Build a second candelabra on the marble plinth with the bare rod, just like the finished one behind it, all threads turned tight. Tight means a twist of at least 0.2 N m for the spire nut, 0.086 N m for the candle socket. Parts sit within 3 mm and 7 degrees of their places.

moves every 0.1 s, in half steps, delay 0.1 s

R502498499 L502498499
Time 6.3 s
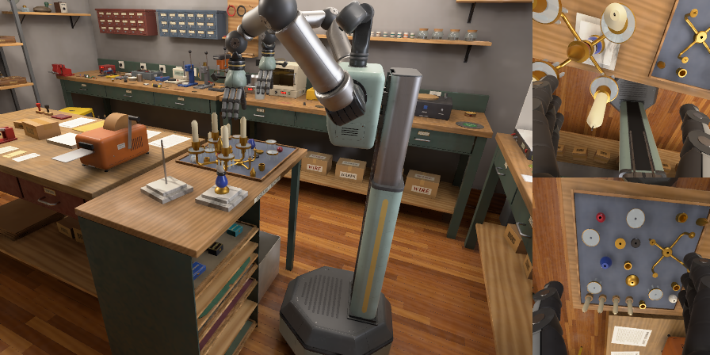C526 R500577657500600500474500404126t500425645i523574647m500574647r477574647e571500680 L472580555500600500528500596126t500576645i523426647m500426647r477426647e506497487

R502494499 L502494499
R503484498e496484498 L503484498e497486502
R503468498e496468501 L503468498e497468502
R503454498e494456499 L503454498e498456504
R503446498e497452495 L503446498e501454504
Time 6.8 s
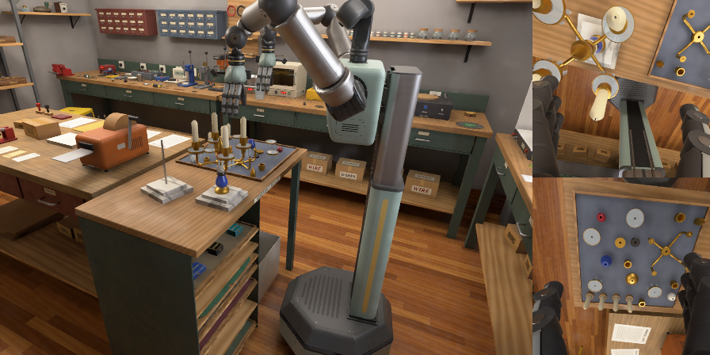C526 R500572657500600500474500404126t500425645i523574647m500574647r477574647e571497680 L472575555500600500528500596126t500576645i523426647m500426647r477426647e506493487

R502446499e497452495 L502446499e501454504
R502452499e495456496 L502454499e498458504
R502456499e495458496 L502456499e498460504
R502460499e496460498 L502460499e498460504
R502460499e494460499 L502460499e498460504
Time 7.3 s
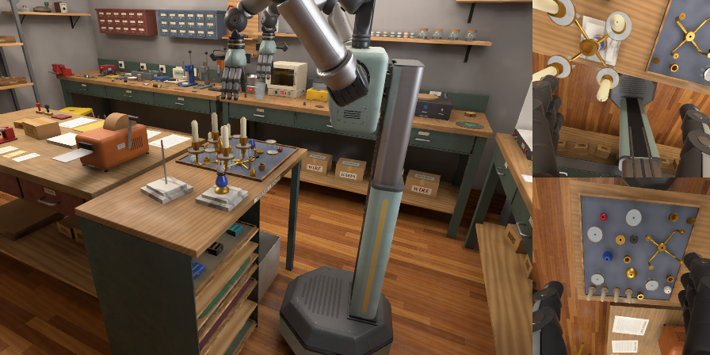C526 R500559657500600500474500403126t500425645i523574647m500574647r477574647e572484679 L472562556500600500528500596126t500576645i523426647m500426647r477426647e507481487

R503458498e494460499 L503458498e497460502
R503458498e494460499 L503458498e497460502
R503466498e494464502 L503468498e494462502
R500478497e492472503 L502478499e494472502
L502492499
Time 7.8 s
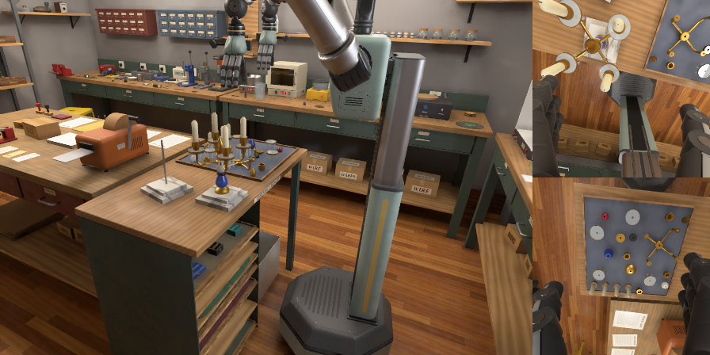C526 R500549657500600500474500404126t500425645i523574647m500574647r477574647e572473680 L472552555500600500528500596126t500576645i523426647m500426647r477426647e507470487

hold
hold
hold
hold
B500500502
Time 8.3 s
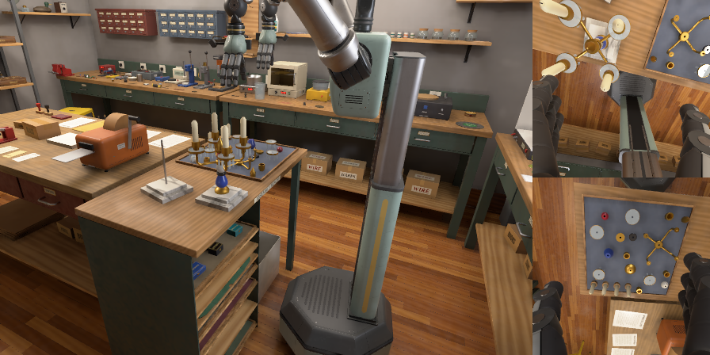C526 R500549657500600500474500404126t500425645i523574647m500574647r477574647e571472680 L472552556500600500528500596126t500576645i523426647m500426647r477426647e506469487

B501501507
B501503515
B502504524
B503506534
R503496493 B504507541
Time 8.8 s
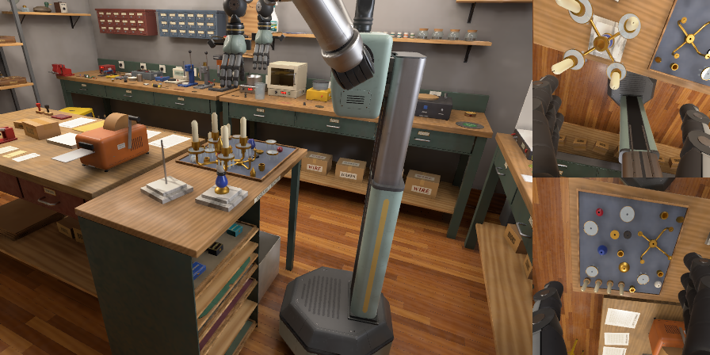C526 R494549651500600500479500402126t500425645i523574647m500574647r477574647e565472678 L472552548500600499522501598126t500576645i523426647m500426647r477426647e509469483

B504508549
B504509555
B504511561
B505512567
B505512572
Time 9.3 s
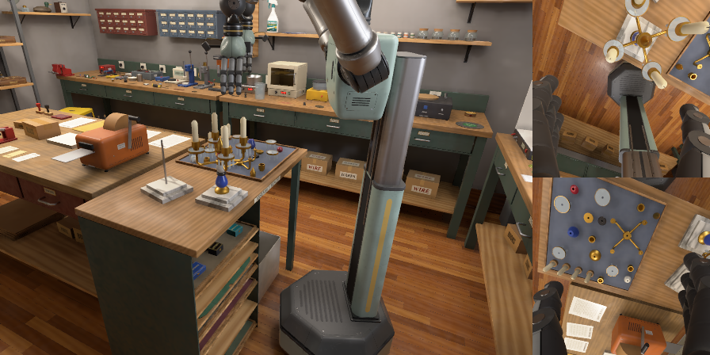C526 R474549624500600500500500400126t500425645i523574647m500574647r477574647e540472666 L474552519500600499502501600126t500576645i523426647m500426647r477426647e522469463

B506512575
B506513578
B506514581
B506514581
B506514581
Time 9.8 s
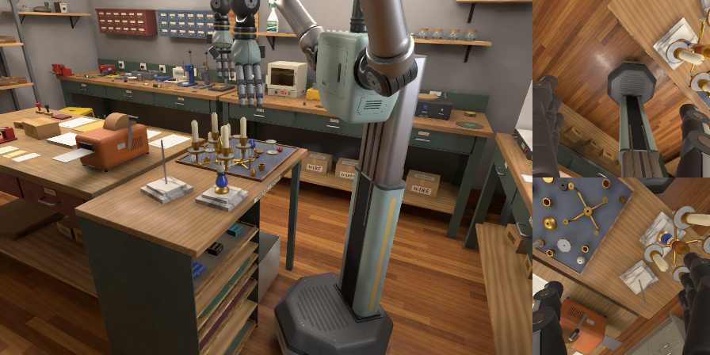C526 R456549579500600500529500404126t500425645i523574647m500574647r477574647e507472640 L486552479500600500472500596126t500576645i523426647m500426647r477426647e548469441

B506514580
B506514580
B505513575
B505512573
B505511569
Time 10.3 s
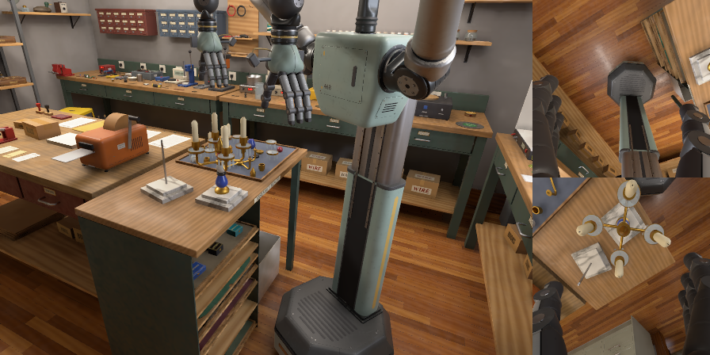C526 R452549531500600500556500417126t500425645i523574647m500574647r477574647e483472604 L511552444500600500445500584126t500576645i523426647m500426647r477426647e581469426

B505511563
B505510556
B504508550
B503507541
B503506534
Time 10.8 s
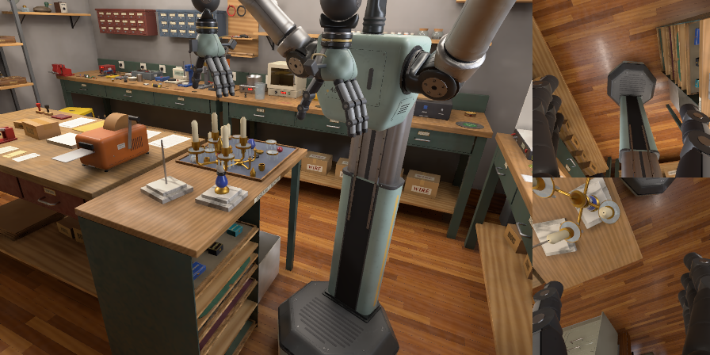C526 R458549496500600500573500431126t500425645i523574647m500574647r477574647e472472573 L534552424500600500428500570126t500576645i523426647m500426647r477426647e609469422

B502504526
B501502517
B501501508
hold
hold
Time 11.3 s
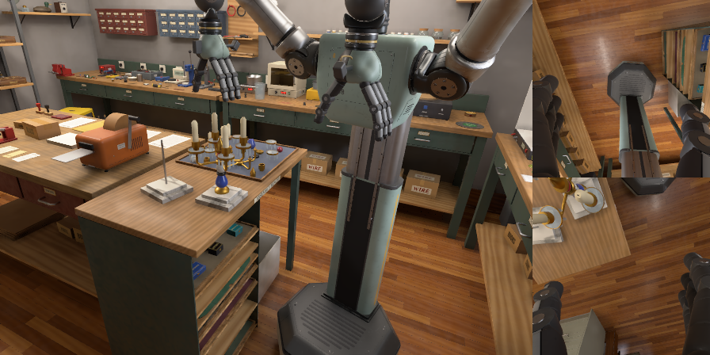C526 R462549486500600500577500436126t500425645i523574647m500574647r477574647e470472561 L543552419500600500424500565126t500576645i523426647m500426647r477426647e619469422

hold
hold
hold
hold
Ri500503499r500503499
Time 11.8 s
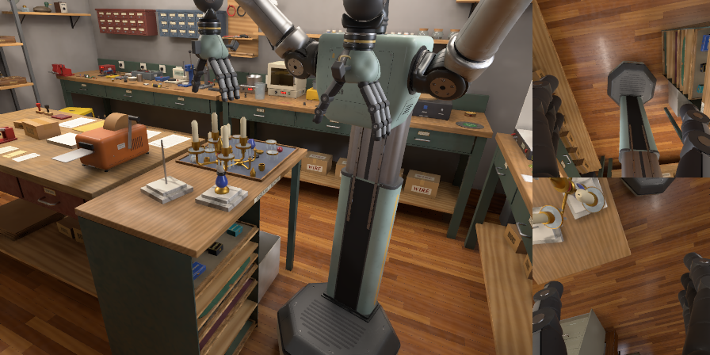C526 R462549486500600500577500436126t500425645i523574647m500574647r477574647e470472561 L542552419500600500424500565126t500576645i523426647m500426647r477426647e619469422

Ri500512495r500512495
Ri500518491r500518491
Ri500518490r500518490
Ri500518487r500518487
Ri500513490r500513490
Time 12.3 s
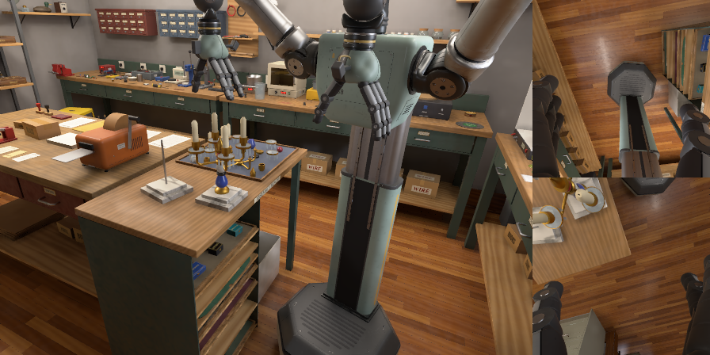C526 R461549486500600500577500436126t500425645i523592638m500574647r477592638e470472561 L542552419500600500424500565126t500576645i523426647m500426647r477426647e619469422

Ri500507494r500507494
Ri500504496r500504496
Rt500501500
R501498519t500504500m500496500e508494514
R501496546500498500500t500508500m500493500e521484539
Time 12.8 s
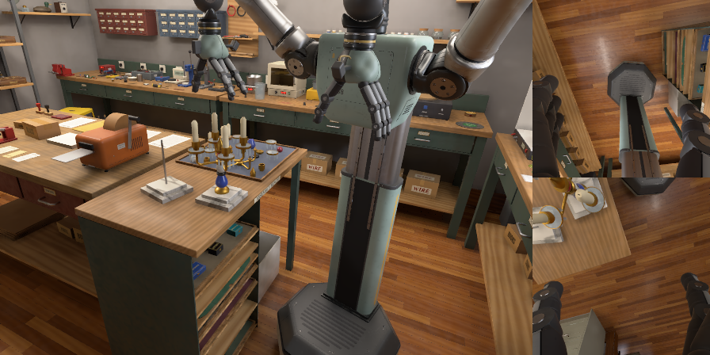C526 R462549486500600500577500436126t500425645i523602629m500574647r477602629e470472561 L542552419500600500424500565126t500576645i523426647m500426647r477426647e619469422

R499500577500494500500t500510500m500490500e525488566
R497512596500488500500t500511500m500490500e527496582
R497522606500482500500t500509500m500489500e526506587
R495526607500480500500t500508500m500489500e527512586
R496530604500478500500t500506499m500489499e535510583
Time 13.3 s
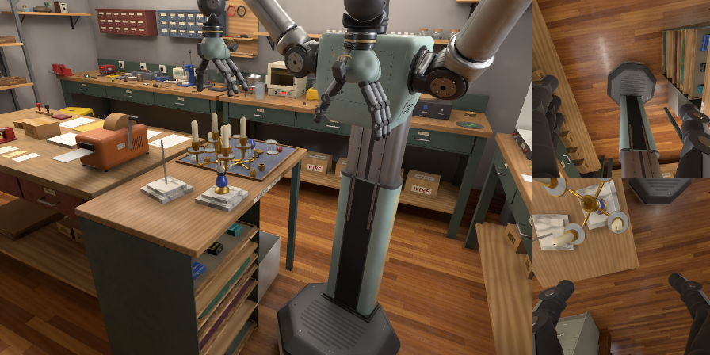C526 R460552509500600499584500445102t500439646i523603629m500558647r477603629e476471580 L543552419500600500424500565126t500576645i523426647m500426647r477426647e619469422

R496532601501476502500t500506499m500489499e540510577
R497534603503474500500t500506500m500491500e545512573
R497536603503474500500t500507500m500495500e540524570
R499538604503472500500t500508500m500497500e539528568
R497538603501470502500t500505500m500498500e546522561
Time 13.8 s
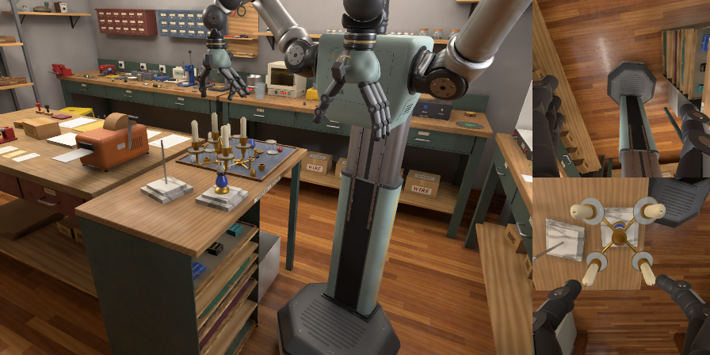C526 R458562537500600499594499467081t500447645i523603629m500545646r477603629e487476604 L542552419500600500424500565126t500576645i523426647m500426647r477426647e619469422

R497540603501470502500t500506500i500498502m500484499r500498502e551518554
R497542603503468500500t500499500i500500501m500499500r500500501
R497542603503468500500t500501500
R497542603503466500500m500504501
R497544603501466502500t500511499i500496503m500487498r500496503
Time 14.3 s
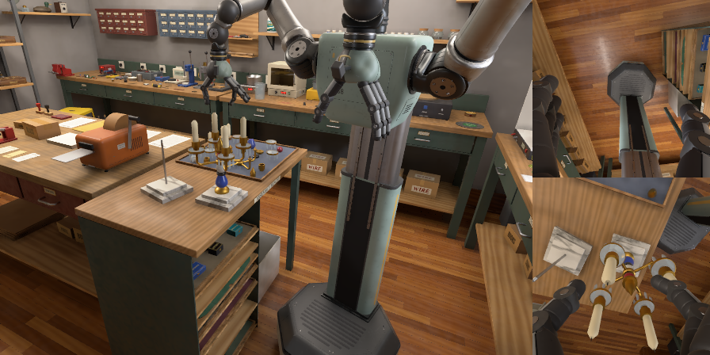C526 R456574564501600499600499496073t500451645i523603629m500542646r477603629e501483620 L542552419500600500424500565126t500576645i523426647m500426647r477426647e619469422

R496544601501466502500t500502500i500500499m500502500r500500499
R498544600503466500500t500503500i500500499m500499500r500501500e534526527
R499546599503466500500t500499500i500503498m500509501e528534529
R499548599503466500500i500501500
R497548596501466502500i500501500
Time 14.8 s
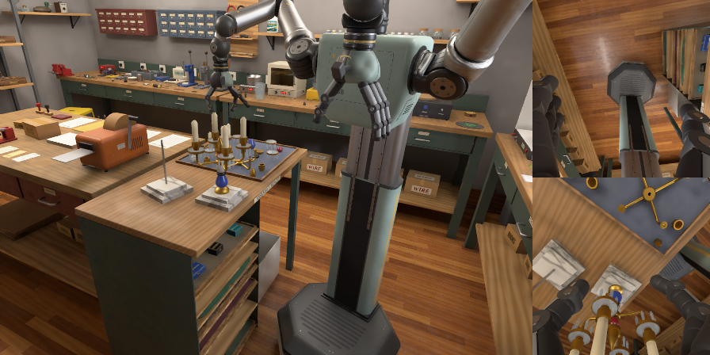C526 R454587591500600499596500528068t500455645i523603629m500541647r477602629e513489628 L542552419500600500424500565126t500576645i523426647m500426647r477426647e618469422

R498550597501466502500
R499548594503468500500
R498550597503468500500
R498552597501468502500
R497552596500470500500
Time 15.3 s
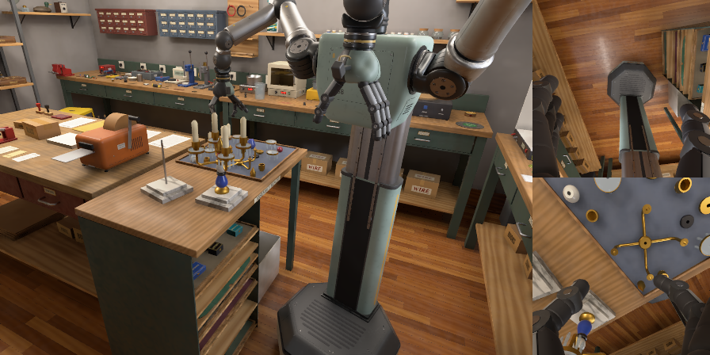C526 R452602617500600500583500556071t500455645i523603629m500544647r477602629e516491630 L542552419500600500424500565126t500576645i523426647m500426647r477426647e618469422

R497552596500472500500
R498552593501474502500
R499554594501474502500
R498554587501476502500
R497554586501480502500
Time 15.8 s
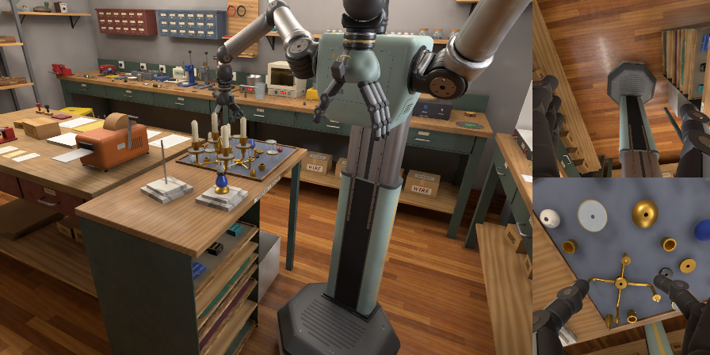C526 R450617643500600499566500575071t500455645i523603629m500544647r477602629e510497632 L542552419500600500424500565126t500576645i523426647m500426647r477426647e618469422

R499548577501484502500
R499542567503486500500
R501530549503490500500
R500522534501494502500
R501512522
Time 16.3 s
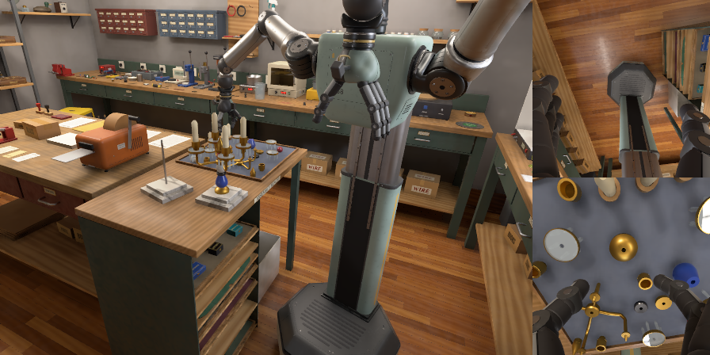C526 R449629661500600500555500583071t500455645i523603629m500544647r477602629e501506633 L542552419500600500424500565126t500576645i523426647m500426647r477426647e619469422

R503504508500498500500
hold
hold
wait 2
R503496500
R506496501
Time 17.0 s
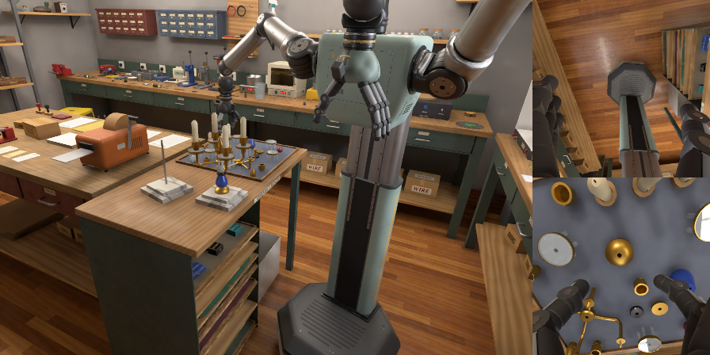C526 R449630663500600500554500584071t500455645i523603629m500544647r477602629e500508633 L542552419500600500424500565126t500576645i523426647m500426647r477426647e619469422

hold
hold
hold
R502524496
R501552494
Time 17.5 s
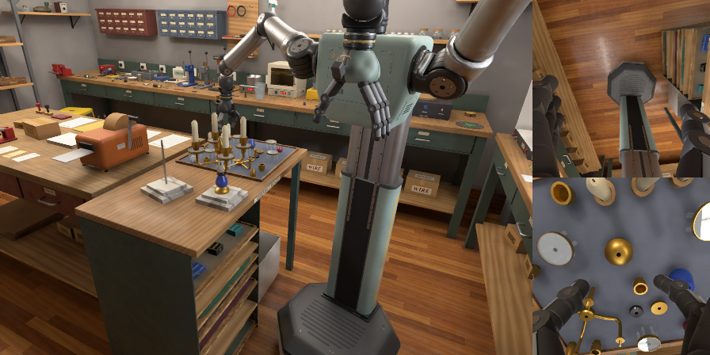C526 R449631663500600500554500584071t500455645i523603629m500544647r477602629e500508633 L542552419500600500424500565126t500576645i523426647m500426647r477426647e618469422

R501574494500502500500
R501582494e478558504
R500578497e480560502
R503562500
R504548499
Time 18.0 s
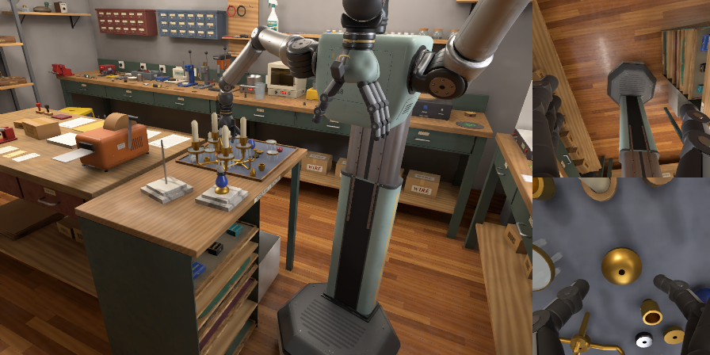C526 R449651662500600499555500584071t500455645i523603629m500544647r477602629e495521633 L542552419500600500424500565126t500576645i523426647m500426647r477426647e618469422

R504532499
R503514500
hold
R503498500
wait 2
R503500500501498502500
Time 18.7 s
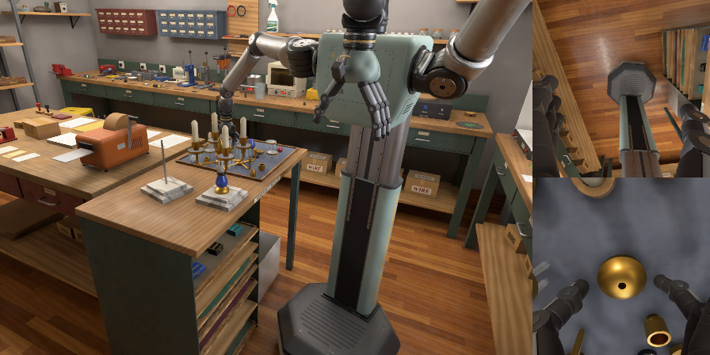C526 R449657662500600500555500584071t500455645i523603629m500544647r477602629e492527633 L542552419500600500424500565126t500576645i523426647m500426647r477426647e619469422

R504502502
R504502502
R503504500
R502506499
R503506500
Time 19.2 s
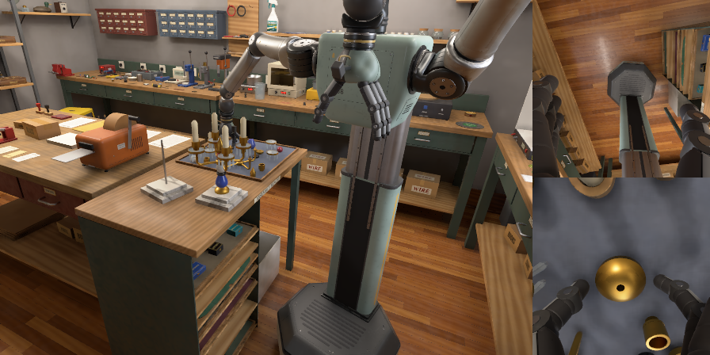C526 R449658662500600500554500584071t500455645i523603629m500544647r477602629e492527633 L542552419500600500424500565126t500576645i523426647m500426647r477426647e619469422

R503508500
R503498500
hold
hold
hold
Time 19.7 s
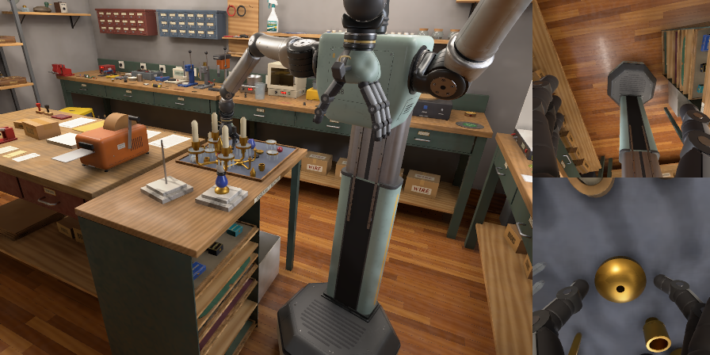C526 R449659662500600500554500584072t500454645i523603629m500544647r477602629e491528633 L542552419500600500424500565126t500576645i523426647m500426647r477426647e618469422

hold
hold
R502502499t500503496m500497496
R500504500t500505493m500495493
R500508500
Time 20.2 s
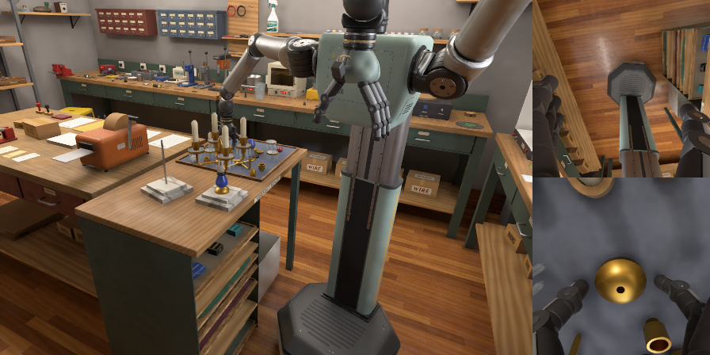C526 R449659662500600500554500584071t500455644i523603629m500544646r477602629e491528633 L542552419500600500424500565126t500576645i523426647m500426647r477426647e618469422

R502510499t500505493m500496493
R503508500t500504494m500496493
R504508502m500495493
R504510502t500504497m500500501
R504510502t500503497
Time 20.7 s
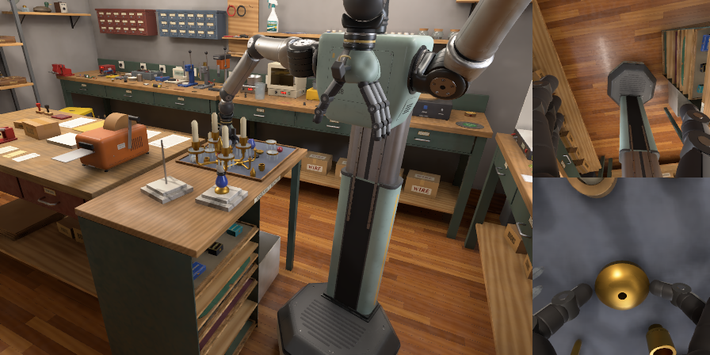C526 R448661661499600500554501584057t500461635i523603629m500536635r477602629e490530632 L542552419500600500424500565126t500576645i523426647m500426647r477426647e618469422

R505512504t500504497
R504512502t500504498m500501500
R503514500t500507502i500498502m500489497r500498502
Rt500515501i500495504m500477493r500495504
R503508500t500521498i500492506m500468488r500494505
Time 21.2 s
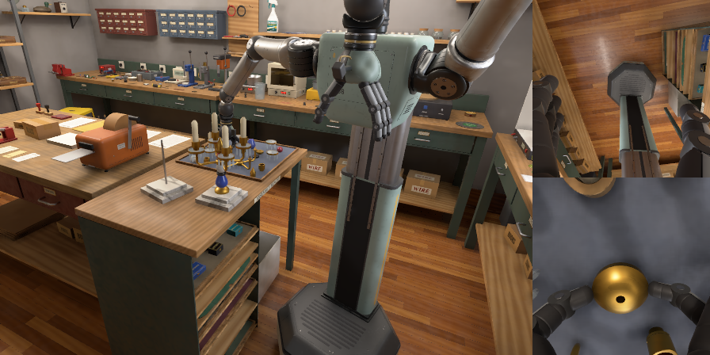C526 R448662662500600501554500584054t500463631i523603629m500534633r477602629e489531632 L543552419500600500424500565126t500576645i523426647m500426647r477426647e618469422

R504502502i500493505m500470488r500494505
R505498504t500521493i500494505m500471484r500494505
R505490504i500493504r500493505
R507474503i500493504m500471485r500493505
R506458498i500493504m500473487r500493504
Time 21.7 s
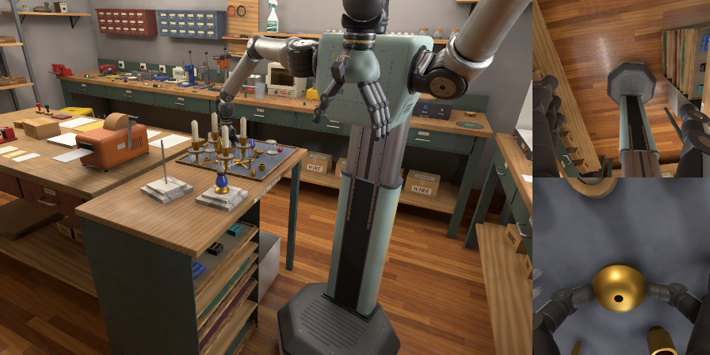C526 R448661662499600499554501584048t500465633i523593637m500530632r477593637e490530632 L542552419500600500424500565126t500576645i523426647m500426647r477426647e618469422

R500434483i500493504m500475488r500493504e521450505
R498416467t500521491i500493504r500493504e525438504
R497406451500504500500i500493504r500493504e534432503
R494406440498508501500i500494503m500475489r500494503
R493412436497514502500
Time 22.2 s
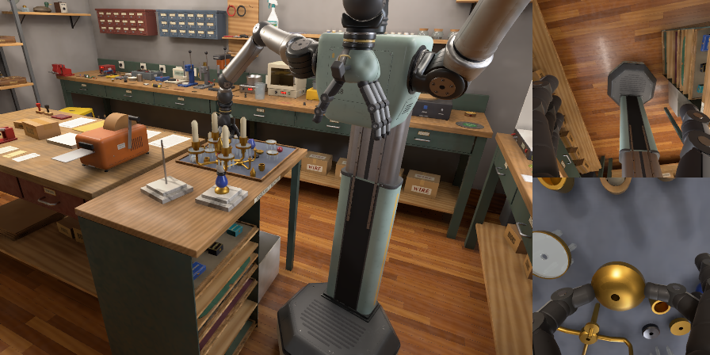C526 R448643655499600501555500583047t500464634i523582643m500530632r477583643e497515633 L542552419500600500424500565126t500576645i523426647m500426647r477426647e619469422

R493412431494518502500
R493416431492518503500r500498501
R492416427493520505500e542464500
R494420426493522505500e540472501
R493422421493524505500e536474499
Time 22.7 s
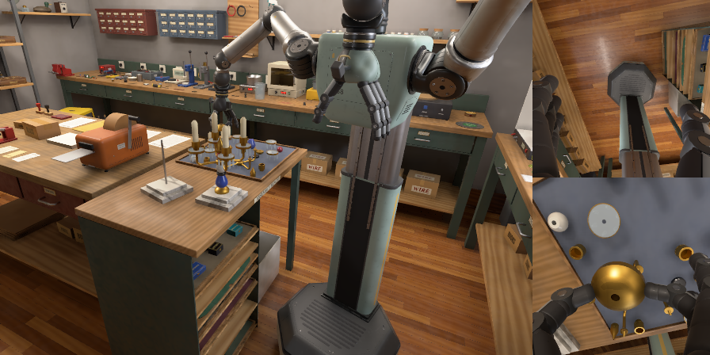C526 R445620637496600497567504574047t500464634i523578645m500530632r477579645e508501633 L542552419500600500424501565126t500576645i523426647m500426647r477426647e618469422

R493424421493522505500e529478496
R491426418495522506500
R492430417496520505500
R493434421495518503500
R493444429495514503500
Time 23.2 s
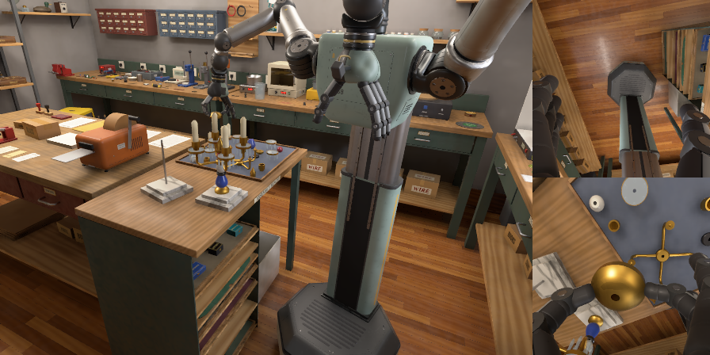C526 R443600615490599495581511558047t500464634i523578645m500530632r477578645e516494632 L542552419500600500424500565126t500576645i523426647m500426647r477426647e618469422

R496456439497510502500
R497468451498506501500
R498478467498504501500t500522490m500475490
R499488481
hold
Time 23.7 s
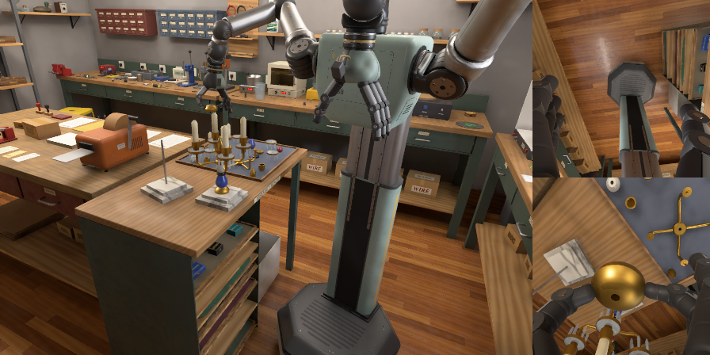C526 R441589600488599494586513550047t500464634i523578645m500530632r477578645e515491630 L542552419500600500424500565126t500576645i523426647m500426647r477426647e618469422

hold
hold
B503498505
B513493518
B526486536
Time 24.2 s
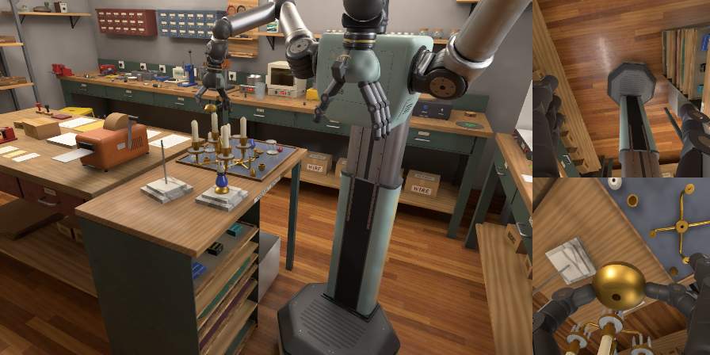C526 R441589598488599493585514550047t500465634i523578645m500530632r477578645e514492630 L543552419500600500423500564126t500576645i523426647m500426647r477426647e619469422

B537481551
B542479558
B542479557
B535482549
B525487536
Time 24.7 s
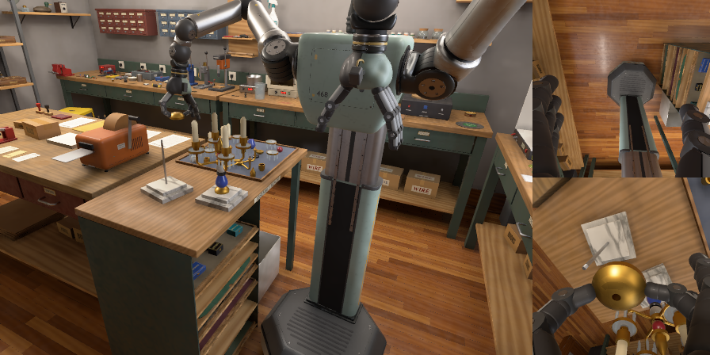C526 R410590560490599491575513565047t500465634i523578645m500530632r477578645e478492605 L543552403501600500413501549126t500576645i523426647m500426647r477426647e619469420

B511495517
hold
hold
hold
Rt500521489m500475491
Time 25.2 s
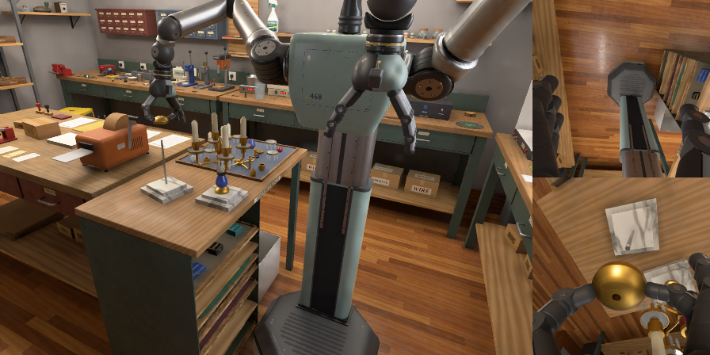C526 R404588547490599490570514570047t500465634i523578645m500530632r477578645e468491595 L548552398500600500410500543126t500576645i523426647m500426647r477426647e621469419

hold
hold
hold
hold
hold
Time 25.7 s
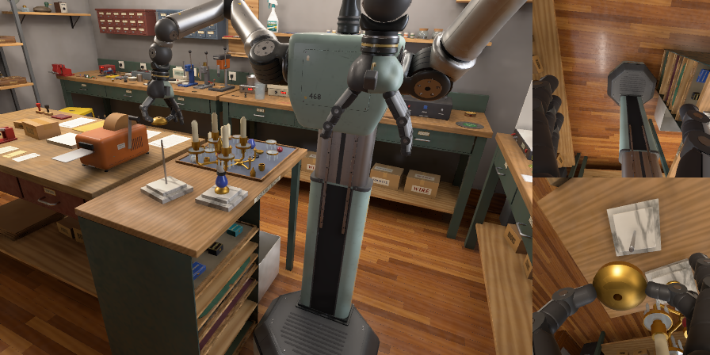C526 R402589545490599491570513570048t500466633i523578645m500531633r477578645e467492595 L546552397501600500410501543126t500576645i523426647m500426647r477426647e619469419

hold
hold
hold
hold
hold
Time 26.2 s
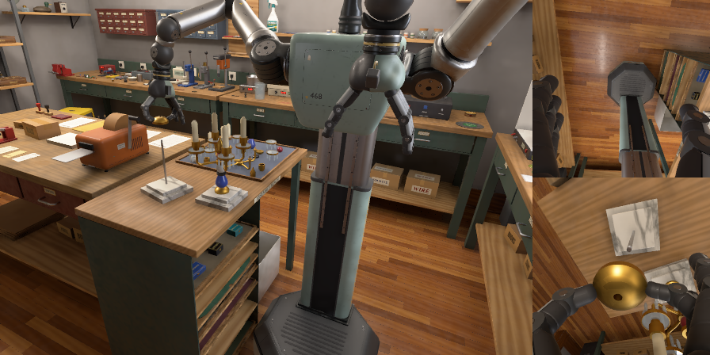C526 R403589546490599490570514570048t500466633i523578645m500531633r477578645e467492595 L546552397500600500410500543126t500576645i523426647m500426647r477426647e619469419

R501520512
R497546520
R494560519
R493560517500500500500
R497550510
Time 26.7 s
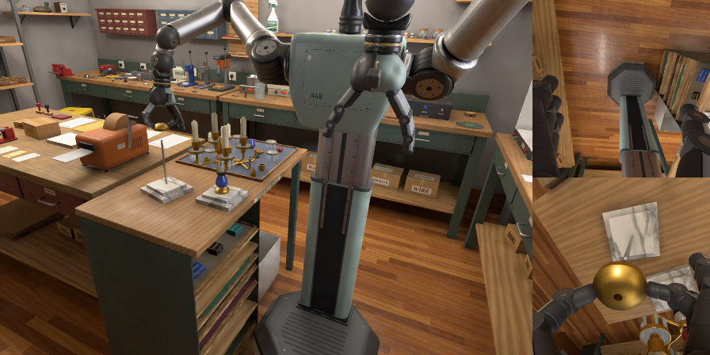C526 R402598549490599490570514570048t500466633i523578645m500531633r477578645e464495595 L547552398500600500410500543126t500576645i523426647m500426647r477426647e620469419

R502534503
R506516501
R507500503500500500500
hold
hold
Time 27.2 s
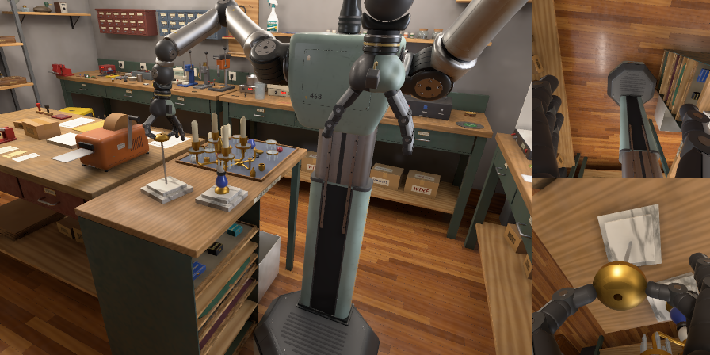C526 R401606550491599490570514570048t500466633i523578645m500531633r477578645e461498595 L546552397500600500410500543126t500576645i523426647m500426647r477426647e620469419

R501498502
R500502500
R500504500
R503504500
R503504500
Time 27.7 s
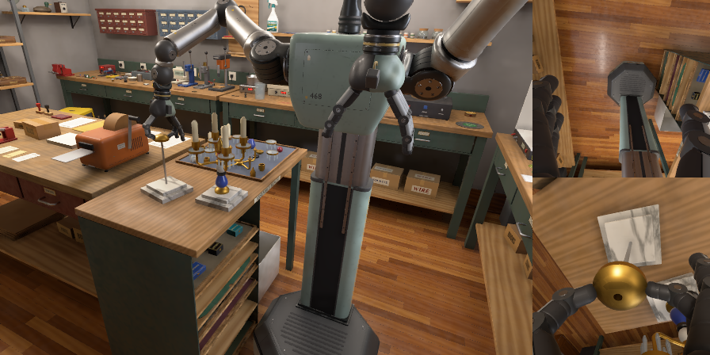C526 R401607550491599490570513570048t500466633i523578645m500531633r477578645e460498595 L546552398500600500410500543126t500576645i523426647m500426647r477426647e619469419

R503506500
R503506500
hold
R503500500
hold
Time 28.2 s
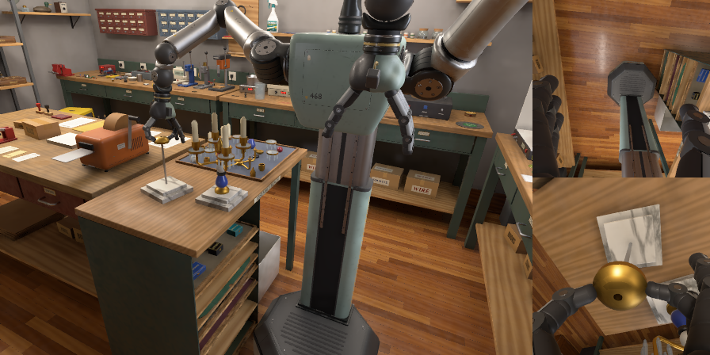C526 R401609550491599490570513570048t500466633i523578645m500531633r477578645e460499595 L546552398500600500410500543126t500576645i523426647m500426647r477426647e620469419

hold
hold
R504506502497500495500
R504516502490498490500
R501524502485498486500
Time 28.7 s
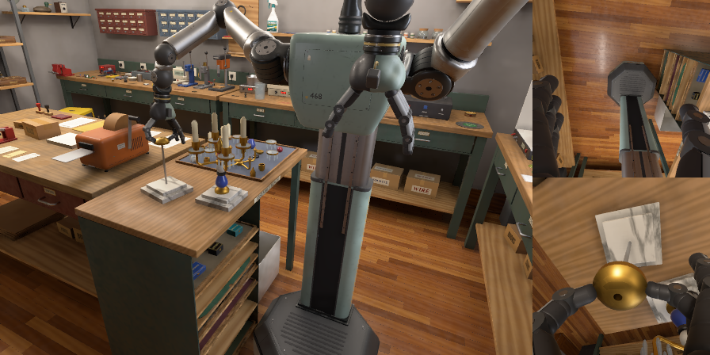C526 R401610550493599488571513570048t500466633i523578645m500531633r477578645e459499595 L547552397500600500410500543126t500576645i523426647m500426647r477426647e620469419

R501530502484496484500
R502530503483496483500
R502528503483498483500e476534497
R502528503484498484500e478530496
R502530503482496486500t500521489m500473491e473526490
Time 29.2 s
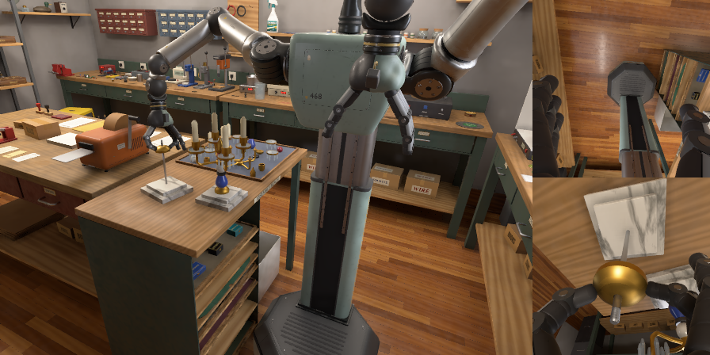C526 R401619549509596473571513570048t500466633i523578645m500531633r477578645e454506594 L546552397500600500410500543126t500576645i523426647m500426647r477426647e620469419

R502530503481496484500e469530488
R504530502483498483500
R504538502487498485500
R504544502490498490500
R504554502494498495500
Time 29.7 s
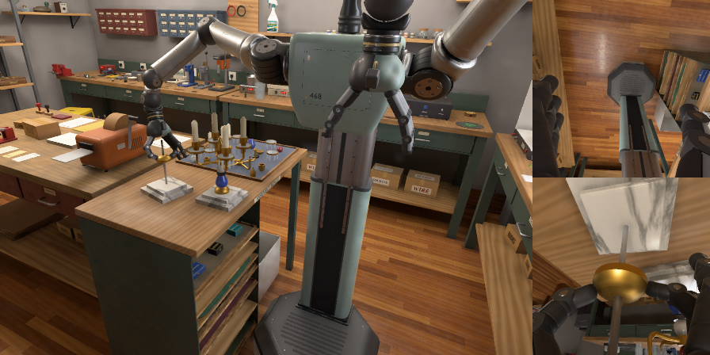C526 R401628549524589460570513570047t500466633i523578645m500531634r477578645e446514591 L546552398500600500410500543126t500576645i523426647m500426647r477426647e620469419

R504564502
R504566502
R504562502
R504556502
R504544502e486534488
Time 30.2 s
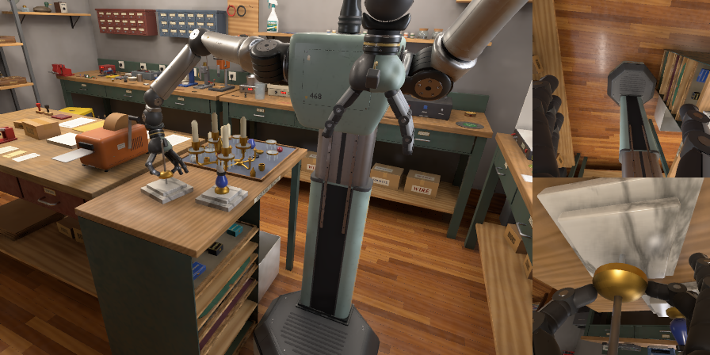C526 R401646549526587458570513570047t500466633i523578645m500531634r477578645e439524586 L546552397500600500410500543126t500576645i523426647m500426647r477426647e620469419

R504534502
R504522502
R504510502
hold
hold
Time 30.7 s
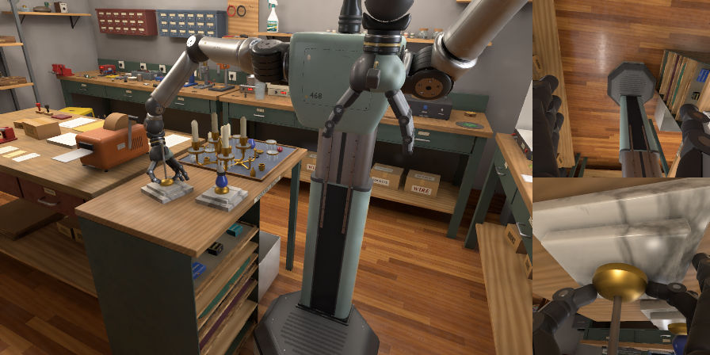C526 R401653549526587459570513570047t500466633i523581644m500531634r477578645e436529584 L547552397500600500410500543126t500576645i523426647m500426647r477426647e620469419

R501498502
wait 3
R503498500t500518491m500477492
Rt500508497i500499501m500490498
Rt500500501i500500501m500500501
Rt500499501i500499500m500500501
Rt500499502i500499500m500501502
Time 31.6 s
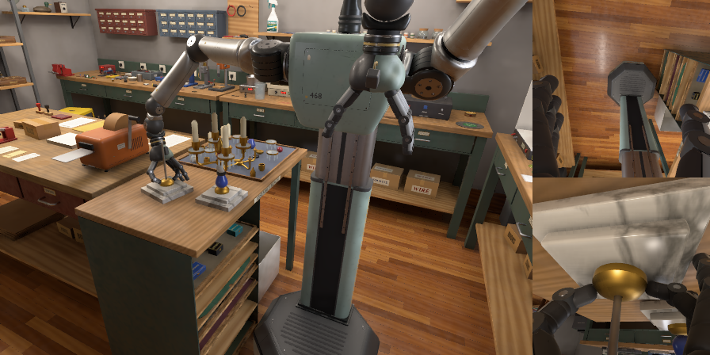C526 R401653550525588459570513570048t500466633i523581644m500532635r477578645e436529584 L546552398500600500410500543126t500576645i523426647m500426647r477426647e620469419

Rt500499502i500501499m500501502
Rt500498504i500500499m500503505
Rt500493508i500505497m500507510r500506497
Rt500491510i500512493m500513513r500514492
Ri500516491m500517512r500516491
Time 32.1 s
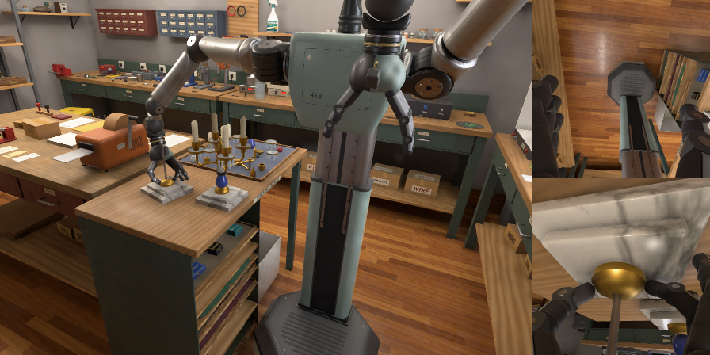C526 R401652550525587459570513570052t500462638i523581643m500532638r477579645e436529584 L547552398500600500410500543126t500576645i523426647m500426647r477426647e620469419

Rt500496504m500521510r500515490
Ri500510492m500524506r500512491
Ri500506495m500526504r500508493
Rm500528502r500506495
Rm500530501
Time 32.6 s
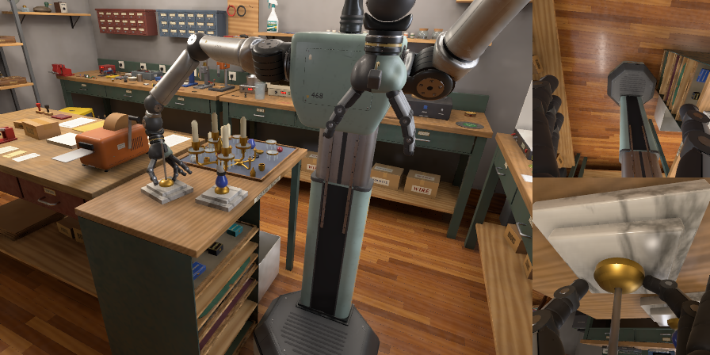C526 R401650550526588459570512570060t500454646i523598633m500531647r477599632e436528584 L547552397500600500410500543126t500576645i523426647m500426647r477426647e619469419

Ri500503497m500532500
Rm500533500
R506510508m500534499
R503500515i500503497m500535499
R499482526m500533497
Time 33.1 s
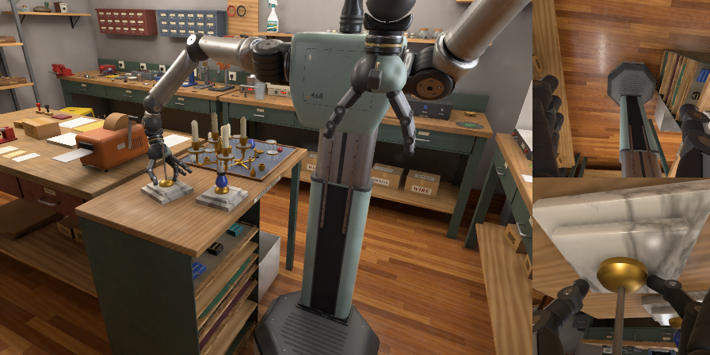C526 R400650549526587459570512570065t500455645i523600631m500538647r477603629e436528583 L547552397500600500410500543126t500576645i523426647m500426647r477426647e619469419

R493460532m500525496
R488440531m500493500
R487432529m500479501
R489438525m500477502
R490454520
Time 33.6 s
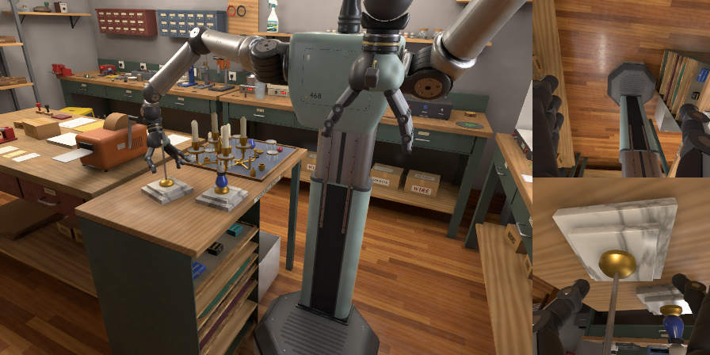C526 R397639557525587459570513570085t500455645i523601631m500559646r477603629e439521586 L546552398500600500410501543126t500576645i523426647m500426647r477426647e620469419

R494474512m500493500
hold
hold
hold
hold
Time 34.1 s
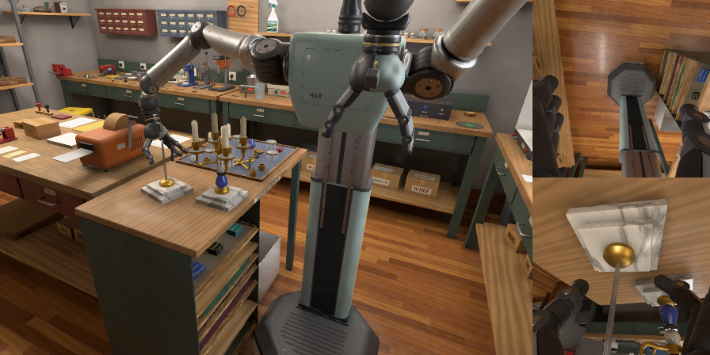C526 R395632559525587459570513570072t500454645i523601631m500544647r477603629e440518586 L546552398500600500410500543126t500576645i523426647m500426647r477426647e620469419

Rt500497501m500503501
Rt500488502m500512502
Rt500480502m500522501
Rt500476500m500525499
Rt500479498m500519498
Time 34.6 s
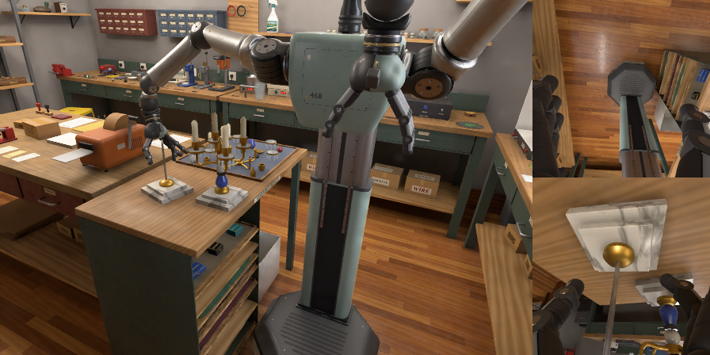C526 R395632559525587459570513570092t500445647i523601631m500555649r477603629e440518587 L546552397500600500410500543126t500576645i523426647m500426647r477426647e620469419

hold
Rt500493498
hold
R502496503t500500499i500502498m500499500
R508488519t500504499m500495500
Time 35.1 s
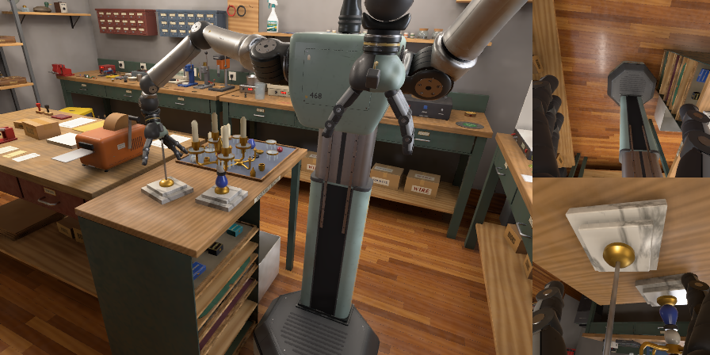C526 R395632559525587459570513570126t500425645i523601631m500574647r477603629e440518587 L546552398500600500410500543126t500576645i523426647m500426647r477426647e620469419

R517478542501500502500t500507500m500492500
R528476571506496505500t500509500m500490500e524476517
R535482590512492506500t500511500m500490500e527474517
R538488598516490508500t500509500m500490500
R540492604518488512500t500508500m500489500
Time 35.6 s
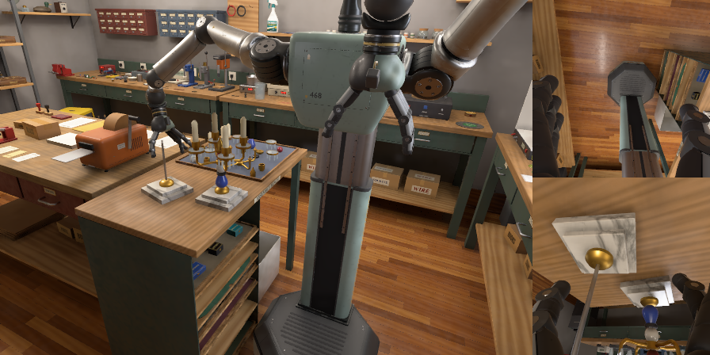C526 R400628573524590463568512572110t500435645i523600632m500563647r477603629e445512590 L546552398500600500410500543126t500576645i523426647m500426647r477426647e620468419

R541496601520484515500t500506500m500489500
R538498601522484516500t500506500m500489500
R539498602522484516500t500506499m500489499
R540500604522484516500t500507499m500489499e537482518
R541502601519484516500t500508499m500496500
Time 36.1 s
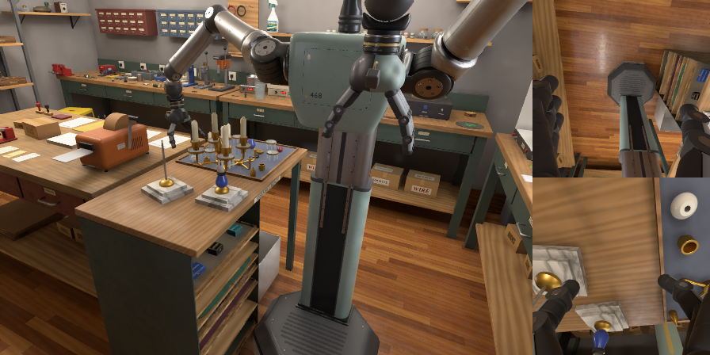C526 R409628602514598484556506583084t500444646i523600632m500547647r477603629e454503593 L546552397500600500410500543126t500576645i523426647m500426647r477426647e620469419

R538502598516484516500t500509500m500496501
R535502586512488513500t500509500m500498500
R530502577510492510500t500502500
R523502560507494507500t500507500i500501499m500484498r500497502
R516502540505496507500t500499500i500503498m500499500r500500499 L503500500
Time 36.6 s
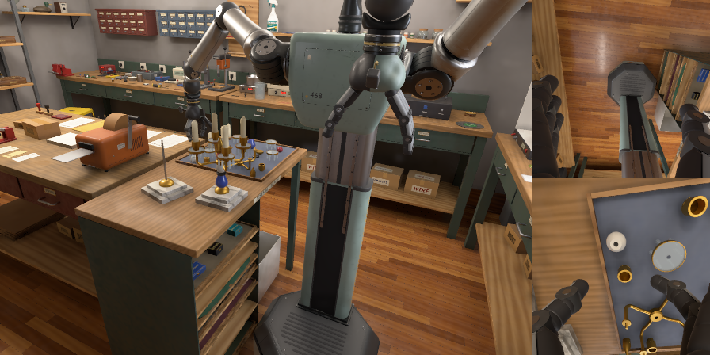C526 R418629627502600498545501589067t500454645i523600632m500540646r477603629e463501598 L546552398500600500410500543126t500576645i523426647m500426647r477426647e619469419

R511500522502498503500t500502500r500501499
Rt500503500
Rr500501500
hold
Rm500501500
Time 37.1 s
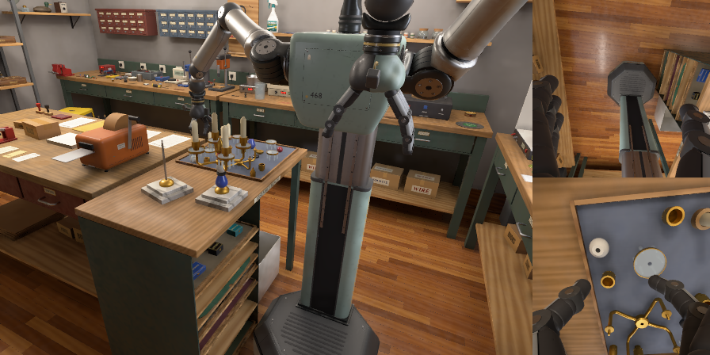C526 R420630633500600500543500590063t500457645i523602629m500538646r477603628e464502599 L546552398500600500410500543126t500576645i523426647m500426647r477426647e619469419

B495503492
B485509477
R506498505 B474516459
B466521447
B463524441
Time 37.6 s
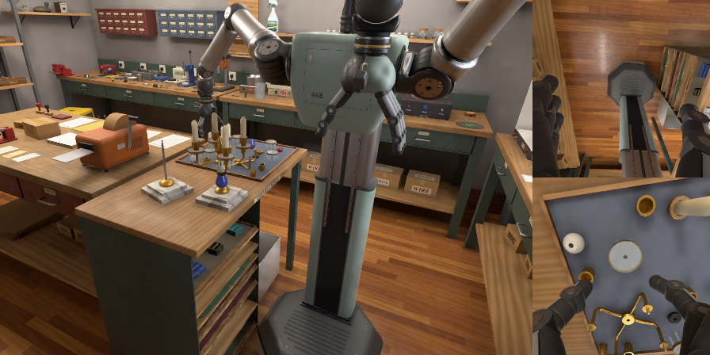C526 R432630645501600500549499587062t500459645i523602629m500538646r477603629e476502609 L543553401501600500413501549126t500576645i523426647m500426647r477426647e619469419

B464523443
B469520450
B478514463
B491506483
hold
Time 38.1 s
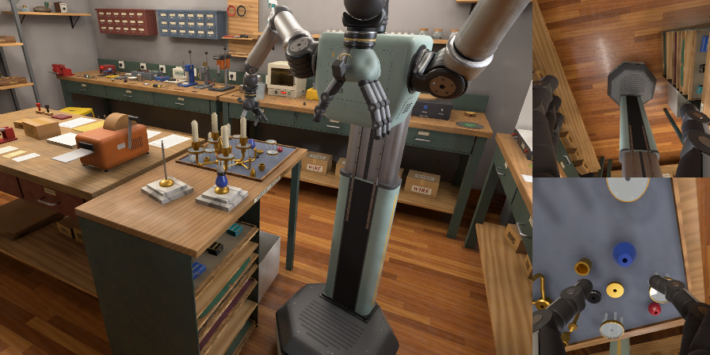C526 R480630680499600499565501576062t500459645i523602629m500539646r477603629e513502635 L542551420500600499424500565126t500576645i523426647m500426647r477426647e616469420

hold
hold
hold
hold
hold
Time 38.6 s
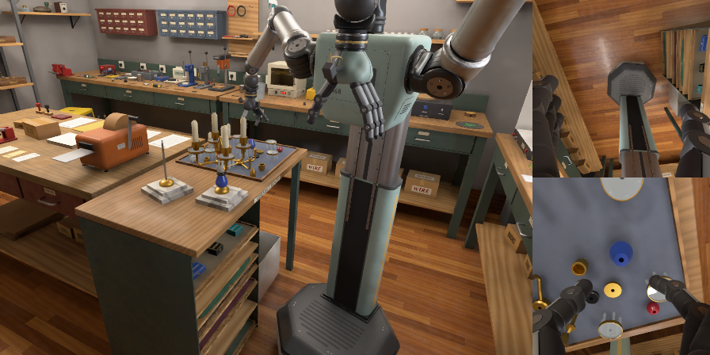C526 R479630679500600500565500576062t500459645i523602629m500539646r477603629e514502635 L539552419501600500425501566126t500576645i523426647m500426647r477426647e616469420

hold
hold
hold
hold
hold
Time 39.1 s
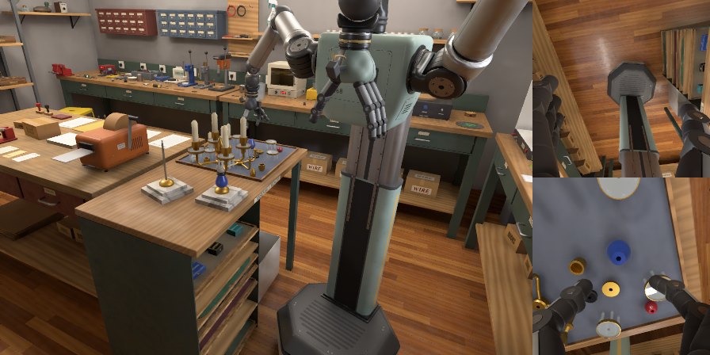C526 R480630680500600500565500576062t500459645i523602629m500539646r477603629e514502635 L540552419500600500425500566126t500576645i523426647m500426647r477426647e616469420

hold
hold
hold
R500524500
R497552500
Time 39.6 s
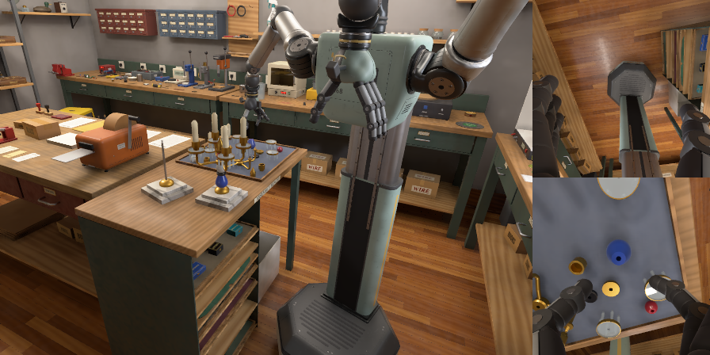C526 R480630680500600500565500576062t500459645i523602629m500539646r477603629e514502635 L540552419500600500425500566126t500576645i523426647m500426647r477426647e616469420

R496576498
R498586497
R499576498
R502564499
R504546499e500546507
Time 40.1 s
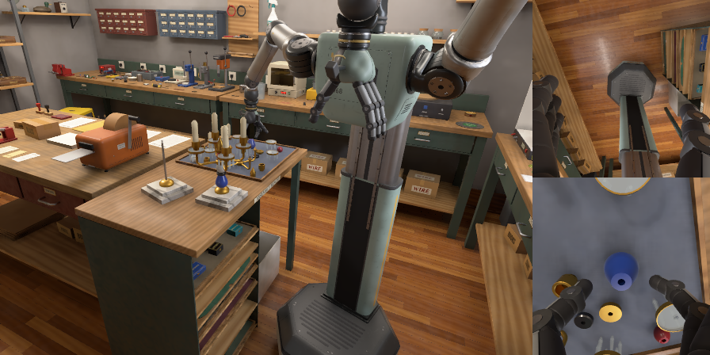C526 R479649679500600499565500576062t500459645i523602629m500539646r477603629e510517639 L540552419500600500425500566126t500576645i523426647m500426647r477426647e616469420

R504532499e510538507
R504516499e511522505
hold
R501498502500498500500
hold
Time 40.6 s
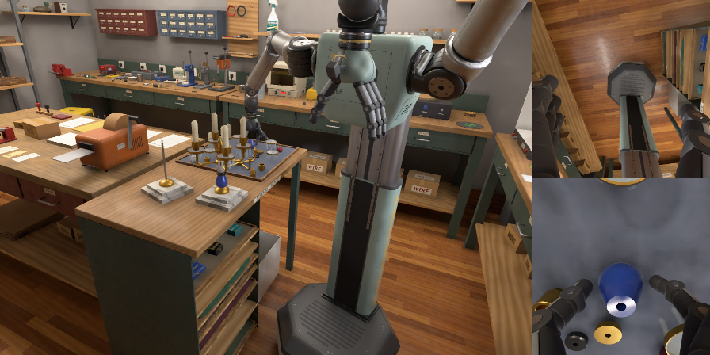C526 R479657679500600500565500576062t500459645i523602629m500539646r477603629e511525640 L540552419500600500425500566126t500576645i523426647m500426647r477426647e616469420

R502498499
hold
hold
Rt500503500m500497500
Rt500505500m500495500
hold
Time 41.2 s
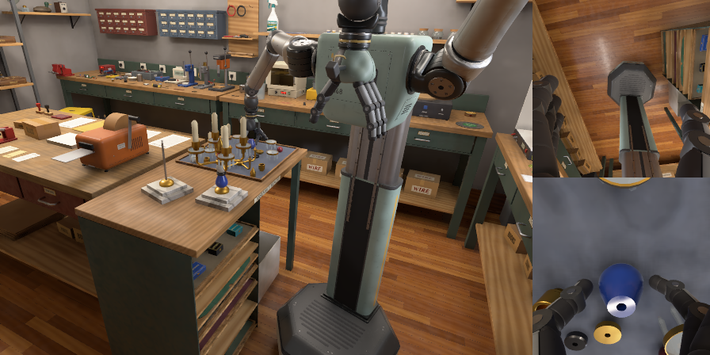C526 R479657679500600500565500576060t500460645i523602629m500538646r477603629e511525640 L540552419500600500425500566126t500576645i523426647m500426647r477426647e616469420

Rt500505500m500495500
Rt500505500m500495500
Rt500505500m500495500
Rt500505500m500495500
Rt500505500m500500501
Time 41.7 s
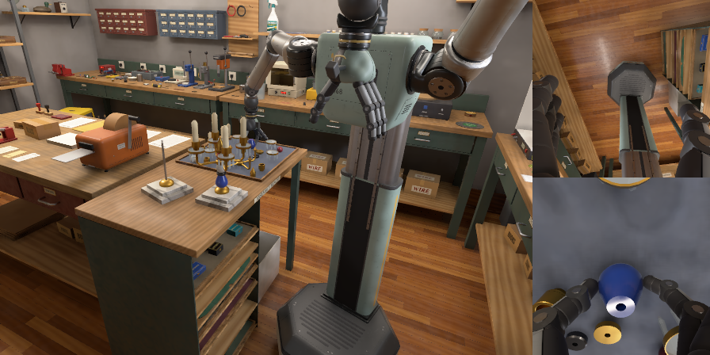C526 R479657679500600500565500576047t500466645i523602629m500531647r477603629e511525640 L540552419500600500425500566126t500576645i523426647m500426647r477426647e616469420

Rt500504499i500499501m500493499
Rt500509498i500494505m500485496r500496503
Rt500512496m500478493r500493506
Ri500494505m500480494
R503488500t500514496i500494505m500479494r500494505
R503470500t500514497i500494505m500480495r500494505
R497450490i500493505r500493505
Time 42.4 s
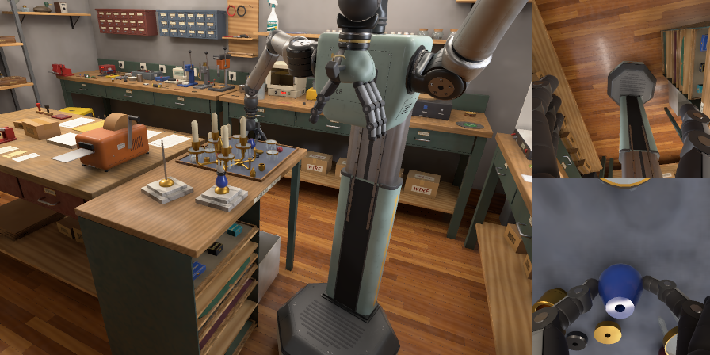C526 R479656679500600500565500576043t500468645i523596635m500529646r477596635e511524640 L540552419500600500425500566126t500576645i523426647m500426647r477426647e616469420

R486432470i500493504
R477424450e508430487
R469426436500502500500i500495503r500497502e508432484
R462430426i500493504r500497502e504438482
R460432423500502500500
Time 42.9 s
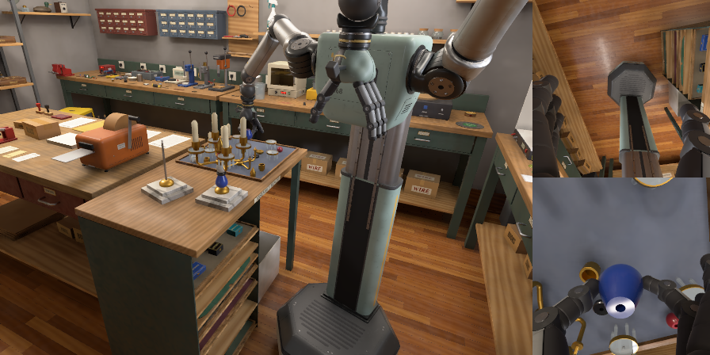C526 R474639670500600500565500576043t500468645i523587641m500529646r477589640e513508637 L540552419500600500425500566126t500576645i523426647m500426647r477426647e616469420

R460436423
R457438420498504501500
R459442421e500466483
R457442420498504501500e498470484
R459444419e493474483
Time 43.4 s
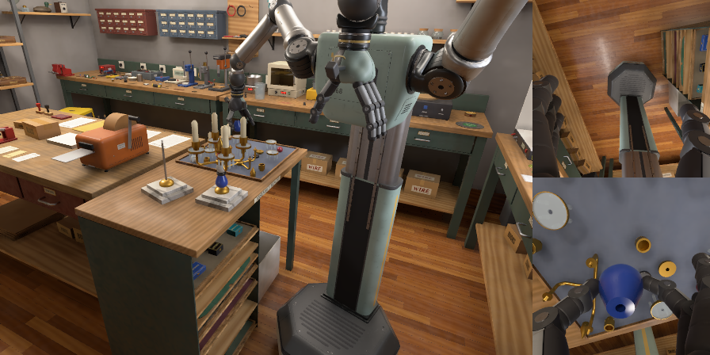C526 R462622648500600501567500574043t500468645i523581644m500529646r477587641e513494631 L540552419500600500425501566126t500576645i523426647m500426647r477426647e616469420

R458444417499504498500e488476484
R458448417
R457450415498502501500
R454450412498504501500
R455452414
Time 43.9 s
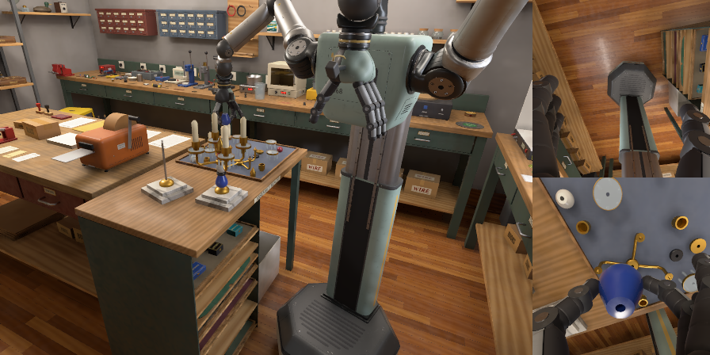C526 R450608625500600501569500572043t500468645i523581644m500529646r477587641e510487627 L540552419500600500425501566126t500576645i523426647m500426647r477426647e616469420

R457456415500502500500
R458458417500502500500e462504488
R459462421498502501500e463506490
R465470434498502501500
R476476449
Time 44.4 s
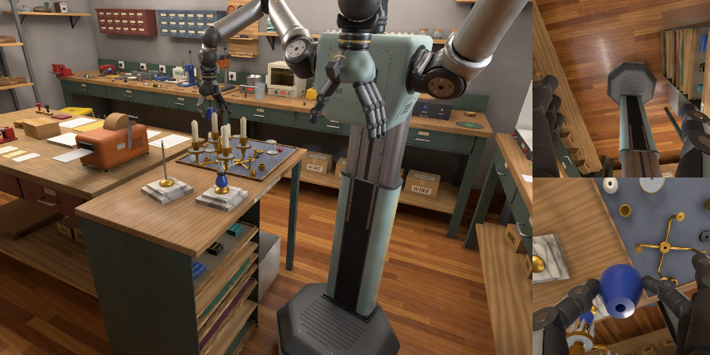C526 R438596602500600501571500570043t500468645i523581644m500529646r477587641e500486622 L540552419500600500425500566126t500576645i523426647m500426647r477426647e616469420

R481482460
R490488475
R497494490
hold
hold
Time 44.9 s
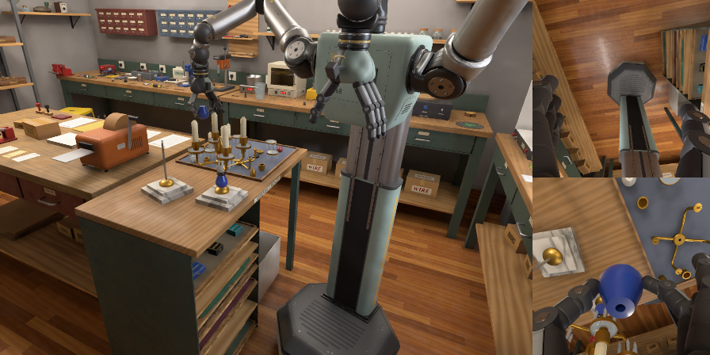C526 R433593592500600501571500570043t500468645i523581644m500529646r477587641e495486620 L540552419500600500425500566126t500576645i523426647m500426647r477426647e616469420

hold
B501498505
B506493518
B512485536
B518479550
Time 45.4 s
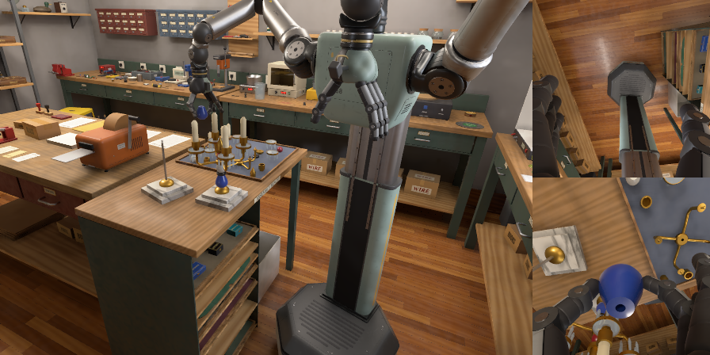C526 R431592589500600500570500572043t500468645i523581644m500529646r477587641e491486618 L542552418500600500423500564126t500576645i523426647m500426647r477426647e617469421

B522475559
B522475558
B519478554
B514484540
B507492522
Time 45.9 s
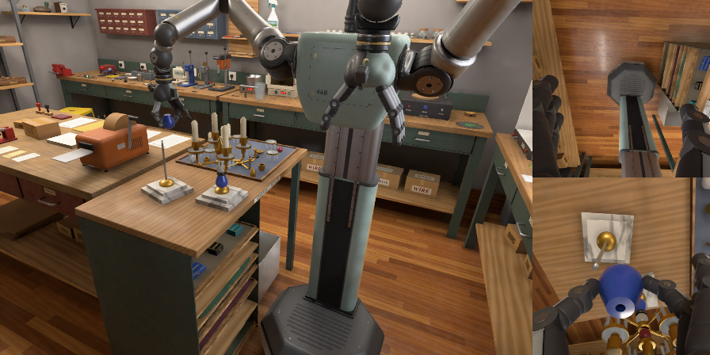C526 R404594554500600500554499584043t500468645i523581644m500529646r477587641e459486595 L547552409501600500412501547126t500576645i523426647m500426647r477426647e623469428

hold
hold
hold
hold
hold
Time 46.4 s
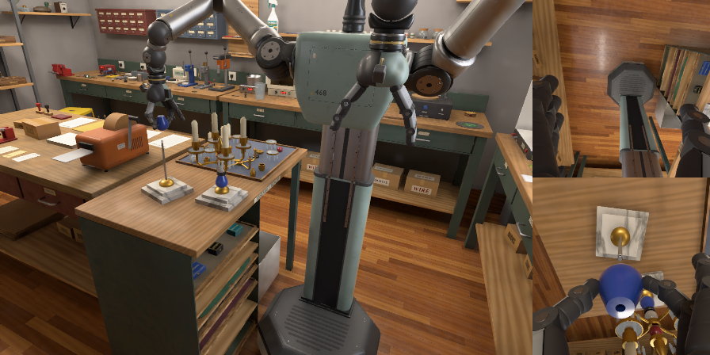C526 R403592548499600500550500586043t500468645i523581644m500529646r477587641e455486591 L552552409500600500410500543126t500576645i523426647m500426647r477426647e625469430

hold
hold
hold
hold
hold
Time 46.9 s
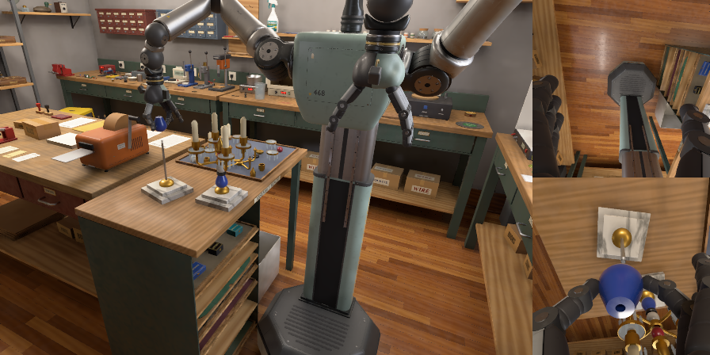C526 R402593547500600500550500586043t500468645i523581644m500529646r477587641e454486590 L551552408501600500410501543126t500576645i523426647m500426647r477426647e624469430

hold
hold
hold
hold
hold
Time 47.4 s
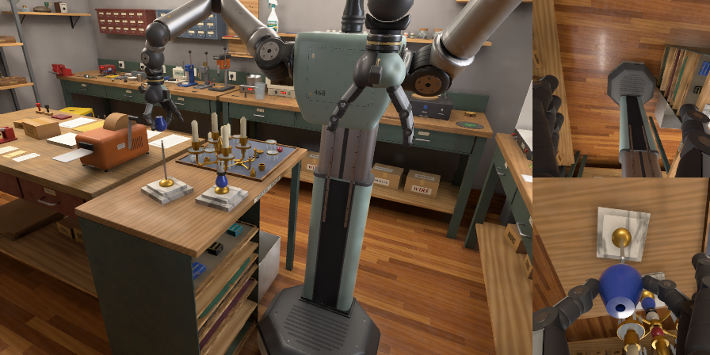C526 R402593547500600500550500586043t500468645i523581644m500529646r477587641e454486590 L551552408500600500410500543126t500576645i523426647m500426647r477426647e624469430

R504498502
R504504502
R501508502
R501510502
R502508503
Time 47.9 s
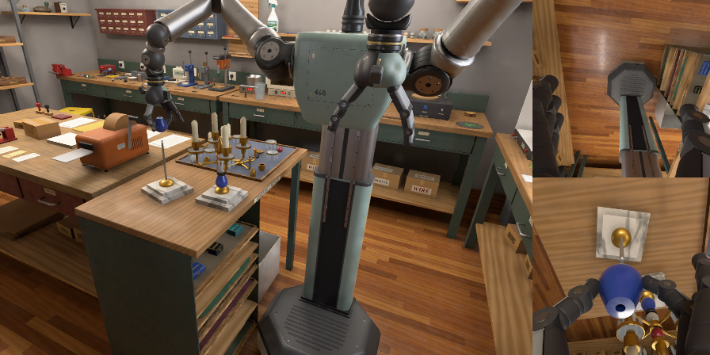C526 R402594548500600500550500586043t500468645i523581644m500529646r477587641e454487590 L551552409500600500410500543126t500576645i523426647m500426647r477426647e624469430

R503508505
R503506505
R503506505
R502508503
R502508503
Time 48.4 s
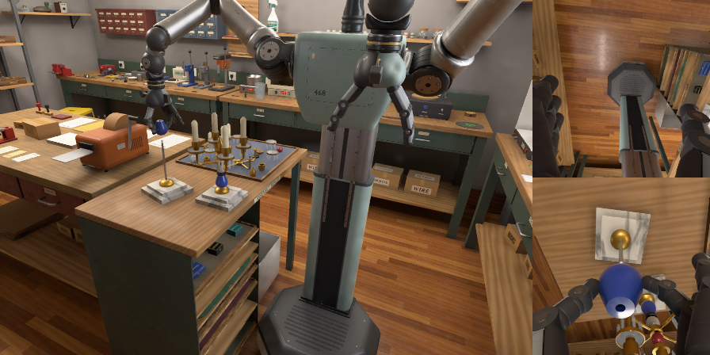C526 R402597548500600500550500586043t500468645i523581644m500529646r477587641e453488590 L551552409500600500410500543126t500576645i523426647m500426647r477426647e624469430

R502508503
R504508502
R504508502
R503508500
R503508500
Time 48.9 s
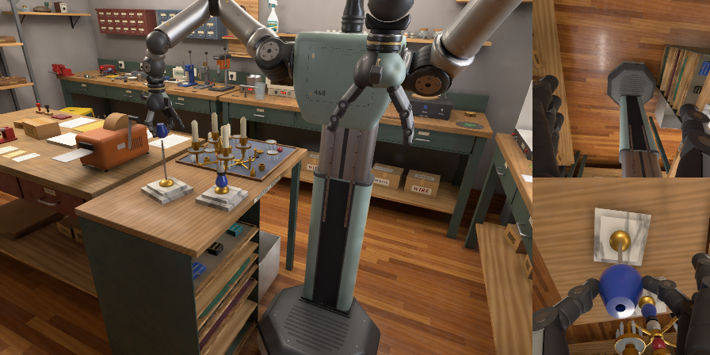C526 R402600549500600500550500586043t500468645i523581644m500529646r477587641e452489590 L551552409500600500410500543126t500576645i523426647m500426647r477426647e624469430

R504508502
R504506502
R503504500
R503504500
R503506500
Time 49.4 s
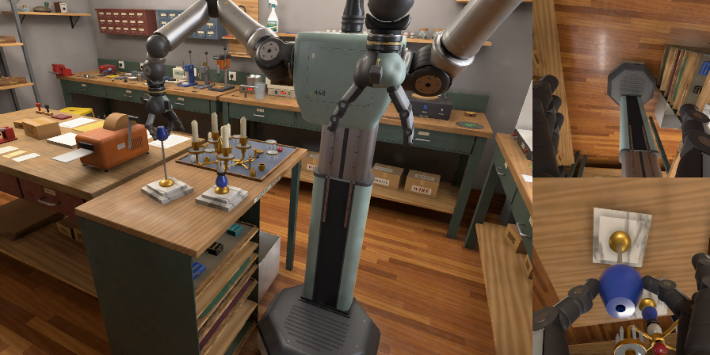C526 R402603549500600500550500586043t500468645i523581644m500529646r477587641e451490590 L551552409500600500410500543126t500576645i523426647m500426647r477426647e624469430

R503496500
hold
hold
hold
hold
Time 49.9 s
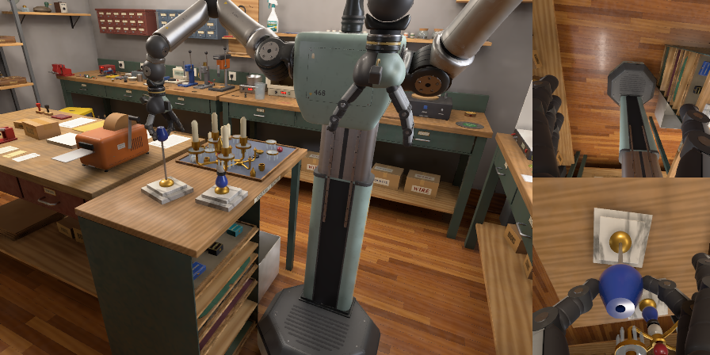C526 R401603549500600500550500586043t500468645i523581644m500529646r477587641e451491590 L551552409500600500410500543126t500576645i523426647m500426647r477426647e624469430

hold
R504486502
R504472502
R504460499
R507458500
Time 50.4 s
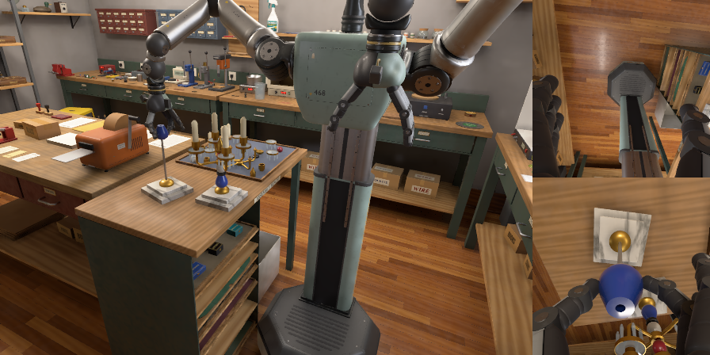C526 R402600549500600500550500586043t500468645i523581644m500529646r477587641e452489590 L551552409500600500410500543126t500576645i523426647m500426647r477426647e624469430

R507464500499502498500i500499500m500479494
R504474499
R503484500
Ri500498501
hold
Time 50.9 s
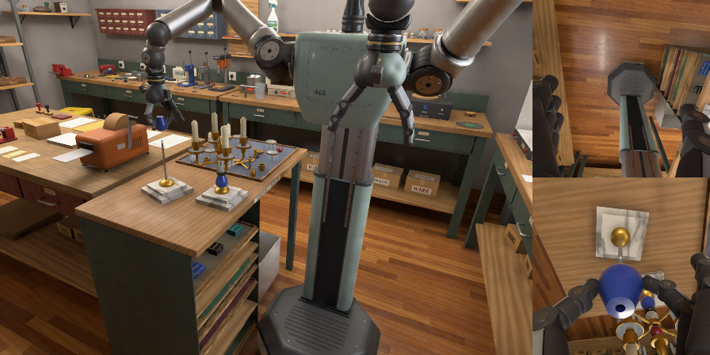C526 R402593548500600500551500586043t500468645i523580644m500529646r477587641e455486590 L551552409500600500410500543126t500576645i523426647m500426647r477426647e624469430

hold
hold
R503500500
R503506500
R501510502
R501510502
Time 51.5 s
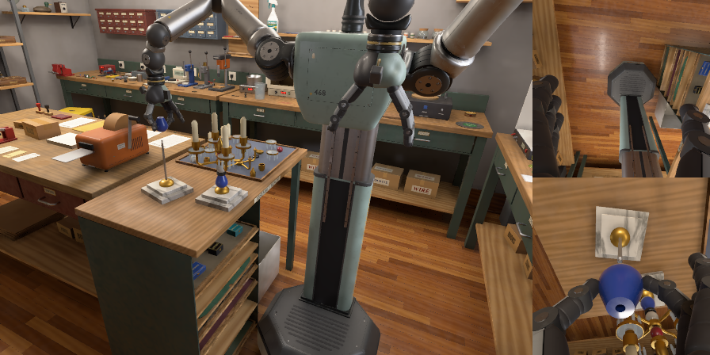C526 R402594548501600500551500586043t500468645i523578645m500529646r477587641e454486590 L551552409500600500410500543126t500576645i523426647m500426647r477426647e624469430

R501508502500500503500
R501508502
R503508500
R503508500
R501508502
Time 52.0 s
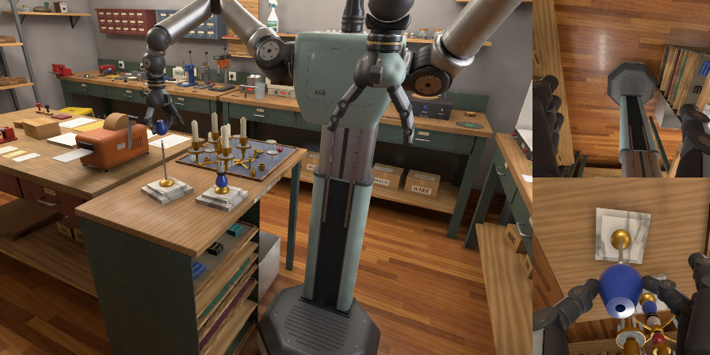C526 R402597548500600500551501586043t500468645i523578645m500529646r477587641e453488591 L551552409500600500410500543126t500576645i523426647m500426647r477426647e624469430

R501508502
R501508502
R503508500
R503508500
R503508500
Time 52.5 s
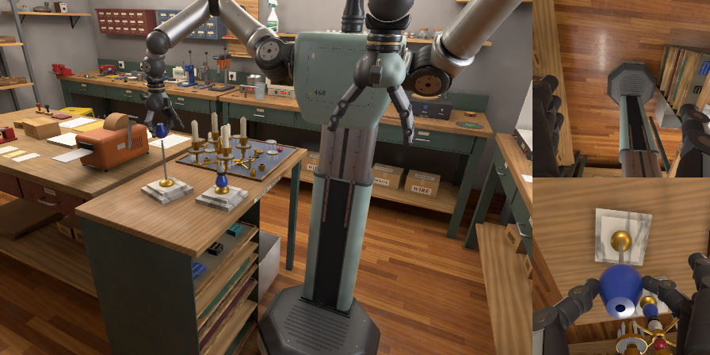C526 R401600548500600500551500586043t500468645i523578645m500529646r477587641e452489590 L551552409500600500410500543126t500576645i523426647m500426647r477426647e624469430

R503508500
R504508502
R504506502
R503506500
R503504500
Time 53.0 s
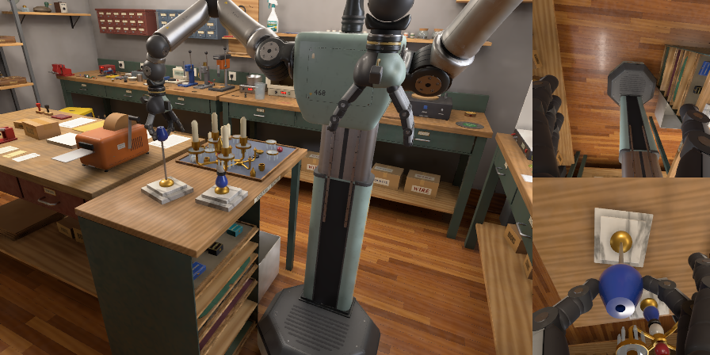C526 R401603548500600500551500586043t500468645i523578645m500529646r477587641e451490590 L551552409500600500410500543126t500576645i523426647m500426647r477426647e624469430

R503504500
R503504500
R504502502
R504500502
hold
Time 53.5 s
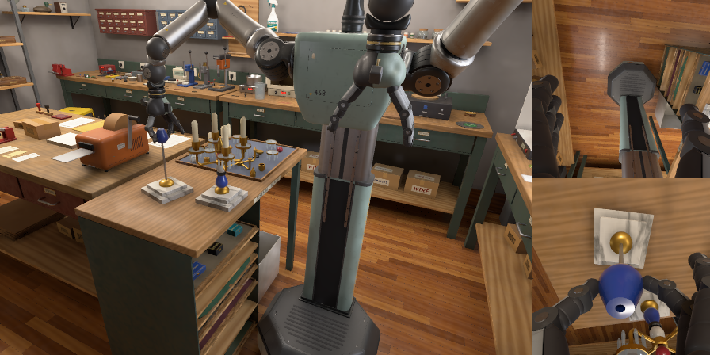C526 R401605549500600500551500586043t500468645i523578645m500529646r477587641e450491590 L551552409500600500410500543126t500576645i523426647m500426647r477426647e624469430

hold
R503506500495500493500
R501518502491500487500
R500526503490498483500
R500530503488498479500
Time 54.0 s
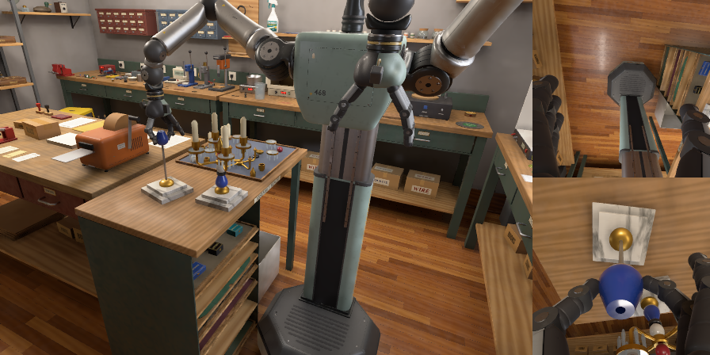C526 R401608549506600495551501586043t500468645i523578645m500529646r477587641e449493590 L551552409500600500410500543126t500576645i523426647m500426647r477426647e624469430

R501530502486500478500
R501532502486500478500
R501532502488500479500
R501532502488500479500
R500532503488500479500
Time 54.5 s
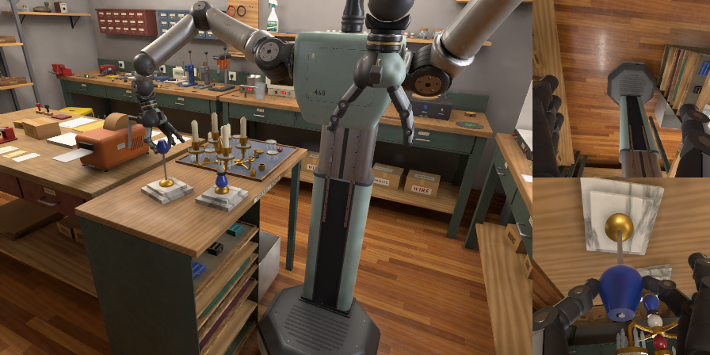C526 R401617549527595484551500586043t500468645i523578645m500529646r477587641e441501586 L551552409500600500410500543126t500576645i523426647m500426647r477426647e624469430

R501536504488500479500
R501546502490500485500
R501556502494500492500
R504562502498500497500
R504564502
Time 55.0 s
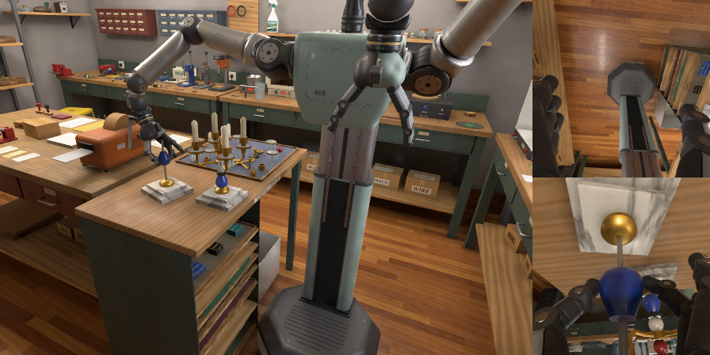C526 R400630549540589476550501586043t500468645i523578645m500529646r477587641e433514581 L551552409500600500410500543126t500576645i523426647m500426647r477426647e624469430

R503560500
R503550500
R503536500
R503524500
R504510502
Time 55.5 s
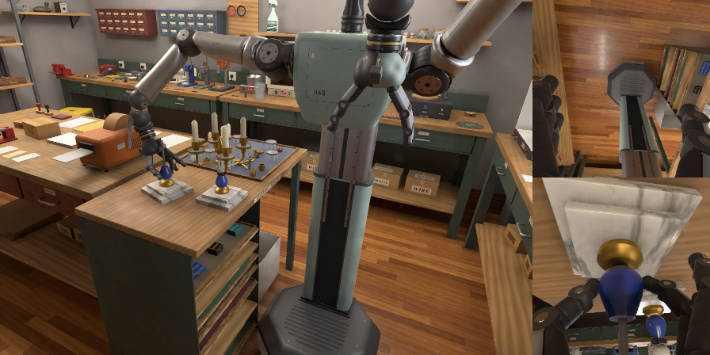C526 R400644549540588476551501586043t500468645i523578645m500529646r477587641e429524577 L551552409500600500410500543126t500576645i523426647m500426647r477426647e624469430

hold
hold
R503500500
Rt500512498
Rt500504501i500504498m500487498r500503498
Rt500488505i500512493m500508504r500507495
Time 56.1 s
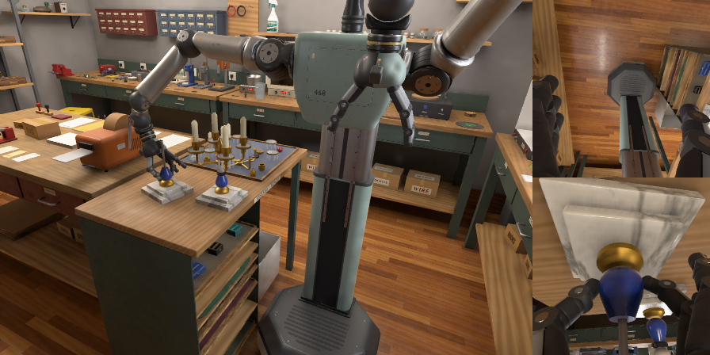C526 R400645549540589476551501586043t500468645i523578645m500529646r477587641e429525577 L551552409500600500410500543126t500576645i523426647m500426647r477426647e624469430

Rt500467504i500519489m500532504r500511492
Rt500460499i500519487m500542500
Rt500467496i500514490m500533497r500508493
Ri500506495m500520495r500507494
Rt500490497
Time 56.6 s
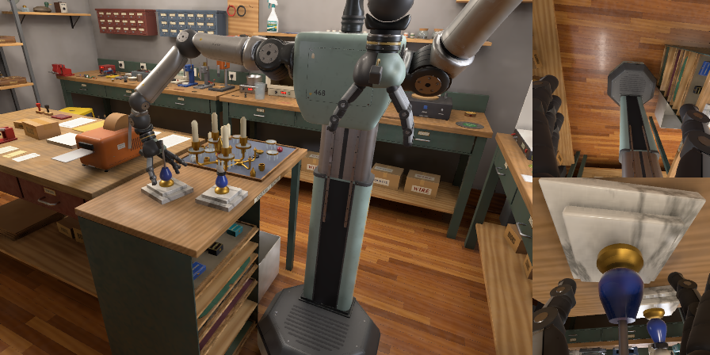C526 R400645549540589476551501586113t500434648i523598634m500565649r477597634e429525577 L551552409500600500410500543126t500576645i523426647m500426647r477426647e624469430

Rt500496499i500503497m500505499
R501496502t500499499m500499500
R496482505t500504499m500494500
R488466511t500508499m500490500
R478444518t500510499m500489499
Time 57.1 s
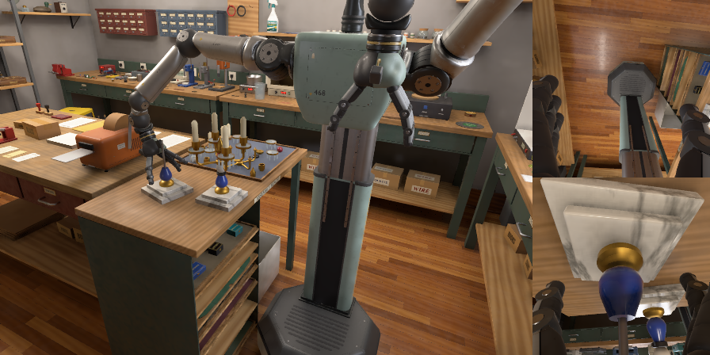C526 R400644549540589476551501586126t500427646i523600632m500571647r477603629e429524577 L551552409500600500410500543126t500576645i523426647m500426647r477426647e624469430

R476428525t500510500m500490500e505478504
R492420540502504503500t500509500m500490500e520456520
R514424557505508507500t500507500m500489500
R541442571508512511500t500506500m500488500
R565464577510516515500t500506500m500489499
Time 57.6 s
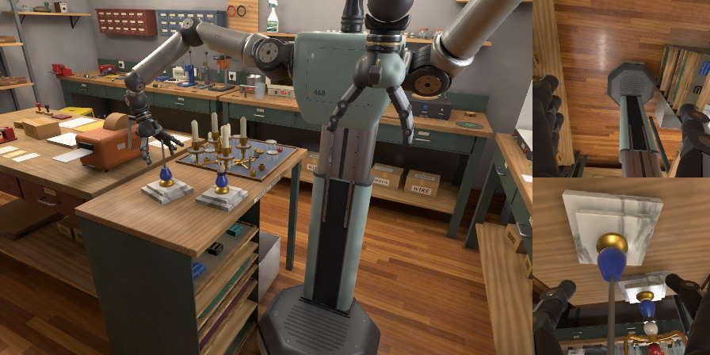C526 R396626558537590477553500585096t500440645i523599632m500555647r477603629e434513582 L551552408500600500410500543126t500576645i523426647m500426647r477426647e624469430

R578482575512518516500t500507499m500489494
R583494571513520515500t500508500m500489490e584454563
R584502565514522517500t500509500m500489487
R583508564514522517500t500509497m500496493
R583510564516520516500t500509494m500496493
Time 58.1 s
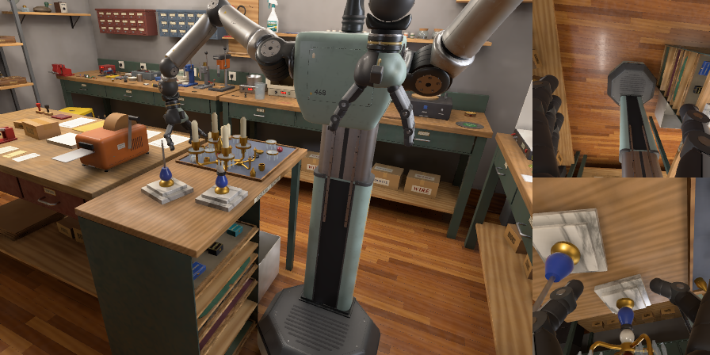C526 R415622578519597483567500574069t500449645i523599632m500536637r477603629e456497600 L551552409500600500410500543126t500576645i523426647m500426647r477426647e624468430

R584514563518520514500t500509491m500497496
R582516559517518513500t500509488
R577516556515514511500t500507491e537474503
R565516549511512509500t500503495e508470484
R555514542509510506500t500501497e490472475
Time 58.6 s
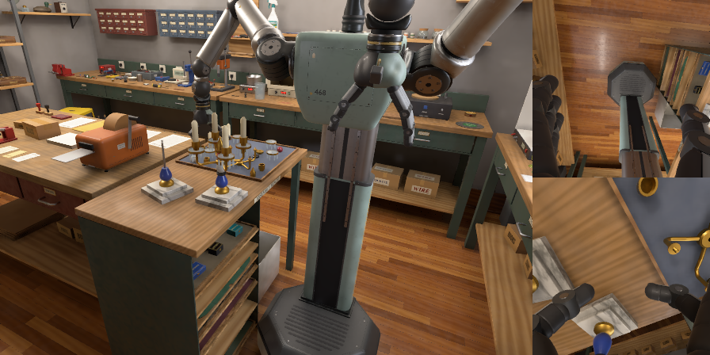C526 R436627595504600495579500561049t500464634i523599632m500531631r477603629e473489606 L551552409500600500410500543126t500576645i523426647m500426647r477426647e624468430

R542510531507506503500t500502497e484480477
R532506521504504502500t500501501m500498500e482488481
R519504513t500502502i500502498m500494498r500498502e487494489
Rt500501499i500503497m500501500r500499500
Rt500501498i500504496m500502500
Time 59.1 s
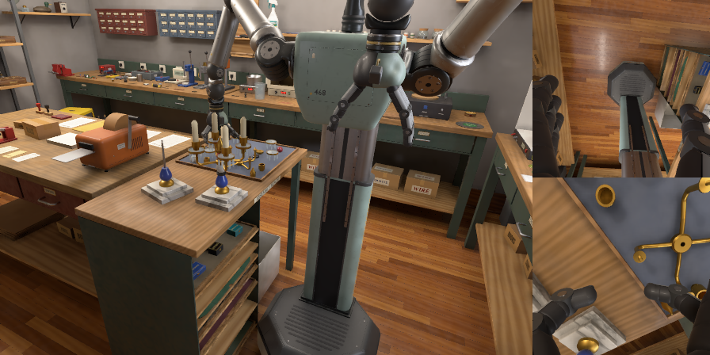C526 R446630603500600500583500556045t500466631i523599632m500529630r477603629e470485601 L551552408500600500410500543126t500576645i523426647m500426647r477426647e624468430

Ri500503498m500503501r500501499
Rr500504496
Ri500504496r500504496 B493502500
Ri500503498r500504496 B482506500
Rr500502498 B469510500
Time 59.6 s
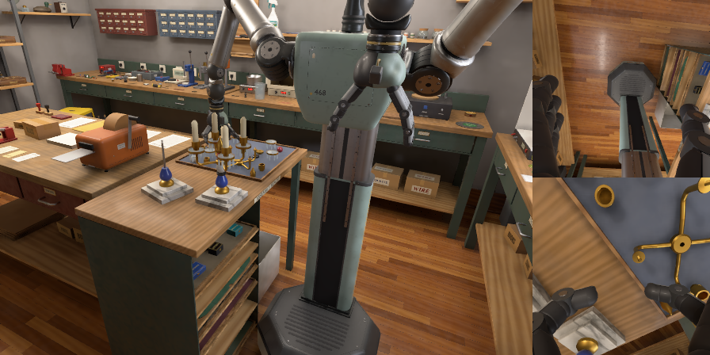C526 R446630603500600500583499556046t500467629i523601631m500531630r477600631e470485602 L551552409501600500410500543126t500576645i523426647m500426647r477426647e624469431

B458513500
B450516500
B444518500
B440519500
B441518500
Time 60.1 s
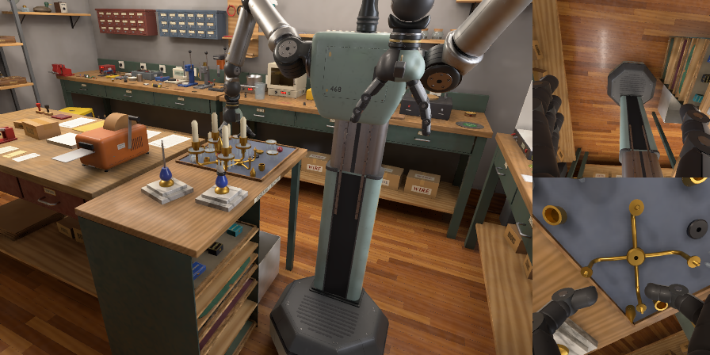C526 R464630622500600500583500556046t500467629i523602630m500531630r477599632e488485620 L569552428500600500410500543126t500576645i523426647m500426647r477426647e642468449

B443518500
B451516500
B458514500
B469510500
B481506500
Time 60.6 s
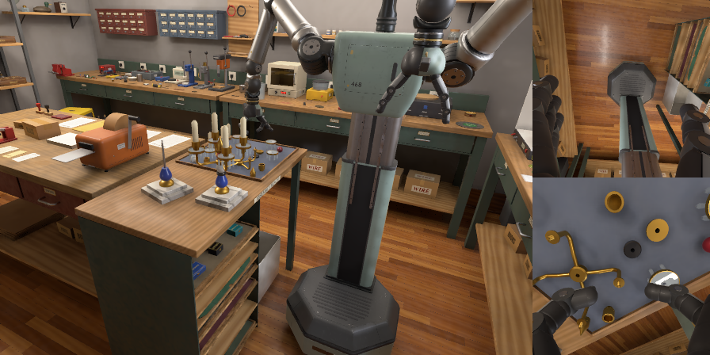C526 R484630644500600500583500557046t500467629i523601630m500531630r477599632e508485642 L589552451500600499410500543126t500576645i523426647m500426647r477426647e662469471

hold
hold
hold
hold
hold
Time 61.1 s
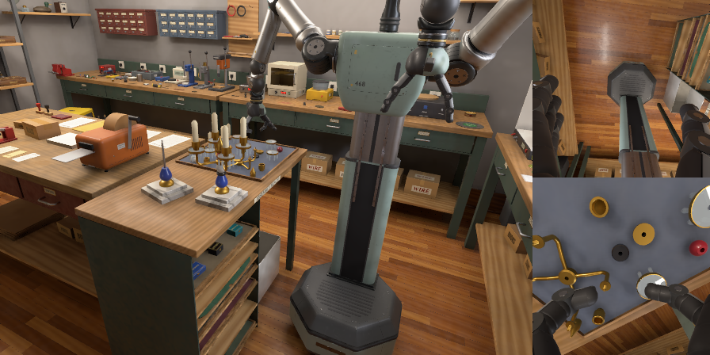C526 R487630647500600500582500557046t500467629i523601630m500531630r477599632e511485645 L591552453501600500410500543126t500576645i523426647m500426647r477426647e665469474

hold
hold
hold
hold
hold
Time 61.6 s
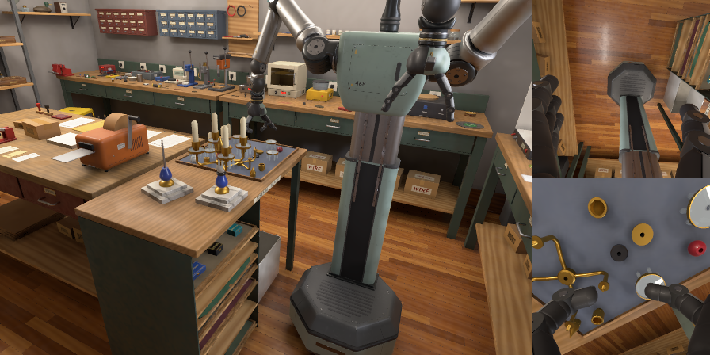C526 R488630647500600500583500556046t500467629i523601630m500531630r477599632e511485646 L593552454500600500410500543126t500576645i523426647m500426647r477426647e665469475

hold
hold
hold
hold
hold
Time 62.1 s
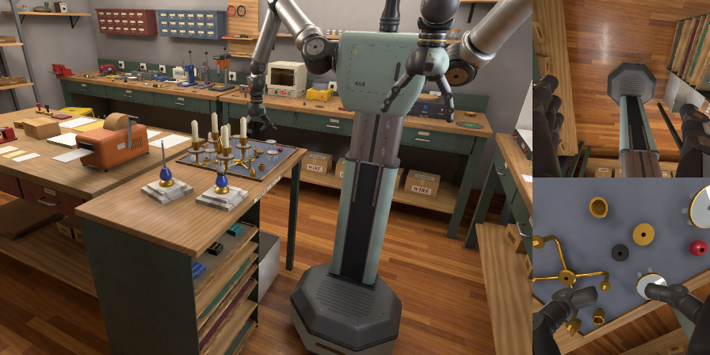C526 R487630647500600500583500557046t500467629i523601630m500531630r477599632e511485646 L592552453500600500410500543126t500576645i523426647m500426647r477426647e665469475

R502520499e475516496
R502546499e452534495
R502566499e445558502
R502580496e452570512
R502582499
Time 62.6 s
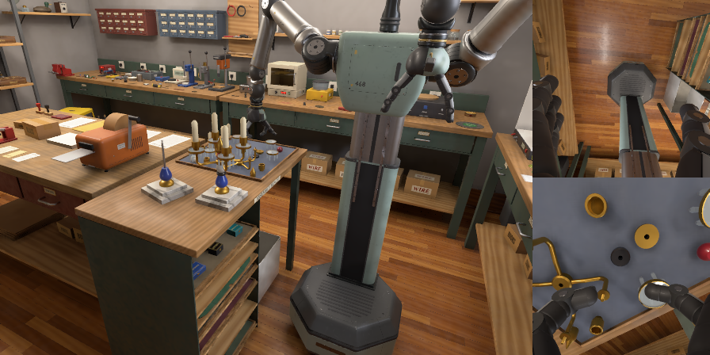C526 R487638647500600500583500556046t500467629i523601630m500531630r477599632e503492645 L592552453500600500410500543126t500576645i523426647m500426647r477426647e665469475

R504574502
R504564502
R503552500
R503538500
R503524500e491526501
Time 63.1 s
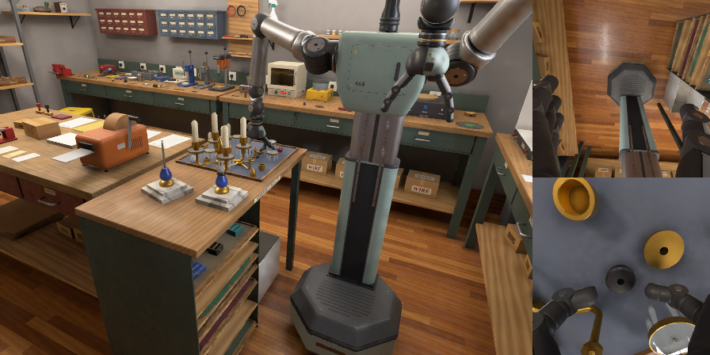C526 R487658646500600500583500556046t500467629i523601630m500531630r477599632e493510646 L592552453500600500410500543126t500576645i523426647m500426647r477426647e665469475

R503512500
hold
hold
hold
hold
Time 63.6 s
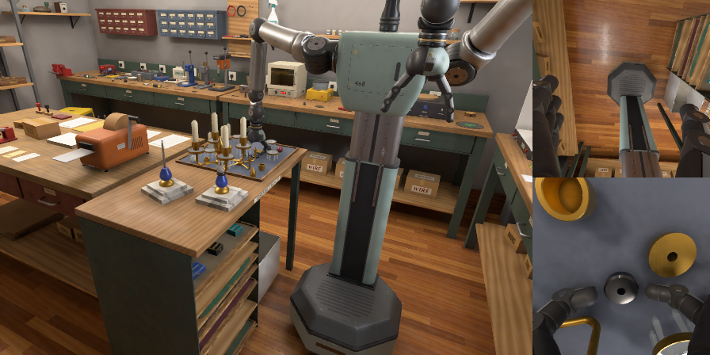C526 R487662646500600500583500556046t500467629i523601630m500531630r477599632e491513646 L592552453500600500410500543126t500576645i523426647m500426647r477426647e665468474

R502500503
R502502503
R501504502
R501504502
R503504500
R503504500
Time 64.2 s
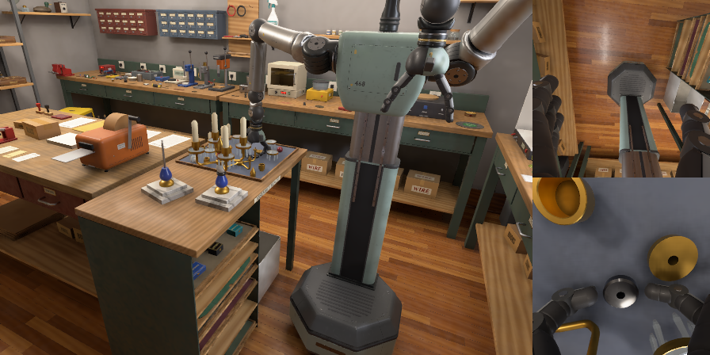C526 R487663647500600500583500556046t500467629i523601630m500531630r477599632e491514646 L592552453500600500410500543126t500576645i523426647m500426647r477426647e665468474

R503504500
R503498500r500504496
hold
hold
hold
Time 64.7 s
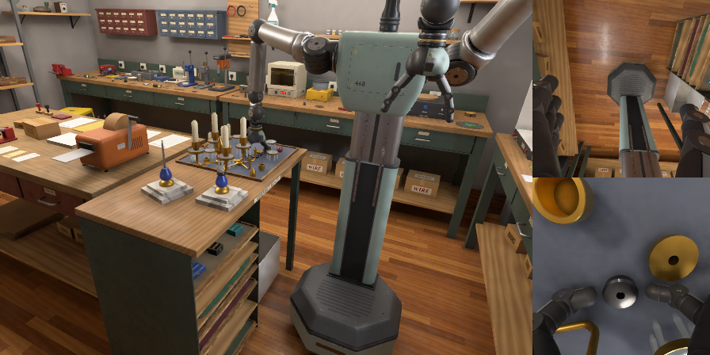C526 R487663647500600500583500556046t500467629i523601630m500531630r477599632e491515646 L592552453500600500410500543126t500576645i523426647m500426647r477426647e665468474

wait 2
Rt500504500m500498500
Rt500507500m500495500r500503497
hold
Rt500505500m500495500
Rt500504500m500495500
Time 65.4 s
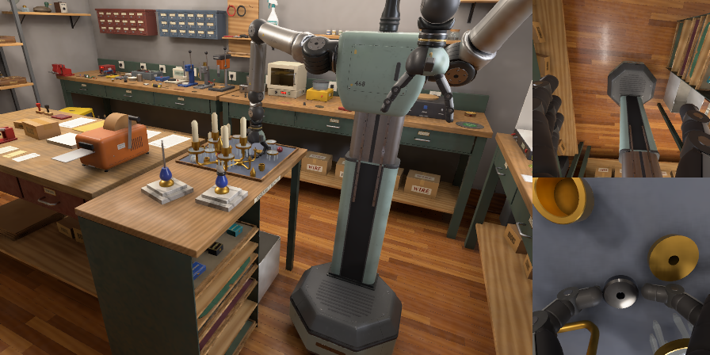C526 R487663646500600500583500556037t500472629i523601630m500527630r477599632e491515646 L592552453500600500410500543126t500576645i523426647m500426647r477426647e665468474

Rm500495500
Rt500498500m500499500
Rt500500499i500499500m500496498r500502498
R503496500t500502498i500496504m500494497r500498502
R503480500i500493506m500495498r500495504
R500458500t500504499i500493505m500494499r500493505
R490432500t500504499i500493505r500494505
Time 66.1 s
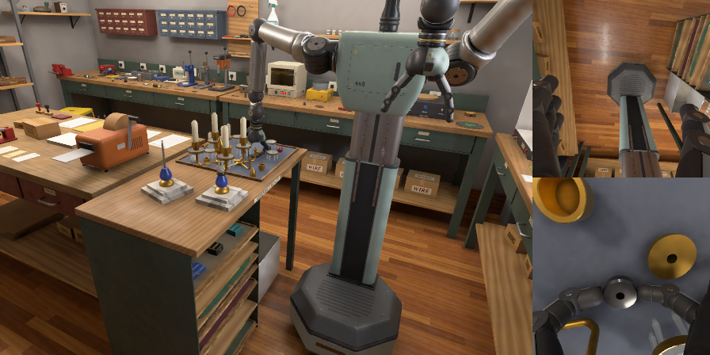C526 R487662646500600500583500556032t500473628i523597634m500523630r477597634e491513646 L592552453500600500410500543126t500576645i523426647m500426647r477426647e665468474

R476416497r500494504
R455412493498502501500t500505499i500494504m500494498r500493504e533428491
R437418488498506501500i500494504r500495503e526442489
R426426482500510500500r500495503e516454484
R422434477500512500500r500495503
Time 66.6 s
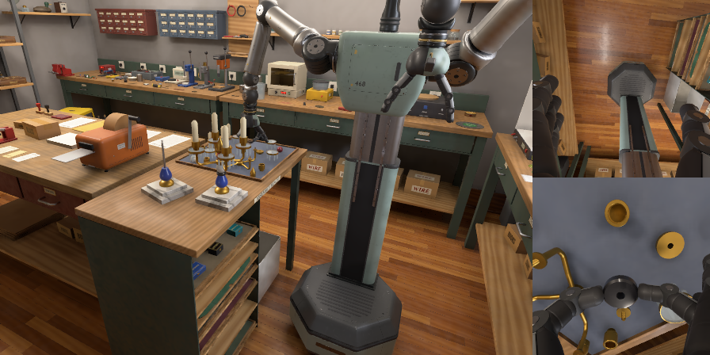C526 R477641645500600500584500555031t500474629i523588641m500523631r477587641e499495644 L592552453500600500410500543126t500576645i523426647m500426647r477426647e665468474

R419438472500514500500
R417438466498518501500
R419444459498518501500
R421448455500518500500
R421450448500520500500
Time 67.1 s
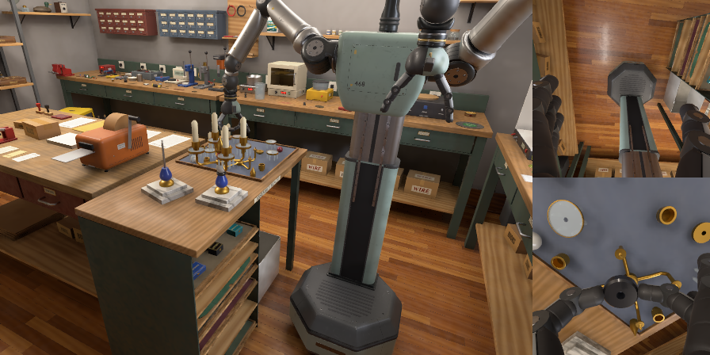C526 R455624636500600500591500542031t500474629i523585642m500523631r477582644e499488639 L592552453500600500410500543126t500576645i523426647m500426647r477426647e665469475

R425454443498520501500
R423454437498520501500e473510483
R428456434500520500500
R433458430500520500500
R438462427501518502500
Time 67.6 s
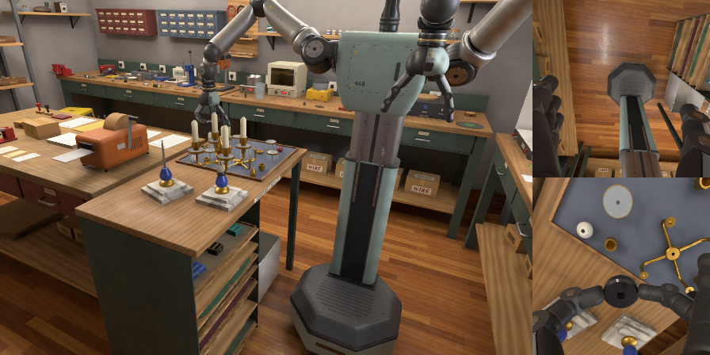C526 R433611619500600500597500524031t500474629i523585642m500523631r477582644e491489633 L592552453500600500410500543126t500576645i523426647m500426647r477426647e665468475

R440464420500518503500
R445468416498518501500
R448470414500516500500
R458472417500512500500
R468478424500510500500
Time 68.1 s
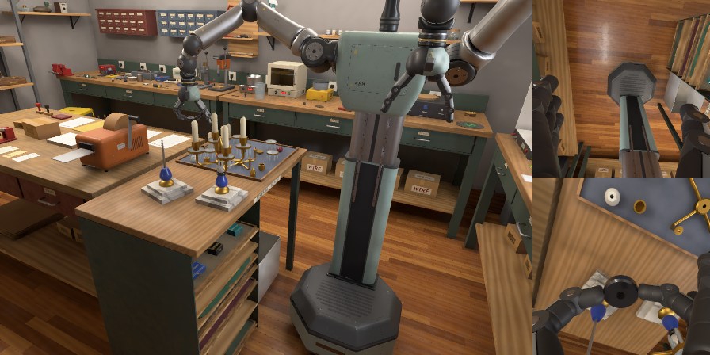C526 R417602597500600500600500507031t500474629i523585642m500523631r477582644e480494623 L592552453500600500410500543126t500576645i523426647m500426647r477426647e665468475

R476482436500508503500
R485486452500506503500
R491490467
R498494484
R502496496
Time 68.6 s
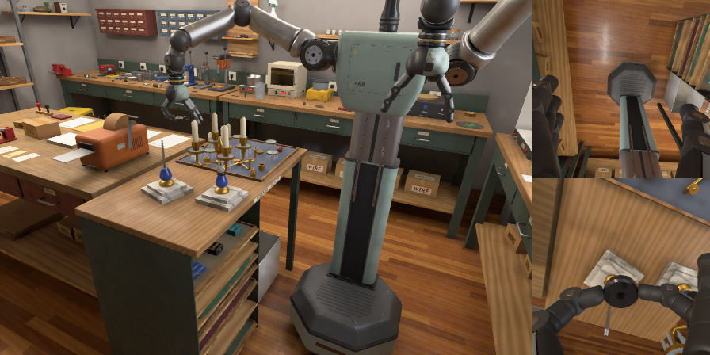C526 R411598581499600500600501500031t500474629i523585642m500523631r477582644e474498614 L592552453500600500410500543126t500576645i523426647m500426647r477426647e666468475

hold
hold
B499499502
B496495512
R504498502 B491487529
B486478546
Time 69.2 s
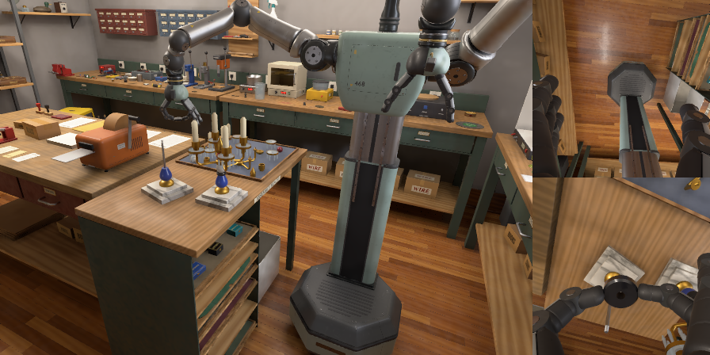C526 R410598578499600500600501502031t500474629i523585642m500523631r477582644e473498613 L593552453500600500409500542126t500576645i523426647m500426647r477426647e666468476

B483473556
B482471560
B483474555
B487480543
B492488528
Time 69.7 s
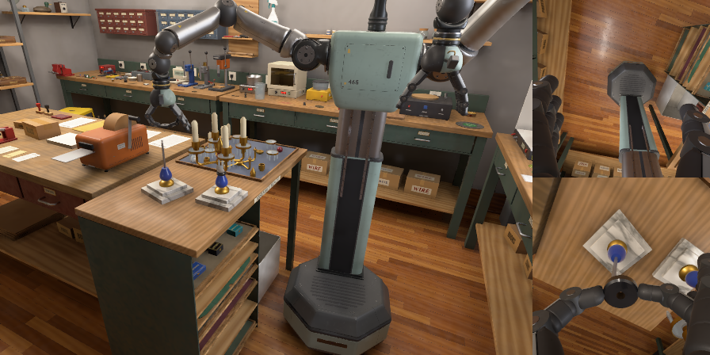C526 R403598553499600499598501521031t500474629i523585642m500523631r477582644e459498599 L607552467500600500403501524126t500576645i523426647m500426647r477426647e675468502

hold
hold
hold
hold
hold
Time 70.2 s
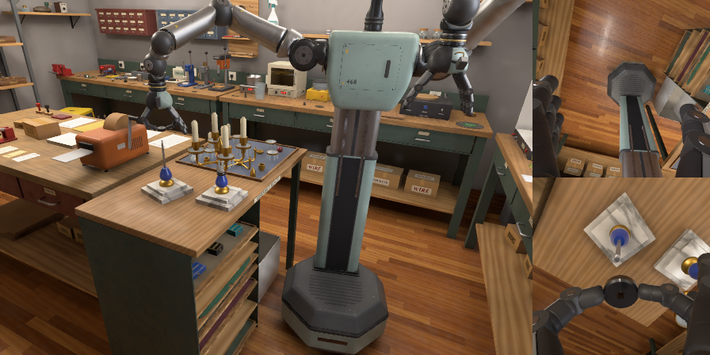C526 R404598545499600500596501526031t500474629i523585642m500523631r477582644e456498594 L612552469500600500402500519126t500576645i523426647m500426647r477426647e677469509

hold
hold
hold
hold
hold
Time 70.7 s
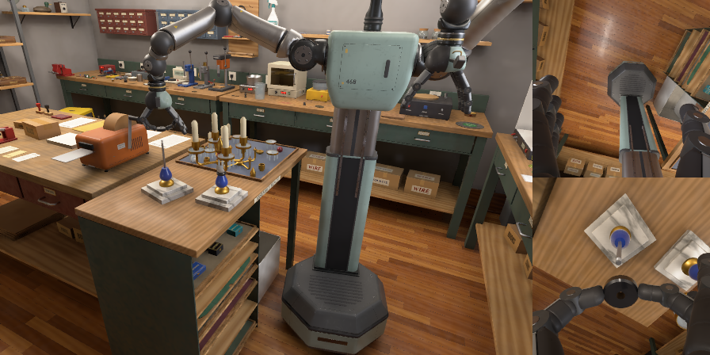C526 R403598546499600499597501526031t500474629i523585642m500523631r477582644e456498594 L611552470501600500402501519126t500576645i523426647m500426647r477426647e677468509

hold
hold
hold
hold
hold
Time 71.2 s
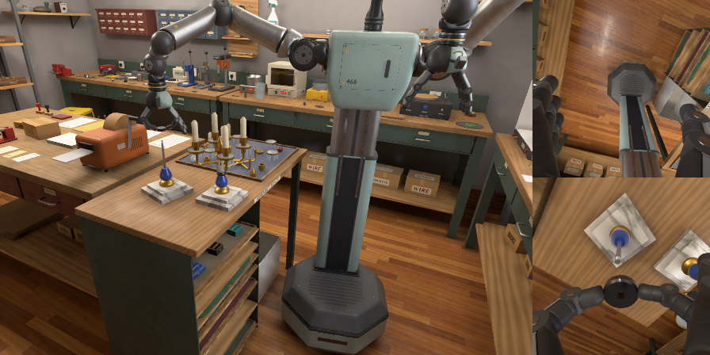C526 R403598546499600500596501526031t500474629i523585642m500523631r477582644e456498594 L611552469500600500402500519126t500576645i523426647m500426647r477426647e677468509

R504498502
R502504503
R502508503
R502508506
R500508507
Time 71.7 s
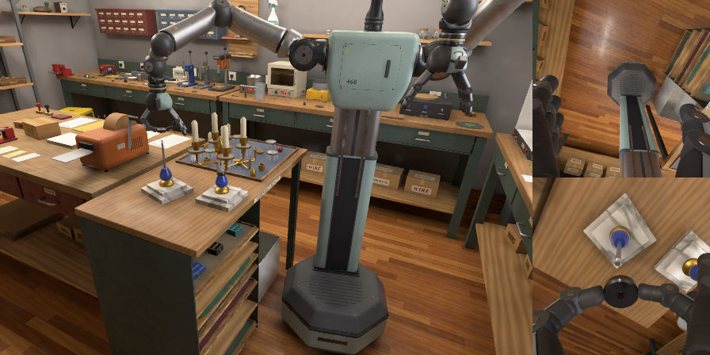C526 R403600546499600500597501526031t500474629i523585642m500523631r477582644e456498594 L611552469500600500402500519126t500576645i523426647m500426647r477426647e677468509

R500508507
R500508507
R500506507
R500506507
R500506507502500499500
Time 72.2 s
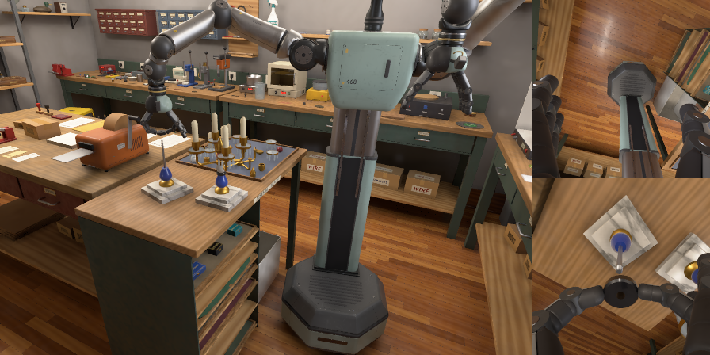C526 R402602547499600500596501526031t500474629i523585642m500523631r477582644e455500595 L611552469500600500402500519126t500576645i523426647m500426647r477426647e677468509

R500508507
R499508506
R501508504
R503508505
R503508505
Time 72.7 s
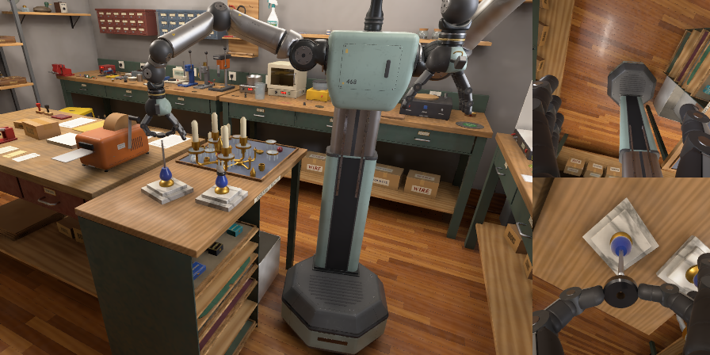C526 R402605548500600500597500526031t500474629i523585642m500523631r477582644e454502594 L611552469500600500402500519126t500576645i523426647m500426647r477426647e677468509

R502508503
R503508500
R503508500
R503508500
R502506503
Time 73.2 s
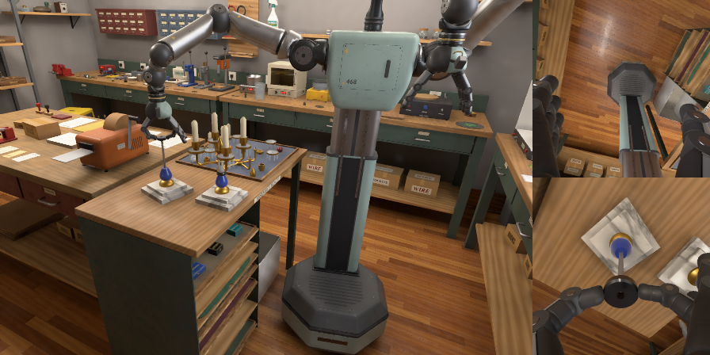C526 R401608548500600500596500526031t500474629i523585642m500523631r477582644e454503594 L611552469500600500402500519126t500576645i523426647m500426647r477426647e677468509

R502504503
R504506502
R504506502
R504506502
hold
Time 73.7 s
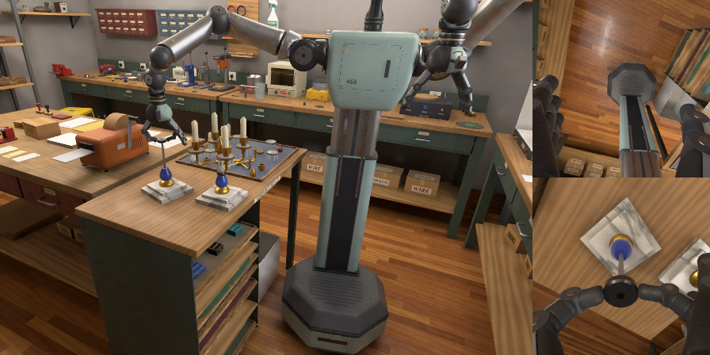C526 R401610549500600500596500526031t500474629i523585642m500523631r477582644e453505594 L611552469500600500402500519126t500576645i523426647m500426647r477426647e677468509

hold
hold
R503504500492500499500
R503512500485500496500
R504516502482500496500
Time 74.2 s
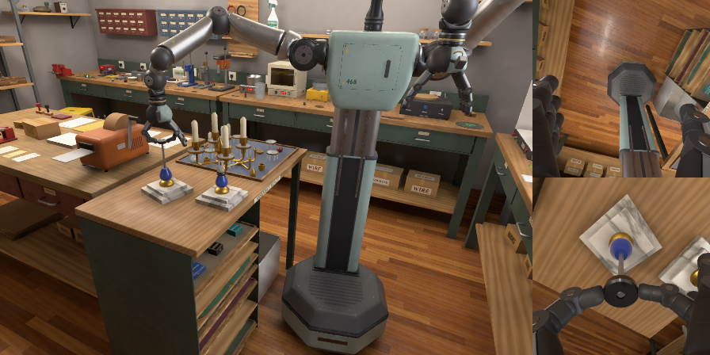C526 R401612549501600496597500526031t500474629i523585642m500523631r477582644e453505595 L611552469500600500402500519126t500576645i523426647m500426647r477426647e677468509

R504520502479500495500
R504522502477500495500
R503520500477500495500
R503518500477500495500
R504520502477500495500
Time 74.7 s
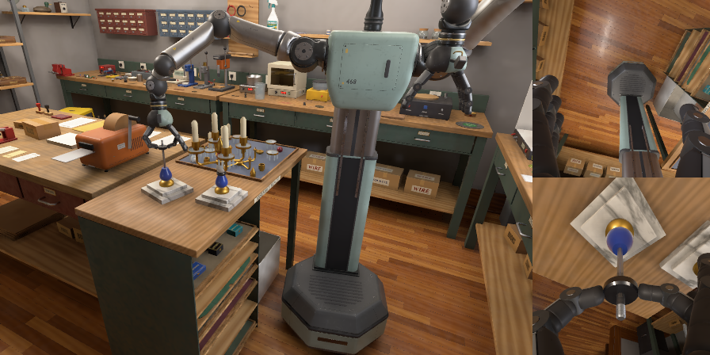C526 R402618548506597477597500526031t500474629i523585642m500523631r477582644e454508603 L611552469500600500402500519126t500576645i523426647m500426647r477426647e677468509

R504522502477500495500
R503522500477500495500
R503520500477500495500
R504522502478500494500
R504532502483500497500
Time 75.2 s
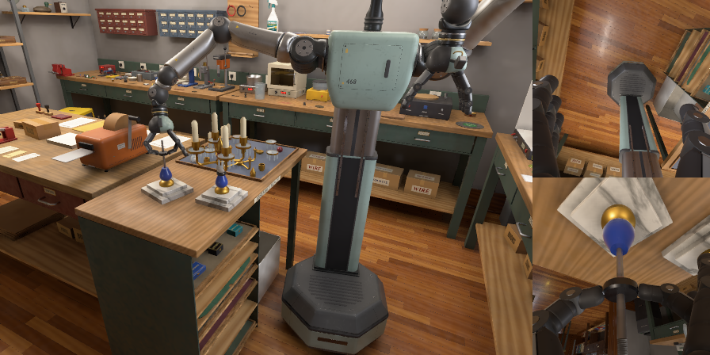C526 R402624548512589456597500526031t500474629i523585642m500523631r477582644e454513608 L611552469500600500402500519126t500576645i523426647m500426647r477426647e677469509

R503542500489500498500
R503544500
R503542500
R504532502
R504522502
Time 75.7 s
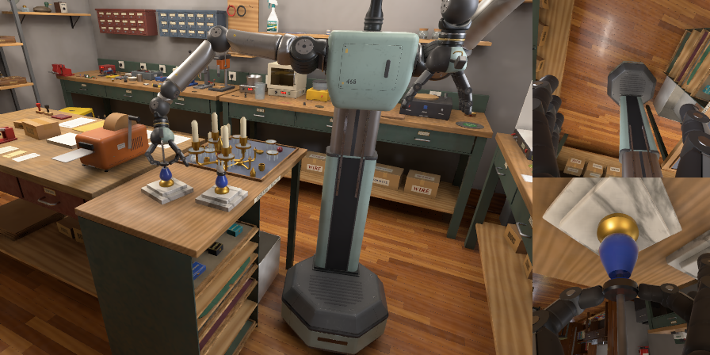C526 R402635548514586450596500526031t500474629i523585642m500523631r477582644e452522607 L611552469500600500402500519126t500576645i523426647m500426647r477426647e677469509

R504510502
hold
hold
R503500500
Rt500503499
Rt500498505i500503498m500499504r500503498
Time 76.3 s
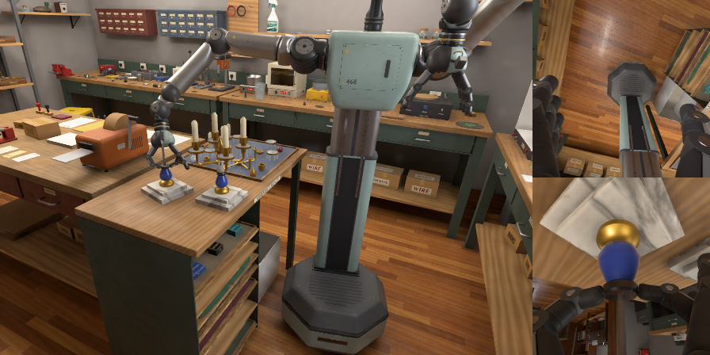C526 R402637547514586450596500526031t500474629i523585642m500523630r477582644e451524606 L611552469500600500402500519126t500576645i523426647m500426647r477426647e677468509

Rt500482516i500508494m500517515r500510494
Rt500462518i500513491m500538518r500512492
Rt500458512i500514490m500546511r500513491
Ri500511491m500532502r500511492
Rr500510492
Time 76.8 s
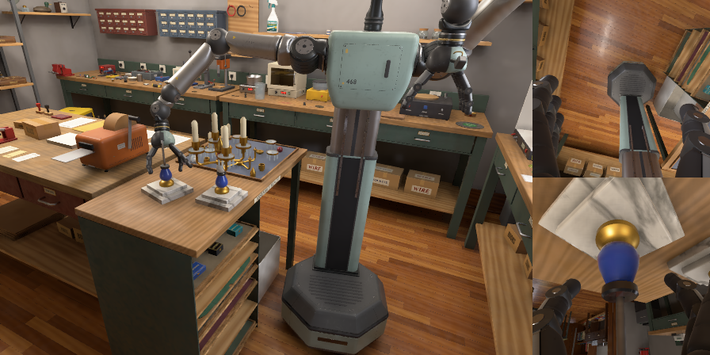C526 R402637547514586450596500526107t500438648i523599633m500563649r477594636e451524606 L611552469500600500402500519126t500576645i523426647m500426647r477426647e677468509

Rt500490497m500507498
Ri500504496
R502494503t500499499i500503497m500499500
R500482510t500504499m500494500
R498466521t500508500m500490500
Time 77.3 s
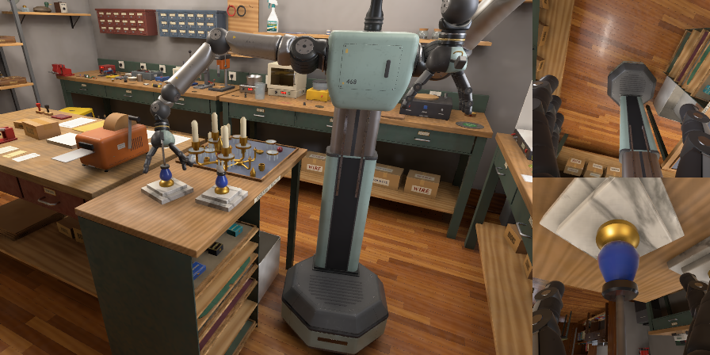C526 R402637548514586450597500526126t500427645i523599632m500571647r477600631e451524606 L611552469500600500402500519126t500576645i523426647m500426647r477426647e677468509

R496446542t500510500m500489500
R499438560500502500500t500510500m500489500
R508452583506514501500t500509500m500490500
R518478598514530502500t500507500m500489500
R522492607520544503500t500506500m500489500e538454554
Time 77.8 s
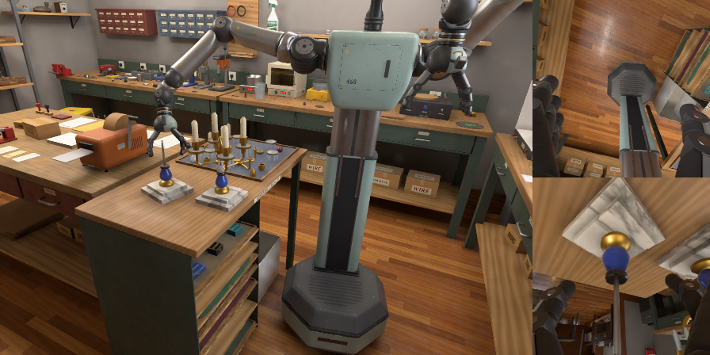C526 R401625563509588452598500519097t500440646i523599632m500555647r477600631e456513614 L611552469500600500402500519126t500576645i523426647m500426647r477426647e677468509

R524496606523552501500t500506499m500489500e538462549
R525500607526560496500t500507499m500489500
R523504604528562495500t500508499m500489500
R523506604529564492500t500509500m500489500
R523508604528564487500t500509500m500495500
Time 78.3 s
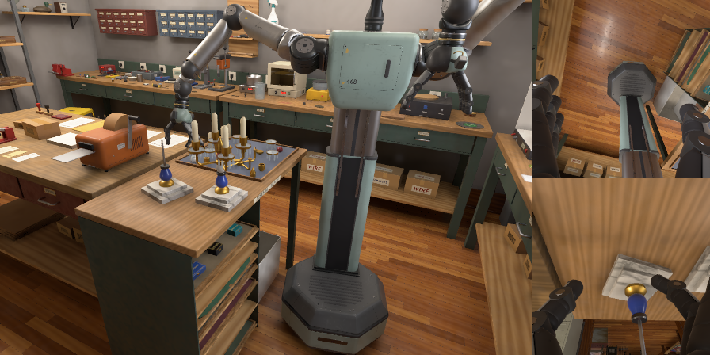C526 R407626593491596475594500466072t500449645i523599632m500539647r477600631e466502626 L611552469500600500402500519126t500576645i523426647m500426647r477426647e676468509

R521508601524558485500t500509500m500496500
R520510596520554486500t500509500
R519508585515542487500t500509500
R517508572509530489500t500501500m500497500
R512506555507520493500t500503499i500502498m500492498r500501499
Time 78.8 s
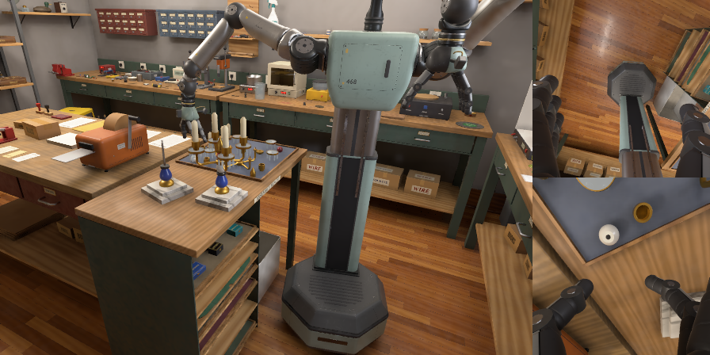C526 R411629618497600497567500426055t500461645i523599632m500534647r477600631e467500628 L611552469500600500402500519126t500576645i523426647m500426647r477426647e676468509

R510504542505514497500t500502500i500504497m500499500r500502498
R507502520t500501500
Rt500504500r500504496
Rm500502500
hold
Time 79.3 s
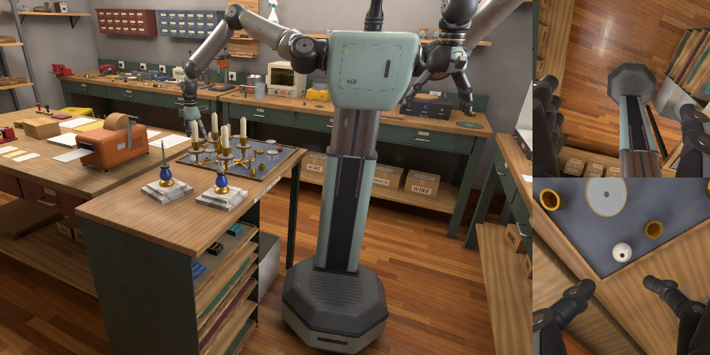C526 R413630625499600500560500420051t500463645i523602630m500532647r477600632e467501628 L611552469500600500402500519126t500576645i523426647m500426647r477426647e676469509

R501502502r500503498
R503524500
R504550499500500497500r500503497
R504572499r500501499
R503584500
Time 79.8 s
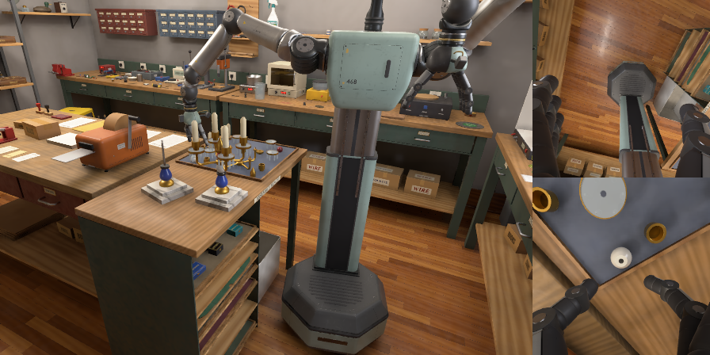C526 R413638625501600500560499420050t500465645i523603629m500533647r477602629e465506627 L611552469500600500402500519126t500576645i523426647m500426647r477426647e676469509

R503578500
R503564500
R504546502
R504530502
R504514502
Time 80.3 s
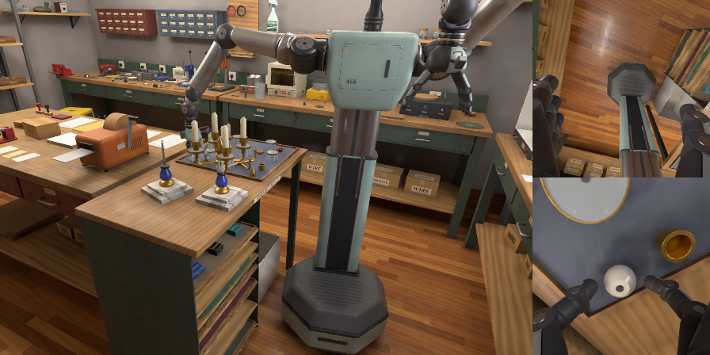C526 R413656625501600500560499420050t500465645i523603629m500533647r477602629e458520623 L611552469500600500402500519126t500576645i523426647m500426647r477426647e677469509

R501502502
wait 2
Rt500502500m500498500
Rt500505500m500495500
hold
Rt500505500m500495500
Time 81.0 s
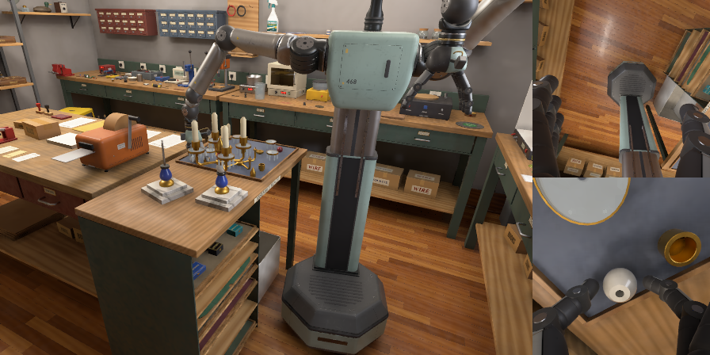C526 R413657625501600500560500420045t500467645i523603629m500530647r477602629e458521622 L611552469500600500402500519126t500576645i523426647m500426647r477426647e677469509

Rt500505500m500495500
Rt500505500m500495500
Rt500505500m500495500
Rt500502500m500495500
Rt500502500m500496499
Rt500506498i500497503m500490497r500496503
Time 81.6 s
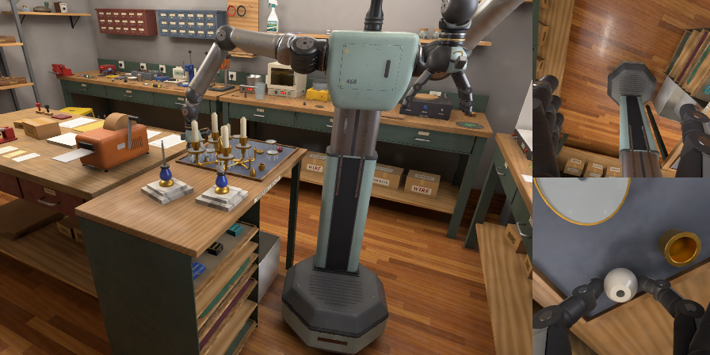C526 R413657625501600500560500420034t500472645i523603629m500524647r477602629e458521622 L611552469500600500402500519126t500576645i523426647m500426647r477426647e676469509

Rt500511497i500494505m500484495r500494505
Ri500494505m500484495r500494505
R501496502t500512497i500494505m500483495r500494505
R503480500i500494505r500494505e509488513
R503460498i500494505r500493505
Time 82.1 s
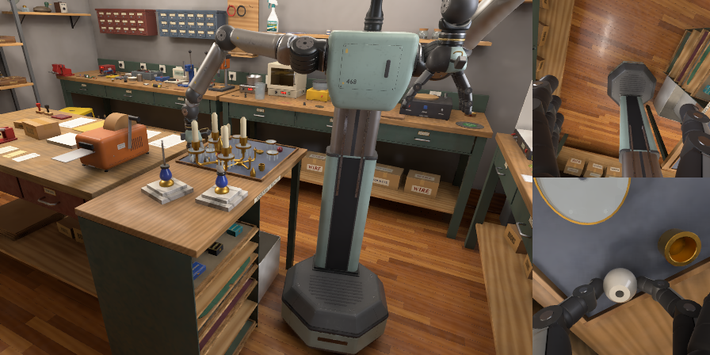C526 R413657625501600500560500420032t500473645i523596635m500523646r477595635e458521622 L611552469500600500402500519126t500576645i523426647m500426647r477426647e676469509

R501440484i500494504r500493504
R497426465500498500500
R492420444500494500500i500497502r500494504
R492424430500488500500i500496503r500493504
R489426419500480500500
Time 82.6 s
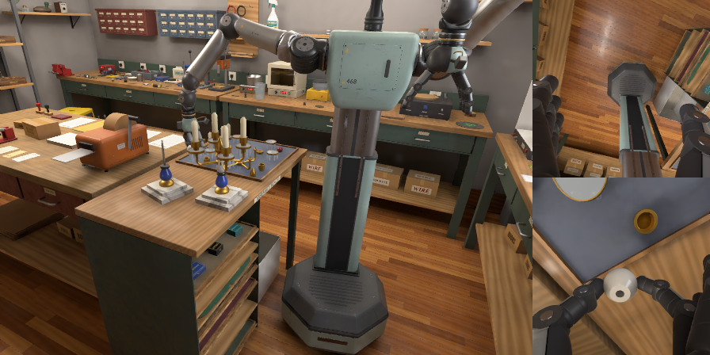C526 R412639616500600500563500422032t500474645i523589640m500523647r477587641e462510625 L611552469500600500402500519126t500576645i523426647m500426647r477426647e677468509

R489430419500472500500i500498501r500497501
R490434421499468498500i500501499r500497501
R489436422499466498500
R489438419500464500500r500496501
R490442421500462500500
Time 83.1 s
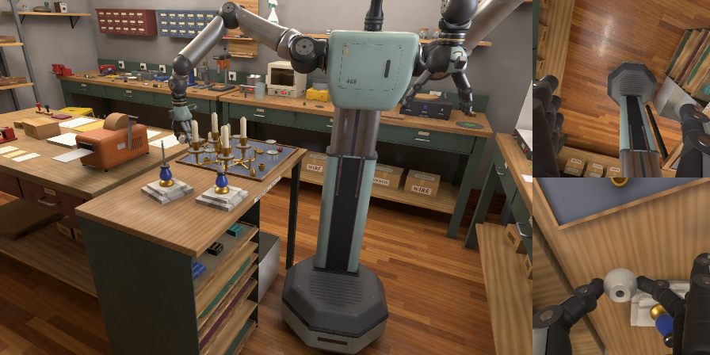C526 R408621593500600500582500443032t500474645i523584643m500523647r477580644e462500619 L611552469500600500402501519126t500576645i523426647m500426647r477426647e676468509

R490448424500464500500
R489448419500464500500
R489448419500464500500e487498465
R488448418498464501500e485500459
R488452415497468500500
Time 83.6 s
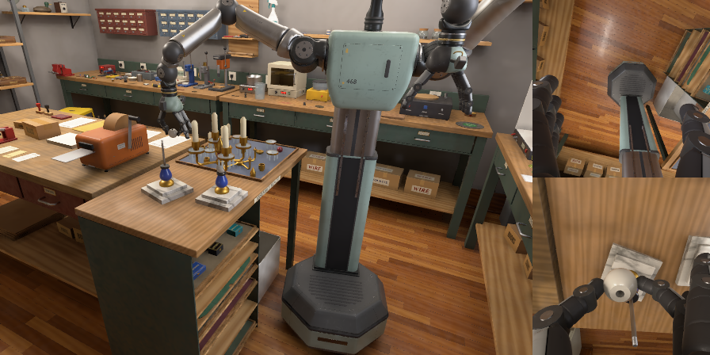C526 R405607571500600501597500475032t500474645i523584643m500523647r477577645e460496610 L611552469500600500402500519126t500576645i523426647m500426647r477426647e677468509

R490454414499470498500
R491460425500476500500
R493470439500484500500
R495478452498488501500
R497484468498492501500
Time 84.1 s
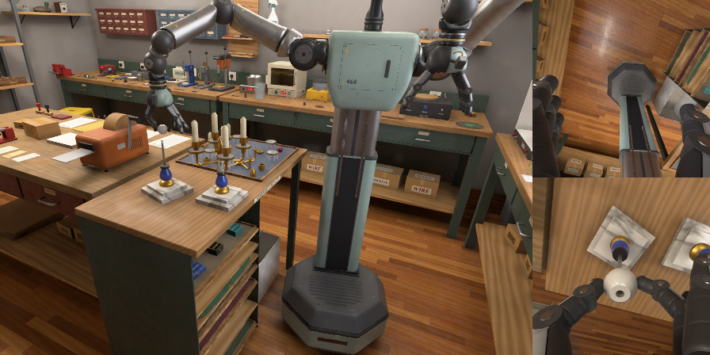C526 R402597550500600500600500497032t500474645i523584643m500523647r477577645e457496597 L611552469500600500402500519126t500576645i523426647m500426647r477426647e677468509

R498488484
R502494496
hold
hold
hold
hold
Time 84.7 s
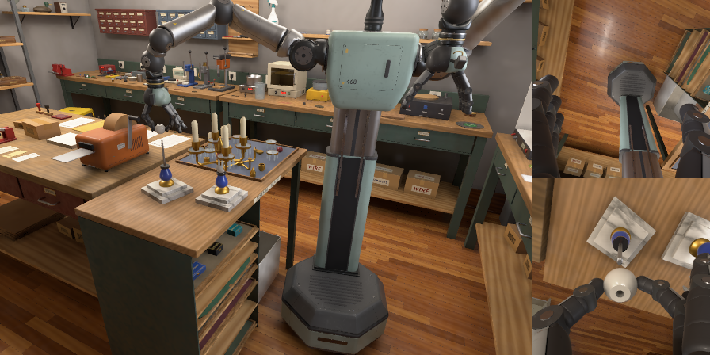C526 R402595547500600500600500500032t500474645i523584643m500523647r477577645e456496593 L611552469500600500402500519126t500576645i523426647m500426647r477426647e677468509

R502500503
R502504503
R502506506
R502508506
R502508506
R502508506
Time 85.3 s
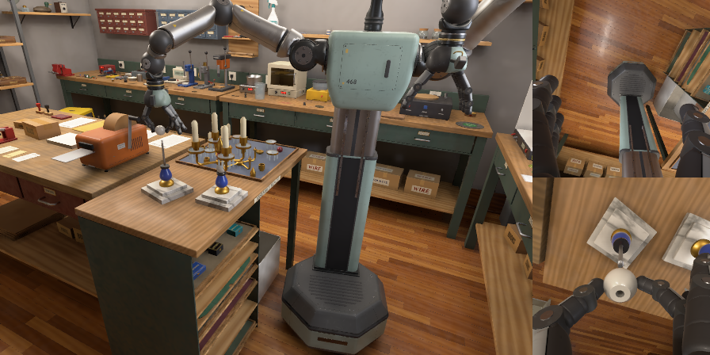C526 R402597547500600500600500500032t500474645i523584643m500523647r477577645e456497594 L611552469500600500402500519126t500576645i523426647m500426647r477426647e677468509

R502508506
R503508505
R503508505
R503508505
R502506503
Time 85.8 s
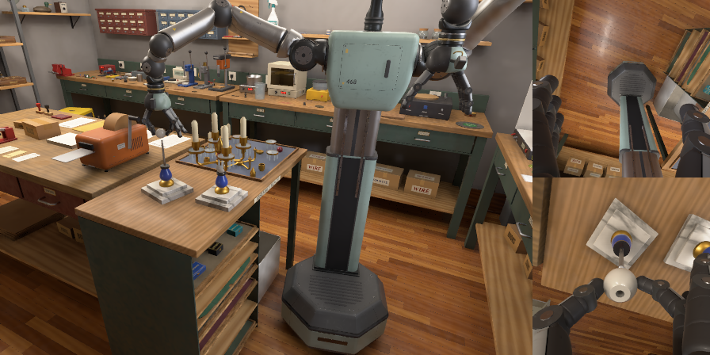C526 R401600548500600500600500500032t500474645i523584643m500523647r477577645e455499594 L611552469500600500402500519126t500576645i523426647m500426647r477426647e677468509

R504506502
R504506502
R504506502
R503504500
R501504502
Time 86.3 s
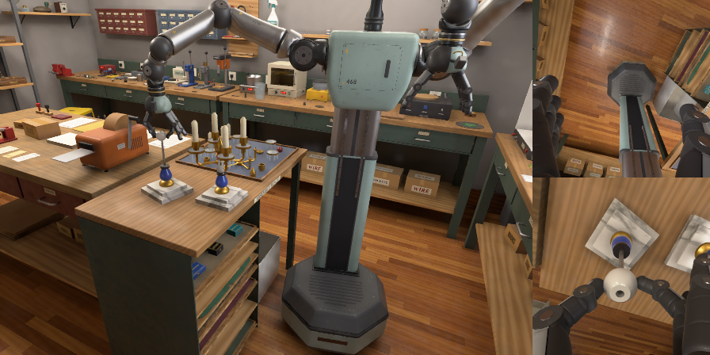C526 R401603548500600500600500500032t500474645i523584643m500523647r477577645e455500594 L611552469500600500402500519126t500576645i523426647m500426647r477426647e677468509

R502504503
R504504502
R504502502
hold
hold
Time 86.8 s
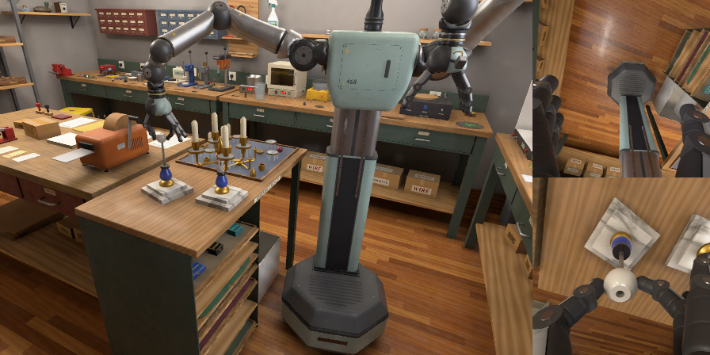C526 R401605548500600500600500500032t500474645i523584643m500523647r477577645e454501594 L611552469500600500402500519126t500576645i523426647m500426647r477426647e677468509

hold
hold
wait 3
R503510505493500500500
R503524505486500500500
R502534506481500501500
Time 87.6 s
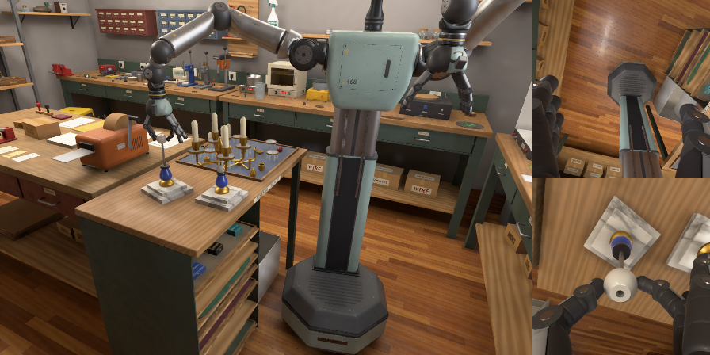C526 R402607549500600496600500499032t500474645i523584643m500523647r477577645e455501596 L611552469500600500402500519126t500576645i523426647m500426647r477426647e677468509

R502538506478500501500
R503542505476500500500
R503542505474500501500
R502540506477500502500
R502540506478500501500
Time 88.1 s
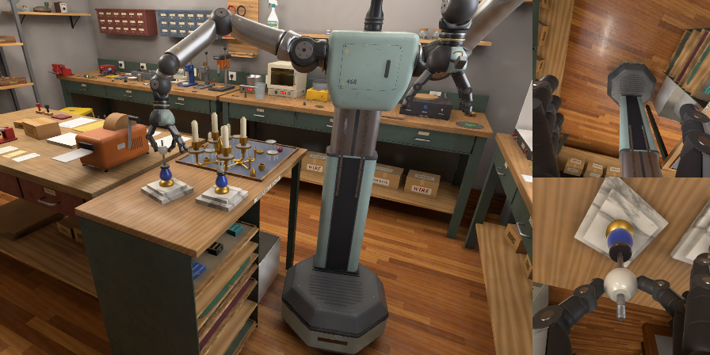C526 R401618549500597475600500500032t500474645i523584643m500523647r477577645e455506606 L611552469500600500402500519126t500576645i523426647m500426647r477426647e677468509

R503540505484500502500
R503536505491500501500
R502530503
R504522502
R504510502
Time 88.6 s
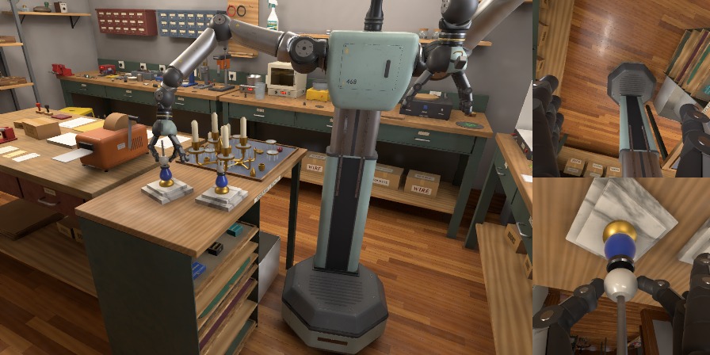C526 R401628549500594466600500500032t500474645i523584643m500523647r477577645e454511608 L611552469500600500402500519126t500576645i523426647m500426647r477426647e677468509

hold
hold
R502498503t500505499i500503499m500491498
Rt500501500i500501500m500500501
Rt500499500m500501500
Ri500498501
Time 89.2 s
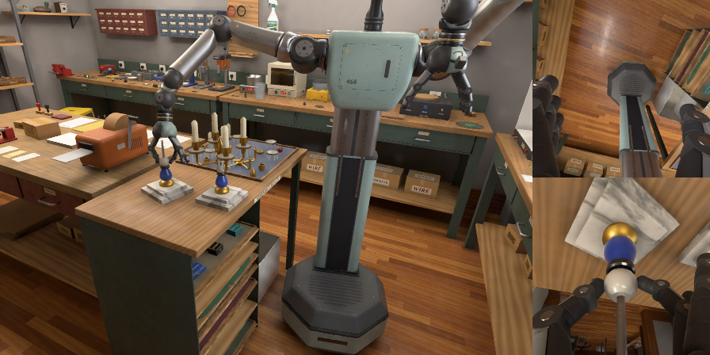C526 R401629549499594466600500499033t500473645i523585643m500524647r477577645e454512608 L611552469500600500402500519126t500576645i523426647m500426647r477426647e677468509

Rt500499500i500499500m500500499
Rt500499500i500501500m500501500r500502499
Rt500495500i500505497m500506500r500506497
Rt500491499i500511493m500509499r500515492
Rt500493500i500511492m500507500r500515492
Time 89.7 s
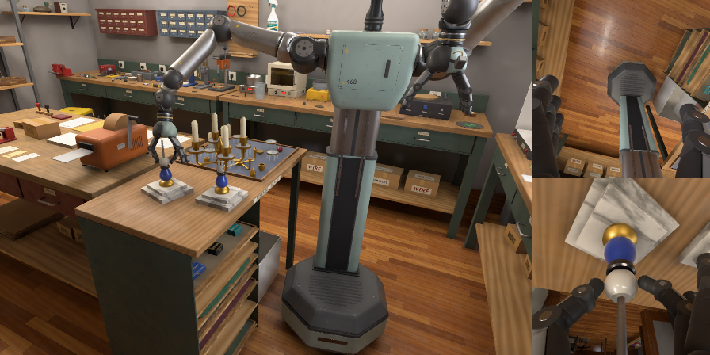C526 R401629550499594466600500499038t500471645i523585642m500527647r477579644e454512608 L611552469500600500402500519126t500576645i523426647m500426647r477426647e677468509

Rt500497500i500509493m500503500r500516490
Ri500508494r500509494
Ri500508494r500508494
R503488505r500506496
R503472510
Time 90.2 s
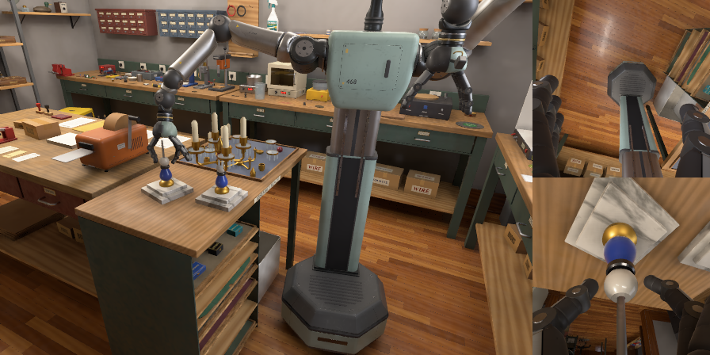C526 R402629549499594466600500499050t500465645i523600632m500533647r477598633e454512608 L611552469500600500402500519126t500576645i523426647m500426647r477426647e677468509

R506452523i500502498
R514436537r500501499
R533442553502494499500
R558466567504482499500
R571492575507470500500
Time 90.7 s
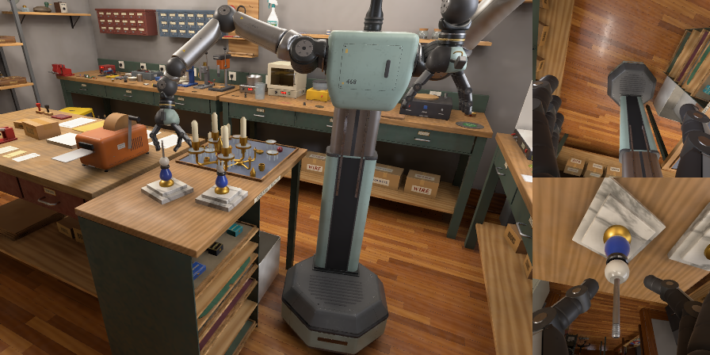C526 R405617557500594467600500501049t500466645i523601631m500533647r477602629e460502614 L611552469500600500402500519126t500576645i523426647m500426647r477426647e677468509

R578502577510460500500
R577506573510454500500
R578508575511448502500e522464499
R577510573511446505500
R579512576512444506500
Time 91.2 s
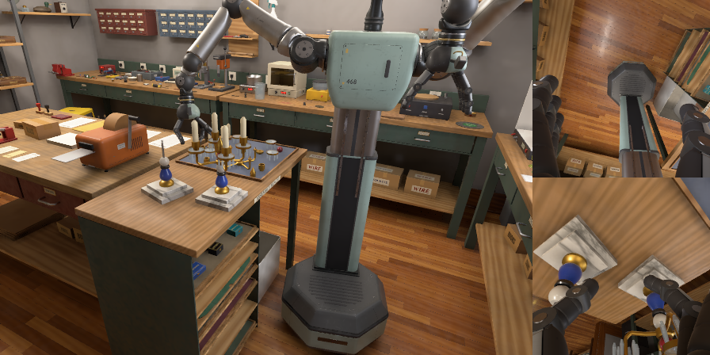C526 R425618578509597477592500539049t500466645i523601631m500533647r477603629e467490617 L611552469500600500402500519126t500576645i523426647m500426647r477426647e676469509

R582514577513442508500
R578516572511442509500
R578518572510442510500
R580518573510442510500
R577518573507448510500
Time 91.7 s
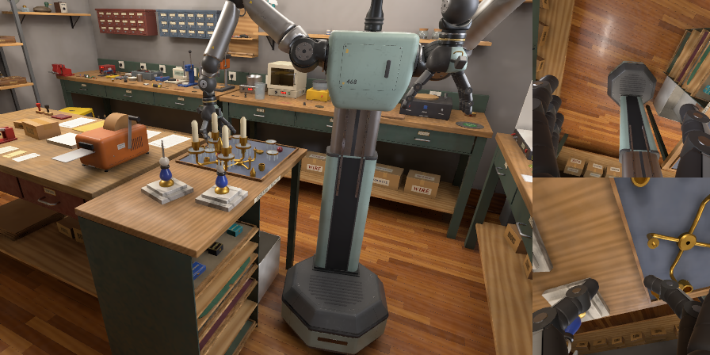C526 R446623598509599493559501581049t500466645i523601631m500533647r477603629e472481613 L611552469500600500402500519126t500576645i523426647m500426647r477426647e676469509

R576520571504454509500
R571518565503462508500
R561516557503470508500
R547514545502478506500
R536510533501486502500e500510517
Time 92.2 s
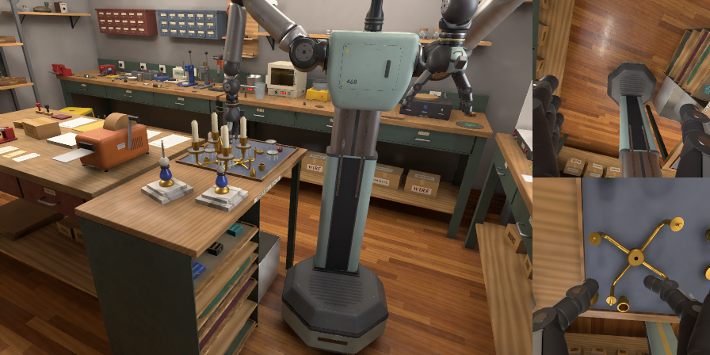C526 R464628616502600499523500597049t500466645i523601631m500533647r477603629e473480614 L611552470500600500402500519126t500576645i523426647m500426647r477426647e676469509

R524506520501492502500
R511502509
hold
hold
hold
hold
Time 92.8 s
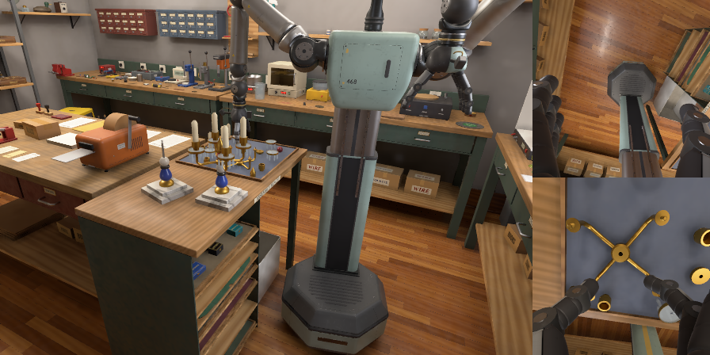C526 R469630621500600500516500599049t500466645i523601631m500533647r477603629e473481616 L611552469500600500402500519126t500576645i523426647m500426647r477426647e676468509

R501500502
hold
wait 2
R503526500
R504556499
R504578499
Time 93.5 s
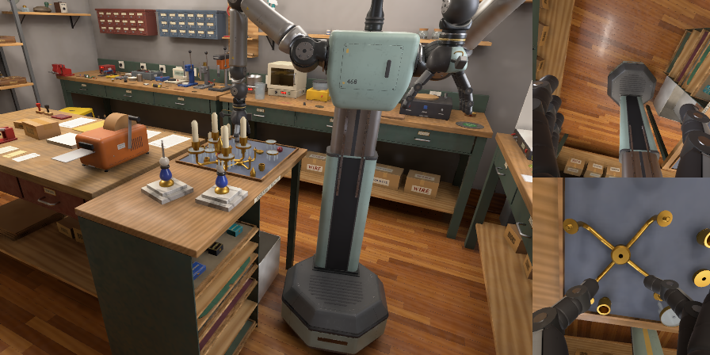C526 R469634621500600500516500599049t500466645i523601631m500533647r477603629e471484617 L612552469500600500402500519126t500576645i523426647m500426647r477426647e676468509

R501586502
R503582500
R503568500
R504548502
R504532502
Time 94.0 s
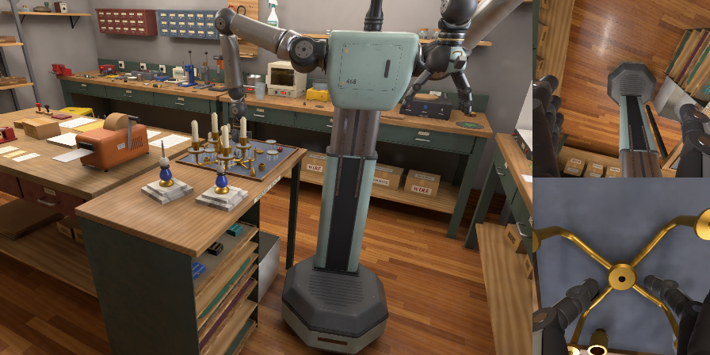C526 R469655621501600500516500599049t500466645i523601631m500533647r477603629e459506616 L611552469500600500402500519126t500576645i523426647m500426647r477426647e676468509

R501516502
hold
hold
hold
Rt500504500i500502498m500496500
R504498502t500505500m500494500
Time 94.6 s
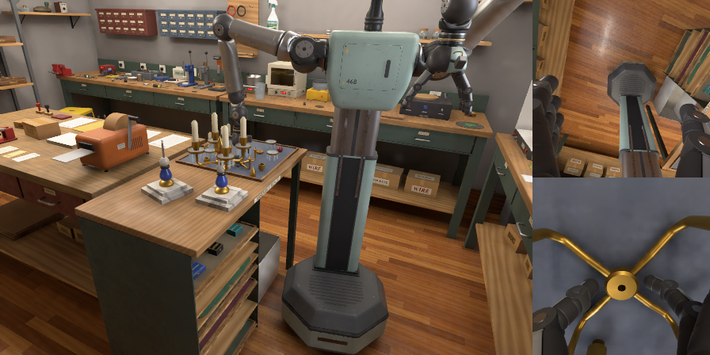C526 R469658621500600500516500599049t500466645i523601631m500533647r477603629e456511614 L611552469500600500402500519126t500576645i523426647m500426647r477426647e676468509

Rt500505500
Rt500505500m500494500
Rt500505500m500494500
Rt500505500m500494500
Rt500502500m500499500
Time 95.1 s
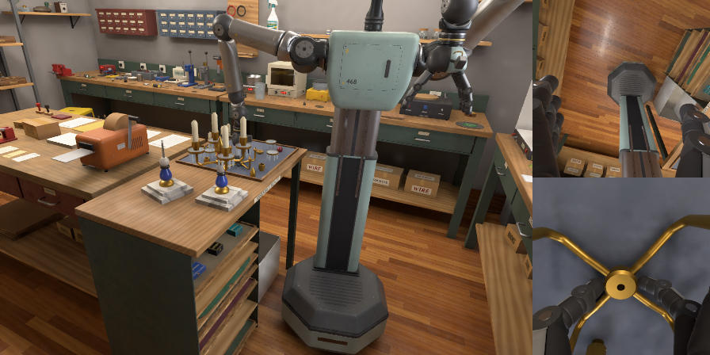C526 R469658621500600500516500599035t500472645i523600631m500525647r477603629e456511614 L611552469500600500402500519126t500576645i523426647m500426647r477426647e676468509

Rt500508498i500501499m500487496r500498502
Rt500516495i500498502m500475490r500494505
Rt500522492i500495504m500467485
R501488502i500493505r500494505e508486511
R501472502t500522492i500493505m500468486r500494505
R492452499i500493505r500494505
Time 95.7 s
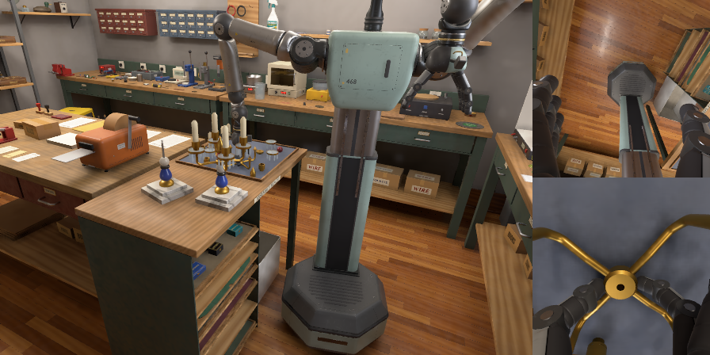C526 R469657621500600500516500599032t500474645i523594636m500523647r477597634e457510615 L611552469500600500402501519126t500576645i523426647m500426647r477426647e676468509

R474434494i500493504r500493505
R452428488i500493504
R433430479500504500500
R425434470500506500500i500494503r500497502
R422436467500508500500i500494503r500496502
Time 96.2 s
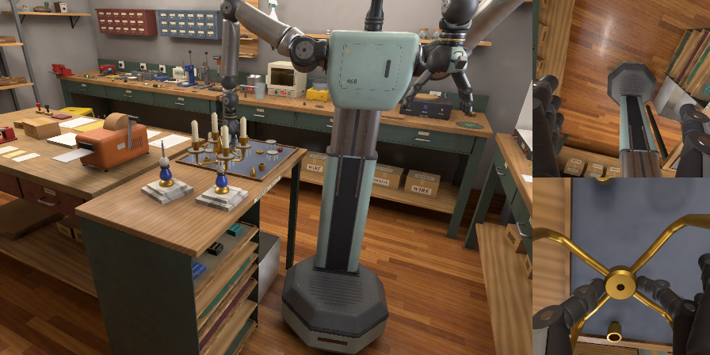C526 R457640617500600500518500598031t500474645i523585641m500523647r477589640e464494616 L611552469500600500402500519126t500576645i523426647m500426647r477426647e676468509

R426438462498512501500
R425438458498514501500i500495502e518472494
R429440452500514500500r500497502e513480493
R432442450500516500500r500496502
R432442443498516501500
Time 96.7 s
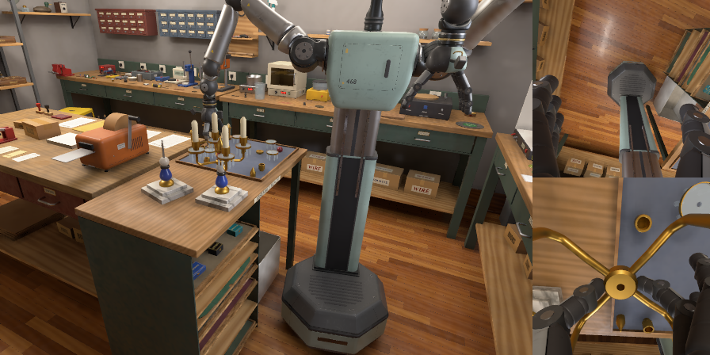C526 R437625605501600500529500596031t500474645i523578645m500523647r477584643e470484614 L611552469500600500402500519126t500576645i523426647m500426647r477426647e676468509

R434444439498516501500r500499500
R440448437500516500500r500499500
R442448433500518500500r500498501
R445448426500518503500
R449450426500516503500r500497501
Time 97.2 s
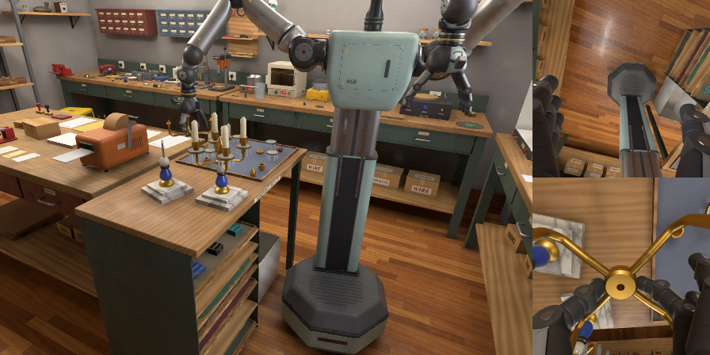C526 R419611587501600500544500590031t500474645i523578645m500523647r477580644e469482609 L611552469500600500402500519126t500576645i523426647m500426647r477426647e677468509

R454454422500514500500
R458454417500516500500
R463458418498514501500
R468460414498512501500
R476466421500510500500
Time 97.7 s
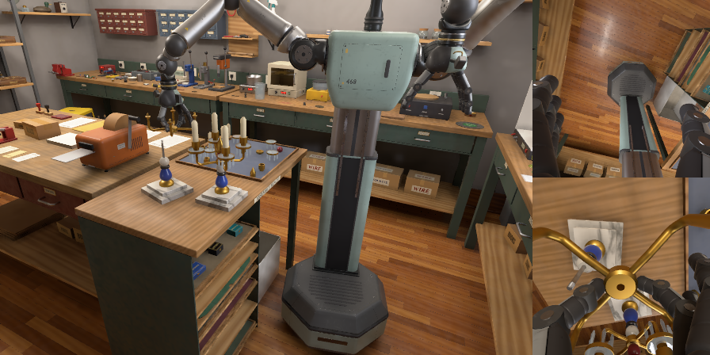C526 R407599564500600500556500583031t500474645i523578645m500523647r477578645e465483599 L611552469500600500402500519126t500576645i523426647m500426647r477426647e677468509

R484474433500508500500
R490478445498506501500
R496482461
R501488477
R501492492
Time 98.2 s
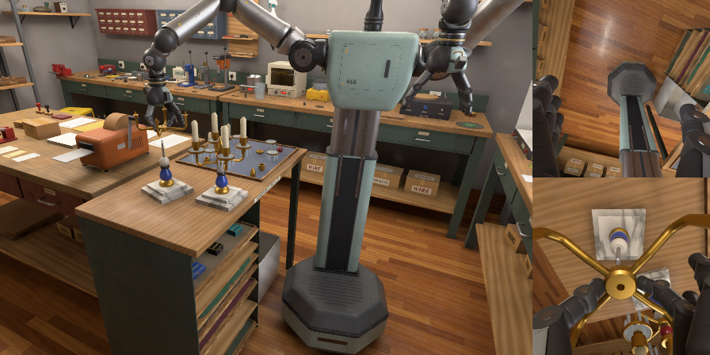C526 R403594548500600500561500579031t500474645i523578645m500523647r477578645e462486588 L611552469500600500402500519126t500576645i523426647m500426647r477426647e677468509

hold
hold
hold
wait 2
R504492502
hold
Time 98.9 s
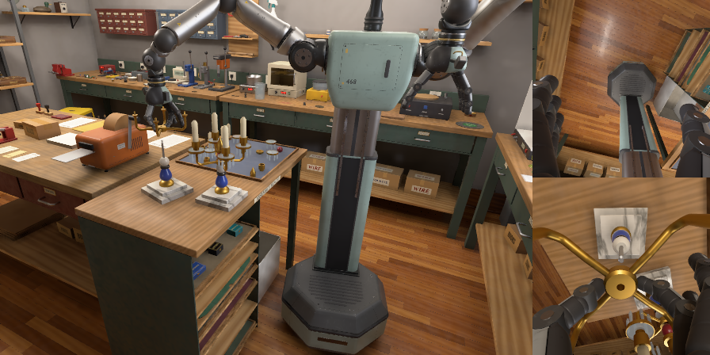C526 R403594547500600500561500579031t500474645i523578645m500523647r477578645e461486587 L611552469500600500402500519126t500576645i523426647m500426647r477426647e677468509

hold
hold
R504498502
R502502503500502500500
R503506505
R502506503
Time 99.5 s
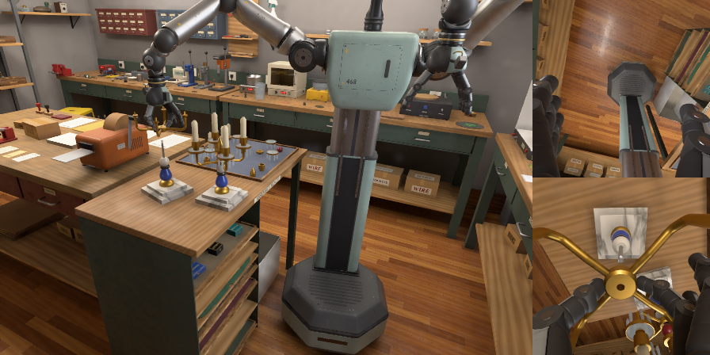C526 R403595547500600500561500579031t500474645i523578645m500523647r477578645e461486587 L611552469500600500402500519126t500576645i523426647m500426647r477426647e677468509

R501506504
R501504504
R502504506501502502500
R502504506
R501506504
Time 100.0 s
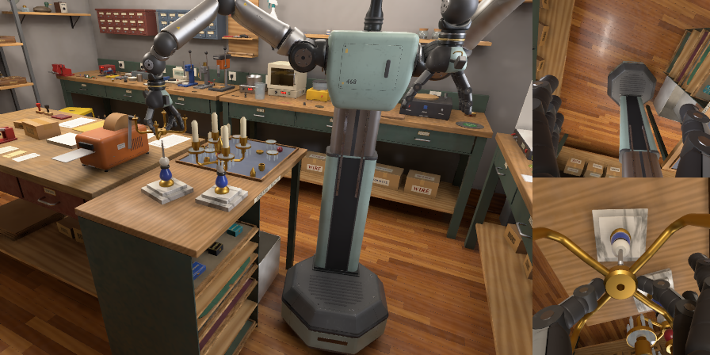C526 R402598548500600500562500579031t500474645i523578645m500523647r477578645e460488587 L611552469500600500402500519126t500576645i523426647m500426647r477426647e677468509

R501506504
R501504504
R501504504
R502506503
R504506502
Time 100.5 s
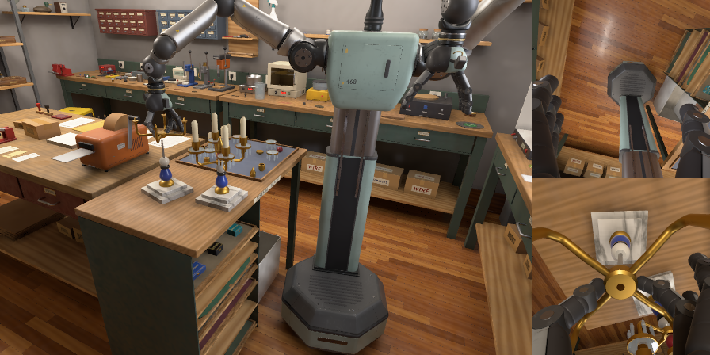C526 R402601549500600500562500578031t500474645i523578645m500523647r477578645e459490587 L611552469500600500402500519126t500576645i523426647m500426647r477426647e677468509

R504506502
R504504502
R504502502
R504502502498502501500
R504502502
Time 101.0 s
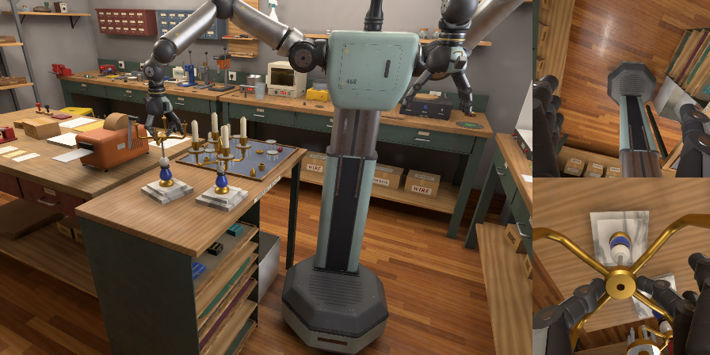C526 R402604549500600500562500578031t500474645i523578645m500523647r477578645e458491587 L611552469500600500402500519126t500576645i523426647m500426647r477426647e677468509

R504502502500500500500
R504502502
R504500502
R504498502
hold
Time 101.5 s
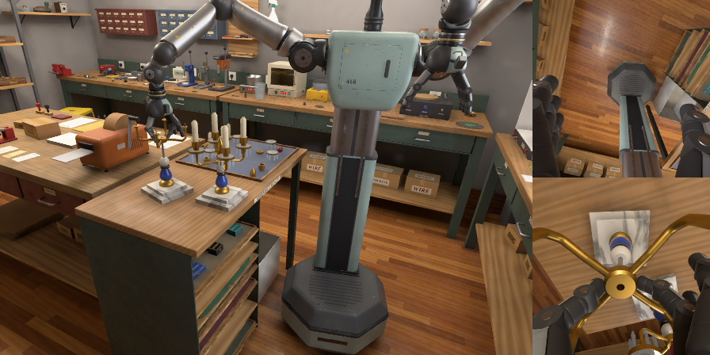C526 R402606549500600500563500578031t500474645i523578645m500523647r477578645e458493587 L611552469500600500402500519126t500576645i523426647m500426647r477426647e677468509

hold
R504496502
R504512502
R504528502
R504540502
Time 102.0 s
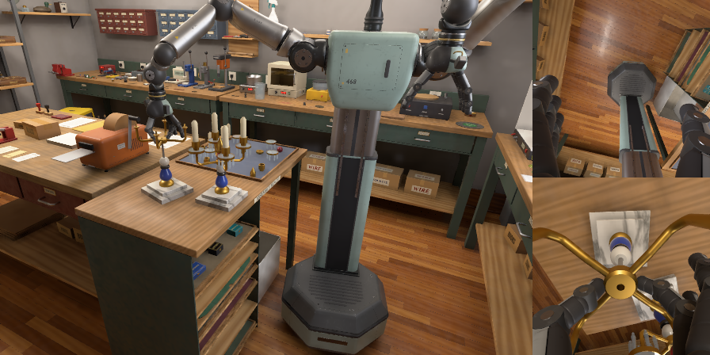C526 R402607549500600500563500578031t500474645i523578645m500523646r477578645e457494587 L611552469500600500402500519126t500576645i523426647m500426647r477426647e677468509

R505546504
R505544504
R505534504
R505524504
R504514502
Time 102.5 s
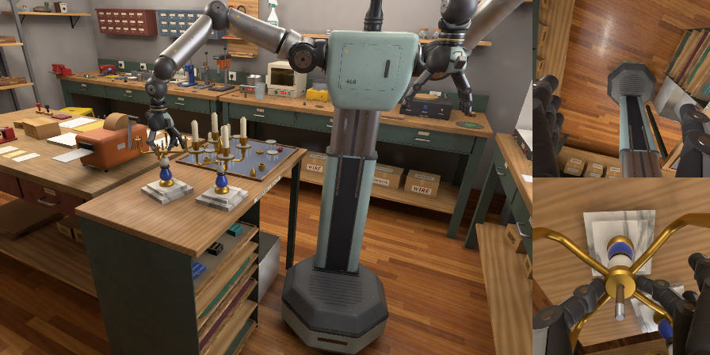C526 R402619549500600500563500578031t500474645i523578645m500523646r477578645e454501586 L611552469500600500402500519126t500576645i523426647m500426647r477426647e677468509

R504506502
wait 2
R505498504t500517494m500475491
Rt500506499m500491498
Rt500499500m500500501
Rm500501500
hold
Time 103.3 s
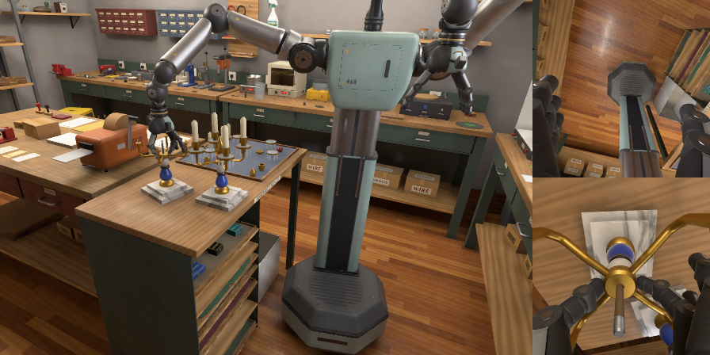C526 R402622549500600500563500578034t500472645i523578645m500524647r477578645e453503586 L611552469500600500402500519126t500576645i523426647m500426647r477426647e677468509

Rt500500499m500501499
Rt500498500m500503500
Rt500495500i500508496m500506500r500508496
Rt500494500i500516491r500514492
Rt500496500i500517491r500514492
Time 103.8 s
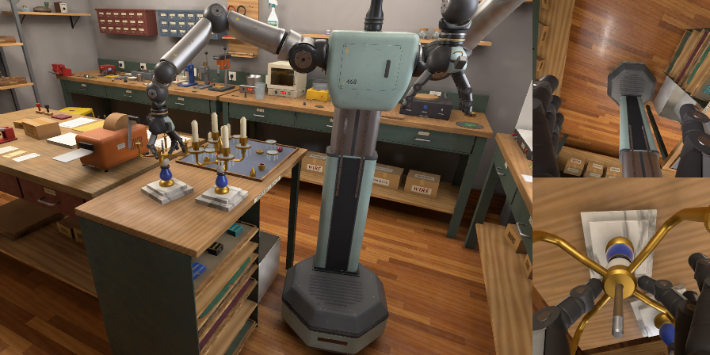C526 R402622549500600500563500578040t500469645i523579644m500527647r477579644e453503586 L611552469500600500402500519126t500576645i523426647m500426647r477426647e677468509

Rt500499500i500513492r500513491
Rt500501500i500511492r500510493
R501494502i500505495r500508494
R501478502i500504497
R502458503i500504496r500504497
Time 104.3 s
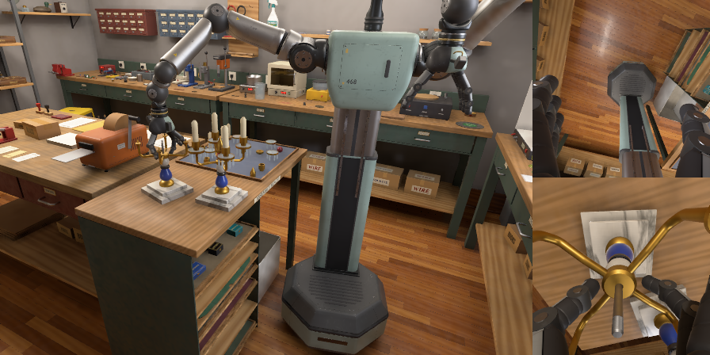C526 R402622549500600500563500578046t500467645i523598633m500530647r477597633e453503586 L611552469500600500402500519126t500576645i523426647m500426647r477426647e677468509

R503432505r500503498
R505412514r500503498
R504416544502494499500
R508436576502488499500
R513464597502484499500
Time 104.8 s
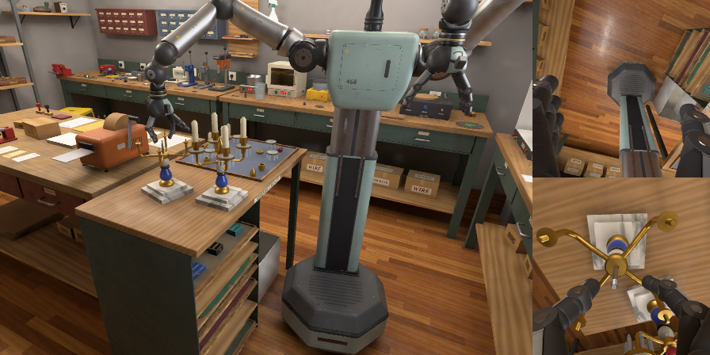C526 R402604553500600501561500579046t500467645i523602629m500531647r477603629e459491589 L611552469500600500402500519126t500576645i523426647m500426647r477426647e677468509

R521484608503480498500
R530502607505478497500
R537512604505476497500
R544522599505474497500
R550526594506474498500
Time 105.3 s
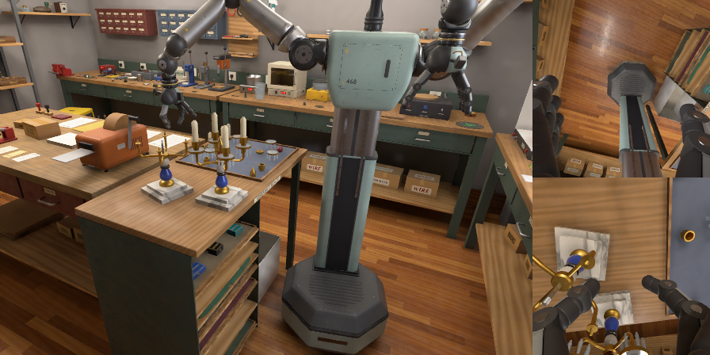C526 R407601580502600503545496589046t500467645i523602629m500531647r477603629e466482600 L611552470500600500402500519126t500576645i523426647m500426647r477426647e677468509

R558532591506474498500
R562536586504472499500
R567538580504472499500
R572540576506474498500
R574544570506474498500
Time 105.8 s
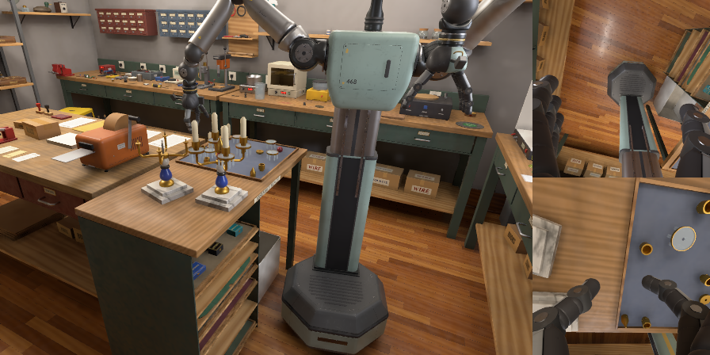C526 R422611604501600508521492597046t500467645i523602629m500531647r477603629e471478606 L611552469500600500402500519126t500576645i523426647m500426647r477426647e677468509

R578546565504474499500
R580544556503478500500e498510518
R581544551504482499500e496514518
R574538541504486499500
R564532531503488500500
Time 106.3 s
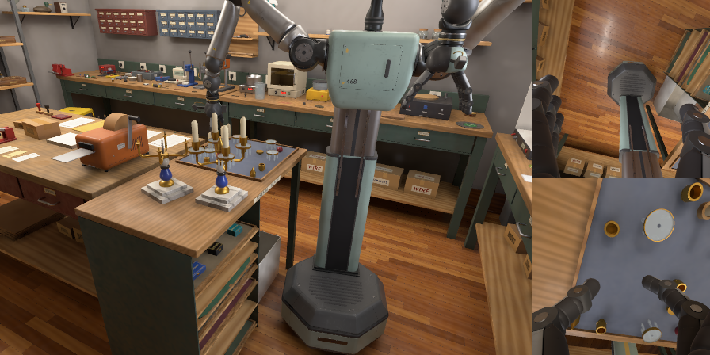C526 R442624621500599512499487599046t500467645i523602629m500531647r477603629e471480610 L611552469500600500402500519126t500576645i523426647m500426647r477426647e676468509

R550524521501492502500
R535518514500496500500
R517508507500498500500
R510502503
hold
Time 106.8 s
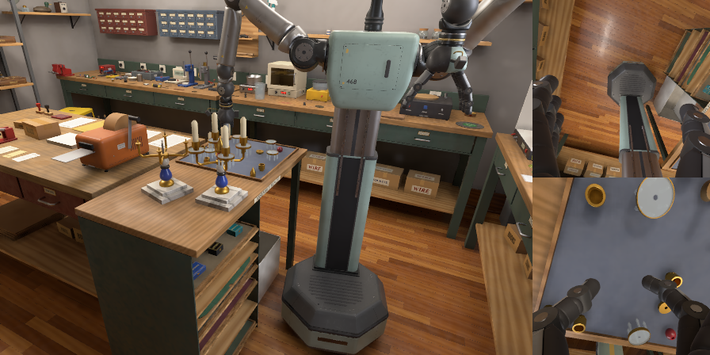C526 R454630626499599514492486599046t500467645i523602629m500531647r477603629e469483611 L611552469500600500402500519126t500576645i523426647m500426647r477426647e676468509

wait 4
R501500502
hold
hold
R501498502
hold
B500502496
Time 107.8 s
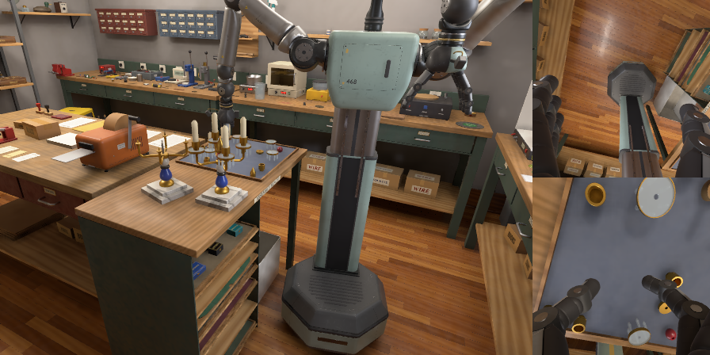C526 R454630626499599514492486599046t500467645i523602629m500531647r477603629e469484611 L611552469500600500402500519126t500576645i523426647m500426647r477426647e676468509

B502506486
B505513472
B507520458
B509525447
B511529438
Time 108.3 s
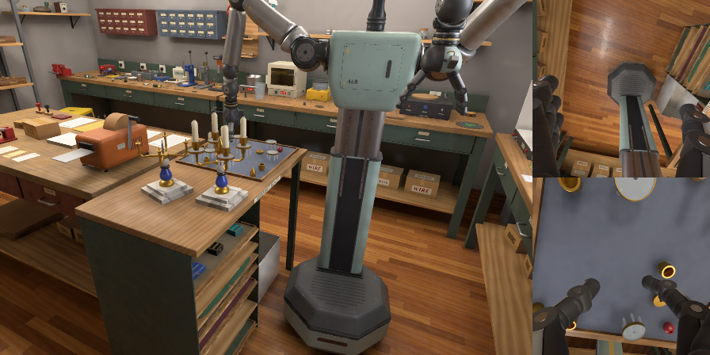C526 R461630635500599514500486599046t500467645i523602629m500531647r477603629e476483619 L606552466501600500404501527126t500576645i523426647m500426647r477426647e675469500

B512532431
B512532429
B512532429
B512531432
B511528437
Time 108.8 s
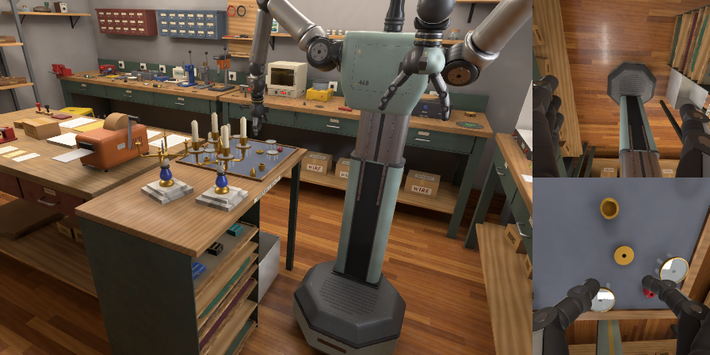C526 R492630657503599513525486596046t500467645i523602629m500531647r477603629e502484638 L590552457500600500414500550126t500576645i523426647m500426647r477426647e664468473

B509524447
B507519458
B504513472
B502506486
hold
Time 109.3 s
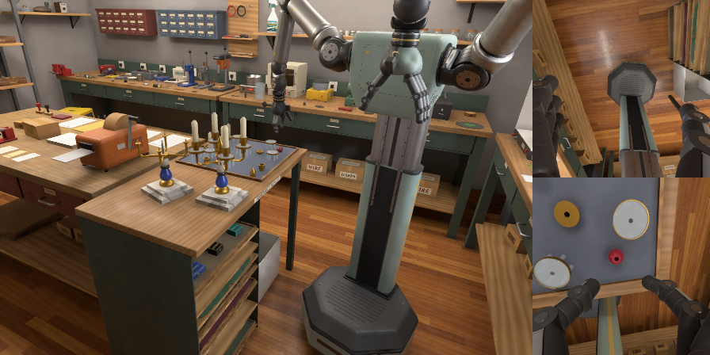C526 R517630667505599513542486590046t500467645i523602629m500531647r477603629e523484648 L576552453500600500424500565126t500576645i523426647m500426647r477426647e652468455

hold
hold
hold
hold
hold
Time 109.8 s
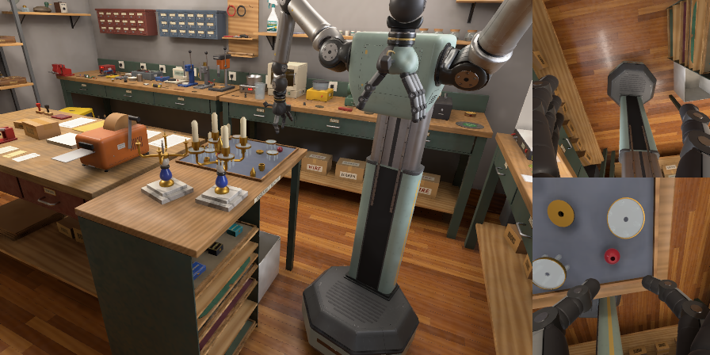C526 R518630668506599512543486589046t500467645i523602629m500531647r477603629e524484648 L575552454500600500425501566126t500576645i523426647m500426647r477426647e651468455

hold
hold
hold
hold
R503504500m500499500
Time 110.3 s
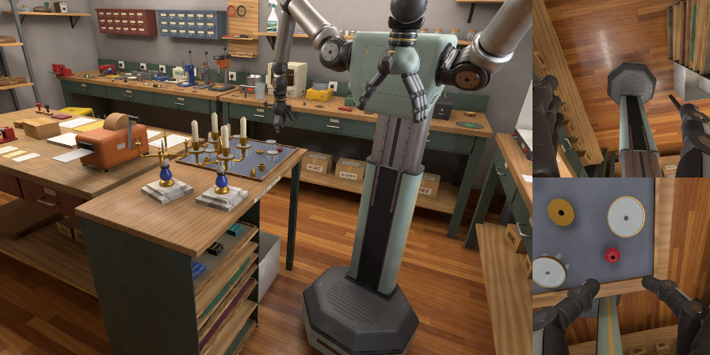C526 R518630668506599513543486589046t500467645i523602629m500531647r477603629e524484648 L575552454500600500425500566126t500576645i523426647m500426647r477426647e651468455

R503524498t500501500
R503550498
R503576498
R503588498t500501500
R502580499
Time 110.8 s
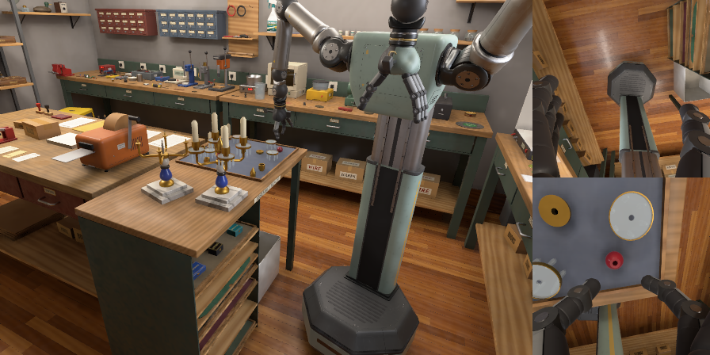C526 R518641668506599512543486589044t500468645i523602629m500530647r477603629e518493651 L576552453500600500425500566126t500576645i523426647m500426647r477426647e651468455

R504564499
R504546499
R504532499
R503516500
hold
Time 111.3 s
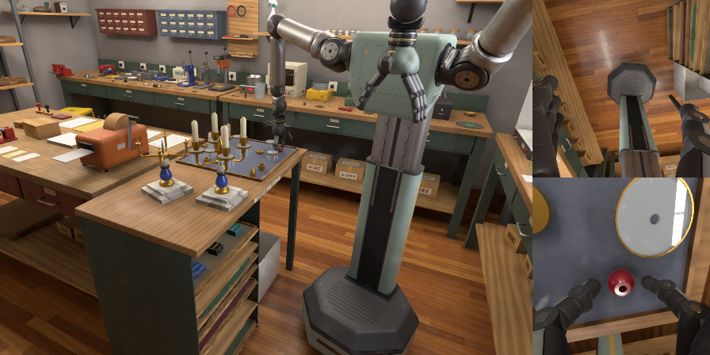C526 R518657667506599512543486589044t500468645i523602629m500530647r477603629e511510653 L575552453500600500425500566126t500576645i523426647m500426647r477426647e652468455

hold
hold
Rt500503500m500496500
R503500500t500505500m500495500
Rm500495500
Rt500505500m500495500
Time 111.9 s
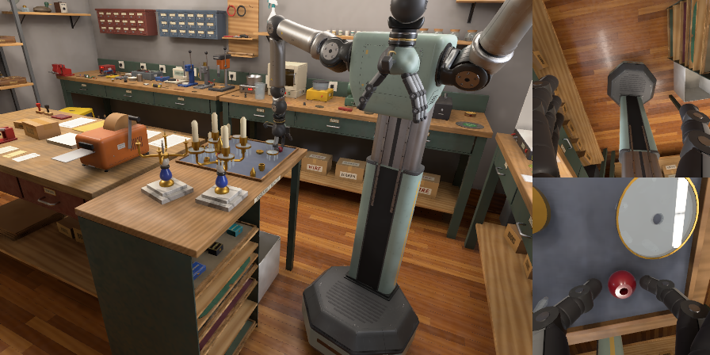C526 R518658667505599512543487589040t500470645i523602629m500527647r477603629e510510653 L575552453500600500425500566126t500576645i523426647m500426647r477426647e651468455

Rt500505500m500495500
Rt500505500m500495500 L504498502
Rt500505500m500494500
Rt500505500m500501500
Rt500502499i500500501m500496498
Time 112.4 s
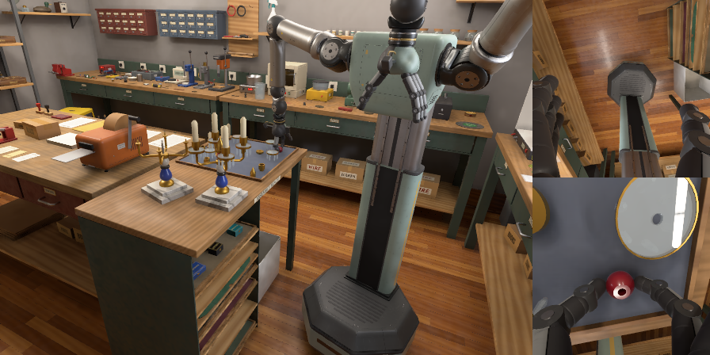C526 R518658667505599512543487589029t500474645i523602629m500521647r477603629e510510653 L575552454500600500425500566126t500576645i523426647m500426647r477426647e651468455

Rt500505498i500497503m500490496r500497502
Rt500507498i500494505m500484495r500494505
Rt500508498i500494505m500486496r500494505
R503488500i500494505r500494505
R503472500i500494505m500488496r500494505
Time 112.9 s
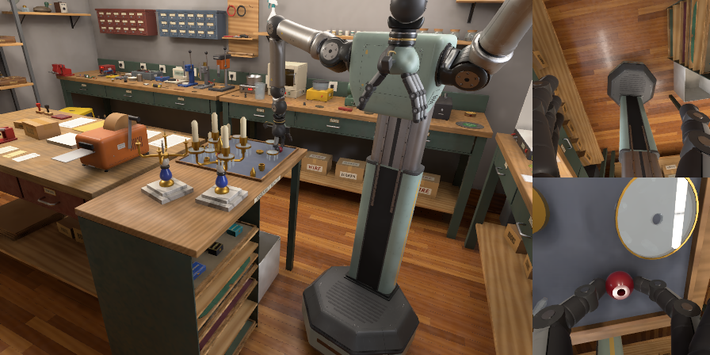C526 R518658667506599512543486589026t500475645i523598633m500519646r477598633e510510653 L575552454500600500425500566126t500576645i523426647m500426647r477426647e651468455

R493452493i500493505r500493505e523454501
R472436478i500493505r500493505e530440498
R453430462i500493504
R440434454i500494504r500495503
R431438448499502498500
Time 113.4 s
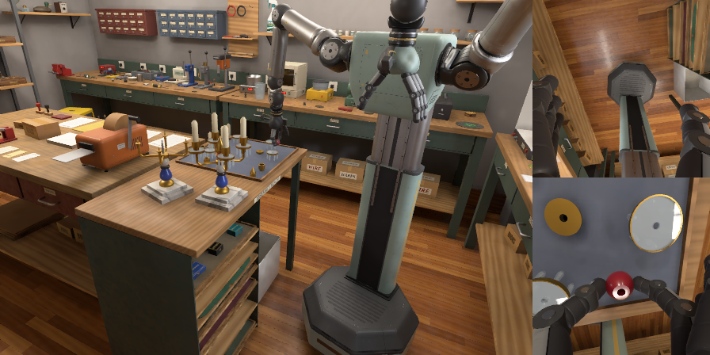C526 R512645663505599513543486589026t500475645i523589640m500519646r477589640e516498652 L576552454500600500425500566126t500576645i523426647m500426647r477426647e652468455

R427442446499504498500i500495503
R426446445500504500500i500498501r500497501
R423446444500504500500
R426450445500504500500i500499500r500497502e496494491
R426450445500506500500r500495502
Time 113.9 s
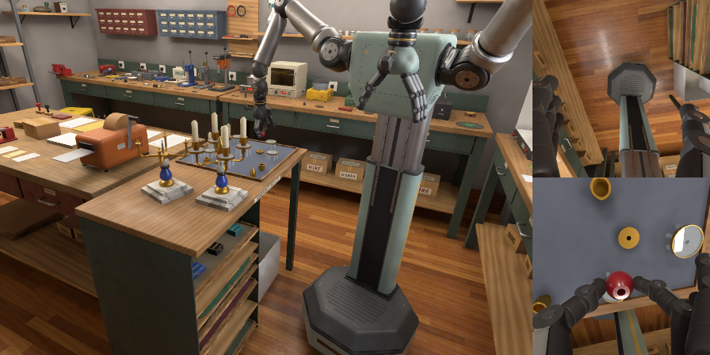C526 R492629648507599512546486588026t500475645i523584643m500519646r477584643e518488647 L575552454500600500425501566126t500576645i523426647m500426647r477426647e651468455

R422452443500506500500i500498501
R423454444500506500500i500497501r500498501
R421454441498506501500r500498501
R423456440500506500500
R421458441500506500500i500498501
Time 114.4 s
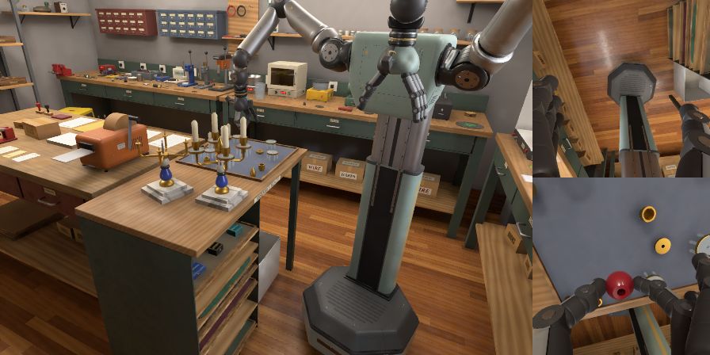C526 R471616632507599512550486585026t500475645i523580644m500519646r477580645e513489644 L575552454500600500425500566126t500576645i523426647m500426647r477426647e652468455

R421458441500506500500
R420458439500504500500
R421462441501504502500
R422464443500504503500
R424464442498504501500
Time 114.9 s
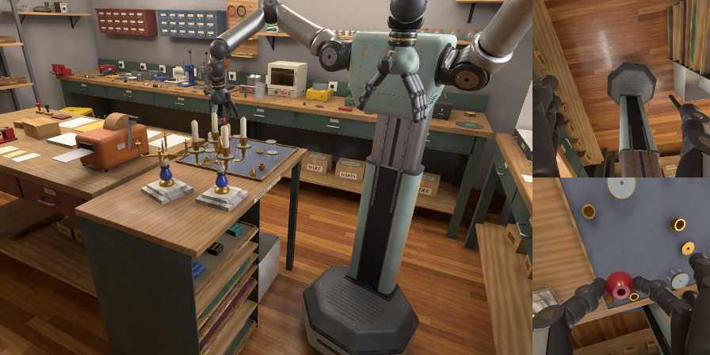C526 R448605616508599512555485582026t500475645i523578645m500519646r477578645e501495634 L575552454500600500425500566126t500576645i523426647m500426647r477426647e652468455

R432468446498504501500
R441474451
R453480462
R465486471500500500500
R480490482
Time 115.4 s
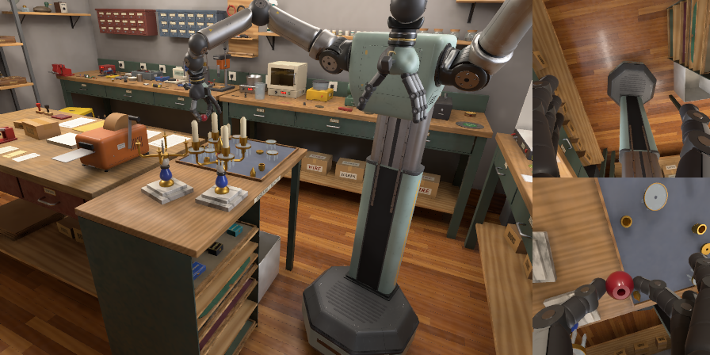C526 R430598602509599511557486581026t500475645i523578645m500519646r477578645e492496615 L575552453500600500425500566126t500576645i523426647m500426647r477426647e652468455

hold
R502496499500500503500
hold
hold
B502500500
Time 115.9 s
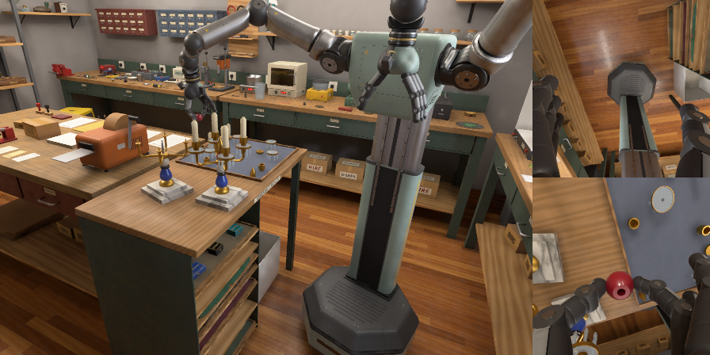C526 R427598599508599512557486581026t500475645i523578645m500519646r477578645e490497611 L575552454500600500425500566126t500576645i523426647m500426647r477426647e652468455

B509502500
B519505500
B529508500
B537510501
B544511501
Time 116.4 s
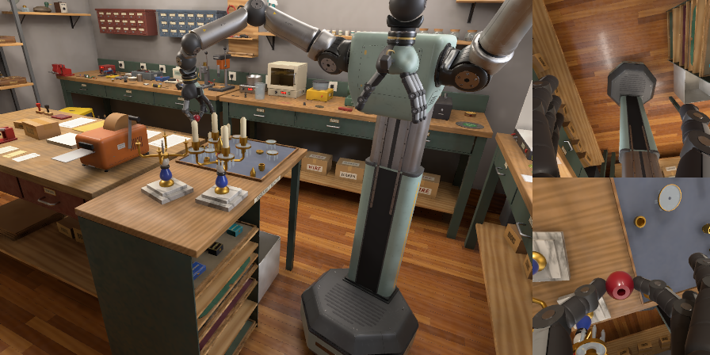C526 R424598594508599511557486581026t500475645i523578645m500519646r477578645e487497604 L572551448500600499425501566126t500576645i523426647m500426647r477426647e648469448

B548512501
B550513501
B550514501
B549513501
B546512501
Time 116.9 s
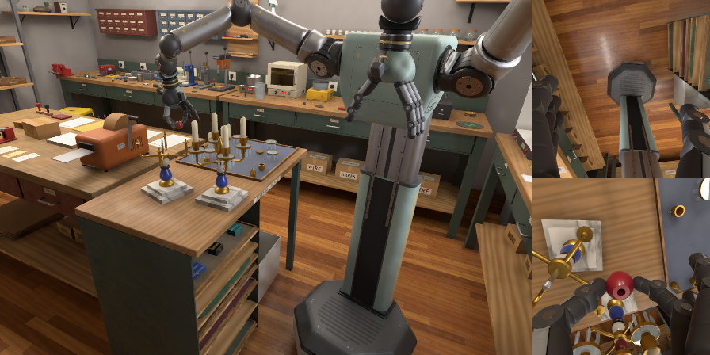C526 R412598568508599512557486581026t500475645i523578645m500519646r477578645e475497579 L561552422500600500424500565126t500576645i523426647m500426647r477426647e637468424

B540510501
B533509501
B524507500
B514504500
B506501500
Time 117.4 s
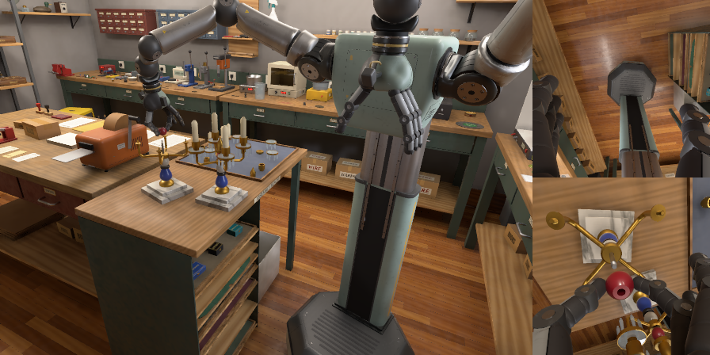C526 R402598547508599512557485581026t500475645i523578645m500519646r477578645e466497560 L551552402501600500424500565126t500576645i523426647m500426647r477426647e629468405

hold
hold
hold
hold
hold
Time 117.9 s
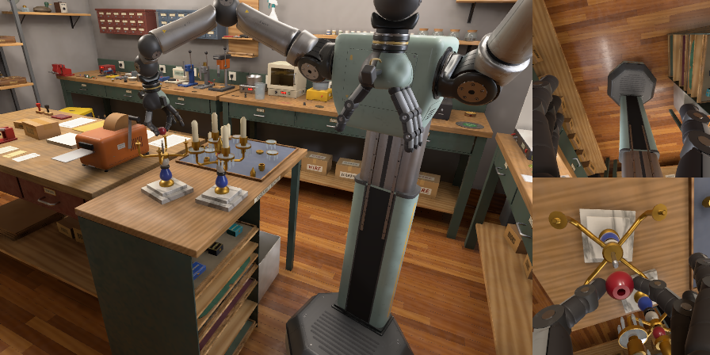C526 R403598548508599511557486581026t500475645i523578645m500519646r477578645e465497559 L552552403500600499424501565126t500576645i523426647m500426647r477426647e628468404

hold
hold
Rt500509497m500489497
hold
hold
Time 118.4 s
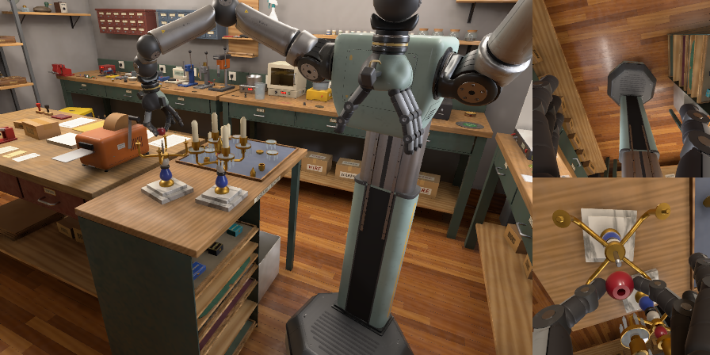C526 R402598547508599512557486581026t500475645i523578645m500519646r477578645e465497559 L551552402500600500424500565126t500576645i523426647m500426647r477426647e628468404

hold
hold
hold
hold
hold
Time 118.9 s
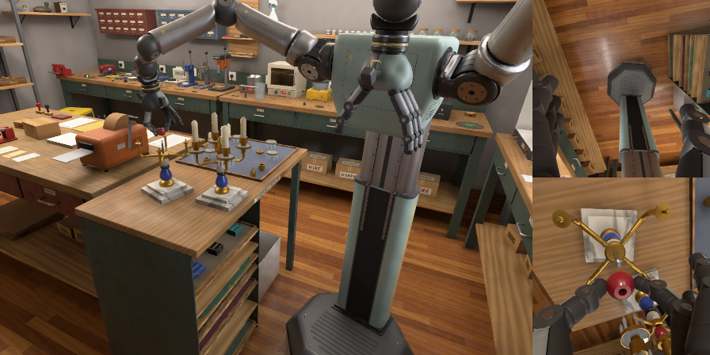C526 R402598547508599512557486581026t500476644i523578645m500520647r477578645e465497559 L551552402500600500424500565126t500576645i523426647m500426647r477426647e628468404

R504502502
R502506503
R501508504
R500506507
R500506507
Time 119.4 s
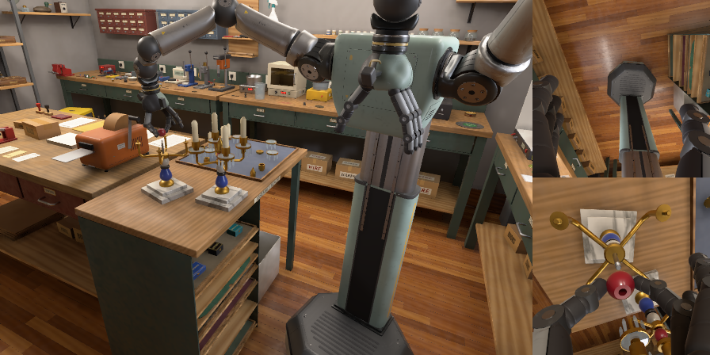C526 R402599547508599512557486581026t500476644i523578645m500520647r477578645e465498559 L551552402500600500424500565126t500576645i523426647m500426647r477426647e628468404

R502506506m500487496
R503508505
R502508503
R504508502
R503506500
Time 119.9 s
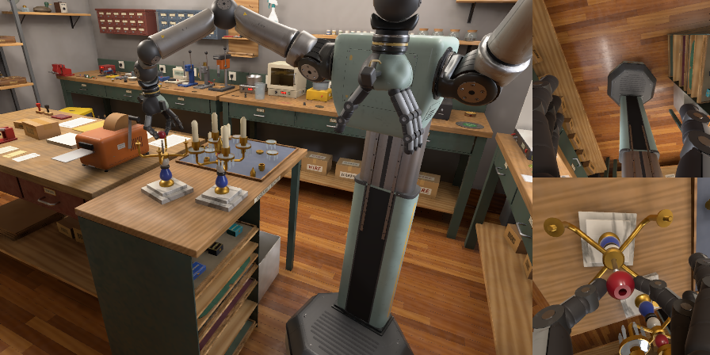C526 R401602549508599512557486581026t500476644i523578645m500520647r477578645e464499559 L551552402500600500424500565126t500576645i523426647m500426647r477426647e628468404

R504504499
R504504499
R506506501
R504506502
R503504500
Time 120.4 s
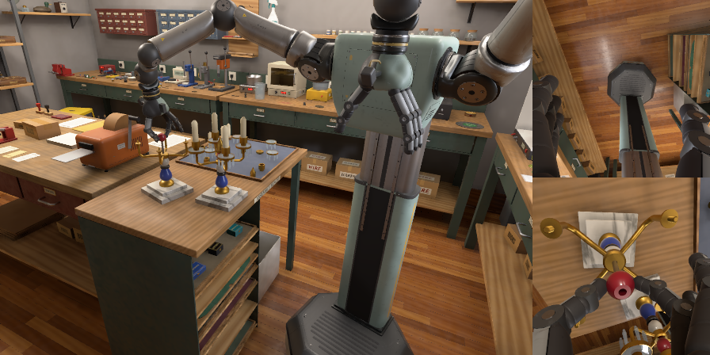C526 R401604549508599512557486581026t500476644i523578645m500520647r477578645e463500559 L551552402500600500424500565126t500576645i523426647m500426647r477426647e628468404

hold
hold
hold
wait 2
R504496499
hold
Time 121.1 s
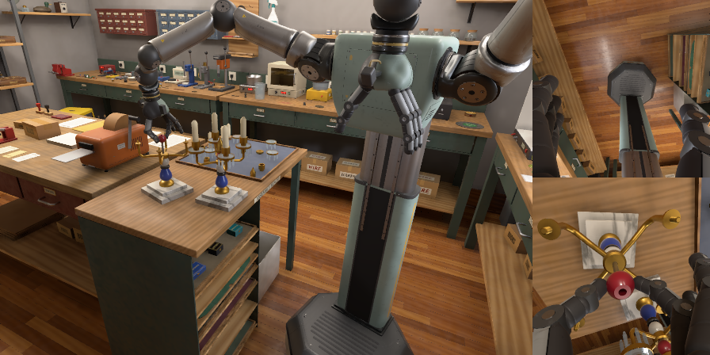C526 R401605549508599512557486581026t500476644i523578645m500520647r477578645e463501559 L551552402500600500424500565126t500576645i523426647m500426647r477426647e628468404

hold
R506514501
R506534501
R506542501
R506540501
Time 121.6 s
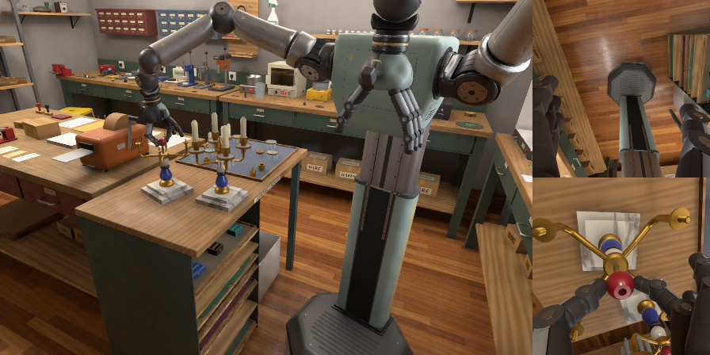C526 R401610548508599512557486581026t500476644i523578645m500520647r477578645e462503559 L551552402500600500424500565126t500576645i523426647m500426647r477426647e628468404

R506532501
R506522501
hold
R506500501
hold
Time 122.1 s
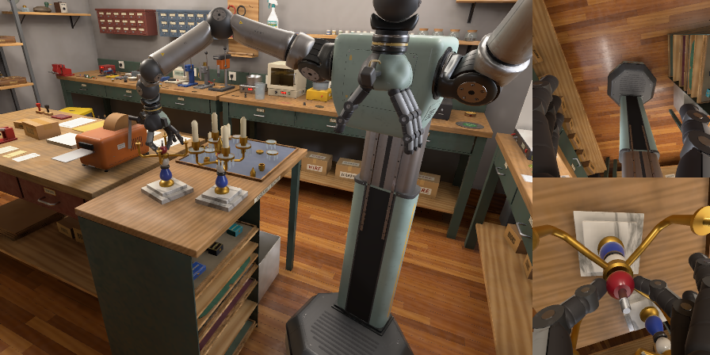C526 R401617549508599512557486581026t500476644i523578645m500520647r477578645e461507558 L551552402500600500424500565126t500576645i523426647m500426647r477426647e628468404

hold
Rt500504499m500493498
Rt500499500m500499500
Rm500501500
hold
Rt500499500m500501500
R503498500m500501500
Rt500495500i500502499m500505500r500502499
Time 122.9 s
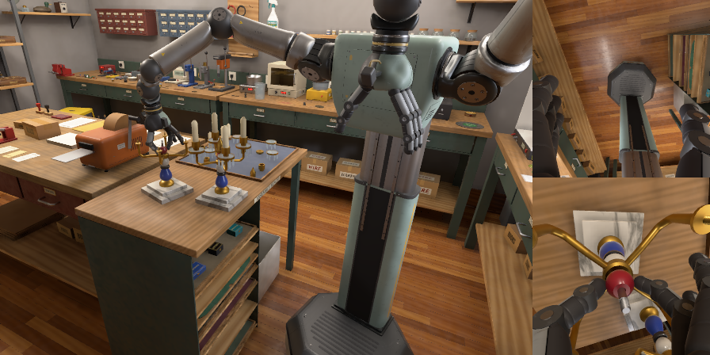C526 R401617548508599512557486581030t500474644i523578645m500522647r477578645e461507558 L551552402500600500424500565126t500576645i523426647m500426647r477426647e628468404

Rt500490500i500513493m500510500r500513493
Rt500489500i500514492m500511499r500517490
Rt500493500i500514492r500517489
Rt500497500i500513491r500513491
Ri500511492m500502500r500509493
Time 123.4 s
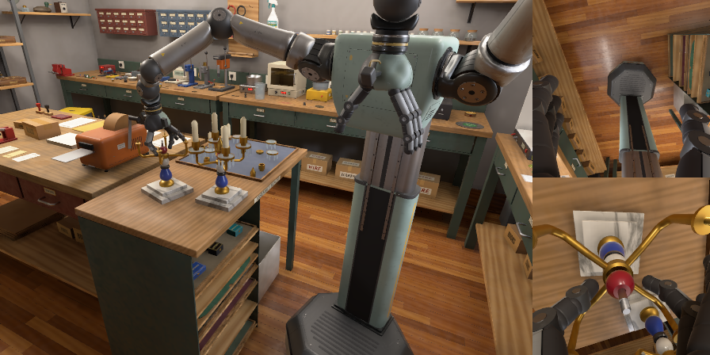C526 R401617548508599512557486581049t500465645i523591638m500532646r477592637e461507558 L551552402500600500424500565126t500576645i523426647m500426647r477426647e628468404

R503486500r500506495
R503470500
R506446501i500503497r500503497
R508422504
R521418519500502500500i500503497
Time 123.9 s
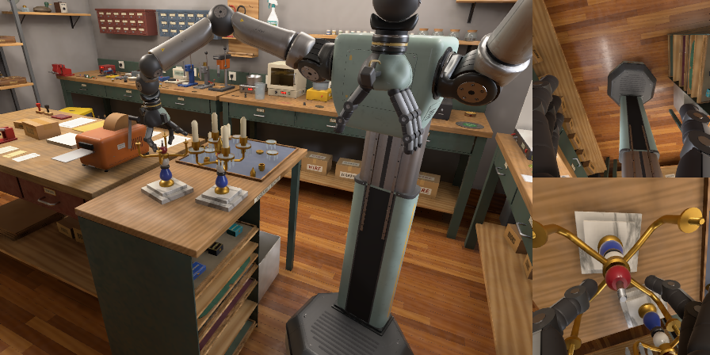C526 R401611549508599512557486581051t500464645i523600631m500534646r477600632e462504559 L551552402500600500424500565126t500576645i523426647m500426647r477426647e628468404

R543428546498506501500r500504496
R558450567498510501500i500504496
R568472582498512501500r500503498e551474579
R572488584498514501500i500503497e555478574
R571498582498516501500
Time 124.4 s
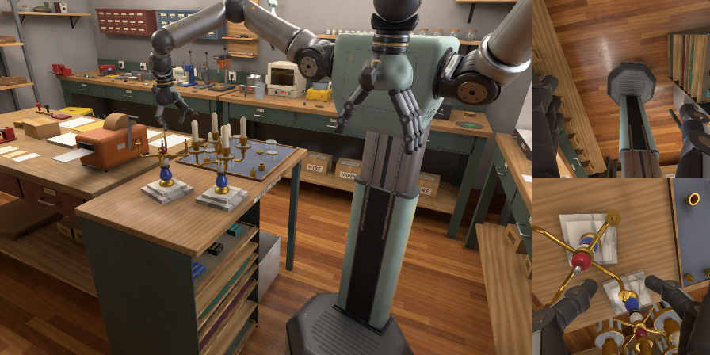C526 R412595562507599510562488578051t500464645i523600631m500534646r477601631e474493576 L551552402500600500424500565126t500576645i523426647m500426647r477426647e628469404

R571504579498516501500
R571510579498518501500i500503498
R573514581498520501500
R571516582498520501500i500503497
R571520582498520501500
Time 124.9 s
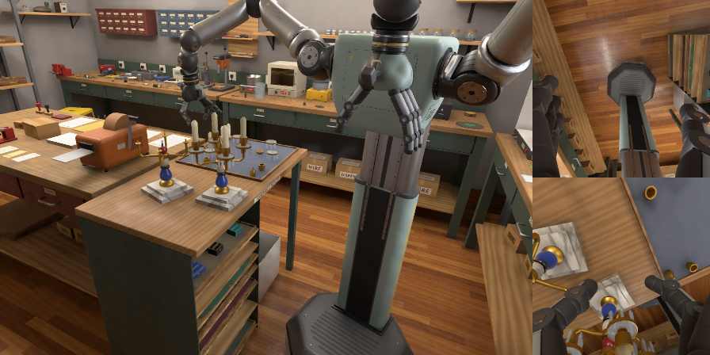C526 R430598584507600506574491567051t500464645i523601631m500534646r477602629e491489594 L551552402500600500424500565126t500576645i523426647m500426647r477426647e628469404

R569522579500520503500i500501499
R569524579500520503500
R570524580498522504500
R569526579498522504500
R569528579500520503500
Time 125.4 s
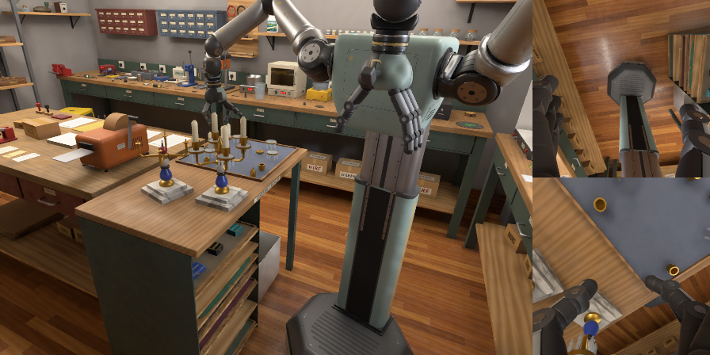C526 R448605606505600503586494551051t500464645i523603629m500534646r477602629e506487603 L551552402500600500424500565126t500576645i523426647m500426647r477426647e628469404

R569530579500520503500
R566530578500520503500e541516527
R568532577500520503500
R566534575500518503500
R568534577500518503500
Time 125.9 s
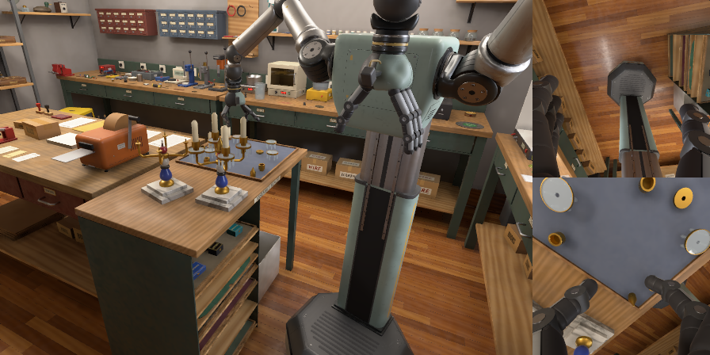C526 R466614628503600501594497533051t500464645i523603629m500534646r477602629e518490611 L551552402500600500424500565126t500576645i523426647m500426647r477426647e628469404

R568534577500518503500
R565536574500516503500e532532524
R565538574500514503500e532536524
R557534565501512502500e523532518
R551528557501510502500
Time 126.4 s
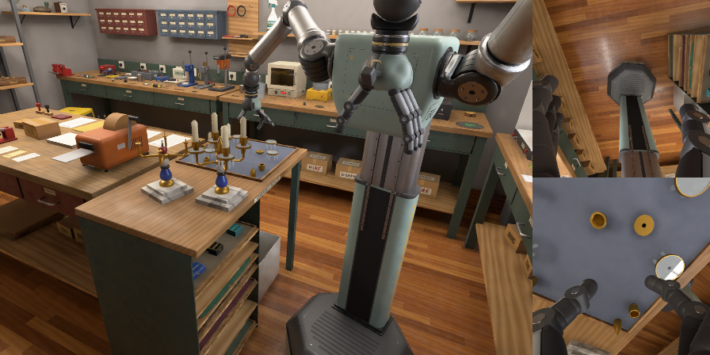C526 R483624649501600499598500518051t500464645i523603629m500534646r477602629e527497617 L551552402500600500424500565126t500576645i523426647m500426647r477426647e627469404

R537522542501506502500
R530516532501504502500
R518510519
hold
R503500500
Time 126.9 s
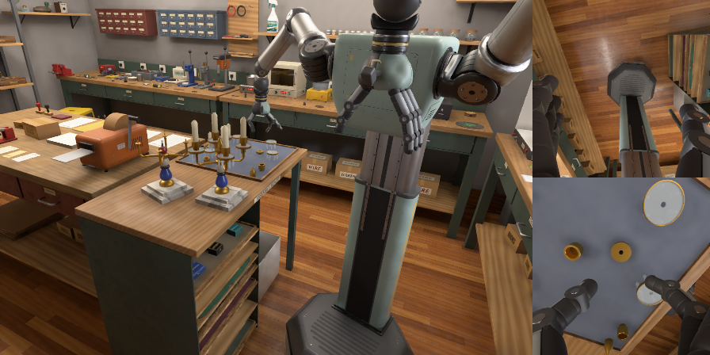C526 R492631660499600499599501513051t500464645i523603629m500534646r477603629e530503620 L551552402500600500424500565126t500576645i523426647m500426647r477426647e627469404

hold
hold
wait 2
R500498500
hold
hold
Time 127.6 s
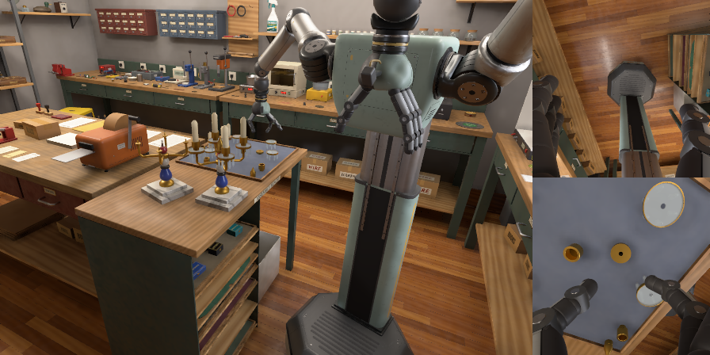C526 R492631660499600500599501513051t500464645i523603629m500534646r477603629e530504620 L551552402500600500424500565126t500576645i523426647m500426647r477426647e627469404

hold
R503526498
R503556498
R500578497502500499500
R501584502
R500582500e487570512
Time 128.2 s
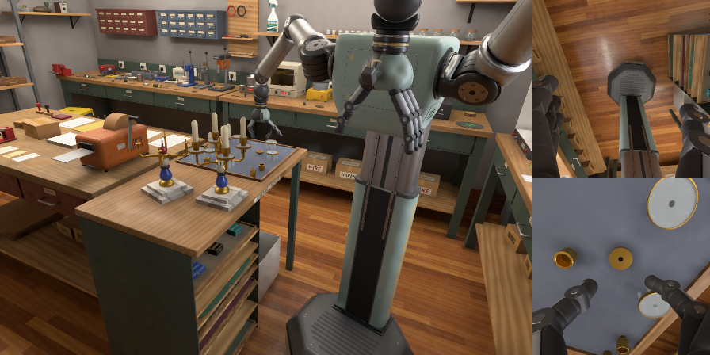C526 R492641660500600500599500513051t500464645i523603629m500534646r477603629e527511622 L552552402500600500424500565126t500576645i523426647m500426647r477426647e627469404

R503568500
R504548499
R504530499
R504514499
R502504499
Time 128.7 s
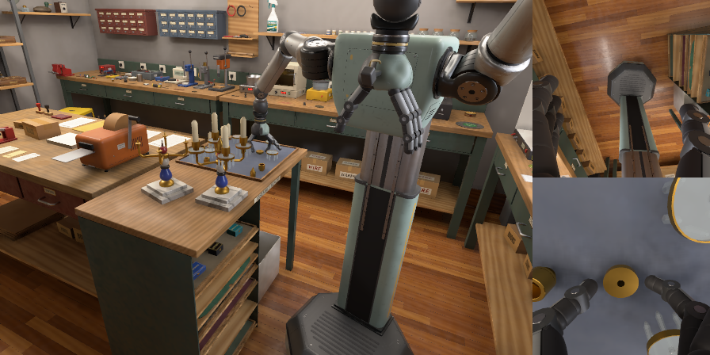C526 R492658660500600500599500512051t500464645i523603629m500534646r477603629e525525624 L551552402500600500424500565126t500576645i523426647m500426647r477426647e627469403

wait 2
Rt500501500m500499500
Rt500505500m500495500
hold
Rm500495500
Rt500504500m500495500
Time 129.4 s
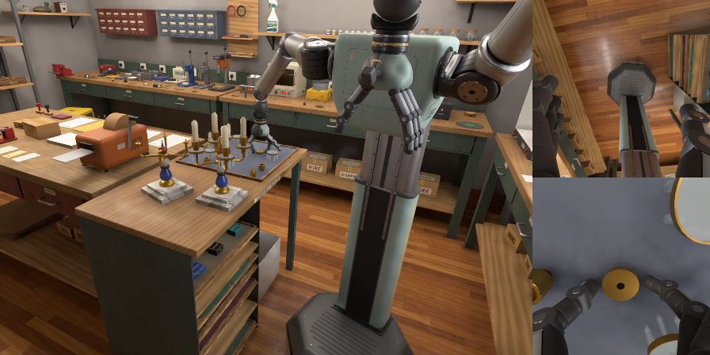C526 R492659660500600500599500512046t500467645i523603629m500531646r477603629e524526624 L551552402500600500424500565126t500576645i523426647m500426647r477426647e627468403

Rt500504500m500495500
Rt500504500m500495500
Rt500504500m500495500
Rt500502500m500497499
Rt500505499i500496503m500491498r500496503
Rt500509497i500494505m500485495r500494505
Rt500511497i500494505m500484495r500494505
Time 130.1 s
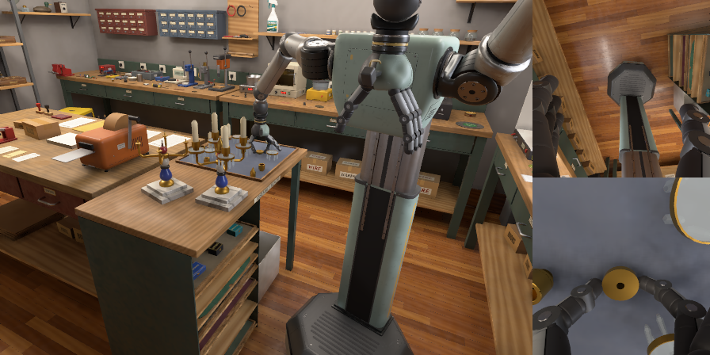C526 R492659660500600500599500512036t500471645i523602630m500525647r477602630e524526624 L551552402500600500424500565126t500576645i523426647m500426647r477426647e627468404

R502496499t500512497i500494505m500483495r500494505
R502480499i500494505r500494505
R502460499i500493505r500493505
R494438492i500493504r500493504
R485420479i500493504r500493504
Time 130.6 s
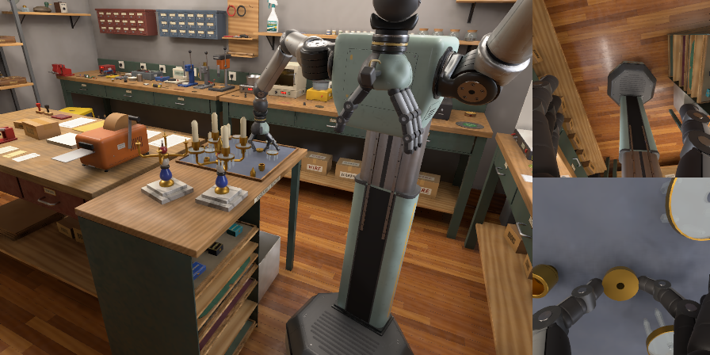C526 R491655660500600500599500512034t500472645i523593637m500524646r477593637e525522623 L551552402500600500424500565126t500576645i523426647m500426647r477426647e627468404

R472416461500498500500i500493504r500493504e505432487
R459424446498494501500i500493504r500493504
R449430436498492501500i500493504r500493504
R446440431500488500500
R440446427500486500500i500496502r500496502
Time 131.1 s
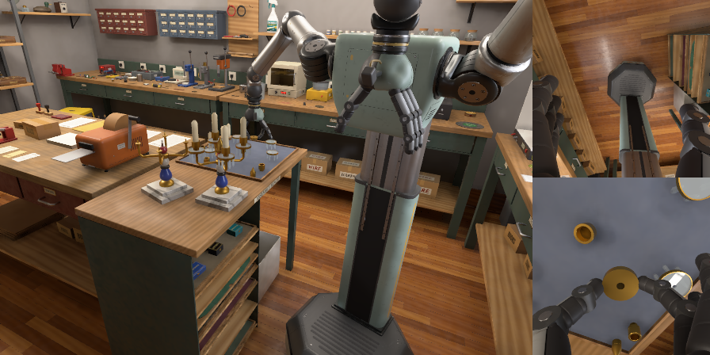C526 R483635648500600500599500516034t500472645i523582643m500524646r477582643e525505619 L552552402500600500424500565126t500576645i523426647m500426647r477426647e627469404

R443452428497484500500e481472484
R441454424497482500500
R442456426500482500500
R440458423500482500500
R441462424498482501500
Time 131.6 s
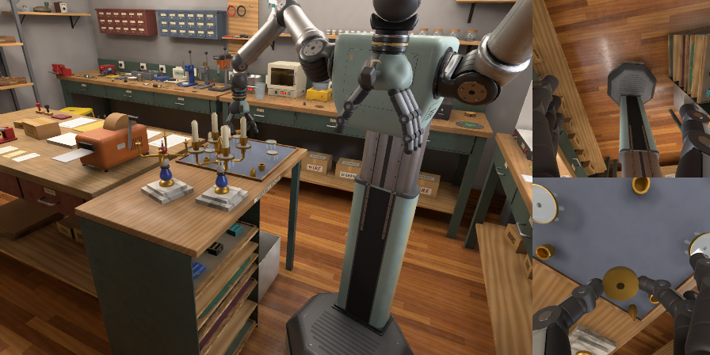C526 R466621628500600500595500531034t500472645i523579645m500524646r477579645e519495614 L551552402500600500424501565126t500576645i523426647m500426647r477426647e627469404

R437462422498480501500e467494484
R440464423500478500500e462498485
R440466423500478500500
R439468421498478501500
R436468421498478501500
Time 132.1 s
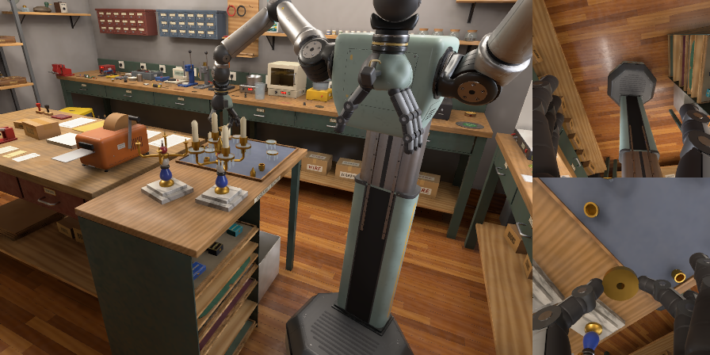C526 R449612606500600501587499549034t500472645i523579645m500524646r477578645e509492609 L551552402500600500424500565126t500576645i523426647m500426647r477426647e627468404

R437470422500480500500
R439470421500480500500
R439472421500480500500
R439474421498480501500e443526472
R436474418498480501500e439532470
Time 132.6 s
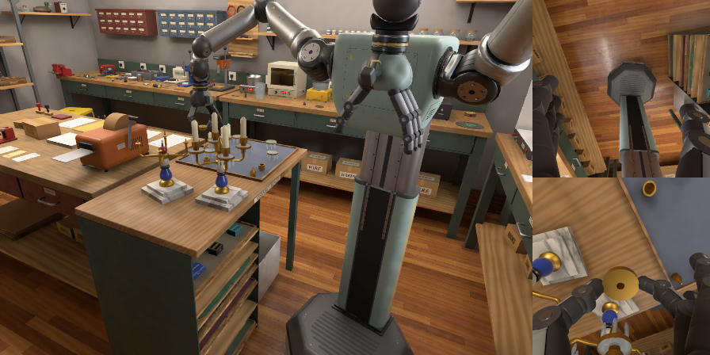C526 R432604584500600501576499565034t500472645i523579645m500524646r477578645e495494601 L551552402500600500424500565126t500576645i523426647m500426647r477426647e628468404

R436474421500482500500
R436476421500484500500
R442480423498486501500
R448480431500488503500
R454480439500490503500e454500439
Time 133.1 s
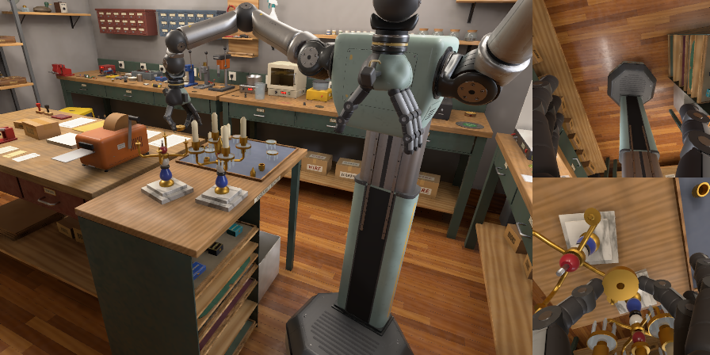C526 R414598562501600500564500577034t500472645i523579645m500524646r477578645e479502591 L551552402500600500424500565126t500576645i523426647m500426647r477426647e628468404

R460484448498492501500e463480431
R466486453498494501500
R476490463500496500500
R488494479
hold
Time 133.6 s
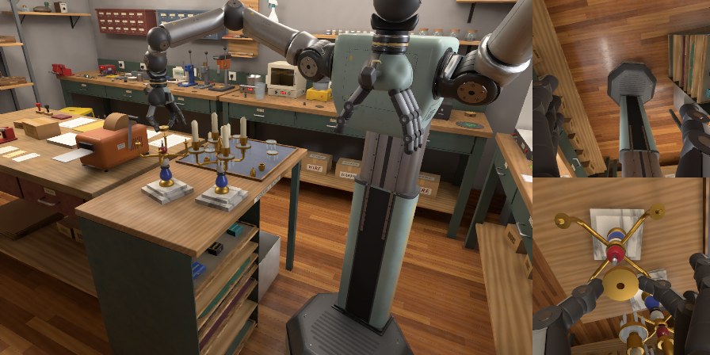C526 R403595549501600500559499581034t500472645i523579645m500524646r477578645e470500575 L551552402500600500424500565126t500576645i523426647m500426647r477426647e628469404

hold
R505496504
hold
hold
hold
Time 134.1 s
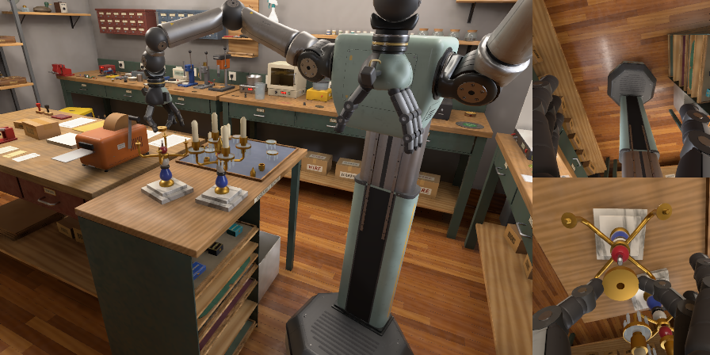C526 R402595548501600500559500581034t500472645i523579645m500524647r477578645e469500574 L551552402500600500424500565126t500576645i523426647m500426647r477426647e628469404

R504496499
hold
hold
hold
R506500501
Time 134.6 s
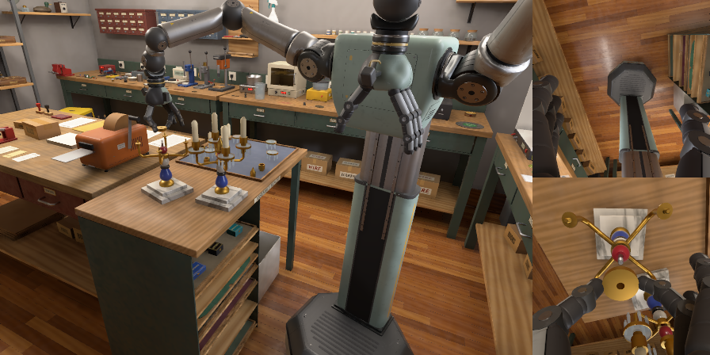C526 R402595548501600500559500581034t500472645i523579645m500524646r477578645e469500574 L551552402500600500424500565126t500576645i523426647m500426647r477426647e628469404

R504504502
R503506500
R501508502500498503500
R502508503
R502508503
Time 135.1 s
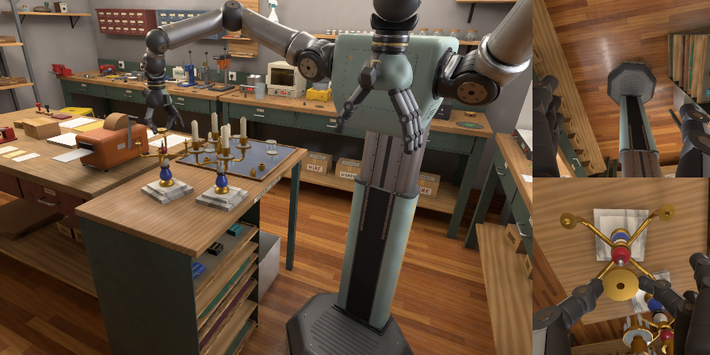C526 R402597548500600500558500581034t500472645i523579645m500524647r477578645e469501575 L551552402500600500424500565126t500576645i523426647m500426647r477426647e628469404

R502506503
R502508503
R504508502
R503508500
R503508500
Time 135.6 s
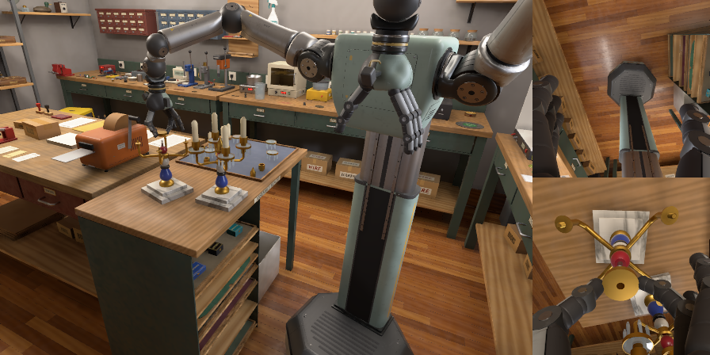C526 R402600549500600500558500581034t500472645i523579645m500524647r477578645e469503575 L551552402500600500424500565126t500576645i523426647m500426647r477426647e628469404

R504508502
R504508502
R503508500
R503506500
R506506501
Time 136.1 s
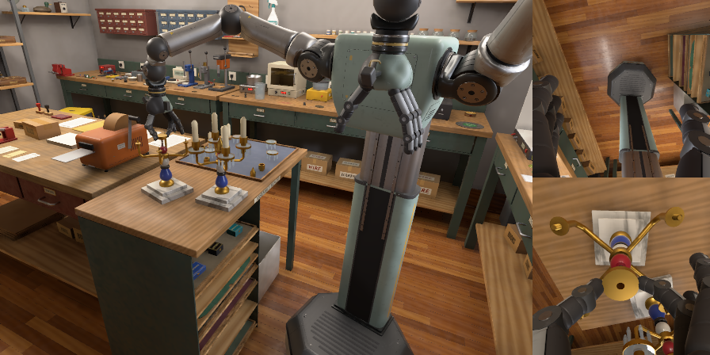C526 R402603549500600500558500581034t500472645i523579645m500524647r477578645e468504575 L551552402500600500424500565126t500576645i523426647m500426647r477426647e628469404

R506504501
R506504501
R503506500
R504508502
R506508501
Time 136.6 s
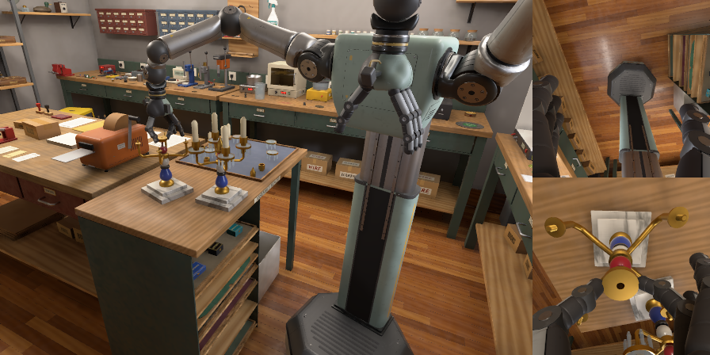C526 R402606549500600500558500581034t500472645i523579645m500524647r477578645e468505575 L551552402500600500424500565126t500576645i523426647m500426647r477426647e628469404

R504508499
R504508499
R506508501
R506506501
R506508501
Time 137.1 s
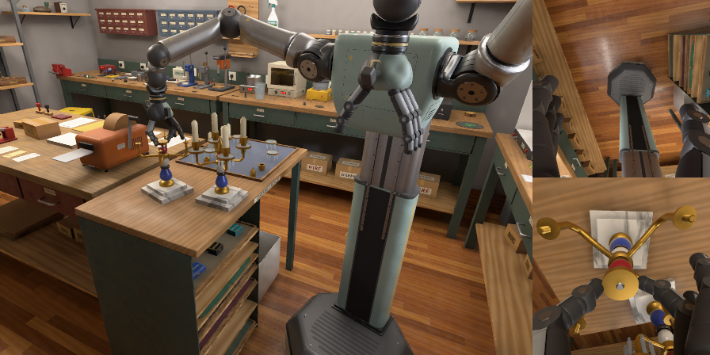C526 R402609549500600500558500581034t500472645i523579645m500524646r477578645e467507575 L551552402500600500424500565126t500576645i523426647m500426647r477426647e628469404

R506508501
R506508501
R506504501
R506496501
hold
hold
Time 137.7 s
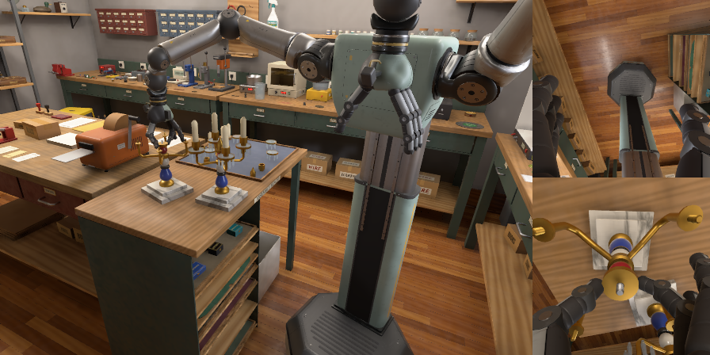C526 R402611549500600500558500581034t500472645i523579645m500524646r477578645e467508575 L551552402500600500424500565126t500576645i523426647m500426647r477426647e628469404

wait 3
Rt500510497i500499500m500484495r500499500
Rt500505499m500492498
Rt500499500i500501500m500500501r500501500
Ri500501500m500501500r500501500
hold
R503498500t500499500m500501500
Rm500502500
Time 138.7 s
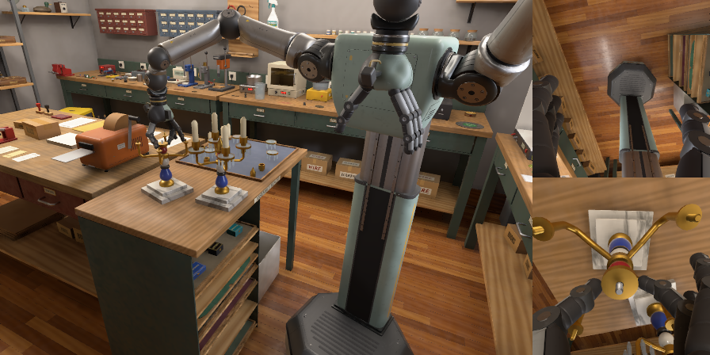C526 R402611549500600500558500581037t500470645i523579645m500525647r477579645e467508575 L551552402500600500424500565126t500576645i523426647m500426647r477426647e628469404

Rt500495500i500503499m500506500r500503498
Rt500495500i500513493m500506500r500513493
Rt500496500i500514492r500517489
Rt500499500i500512493r500517489
R504486499i500509494
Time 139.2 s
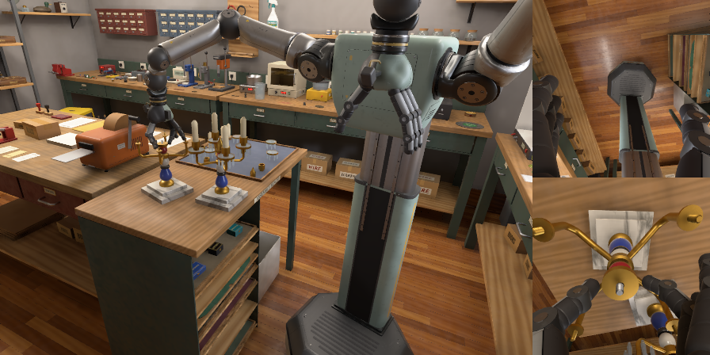C526 R402611549500600500558500581047t500466645i523589640m500531647r477589640e467508574 L551552402500600500424500565126t500576645i523426647m500426647r477426647e628469404

R504468499i500507495r500508494
R507448507r500504496
R513432515i500505496r500503497
R530446538500506500500e527468525
R549474566502516499500r500504496e540464538
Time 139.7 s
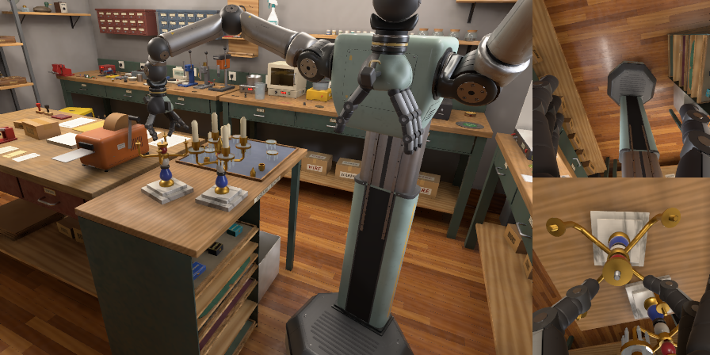C526 R402601550499600500558501582048t500466645i523598634m500532647r477599632e469503577 L551552402500600500424500565126t500576645i523426647m500426647r477426647e628469404

R565500581503526498500i500503497r500504496e545472549
R574514580503534498500e546486553
R577522570502540496500i500503497e545492549
R581526565504546495500
R585528560504548495500i500503497
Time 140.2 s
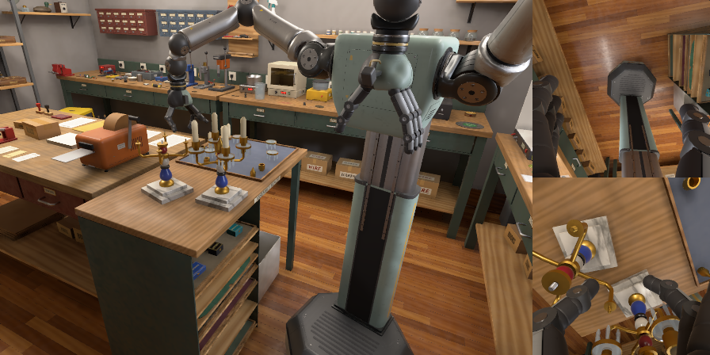C526 R419601569501600501577498564048t500466645i523599632m500532647r477599632e482496591 L551552402500600500424500565126t500576645i523426647m500426647r477426647e628469404

R590530554504550495500i500504496
R591530548503552493500
R595534543503554493500i500504496
R594536536501554494500
R594536528500552493500
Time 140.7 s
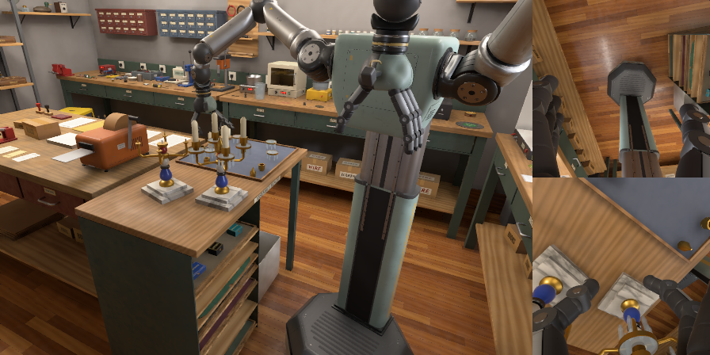C526 R442610584508600502598492520048t500466645i523600632m500532647r477599632e495494601 L551552402500600500424500565126t500576645i523426647m500426647r477426647e628469404

R595538523500550493500
R599540518500550493500
R597538509499546496500
R594538504498538497500
R583534499498530497500e531510519
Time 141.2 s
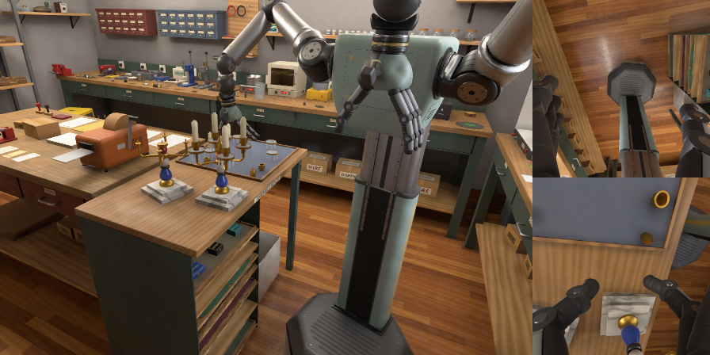C526 R468622589513599496595487473048t500466645i523600632m500532647r477599632e507494608 L551552402500600500424500565126t500576645i523426647m500426647r477426647e628469404

R571528496499524496500e523510515
R557522494500518497500e517508510
R540516494500512500500
R526510496
R513502498500502500500
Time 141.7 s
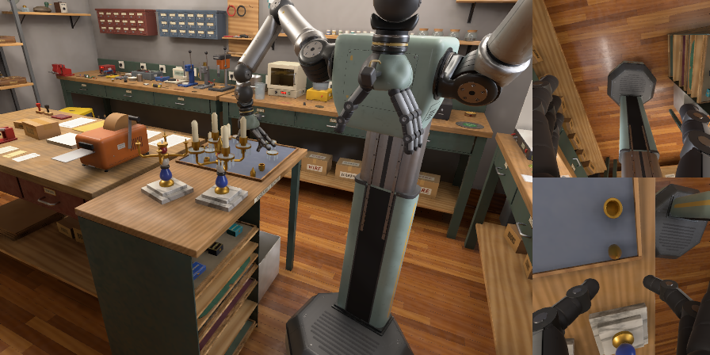C526 R485629588514599493587484454048t500466645i523600632m500532647r477599632e514496612 L551552402500600500424500565126t500576645i523426647m500426647r477426647e627469404

hold
hold
hold
hold
R501500502
hold
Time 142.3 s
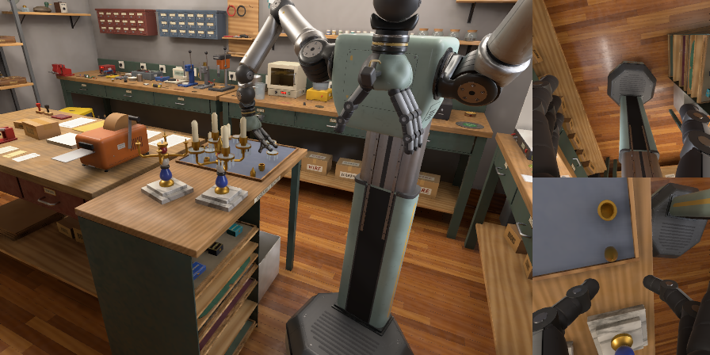C526 R486630588514599493587484453048t500466645i523600632m500532647r477599632e514496612 L551552402500600500424500565126t500576645i523426647m500426647r477426647e627469404

hold
R503504500i500503497m500499500r500503497
R503526500t500504500m500496500
R503550500t500503500i500503498m500494499
R500574500499500498500t500511498i500501499m500484496r500501499
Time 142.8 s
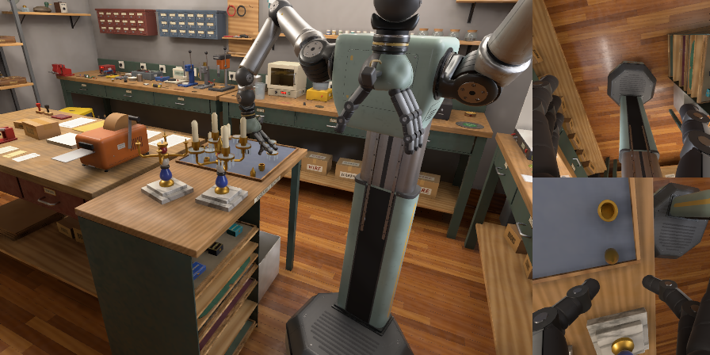C526 R486634588514599493587484453045t500467645i523599632m500530647r477598633e512497612 L552552402500600500424500565126t500576645i523426647m500426647r477426647e627469404

R500584500t500502500i500503497m500499500r500504496
R503582500r500502498
R503566500e463550497
R503546500
R504530499r500503498
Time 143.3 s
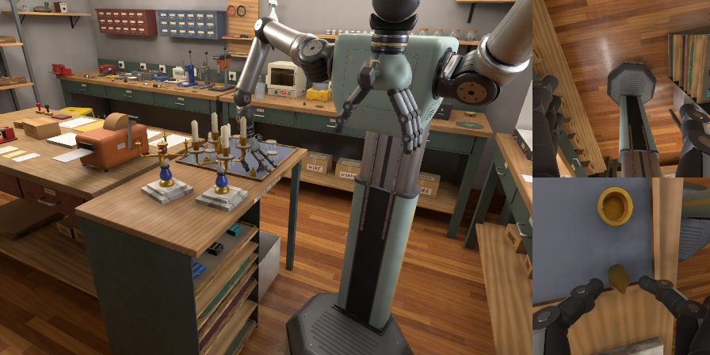C526 R486655588516598492587482453038t500471645i523602629m500527647r477597634e499512611 L551552402500600500424500565126t500576645i523426647m500426647r477426647e627469404

R506516501
Rr500504497
Rr500505496
R503500500500498500500
hold
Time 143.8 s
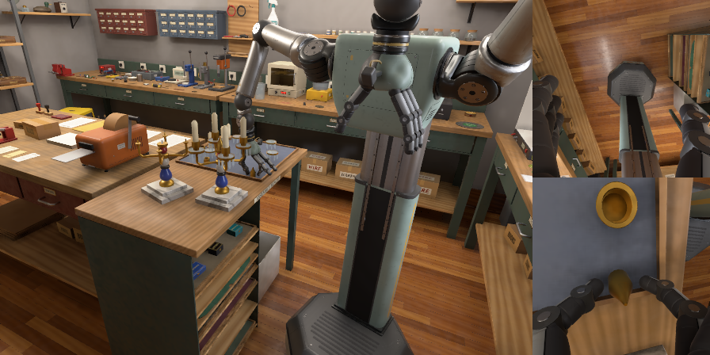C526 R486658588515599492587483453039t500471644i523602629m500528647r477601631e496515611 L551552402500600500424500565126t500576645i523426647m500426647r477426647e628469404

Rt500498501
Rt500500501m500498500
Rt500504501m500495500
Rm500495500
Rt500505500m500495500
Rt500505500m500495500
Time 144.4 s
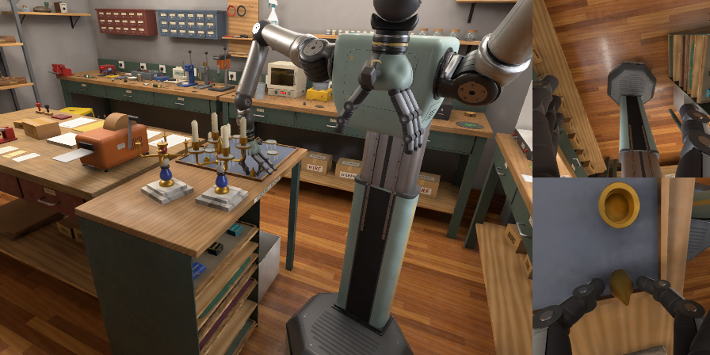C526 R485657588514599493587484454033t500473645i523602629m500524647r477603629e497515611 L551552402500600500424500565126t500576645i523426647m500426647r477426647e627469404

Rt500506500m500495500
Rm500495500
Rt500506500m500499500
Rt500506500m500501500
Rt500502499m500498499
Rt500505498i500498501m500491497r500498502
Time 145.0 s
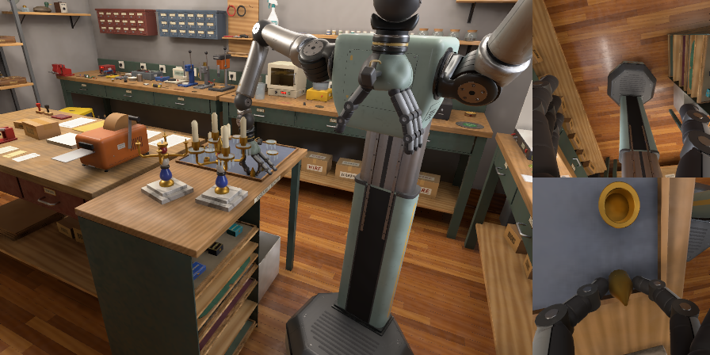C526 R485658588514599493587484454024t500478646i523602629m500520647r477603629e497515611 L551552402500600500424500565126t500576645i523426647m500426647r477426647e628469404

Rt500509497i500494505m500485495r500495504
R504498499t500511496i500494505m500483494r500494505
R504482499t500511496i500494505r500494505
R500460500t500512496i500494505r500494505
R492434499t500511496i500493505r500494505
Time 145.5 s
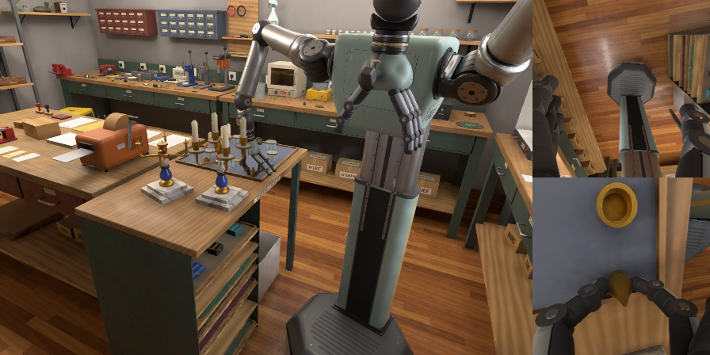C526 R486657588515599492587483454020t500479645i523597634m500517646r477597634e497514611 L551552402500600500424500565126t500576645i523426647m500426647r477426647e628469404

R480414497i500493504r500493505
R467404494500488500500i500493504e538448502
R457402494500472500500i500493504e525456494
R450404492498454501500i500493504r500497502
R447408491499440498500i500493504r500497502
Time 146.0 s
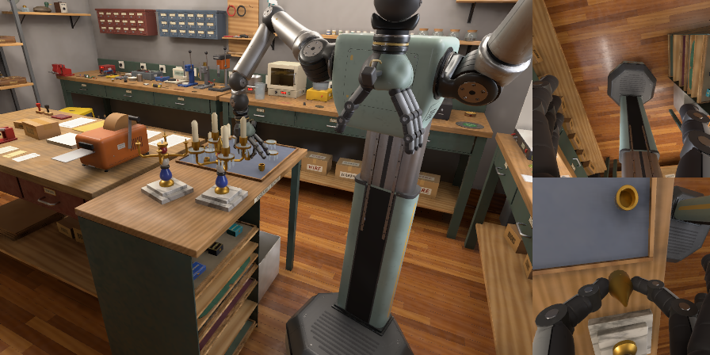C526 R479634587515599494591484463020t500479645i523587640m500517646r477589640e507501612 L552552402500600500424500565126t500576645i523426647m500426647r477426647e628469404

R444410491499430498500i500493503
R441412490500428500500
R441418490500432500500
R443422492500436500500
R448432493500448500500
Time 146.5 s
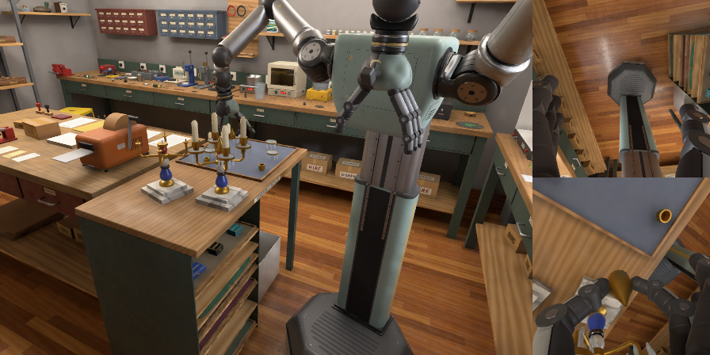C526 R462610585516599504596483524020t500479645i523578645m500517646r477586642e504490604 L551552402500600500424501565126t500576645i523426647m500426647r477426647e627469404

R454444494500460500500e483486480
R464460494498474501500
R473474497498484501500
R487486499
R497494500
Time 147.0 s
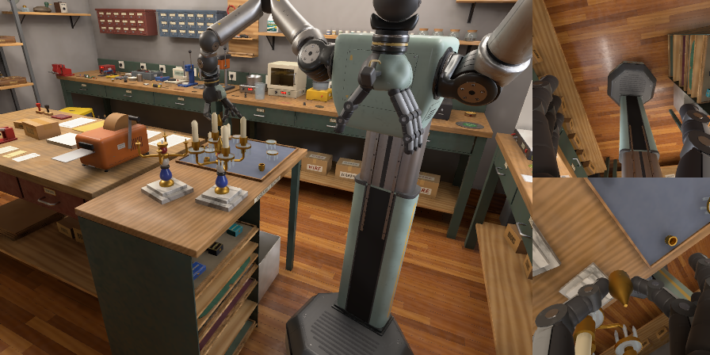C526 R451597583514599508582484554020t500479645i523578645m500517646r477586642e501485599 L551552402500600500424500565126t500576645i523426647m500426647r477426647e628469404

hold
hold
B500499501
B504492509
B510480523
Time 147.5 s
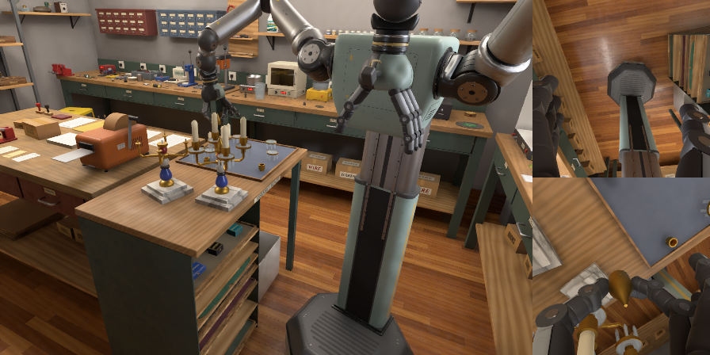C526 R449596583514599509582484555020t500479645i523578645m500517646r477586642e500485598 L552552402500600500424500565126t500576645i523426647m500426647r477426647e628469404

B517467538
B521459549
B524454554
B524454554
B522459548
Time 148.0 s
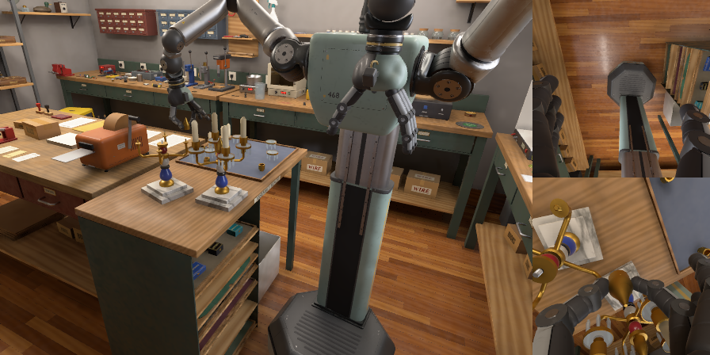C526 R417597562512599511572484568020t500479645i523578645m500517646r477586642e469485587 L547552400500600500414501552126t500576645i523426647m500426647r477426647e624469413

B516470536
B509483521
hold
R513492505
hold
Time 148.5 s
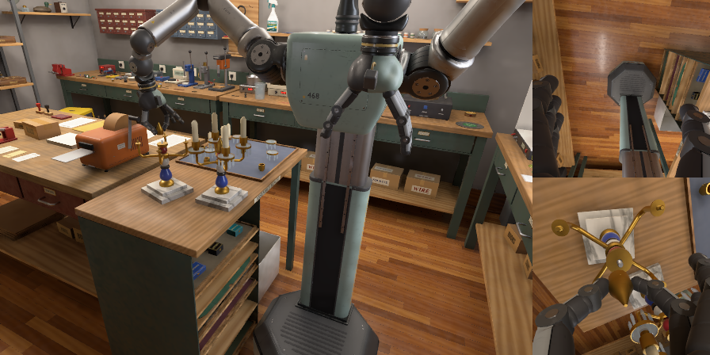C526 R402597547511599512565484574020t500479645i523578645m500517646r477586642e447485575 L546552398500600500410500543126t500576645i523426647m500426647r477426647e621469420

hold
hold
hold
hold
hold
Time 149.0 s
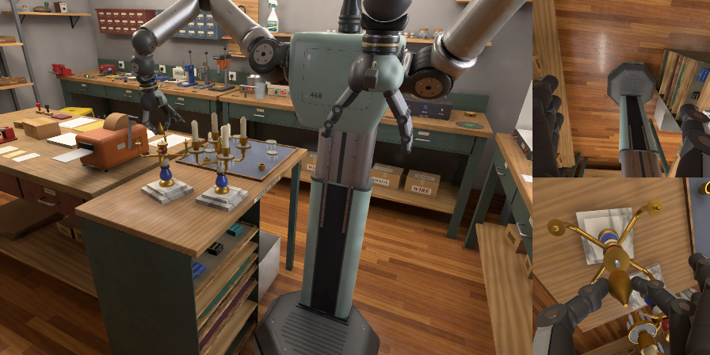C526 R401597547511599512565484574020t500479645i523578645m500517646r477586642e447485575 L546552398501600500410501544126t500576645i523426647m500426647r477426647e620469420

hold
hold
hold
hold
R500500500
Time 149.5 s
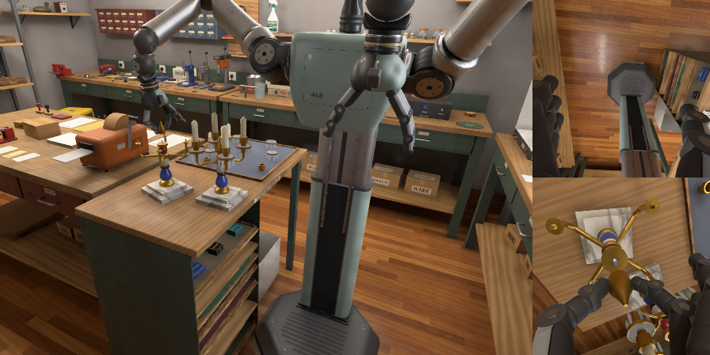C526 R402596547511599512565484574020t500479645i523578645m500517646r477586642e447485575 L547552398500600500410500543126t500576645i523426647m500426647r477426647e620469420

hold
hold
R504498502
R504502502
R502508503
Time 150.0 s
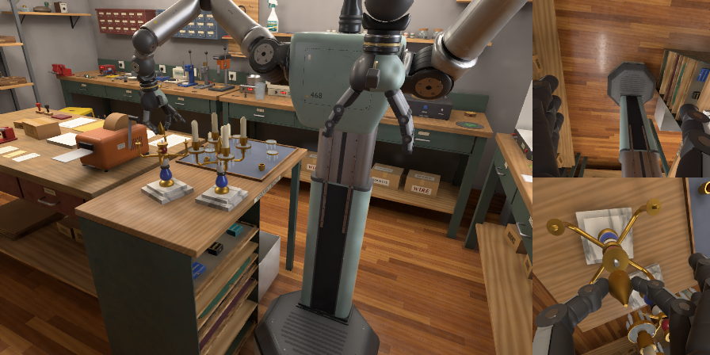C526 R402597547511599512565484574020t500479645i523578645m500517646r477586642e447485575 L547552398500600500410500543126t500576645i523426647m500426647r477426647e620469420

R501508504
R499508506
R500508507
R502508506501500502500
R502506503
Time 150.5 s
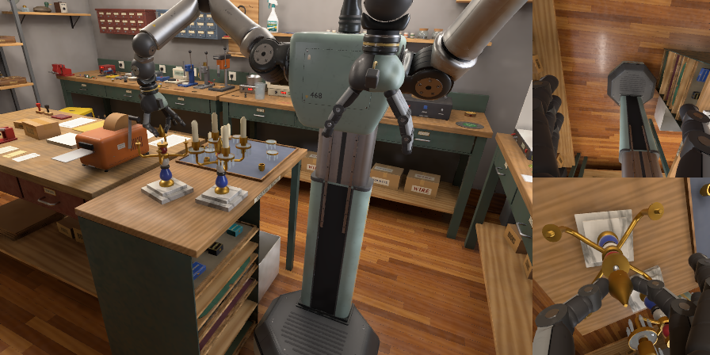C526 R401600549511599512565484574020t500479645i523578645m500517646r477586642e446486575 L546552398500600500410500543126t500576645i523426647m500426647r477426647e620469420

R504508502
R502508503
R501506502
R503504500
R504506502
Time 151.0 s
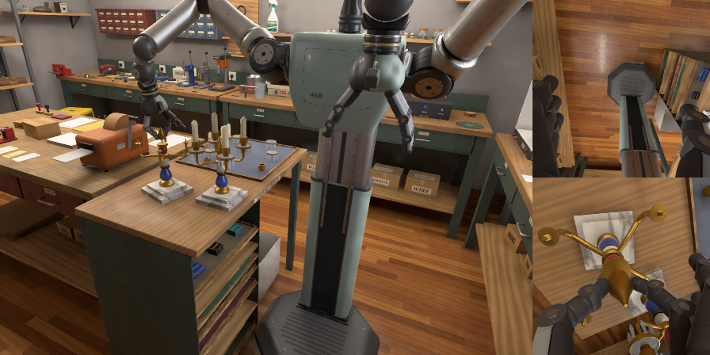C526 R401602549511599512565484574020t500479645i523578645m500517646r477586642e445488575 L547552398500600500410500543126t500576645i523426647m500426647r477426647e620469420

R504506502
R503506500
R503506500
R503508500
R503506500
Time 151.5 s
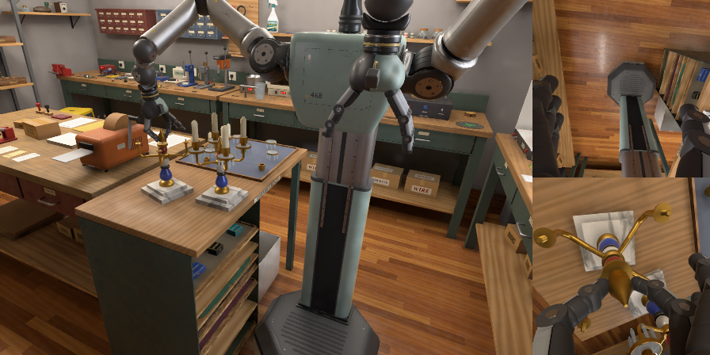C526 R401605549511599512565484574020t500479645i523578645m500517646r477586642e444489575 L547552398500600500410500543126t500576645i523426647m500426647r477426647e620469420

R504502502
hold
hold
R504500502502514499500
R504500502502532499500
R504500502500562500500
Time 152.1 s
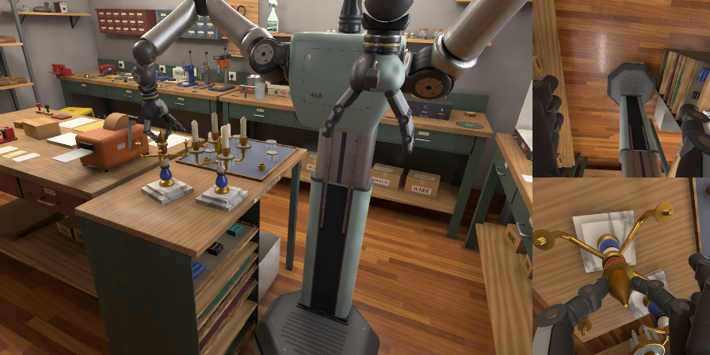C526 R401606549511599512568483571020t500479645i523578645m500517646r477586642e443490575 L547552398500600500410500543126t500576645i523426647m500426647r477426647e620469420

R504500502498592501500
R505500504500604500500
R505500504500606500500
R505500504500608500500
R505500504500610500500e526530543
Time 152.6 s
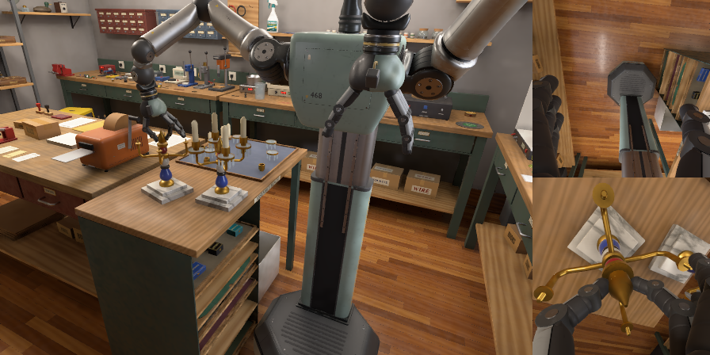C526 R401606549517599500599483500020t500479645i523578645m500517646r477586642e445494581 L547552398500600500410500543126t500576645i523426647m500426647r477426647e620469420

R505500504501606502500
R505500504501606502500
R504500502500608500500
R504500502500608500500
R506500501501610502500
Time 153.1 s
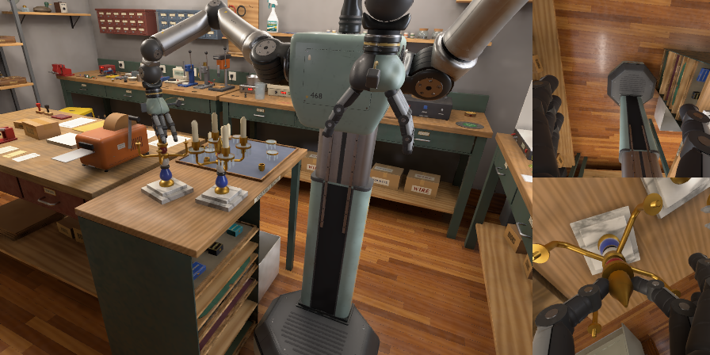C526 R401606549509599486552484416020t500479644i523578645m500517646r477586642e453501593 L547552398500600500410500543126t500576645i523426647m500426647r477426647e620469420

R507500503501608502500e536530536
R507500503498608501500
R506500501500610500500
R506498501501608502500
R506498501501606502500e506518508
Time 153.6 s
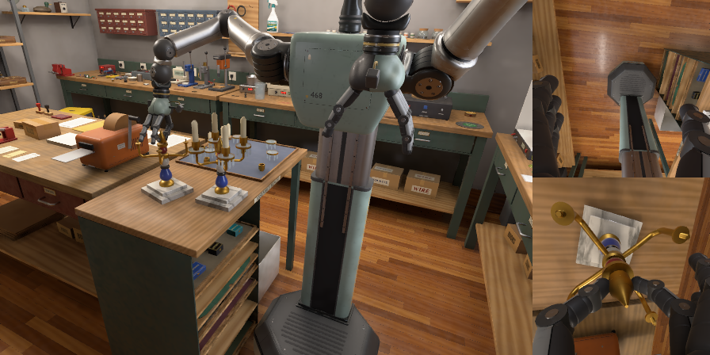C526 R401606549493599485456484412020t500480644i523578645m500518646r477586642e462508601 L547552398500600500410500543126t500576645i523426647m500426647r477426647e620469420

R506500501500606500500
R506498501500608500500m500483494
R506498501501608502500e476512490
R504498502501600502500
R504498502500562500500e477494485
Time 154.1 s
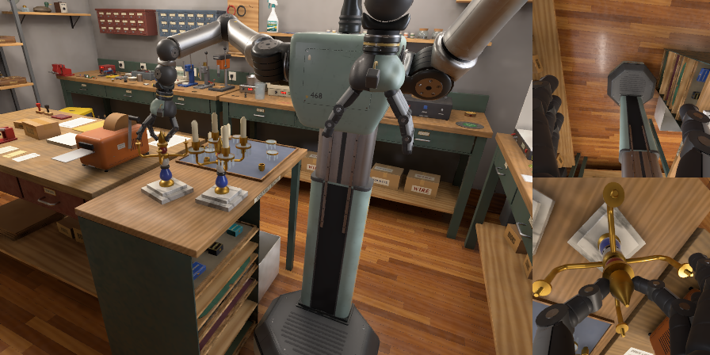C526 R401606549484599498402484490020t500480644i523578645m500518646r477586642e460512601 L547552398500600500410500543126t500576645i523426647m500426647r477426647e620469420

R504498502500524500500
hold
hold
R505500504502496499500t500507498m500487495
R505500504502494499500t500502500m500495499
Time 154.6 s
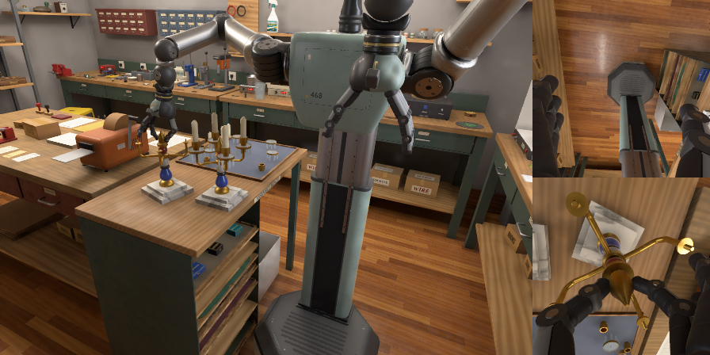C526 R401606549484599503403483519020t500480644i523578645m500518646r477586642e458511600 L547552398500600500410500544126t500576645i523426647m500426647r477426647e620469420

R505498504500492500500t500499500m500500501
R505498504500492500500m500501500
R502498503500488500500t500499500
R501498502500480500500t500499500m500500499
R501498502500444500500t500496500i500503499m500503499r500502499
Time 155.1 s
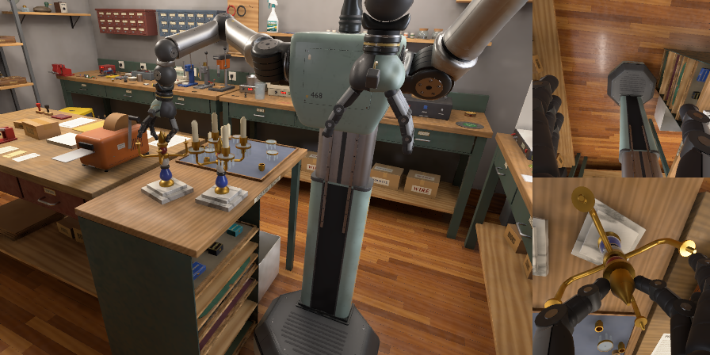C526 R402606549484599502402484511024t500479645i523578645m500521647r477586642e458511600 L547552398500600500410500543126t500576645i523426647m500426647r477426647e620469420

R502498503500404500500t500496500 L503500500
R502498503500388500500e521490509
R502496503499382498500t500499500i500512494r500506496
R501498504499384498500i500514492r500505496
R500500503500384500500i500513492r500511492
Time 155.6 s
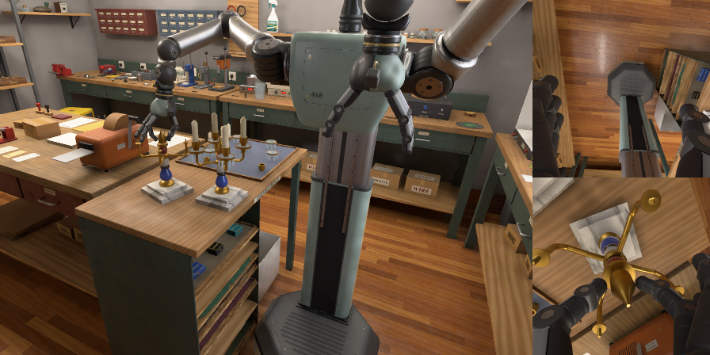C526 R402606549488599490425484435031t500475645i523582643m500523646r477589640e463508601 L547552398500600500410500543126t500576645i523426647m500426647r477426647e620468419

R500498500500382500500i500512491e478482479
R500496500500382500500i500510492
R501498502499384498500
R503498500499382498500r500504497
R503498500500384500500r500504496
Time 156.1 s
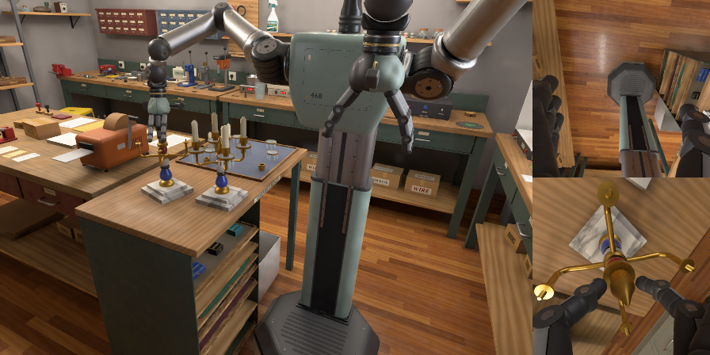C526 R401606549504599484523484404031t500475645i523601631m500524646r477597634e457501595 L546552398500600500410500543126t500576645i523426647m500426647r477426647e620469420

R502498499500384500500i500501499e459478456
R502498499500382500500r500503497
R503498500500384500500
R503498500500382500500
R504498499500382500500
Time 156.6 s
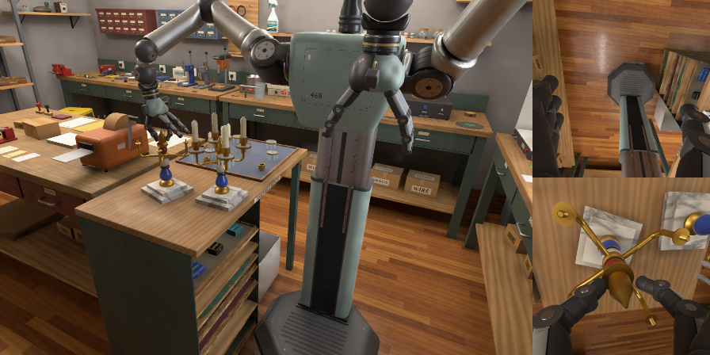C526 R401606549516599497596483477031t500475645i523602629m500524646r477602630e447494582 L546552398500600500410500544126t500576645i523426647m500426647r477426647e620469420

R504498499500382500500e480480462
R503498500500386500500
R504498499499386498500
R504498499499382498500
R504498499500386500500
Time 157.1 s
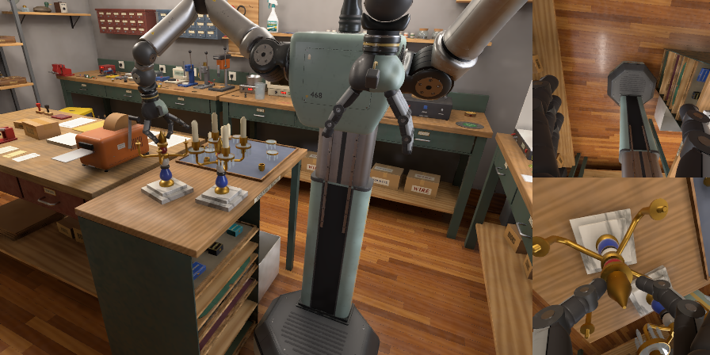C526 R401606549511599513563483576031t500475645i523602629m500524646r477602629e443487572 L547552398500600500410500544126t500576645i523426647m500426647r477426647e620468420

R506496501500382500500
R506496501499384498500e519474492
R504498502499382498500
R503498505500386500500
R504498502500394500500
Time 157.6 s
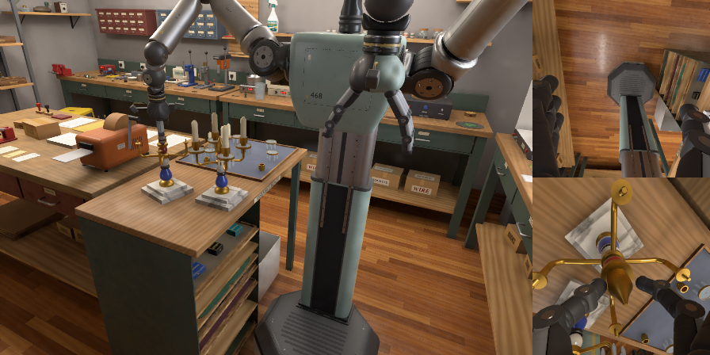C526 R401606549494599516461483591031t500475645i523602629m500524646r477602629e447479569 L547552398500600500410500543126t500576645i523426647m500426647r477426647e620469420

R504498502500434500500
hold
R503498500
hold
Rt500501500m500499500
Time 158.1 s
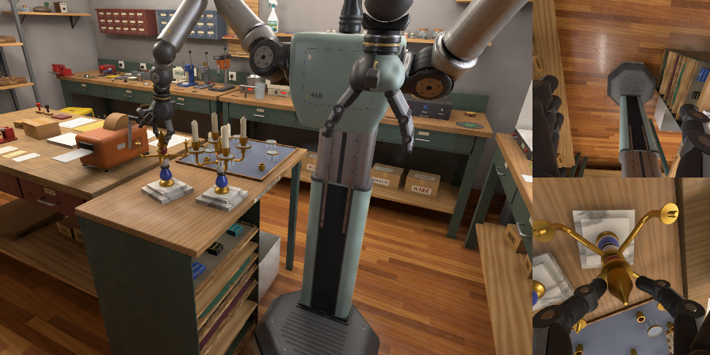C526 R401606549487599511422483560031t500475645i523602629m500524646r477602629e450476568 L547552398500600500410500543126t500576645i523426647m500426647r477426647e620469420

R502496499497502500500t500505500m500496500
R502496499497504500500
R502496499498506501500m500496500
R502498499498510501500t500499500m500496500
R501498502500516500500m500496500
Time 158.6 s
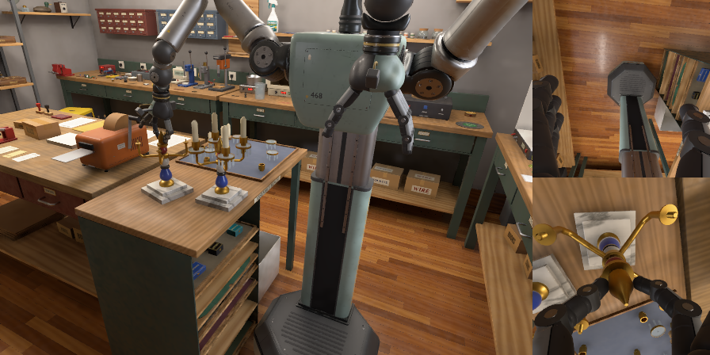C526 R401606549488599510424484562024t500478645i523602629m500520646r477602629e451476569 L547552398500600500410500543126t500576645i523426647m500426647r477426647e620469420

R501498502500526500500t500503499m500497499
R503498500500560500500t500508498i500497503m500492497r500497503
R502498499500596500500t500513496i500494505m500488495r500494505
R501500502500614500500i500494505m500486494
R501498502501616502500i500494505m500485494r500494505e475534510
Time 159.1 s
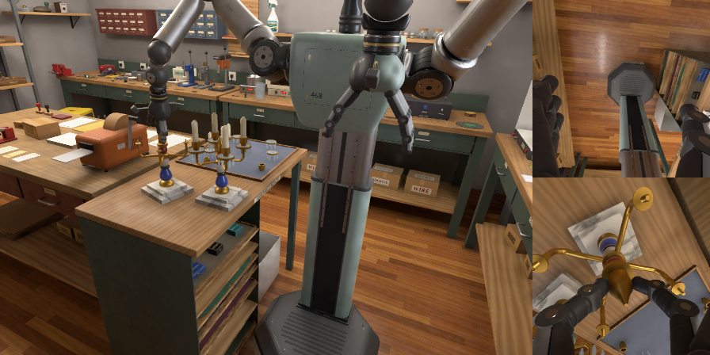C526 R401606549494599514460484590021t500479645i523600631m500518646r477600631e448479569 L547552398500600500410500543126t500576645i523426647m500426647r477426647e620469420

R501498502500616500500i500494505m500486495r500494505
R501498502500616500500i500493505r500493505
R502498503500618500500i500493505r500493505
R502498503500618500500i500493504
R502498503500616500500i500493504r500495503
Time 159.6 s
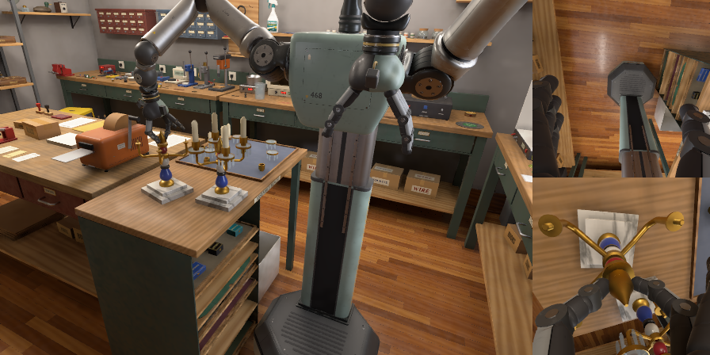C526 R401606549510599512562484577020t500479644i523591639m500518646r477590639e443487573 L546552398500600500410500544126t500576645i523426647m500426647r477426647e620469420

R502498503502616499500
R502498503502616499500i500494503
R502498503500616500500r500497501e521530544
R505498504500618500500i500495502r500497501
R505496504500618500500
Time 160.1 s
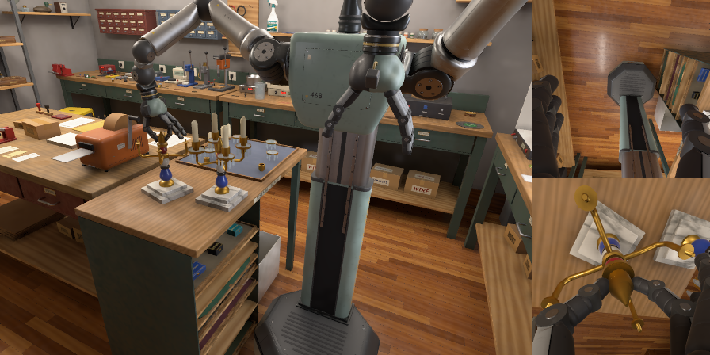C526 R401606549516599496597483481020t500480644i523582643m500518646r477585642e446494582 L546552398500600500410500543126t500576645i523426647m500426647r477426647e620469420

R505498504500614500500i500497501r500496502
R504498502500614500500r500495502
R506496501500618500500
R506496501500616500500e538530539
R506498501500614500500
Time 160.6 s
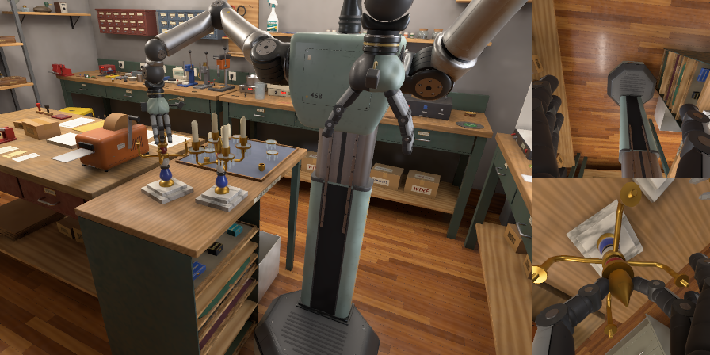C526 R401606549504599483527483405020t500480644i523578645m500518646r477579645e457501595 L547552398500600500410500543126t500576645i523426647m500426647r477426647e620469420

R504496499500614500500
R504496499500616500500e518524519
R504496499500616500500
R503496500500618500500
R502496499500614500500e483518497
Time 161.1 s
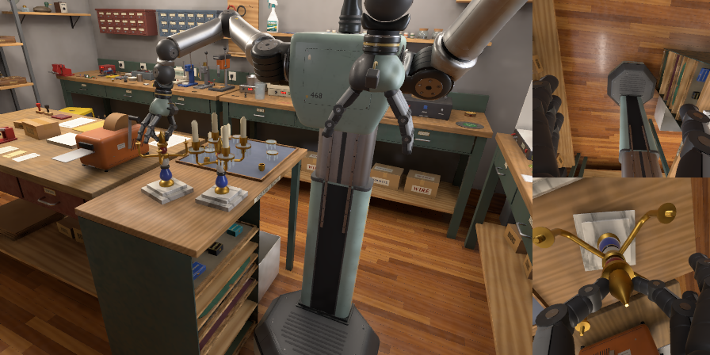C526 R401606549488599488428483433021t500480644i523578645m500518646r477578645e463508602 L547552398500600500410500543126t500576645i523426647m500426647r477426647e620469420

R502496499500616500500
R502496499498608501500
R502496499500568500500
R503496500500526500500
hold
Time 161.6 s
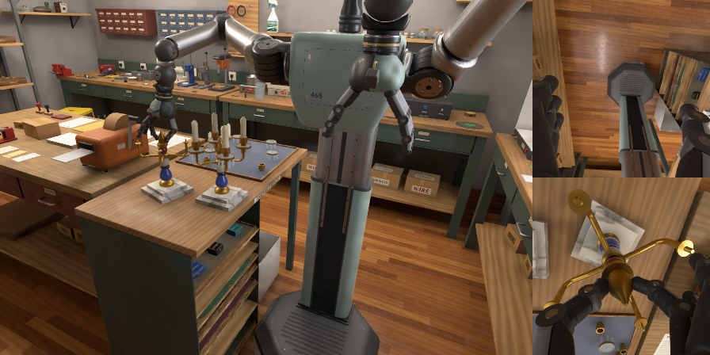C526 R401606549484599503403484518021t500479645i523578645m500518646r477578645e458511599 L546552398500600500410500544126t500576645i523426647m500426647r477426647e620469419

hold
R501496502500498500500t500506499m500493498
R501496502500496500500t500499500m500499500
R503496500500494500500m500501500
R503496500500492500500
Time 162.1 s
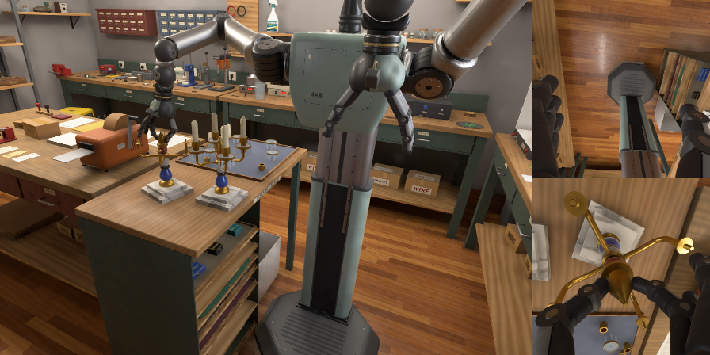C526 R401606549484599503403484518022t500478645i523578645m500518646r477578645e458511599 L547552398500600500410500543126t500576645i523426647m500426647r477426647e620469420

R503498500500490500500t500500499m500501499
R501498502500480500500t500499500m500501500
R502498503500442500500t500498500m500503500e517500510
R505498504500404500500m500502500
R503498505500388500500t500499499
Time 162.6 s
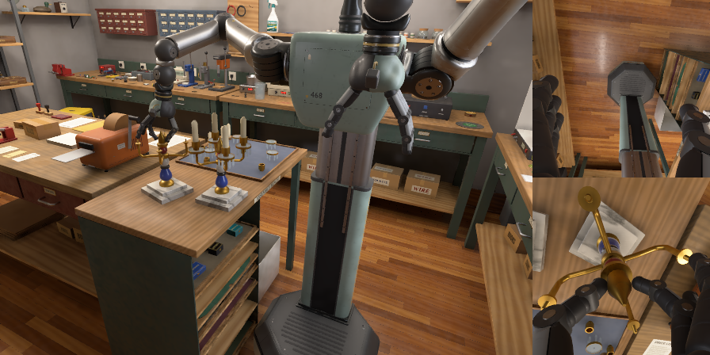C526 R401606549484599499401484494026t500476645i523578645m500520646r477578645e460510600 L546552398500600500410500543126t500576645i523426647m500426647r477426647e620469419

R502498503500384500500i500506497m500501500r500506497
R501498502500384500500i500513493m500502501r500513493e500488497
R501498502500384500500t500500501i500514492r500514492
R500500500500384500500t500500501i500516490r500517489
R501498502500382500500i500513491m500501500r500513491
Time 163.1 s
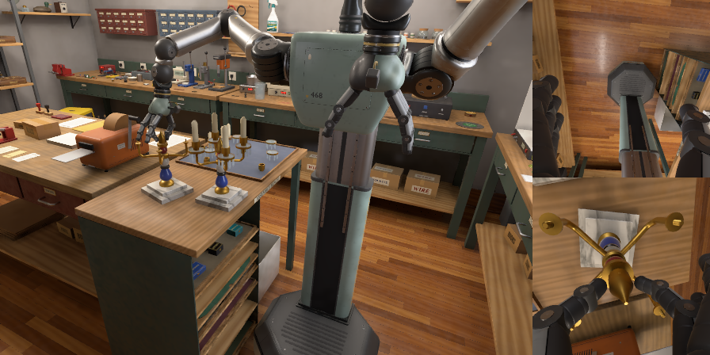C526 R401606549493599485458484411030t500475644i523588640m500522647r477588640e462506600 L547552398500600500410500543126t500576645i523426647m500426647r477426647e620469419

R503498500500380500500i500510493r500510493
R503498500500384500500r500505496e460476462
R502498499500384500500i500503498
R502498499500382500500
R502498499500382500500r500502498
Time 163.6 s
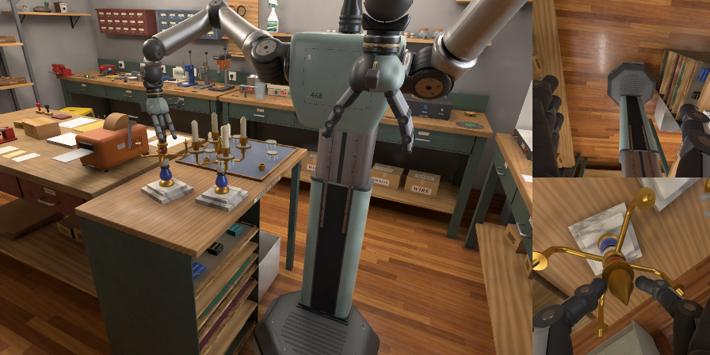C526 R401606549510599487561484423031t500475645i523602630m500523647r477601631e452499591 L547552398500600500410500543126t500576645i523426647m500426647r477426647e620469420

R503498500500382500500i500501499e465480454
R503498500500382500500i500502498
R503498500500382500500
R504498499500384500500r500504497
R504496499500384500500
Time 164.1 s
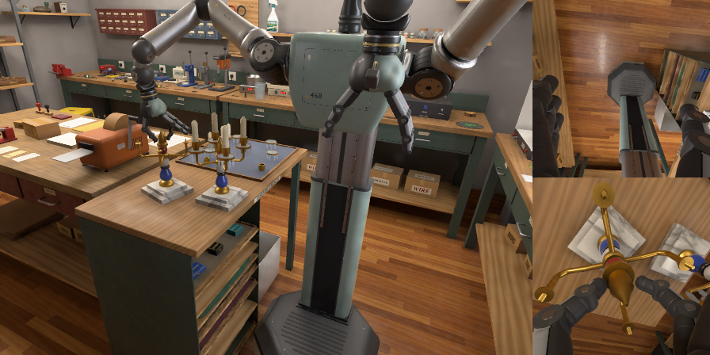C526 R401606549516599503597483520031t500475645i523601631m500523647r477600631e444492578 L546552398500600500410500543126t500576645i523426647m500426647r477426647e620469420

R504496499500386500500r500502498e496476474
R503498500500382500500
R503498500500382500500
R506498501500386500500
R506498501500384500500
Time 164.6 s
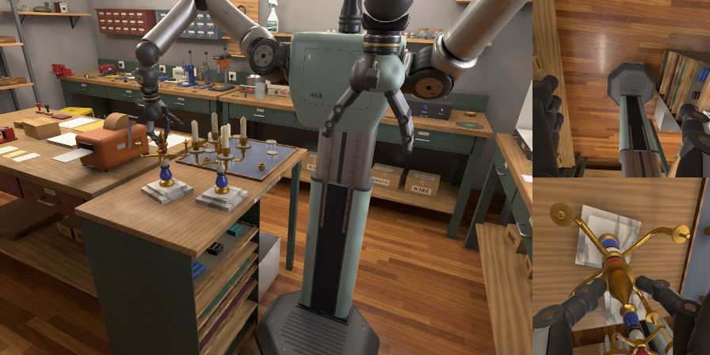C526 R401606549505599516526483595031t500475645i523601631m500523647r477603629e444484570 L547552398500600500410500543126t500576645i523426647m500426647r477426647e620469420

R504496502500386500500
R504496502500382500500e527476503
R504498502498390501500
R504498502500432500500
R504496502500476500500
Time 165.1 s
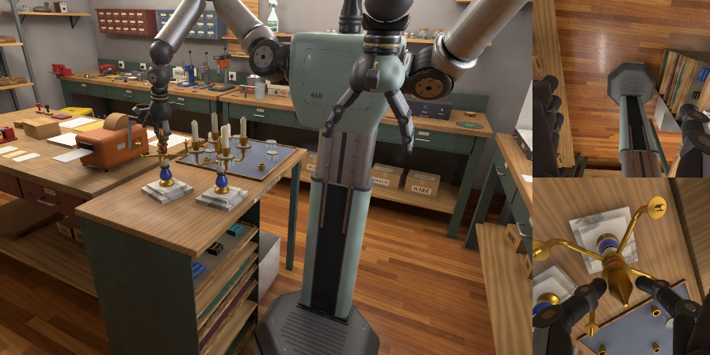C526 R401606548488599511429483568031t500475645i523601631m500523647r477603629e450477570 L547552398500600500410500543126t500576645i523426647m500426647r477426647e620469420

hold
hold
R504500502500502500500t500502500i500502498m500498500
R504502502500506500500t500506500m500495500
R504502502500508500500m500495500
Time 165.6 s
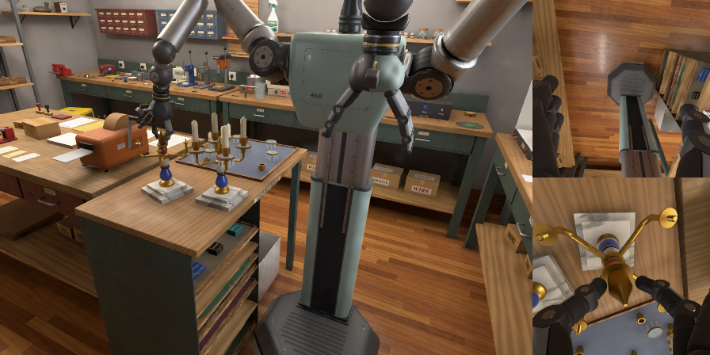C526 R401606549487599510422483560030t500475645i523601631m500523647r477603629e451476570 L546552398500600500410500543126t500576645i523426647m500426647r477426647e620469420

R504500502500510500500t500506500m500495500
R501498502500516500500t500500499m500495500
R501498502500526500500t500504499i500502498m500495499
R501498502500562500500t500508497i500500499m500490496r500496504
R500498500500596500500t500513496i500497503m500485494r500494505
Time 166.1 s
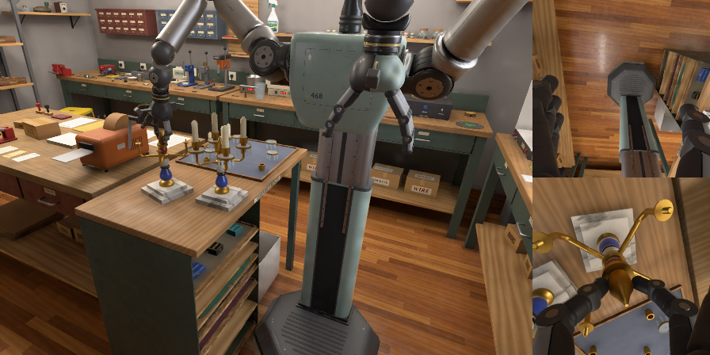C526 R401606549489599512431484571023t500478645i523600631m500519647r477603629e450477569 L547552398500600500410500543126t500576645i523426647m500426647r477426647e620469420

R500498500500612500500i500494505m500485494r500494505
R501498502501618502500t500513496i500494505m500484494r500494505
R501498502501618502500i500494504r500494505
R500498503501616502500t500512496i500495503r500494505
R501498504500616500500i500496502r500494504e490534524
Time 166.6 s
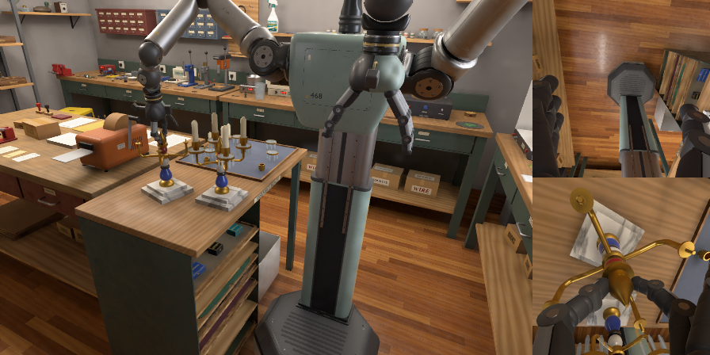C526 R401606549504599516523483596020t500480645i523592638m500517647r477595635e444484570 L546552398500600500410500543126t500576645i523426647m500426647r477426647e620469420

R501498504500614500500i500494504r500496503
R501498504501618502500i500493504r500497502
R503498505501616502500r500497502
R503498505501614502500r500499501
R503498505500618500500i500497501r500499501
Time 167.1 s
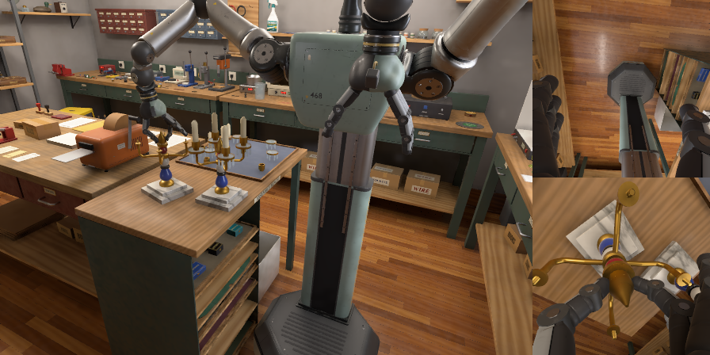C526 R401606549516599504596483524020t500480645i523584643m500518647r477589640e444492578 L546552398500600500410500544126t500576645i523426647m500426647r477426647e620469420

R503498505500614500500
R505496504501614502500i500497501r500500499e532528548
R505496504501618502500i500497501r500501499
R505498504498614501500r500499500
R505496504498616501500r500495503
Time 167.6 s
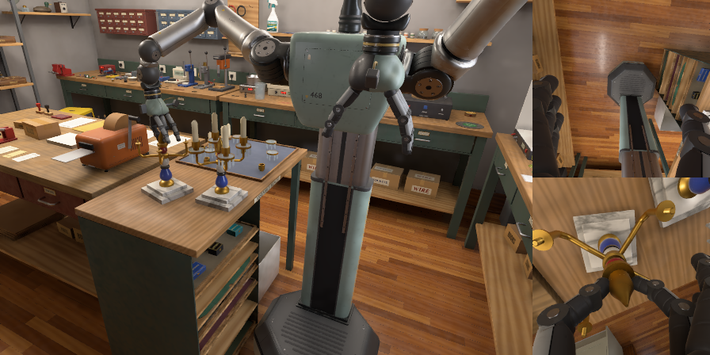C526 R401606549511599488565484426020t500480645i523579644m500518647r477587641e452499590 L546552398500600500410500543126t500576645i523426647m500426647r477426647e620469420

R504496502500616500500
R506498501500616500500e532530531
R506496501501618502500
R504496499501616502500
R503496500500618500500e507526513
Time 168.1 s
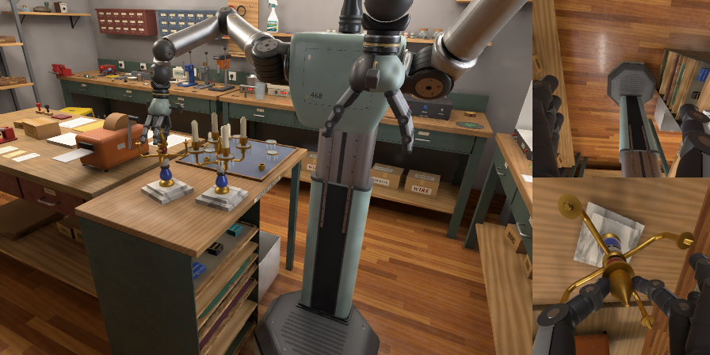C526 R401606549494599485464484408020t500480645i523578645m500518647r477583643e462506600 L547552398500600500410500543126t500576645i523426647m500426647r477426647e620469420

R503496500500614500500
R503496500500616500500
R503496500501616502500
R502496499501610502500
R501496502500568503500
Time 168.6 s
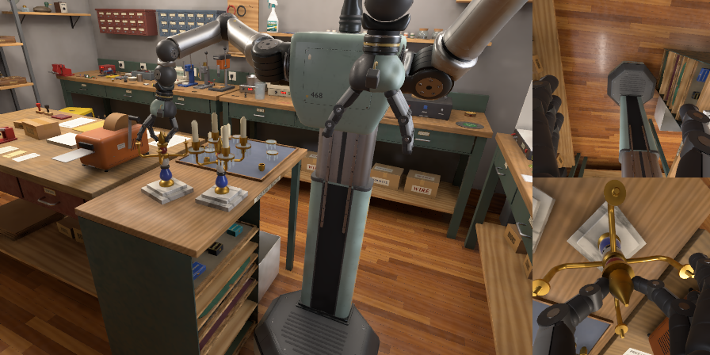C526 R401606549484599499402484490020t500480645i523578645m500518647r477583644e460511601 L547552398500600500410500543126t500576645i523426647m500426647r477426647e620469419

R501496502498526501500
hold
hold
R501496502500496500500t500509497m500488495
R501496502500494500500t500503499m500496499
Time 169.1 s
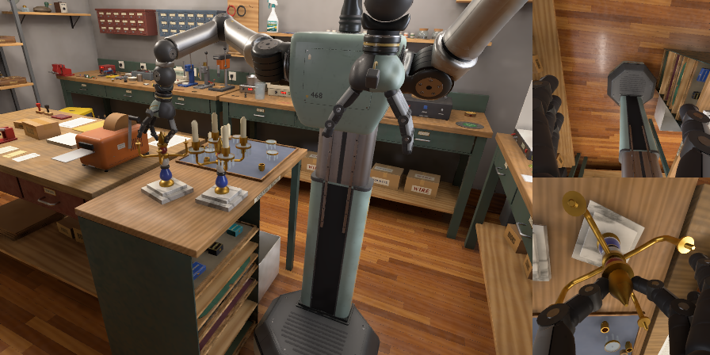C526 R401606549484599503403484520020t500480645i523578645m500517647r477583644e457511599 L547552398500600500410500544126t500576645i523426647m500426647r477426647e620468420

R501496502500492500500t500499500m500501500
R502496503500492500500
R502496503500490500500m500501500e503508505
R504496502500480500500t500500499m500501500e506506505
R504496502500444500500t500498500m500503500
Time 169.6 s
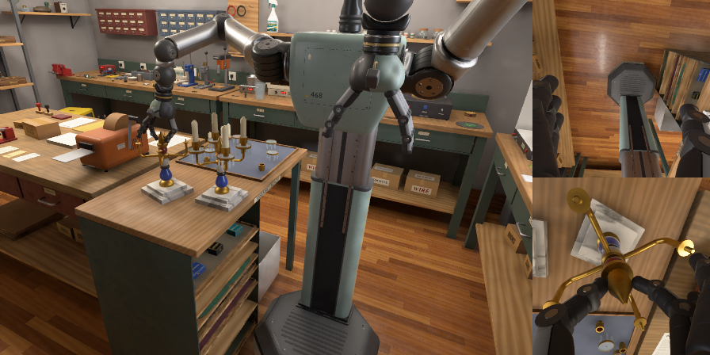C526 R401606549484599503402484513024t500477646i523578645m500519647r477583644e458511600 L547552398500600500410500543126t500576645i523426647m500426647r477426647e620469419

R502496503500404500500t500496500m500504500
R502498503500386500500t500496500
R503498500499384498500t500498500i500510495m500503500r500508495e513488505
R501498502499382498500t500500499i500514492r500511493
R501498502500382500500i500514492r500512492
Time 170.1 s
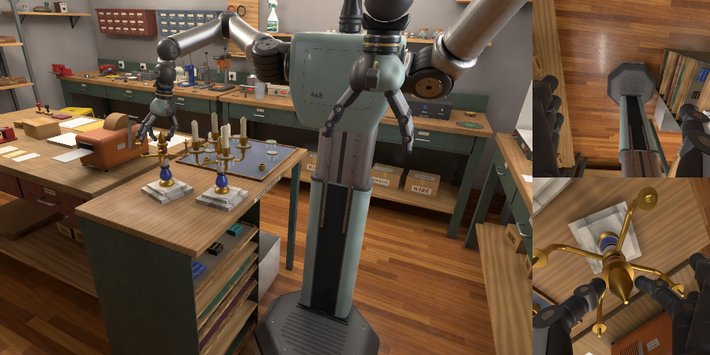C526 R401606549488599490424484437032t500473645i523580644m500523647r477584643e463508602 L547552398500600500410500543126t500576645i523426647m500426647r477426647e620469420

R501498502500382500500i500513492r500511492
R501498502500382500500i500510493r500510492e470480475
R500498500500380500500i500509493
R502498499500382500500r500505496
R503498500500382500500
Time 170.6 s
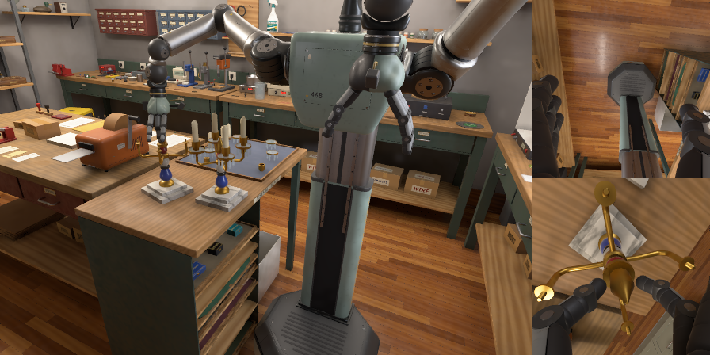C526 R401606549504599484521484404032t500474645i523598633m500524647r477600631e457502596 L547552398500600500410500543126t500576645i523426647m500426647r477426647e620468419

R502498499500380500500i500504496
R502498499500384500500i500503497
R503498500500386500500e465482454
R503498500500386500500i500502498
R504498499500384500500
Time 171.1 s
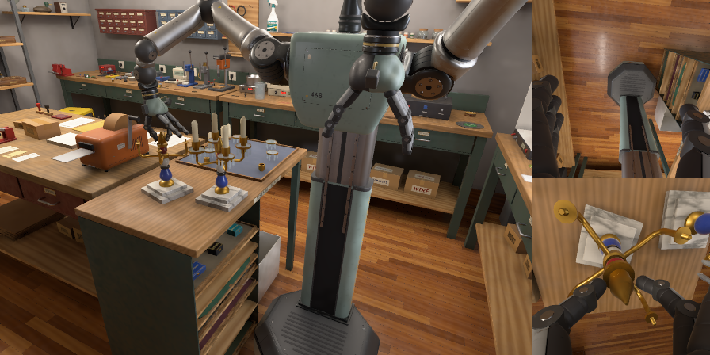C526 R401606549516599496596484477032t500474645i523600631m500524647r477603629e447495583 L546552398500600500410500543126t500576645i523426647m500426647r477426647e620469420

R504498499500382500500
R504498499500382500500e487478465
R504496499500382500500
R503496500500382500500
R504498502500382500500
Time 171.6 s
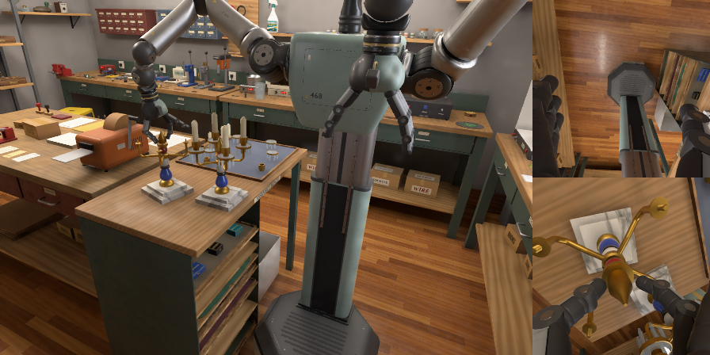C526 R401606549511599512565484575032t500474645i523599632m500524647r477603629e443488573 L547552398500600500410500543126t500576645i523426647m500426647r477426647e620469420

R506498501500382500500
R506496501500384500500e517474493
R504496502500384500500
R504498502500386500500
R504498502500390500500
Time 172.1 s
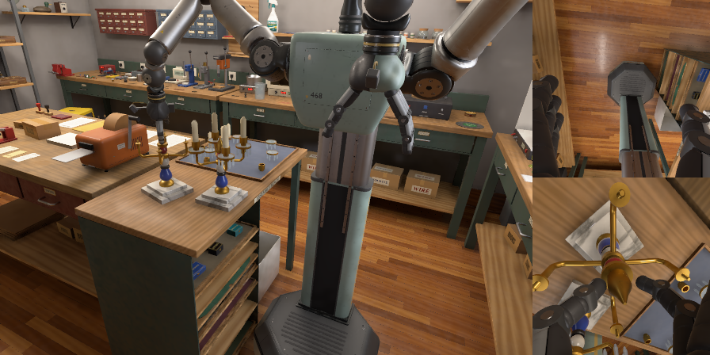C526 R401606549494599515463483591032t500474645i523599632m500524647r477603629e447480570 L547552398500600500410500543126t500576645i523426647m500426647r477426647e620469420

R504498502500432500500
R504498502500474500500
hold
hold
R503498500500504500500t500501500m500497499
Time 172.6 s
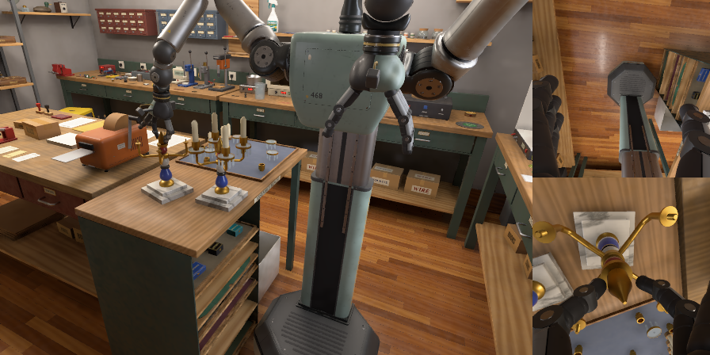C526 R401606549487599510421483559032t500474645i523599632m500524647r477603629e451476569 L547552398500600500410500543126t500576645i523426647m500426647r477426647e620469420

R503500500500506500500t500504500m500494499
R503500500500508500500m500494500
R503498500500510500500t500504500m500495500
R503498500498516501500t500499500m500495500
R503498500498526501500m500498500
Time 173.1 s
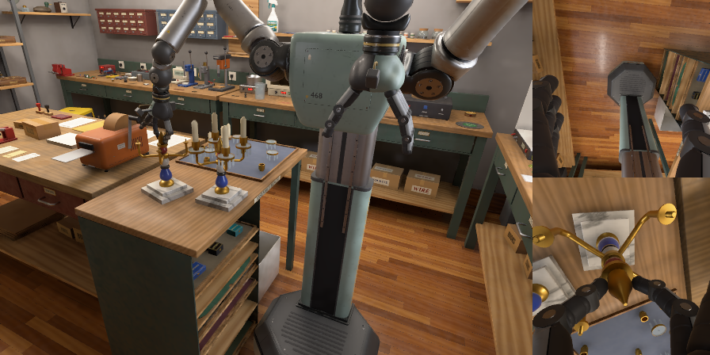C526 R401606549488599511425483564024t500477645i523599632m500519647r477603629e450477569 L547552398500600500410500543126t500576645i523426647m500426647r477426647e620469420

R503498500500562500500t500504499m500494498
R503498500500598500500t500509498i500499500m500488496r500497503
R500498500500612500500t500512497i500496503m500483493r500493506e473532507
R500498500500614500500t500510497i500494505r500492506
R500498500500618500500t500511497i500495503r500493506
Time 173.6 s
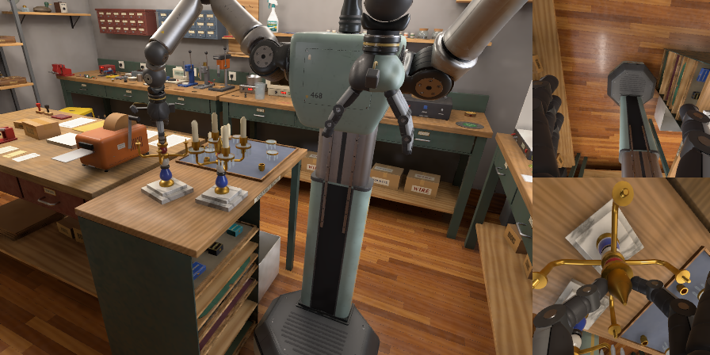C526 R401606549497599516480484597021t500478645i523596635m500517647r477600631e446481570 L546552398500600500410500544126t500576645i523426647m500426647r477426647e620469420

R501498502501616502500i500497502r500494505
R501498502501614502500r500493504
R500498503500618500500i500494503m500484494
R501498504500618500500
R501498504501616502500
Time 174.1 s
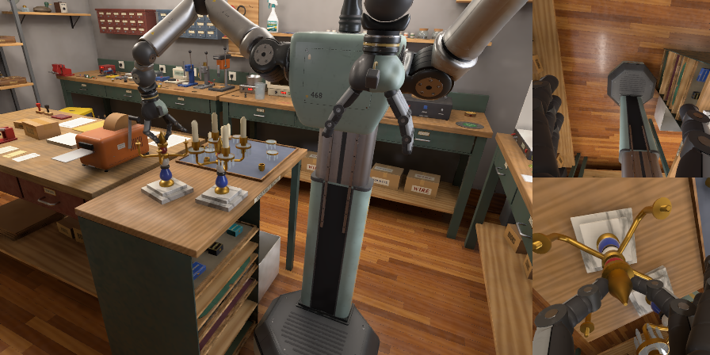C526 R401606549514599510577483561020t500479645i523589640m500517646r477587641e443489574 L547552398500600500410500543126t500576645i523426647m500426647r477426647e620469419

R502498503501618502500i500494503m500483493r500504497
R503498505500616500500i500494503e523530545
R503498505500616500500
R503498505501614502500
R505498504501618502500
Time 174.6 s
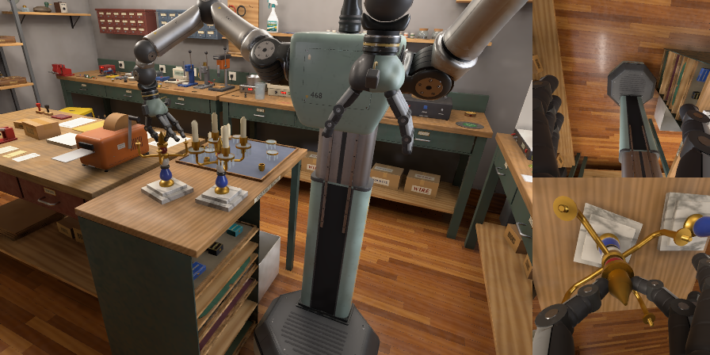C526 R401606549516599493590483460020t500479645i523580644m500517647r477583643e448497585 L547552398500600500410500543126t500576645i523426647m500426647r477426647e620469420

R505498504500618500500
R505498504500618500500e543530546
R505498504500618500500
R505496504500616500500
R506496501500616500500
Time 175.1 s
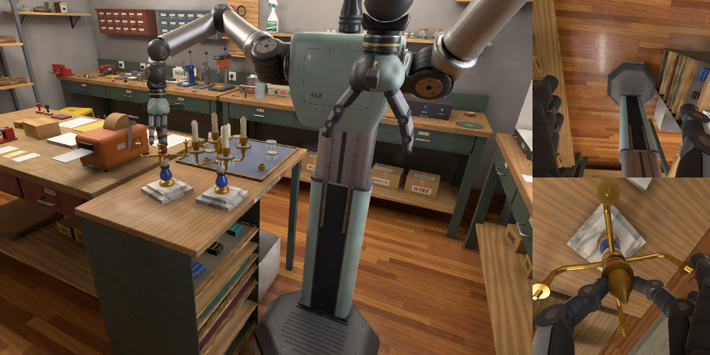C526 R401606549501599483504483402020t500479645i523579645m500517647r477583643e458504597 L547552398500600500410500543126t500576645i523426647m500426647r477426647e620469420

R506498501501616502500e520526520
R506496501501616502500
R504496499500616500500
R504496499500616500500
R504496499500614500500e477512492
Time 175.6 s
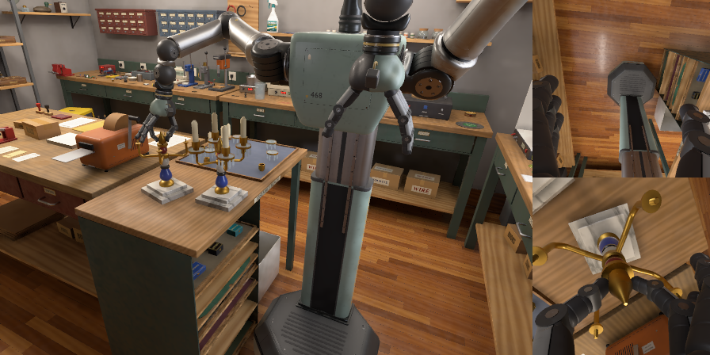C526 R401606549486599492414484451020t500479645i523579645m500517647r477583643e462509602 L547552398500600500410500543126t500576645i523426647m500426647r477426647e620469419

R503496500498606501500
R503496500500568503500
R503496500501526502500
hold
hold
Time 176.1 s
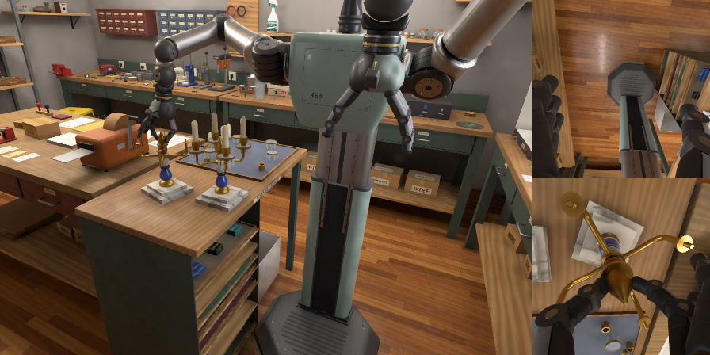C526 R401606549484599504404483522020t500479645i523579645m500517647r477583643e457511599 L546552398500600500410500544126t500576645i523426647m500426647r477426647e620469420

hold
hold
R503494500
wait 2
R503494500500498500500t500508497i500499500m500488495r500504497
R503494500500496500500t500503499m500496499r500502499
R503494500500494500500t500499500i500501500m500501500r500501500
R503494500498492501500i500501500
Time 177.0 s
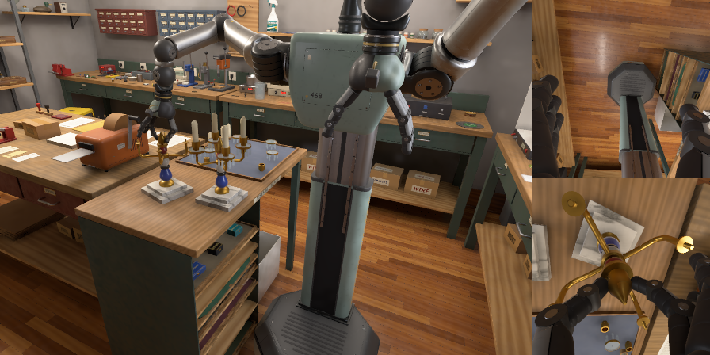C526 R401606549484599503403484520021t500478645i523578645m500517647r477583644e457511599 L546552398500600500410500543126t500576645i523426647m500426647r477426647e620469420

R503496500498490501500m500501500
R504498502500480500500t500499500m500501500
R504498502500442500500t500497500i500504498m500504500r500503498e517500510
R504498502500404500500t500496500m500505500
R503498505500386500500
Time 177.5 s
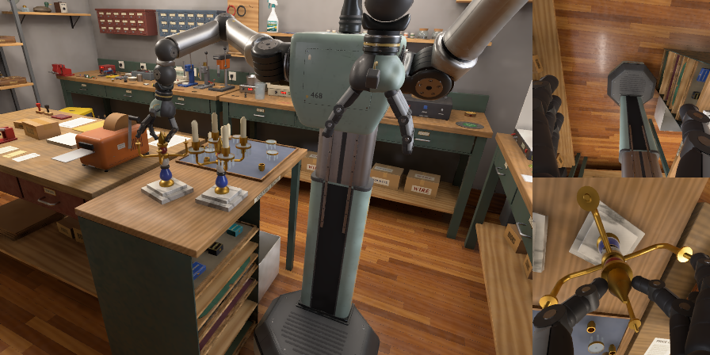C526 R401605549484599499401484496026t500476645i523580644m500520647r477584643e460511601 L547552398500600500410500543126t500576645i523426647m500426647r477426647e620469420

R502498503500382500500t500499500i500511493r500509494e511488502
R501498502500380500500t500501500i500513492r500511492
R501498502500380500500i500513491r500513490
R501498502500380500500i500511492e479480481
R503498500500382500500i500508494r500507495
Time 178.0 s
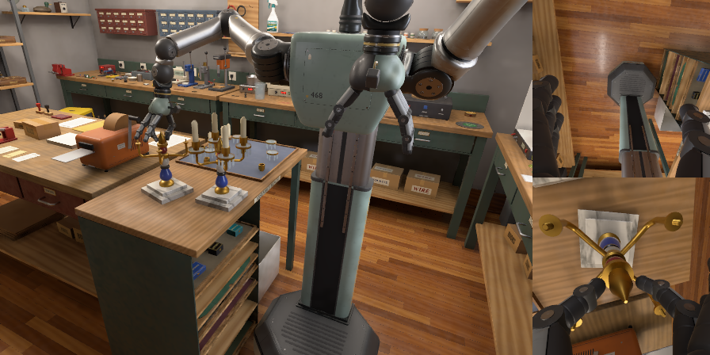C526 R401605549493599485458483411032t500474645i523594636m500524647r477595635e462506600 L547552398500600500410500543126t500576645i523426647m500426647r477426647e620469419

R503498500500380500500i500506495
R500498500500380500500r500502498
R500498500500382500500
R502498499500384500500i500503497r500502498e459478456
R503498500500382500500i500504496
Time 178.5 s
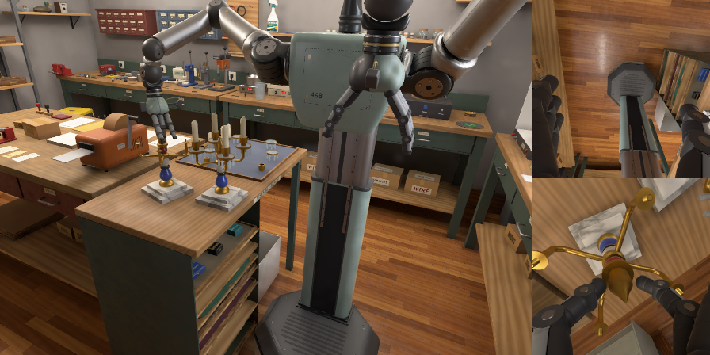C526 R401605549510599487561483423032t500474645i523599632m500524647r477600631e452499591 L547552398500600500410500543126t500576645i523426647m500426647r477426647e620469420

R503498500500382500500i500504496
R504498499500384500500
R504498499500382500500
R504498499500382500500e483480466
R503496500498384501500
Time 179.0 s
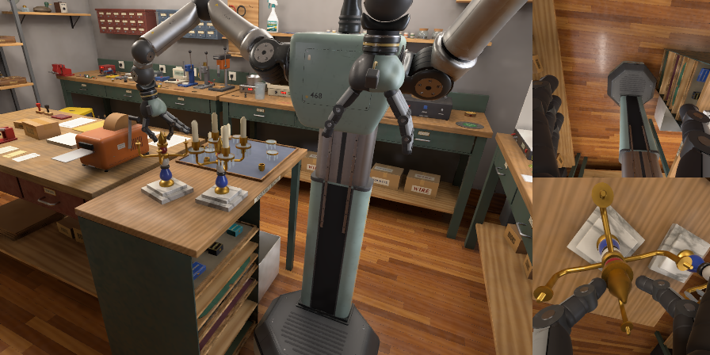C526 R401606549517599503596483520032t500474645i523599632m500524647r477601631e444492578 L546552398500600500410500543126t500576645i523426647m500426647r477426647e620469420

R503496500500382500500
R504498502500382500500
R504498499500382500500
R504496499500384500500
R504496499500384500500
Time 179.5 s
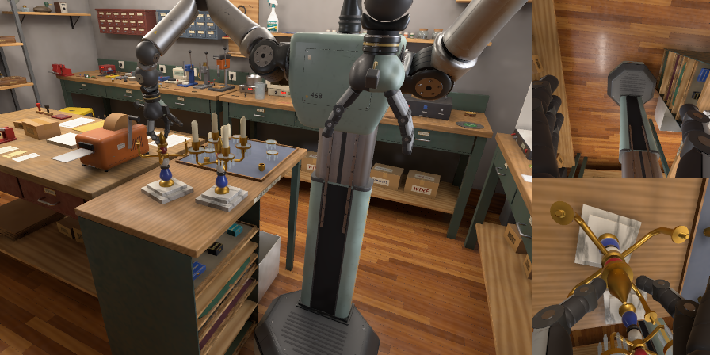C526 R401606549504599516524483596032t500474645i523599632m500524647r477601631e444484571 L547552398500600500410500544126t500576645i523426647m500426647r477426647e620469420

R504498502498384501500e523476501
R505498504497382500500
R505498504500392500500
R504498502500434500500
R503498500500478500500
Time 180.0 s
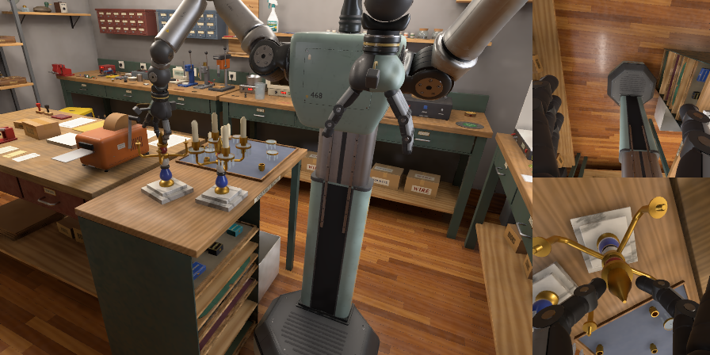C526 R401606549488599511427484566032t500474645i523599632m500524647r477601631e450477570 L547552398500600500410500543126t500576645i523426647m500426647r477426647e620469420

hold
hold
hold
hold
hold
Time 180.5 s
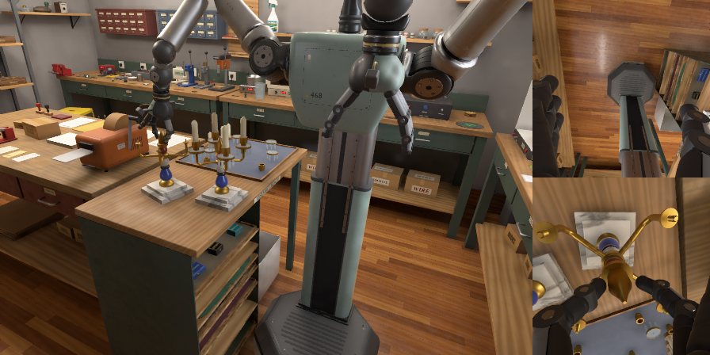C526 R401606549487599510421484559032t500474645i523599632m500524647r477601631e451476570 L546552398500600500410500543126t500576645i523426647m500426647r477426647e620469420

R504498502
hold
hold
R503500500500502500500t500503500i500504497m500497500r500502498
R503502500500504500500t500506500m500494500
R503500500500508500500
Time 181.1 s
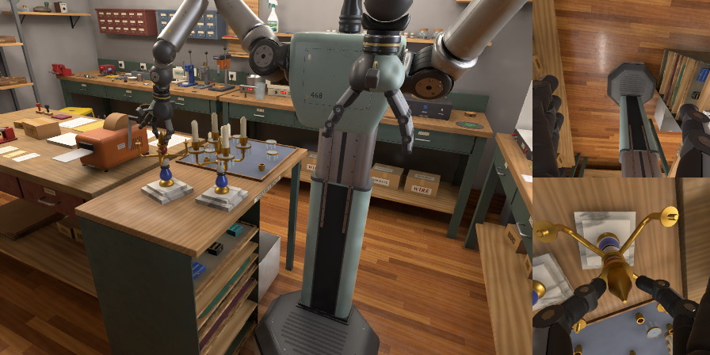C526 R401606549487599510421484559031t500475645i523599632m500523647r477601631e451477570 L547552398500600500410500543126t500576645i523426647m500426647r477426647e620469420

R503498500500510500500t500506500m500494500r500502498
R503498500500514500500t500500499m500494499
R501498502500526500500t500504499m500494498r500502498
R500500500500560500500t500508497i500497503m500488495r500499500
R502500499500592503500t500513496i500494505m500484493r500496503
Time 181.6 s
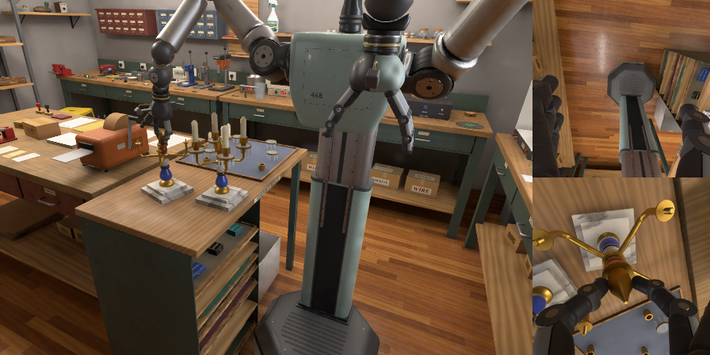C526 R401606549489599512430484569023t500478645i523602629m500518647r477600632e450477570 L547552398500600500410500543126t500576645i523426647m500426647r477426647e620469420

R502498499501606502500i500494505m500484493r500494505
R501498502500610500500t500512496i500494505r500495504e477532509
R501498502500612500500i500494505r500497502
R501498502501610502500i500494505r500497502
R502498503501608502500i500494504
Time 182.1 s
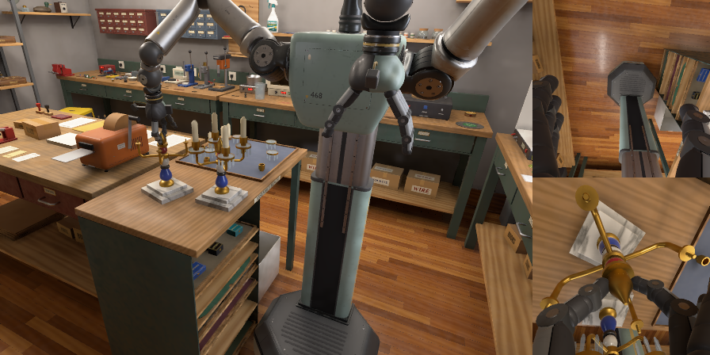C526 R401606549503599516517484597020t500479645i523595635m500517647r477592638e444485571 L546552398500600500410500543126t500576645i523426647m500426647r477426647e620469420

R502496503500608500500i500496503r500497502
R502498503500610500500
R502498503501612502500i500497502
R503496505501612502500i500499501r500498501
R503498505500610500500e516530540
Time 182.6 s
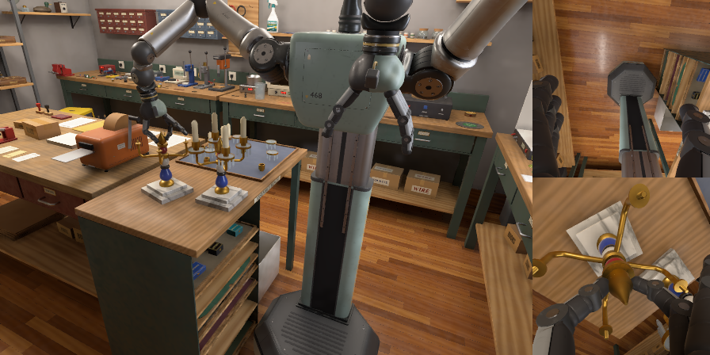C526 R401606548515599506592484535020t500479645i523589640m500517646r477588641e443491577 L546552398500600500410500543126t500576645i523426647m500426647r477426647e620469420

R505498504500610500500
R505496504500610500500r500498501
R505496504500612500500
R505498504500612500500r500497501
R507496503501608502500
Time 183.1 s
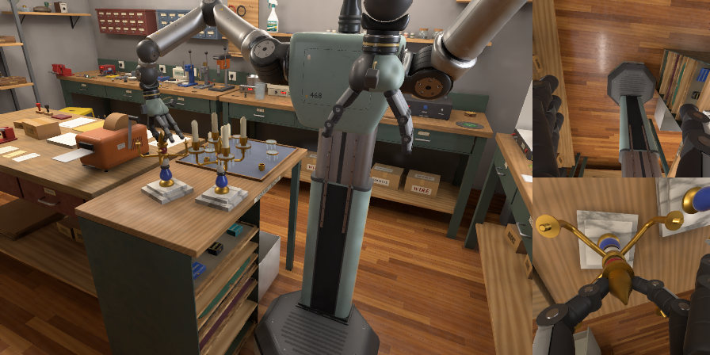C526 R401606549513599489577483438020t500479645i523588641m500517646r477585642e450498588 L546552398500600500410500543126t500576645i523426647m500426647r477426647e620469420

R507496503501600502500r500497501
R506498501500562500500r500496502e523518525
R506496501500522500500r500495502
hold
hold
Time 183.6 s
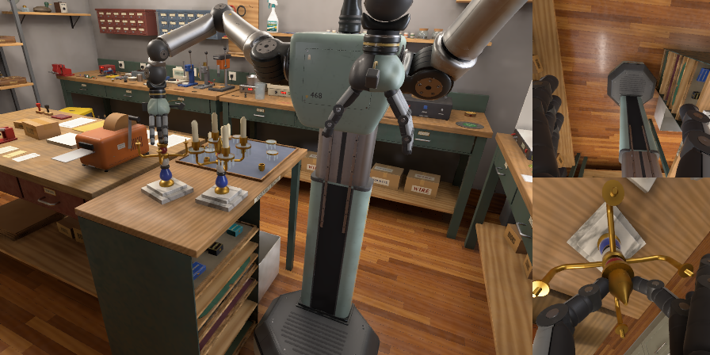C526 R401606549503599484519483403020t500479645i523588641m500517646r477580644e457503596 L547552398500600500410500543126t500576645i523426647m500426647r477426647e620469420

R506496501500530500500t500515495i500502499m500479492r500501500
R506496501500562500500t500523490i500503498m500468483r500503499
R506496501498570501500t500528486i500502499m500461477r500502499
R506496501498568501500t500528486r500499500
R504496499500566500500i500499500m500460476
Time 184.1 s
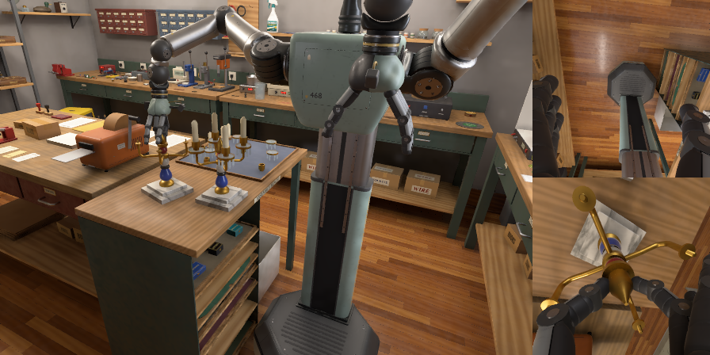C526 R401606549498599484484483403019t500480645i523590639m500517646r477580644e460505599 L546552398500600500410500544126t500576645i523426647m500426647r477426647e620469420

R504496499501564502500e507520510
R504496499501560502500
R504496499500556500500
R504496499500552500500
R503494498500548500500
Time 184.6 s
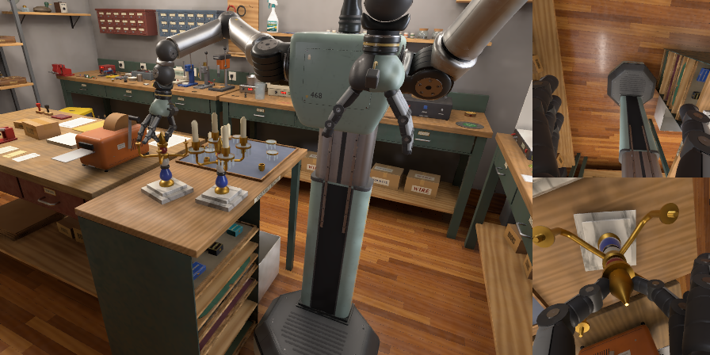C526 R401607549489599488432484428019t500481644i523584643m500517646r477578645e463509602 L547552398500600500410500543126t500576645i523426647m500426647r477426647e620469420

R503494498498546501500
R503496498500544503500
R503496500501540502500
R503494500500538500500
R502494499500534500500
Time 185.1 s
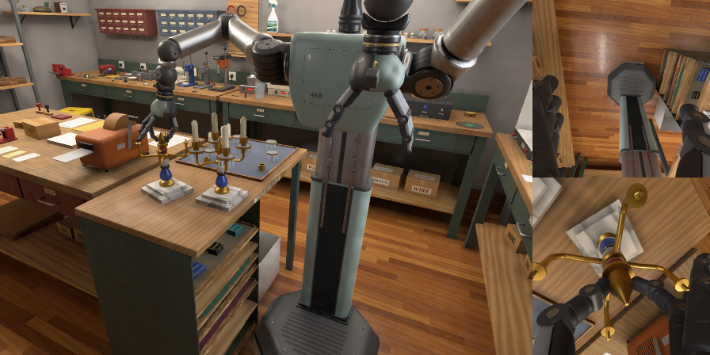C526 R401607549485599494409483462019t500481644i523584643m500517646r477578645e462510602 L547552399500600500410500544126t500576645i523426647m500426647r477426647e620469420

R502496499500530500500
R503496500498518501500
hold
hold
hold
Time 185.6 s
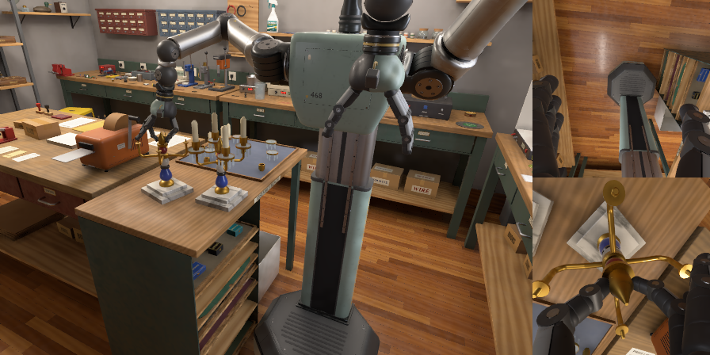C526 R401607549484599497403483482019t500481644i523584643m500517646r477578645e461510601 L547552398500600500410500543126t500576645i523426647m500426647r477426647e620469420

hold
R503494500500498500500t500514495i500503499m500478491
R503494500500496500500t500501500i500501500m500499500
R503496500500494500500t500499500m500501500
R503496500500494500500i500498501
R503496500500492500500t500500499i500499500m500500499e497508500
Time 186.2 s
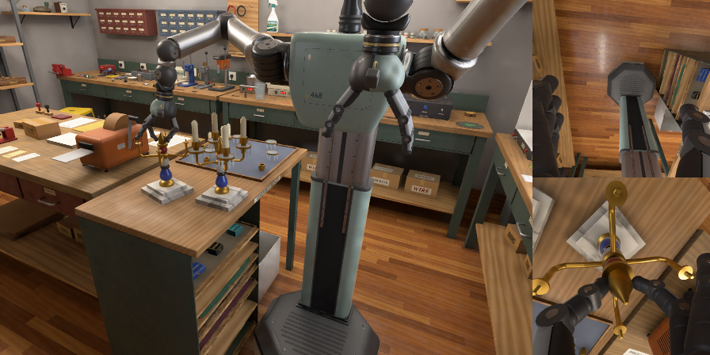C526 R401606549484599496404484478023t500478645i523585643m500519647r477578645e461510601 L547552398500600500410500543126t500576645i523426647m500426647r477426647e620469420

R503496500500480500500t500500499i500501500m500501499r500502499
R501496502500444500500t500497500i500504498m500504500r500504498
R501494502502408499500t500497500m500505500r500504498
R502496503502390499500t500497499i500501499m500503500
R502498503500386500500t500499500i500501500e494486492
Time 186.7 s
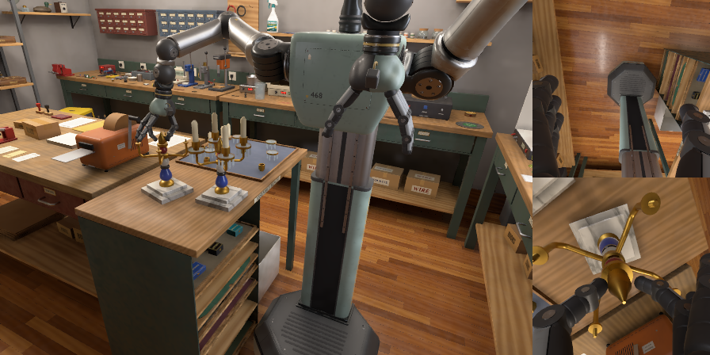C526 R401605548488599490427484434030t500475645i523587641m500523646r477581643e462509601 L547552398500600500410500543126t500576645i523426647m500426647r477426647e620469419

R501498502500386500500i500506496r500508496
R501498502500386500500i500511492r500511493
R501498502499384498500i500510493r500513492
R502498499499396498500r500511492
R502498499500432500500r500508494
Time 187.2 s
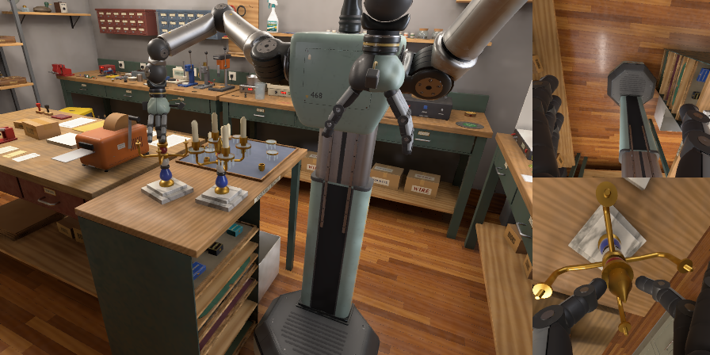C526 R401606549504599484522484404031t500475645i523595636m500523646r477593636e457503596 L546552398500600500410500543126t500576645i523426647m500426647r477426647e620469419

R503498500i500504496r500507495
Ri500504496
R505498504500500500500r500503498
Ri500507494
hold
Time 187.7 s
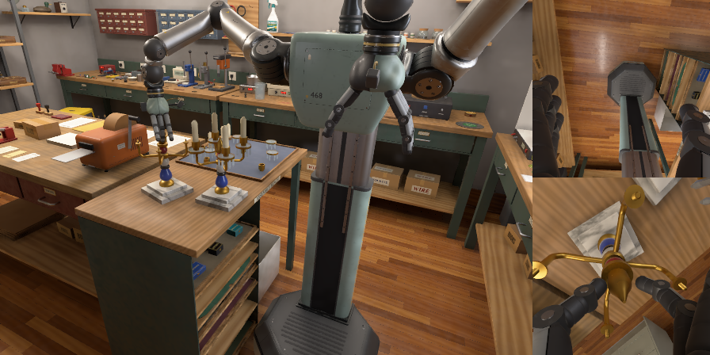C526 R401606549507599486541484410031t500475645i523597634m500523646r477602629e455501593 L547552399500600500410500543126t500576645i523426647m500426647r477426647e620469420

hold
Ri500502498
R503498500
R502496499
hold
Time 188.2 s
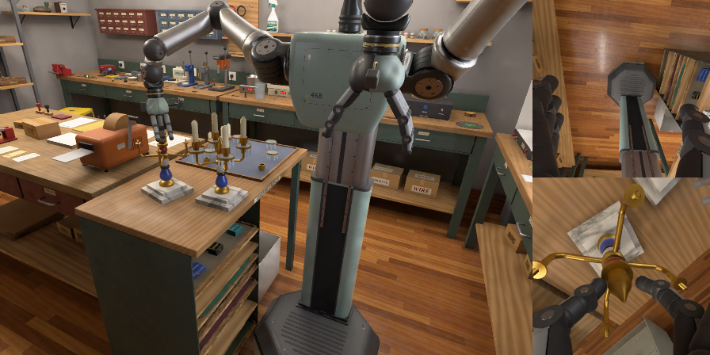C526 R401606548507599486541484410031t500475645i523602629m500523646r477602629e454501593 L547552398500600500410500543126t500576645i523426647m500426647r477426647e620469420

hold
hold
R503500505498502501500t500503500m500497500
R505502507498506501500t500505500m500496500
R505500504498508501500m500496500
R504498502498510501500t500505500m500496500
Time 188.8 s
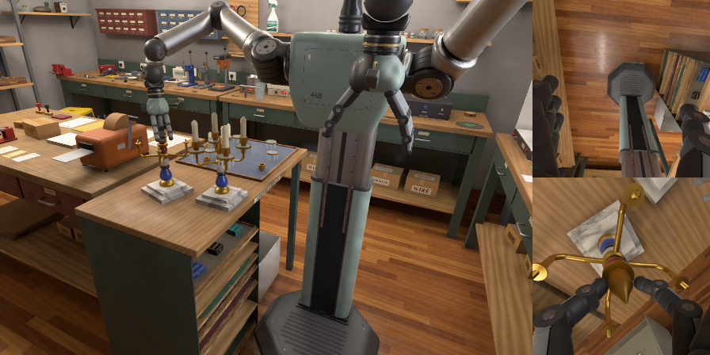C526 R401606549507599485538483409026t500477645i523602629m500521646r477602629e455501594 L547552398500600500410500543126t500576645i523426647m500426647r477426647e620469420

R503498500500514500500t500499500m500496500
R504498499500520500500t500505499m500493498e503514508
R504498499501522502500t500515494i500495504m500477490r500497502
R504498502501522502500t500526488i500494505m500466481r500494505
R504498502500520500500t500528486i500494505m500463478r500494505
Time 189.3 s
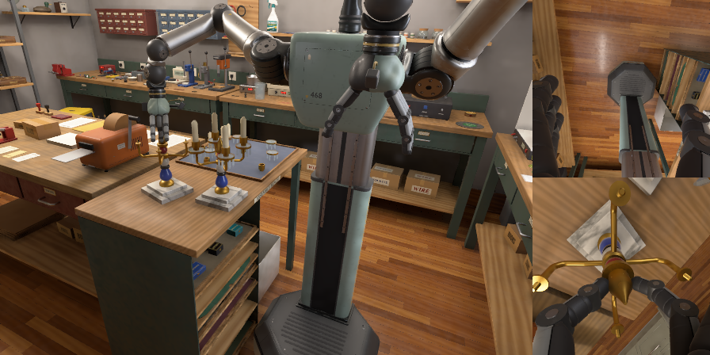C526 R401606549503599484523484404020t500479645i523600631m500517646r477600631e457503596 L546552398500600500410500543126t500576645i523426647m500426647r477426647e620469419

R503498500498522501500t500528487i500494505m500462478r500494505
R503496500498522501500t500527487i500494505r500494505
R503496500500520500500i500493505r500493505
R503496500500520500500i500493504r500493505
R503496500500520500500i500495503r500496503
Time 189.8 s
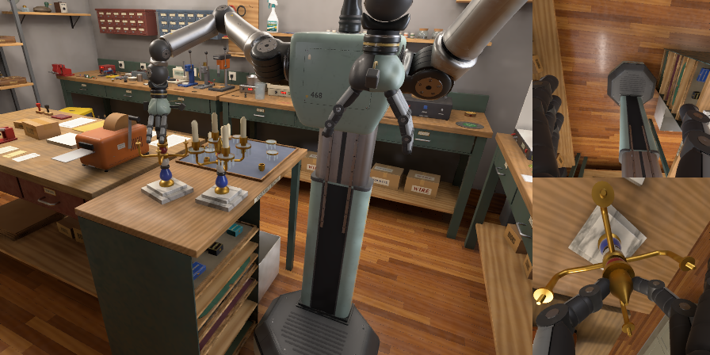C526 R401606549500599484504484401019t500481644i523591638m500517646r477591638e459504598 L547552398500600500410500543126t500576645i523426647m500426647r477426647e620469420

R503496500498520501500i500494503r500496502
R503496500498520501500i500493504r500499501
R503496500500520500500
R503496500500520500500i500494503r500498501
R503496500500518500500r500499500
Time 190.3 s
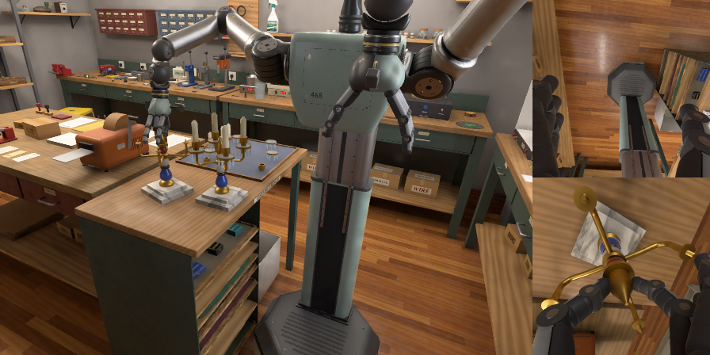C526 R401606549497599484486484402019t500481644i523582643m500517646r477588641e460505599 L547552398500600500410500543126t500576645i523426647m500426647r477426647e620469419

R503496500500518500500
R503496500498518501500i500498501r500498501
R503496500498518501500r500495502
R503496500500518500500
R503496500500518500500
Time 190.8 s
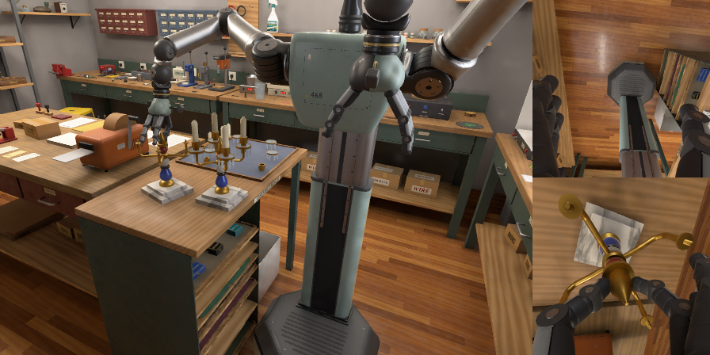C526 R401606549494599484470483406019t500481644i523578645m500517646r477583643e462506600 L547552398500600500410500543126t500576645i523426647m500426647r477426647e620469419

R503496500500516500500r500496502
R503496500500516500500
R503496500498516501500
R503496500498516501500
R503496500500516500500
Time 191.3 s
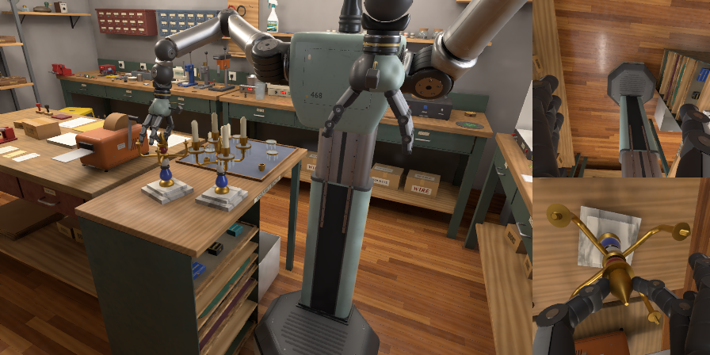C526 R401606549492599485456483412019t500481644i523578645m500517646r477578645e462507601 L547552398500600500410500543126t500576645i523426647m500426647r477426647e620469419

R503496500500516500500
R503496500500516500500
R503496500500514500500
R503496500500514500500e500510503
R503496500498514501500
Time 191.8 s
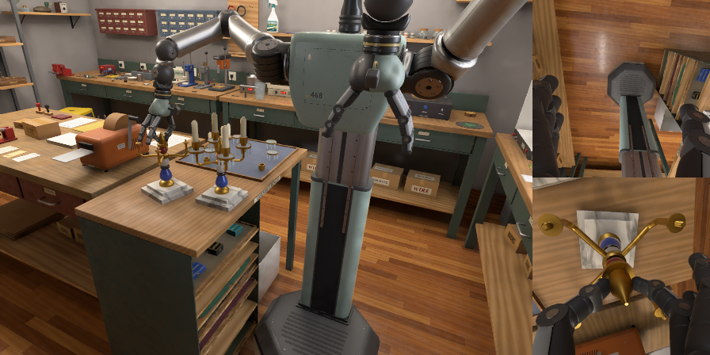C526 R401606549491599487444484419019t500481644i523578645m500517646r477578645e463507601 L547552398500600500410500543126t500576645i523426647m500426647r477426647e620469419

R503496500498514501500
R503496500500514500500
R503496500500514500500
R503496500500514500500
R503496500500512500500
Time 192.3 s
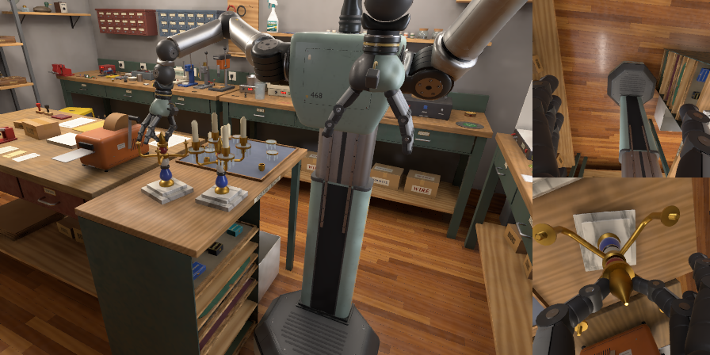C526 R401606549489599488434483426019t500481644i523578645m500517646r477578645e463509602 L547552398500600500410500543126t500576645i523426647m500426647r477426647e620469420

R503496500498512501500
R503496500498512501500
R503496500500512500500
R503496500500512500500
R503496500500512500500
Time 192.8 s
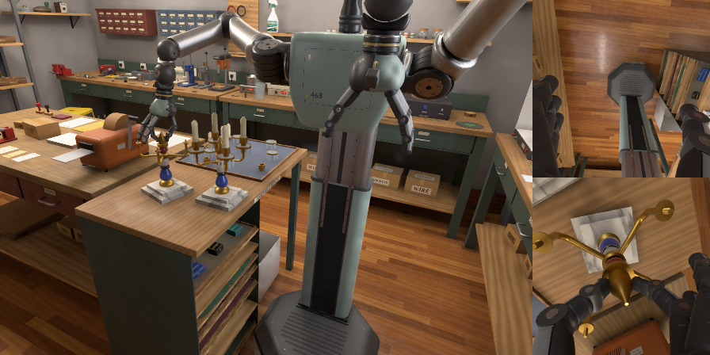C526 R401606549488599489427484434019t500481644i523578645m500517646r477578645e463509602 L547552398500600500410500543126t500576645i523426647m500426647r477426647e620469420

R503496500498512501500
R503496500498510501500
R503496500500510500500
R503496500500510500500
hold
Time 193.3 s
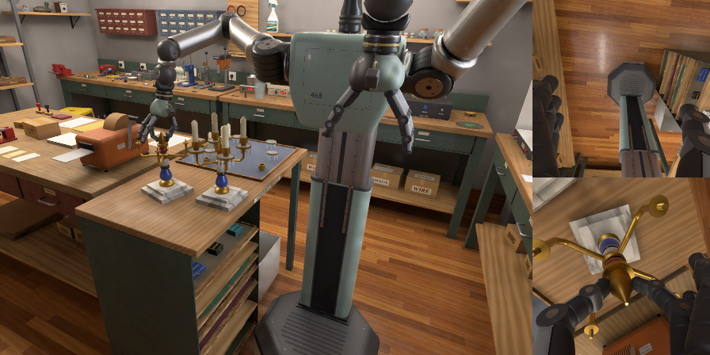C526 R401606549487599490421484440019t500481644i523578645m500517646r477578645e463510602 L547552398500600500410500543126t500576645i523426647m500426647r477426647e620469420

hold
hold
R503496500501506502500
R503496500501510502500
R503496500500510500500
R503496500498510501500
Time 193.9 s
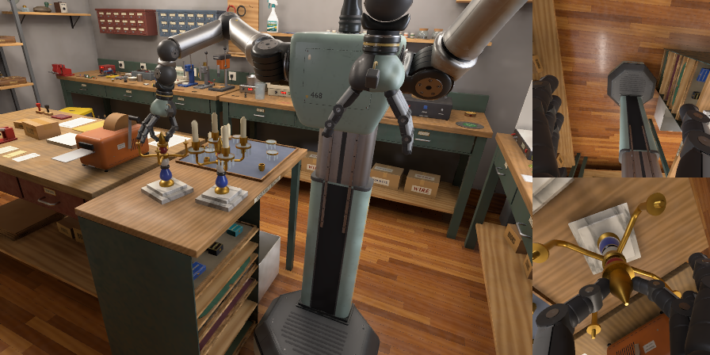C526 R401606549486599491419483444019t500481644i523578645m500517646r477578645e463510602 L547552398500600500410500543126t500576645i523426647m500426647r477426647e620469420

R503496500498510501500
R503496500500508500500
R503496500500508500500
R503496500500510500500
R503496500498508501500
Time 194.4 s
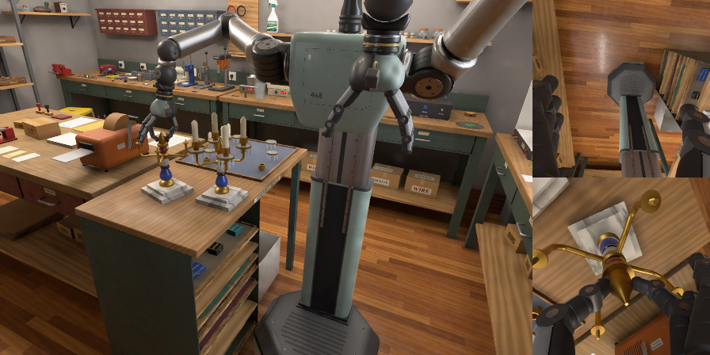C526 R401606549486599492415483449019t500481644i523578645m500517646r477578645e463510602 L547552398500600500410500543126t500576645i523426647m500426647r477426647e620469420

R503496500498508501500
R503496500500508500500
R503496500500508500500
R503496500500508500500
R503496500498508501500
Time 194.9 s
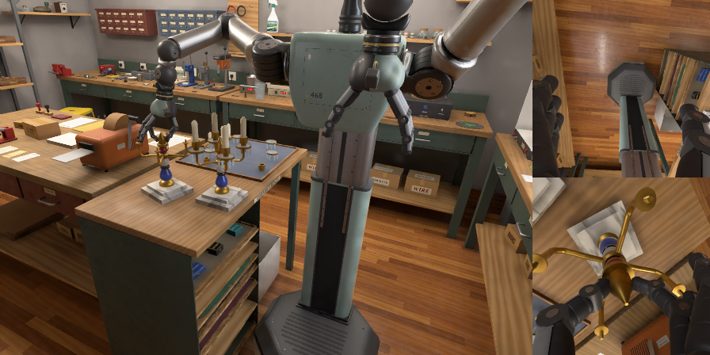C526 R401606549485599493412484455019t500481644i523578645m500517646r477578645e462510602 L547552398500600500410500543126t500576645i523426647m500426647r477426647e620469420

R503496500498508501500
hold
R503496500500506500500
R503496500500508500500
hold
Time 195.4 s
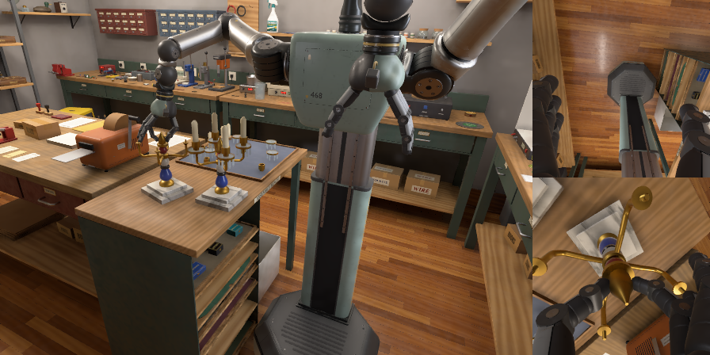C526 R401606549485599493410483459019t500481644i523578645m500517646r477578645e462510602 L547552398500600500410500543126t500576645i523426647m500426647r477426647e620469420

R503496500500506500500
R503496500498506501500
R503496500500506503500
R503496500501506502500
R503496500500506500500
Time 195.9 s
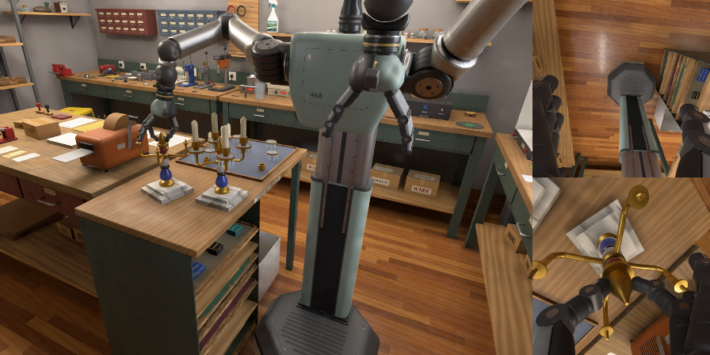C526 R401606549484599494409483463019t500481644i523578645m500517646r477578645e462510602 L547552398500600500410500543126t500576645i523426647m500426647r477426647e620469420

hold
hold
hold
R503496500500504500500
R503496500500506500500
R503496500498506501500
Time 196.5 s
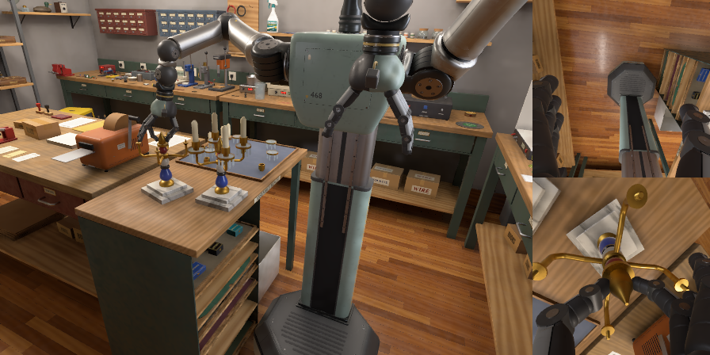C526 R401606549484599494408483465019t500481644i523578645m500517646r477578645e462510602 L547552398500600500410500543126t500576645i523426647m500426647r477426647e620469420

hold
R503496500500504500500
R503496500500506500500
hold
hold
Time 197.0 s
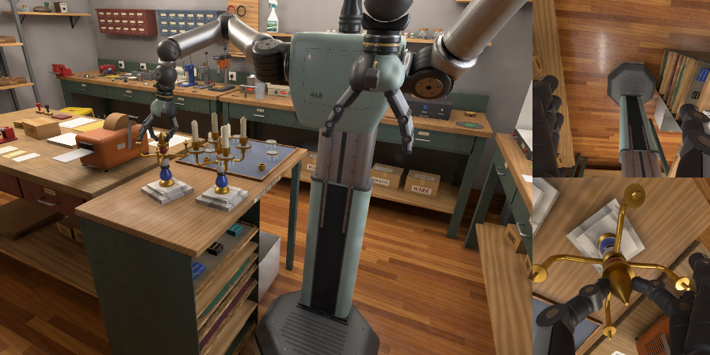C526 R401606549484599495407484468019t500481644i523578645m500517646r477578645e462510601 L547552398500600500410500543126t500576645i523426647m500426647r477426647e620469420

hold
R503496500498506501500
R503496500498510501500
R503496500500508500500
R503496500500506500500
hold
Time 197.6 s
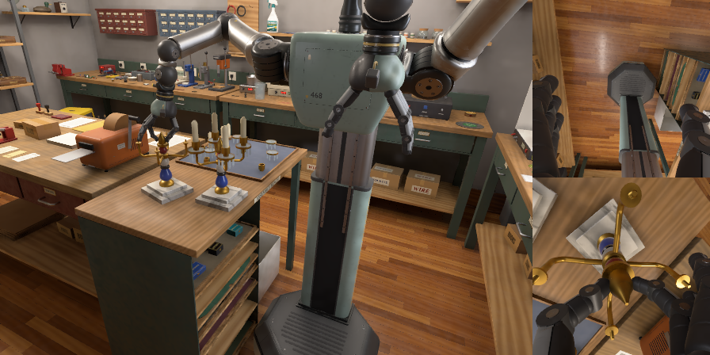C526 R401606549484599495406483471019t500481644i523578645m500517646r477578645e462510602 L547552398500600500410500543126t500576645i523426647m500426647r477426647e620469420

hold
R503496500500508500500
R503496500500512500500
Re500508503
hold
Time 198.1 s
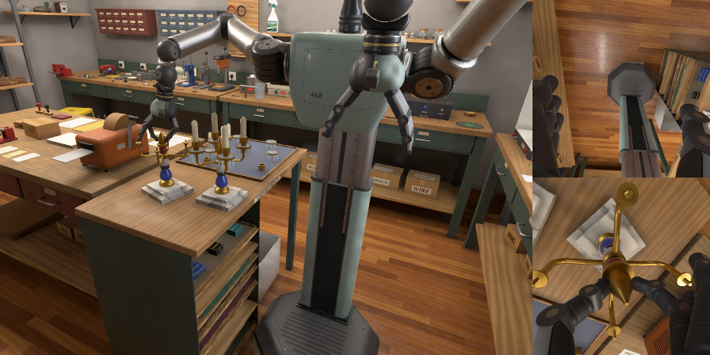C526 R401606549484599496404484476019t500481644i523578645m500517646r477578645e461510601 L547552398500600500410500543126t500576645i523426647m500426647r477426647e620469420

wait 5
R503494500
hold
hold
Rt500514495m500479491
Rt500501500m500499500
Rt500499500m500501500
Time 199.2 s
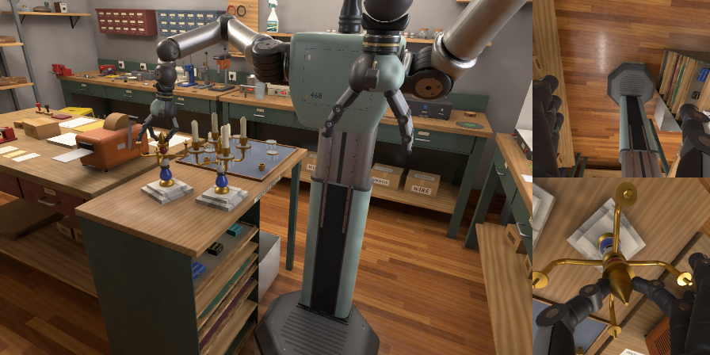C526 R401606549484599496404484476019t500480644i523578645m500518646r477578645e461511602 L546552398500600500410500543126t500576645i523426647m500426647r477426647e620469420

hold
Rt500500499m500500499
Rt500500499m500500499
Rt500496500i500502499m500504500r500502499
Rt500490500i500513493m500510500r500513493
Rt500486500i500514492m500512500r500516491
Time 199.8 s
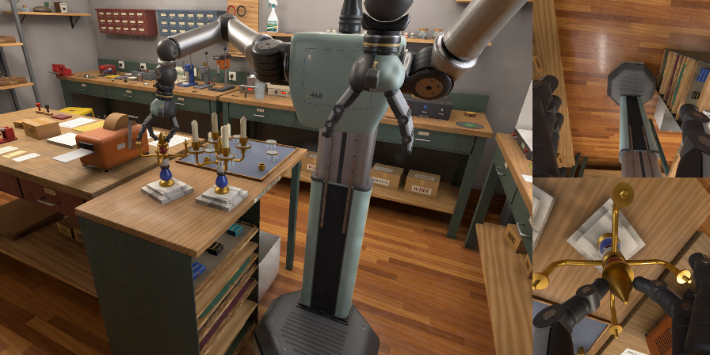C526 R401606549484599496404484477026t500477644i523578645m500521646r477578645e461511602 L546552398500600500410500543126t500576645i523426647m500426647r477426647e620469420

Rt500486500i500514492m500513500r500518488
Rt500487500i500513491m500512500r500513491
Rt500488500i500511492m500512500r500509493
Rm500509500r500505496
Ri500504496
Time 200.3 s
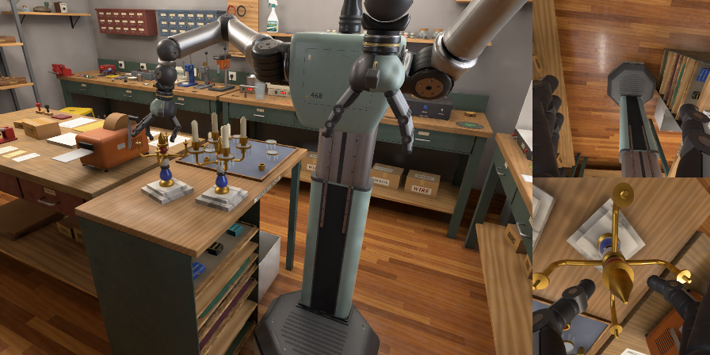C526 R401606549484599496404484477060t500460645i523598633m500538646r477600632e461511602 L547552398500600500410500543126t500576645i523426647m500426647r477426647e620469420

Rr500502498
Ri500504497
R504488502i500502498r500501499
R504472502i500504496
R502452506i500502498
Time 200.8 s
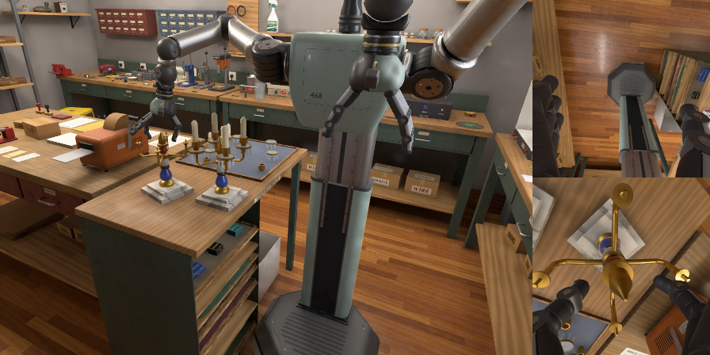C526 R401604549484599496404484477070t500455645i523601631m500543646r477602629e462511602 L546552398500600500410500543126t500576645i523426647m500426647r477426647e620469420

R495434513e517460496
R487446537e521454495
R475480567e519472499
R472512591500500497500e515494504
R478530600499500496500
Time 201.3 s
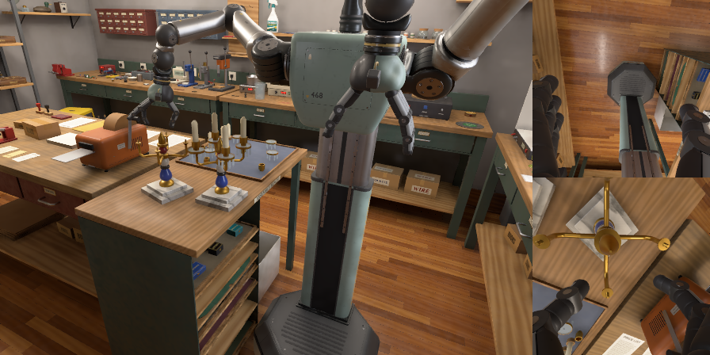C526 R397594559484599496404484477070t500455645i523603629m500543646r477603629e466503602 L547552398500600500410500543126t500576645i523426647m500426647r477426647e620468419

R492540599501500494500
R506544594502500496500
R520546586502500496500
R531550584502500496500
R540556580504500495500
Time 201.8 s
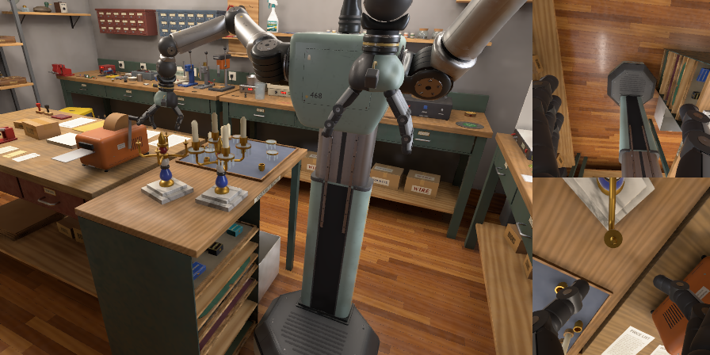C526 R397607585490599497403489477070t500455645i523603629m500543646r477603629e470505604 L546552398500600500410500543126t500576645i523426647m500426647r477426647e620469420

R547556572503500493500
R553558568501500494500
R560556560502500496500
R559548549502500496500
R556540536e520504508
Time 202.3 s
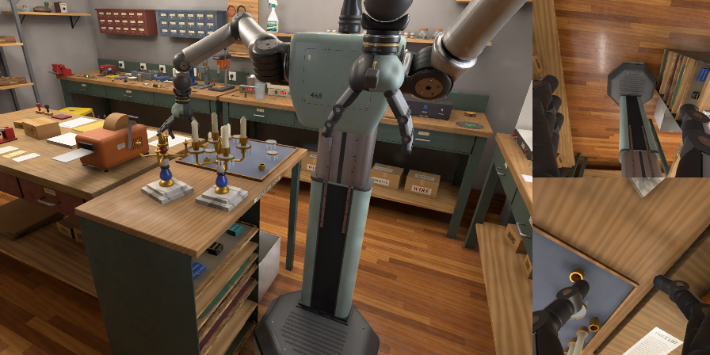C526 R410623603495600499403495476070t500455645i523603629m500543646r477603629e476509607 L546552398500600500410500543126t500576645i523426647m500426647r477426647e620469420

R546532526e506486498
R536522519e497478492
R525512511502500499500e495484493
Re495494496
hold
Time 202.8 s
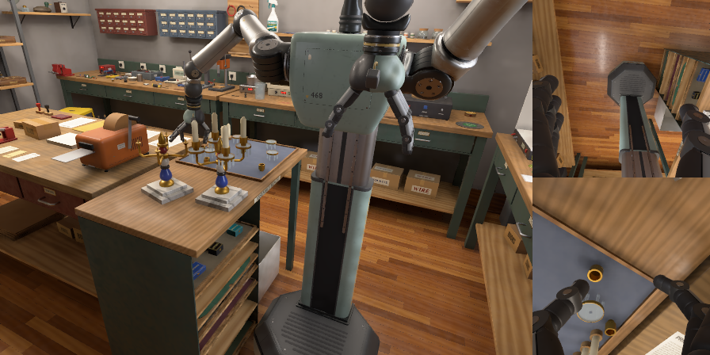C526 R419630608496600499403496476070t500455645i523603629m500543646r477603629e478507607 L547552398500600500410500543126t500576645i523426647m500426647r477426647e620469419

hold
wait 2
B499500497
B496502486
B490504472
B485507458
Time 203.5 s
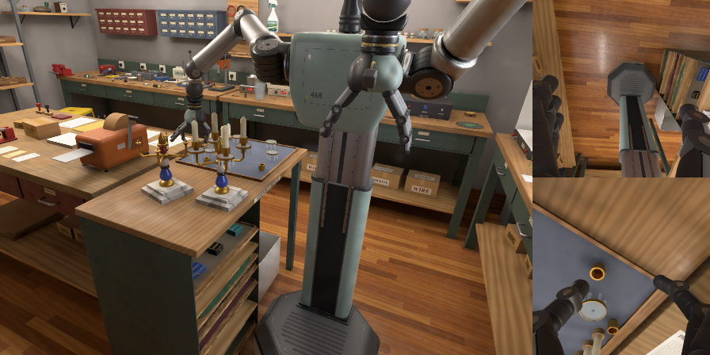C526 R421630611496600500403496478070t500455645i523603629m500543646r477603629e480506609 L545552399500600500411500545126t500576645i523426647m500426647r477426647e618469419

B481509446
B478511436
R506498501498500501500 B477511432
B476512429
B477512429
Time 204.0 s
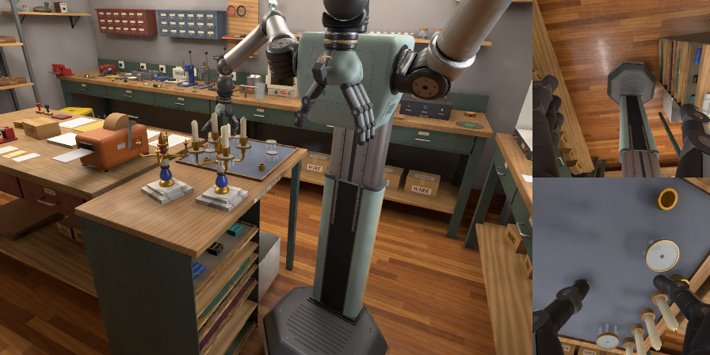C526 R453630646496600500400496499070t500455645i523603629m500543646r477603629e510506631 L530552413500600500422500563126t500576645i523426647m500426647r477426647e606469416

B478511433
B480510439
B482509448
B487506462
B492503476
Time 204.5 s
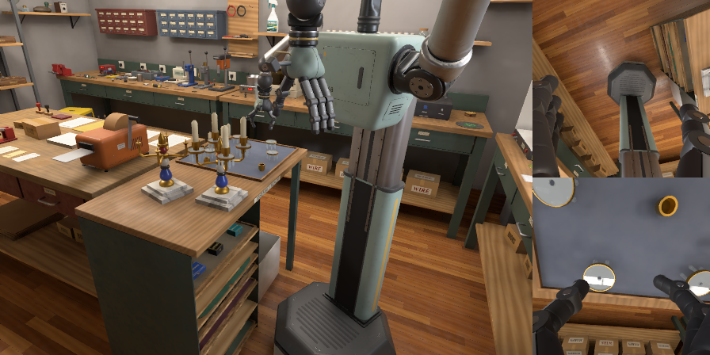C526 R497630676496600500403496523070t500455645i523603629m500543646r477603629e549506648 L516552431500600500439501580126t500576645i523426647m500426647r477426647e591469417

B497502489
hold
hold
hold
hold
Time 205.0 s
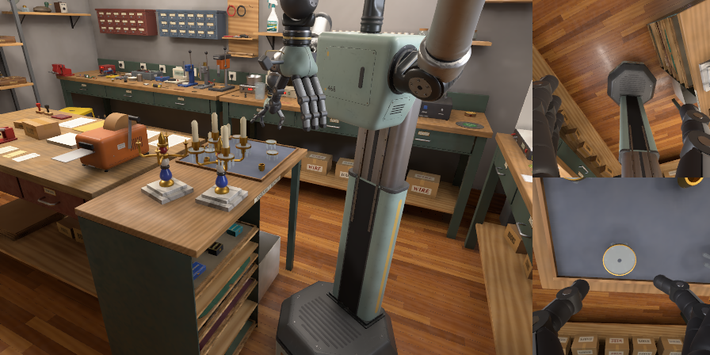C526 R505630680496600501404496527070t500455645i523603629m500543646r477603629e557506650 L514552434500600500443500582126t500576645i523426647m500426647r477426647e588469417

hold
hold
hold
hold
hold
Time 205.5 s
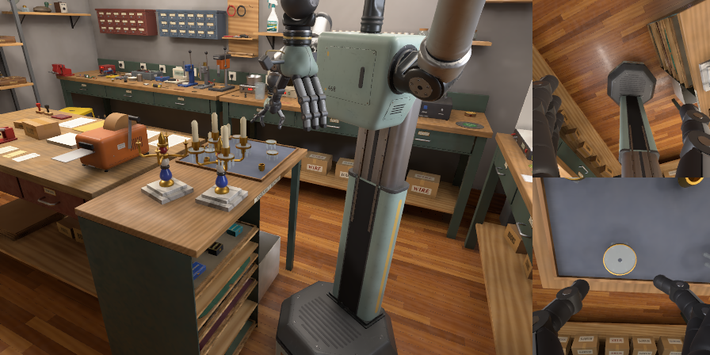C526 R506630680496600501404496527070t500455645i523603629m500543646r477603629e557506650 L514552434500600500443500582126t500576645i523426647m500426647r477426647e588469417

hold
hold
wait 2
R502520503e482504506
R505544507e468512511
R503562508
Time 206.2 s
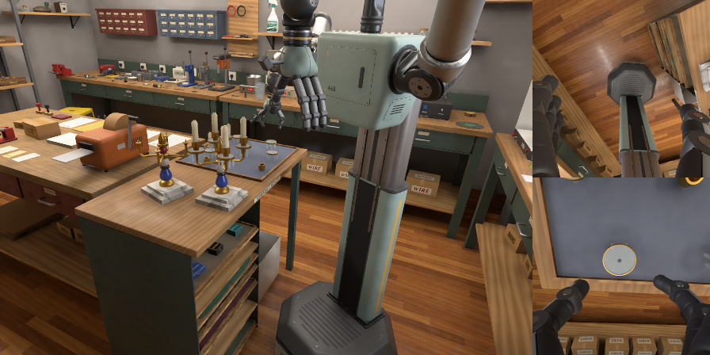C526 R506631680496600501404496527070t500455645i523603629m500543646r477603629e555507650 L514552434500600500443500582126t500576645i523426647m500426647r477426647e588469417

R503566508
R502564503500498500500
R504552499
R503536498
R503524498
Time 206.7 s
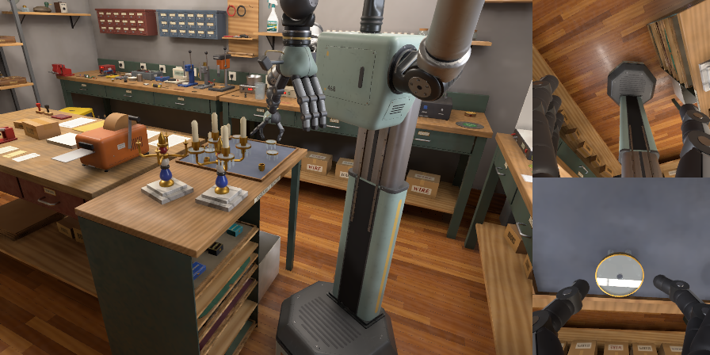C526 R506648681496600500404497526070t500455645i523603629m500543646r477603629e549517654 L514552434500600500443500582126t500576645i523426647m500426647r477426647e588469417

R502512499
hold
hold
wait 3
R504500499
hold
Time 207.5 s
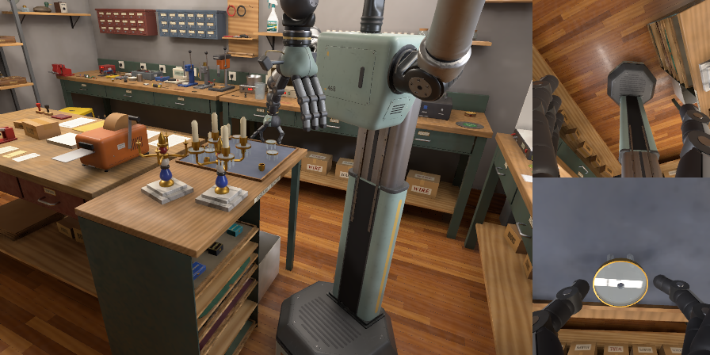C526 R506652681496600501404496526070t500455645i523603629m500543646r477603629e548520654 L514552434500600500443500582126t500576645i523426647m500426647r477426647e588469417

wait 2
Rt500504500m500496500
Rt500505500m500495500
Rt500505500m500495500
Rt500505500m500495500
Rt500505500m500495500
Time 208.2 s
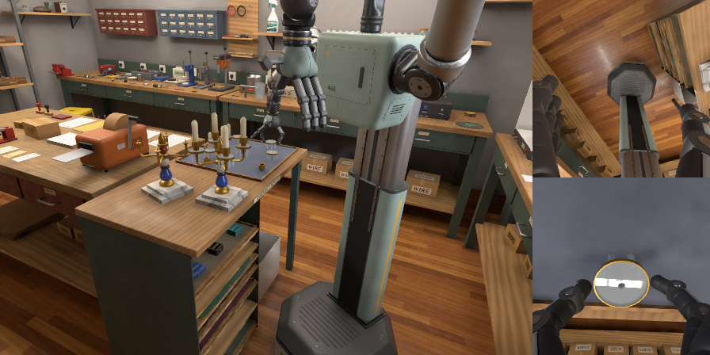C526 R506652681496600501404496526063t500458645i523603629m500539646r477603629e548520654 L514552434500600500443500582126t500576645i523426647m500426647r477426647e588469417

Rt500505500m500495500
Rt500505500m500495500
Rt500505500m500500501
Rt500503500i500499501m500495500r500499501
Rt500507499i500495505m500487498r500495504
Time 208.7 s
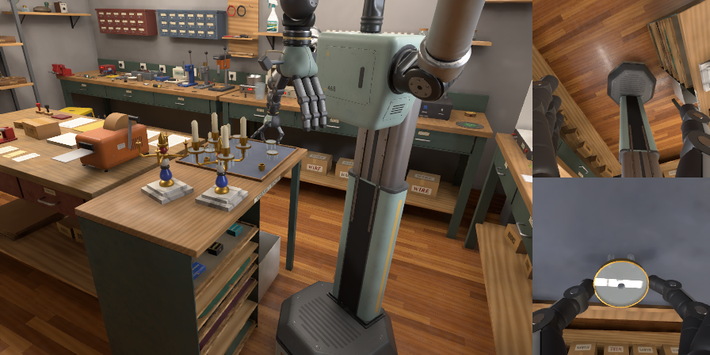C526 R506652681496600501404496526055t500464645i523603629m500536647r477603629e548520654 L514552434500600500443500582126t500576645i523426647m500426647r477426647e588469417

Rt500511498i500494505m500478495r500494505
Rt500512498i500494505r500494505
R502490499t500515497i500494505m500479495r500494505
R502474499i500494505r500494505
R493454497i500493505r500493505
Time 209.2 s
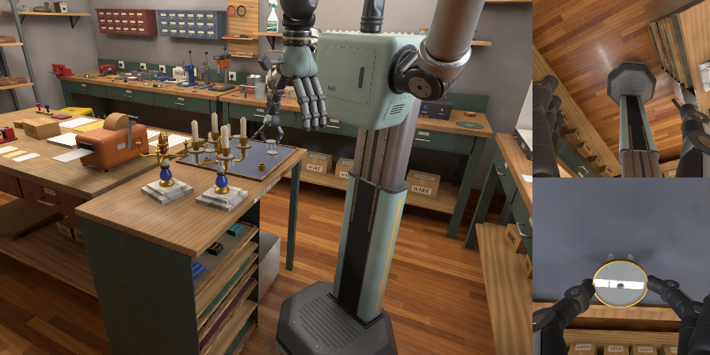C526 R506651681496600501404496526051t500464645i523596635m500533646r477595635e548520654 L514552434500600500443500582126t500576645i523426647m500426647r477426647e588469417

R476436490i500494504r500493504
R457428484
R442426478500498500500i500496503r500494503
R433428469500492500500i500495503r500493504
R433432465500488500500
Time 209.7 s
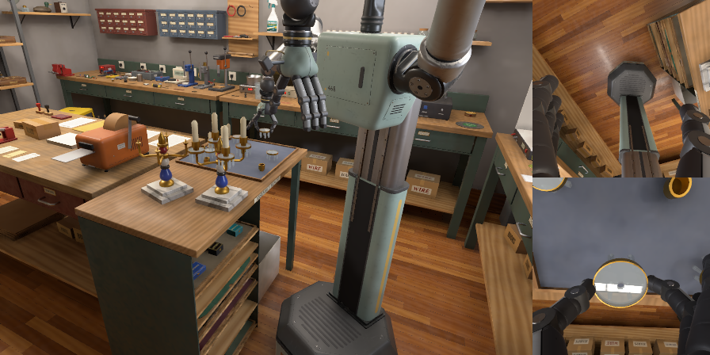C526 R495633678496600501403496525051t500464645i523588640m500533646r477586641e547509652 L514552434500600500443500582126t500576645i523426647m500426647r477426647e588469417

R434430459500486500500i500499500r500493503
R437432454500484500500i500499500r500496502
R441434449500482500500i500498501r500497501
R445434444500480500500i500496502
R447434440498480501500
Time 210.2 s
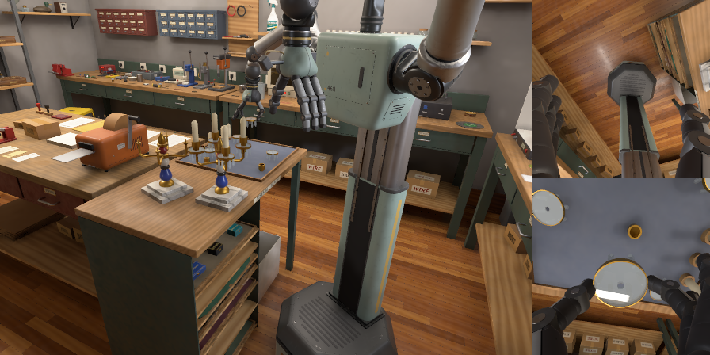C526 R478615665497600501401496510051t500464645i523584643m500533646r477578645e540499649 L514552434500600500443500582126t500576645i523426647m500426647r477426647e588469417

R451436434498480501500
R456438431499480498500i500498501
R459440426499480498500
R465444420500480500500
R471446415500480500500
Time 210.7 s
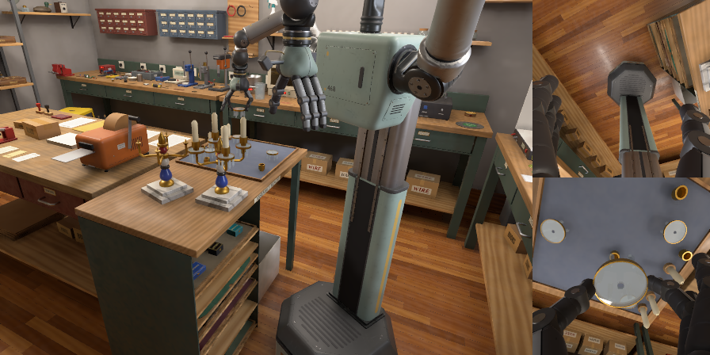C526 R465598646497600500400497491051t500464645i523580644m500533646r477578645e535492646 L514552434500600500443501582126t500576645i523426647m500426647r477426647e588469417

R478450415498482501500
R487454416498486501500e485496496
R492460420500488500500
R497470431500490500500
R502478444497492500500
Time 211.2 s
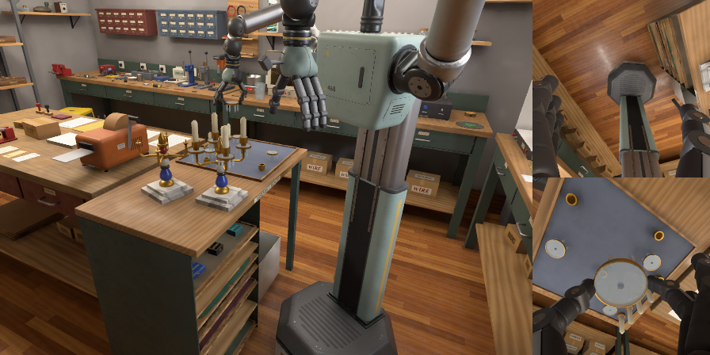C526 R460586624497600500403497477051t500464645i523580644m500533646r477578645e531489644 L514552434500600500443500582126t500576645i523426647m500426647r477426647e588468417

R505484459
R506490474500498500500
hold
R503498498
hold
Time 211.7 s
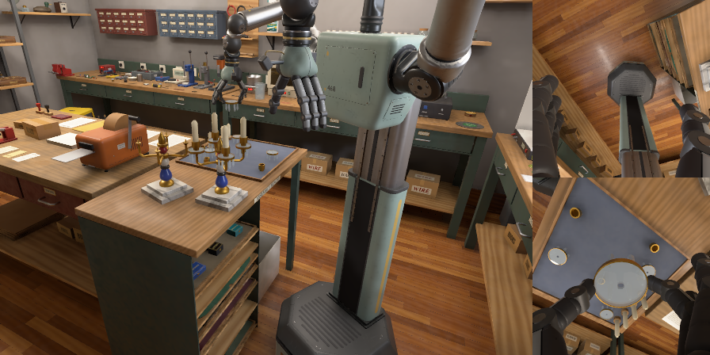C526 R461584616497600500404497474051t500464645i523580644m500533646r477578645e529488643 L514552434500600500443500582126t500576645i523426647m500426647r477426647e588468417

hold
B502500501
B509501505
B519503510
B530505515
B539506519
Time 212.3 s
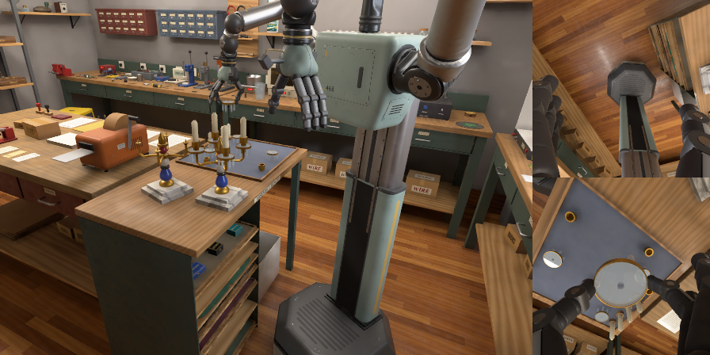C526 R456584611497600499404496472051t500464645i523580644m500533646r477578645e524488640 L513551430500600499441501581126t500576645i523426647m500426647r477426647e587469414

B546507524
B550509527
B554510528
B556509529
B556509529
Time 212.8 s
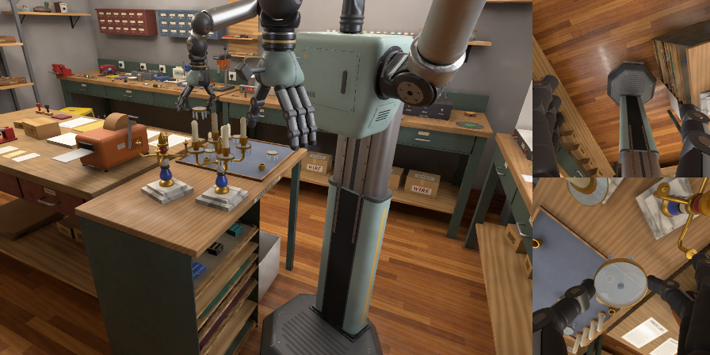C526 R429584577497600499407497463051t500464645i523580644m500533646r477578645e497488615 L503552402500600500434500575126t500576645i523426647m500426647r477426647e580469396

B555509529
B549508526
B546508525
B538507520
R508496504 B530505516
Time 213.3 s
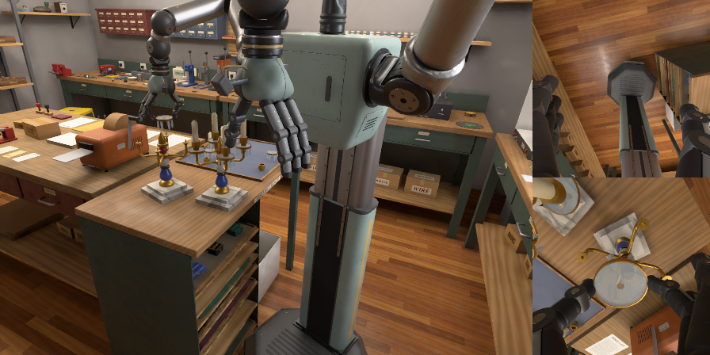C526 R406584540497600499411497454051t500464645i523580644m500533646r477578645e469488584 L497552374501600500427500568126t500576645i523426647m500426647r477426647e574468375

B519503510
B510501505
hold
hold
hold
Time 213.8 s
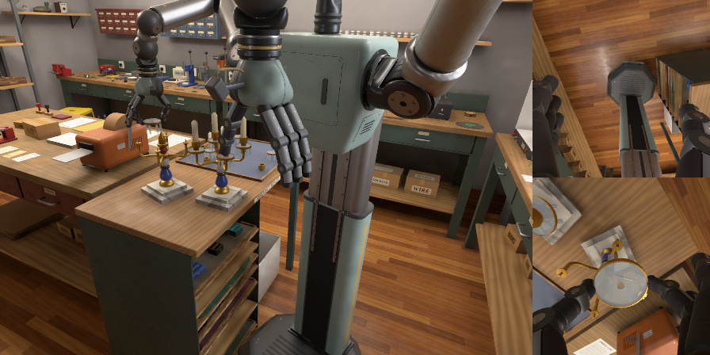C526 R401584531497600499413497451051t500464645i523580644m500533646r477578645e461488573 L496552367500600500425500566126t500576645i523426647m500426647r477426647e573468368

hold
hold
hold
hold
hold
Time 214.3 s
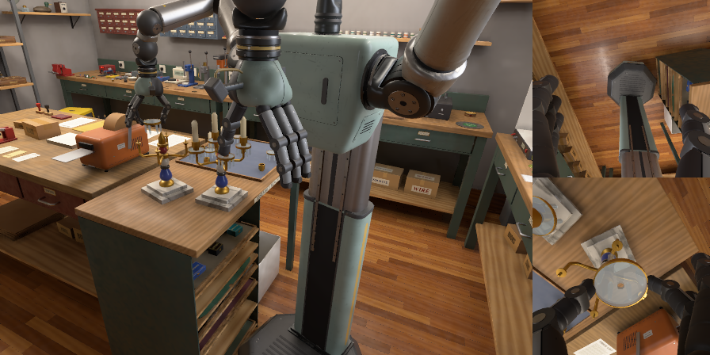C526 R400584530497600499413497451051t500464645i523580644m500533646r477578645e460488573 L496552367500600500425500566126t500576645i523426647m500426647r477426647e572469368

L505498504
hold
hold
hold
hold
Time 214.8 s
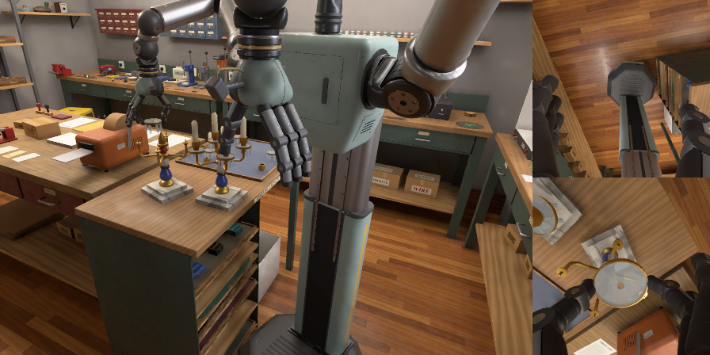C526 R401584531497600499413497451051t500464645i523580644m500533646r477578645e460488573 L496552367500600500425500566126t500576645i523426647m500426647r477426647e572469368

hold
R508518497
R510540493
R512556486
R515564480
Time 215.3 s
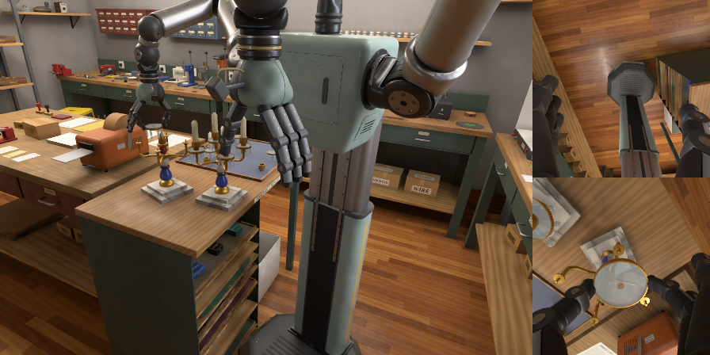C526 R402590530497600499413497451051t500464645i523580644m500533646r477578645e458490574 L496552367500600500425500566126t500576645i523426647m500426647r477426647e572469368

R512560486498500501500
R507550495
R506538498
R506526501
R506514501
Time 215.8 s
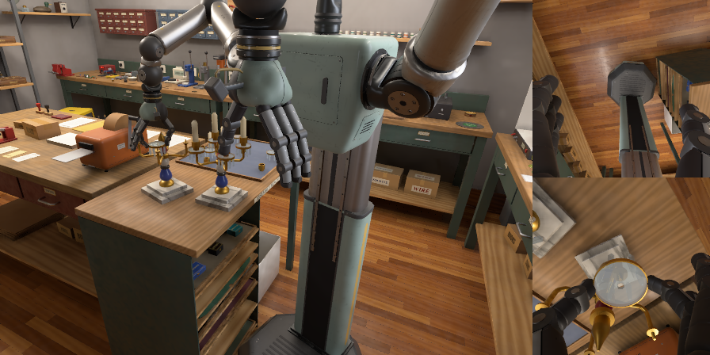C526 R403604527497600498413496451051t500464645i523580644m500533646r477578645e452496574 L496552367500600500425500566126t500576645i523426647m500426647r477426647e572469368

hold
hold
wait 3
R501500502
R500504500
R502506499
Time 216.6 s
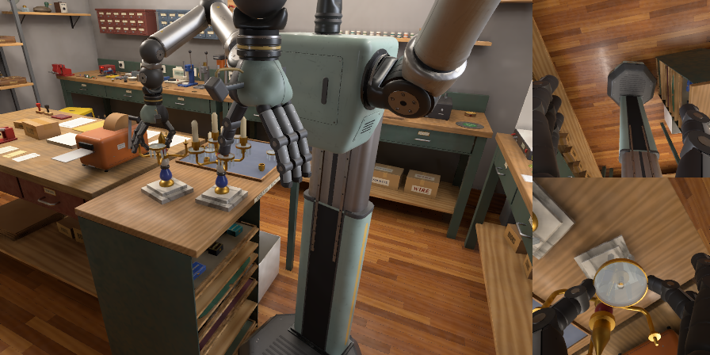C526 R403606527497600498413496451051t500464645i523580644m500533646r477578645e451497574 L496552367500600500425500566126t500576645i523426647m500426647r477426647e572469368

R503506500
R503506500
R503508500
R503510500
R503508500
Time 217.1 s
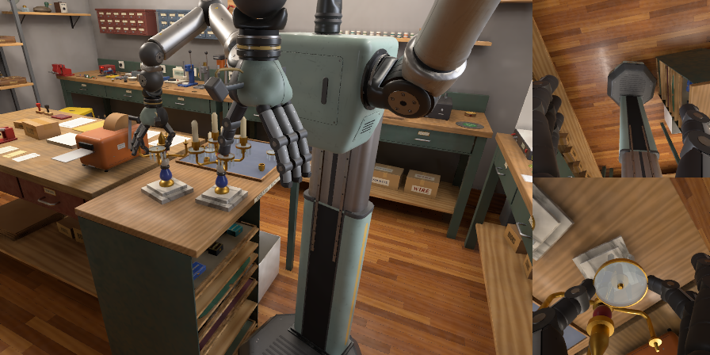C526 R403608527497600498413496451051t500464645i523580644m500533646r477578645e450498574 L496552367500600500425500566126t500576645i523426647m500426647r477426647e572469368

hold
hold
R506500501t500511498i500499500m500484497
Rt500504499m500495499
R503500500t500499500i500501500m500501500
Ri500501500
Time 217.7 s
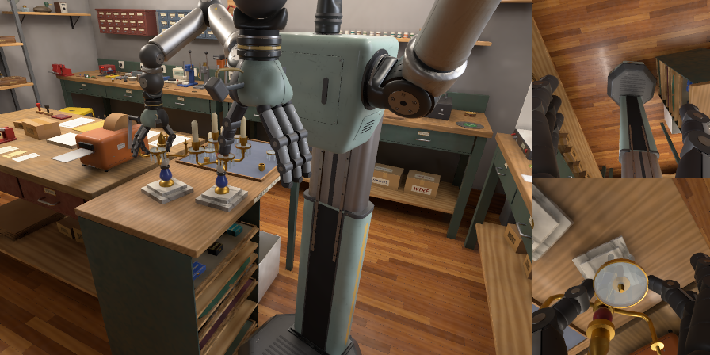C526 R403609527497600498413496451052t500464645i523579645m500534646r477578645e450498574 L496552367500600500425500566126t500576645i523426647m500426647r477426647e572469368

Rt500499500
Rt500499500m500501500
Rt500497500m500502500
Rt500492500i500507496m500507500r500508496
Rt500491500i500512493m500509500r500514492
Rt500494500i500516489m500507500r500514492
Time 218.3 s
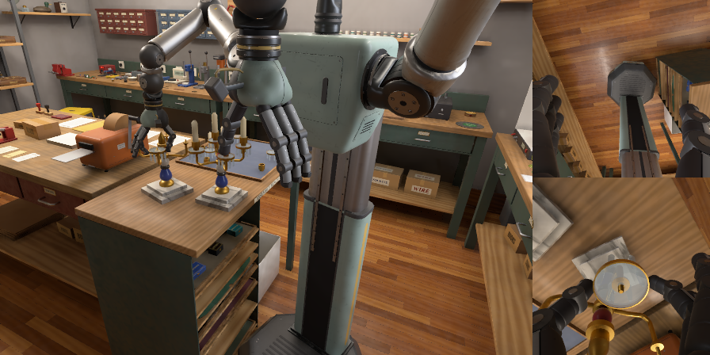C526 R403610527497600498413496451059t500461645i523581644m500537646r477579644e449498574 L496552367500600500425500566126t500576645i523426647m500426647r477426647e572469368

Ri500515489r500513491
Rr500510493
R503496500i500507494r500508494
R503480500
R504458502r500504497
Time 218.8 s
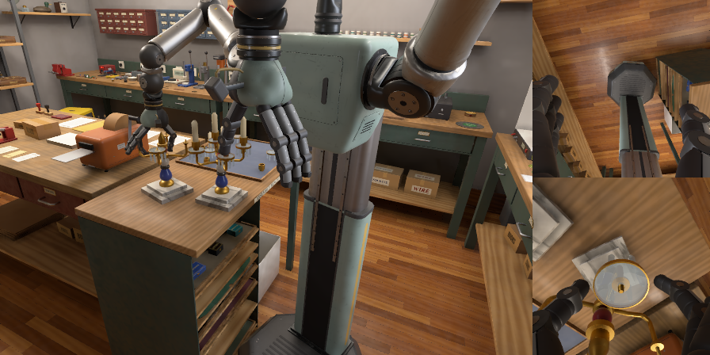C526 R403610527497600498413496451071t500455645i523600631m500544646r477598633e449498574 L496552367500600500425500566126t500576645i523426647m500426647r477426647e572469368

R502438513r500503498
R502432530r500503498
R501450566502492499500i500501500
R497478596502486499500
R495498610500480500500
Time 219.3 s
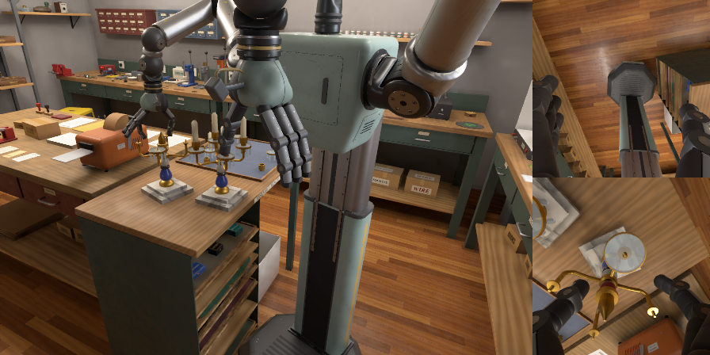C526 R403596535497600499414497449071t500455645i523602629m500544646r477603629e460491575 L496552367500600500425500566126t500576645i523426647m500426647r477426647e572469368

R494504612500476500500
R496508611500474500500
R497510613501472502500
R498514610503468500500
R498516607502468499500
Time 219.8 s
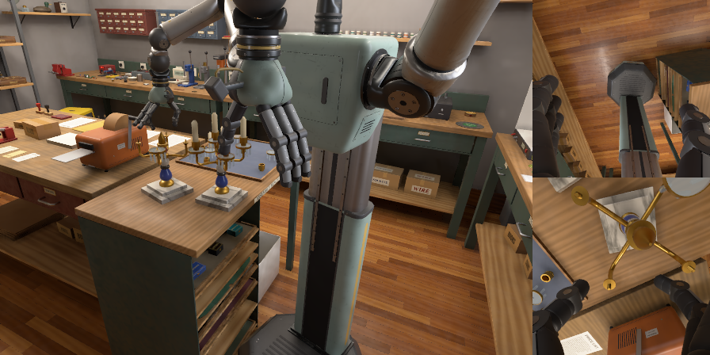C526 R400598565497600497427496431071t500455645i523603629m500544646r477603629e468488576 L496552367500600500425500566126t500576645i523426647m500426647r477426647e572469368

R498520607500468500500
R498524610501468502500
R496528608503468500500
R497532603502470499500
R498540597500472500500
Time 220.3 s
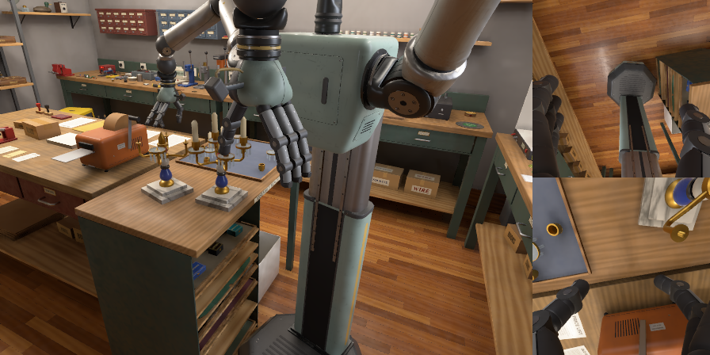C526 R398604594498600497451497413071t500455645i523603629m500544646r477603629e462491576 L496552367500600500425500566126t500576645i523426647m500426647r477426647e572469368

R499546592501476502500
R500548572501482502500
R500548552503486500500
R502544530503490500500
R502534513501494502500
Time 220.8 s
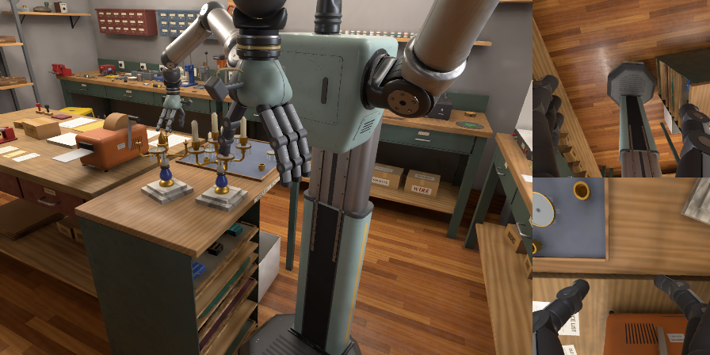C526 R397617616499600497470497405071t500455645i523603629m500544646r477603629e451503577 L496552367500600500425500566126t500576645i523426647m500426647r477426647e572469368

R502518503
hold
hold
hold
B499500500
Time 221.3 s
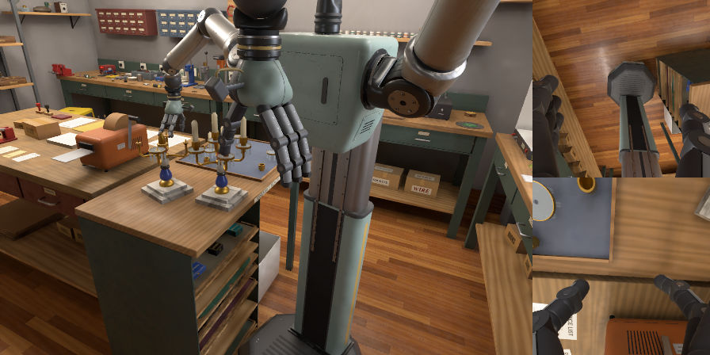C526 R396622618499600497473497404071t500455645i523603629m500544646r477603629e450507578 L496552367500600500425500566126t500576645i523426647m500426647r477426647e572469368

B493497495
B482493487
B469488478
B458484471
B450480465
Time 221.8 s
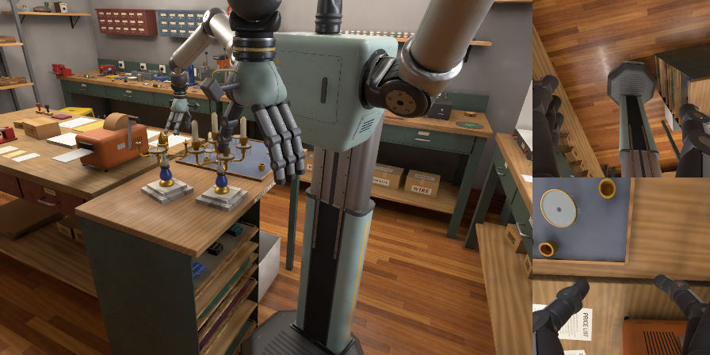C526 R404622629499600498469498405071t500455645i523603629m500544646r477603629e456507588 L494553374501600500427500569126t500576645i523426647m500426647r477426647e571468374

B444478461
B442478459
B443480460
B450482465
B457484469
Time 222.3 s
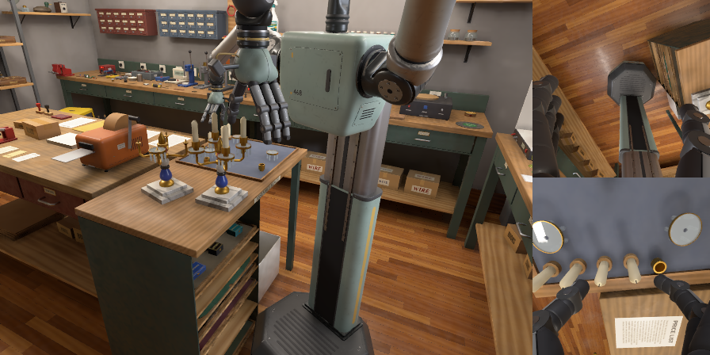C526 R439623679498600497456496410071t500455645i523603629m500544646r477603629e484507629 L492552415500600499438501578126t500576645i523426647m500426647r477426647e568469401

B467487476
B478491484
hold
hold
hold
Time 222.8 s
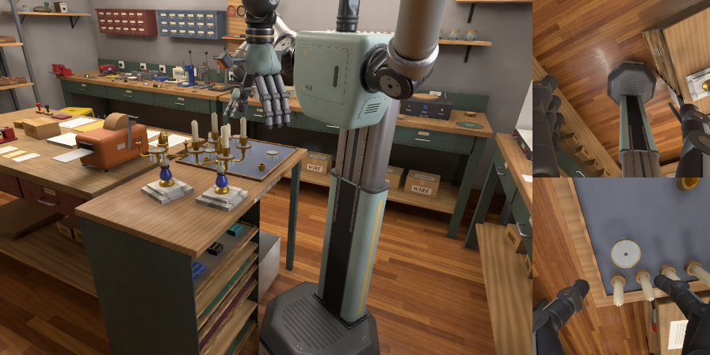C526 R462623703498600497449496414071t500455645i523603629m500544646r477603629e502507649 L495552435500600499444501583126t500576645i523426647m500426647r477426647e567469415

hold
hold
hold
hold
hold
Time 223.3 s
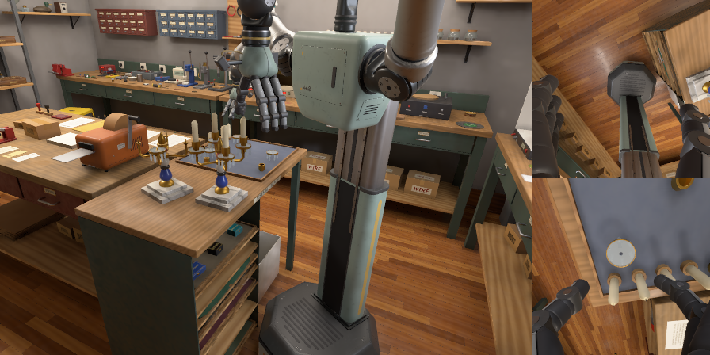C526 R460622701498600497449497414071t500455645i523603629m500544646r477603629e501507648 L493552433500600500444500583126t500576645i523426647m500426647r477426647e567469414

hold
hold
hold
hold
hold
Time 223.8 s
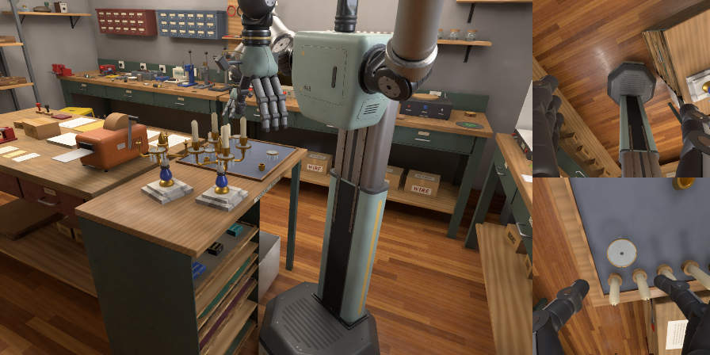C526 R460622701498600498449497414071t500455645i523603629m500544646r477603629e502507648 L493552433500600500444500583126t500576645i523426647m500426647r477426647e567469415

hold
hold
R500518497
R498540497
R494562495
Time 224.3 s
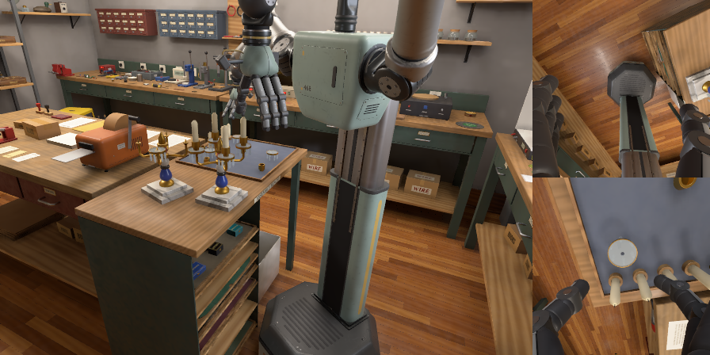C526 R460624701498600497449497414071t500455645i523603629m500544646r477603629e501508649 L493552433500600500444500583126t500576645i523426647m500426647r477426647e567469415

R492574496
R496576498
R502568499
R503558498
R503546498
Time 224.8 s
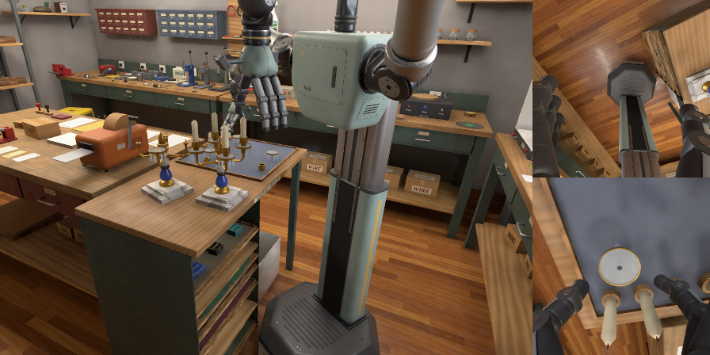C526 R458643700498600497449497414071t500455645i523603629m500544646r477603629e496522650 L493552433500600500444500583126t500576645i523426647m500426647r477426647e567469415

R504532499
R503522500
R503510500
R502502499
hold
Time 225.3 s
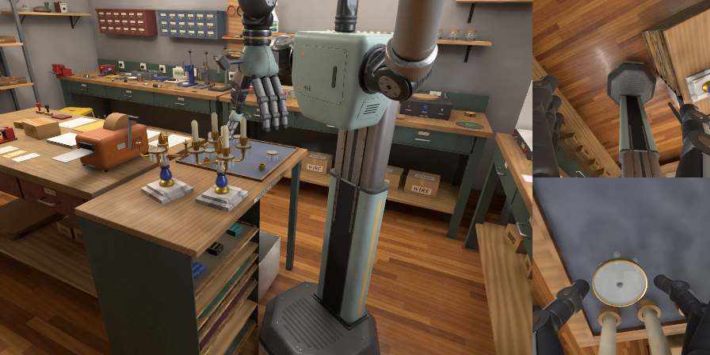C526 R458652700498600497449497414071t500455645i523603629m500544646r477603629e493529650 L493552433500600500444500583126t500576645i523426647m500426647r477426647e567469415

hold
Rt500502500m500498500
Rt500505500m500495500
hold
Rt500505500m500495500
Rt500505500m500495500
Rt500505500m500495500
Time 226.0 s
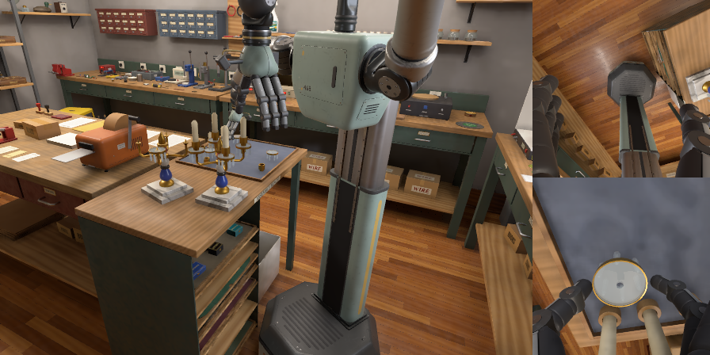C526 R458652700498600497449497414063t500459645i523603629m500539646r477603629e493529650 L493552433500600500444500583126t500576645i523426647m500426647r477426647e567469415

Rt500505500m500495500
Rt500505500m500495500
Rt500501500m500499500
Rt500505499i500498501m500491498r500498501
Rt500510498i500495504m500483496r500495504
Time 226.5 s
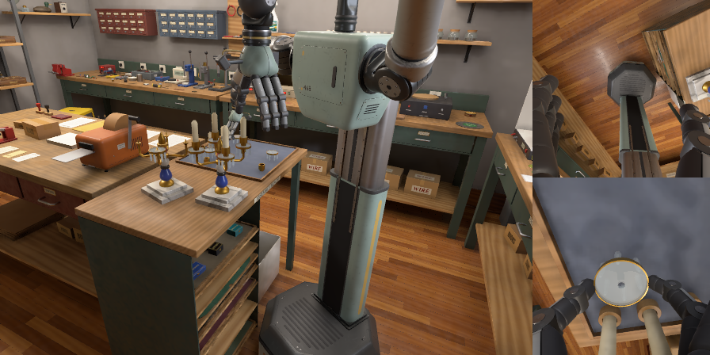C526 R458652700498600497449497414055t500463645i523603629m500535647r477603629e493529650 L493552433500600500444500583126t500576645i523426647m500426647r477426647e567469415

Rt500513497i500494505m500479495r500494505
R503496498i500494505m500481496r500494505
R503480498t500514498i500494505m500480496r500494505
R503458498i500493505r500494505
R496434491i500493504r500493505
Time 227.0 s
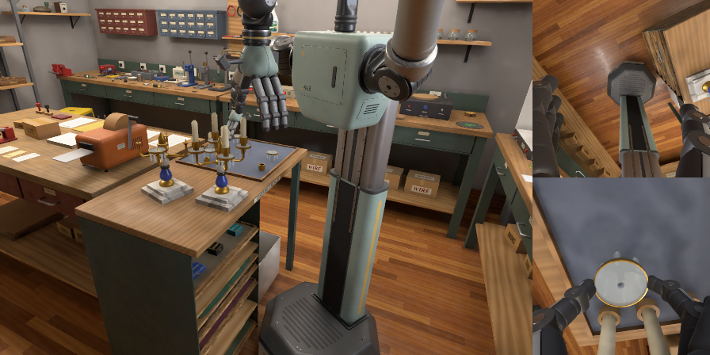C526 R458651700498600497449497414051t500464644i523595635m500533646r477595635e494527650 L493552433500600500444500583126t500576645i523426647m500426647r477426647e567469415

R482416478i500493504r500493504
R466412463i500493504m500479495r500496502
R453416448i500493504r500496502
R444426439i500493504r500494503
R439430435i500493503r500493504
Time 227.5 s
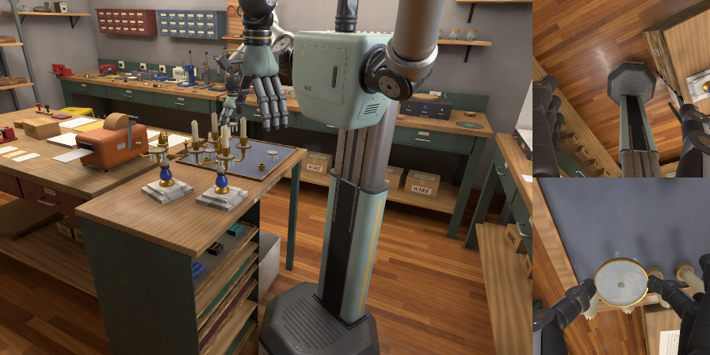C526 R452630692498600498449497414051t500465645i523585642m500534646r477587641e497511649 L493552433500600500444500583126t500576645i523426647m500426647r477426647e567469415

R438438434
R438442434r500495502
R437444429
R436446428498498501500
R434450429
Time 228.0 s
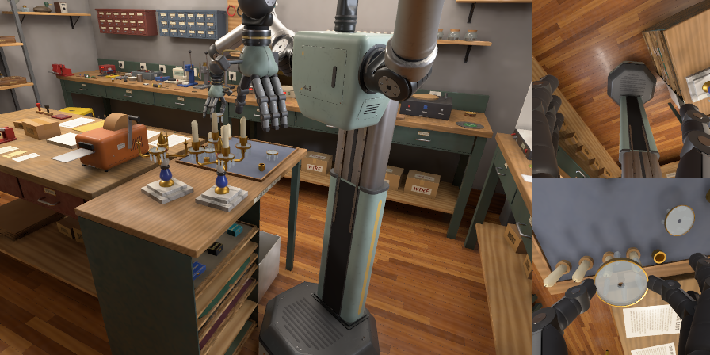C526 R434613674498600498449497414051t500465645i523578645m500534646r477578645e495501645 L493552433500600500444501583126t500576645i523426647m500426647r477426647e567469415

R433452427
R431454424
R431456424
R433458427
R433458427
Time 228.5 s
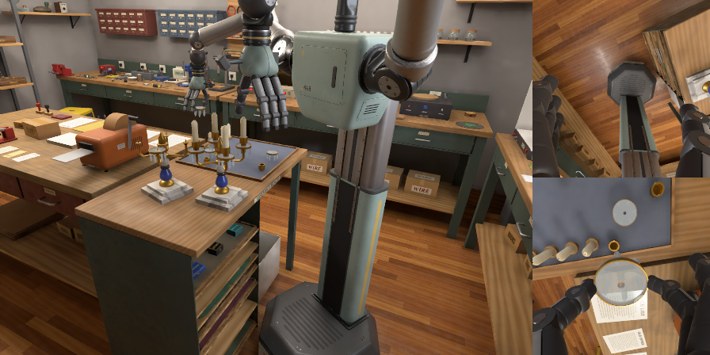C526 R415600654498600498450497414051t500465645i523578645m500534646r477578645e486500640 L493552433500600500444501583126t500576645i523426647m500426647r477426647e567469415

R431458424
R429460425
R436466431
R439468433
R441466434e441482441
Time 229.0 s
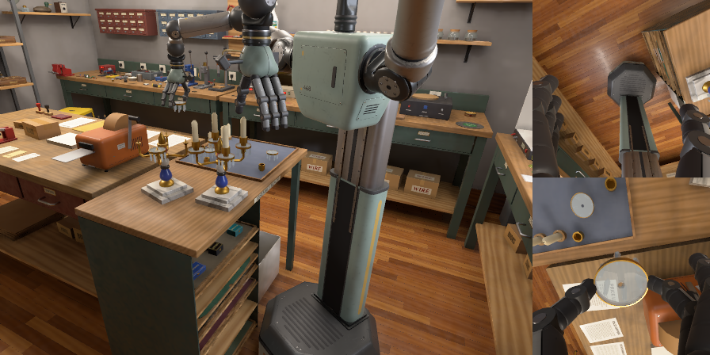C526 R396590634498600498450497414051t500465645i523578645m500534646r477578645e470503632 L493552433500600500444500583126t500576645i523426647m500426647r477426647e567469415

R439466433e443468428
R437468429e442470419
R435470426e440480413
R431470424
R431472424
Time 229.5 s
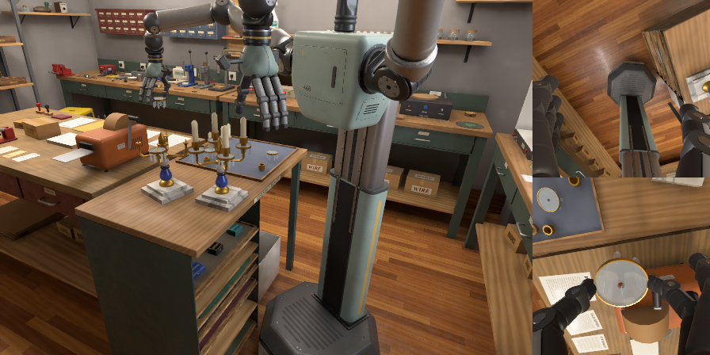C526 R379582615498600497450497414051t500465645i523578645m500534646r477578645e455496613 L493552433500600500444500583126t500576645i523426647m500426647r477426647e567468415

R435474426
R447480440
R457482450498498501500
R470486465
R481490477
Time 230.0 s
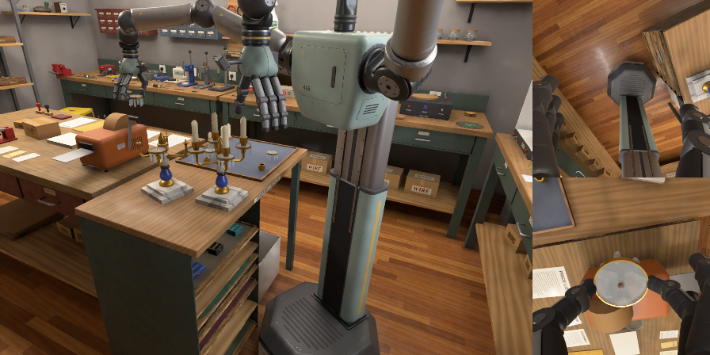C526 R362577597499600497450497413051t500465645i523578645m500534646r477578645e442499587 L493552433500600500444500583126t500576645i523426647m500426647r477426647e568468415

R495494489
hold
hold
hold
hold
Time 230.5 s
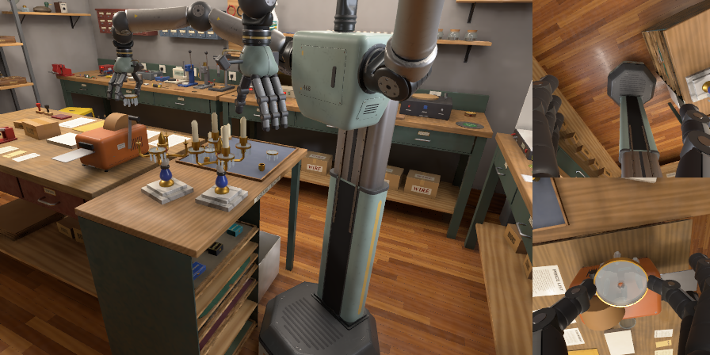C526 R359576594499600497450496413051t500465645i523578645m500534646r477578645e440502583 L493552433500600500444500583126t500576645i523426647m500426647r477426647e568468415

hold
hold
R507496500
hold
hold
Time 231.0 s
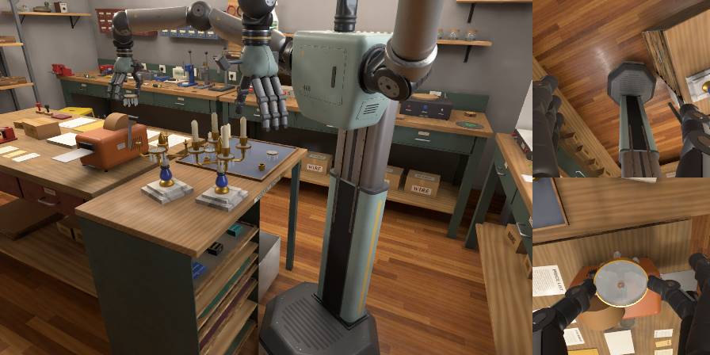C526 R359576593499600497450496413051t500465645i523578645m500534646r477578645e440501583 L493552433500600500444500583126t500576645i523426647m500426647r477426647e568468415

hold
hold
B501506500
B504517500
B508531499
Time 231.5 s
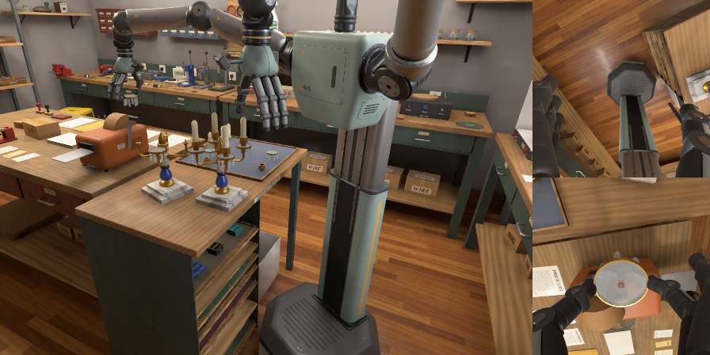C526 R359576593499600496450496413051t500465645i523578645m500534646r477578645e440501582 L493552433500600499444501583126t500576645i523426647m500426647r477426647e568468414

B511544499
B513553499
R509492489501500502500 B514557500
B514558499
B513553499
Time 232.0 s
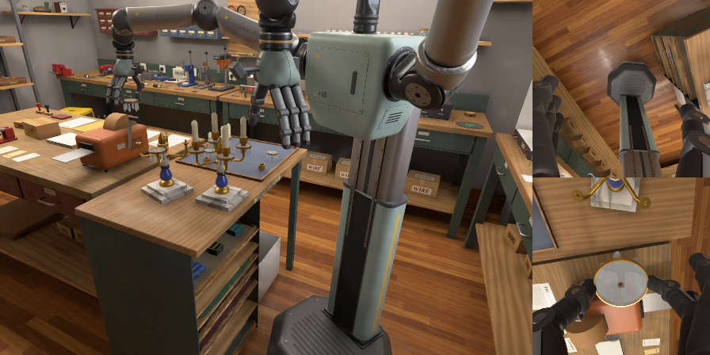C526 R369575566498600497450496413051t500465645i523578645m500534646r477578645e449501560 L504553405500600500444500583126t500576645i523426647m500426647r477426647e577469390

B511546499
B509536499
B506523500
hold
hold
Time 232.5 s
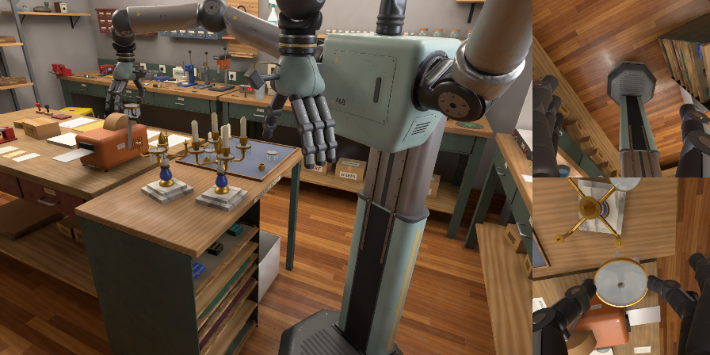C526 R377575547498600497450496413051t500465645i523578645m500534646r477578645e458501539 L511552386500600500444500583126t500576645i523426647m500426647r477426647e584468369

hold
hold
hold
hold
hold
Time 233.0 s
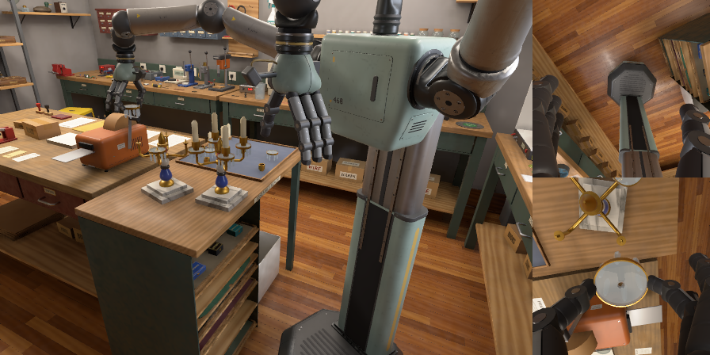C526 R376576550498600496450496414051t500465645i523578645m500534646r477578645e458501539 L510552389500600499444501583126t500576645i523426647m500426647r477426647e584468369

hold
hold
hold
R503498500
R505496497
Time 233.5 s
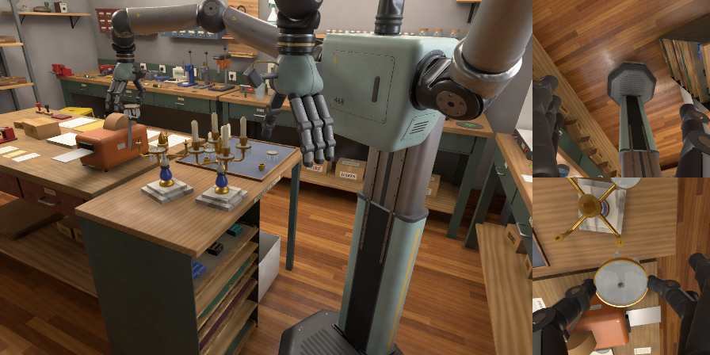C526 R376576549498600496450496414051t500465645i523578645m500534646r477578645e458501538 L510552388500600500444501583126t500576645i523426647m500426647r477426647e584468369

hold
hold
hold
R507524500
R510556497
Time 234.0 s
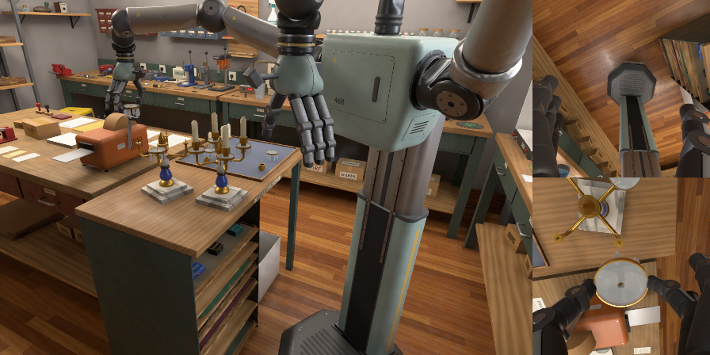C526 R376576549498600497450496413051t500465645i523578645m500534646r477578645e458501538 L510552388500600500444500583126t500576645i523426647m500426647r477426647e584468369

R515580494
R516588488
R513582491
R511570495
R508552497
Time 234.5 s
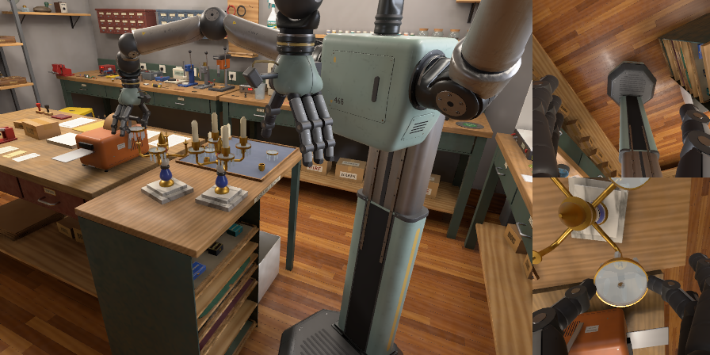C526 R379598547498600497450496414051t500465645i523578645m500534646r477578645e457507546 L510552388500600500444500583126t500576645i523426647m500426647r477426647e584468369

R504536499
R503518500
hold
hold
hold
hold
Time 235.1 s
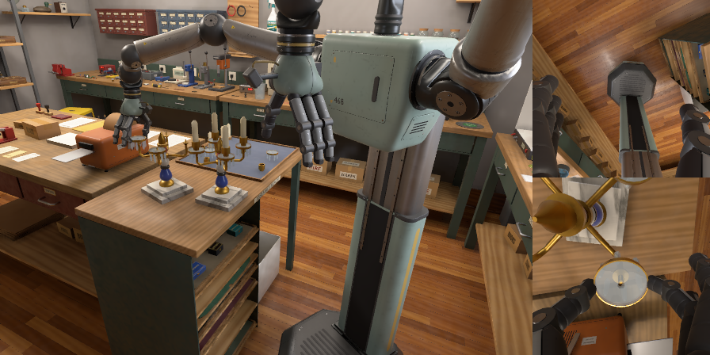C526 R379605547498600497450496413051t500465645i523578645m500534646r477578645e457511547 L510552388500600500444500583126t500576645i523426647m500426647r477426647e584468369

hold
R503496498
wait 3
R504498499
R506502501
R506504501
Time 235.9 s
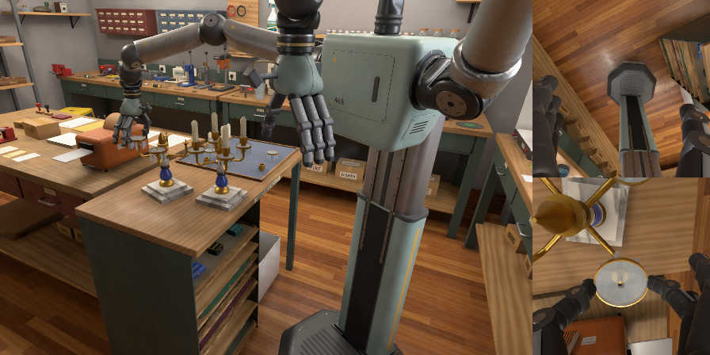C526 R379605547498600497450496413051t500465645i523578645m500534646r477578645e457511547 L510552388500600500444500583126t500576645i523426647m500426647r477426647e584468369

R506506501
R504506499
R504504499
R504504499
R504506499
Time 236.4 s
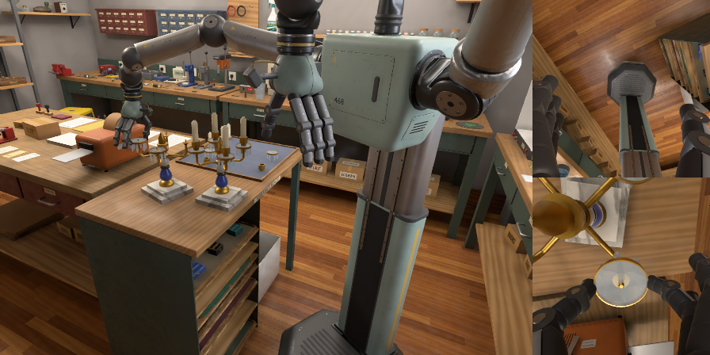C526 R379607547498600497450496413051t500465645i523578645m500534646r477578645e456513547 L510552388500600500444500583126t500576645i523426647m500426647r477426647e584468369

R504506499
R504504499
R504502499
hold
R503496498
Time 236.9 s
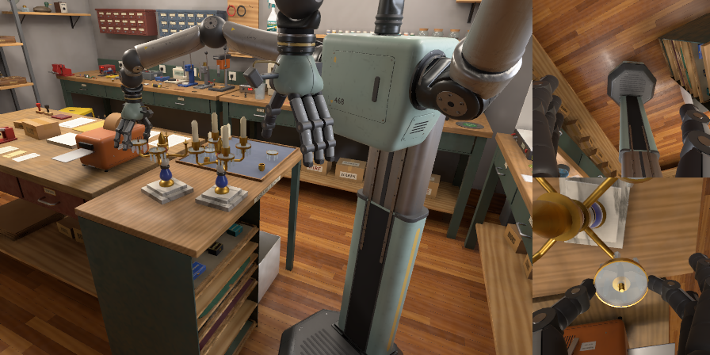C526 R379609547498600497450496414051t500465645i523578645m500534646r477578645e456513548 L510552388500600500444500583126t500576645i523426647m500426647r477426647e584468369

hold
hold
R504498499
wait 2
Rt500507499m500490499
Rt500501500m500499500
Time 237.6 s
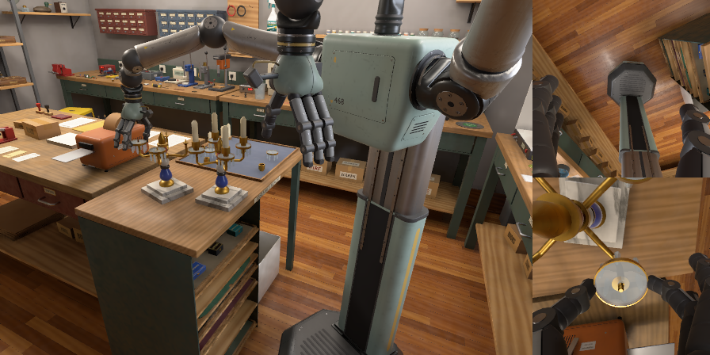C526 R379609546498600497450496413051t500465645i523578645m500534646r477578645e456513547 L510552388500600500444500583126t500576645i523426647m500426647r477426647e584468369

Rt500499500m500501500
Rt500499500
Rt500499500m500500499
Rt500499500i500502499m500501500r500502499
Rt500495500i500503499m500504500r500503499
Rt500490500i500513493m500508500r500512494
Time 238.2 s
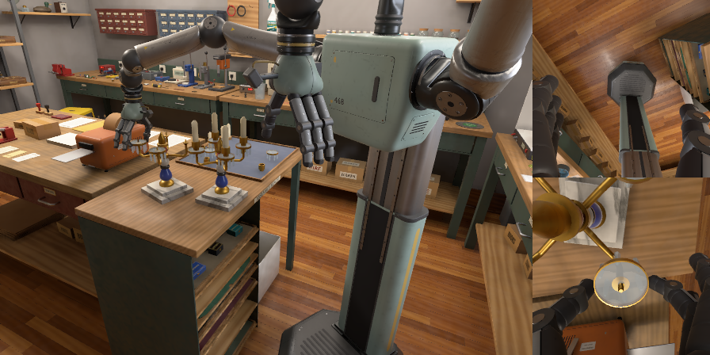C526 R379609546498600497450496413056t500462645i523579644m500536646r477579645e456513547 L510552388500600500444500583126t500576645i523426647m500426647r477426647e584468369

Rt500491500i500517491r500514492
Rt500495500i500516490m500505500r500514492
Ri500512491r500513491
Rr500510492
R504488499i500504496
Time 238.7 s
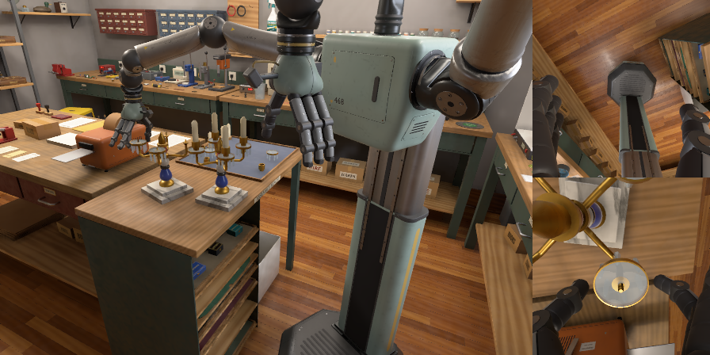C526 R379609546498600497450496413071t500455645i523596635m500544646r477598634e456513547 L510552388500600500444500583126t500576645i523426647m500426647r477426647e584468369

R504470499r500503497
R506450505r500503498
R513434515502500499500i500505496r500502498
R530442538502502499500r500504496
R551468567500506500500
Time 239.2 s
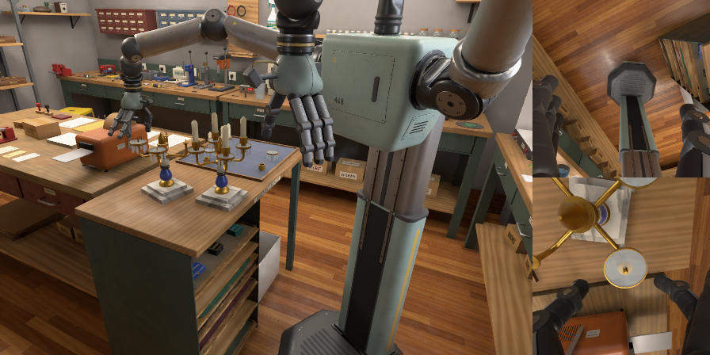C526 R380598549498600497450497413071t500455645i523597634m500544646r477600632e458508548 L510552388500600500444500583126t500576645i523426647m500426647r477426647e584468369

R565492587500508500500i500504496
R570504588500510500500i500503497
R572508584502512499500
R572510576502512499500
R568508567502512499500i500503498
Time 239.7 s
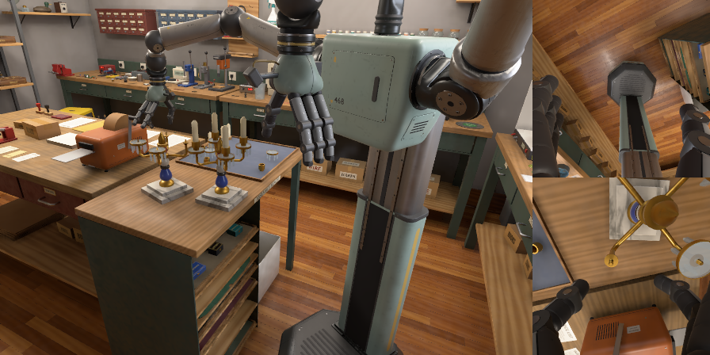C526 R397598572498600497443496418071t500455645i523599632m500544646r477603629e470505571 L510552388500600500444500583126t500576645i523426647m500426647r477426647e584468369

R562508556500512500500
R555508549500512500500i500503497e545512546
R555508549500512500500e543488533
R560508553503512500500e547468525
R570512556503514500500e551464523
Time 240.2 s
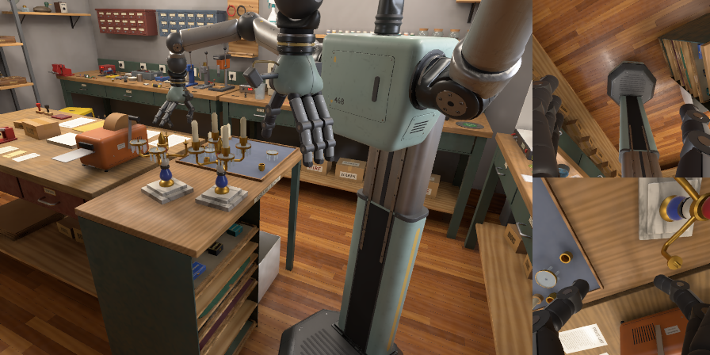C526 R411601587497600497434496425071t500455645i523602629m500544646r477603629e484509587 L510552388500600500444500583126t500576645i523426647m500426647r477426647e584468369

R579514562502516499500e554468523
R584516565500518500500
R588520568500518500500
R591522565500518500500
R591522562500520500500
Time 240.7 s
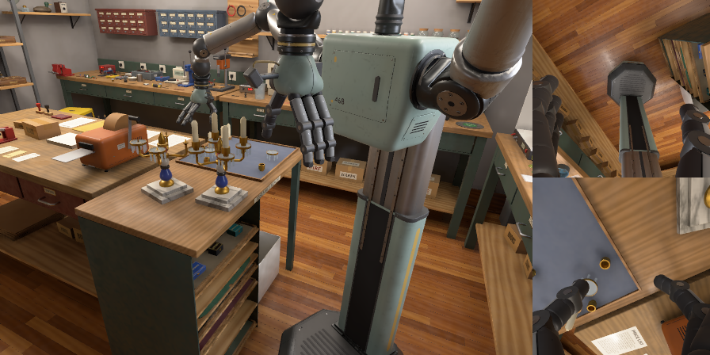C526 R432606604497600498423496436071t500455645i523603629m500544646r477603629e500500594 L510552388500600500444500583126t500576645i523426647m500426647r477426647e584468369

R591522558500520500500
R591522555500518500500
R593522554500518500500
R596524552502518499500
R595524550502516499500
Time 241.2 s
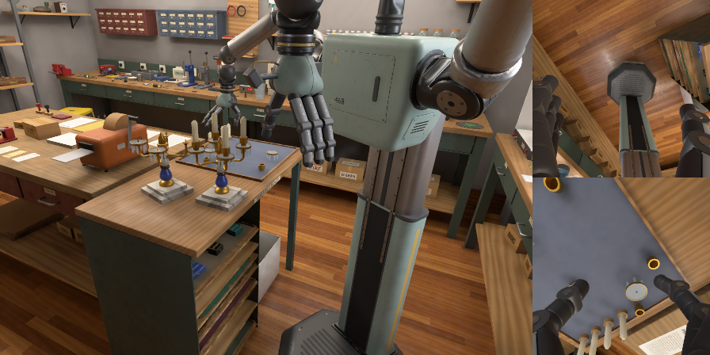C526 R456613620496600499413496451071t500455645i523603629m500544646r477603629e517497599 L510552388500600500444500583126t500576645i523426647m500426647r477426647e584468369

R595524547500516500500
R599526545500516500500
R598526541500516500500
R598526538500514500500
R596526535500512500500
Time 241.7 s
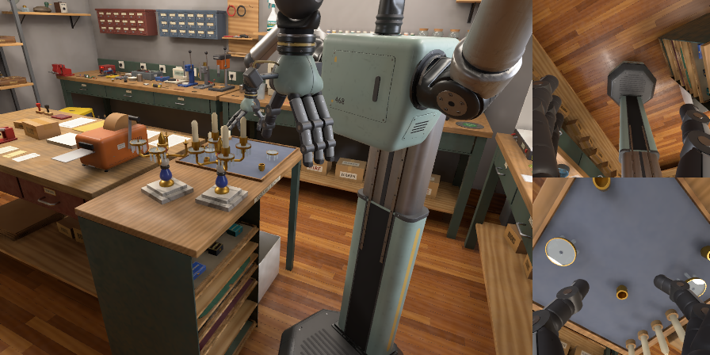C526 R482621633497600499406497465071t500455645i523603629m500544646r477603629e530496601 L510552388500600500444500583126t500576645i523426647m500426647r477426647e584468369

R595526533500512500500
R586522527500510500500
R574520521502508499500
R557514514
R542510507500502500500
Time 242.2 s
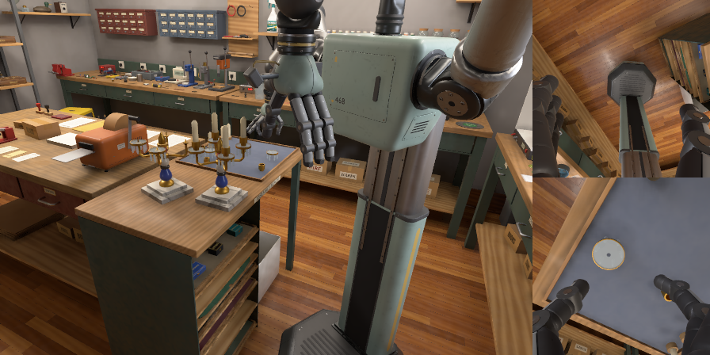C526 R504628641497600500404497474071t500455645i523603629m500544646r477603629e541498602 L510552388500600500444500583126t500576645i523426647m500426647r477426647e584468369

R524506503500502500500
R510502500
hold
R502498499
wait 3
R500498500
hold
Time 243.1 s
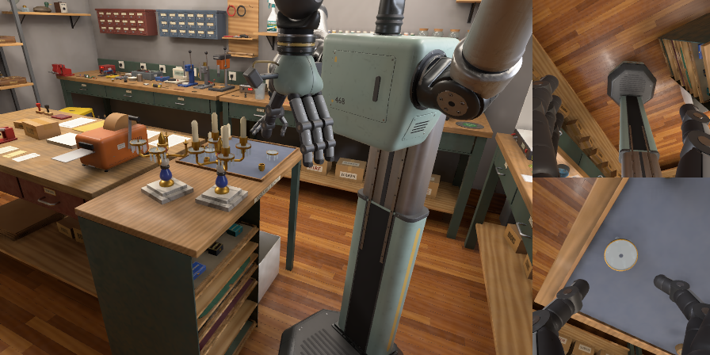C526 R508629642497600500403497475071t500455645i523603629m500544646r477603629e544499602 L510552388500600500444500583126t500576645i523426647m500426647r477426647e584468369

hold
R503500500
hold
R503506498
R502526496
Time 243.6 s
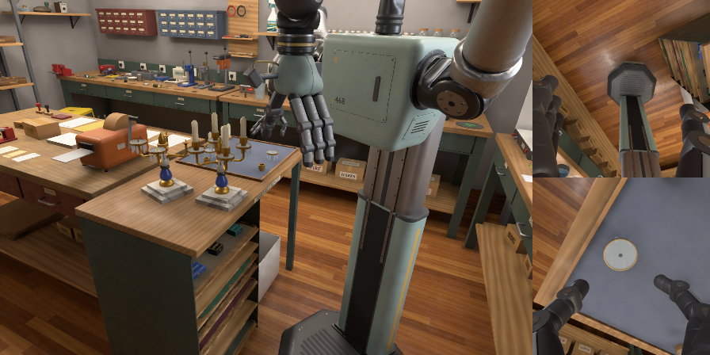C526 R508630642497600500403497475071t500455645i523603629m500544646r477603629e543499602 L510552388500600500444500583126t500576645i523426647m500426647r477426647e584468369

R500548497498500501500
R502564499
R502568499
R502562499
R502548499
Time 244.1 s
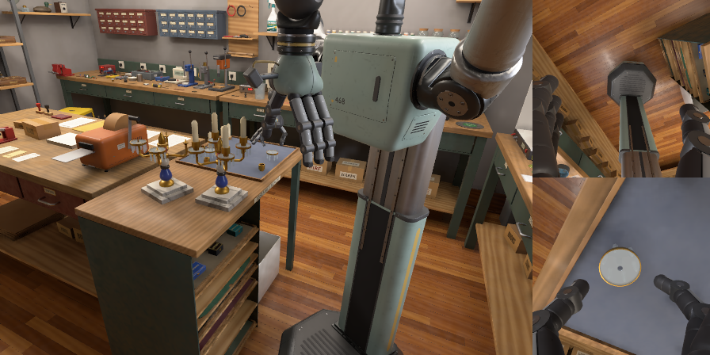C526 R507643641497600499403496475071t500455645i523603629m500544646r477603629e541510606 L510552388500600500444500583126t500576645i523426647m500426647r477426647e584468369

R502534499
R504522499
R504508499
hold
hold
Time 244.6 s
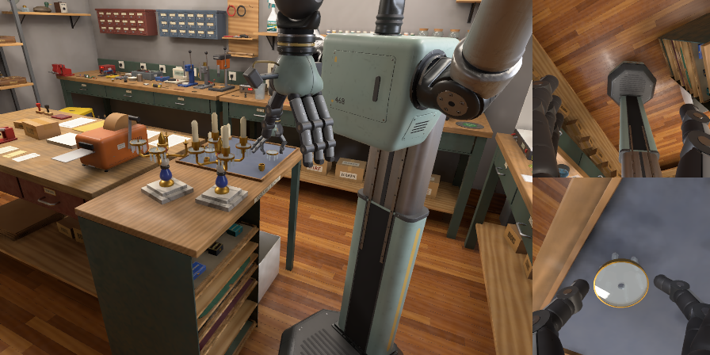C526 R508652641497600499403497475071t500455645i523603629m500544646r477603629e539517608 L510552388500600500444500583126t500576645i523426647m500426647r477426647e584468369

R502498499t500503500m500497500
Rt500505500m500495500
Rm500495500
Rt500505500m500495500
Rt500505500m500495500
Rt500505500m500495500
Rt500505500m500495500
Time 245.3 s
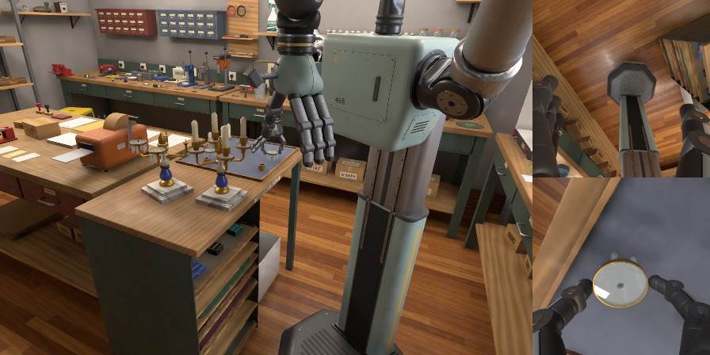C526 R507652641497600499403497475058t500461645i523603629m500537646r477603629e539517608 L510552388500600500444500583126t500576645i523426647m500426647r477426647e584468369

Rt500505500m500495500
Rt500500499m500495500
Rt500504499i500499501m500494499r500499501
Rt500509498i500495505m500486497r500496504
Rt500515497i500494505m500481495r500494505
R502492499i500494505r500494505
R502474499t500515497i500494505m500480495r500494505
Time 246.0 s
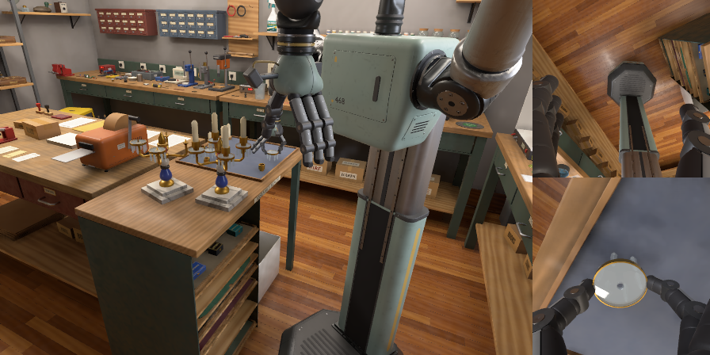C526 R507652641497600499403497475051t500464645i523599632m500533646r477600632e539517608 L510552388500600500444500583126t500576645i523426647m500426647r477426647e584468369

R495454493i500494505r500494505
R478436479i500493505r500493505
R454430464500494500500r500493505
R439430453500482500500
R430436447500466500500i500496503r500496503
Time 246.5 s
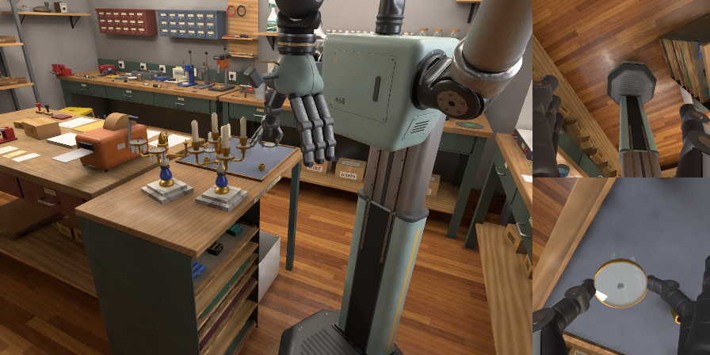C526 R502639637497600499404497473050t500464644i523590639m500533646r477590639e539506605 L510552388500600500444500583126t500576645i523426647m500426647r477426647e584468369

R426440445498450501500i500495503
R426442445498440501500i500496502r500499500
R424442442500430500500i500499500r500501499
R428446444500426500500i500499500
R428450444500424500500i500497502e456474480
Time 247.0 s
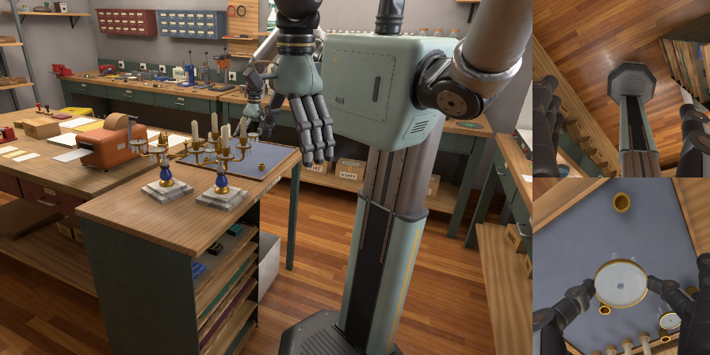C526 R482623622497600498428497431050t500465644i523585642m500533646r477585642e530493599 L510552388500600500444501583126t500576645i523426647m500426647r477426647e584468369

R429452445500422500500
R431454448499422498500i500496502
R433456452499424498500i500499500
R432458450500422500500
R434460449498422501500i500499500
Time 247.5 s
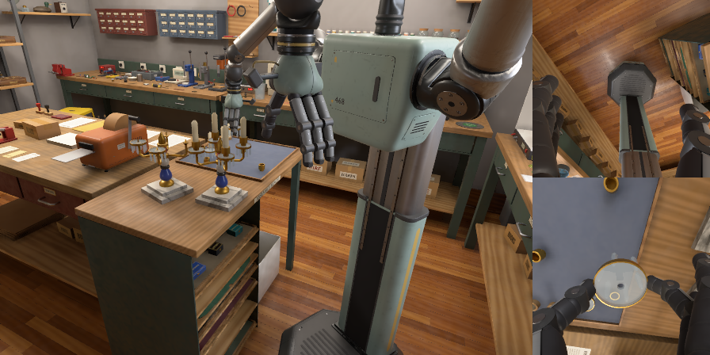C526 R462610607500600497492497400050t500465644i523581644m500533646r477584643e517486593 L510552388500600500444500583126t500576645i523426647m500426647r477426647e584468369

R436460448498422501500i500497501
R434462449500422500500
R434462449500422500500
R433462447500422500500
R429460445501422502500
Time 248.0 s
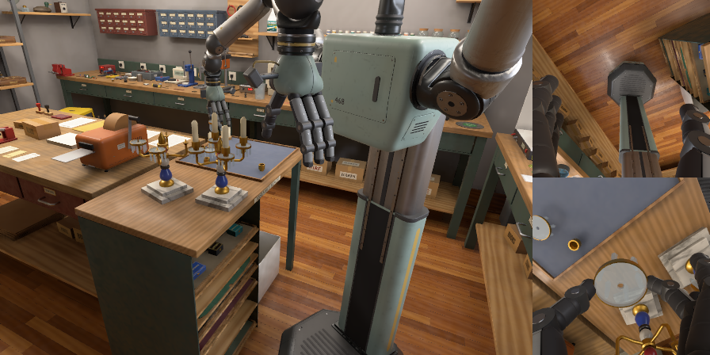C526 R444600593502600497561496421050t500465644i523579645m500533646r477584643e504481584 L510552388500600500444500583126t500576645i523426647m500426647r477426647e584468369

R425462443500422500500
R424462442500424500500
R420460439498424501500
R423462440498432501500
R424466442501440502500
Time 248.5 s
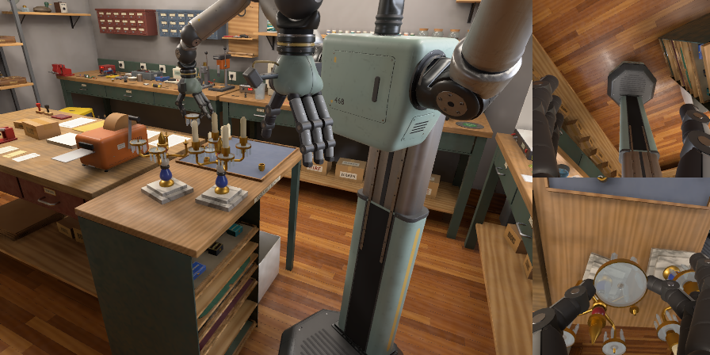C526 R423590577504600500598496481050t500465644i523579645m500533646r477584643e489477569 L510552388500600500444500583126t500576645i523426647m500426647r477426647e584468369

R437472449501454502500
R448476458498466501500
R461482469498478501500e471514474
R477488482500488500500
R491494491500494500500
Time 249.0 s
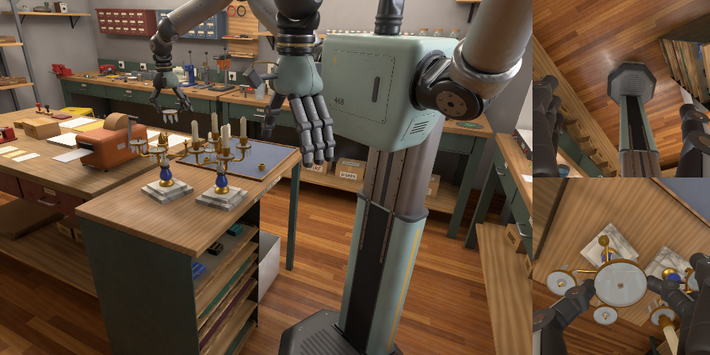C526 R406584564503600501598497522050t500465644i523579645m500533646r477584643e478478555 L510552388500600500444500583126t500576645i523426647m500426647r477426647e584468369

R500496497500498503500
hold
hold
hold
hold
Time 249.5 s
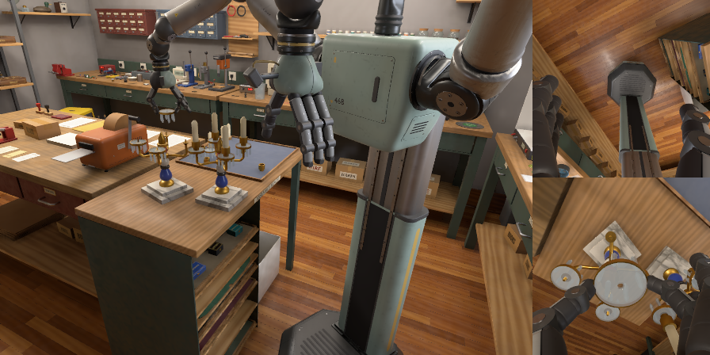C526 R404583563503600501597497524050t500465644i523579645m500533646r477584643e477478554 L510552388500600500444500583126t500576645i523426647m500426647r477426647e584468369

B497499502
B492496507
B484493514
R508496504500500500500 B477490520
B470487525
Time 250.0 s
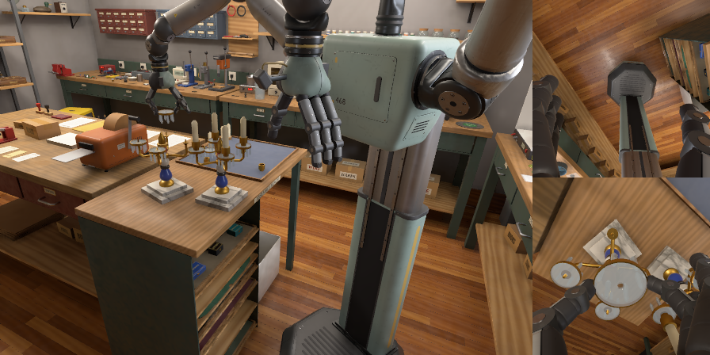C526 R404584561503600501596497527050t500465644i523579645m500533646r477584643e478478555 L515553389501600500442500581126t500576645i523426647m500426647r477426647e589468372

B465484530
B459481536
B454479541
B448476546
B446474548
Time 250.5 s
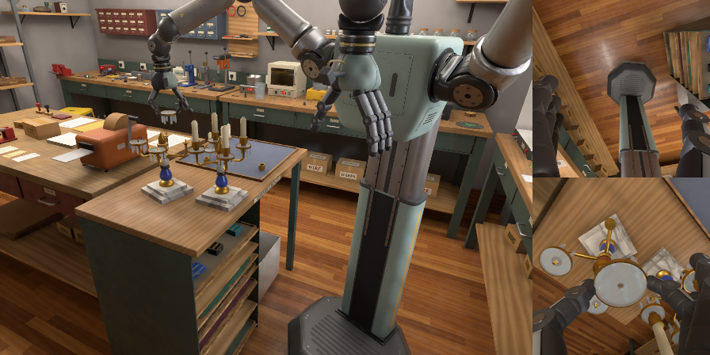C526 R407584558503600501592497540050t500465644i523579645m500533646r477584643e481478561 L540552402500600500432500573126t500576645i523426647m500426647r477426647e613468393

B441472551
B439471553
B437470556
B437470556
B436469557
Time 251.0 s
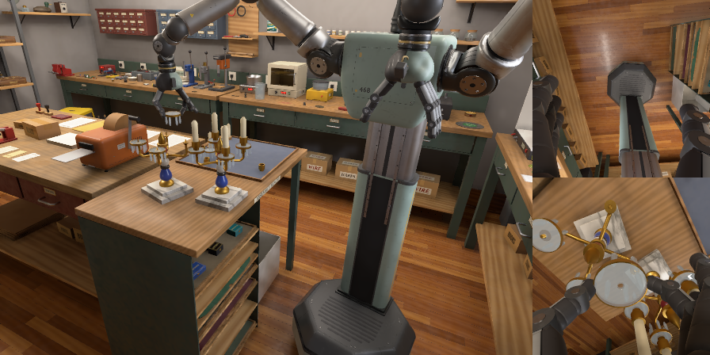C526 R413583554502600502582497557050t500465644i523579645m500533646r477584643e484478570 L574552428500600500418500558126t500576645i523426647m500426647r477426647e647468431

B437469556
B438470555
B440471553
B442472552
B445474548
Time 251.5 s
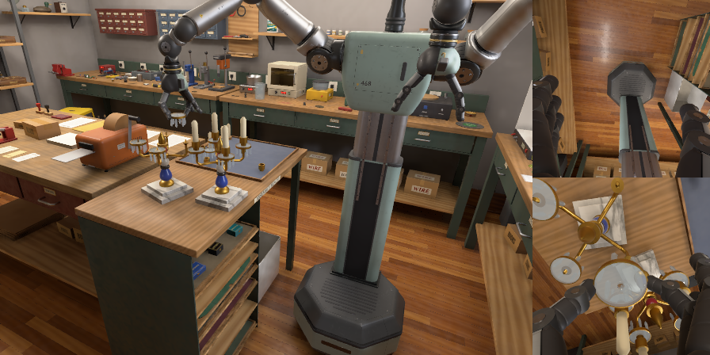C526 R419583550502600502568497573050t500465644i523579645m500533646r477584643e485479581 L603552460500600500408500539126t500576645i523426647m500426647r477426647e673468480

B448476545
B453478542
B458481537
B465485530
B471487525
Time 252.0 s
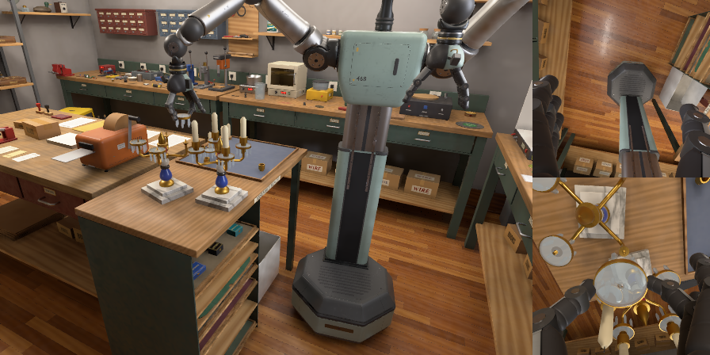C526 R424583548502600503556497583050t500465644i523579645m500533646r477584643e484479589 L619552489500600500403500525126t500576645i523426647m500426647r477426647e686469521

B478490520
B484493515
B491496508
hold
hold
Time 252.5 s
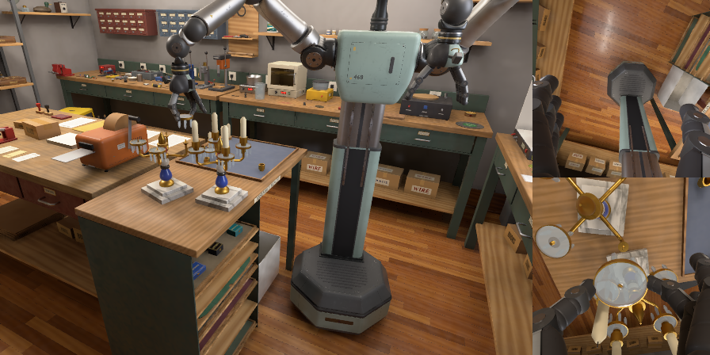C526 R425583547501600503551497586050t500465644i523579645m500533646r477584643e483479592 L624552499500600500402500519126t500576645i523426647m500426647r477426647e690469538

hold
hold
hold
hold
hold
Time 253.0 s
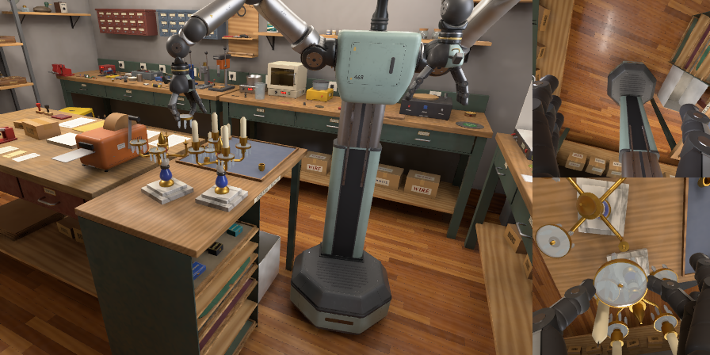C526 R425583547501600503551497586050t500465644i523579645m500533646r477584643e483478593 L624552499500600500402500519126t500576645i523426647m500426647r477426647e690468538

hold
hold
hold
hold
hold
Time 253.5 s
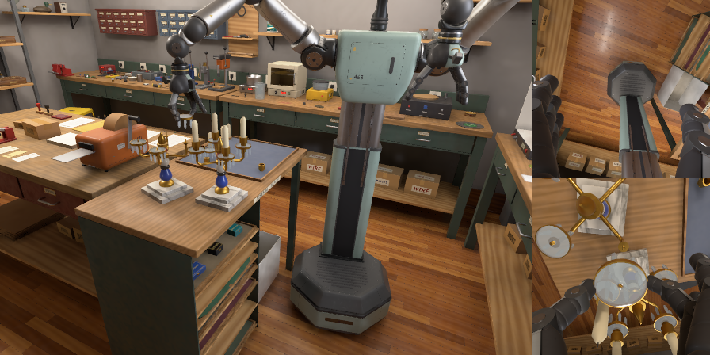C526 R425583547501600503551497586050t500465644i523579645m500533646r477584643e483479593 L624552499500600500402500519126t500576645i523426647m500426647r477426647e690468538

hold
hold
R500518507
R498540511
R497558520
R494562522
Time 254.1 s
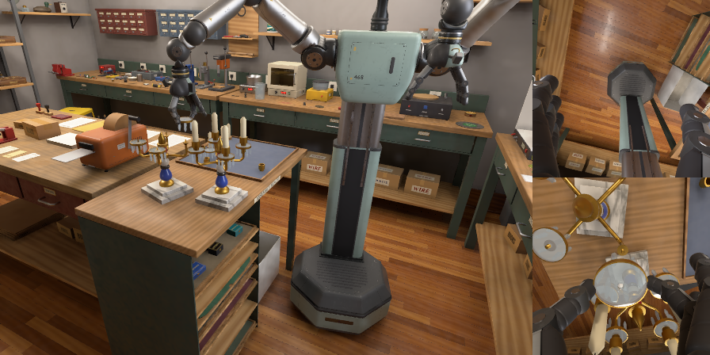C526 R425588548501600503551497586050t500465644i523579645m500533646r477584643e481481593 L625552499500600500402500519126t500576645i523426647m500426647r477426647e690468538

R496560518
R499548508
R503538505
R504526502
R504514502500500500500
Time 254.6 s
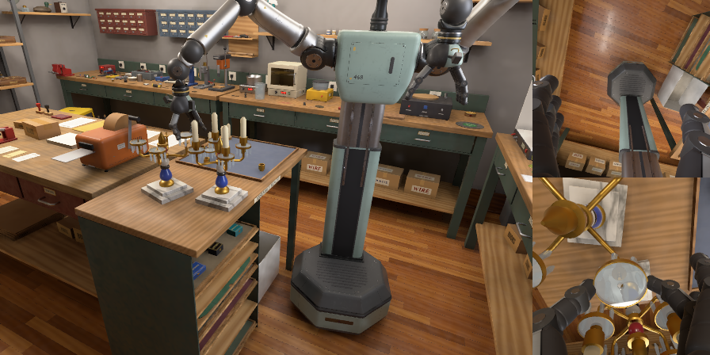C526 R423603551502600503551497586050t500465644i523579645m500533646r477584643e476488593 L624552499500600500402500519126t500576645i523426647m500426647r477426647e690469538

hold
L502498503
hold
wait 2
R504498502
R504502502
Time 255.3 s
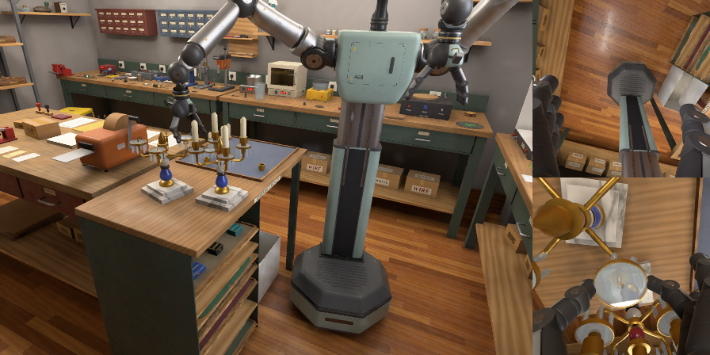C526 R423605551502600503551497586050t500465644i523579645m500533646r477584643e475490592 L624552499500600500402500519126t500576645i523426647m500426647r477426647e690468538

R503504500
R503506500
R504506502
R502508503
R502508503
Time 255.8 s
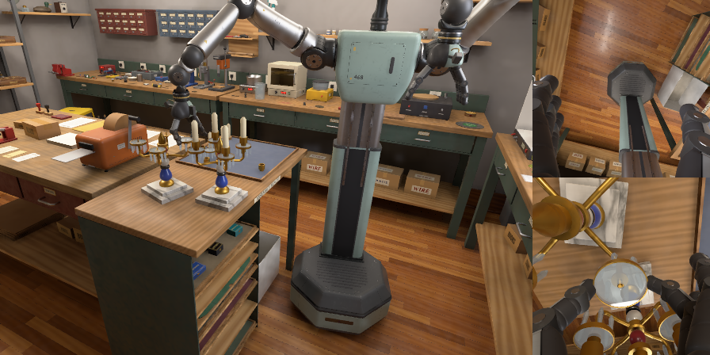C526 R424607551502600503551497586050t500465644i523579645m500533646r477584643e475491592 L624552499500600500402500519126t500576645i523426647m500426647r477426647e690468538

R502508503
R504506502
hold
hold
hold
Rt500507499m500489498r500502499
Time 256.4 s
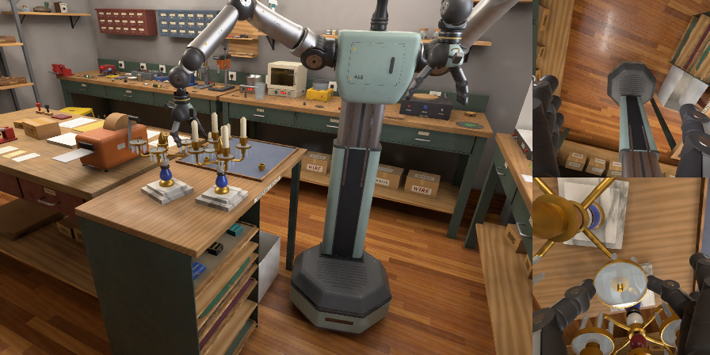C526 R424609551502600503551497586050t500465644i523579645m500533646r477584643e474492592 L624552499500600500402500519126t500576645i523426647m500426647r477426647e690468538

Rt500499500m500499500r500501500
Rm500501500
hold
Rt500499500m500501500r500499500
Ri500502499m500501500r500501500
Rt500495500i500506497m500505500r500503498
Rt500491500i500513493m500509500r500511493
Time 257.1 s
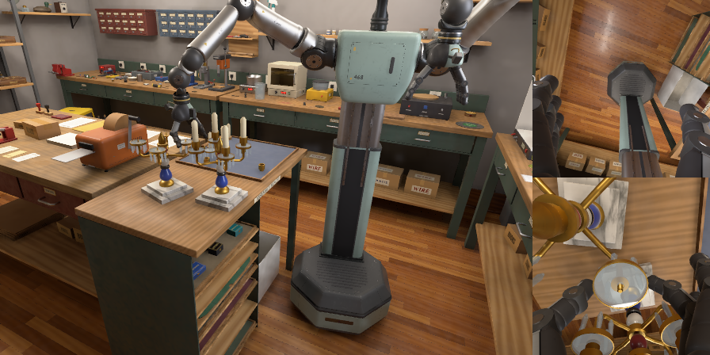C526 R424609551502600503551497586055t500462645i523579644m500535646r477585643e474492592 L624552499500600500402500519126t500576645i523426647m500426647r477426647e690468538

Ri500514492r500511492
Rt500495500i500513491r500510493
Ri500512491r500505496
Ri500509493r500505496
R501486502i500506495
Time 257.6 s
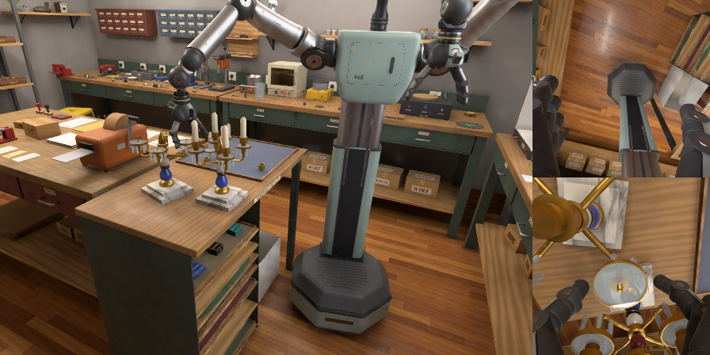C526 R424609551502600503551497586071t500455645i523598633m500543646r477596635e474492592 L624552499500600500402500519126t500576645i523426647m500426647r477426647e690468538

R501470502r500504497
R504450509r500504497
R506434523i500501499r500504497
R508442549r500504496
R509478582
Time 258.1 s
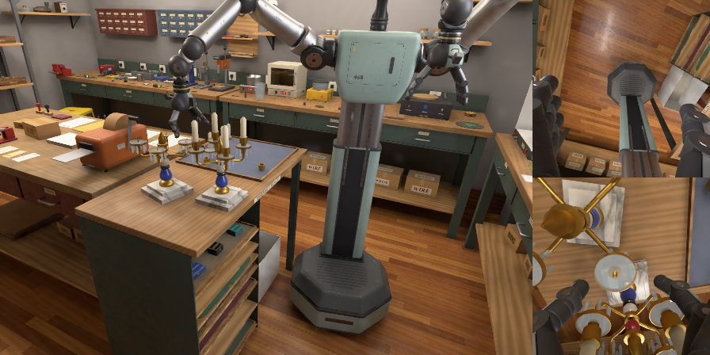C526 R424598554501600503551497586071t500455645i523602629m500544646r477600632e477486595 L624552499500600500402500519126t500576645i523426647m500426647r477426647e690468538

R509508605
R509522612
R509526609
R511530605
R512534607
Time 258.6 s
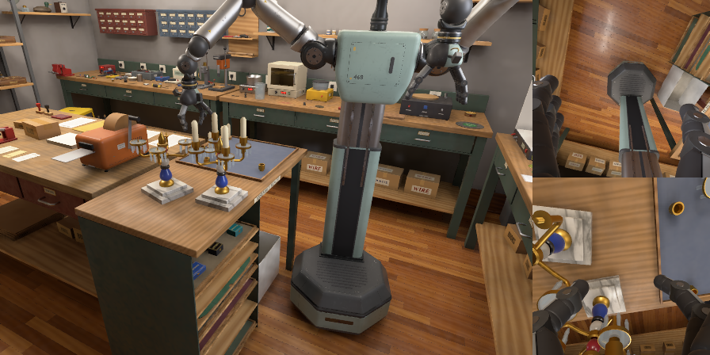C526 R425602582502600502551497586071t500455645i523602629m500544646r477602629e478481611 L624552499500600500402500519126t500576645i523426647m500426647r477426647e690468538

R511534605
R511536605502500499500
R510538603
R510540603
R509542599
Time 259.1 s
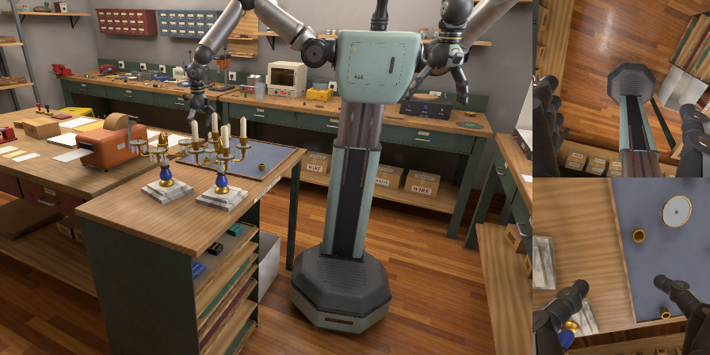C526 R427613610502600503551496586071t500455645i523602629m500544646r477603629e478483623 L624552499500600500402500519126t500576645i523426647m500426647r477426647e690469538

R511544601
R510542593
R510540586
R508536576
R508530559
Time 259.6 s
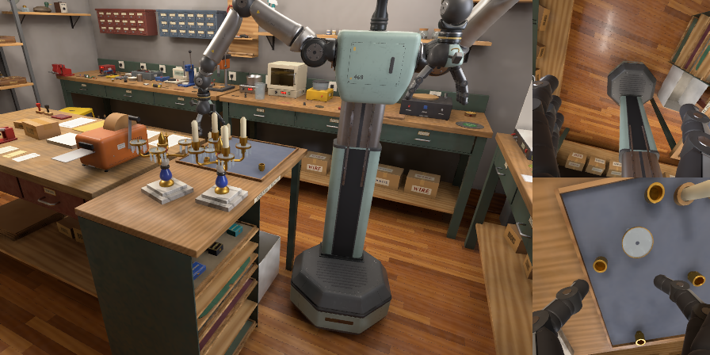C526 R429625635502600503551496586071t500455645i523602629m500544646r477603629e475489631 L624552499500600500402500519126t500576645i523426647m500426647r477426647e690469538

R506522543
R505512528
R502504513
hold
hold
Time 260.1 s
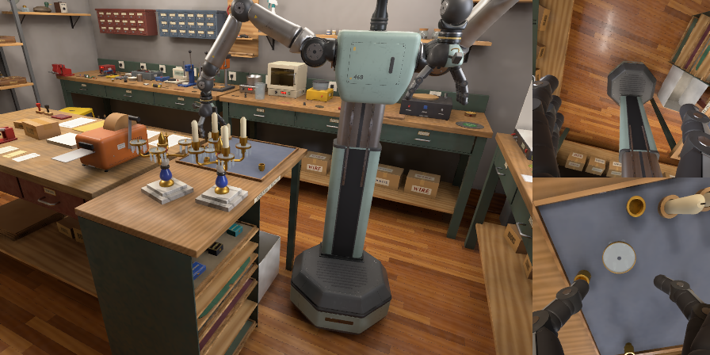C526 R429630643502600503551496586071t500455645i523602629m500544646r477603629e473493633 L624552499500600500402500519126t500576645i523426647m500426647r477426647e690469538

hold
R504520499
R504542499
R504560499501498502500
R503568500
R504564502
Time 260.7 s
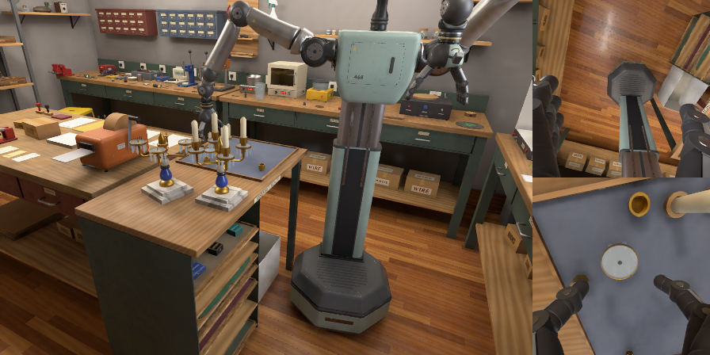C526 R430638643502600503550496586071t500455645i523602629m500544646r477603629e470500633 L624552499500600500402500519126t500576645i523426647m500426647r477426647e690469538

R502550503
R504536502
R503524500
R503512500
hold
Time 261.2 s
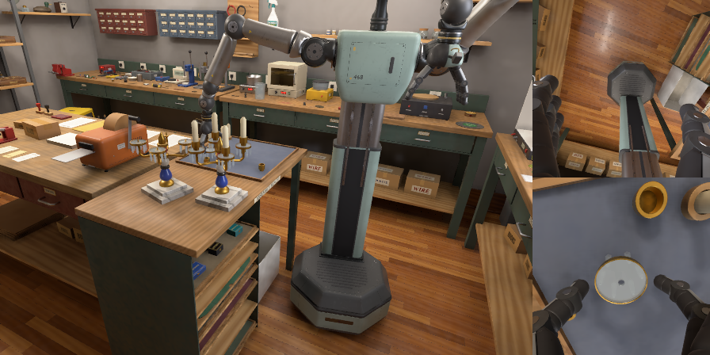C526 R430651643502600504550496586071t500455645i523602629m500544646r477603629e466511632 L624552499500600500402500519126t500576645i523426647m500426647r477426647e690469538

hold
Rt500502500m500498500
Rt500505500m500495500
hold
Rt500505500m500495500
Rt500505500m500495500
Rt500505500m500495500
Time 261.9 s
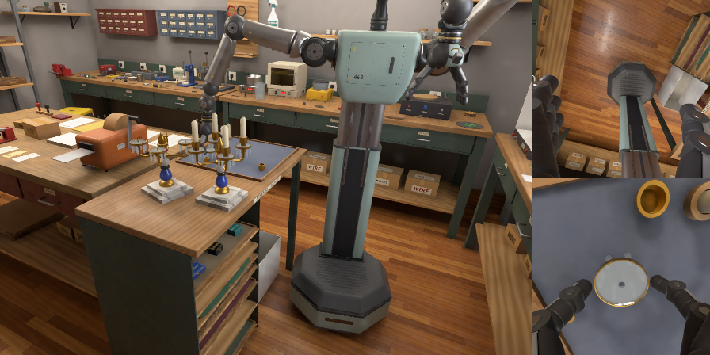C526 R430652642502600504550496586063t500459645i523602629m500539646r477603629e466511632 L624552499500600500402500519126t500576645i523426647m500426647r477426647e690469538

Rt500505500m500495500
Rt500505500m500495500
Rt500501500m500499500
Rt500505500i500498502m500492499r500498502
Rt500510499i500496504m500484497r500495504
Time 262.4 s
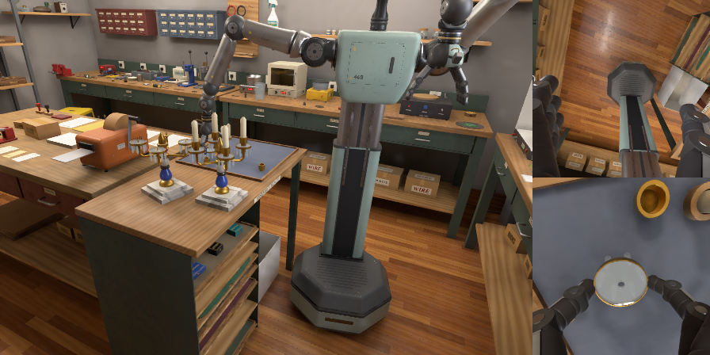C526 R430652642502600504550496586055t500463645i523602629m500535646r477603629e466511632 L624552499500600500402500519126t500576645i523426647m500426647r477426647e690469538

Rt500513497i500494505m500479495r500494505
R502496503i500494505r500494505
R502482503t500514497i500494505m500479495r500494505
R503460500i500494505r500493505
R500436493i500493505r500493505
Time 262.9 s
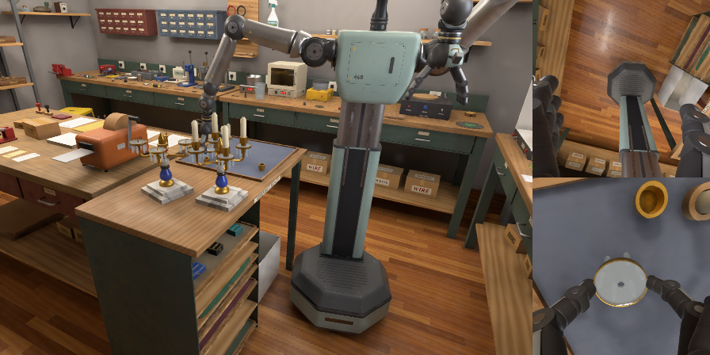C526 R430650643502600504550496586051t500464645i523596635m500533646r477596635e467510632 L624552499500600500402500519126t500576645i523426647m500426647r477426647e690469538

R497416485r500493504
R491406470r500493504
R483410453i500496502r500493504
R478418442499500498500i500495503r500493504
R474424433i500495503r500493504
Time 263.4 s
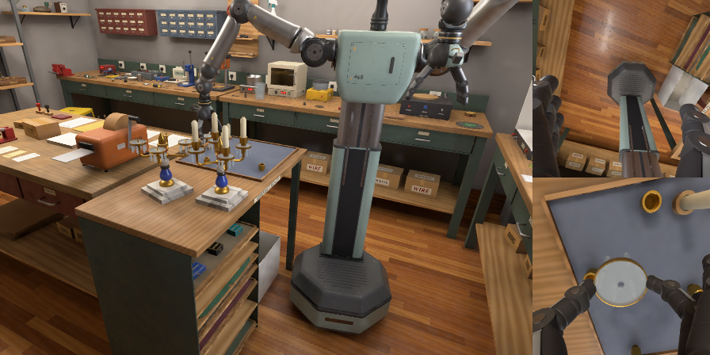C526 R428629636501600504550496586051t500464645i523588640m500533646r477585641e473493631 L625552499500600500402500519126t500576645i523426647m500426647r477426647e690469538

R472432427i500495502
R471436422
R473440421
R469440416498502501500i500496502r500499500
R469446416
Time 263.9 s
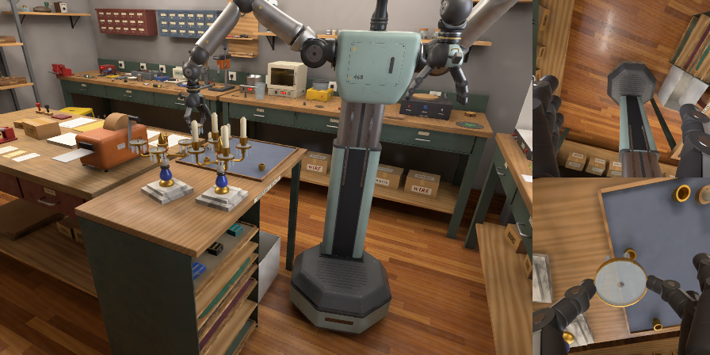C526 R420611615502600504550496586051t500464645i523581643m500533646r477579645e477485624 L624552499500600500402501519126t500576645i523426647m500426647r477426647e690469538

R468450414
R470456413
R466456408
R468460410
R471464418
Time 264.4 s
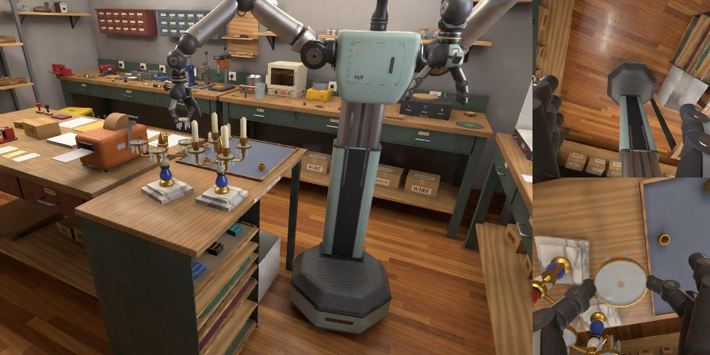C526 R411598591501600503551496586051t500464645i523578645m500533646r477578645e476484612 L624552499500600500402500519126t500576645i523426647m500426647r477426647e690468538

R475470427
R479476439
R486484456497500500500
R489488468
R495492486
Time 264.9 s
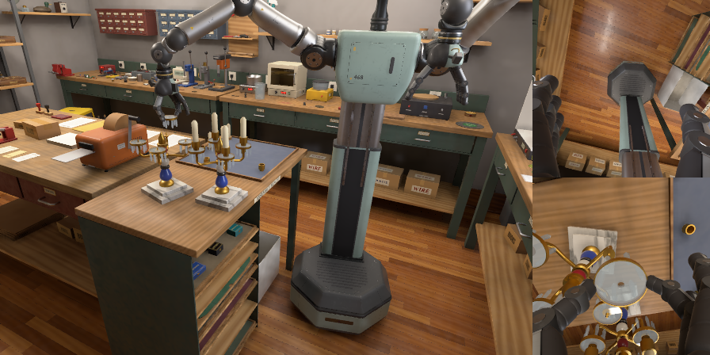C526 R404591572502600503551496586051t500464645i523578645m500533646r477578645e474489599 L624552499500600500402500519126t500576645i523426647m500426647r477426647e690468538

R500494497
hold
hold
R504498502
hold
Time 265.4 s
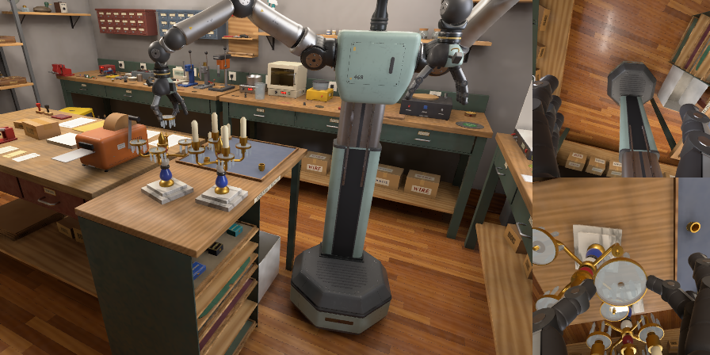C526 R403590569502600502551497586051t500464645i523578645m500533646r477578645e474490597 L624552499500600500402500519126t500576645i523426647m500426647r477426647e690468538

R498508504
R490528507501500502500
R487544509
R487548509
R493544507
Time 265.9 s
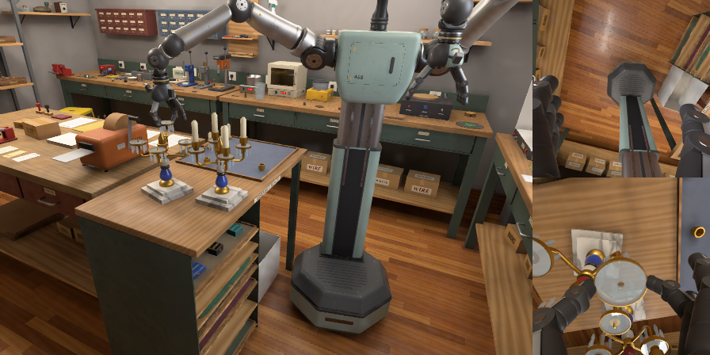C526 R400598570502600503551497586051t500464645i523578645m500533646r477578645e472494596 L624552499500600500402500519126t500576645i523426647m500426647r477426647e690468538

R498536504
R503520500
hold
hold
hold
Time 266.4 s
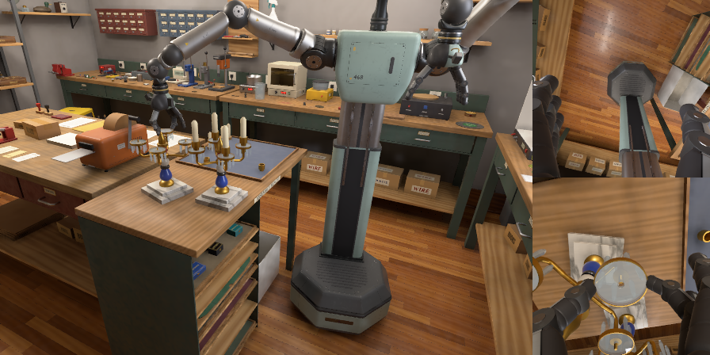C526 R399605571501600503551497586051t500464645i523578645m500533646r477578645e470499596 L624552499500600500402500519126t500576645i523426647m500426647r477426647e690469538

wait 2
R502498503
R503500505
R505502504502500499500
R504504502
R503506500
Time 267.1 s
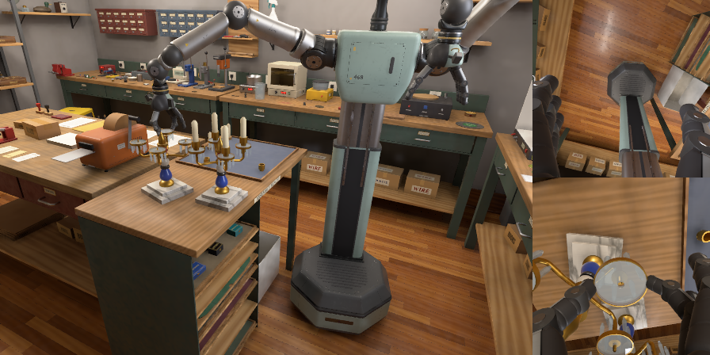C526 R399606571502600504551496586051t500464645i523578645m500533646r477578645e469500596 L624552499500600500402500519126t500576645i523426647m500426647r477426647e690468538

R503506500
R502506503
R502508503
R502508503
hold
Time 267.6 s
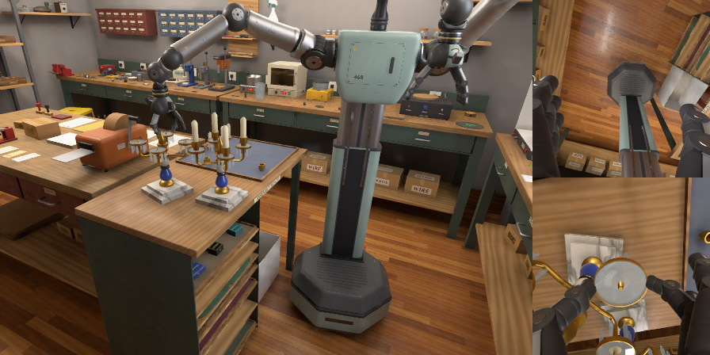C526 R399608571502600504551496586051t500464645i523578645m500533646r477578645e469502595 L624552499500600500402500519126t500576645i523426647m500426647r477426647e690468538

hold
R504498502
hold
hold
hold
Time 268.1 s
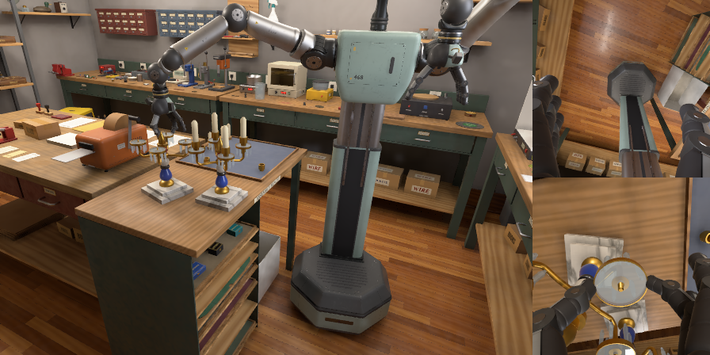C526 R399609571502600504551496586051t500464645i523578645m500533646r477578645e469502595 L624552499500600500402500519126t500576645i523426647m500426647r477426647e690468538

Rt500507499m500489498
Rt500499500m500499500
Rm500501500
hold
Rt500499500m500501500
Rm500501500
Rt500495500i500502499m500505500r500502499
Rt500494500i500513493m500506500r500512493
Rt500495500i500517490m500505500r500517491
Rt500498500i500517489m500502500r500516490
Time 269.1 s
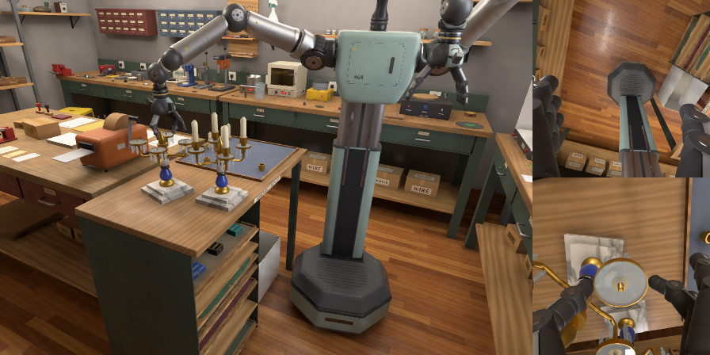C526 R399609571502600504551496586061t500460645i523581644m500539646r477581644e469502595 L624552499500600500402500519126t500576645i523426647m500426647r477426647e690468538

R502488503i500513491r500513490
R502470503i500509493r500506495
R507450507i500506495r500509492
R516434516r500508493
R533442536i500504497
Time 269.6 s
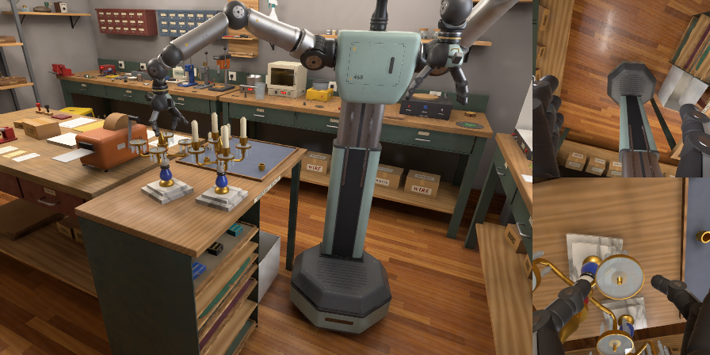C526 R399604571502600504551496586066t500457645i523600632m500541646r477597634e470499596 L624552499500600500402500519126t500576645i523426647m500426647r477426647e690469538

R553472563
R567500583i500503497
R569514586498500501500i500501499
R569520586
R567522583
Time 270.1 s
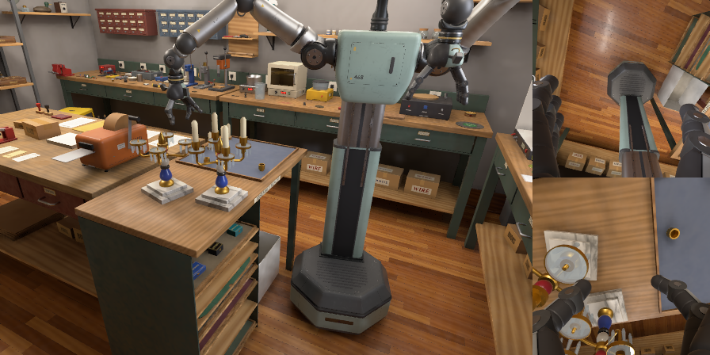C526 R413598588501600503551497586066t500457645i523603629m500541646r477601630e476484612 L625552499500600500402500519126t500576645i523426647m500426647r477426647e690468538

R568524582
R568524582
R568526582497498500500
R567528583
R567530583
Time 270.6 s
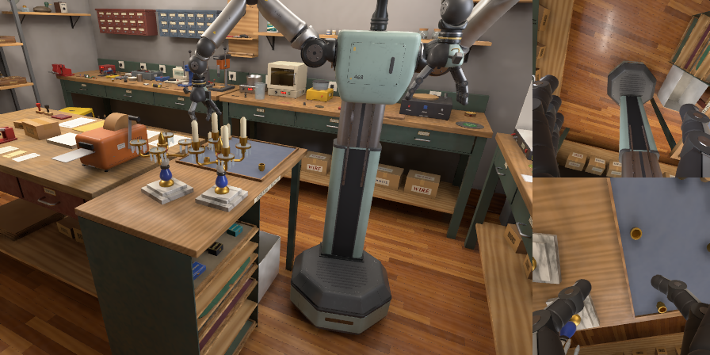C526 R430606610501600502551498586066t500457645i523603629m500541646r477601630e483477627 L624552499500600500402500519126t500576645i523426647m500426647r477426647e690469538

R564532579
R564532579
R564534579498500501500
R566536578
R567536580
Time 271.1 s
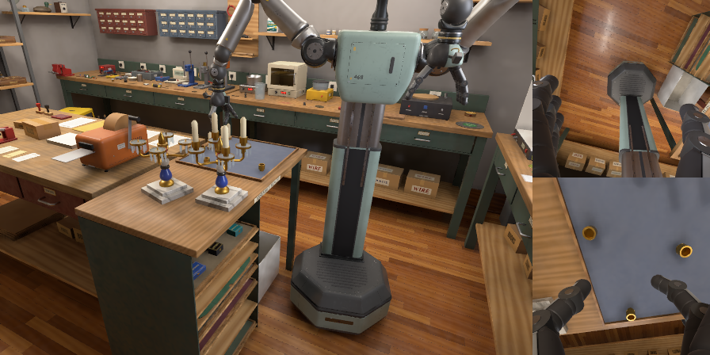C526 R447615632501600500550499586066t500457645i523603629m500541646r477601630e487476637 L624552499500600500402500519126t500576645i523426647m500426647r477426647e690469538

R564536579
R563538578
R554536569
R546530558
R540524545498500501500
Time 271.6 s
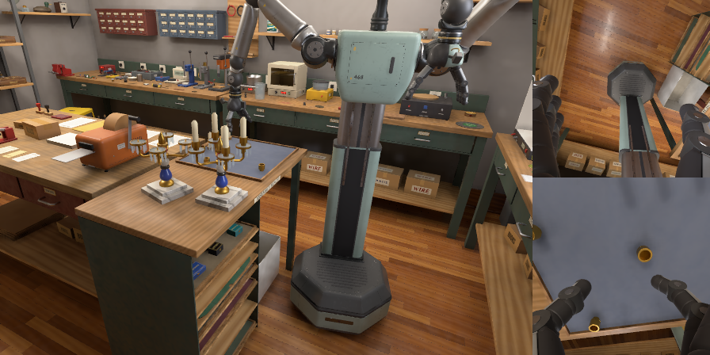C526 R463626653500600500550500586066t500457645i523603629m500541646r477601630e486480644 L624552499500600500402500519126t500576645i523426647m500426647r477426647e690469538

R530518535
R520510520
R509502509
R502500503
hold
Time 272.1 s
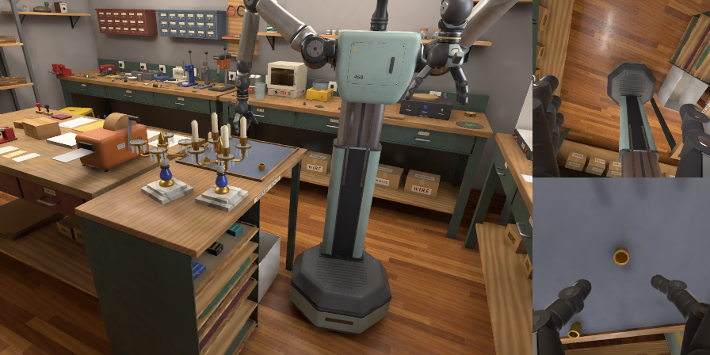C526 R469630661500600499550501586066t500457645i523603629m500541646r477601630e485484647 L624552499500600500402500519126t500576645i523426647m500426647r477426647e690469538

hold
R503514500t500503500m500496500r500501499
R504530499t500507500m500493500
R504540499503500500500t500510500m500490500
R504538502t500503500m500496500
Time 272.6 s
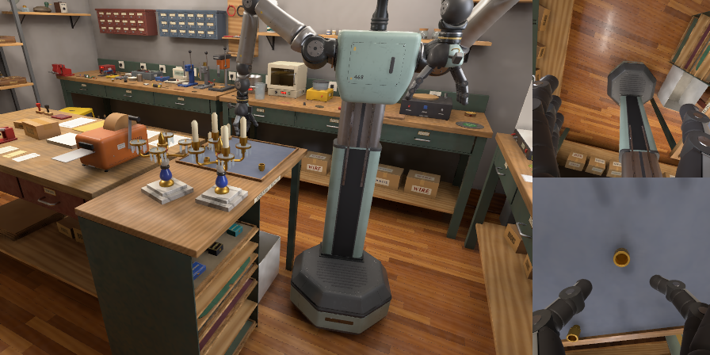C526 R470634660500600499550501586061t500459645i523603629m500538646r477601631e483487648 L625552499500600500402500519126t500576645i523426647m500426647r477426647e690469538

R504538499t500512498i500496503m500483496r500499500
R504538499t500501500i500499500m500499500r500502498
R504538502t500504501i500501499m500498501
R502538503t500507499i500501500m500492499r500503497
R502538503t500516496i500497503m500477493r500499500
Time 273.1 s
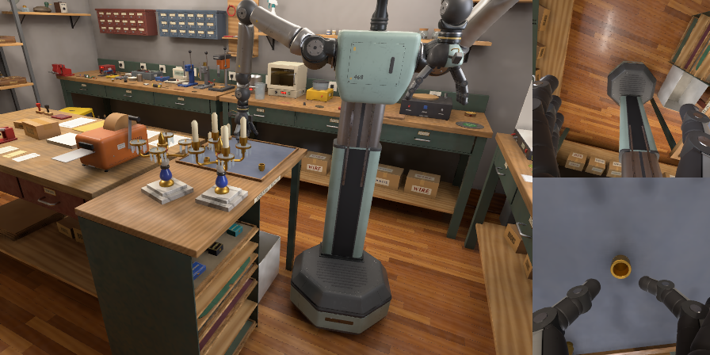C526 R470645660500600500550500586043t500467644i523601630m500528646r477599632e477497648 L624552499500600500402500519126t500576645i523426647m500426647r477426647e690469538

R501536502t500501500i500501500m500502500r500503497e486534500
R501532502i500501499r500504496e488530501
R503526500r500505496e490528500
R503512500
Rm500502501
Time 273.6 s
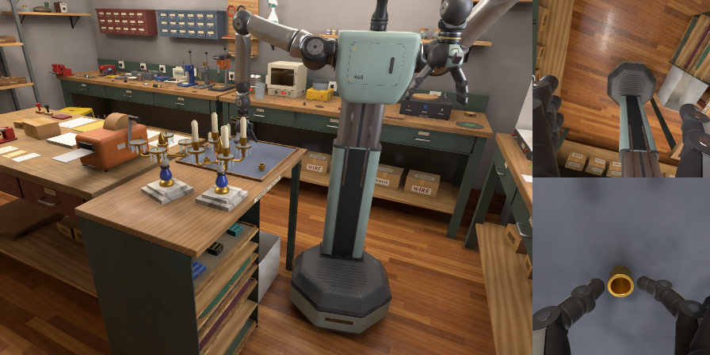C526 R470654660500600500550500586037t500471644i523602630m500527646r477597634e473507648 L624552499500600500402500519126t500576645i523426647m500426647r477426647e690469538

Rr500504497
hold
Rt500501500m500499500
R501500502t500504500m500495500
hold
Rt500504500m500495500
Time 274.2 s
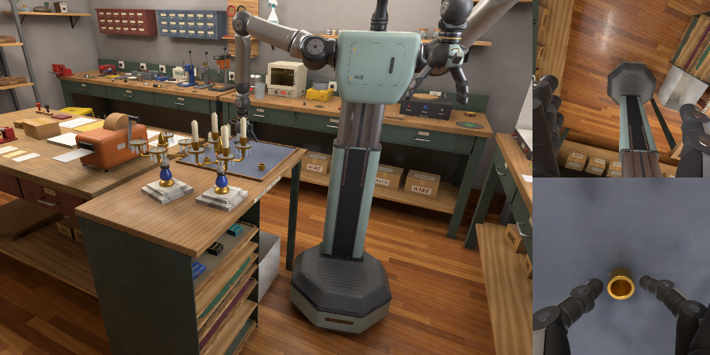C526 R470655660500600501550500586037t500472645i523602629m500527647r477601631e473507648 L624552499500600500402500519126t500576645i523426647m500426647r477426647e690469538

Rt500504500m500495500
Rt500504500m500495500
Rt500504500m500495500
Rt500504500m500495500
Rt500502500m500496499
Rt500505499i500496503m500491497r500499501
Rt500508497i500494505m500487495r500495504
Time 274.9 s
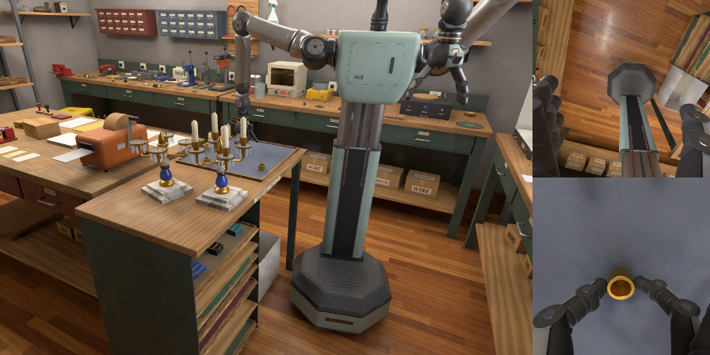C526 R470655660500600501550500586027t500476645i523602629m500521647r477601631e473507648 L624552499500600500402500519126t500576645i523426647m500426647r477426647e690469538

Ri500494505r500493506
R501496502t500509497i500494505m500487495r500493506
R502478503i500494505r500494505
R502460499i500493505r500494504
R492442479i500493504m500487496
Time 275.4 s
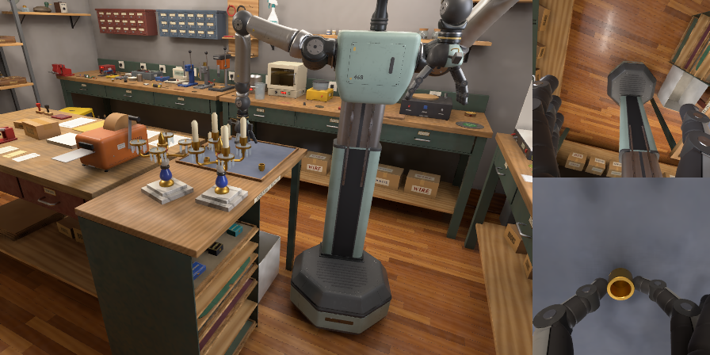C526 R470653660500600501550500586024t500477644i523594636m500519646r477593637e474506648 L624552499500600500402500519126t500576645i523426647m500426647r477426647e690469538

R480430455i500493504
R469430439500502500500i500493504r500496502
R461432425i500493504r500495503
R459438419500504500500i500493504r500495503e522454486
R455440417r500495503
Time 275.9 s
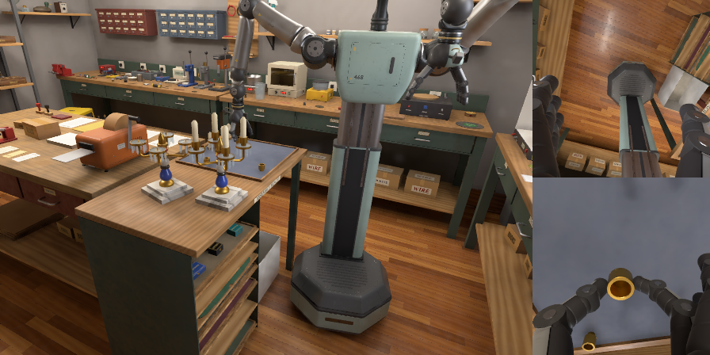C526 R464636647500600501551499586025t500477644i523584642m500520647r477587641e480489645 L625552499500600500402500519126t500576645i523426647m500426647r477426647e690469538

R459444419497504500500
R457444415497504500500
R457448415500504500500
R455448414500506500500
R456448411
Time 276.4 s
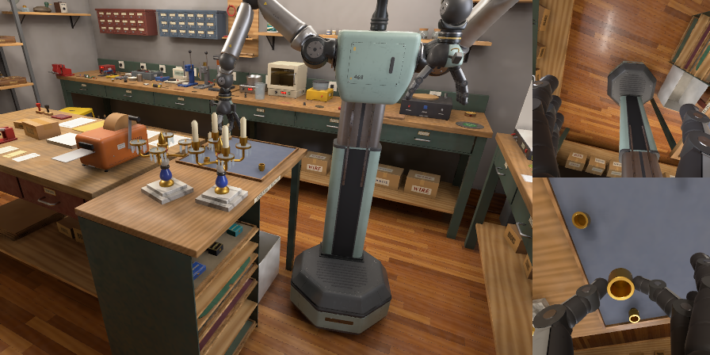C526 R451621624500600501554499584025t500477644i523579645m500520647r477582644e484481640 L624552499500600500402500519126t500576645i523426647m500426647r477426647e690469538

R456450411498504501500
R454452412498506501500
R454454412498506501500
R454456412500506500500
R455456409500506500500
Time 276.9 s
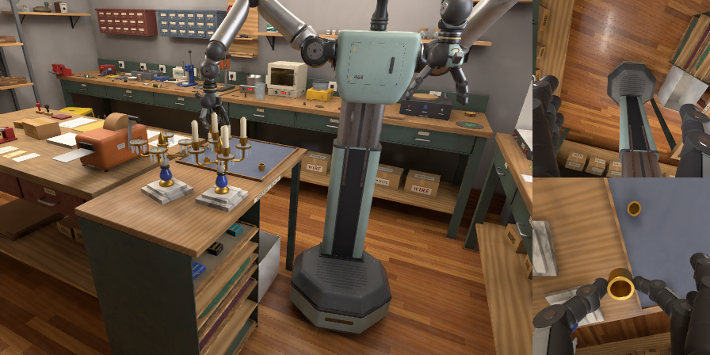C526 R439608599500600500559500581025t500477644i523579645m500520647r477582644e482480632 L624552499500600500402500519126t500576645i523426647m500426647r477426647e690469538

R455458409
R454460412498504501500
R454462412
R457466415498504501500
R462470424
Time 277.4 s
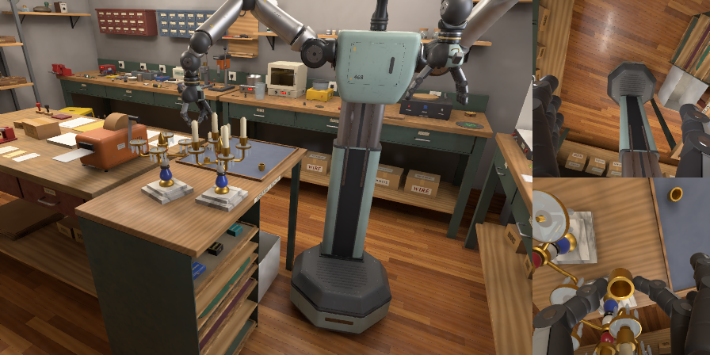C526 R426597574500600500562500578024t500477644i523579645m500520647r477582644e477484618 L624552499500600500402500519126t500576645i523426647m500426647r477426647e690469538

R470476438500502500500
R477482455
R485486469
R494490485
R500494497498500501500
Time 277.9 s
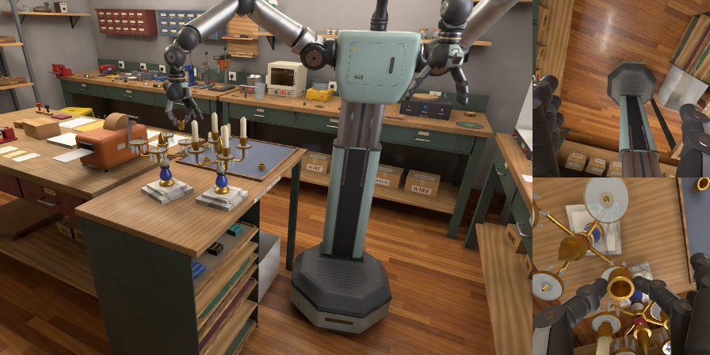C526 R418592558500600501564499577024t500477644i523579645m500520647r477582644e475487603 L624552499500600500402500519126t500576645i523426647m500426647r477426647e690468538

hold
hold
hold
hold
B503499500
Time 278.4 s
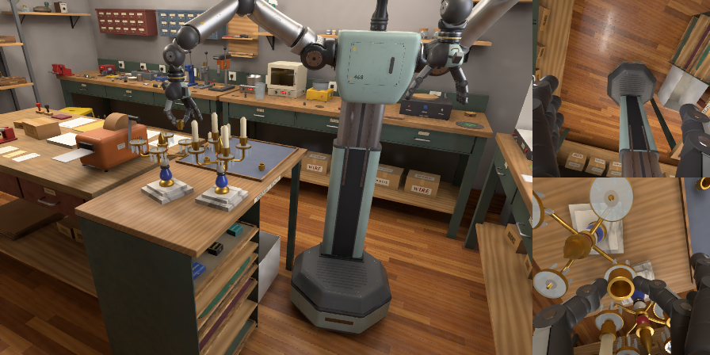C526 R418592557500600500564500577024t500477644i523579645m500520647r477582644e475487603 L624552499500600500402500519126t500576645i523426647m500426647r477426647e690468538

B512497500
B525494500
B536491500
B543489501
B546488501
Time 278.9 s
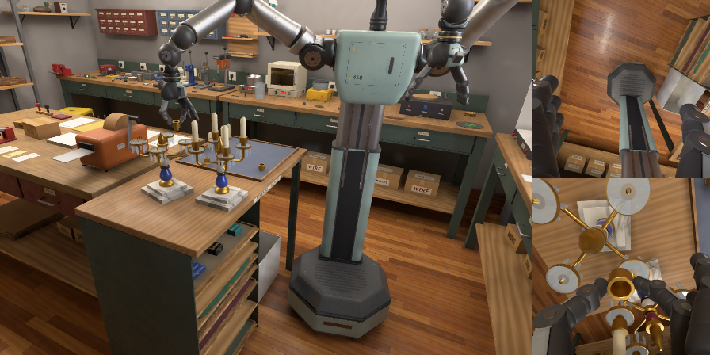C526 R414591550500600500564501577024t500477644i523579645m500520647r477582644e471487594 L621552492500600499402500519126t500576645i523426647m500426647r477426647e686469529

B545488501
B538490500
B528493500
B516496500
hold
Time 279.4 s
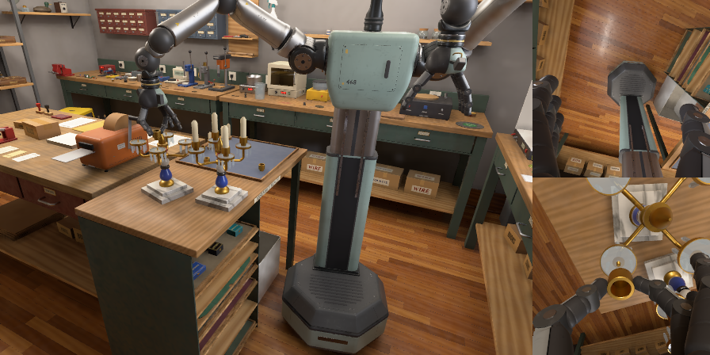C526 R404592527500600501564499577024t500477644i523579645m500520647r477582644e462487574 L611553468501600500402501519126t500576645i523426647m500426647r477426647e677468509

hold
hold
hold
hold
hold
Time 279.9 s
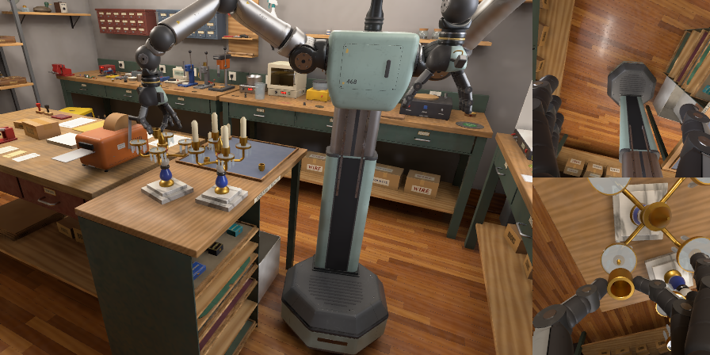C526 R404591528500600500563500577024t500477644i523579645m500520647r477582644e461487573 L611552470500600500402500519126t500576645i523426647m500426647r477426647e676468508

hold
hold
hold
hold
hold
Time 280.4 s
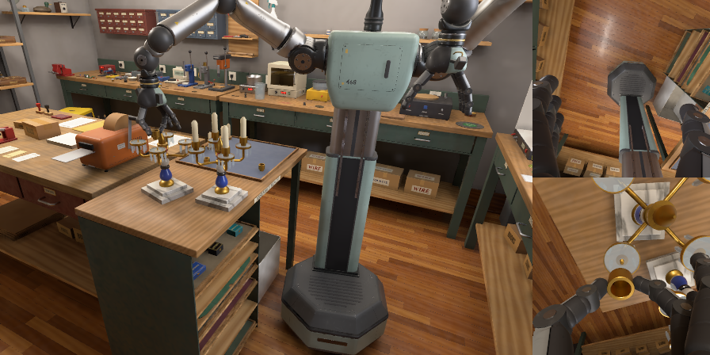C526 R404592527500600500564500577024t500477644i523579645m500520647r477582644e461487572 L611552469500600500402500519126t500576645i523426647m500426647r477426647e676468508

hold
hold
hold
hold
R503498505
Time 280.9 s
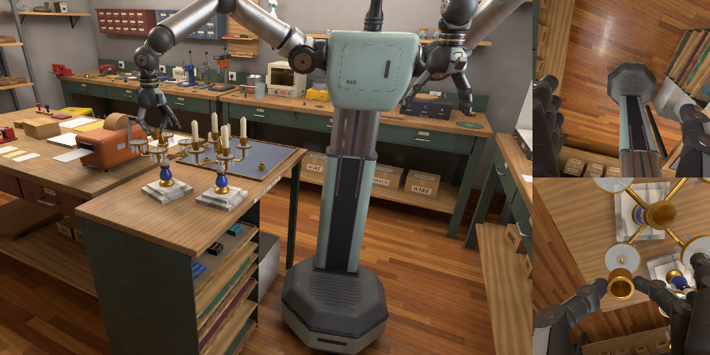C526 R404592526500600500564500577024t500477644i523579645m500520647r477582644e461487572 L611552468500600500402500519126t500576645i523426647m500426647r477426647e676469508

R502504503
R502508503
R502508503
R503508505
R503508505
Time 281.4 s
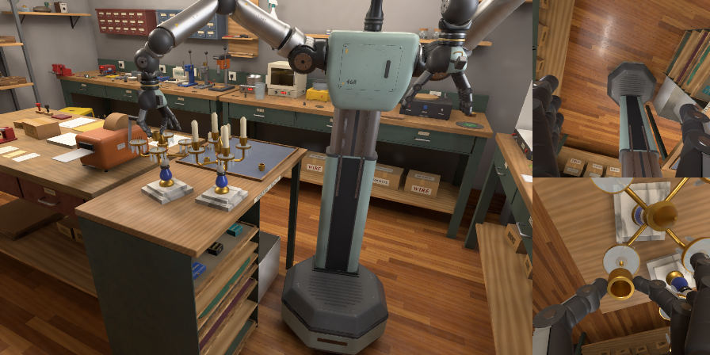C526 R404594527500600500563500577024t500477644i523579645m500520647r477582644e460488572 L611552469500600500402500519126t500576645i523426647m500426647r477426647e676468508

R502506506
R502506506
R503508505
R504510502
R504510502
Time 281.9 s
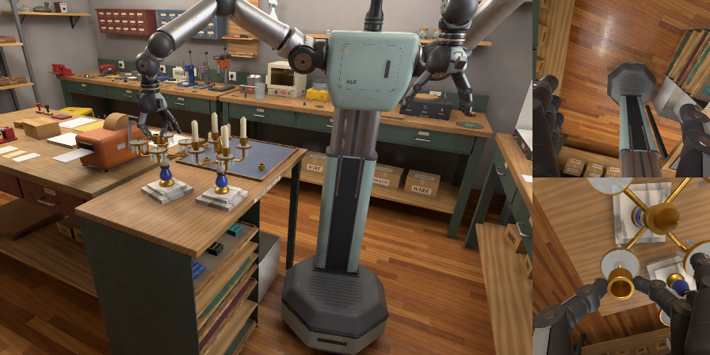C526 R404596528500600500564500577024t500477644i523579645m500520647r477582644e459489573 L611552469500600500402500519126t500576645i523426647m500426647r477426647e676468508

R502508503
R502506503
R504506502
R504504502
R504504502
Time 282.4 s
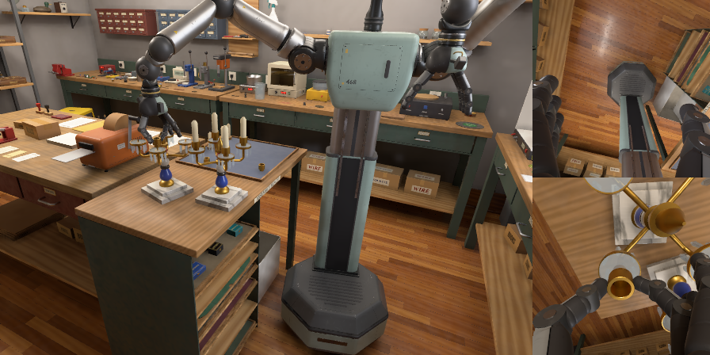C526 R404600528500600500564500577024t500477644i523579645m500520647r477582644e459491573 L611552469500600500402500519126t500576645i523426647m500426647r477426647e676468508

R503504500
R502504503
R502502503
hold
R503500505
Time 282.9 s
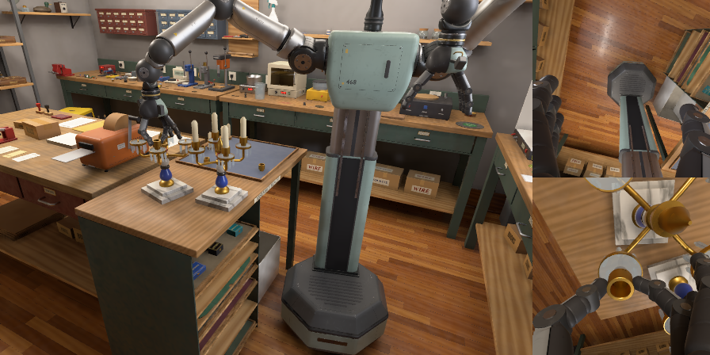C526 R404601527500600500563500577024t500477645i523579645m500519646r477582644e458492572 L611552468500600500402500519126t500576645i523426647m500426647r477426647e676468508

hold
R502498503
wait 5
R502498503500502500500
R502498503500514500500
R502498503500530500500
R502498503498562501500
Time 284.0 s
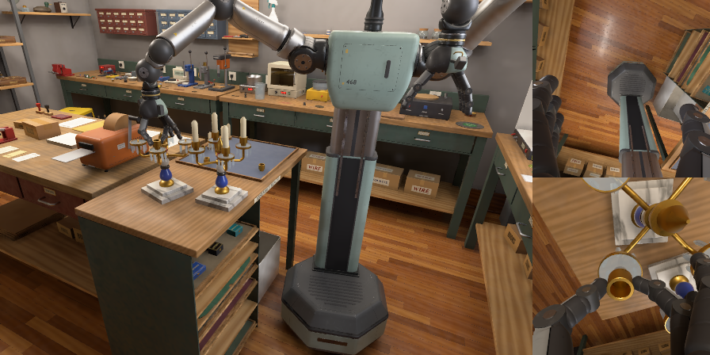C526 R404601528500600500567500574024t500477645i523579645m500519646r477582644e458492572 L611552468500600500402500519126t500576645i523426647m500426647r477426647e676468508

R502498503498592501500
R503498500498606501500
R503498500500606500500
R501498502500608500500
R500498500501606502500
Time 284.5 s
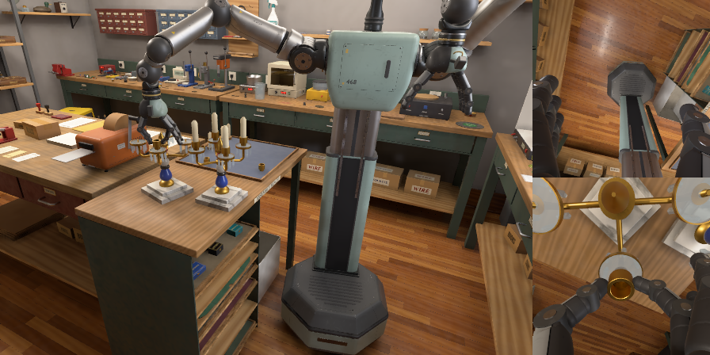C526 R404601528500600500600500503024t500478644i523579645m500519646r477582644e454499578 L611552469500600500402500519126t500576645i523426647m500426647r477426647e676468508

R500498500501604502500
R500498500498606501500
R498498501498608501500
R498498501500606503500e494516499
R498498501501606502500e498506494
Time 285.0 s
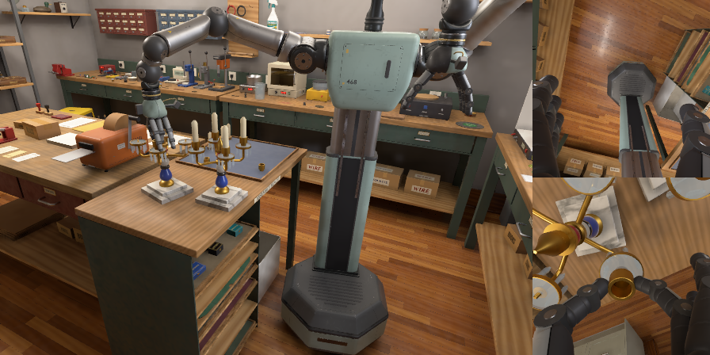C526 R404601527501600500557499418024t500478644i523579645m500520647r477582644e451507581 L611552469500600500402500519126t500576645i523426647m500426647r477426647e676468508

R498498501501606502500e501498492
R498498504498608501500e500498493
R498498504498606501500e500500497
R498498504500608503500e501494492
R499498506501606502500
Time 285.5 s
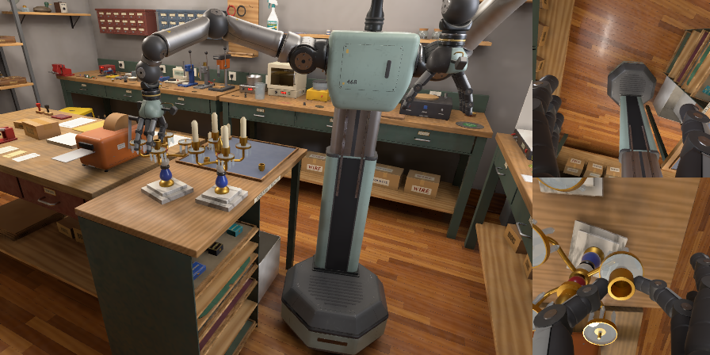C526 R404601527501600499461500408024t500478644i523579645m500520647r477582644e451508581 L611552468500600500402500519126t500576645i523426647m500426647r477426647e676469508

R499498506500606500500e499502491
R499498506500608500500
R500498507501604502500
R501498509501598502500
R503498508500562500500
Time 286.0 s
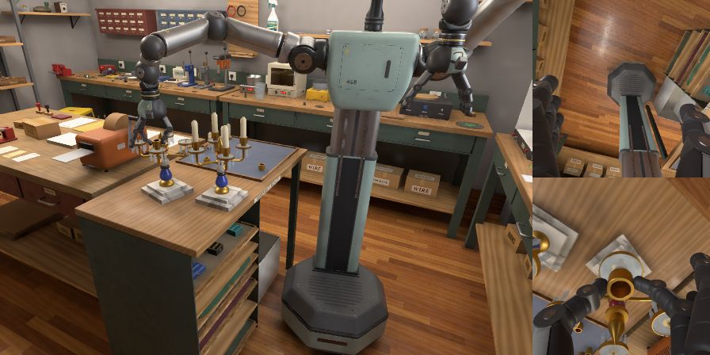C526 R403601526500600500401500483024t500477644i523579645m500520647r477582644e450510581 L611552468500600500402500519126t500576645i523426647m500426647r477426647e676468508

R503498508500522500500
hold
hold
R505496504500500500500
hold
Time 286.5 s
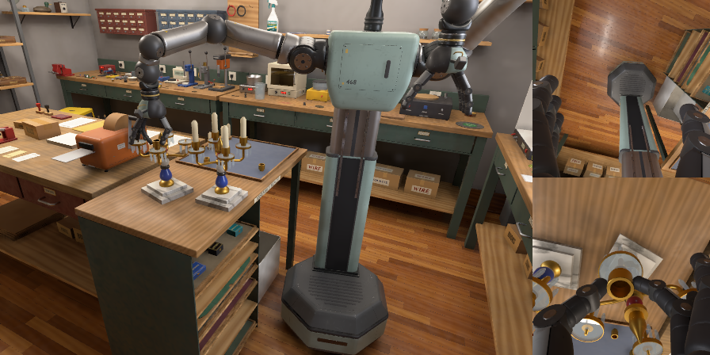C526 R403601527500600500401500512024t500477645i523579645m500519647r477582644e450512582 L611552468500600500402500519126t500576645i523426647m500426647r477426647e676468508

hold
hold
R505498507500496500500t500508498m500489497
R503498508501492502500t500503499m500495499e503490493
R503498508501490502500t500499500m500501500e504484492
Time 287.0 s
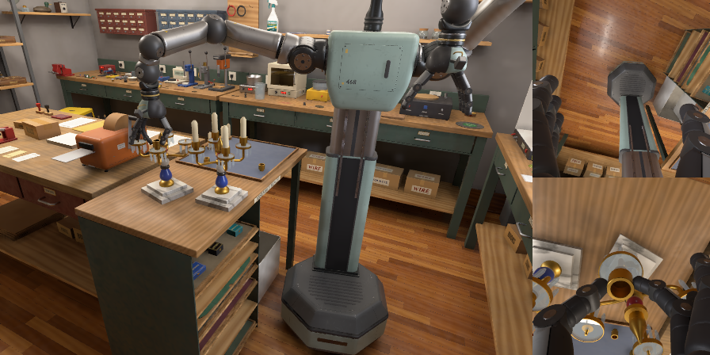C526 R403601526500600499401500511024t500477645i523579645m500519647r477582644e450512582 L611552468500600500402500519126t500576645i523426647m500426647r477426647e676468508

R503498508500490500500e503486490
R503500508500488500500t500499500m500501500e503490493
R502498506500480500500t500499500
R503498505501444502500t500498500m500502500
R504498502501406502500t500496500m500503500
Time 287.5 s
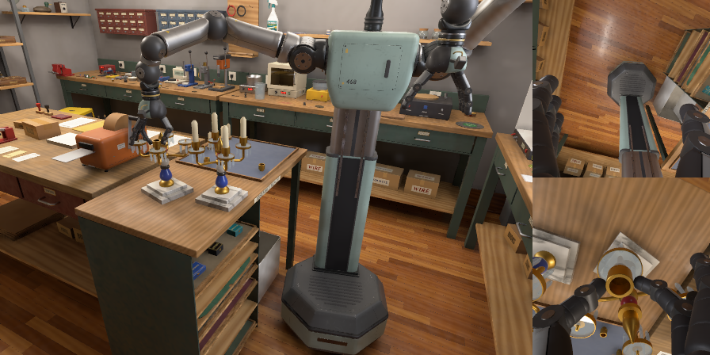C526 R403601528500600500400500495028t500475645i523579645m500521647r477582644e451509582 L611552469500600500402500519126t500576645i523426647m500426647r477426647e676468508

R503496500500390500500t500497500
R504496502502386499500t500499500i500510495m500503500r500509495
R504496502502386499500i500514492r500514491
R504496502502384499500i500513492r500514490
R504498502500386500500r500508494
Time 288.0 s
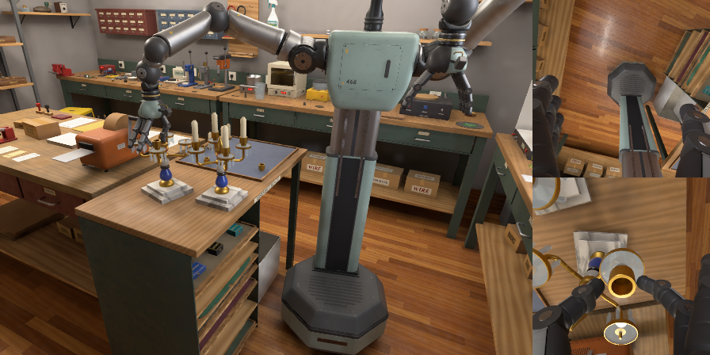C526 R403602527500600501454500411035t500472645i523590639m500525647r477592638e453502579 L611552469500600500402500519126t500576645i523426647m500426647r477426647e676468508

R504498502500386500500i500511491r500506495
R504496502502386499500
R502496503502394499500
R504496502500434500500i500506494
R504498502500476500500i500504496
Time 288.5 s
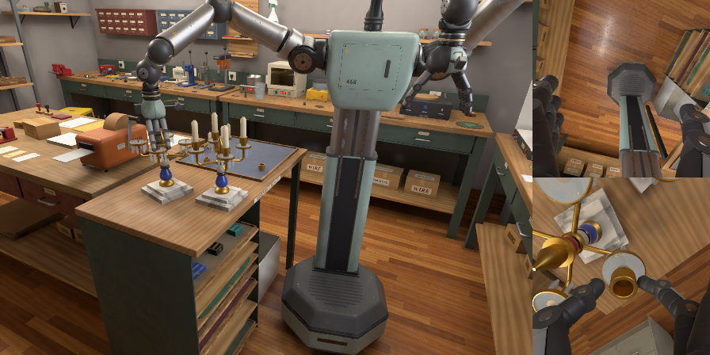C526 R404602528499600501550501414035t500473645i523599633m500525647r477595636e456495574 L611552469500600500402500519126t500576645i523426647m500426647r477426647e676468508

R502498503i500504496
hold
R502496503500494500500i500504496
R504498502500454500500
R504498502500410500500
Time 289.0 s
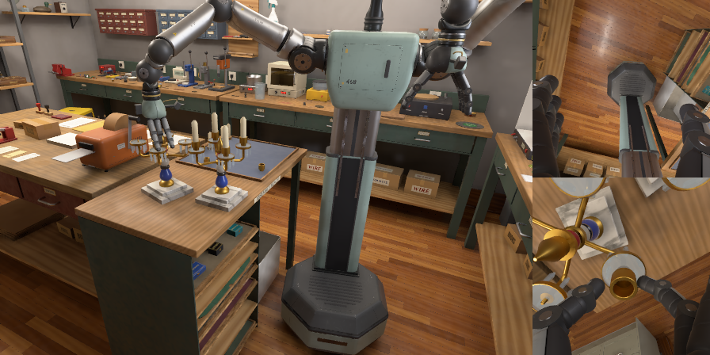C526 R404602528499600501559501420035t500473645i523599633m500525647r477595636e457494574 L611552469500600500402500519126t500576645i523426647m500426647r477426647e676468508

R504496502500390500500e518474467
R504496502502384499500i500504496
R504496502502384499500
R502498503500386500500
R502498503499388498500
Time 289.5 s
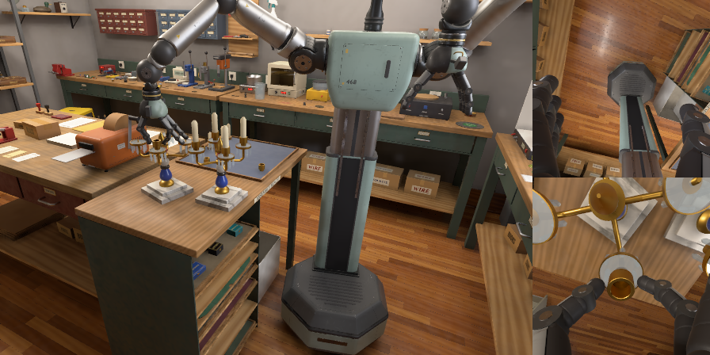C526 R404602528499600501599501511035t500473645i523598633m500525647r477595636e462488566 L611552468500600500402500519126t500576645i523426647m500426647r477426647e676468508

R502496503502388499500i500504496
R501494502500386500500
R503496500500392500500
R504496502500436500500
R502496503500476500500i500504496
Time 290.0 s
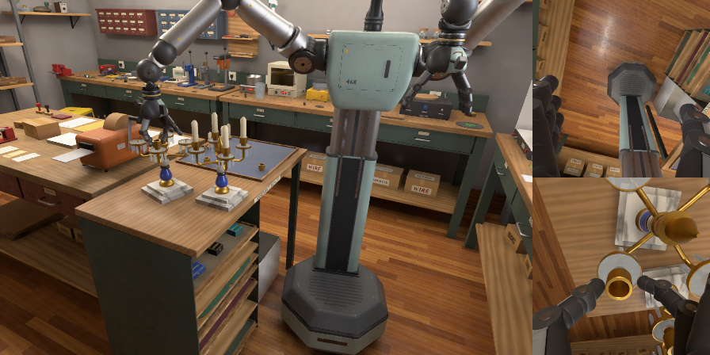C526 R404601528499600500544500590035t500473645i523598633m500525647r477595636e466484558 L611552469500600500402500519126t500576645i523426647m500426647r477426647e676468508

hold
Ri500506494
Rt500502500i500505496m500497500r500508493
R502498499500504500500t500505500m500494500
R502500496500506500500
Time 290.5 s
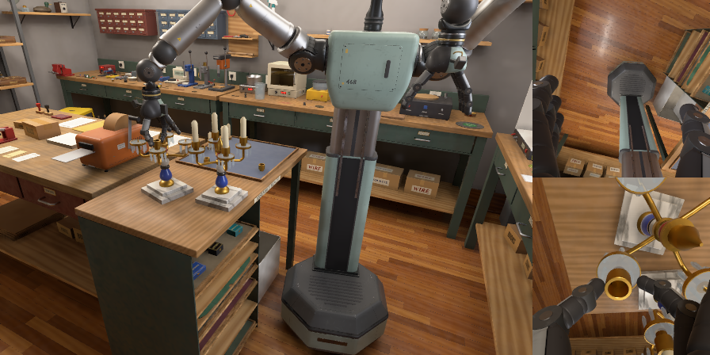C526 R404601528500600500541500591033t500473645i523600632m500524647r477597634e466484557 L611552469500600500402500519126t500576645i523426647m500426647r477426647e676468508

R502500499500508500500t500505500m500494500
R501498502500510500500t500505500m500497500
R502498503498516501500t500502499m500494498r500503497
R504498502498526501500t500505498i500497502m500489496r500500499
R503498500500560500500t500508497i500494505m500485494r500497503e491508509
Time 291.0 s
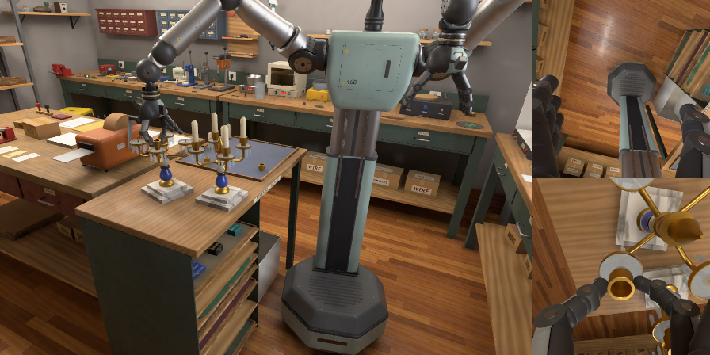C526 R404602527500600500551500586026t500477645i523602629m500520647r477599632e466485558 L611552468500600500402500519126t500576645i523426647m500426647r477426647e676468508

R503498500500594500500i500494505r500495504
R503498500498608501500i500494505m500486495r500494504
R503498500498612501500i500494505r500494504
R502496499500612500500i500493505r500494504
R500498500500610500500i500493505r500493504
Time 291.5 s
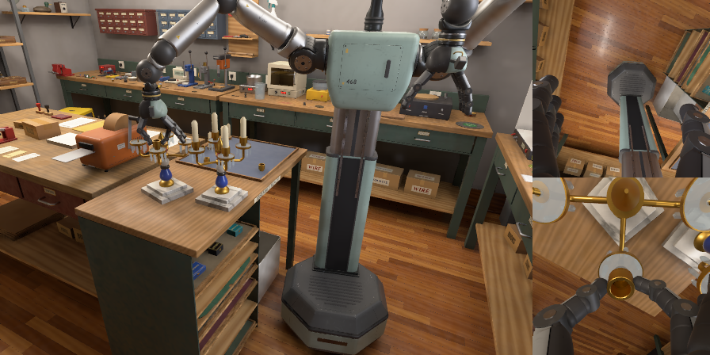C526 R404602527500600500599500513024t500477644i523594636m500519646r477591638e462487565 L611552469500600500402500519126t500576645i523426647m500426647r477426647e676468508

R500498500498610501500e485520520
R500496500498612501500i500495503r500495503
R500496500501614502500i500497502r500495503
R500498500500612500500
R500498500498612501500i500498501r500497501
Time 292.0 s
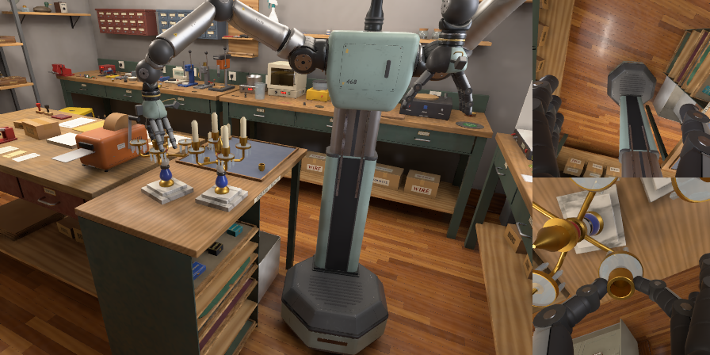C526 R404602527500600500560500420024t500477644i523587641m500519646r477583643e457493572 L611552469500600500402500519126t500576645i523426647m500426647r477426647e676468508

R501496502500612503500i500499500
R500496503501614502500
R500498503500610500500i500498501r500497501
R500498503498614501500i500496502e489528508
R500496503500612503500
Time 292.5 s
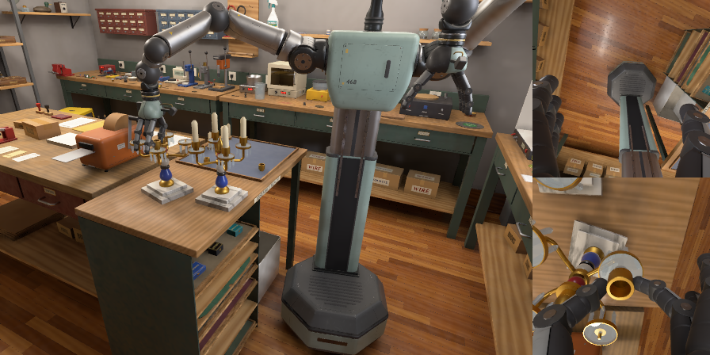C526 R404602527500600500460500408024t500477645i523584642m500519646r477579644e453502578 L611552468500600500402500519126t500576645i523426647m500426647r477426647e676468508

R501496504501614502500
R501496504500610500500
R501496504498612501500t500509498i500498501m500487496
R503496505498604501500
R503496505500566500500
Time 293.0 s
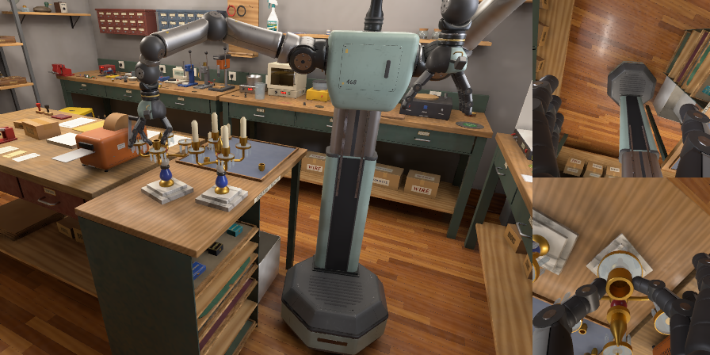C526 R403602527500600500401500489024t500476645i523581644m500519646r477578645e450510581 L611552468500600500402500519126t500576645i523426647m500426647r477426647e676468508

R503496505501524502500
hold
hold
R502498503500496500500t500507498i500499500m500490497
R502498503500494500500t500502499m500497499
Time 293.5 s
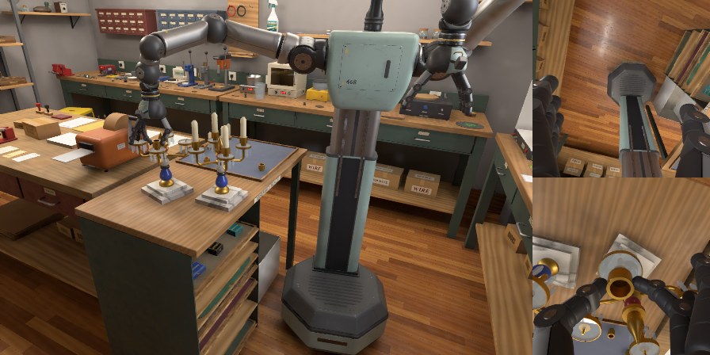C526 R403602527500600500400500509024t500477645i523580645m500519647r477578645e450512582 L611552468500600500402500519126t500576645i523426647m500426647r477426647e676468508

R502496503500494500500t500499500i500501500m500501500
R503498505500492500500i500501500
R503498505500490500500t500499500m500501500
R502498503500480500500t500499500m500501500
R504496502498444501500t500497500m500503500
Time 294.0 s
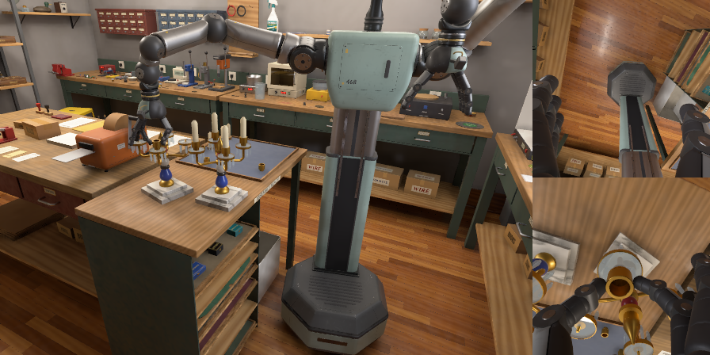C526 R403602527500600500400500500028t500475645i523580645m500521647r477578645e450511581 L611552469500600500402500519126t500576645i523426647m500426647r477426647e676468508

R504496502500408500500t500495500m500504500e507478493
R504498502500390500500
R505498504500388500500t500499500i500510494m500503500r500511494
R504496502499386498500t500501500i500516490r500514492e512466482
R504496502500386500500i500517489r500514492
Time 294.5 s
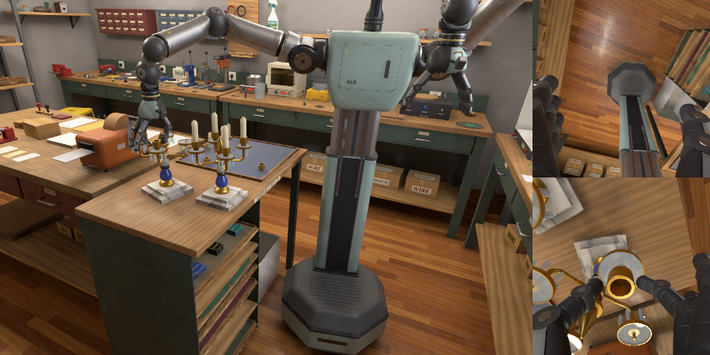C526 R403602527500600500437500422036t500471645i523584642m500525647r477582643e452506580 L611552469500600500402500519126t500576645i523426647m500426647r477426647e676469508

R504496502500388500500i500512491r500512492
R504496502500386500500i500508493r500510493
R504498502500386500500i500505495r500508494
R504498502500384500500i500504497r500506495
R502498503500388500500r500504497e517470468
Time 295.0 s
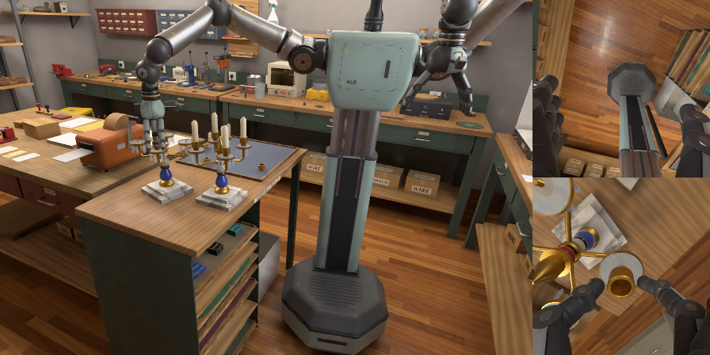C526 R404602527500600500538500408036t500472645i523601630m500525647r477599632e455497576 L611552469500600500402500519126t500576645i523426647m500426647r477426647e676469508

R502496503500386500500i500501499
R504496502500388500500
R504496502500386500500
R502496503500388500500i500504497
R502498503500388500500i500504496
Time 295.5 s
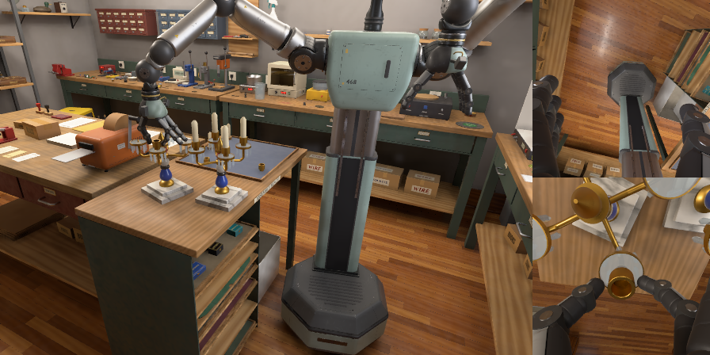C526 R404602527500600500600500490036t500472645i523599633m500525647r477603629e460490568 L611552469500600500402500519126t500576645i523426647m500426647r477426647e676468508

R502498503498390501500
R504496502498388501500i500501499
R504496502500386500500
R501496502500394500500
R501498502500434500500
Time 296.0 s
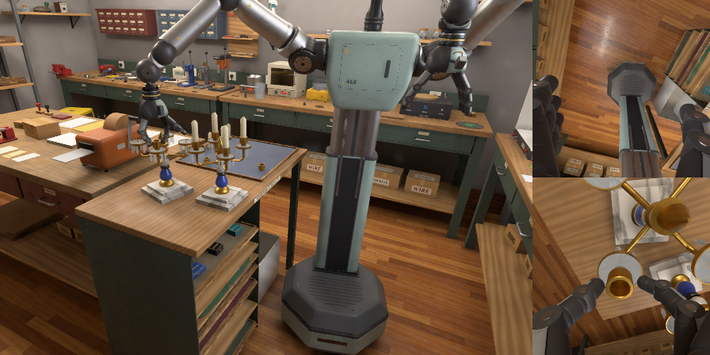C526 R404602527500600500558500582036t500472645i523603629m500525647r477602629e465485561 L611552469500600500402500519126t500576645i523426647m500426647r477426647e676468508

hold
hold
R502496503
hold
hold
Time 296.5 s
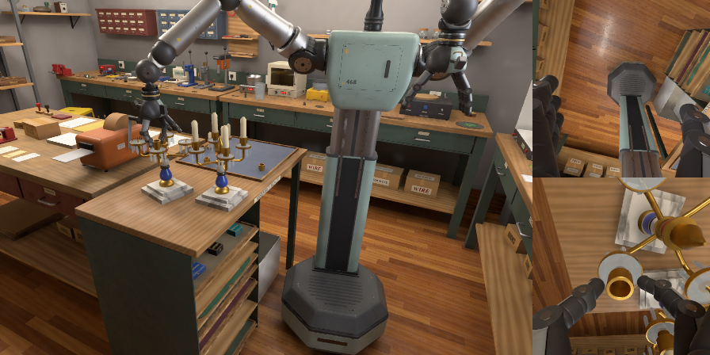C526 R404602527500600500541500591036t500472645i523603629m500525647r477602629e466485558 L611552469500600500402500519126t500576645i523426647m500426647r477426647e676468508

Rt500504500m500495500
R503498500500504503500t500506500m500494500
R503498500500508503500m500494500
R503496500500510500500t500506500m500494500
R503496500499514498500t500502499m500497499e498504494
R503498500500526500500t500504498i500498501m500493497
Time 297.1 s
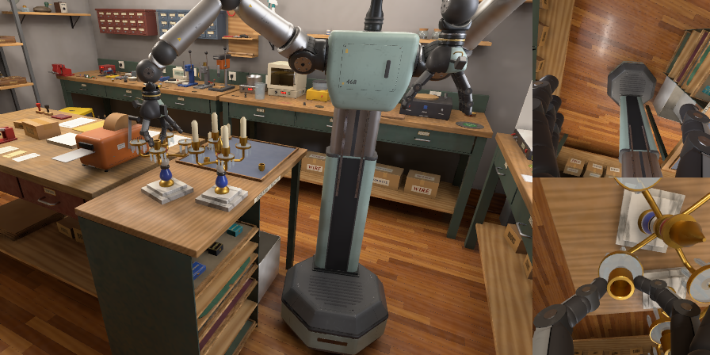C526 R404602527500600500546500589026t500477646i523603629m500521647r477602629e466485558 L611552469500600500402500519126t500576645i523426647m500426647r477426647e676468508

R504498502500560500500t500507497i500494505m500488495r500496503
R504496502498594501500t500509497i500494505m500485495r500493506
R503496500498608501500i500494505
R503496500500612500500i500494505r500494505
R503496500500612500500i500493505r500494505
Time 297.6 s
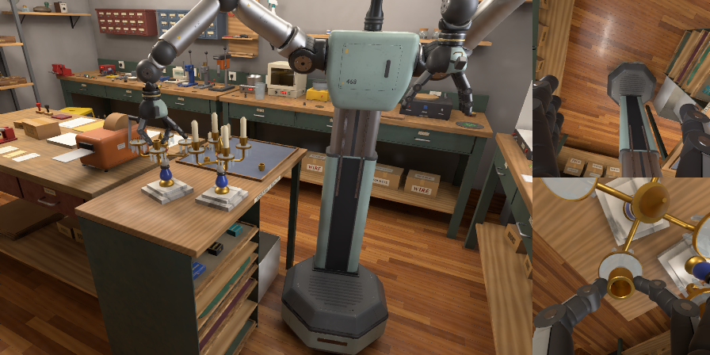C526 R404602527500600500590500543024t500478645i523597634m500519647r477597634e463486564 L611552469500600500402500519126t500576645i523426647m500426647r477426647e676468508

R503496500498612501500i500493504r500493505
R503496500498610501500i500493504
R501496502500610500500i500493504
R501496502500612500500i500493504r500497502e485526513
R500496500500610500500i500493504
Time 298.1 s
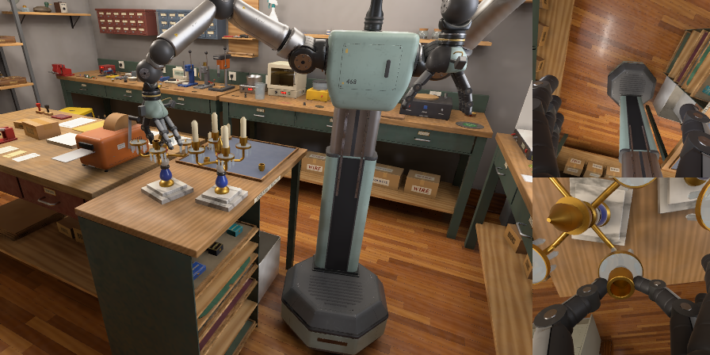C526 R404602527500600500582500443024t500478645i523587640m500519647r477590640e458492572 L611552469500600500402500519126t500576645i523426647m500426647r477426647e676468508

R501496502498612501500i500493503
R501496502498610501500
R501496502500612500500
R501496502500610500500
R501498502500612500500e491526504
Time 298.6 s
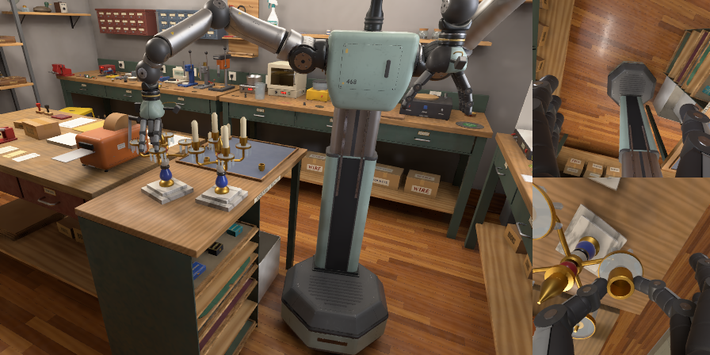C526 R404602527500600499491499400024t500478645i523578645m500519647r477587641e454500578 L611552469500600500402500519126t500576645i523426647m500426647r477426647e676468508

R501498502500614500500
R502496503501612502500
R502496503500612503500
R502498503498612501500
R503496505498604501500
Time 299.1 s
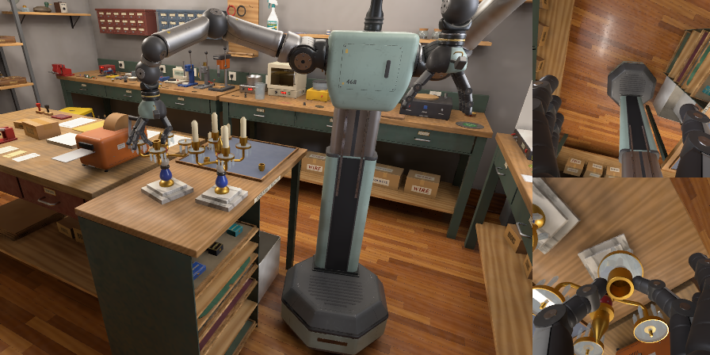C526 R403602527500600500409500458024t500477645i523578645m500519647r477587641e451508581 L611552468500600500402500519126t500576645i523426647m500426647r477426647e676468508

R503496505500566500500
R502496503500524500500
hold
hold
R502496503500496500500t500507498m500490497
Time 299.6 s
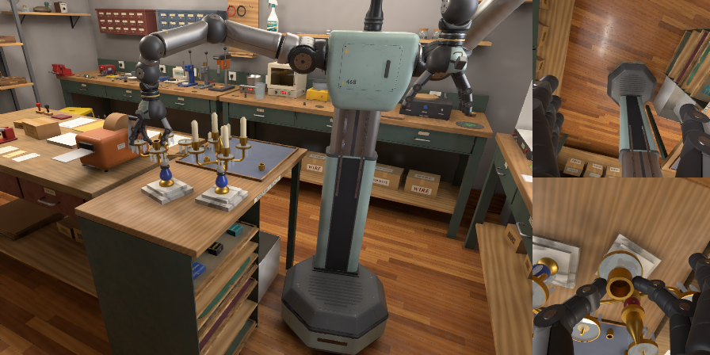C526 R403602527500600500400500508024t500477645i523578645m500519647r477587641e450512582 L611552468500600500402500519126t500576645i523426647m500426647r477426647e676468508

R502496503500494500500t500502499m500497499
R502496503500494500500t500499500m500501500
R503498505500494500500
R503498505500490500500m500501500
R505498504500480500500t500499500m500501500
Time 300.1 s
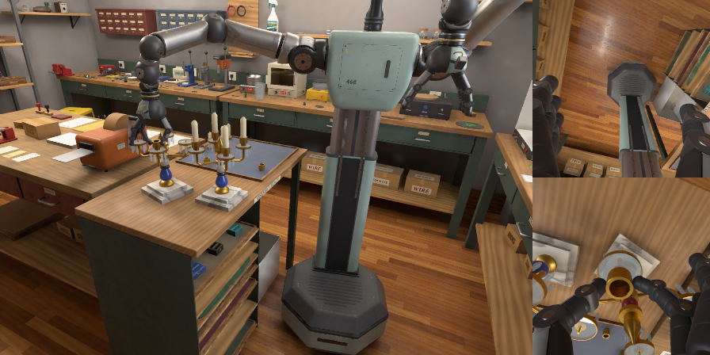C526 R403602527500600500400500503027t500475645i523578645m500520647r477587641e450511582 L611552469500600500402500519126t500576645i523426647m500426647r477426647e676468508

R504498502500444500500t500497500i500502499m500503500r500501499
R504498502500408500500t500495500m500505500
R504496502500390500500e510468486
R505496504500386500500t500498500i500509496r500506496
R505496504500386500500t500501500i500515492r500510493
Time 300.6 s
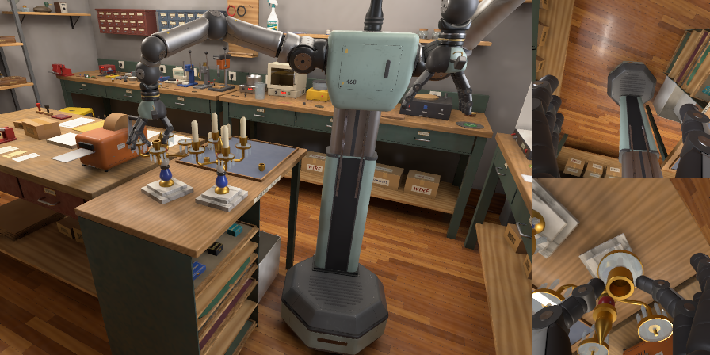C526 R403602527500600500416500445035t500472645i523579644m500524647r477588640e451507580 L611552469500600500402500519126t500576645i523426647m500426647r477426647e676468508

R505498504502388499500i500514492r500511492
R504496502500388500500i500513491r500508493
R504498502500390500500i500510492r500506495
R504496502500388500500i500508494e516466474
R504496502500388500500
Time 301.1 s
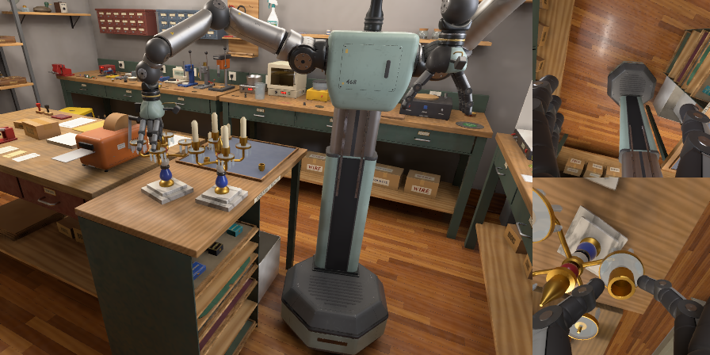C526 R404602527500600500508500400036t500472645i523597633m500526647r477599633e454499577 L611552469500600500402500519126t500576645i523426647m500426647r477426647e676468508

R504496502500388500500
R502498503500386500500r500501499
R502498503500386500500r500501499
R502498503500386500500
R502496503500388500500
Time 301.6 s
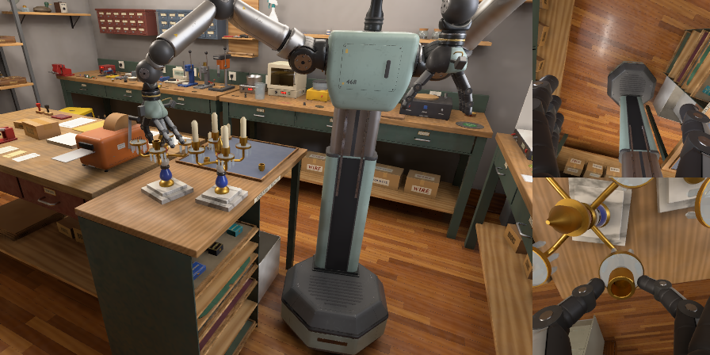C526 R404602527500600500591500459035t500472645i523602630m500526647r477601630e459491571 L611552469500600500402500519126t500576645i523426647m500426647r477426647e676468508

R502496503500390500500
R504496502500388500500e520482459
R502498503501388502500i500500499
R502496503500388500500
R502496503500396500500i500501499
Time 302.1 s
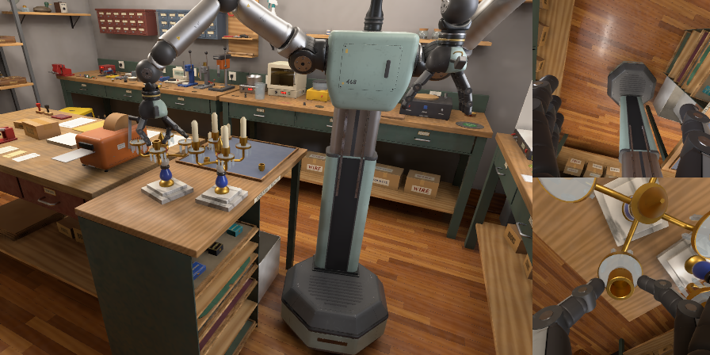C526 R404602527500600500580500560035t500472645i523602630m500526647r477601630e464486562 L611552469500600500402500519126t500576645i523426647m500426647r477426647e676468508

R502496503500434500500
R502498503500476500500
R501498502
hold
Rt500502500m500497500
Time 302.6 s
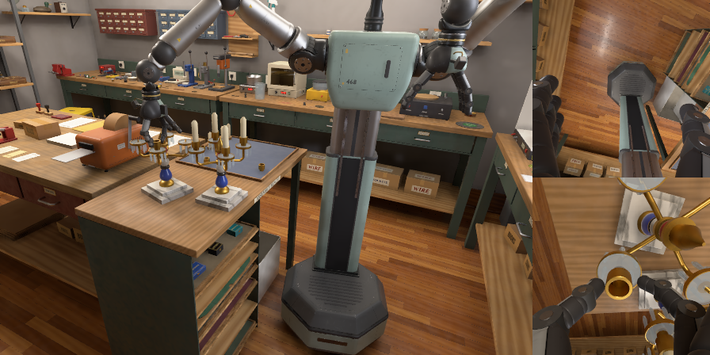C526 R404602528500600500541500591035t500472645i523603629m500526647r477601630e466485557 L611552469500600500402500519126t500576645i523426647m500426647r477426647e676468508

R503498500498504501500t500506500m500494500
R502498499498506501500
R502498499500508500500t500506500m500494500
R503498500500510500500t500501499m500498499
R503498500500514500500t500503499i500498501m500493498r500501499
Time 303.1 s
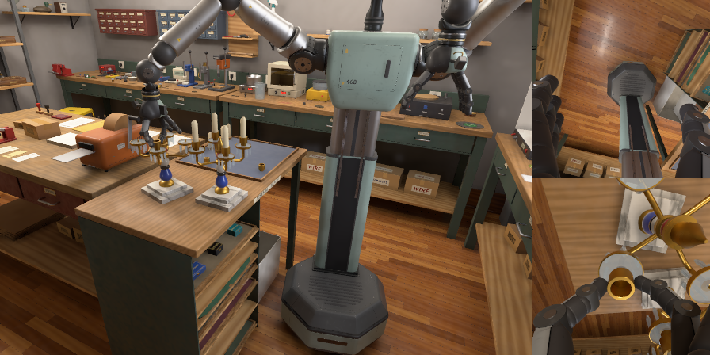C526 R403602527500600500544500590027t500477645i523603629m500521647r477601630e466485558 L611552469500600500402500519126t500576645i523426647m500426647r477426647e676468508

R503498500500526500500t500506498i500495505m500488496r500498502
R503496500498560501500t500509497i500494505m500485494r500494505
R503496500498594501500i500494505m500485495r500492506
R503496500498608501500i500494505r500492506
R503496500500612500500i500494505r500493505
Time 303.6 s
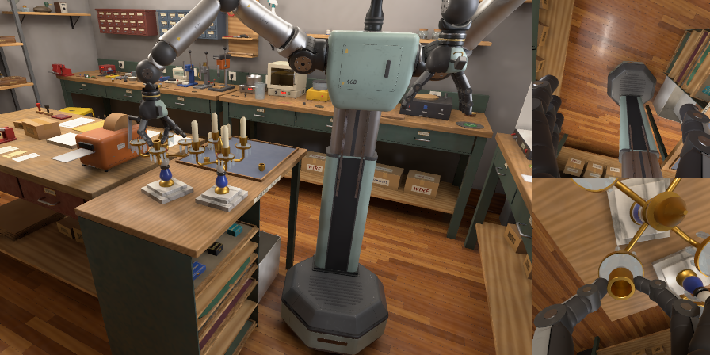C526 R404602527500600500579500561024t500478645i523597634m500520647r477596635e464486562 L611552469500600500402500519126t500576645i523426647m500426647r477426647e676468508

R503496500500614500500i500493505r500493504
R503496500498614501500i500493505r500493504
R503496500498612501500i500496503r500494503e485522520
R503496500500614500500i500497502r500494503
R502496499500612500500i500499500r500494503
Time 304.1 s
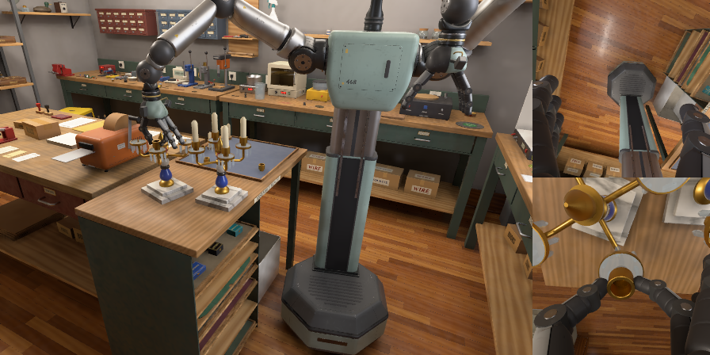C526 R404602527500600499592500461024t500478645i523589640m500520647r477586641e459491571 L611552469500600500402500519126t500576645i523426647m500426647r477426647e676469508

R500496500498610501500r500494503
R501496502498610501500i500499500r500495502
R501496502500614500500i500496502
R501496502500612500500i500494503e487528507
R501498502498612501500
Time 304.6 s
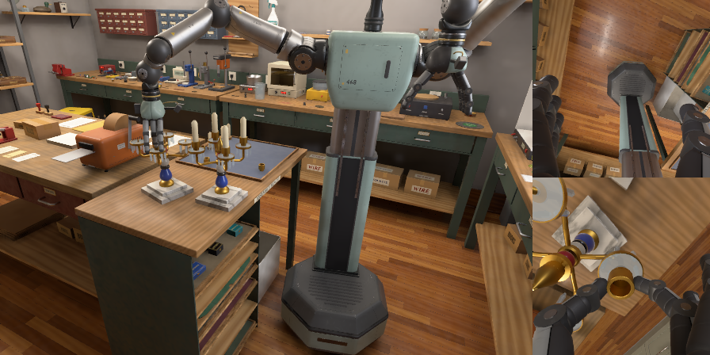C526 R404602527500600500511500401024t500478645i523586641m500519647r477578645e454499577 L611552469500600500402500519126t500576645i523426647m500426647r477426647e676469508

R501496502498612501500t500509497i500495502
R501496502500614500500i500496502
R501498502500610500500
R502498503498610501500
R502496503498612501500
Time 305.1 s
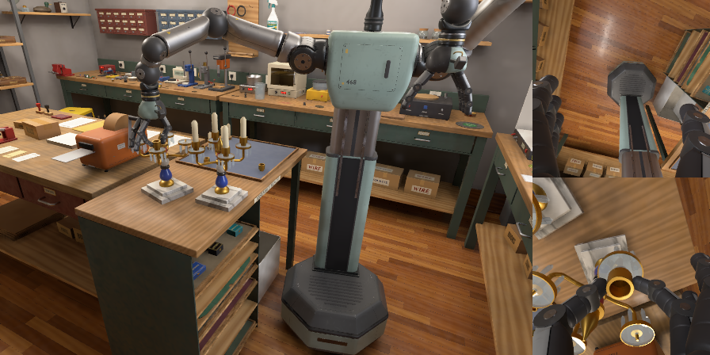C526 R403602527500600500419500441024t500477645i523579645m500519647r477577645e451508580 L611552469500600500402500519126t500576645i523426647m500426647r477426647e676469508

R502496503500604500500
R502496503500566500500
hold
hold
hold
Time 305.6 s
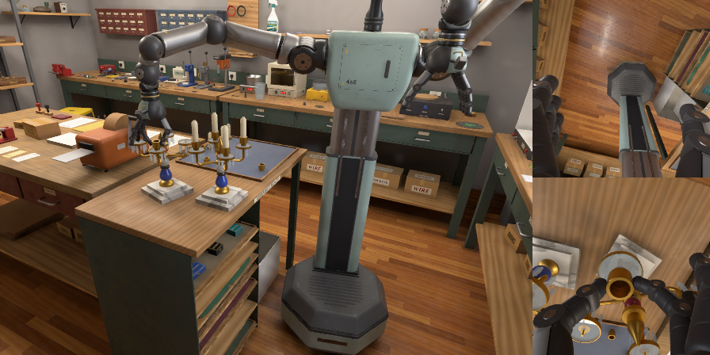C526 R403602527500600500400500510024t500477645i523578645m500519647r477577645e450513582 L611552469500600500402500519126t500576645i523426647m500426647r477426647e676469508

R502496503500498500500t500507498i500499500m500490497
R502496503500494500500t500502499i500499500m500497499
R504496502501492502500t500499500i500501500m500501500
R504498502501492502500i500501500
R502498503500492500500t500499500m500501500
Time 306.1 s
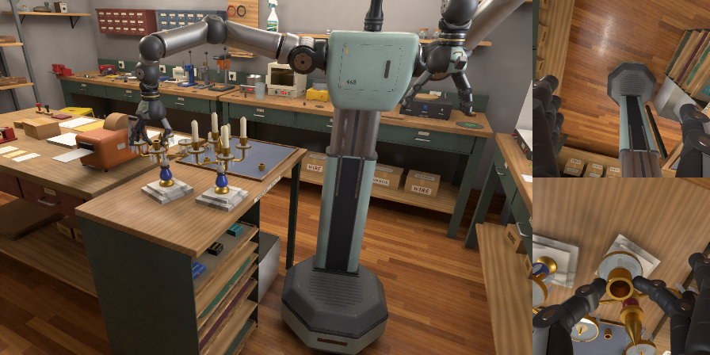C526 R403602527500600500400500505027t500476645i523579645m500520647r477577645e450512582 L611552469500600500402500519126t500576645i523426647m500426647r477426647e676469508

R502496503500482500500m500501500
R503496505500446500500t500497500i500501499m500503500r500502499e504482492
R505498504500410500500t500496500m500504500
R505496504500396500500t500496500
R505496504500392500500t500498500i500510495m500503500r500510495
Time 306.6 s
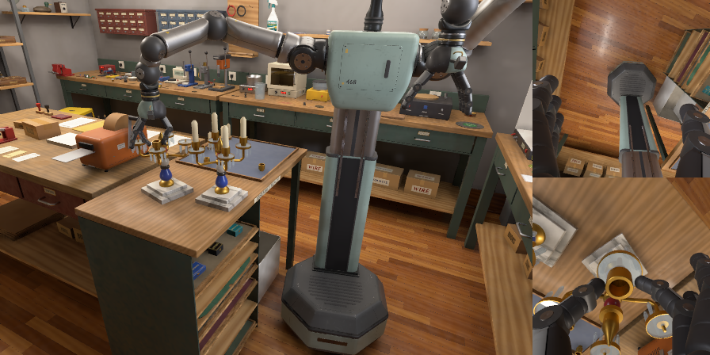C526 R403602527500600500410500457033t500472645i523579644m500523647r477578644e451509581 L611552469500600500402500519126t500576645i523426647m500426647r477426647e676468508

R504496502500394500500t500501500i500516491r500513493
R504498502502390499500i500516490r500517490e511468477
R504498502502390499500i500512491r500515490
R504496502500394500500i500509493
R504496502500392500500i500506495r500506495
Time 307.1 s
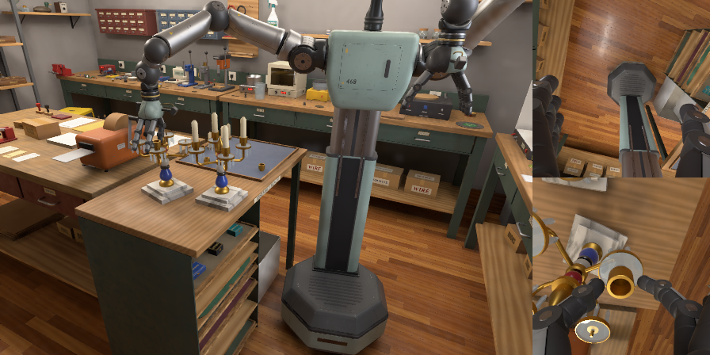C526 R403602527500600500490500401035t500472645i523597634m500526647r477598633e453501578 L611552468500600500402500519126t500576645i523426647m500426647r477426647e676468508

R504496502500394500500i500504497r500503497
R505498504500392500500i500501499r500502498e517468473
R504498502500392500500i500502498
R502496503500392500500r500501499
R502496503500394500500
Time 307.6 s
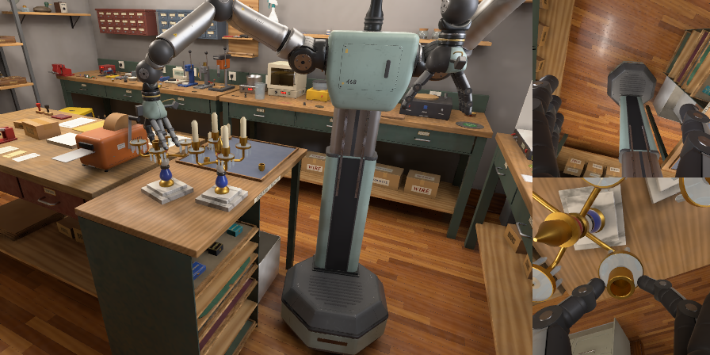C526 R404602527500600500579500439035t500472645i523601631m500526647r477602630e457493573 L611552469500600500402500519126t500576645i523426647m500426647r477426647e676468508

R502496503500390500500
R504498502500392500500i500503497
R501498502501394502500
R501496502501392502500
R502496503500392500500
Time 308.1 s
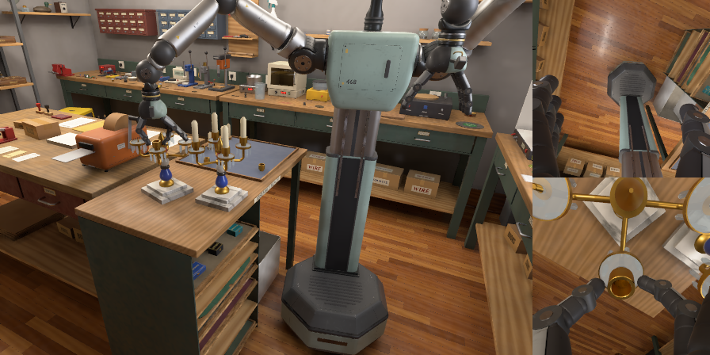C526 R403602527499600500594501535035t500472645i523601631m500526647r477602629e462488566 L611552469500600500402500519126t500576645i523426647m500426647r477426647e676468508

R502498503500400500500
R502498503500436500500
hold
hold
hold
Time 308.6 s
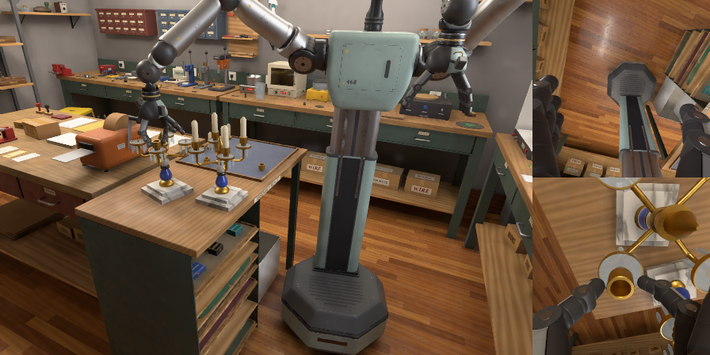C526 R403602527500600500558500581035t500472645i523601631m500526647r477602629e465485560 L611552469500600500402500519126t500576645i523426647m500426647r477426647e676468508

R503496500500504500500t500504500i500502498m500495500
R503496500500506500500t500505500m500494500
R503498500500508500500t500505500m500494500
R503498500500510500500t500505500m500494500
R503498500500514500500t500502500m500499499
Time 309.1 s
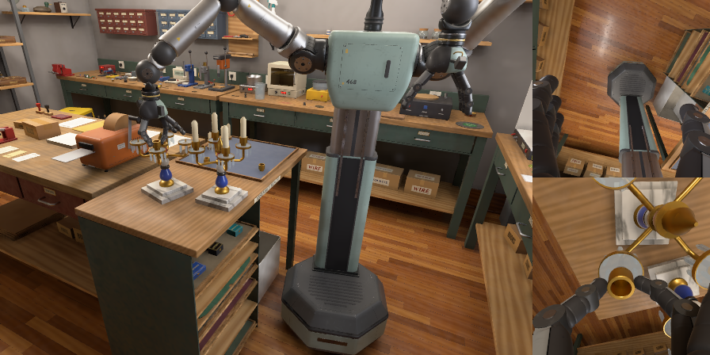C526 R403602527500600500562500578027t500476645i523600632m500521647r477602629e464486560 L611552469500600500402500519126t500576645i523426647m500426647r477426647e676468508

R504498502500526500500t500504499i500502498m500492497r500499501
R504498502500560500500t500507497i500499501m500486494r500496504
R503496500498592501500t500511496i500496503m500482493r500494505e487512519
R503496500498608501500i500494505r500494505
R503496500498610501500i500493505r500494505
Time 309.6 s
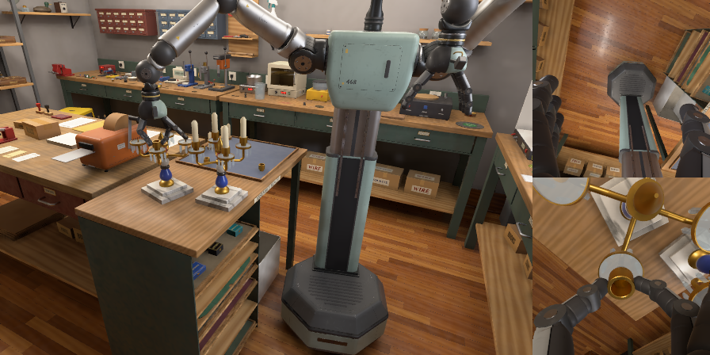C526 R404602527500600500594500535024t500478645i523597634m500520646r477598633e462487564 L611552469500600500402500519126t500576645i523426647m500426647r477426647e676468508

R503496500500608500500i500493505m500483494r500494505
R503496500500608500500r500493505
R503496500500610500500i500494504
R503496500500608500500
R503496500498608501500r500496502e488522514
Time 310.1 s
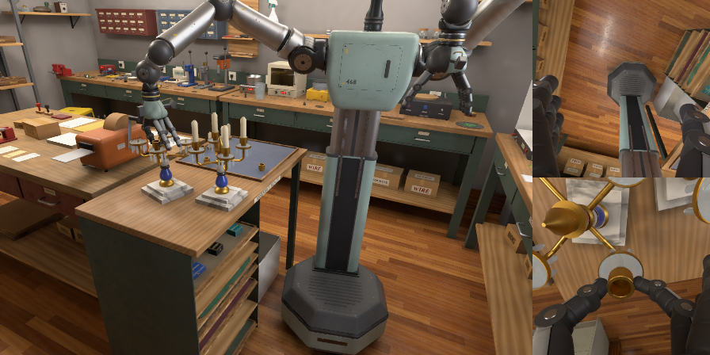C526 R404602527500600500578500438024t500478645i523588640m500519646r477589640e458493572 L611552469500600500402500519126t500576645i523426647m500426647r477426647e676468508

R503496500498610501500i500498501r500495503
R503496500500612500500
R501496502500612500500r500495503
R502496503500608500500i500498501
R502496503500606500500
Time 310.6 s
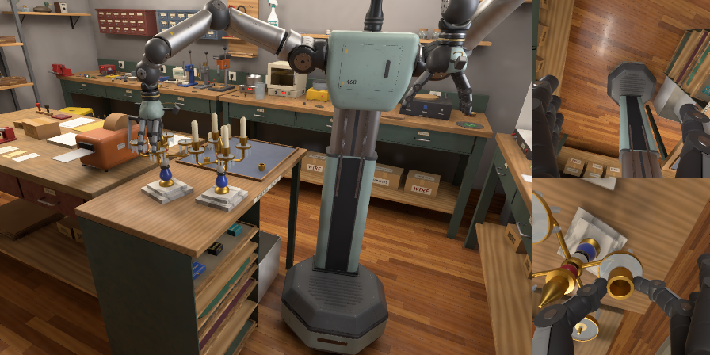C526 R403602527500600500485500401024t500478645i523585642m500519646r477584643e454500577 L611552469500600500402500519126t500576645i523426647m500426647r477426647e676469508

R502496503501594502500
R502496503501580502500i500498501
R504496502498566501500
R504496502498554501500
R502496503500530500500
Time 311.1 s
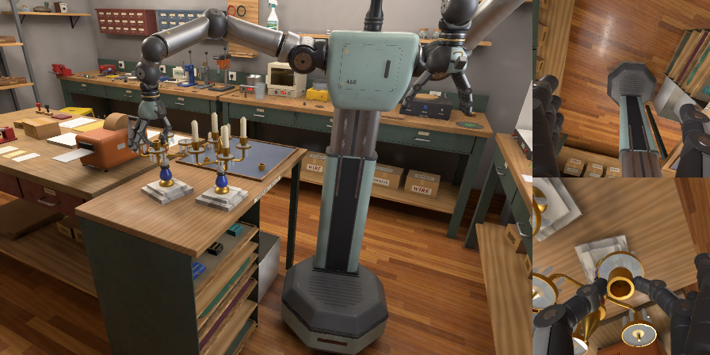C526 R403602526500600499421500439024t500477645i523583643m500519646r477582644e451507580 L611552468500600500402500519126t500576645i523426647m500426647r477426647e676468508

Ri500498501
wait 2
Rt500506499i500500499m500492498
Rt500501500i500501499m500499500
Rt500499500m500501500
hold
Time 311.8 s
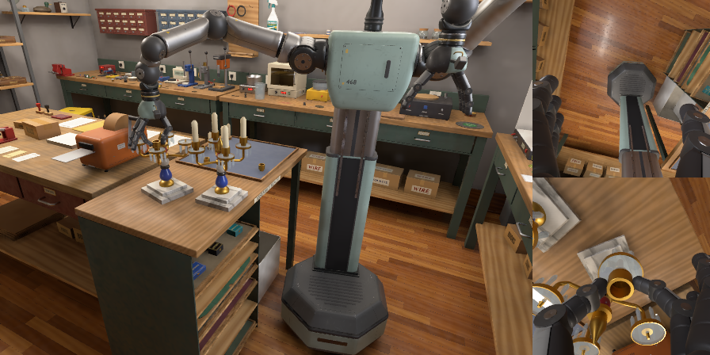C526 R403602526500600500416500446025t500477645i523581644m500520647r477582644e451508581 L611552469500600500402500519126t500576645i523426647m500426647r477426647e676468508

Rt500499499i500501500m500500499
Rt500499500m500501500
Rt500495500i500501500m500505500r500501499
Rt500492500i500510494m500508500r500511493
Ri500513492r500512492
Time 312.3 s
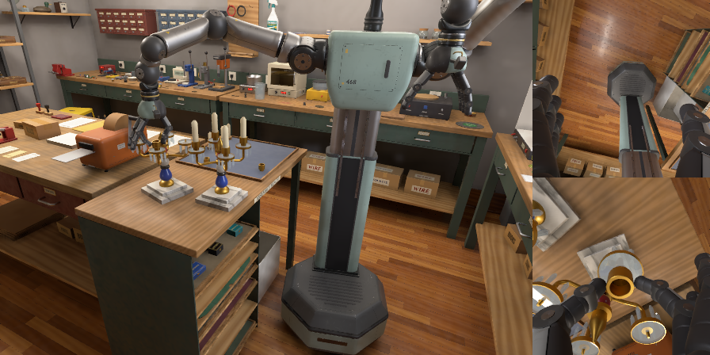C526 R403602527500600500416500446032t500473645i523583643m500523647r477582644e451508581 L611552469500600500402500519126t500576645i523426647m500426647r477426647e676468508

Rt500497500i500515489r500513491
Rr500512491
Rr500509493
R504488502i500504496r500506495
R504470502e507478493
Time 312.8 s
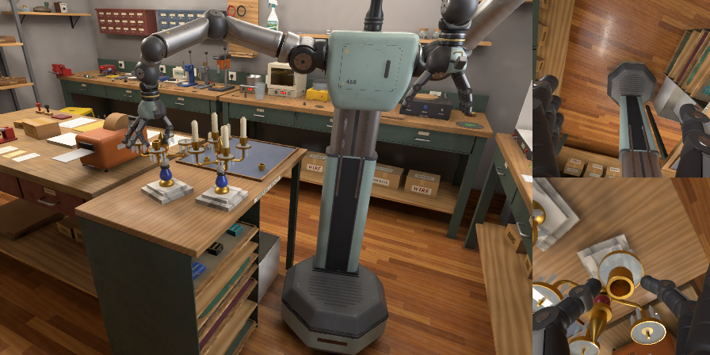C526 R403602527500600500416500446042t500469645i523596635m500529647r477600631e451508580 L611552469500600500402500519126t500576645i523426647m500426647r477426647e676468508

R504450509i500505496e514458495
R506432523r500501499e521442505
R509440547501498502500e526440526
R511466583500492500500i500504496e525452556
R512492607500486500500i500503497e520472576
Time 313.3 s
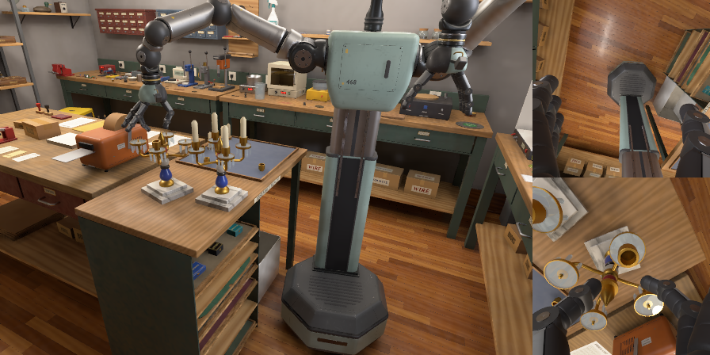C526 R404589534500600500417500444042t500469645i523600632m500529647r477602629e455497584 L611552468500600500402500519126t500576645i523426647m500426647r477426647e676469508

R514504613500484500500i500503497e523480580
R515510614502480499500i500503498e527480572
R515512610502478499500e529480561
R516512609502476499500i500503497
R517514606502476499500
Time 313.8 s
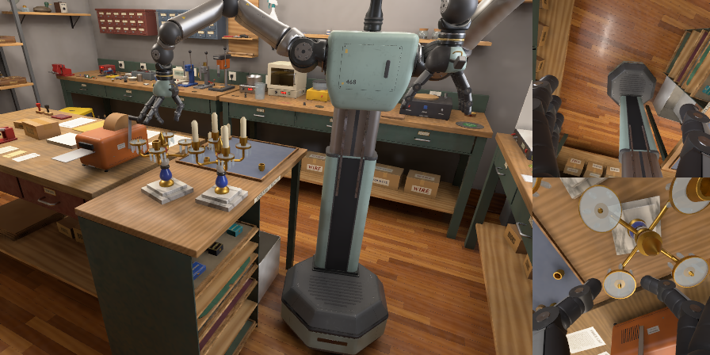C526 R407591564500600500428500430042t500469645i523601631m500529647r477602629e462490605 L611552469500600500402500519126t500576645i523426647m500426647r477426647e676469508

R516516609501474502500
R514518608501472502500
R513520611500470500500
R514520608500472500500
R516522604502472499500
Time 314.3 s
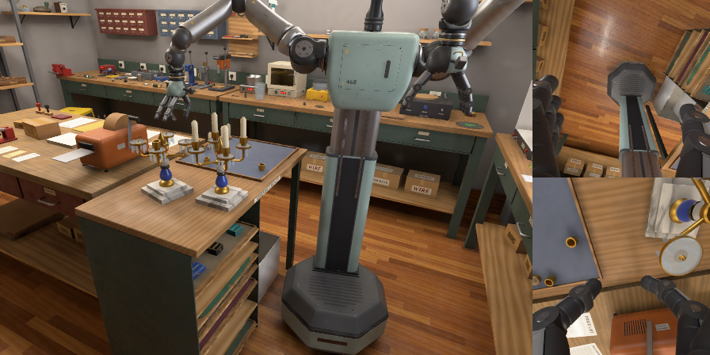C526 R410597593500600500449500414042t500469645i523603629m500529647r477602629e471486618 L611552469500600500402500519126t500576645i523426647m500426647r477426647e676469508

R515524603502470499500
R512526607500470500500
R514528606500472500500
R515528603501472502500e505506514
R515532603501472502500
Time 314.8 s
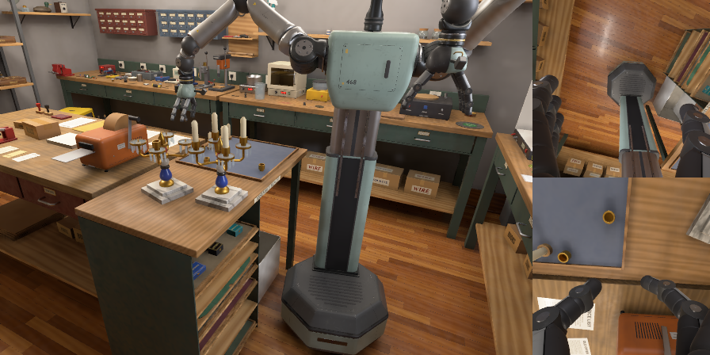C526 R413605621500600500474500403042t500469645i523603629m500529647r477602629e475486625 L611552469500600500402500519126t500576645i523426647m500426647r477426647e676469508

R514536606501474502500
R513540601500476500500
R513544597500478500500
R512548589500480500500
R511548578501484502500
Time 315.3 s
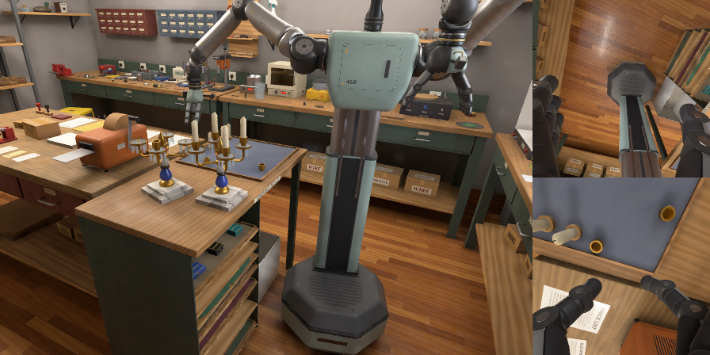C526 R415616648500600500498500400042t500469645i523603629m500529647r477602629e475492631 L611552469500600500402500519126t500576645i523426647m500426647r477426647e676469508

R509548560501488502500
R507544541503490500500
R506538525
R504524512500496500500
R502510503
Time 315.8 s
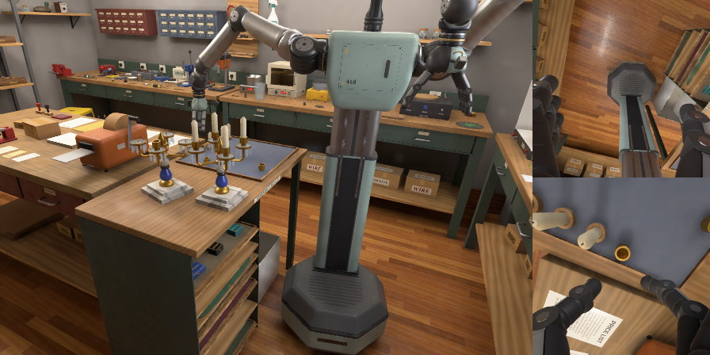C526 R417629661500600500507500400042t500469645i523603629m500529647r477602629e472503635 L611552469500600500402500519126t500576645i523426647m500426647r477426647e676469508

hold
hold
R504522499
R505550497
R504572495
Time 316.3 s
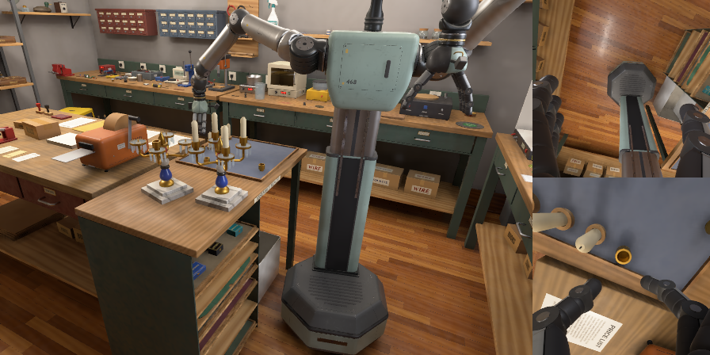C526 R417633661500600500508500400042t500469645i523603629m500529647r477602629e471506635 L611552469500600500402500519126t500576645i523426647m500426647r477426647e676469508

R502576499
R502572499
R503558500e496554508
R504542502501500502500e506550518
R504530502e514542522
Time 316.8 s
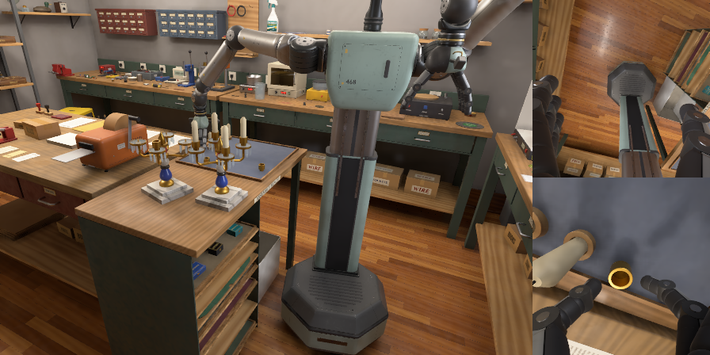C526 R417652660500600500508500400042t500469645i523603629m500529647r477602629e467521637 L611552469500600500402500519126t500576645i523426647m500426647r477426647e676469508

R504514502
hold
hold
hold
Rt500504500m500497500
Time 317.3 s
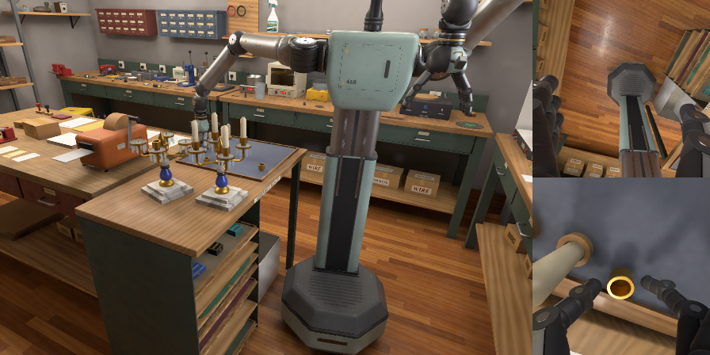C526 R417655660500600500508500400042t500469645i523603629m500529647r477602629e469527640 L611552469500600500402500519126t500576645i523426647m500426647r477426647e676469508

Rt500505500m500495500
Rt500505500
Rt500505500m500495500
Rt500505500m500495500
Rt500505500m500495500
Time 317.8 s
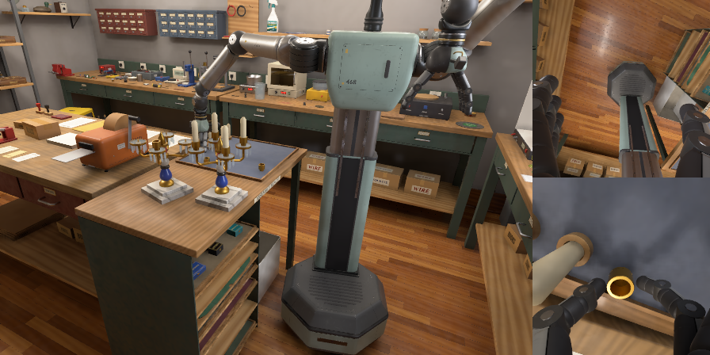C526 R417655660500600500508500400031t500475645i523603629m500524647r477602629e469527639 L611552469500600500402500519126t500576645i523426647m500426647r477426647e676469508

Rt500505500m500495500
Rt500501500m500499500
Rt500503499i500499501m500495498r500499501
Rt500506497i500495505m500490496r500496504
Rt500509497i500494505m500486495r500494505
Ri500494505m500488496r500494505
R501488502i500494505m500487496r500494505
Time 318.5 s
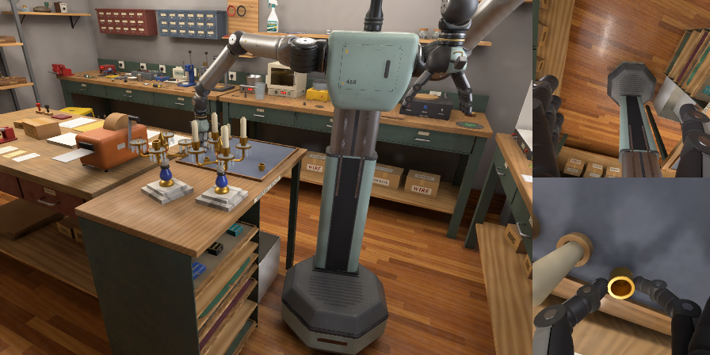C526 R417655660500600500508500400024t500478645i523598633m500520646r477598633e469527639 L611552469500600500402500519126t500576645i523426647m500426647r477426647e676469508

R503470500i500494505r500494505
R501450492i500493505r500493505
R496432471
R491422450500498500500
R487420433500494500500i500496503r500496503
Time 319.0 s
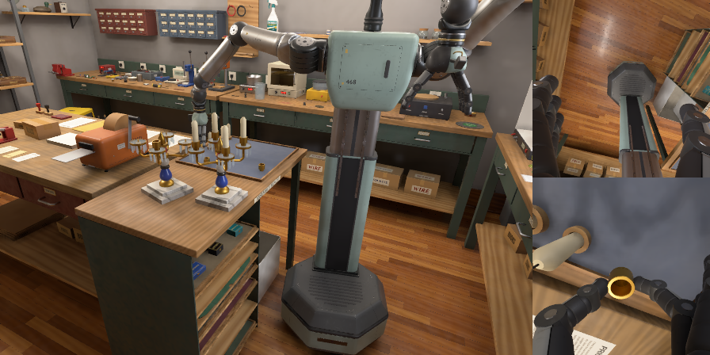C526 R416643656499600501508501400024t500478645i523589639m500520646r477589640e470518639 L611552469500600500402500519126t500576645i523426647m500426647r477426647e676469508

R485424424499488498500i500495503r500495503
R485430420499482498500
R483432418499478498500i500499500r500499500
R483434418498476501500i500499500r500499500
R483436414498474501500i500498501r500498501
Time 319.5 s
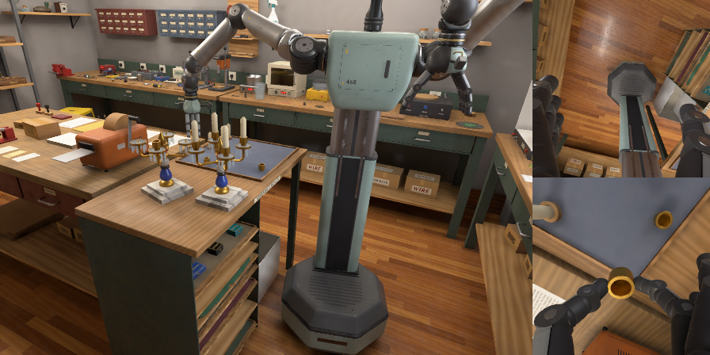C526 R411623634500600501523501403024t500478645i523585642m500520646r477585642e471501632 L611552469501600500402501519126t500576645i523426647m500426647r477426647e676469508

R483440411499472498500i500496502r500496502
R482442410499470498500
R483448411500470500500
R482450410500468500500i500498501r500498501
R481452408499468498500
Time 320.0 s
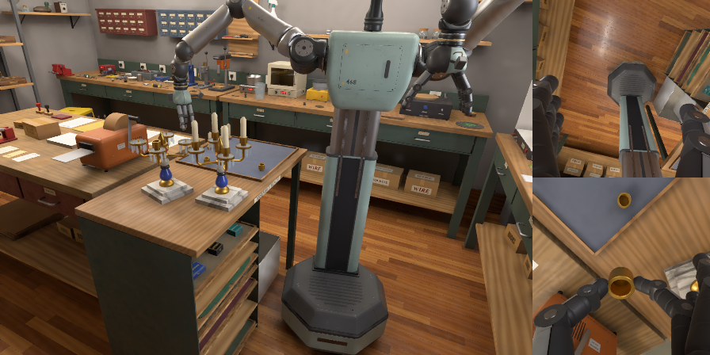C526 R407608609500600501549501413024t500478645i523581644m500520646r477581644e470490622 L611552468500600500402501519126t500576645i523426647m500426647r477426647e676469508

R480454406499468498500
R479456402498466501500
R482462402498466501500
R481464401500464500500
R481468401500466500500
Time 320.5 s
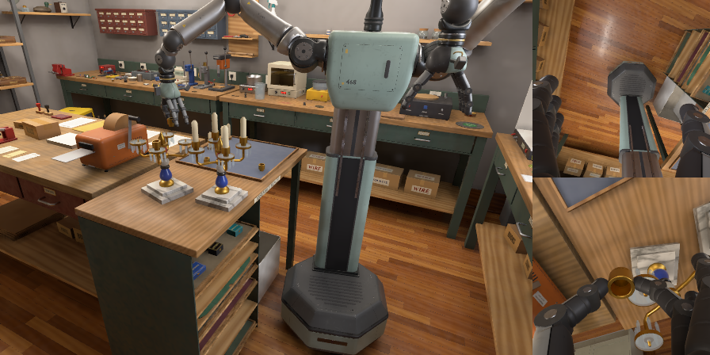C526 R401597582500600500574500433024t500478645i523580644m500520646r477580644e466486609 L611552469500600500402500519126t500576645i523426647m500426647r477426647e676469508

R478470397500468500500
R479476399499468498500
R481480401500470500500
R478482397498470501500
R478486397498472501500
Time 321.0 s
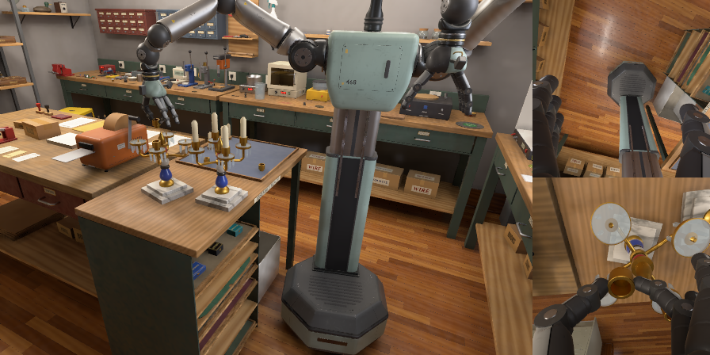C526 R395590554500600501591500459024t500478645i523580644m500520646r477580644e461487589 L611552469500600500402501519126t500576645i523426647m500426647r477426647e676469508

R481492401498476501500
R482498400498478501500
R484504408500480500500
R486508426500486500500
R490506441498490501500
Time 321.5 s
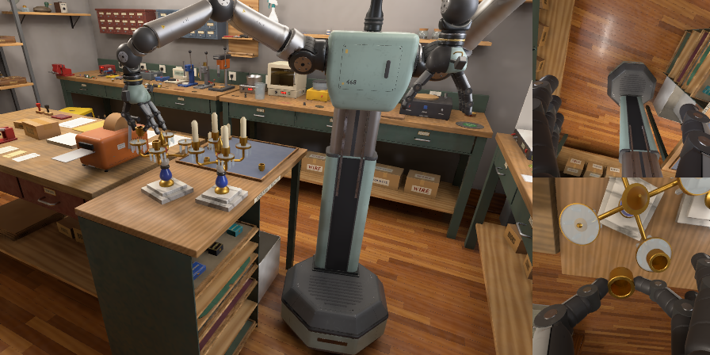C526 R390590527501600501598499479024t500478645i523580644m500520646r477580644e459494565 L611552468500600500402500519126t500576645i523426647m500426647r477426647e676469508

R493504456498492501500
R498504477498496501500
hold
R501496502
R502496503
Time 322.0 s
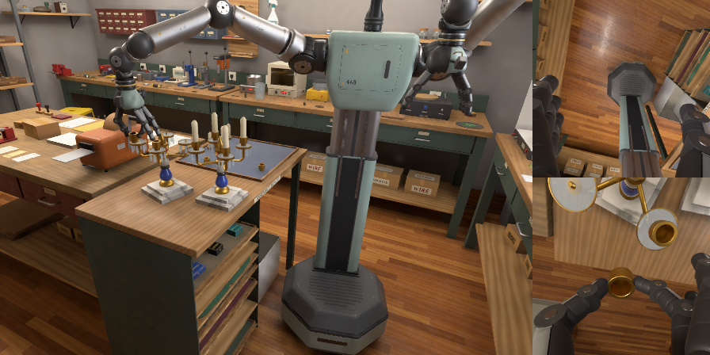C526 R388592518500600500599500483024t500478645i523580644m500520646r477580644e459499556 L611552469500600500402500519126t500576645i523426647m500426647r477426647e676469508

hold
B502501498
B507503493
B515506486
B523509479
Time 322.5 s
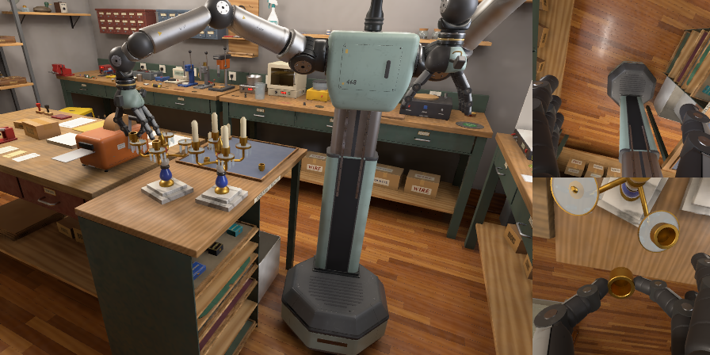C526 R387592520500600500598500482024t500478645i523580644m500520646r477580644e459499556 L609552467500600500402500520126t500576645i523426647m500426647r477426647e676469506

B531513472
B537515466
B542517461
B548519456
B551520454
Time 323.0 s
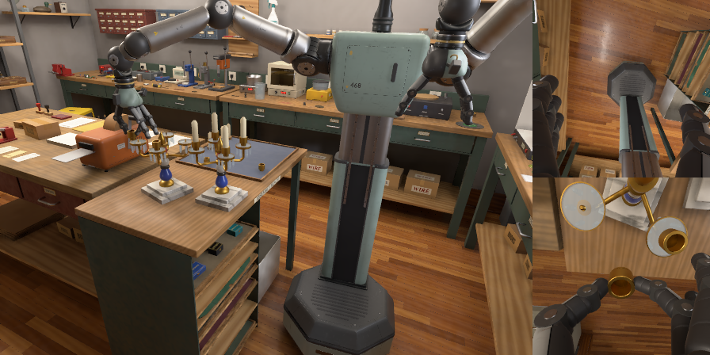C526 R384592525500600500595500470024t500478645i523580644m500520646r477580644e459499552 L598552445500600500405500532126t500576645i523426647m500426647r477426647e669469479

B554521450
B555521448
B554521449
B553521451
B551520454
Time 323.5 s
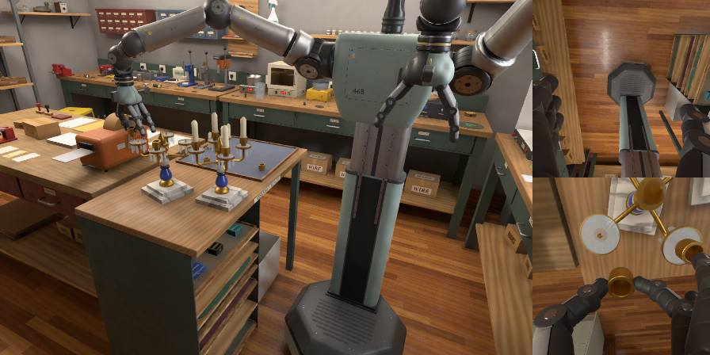C526 R380592535500600500588500452024t500478645i523580644m500520646r477580644e459499548 L575552415500600500413500549126t500576645i523426647m500426647r477426647e652469436

B548518456
B542517460
B537515465
B531513471
B525510477
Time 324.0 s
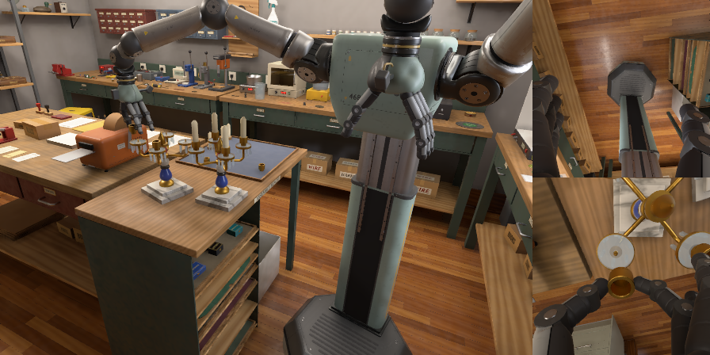C526 R378592543500600500580500439024t500478645i523580644m500520646r477580644e459499544 L553552396500600500422500562126t500576645i523426647m500426647r477426647e631468403

B516507484
B509504492
hold
hold
hold
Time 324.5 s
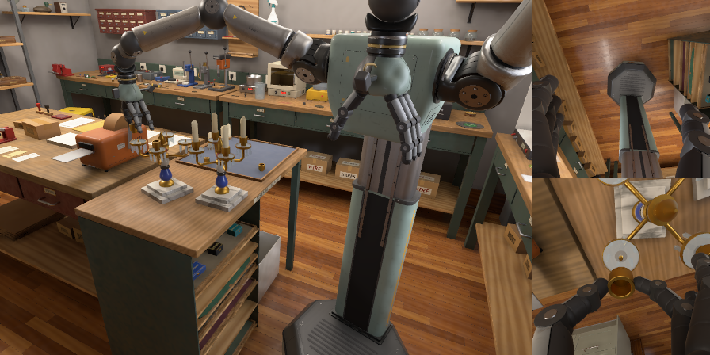C526 R378592545500600500577500436024t500478645i523580644m500520646r477580644e458499543 L547552391500600500424500565126t500576645i523426647m500426647r477426647e623468393

hold
hold
hold
hold
hold
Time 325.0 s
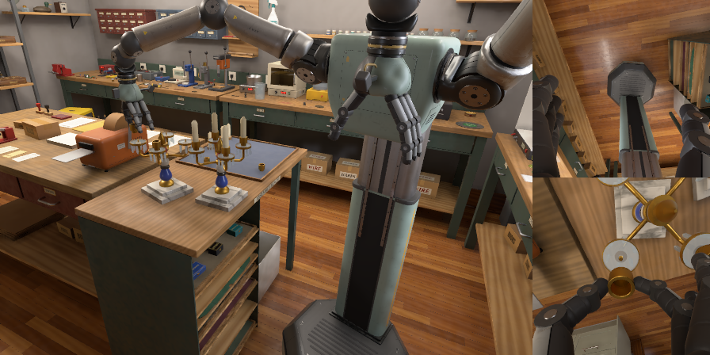C526 R378592545500600500577500436024t500478645i523580644m500520646r477580644e458499542 L546552391500600500424500565126t500576645i523426647m500426647r477426647e623469393

hold
hold
hold
R506502501
R506506501
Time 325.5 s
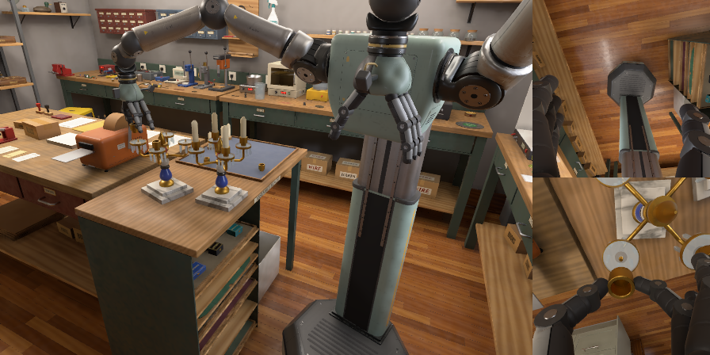C526 R378592545500600500577500436024t500478645i523580644m500520646r477580644e458499543 L547552391500600500424500565126t500576645i523426647m500426647r477426647e623469393

R507506503
R508506504
R509506506
R509506506
R508506504
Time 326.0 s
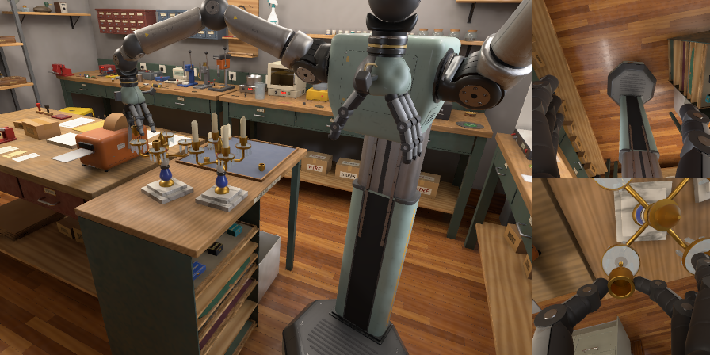C526 R379595546500600500577500436024t500478645i523580644m500520646r477580644e458500544 L547552391500600500424500565126t500576645i523426647m500426647r477426647e623469393

R507506503
R506506501
R504508502
R504508502
R503506500
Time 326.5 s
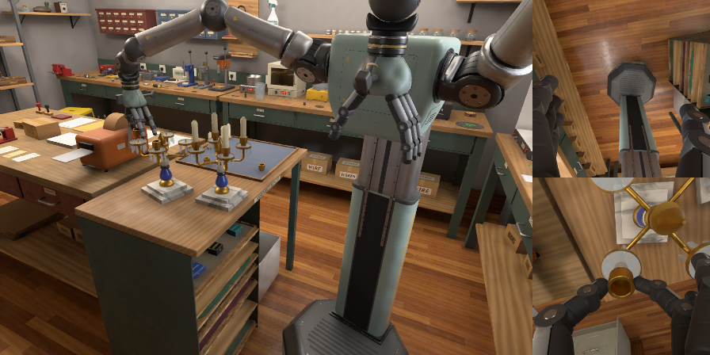C526 R380598547500600500577500436024t500478645i523580644m500520646r477580644e458501545 L547552391500600500424500565126t500576645i523426647m500426647r477426647e623469393

R504506499
R506504501
R506504501
R503504500
R503504500
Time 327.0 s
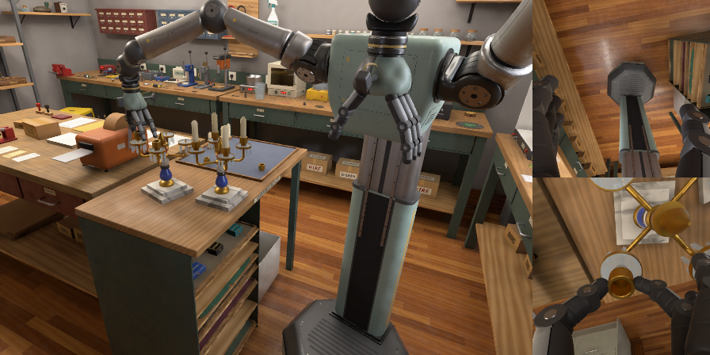C526 R380600547500600500577500436024t500478645i523580644m500520646r477580644e458502545 L547552391500600500424500565126t500576645i523426647m500426647r477426647e623469393

R504502499
R506500501
hold
hold
R504496502
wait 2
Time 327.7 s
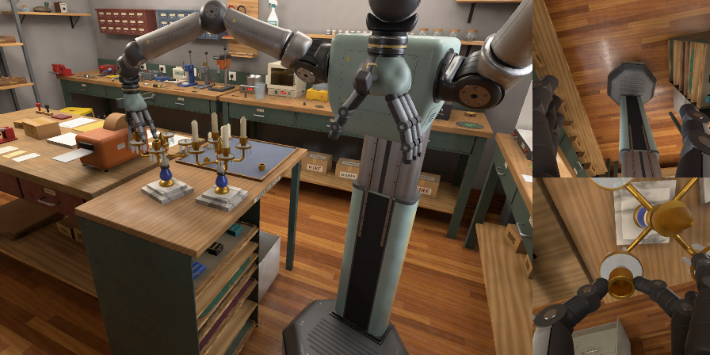C526 R379601547500600500577500436024t500478645i523580644m500520646r477580644e458502545 L547552391500600500424500565126t500576645i523426647m500426647r477426647e623469393

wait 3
R506498501500514503500
R506498501500532503500
R504498502498562501500
R504498502500590500500
R504498502500604500500
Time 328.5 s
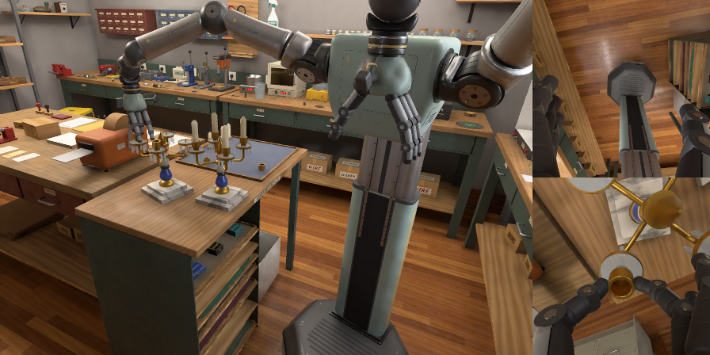C526 R380601547499600500559500419024t500478645i523580644m500520646r477580644e458503547 L547552391500600500424500565126t500576645i523426647m500426647r477426647e623469393

R504498502498604501500
R504498502498602501500
R504498502500606500500
R504498502500606500500
R504498502500606500500
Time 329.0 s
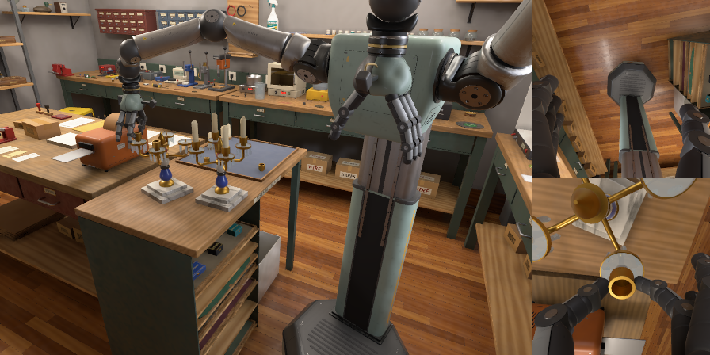C526 R380601547500600499466499406024t500479645i523580644m500521646r477580644e456509549 L547552391500600500424500565126t500576645i523426647m500426647r477426647e623469393

R504498502500604500500
R504498502500604500500
R504498502501606502500e497510495
R505498504501604502500
R505498504498602501500e497502492
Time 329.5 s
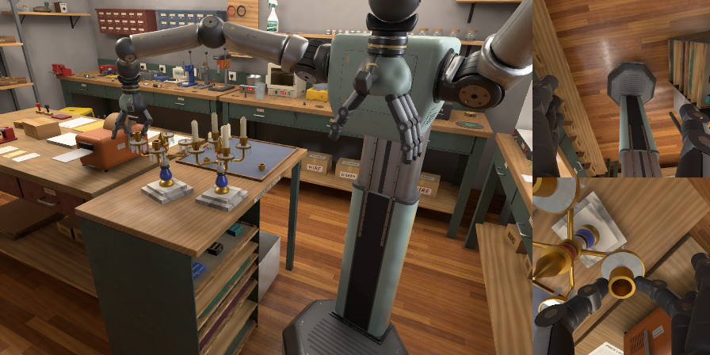C526 R379601547500600500402500478024t500479645i523580644m500520646r477580644e455513549 L547552391500600500424500565126t500576645i523426647m500426647r477426647e623469393

R505498504498602501500
R505498504501604502500
R505498504500598500500
R505498504500558500500
R505498504500520500500
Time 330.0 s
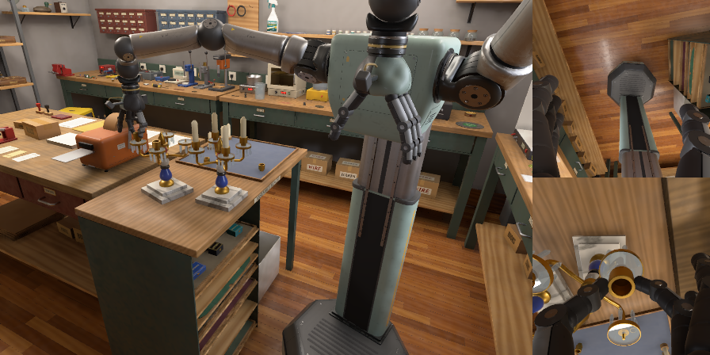C526 R379601547500600500426500567024t500478645i523580644m500520646r477580644e454516548 L547552391500600500424500565126t500576645i523426647m500426647r477426647e623469393

R507498503
R507498503501500502500
hold
hold
R506496501500500500500
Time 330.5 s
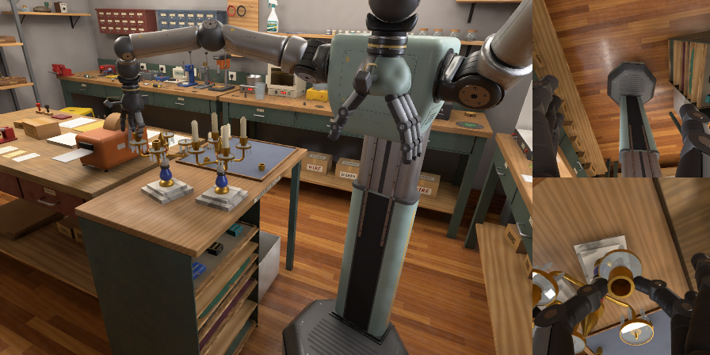C526 R379601547499600500433500574024t500478645i523580644m500520646r477580644e455516549 L547552391500600500424500565126t500576645i523426647m500426647r477426647e623469393

hold
hold
hold
R507498503500494500500t500507498i500499500m500489497r500499500
R507498503500492500500t500503499m500496499
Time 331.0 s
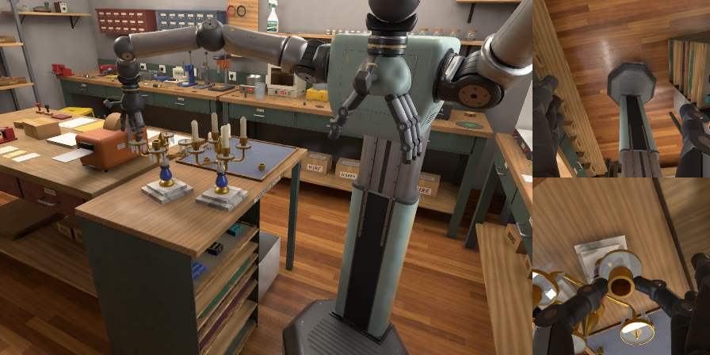C526 R379601547500600500433500575024t500478645i523580644m500520646r477580644e454516549 L547552391500600500424500565126t500576645i523426647m500426647r477426647e623469393

R507498503500492500500t500499500i500501500m500501500r500501500
R507498503500490500500i500501500r500501500e500492493
R504498502500488500500t500499500
R503498500500478500500t500499500m500501500
R503500500500442500500t500498500m500502500
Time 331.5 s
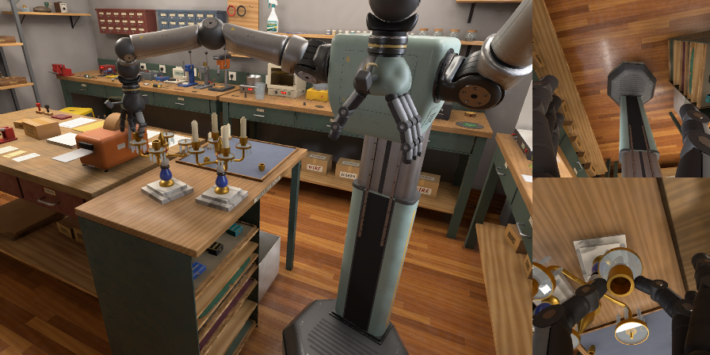C526 R379601547500600499427501568027t500476645i523581644m500521647r477580644e455515548 L547552391500600500424500565126t500576645i523426647m500426647r477426647e623469393

R504498499502406499500t500496500m500504500
R504496499500390500500m500503500
R504496499500384500500t500498500i500508495r500508495
R506496501500384500500i500512493m500501500r500512493
R504496499500384500500i500514492m500501500r500513492
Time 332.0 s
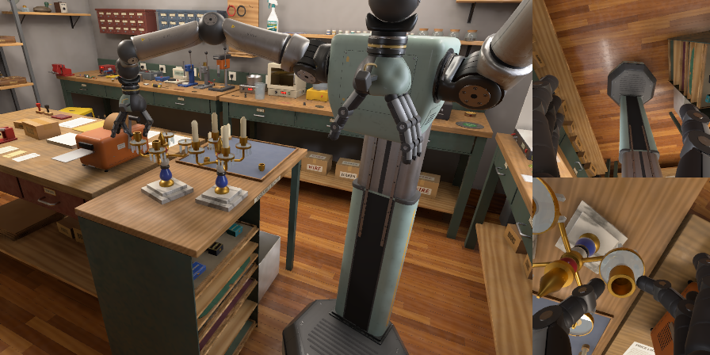C526 R379602547500600500401500484034t500472645i523584643m500525647r477584643e455511548 L547552391500600500424500565126t500576645i523426647m500426647r477426647e623469393

R504496499500386500500i500513491r500513491
R504496499500388500500i500508493r500510492
R504496499500386500500i500507494r500508493
R503498500500388500500i500507494r500505495
R504496499499386498500i500507494
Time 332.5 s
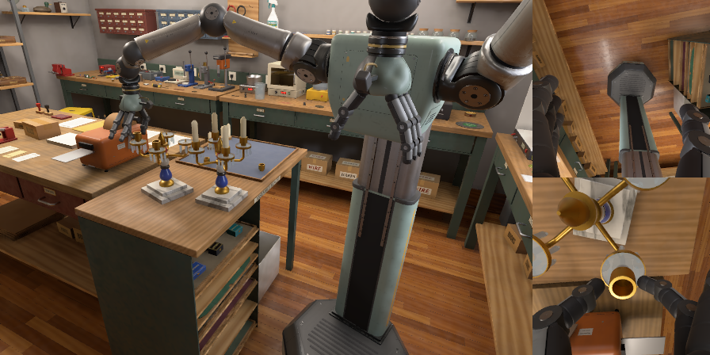C526 R380601547500600500467500405035t500472645i523597634m500525647r477600631e457504546 L547552391500600500424500565126t500576645i523426647m500426647r477426647e623469393

R506496501500386500500i500504496
R503496500500386500500
R503496500500386500500
R504496499500384500500r500500501
R504498499500394500500
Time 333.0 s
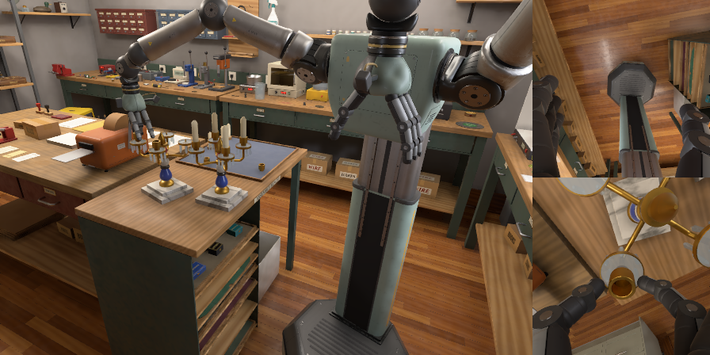C526 R380601547500600500569500427035t500472645i523602629m500525647r477602629e458500542 L547552391500600500424500565126t500576645i523426647m500426647r477426647e623469393

R503498500500436500500r500501500
hold
hold
R504496499
R504496499500500500500
hold
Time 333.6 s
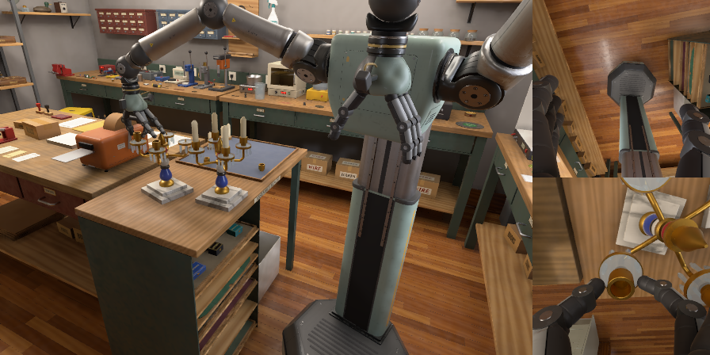C526 R380601547500600500591500459035t500472645i523603629m500525647r477602630e458498540 L547552391500600500424500565126t500576645i523426647m500426647r477426647e623469393

Rt500502500m500498500
R503496500500504503500t500505500m500495500
R503498500500506503500t500505500m500495500
R503498500500508500500t500505500m500495500
R503496500500510500500t500505500m500495500
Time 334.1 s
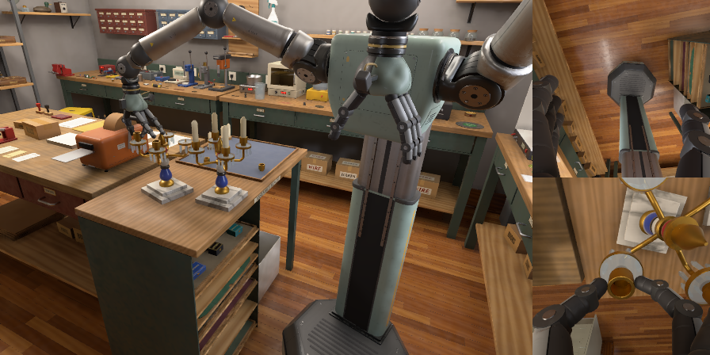C526 R380601547500600500590500457028t500476645i523603629m500522647r477602630e458498541 L547552391500600500424500565126t500576645i523426647m500426647r477426647e623469393

R503498500500514500500t500502499i500500501m500497499
R503498500500526500500t500505498i500497503m500492497r500499501
R503498500500560500500t500508497i500494505m500487495r500495504
R503496500501592502500i500492507m500486495r500492507
R503496500500608503500t500508497i500493506
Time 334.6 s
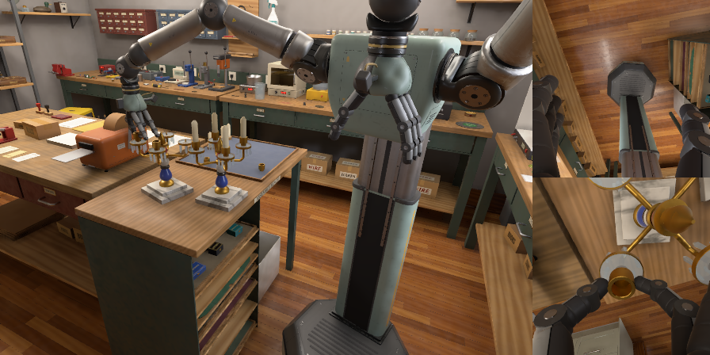C526 R379601547500600500569500428025t500478645i523597634m500521646r477599632e458499542 L547552391500600500424500565126t500576645i523426647m500426647r477426647e623469393

R503496500498610501500t500508498i500495504r500494505
R503496500498612501500i500496503r500493505
R503496500501610502500i500497502
R503496500501612502500
R501498502500610500500
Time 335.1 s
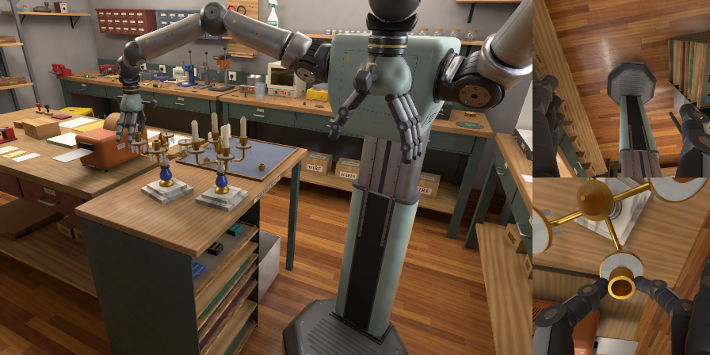C526 R379601547500600500473500404024t500478645i523590639m500520646r477588641e457504546 L547552391500600500424500565126t500576645i523426647m500426647r477426647e623469393

R501496502498610501500i500498501
R502496503500608503500
R502496503501612502500i500497502
R502496503500610500500i500496502
R503498500500610500500
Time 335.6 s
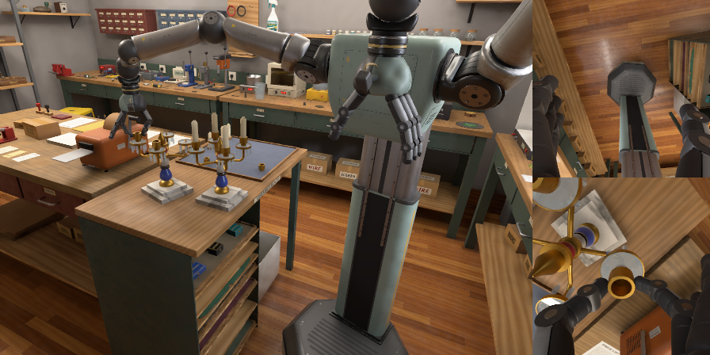C526 R379601547500600500403500476024t500478645i523587641m500520646r477586642e456510548 L547552391500600500424500565126t500576645i523426647m500426647r477426647e623469393

R504498502500610503500
R504496502500612503500i500497501
R504496502500604500500
R504498502500564500500i500496502
R504496502501524502500i500496502
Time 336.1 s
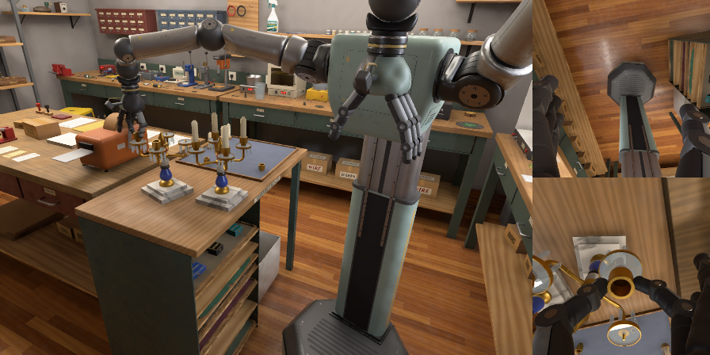C526 R379601547500600500425501567024t500478645i523582643m500520646r477586642e454515547 L547552391500600500424500565126t500576645i523426647m500426647r477426647e623469393

hold
hold
R504498502500496500500t500507498m500490497r500502499
R504496502500492500500t500502499i500501500m500497499r500501500
R504496502501492502500t500499500m500501500
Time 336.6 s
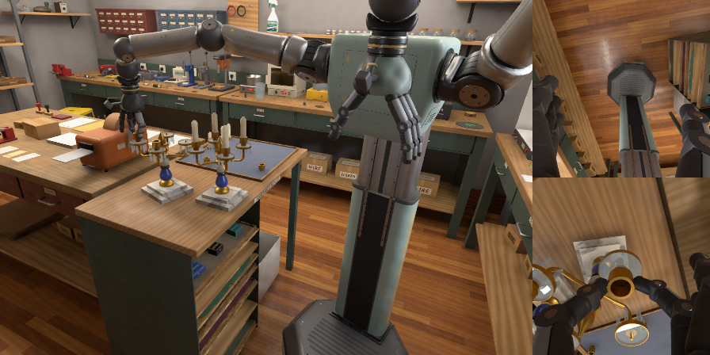C526 R379601547500600500428500569025t500477645i523578645m500520646r477587642e454516548 L547552391500600500424500565126t500576645i523426647m500426647r477426647e623469393

R506498501501492502500r500499500
R506498501500488500500m500501500
R504498502500478500500t500499500m500501500
R506498501500444500500t500497500i500501499m500503500r500504498
R506498501500408500500t500496500m500504500
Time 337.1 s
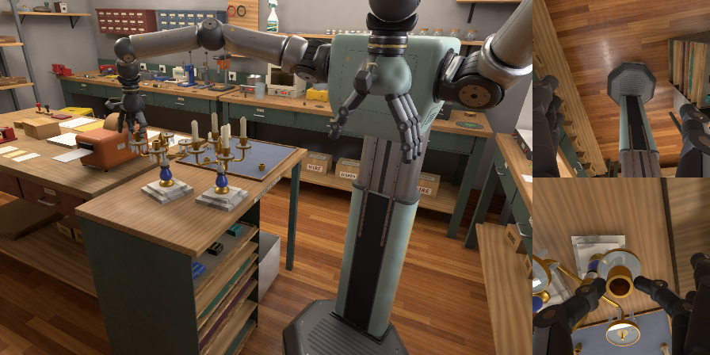C526 R379601547500600500418500557029t500475645i523580645m500522647r477581645e454515548 L547552391500600500424500565126t500576645i523426647m500426647r477426647e623469393

R504496499500390500500
R504496499502388499500t500498500i500511493r500510493
R504496499502386499500i500514492r500514490
R504496499500386500500t500501500i500516490r500512491
R506496501499388498500i500513491
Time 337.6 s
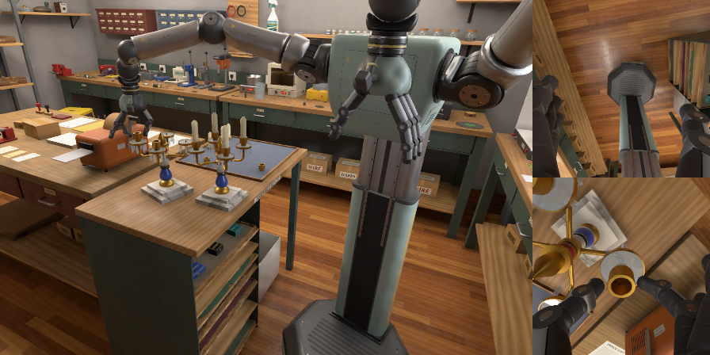C526 R379601547500600500408500460035t500472645i523591638m500525647r477591638e456510548 L547552391500600500424500565126t500576645i523426647m500426647r477426647e623469393

R506496501500388500500i500509493
R506498501500390500500r500504496
R504498499500388500500
R503496500502386499500r500505496
R503496500502386499500i500501499
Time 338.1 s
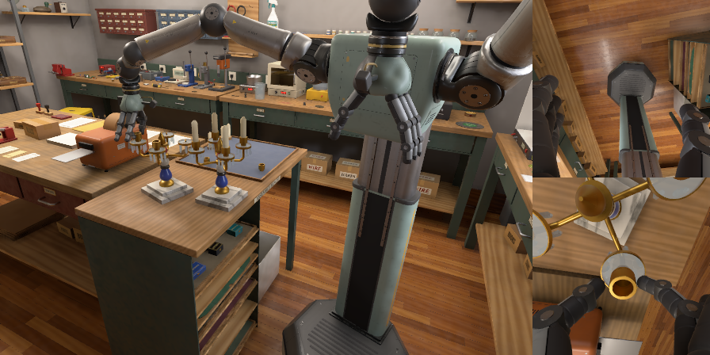C526 R379602547500600500491500400035t500473645i523602630m500525647r477594637e457504547 L547552391500600500424500565126t500576645i523426647m500426647r477426647e623469393

R504498499500390500500
R504496499500388500500
R504496502500388500500r500504497
R504496502500394500500i500502498
R506498501500434500500r500504497
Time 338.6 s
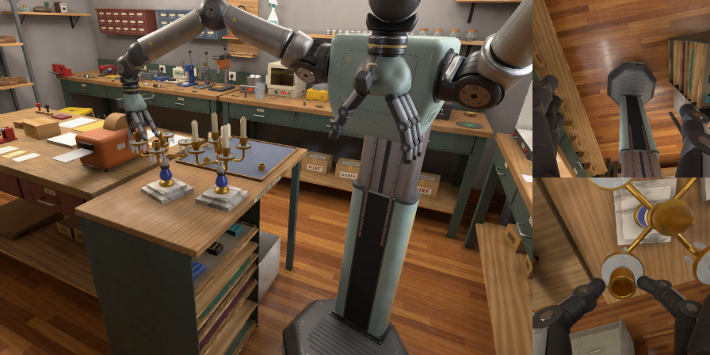C526 R379601547500600500582500443035t500473645i523601631m500525647r477597634e458500542 L547552391500600500424500565126t500576645i523426647m500426647r477426647e623469393

R504496499500478500500r500504496
R503498500
Rr500504497
Rt500503500i500502498m500498500r500504497
R503496500498504501500t500506500m500495500
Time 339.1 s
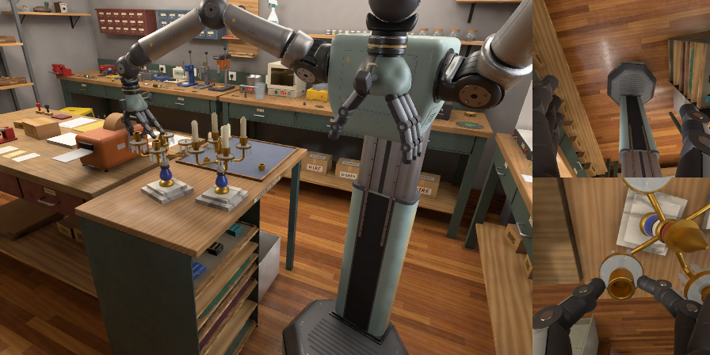C526 R380602547500600500592500460035t500473645i523601631m500525647r477600631e458499541 L547552391500600500424500565126t500576645i523426647m500426647r477426647e623469393

R502496499498506501500
R503498498500508500500t500506500i500502498m500495500
R503498498500510500500t500506500m500500499
R503498500500516500500t500504499i500502499m500495499r500501499
R503498500500526500500t500506498i500499500m500490497r500499501
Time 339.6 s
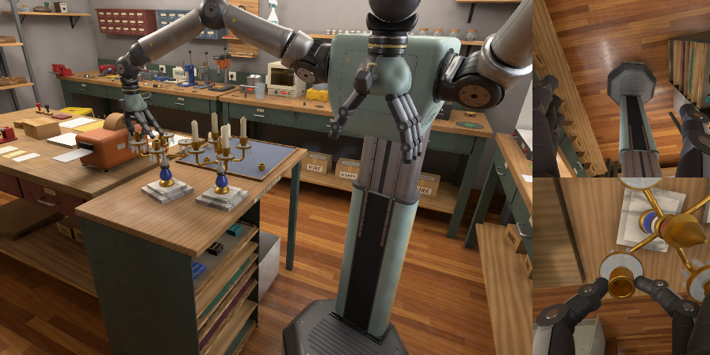C526 R379601547500600500588500453026t500478646i523600631m500523647r477601631e458499542 L547552391500600500424500565126t500576645i523426647m500426647r477426647e623469393

R504498499500560500500t500508496i500495504m500485495r500495504
R504496499500594500500i500494505r500493506e496512505
R504496499500610500500t500509497i500494505m500485496r500493506
R503496500501612502500i500494505m500486496r500494505
R503496500501612502500i500493505r500494504
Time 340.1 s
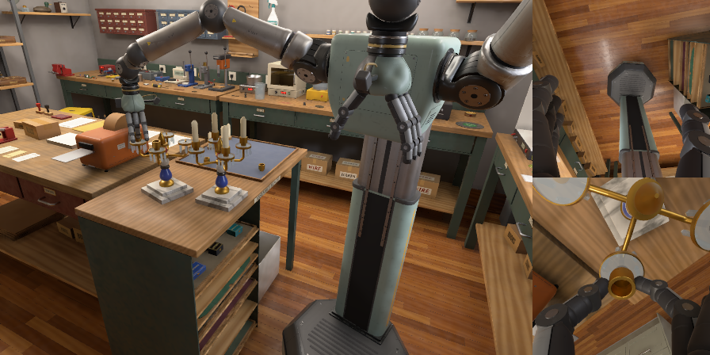C526 R379602547500600500533500406024t500479645i523595636m500521646r477594636e458501544 L547552391500600500424500565126t500576645i523426647m500426647r477426647e623469393

R503496500500612503500
R503496500498612501500
R503496500500614500500i500496502r500496502
R503498500500614500500i500496502r500495503
R503496500501612502500i500496502r500495503
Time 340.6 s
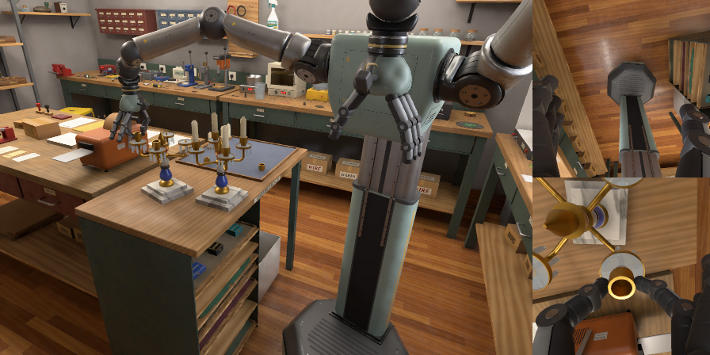C526 R379602547500600500434500425024t500479645i523587641m500520647r477587641e456507547 L547552391500600500424500565126t500576645i523426647m500426647r477426647e623469393

R503496500501610502500i500495503r500495502
R503498500500614500500
R503498500498612501500
R503496500500614503500r500496502
R503496500501612502500
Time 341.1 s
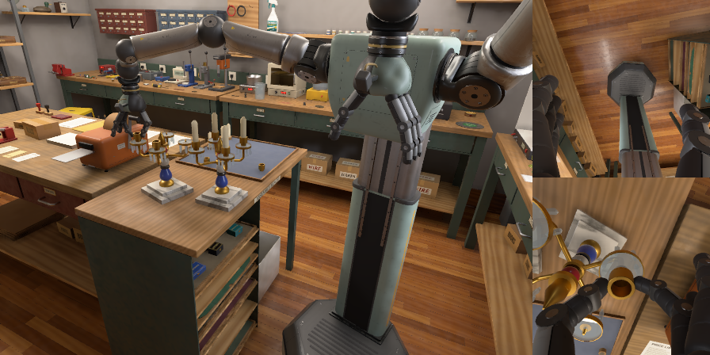C526 R379602547500600499402500521024t500478645i523582644m500520647r477581643e455513548 L547552391500600500424500565126t500576645i523426647m500426647r477426647e623469393

R503498500500604500500
R503496500500566500500
R504496502500522500500
hold
hold
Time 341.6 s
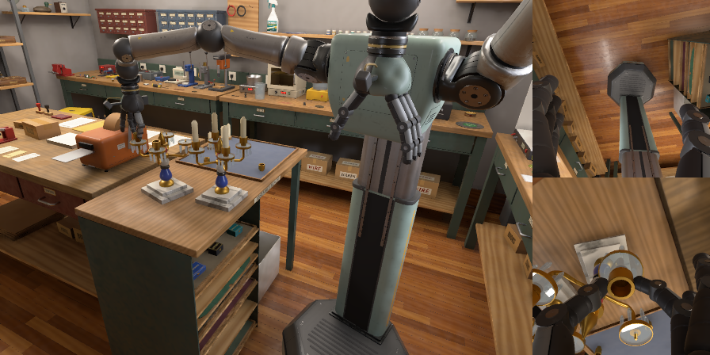C526 R379602547500600500433500574024t500478645i523581644m500520647r477578645e454517547 L547552391500600500424500565126t500576645i523426647m500426647r477426647e623469393

R504496502501496502500t500505498m500493498
R503496500501492502500t500501500m500499500
R504498499500492500500t500499500m500501500
R506498501500492500500m500501500
R506498501500488500500t500499500m500501500
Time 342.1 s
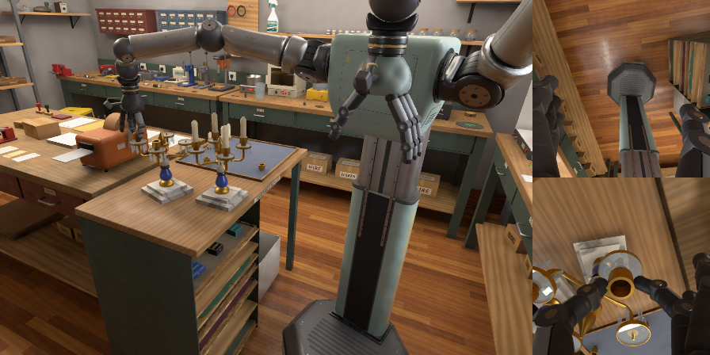C526 R379602547500600500430500571027t500477646i523581644m500521647r477578645e454516547 L547552391500600500424500565126t500576645i523426647m500426647r477426647e623469393

R506498501500480500500m500501500
R506496501500444500500t500495500i500501499m500505500r500502499
R506496501500406500500t500495499i500511493r500513493
R506496501500390500500t500496499i500513492m500503500r500516490
R506496501500386500500t500499499i500513491r500517489
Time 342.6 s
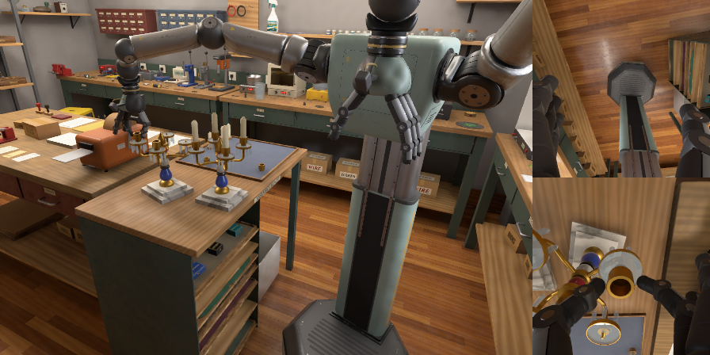C526 R379602547500600500404500527035t500472645i523586641m500526647r477584642e455514548 L547552391500600500424500565126t500576645i523426647m500426647r477426647e623469393

R504496499500384500500i500512491r500513491
R504496499500388500500t500501500i500509493r500510493
R503498500500388500500r500506495
R503498500500388500500i500503497
R506496501500384500500
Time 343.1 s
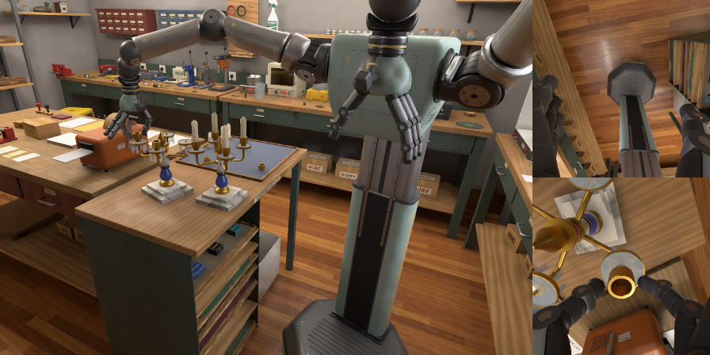C526 R379602547500600500431500428036t500472645i523602630m500526647r477601630e456508548 L547552391500600500424500565126t500576645i523426647m500426647r477426647e623469393

R506496501500386500500i500501499
R504496499502388499500i500504496r500502498
R504496499502386499500i500504496
R503496500500386500500
R504498502500388500500i500504497r500503498
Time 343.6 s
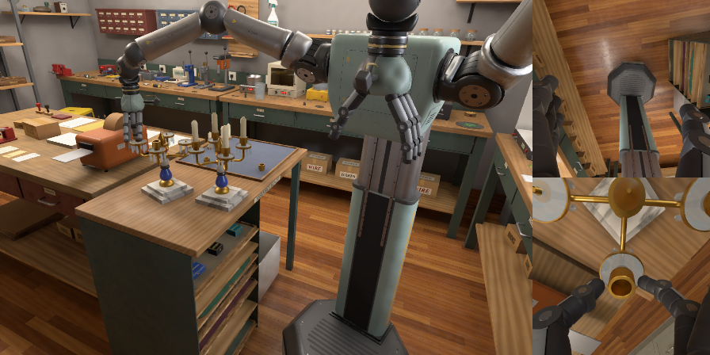C526 R379602547500600500531500405036t500472645i523600631m500526647r477598634e457503545 L547552391500600500424500565126t500576645i523426647m500426647r477426647e623469393

R504498502500388500500
R504496499500394500500i500503497r500504496
R504496499500436500500i500501499r500504497
R503496500498478501500
hold
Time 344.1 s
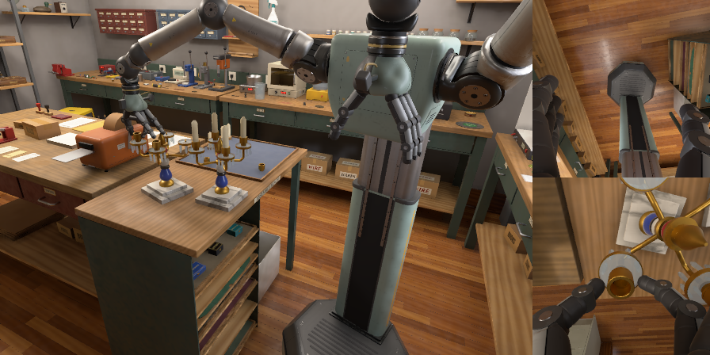C526 R379601547500600500591500459036t500472645i523603629m500526647r477601630e458499541 L547552391500600500424500565126t500576645i523426647m500426647r477426647e623469393

R504498502
R504498499501502502500t500502500m500497500
R504498499501504502500t500505500m500494500
R503498500502506499500
R504498502502508499500t500505500m500494499
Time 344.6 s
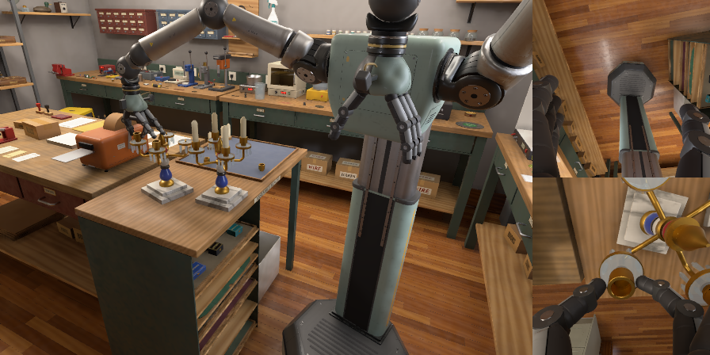C526 R379602547499600500591501458030t500475645i523603629m500522647r477602629e458499542 L547552391500600500424500565126t500576645i523426647m500426647r477426647e623469393

R504498502500510500500t500505500m500499499
R503496500498514501500t500501500m500497499
R503496500501526502500t500503499i500498502m500492498r500498502
R504498499501560502500t500506498i500494505m500486496r500494505
R504498499498594501500t500508497m500484495
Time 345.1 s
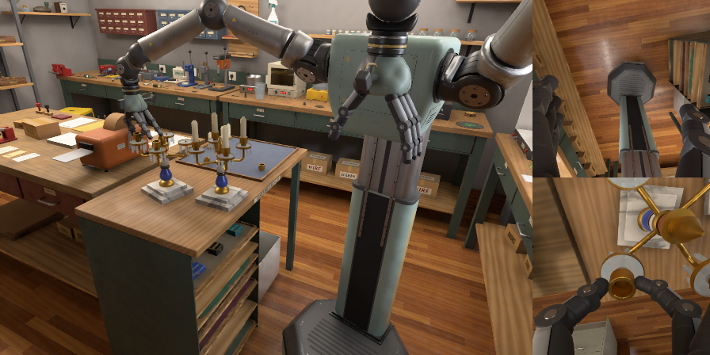C526 R379602547500600501581501442026t500478645i523603629m500521647r477602630e458499542 L547552391500600500424500565126t500576645i523426647m500426647r477426647e623469393

R503496500498610501500i500494505m500486495r500494505
R501496502501612502500t500508497i500494505m500486495r500494505
R501498502501612502500i500494505r500494505
R501496502500610503500i500493505r500493505e495516503
R501496502500612503500
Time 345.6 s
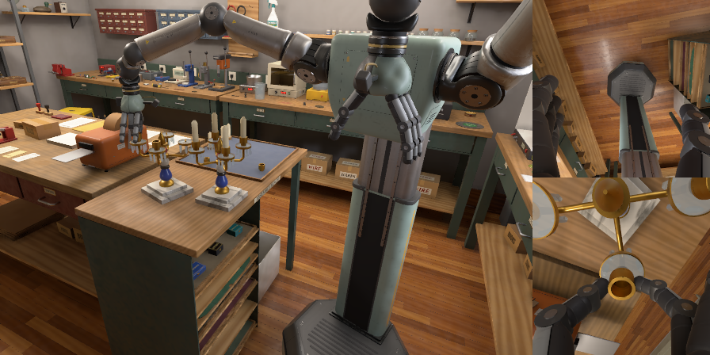C526 R380602547500600501491500400024t500478644i523593637m500520647r477593637e457504546 L547552391500600500424500565126t500576645i523426647m500426647r477426647e623469393

R501496502500612503500
R501496502500612503500i500496502r500498501
R502496503500614500500i500496503r500497501
R502496503500614500500i500495503r500497502
R502498503501612502500r500496502
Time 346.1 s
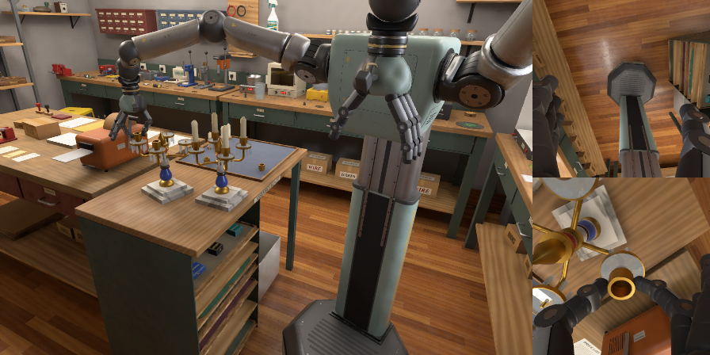C526 R379602547500600500409500459024t500478644i523587641m500520647r477586641e456509548 L547552391500600500424500565126t500576645i523426647m500426647r477426647e623469393

R502496503500612503500i500500499r500495502
R504496502500614503500i500500499r500498501
R504496502501614502500i500498501r500497501
R505496504501602502500i500495503r500496502
R505496504501566502500
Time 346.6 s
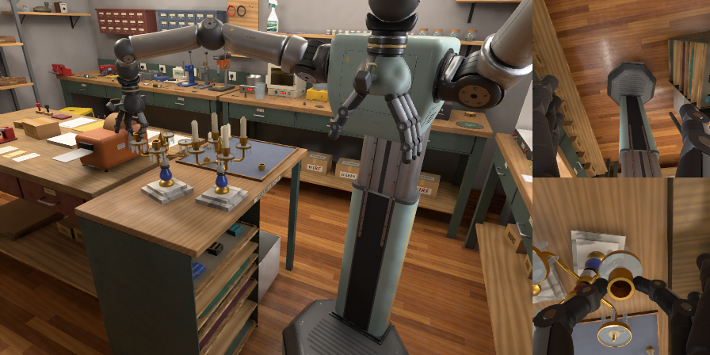C526 R379602547500600501419500559024t500478645i523584643m500519646r477582643e454515548 L546552391500600500424500565126t500576645i523426647m500426647r477426647e623469393

hold
R506496501
hold
Rt500507498i500500499m500490497r500499500
R506496501500496500500t500502499i500501500m500497499r500499500
R506496501500494500500t500499500i500501500m500501500r500501500
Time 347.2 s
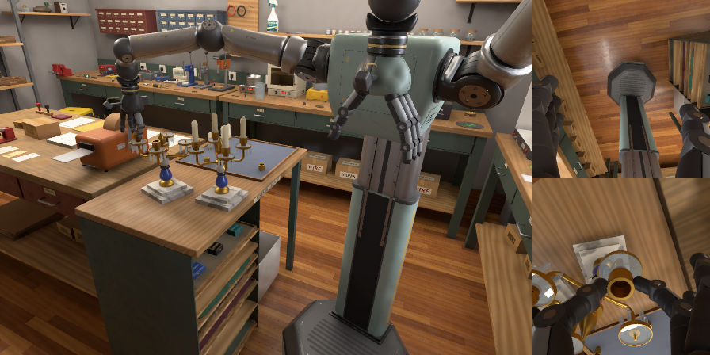C526 R379602547500600501432500574024t500477645i523579645m500520647r477578645e454516548 L547552391500600500424500565126t500576645i523426647m500426647r477426647e623469393

R507496503500492500500r500501500
R506496501500490500500t500499500m500501500
R506498501498488501500t500499500i500499500
R506498501498480501500t500497500m500503500
R504496502500446500500t500496500
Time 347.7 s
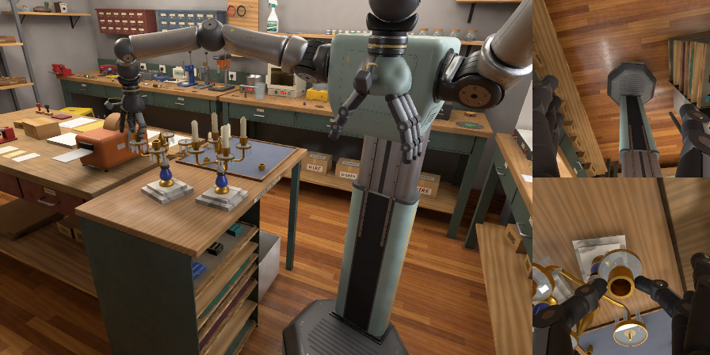C526 R379602547500600500426500567028t500476645i523580645m500522647r477579645e454516548 L547552391500600500424500565126t500576645i523426647m500426647r477426647e623469393

R506496501500408500500t500497500i500502499r500501499
R506496498500388500500t500499500i500512493m500502500r500512493
R506496501500384500500i500517489m500502500r500517490
R506496501500384500500i500516489r500516490
R506496501500386500500i500512491r500513491
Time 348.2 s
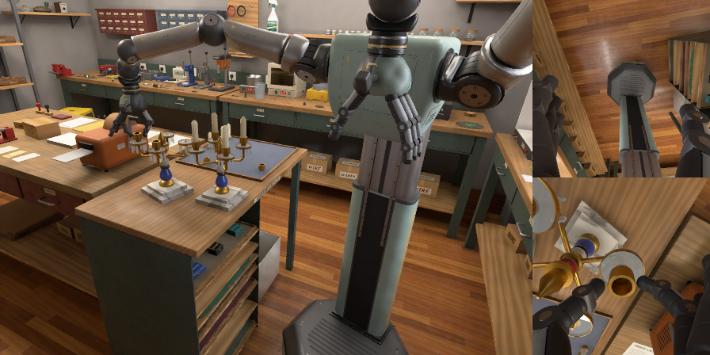C526 R379602547500600500401500483035t500473645i523591638m500525647r477591638e455512549 L547552391500600500424500565126t500576645i523426647m500426647r477426647e623469393

R503498500500388500500i500508494r500508493
R503498500502386499500i500505496r500506495
R504496499502386499500
R504496499500388500500i500501499r500502498
R506496501500386500500i500503498
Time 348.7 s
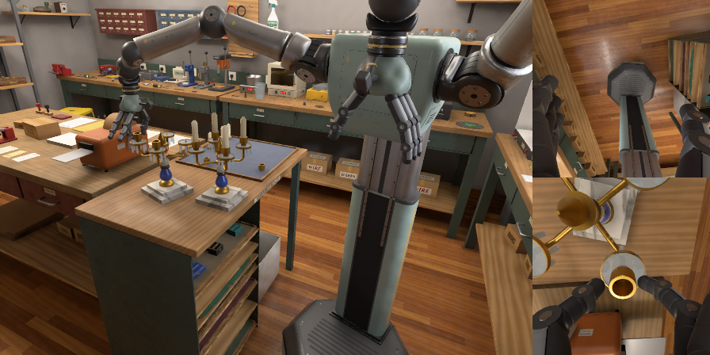C526 R379602547500600500468500405035t500473645i523600631m500526647r477602630e457506547 L547552391500600500424500565126t500576645i523426647m500426647r477426647e623469393

R506496501500388500500
R504496502500388500500i500502498
R503498500500384500500
R504498499500386500500
R504496499500396500500
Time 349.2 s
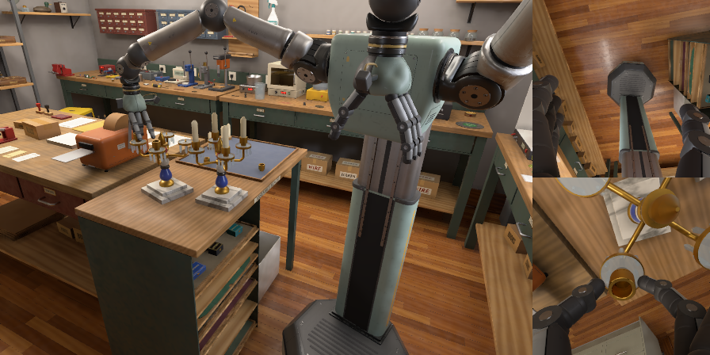C526 R380602547500600500568500427035t500473645i523603629m500526647r477602629e458501544 L547552391500600500424500565126t500576645i523426647m500426647r477426647e623469393

R504496499500436500500
R503496500500476500500
hold
hold
R503498500500504503500t500501500m500498500
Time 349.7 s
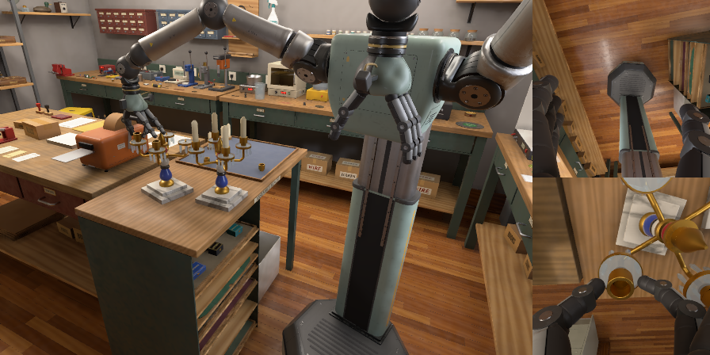C526 R380602547500600500591500460035t500473645i523603629m500526647r477602629e458499541 L547552391500600500424500565126t500576645i523426647m500426647r477426647e623469393

R503498500500506503500t500505500m500494500
R503498500500508500500
R503498500500510500500m500494500
R503498500500516500500t500504500m500499499
R503496500500528500500t500501500m500498499
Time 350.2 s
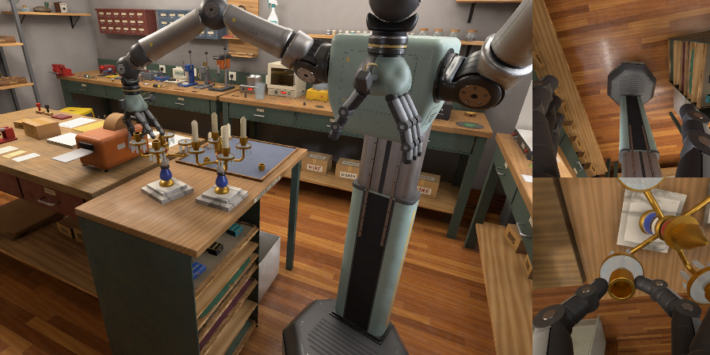C526 R380602547500600500588500453027t500477645i523603629m500521647r477602629e458499542 L547552391500600500424500565126t500576645i523426647m500426647r477426647e623469393

R503496500498560501500t500503499i500498502m500492498r500499502
R502498499498594501500t500506498i500494505m500487496r500496504
R502498499500610500500t500507497m500485495r500494505
R503496500500612500500t500507498i500494505m500485495r500494505
R500496500501612502500i500494505r500494505
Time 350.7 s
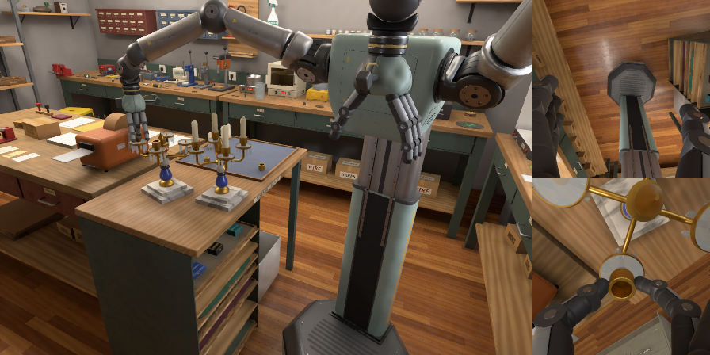C526 R380602547500600500534500406025t500478644i523598633m500521647r477598633e458502545 L547552391500600500424500565126t500576645i523426647m500426647r477426647e623469393

R500496500501614502500i500494505r500494505
R501496502500614503500i500493505r500493505
R500496503498610501500
R501496504500612500500
R501498504501614502500i500496502r500496502
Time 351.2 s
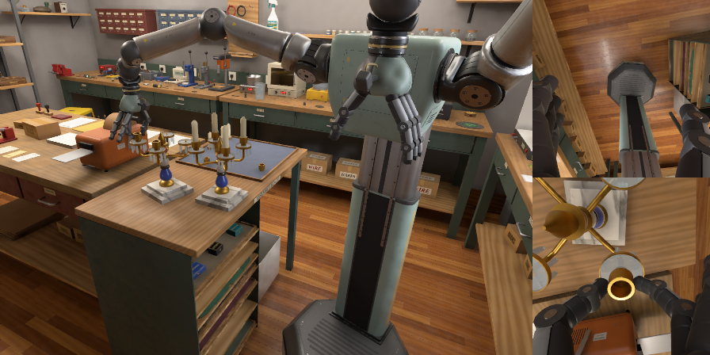C526 R380602547500600499435499424025t500478645i523589640m500520647r477589640e456508548 L547552391500600500424500565126t500576645i523426647m500426647r477426647e623469393

R502498503501614502500i500496502r500495503
R503496505500614500500i500496503r500495503
R503496505500614500500i500495503m500487496r500495503
R503498505501616502500i500497502
R505498504501614502500i500501499r500498501
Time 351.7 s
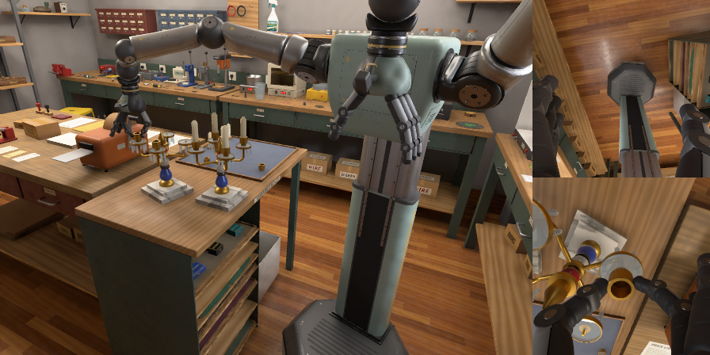C526 R379602546500600500402500521024t500477645i523584643m500520647r477583643e455514548 L546552391500600500424500565126t500576645i523426647m500426647r477426647e623469393

R506496505500604503500t500508497i500501499
R506498505500566500500
R508498504500524500500i500498501r500499500
R507496503
Ri500497501r500499500
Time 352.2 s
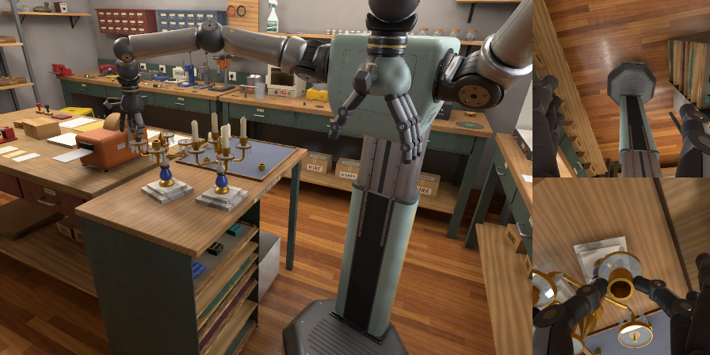C526 R379602547500600499432500574024t500477644i523583643m500520647r477581644e454517548 L546552391500600500424500565126t500576645i523426647m500426647r477426647e623469393

Rr500498501
Rt500506498i500499500m500491497
Rt500502499i500501500m500497499r500499500
R507498503500494500500t500499500i500502499m500501500r500501499e500492493
R507498503500492500500
R507496503503492500500t500499500m500501500
R507498503503490500500t500499500m500501500r500501500
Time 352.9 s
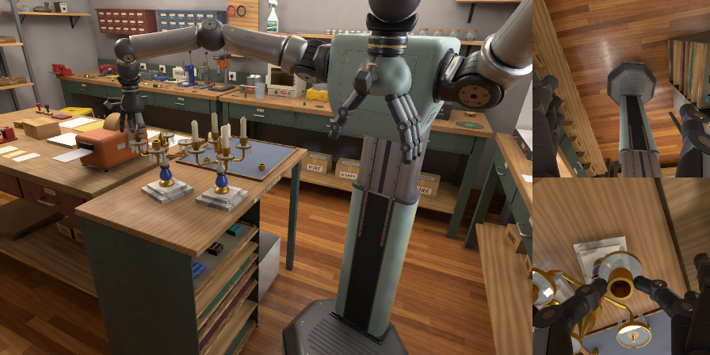C526 R379602547500600499430500572028t500476645i523582643m500521647r477580644e454515548 L547552391500600500424500565126t500576645i523426647m500426647r477426647e623469393

R506498501500480500500t500497500m500503500
R506498501500444500500t500496500m500504500
R506496501502406499500t500497500i500505498r500505498
R507496500502388499500t500499500i500511493r500513492
R506496501500384497500i500513491r500513492
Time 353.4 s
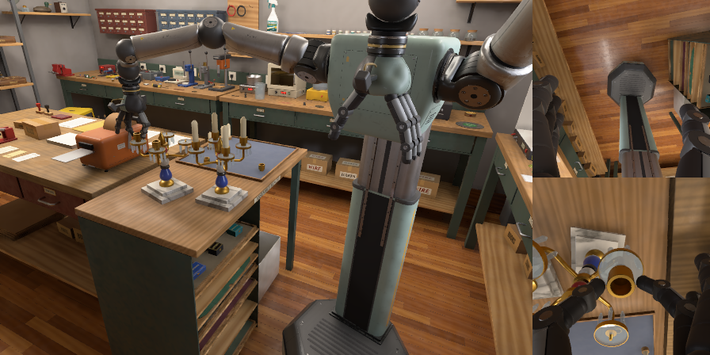C526 R379602547500600500407500537035t500472645i523584642m500525647r477582643e455513549 L546552391500600500424500565126t500576645i523426647m500426647r477426647e623469393

R506496501499384498500i500511492r500511492
R506496501500386500500i500510492r500510492
R504496502500386500500i500507494r500508493
R503496500502386499500i500505496r500506495
R504498499502386499500
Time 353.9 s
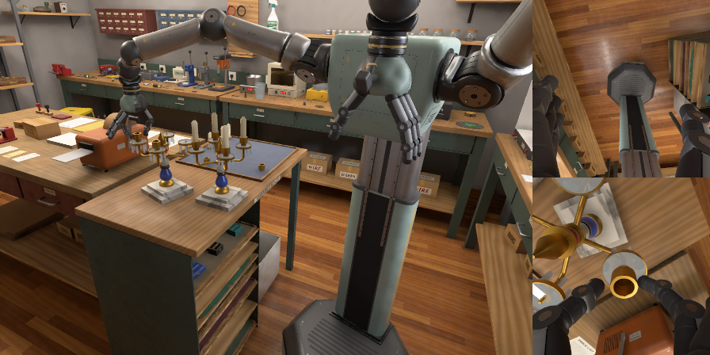C526 R380602547500600500423500436036t500472645i523600631m500526647r477599632e456507548 L547552391500600500424500565126t500576645i523426647m500426647r477426647e623469393

R504498499499388498500
R506496501499386498500
R506496501500386500500
R504496502500386500500
R503496500500388500500
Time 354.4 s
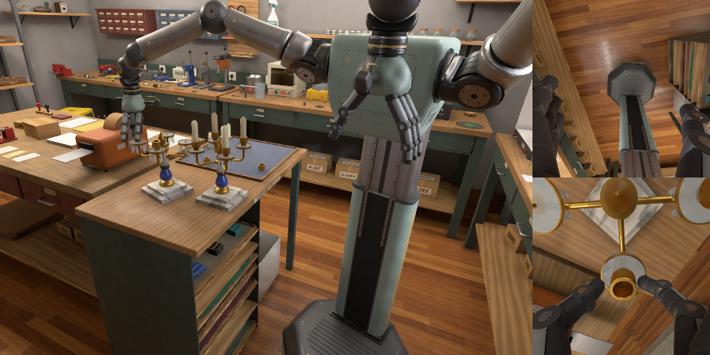C526 R380602548500600501520501402036t500472645i523603629m500526647r477602629e458502545 L547552391500600500424500565126t500576645i523426647m500426647r477426647e623469393

R503498500500388500500
R504498499502394499500
R504496499500436500500
R504496499500478500500
hold
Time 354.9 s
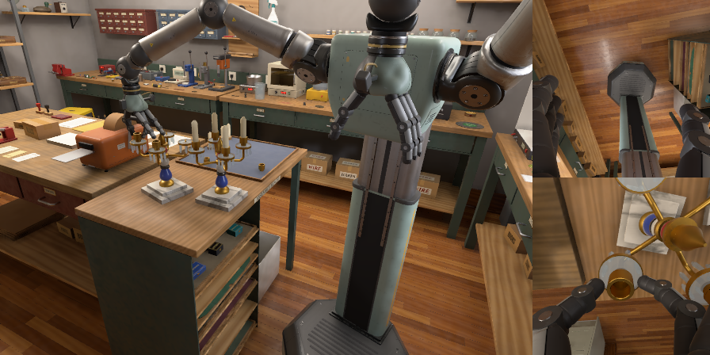C526 R380602547500600501590500457036t500472645i523602629m500526647r477602629e458498541 L547552391500600500424500565126t500576645i523426647m500426647r477426647e623469393

hold
R500498500498504501500t500501500m500497499
R499498498497506500500t500505500m500494499
R502498499499508498500m500494500
R503498500500510500500m500495500
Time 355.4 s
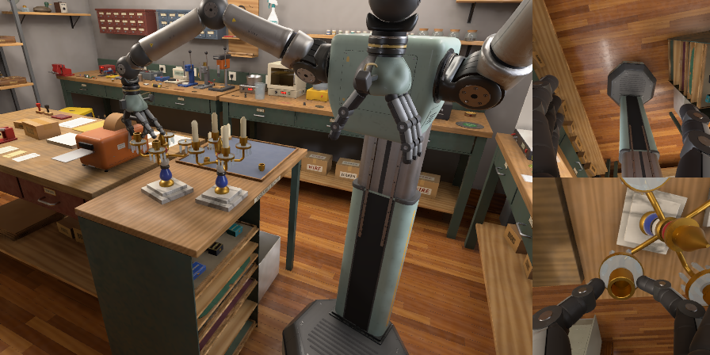C526 R379602547500600500590500457033t500473645i523602629m500524646r477602629e458499541 L547552391500600500424500565126t500576645i523426647m500426647r477426647e623469393

R503498500500516503500t500505500m500501500
R503496500500526503500m500501500
R503496500500558500500t500501500m500497499
R504498502500590500500t500504499i500498502m500490498r500498502
R504498499500604500500t500507497i500494505m500484495r500494505
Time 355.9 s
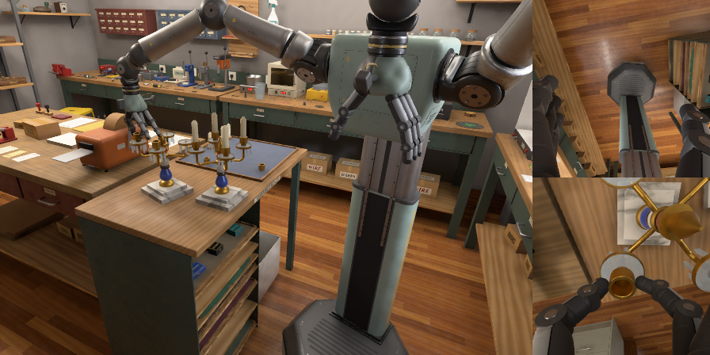C526 R379602547500600500576500434027t500478645i523602629m500523647r477602629e458500542 L547552391500600500424500565126t500576645i523426647m500426647r477426647e623469393

R503496500500604500500t500510497m500482494
R503498500500608500500t500510496i500494505r500494505
R503498500500606500500i500494505m500483494r500494505
R503496500501608502500i500494505r500493505
R501496502501604502500t500510497i500493505r500493505
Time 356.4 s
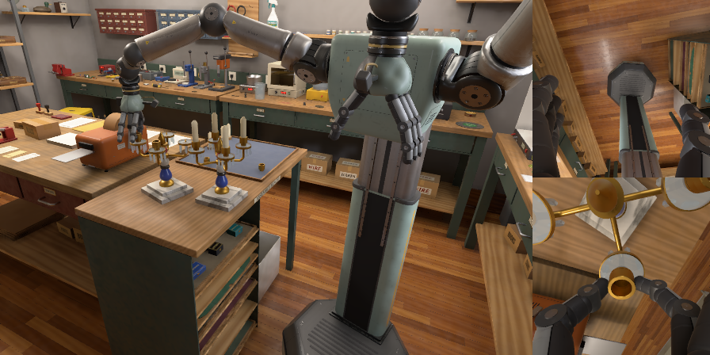C526 R379602547500600499485500401024t500479644i523596635m500520647r477595635e457505546 L547552391500600500424500565126t500576645i523426647m500426647r477426647e623469393

R501496502500606500500r500493504
R504496502500604500500r500493504
R504498502501608502500i500498501r500494504
R501496502501608502500i500498501r500494503
R503496500501606502500i500497502
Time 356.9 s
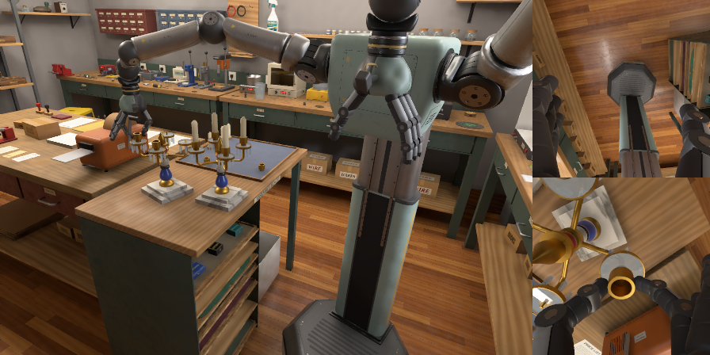C526 R379602547500600500409500459024t500478645i523588640m500520647r477585642e455511548 L547552391500600500424500565126t500576645i523426647m500426647r477426647e623469393

R504498502500604500500i500496502r500498501
R504496502498592501500r500497501
R503496500501578502500
R503496500501566502500i500498501
R503496500500552500500i500497501r500498501
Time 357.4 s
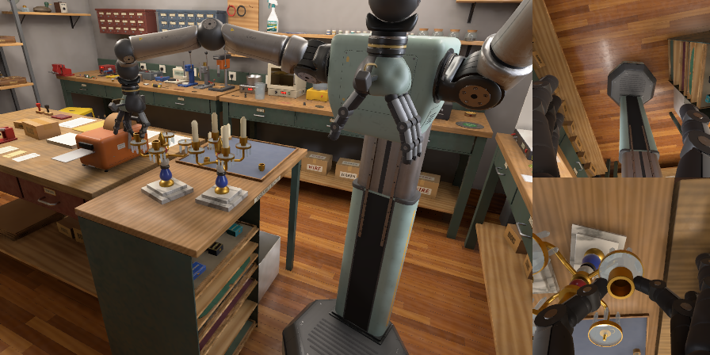C526 R379602547500600500411500546024t500478645i523583643m500520647r477579645e454515547 L547552391500600500424500565126t500576645i523426647m500426647r477426647e623469393

R502498499498530501500
hold
Ri500497501m500485495
hold
R504498499500500500500
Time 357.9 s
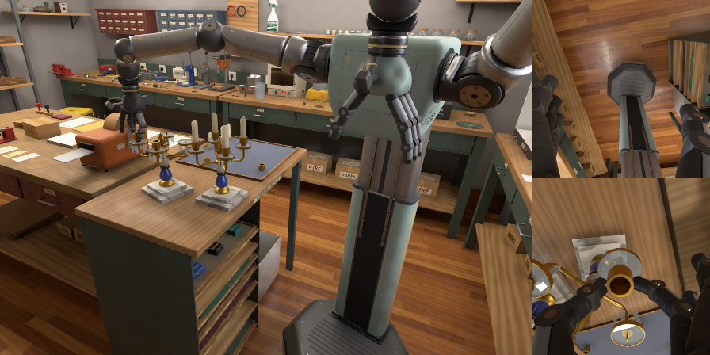C526 R379602548500600500425501567024t500477645i523579644m500519646r477577645e454517547 L547552391500600500424500565126t500576645i523426647m500426647r477426647e623469393

hold
hold
hold
R504498499
hold
hold
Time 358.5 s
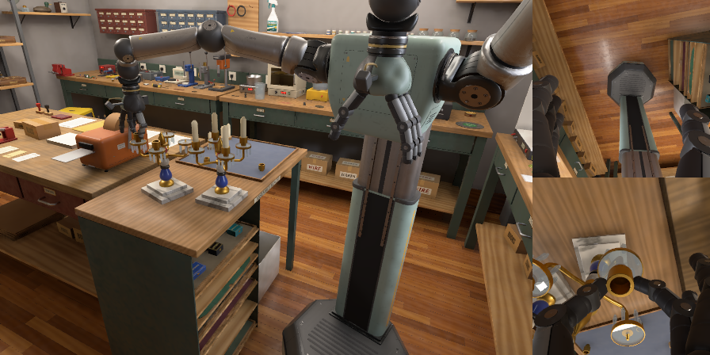C526 R379602548500600500425501567024t500478645i523578645m500519646r477577645e454517548 L547552391500600500424500565126t500576645i523426647m500426647r477426647e623469393

hold
Rm500486495
R502498499500498500500t500506498m500493498
R500498497500494500500t500499500m500499500
R500498497501494502500m500501500
R502498499501494502500t500499500e502492499
R503498498500490500500m500501500
R504496499500482500500t500499500m500502500
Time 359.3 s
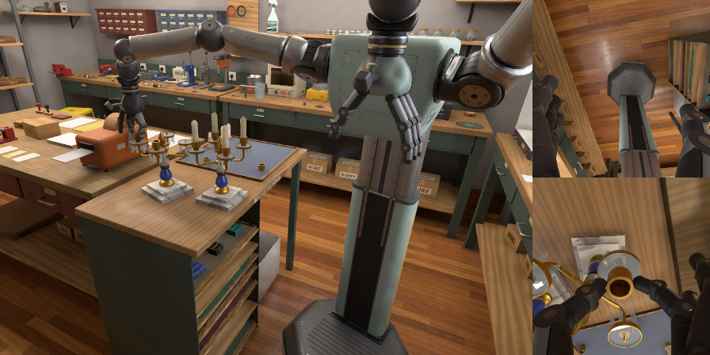C526 R379602547500600500422500563027t500476645i523578645m500520647r477577645e454516547 L547552391500600500424500565126t500576645i523426647m500426647r477426647e623469393

R504496499500452500500t500496500m500504500
R503496498500422500500t500495500m500504500
R503496498500408500500m500503500
R506496501500404500500t500499500i500511494r500511494
R506496501500404500500i500517491r500514492
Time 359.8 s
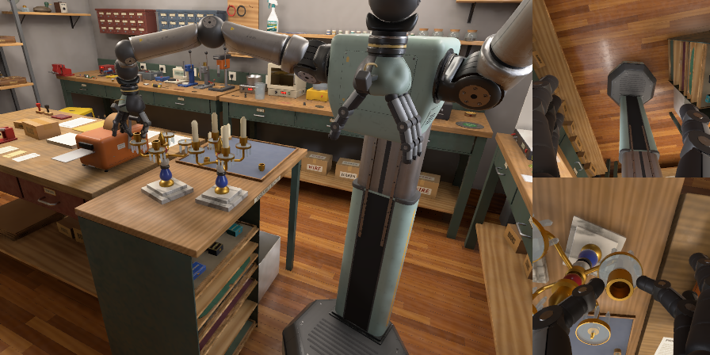C526 R379602546500600500401500515035t500472645i523578645m500525647r477577645e455513547 L547552391500600500424500565126t500576645i523426647m500426647r477426647e623469393

R506496501500412500500t500501500i500516490r500514492
R506496501500446500500i500513491r500513491
Rr500511492
R503498500i500509492r500510493
Ri500508493
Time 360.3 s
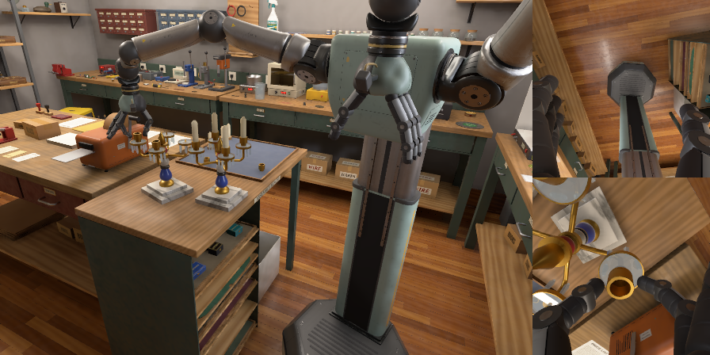C526 R379602547500600500410500456036t500472645i523596635m500525647r477596634e456509547 L547552391500600500424500565126t500576645i523426647m500426647r477426647e623469393

Rt500503500i500506495m500498500r500504497
Rt500506500m500495500
R507498503500504500500m500495500
R507498503500508500500t500506500m500495500
R504498502500514500500t500500499m500495500
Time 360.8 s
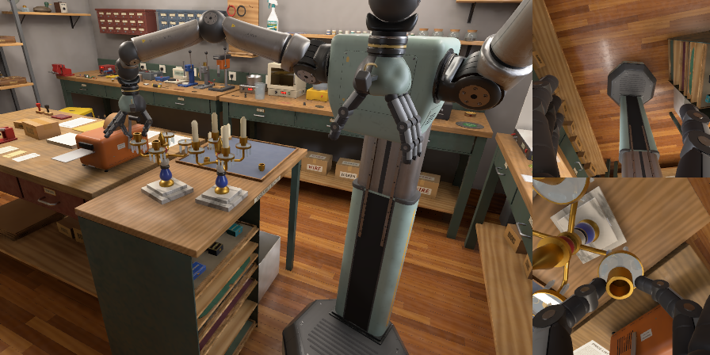C526 R379602547500600500410500457028t500476645i523602630m500522647r477603629e456509547 L547552391500600500424500565126t500576645i523426647m500426647r477426647e623469393

R503498500500534500500t500504498m500494498r500499501
R504498499500552503500t500509497i500497502m500487495r500497503
R506498501500550503500t500515495i500494505m500480492r500493506
R504496502500536500500t500515495i500494505m500480492r500492506
R504496502500518500500t500515495i500494505r500493506
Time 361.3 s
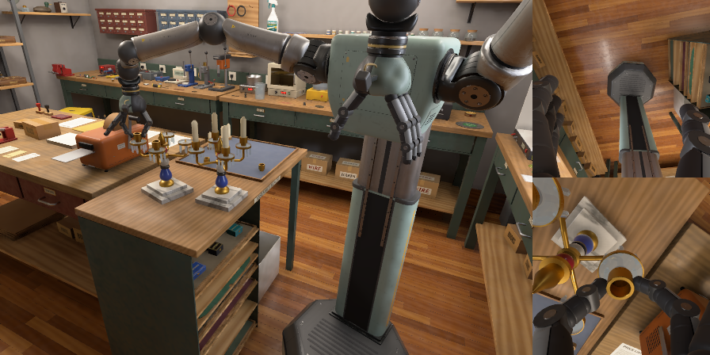C526 R379602547499600500401499489024t500477645i523600632m500519646r477600631e456511548 L546552391500600500424500565126t500576645i523426647m500426647r477426647e623469393

R504496499i500494505r500494505
Ri500493505r500493504
Ri500493505
hold
Ri500496503m500480492
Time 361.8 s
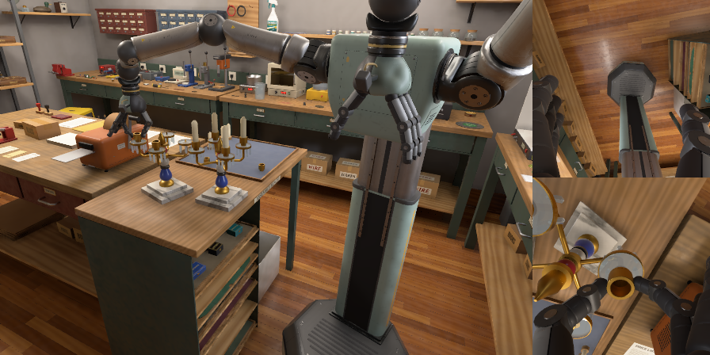C526 R379602547500600500400500496024t500478645i523591639m500519646r477587641e455512548 L547552391500600500424500565126t500576645i523426647m500426647r477426647e623469393

R504494499
Ri500499500r500505497
Ri500501499
R506494501
hold
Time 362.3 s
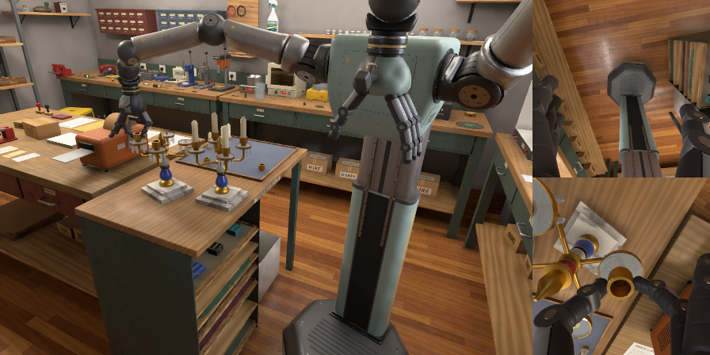C526 R379602547500600500400500496024t500478645i523585643m500519646r477586642e455511548 L546552391500600500424500565126t500576645i523426647m500426647r477426647e623469393

hold
Rt500507498i500502499m500489497
Rt500499500i500501500m500499500r500499500
Rm500501500
hold
Rt500499500m500500499
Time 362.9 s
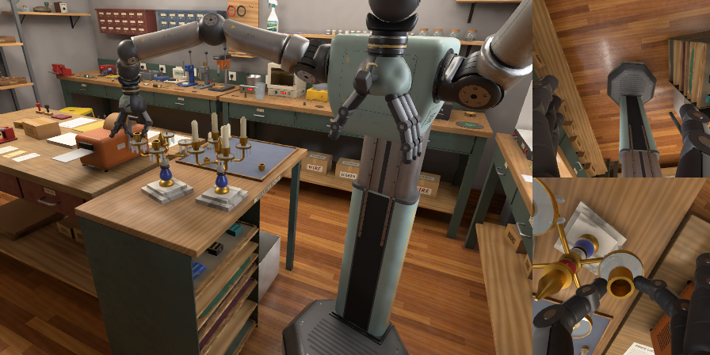C526 R379602547500600500400500496027t500476645i523584643m500521647r477585642e455511548 L547552391500600500424500565126t500576645i523426647m500426647r477426647e623469393

Rm500501500r500505497
Rt500495500i500504498m500505500
Rt500492500i500511493m500509500r500511492
Rt500494500i500512491m500507500r500513490
Rt500497500i500508494m500504500r500511492
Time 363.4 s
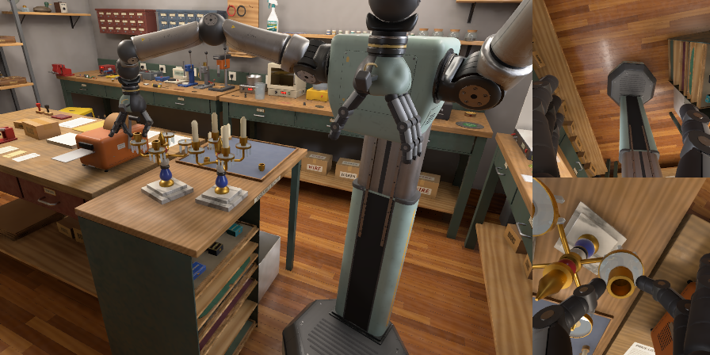C526 R379602547500600500400500496035t500472645i523589640m500526647r477588641e455511548 L547552391500600500424500565126t500576645i523426647m500426647r477426647e623469393

hold
Ri500510491
R504488499r500504496
R504470499r500504496
R508450504i500506495
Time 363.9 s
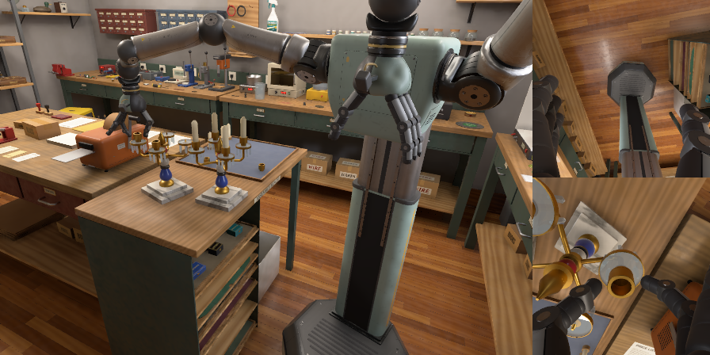C526 R379601547500600500400500496042t500469645i523597634m500529647r477598633e456511548 L547552391500600500424500565126t500576645i523426647m500426647r477426647e623469393

R515434514
R529442531500498500500i500503497r500504497
R547470552500494500500i500502498
R558498564502492499500
R559508559500488497500r500504496
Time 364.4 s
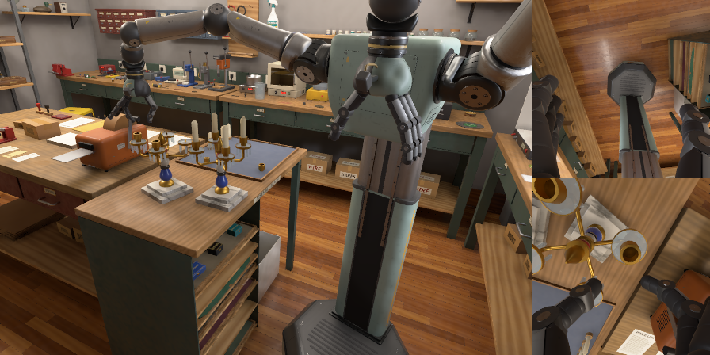C526 R384589553499600500400499494042t500469645i523601630m500529647r477598633e460504556 L547552391500600500424500565126t500576645i523426647m500426647r477426647e623469393

R554508548500488500500
R554508545500488500500r500504497e540496562
R557510542500484500500e542476549
R564510545502482499500e547464542
R569514549502482499500e551462537
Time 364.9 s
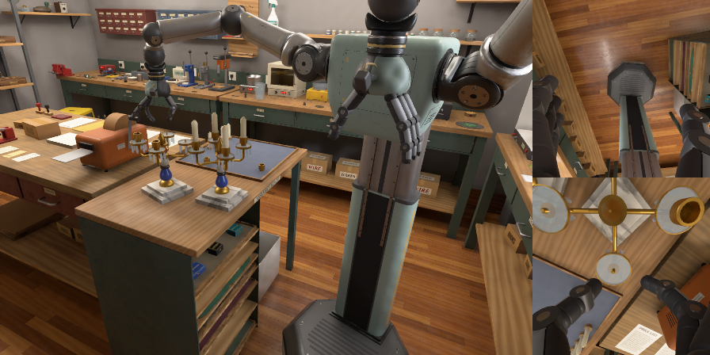C526 R398592568499600500402499482042t500469645i523602630m500529647r477601631e472503576 L546552391500600500424500565126t500576645i523426647m500426647r477426647e623469393

R580518556500480500500e558464540
R587524560499476498500
R591528558499472498500
R592530552500470500500
R593528547500472500500
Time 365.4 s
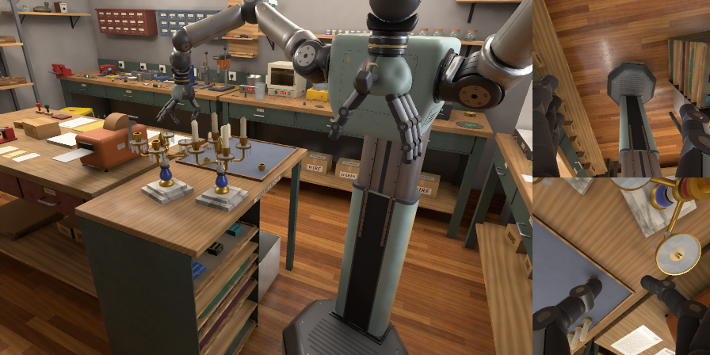C526 R419599582500600500408500461042t500469645i523602630m500529647r477603629e488494588 L547552391500600500424500565126t500576645i523426647m500426647r477426647e623469393

R593528544502472499500
R596532542502470499500
R597532539500470500500
R596532535500470500500
R598534531500472500500
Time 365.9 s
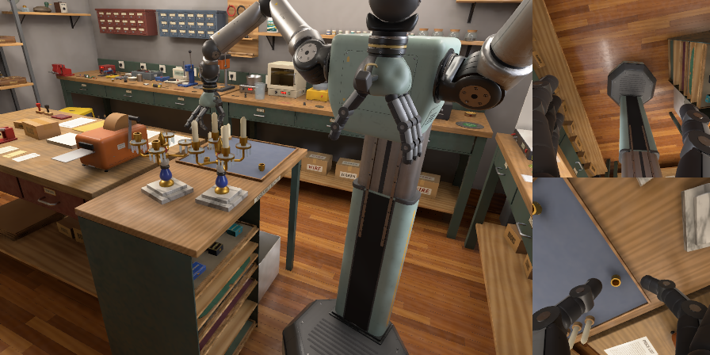C526 R444608594500600500422500437042t500469645i523602630m500529647r477603629e505488595 L547552391500600500424500565126t500576645i523426647m500426647r477426647e623469393

R599536528499472498500
R599536525499474498500
R598536521500476500500
R598536516500476500500
R597536512500478500500e511488495
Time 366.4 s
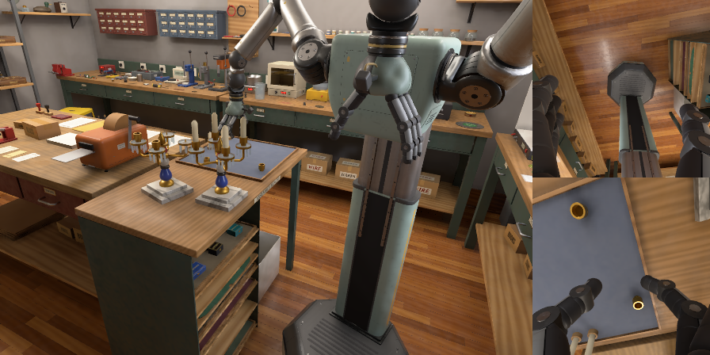C526 R470618602500600500441500419042t500469645i523602630m500529647r477603629e517485598 L547552391500600500424500565126t500576645i523426647m500426647r477426647e623469393

R590534509500482500500e480480482
R578530506502486499500e463486480
R566526502502490499500e460492482
R547518501500494500500e465498486
R534510500500496500500e473500490
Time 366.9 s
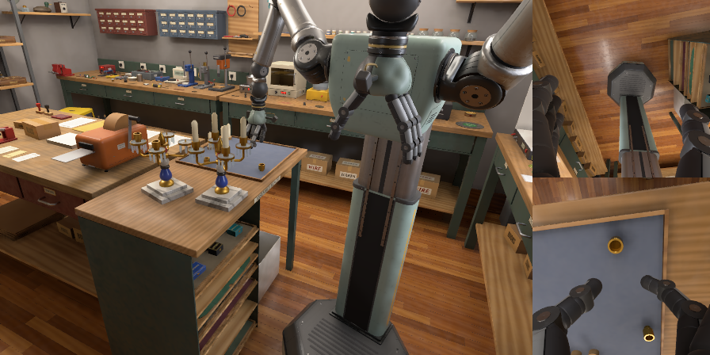C526 R492628604500600500455500411042t500469645i523602630m500529647r477603629e513482594 L547552391500600500424500565126t500576645i523426647m500426647r477426647e622469393

R522504499e484500494
Re494500499
hold
R500500500
R500508500
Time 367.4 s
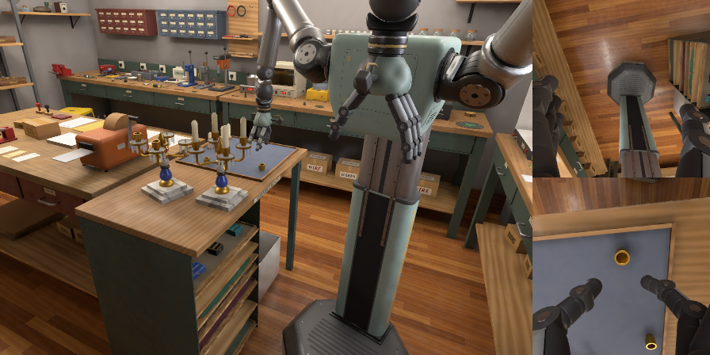C526 R497629604501600500456500410042t500469645i523602630m500529647r477603629e509482593 L547552391500600500424500565126t500576645i523426647m500426647r477426647e623468392

R498528501
R497552502500498503500
R497572502
R498578501
R500570500
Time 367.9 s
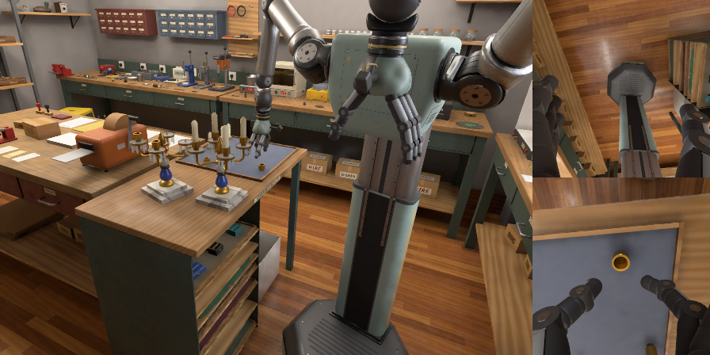C526 R495640604499600500457500410042t500469645i523602630m500529647r477603629e504492597 L547552391500600500424500565126t500576645i523426647m500426647r477426647e623469392

R503558500
R503540500
R503526498
R504512499
hold
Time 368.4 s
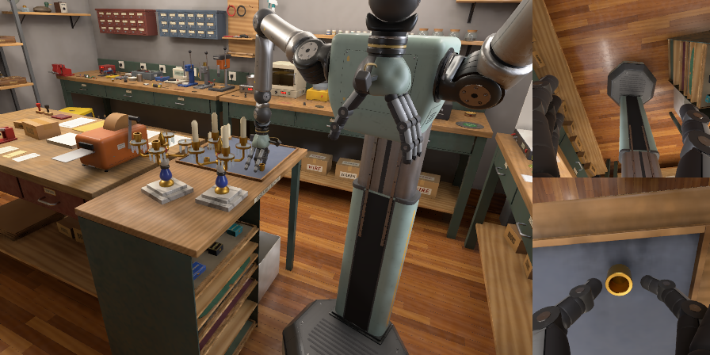C526 R495655604499600500457500410042t500469645i523602630m500529647r477603629e497506600 L547552391500600500424500565126t500576645i523426647m500426647r477426647e623469392

hold
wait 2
R500498500
R500500500
hold
hold
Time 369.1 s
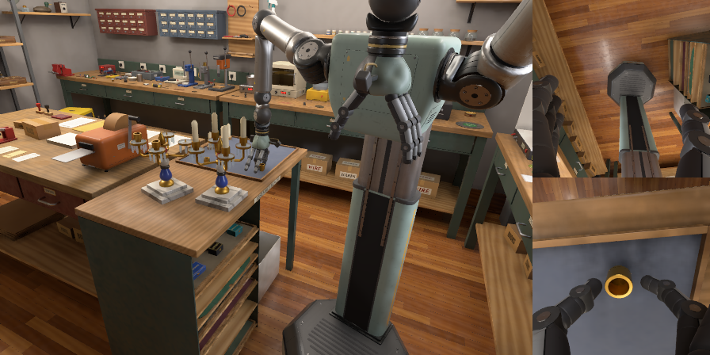C526 R495655604499600500457500410042t500469645i523602630m500529647r477603629e497507600 L547552391500600500424500565126t500576645i523426647m500426647r477426647e623469392

Rt500501500m500499500
Rt500505500m500495500
Rm500494500
Rt500505500m500494500
Rt500505500m500494500
Rt500505500m500494500
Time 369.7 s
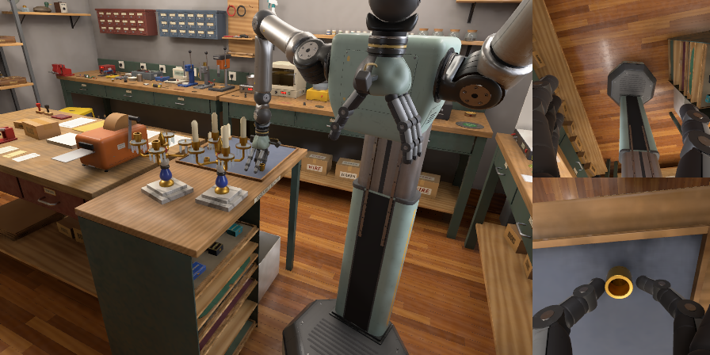C526 R495655604499600500457500410032t500474645i523602630m500523647r477603629e497507600 L547552391500600500424500565126t500576645i523426647m500426647r477426647e623469392

Rt500506500m500494500
Rt500501500m500498500
Rt500503499i500499500m500494498r500498501
Rt500506498i500495504m500489496r500494505
Rt500509497i500494505m500486495r500494505
R503486500t500509497i500494505r500494505
R501466502t500510497i500494505m500486495r500494505
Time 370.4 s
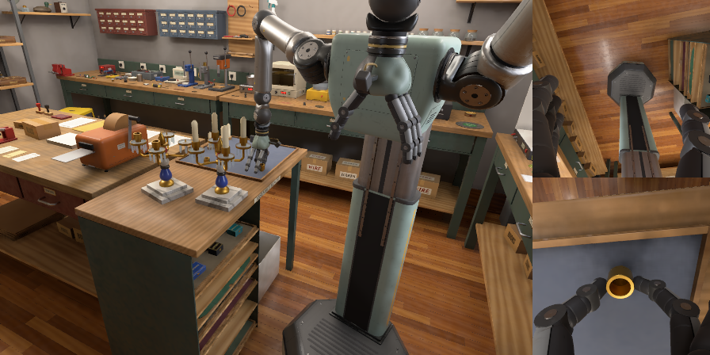C526 R495655604499600500457500410024t500477645i523599632m500519647r477599632e497507600 L547552391500600500424500565126t500576645i523426647m500426647r477426647e623469392

R490444497i500493505r500493505
R473428487i500493504r500493504
R457422481500484500500i500493504r500493504
R446426477499462498500i500493504r500493504
R445434478499442498500i500493504r500493504e501450467
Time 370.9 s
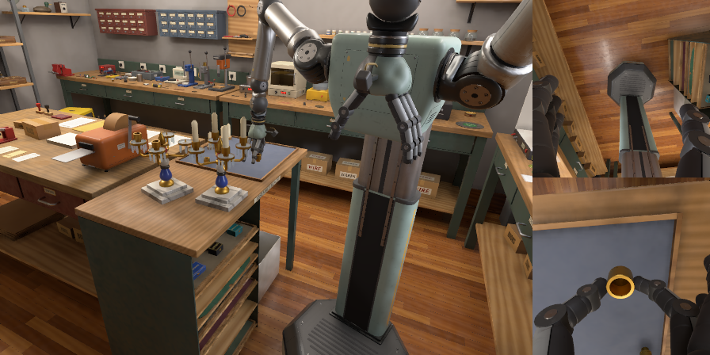C526 R489640602499600500461500408024t500477645i523588639m500519647r477589639e502493596 L547552391500600500424500565126t500576645i523426647m500426647r477426647e623469392

R452446481500430500500
R457454484498424501500i500493503r500494503
R462460485498426501500i500495503r500494503
R462462485500424500500
R465466486500424500500
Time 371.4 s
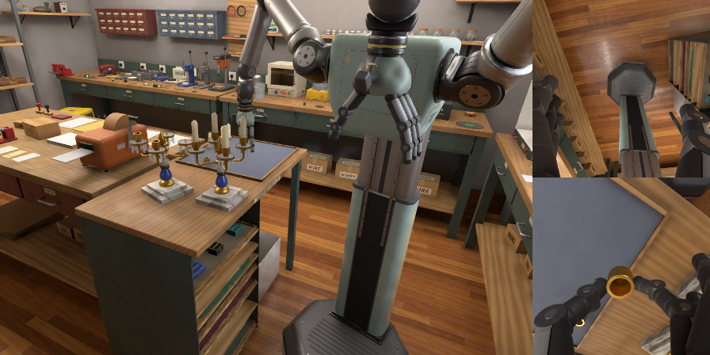C526 R475626597500600499524499403024t500478645i523580644m500519647r477580644e500482587 L547552391500600500424500565126t500576645i523426647m500426647r477426647e623469393

R466468487500424500500
R466468487500424500500
R466470487500426500500
R468470486498426501500
R469470488498424501500
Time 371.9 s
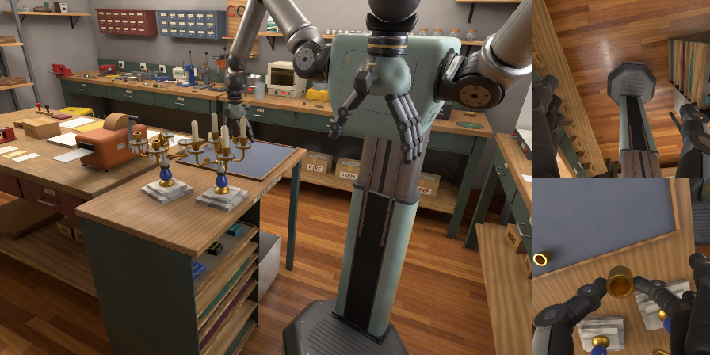C526 R465618593501600500582499443024t500478645i523578645m500519647r477578645e496476579 L547552391500600500424500565126t500576645i523426647m500426647r477426647e623469393

R469472488500424500500
R469472488500426500500
R468472486500426500500
R468472486500424500500
R467472489498424501500
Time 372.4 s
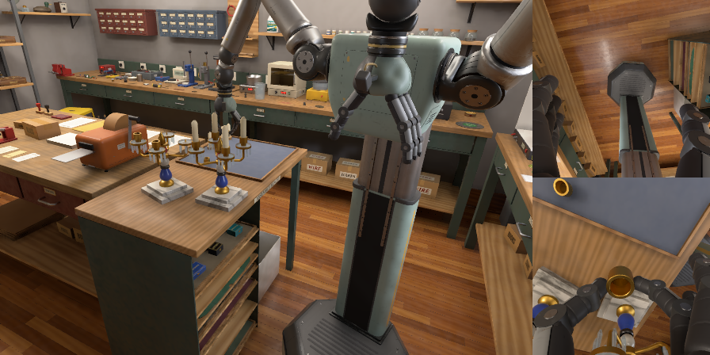C526 R456610589501600500599499510024t500478645i523578645m500519647r477578645e492472570 L547552391500600500424500565126t500576645i523426647m500426647r477426647e623469393

R466474487498424501500
R468474486501426502500
R465472486501424502500
R462472485500424500500
R461472484498424501500
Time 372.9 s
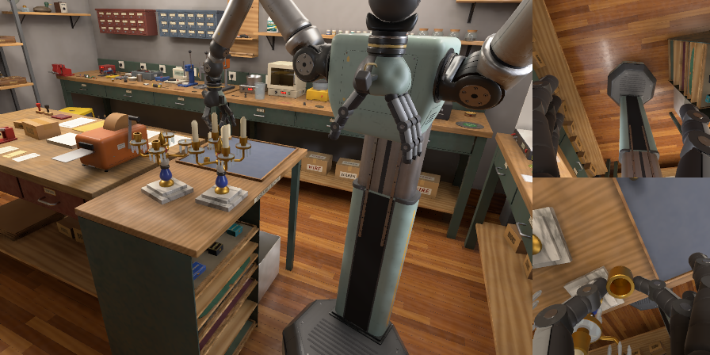C526 R446604585500600500568500573024t500478645i523578645m500519647r477578645e488469561 L547552391500600500424500565126t500576645i523426647m500426647r477426647e623469393

R458470483498424501500
R456470483500426500500
R456472483500430500500
R457472481500436500500
R458474483500446500500
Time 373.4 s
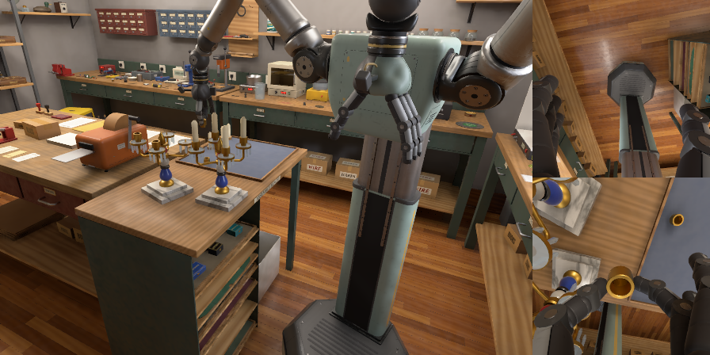C526 R434596580500600500504500600024t500478645i523578645m500519647r477578645e483468551 L547552391500600500424500565126t500576645i523426647m500426647r477426647e623469393

R465478486498458501500
R472484488498468501500
R484490494501482502500
R496494498
hold
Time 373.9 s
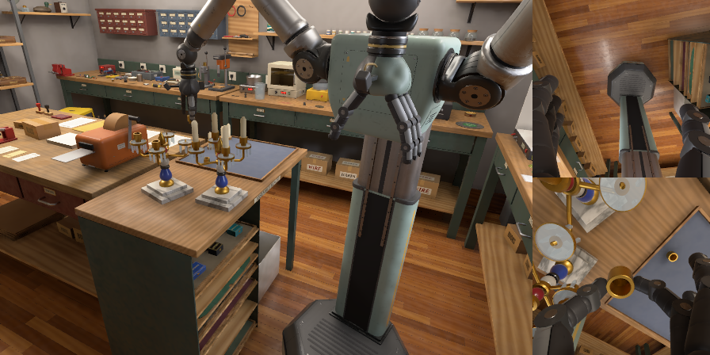C526 R424592577500600500468500595024t500478645i523578645m500519647r477578645e480469546 L547552391500600500424500565126t500576645i523426647m500426647r477426647e623469393

hold
hold
hold
B499500501
B492498508
B481495521
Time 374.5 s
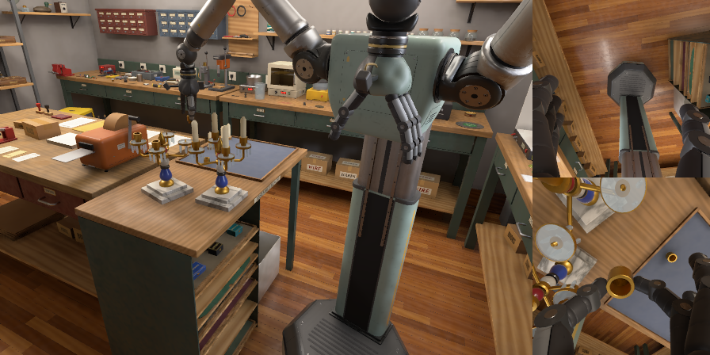C526 R424592576500600500468500595024t500478645i523578645m500519647r477578645e480469546 L547552391500600500424500565126t500576645i523426647m500426647r477426647e623469393

B469491534
B459488544
B450485553
B444483560
B440481565
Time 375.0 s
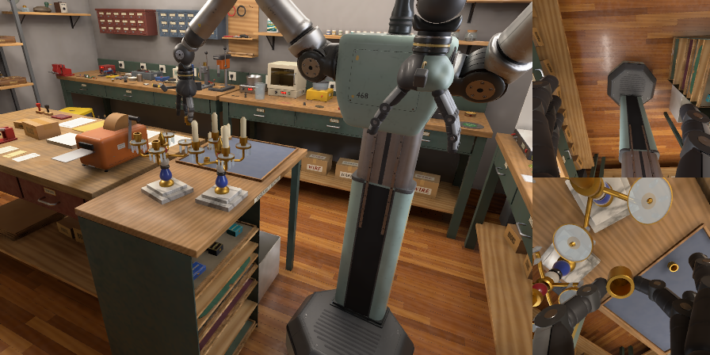C526 R423592569500600500453500589024t500478645i523578645m500519647r477578645e483469548 L573552405500600500415500552126t500576645i523426647m500426647r477426647e645468415

B438480568
B440481566
B443482563
B449484556
B456487548
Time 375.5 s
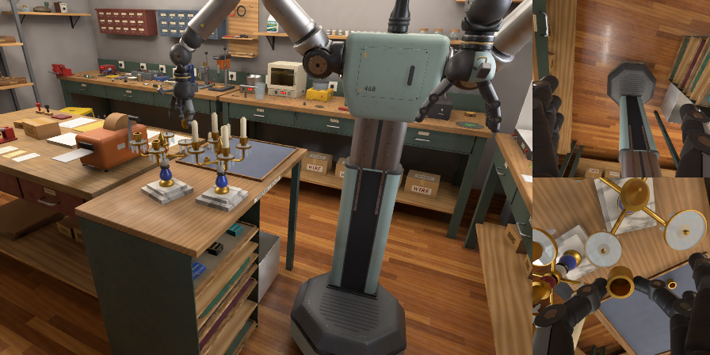C526 R423592558500600500433500574024t500478645i523578645m500519647r477578645e486470551 L609552436500600500405500530126t500576645i523426647m500426647r477426647e676469463

R499498496500498500500 B464490539
B475493528
B487496515
hold
hold
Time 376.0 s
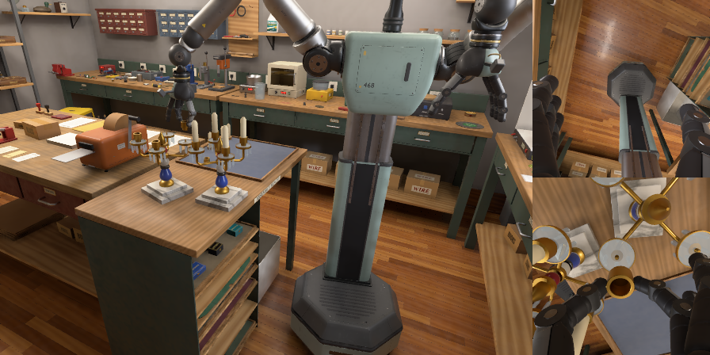C526 R424592553500600500425500566024t500478645i523578645m500519647r477578645e488469553 L622552452500600499402500519126t500576645i523426647m500426647r477426647e687469490

hold
hold
hold
hold
R503498505
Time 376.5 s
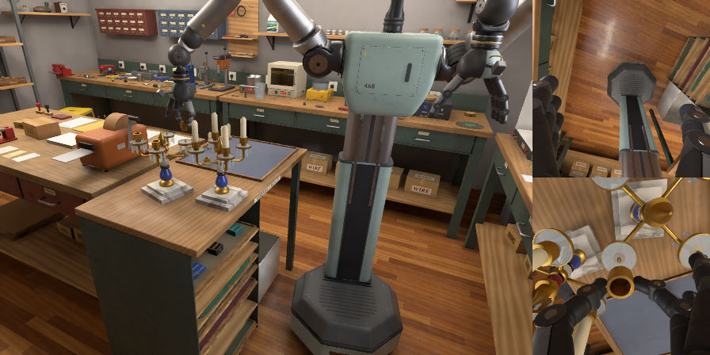C526 R424592552500600500425500566024t500478645i523578645m500519647r477578645e488469553 L622552451500600500402500520126t500576645i523426647m500426647r477426647e687469490

hold
hold
hold
hold
hold
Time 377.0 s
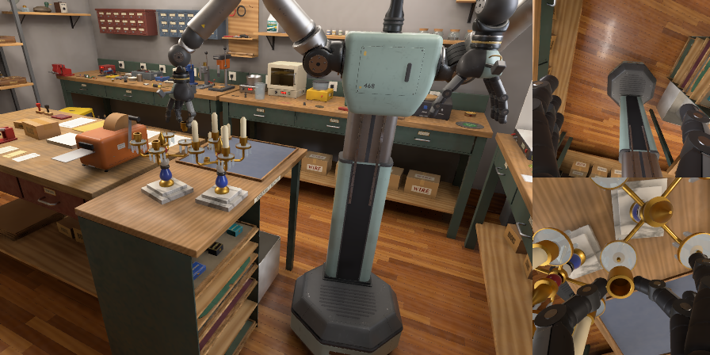C526 R424592552500600500425500566024t500478645i523578645m500519647r477578645e488469553 L621552451500600500402500519126t500576645i523426647m500426647r477426647e687469490

hold
hold
hold
R503500500
R503504500
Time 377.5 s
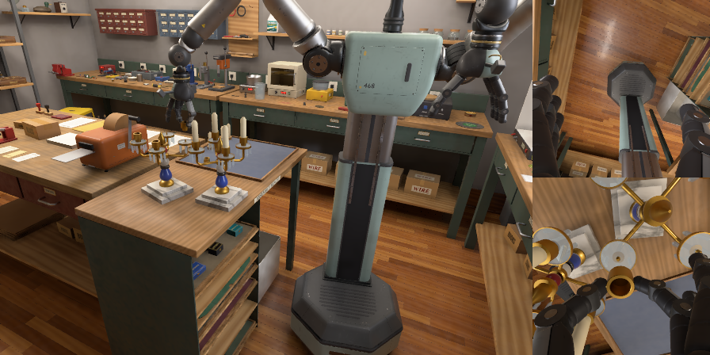C526 R424592552500600500425500566024t500478645i523578645m500519647r477578645e488469553 L621552451500600500402500519126t500576645i523426647m500426647r477426647e687469490

R503508500
R503508500
R502508499
R502508496
R503508498
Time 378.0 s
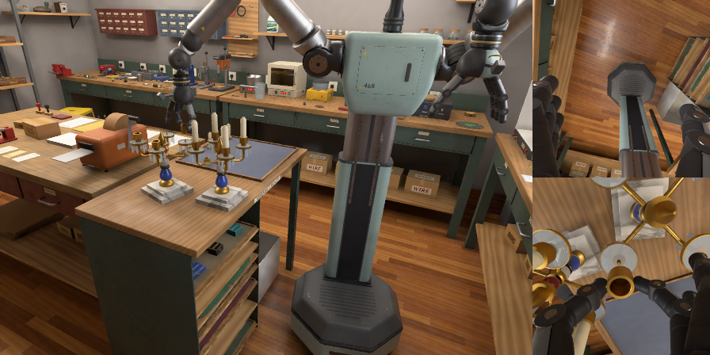C526 R424595552500600500425500566024t500478645i523578645m500519647r477578645e486471553 L621552451500600500402500519126t500576645i523426647m500426647r477426647e687469490

R502508499
R503508500
R503508500
R503508500
R503508500
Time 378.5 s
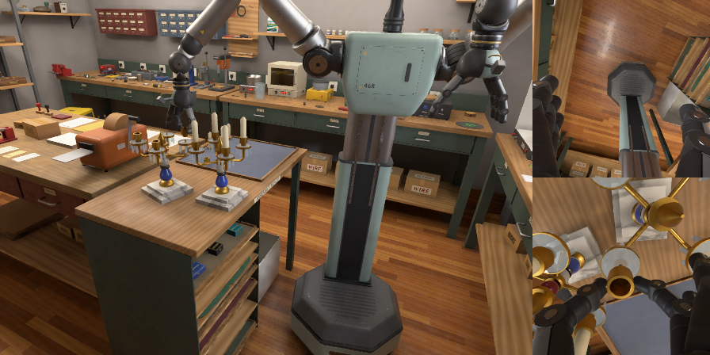C526 R424598551500600500425500566024t500478645i523578645m500519647r477578645e485472552 L621552451500600500402500519126t500576645i523426647m500426647r477426647e687469490

R504508502
R502506503
R502506503
R503506500
R503504500
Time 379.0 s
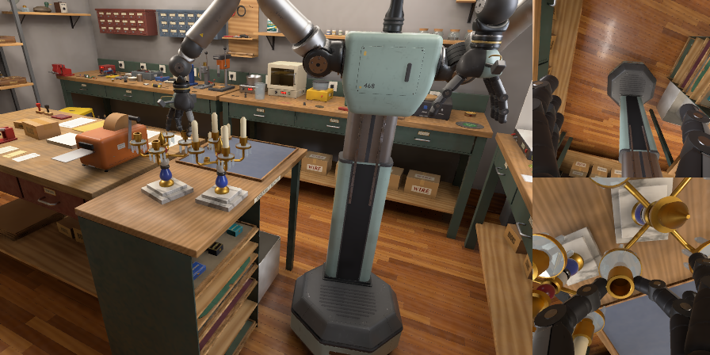C526 R424600551500600500425500566024t500478645i523578645m500519647r477578645e483474552 L622552451500600500402500519126t500576645i523426647m500426647r477426647e687469490

R503504500
R502504503
hold
R503498500
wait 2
R503498500500514500500
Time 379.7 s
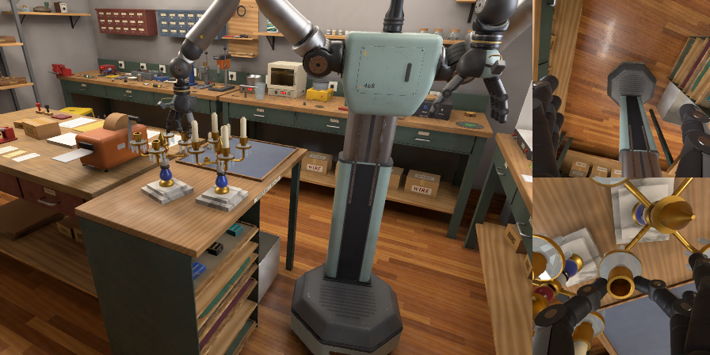C526 R424602551500600500425500566024t500478645i523578645m500519647r477578645e482475552 L622552451500600500402500519126t500576645i523426647m500426647r477426647e687469490

R503500500500532500500
R503500500500562500500
R502498503498590501500
R501500502498604501500
R501500502500606500500 L502498503
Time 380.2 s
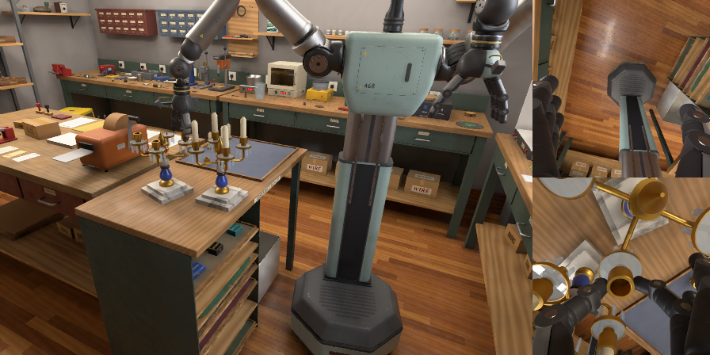C526 R424602551500600500460500592024t500478645i523578645m500519647r477578645e482474558 L622552451500600500402500519126t500576645i523426647m500426647r477426647e687469490

R501498502500604500500
R501500502500606500500
R501500502500606500500
R501498502501598502500
R502500503501560502500
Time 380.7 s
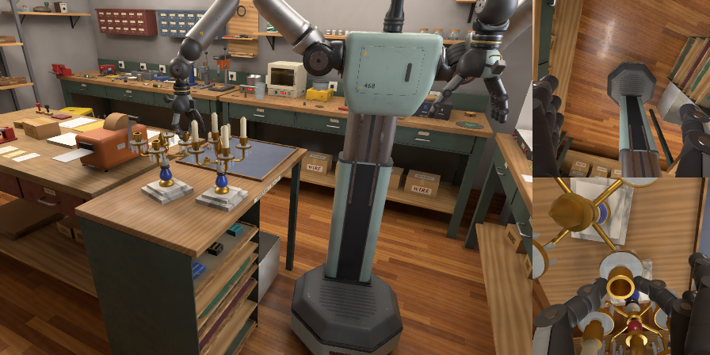C526 R424602550500600500556500583024t500478645i523578645m500519647r477578645e480476569 L622552451500600500402500519126t500576645i523426647m500426647r477426647e687469490

R502500503500522500500
R502498503500504500500
hold
hold
R502500503500496500500t500507498m500490497
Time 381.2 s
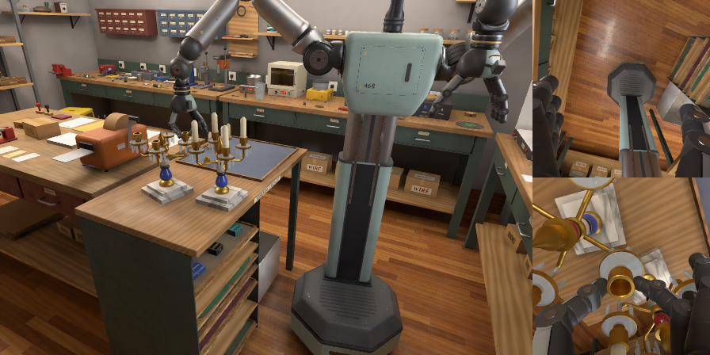C526 R424602550500600500576500565024t500478645i523578645m500519647r477578645e480477572 L622552451500600500402500519126t500576645i523426647m500426647r477426647e687469490

R502500503500494500500t500502499m500497499
R502500503500494500500t500499500m500501500
R502500503500492500500
R502498503500490500500t500499500m500501500
R502496503500482500500t500499500m500501500e501496484
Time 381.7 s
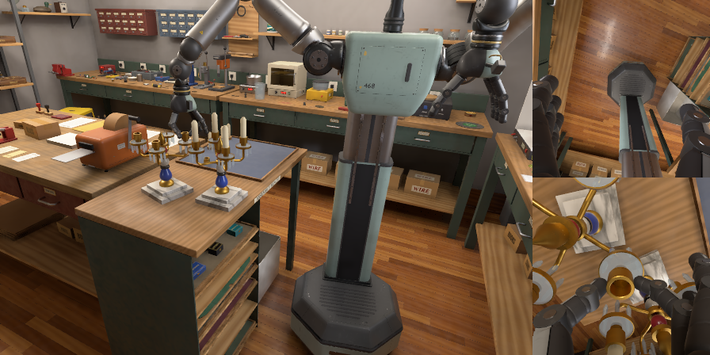C526 R424602550500600500573500568027t500476645i523578645m500521647r477578645e480477572 L622552451500600500402500519126t500576645i523426647m500426647r477426647e687469490

R502496503500450500500t500497500m500503500
R502496503500418500500t500495500m500504500
R501496502500402500500
R501496502500400500500t500498500i500503499r500503499
R501496502500400500500t500500499i500513493r500513493
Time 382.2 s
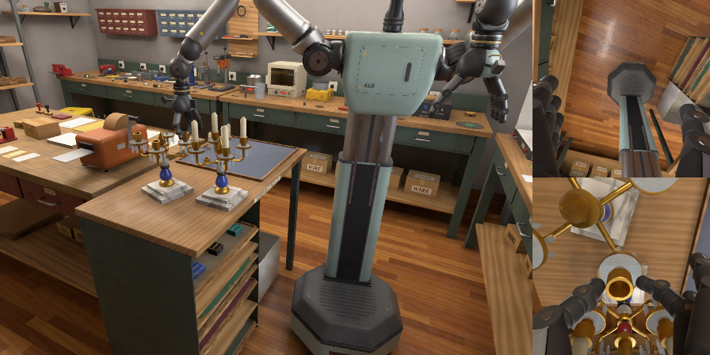C526 R423602551500600500526500597035t500472645i523578645m500524647r477578645e481475565 L622552451500600500402500520126t500576645i523426647m500426647r477426647e687469490

R501496502500398500500t500501500i500517489r500517491
R501496502500402500500i500516490r500518488
R502496503500402500500i500513490r500512491
R504496502500400500500i500509493r500505496
R503498500499408498500r500503497
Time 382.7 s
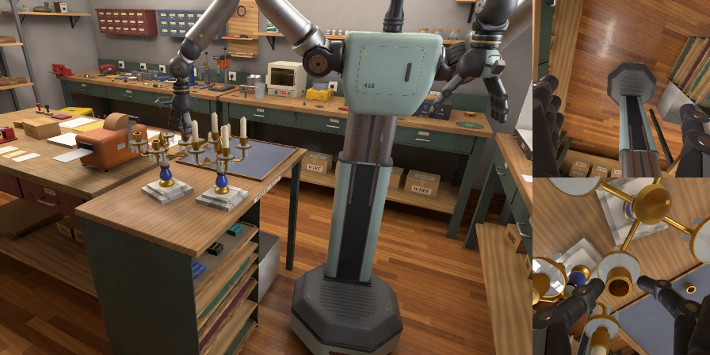C526 R423601551500600500437500577035t500472645i523597634m500525647r477596635e482474554 L621552451500600500402500519126t500576645i523426647m500426647r477426647e687468490

R501498502500442500500
R501498502500480500500r500505495
Ri500501499
hold
hold
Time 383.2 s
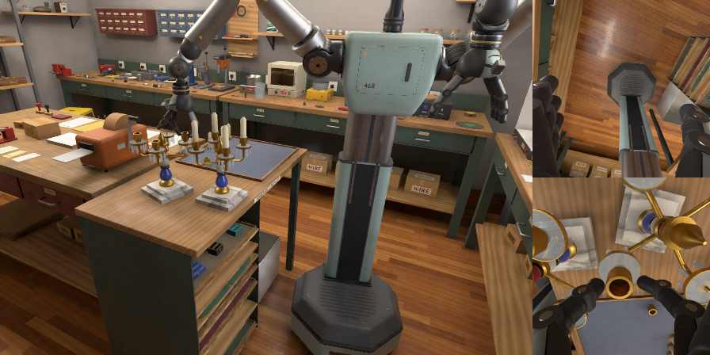C526 R423601551500600500409500542035t500472645i523602630m500525647r477601630e482475550 L621552451500600500402500519126t500576645i523426647m500426647r477426647e687468490

hold
R504496502
hold
R504498502
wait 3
R503498500500502500500t500504500m500496500
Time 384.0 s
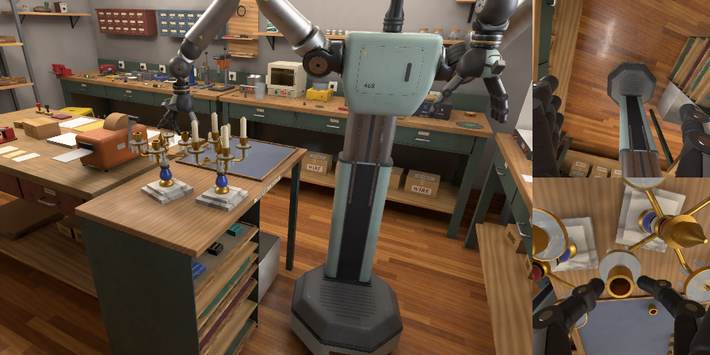C526 R423601551500600500409500542035t500472645i523602629m500525647r477602629e483475550 L622552451500600500402500519126t500576645i523426647m500426647r477426647e687468490

R502498499500506500500t500506500m500494500
R502498499498508501500
R503498500498510501500t500506500m500494500e501502494
R504498502500514500500t500501499m500498499
R502498503501524502500t500504498i500499501m500493497r500499501
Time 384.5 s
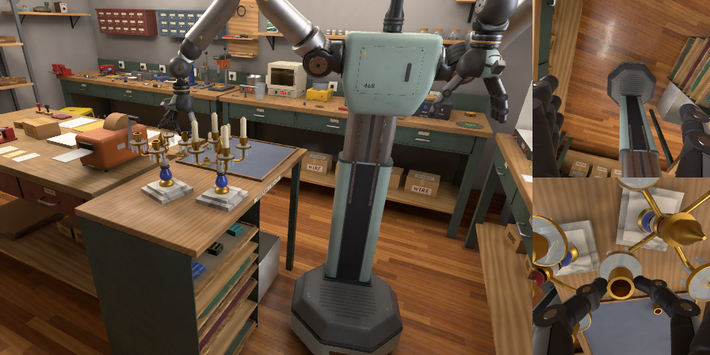C526 R423602550500600500413500549026t500477645i523602629m500521647r477602629e483475550 L622552451500600500402500519126t500576645i523426647m500426647r477426647e687469490

R502498503500554500500t500507497i500494505m500488495r500497503
R502498503500584500500t500509497m500486495r500494505
R504496502498596501500i500494505r500494505
R504496502498596501500i500494505r500494505
R504496502500598500500i500494505r500494505
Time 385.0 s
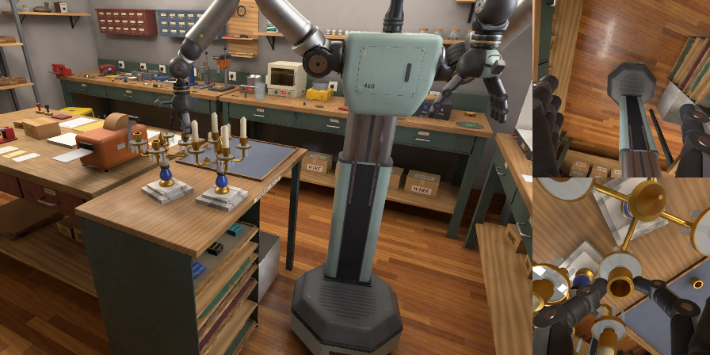C526 R423602551500600500460500592024t500477645i523597634m500519646r477597634e482474556 L621552451500600500402500519126t500576645i523426647m500426647r477426647e687469490

R504496502500600500500i500493505r500493505
R504496502500600500500r500493504
R504496502500598500500r500493504
R504496502501598502500i500496502m500488496r500493504
R504498502501590502500i500496502r500493504
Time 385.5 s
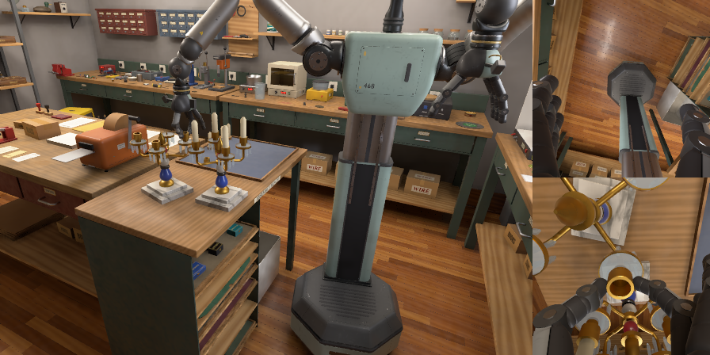C526 R423602551500600500549500587024t500477645i523589640m500519646r477587640e481475567 L621552451500600500402500519126t500576645i523426647m500426647r477426647e687469490

R503496500500558500500i500496503r500493504
Ri500495503r500494503
R504498502498502501500i500497502r500495502
Ri500501499
R504496502500500500500i500501499
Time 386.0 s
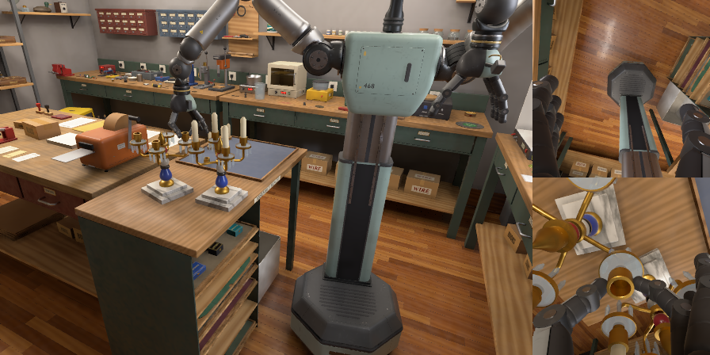C526 R424602551500600500576500565024t500477645i523583644m500519646r477578645e480477572 L621552451500600500402500519126t500576645i523426647m500426647r477426647e687469490

hold
Rt500507498m500491497
R503496500500496500500t500502499m500497499
R504496502500494500500t500499500m500501500
R502496503500494500500
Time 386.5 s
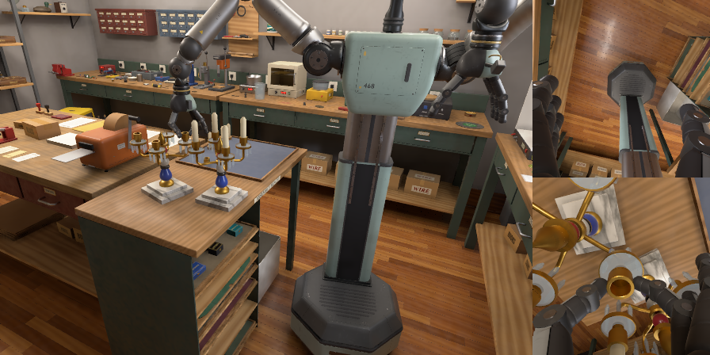C526 R424602550500600500575500566025t500477645i523584643m500520646r477577645e480477572 L621552451500600500402500519126t500576645i523426647m500426647r477426647e687469490

R502498503500494500500t500499500m500501500
R503498500500490500500t500499500m500501500
R503498500500482500500t500497500m500503500
R503498500500450500500t500497500
R501498502500418500500t500498500i500503499m500503500r500503499
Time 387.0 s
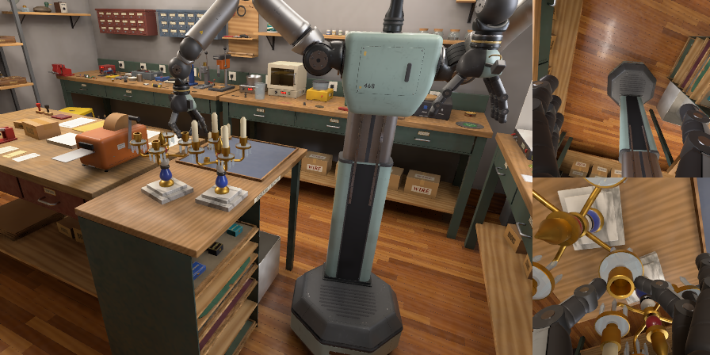C526 R424602550500600500565500576030t500474645i523584643m500522646r477577645e480476571 L622552451500600500402500519126t500576645i523426647m500426647r477426647e687469490

R501496502500404500500i500510493r500514493
R501496502500400500500i500511492m500502500r500517491e505492452
R504498502500400500500i500511492r500518488
R501498502500400500500i500510492
R501498502500398500500i500508494r500509493
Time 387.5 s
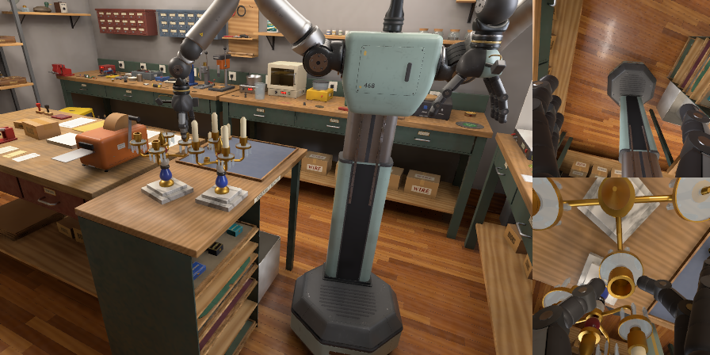C526 R423602550500600501479499598035t500473645i523593637m500525647r477595635e482474560 L622552451500600500402500520126t500576645i523426647m500426647r477426647e687468490

R501496502500400500500
R503496500500402500500i500504497
R503498500500410500500i500504496r500501499
R504498502500442500500i500504496
R502496503500478500500
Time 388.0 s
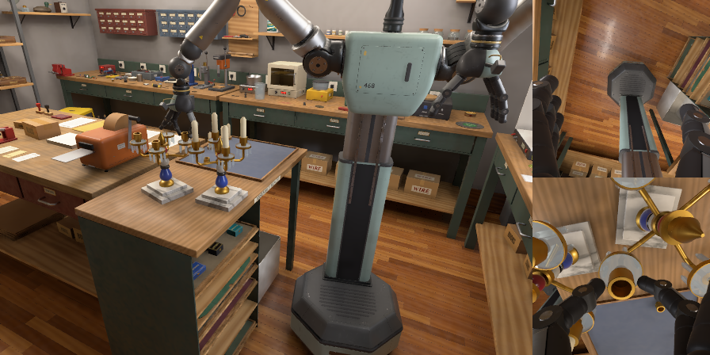C526 R423602550500600501411499546035t500473645i523599633m500525647r477602630e483475549 L622552451500600500402500520126t500576645i523426647m500426647r477426647e687468490

Ri500502498r500502498
hold
Rt500502500i500504496m500498500r500502498
R503500500499502498500t500505500m500495500
R503500500497506500500
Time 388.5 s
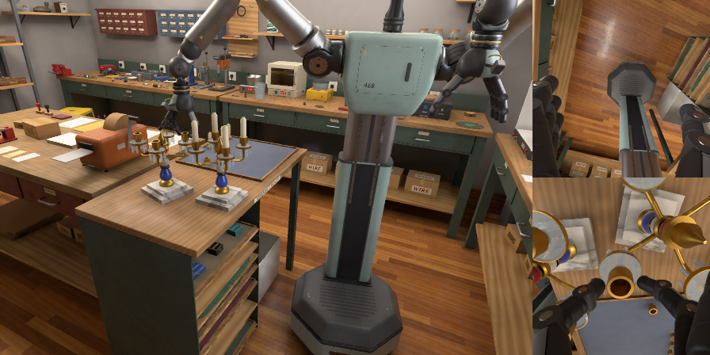C526 R423601550500600501410500543034t500473645i523597634m500525647r477601631e483475548 L622552451500600500402500519126t500576645i523426647m500426647r477426647e687468490

R502500503497508500500t500505500m500495500
R503498505500510500500t500502500m500495500
R502498503500514500500t500502499m500496499r500502498
R502498503500526500500t500506498i500503498m500492497r500500499
R504498502500554500500t500509497i500499501m500487495r500496503
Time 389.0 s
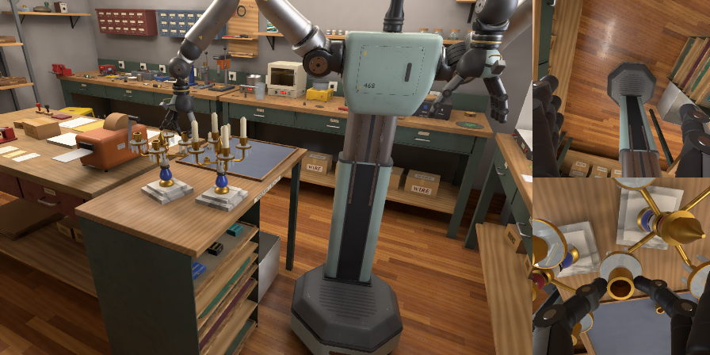C526 R423602550501600499415501552027t500476645i523598633m500521647r477600632e482475550 L622552451500600500402500519126t500576645i523426647m500426647r477426647e687468490

R504498502500582500500i500495503r500494505
R504496502500596500500t500509498i500493505m500487496r500494504
R504496502500598500500i500494505r500496503
R504496502500596500500i500493504r500497502
R504496502500598500500t500509497i500493504r500495503
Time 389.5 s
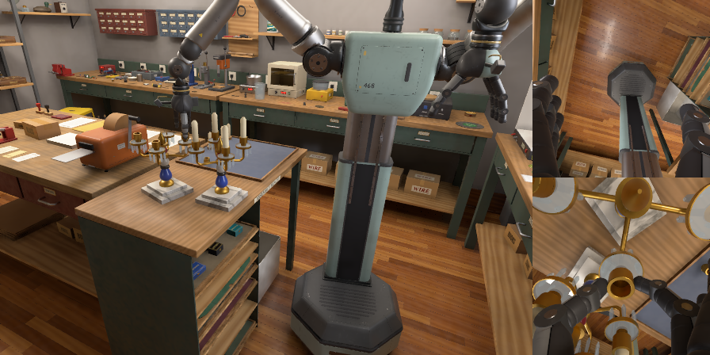C526 R423602550501600499478501597025t500477645i523592638m500520647r477591638e481475559 L621552451500600500402500520126t500576645i523426647m500426647r477426647e687468490

R504498502500600500500i500494504r500497502
R506498501500598500500i500493504r500497502e495506528
R506496501500598500500r500497502
R504496502500588500500i500497501r500498501
R504496502500554500500i500498501r500499500
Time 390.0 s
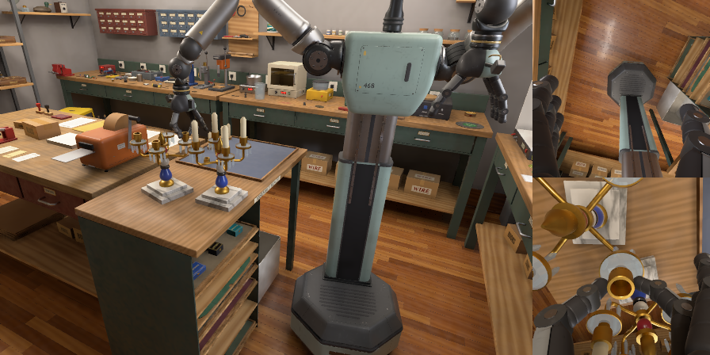C526 R423602551501600499564500576025t500478645i523582644m500520647r477586642e480476569 L621552451500600500402500520126t500576645i523426647m500426647r477426647e687468490

R506496501500520500500i500498501
Ri500497501r500498501
R503496500500500500500r500496502
hold
Rt500507498m500490497r500498501
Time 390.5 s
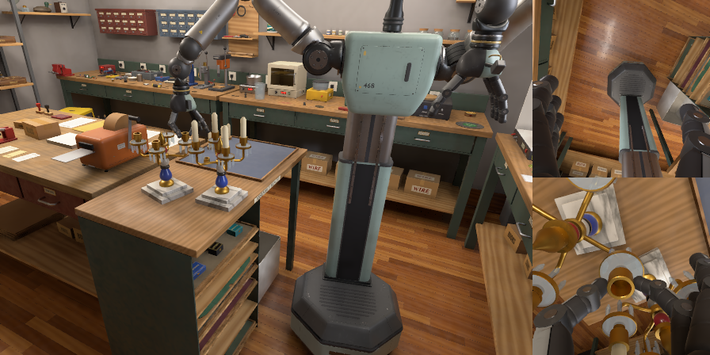C526 R423602551501600499576500564025t500477645i523578645m500520647r477583643e480477572 L621552451500600500402500519126t500576645i523426647m500426647r477426647e687469490

R504496502500496500500t500502499m500497499r500501499
R504498502500494500500t500499500m500501500r500503499
R504498502500494500500
R503496500500492500500t500499500m500501500
R503496500501490502500t500499500m500501500
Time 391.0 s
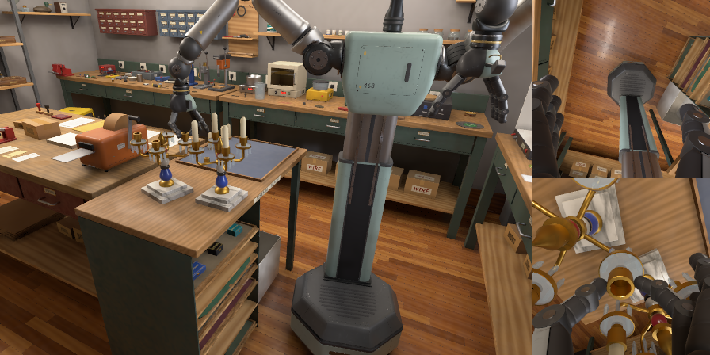C526 R423602551501600500574500568028t500476645i523578645m500522647r477585642e480477571 L622552451500600500402500519126t500576645i523426647m500426647r477426647e687468490

R504498502501482502500t500497500m500503500r500499500
R504498502501450502500t500497500m500503500
R503498500500418500500i500502499r500501499
R501498502500402500500i500512494m500502500r500510493
R501498502500400500500i500514492r500512492
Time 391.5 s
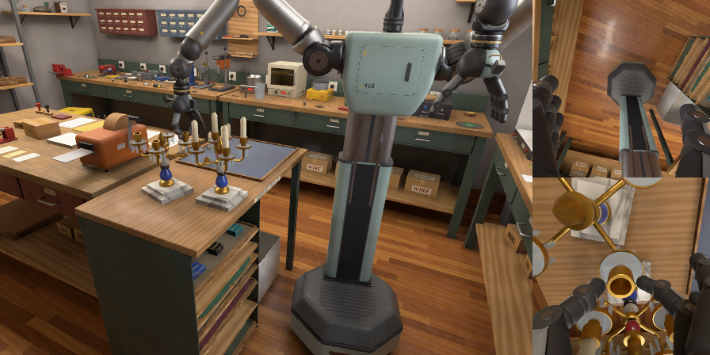C526 R424602550500600500535500594034t500473645i523579644m500525647r477585642e481475567 L622552451500600500402500519126t500576645i523426647m500426647r477426647e687468490

R502498503500402500500i500514492r500513491
R502496503500400500500i500513491r500510492
R501496502500400500500i500511492r500507494
R501498502500400500500
R501498502500398500500i500504496r500503498
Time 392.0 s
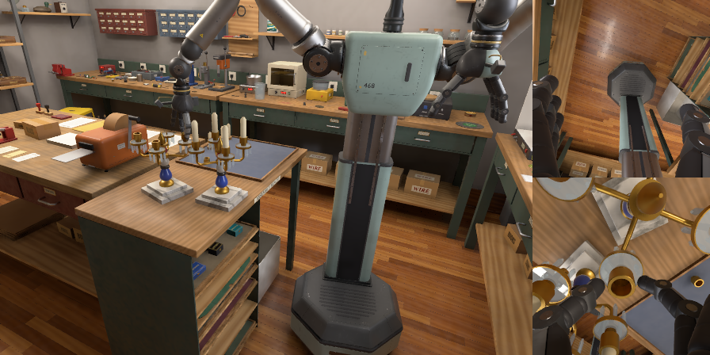C526 R423602550500600500444500583035t500472645i523600632m500526647r477600631e482474556 L622552451500600500402500519126t500576645i523426647m500426647r477426647e687468490

R503498500500408500500
R504498502500444500500
R502498503500480500500i500504496
Ri500504496
Ri500504496
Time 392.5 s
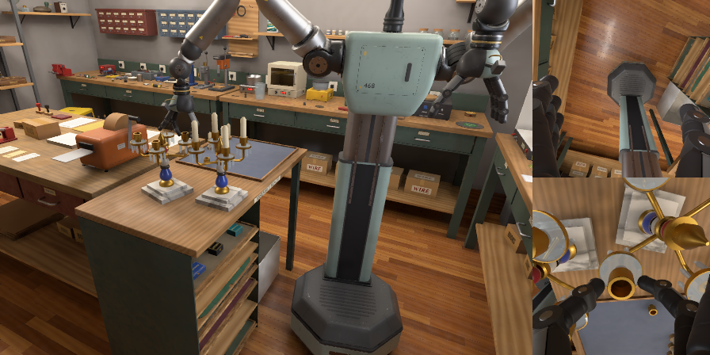C526 R423602550500600500409500542035t500472645i523599632m500526647r477603629e483475549 L622552451500600500402500519126t500576645i523426647m500426647r477426647e687468490

R504498502500502500500t500502500m500497500
R503496500500504500500t500505500m500494500
R503496500499506498500
R501496502499508498500t500505500m500494500
R502498503500510500500t500505500m500499500
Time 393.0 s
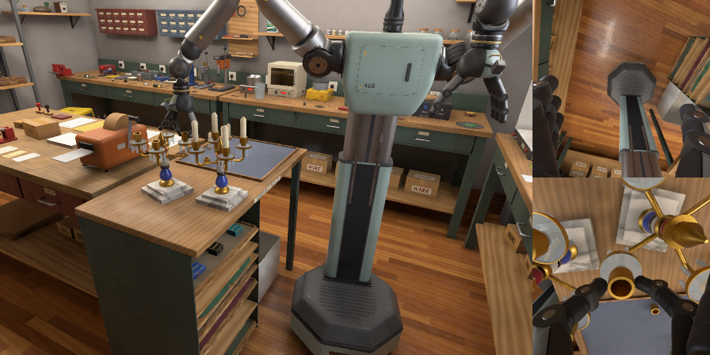C526 R423602550501600500411500545028t500476645i523598633m500522647r477603629e482475550 L622552451500600500402500519126t500576645i523426647m500426647r477426647e687468490

R504498502498514501500t500502499i500504496m500496498
R504498502498526501500t500505498i500503498m500492497r500499501e500500503
R502498503500554500500t500508497i500499500m500486495r500495504
R502498503500582500500i500496503m500485495r500493506
R504498502500596500500t500508497i500494505
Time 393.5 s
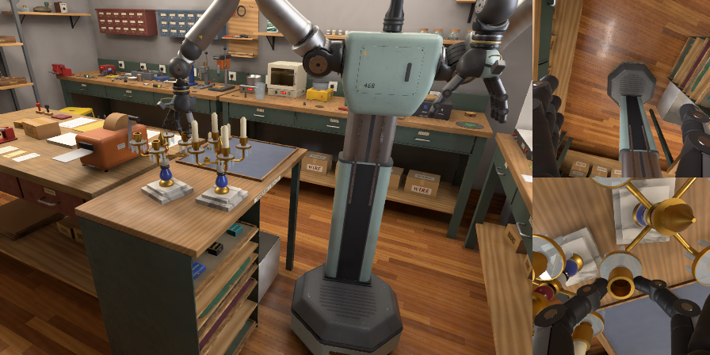C526 R423602550500600500430501572024t500478645i523598633m500520646r477600632e482475552 L621552451500600500402500519126t500576645i523426647m500426647r477426647e687468490

R504496502500598500500i500493505r500494505
R504496502500598500500i500493505r500494505
R504498502500598500500i500494504r500494505
R504496502501598502500i500493504
R503496500501598502500
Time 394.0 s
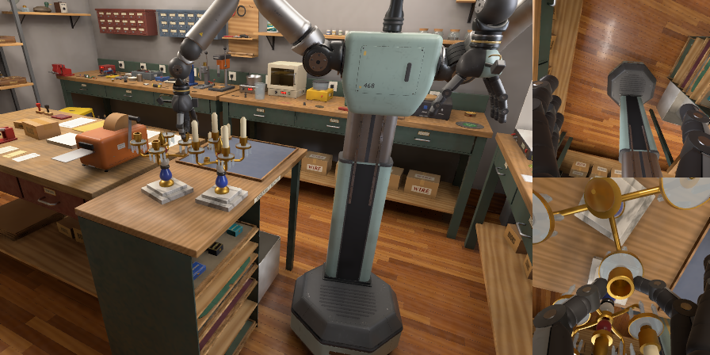C526 R423602551501600500515500599024t500477645i523589640m500519646r477591638e481475563 L621552451500600500402500519126t500576645i523426647m500426647r477426647e687468490

R503498500500598500500
R503496500500592500500t500509498i500495502m500487496
R503496500500556500500
R503496500500520500500i500495502r500501499
hold
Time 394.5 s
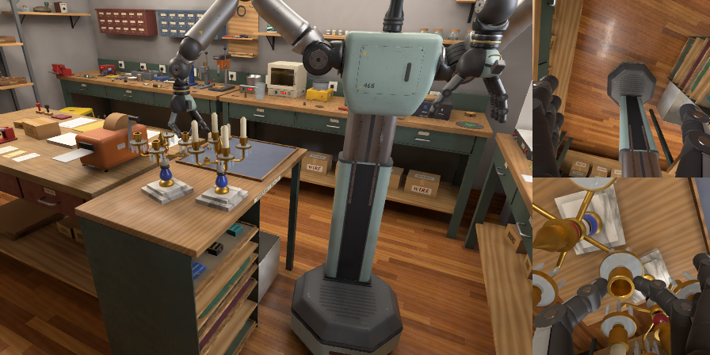C526 R423602550501600500576500564024t500478645i523581644m500520647r477588641e480477572 L621552451500600500402500519126t500576645i523426647m500426647r477426647e687469490

R504498502
Rt500506498m500490497r500502499
R504496502498496501500t500502499m500496499r500502499
R504496502500494500500t500499500i500501500m500501500
R504498502500494500500
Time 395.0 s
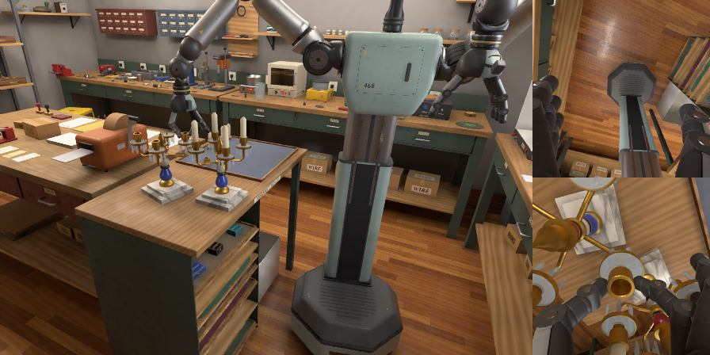C526 R423602550500600500576500566025t500477645i523579644m500520647r477586642e480477572 L621552451500600500402500519126t500576645i523426647m500426647r477426647e687469490

R503498500500494500500t500499500m500501500
R504498502500490500500m500501500
R504498502498482501500t500497500i500501499m500503500r500501499
R504498502500450503500t500495500m500505500
R502498503501418502500m500504500
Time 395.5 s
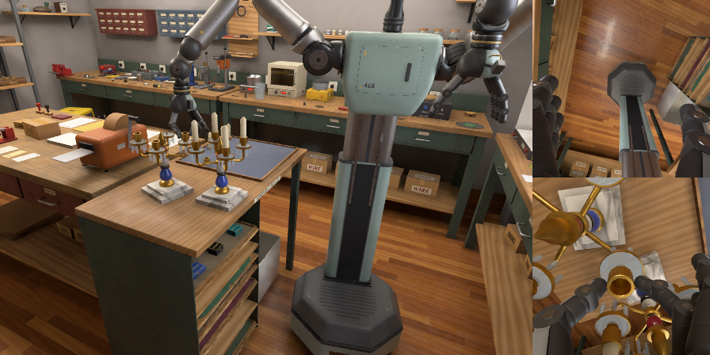C526 R424602550500600500566500575030t500475645i523580644m500523647r477586642e480476571 L622552451500600500402500519126t500576645i523426647m500426647r477426647e687468490

R501498502500402500500t500498500i500507496r500507496e505494452
R501496502500398500500i500512493r500512492
R501496502500400500500t500501500i500513492r500511493
R501498502500398500500i500511493r500512490
R502498503500402500500i500509494
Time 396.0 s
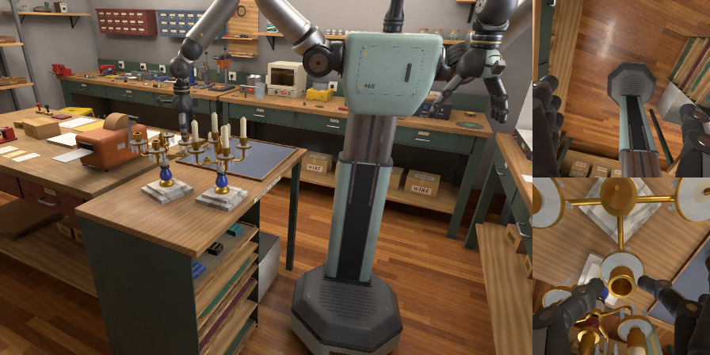C526 R424602550500600500479500598036t500472645i523592637m500526647r477593637e482474560 L622552451500600500402500519126t500576645i523426647m500426647r477426647e687469490

R502498503501400502500i500507495r500508494
R503498500501400502500i500506495r500505496
R503498500500406500500
R501496502500442500500
R502498503500480500500
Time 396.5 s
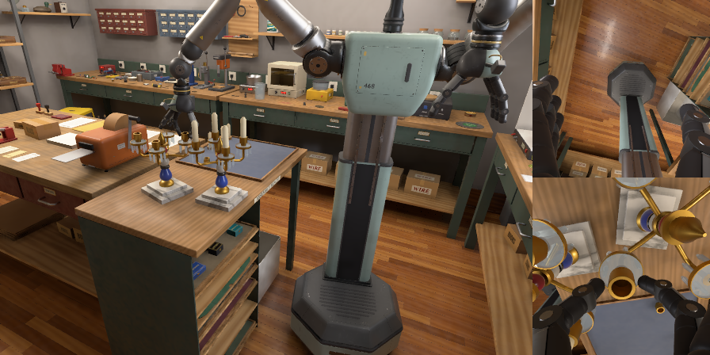C526 R423602550499600500411500546036t500472645i523602630m500526647r477602629e483475550 L622552451500600500402500519126t500576645i523426647m500426647r477426647e687469490

R502498503
hold
Rt500502500m500497500
R503498500500502500500t500506500m500494500
R501498502499504498500
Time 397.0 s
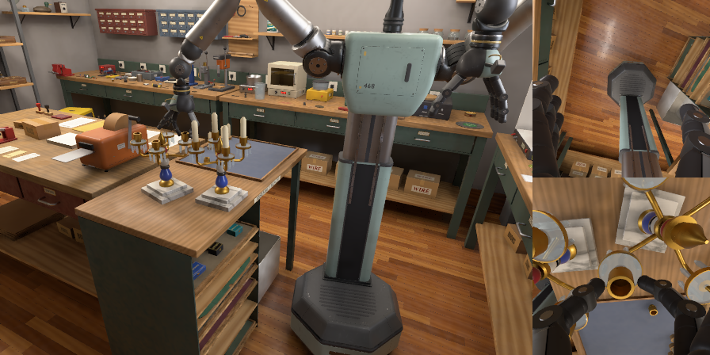C526 R423602550500600500410500543034t500473645i523602629m500525647r477602629e483475549 L621552451500600500402500520126t500576645i523426647m500426647r477426647e687469490

R501496502499508498500t500506500m500494500
R502496503500510500500t500503500m500494500
R502498503500514500500t500503499m500496499
R504498502500526500500t500506498i500498502m500492497r500498502
R504498502500554500500t500509497i500494505m500487495r500494505
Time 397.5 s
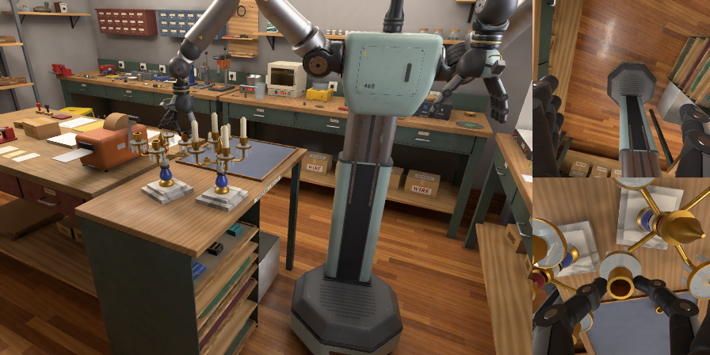C526 R423602550501600500415501552026t500477646i523602629m500520648r477602629e482475550 L622552451500600500402500519126t500576645i523426647m500426647r477426647e687469490

R504498502500582500500t500510496m500486494
R504496502500594500500t500510497i500494505m500485495r500494505
R504496502500598500500i500494505r500494505
R504496502501600502500i500493505r500494505
R504496502501598502500i500493505r500493505
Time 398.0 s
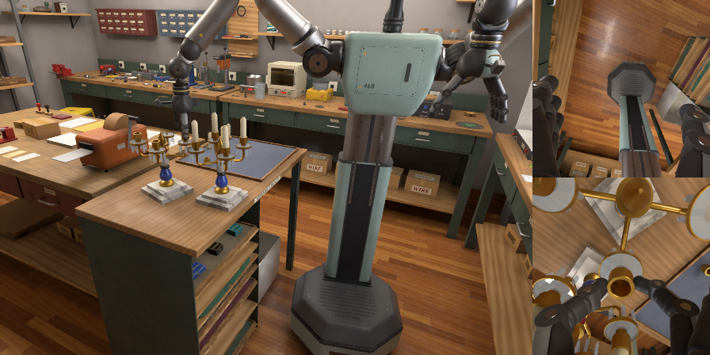C526 R423602550501600500478500598024t500478645i523595636m500520647r477595636e482475559 L621552451500600500402500520126t500576645i523426647m500426647r477426647e687469490

R504496502498598501500i500493504
R503496500498600501500i500493504m500486495
R504496502500598500500i500494504r500498501e493508527
R504496502500590500500i500494503r500498501
R503496500500556500500r500497501
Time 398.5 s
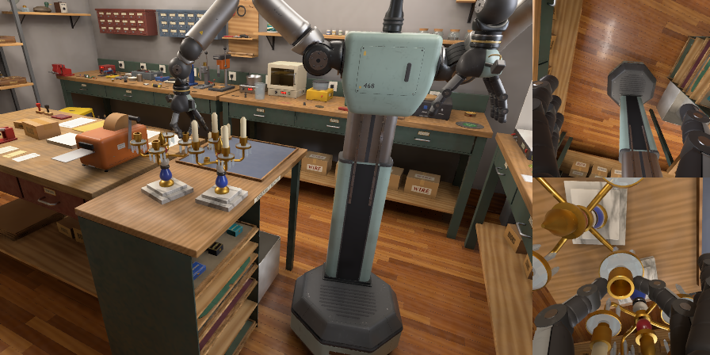C526 R423602551500600500564500577024t500478645i523585642m500519647r477588640e480476570 L621552451500600500402500520126t500576645i523426647m500426647r477426647e687469490

Ri500498501r500497502
R503496500500502500500i500497501r500496502
Rr500495502
Rt500508498i500498501m500489497r500498501
R504496502500496500500t500503499i500502499m500496499r500502499
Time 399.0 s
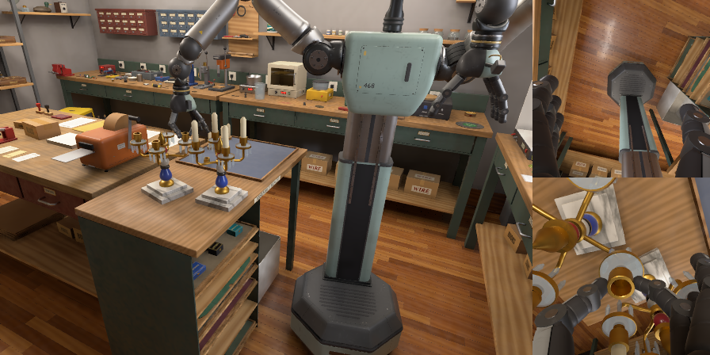C526 R423602550500600500576500565024t500478645i523579645m500519647r477582643e480477572 L621552451500600500402500519126t500576645i523426647m500426647r477426647e687469490

R504496502500494500500t500499500m500501500r500504498
R504498502500494500500
R504498502500494500500t500499500
R504498502500490500500t500499500m500501500
R504498502500482503500t500497500m500503500
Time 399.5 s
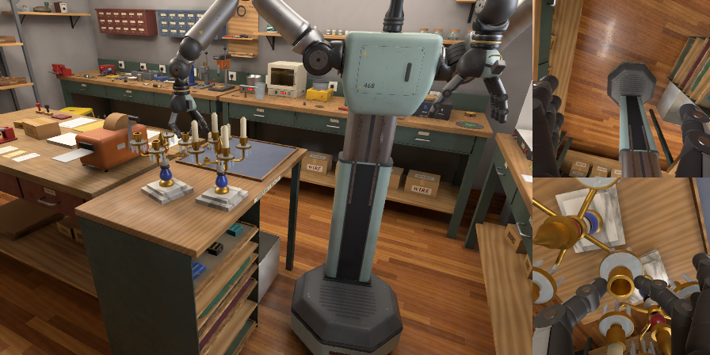C526 R424602550501600500572500569028t500476645i523581644m500521647r477585642e480477571 L622552451500600500402500519126t500576645i523426647m500426647r477426647e687468490

R501498502500450503500t500494499i500507496m500506499r500506497
R501498502500416500500t500495499i500513492m500504499r500511493
R501498502502402499500t500498500i500514492r500511492
R503498500500402500500i500512492r500506495
R502498503500400500500t500501500i500510493r500504497
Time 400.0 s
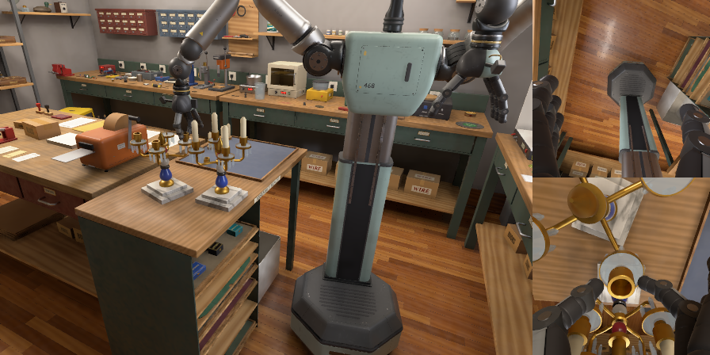C526 R423602550500600500517500599037t500471645i523594636m500526647r477595636e481475565 L622552451500600500402500519126t500576645i523426647m500426647r477426647e687468490

R502496503500400500500i500507494
R501496502500400500500r500505496
R501498502500402500500r500504497
R501498502500400500500i500503497r500504496
R503498500500408500500r500504496
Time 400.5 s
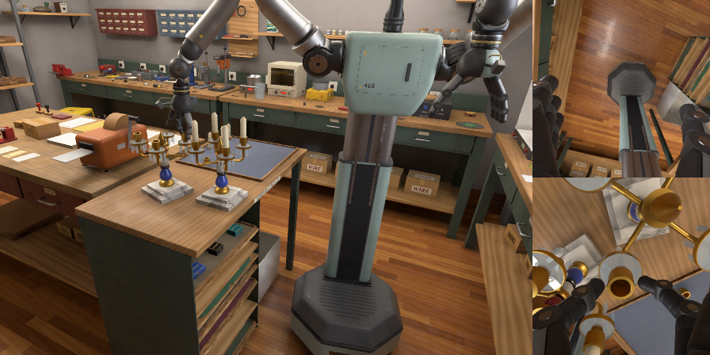C526 R423602550500600500430500571036t500472645i523600631m500526646r477599633e482475555 L622552451500600500402500519126t500576645i523426647m500426647r477426647e687468490

R504498502500444500500
R504496502500480500500
hold
hold
R502498503498504501500t500502500i500502498m500498500
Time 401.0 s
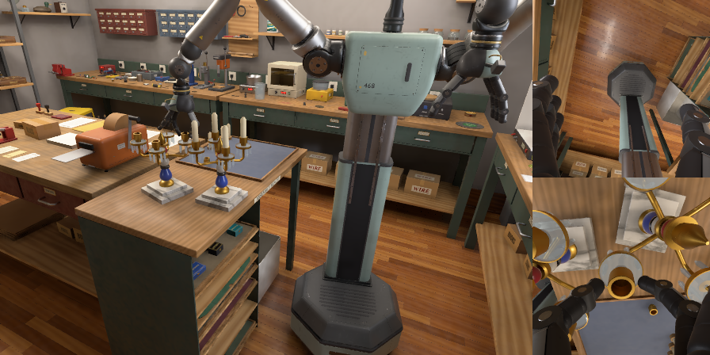C526 R423602550500600500410500543036t500472645i523600631m500526646r477602629e483475550 L622552451500600500402500519126t500576645i523426647m500426647r477426647e687468490

R501500502498506501500t500505500m500495500
R501500502500508500500
R501498502500510500500t500505500m500495500
R502496503500514500500t500505500m500495500e499502498
R502496503500524500500t500499500m500495500
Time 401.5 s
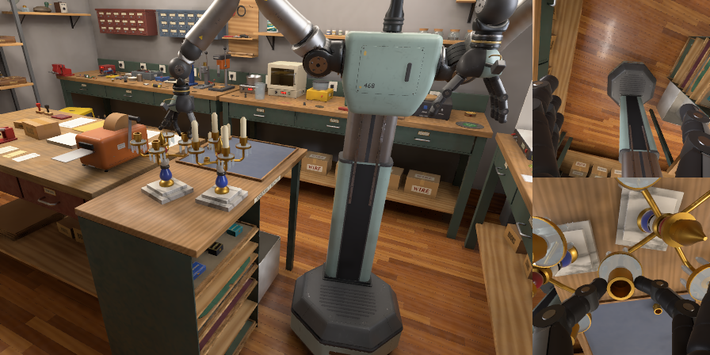C526 R423602550500600500413500549028t500476645i523600632m500521647r477602629e482475551 L622552451500600500402500519126t500576645i523426647m500426647r477426647e687468490

R502498503498554501500t500503499m500496499r500500501
R502498503498582501500t500506498i500500499m500491497r500497503
R504498502500594500500t500510497i500496503m500488495r500494505
R504498502500600500500i500494505r500494505
R504496502498598501500t500510497i500495504m500488496r500494505
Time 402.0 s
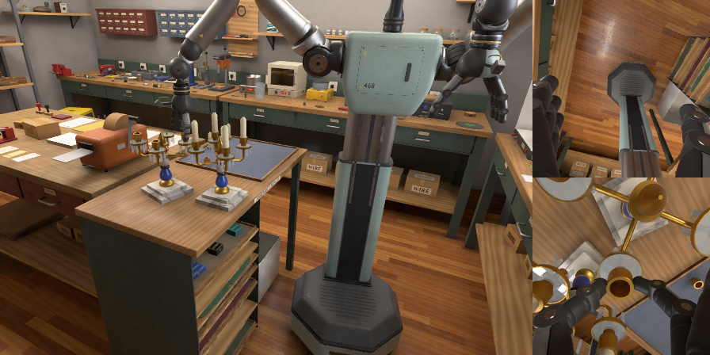C526 R423602551500600500460500592024t500477645i523595636m500519646r477599632e482475557 L621552451500600500402500519126t500576645i523426647m500426647r477426647e687468490

R504496502498598501500i500497502r500494505
R504496502500598500500i500497502r500493505
R504496502500598500500r500493505
R504496502500598500500i500497502r500494504
R504496502500592500500r500494504
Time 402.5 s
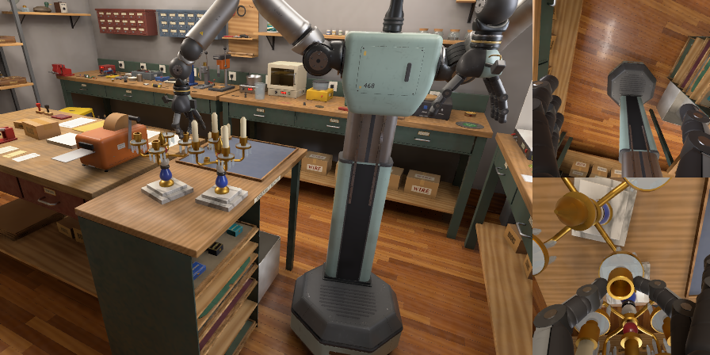C526 R423602551500600500550500587024t500477645i523590639m500519646r477590639e481475568 L621552451500600500402500519126t500576645i523426647m500426647r477426647e687469490

R503496500498556501500
R503496500498520501500
R504496502500502500500
Rr500500499
Rt500507498m500490497r500501499
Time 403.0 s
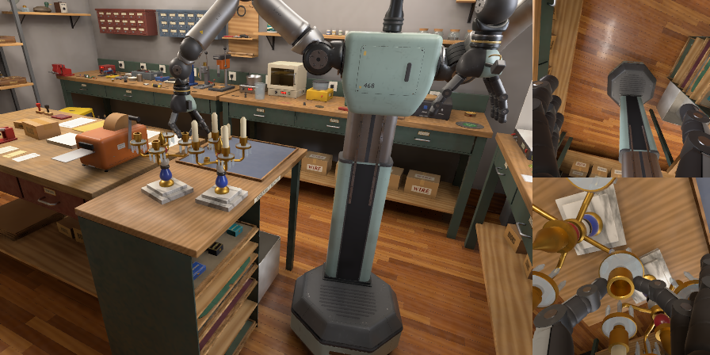C526 R423602551500600500576500565024t500478645i523588641m500519646r477585643e480477573 L621552451500600500402500519126t500576645i523426647m500426647r477426647e687469490

R504496502500496500500t500502499m500497499r500501500
R504496502500494500500t500499500m500501500e499500488
R504496502500494500500e499500488
R503498500500494500500t500499500m500501500e500500493
R503498500500490500500m500501500
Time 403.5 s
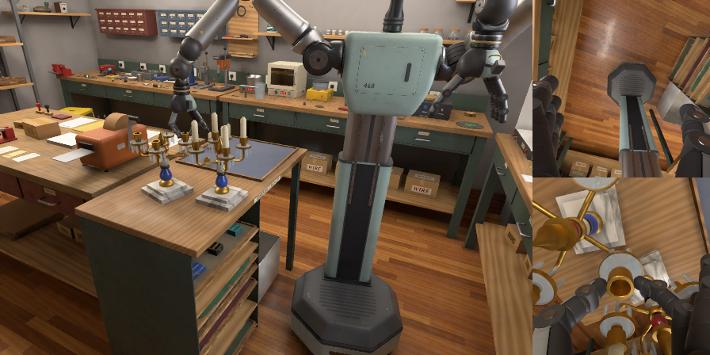C526 R424602551500600500574500568027t500476645i523588641m500521647r477586642e480477572 L622552451500600500402500519126t500576645i523426647m500426647r477426647e687469490

R503498500500482500500t500497500m500503500
R502498503500450500500t500496500m500503500
R502498503500416500500t500497500
R503496500500402500500t500499500i500507495m500502500r500506496
R503496500500400500500i500511492m500502500r500510493
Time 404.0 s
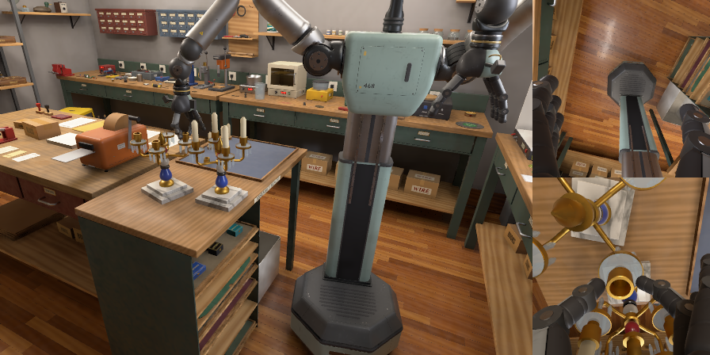C526 R423602551500600500535500594034t500473645i523588641m500524647r477586642e480476567 L621552451500600500402500519126t500576645i523426647m500426647r477426647e687469490

R501498502500402500500i500511491
R501498502500398500500r500507495
R501498502500400500500i500504496r500507494
R502498503500400500500i500507494r500506495
R501496502500400500500i500508493
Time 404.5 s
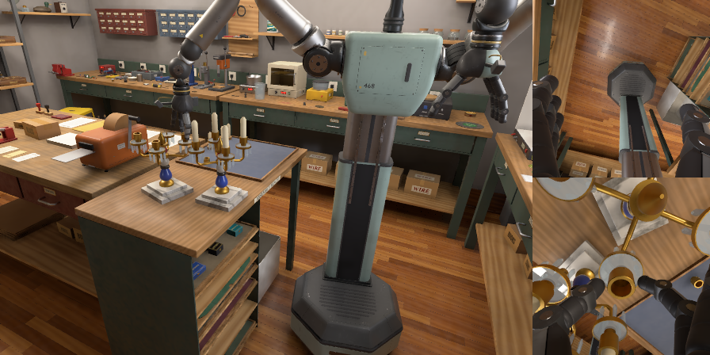C526 R423602550500600500445500583035t500473645i523596635m500526647r477597634e482475557 L621552451500600500402500519126t500576645i523426647m500426647r477426647e687469490

R503496500500408500500
R504498502500442500500i500503498r500504496
R502498503500478500500
Rr500504496
Rr500502498
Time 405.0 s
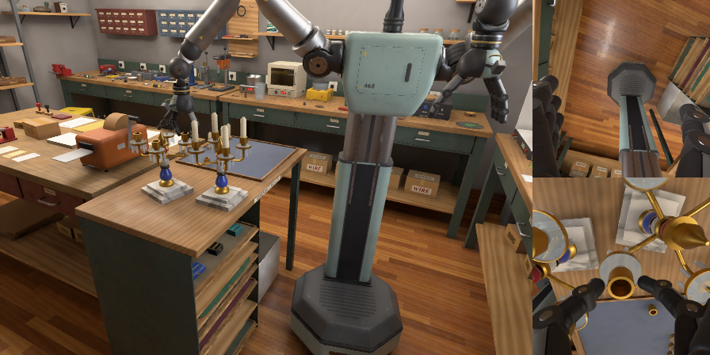C526 R423602550500600500409500542035t500473645i523602630m500526647r477598633e483475550 L622552451500600500402500519126t500576645i523426647m500426647r477426647e687469490

Rt500502500m500498500r500504496
R503498500500504500500t500505500m500494500
R504498499499506498500t500505500
R503498500499508498500t500505500m500494500
R502498503500510500500t500505500m500498500
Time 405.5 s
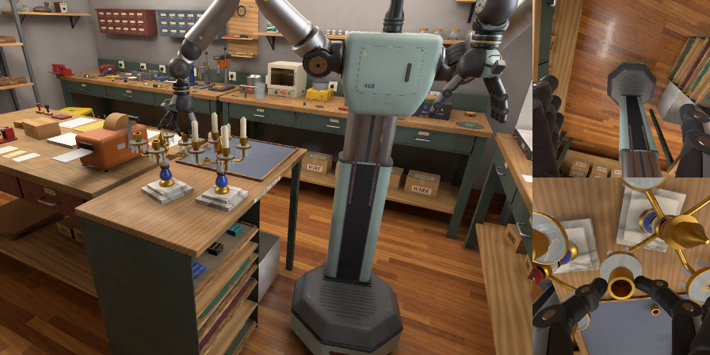C526 R423602550501600500411501545028t500476645i523603629m500522647r477598633e482475550 L622552451500600500402500519126t500576645i523426647m500426647r477426647e687469490

R504498502500514500500t500502499m500497499e499502496
R504498502500524500500t500505498i500497502m500492497r500503497
R502498503501554502500t500508497i500494505m500486495r500499500
R502498503498582501500i500494505m500486495r500496503
R504498502498596501500t500508497i500494505r500495503
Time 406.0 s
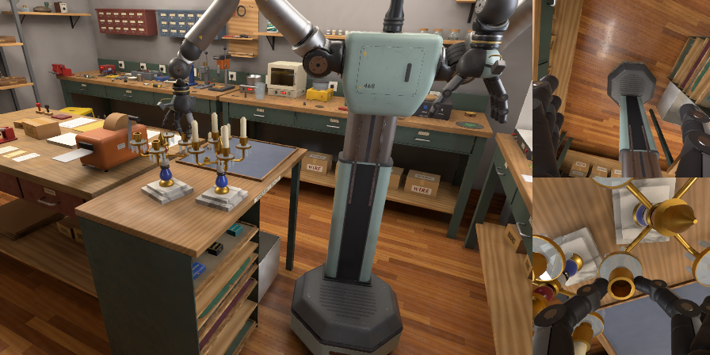C526 R423602550500600500430500572024t500478645i523599632m500520646r477595635e482475552 L621552451500600500402500519126t500576645i523426647m500426647r477426647e687469490

R504498502500598500500i500494505r500497502
R504496502500598500500i500493505r500499501
R504496502500598500500i500493504r500501500
R504498502500596500500i500493504
R506496501500600500500i500493504
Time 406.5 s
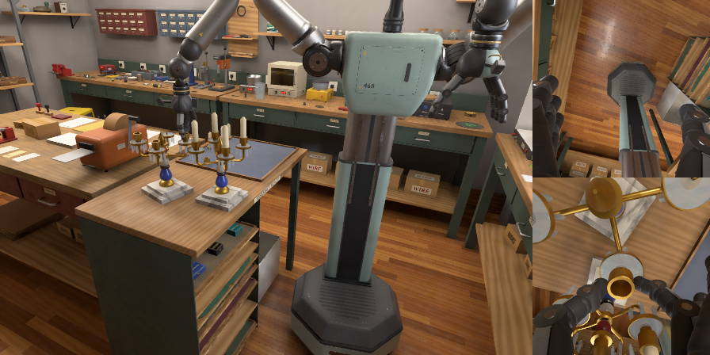C526 R423602550501600500514500599024t500478645i523589639m500520646r477589640e481475563 L621552451500600500402500519126t500576645i523426647m500426647r477426647e687469490

R506496501500600500500i500493504r500499501
R506496501500592500500i500493504r500497501
R506496501500556500500t500509498i500493503r500498501
hold
Rr500496502
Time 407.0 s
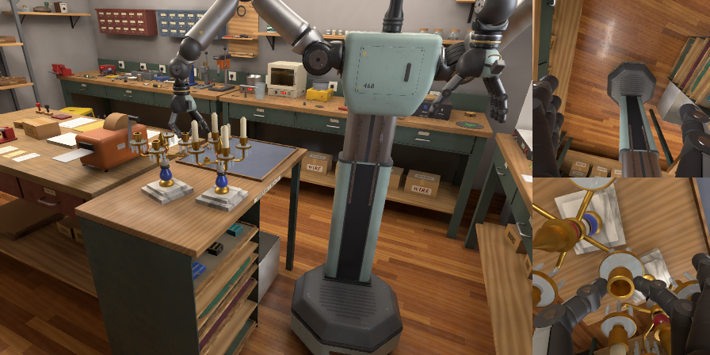C526 R423602551500600499576500564024t500477645i523579644m500519646r477586641e480477573 L621552451500600500402500520126t500576645i523426647m500426647r477426647e687469490

hold
Rt500507498m500491497r500497501
R503498500500496500500t500502499m500497499r500502499
R503498500500494500500t500499500m500501500r500504498
R506496501500492500500
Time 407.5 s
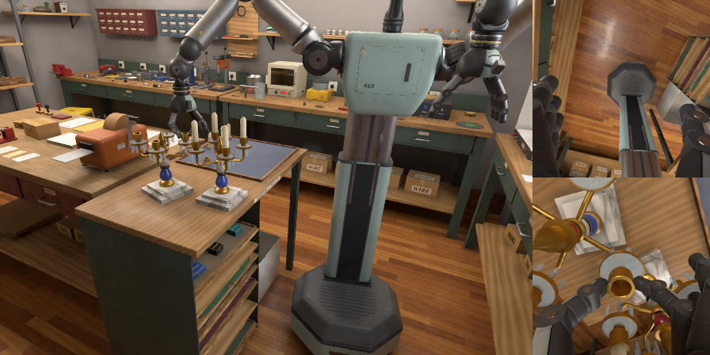C526 R423602550500600500576500565025t500477645i523577645m500520646r477584642e480477573 L621552451500600500402500519126t500576645i523426647m500426647r477426647e687469490

R504496502500492500500t500499500
R502498503501490502500t500499500m500501500
R501498502501480502500t500497500i500502499m500503500r500501499
R503498500500450500500t500496500m500504500
R503498500500418500500i500506497r500504498e504492458
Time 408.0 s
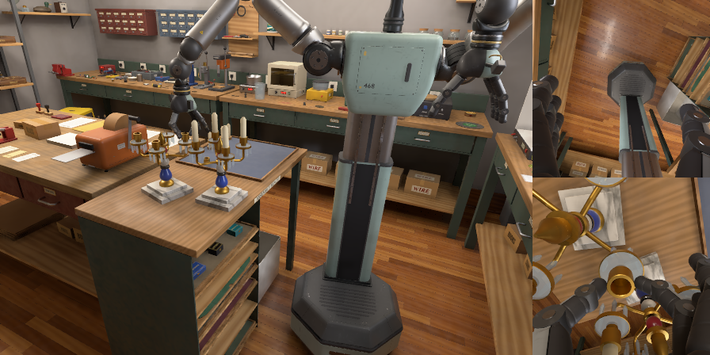C526 R424602550500600500565500576030t500475645i523578644m500523647r477587641e480477571 L622552451500600500402500519126t500576645i523426647m500426647r477426647e687469490

R502498503500402500500t500499500i500512494r500509494
R501496502500400500500i500517490r500511492
R501498502500398500500m500501500r500509493
R501498502500402500500i500511493
R502498503500400500500i500507494r500507494
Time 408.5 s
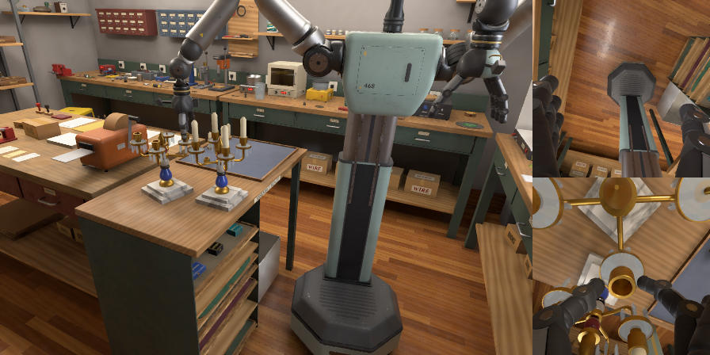C526 R424602550500600500480500598035t500473645i523595635m500525647r477597634e481475560 L622552451500600500402500519126t500576645i523426647m500426647r477426647e687469490

R501496502500400500500i500506495
R501496502500400500500
R503498500500408500500r500502498
R504498502500442500500
R502498503500480500500r500502498
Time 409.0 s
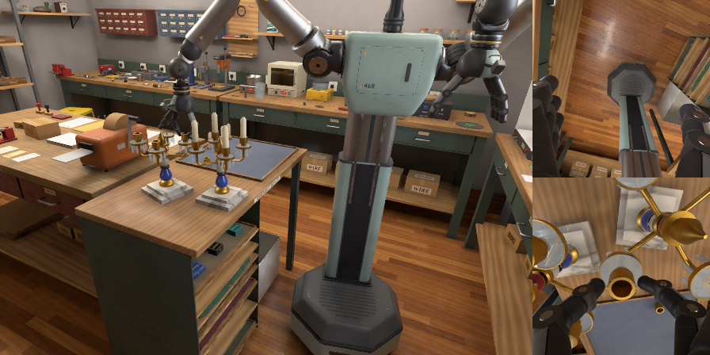C526 R423602550500600500411500546035t500473645i523602629m500526647r477601631e483475550 L622552451500600500402500519126t500576645i523426647m500426647r477426647e687469490

hold
Rr500503497
R504496502500502500500t500503500m500498500r500502498
R503496500500504500500t500506500m500495500
R501498502500506500500
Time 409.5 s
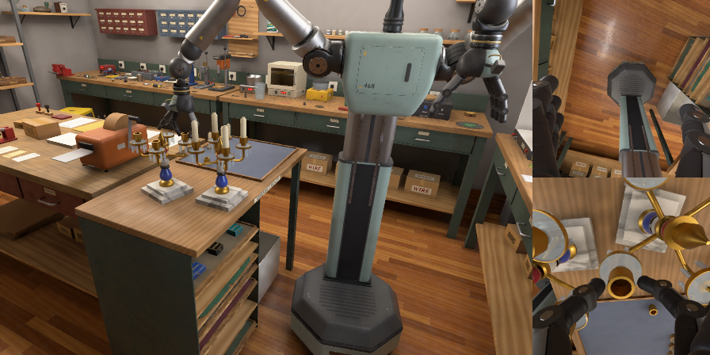C526 R423602550500600500410500543034t500474645i523602629m500525647r477600631e483475549 L621552451500600500402500520126t500576645i523426647m500426647r477426647e687469490

R502498503500506500500t500506500m500495500
R502498503500510500500t500501500m500495500
R502498503500516500500t500503499m500496499
R502498503498526501500t500506498i500497503m500492497r500501499
R502498503498554501500t500510496i500494505m500487495r500497502
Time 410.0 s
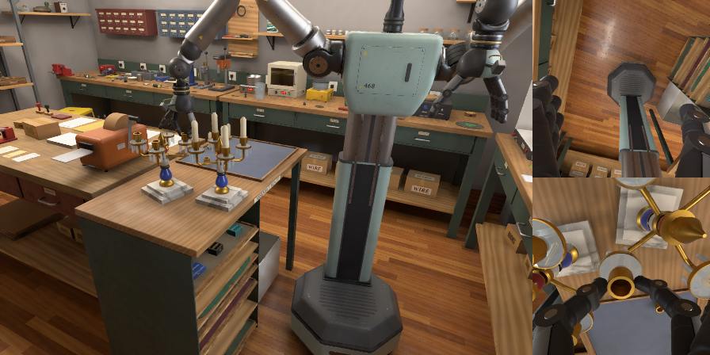C526 R423602550500600500415500552027t500477646i523602629m500521647r477600632e482475550 L622552451500600500402500519126t500576645i523426647m500426647r477426647e687469490

R502498503500582500500r500494505
R504498502500594500500t500511497i500494505m500487496r500494505
R504498502500598500500t500510497i500494505r500496503
R504496502500598500500i500493505r500496502
R504496502500600500500i500493505r500497502
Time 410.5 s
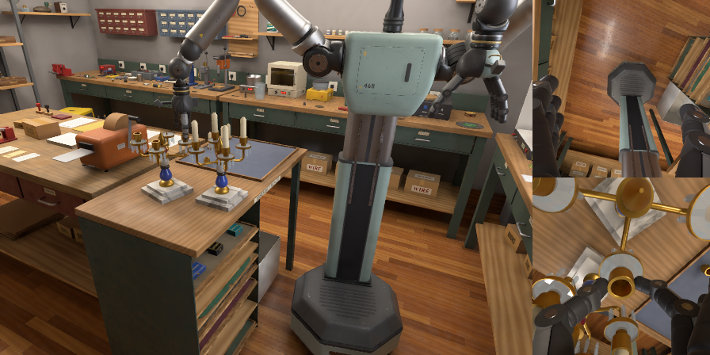C526 R423602550500600500478500598025t500478645i523594636m500520646r477592638e481475559 L621552451500600500402500519126t500576645i523426647m500426647r477426647e687469490

R504498502501598502500i500494504r500497502e495504531
R504498502501600502500i500494504r500495503
R504496502498596501500i500496502r500496502
R504496502498592501500
R504498502500556500500r500497501
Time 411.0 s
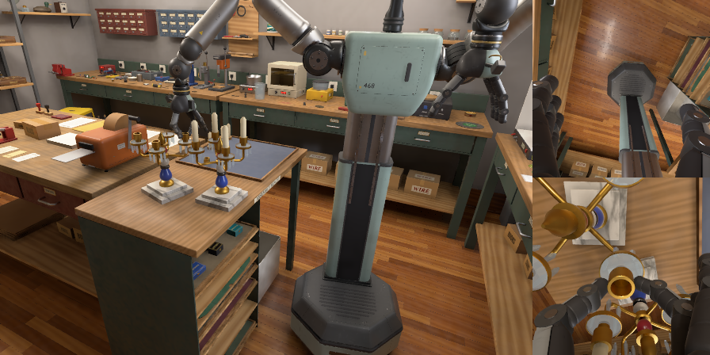C526 R423602550500600500564500577025t500478645i523585642m500520646r477585642e480476570 L621552451500600500402500520126t500576645i523426647m500426647r477426647e687469490

Ri500497501r500496502
R506496501500502500500i500496502r500495502
Ri500495502r500495502
Rt500507498m500490497r500498501
R504496502500498500500t500502499i500501500m500497499r500502499
R504496502500494500500t500499500i500503499m500501500r500503499
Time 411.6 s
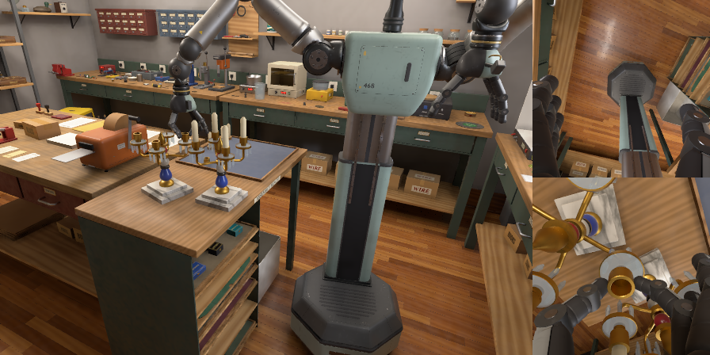C526 R423602550500600500577500564025t500478645i523580644m500520646r477579644e480477573 L621552451500600500402500519126t500576645i523426647m500426647r477426647e687469490

R504498502500492500500
R504498502500492500500i500501499m500501500
R503498500500490500500t500499500m500501500
R503498500500482500500t500497500m500503500
R504498502498450501500t500496500m500504500
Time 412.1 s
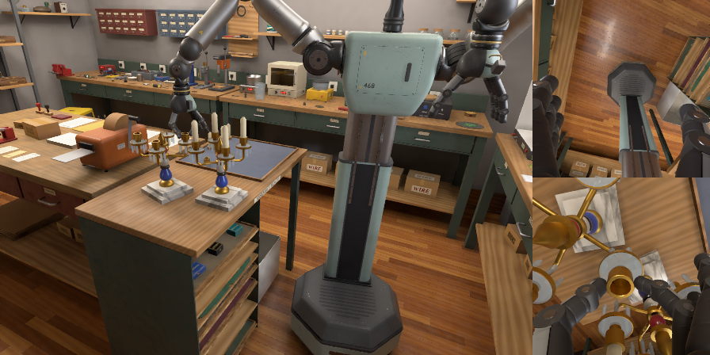C526 R424602550501600500572499570028t500476645i523582643m500522647r477582643e480477572 L622552451500600500402500519126t500576645i523426647m500426647r477426647e687469490

R502498503498418501500t500497500i500505497m500503500r500505497
R501496502500402500500i500511493r500512492e506492454
R501496502501400502500i500513492r500513491
R501498502500398500500i500511492r500513491
R501498502500400500500i500509494r500509494
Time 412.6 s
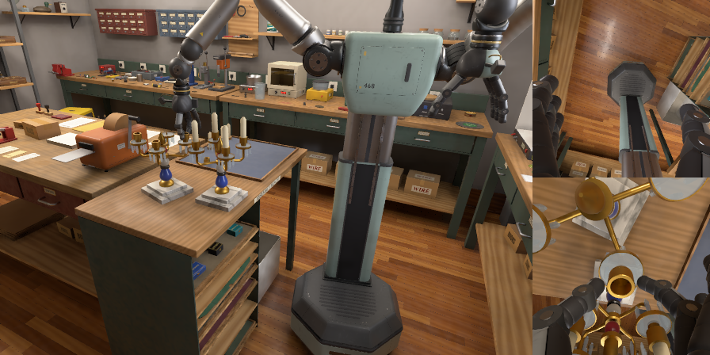C526 R424602550500600500508500600035t500472645i523591637m500525647r477591637e481475563 L622552451500600500402500519126t500576645i523426647m500426647r477426647e687469490

R501498502500402500500i500507494r500506495
R502498503500400500500i500505496r500504497
R501496502500400500500
R503496500500406500500i500504496r500504497
R503498500500440500500i500504496r500502498
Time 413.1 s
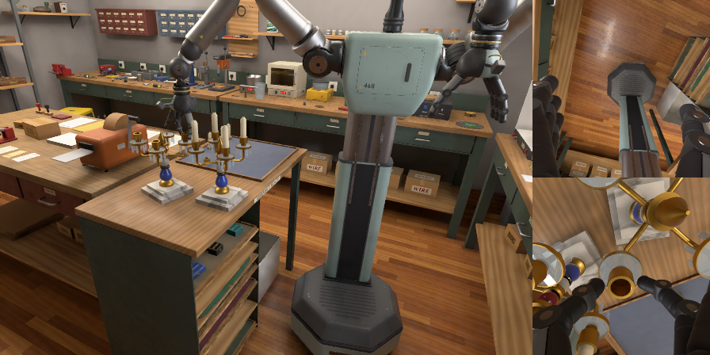C526 R423602550500600500424500565035t500472645i523599632m500525647r477601631e482475552 L621552451500600500402500520126t500576645i523426647m500426647r477426647e687469490

hold
R502498503
hold
hold
R503498500500500500500
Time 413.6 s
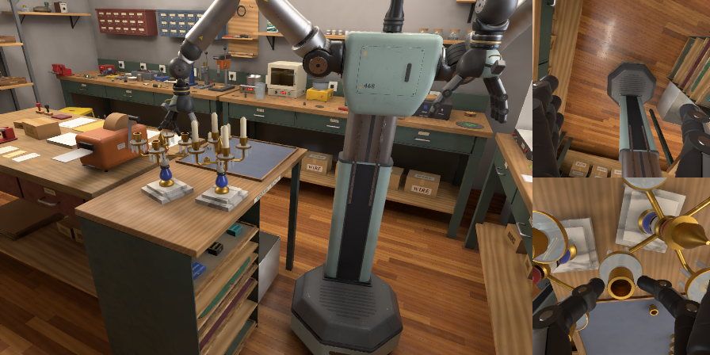C526 R423602550500600500410500543035t500472645i523600632m500525647r477602629e483475550 L621552451500600500402500519126t500576645i523426647m500426647r477426647e687469490

Rt500504500i500503497m500496500
R503498500500504500500t500506500m500495500
R501498502500508500500m500495500
R502496503500508500500t500506500m500495500
R504496502500512500500t500501500m500499500
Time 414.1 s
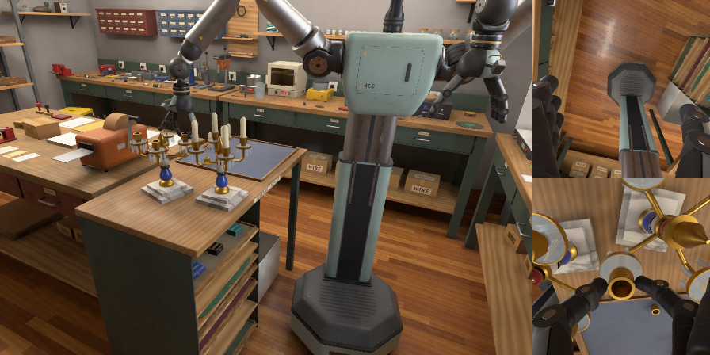C526 R423602550500600500411500546028t500476645i523599632m500522647r477602629e482476550 L622552451500600500402500519126t500576645i523426647m500426647r477426647e687469490

R504498502500518500500t500504498i500503497m500494498r500499501
R502498503498538501500t500507497i500500499m500489496r500495505
R502498503498570501500t500509497i500497503m500486495r500494505
R504496502500590500500i500495504r500494505
R504496502500596500500t500509497i500495504r500492506
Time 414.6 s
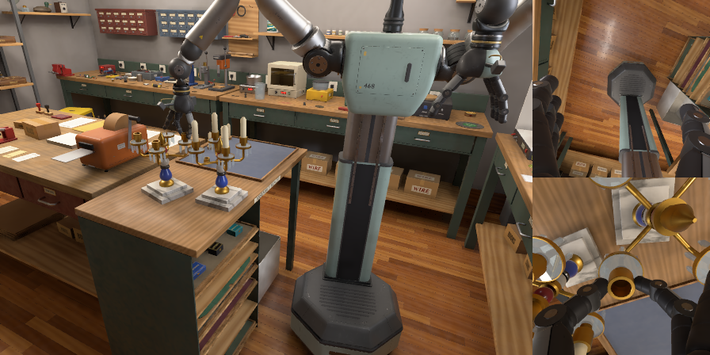C526 R423602550500600500431500572025t500478645i523596635m500520646r477599633e482475554 L621552451500600500402500519126t500576645i523426647m500426647r477426647e687469490

R504496502500596500500i500495503r500495504
R504496502500596500500i500496503
R504496502501598502500i500497502r500499501e494504529
R504496502501596502500i500496503
R506496501498598501500i500498501
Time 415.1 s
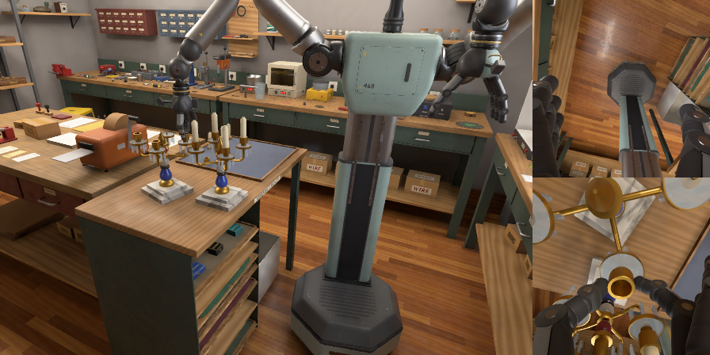C526 R423602550500600500514500599024t500478645i523590639m500520646r477590639e481475564 L621552451500600500402500519126t500576645i523426647m500426647r477426647e687469490

R506496501498598501500
R506496501500574500500
R506496501500536500500
hold
hold
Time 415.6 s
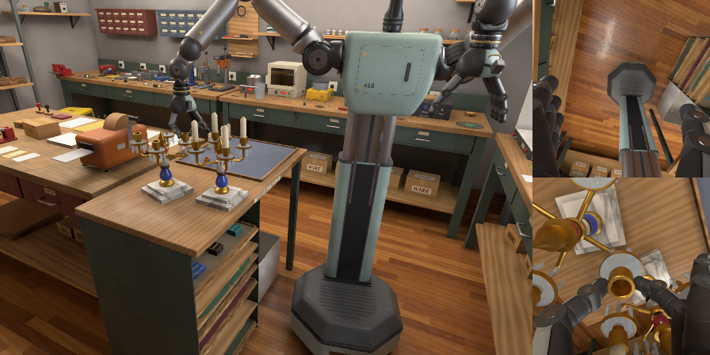C526 R423602550500600500576500565024t500478645i523584643m500520646r477588641e480477573 L621552451500600500402500520126t500576645i523426647m500426647r477426647e687468490

hold
R504496502500496500500t500504499i500503498m500493498
R504496502500492500500t500499500i500501500m500499500r500501500
R506496501500492500500m500501500
R504496499500492500500
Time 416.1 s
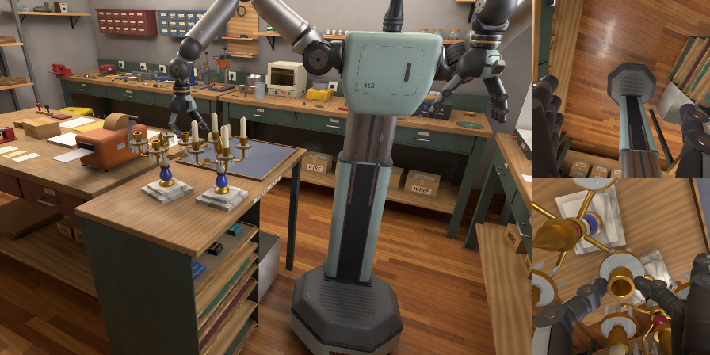C526 R423602550500600500575500567026t500477645i523583644m500521647r477588641e480477572 L621552451500600500402500519126t500576645i523426647m500426647r477426647e687469490

R503498500500490500500t500500499m500501500
R502498503500480500500t500499500m500502500r500500501
R502498503500450500500t500496500i500503498m500504500r500501499
R502498503500418500500t500496500r500502499
R504498502500402500500t500497500i500503498r500502498e506492454
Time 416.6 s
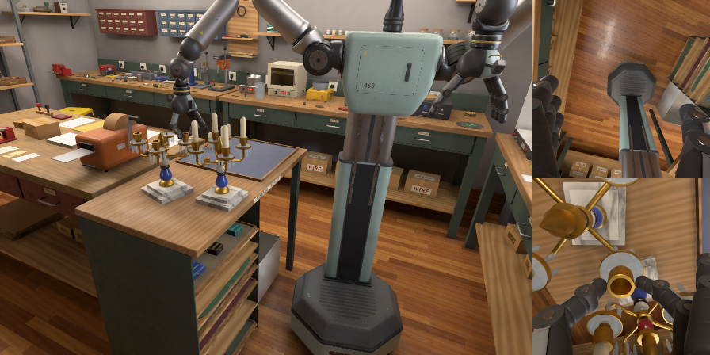C526 R424602550500600500552500585032t500474645i523585642m500524647r477588641e480476570 L622552451500600500402500519126t500576645i523426647m500426647r477426647e687468490

R503496500500398500500t500499500i500509494r500509494
R501496502500398500500i500511492r500507495
R501498502500400500500i500512491r500513490
R501498502500400500500r500509493
R502498503500400500500i500506495r500507494
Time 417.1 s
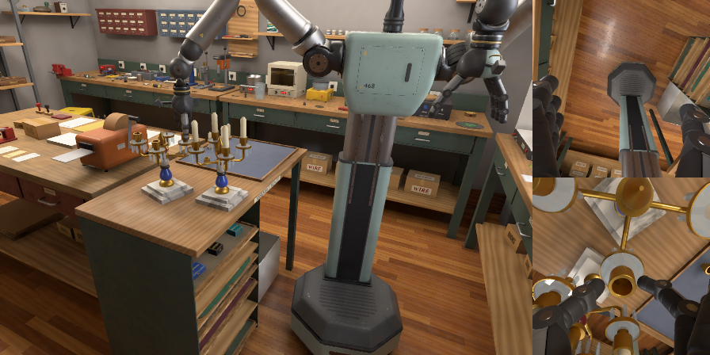C526 R424602550500600500460500592035t500473645i523598634m500526647r477597634e482475559 L622552451500600500402500519126t500576645i523426647m500426647r477426647e687469490

R501496502500402500500i500504497r500504496
R503498500499404498500
R501498502500440500500r500504496
R502498503500482500500i500502498r500504496
R504498502500498500500r500504496
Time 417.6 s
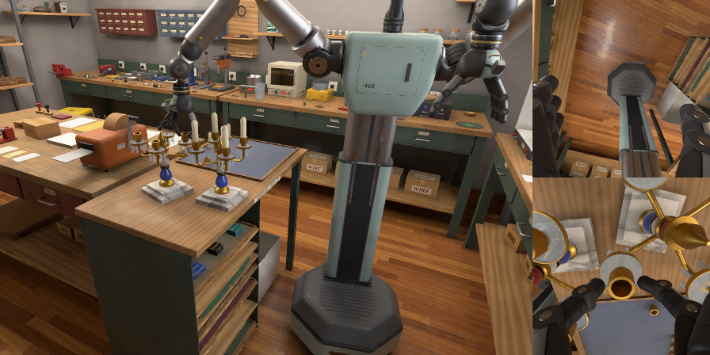C526 R423602550500600500409500542035t500473645i523601631m500526647r477599632e482475549 L622552451500600500402500519126t500576645i523426647m500426647r477426647e687469490

hold
Rt500502500i500502498m500498500
R501496502500504500500t500505500m500495500
R500498503498506501500t500505500m500495500r500504496
R502498503498506501500t500505500m500495500
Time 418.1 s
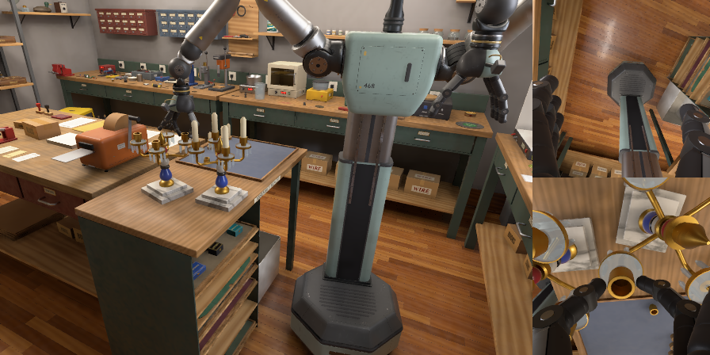C526 R423602550500600500410500544030t500475645i523600631m500523647r477598633e482475549 L622552451500600500402500519126t500576645i523426647m500426647r477426647e687469490

R504498502500508500500t500502500m500495500
R502496503500516500500m500498500
R502498503500526500500t500504499i500501499m500494498r500503497
R502498503500554500500t500507498i500498501m500489496r500501500
R504498502498582501500t500509497i500495504m500486495r500497502
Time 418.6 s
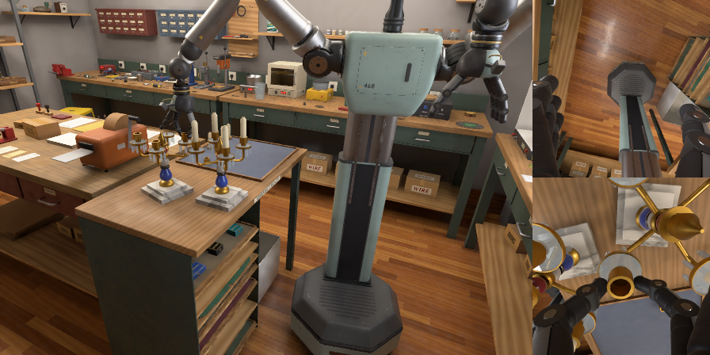C526 R423602550500600500419500559026t500477645i523600632m500520647r477598633e482475551 L622552451500600500402500519126t500576645i523426647m500426647r477426647e687469490

R504498502498596501500t500509497i500494505m500487495r500495504
R504496502500600500500t500510497i500495504r500494505
R504496502500600500500i500496502r500493505
R504498502500598500500i500497502m500487496
R504496502500598500500i500498501e495506528
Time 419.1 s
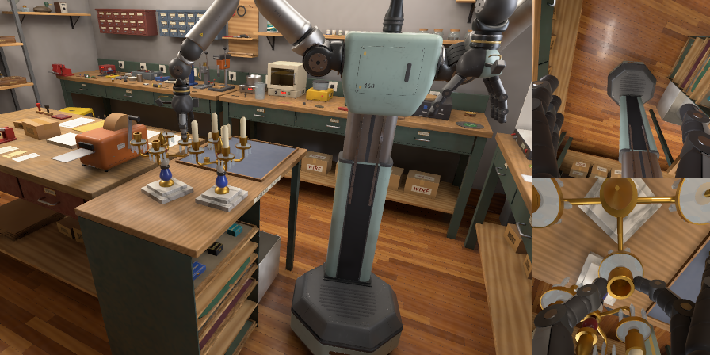C526 R423602551500600500496500600024t500478645i523590639m500519646r477591639e481475562 L621552451500600500402500520126t500576645i523426647m500426647r477426647e687469490

R504496502500598500500i500495503r500496502
R504498502501600502500
R503496500501592502500r500496502
R504496502500556500500i500497502r500495503
R504498502498518501500
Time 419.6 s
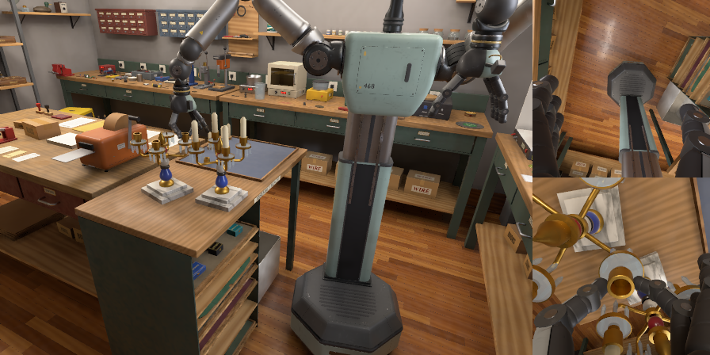C526 R423602550500600500574500567024t500478645i523585642m500520647r477585642e480477571 L622552451500600500402500519126t500576645i523426647m500426647r477426647e687469490

hold
R504496502500500500500
Rt500509497i500501499
hold
Rt500507498m500490497
R504496502500498500500t500502499i500500501m500497499
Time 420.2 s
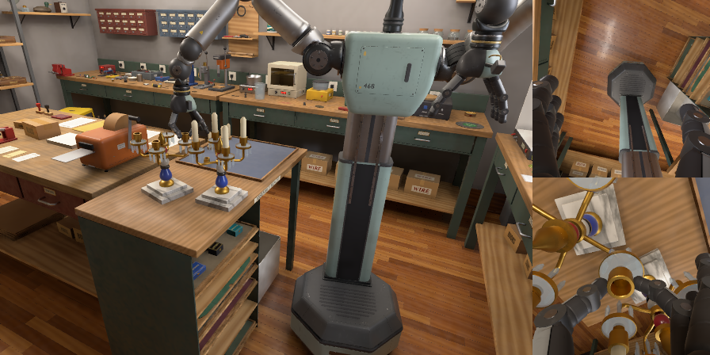C526 R424602550500600500576500565024t500478645i523584643m500519647r477581644e480477572 L621552451500600500402500519126t500576645i523426647m500426647r477426647e687469490

R504496502500494500500t500499500m500501500
R503496500500494500500
R503498500500494500500m500501500
R501498502498490501500t500499500m500501500
R502498503498480501500t500497500m500503500
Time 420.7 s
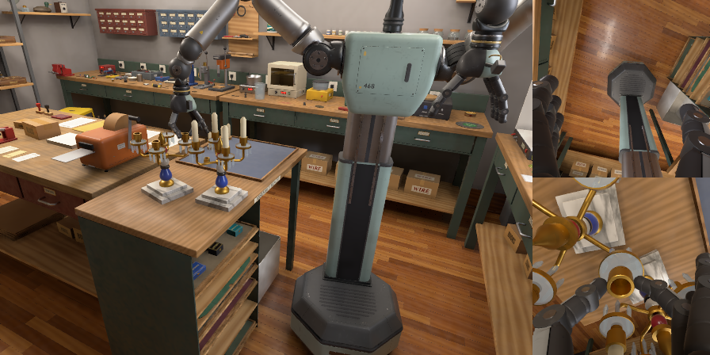C526 R424602550500600500573500568027t500476645i523584643m500521647r477581644e480477571 L622552451500600500402500519126t500576645i523426647m500426647r477426647e687469490

R502498503500450500500t500495500m500505500
R501498502500418500500t500496500m500504500
R501496502500404500500t500499500i500507495r500510494
R503496500500400500500i500508495r500512493
R504498502500402500500i500513490r500512492
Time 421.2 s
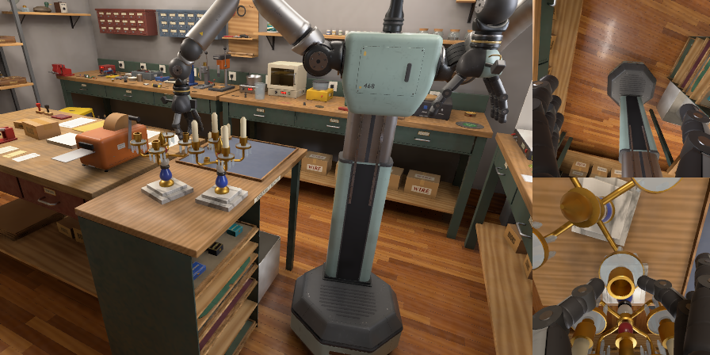C526 R423602550500600500526500597036t500472645i523585643m500526647r477583643e481475566 L621552451500600500402500519126t500576645i523426647m500426647r477426647e687469490

R502498503500400500500i500513490r500509493
R501498502500398500500r500505496
R501498502500402500500i500508493r500506495
R501496502500400500500
R501496502500406500500r500505496
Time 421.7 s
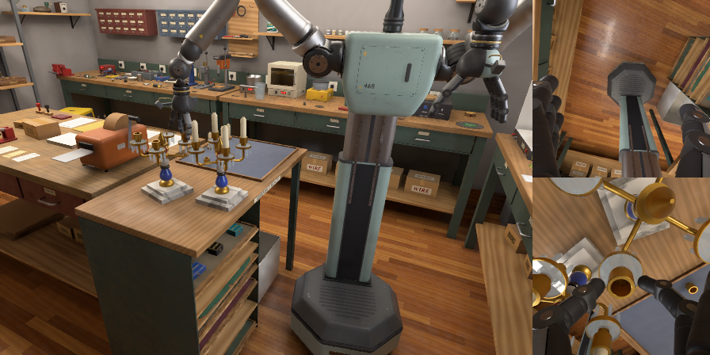C526 R423602550500600500437500578036t500473645i523597634m500526647r477594636e482475555 L622552451500600500402500519126t500576645i523426647m500426647r477426647e687469490

R504498502500442500500i500503498r500505496e501506470
Rr500504497
R503498500498498501500i500504496r500504497
Rr500504496
R502498503
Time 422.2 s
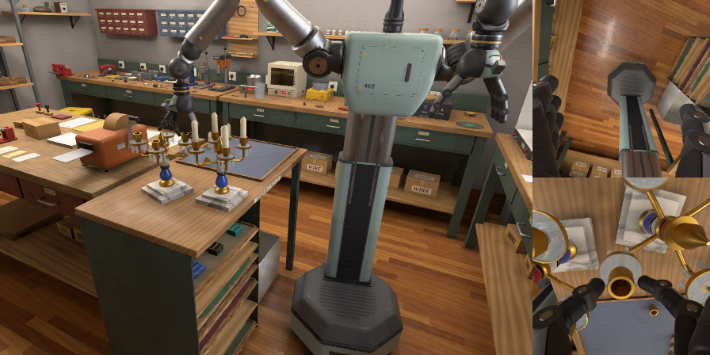C526 R423602550500600500409500543036t500473645i523600631m500526647r477598633e482476549 L622552451500600500402500519126t500576645i523426647m500426647r477426647e687469490

Rr500504496
Rr500502498
R503498500500502500500t500504500m500496500r500505496
R503498500500504500500t500506500m500494500
R502498503500506500500
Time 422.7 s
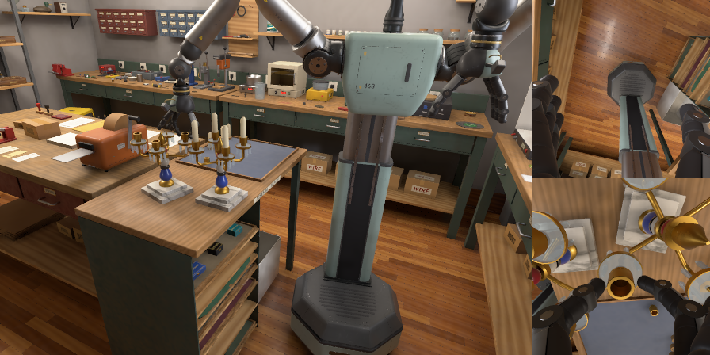C526 R423602550500600500410500544033t500474645i523602629m500524647r477599633e482476550 L622552451500600500402500519126t500576645i523426647m500426647r477426647e687469490

R502498503500508500500t500506500m500494500
R502496503500512500500t500502499m500498499
R503498500500518500500t500506498i500498502m500492497r500500499
R501498502500536500500t500509497i500495504m500486495r500497503
R502498503500562500500t500512496i500494505m500482494r500494505
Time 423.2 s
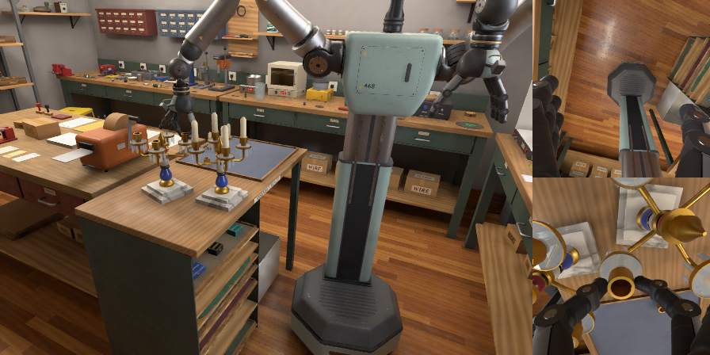C526 R423602550500600500417500555026t500477645i523602630m500521647r477600631e482476551 L622552451500600500402500519126t500576645i523426647m500426647r477426647e687469490

R504498502500580500500i500494505m500484494r500493505
R504496502501586502500t500512496i500494505m500484494r500493505
R504496502501586502500i500493505r500493505
R504498502498584501500i500493505r500493504
R504496502498582501500i500493504r500493504
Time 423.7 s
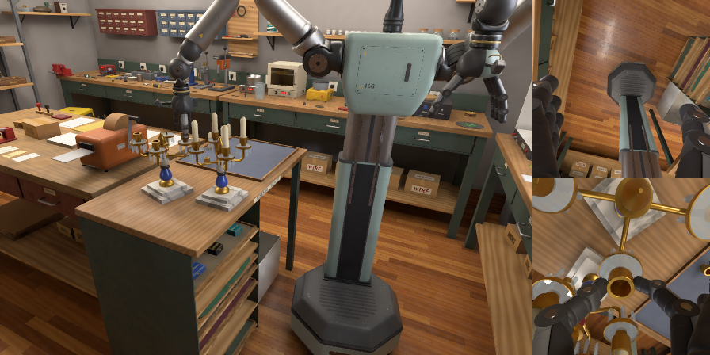C526 R423602550500600500477500597024t500478645i523592637m500519646r477591639e481475559 L621552451500600500402500520126t500576645i523426647m500426647r477426647e687469490

R504496502500578500500i500493504r500495503
R503498500500570500500i500493504r500494503
R503498500500560500500i500493504
R503496500500542500500i500493504
Rr500496502
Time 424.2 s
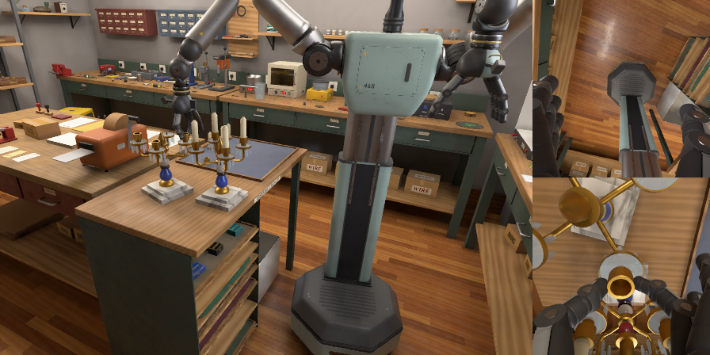C526 R424602550500600500539500592024t500478645i523582643m500519646r477582643e480476567 L622552451500600500402500519126t500576645i523426647m500426647r477426647e687469490

hold
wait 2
Rt500509497m500488496
Rt500503499m500496499
Rt500499500m500501500r500501500
R502498503
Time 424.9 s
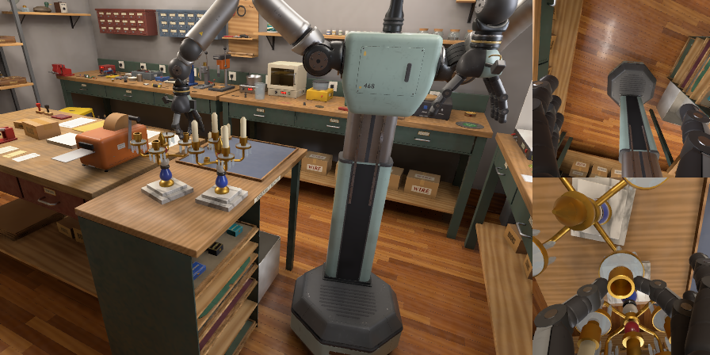C526 R423602550500600500543500590024t500478645i523579645m500520647r477578645e480476568 L621552451500600500402500519126t500576645i523426647m500426647r477426647e687469490

Rt500499500
Rt500499500m500500499
Rt500497500m500503500r500499500
Rt500493500i500508496m500507500r500507496
Rt500492500i500514492m500508500r500512493
Rt500495500i500514492m500505500r500514492
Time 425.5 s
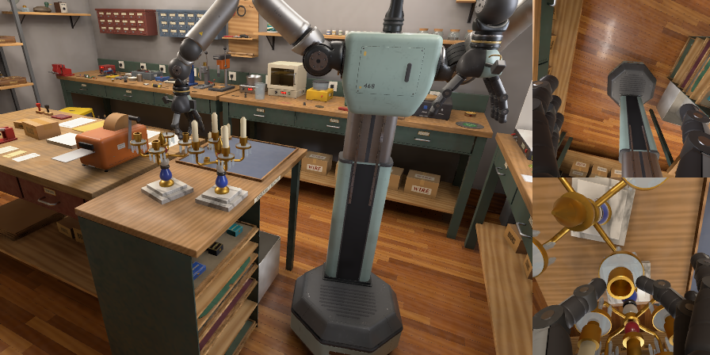C526 R423602550500600500543500590035t500473645i523582644m500525647r477582643e480476568 L621552451500600500402500519126t500576645i523426647m500426647r477426647e687469490

Ri500513491r500513491
Ri500511492r500511492
R503494500i500509493r500508493
R503480500i500506495r500506495
R504462502r500503497
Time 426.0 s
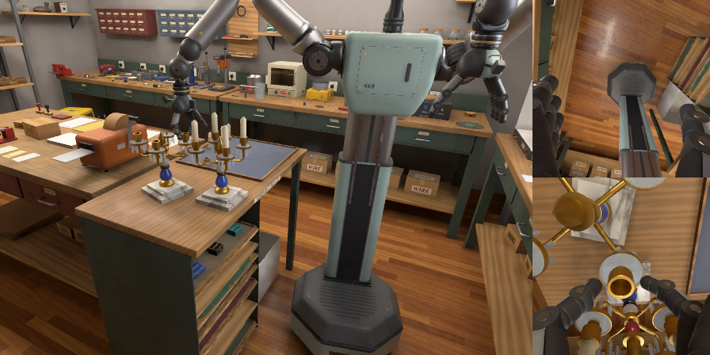C526 R423602550501600500543500590042t500469645i523601631m500529647r477600632e480476568 L621552451500600500402500519126t500576645i523426647m500426647r477426647e687469490

R505442514
R507436527r500504496
R509466557500494500500e523478511
R511506588500486500500r500503498
R511532601500480500500
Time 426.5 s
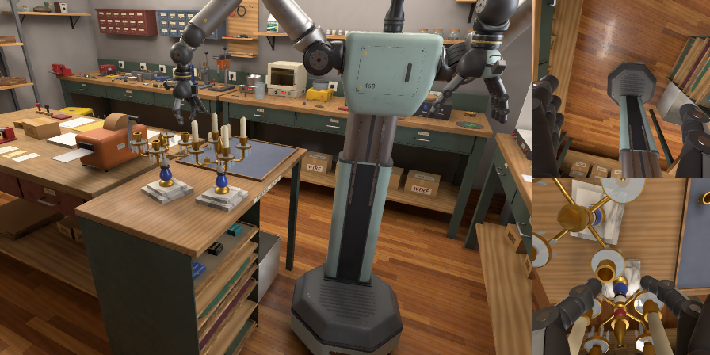C526 R425591559500600500541500591042t500469645i523601630m500529647r477600632e487469570 L622552451500600500402500519126t500576645i523426647m500426647r477426647e687469490

R511542601500476500500r500503497
R511546598500472500500i500501499
R512548592501468502500r500501499
R512550589501468502500
R514554591500466500500i500502498
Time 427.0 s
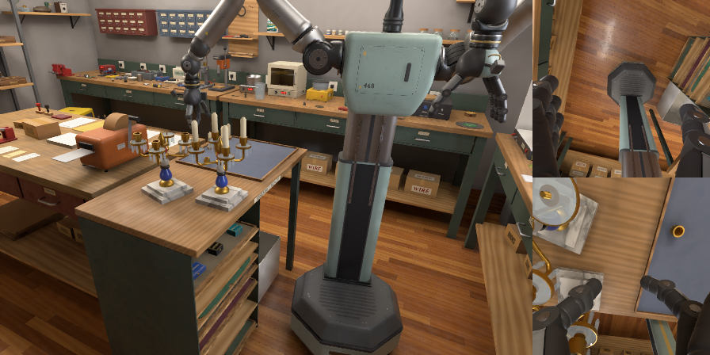C526 R426604585500600500516500599042t500469645i523601631m500529647r477602629e483474577 L621552451500600500402500520126t500576645i523426647m500426647r477426647e687469490

R511556588500466500500
R510558589501468502500
R509558585501472502500
R510556576500476500500
R509550565500480500500
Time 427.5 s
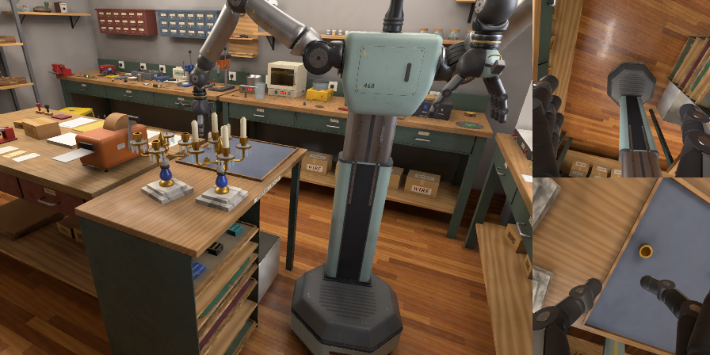C526 R428620608500600500486500599042t500469645i523601631m500529647r477603629e475486583 L621552451500600500402500519126t500576645i523426647m500426647r477426647e687469490

R510542555501484502500
R507532541501490502500
R507524530
R504512517500498500500
hold
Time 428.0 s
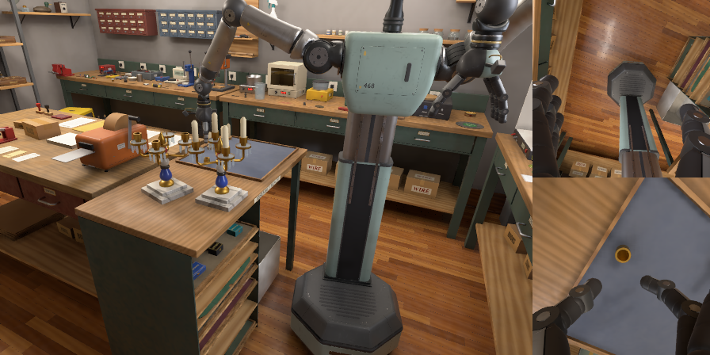C526 R430630620500600500476500597042t500469645i523601631m500529647r477603629e470497588 L622552451500600500402500519126t500576645i523426647m500426647r477426647e687469490

R501498502
hold
R503502500
R501522502
R500546503
R501568502
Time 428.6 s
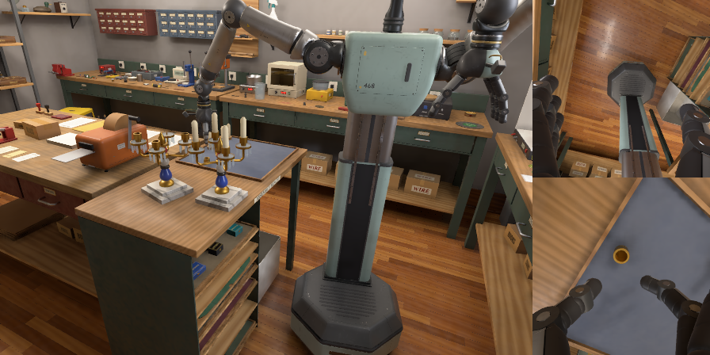C526 R429632620500600500476500597042t500469645i523601631m500529647r477603629e469500588 L622552451500600500402500519126t500576645i523426647m500426647r477426647e687469490

R500576503501498502500
R500572500
R501556502
R504544502
R503528500
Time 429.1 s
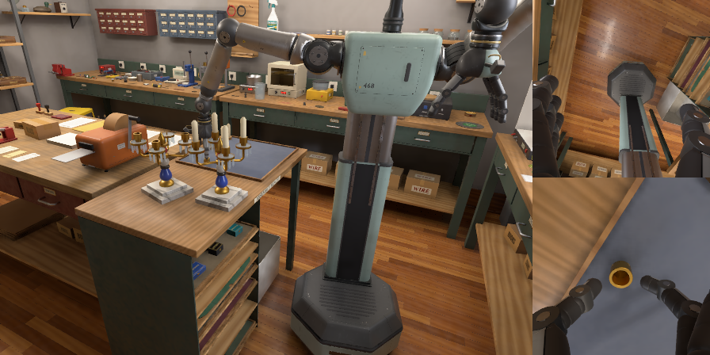C526 R429651620500600500475500597042t500469645i523601631m500529647r477603629e464516589 L621552451500600500402500519126t500576645i523426647m500426647r477426647e687469490

R503512500
hold
hold
R502498503
hold
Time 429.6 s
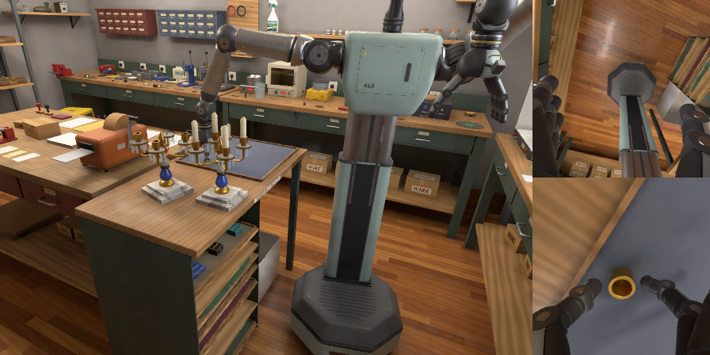C526 R429655620500600500475500597042t500469645i523601631m500529647r477603629e463520588 L622552451500600500402500519126t500576645i523426647m500426647r477426647e687469490

Rt500502500i500502498m500498500
Rt500505500m500495500
hold
Rt500505500m500495500
Rt500505500m500495500
Rt500505500m500495500
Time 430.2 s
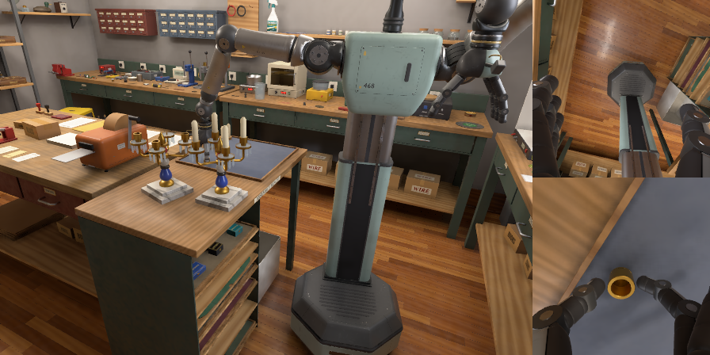C526 R429655620500600500475500597033t500473645i523600631m500524646r477603629e463520588 L622552451500600500402500519126t500576645i523426647m500426647r477426647e687469490

Rt500505500m500495500
Rt500501500m500499500
Rt500504498i500501499m500495498r500499501
Rt500507497i500499501m500490496r500494505
R501496502t500509497i500495504m500486495
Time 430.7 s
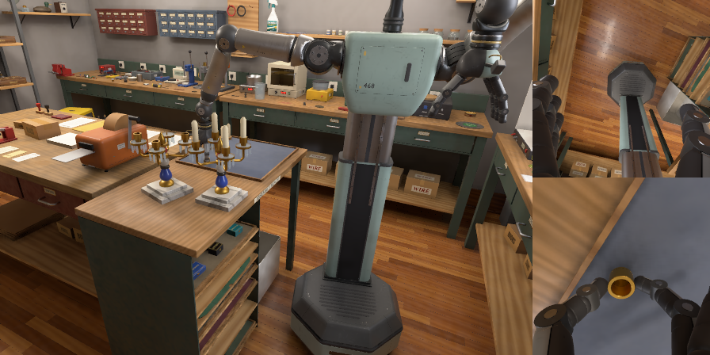C526 R429655620500600500475500597027t500477645i523600631m500521647r477602629e463520588 L622552451500600500402500519126t500576645i523426647m500426647r477426647e687469490

R501480502i500493505m500487496r500494505
R502458499i500493506r500494505
R496432488i500493505r500494505
R486416473i500493504r500493505
R476410460i500494504r500493504e523424494
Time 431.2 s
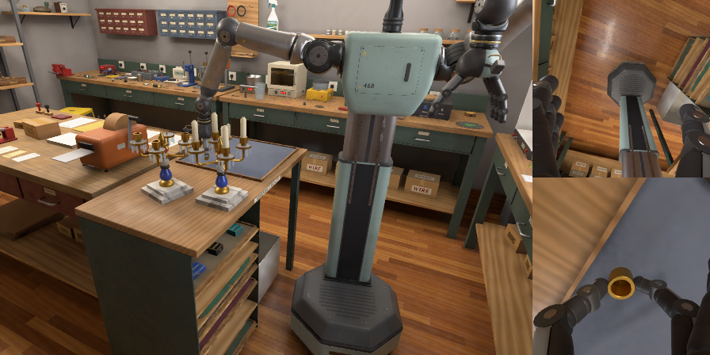C526 R428647619499600500475500597024t500478645i523592638m500520646r477594636e465512588 L621552451500600500402501519126t500576645i523426647m500426647r477426647e687469490

R470410448i500495503r500496503
R467412440499498498500i500494503r500495503
R464414440499496498500i500496502r500495503
R462416436i500497502r500498501
R462418434500496500500i500497501r500498501
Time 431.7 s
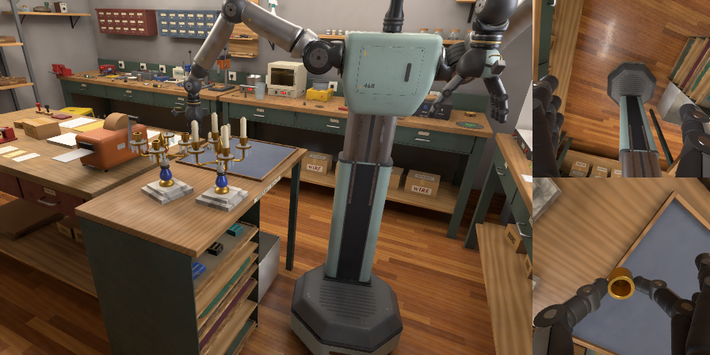C526 R420623605500600500473500596024t500478645i523583643m500520646r477586642e471493584 L621552451500600500402500519126t500576645i523426647m500426647r477426647e687469490

R461422432500496500500
R461426432500496500500i500499500r500498501
R460428430497496500500i500498501r500498501
R462436434497496500500
R463444438
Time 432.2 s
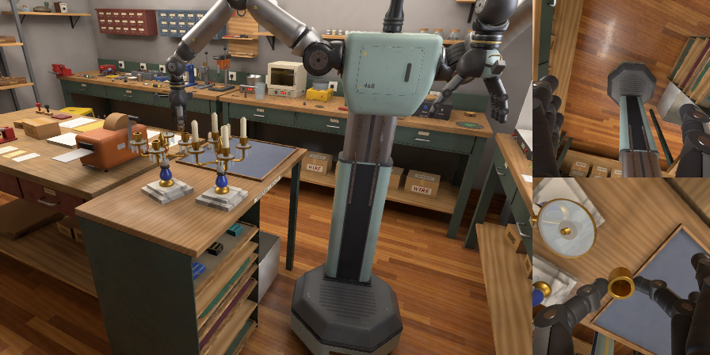C526 R409603586500600500470500595024t500478645i523580644m500520646r477583643e475483575 L622552451500600500402500519126t500576645i523426647m500426647r477426647e687469490

R470456448500498500500
R478468462r500498501
R485478472
R493488487
hold
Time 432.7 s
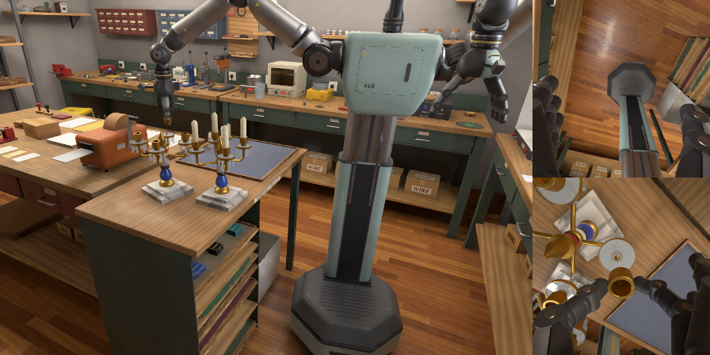C526 R401592572500600500468500595024t500478645i523578645m500520646r477582644e476482569 L621552451500600500402500519126t500576645i523426647m500426647r477426647e687469490

hold
hold
hold
R503502500
R503506500
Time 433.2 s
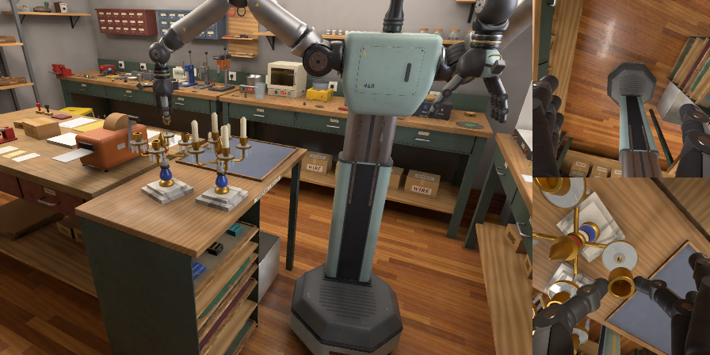C526 R401592572500600500468500595024t500478645i523578645m500520646r477581644e476482569 L622552451500600500402500519126t500576645i523426647m500426647r477426647e687469490

R500508500
R498508501
R498508501
R500508500
R500508500
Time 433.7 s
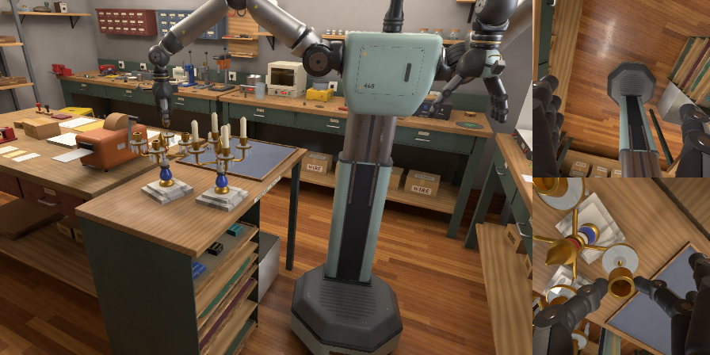C526 R400595571500600500468500595024t500478645i523578645m500520646r477581644e474484569 L621552451500600500402500519126t500576645i523426647m500426647r477426647e687469490

R501508502
R501508502
R503508500
R503508500
R503508500
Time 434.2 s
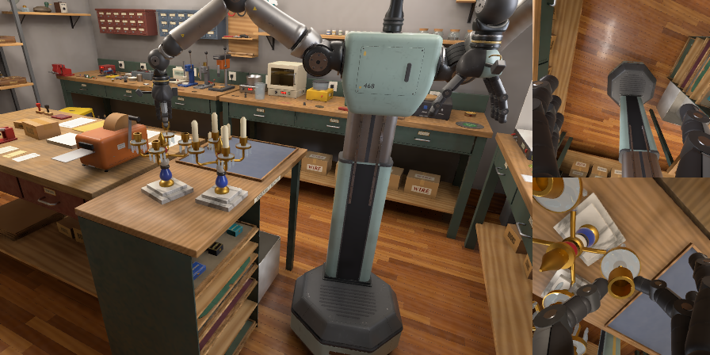C526 R400598571500600500468500595024t500478645i523578645m500520646r477581644e473486569 L621552451500600500402500519126t500576645i523426647m500426647r477426647e687469490

R501506502
R502506503
R504506502
R504506502
R504504502
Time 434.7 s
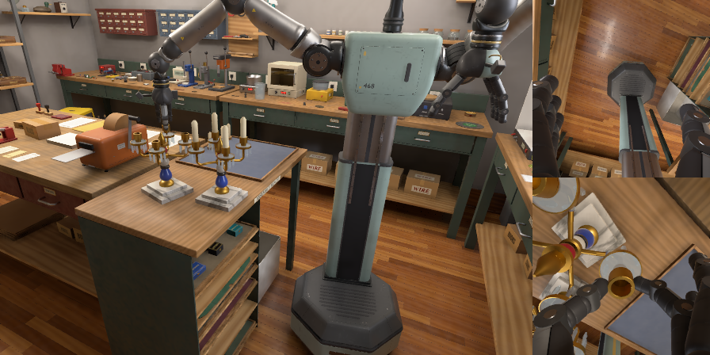C526 R399600571500600500468500595024t500478645i523578645m500520646r477581644e472487569 L621552451500600500402500519126t500576645i523426647m500426647r477426647e687469490

R502502503
R502500503
hold
hold
R502500503500514500500
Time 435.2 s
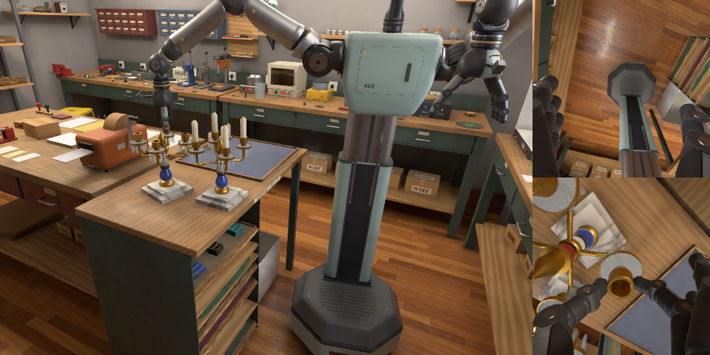C526 R400601571500600500468500595024t500477645i523578645m500520646r477581644e472488569 L622552451500600500402500519126t500576645i523426647m500426647r477426647e687469490

R502500503500532500500
R504500502500562500500
R504500502498588501500
R504500502498600501500
R504500502500606500500
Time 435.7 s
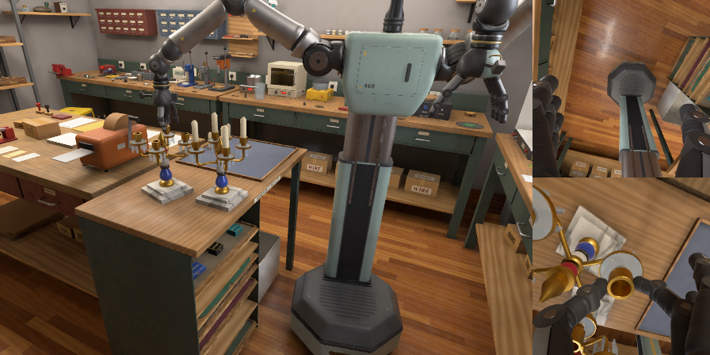C526 R400601571500600500511500599024t500477645i523578645m500519646r477581644e472488573 L622552451500600500402500519126t500576645i523426647m500426647r477426647e687469490

R504500502500602500500
R504500502500602500500
R504500502500602500500
R504500502500604500500
R504500502500604500500
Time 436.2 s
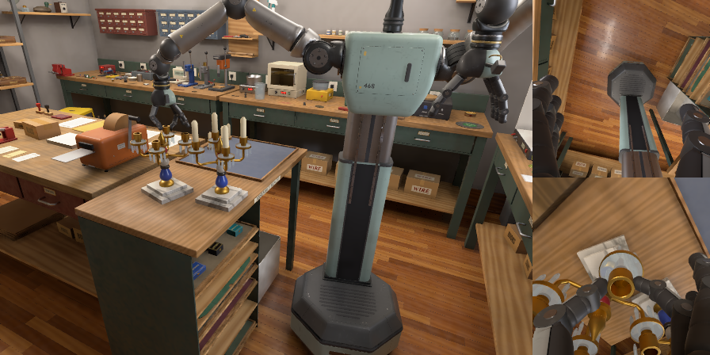C526 R400601571500600500589500546024t500477645i523578645m500519646r477581644e471492581 L622552451500600500402500519126t500576645i523426647m500426647r477426647e687469490

R504500502501604502500
R502500503501604502500
R501500502498606501500
R501500502498602501500
R502500503500598500500
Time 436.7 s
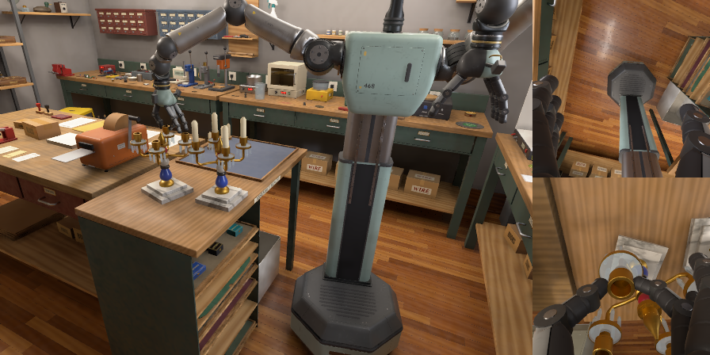C526 R400601571500600500588500452024t500478645i523578645m500520646r477581644e470497588 L622552451500600500402500519126t500576645i523426647m500426647r477426647e687469490

R502500503500562500500
hold
R502500503501502502500
hold
hold
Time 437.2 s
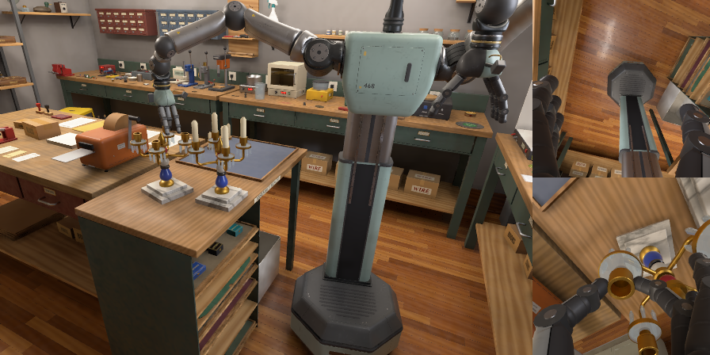C526 R400601571500600500556500417024t500478645i523578645m500520646r477581644e469501591 L622552451500600500402500519126t500576645i523426647m500426647r477426647e687469490

R501500504500496500500t500506498m500491497
R501500504500494500500t500502499m500497499
R502500503500492500500t500499500m500500501
R502500503500490500500m500501500
R502500503500488500500t500499500
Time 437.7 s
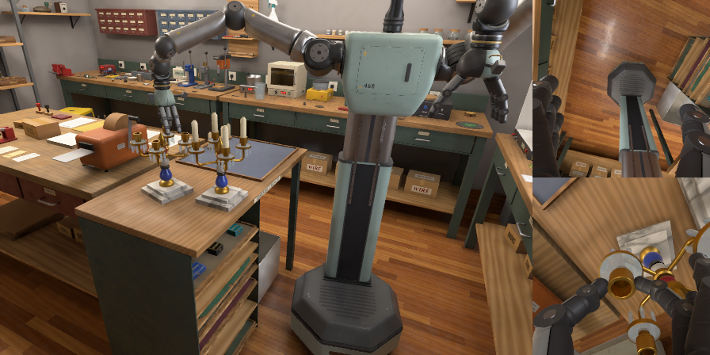C526 R400601571500600500559500419026t500477645i523578645m500521646r477581644e469501591 L622552451500600500402500519126t500576645i523426647m500426647r477426647e687469490

R501498502500480500500t500498500m500500499
R501498502500444500500t500496500m500502500
R501498502500406500500t500497500m500503500
R504496502500388500500
R504496502500384500500i500502499r500501499
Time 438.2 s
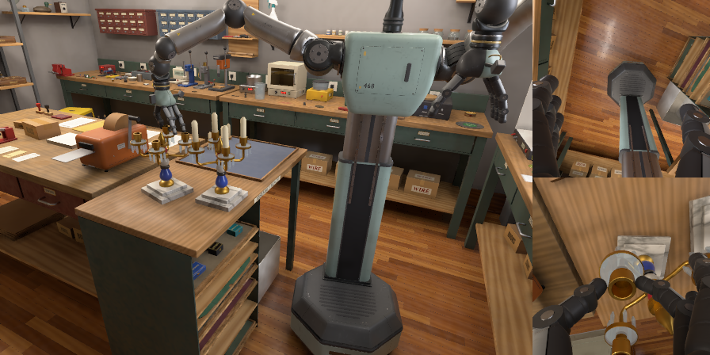C526 R400602571500600500587500450032t500474645i523578645m500524646r477581644e470498588 L621552451500600500402500519126t500576645i523426647m500426647r477426647e687469490

R502496503500386500500i500513493r500511493
R503498500500386500500t500499500i500514492r500514492
R501498502500384500500i500514492r500513491
R502498503500384500500i500513491r500512491
R502496503500384500500i500511492r500509493
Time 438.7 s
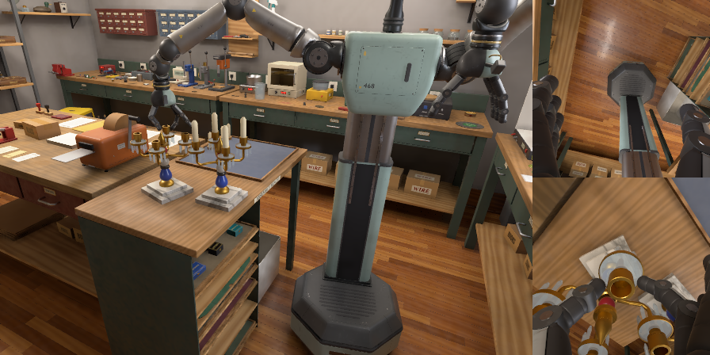C526 R400602571500600500584500554034t500473645i523591638m500525646r477593637e471491580 L622552451500600500402500519126t500576645i523426647m500426647r477426647e687469490

R504496502500386500500
R503498500499386498500i500504496r500503497
R501498502499384498500e497498472
R502498503500386500500i500504497
R501498502500386500500i500502498r500504496
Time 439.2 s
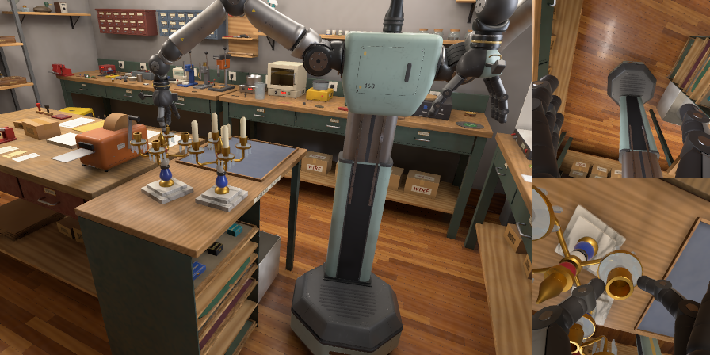C526 R400602571501600500491500600035t500473645i523599632m500525646r477600631e471488571 L622552451500600500402500519126t500576645i523426647m500426647r477426647e687469490

R503498500500386500500i500504497r500504496
R503496500500386500500r500504496
R504496502499386498500i500501499r500504496
R502496503499394498500r500504496
R502498503500432500500i500501499r500504496e493516473
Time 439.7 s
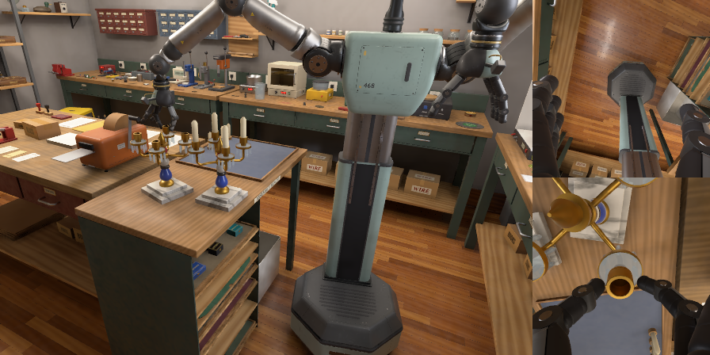C526 R400602571500600501408500539035t500473645i523602630m500525646r477599633e471489561 L622552451500600500402500520126t500576645i523426647m500426647r477426647e687468490

hold
R503498500
hold
Rt500501500m500499500r500504496
R504498499497502500500t500505500m500495500
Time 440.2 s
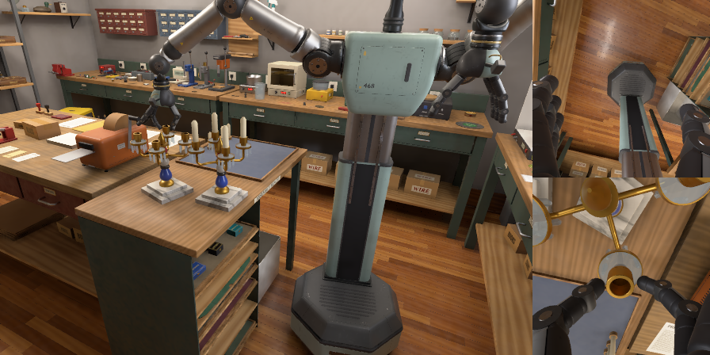C526 R400602571500600501400500510035t500473645i523601631m500525646r477598633e470491558 L622552451500600500402500519126t500576645i523426647m500426647r477426647e687469490

R503496498497504500500
R503496500500508500500m500495500
R503498500500510500500t500504500m500495500
R503498500500516500500t500502500i500501499m500496499r500504496
R504498502500526500500t500505498i500499501m500492497r500502498
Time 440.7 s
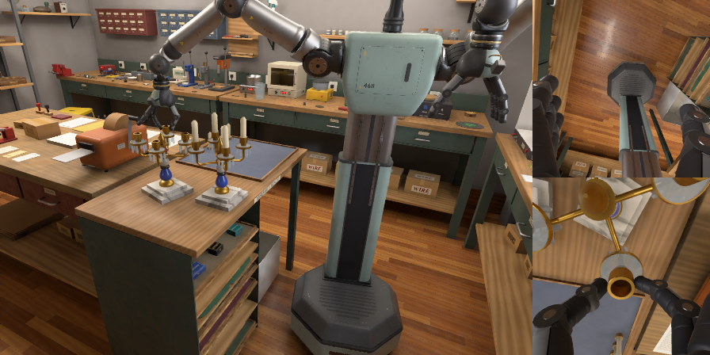C526 R400602571500600500401500516027t500477645i523601631m500521647r477598633e470490558 L621552451500600500402500519126t500576645i523426647m500426647r477426647e687469490

R504498502498560501500t500508497i500495504m500487495r500498501
R504498502498596501500i500493506r500496503
R504496502500610500500t500508498i500493506m500487496r500495504
R504496502500612500500i500494505r500497502
R504496502500616500500i500495504r500498501
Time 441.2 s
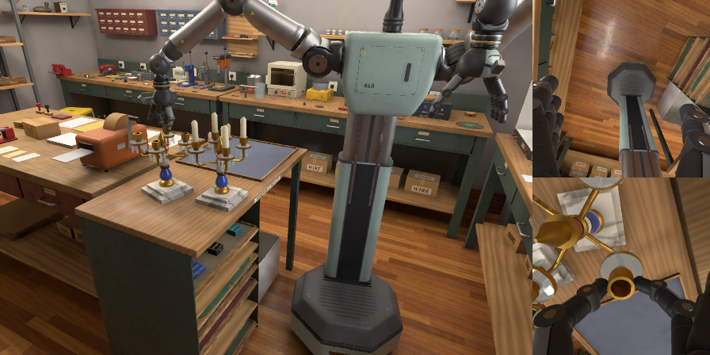C526 R400602571500600499438501579024t500478644i523594636m500520646r477591639e471488564 L621552451500600500402500519126t500576645i523426647m500426647r477426647e687469490

R504496502500616500500
R504496502500616500500i500497502r500497502
R506496501500614500500r500495503
R506496501500614500500
R506496501500614500500
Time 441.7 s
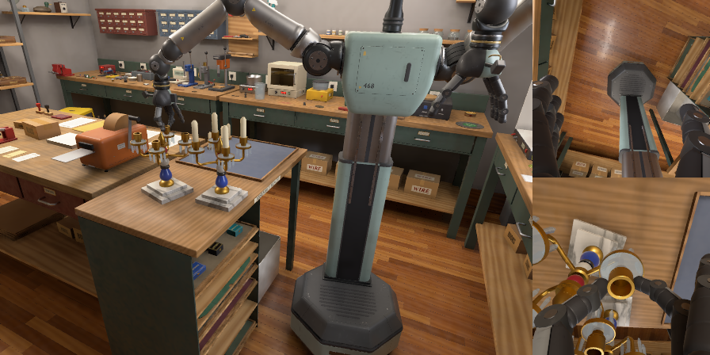C526 R400602571500600499540500592024t500478645i523587641m500520646r477586641e472488573 L621552451500600500402500519126t500576645i523426647m500426647r477426647e687469490

R504496502500616500500
R503496500500614500500r500498501
R504498499500612500500
R504496499500614500500
R503496500500614500500
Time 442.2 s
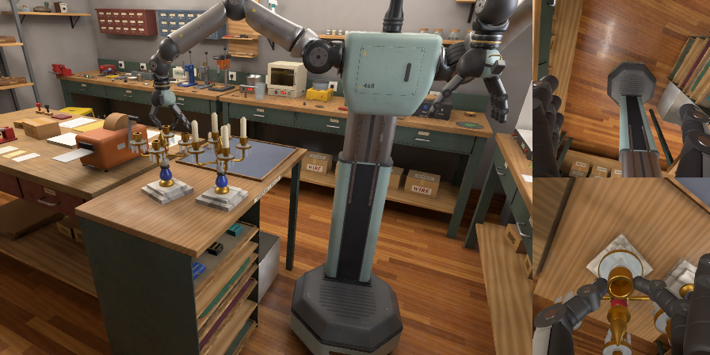C526 R400602571500600499600500507024t500477645i523587641m500519646r477583643e471492582 L622552451500600500402500519126t500576645i523426647m500426647r477426647e687469490

R503498500500612500500t500509497r500498501
R503496500501616502500
R503496500500608500500
R504496502500566500500
R504496502500524500500
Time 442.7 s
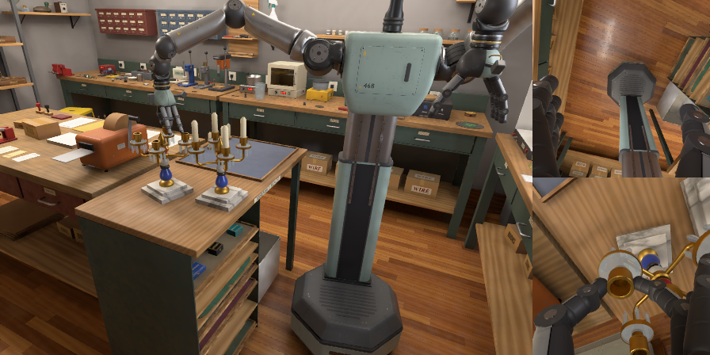C526 R400602570500600499559499420024t500477645i523587641m500519646r477582644e470499589 L621552451500600500402500519126t500576645i523426647m500426647r477426647e687469490

hold
hold
hold
hold
R504496502500496500500t500504498i500501499m500494498
R504496502500494500500t500499500i500501500m500499500
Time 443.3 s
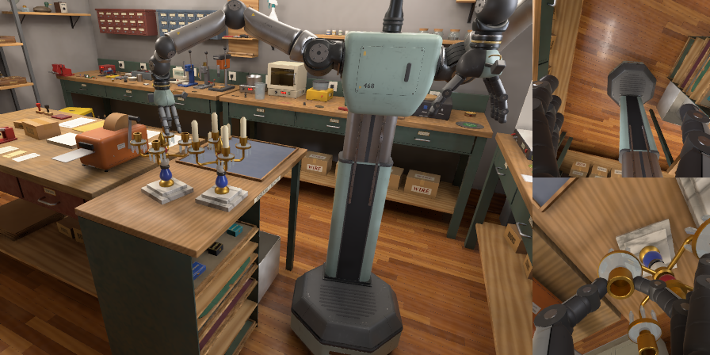C526 R400602570500600499556499417024t500477645i523587641m500519646r477582644e470500590 L621552451500600500402500519126t500576645i523426647m500426647r477426647e687469490

R503496500500494500500m500501500
R503496500500494500500i500501499
R504498502500490500500t500499500m500501500
R504498502501480502500m500501500
R502498503501442502500t500496500m500504500
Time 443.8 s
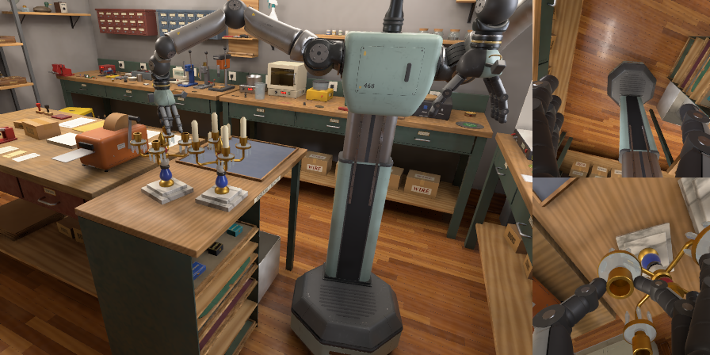C526 R400601570501600500563499422028t500475645i523586641m500521647r477582644e470499589 L622552451500600500402500519126t500576645i523426647m500426647r477426647e687469490

R501498502500404500500
R503498500500388500500i500502499r500503499
R504498502500382500500t500499500i500509494m500502500r500511493
R504498502500384500500i500512492r500515490
R502496503500384500500t500501500i500509493
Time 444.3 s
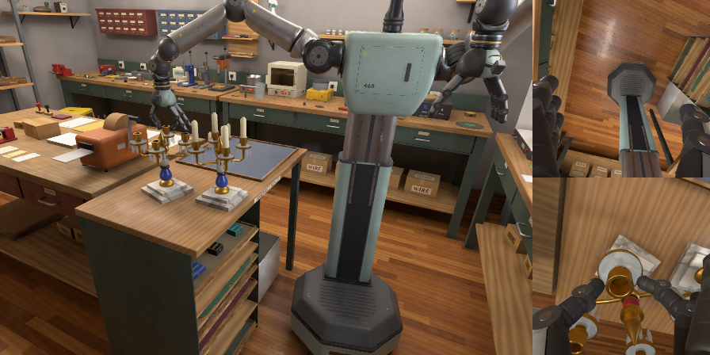C526 R400602570500600500600500505036t500472645i523591638m500525647r477587641e471494584 L622552451500600500402500519126t500576645i523426647m500426647r477426647e687469490

R502498503500386500500i500506495r500510492
R501498502500394500500i500504497r500507494
R503498500500430500500
Rr500504497
Ri500504496
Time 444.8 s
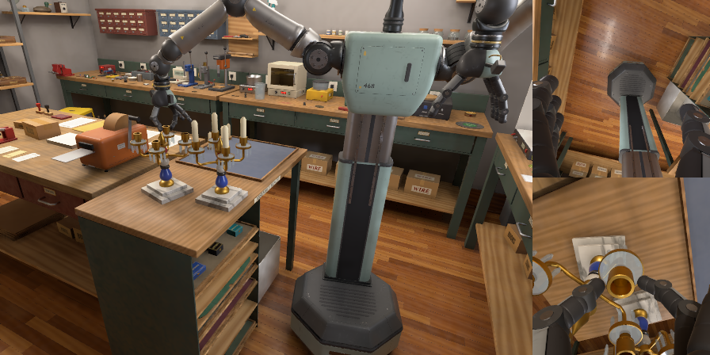C526 R400602570500600500563500578035t500473645i523599633m500526647r477601631e472489576 L621552451500600500402500519126t500576645i523426647m500426647r477426647e687469490

hold
R502496503500492500500
R502498503500452500500
R501498502500408500500
R503498500500386500500
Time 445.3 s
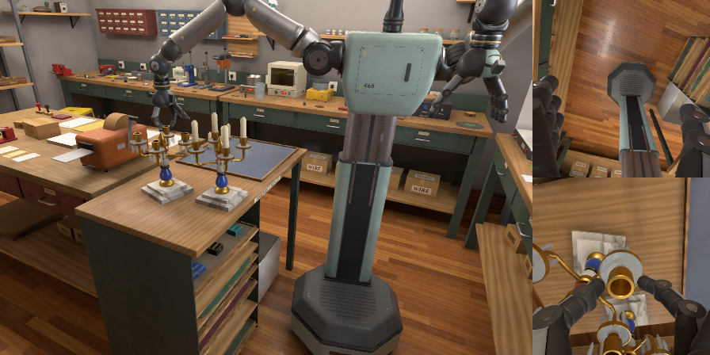C526 R400602571500600500541500591035t500473645i523602629m500526647r477603629e472489575 L622552451500600500402500519126t500576645i523426647m500426647r477426647e687469490

R504498502500386500500
R502498503500382500500
R502496503500382500500
R503496500500382500500
R503498500500384500500
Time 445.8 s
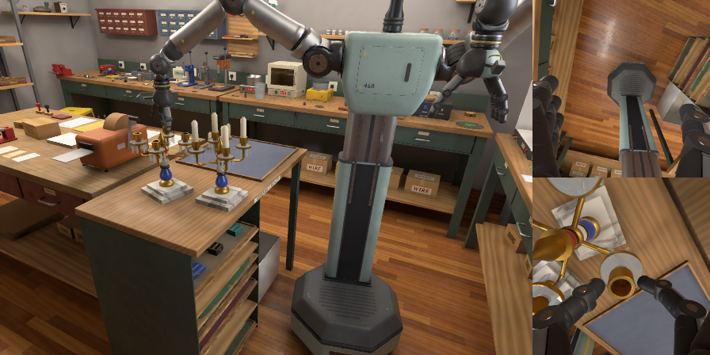C526 R400602571500600500438500578035t500473645i523602629m500526647r477603629e472488565 L621552451500600500402500519126t500576645i523426647m500426647r477426647e687469490

R503498500500386500500
R501498502500392500500
R502498503500432500500
R504498502500476500500
hold
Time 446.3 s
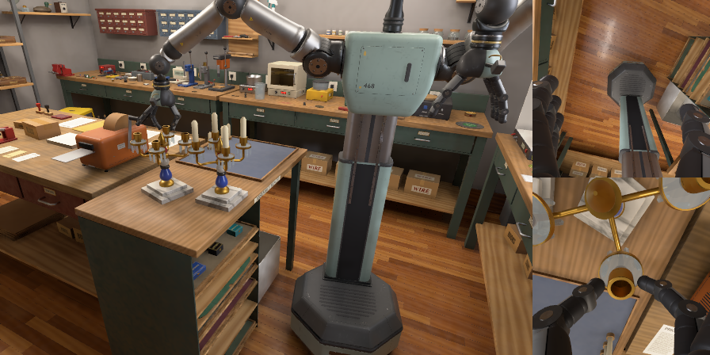C526 R400602571500600500400500505035t500473645i523602629m500526647r477603629e470491557 L621552451500600500402500519126t500576645i523426647m500426647r477426647e687469490

hold
R502498503500504500500t500502500m500498500
R502498503500506500500t500506500m500495500e497508495
R502498503500508500500m500495500e496510491
R502498503500510500500t500506500m500495500e495508493
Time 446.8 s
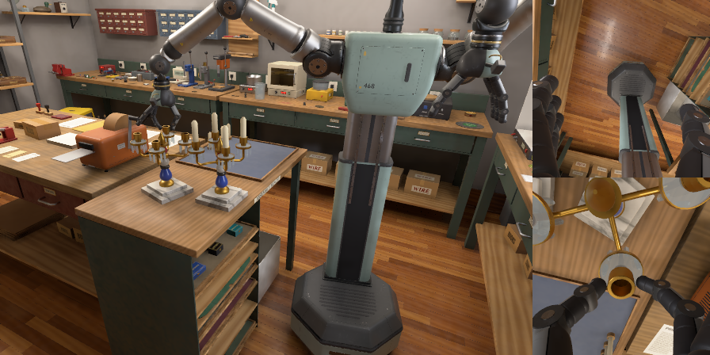C526 R400602571500600500400500507030t500475645i523602629m500523647r477603629e470491556 L622552451500600500402500519126t500576645i523426647m500426647r477426647e687469490

R504498502500516500500t500506500m500494500
R504498502500526500500t500502499m500497499
R501498502500560500500t500505498i500498502m500492497r500498501
R501498502498596501500t500508497i500495504m500487495r500495504
R502498503498614501500t500509497i500494505m500486495r500494505
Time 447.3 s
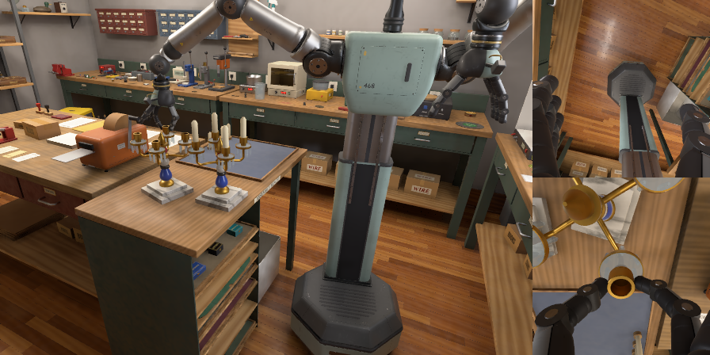C526 R400602571500600500410500543025t500478645i523602630m500520647r477601630e470491557 L622552451500600500402500519126t500576645i523426647m500426647r477426647e687469490

R504496502500616500500t500510497i500494505r500494505
R504496502500614500500i500494505r500494505
R504498502501614502500i500493505r500494505
R502496503501614502500i500493504r500493505
R502496503500614500500i500493504r500493504
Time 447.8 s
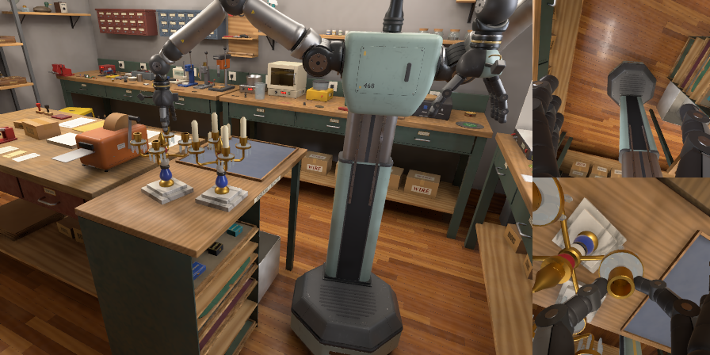C526 R400602571500600500496500600024t500478645i523592637m500520646r477593637e471488566 L621552451500600500402500519126t500576645i523426647m500426647r477426647e687469490

R502496503500616500500i500493504r500496502
R502496503501616502500i500493504r500496502
R502496503501616502500i500493504r500494503
R504496502501616502500i500494503r500493504
R504496502501614502500i500495503
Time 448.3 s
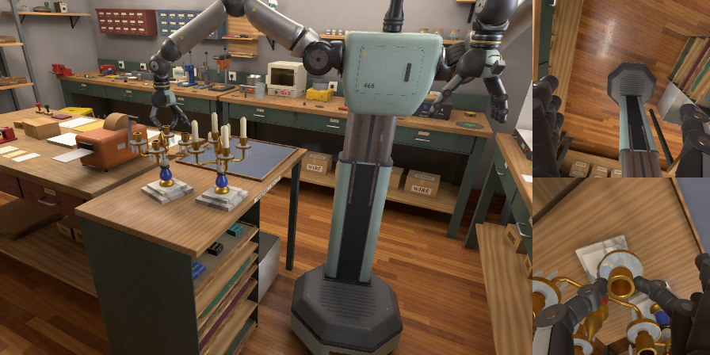C526 R400602571500600500587500549024t500478645i523582643m500520646r477584642e472489576 L622552451500600500402500519126t500576645i523426647m500426647r477426647e687469490

R502496503498614501500r500496502
R504496502498612501500
R504496502500614500500
R504496502500616500500
R504496502501608502500r500498500
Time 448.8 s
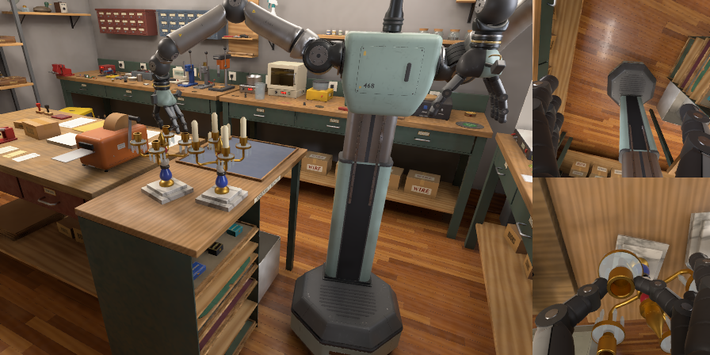C526 R400602570500600500584500446024t500478645i523578645m500520646r477579645e471494585 L621552451500600500402500519126t500576645i523426647m500426647r477426647e687469490

R504496502500568500500
hold
R505496504
hold
Rt500507497m500490497
R504496502500498500500t500503499m500497499
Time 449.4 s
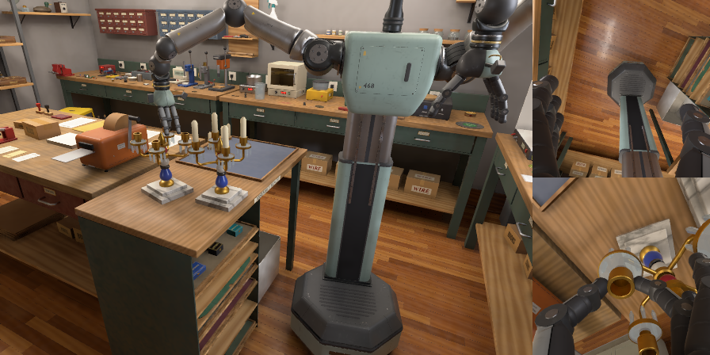C526 R400602570500600500556500417024t500478645i523578645m500520646r477577645e470498588 L621552451500600500402500519126t500576645i523426647m500426647r477426647e687469490

R504496502500496500500t500499500m500501500
R504496502500494500500
R504496502500492500500t500499500
R504496502501488502500t500499500m500501500
R504498502501480502500t500497500i500503499m500503500r500503499
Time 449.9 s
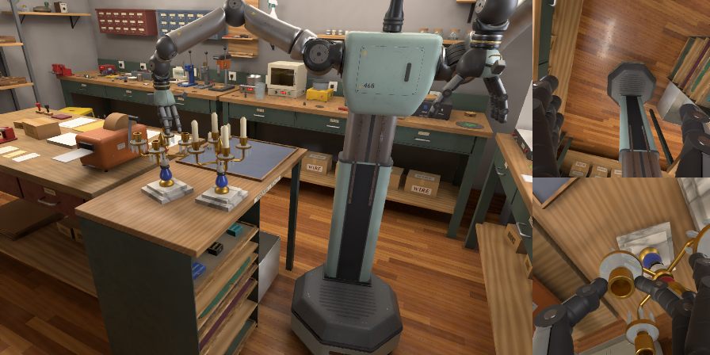C526 R400602571500600500560500420028t500476645i523578645m500522647r477577645e470497588 L622552451500600500402500519126t500576645i523426647m500426647r477426647e687469490

R504498502500448500500t500495500m500505500
R504498502502412499500t500496500i500505497m500503500r500506498
R504498502500396500500t500498500i500511493r500512493
R503498500500394500500i500512492r500514492
R502496503500392500500i500513491r500513491
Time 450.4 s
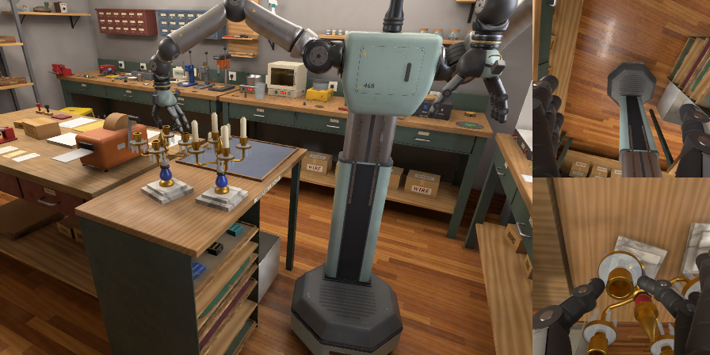C526 R400602571500600500597500476035t500472645i523586641m500526647r477586641e471493584 L621552451500600500402500519126t500576645i523426647m500426647r477426647e687469490

R502498503500394497500i500512492r500511492
R503498500499394498500i500509494r500509493
R503498500500392500500i500507495r500506496
R502498503500394500500r500504497
R502496503500394500500
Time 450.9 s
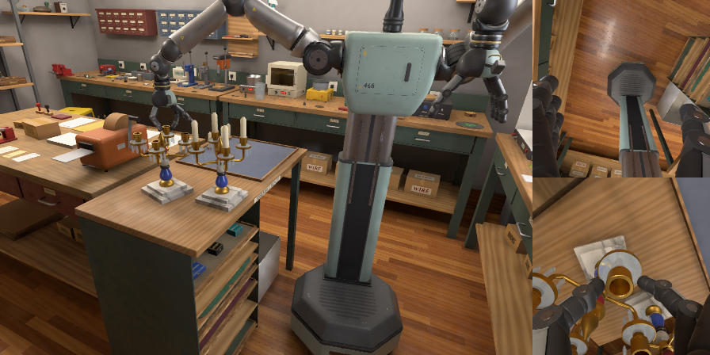C526 R400602571500600501571499570035t500472645i523601631m500526647r477601630e472489575 L621552451500600500402500519126t500576645i523426647m500426647r477426647e687469490

R504496502500394500500i500501499
R503498500500396500500r500503498
R501498502499392498500
R502498503500392497500r500503497
R502498503500394500500r500501499
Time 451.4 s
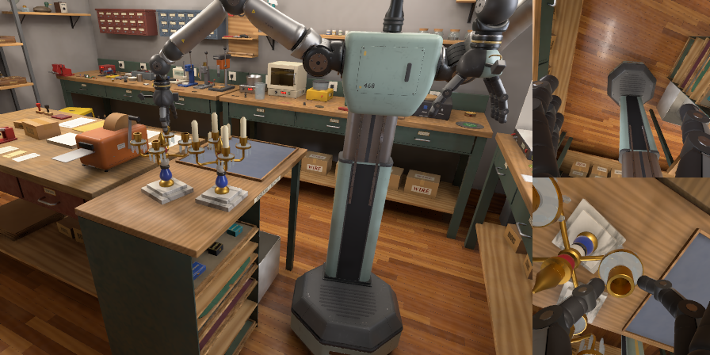C526 R400602571500600501478499598035t500472645i523602629m500526647r477602629e472488567 L622552451500600500402500519126t500576645i523426647m500426647r477426647e687469490

R501498502500394500500
R503496500500394500500
R503496500500392500500
R503498500499394498500
R503498500500400497500
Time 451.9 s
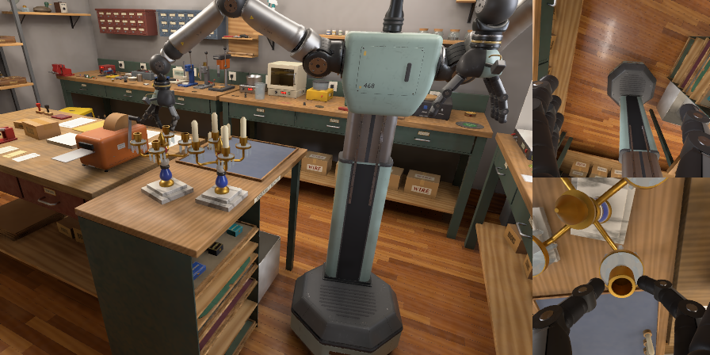C526 R400602571500600501406499534035t500472645i523602629m500526647r477603629e471490557 L622552451500600500402500519126t500576645i523426647m500426647r477426647e687469490

R502498503500438500500
R502498503500478500500
hold
hold
R501498502498504501500t500503500m500498500
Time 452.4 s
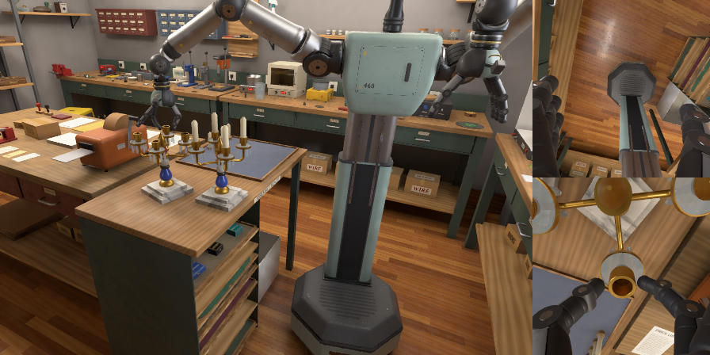C526 R400602571500600501400500496035t500472645i523602629m500526647r477603629e470493554 L622552451500600500402500519126t500576645i523426647m500426647r477426647e687469490

R500498500498506501500t500506500m500495500
R501498502498508501500m500495500
R504498502498510501500t500506500m500495500
R504498502500516500500t500501500m500494500
R501498502500526500500t500503499m500496499
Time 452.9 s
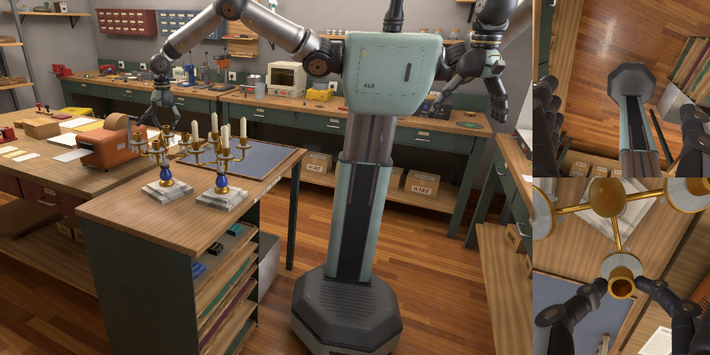C526 R400602571500600500400500503027t500477646i523602629m500522647r477603629e470492555 L621552451500600500402500519126t500576645i523426647m500426647r477426647e687469490

R501498502500556500500t500506498i500497502m500491497r500496503
R502498503498588501500t500510497i500494505m500487495r500494505
R502498503498604501500t500510496i500494505m500487495r500494505
R504496502500608500500t500511496i500494505m500487495r500494505
R504496502500604500500i500494505r500494505
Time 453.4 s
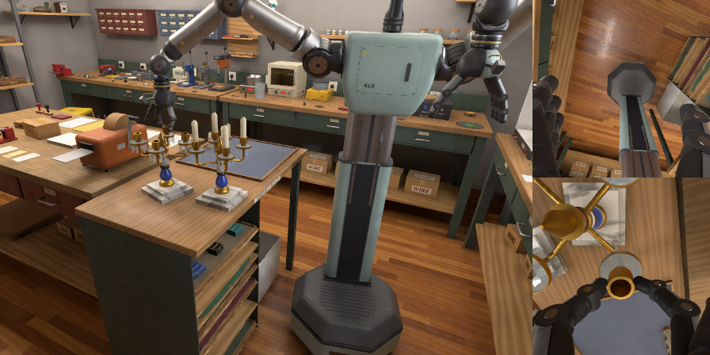C526 R400602571500600499426500567024t500478645i523597634m500520646r477597634e471490560 L622552451500600500402500519126t500576645i523426647m500426647r477426647e687469490

R504496502498606501500t500510497i500493505r500493505
R504496502498608501500i500493504r500493504
R504496502500608500500i500494504r500493504
R504496502500608500500i500494504r500493504
R504496502500606500500i500493504r500493504
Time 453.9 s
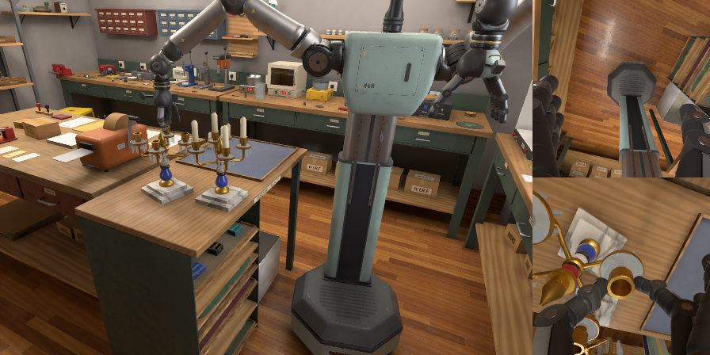C526 R400602571500600500517500599024t500478645i523588640m500520646r477587640e472488568 L621552451500600500402500519126t500576645i523426647m500426647r477426647e687469490

R504496502500606500500i500496502r500493504
R504496502500606500500
R504496502498606501500i500498501r500496502
R504496502498606501500
R503496500500604500500
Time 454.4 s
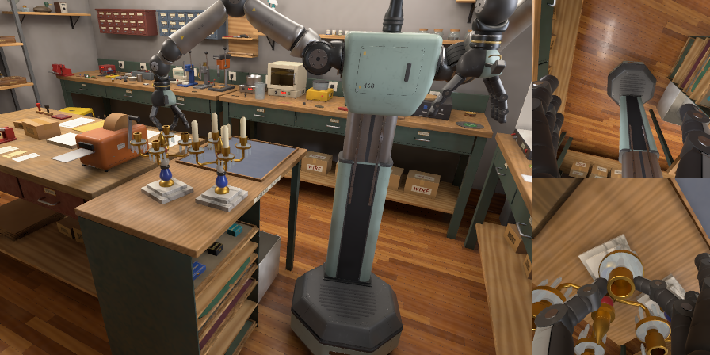C526 R400602571500600499592501538024t500478645i523582643m500520646r477579645e472489578 L621552451500600500402500519126t500576645i523426647m500426647r477426647e687469490

R503496500500604500500
R503496500500604500500
R503496500500608500500
R504496502500606500500
R504496502498596501500
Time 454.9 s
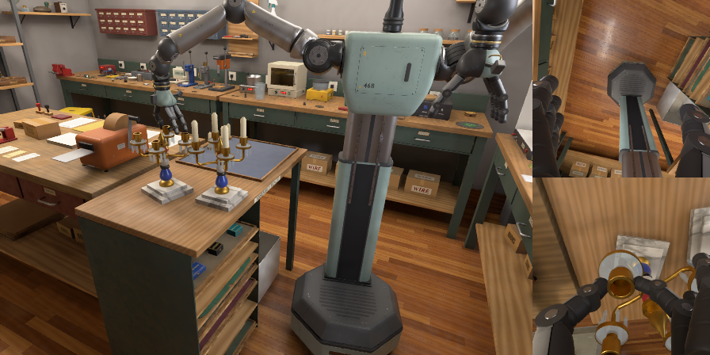C526 R400602571500600500582500443024t500478645i523581644m500520646r477579645e470495585 L621552451500600500402500519126t500576645i523426647m500426647r477426647e687469490

R504496502500562500500
hold
hold
hold
hold
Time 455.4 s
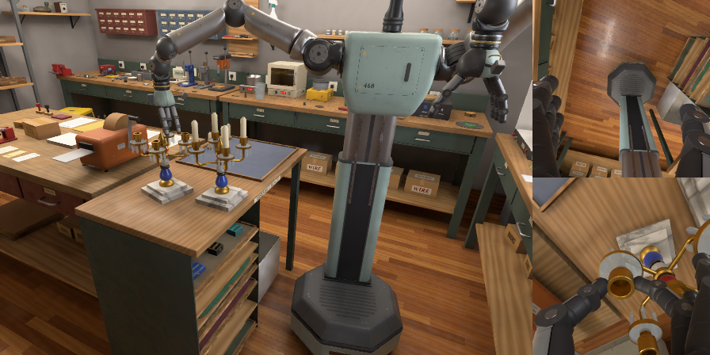C526 R400602571500600500556500417024t500478645i523581644m500520646r477579645e470498588 L621552451500600500402500519126t500576645i523426647m500426647r477426647e687469490

R504496502501498502500t500508498i500499500m500490497r500499500
R504496502501496502500t500503499m500497499
R504496502498494501500t500499500i500501500m500501500r500501500
R504496502498492501500i500501500r500501500
R503496500500490500500t500499500
R503496500500480500500t500499500m500501500
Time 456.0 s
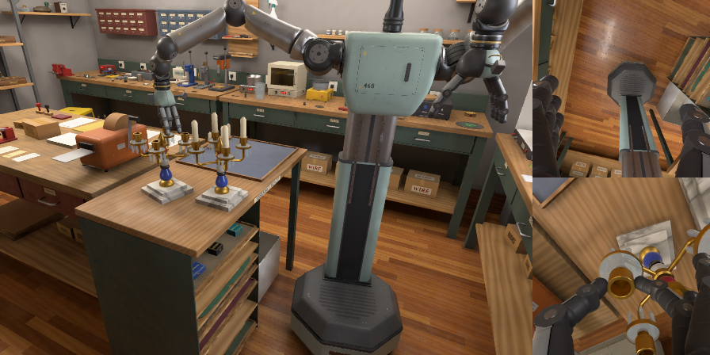C526 R400602571499600499559500420027t500476645i523582644m500522647r477579645e470497589 L622552451500600500402500519126t500576645i523426647m500426647r477426647e687469490

R503498500500446500500t500497500m500503500
R504498502502412499500t500495500m500504500
R504498502503398500500t500496500m500503500
R504498502500392500500t500498500i500507496r500508496
R502498503500390500500i500511493r500514492
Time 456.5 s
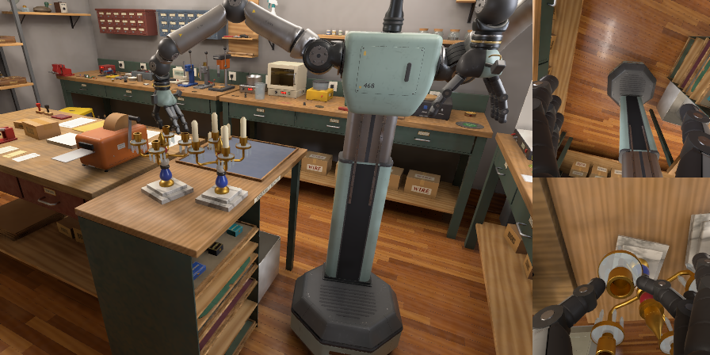C526 R400602570500600500594500465034t500473645i523581644m500525647r477579645e471493584 L621552451500600500402500519126t500576645i523426647m500426647r477426647e687469490

R502498503500392500500i500512492r500514492
R501496502500392500500i500512492r500512492
R501496502500396500500i500511491r500509493
R504498502500392500500i500509493r500508493
R504498502500394500500r500507494
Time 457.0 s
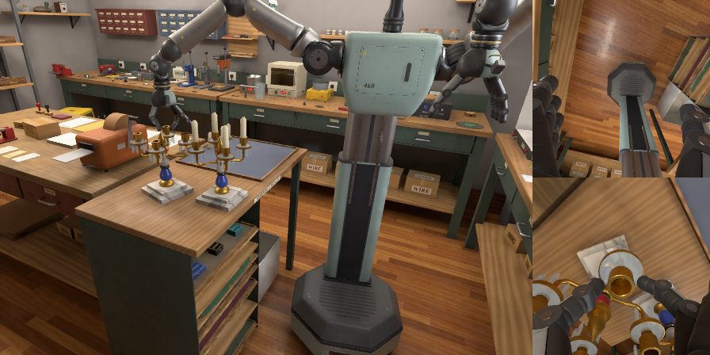C526 R400602571500600500578500562035t500472645i523598633m500525647r477596635e472489576 L622552451500600500402500519126t500576645i523426647m500426647r477426647e687469490

R502498503500392500500r500507494
R502498503500392500500r500504496
R501496502500392500500i500501499r500502498
R503496500500394500500
R503498500500396500500
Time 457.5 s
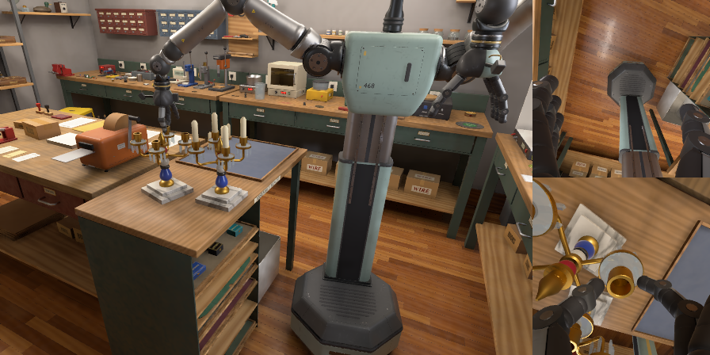C526 R400602571500600500488500599035t500472645i523602630m500525647r477602630e472488567 L622552451500600500402500519126t500576645i523426647m500426647r477426647e687469490

R502498503500394500500i500501499
R502498503500394500500i500502498
R502498503500392500500
R503498500500392500500
R503498500500402500500e492524464
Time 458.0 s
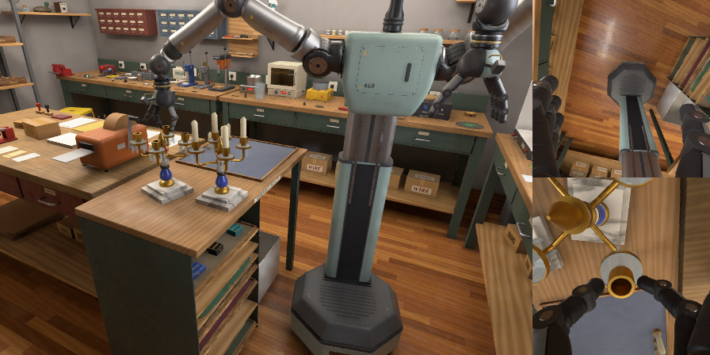C526 R400602571500600500409500542035t500472645i523601631m500525647r477602629e470490558 L622552451500600500402500519126t500576645i523426647m500426647r477426647e687469490

R502496503500440500500
R504498502500480500500
hold
hold
R501498502500504500500t500503500i500502498m500498500
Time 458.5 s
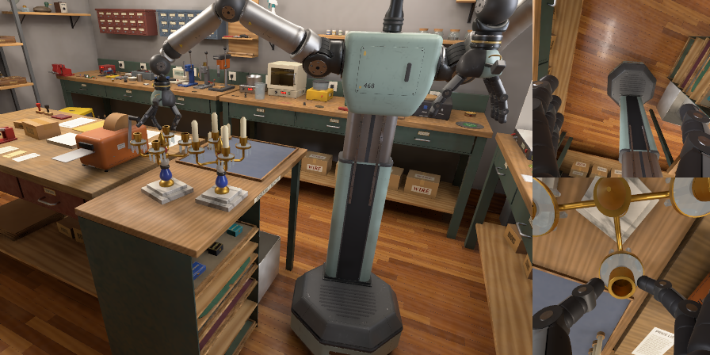C526 R400602571500600500400500496035t500472645i523601631m500525647r477602629e469493553 L621552451500600500402500519126t500576645i523426647m500426647r477426647e687469490

R501498502500506500500t500506500m500495500
R501498502500508500500
R502498503500510500500t500506500m500495500
R502498503500514500500t500502500m500495500
R504498502500526500500t500504498i500502498m500495498
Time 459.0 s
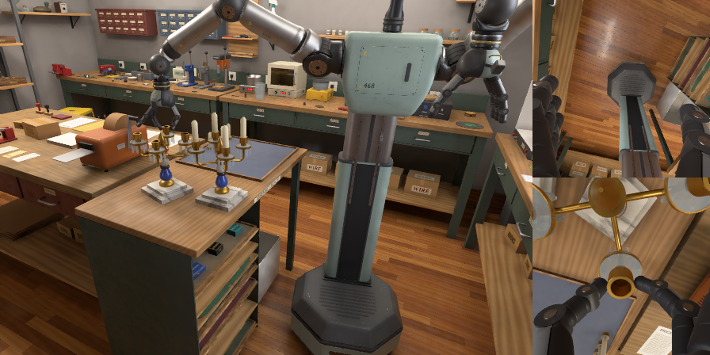C526 R400602571500600500400500502027t500476646i523600631m500521647r477602629e469493553 L621552451500600500402500519126t500576645i523426647m500426647r477426647e687469490

R503498500500558500500t500507497i500499500m500491496r500496504
R501498502498590501500t500510496i500496503m500487495r500494505
R501498502498602501500i500494505r500494505
R502496503498606501500i500495504r500494505
R502496503500606500500i500496503r500494505
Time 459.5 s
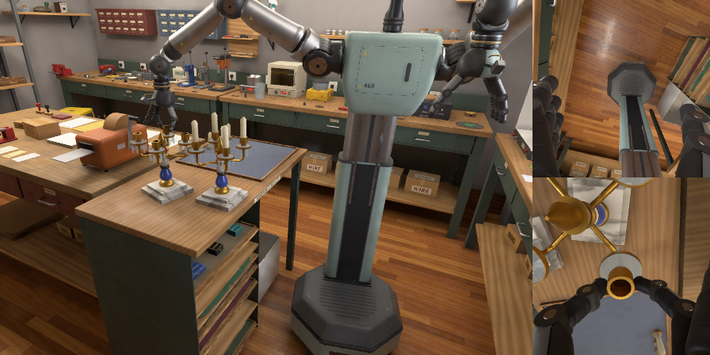C526 R400602571500600500420500560025t500477645i523594636m500520646r477598634e470490559 L622552451500600500402500520126t500576645i523426647m500426647r477426647e687469490

R501496502500604500500r500493505
R501496502501604502500
R503496500501606502500
R502496503498606501500i500498501r500496503
R502496503498604501500r500495503
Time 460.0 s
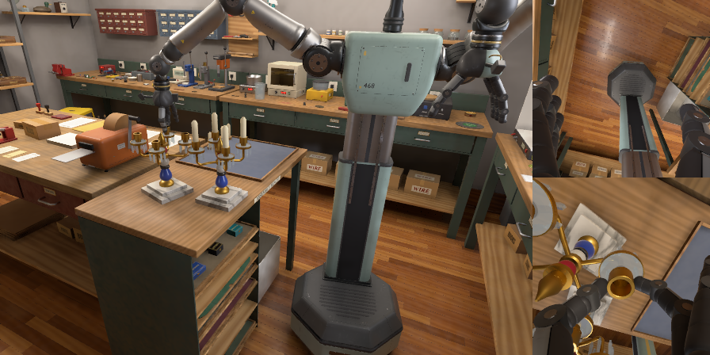C526 R400602571500600500508500600025t500477645i523590639m500520646r477589639e471488567 L622552451500600500402500519126t500576645i523426647m500426647r477426647e687469490

R502496503500606500500
R502496503500606500500i500497501r500499500
R503496500500604500500i500496502r500499500
R503496500501606502500i500495503r500498501
R502496503501606502500i500494503r500496502
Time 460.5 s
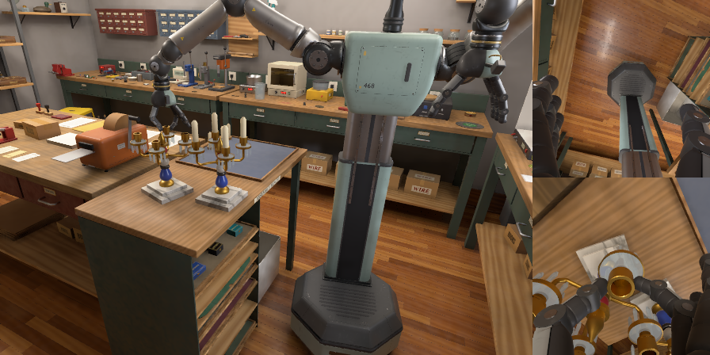C526 R400602571500600500588500548025t500477645i523586641m500520646r477585642e471489576 L621552451500600500402500519126t500576645i523426647m500426647r477426647e687469490

R502496503498608501500
R502496503498606501500
R502496503500604500500i500498501r500497501
R504496502500606500500i500498501
R504496502500598500500
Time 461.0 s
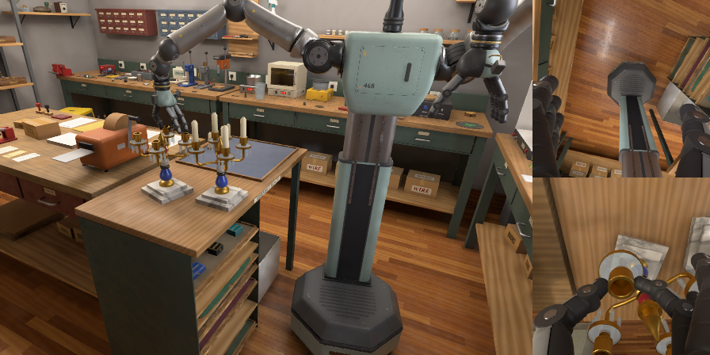C526 R400602571500600500588500452025t500478645i523580644m500520646r477581644e471494584 L622552451500600500402500519126t500576645i523426647m500426647r477426647e687469490

R504496502500560500500r500498501
R504494502501522502500
hold
hold
R504496502500496500500t500507498m500490497
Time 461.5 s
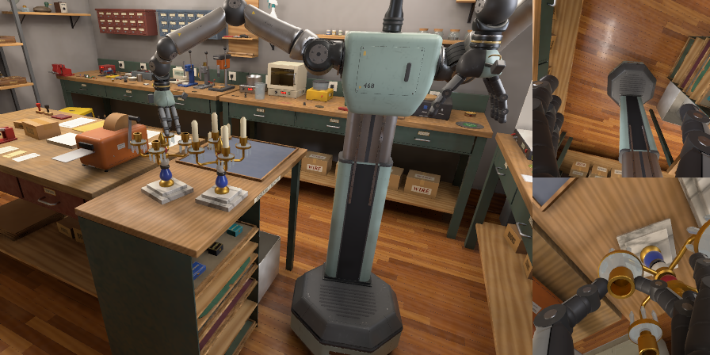C526 R400602571500600500556500417025t500478645i523578645m500520646r477578645e470497588 L621552451500600500402500519126t500576645i523426647m500426647r477426647e687469490

R504496502500494500500t500502499m500497499
R504496502500494500500t500499500m500501500
R504496502500492500500
R504496502500490500500t500499500m500501500
R503496500500480500500t500499500
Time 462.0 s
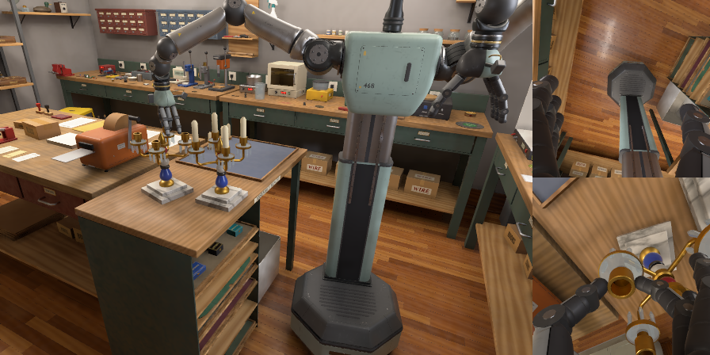C526 R400602571500600500560500420028t500476645i523578645m500522647r477578645e470496587 L622552451500600500402500519126t500576645i523426647m500426647r477426647e687469490

R503498500500444500500t500497500m500503500
R503498500500406500500t500497500
R504498502500388500500i500506497r500506497
R504498502500386500500i500514492r500514492
R502498503500386500500i500518489r500514492
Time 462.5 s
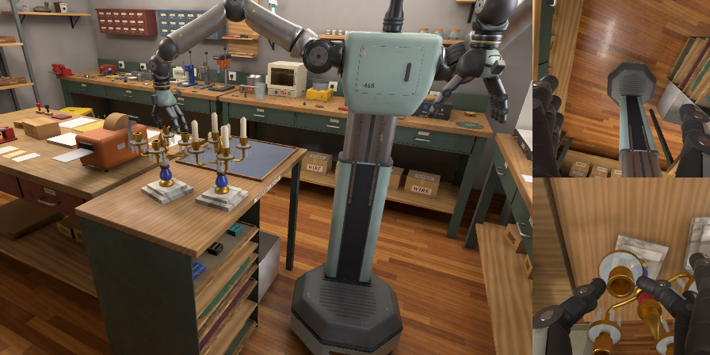C526 R400602571500600500596500470034t500474645i523579645m500525647r477578645e471493583 L621552451500600500402500519126t500576645i523426647m500426647r477426647e687469490

R502496503500386500500i500516489r500513492
R502496503500384500500i500511491r500512492
R504498502500386500500i500507494r500510492
R501498502500384500500r500507494
R501498502500392500500i500503498r500503497
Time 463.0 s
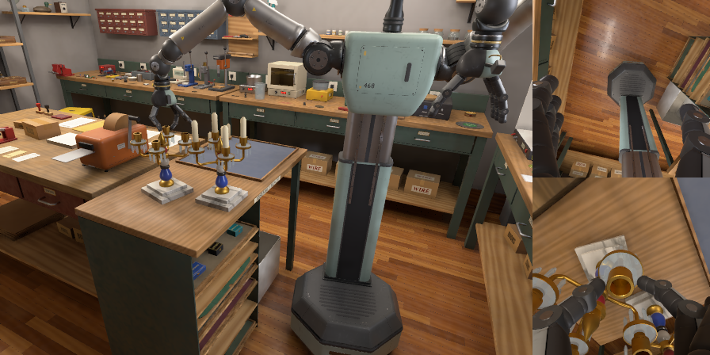C526 R400602571500600500571500570034t500473645i523599631m500525647r477599632e472488574 L621552451500600500402500519126t500576645i523426647m500426647r477426647e687469490

R503498500500434500500r500502498
R504496502500478500500
hold
hold
R502500503500504500500t500502500m500498500r500505496
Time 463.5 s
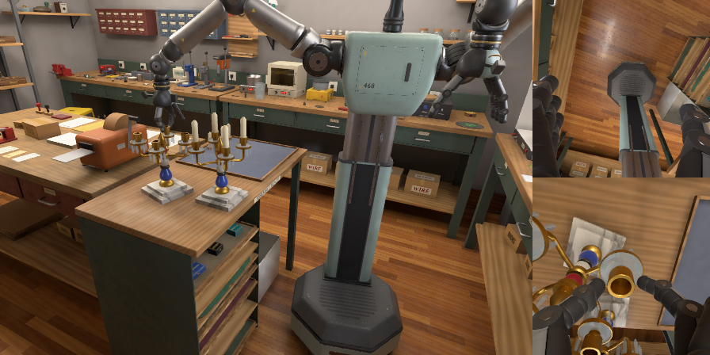C526 R400602571500600500526500596034t500473645i523603629m500525647r477598633e472488569 L621552451500600500402500519126t500576645i523426647m500426647r477426647e687469490

R501500502499506498500t500505500m500495500
R501500502497508500500
R501498502498510501500t500505500m500495500
R504498502501514502500t500502500m500495500
R504498502500524500500t500503499m500496499r500501499
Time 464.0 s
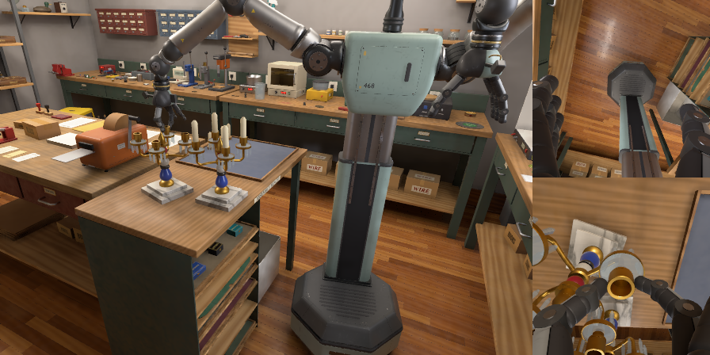C526 R400602571500600499532501595027t500477645i523603629m500521647r477601631e471488570 L621552451500600500402500519126t500576645i523426647m500426647r477426647e687469490

R504498502500550500500t500507497i500497502m500490496r500499501
R502498503500574500500t500511496i500494505m500484494r500495504
R504498502500584500500i500494505r500492506
R503496500500586500500t500511497i500494505r500493506
R503496500500588500500i500494505r500493505
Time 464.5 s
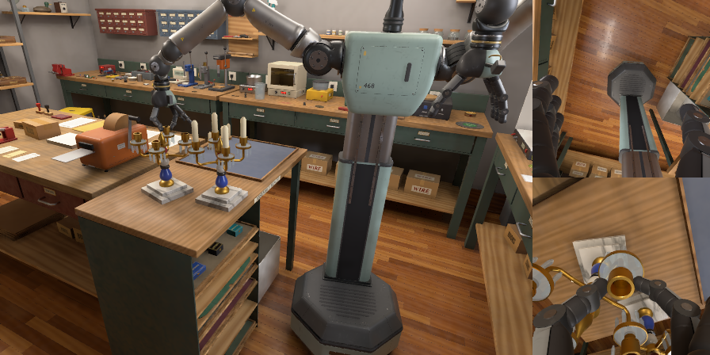C526 R400602571500600500575500566024t500477645i523598633m500520646r477597634e471489575 L621552451500600500402500519126t500576645i523426647m500426647r477426647e687469490

R503496500500586500500i500493505r500493504
R504496502500582500500i500493505m500484494r500493504
R504496502500576500500i500496503r500493504
R503498500500564500500i500496503r500493504
R501498502501552502500i500498501r500493504
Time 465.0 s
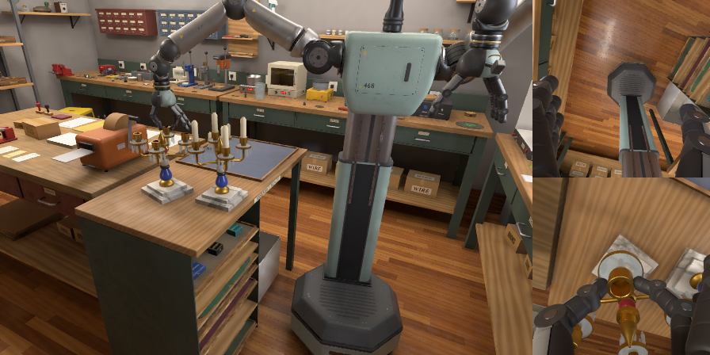C526 R400602571501600499600499494024t500478645i523589640m500519646r477586641e471492581 L621552451500600500402500519126t500576645i523426647m500426647r477426647e687469490

R503498500501532502500i500499500
hold
Ri500498501
Ri500495503r500499500
Rt500508497i500496502m500488496
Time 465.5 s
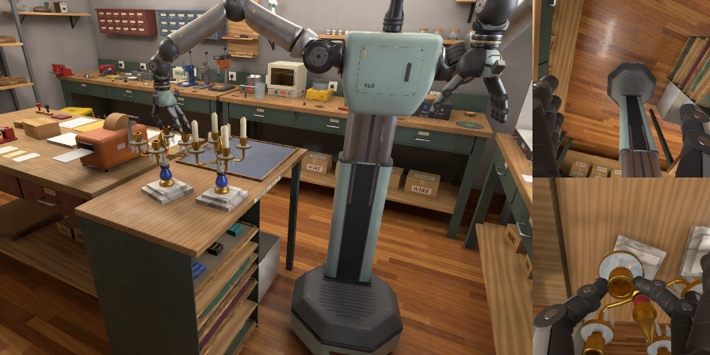C526 R400602571500600500595500470024t500478645i523587641m500520646r477580645e471493583 L622552451500600500402500519126t500576645i523426647m500426647r477426647e687469490

Rt500503499i500501500m500496499
Rt500499500i500504498m500501500r500501500
Ri500503498
Rt500499500i500502498
Rt500499500m500501500
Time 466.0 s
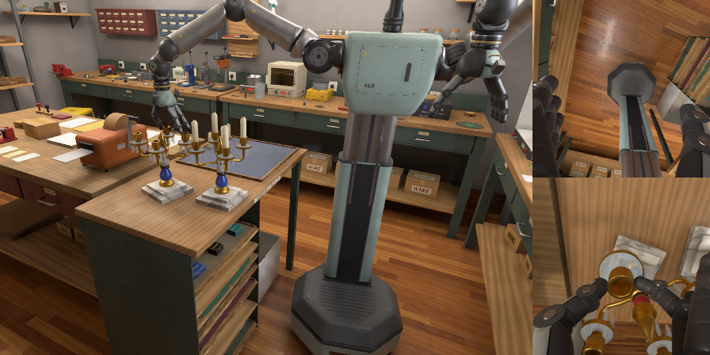C526 R400602571500600500596500470027t500477645i523587642m500521646r477580644e471493583 L621552451500600500402500519126t500576645i523426647m500426647r477426647e687469490

Rt500497500i500504498m500503500
Rt500495500i500504498m500504500
Rt500496500i500504497m500503500
Rt500498500i500507495r500510494
R504494502m500501500r500516490
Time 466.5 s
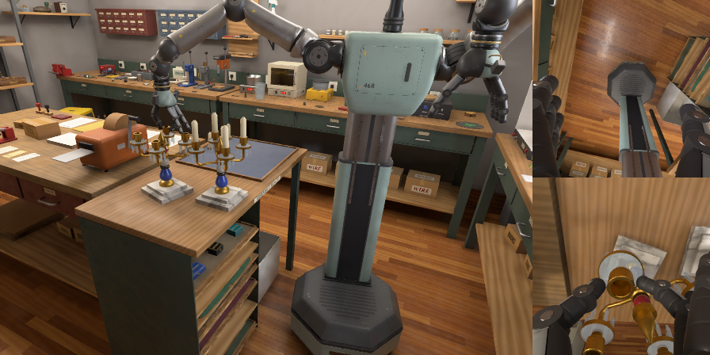C526 R400602571500600500595500470034t500473645i523587642m500525647r477580645e471493583 L622552451500600500402500519126t500576645i523426647m500426647r477426647e687469490

R502480503i500515489r500517489
R502464503r500512491
R505442507r500508493
R510432517i500506495r500505495
R524462547r500504497
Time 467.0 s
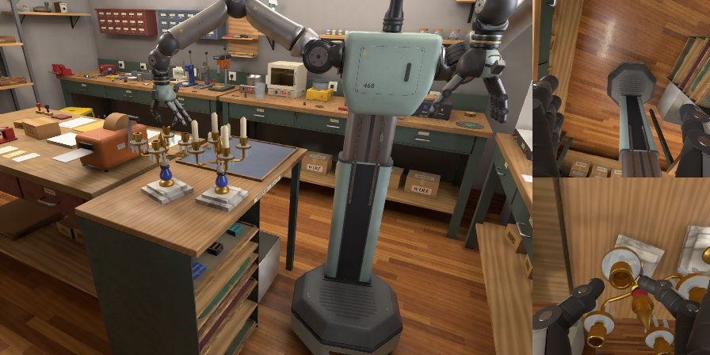C526 R400595571500600500595500470036t500472645i523599632m500526647r477598633e473489583 L621552451500600500402500519126t500576645i523426647m500426647r477426647e687469490

R536502578i500502498
R540528590r500501499
R538538591499498498500
R537544586i500502498
R537546582500498500500i500503497r500504497
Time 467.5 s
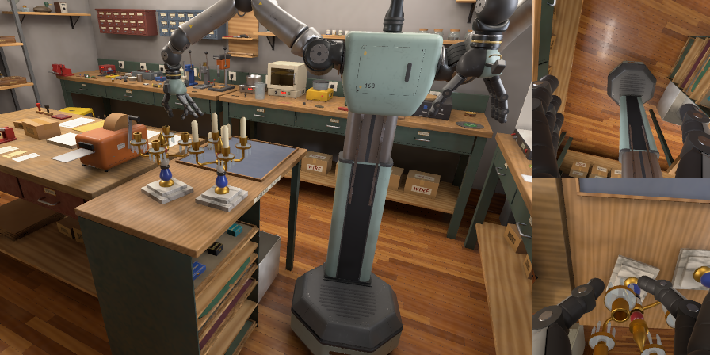C526 R408596590500600499596499471036t500472645i523600631m500526647r477601631e479485593 L622552451500600500402500519126t500576645i523426647m500426647r477426647e687469490

R538548576r500504496
R538550576
R537554579501498502500r500501499
R534556579
R534558574
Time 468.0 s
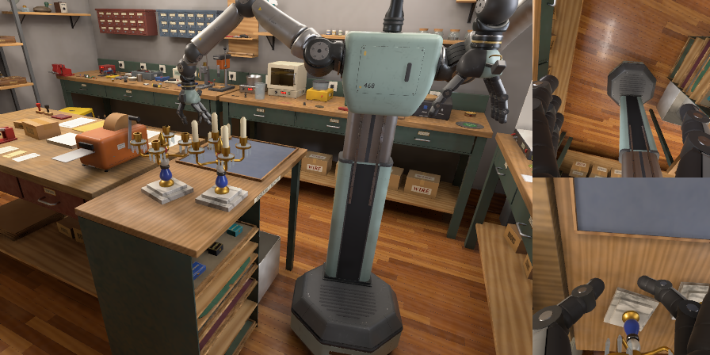C526 R417610611500600499596500472036t500472645i523600631m500526647r477602629e481490604 L622552451500600500402500519126t500576645i523426647m500426647r477426647e687469490

R531554567500498500500
R526546557
R522540548
R517530534
R513520525
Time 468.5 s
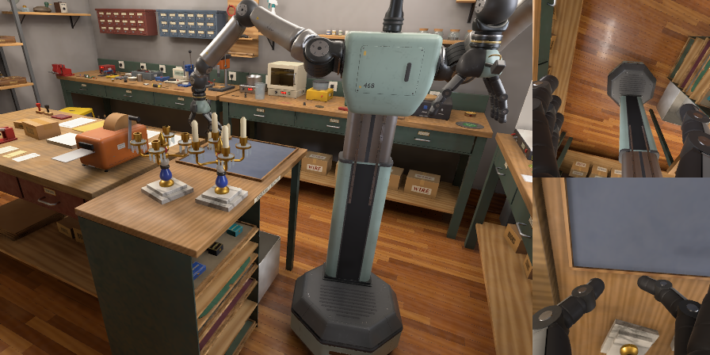C526 R424625628500600499596499473036t500472645i523600631m500526647r477603629e480499611 L621552451500600500402500519126t500576645i523426647m500426647r477426647e687469490

R509510516
hold
hold
hold
B496499496
B486495485
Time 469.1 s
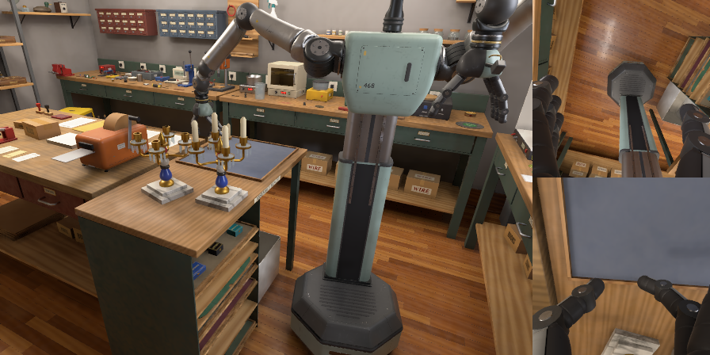C526 R425628632500600499596500473036t500472645i523600631m500526647r477603629e480501612 L622552451500600500402500519126t500576645i523426647m500426647r477426647e687469490

B472490471
B459486458
B449483449
B447482447
B450483449
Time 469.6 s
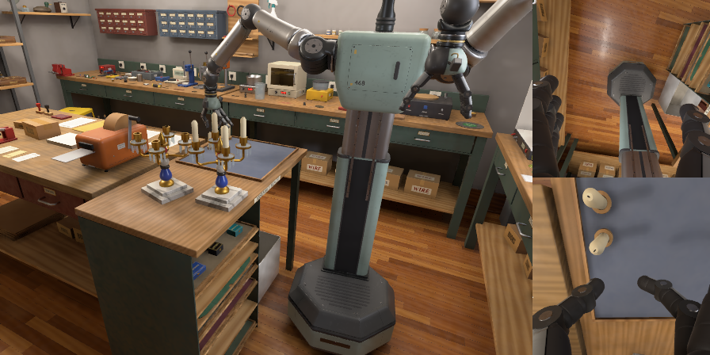C526 R432627670500600500592500462036t500472645i523600631m500526647r477603629e484501645 L605552467500600500405500531126t500576645i523426647m500426647r477426647e675468499

B457486455
B470490468
B485495483
hold
hold
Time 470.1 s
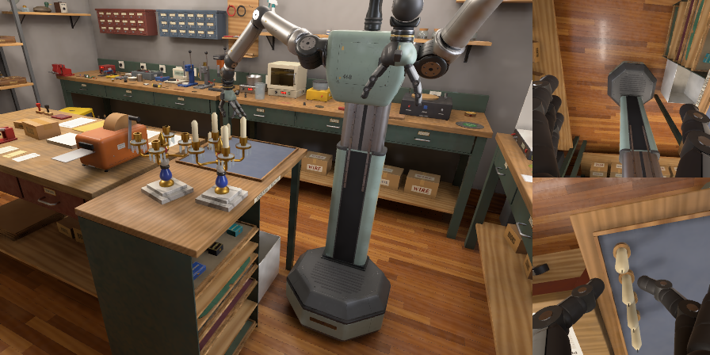C526 R446628717500600499586500449036t500472645i523600631m500526647r477603629e494500682 L589551492500600499410501544126t500576645i523426647m500426647r477426647e662469510

hold
hold
hold
hold
hold
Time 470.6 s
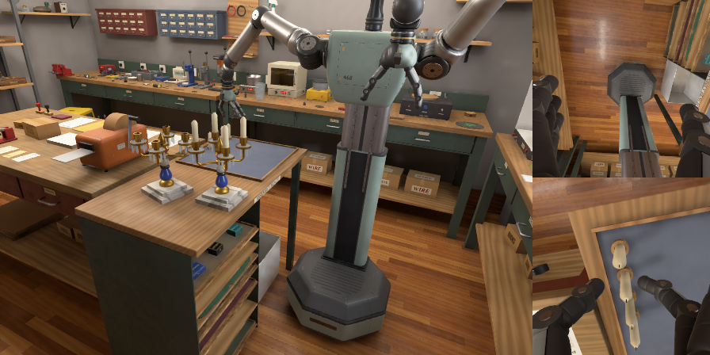C526 R445628714500600500586500449036t500472645i523600631m500526647r477603629e493501681 L588552489500600500410500544126t500576645i523426647m500426647r477426647e661469510

hold
hold
hold
hold
hold
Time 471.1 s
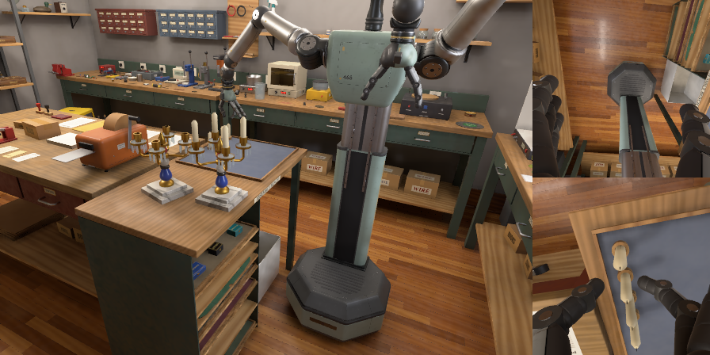C526 R445627714500600500586500449036t500472645i523600631m500526647r477603629e493501681 L588552489500600500410500544126t500576645i523426647m500426647r477426647e661469510

hold
hold
hold
R503522500
R504546502
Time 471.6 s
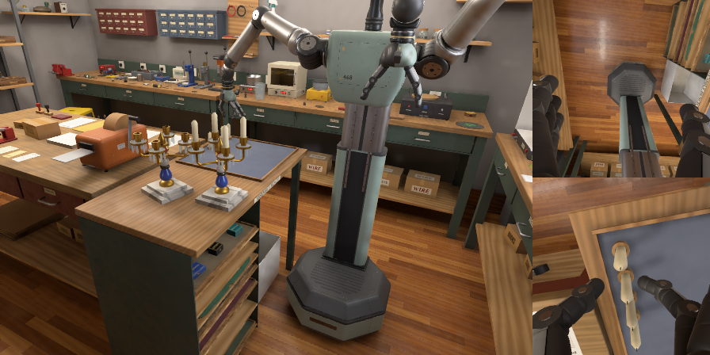C526 R445628715500600499586500449036t500472645i523600631m500526647r477603629e493501681 L588552489500600500410500544126t500576645i523426647m500426647r477426647e661469510

R502558503
R502554503
R504546502
R503530500
R504514499
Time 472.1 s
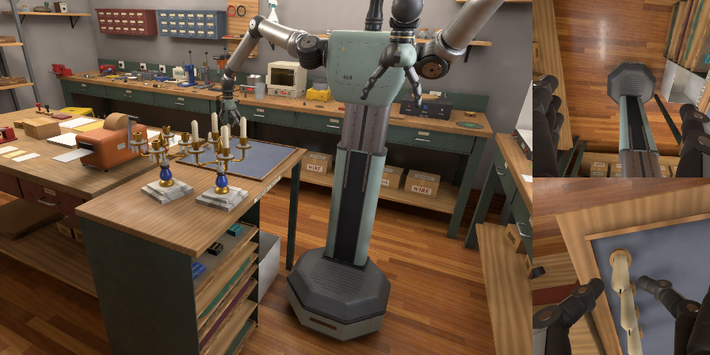C526 R445641715500600499586499449036t500472645i523600631m500526647r477603629e489511683 L588552490500600500410500544126t500576645i523426647m500426647r477426647e661469510

R503502500503500500500
hold
R503498500
Rt500502500i500502498m500498500
Rt500505500m500495500
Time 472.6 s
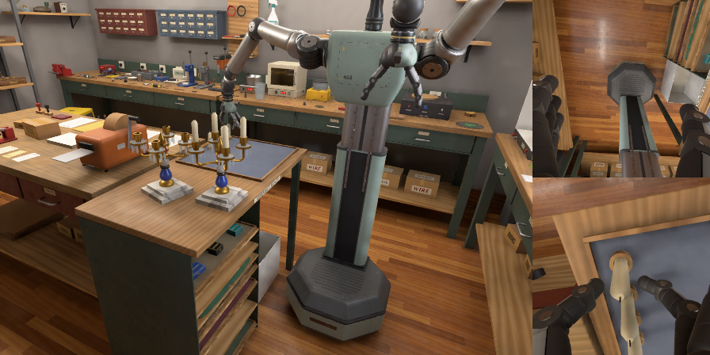C526 R445643715500600500586500449036t500472645i523600631m500526647r477603629e489513683 L588552489500600500410500544126t500576645i523426647m500426647r477426647e662469510

Rt500505500
Rt500505500m500495500
Rt500505500i500503497m500495500
Rt500505500m500495500
Rt500505500m500495500
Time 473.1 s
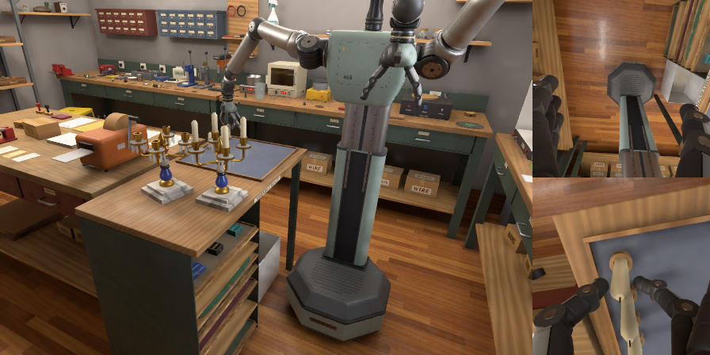C526 R445643715500600500586500449024t500478645i523599632m500520647r477603629e489513683 L588552489500600500410500544126t500576645i523426647m500426647r477426647e661469510

Rt500505500m500495500
Rt500501500m500499500
Rt500503499i500503498m500494498r500498501
Rt500506497i500499500m500489495r500494505
Rt500508496i500496503m500486494r500494505
R503494500t500508497i500494505m500488495r500494505
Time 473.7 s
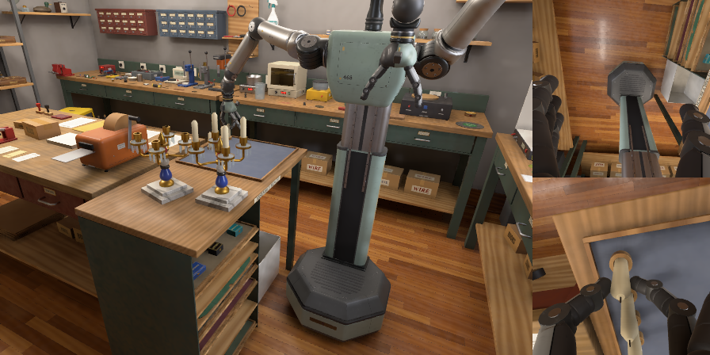C526 R445643715500600500586500449017t500481645i523600632m500516647r477600631e489513683 L588552489500600500410500544126t500576645i523426647m500426647r477426647e661469510

R503480500t500509497i500494505m500487495r500494505
R503460500i500493505r500493505
R502434496i500494504r500493504
R499414491i500495503r500493504
R493402480i500494503r500493504
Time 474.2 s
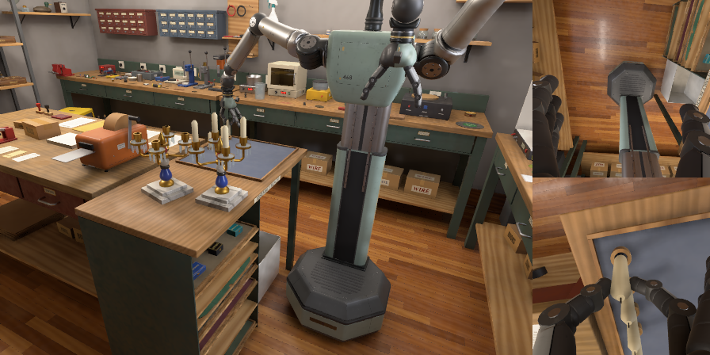C526 R445635714500600500586500449016t500482644i523590639m500515646r477590638e491506682 L588552489500600500410500544126t500576645i523426647m500426647r477426647e661469510

R488400467i500494503r500493504
R483408453i500494503r500493504
R478416442i500494503r500493503
R474424433
R472430427i500495502
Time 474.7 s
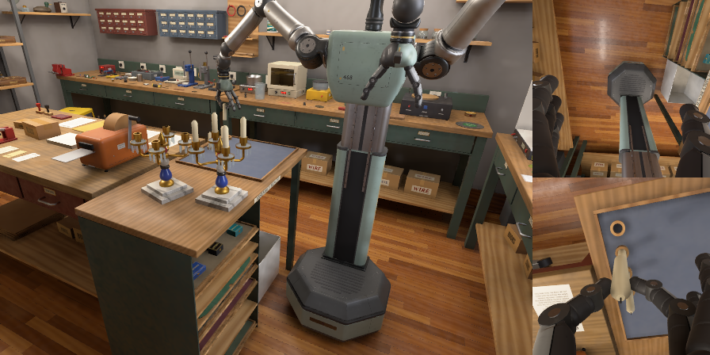C526 R441610704500600501586501449016t500482644i523582643m500515646r477581644e496487675 L588552489500600500410500544126t500576645i523426647m500426647r477426647e661469510

R470438423
R468442417
R467448413
R466452411
R465458410
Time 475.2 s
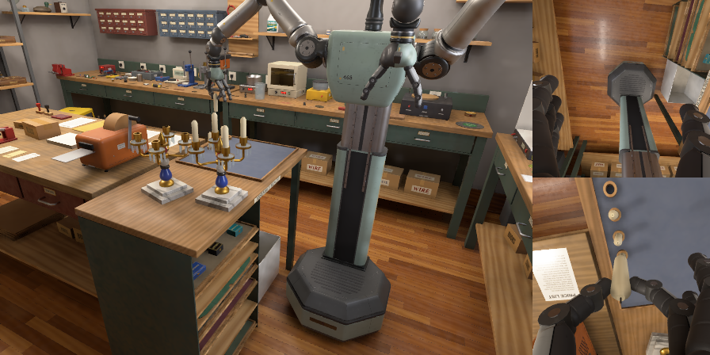C526 R432593682500600501586500449016t500482644i523577645m500515646r477578645e497476665 L588552489500600500410500544126t500576645i523426647m500426647r477426647e661469510

R464460408497502500500
R465462410
R465466410498500501500
R464470408
R463470404
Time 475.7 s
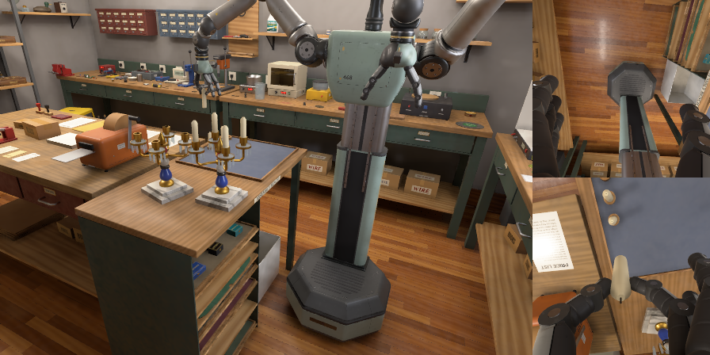C526 R422583656500600500586500449016t500482644i523577645m500515646r477578645e493473656 L588552489500600500410500544126t500576645i523426647m500426647r477426647e662469510

R464472405
R463474404
R463476404
R462478402
R465480402
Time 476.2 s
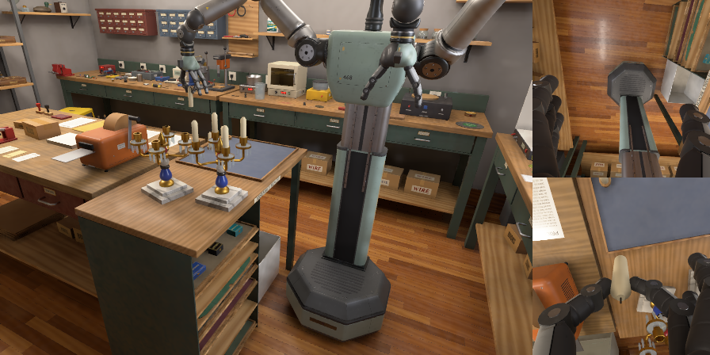C526 R411576630500600500586500449016t500482644i523577645m500515646r477578645e485473643 L588552489500600500410500544126t500576645i523426647m500426647r477426647e662469510

R464480405
R465482407
R466484411
R471486422
R476488436
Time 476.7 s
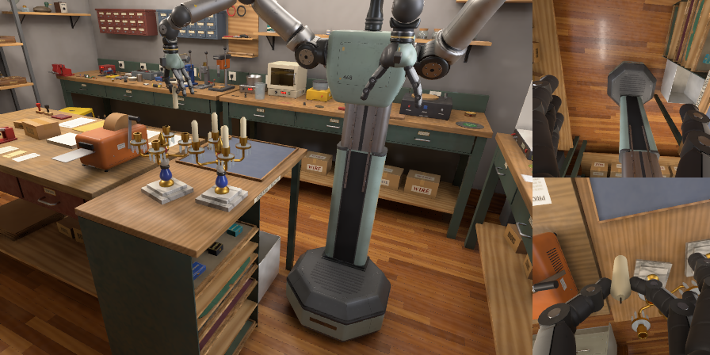C526 R401572603500600500586500449016t500482644i523577645m500515646r477578645e477478625 L588552489500600500410500544126t500576645i523426647m500426647r477426647e662468510

R483492453
R490494465
R496494483
hold
R503496500
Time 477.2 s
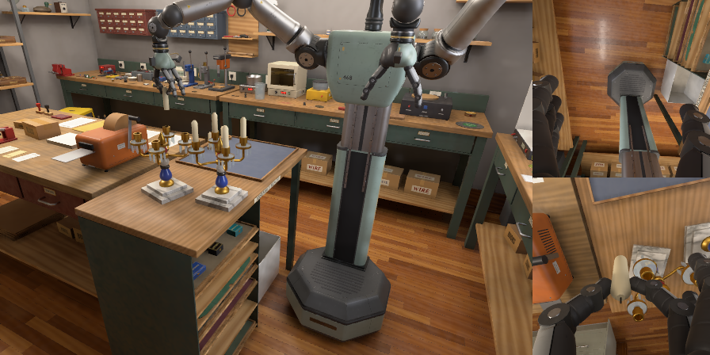C526 R396570591500600500586500449016t500482644i523577645m500515646r477578645e474481615 L588552489500600500410500544126t500576645i523426647m500426647r477426647e662468510

hold
B500500501
B502499510
B507498527
B512497545
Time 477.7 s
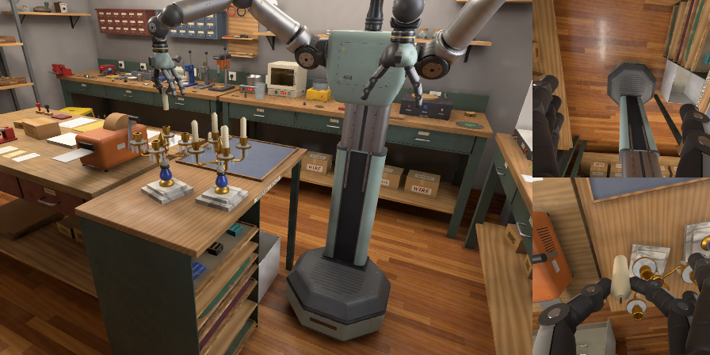C526 R396570589500600500586500450016t500482644i523577645m500515646r477578645e474482613 L589552489500600500410500543126t500576645i523426647m500426647r477426647e663468510

B515497556
B516497561
B515497559
B512498547
B508499533
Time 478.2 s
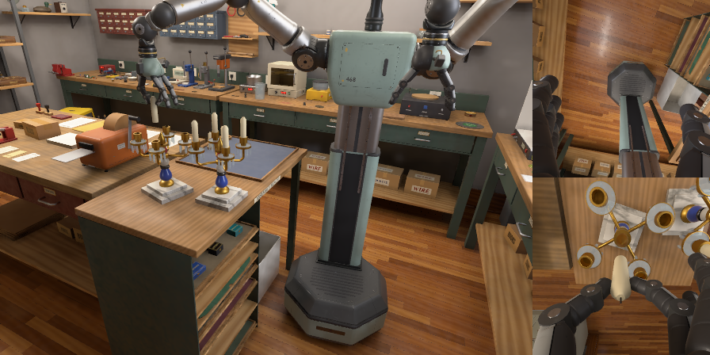C526 R400571540500600500595500468016t500482644i523577645m500515646r477578645e472481580 L609553481500600500403500524126t500576645i523426647m500426647r477426647e677469517

B503499514
hold
hold
hold
R505498497
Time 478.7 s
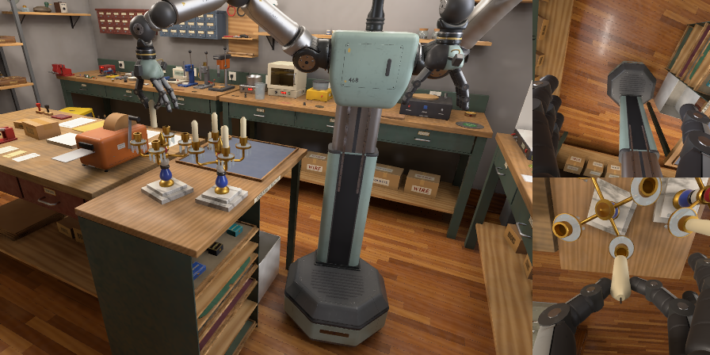C526 R403570528500600500596500474016t500482644i523577645m500515646r477578645e472481571 L615552481500600500402500519126t500576645i523426647m500426647r477426647e681468520

hold
hold
hold
hold
hold
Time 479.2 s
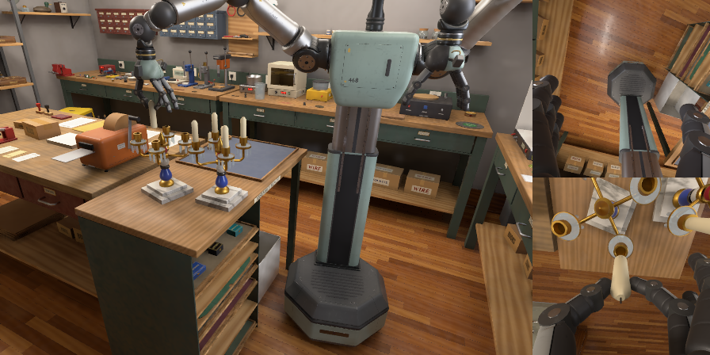C526 R404570527500600500596500474016t500482644i523577645m500515646r477578645e472481571 L615552480500600500402500519126t500576645i523426647m500426647r477426647e681469520

hold
hold
hold
hold
hold
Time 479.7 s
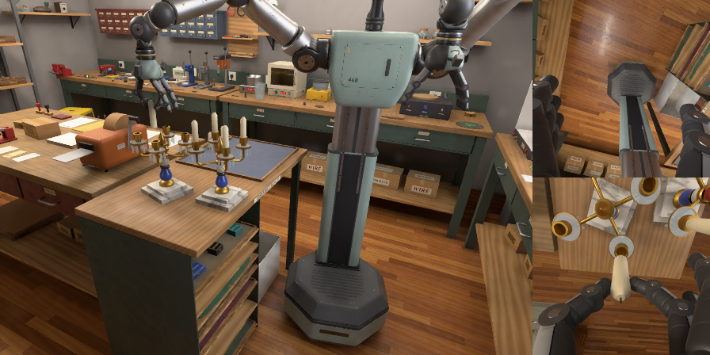C526 R403570527500600500596500474016t500482644i523577645m500515646r477578645e472481571 L615552481500600500402500519126t500576645i523426647m500426647r477426647e681468520

R504514502
R504532502
R503540500
R503538500
R504530502
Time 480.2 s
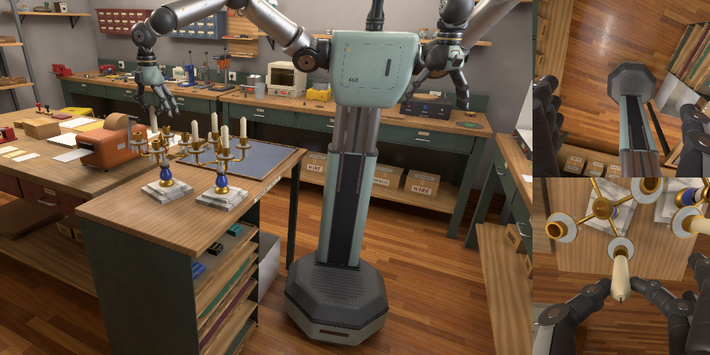C526 R403576527500600500596500474016t500482644i523577645m500515646r477578645e470484571 L615552481500600500402500519126t500576645i523426647m500426647r477426647e681468520

R504522502
R504508502
R504500502
hold
hold
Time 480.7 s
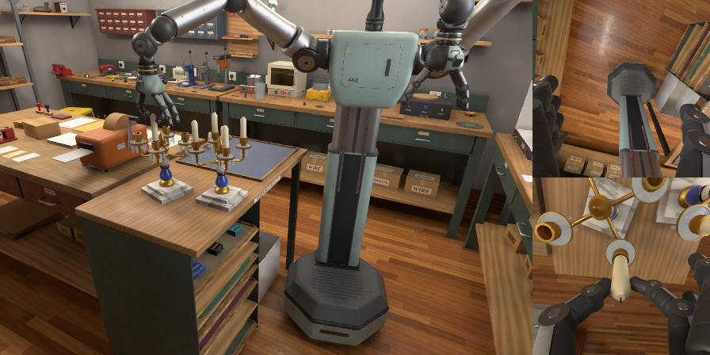C526 R404582527500600500596500474016t500482644i523577645m500515646r477578645e469486572 L615552481500600500402500519126t500576645i523426647m500426647r477426647e681468520

hold
R502500503
R502504503
R504506502
R503506500
R503504500
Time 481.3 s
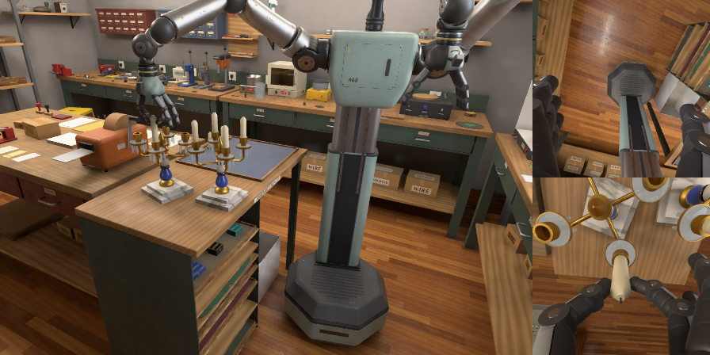C526 R403583527500600500596500474016t500482644i523577645m500515646r477578645e468487572 L615552481500600500402500519126t500576645i523426647m500426647r477426647e681468520

R502504503
R502506503
R502508503
R504508502
R504508502
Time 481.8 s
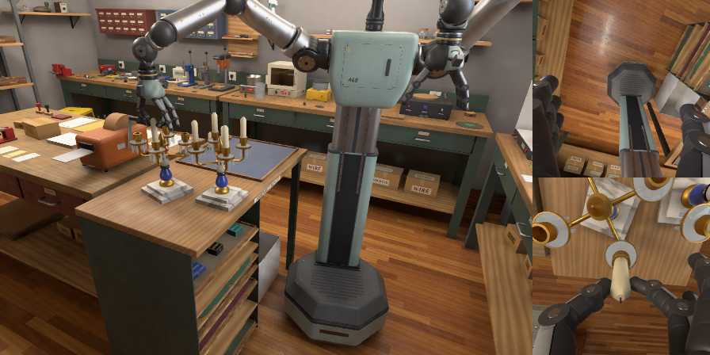C526 R403586527500600500596500474016t500482644i523577645m500515646r477578645e468488571 L615552481500600500402500519126t500576645i523426647m500426647r477426647e681468520

R504508502
R504506502
R504502502
hold
hold
Rt500504499m500494498
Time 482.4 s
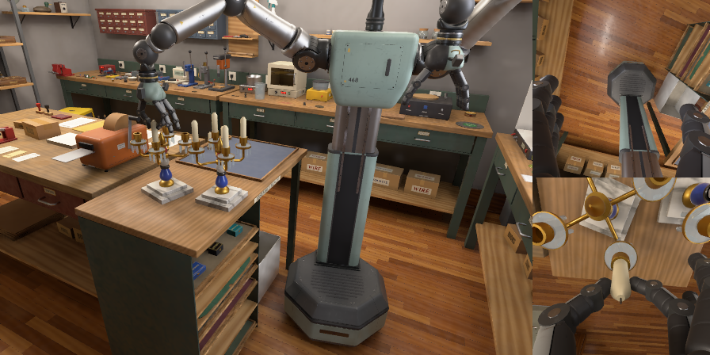C526 R403587527500600500596500474016t500482644i523577645m500515646r477578645e467489571 L615552481500600500402500519126t500576645i523426647m500426647r477426647e681468520

Rt500499500m500499500
Rm500501500
Rt500499500
Rt500499500m500501500
Rt500499500i500502499m500502500r500502499
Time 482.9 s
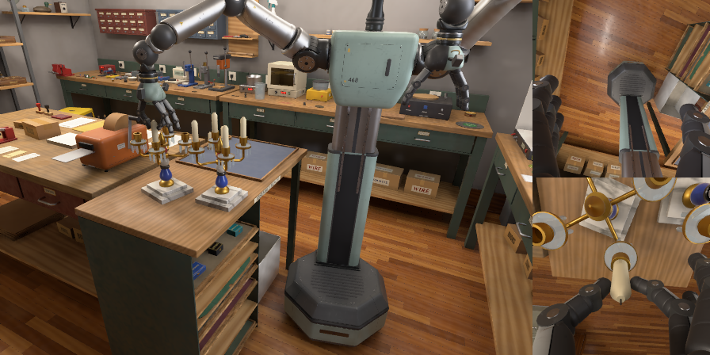C526 R403588527500600500596500474019t500480645i523577645m500517646r477578645e467489571 L615552481500600500402500519126t500576645i523426647m500426647r477426647e681469520

Rt500495500i500503499m500506500r500503499
Rt500492500i500512494m500508500r500514493
Rt500493500i500514492r500517491
Ri500514492r500516490
Rt500498500i500513491m500502500r500511492
Ri500511492
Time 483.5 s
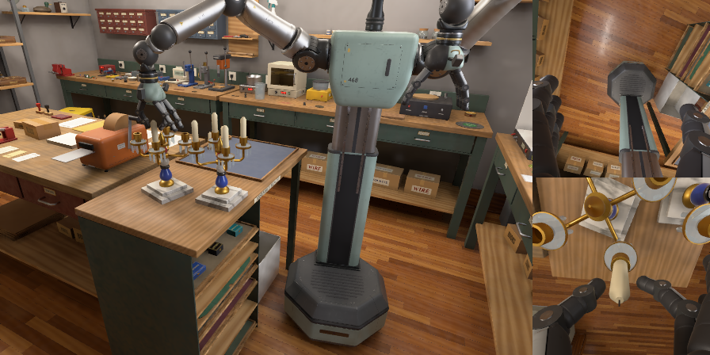C526 R403588527500600500596500474034t500473645i523591638m500525646r477595636e467489572 L615552481500600500402500519126t500576645i523426647m500426647r477426647e681468520

R504488502i500507494
R504470502i500504496r500504496
R504450509
R506434525r500503497
R511448553i500502498
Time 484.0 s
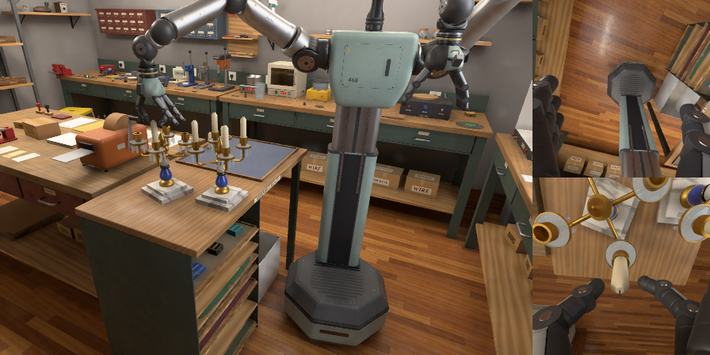C526 R403582528500600500596500474035t500472645i523599633m500526646r477599632e469486572 L615552481500600500402500519126t500576645i523426647m500426647r477426647e681468520

R516478587i500502498
R515506607i500505496
R514518613
R516522612r500504496
R518524608
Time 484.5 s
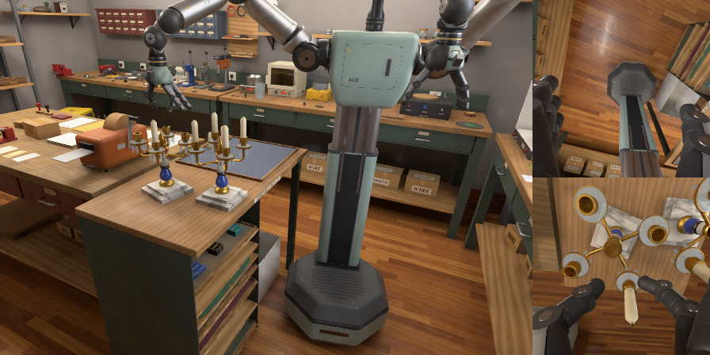C526 R406578550500600499596500474036t500472645i523599632m500526646r477599632e471478591 L615552481500600500402500519126t500576645i523426647m500426647r477426647e681468520

R518526605
R520528606e514494554
R518528610
R516528609
R516532609
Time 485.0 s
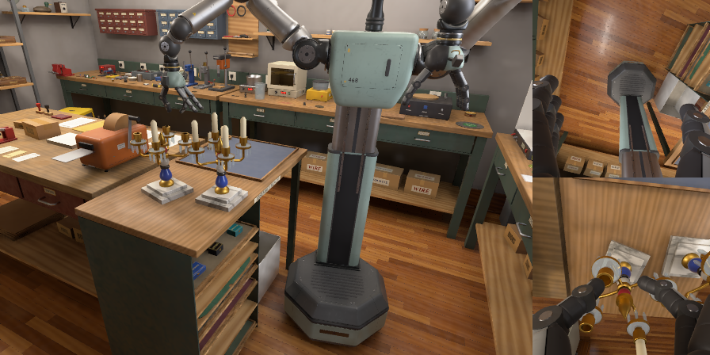C526 R410586579500600500597500474036t500472645i523602630m500526646r477599632e474477609 L615552481500600500402500519126t500576645i523426647m500426647r477426647e681469520

R515534607
R516534604
R515534603
R517536603
R517536603
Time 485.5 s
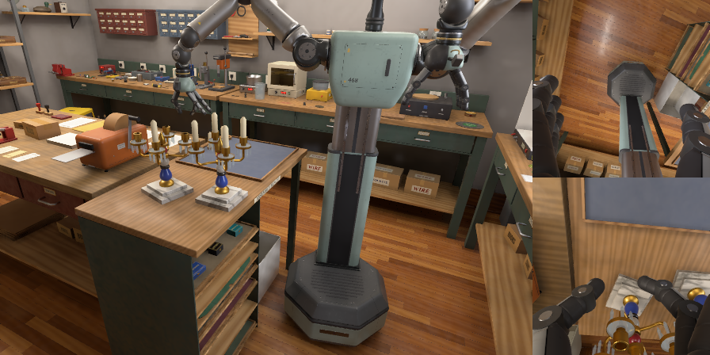C526 R413596608500600499597500474036t500472645i523602630m500526646r477599632e477478622 L615552481500600500402500519126t500576645i523426647m500426647r477426647e681469520

R517538603
R517540606
R515540603
R515540603
R516542604
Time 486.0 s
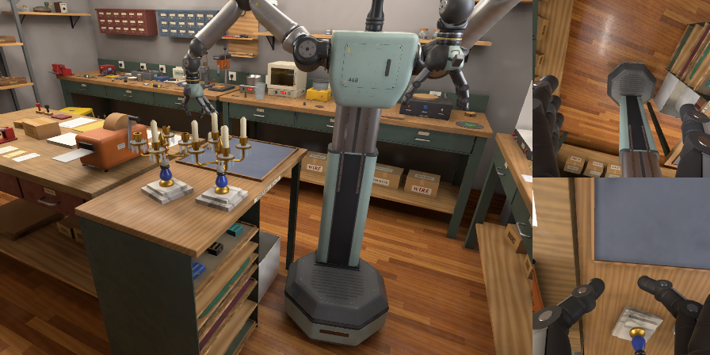C526 R416607636500600499596500474036t500472645i523602630m500526646r477599632e477484632 L615552481500600500402500519126t500576645i523426647m500426647r477426647e680469520

R516544602
R517544599
R517544599503500500500
R515542590
R511536578
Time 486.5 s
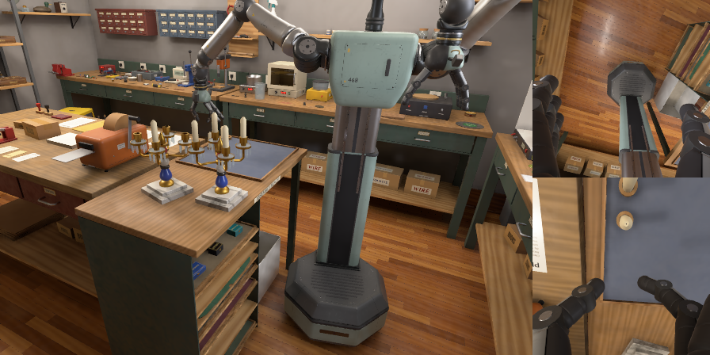C526 R419620663500600500596500474036t500472645i523602630m500526646r477599632e475495640 L615552481500600500402500519126t500576645i523426647m500426647r477426647e680469520

R510528559
R508520546
R505512528
hold
hold
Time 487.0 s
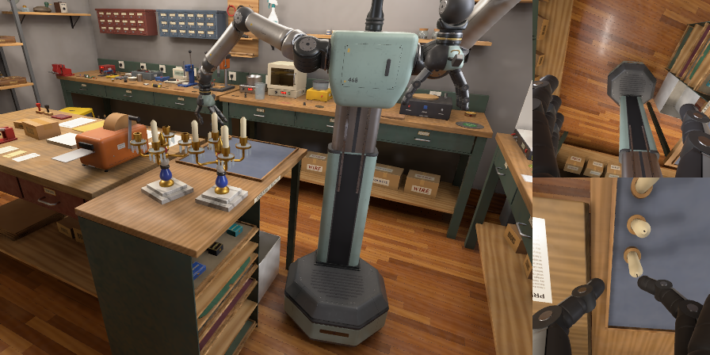C526 R421628678500600500597500474036t500472645i523602630m500526646r477599632e475504645 L615552481500600500402500519126t500576645i523426647m500426647r477426647e680469520

hold
hold
B501500499
B506499490
B516498473
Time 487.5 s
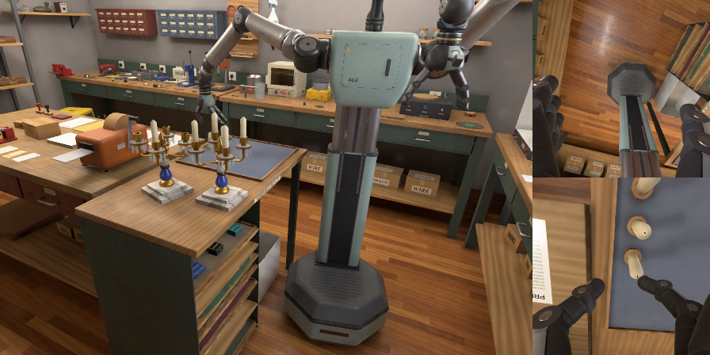C526 R421628678500600500596500474036t500472645i523602630m500526646r477599632e475504645 L615552481500600500402500519126t500576645i523426647m500426647r477426647e680469520

B526496455
B533495445
B537494440
B535494442
B528495452
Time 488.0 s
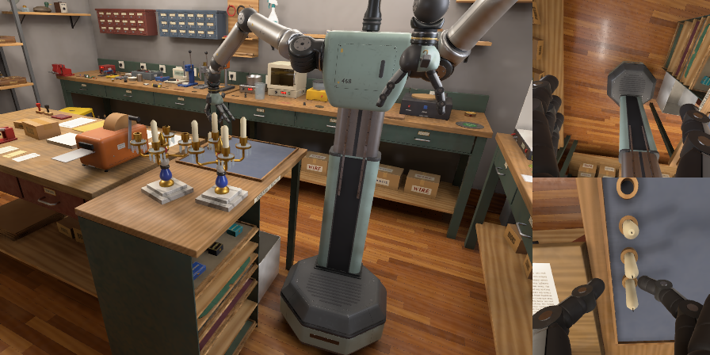C526 R431628693500600500591500458036t500472645i523602630m500526646r477599632e479504652 L590552467500600500406500535126t500576645i523426647m500426647r477426647e661469494

B519497468
B508499486
hold
hold
hold
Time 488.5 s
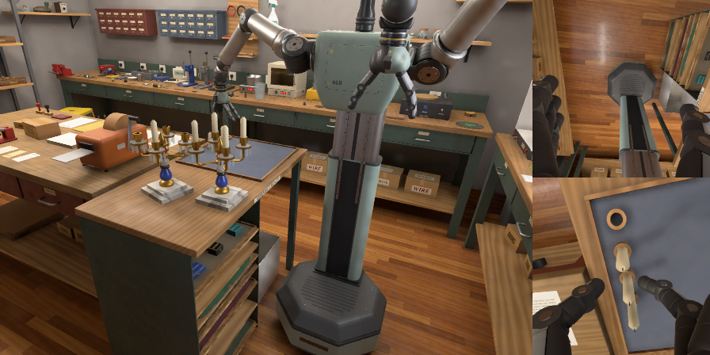C526 R438628701500600500586500449036t500472645i523602630m500526646r477599632e482504656 L573552460501600500410501544126t500576645i523426647m500426647r477426647e647469481

hold
hold
hold
hold
hold
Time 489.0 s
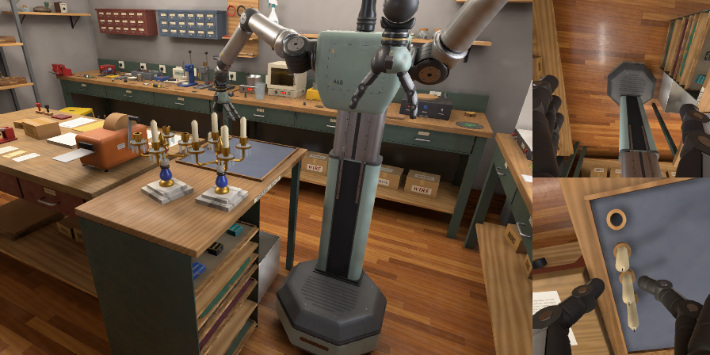C526 R438628701500600500586500449036t500472645i523602630m500526646r477599632e481504656 L573552460500600500410500544126t500576645i523426647m500426647r477426647e647469481

hold
R503498500
hold
hold
hold
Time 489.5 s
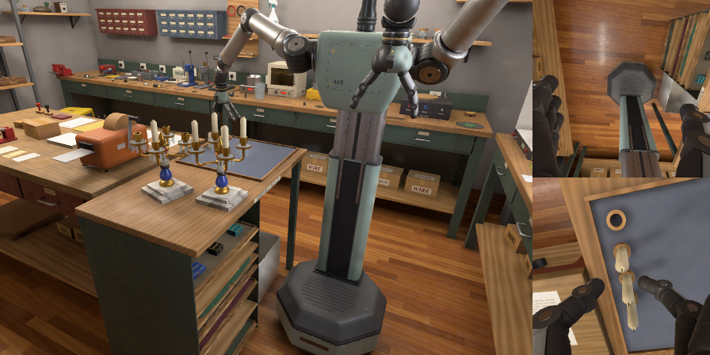C526 R438628701500600500586500449036t500472645i523602630m500526646r477599632e481504656 L574552460500600500410500544126t500576645i523426647m500426647r477426647e647469481

hold
R506522501
R507546500
R503558498
R500556500
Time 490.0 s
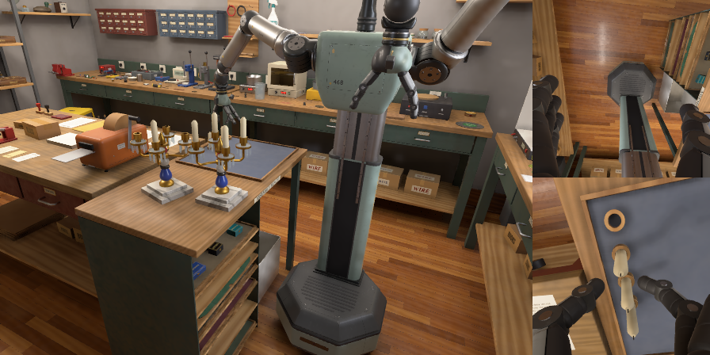C526 R439633701500600500586500449036t500472645i523602630m500526646r477599632e481508657 L574552460500600500410500544126t500576645i523426647m500426647r477426647e647469481

R503544500
R503530500
Re506516508
R503502500
hold
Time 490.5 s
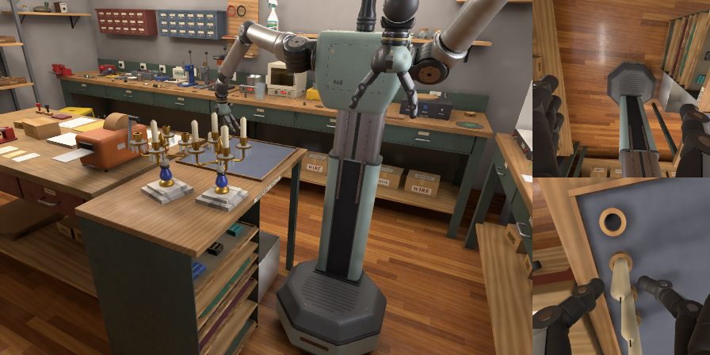C526 R438643701500600500586500449036t500472645i523602630m500526646r477599632e480516659 L573552460500600500410500544126t500576645i523426647m500426647r477426647e647469481

hold
hold
hold
hold
R502498499
hold
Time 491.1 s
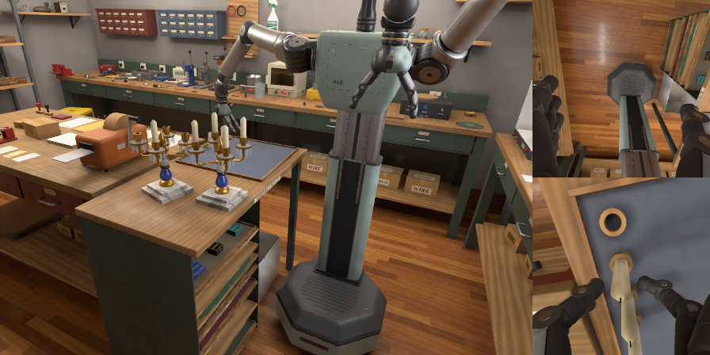C526 R439644701500600500586500449036t500472645i523602630m500526646r477599632e480517659 L573552460500600500410500544126t500576645i523426647m500426647r477426647e647469481

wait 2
Rt500503500m500497500r500503497
Rt500505500m500495500
hold
Rt500505500m500495500
Rt500505500m500495500
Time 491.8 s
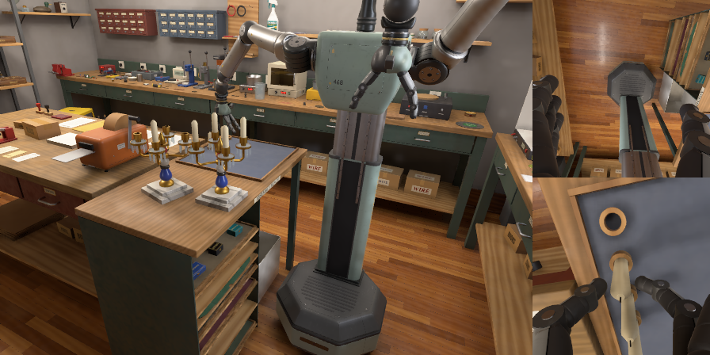C526 R438644701500600500586500449028t500476645i523602630m500522646r477599633e480517659 L573552460500600500410500544126t500576645i523426647m500426647r477426647e647469481

Rt500505500m500495500
Rt500505500m500495500
Rt500505500m500495500
Rt500501500m500498500
Rt500503498i500499500m500493497r500503497
Rt500506497i500496503m500488495r500499500
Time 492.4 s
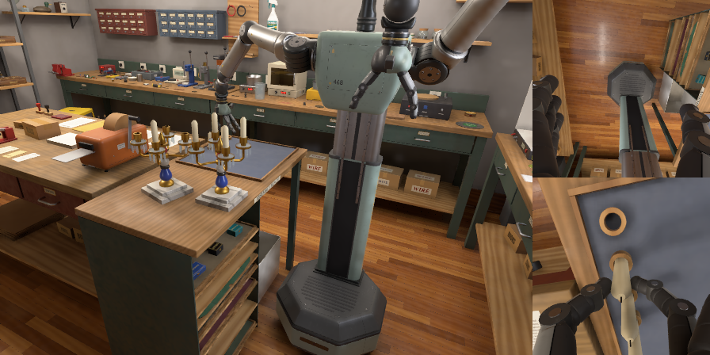C526 R438643701500600500586500449018t500481645i523602630m500517647r477598633e480517659 L573552460500600500410500544126t500576645i523426647m500426647r477426647e647469481

Rt500508497i500493505m500487495r500496503
R503488500t500509497i500494505r500495504
R503470500i500496503r500496503
R502446499i500498501
R500422493498500501500i500498501r500498501
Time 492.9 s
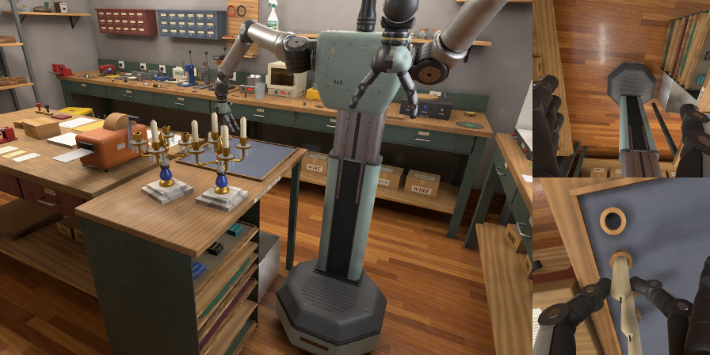C526 R438641701500600500586500449016t500482644i523591639m500515646r477591638e480514659 L573552460500600500410500544126t500576645i523426647m500426647r477426647e647469481

R496408481
R490402465500498500500i500495503r500498501
R481408450i500495503r500496502
R476416436498498501500i500495503r500495503
R472428427497496500500
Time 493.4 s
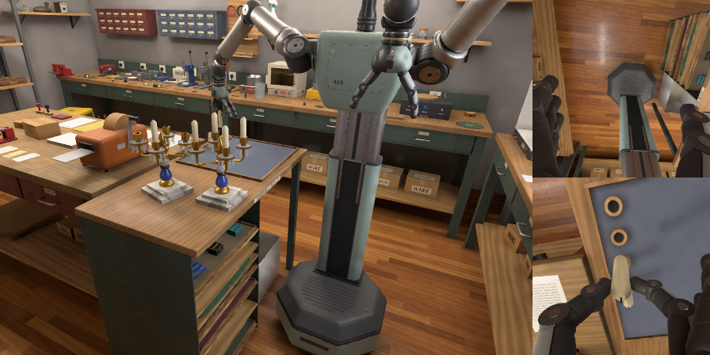C526 R436617694500600501587501450016t500482644i523586641m500516646r477588640e483494652 L574552460500600500410500544126t500576645i523426647m500426647r477426647e647469481

R469434419497496500500i500498501r500496502
R468446414498496501500
R466450411500496500500
R466454408499494498500i500498501r500497501
R465460407497494500500
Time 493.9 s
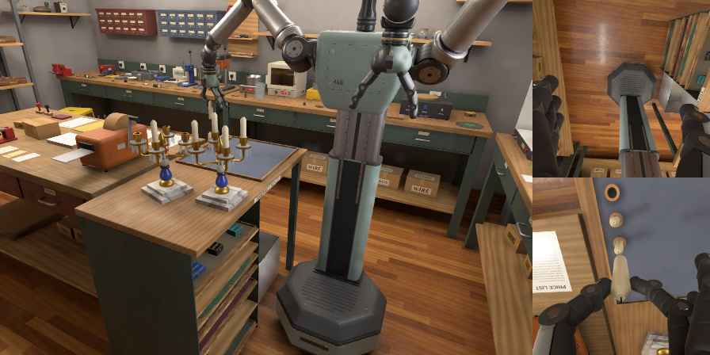C526 R427601671500600501588501453016t500482644i523583643m500516646r477582643e484480642 L573552460500600500410501544126t500576645i523426647m500426647r477426647e647469481

R465466407498494501500
R464466405r500498501
R464468405500494500500
R464472405500494500500
R463476401498494501500
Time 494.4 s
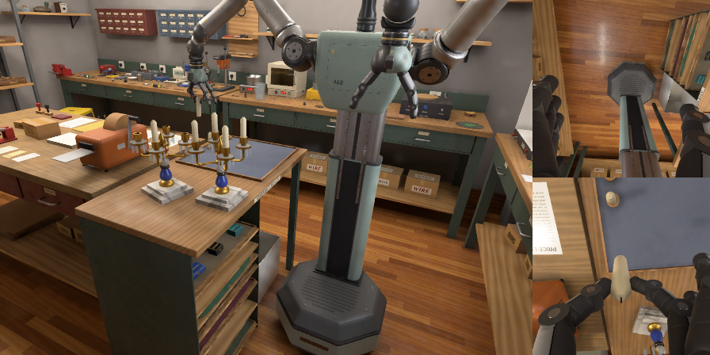C526 R417591645500600500591500458016t500482644i523582644m500516646r477579645e482473632 L573552460500600500410500544126t500576645i523426647m500426647r477426647e647469481

R465478402497494500500
R465478402497494500500
R463478404500494500500
R463480401500494500500
R465482402498494501500
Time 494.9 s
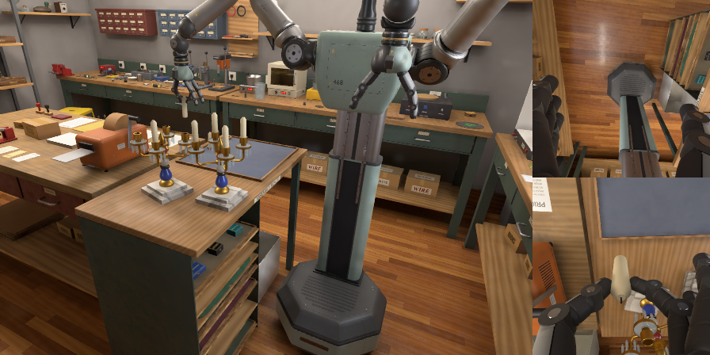C526 R407585617500600500593500463016t500482644i523582644m500516646r477578645e476472622 L573552460500600500410500544126t500576645i523426647m500426647r477426647e647469481

R463484401498494501500
R463482401498494501500
R465484402
R463486401500496500500
R462488402500494500500
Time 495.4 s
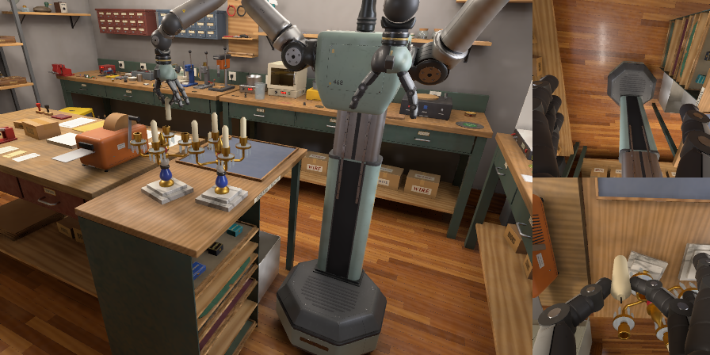C526 R396581590500600500595500468016t500482644i523582644m500516646r477578645e468475608 L573552460500600500410500544126t500576645i523426647m500426647r477426647e647469481

R463488401498494501500
R465488402498496501500
R465488407498496501500
R468490414
R475492427500498503500
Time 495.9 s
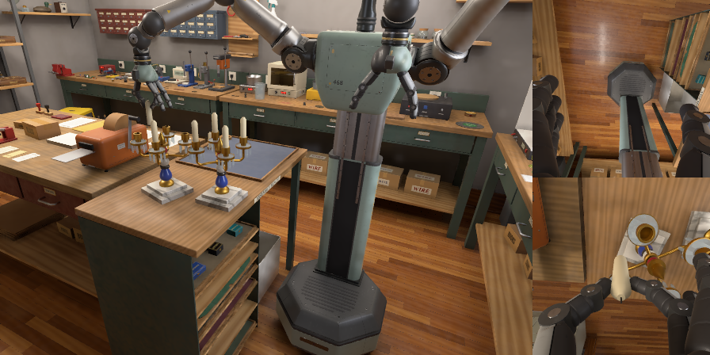C526 R386579562501600500596499472016t500482644i523582644m500516646r477578645e460481589 L573552460500600500410500544126t500576645i523426647m500426647r477426647e647469481

R482494444
R487494458498498501500
R491494474
R497494490
hold
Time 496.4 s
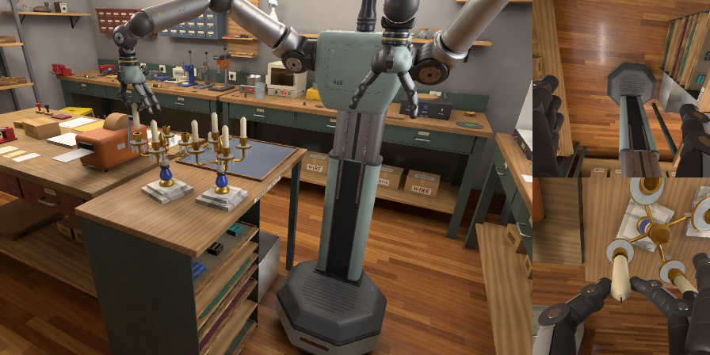C526 R380578548500600500596500473016t500482644i523582644m500516646r477578645e457487577 L573552460500600500410500544126t500576645i523426647m500426647r477426647e647469481

hold
hold
R504498502
hold
R505498504
R505496504
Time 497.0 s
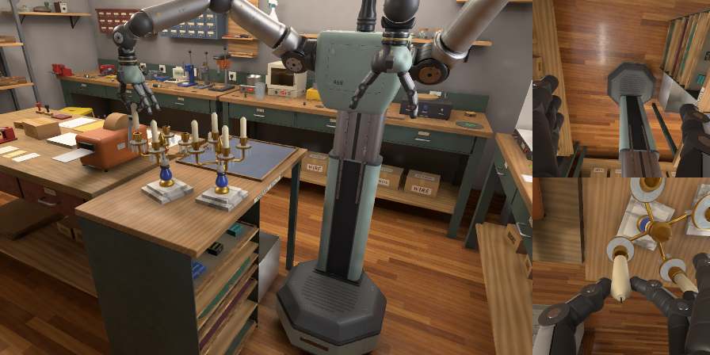C526 R380578547500600499596500473016t500482644i523582644m500516646r477578645e457487577 L573552460500600500410500544126t500576645i523426647m500426647r477426647e647469481

hold
hold
hold
R503498500
R503502500
R503506500
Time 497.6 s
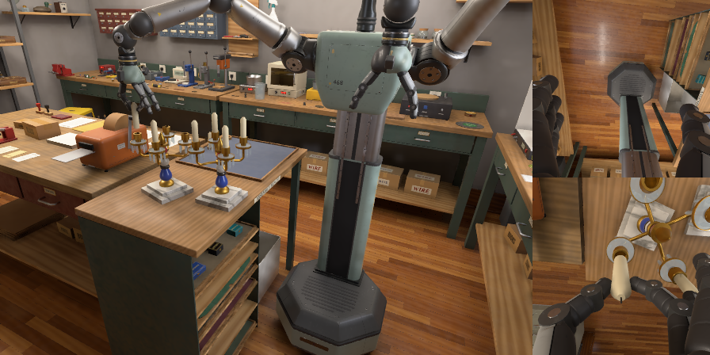C526 R380578548500600499596500473016t500482644i523582644m500516646r477578645e457487577 L573552460500600500410500544126t500576645i523426647m500426647r477426647e647469481

R503508500502500499500
R503508500
R503508500
R504510502
R504508502
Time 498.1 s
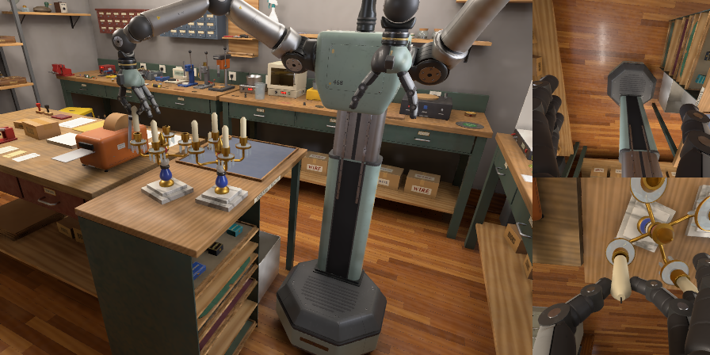C526 R380581547500600500596500473016t500482644i523582644m500516646r477578645e456488576 L573552460500600500410500544126t500576645i523426647m500426647r477426647e647469481

R503504500
R503504500
R503504500
R506506501
R506506501
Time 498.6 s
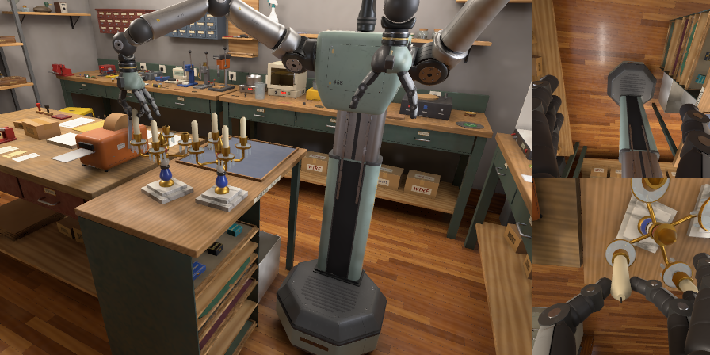C526 R380583547500600500596500473016t500482644i523582644m500516646r477578645e456489576 L573552460500600500410500544126t500576645i523426647m500426647r477426647e647469481

R504506502
R504508502
R504508502
R504508502
R503508500
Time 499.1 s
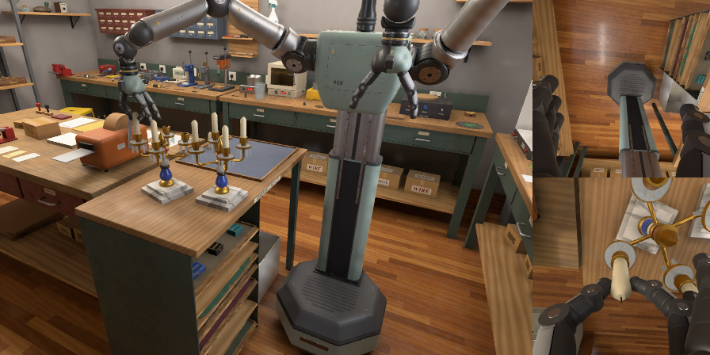C526 R380586547500600500596500473016t500482644i523582644m500516646r477578645e455490576 L573552460500600500410500544126t500576645i523426647m500426647r477426647e647469481

R503508500
hold
hold
R504498502
hold
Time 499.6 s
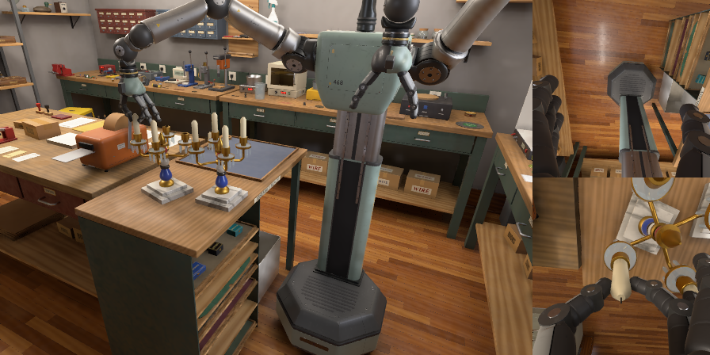C526 R380587547500600500596500473016t500482644i523582644m500516646r477578645e454491576 L574552460500600500410500544126t500576645i523426647m500426647r477426647e647469481

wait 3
Rt500507498i500499500
Rt500503499m500494498
Rt500499500i500501500m500500501
Ri500501500m500501500
hold
Rt500499500m500501499
Rt500498500m500502500
Rt500494500i500502498m500506500r500503499
Rt500492500i500510494m500508500r500513493
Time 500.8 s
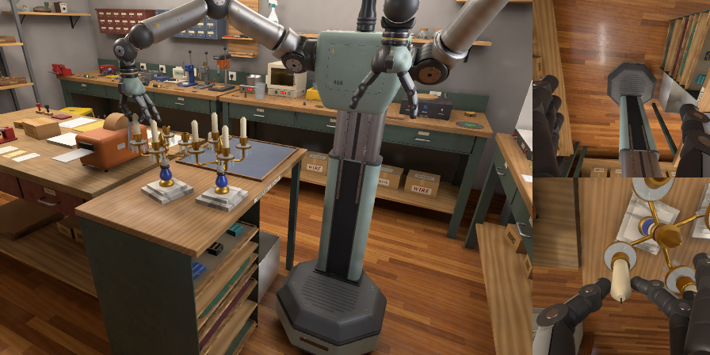C526 R380587547500600500596500473020t500480645i523582644m500518646r477578645e454492576 L573552460500600500410500544126t500576645i523426647m500426647r477426647e647469481

Rt500494500i500516490r500518489
Rr500517489
Ri500510493r500512491
R504496502t500499500i500507494r500508494
R504484502
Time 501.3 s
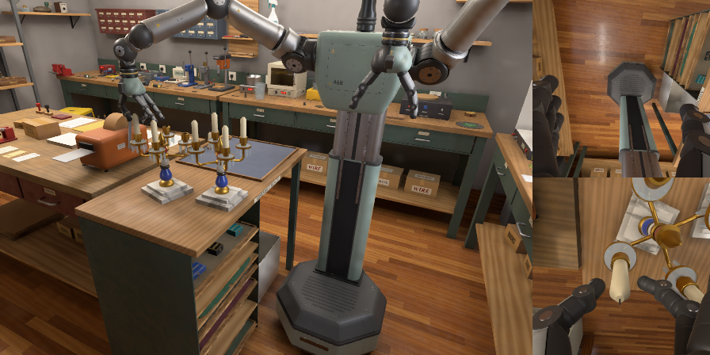C526 R380587547500600500596500473035t500473645i523597634m500526646r477598634e454491576 L573552460500600500410500544126t500576645i523426647m500426647r477426647e647469481

R504466502i500504496r500503497
R507448510
R514436522
R525450549500498500500
R535482580501496502500
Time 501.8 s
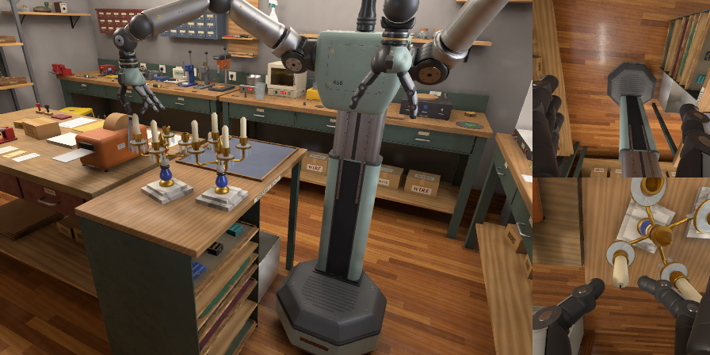C526 R381578550500600500596500473035t500473645i523599633m500526646r477602630e457486578 L573552460500600500410500544126t500576645i523426647m500426647r477426647e647469481

R541508601500494500500
R540518604502492499500
R542522603502490499500
R540524597500490500500
R542526596500490500500
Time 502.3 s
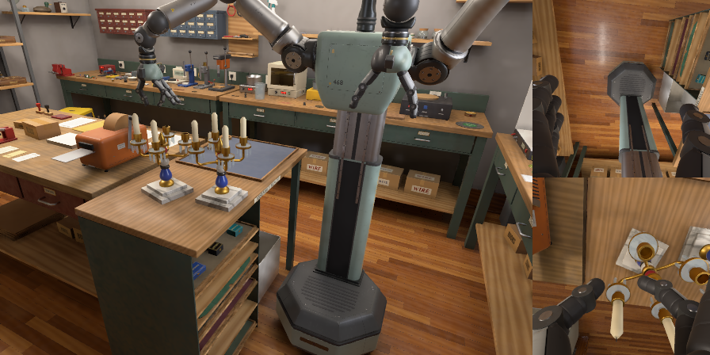C526 R390579575500600500598500480035t500473645i523599633m500526646r477602629e463478598 L573552460500600500410500544126t500576645i523426647m500426647r477426647e647469481

R543526597502490499500
R542528600502488499500
R541530601500488500500
R539532600500488500500e520496538
R541534599503488500500
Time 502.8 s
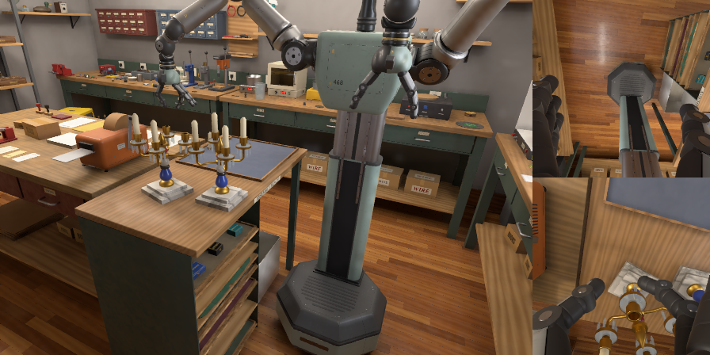C526 R400587601500600500600500490035t500473645i523599633m500526646r477602629e469476614 L574552460500600500410500544126t500576645i523426647m500426647r477426647e647469481

R540534594503486500500
R540534594500486500500
R541536599500488500500
R539536595500488500500
R538540598500486500500
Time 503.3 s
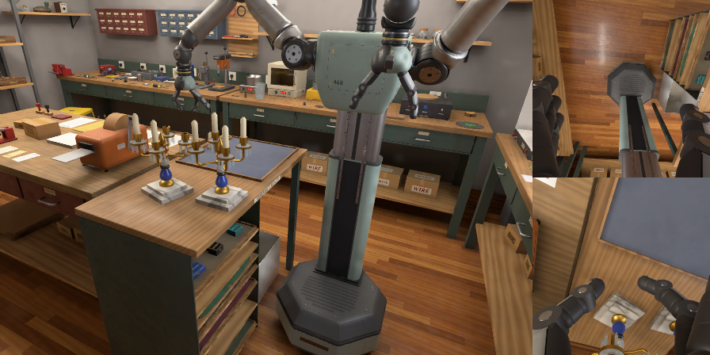C526 R410598628500600500600500502035t500473645i523599633m500526646r477602629e473476624 L573552460500600500410500544126t500576645i523426647m500426647r477426647e647469481

R540540597500486500500
R539540595500488500500
R539540595501490502500
R540542594501490502500
R540544594500488500500
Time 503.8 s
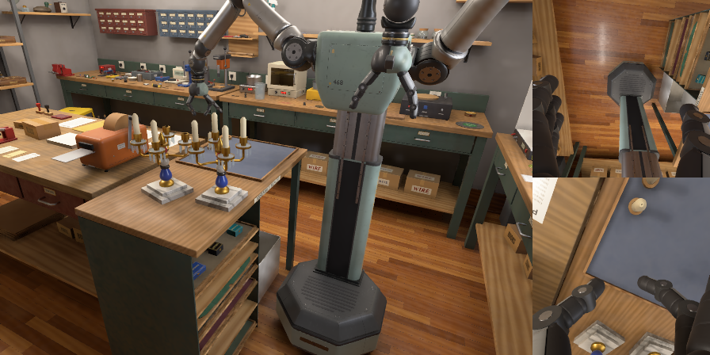C526 R419609654500600500599500514035t500472645i523599633m500526646r477602629e474482633 L573552460500600500410500544126t500576645i523426647m500426647r477426647e647469481

R536544592502490499500
R536544588503492500500
R533540580501492502500
R530534569
R523526553500496500500
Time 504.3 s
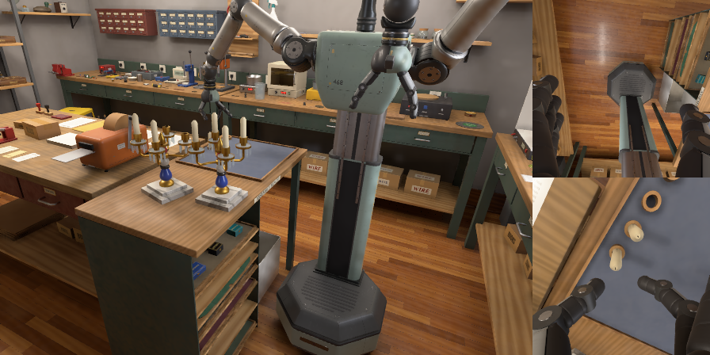C526 R428622678500600500597500523035t500472645i523599633m500526646r477602629e472493641 L573552460500600500410500544126t500576645i523426647m500426647r477426647e647469481

R518520539
R512512523
hold
hold
hold
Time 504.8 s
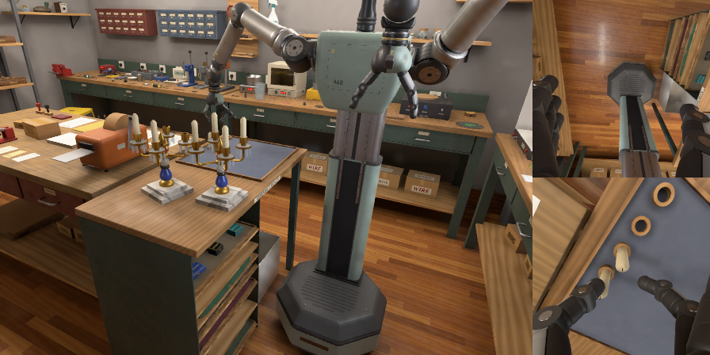C526 R431627687500600500597500525035t500472645i523599633m500526646r477602629e472499645 L573552460500600500410500544126t500576645i523426647m500426647r477426647e647469481

R503502500
R506524501
R508548501
R506560501
R501556502
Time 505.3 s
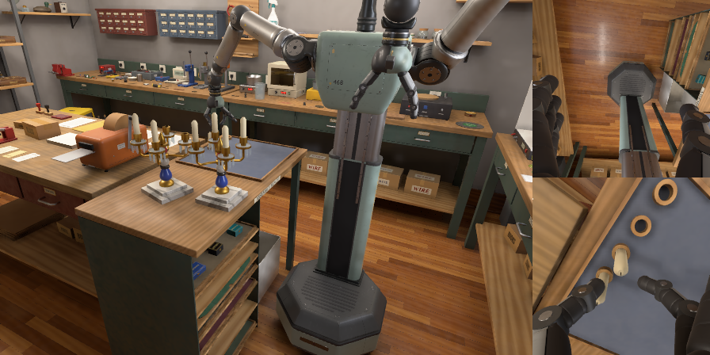C526 R432632687500600500597500525035t500472645i523599633m500526646r477602629e470503646 L574552460500600500410500544126t500576645i523426647m500426647r477426647e647469481

R503544500
R503530500
R503514500
hold
hold
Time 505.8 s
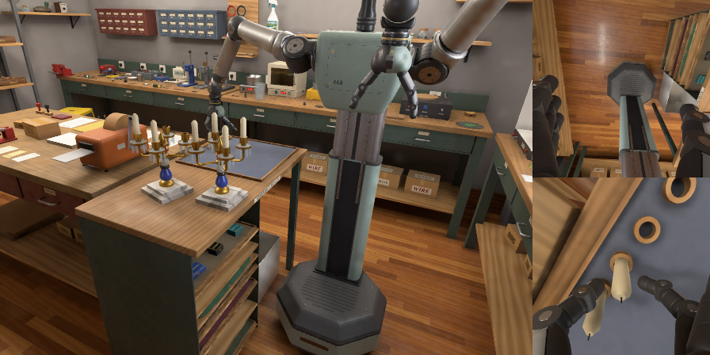C526 R432643687500600500597500525035t500472645i523599633m500526646r477602629e468512647 L573552460500600500410500544126t500576645i523426647m500426647r477426647e647469481

hold
Rt500501500m500499500
Rt500505500m500495500
hold
Rt500505500
Rt500505500m500495500
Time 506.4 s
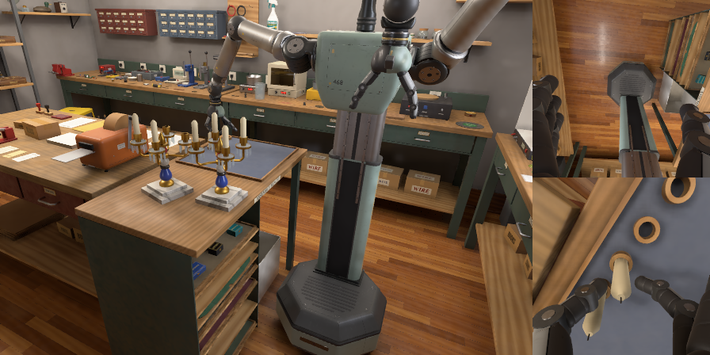C526 R432643687500600500597500525028t500476645i523599633m500522646r477602629e468512647 L573552460500600500410500544126t500576645i523426647m500426647r477426647e647469481

Rt500505500
Rt500505500m500496500
Rt500505500m500495500
Rt500505500
Rt500501499m500497499
Rt500504498i500502498m500492497r500497503
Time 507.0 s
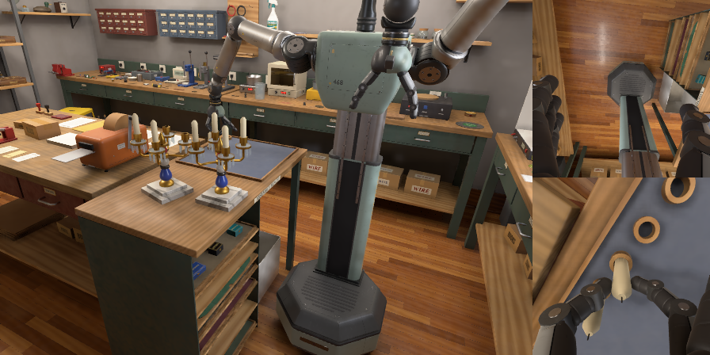C526 R432643687500600500597500525018t500482645i523599633m500517647r477602629e468512647 L573552460500600500410500544126t500576645i523426647m500426647r477426647e647469481

Rt500507497i500498501m500487495r500495505
R503496500t500508497i500495504r500494505
R503480500t500509497i500495504m500487495r500494505
R503458500i500496503r500494505
R500432497r500493505
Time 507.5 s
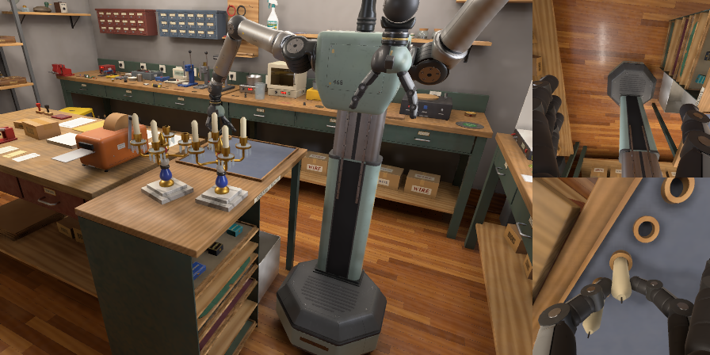C526 R432642687500600500597500525016t500482645i523592638m500516646r477596634e468511647 L573552460500600500410500544126t500576645i523426647m500426647r477426647e647469481

R497412490i500498501
R488400477500502500500i500498501r500495504
R481402460500504500500r500495503
R473412445498508501500i500497502r500495503
R468420434498510501500i500496503r500497502
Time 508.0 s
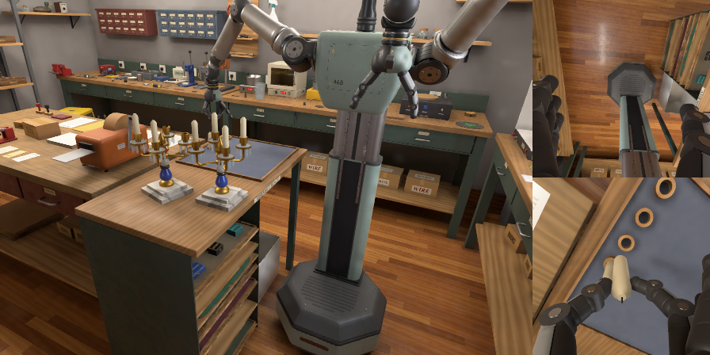C526 R429619682500600501597500524016t500483644i523589640m500516646r477589640e472492641 L574552460500600500410500544126t500576645i523426647m500426647r477426647e647469481

R468428424499510498500r500497502e516448467
R471434418499512498500i500499500e514454465
R472444412498514501500i500502498r500499500
R474450408498514501500
R475456407499514498500
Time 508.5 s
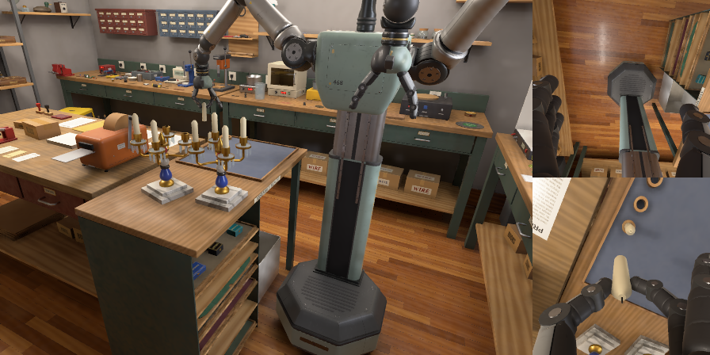C526 R420600660500600501599500513016t500483644i523584643m500516646r477584643e477477631 L573552460500600500410501544126t500576645i523426647m500426647r477426647e647469481

R477460403499514498500r500497501
R478462397498514501500
R484466398498514501500r500496502
R487470396498516501500r500496502
R490472394500516500500
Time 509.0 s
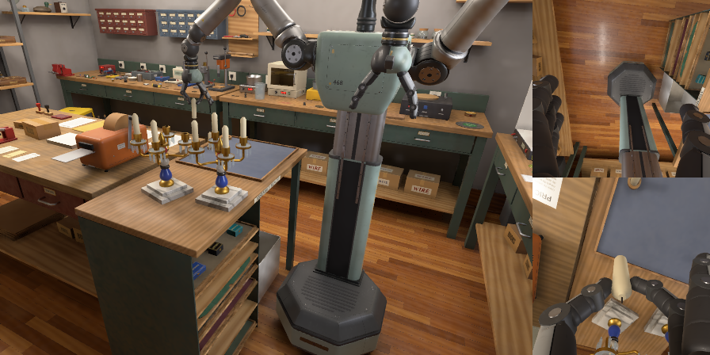C526 R414590633500600500600500500016t500483644i523583643m500516646r477581644e479470622 L573552460500600500410501544126t500576645i523426647m500426647r477426647e647469481

R495476393500516500500e498492484
R496478392497516500500e496506508
R502480393497516500500e489518523
R504482396500514500500e480528524
R509482393500514500500e471538521
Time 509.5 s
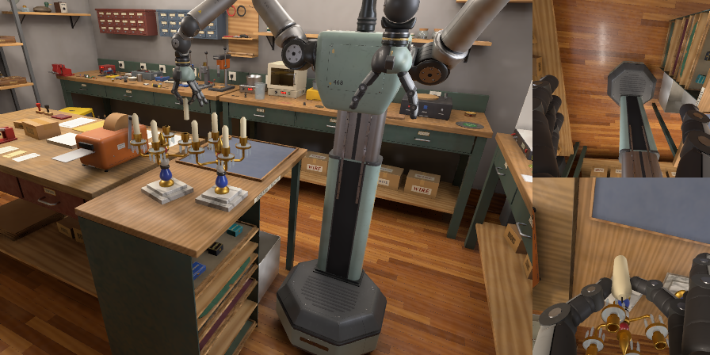C526 R413584604500600500599500484016t500483644i523583643m500516646r477578645e479470621 L573552460500600500410500544126t500576645i523426647m500426647r477426647e647469481

R513484395500514500500e466534504
R516484392500512500500
R521486392500512500500
R524488397497512500500
R528490401497510500500
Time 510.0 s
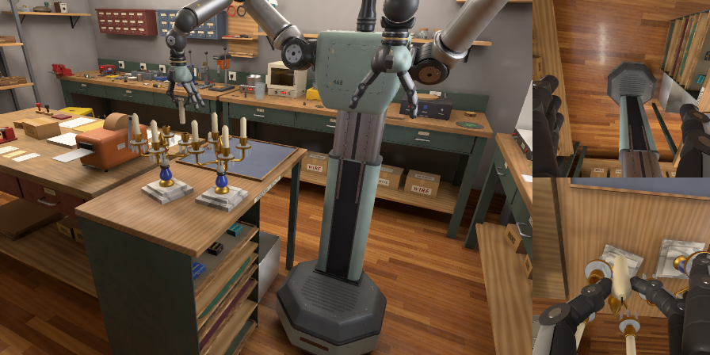C526 R416580574500600501596500472016t500483644i523583643m500516646r477578645e471476619 L573552460500600500410501544126t500576645i523426647m500426647r477426647e647469481

R530492415500506500500
R525492433500504500500
R521492450498504501500
R517496466497504500500
R512498482
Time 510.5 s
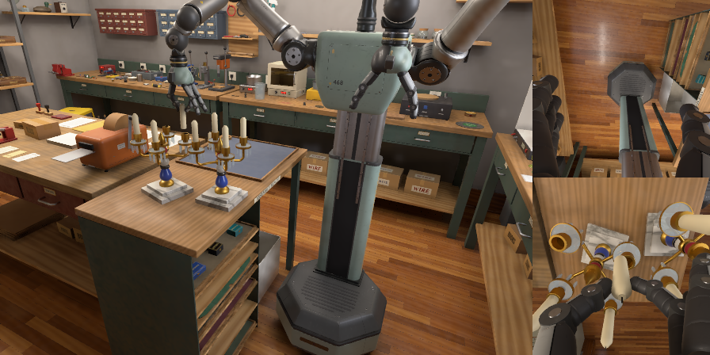C526 R423578553500600501594501466016t500483644i523583643m500516646r477578645e467476609 L573552460500600500410500544126t500576645i523426647m500426647r477426647e647469481

hold
R503496500
hold
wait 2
R504500502
R504506502
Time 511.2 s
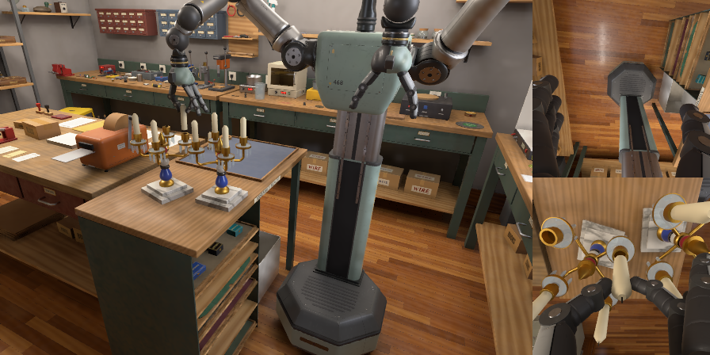C526 R424578550500600500594500465016t500483644i523583643m500516646r477578645e466477608 L573552460500600500410500544126t500576645i523426647m500426647r477426647e647469481

R504508502
R504508502501500502500
R504510502
R504510502
R504508502
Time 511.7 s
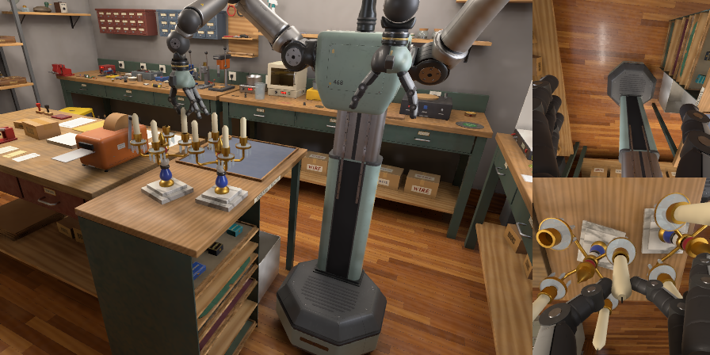C526 R424581550500600500594501465016t500483644i523583643m500516646r477578645e465478608 L573552460500600500410500544126t500576645i523426647m500426647r477426647e647469481

R504506502
R504506502
R504506502
R503506500
R503506500
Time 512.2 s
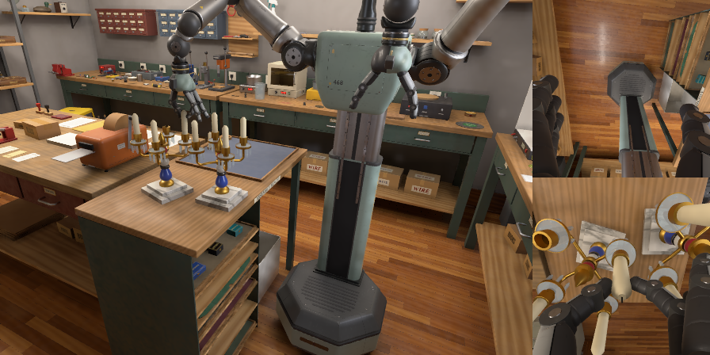C526 R424583551500600500594500465016t500483644i523583643m500516646r477578645e464479608 L573552460500600500410500544126t500576645i523426647m500426647r477426647e647469481

R501508502
R504510502
R504510502
R504508502
R504506502
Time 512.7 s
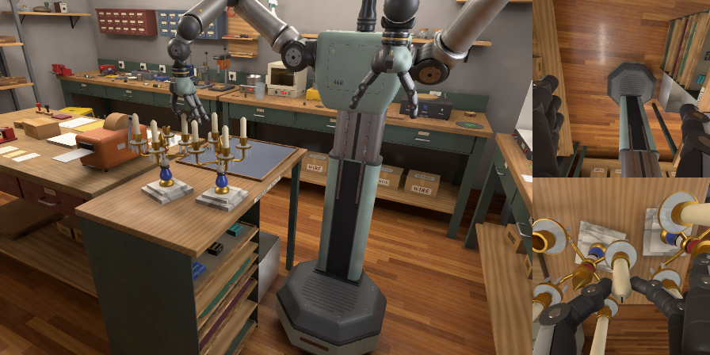C526 R424586551500600500594500465016t500483644i523583643m500516646r477578645e463480608 L573552460500600500410500544126t500576645i523426647m500426647r477426647e647469481

R503502500
R504498502
hold
hold
R503498500
hold
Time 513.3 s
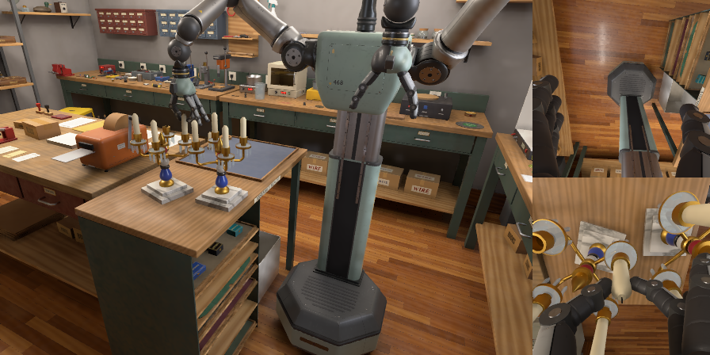C526 R424587551500600500594500465016t500483644i523583643m500516646r477578645e463481608 L573552460500600500410500544126t500576645i523426647m500426647r477426647e647469481

hold
Rt500507498i500505497m500488496
Rt500504499i500503499m500494498
Rt500499500i500500501m500500501
Rm500501500
Rt500499500
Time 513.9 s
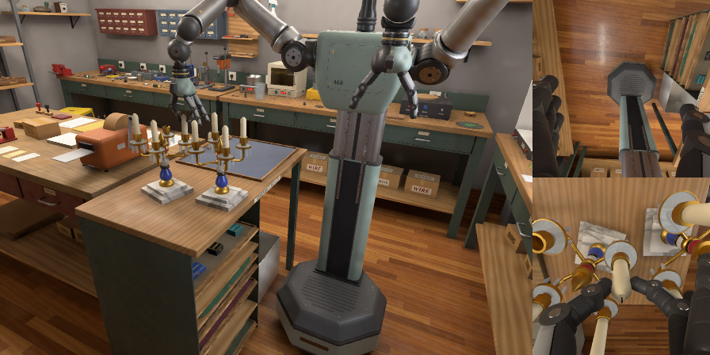C526 R424587551500600500594501465017t500482645i523585642m500517647r477578645e463481608 L573552460500600500410500544126t500576645i523426647m500426647r477426647e647469481

Rt500499500m500501499
Rt500498500i500503498m500502500r500503499
Rt500494500i500507496m500506500r500507497
Rt500492500i500510494m500508500r500514492
Ri500514490r500516489
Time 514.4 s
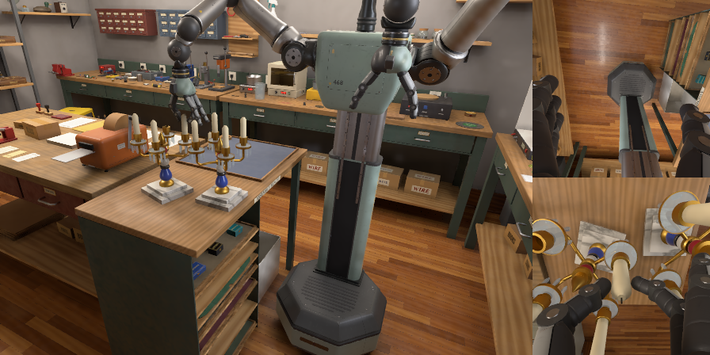C526 R424587551500600500594500465023t500479645i523582644m500520647r477581644e462481608 L573552460500600500410500544126t500576645i523426647m500426647r477426647e647469481

Ri500510493r500514490
Ri500511491r500511492
Ri500509493r500507494
R503486500
R504468502r500502498
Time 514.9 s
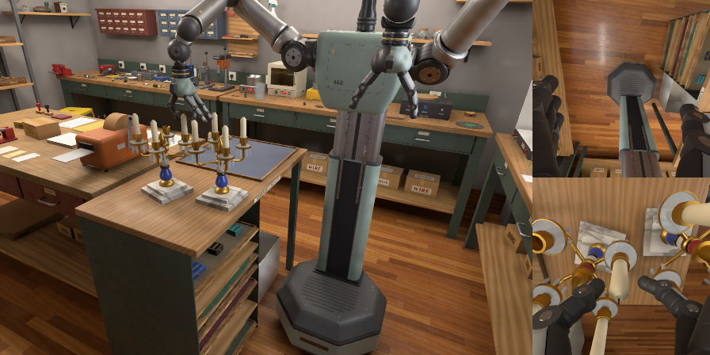C526 R424587551500600500594500465036t500473645i523599633m500526646r477600631e462481608 L573552460500600500410500544126t500576645i523426647m500426647r477426647e647469481

R503448510i500502498
R505436524i500501499
R506452553
R506486587500498500500
R505514607
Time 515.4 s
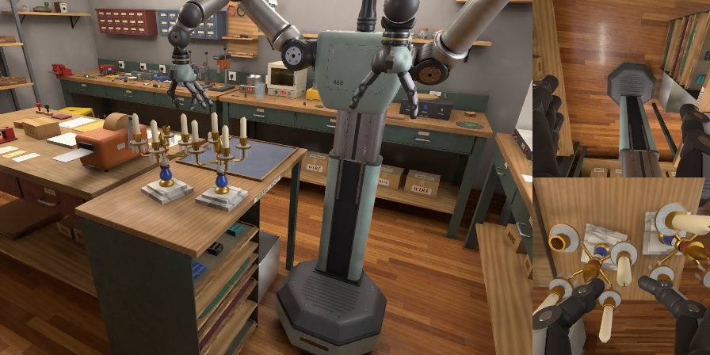C526 R424575556499600500594501465036t500472645i523602629m500526646r477602629e469476613 L574552460500600500410500544126t500576645i523426647m500426647r477426647e647469481

R504526608
R504530605500498500500e529502551
R506532601
R507534603503498500500
R507536603
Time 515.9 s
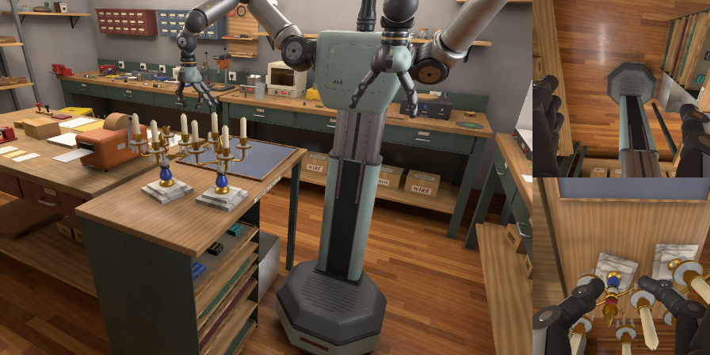C526 R424582585500600499594500467036t500472645i523602629m500526646r477602629e477477630 L573552460500600500410500544126t500576645i523426647m500426647r477426647e647469481

R505538603500498500500
R503540601500496500500
R505542600
R506542601501498502500
R507542599501498502500
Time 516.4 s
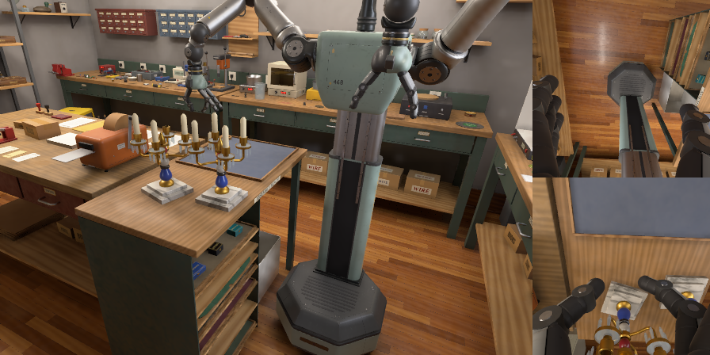C526 R424594612500600500595500469036t500472645i523602629m500526646r477602629e483479640 L573552460500600500410500544126t500576645i523426647m500426647r477426647e647469481

R505546600500498500500
R505548600500498500500
R505550600501496502500
R505550597
R506550594500498500500
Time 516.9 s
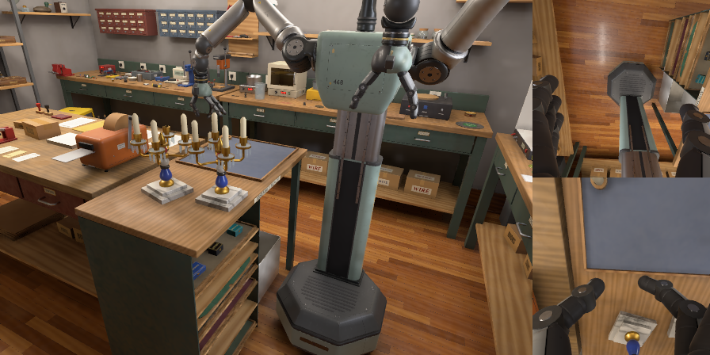C526 R425607639500600499596500472036t500472645i523602629m500526646r477602629e483485645 L573552460500600500410500544126t500576645i523426647m500426647r477426647e647469481

R506550594
R506550591503498500500
R507548581
R504542571
R504530554
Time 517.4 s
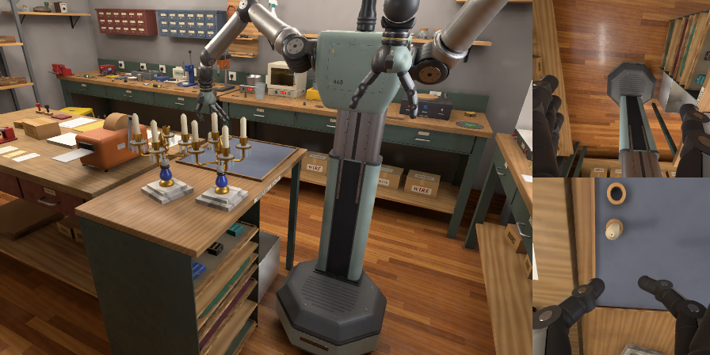C526 R425622664500600500596500473036t500472645i523602629m500526646r477602629e479495649 L573552460500600500410500544126t500576645i523426647m500426647r477426647e647469481

R504522539
R504512522
R504504509500498500500
hold
hold
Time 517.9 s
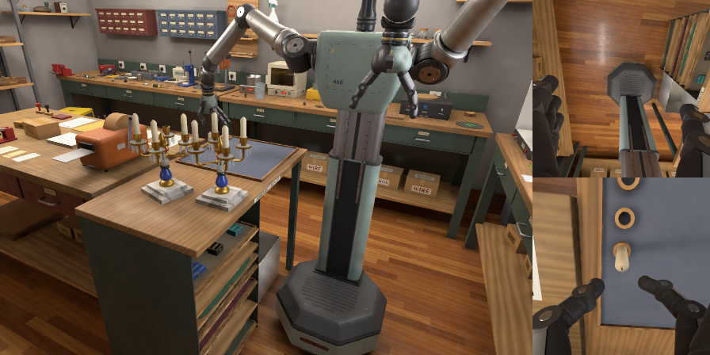C526 R425628673500600500596500474036t500472645i523602629m500526646r477602629e477500651 L573552460500600500410500544126t500576645i523426647m500426647r477426647e647469481

hold
hold
R504522502501502502500
R504546502
R503558500
R501554502
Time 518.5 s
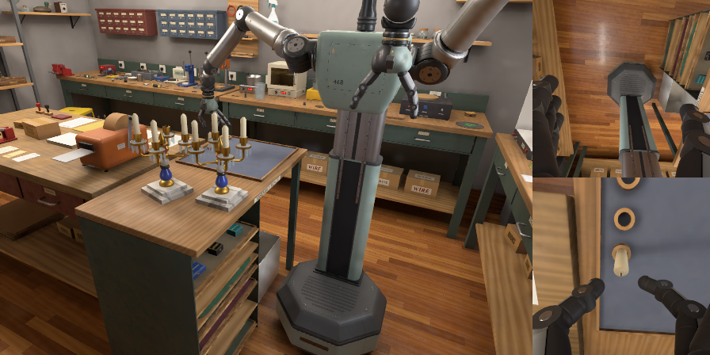C526 R425633673500600500596500473036t500472645i523602629m500526646r477602629e476504651 L574552460500600500410500544126t500576645i523426647m500426647r477426647e647469481

R503542500
R504528502
R506514501
R503502500
hold
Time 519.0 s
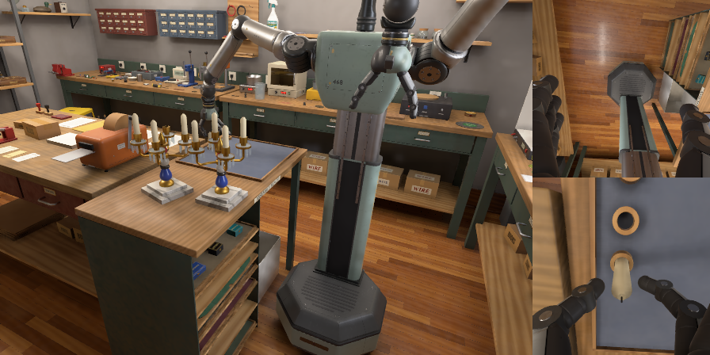C526 R425643673500600500596500473036t500472645i523602629m500526646r477602629e472511651 L573552460500600500410500544126t500576645i523426647m500426647r477426647e647469481

hold
Rt500502500m500499500
Rt500505500m500495500
hold
Rt500505500m500495500
Rt500505500m500495500
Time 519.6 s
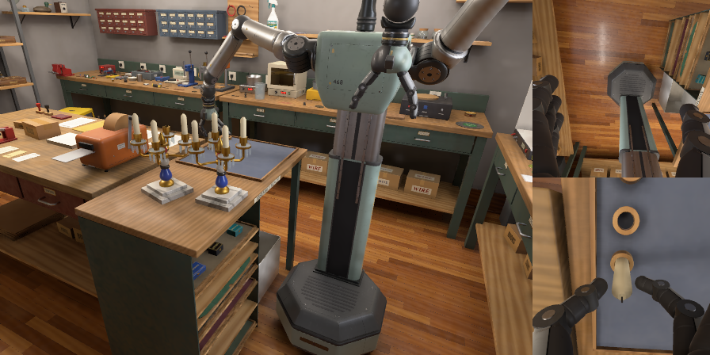C526 R425643673500600500596500473028t500476645i523602629m500522646r477602629e472511651 L573552460500600500410500544126t500576645i523426647m500426647r477426647e647469481

Rt500505500m500495500
Rt500505500m500495500
Rt500505500m500495500
Rt500505500m500498500
Rt500502499i500499501m500496498
Rt500505498i500496504m500491496r500496504
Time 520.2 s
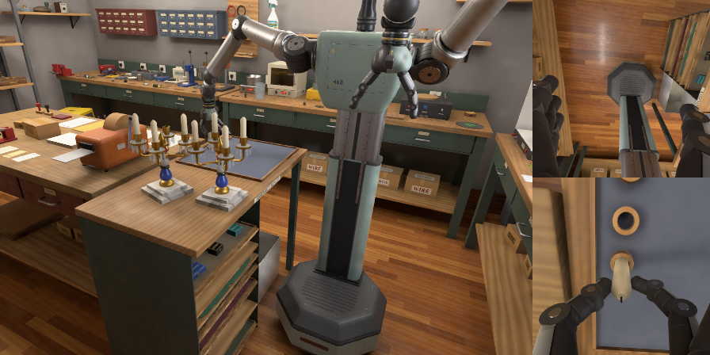C526 R425643673500600500596500473018t500482645i523602629m500517647r477602629e472511651 L573552460500600500410500544126t500576645i523426647m500426647r477426647e647469481

Rt500507496i500494505m500486494r500494505
R503496500i500494505m500487495r500494505
R503480500t500508497i500492506r500494505
R502458499i500495504r500494505e516476506
R500436486i500496502r500493505e520458500
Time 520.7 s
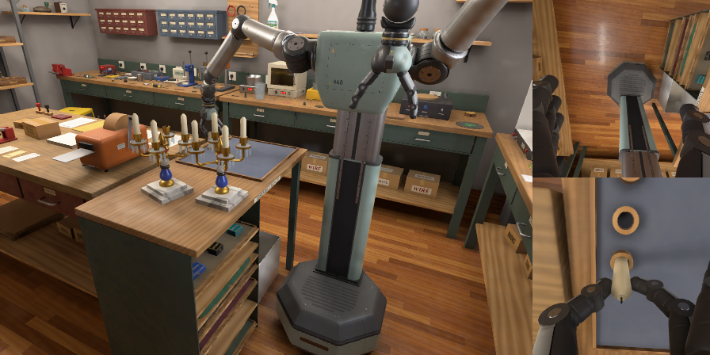C526 R425642673500600500596500473016t500483644i523593637m500516646r477597634e473510651 L573552460500600500410500544126t500576645i523426647m500426647r477426647e647469481

R496418466r500494504e521442492
R491408450
R486410439i500502499r500495503
R484416433497500500500
R483420431r500495503
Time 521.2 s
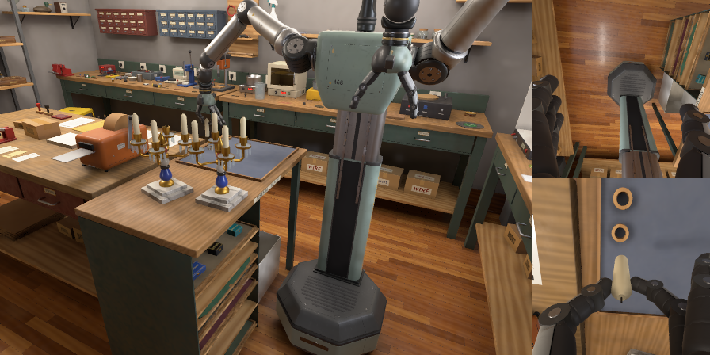C526 R423621663500600501596501473016t500483644i523585642m500516646r477589640e479495649 L574552460500600500410500544126t500576645i523426647m500426647r477426647e647469481

R482420430
R482424427
R482426420
R482432420r500498501
R478432415
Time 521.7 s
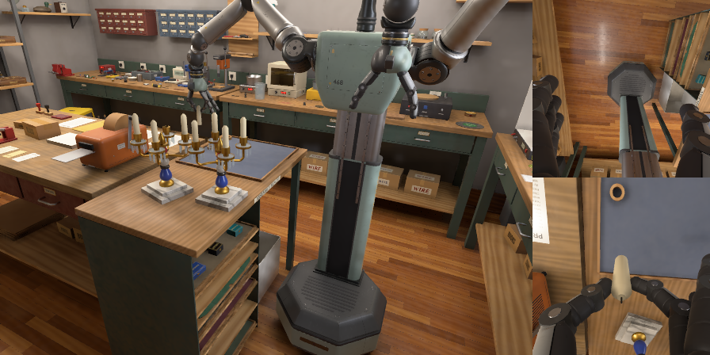C526 R418600642500600500596500473016t500483644i523589640m500516646r477584643e482482642 L573552460500600500410501544126t500576645i523426647m500426647r477426647e647469481

R479438412
R479442409
R478446407
R476452404
R476460401
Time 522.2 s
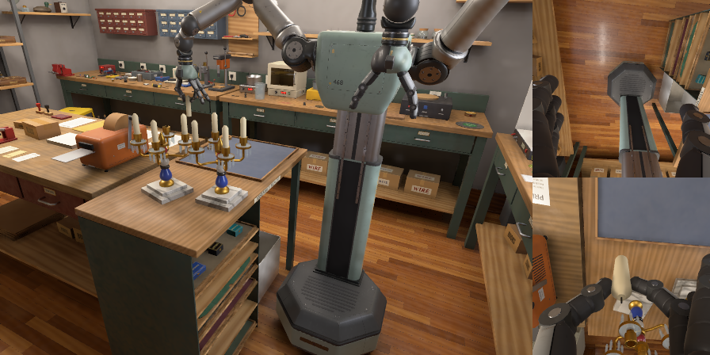C526 R411583618500600500596500473016t500483644i523589640m500516646r477583643e480476633 L573552460500600500410501544126t500576645i523426647m500426647r477426647e647469481

R476468401
R477474399
R477484399
R477492403
R479500416
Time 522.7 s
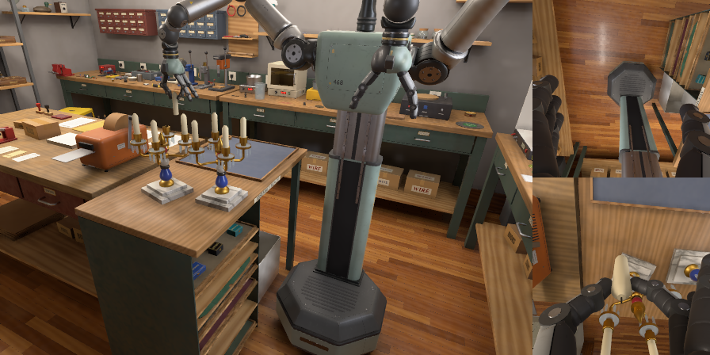C526 R404575590500600500596500473016t500483644i523589640m500516646r477583643e471476620 L573552460500600500410500544126t500576645i523426647m500426647r477426647e647469481

R483504431
R490508448
R494506465
R498502484498500501500
R502500496
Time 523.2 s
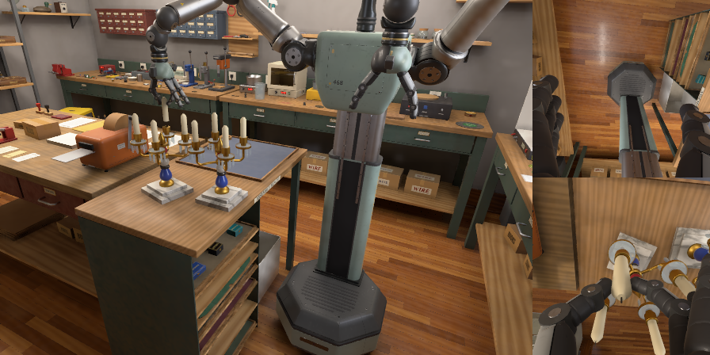C526 R400577572500600500596500473016t500483644i523589640m500516646r477583643e464479608 L573552460500600500410500544126t500576645i523426647m500426647r477426647e647469481

hold
hold
hold
R503502500
R504506499
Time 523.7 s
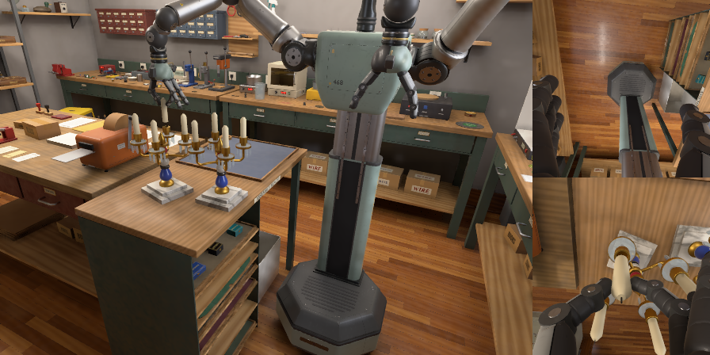C526 R400578571500600500596500473016t500483644i523589640m500516646r477583643e464479608 L573552460500600500410500544126t500576645i523426647m500426647r477426647e647469481

R506508501
R506508501
R504508502
R503508500
R503508500
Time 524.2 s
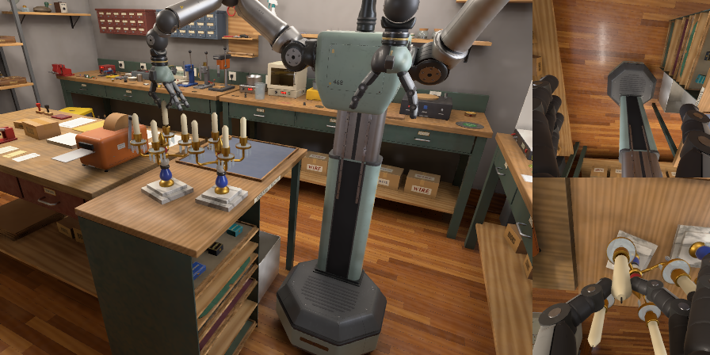C526 R400580571500600500596500473016t500483644i523589640m500516646r477583643e463480609 L573552460500600500410500544126t500576645i523426647m500426647r477426647e647469481

R504506499
R506506501
R504506502
R504506502
R504504502
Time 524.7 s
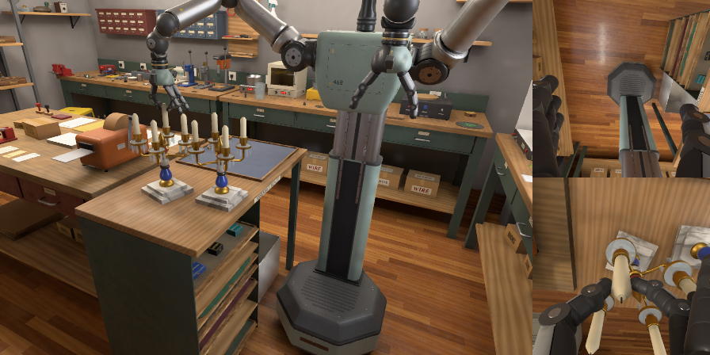C526 R400583571500600500596500473016t500483644i523589640m500516646r477583643e462482609 L573552460500600500410500544126t500576645i523426647m500426647r477426647e647469481

R504506502
R503508500
R503508500
R503508500
R504508502
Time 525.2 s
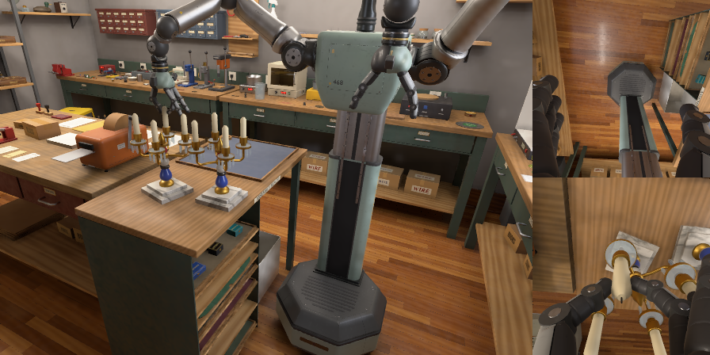C526 R400585571500600500596500473016t500483644i523589640m500516646r477583643e461483609 L573552460500600500410500544126t500576645i523426647m500426647r477426647e647469481

R504506502
hold
hold
R503498500
hold
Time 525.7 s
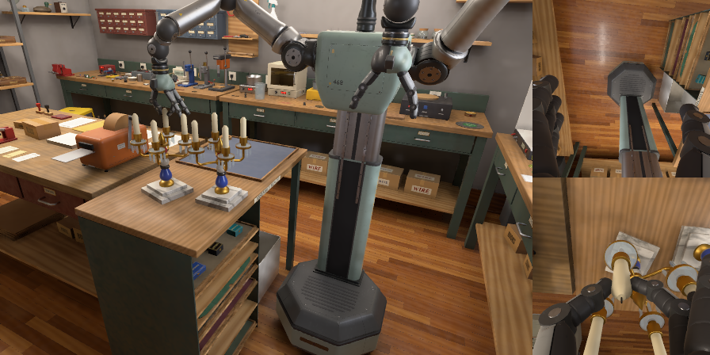C526 R400587571500600500596500473016t500483644i523589640m500516646r477583643e461484609 L573552460500600500410500544126t500576645i523426647m500426647r477426647e647469481

Rt500506498m500491497r500499500
R504498502t500502499m500497499
Rt500499500m500501500r500501500
Rr500501500
Rt500499500m500501500
Rt500499500
Rt500497500m500503500
Rt500491500i500505497m500507500r500506496
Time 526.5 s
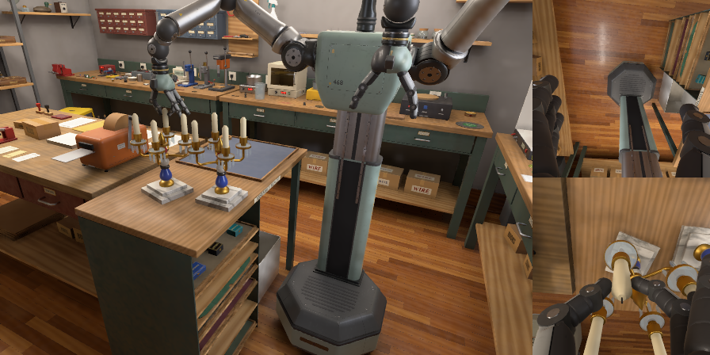C526 R400587571500600500596500473020t500481644i523589640m500518646r477583644e461484609 L573552460500600500410500544126t500576645i523426647m500426647r477426647e647469481

Rt500489500i500506496m500510500r500513491
Rt500487500i500511491m500512500r500515490
Ri500509493r500512491
Ri500508493r500509493
Ri500505496
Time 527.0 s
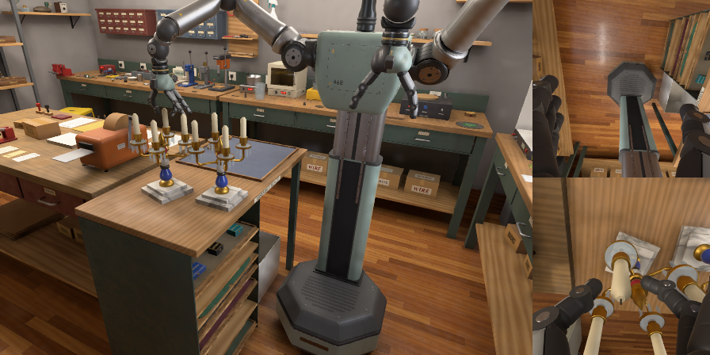C526 R400587571500600500596500473044t500469645i523597634m500530646r477598634e461484609 L573552460500600500410500544126t500576645i523426647m500426647r477426647e647469481

hold
R503494500i500504497r500503497
R503478500i500502498
R504458502
R504434509i500502498r500503497
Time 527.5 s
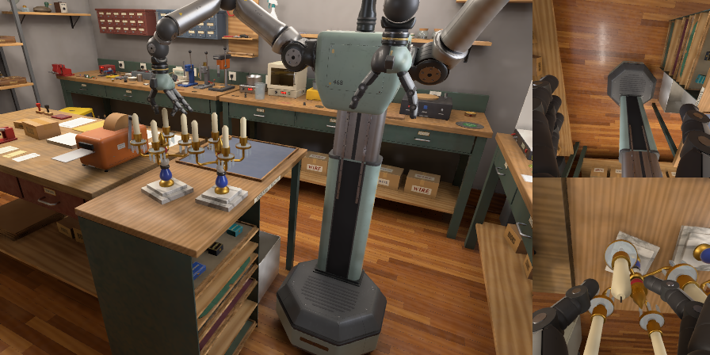C526 R400586571500600500596500473049t500466645i523602630m500532646r477601631e461483609 L573552460500600500410500544126t500576645i523426647m500426647r477426647e647469481

R506420523
R509432557
R512454592
R512474607
R511482605
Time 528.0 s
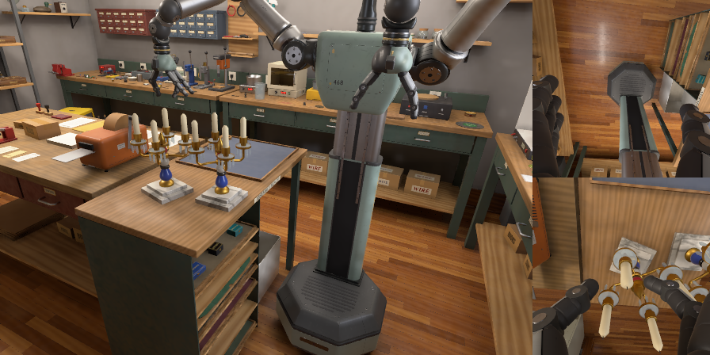C526 R401570582500600499596500473049t500466645i523601631m500533646r477600631e469475614 L574552460500600500410500544126t500576645i523426647m500426647r477426647e647469481

R511490591
R509492575
R510494555
R506494540
R505496521
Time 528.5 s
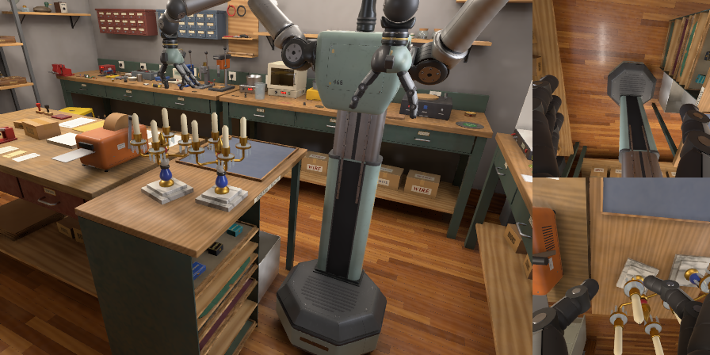C526 R403567605500600499596500473049t500466645i523601631m500533646r477600631e476473624 L573552460500600500410500544126t500576645i523426647m500426647r477426647e647469481

hold
R504498502
hold
hold
hold
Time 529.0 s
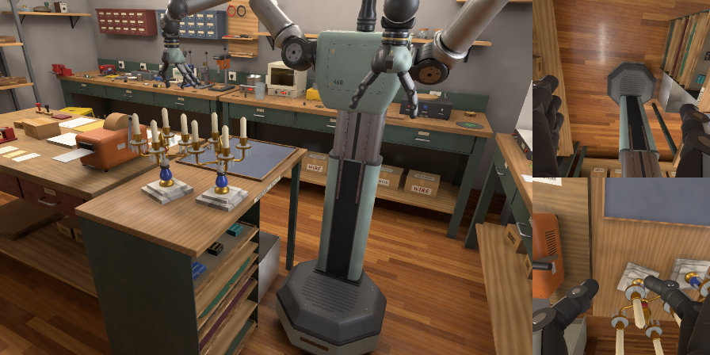C526 R403567608500600500596500473049t500466645i523601631m500533646r477600631e477473624 L573552460500600500410500544126t500576645i523426647m500426647r477426647e647469481

hold
hold
hold
hold
hold
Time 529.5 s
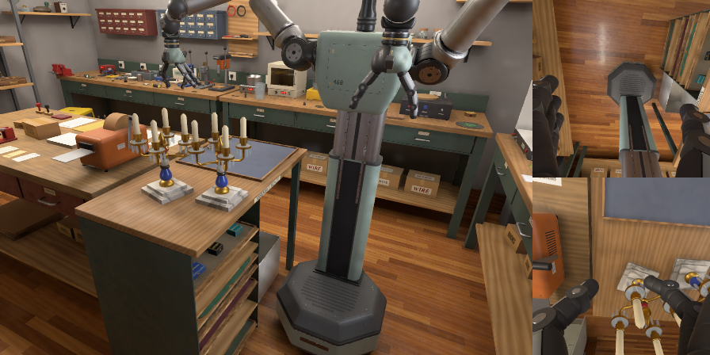C526 R403567608500600500596500473049t500466645i523601631m500533646r477600631e477473624 L573552460500600500410500544126t500576645i523426647m500426647r477426647e647469481

done
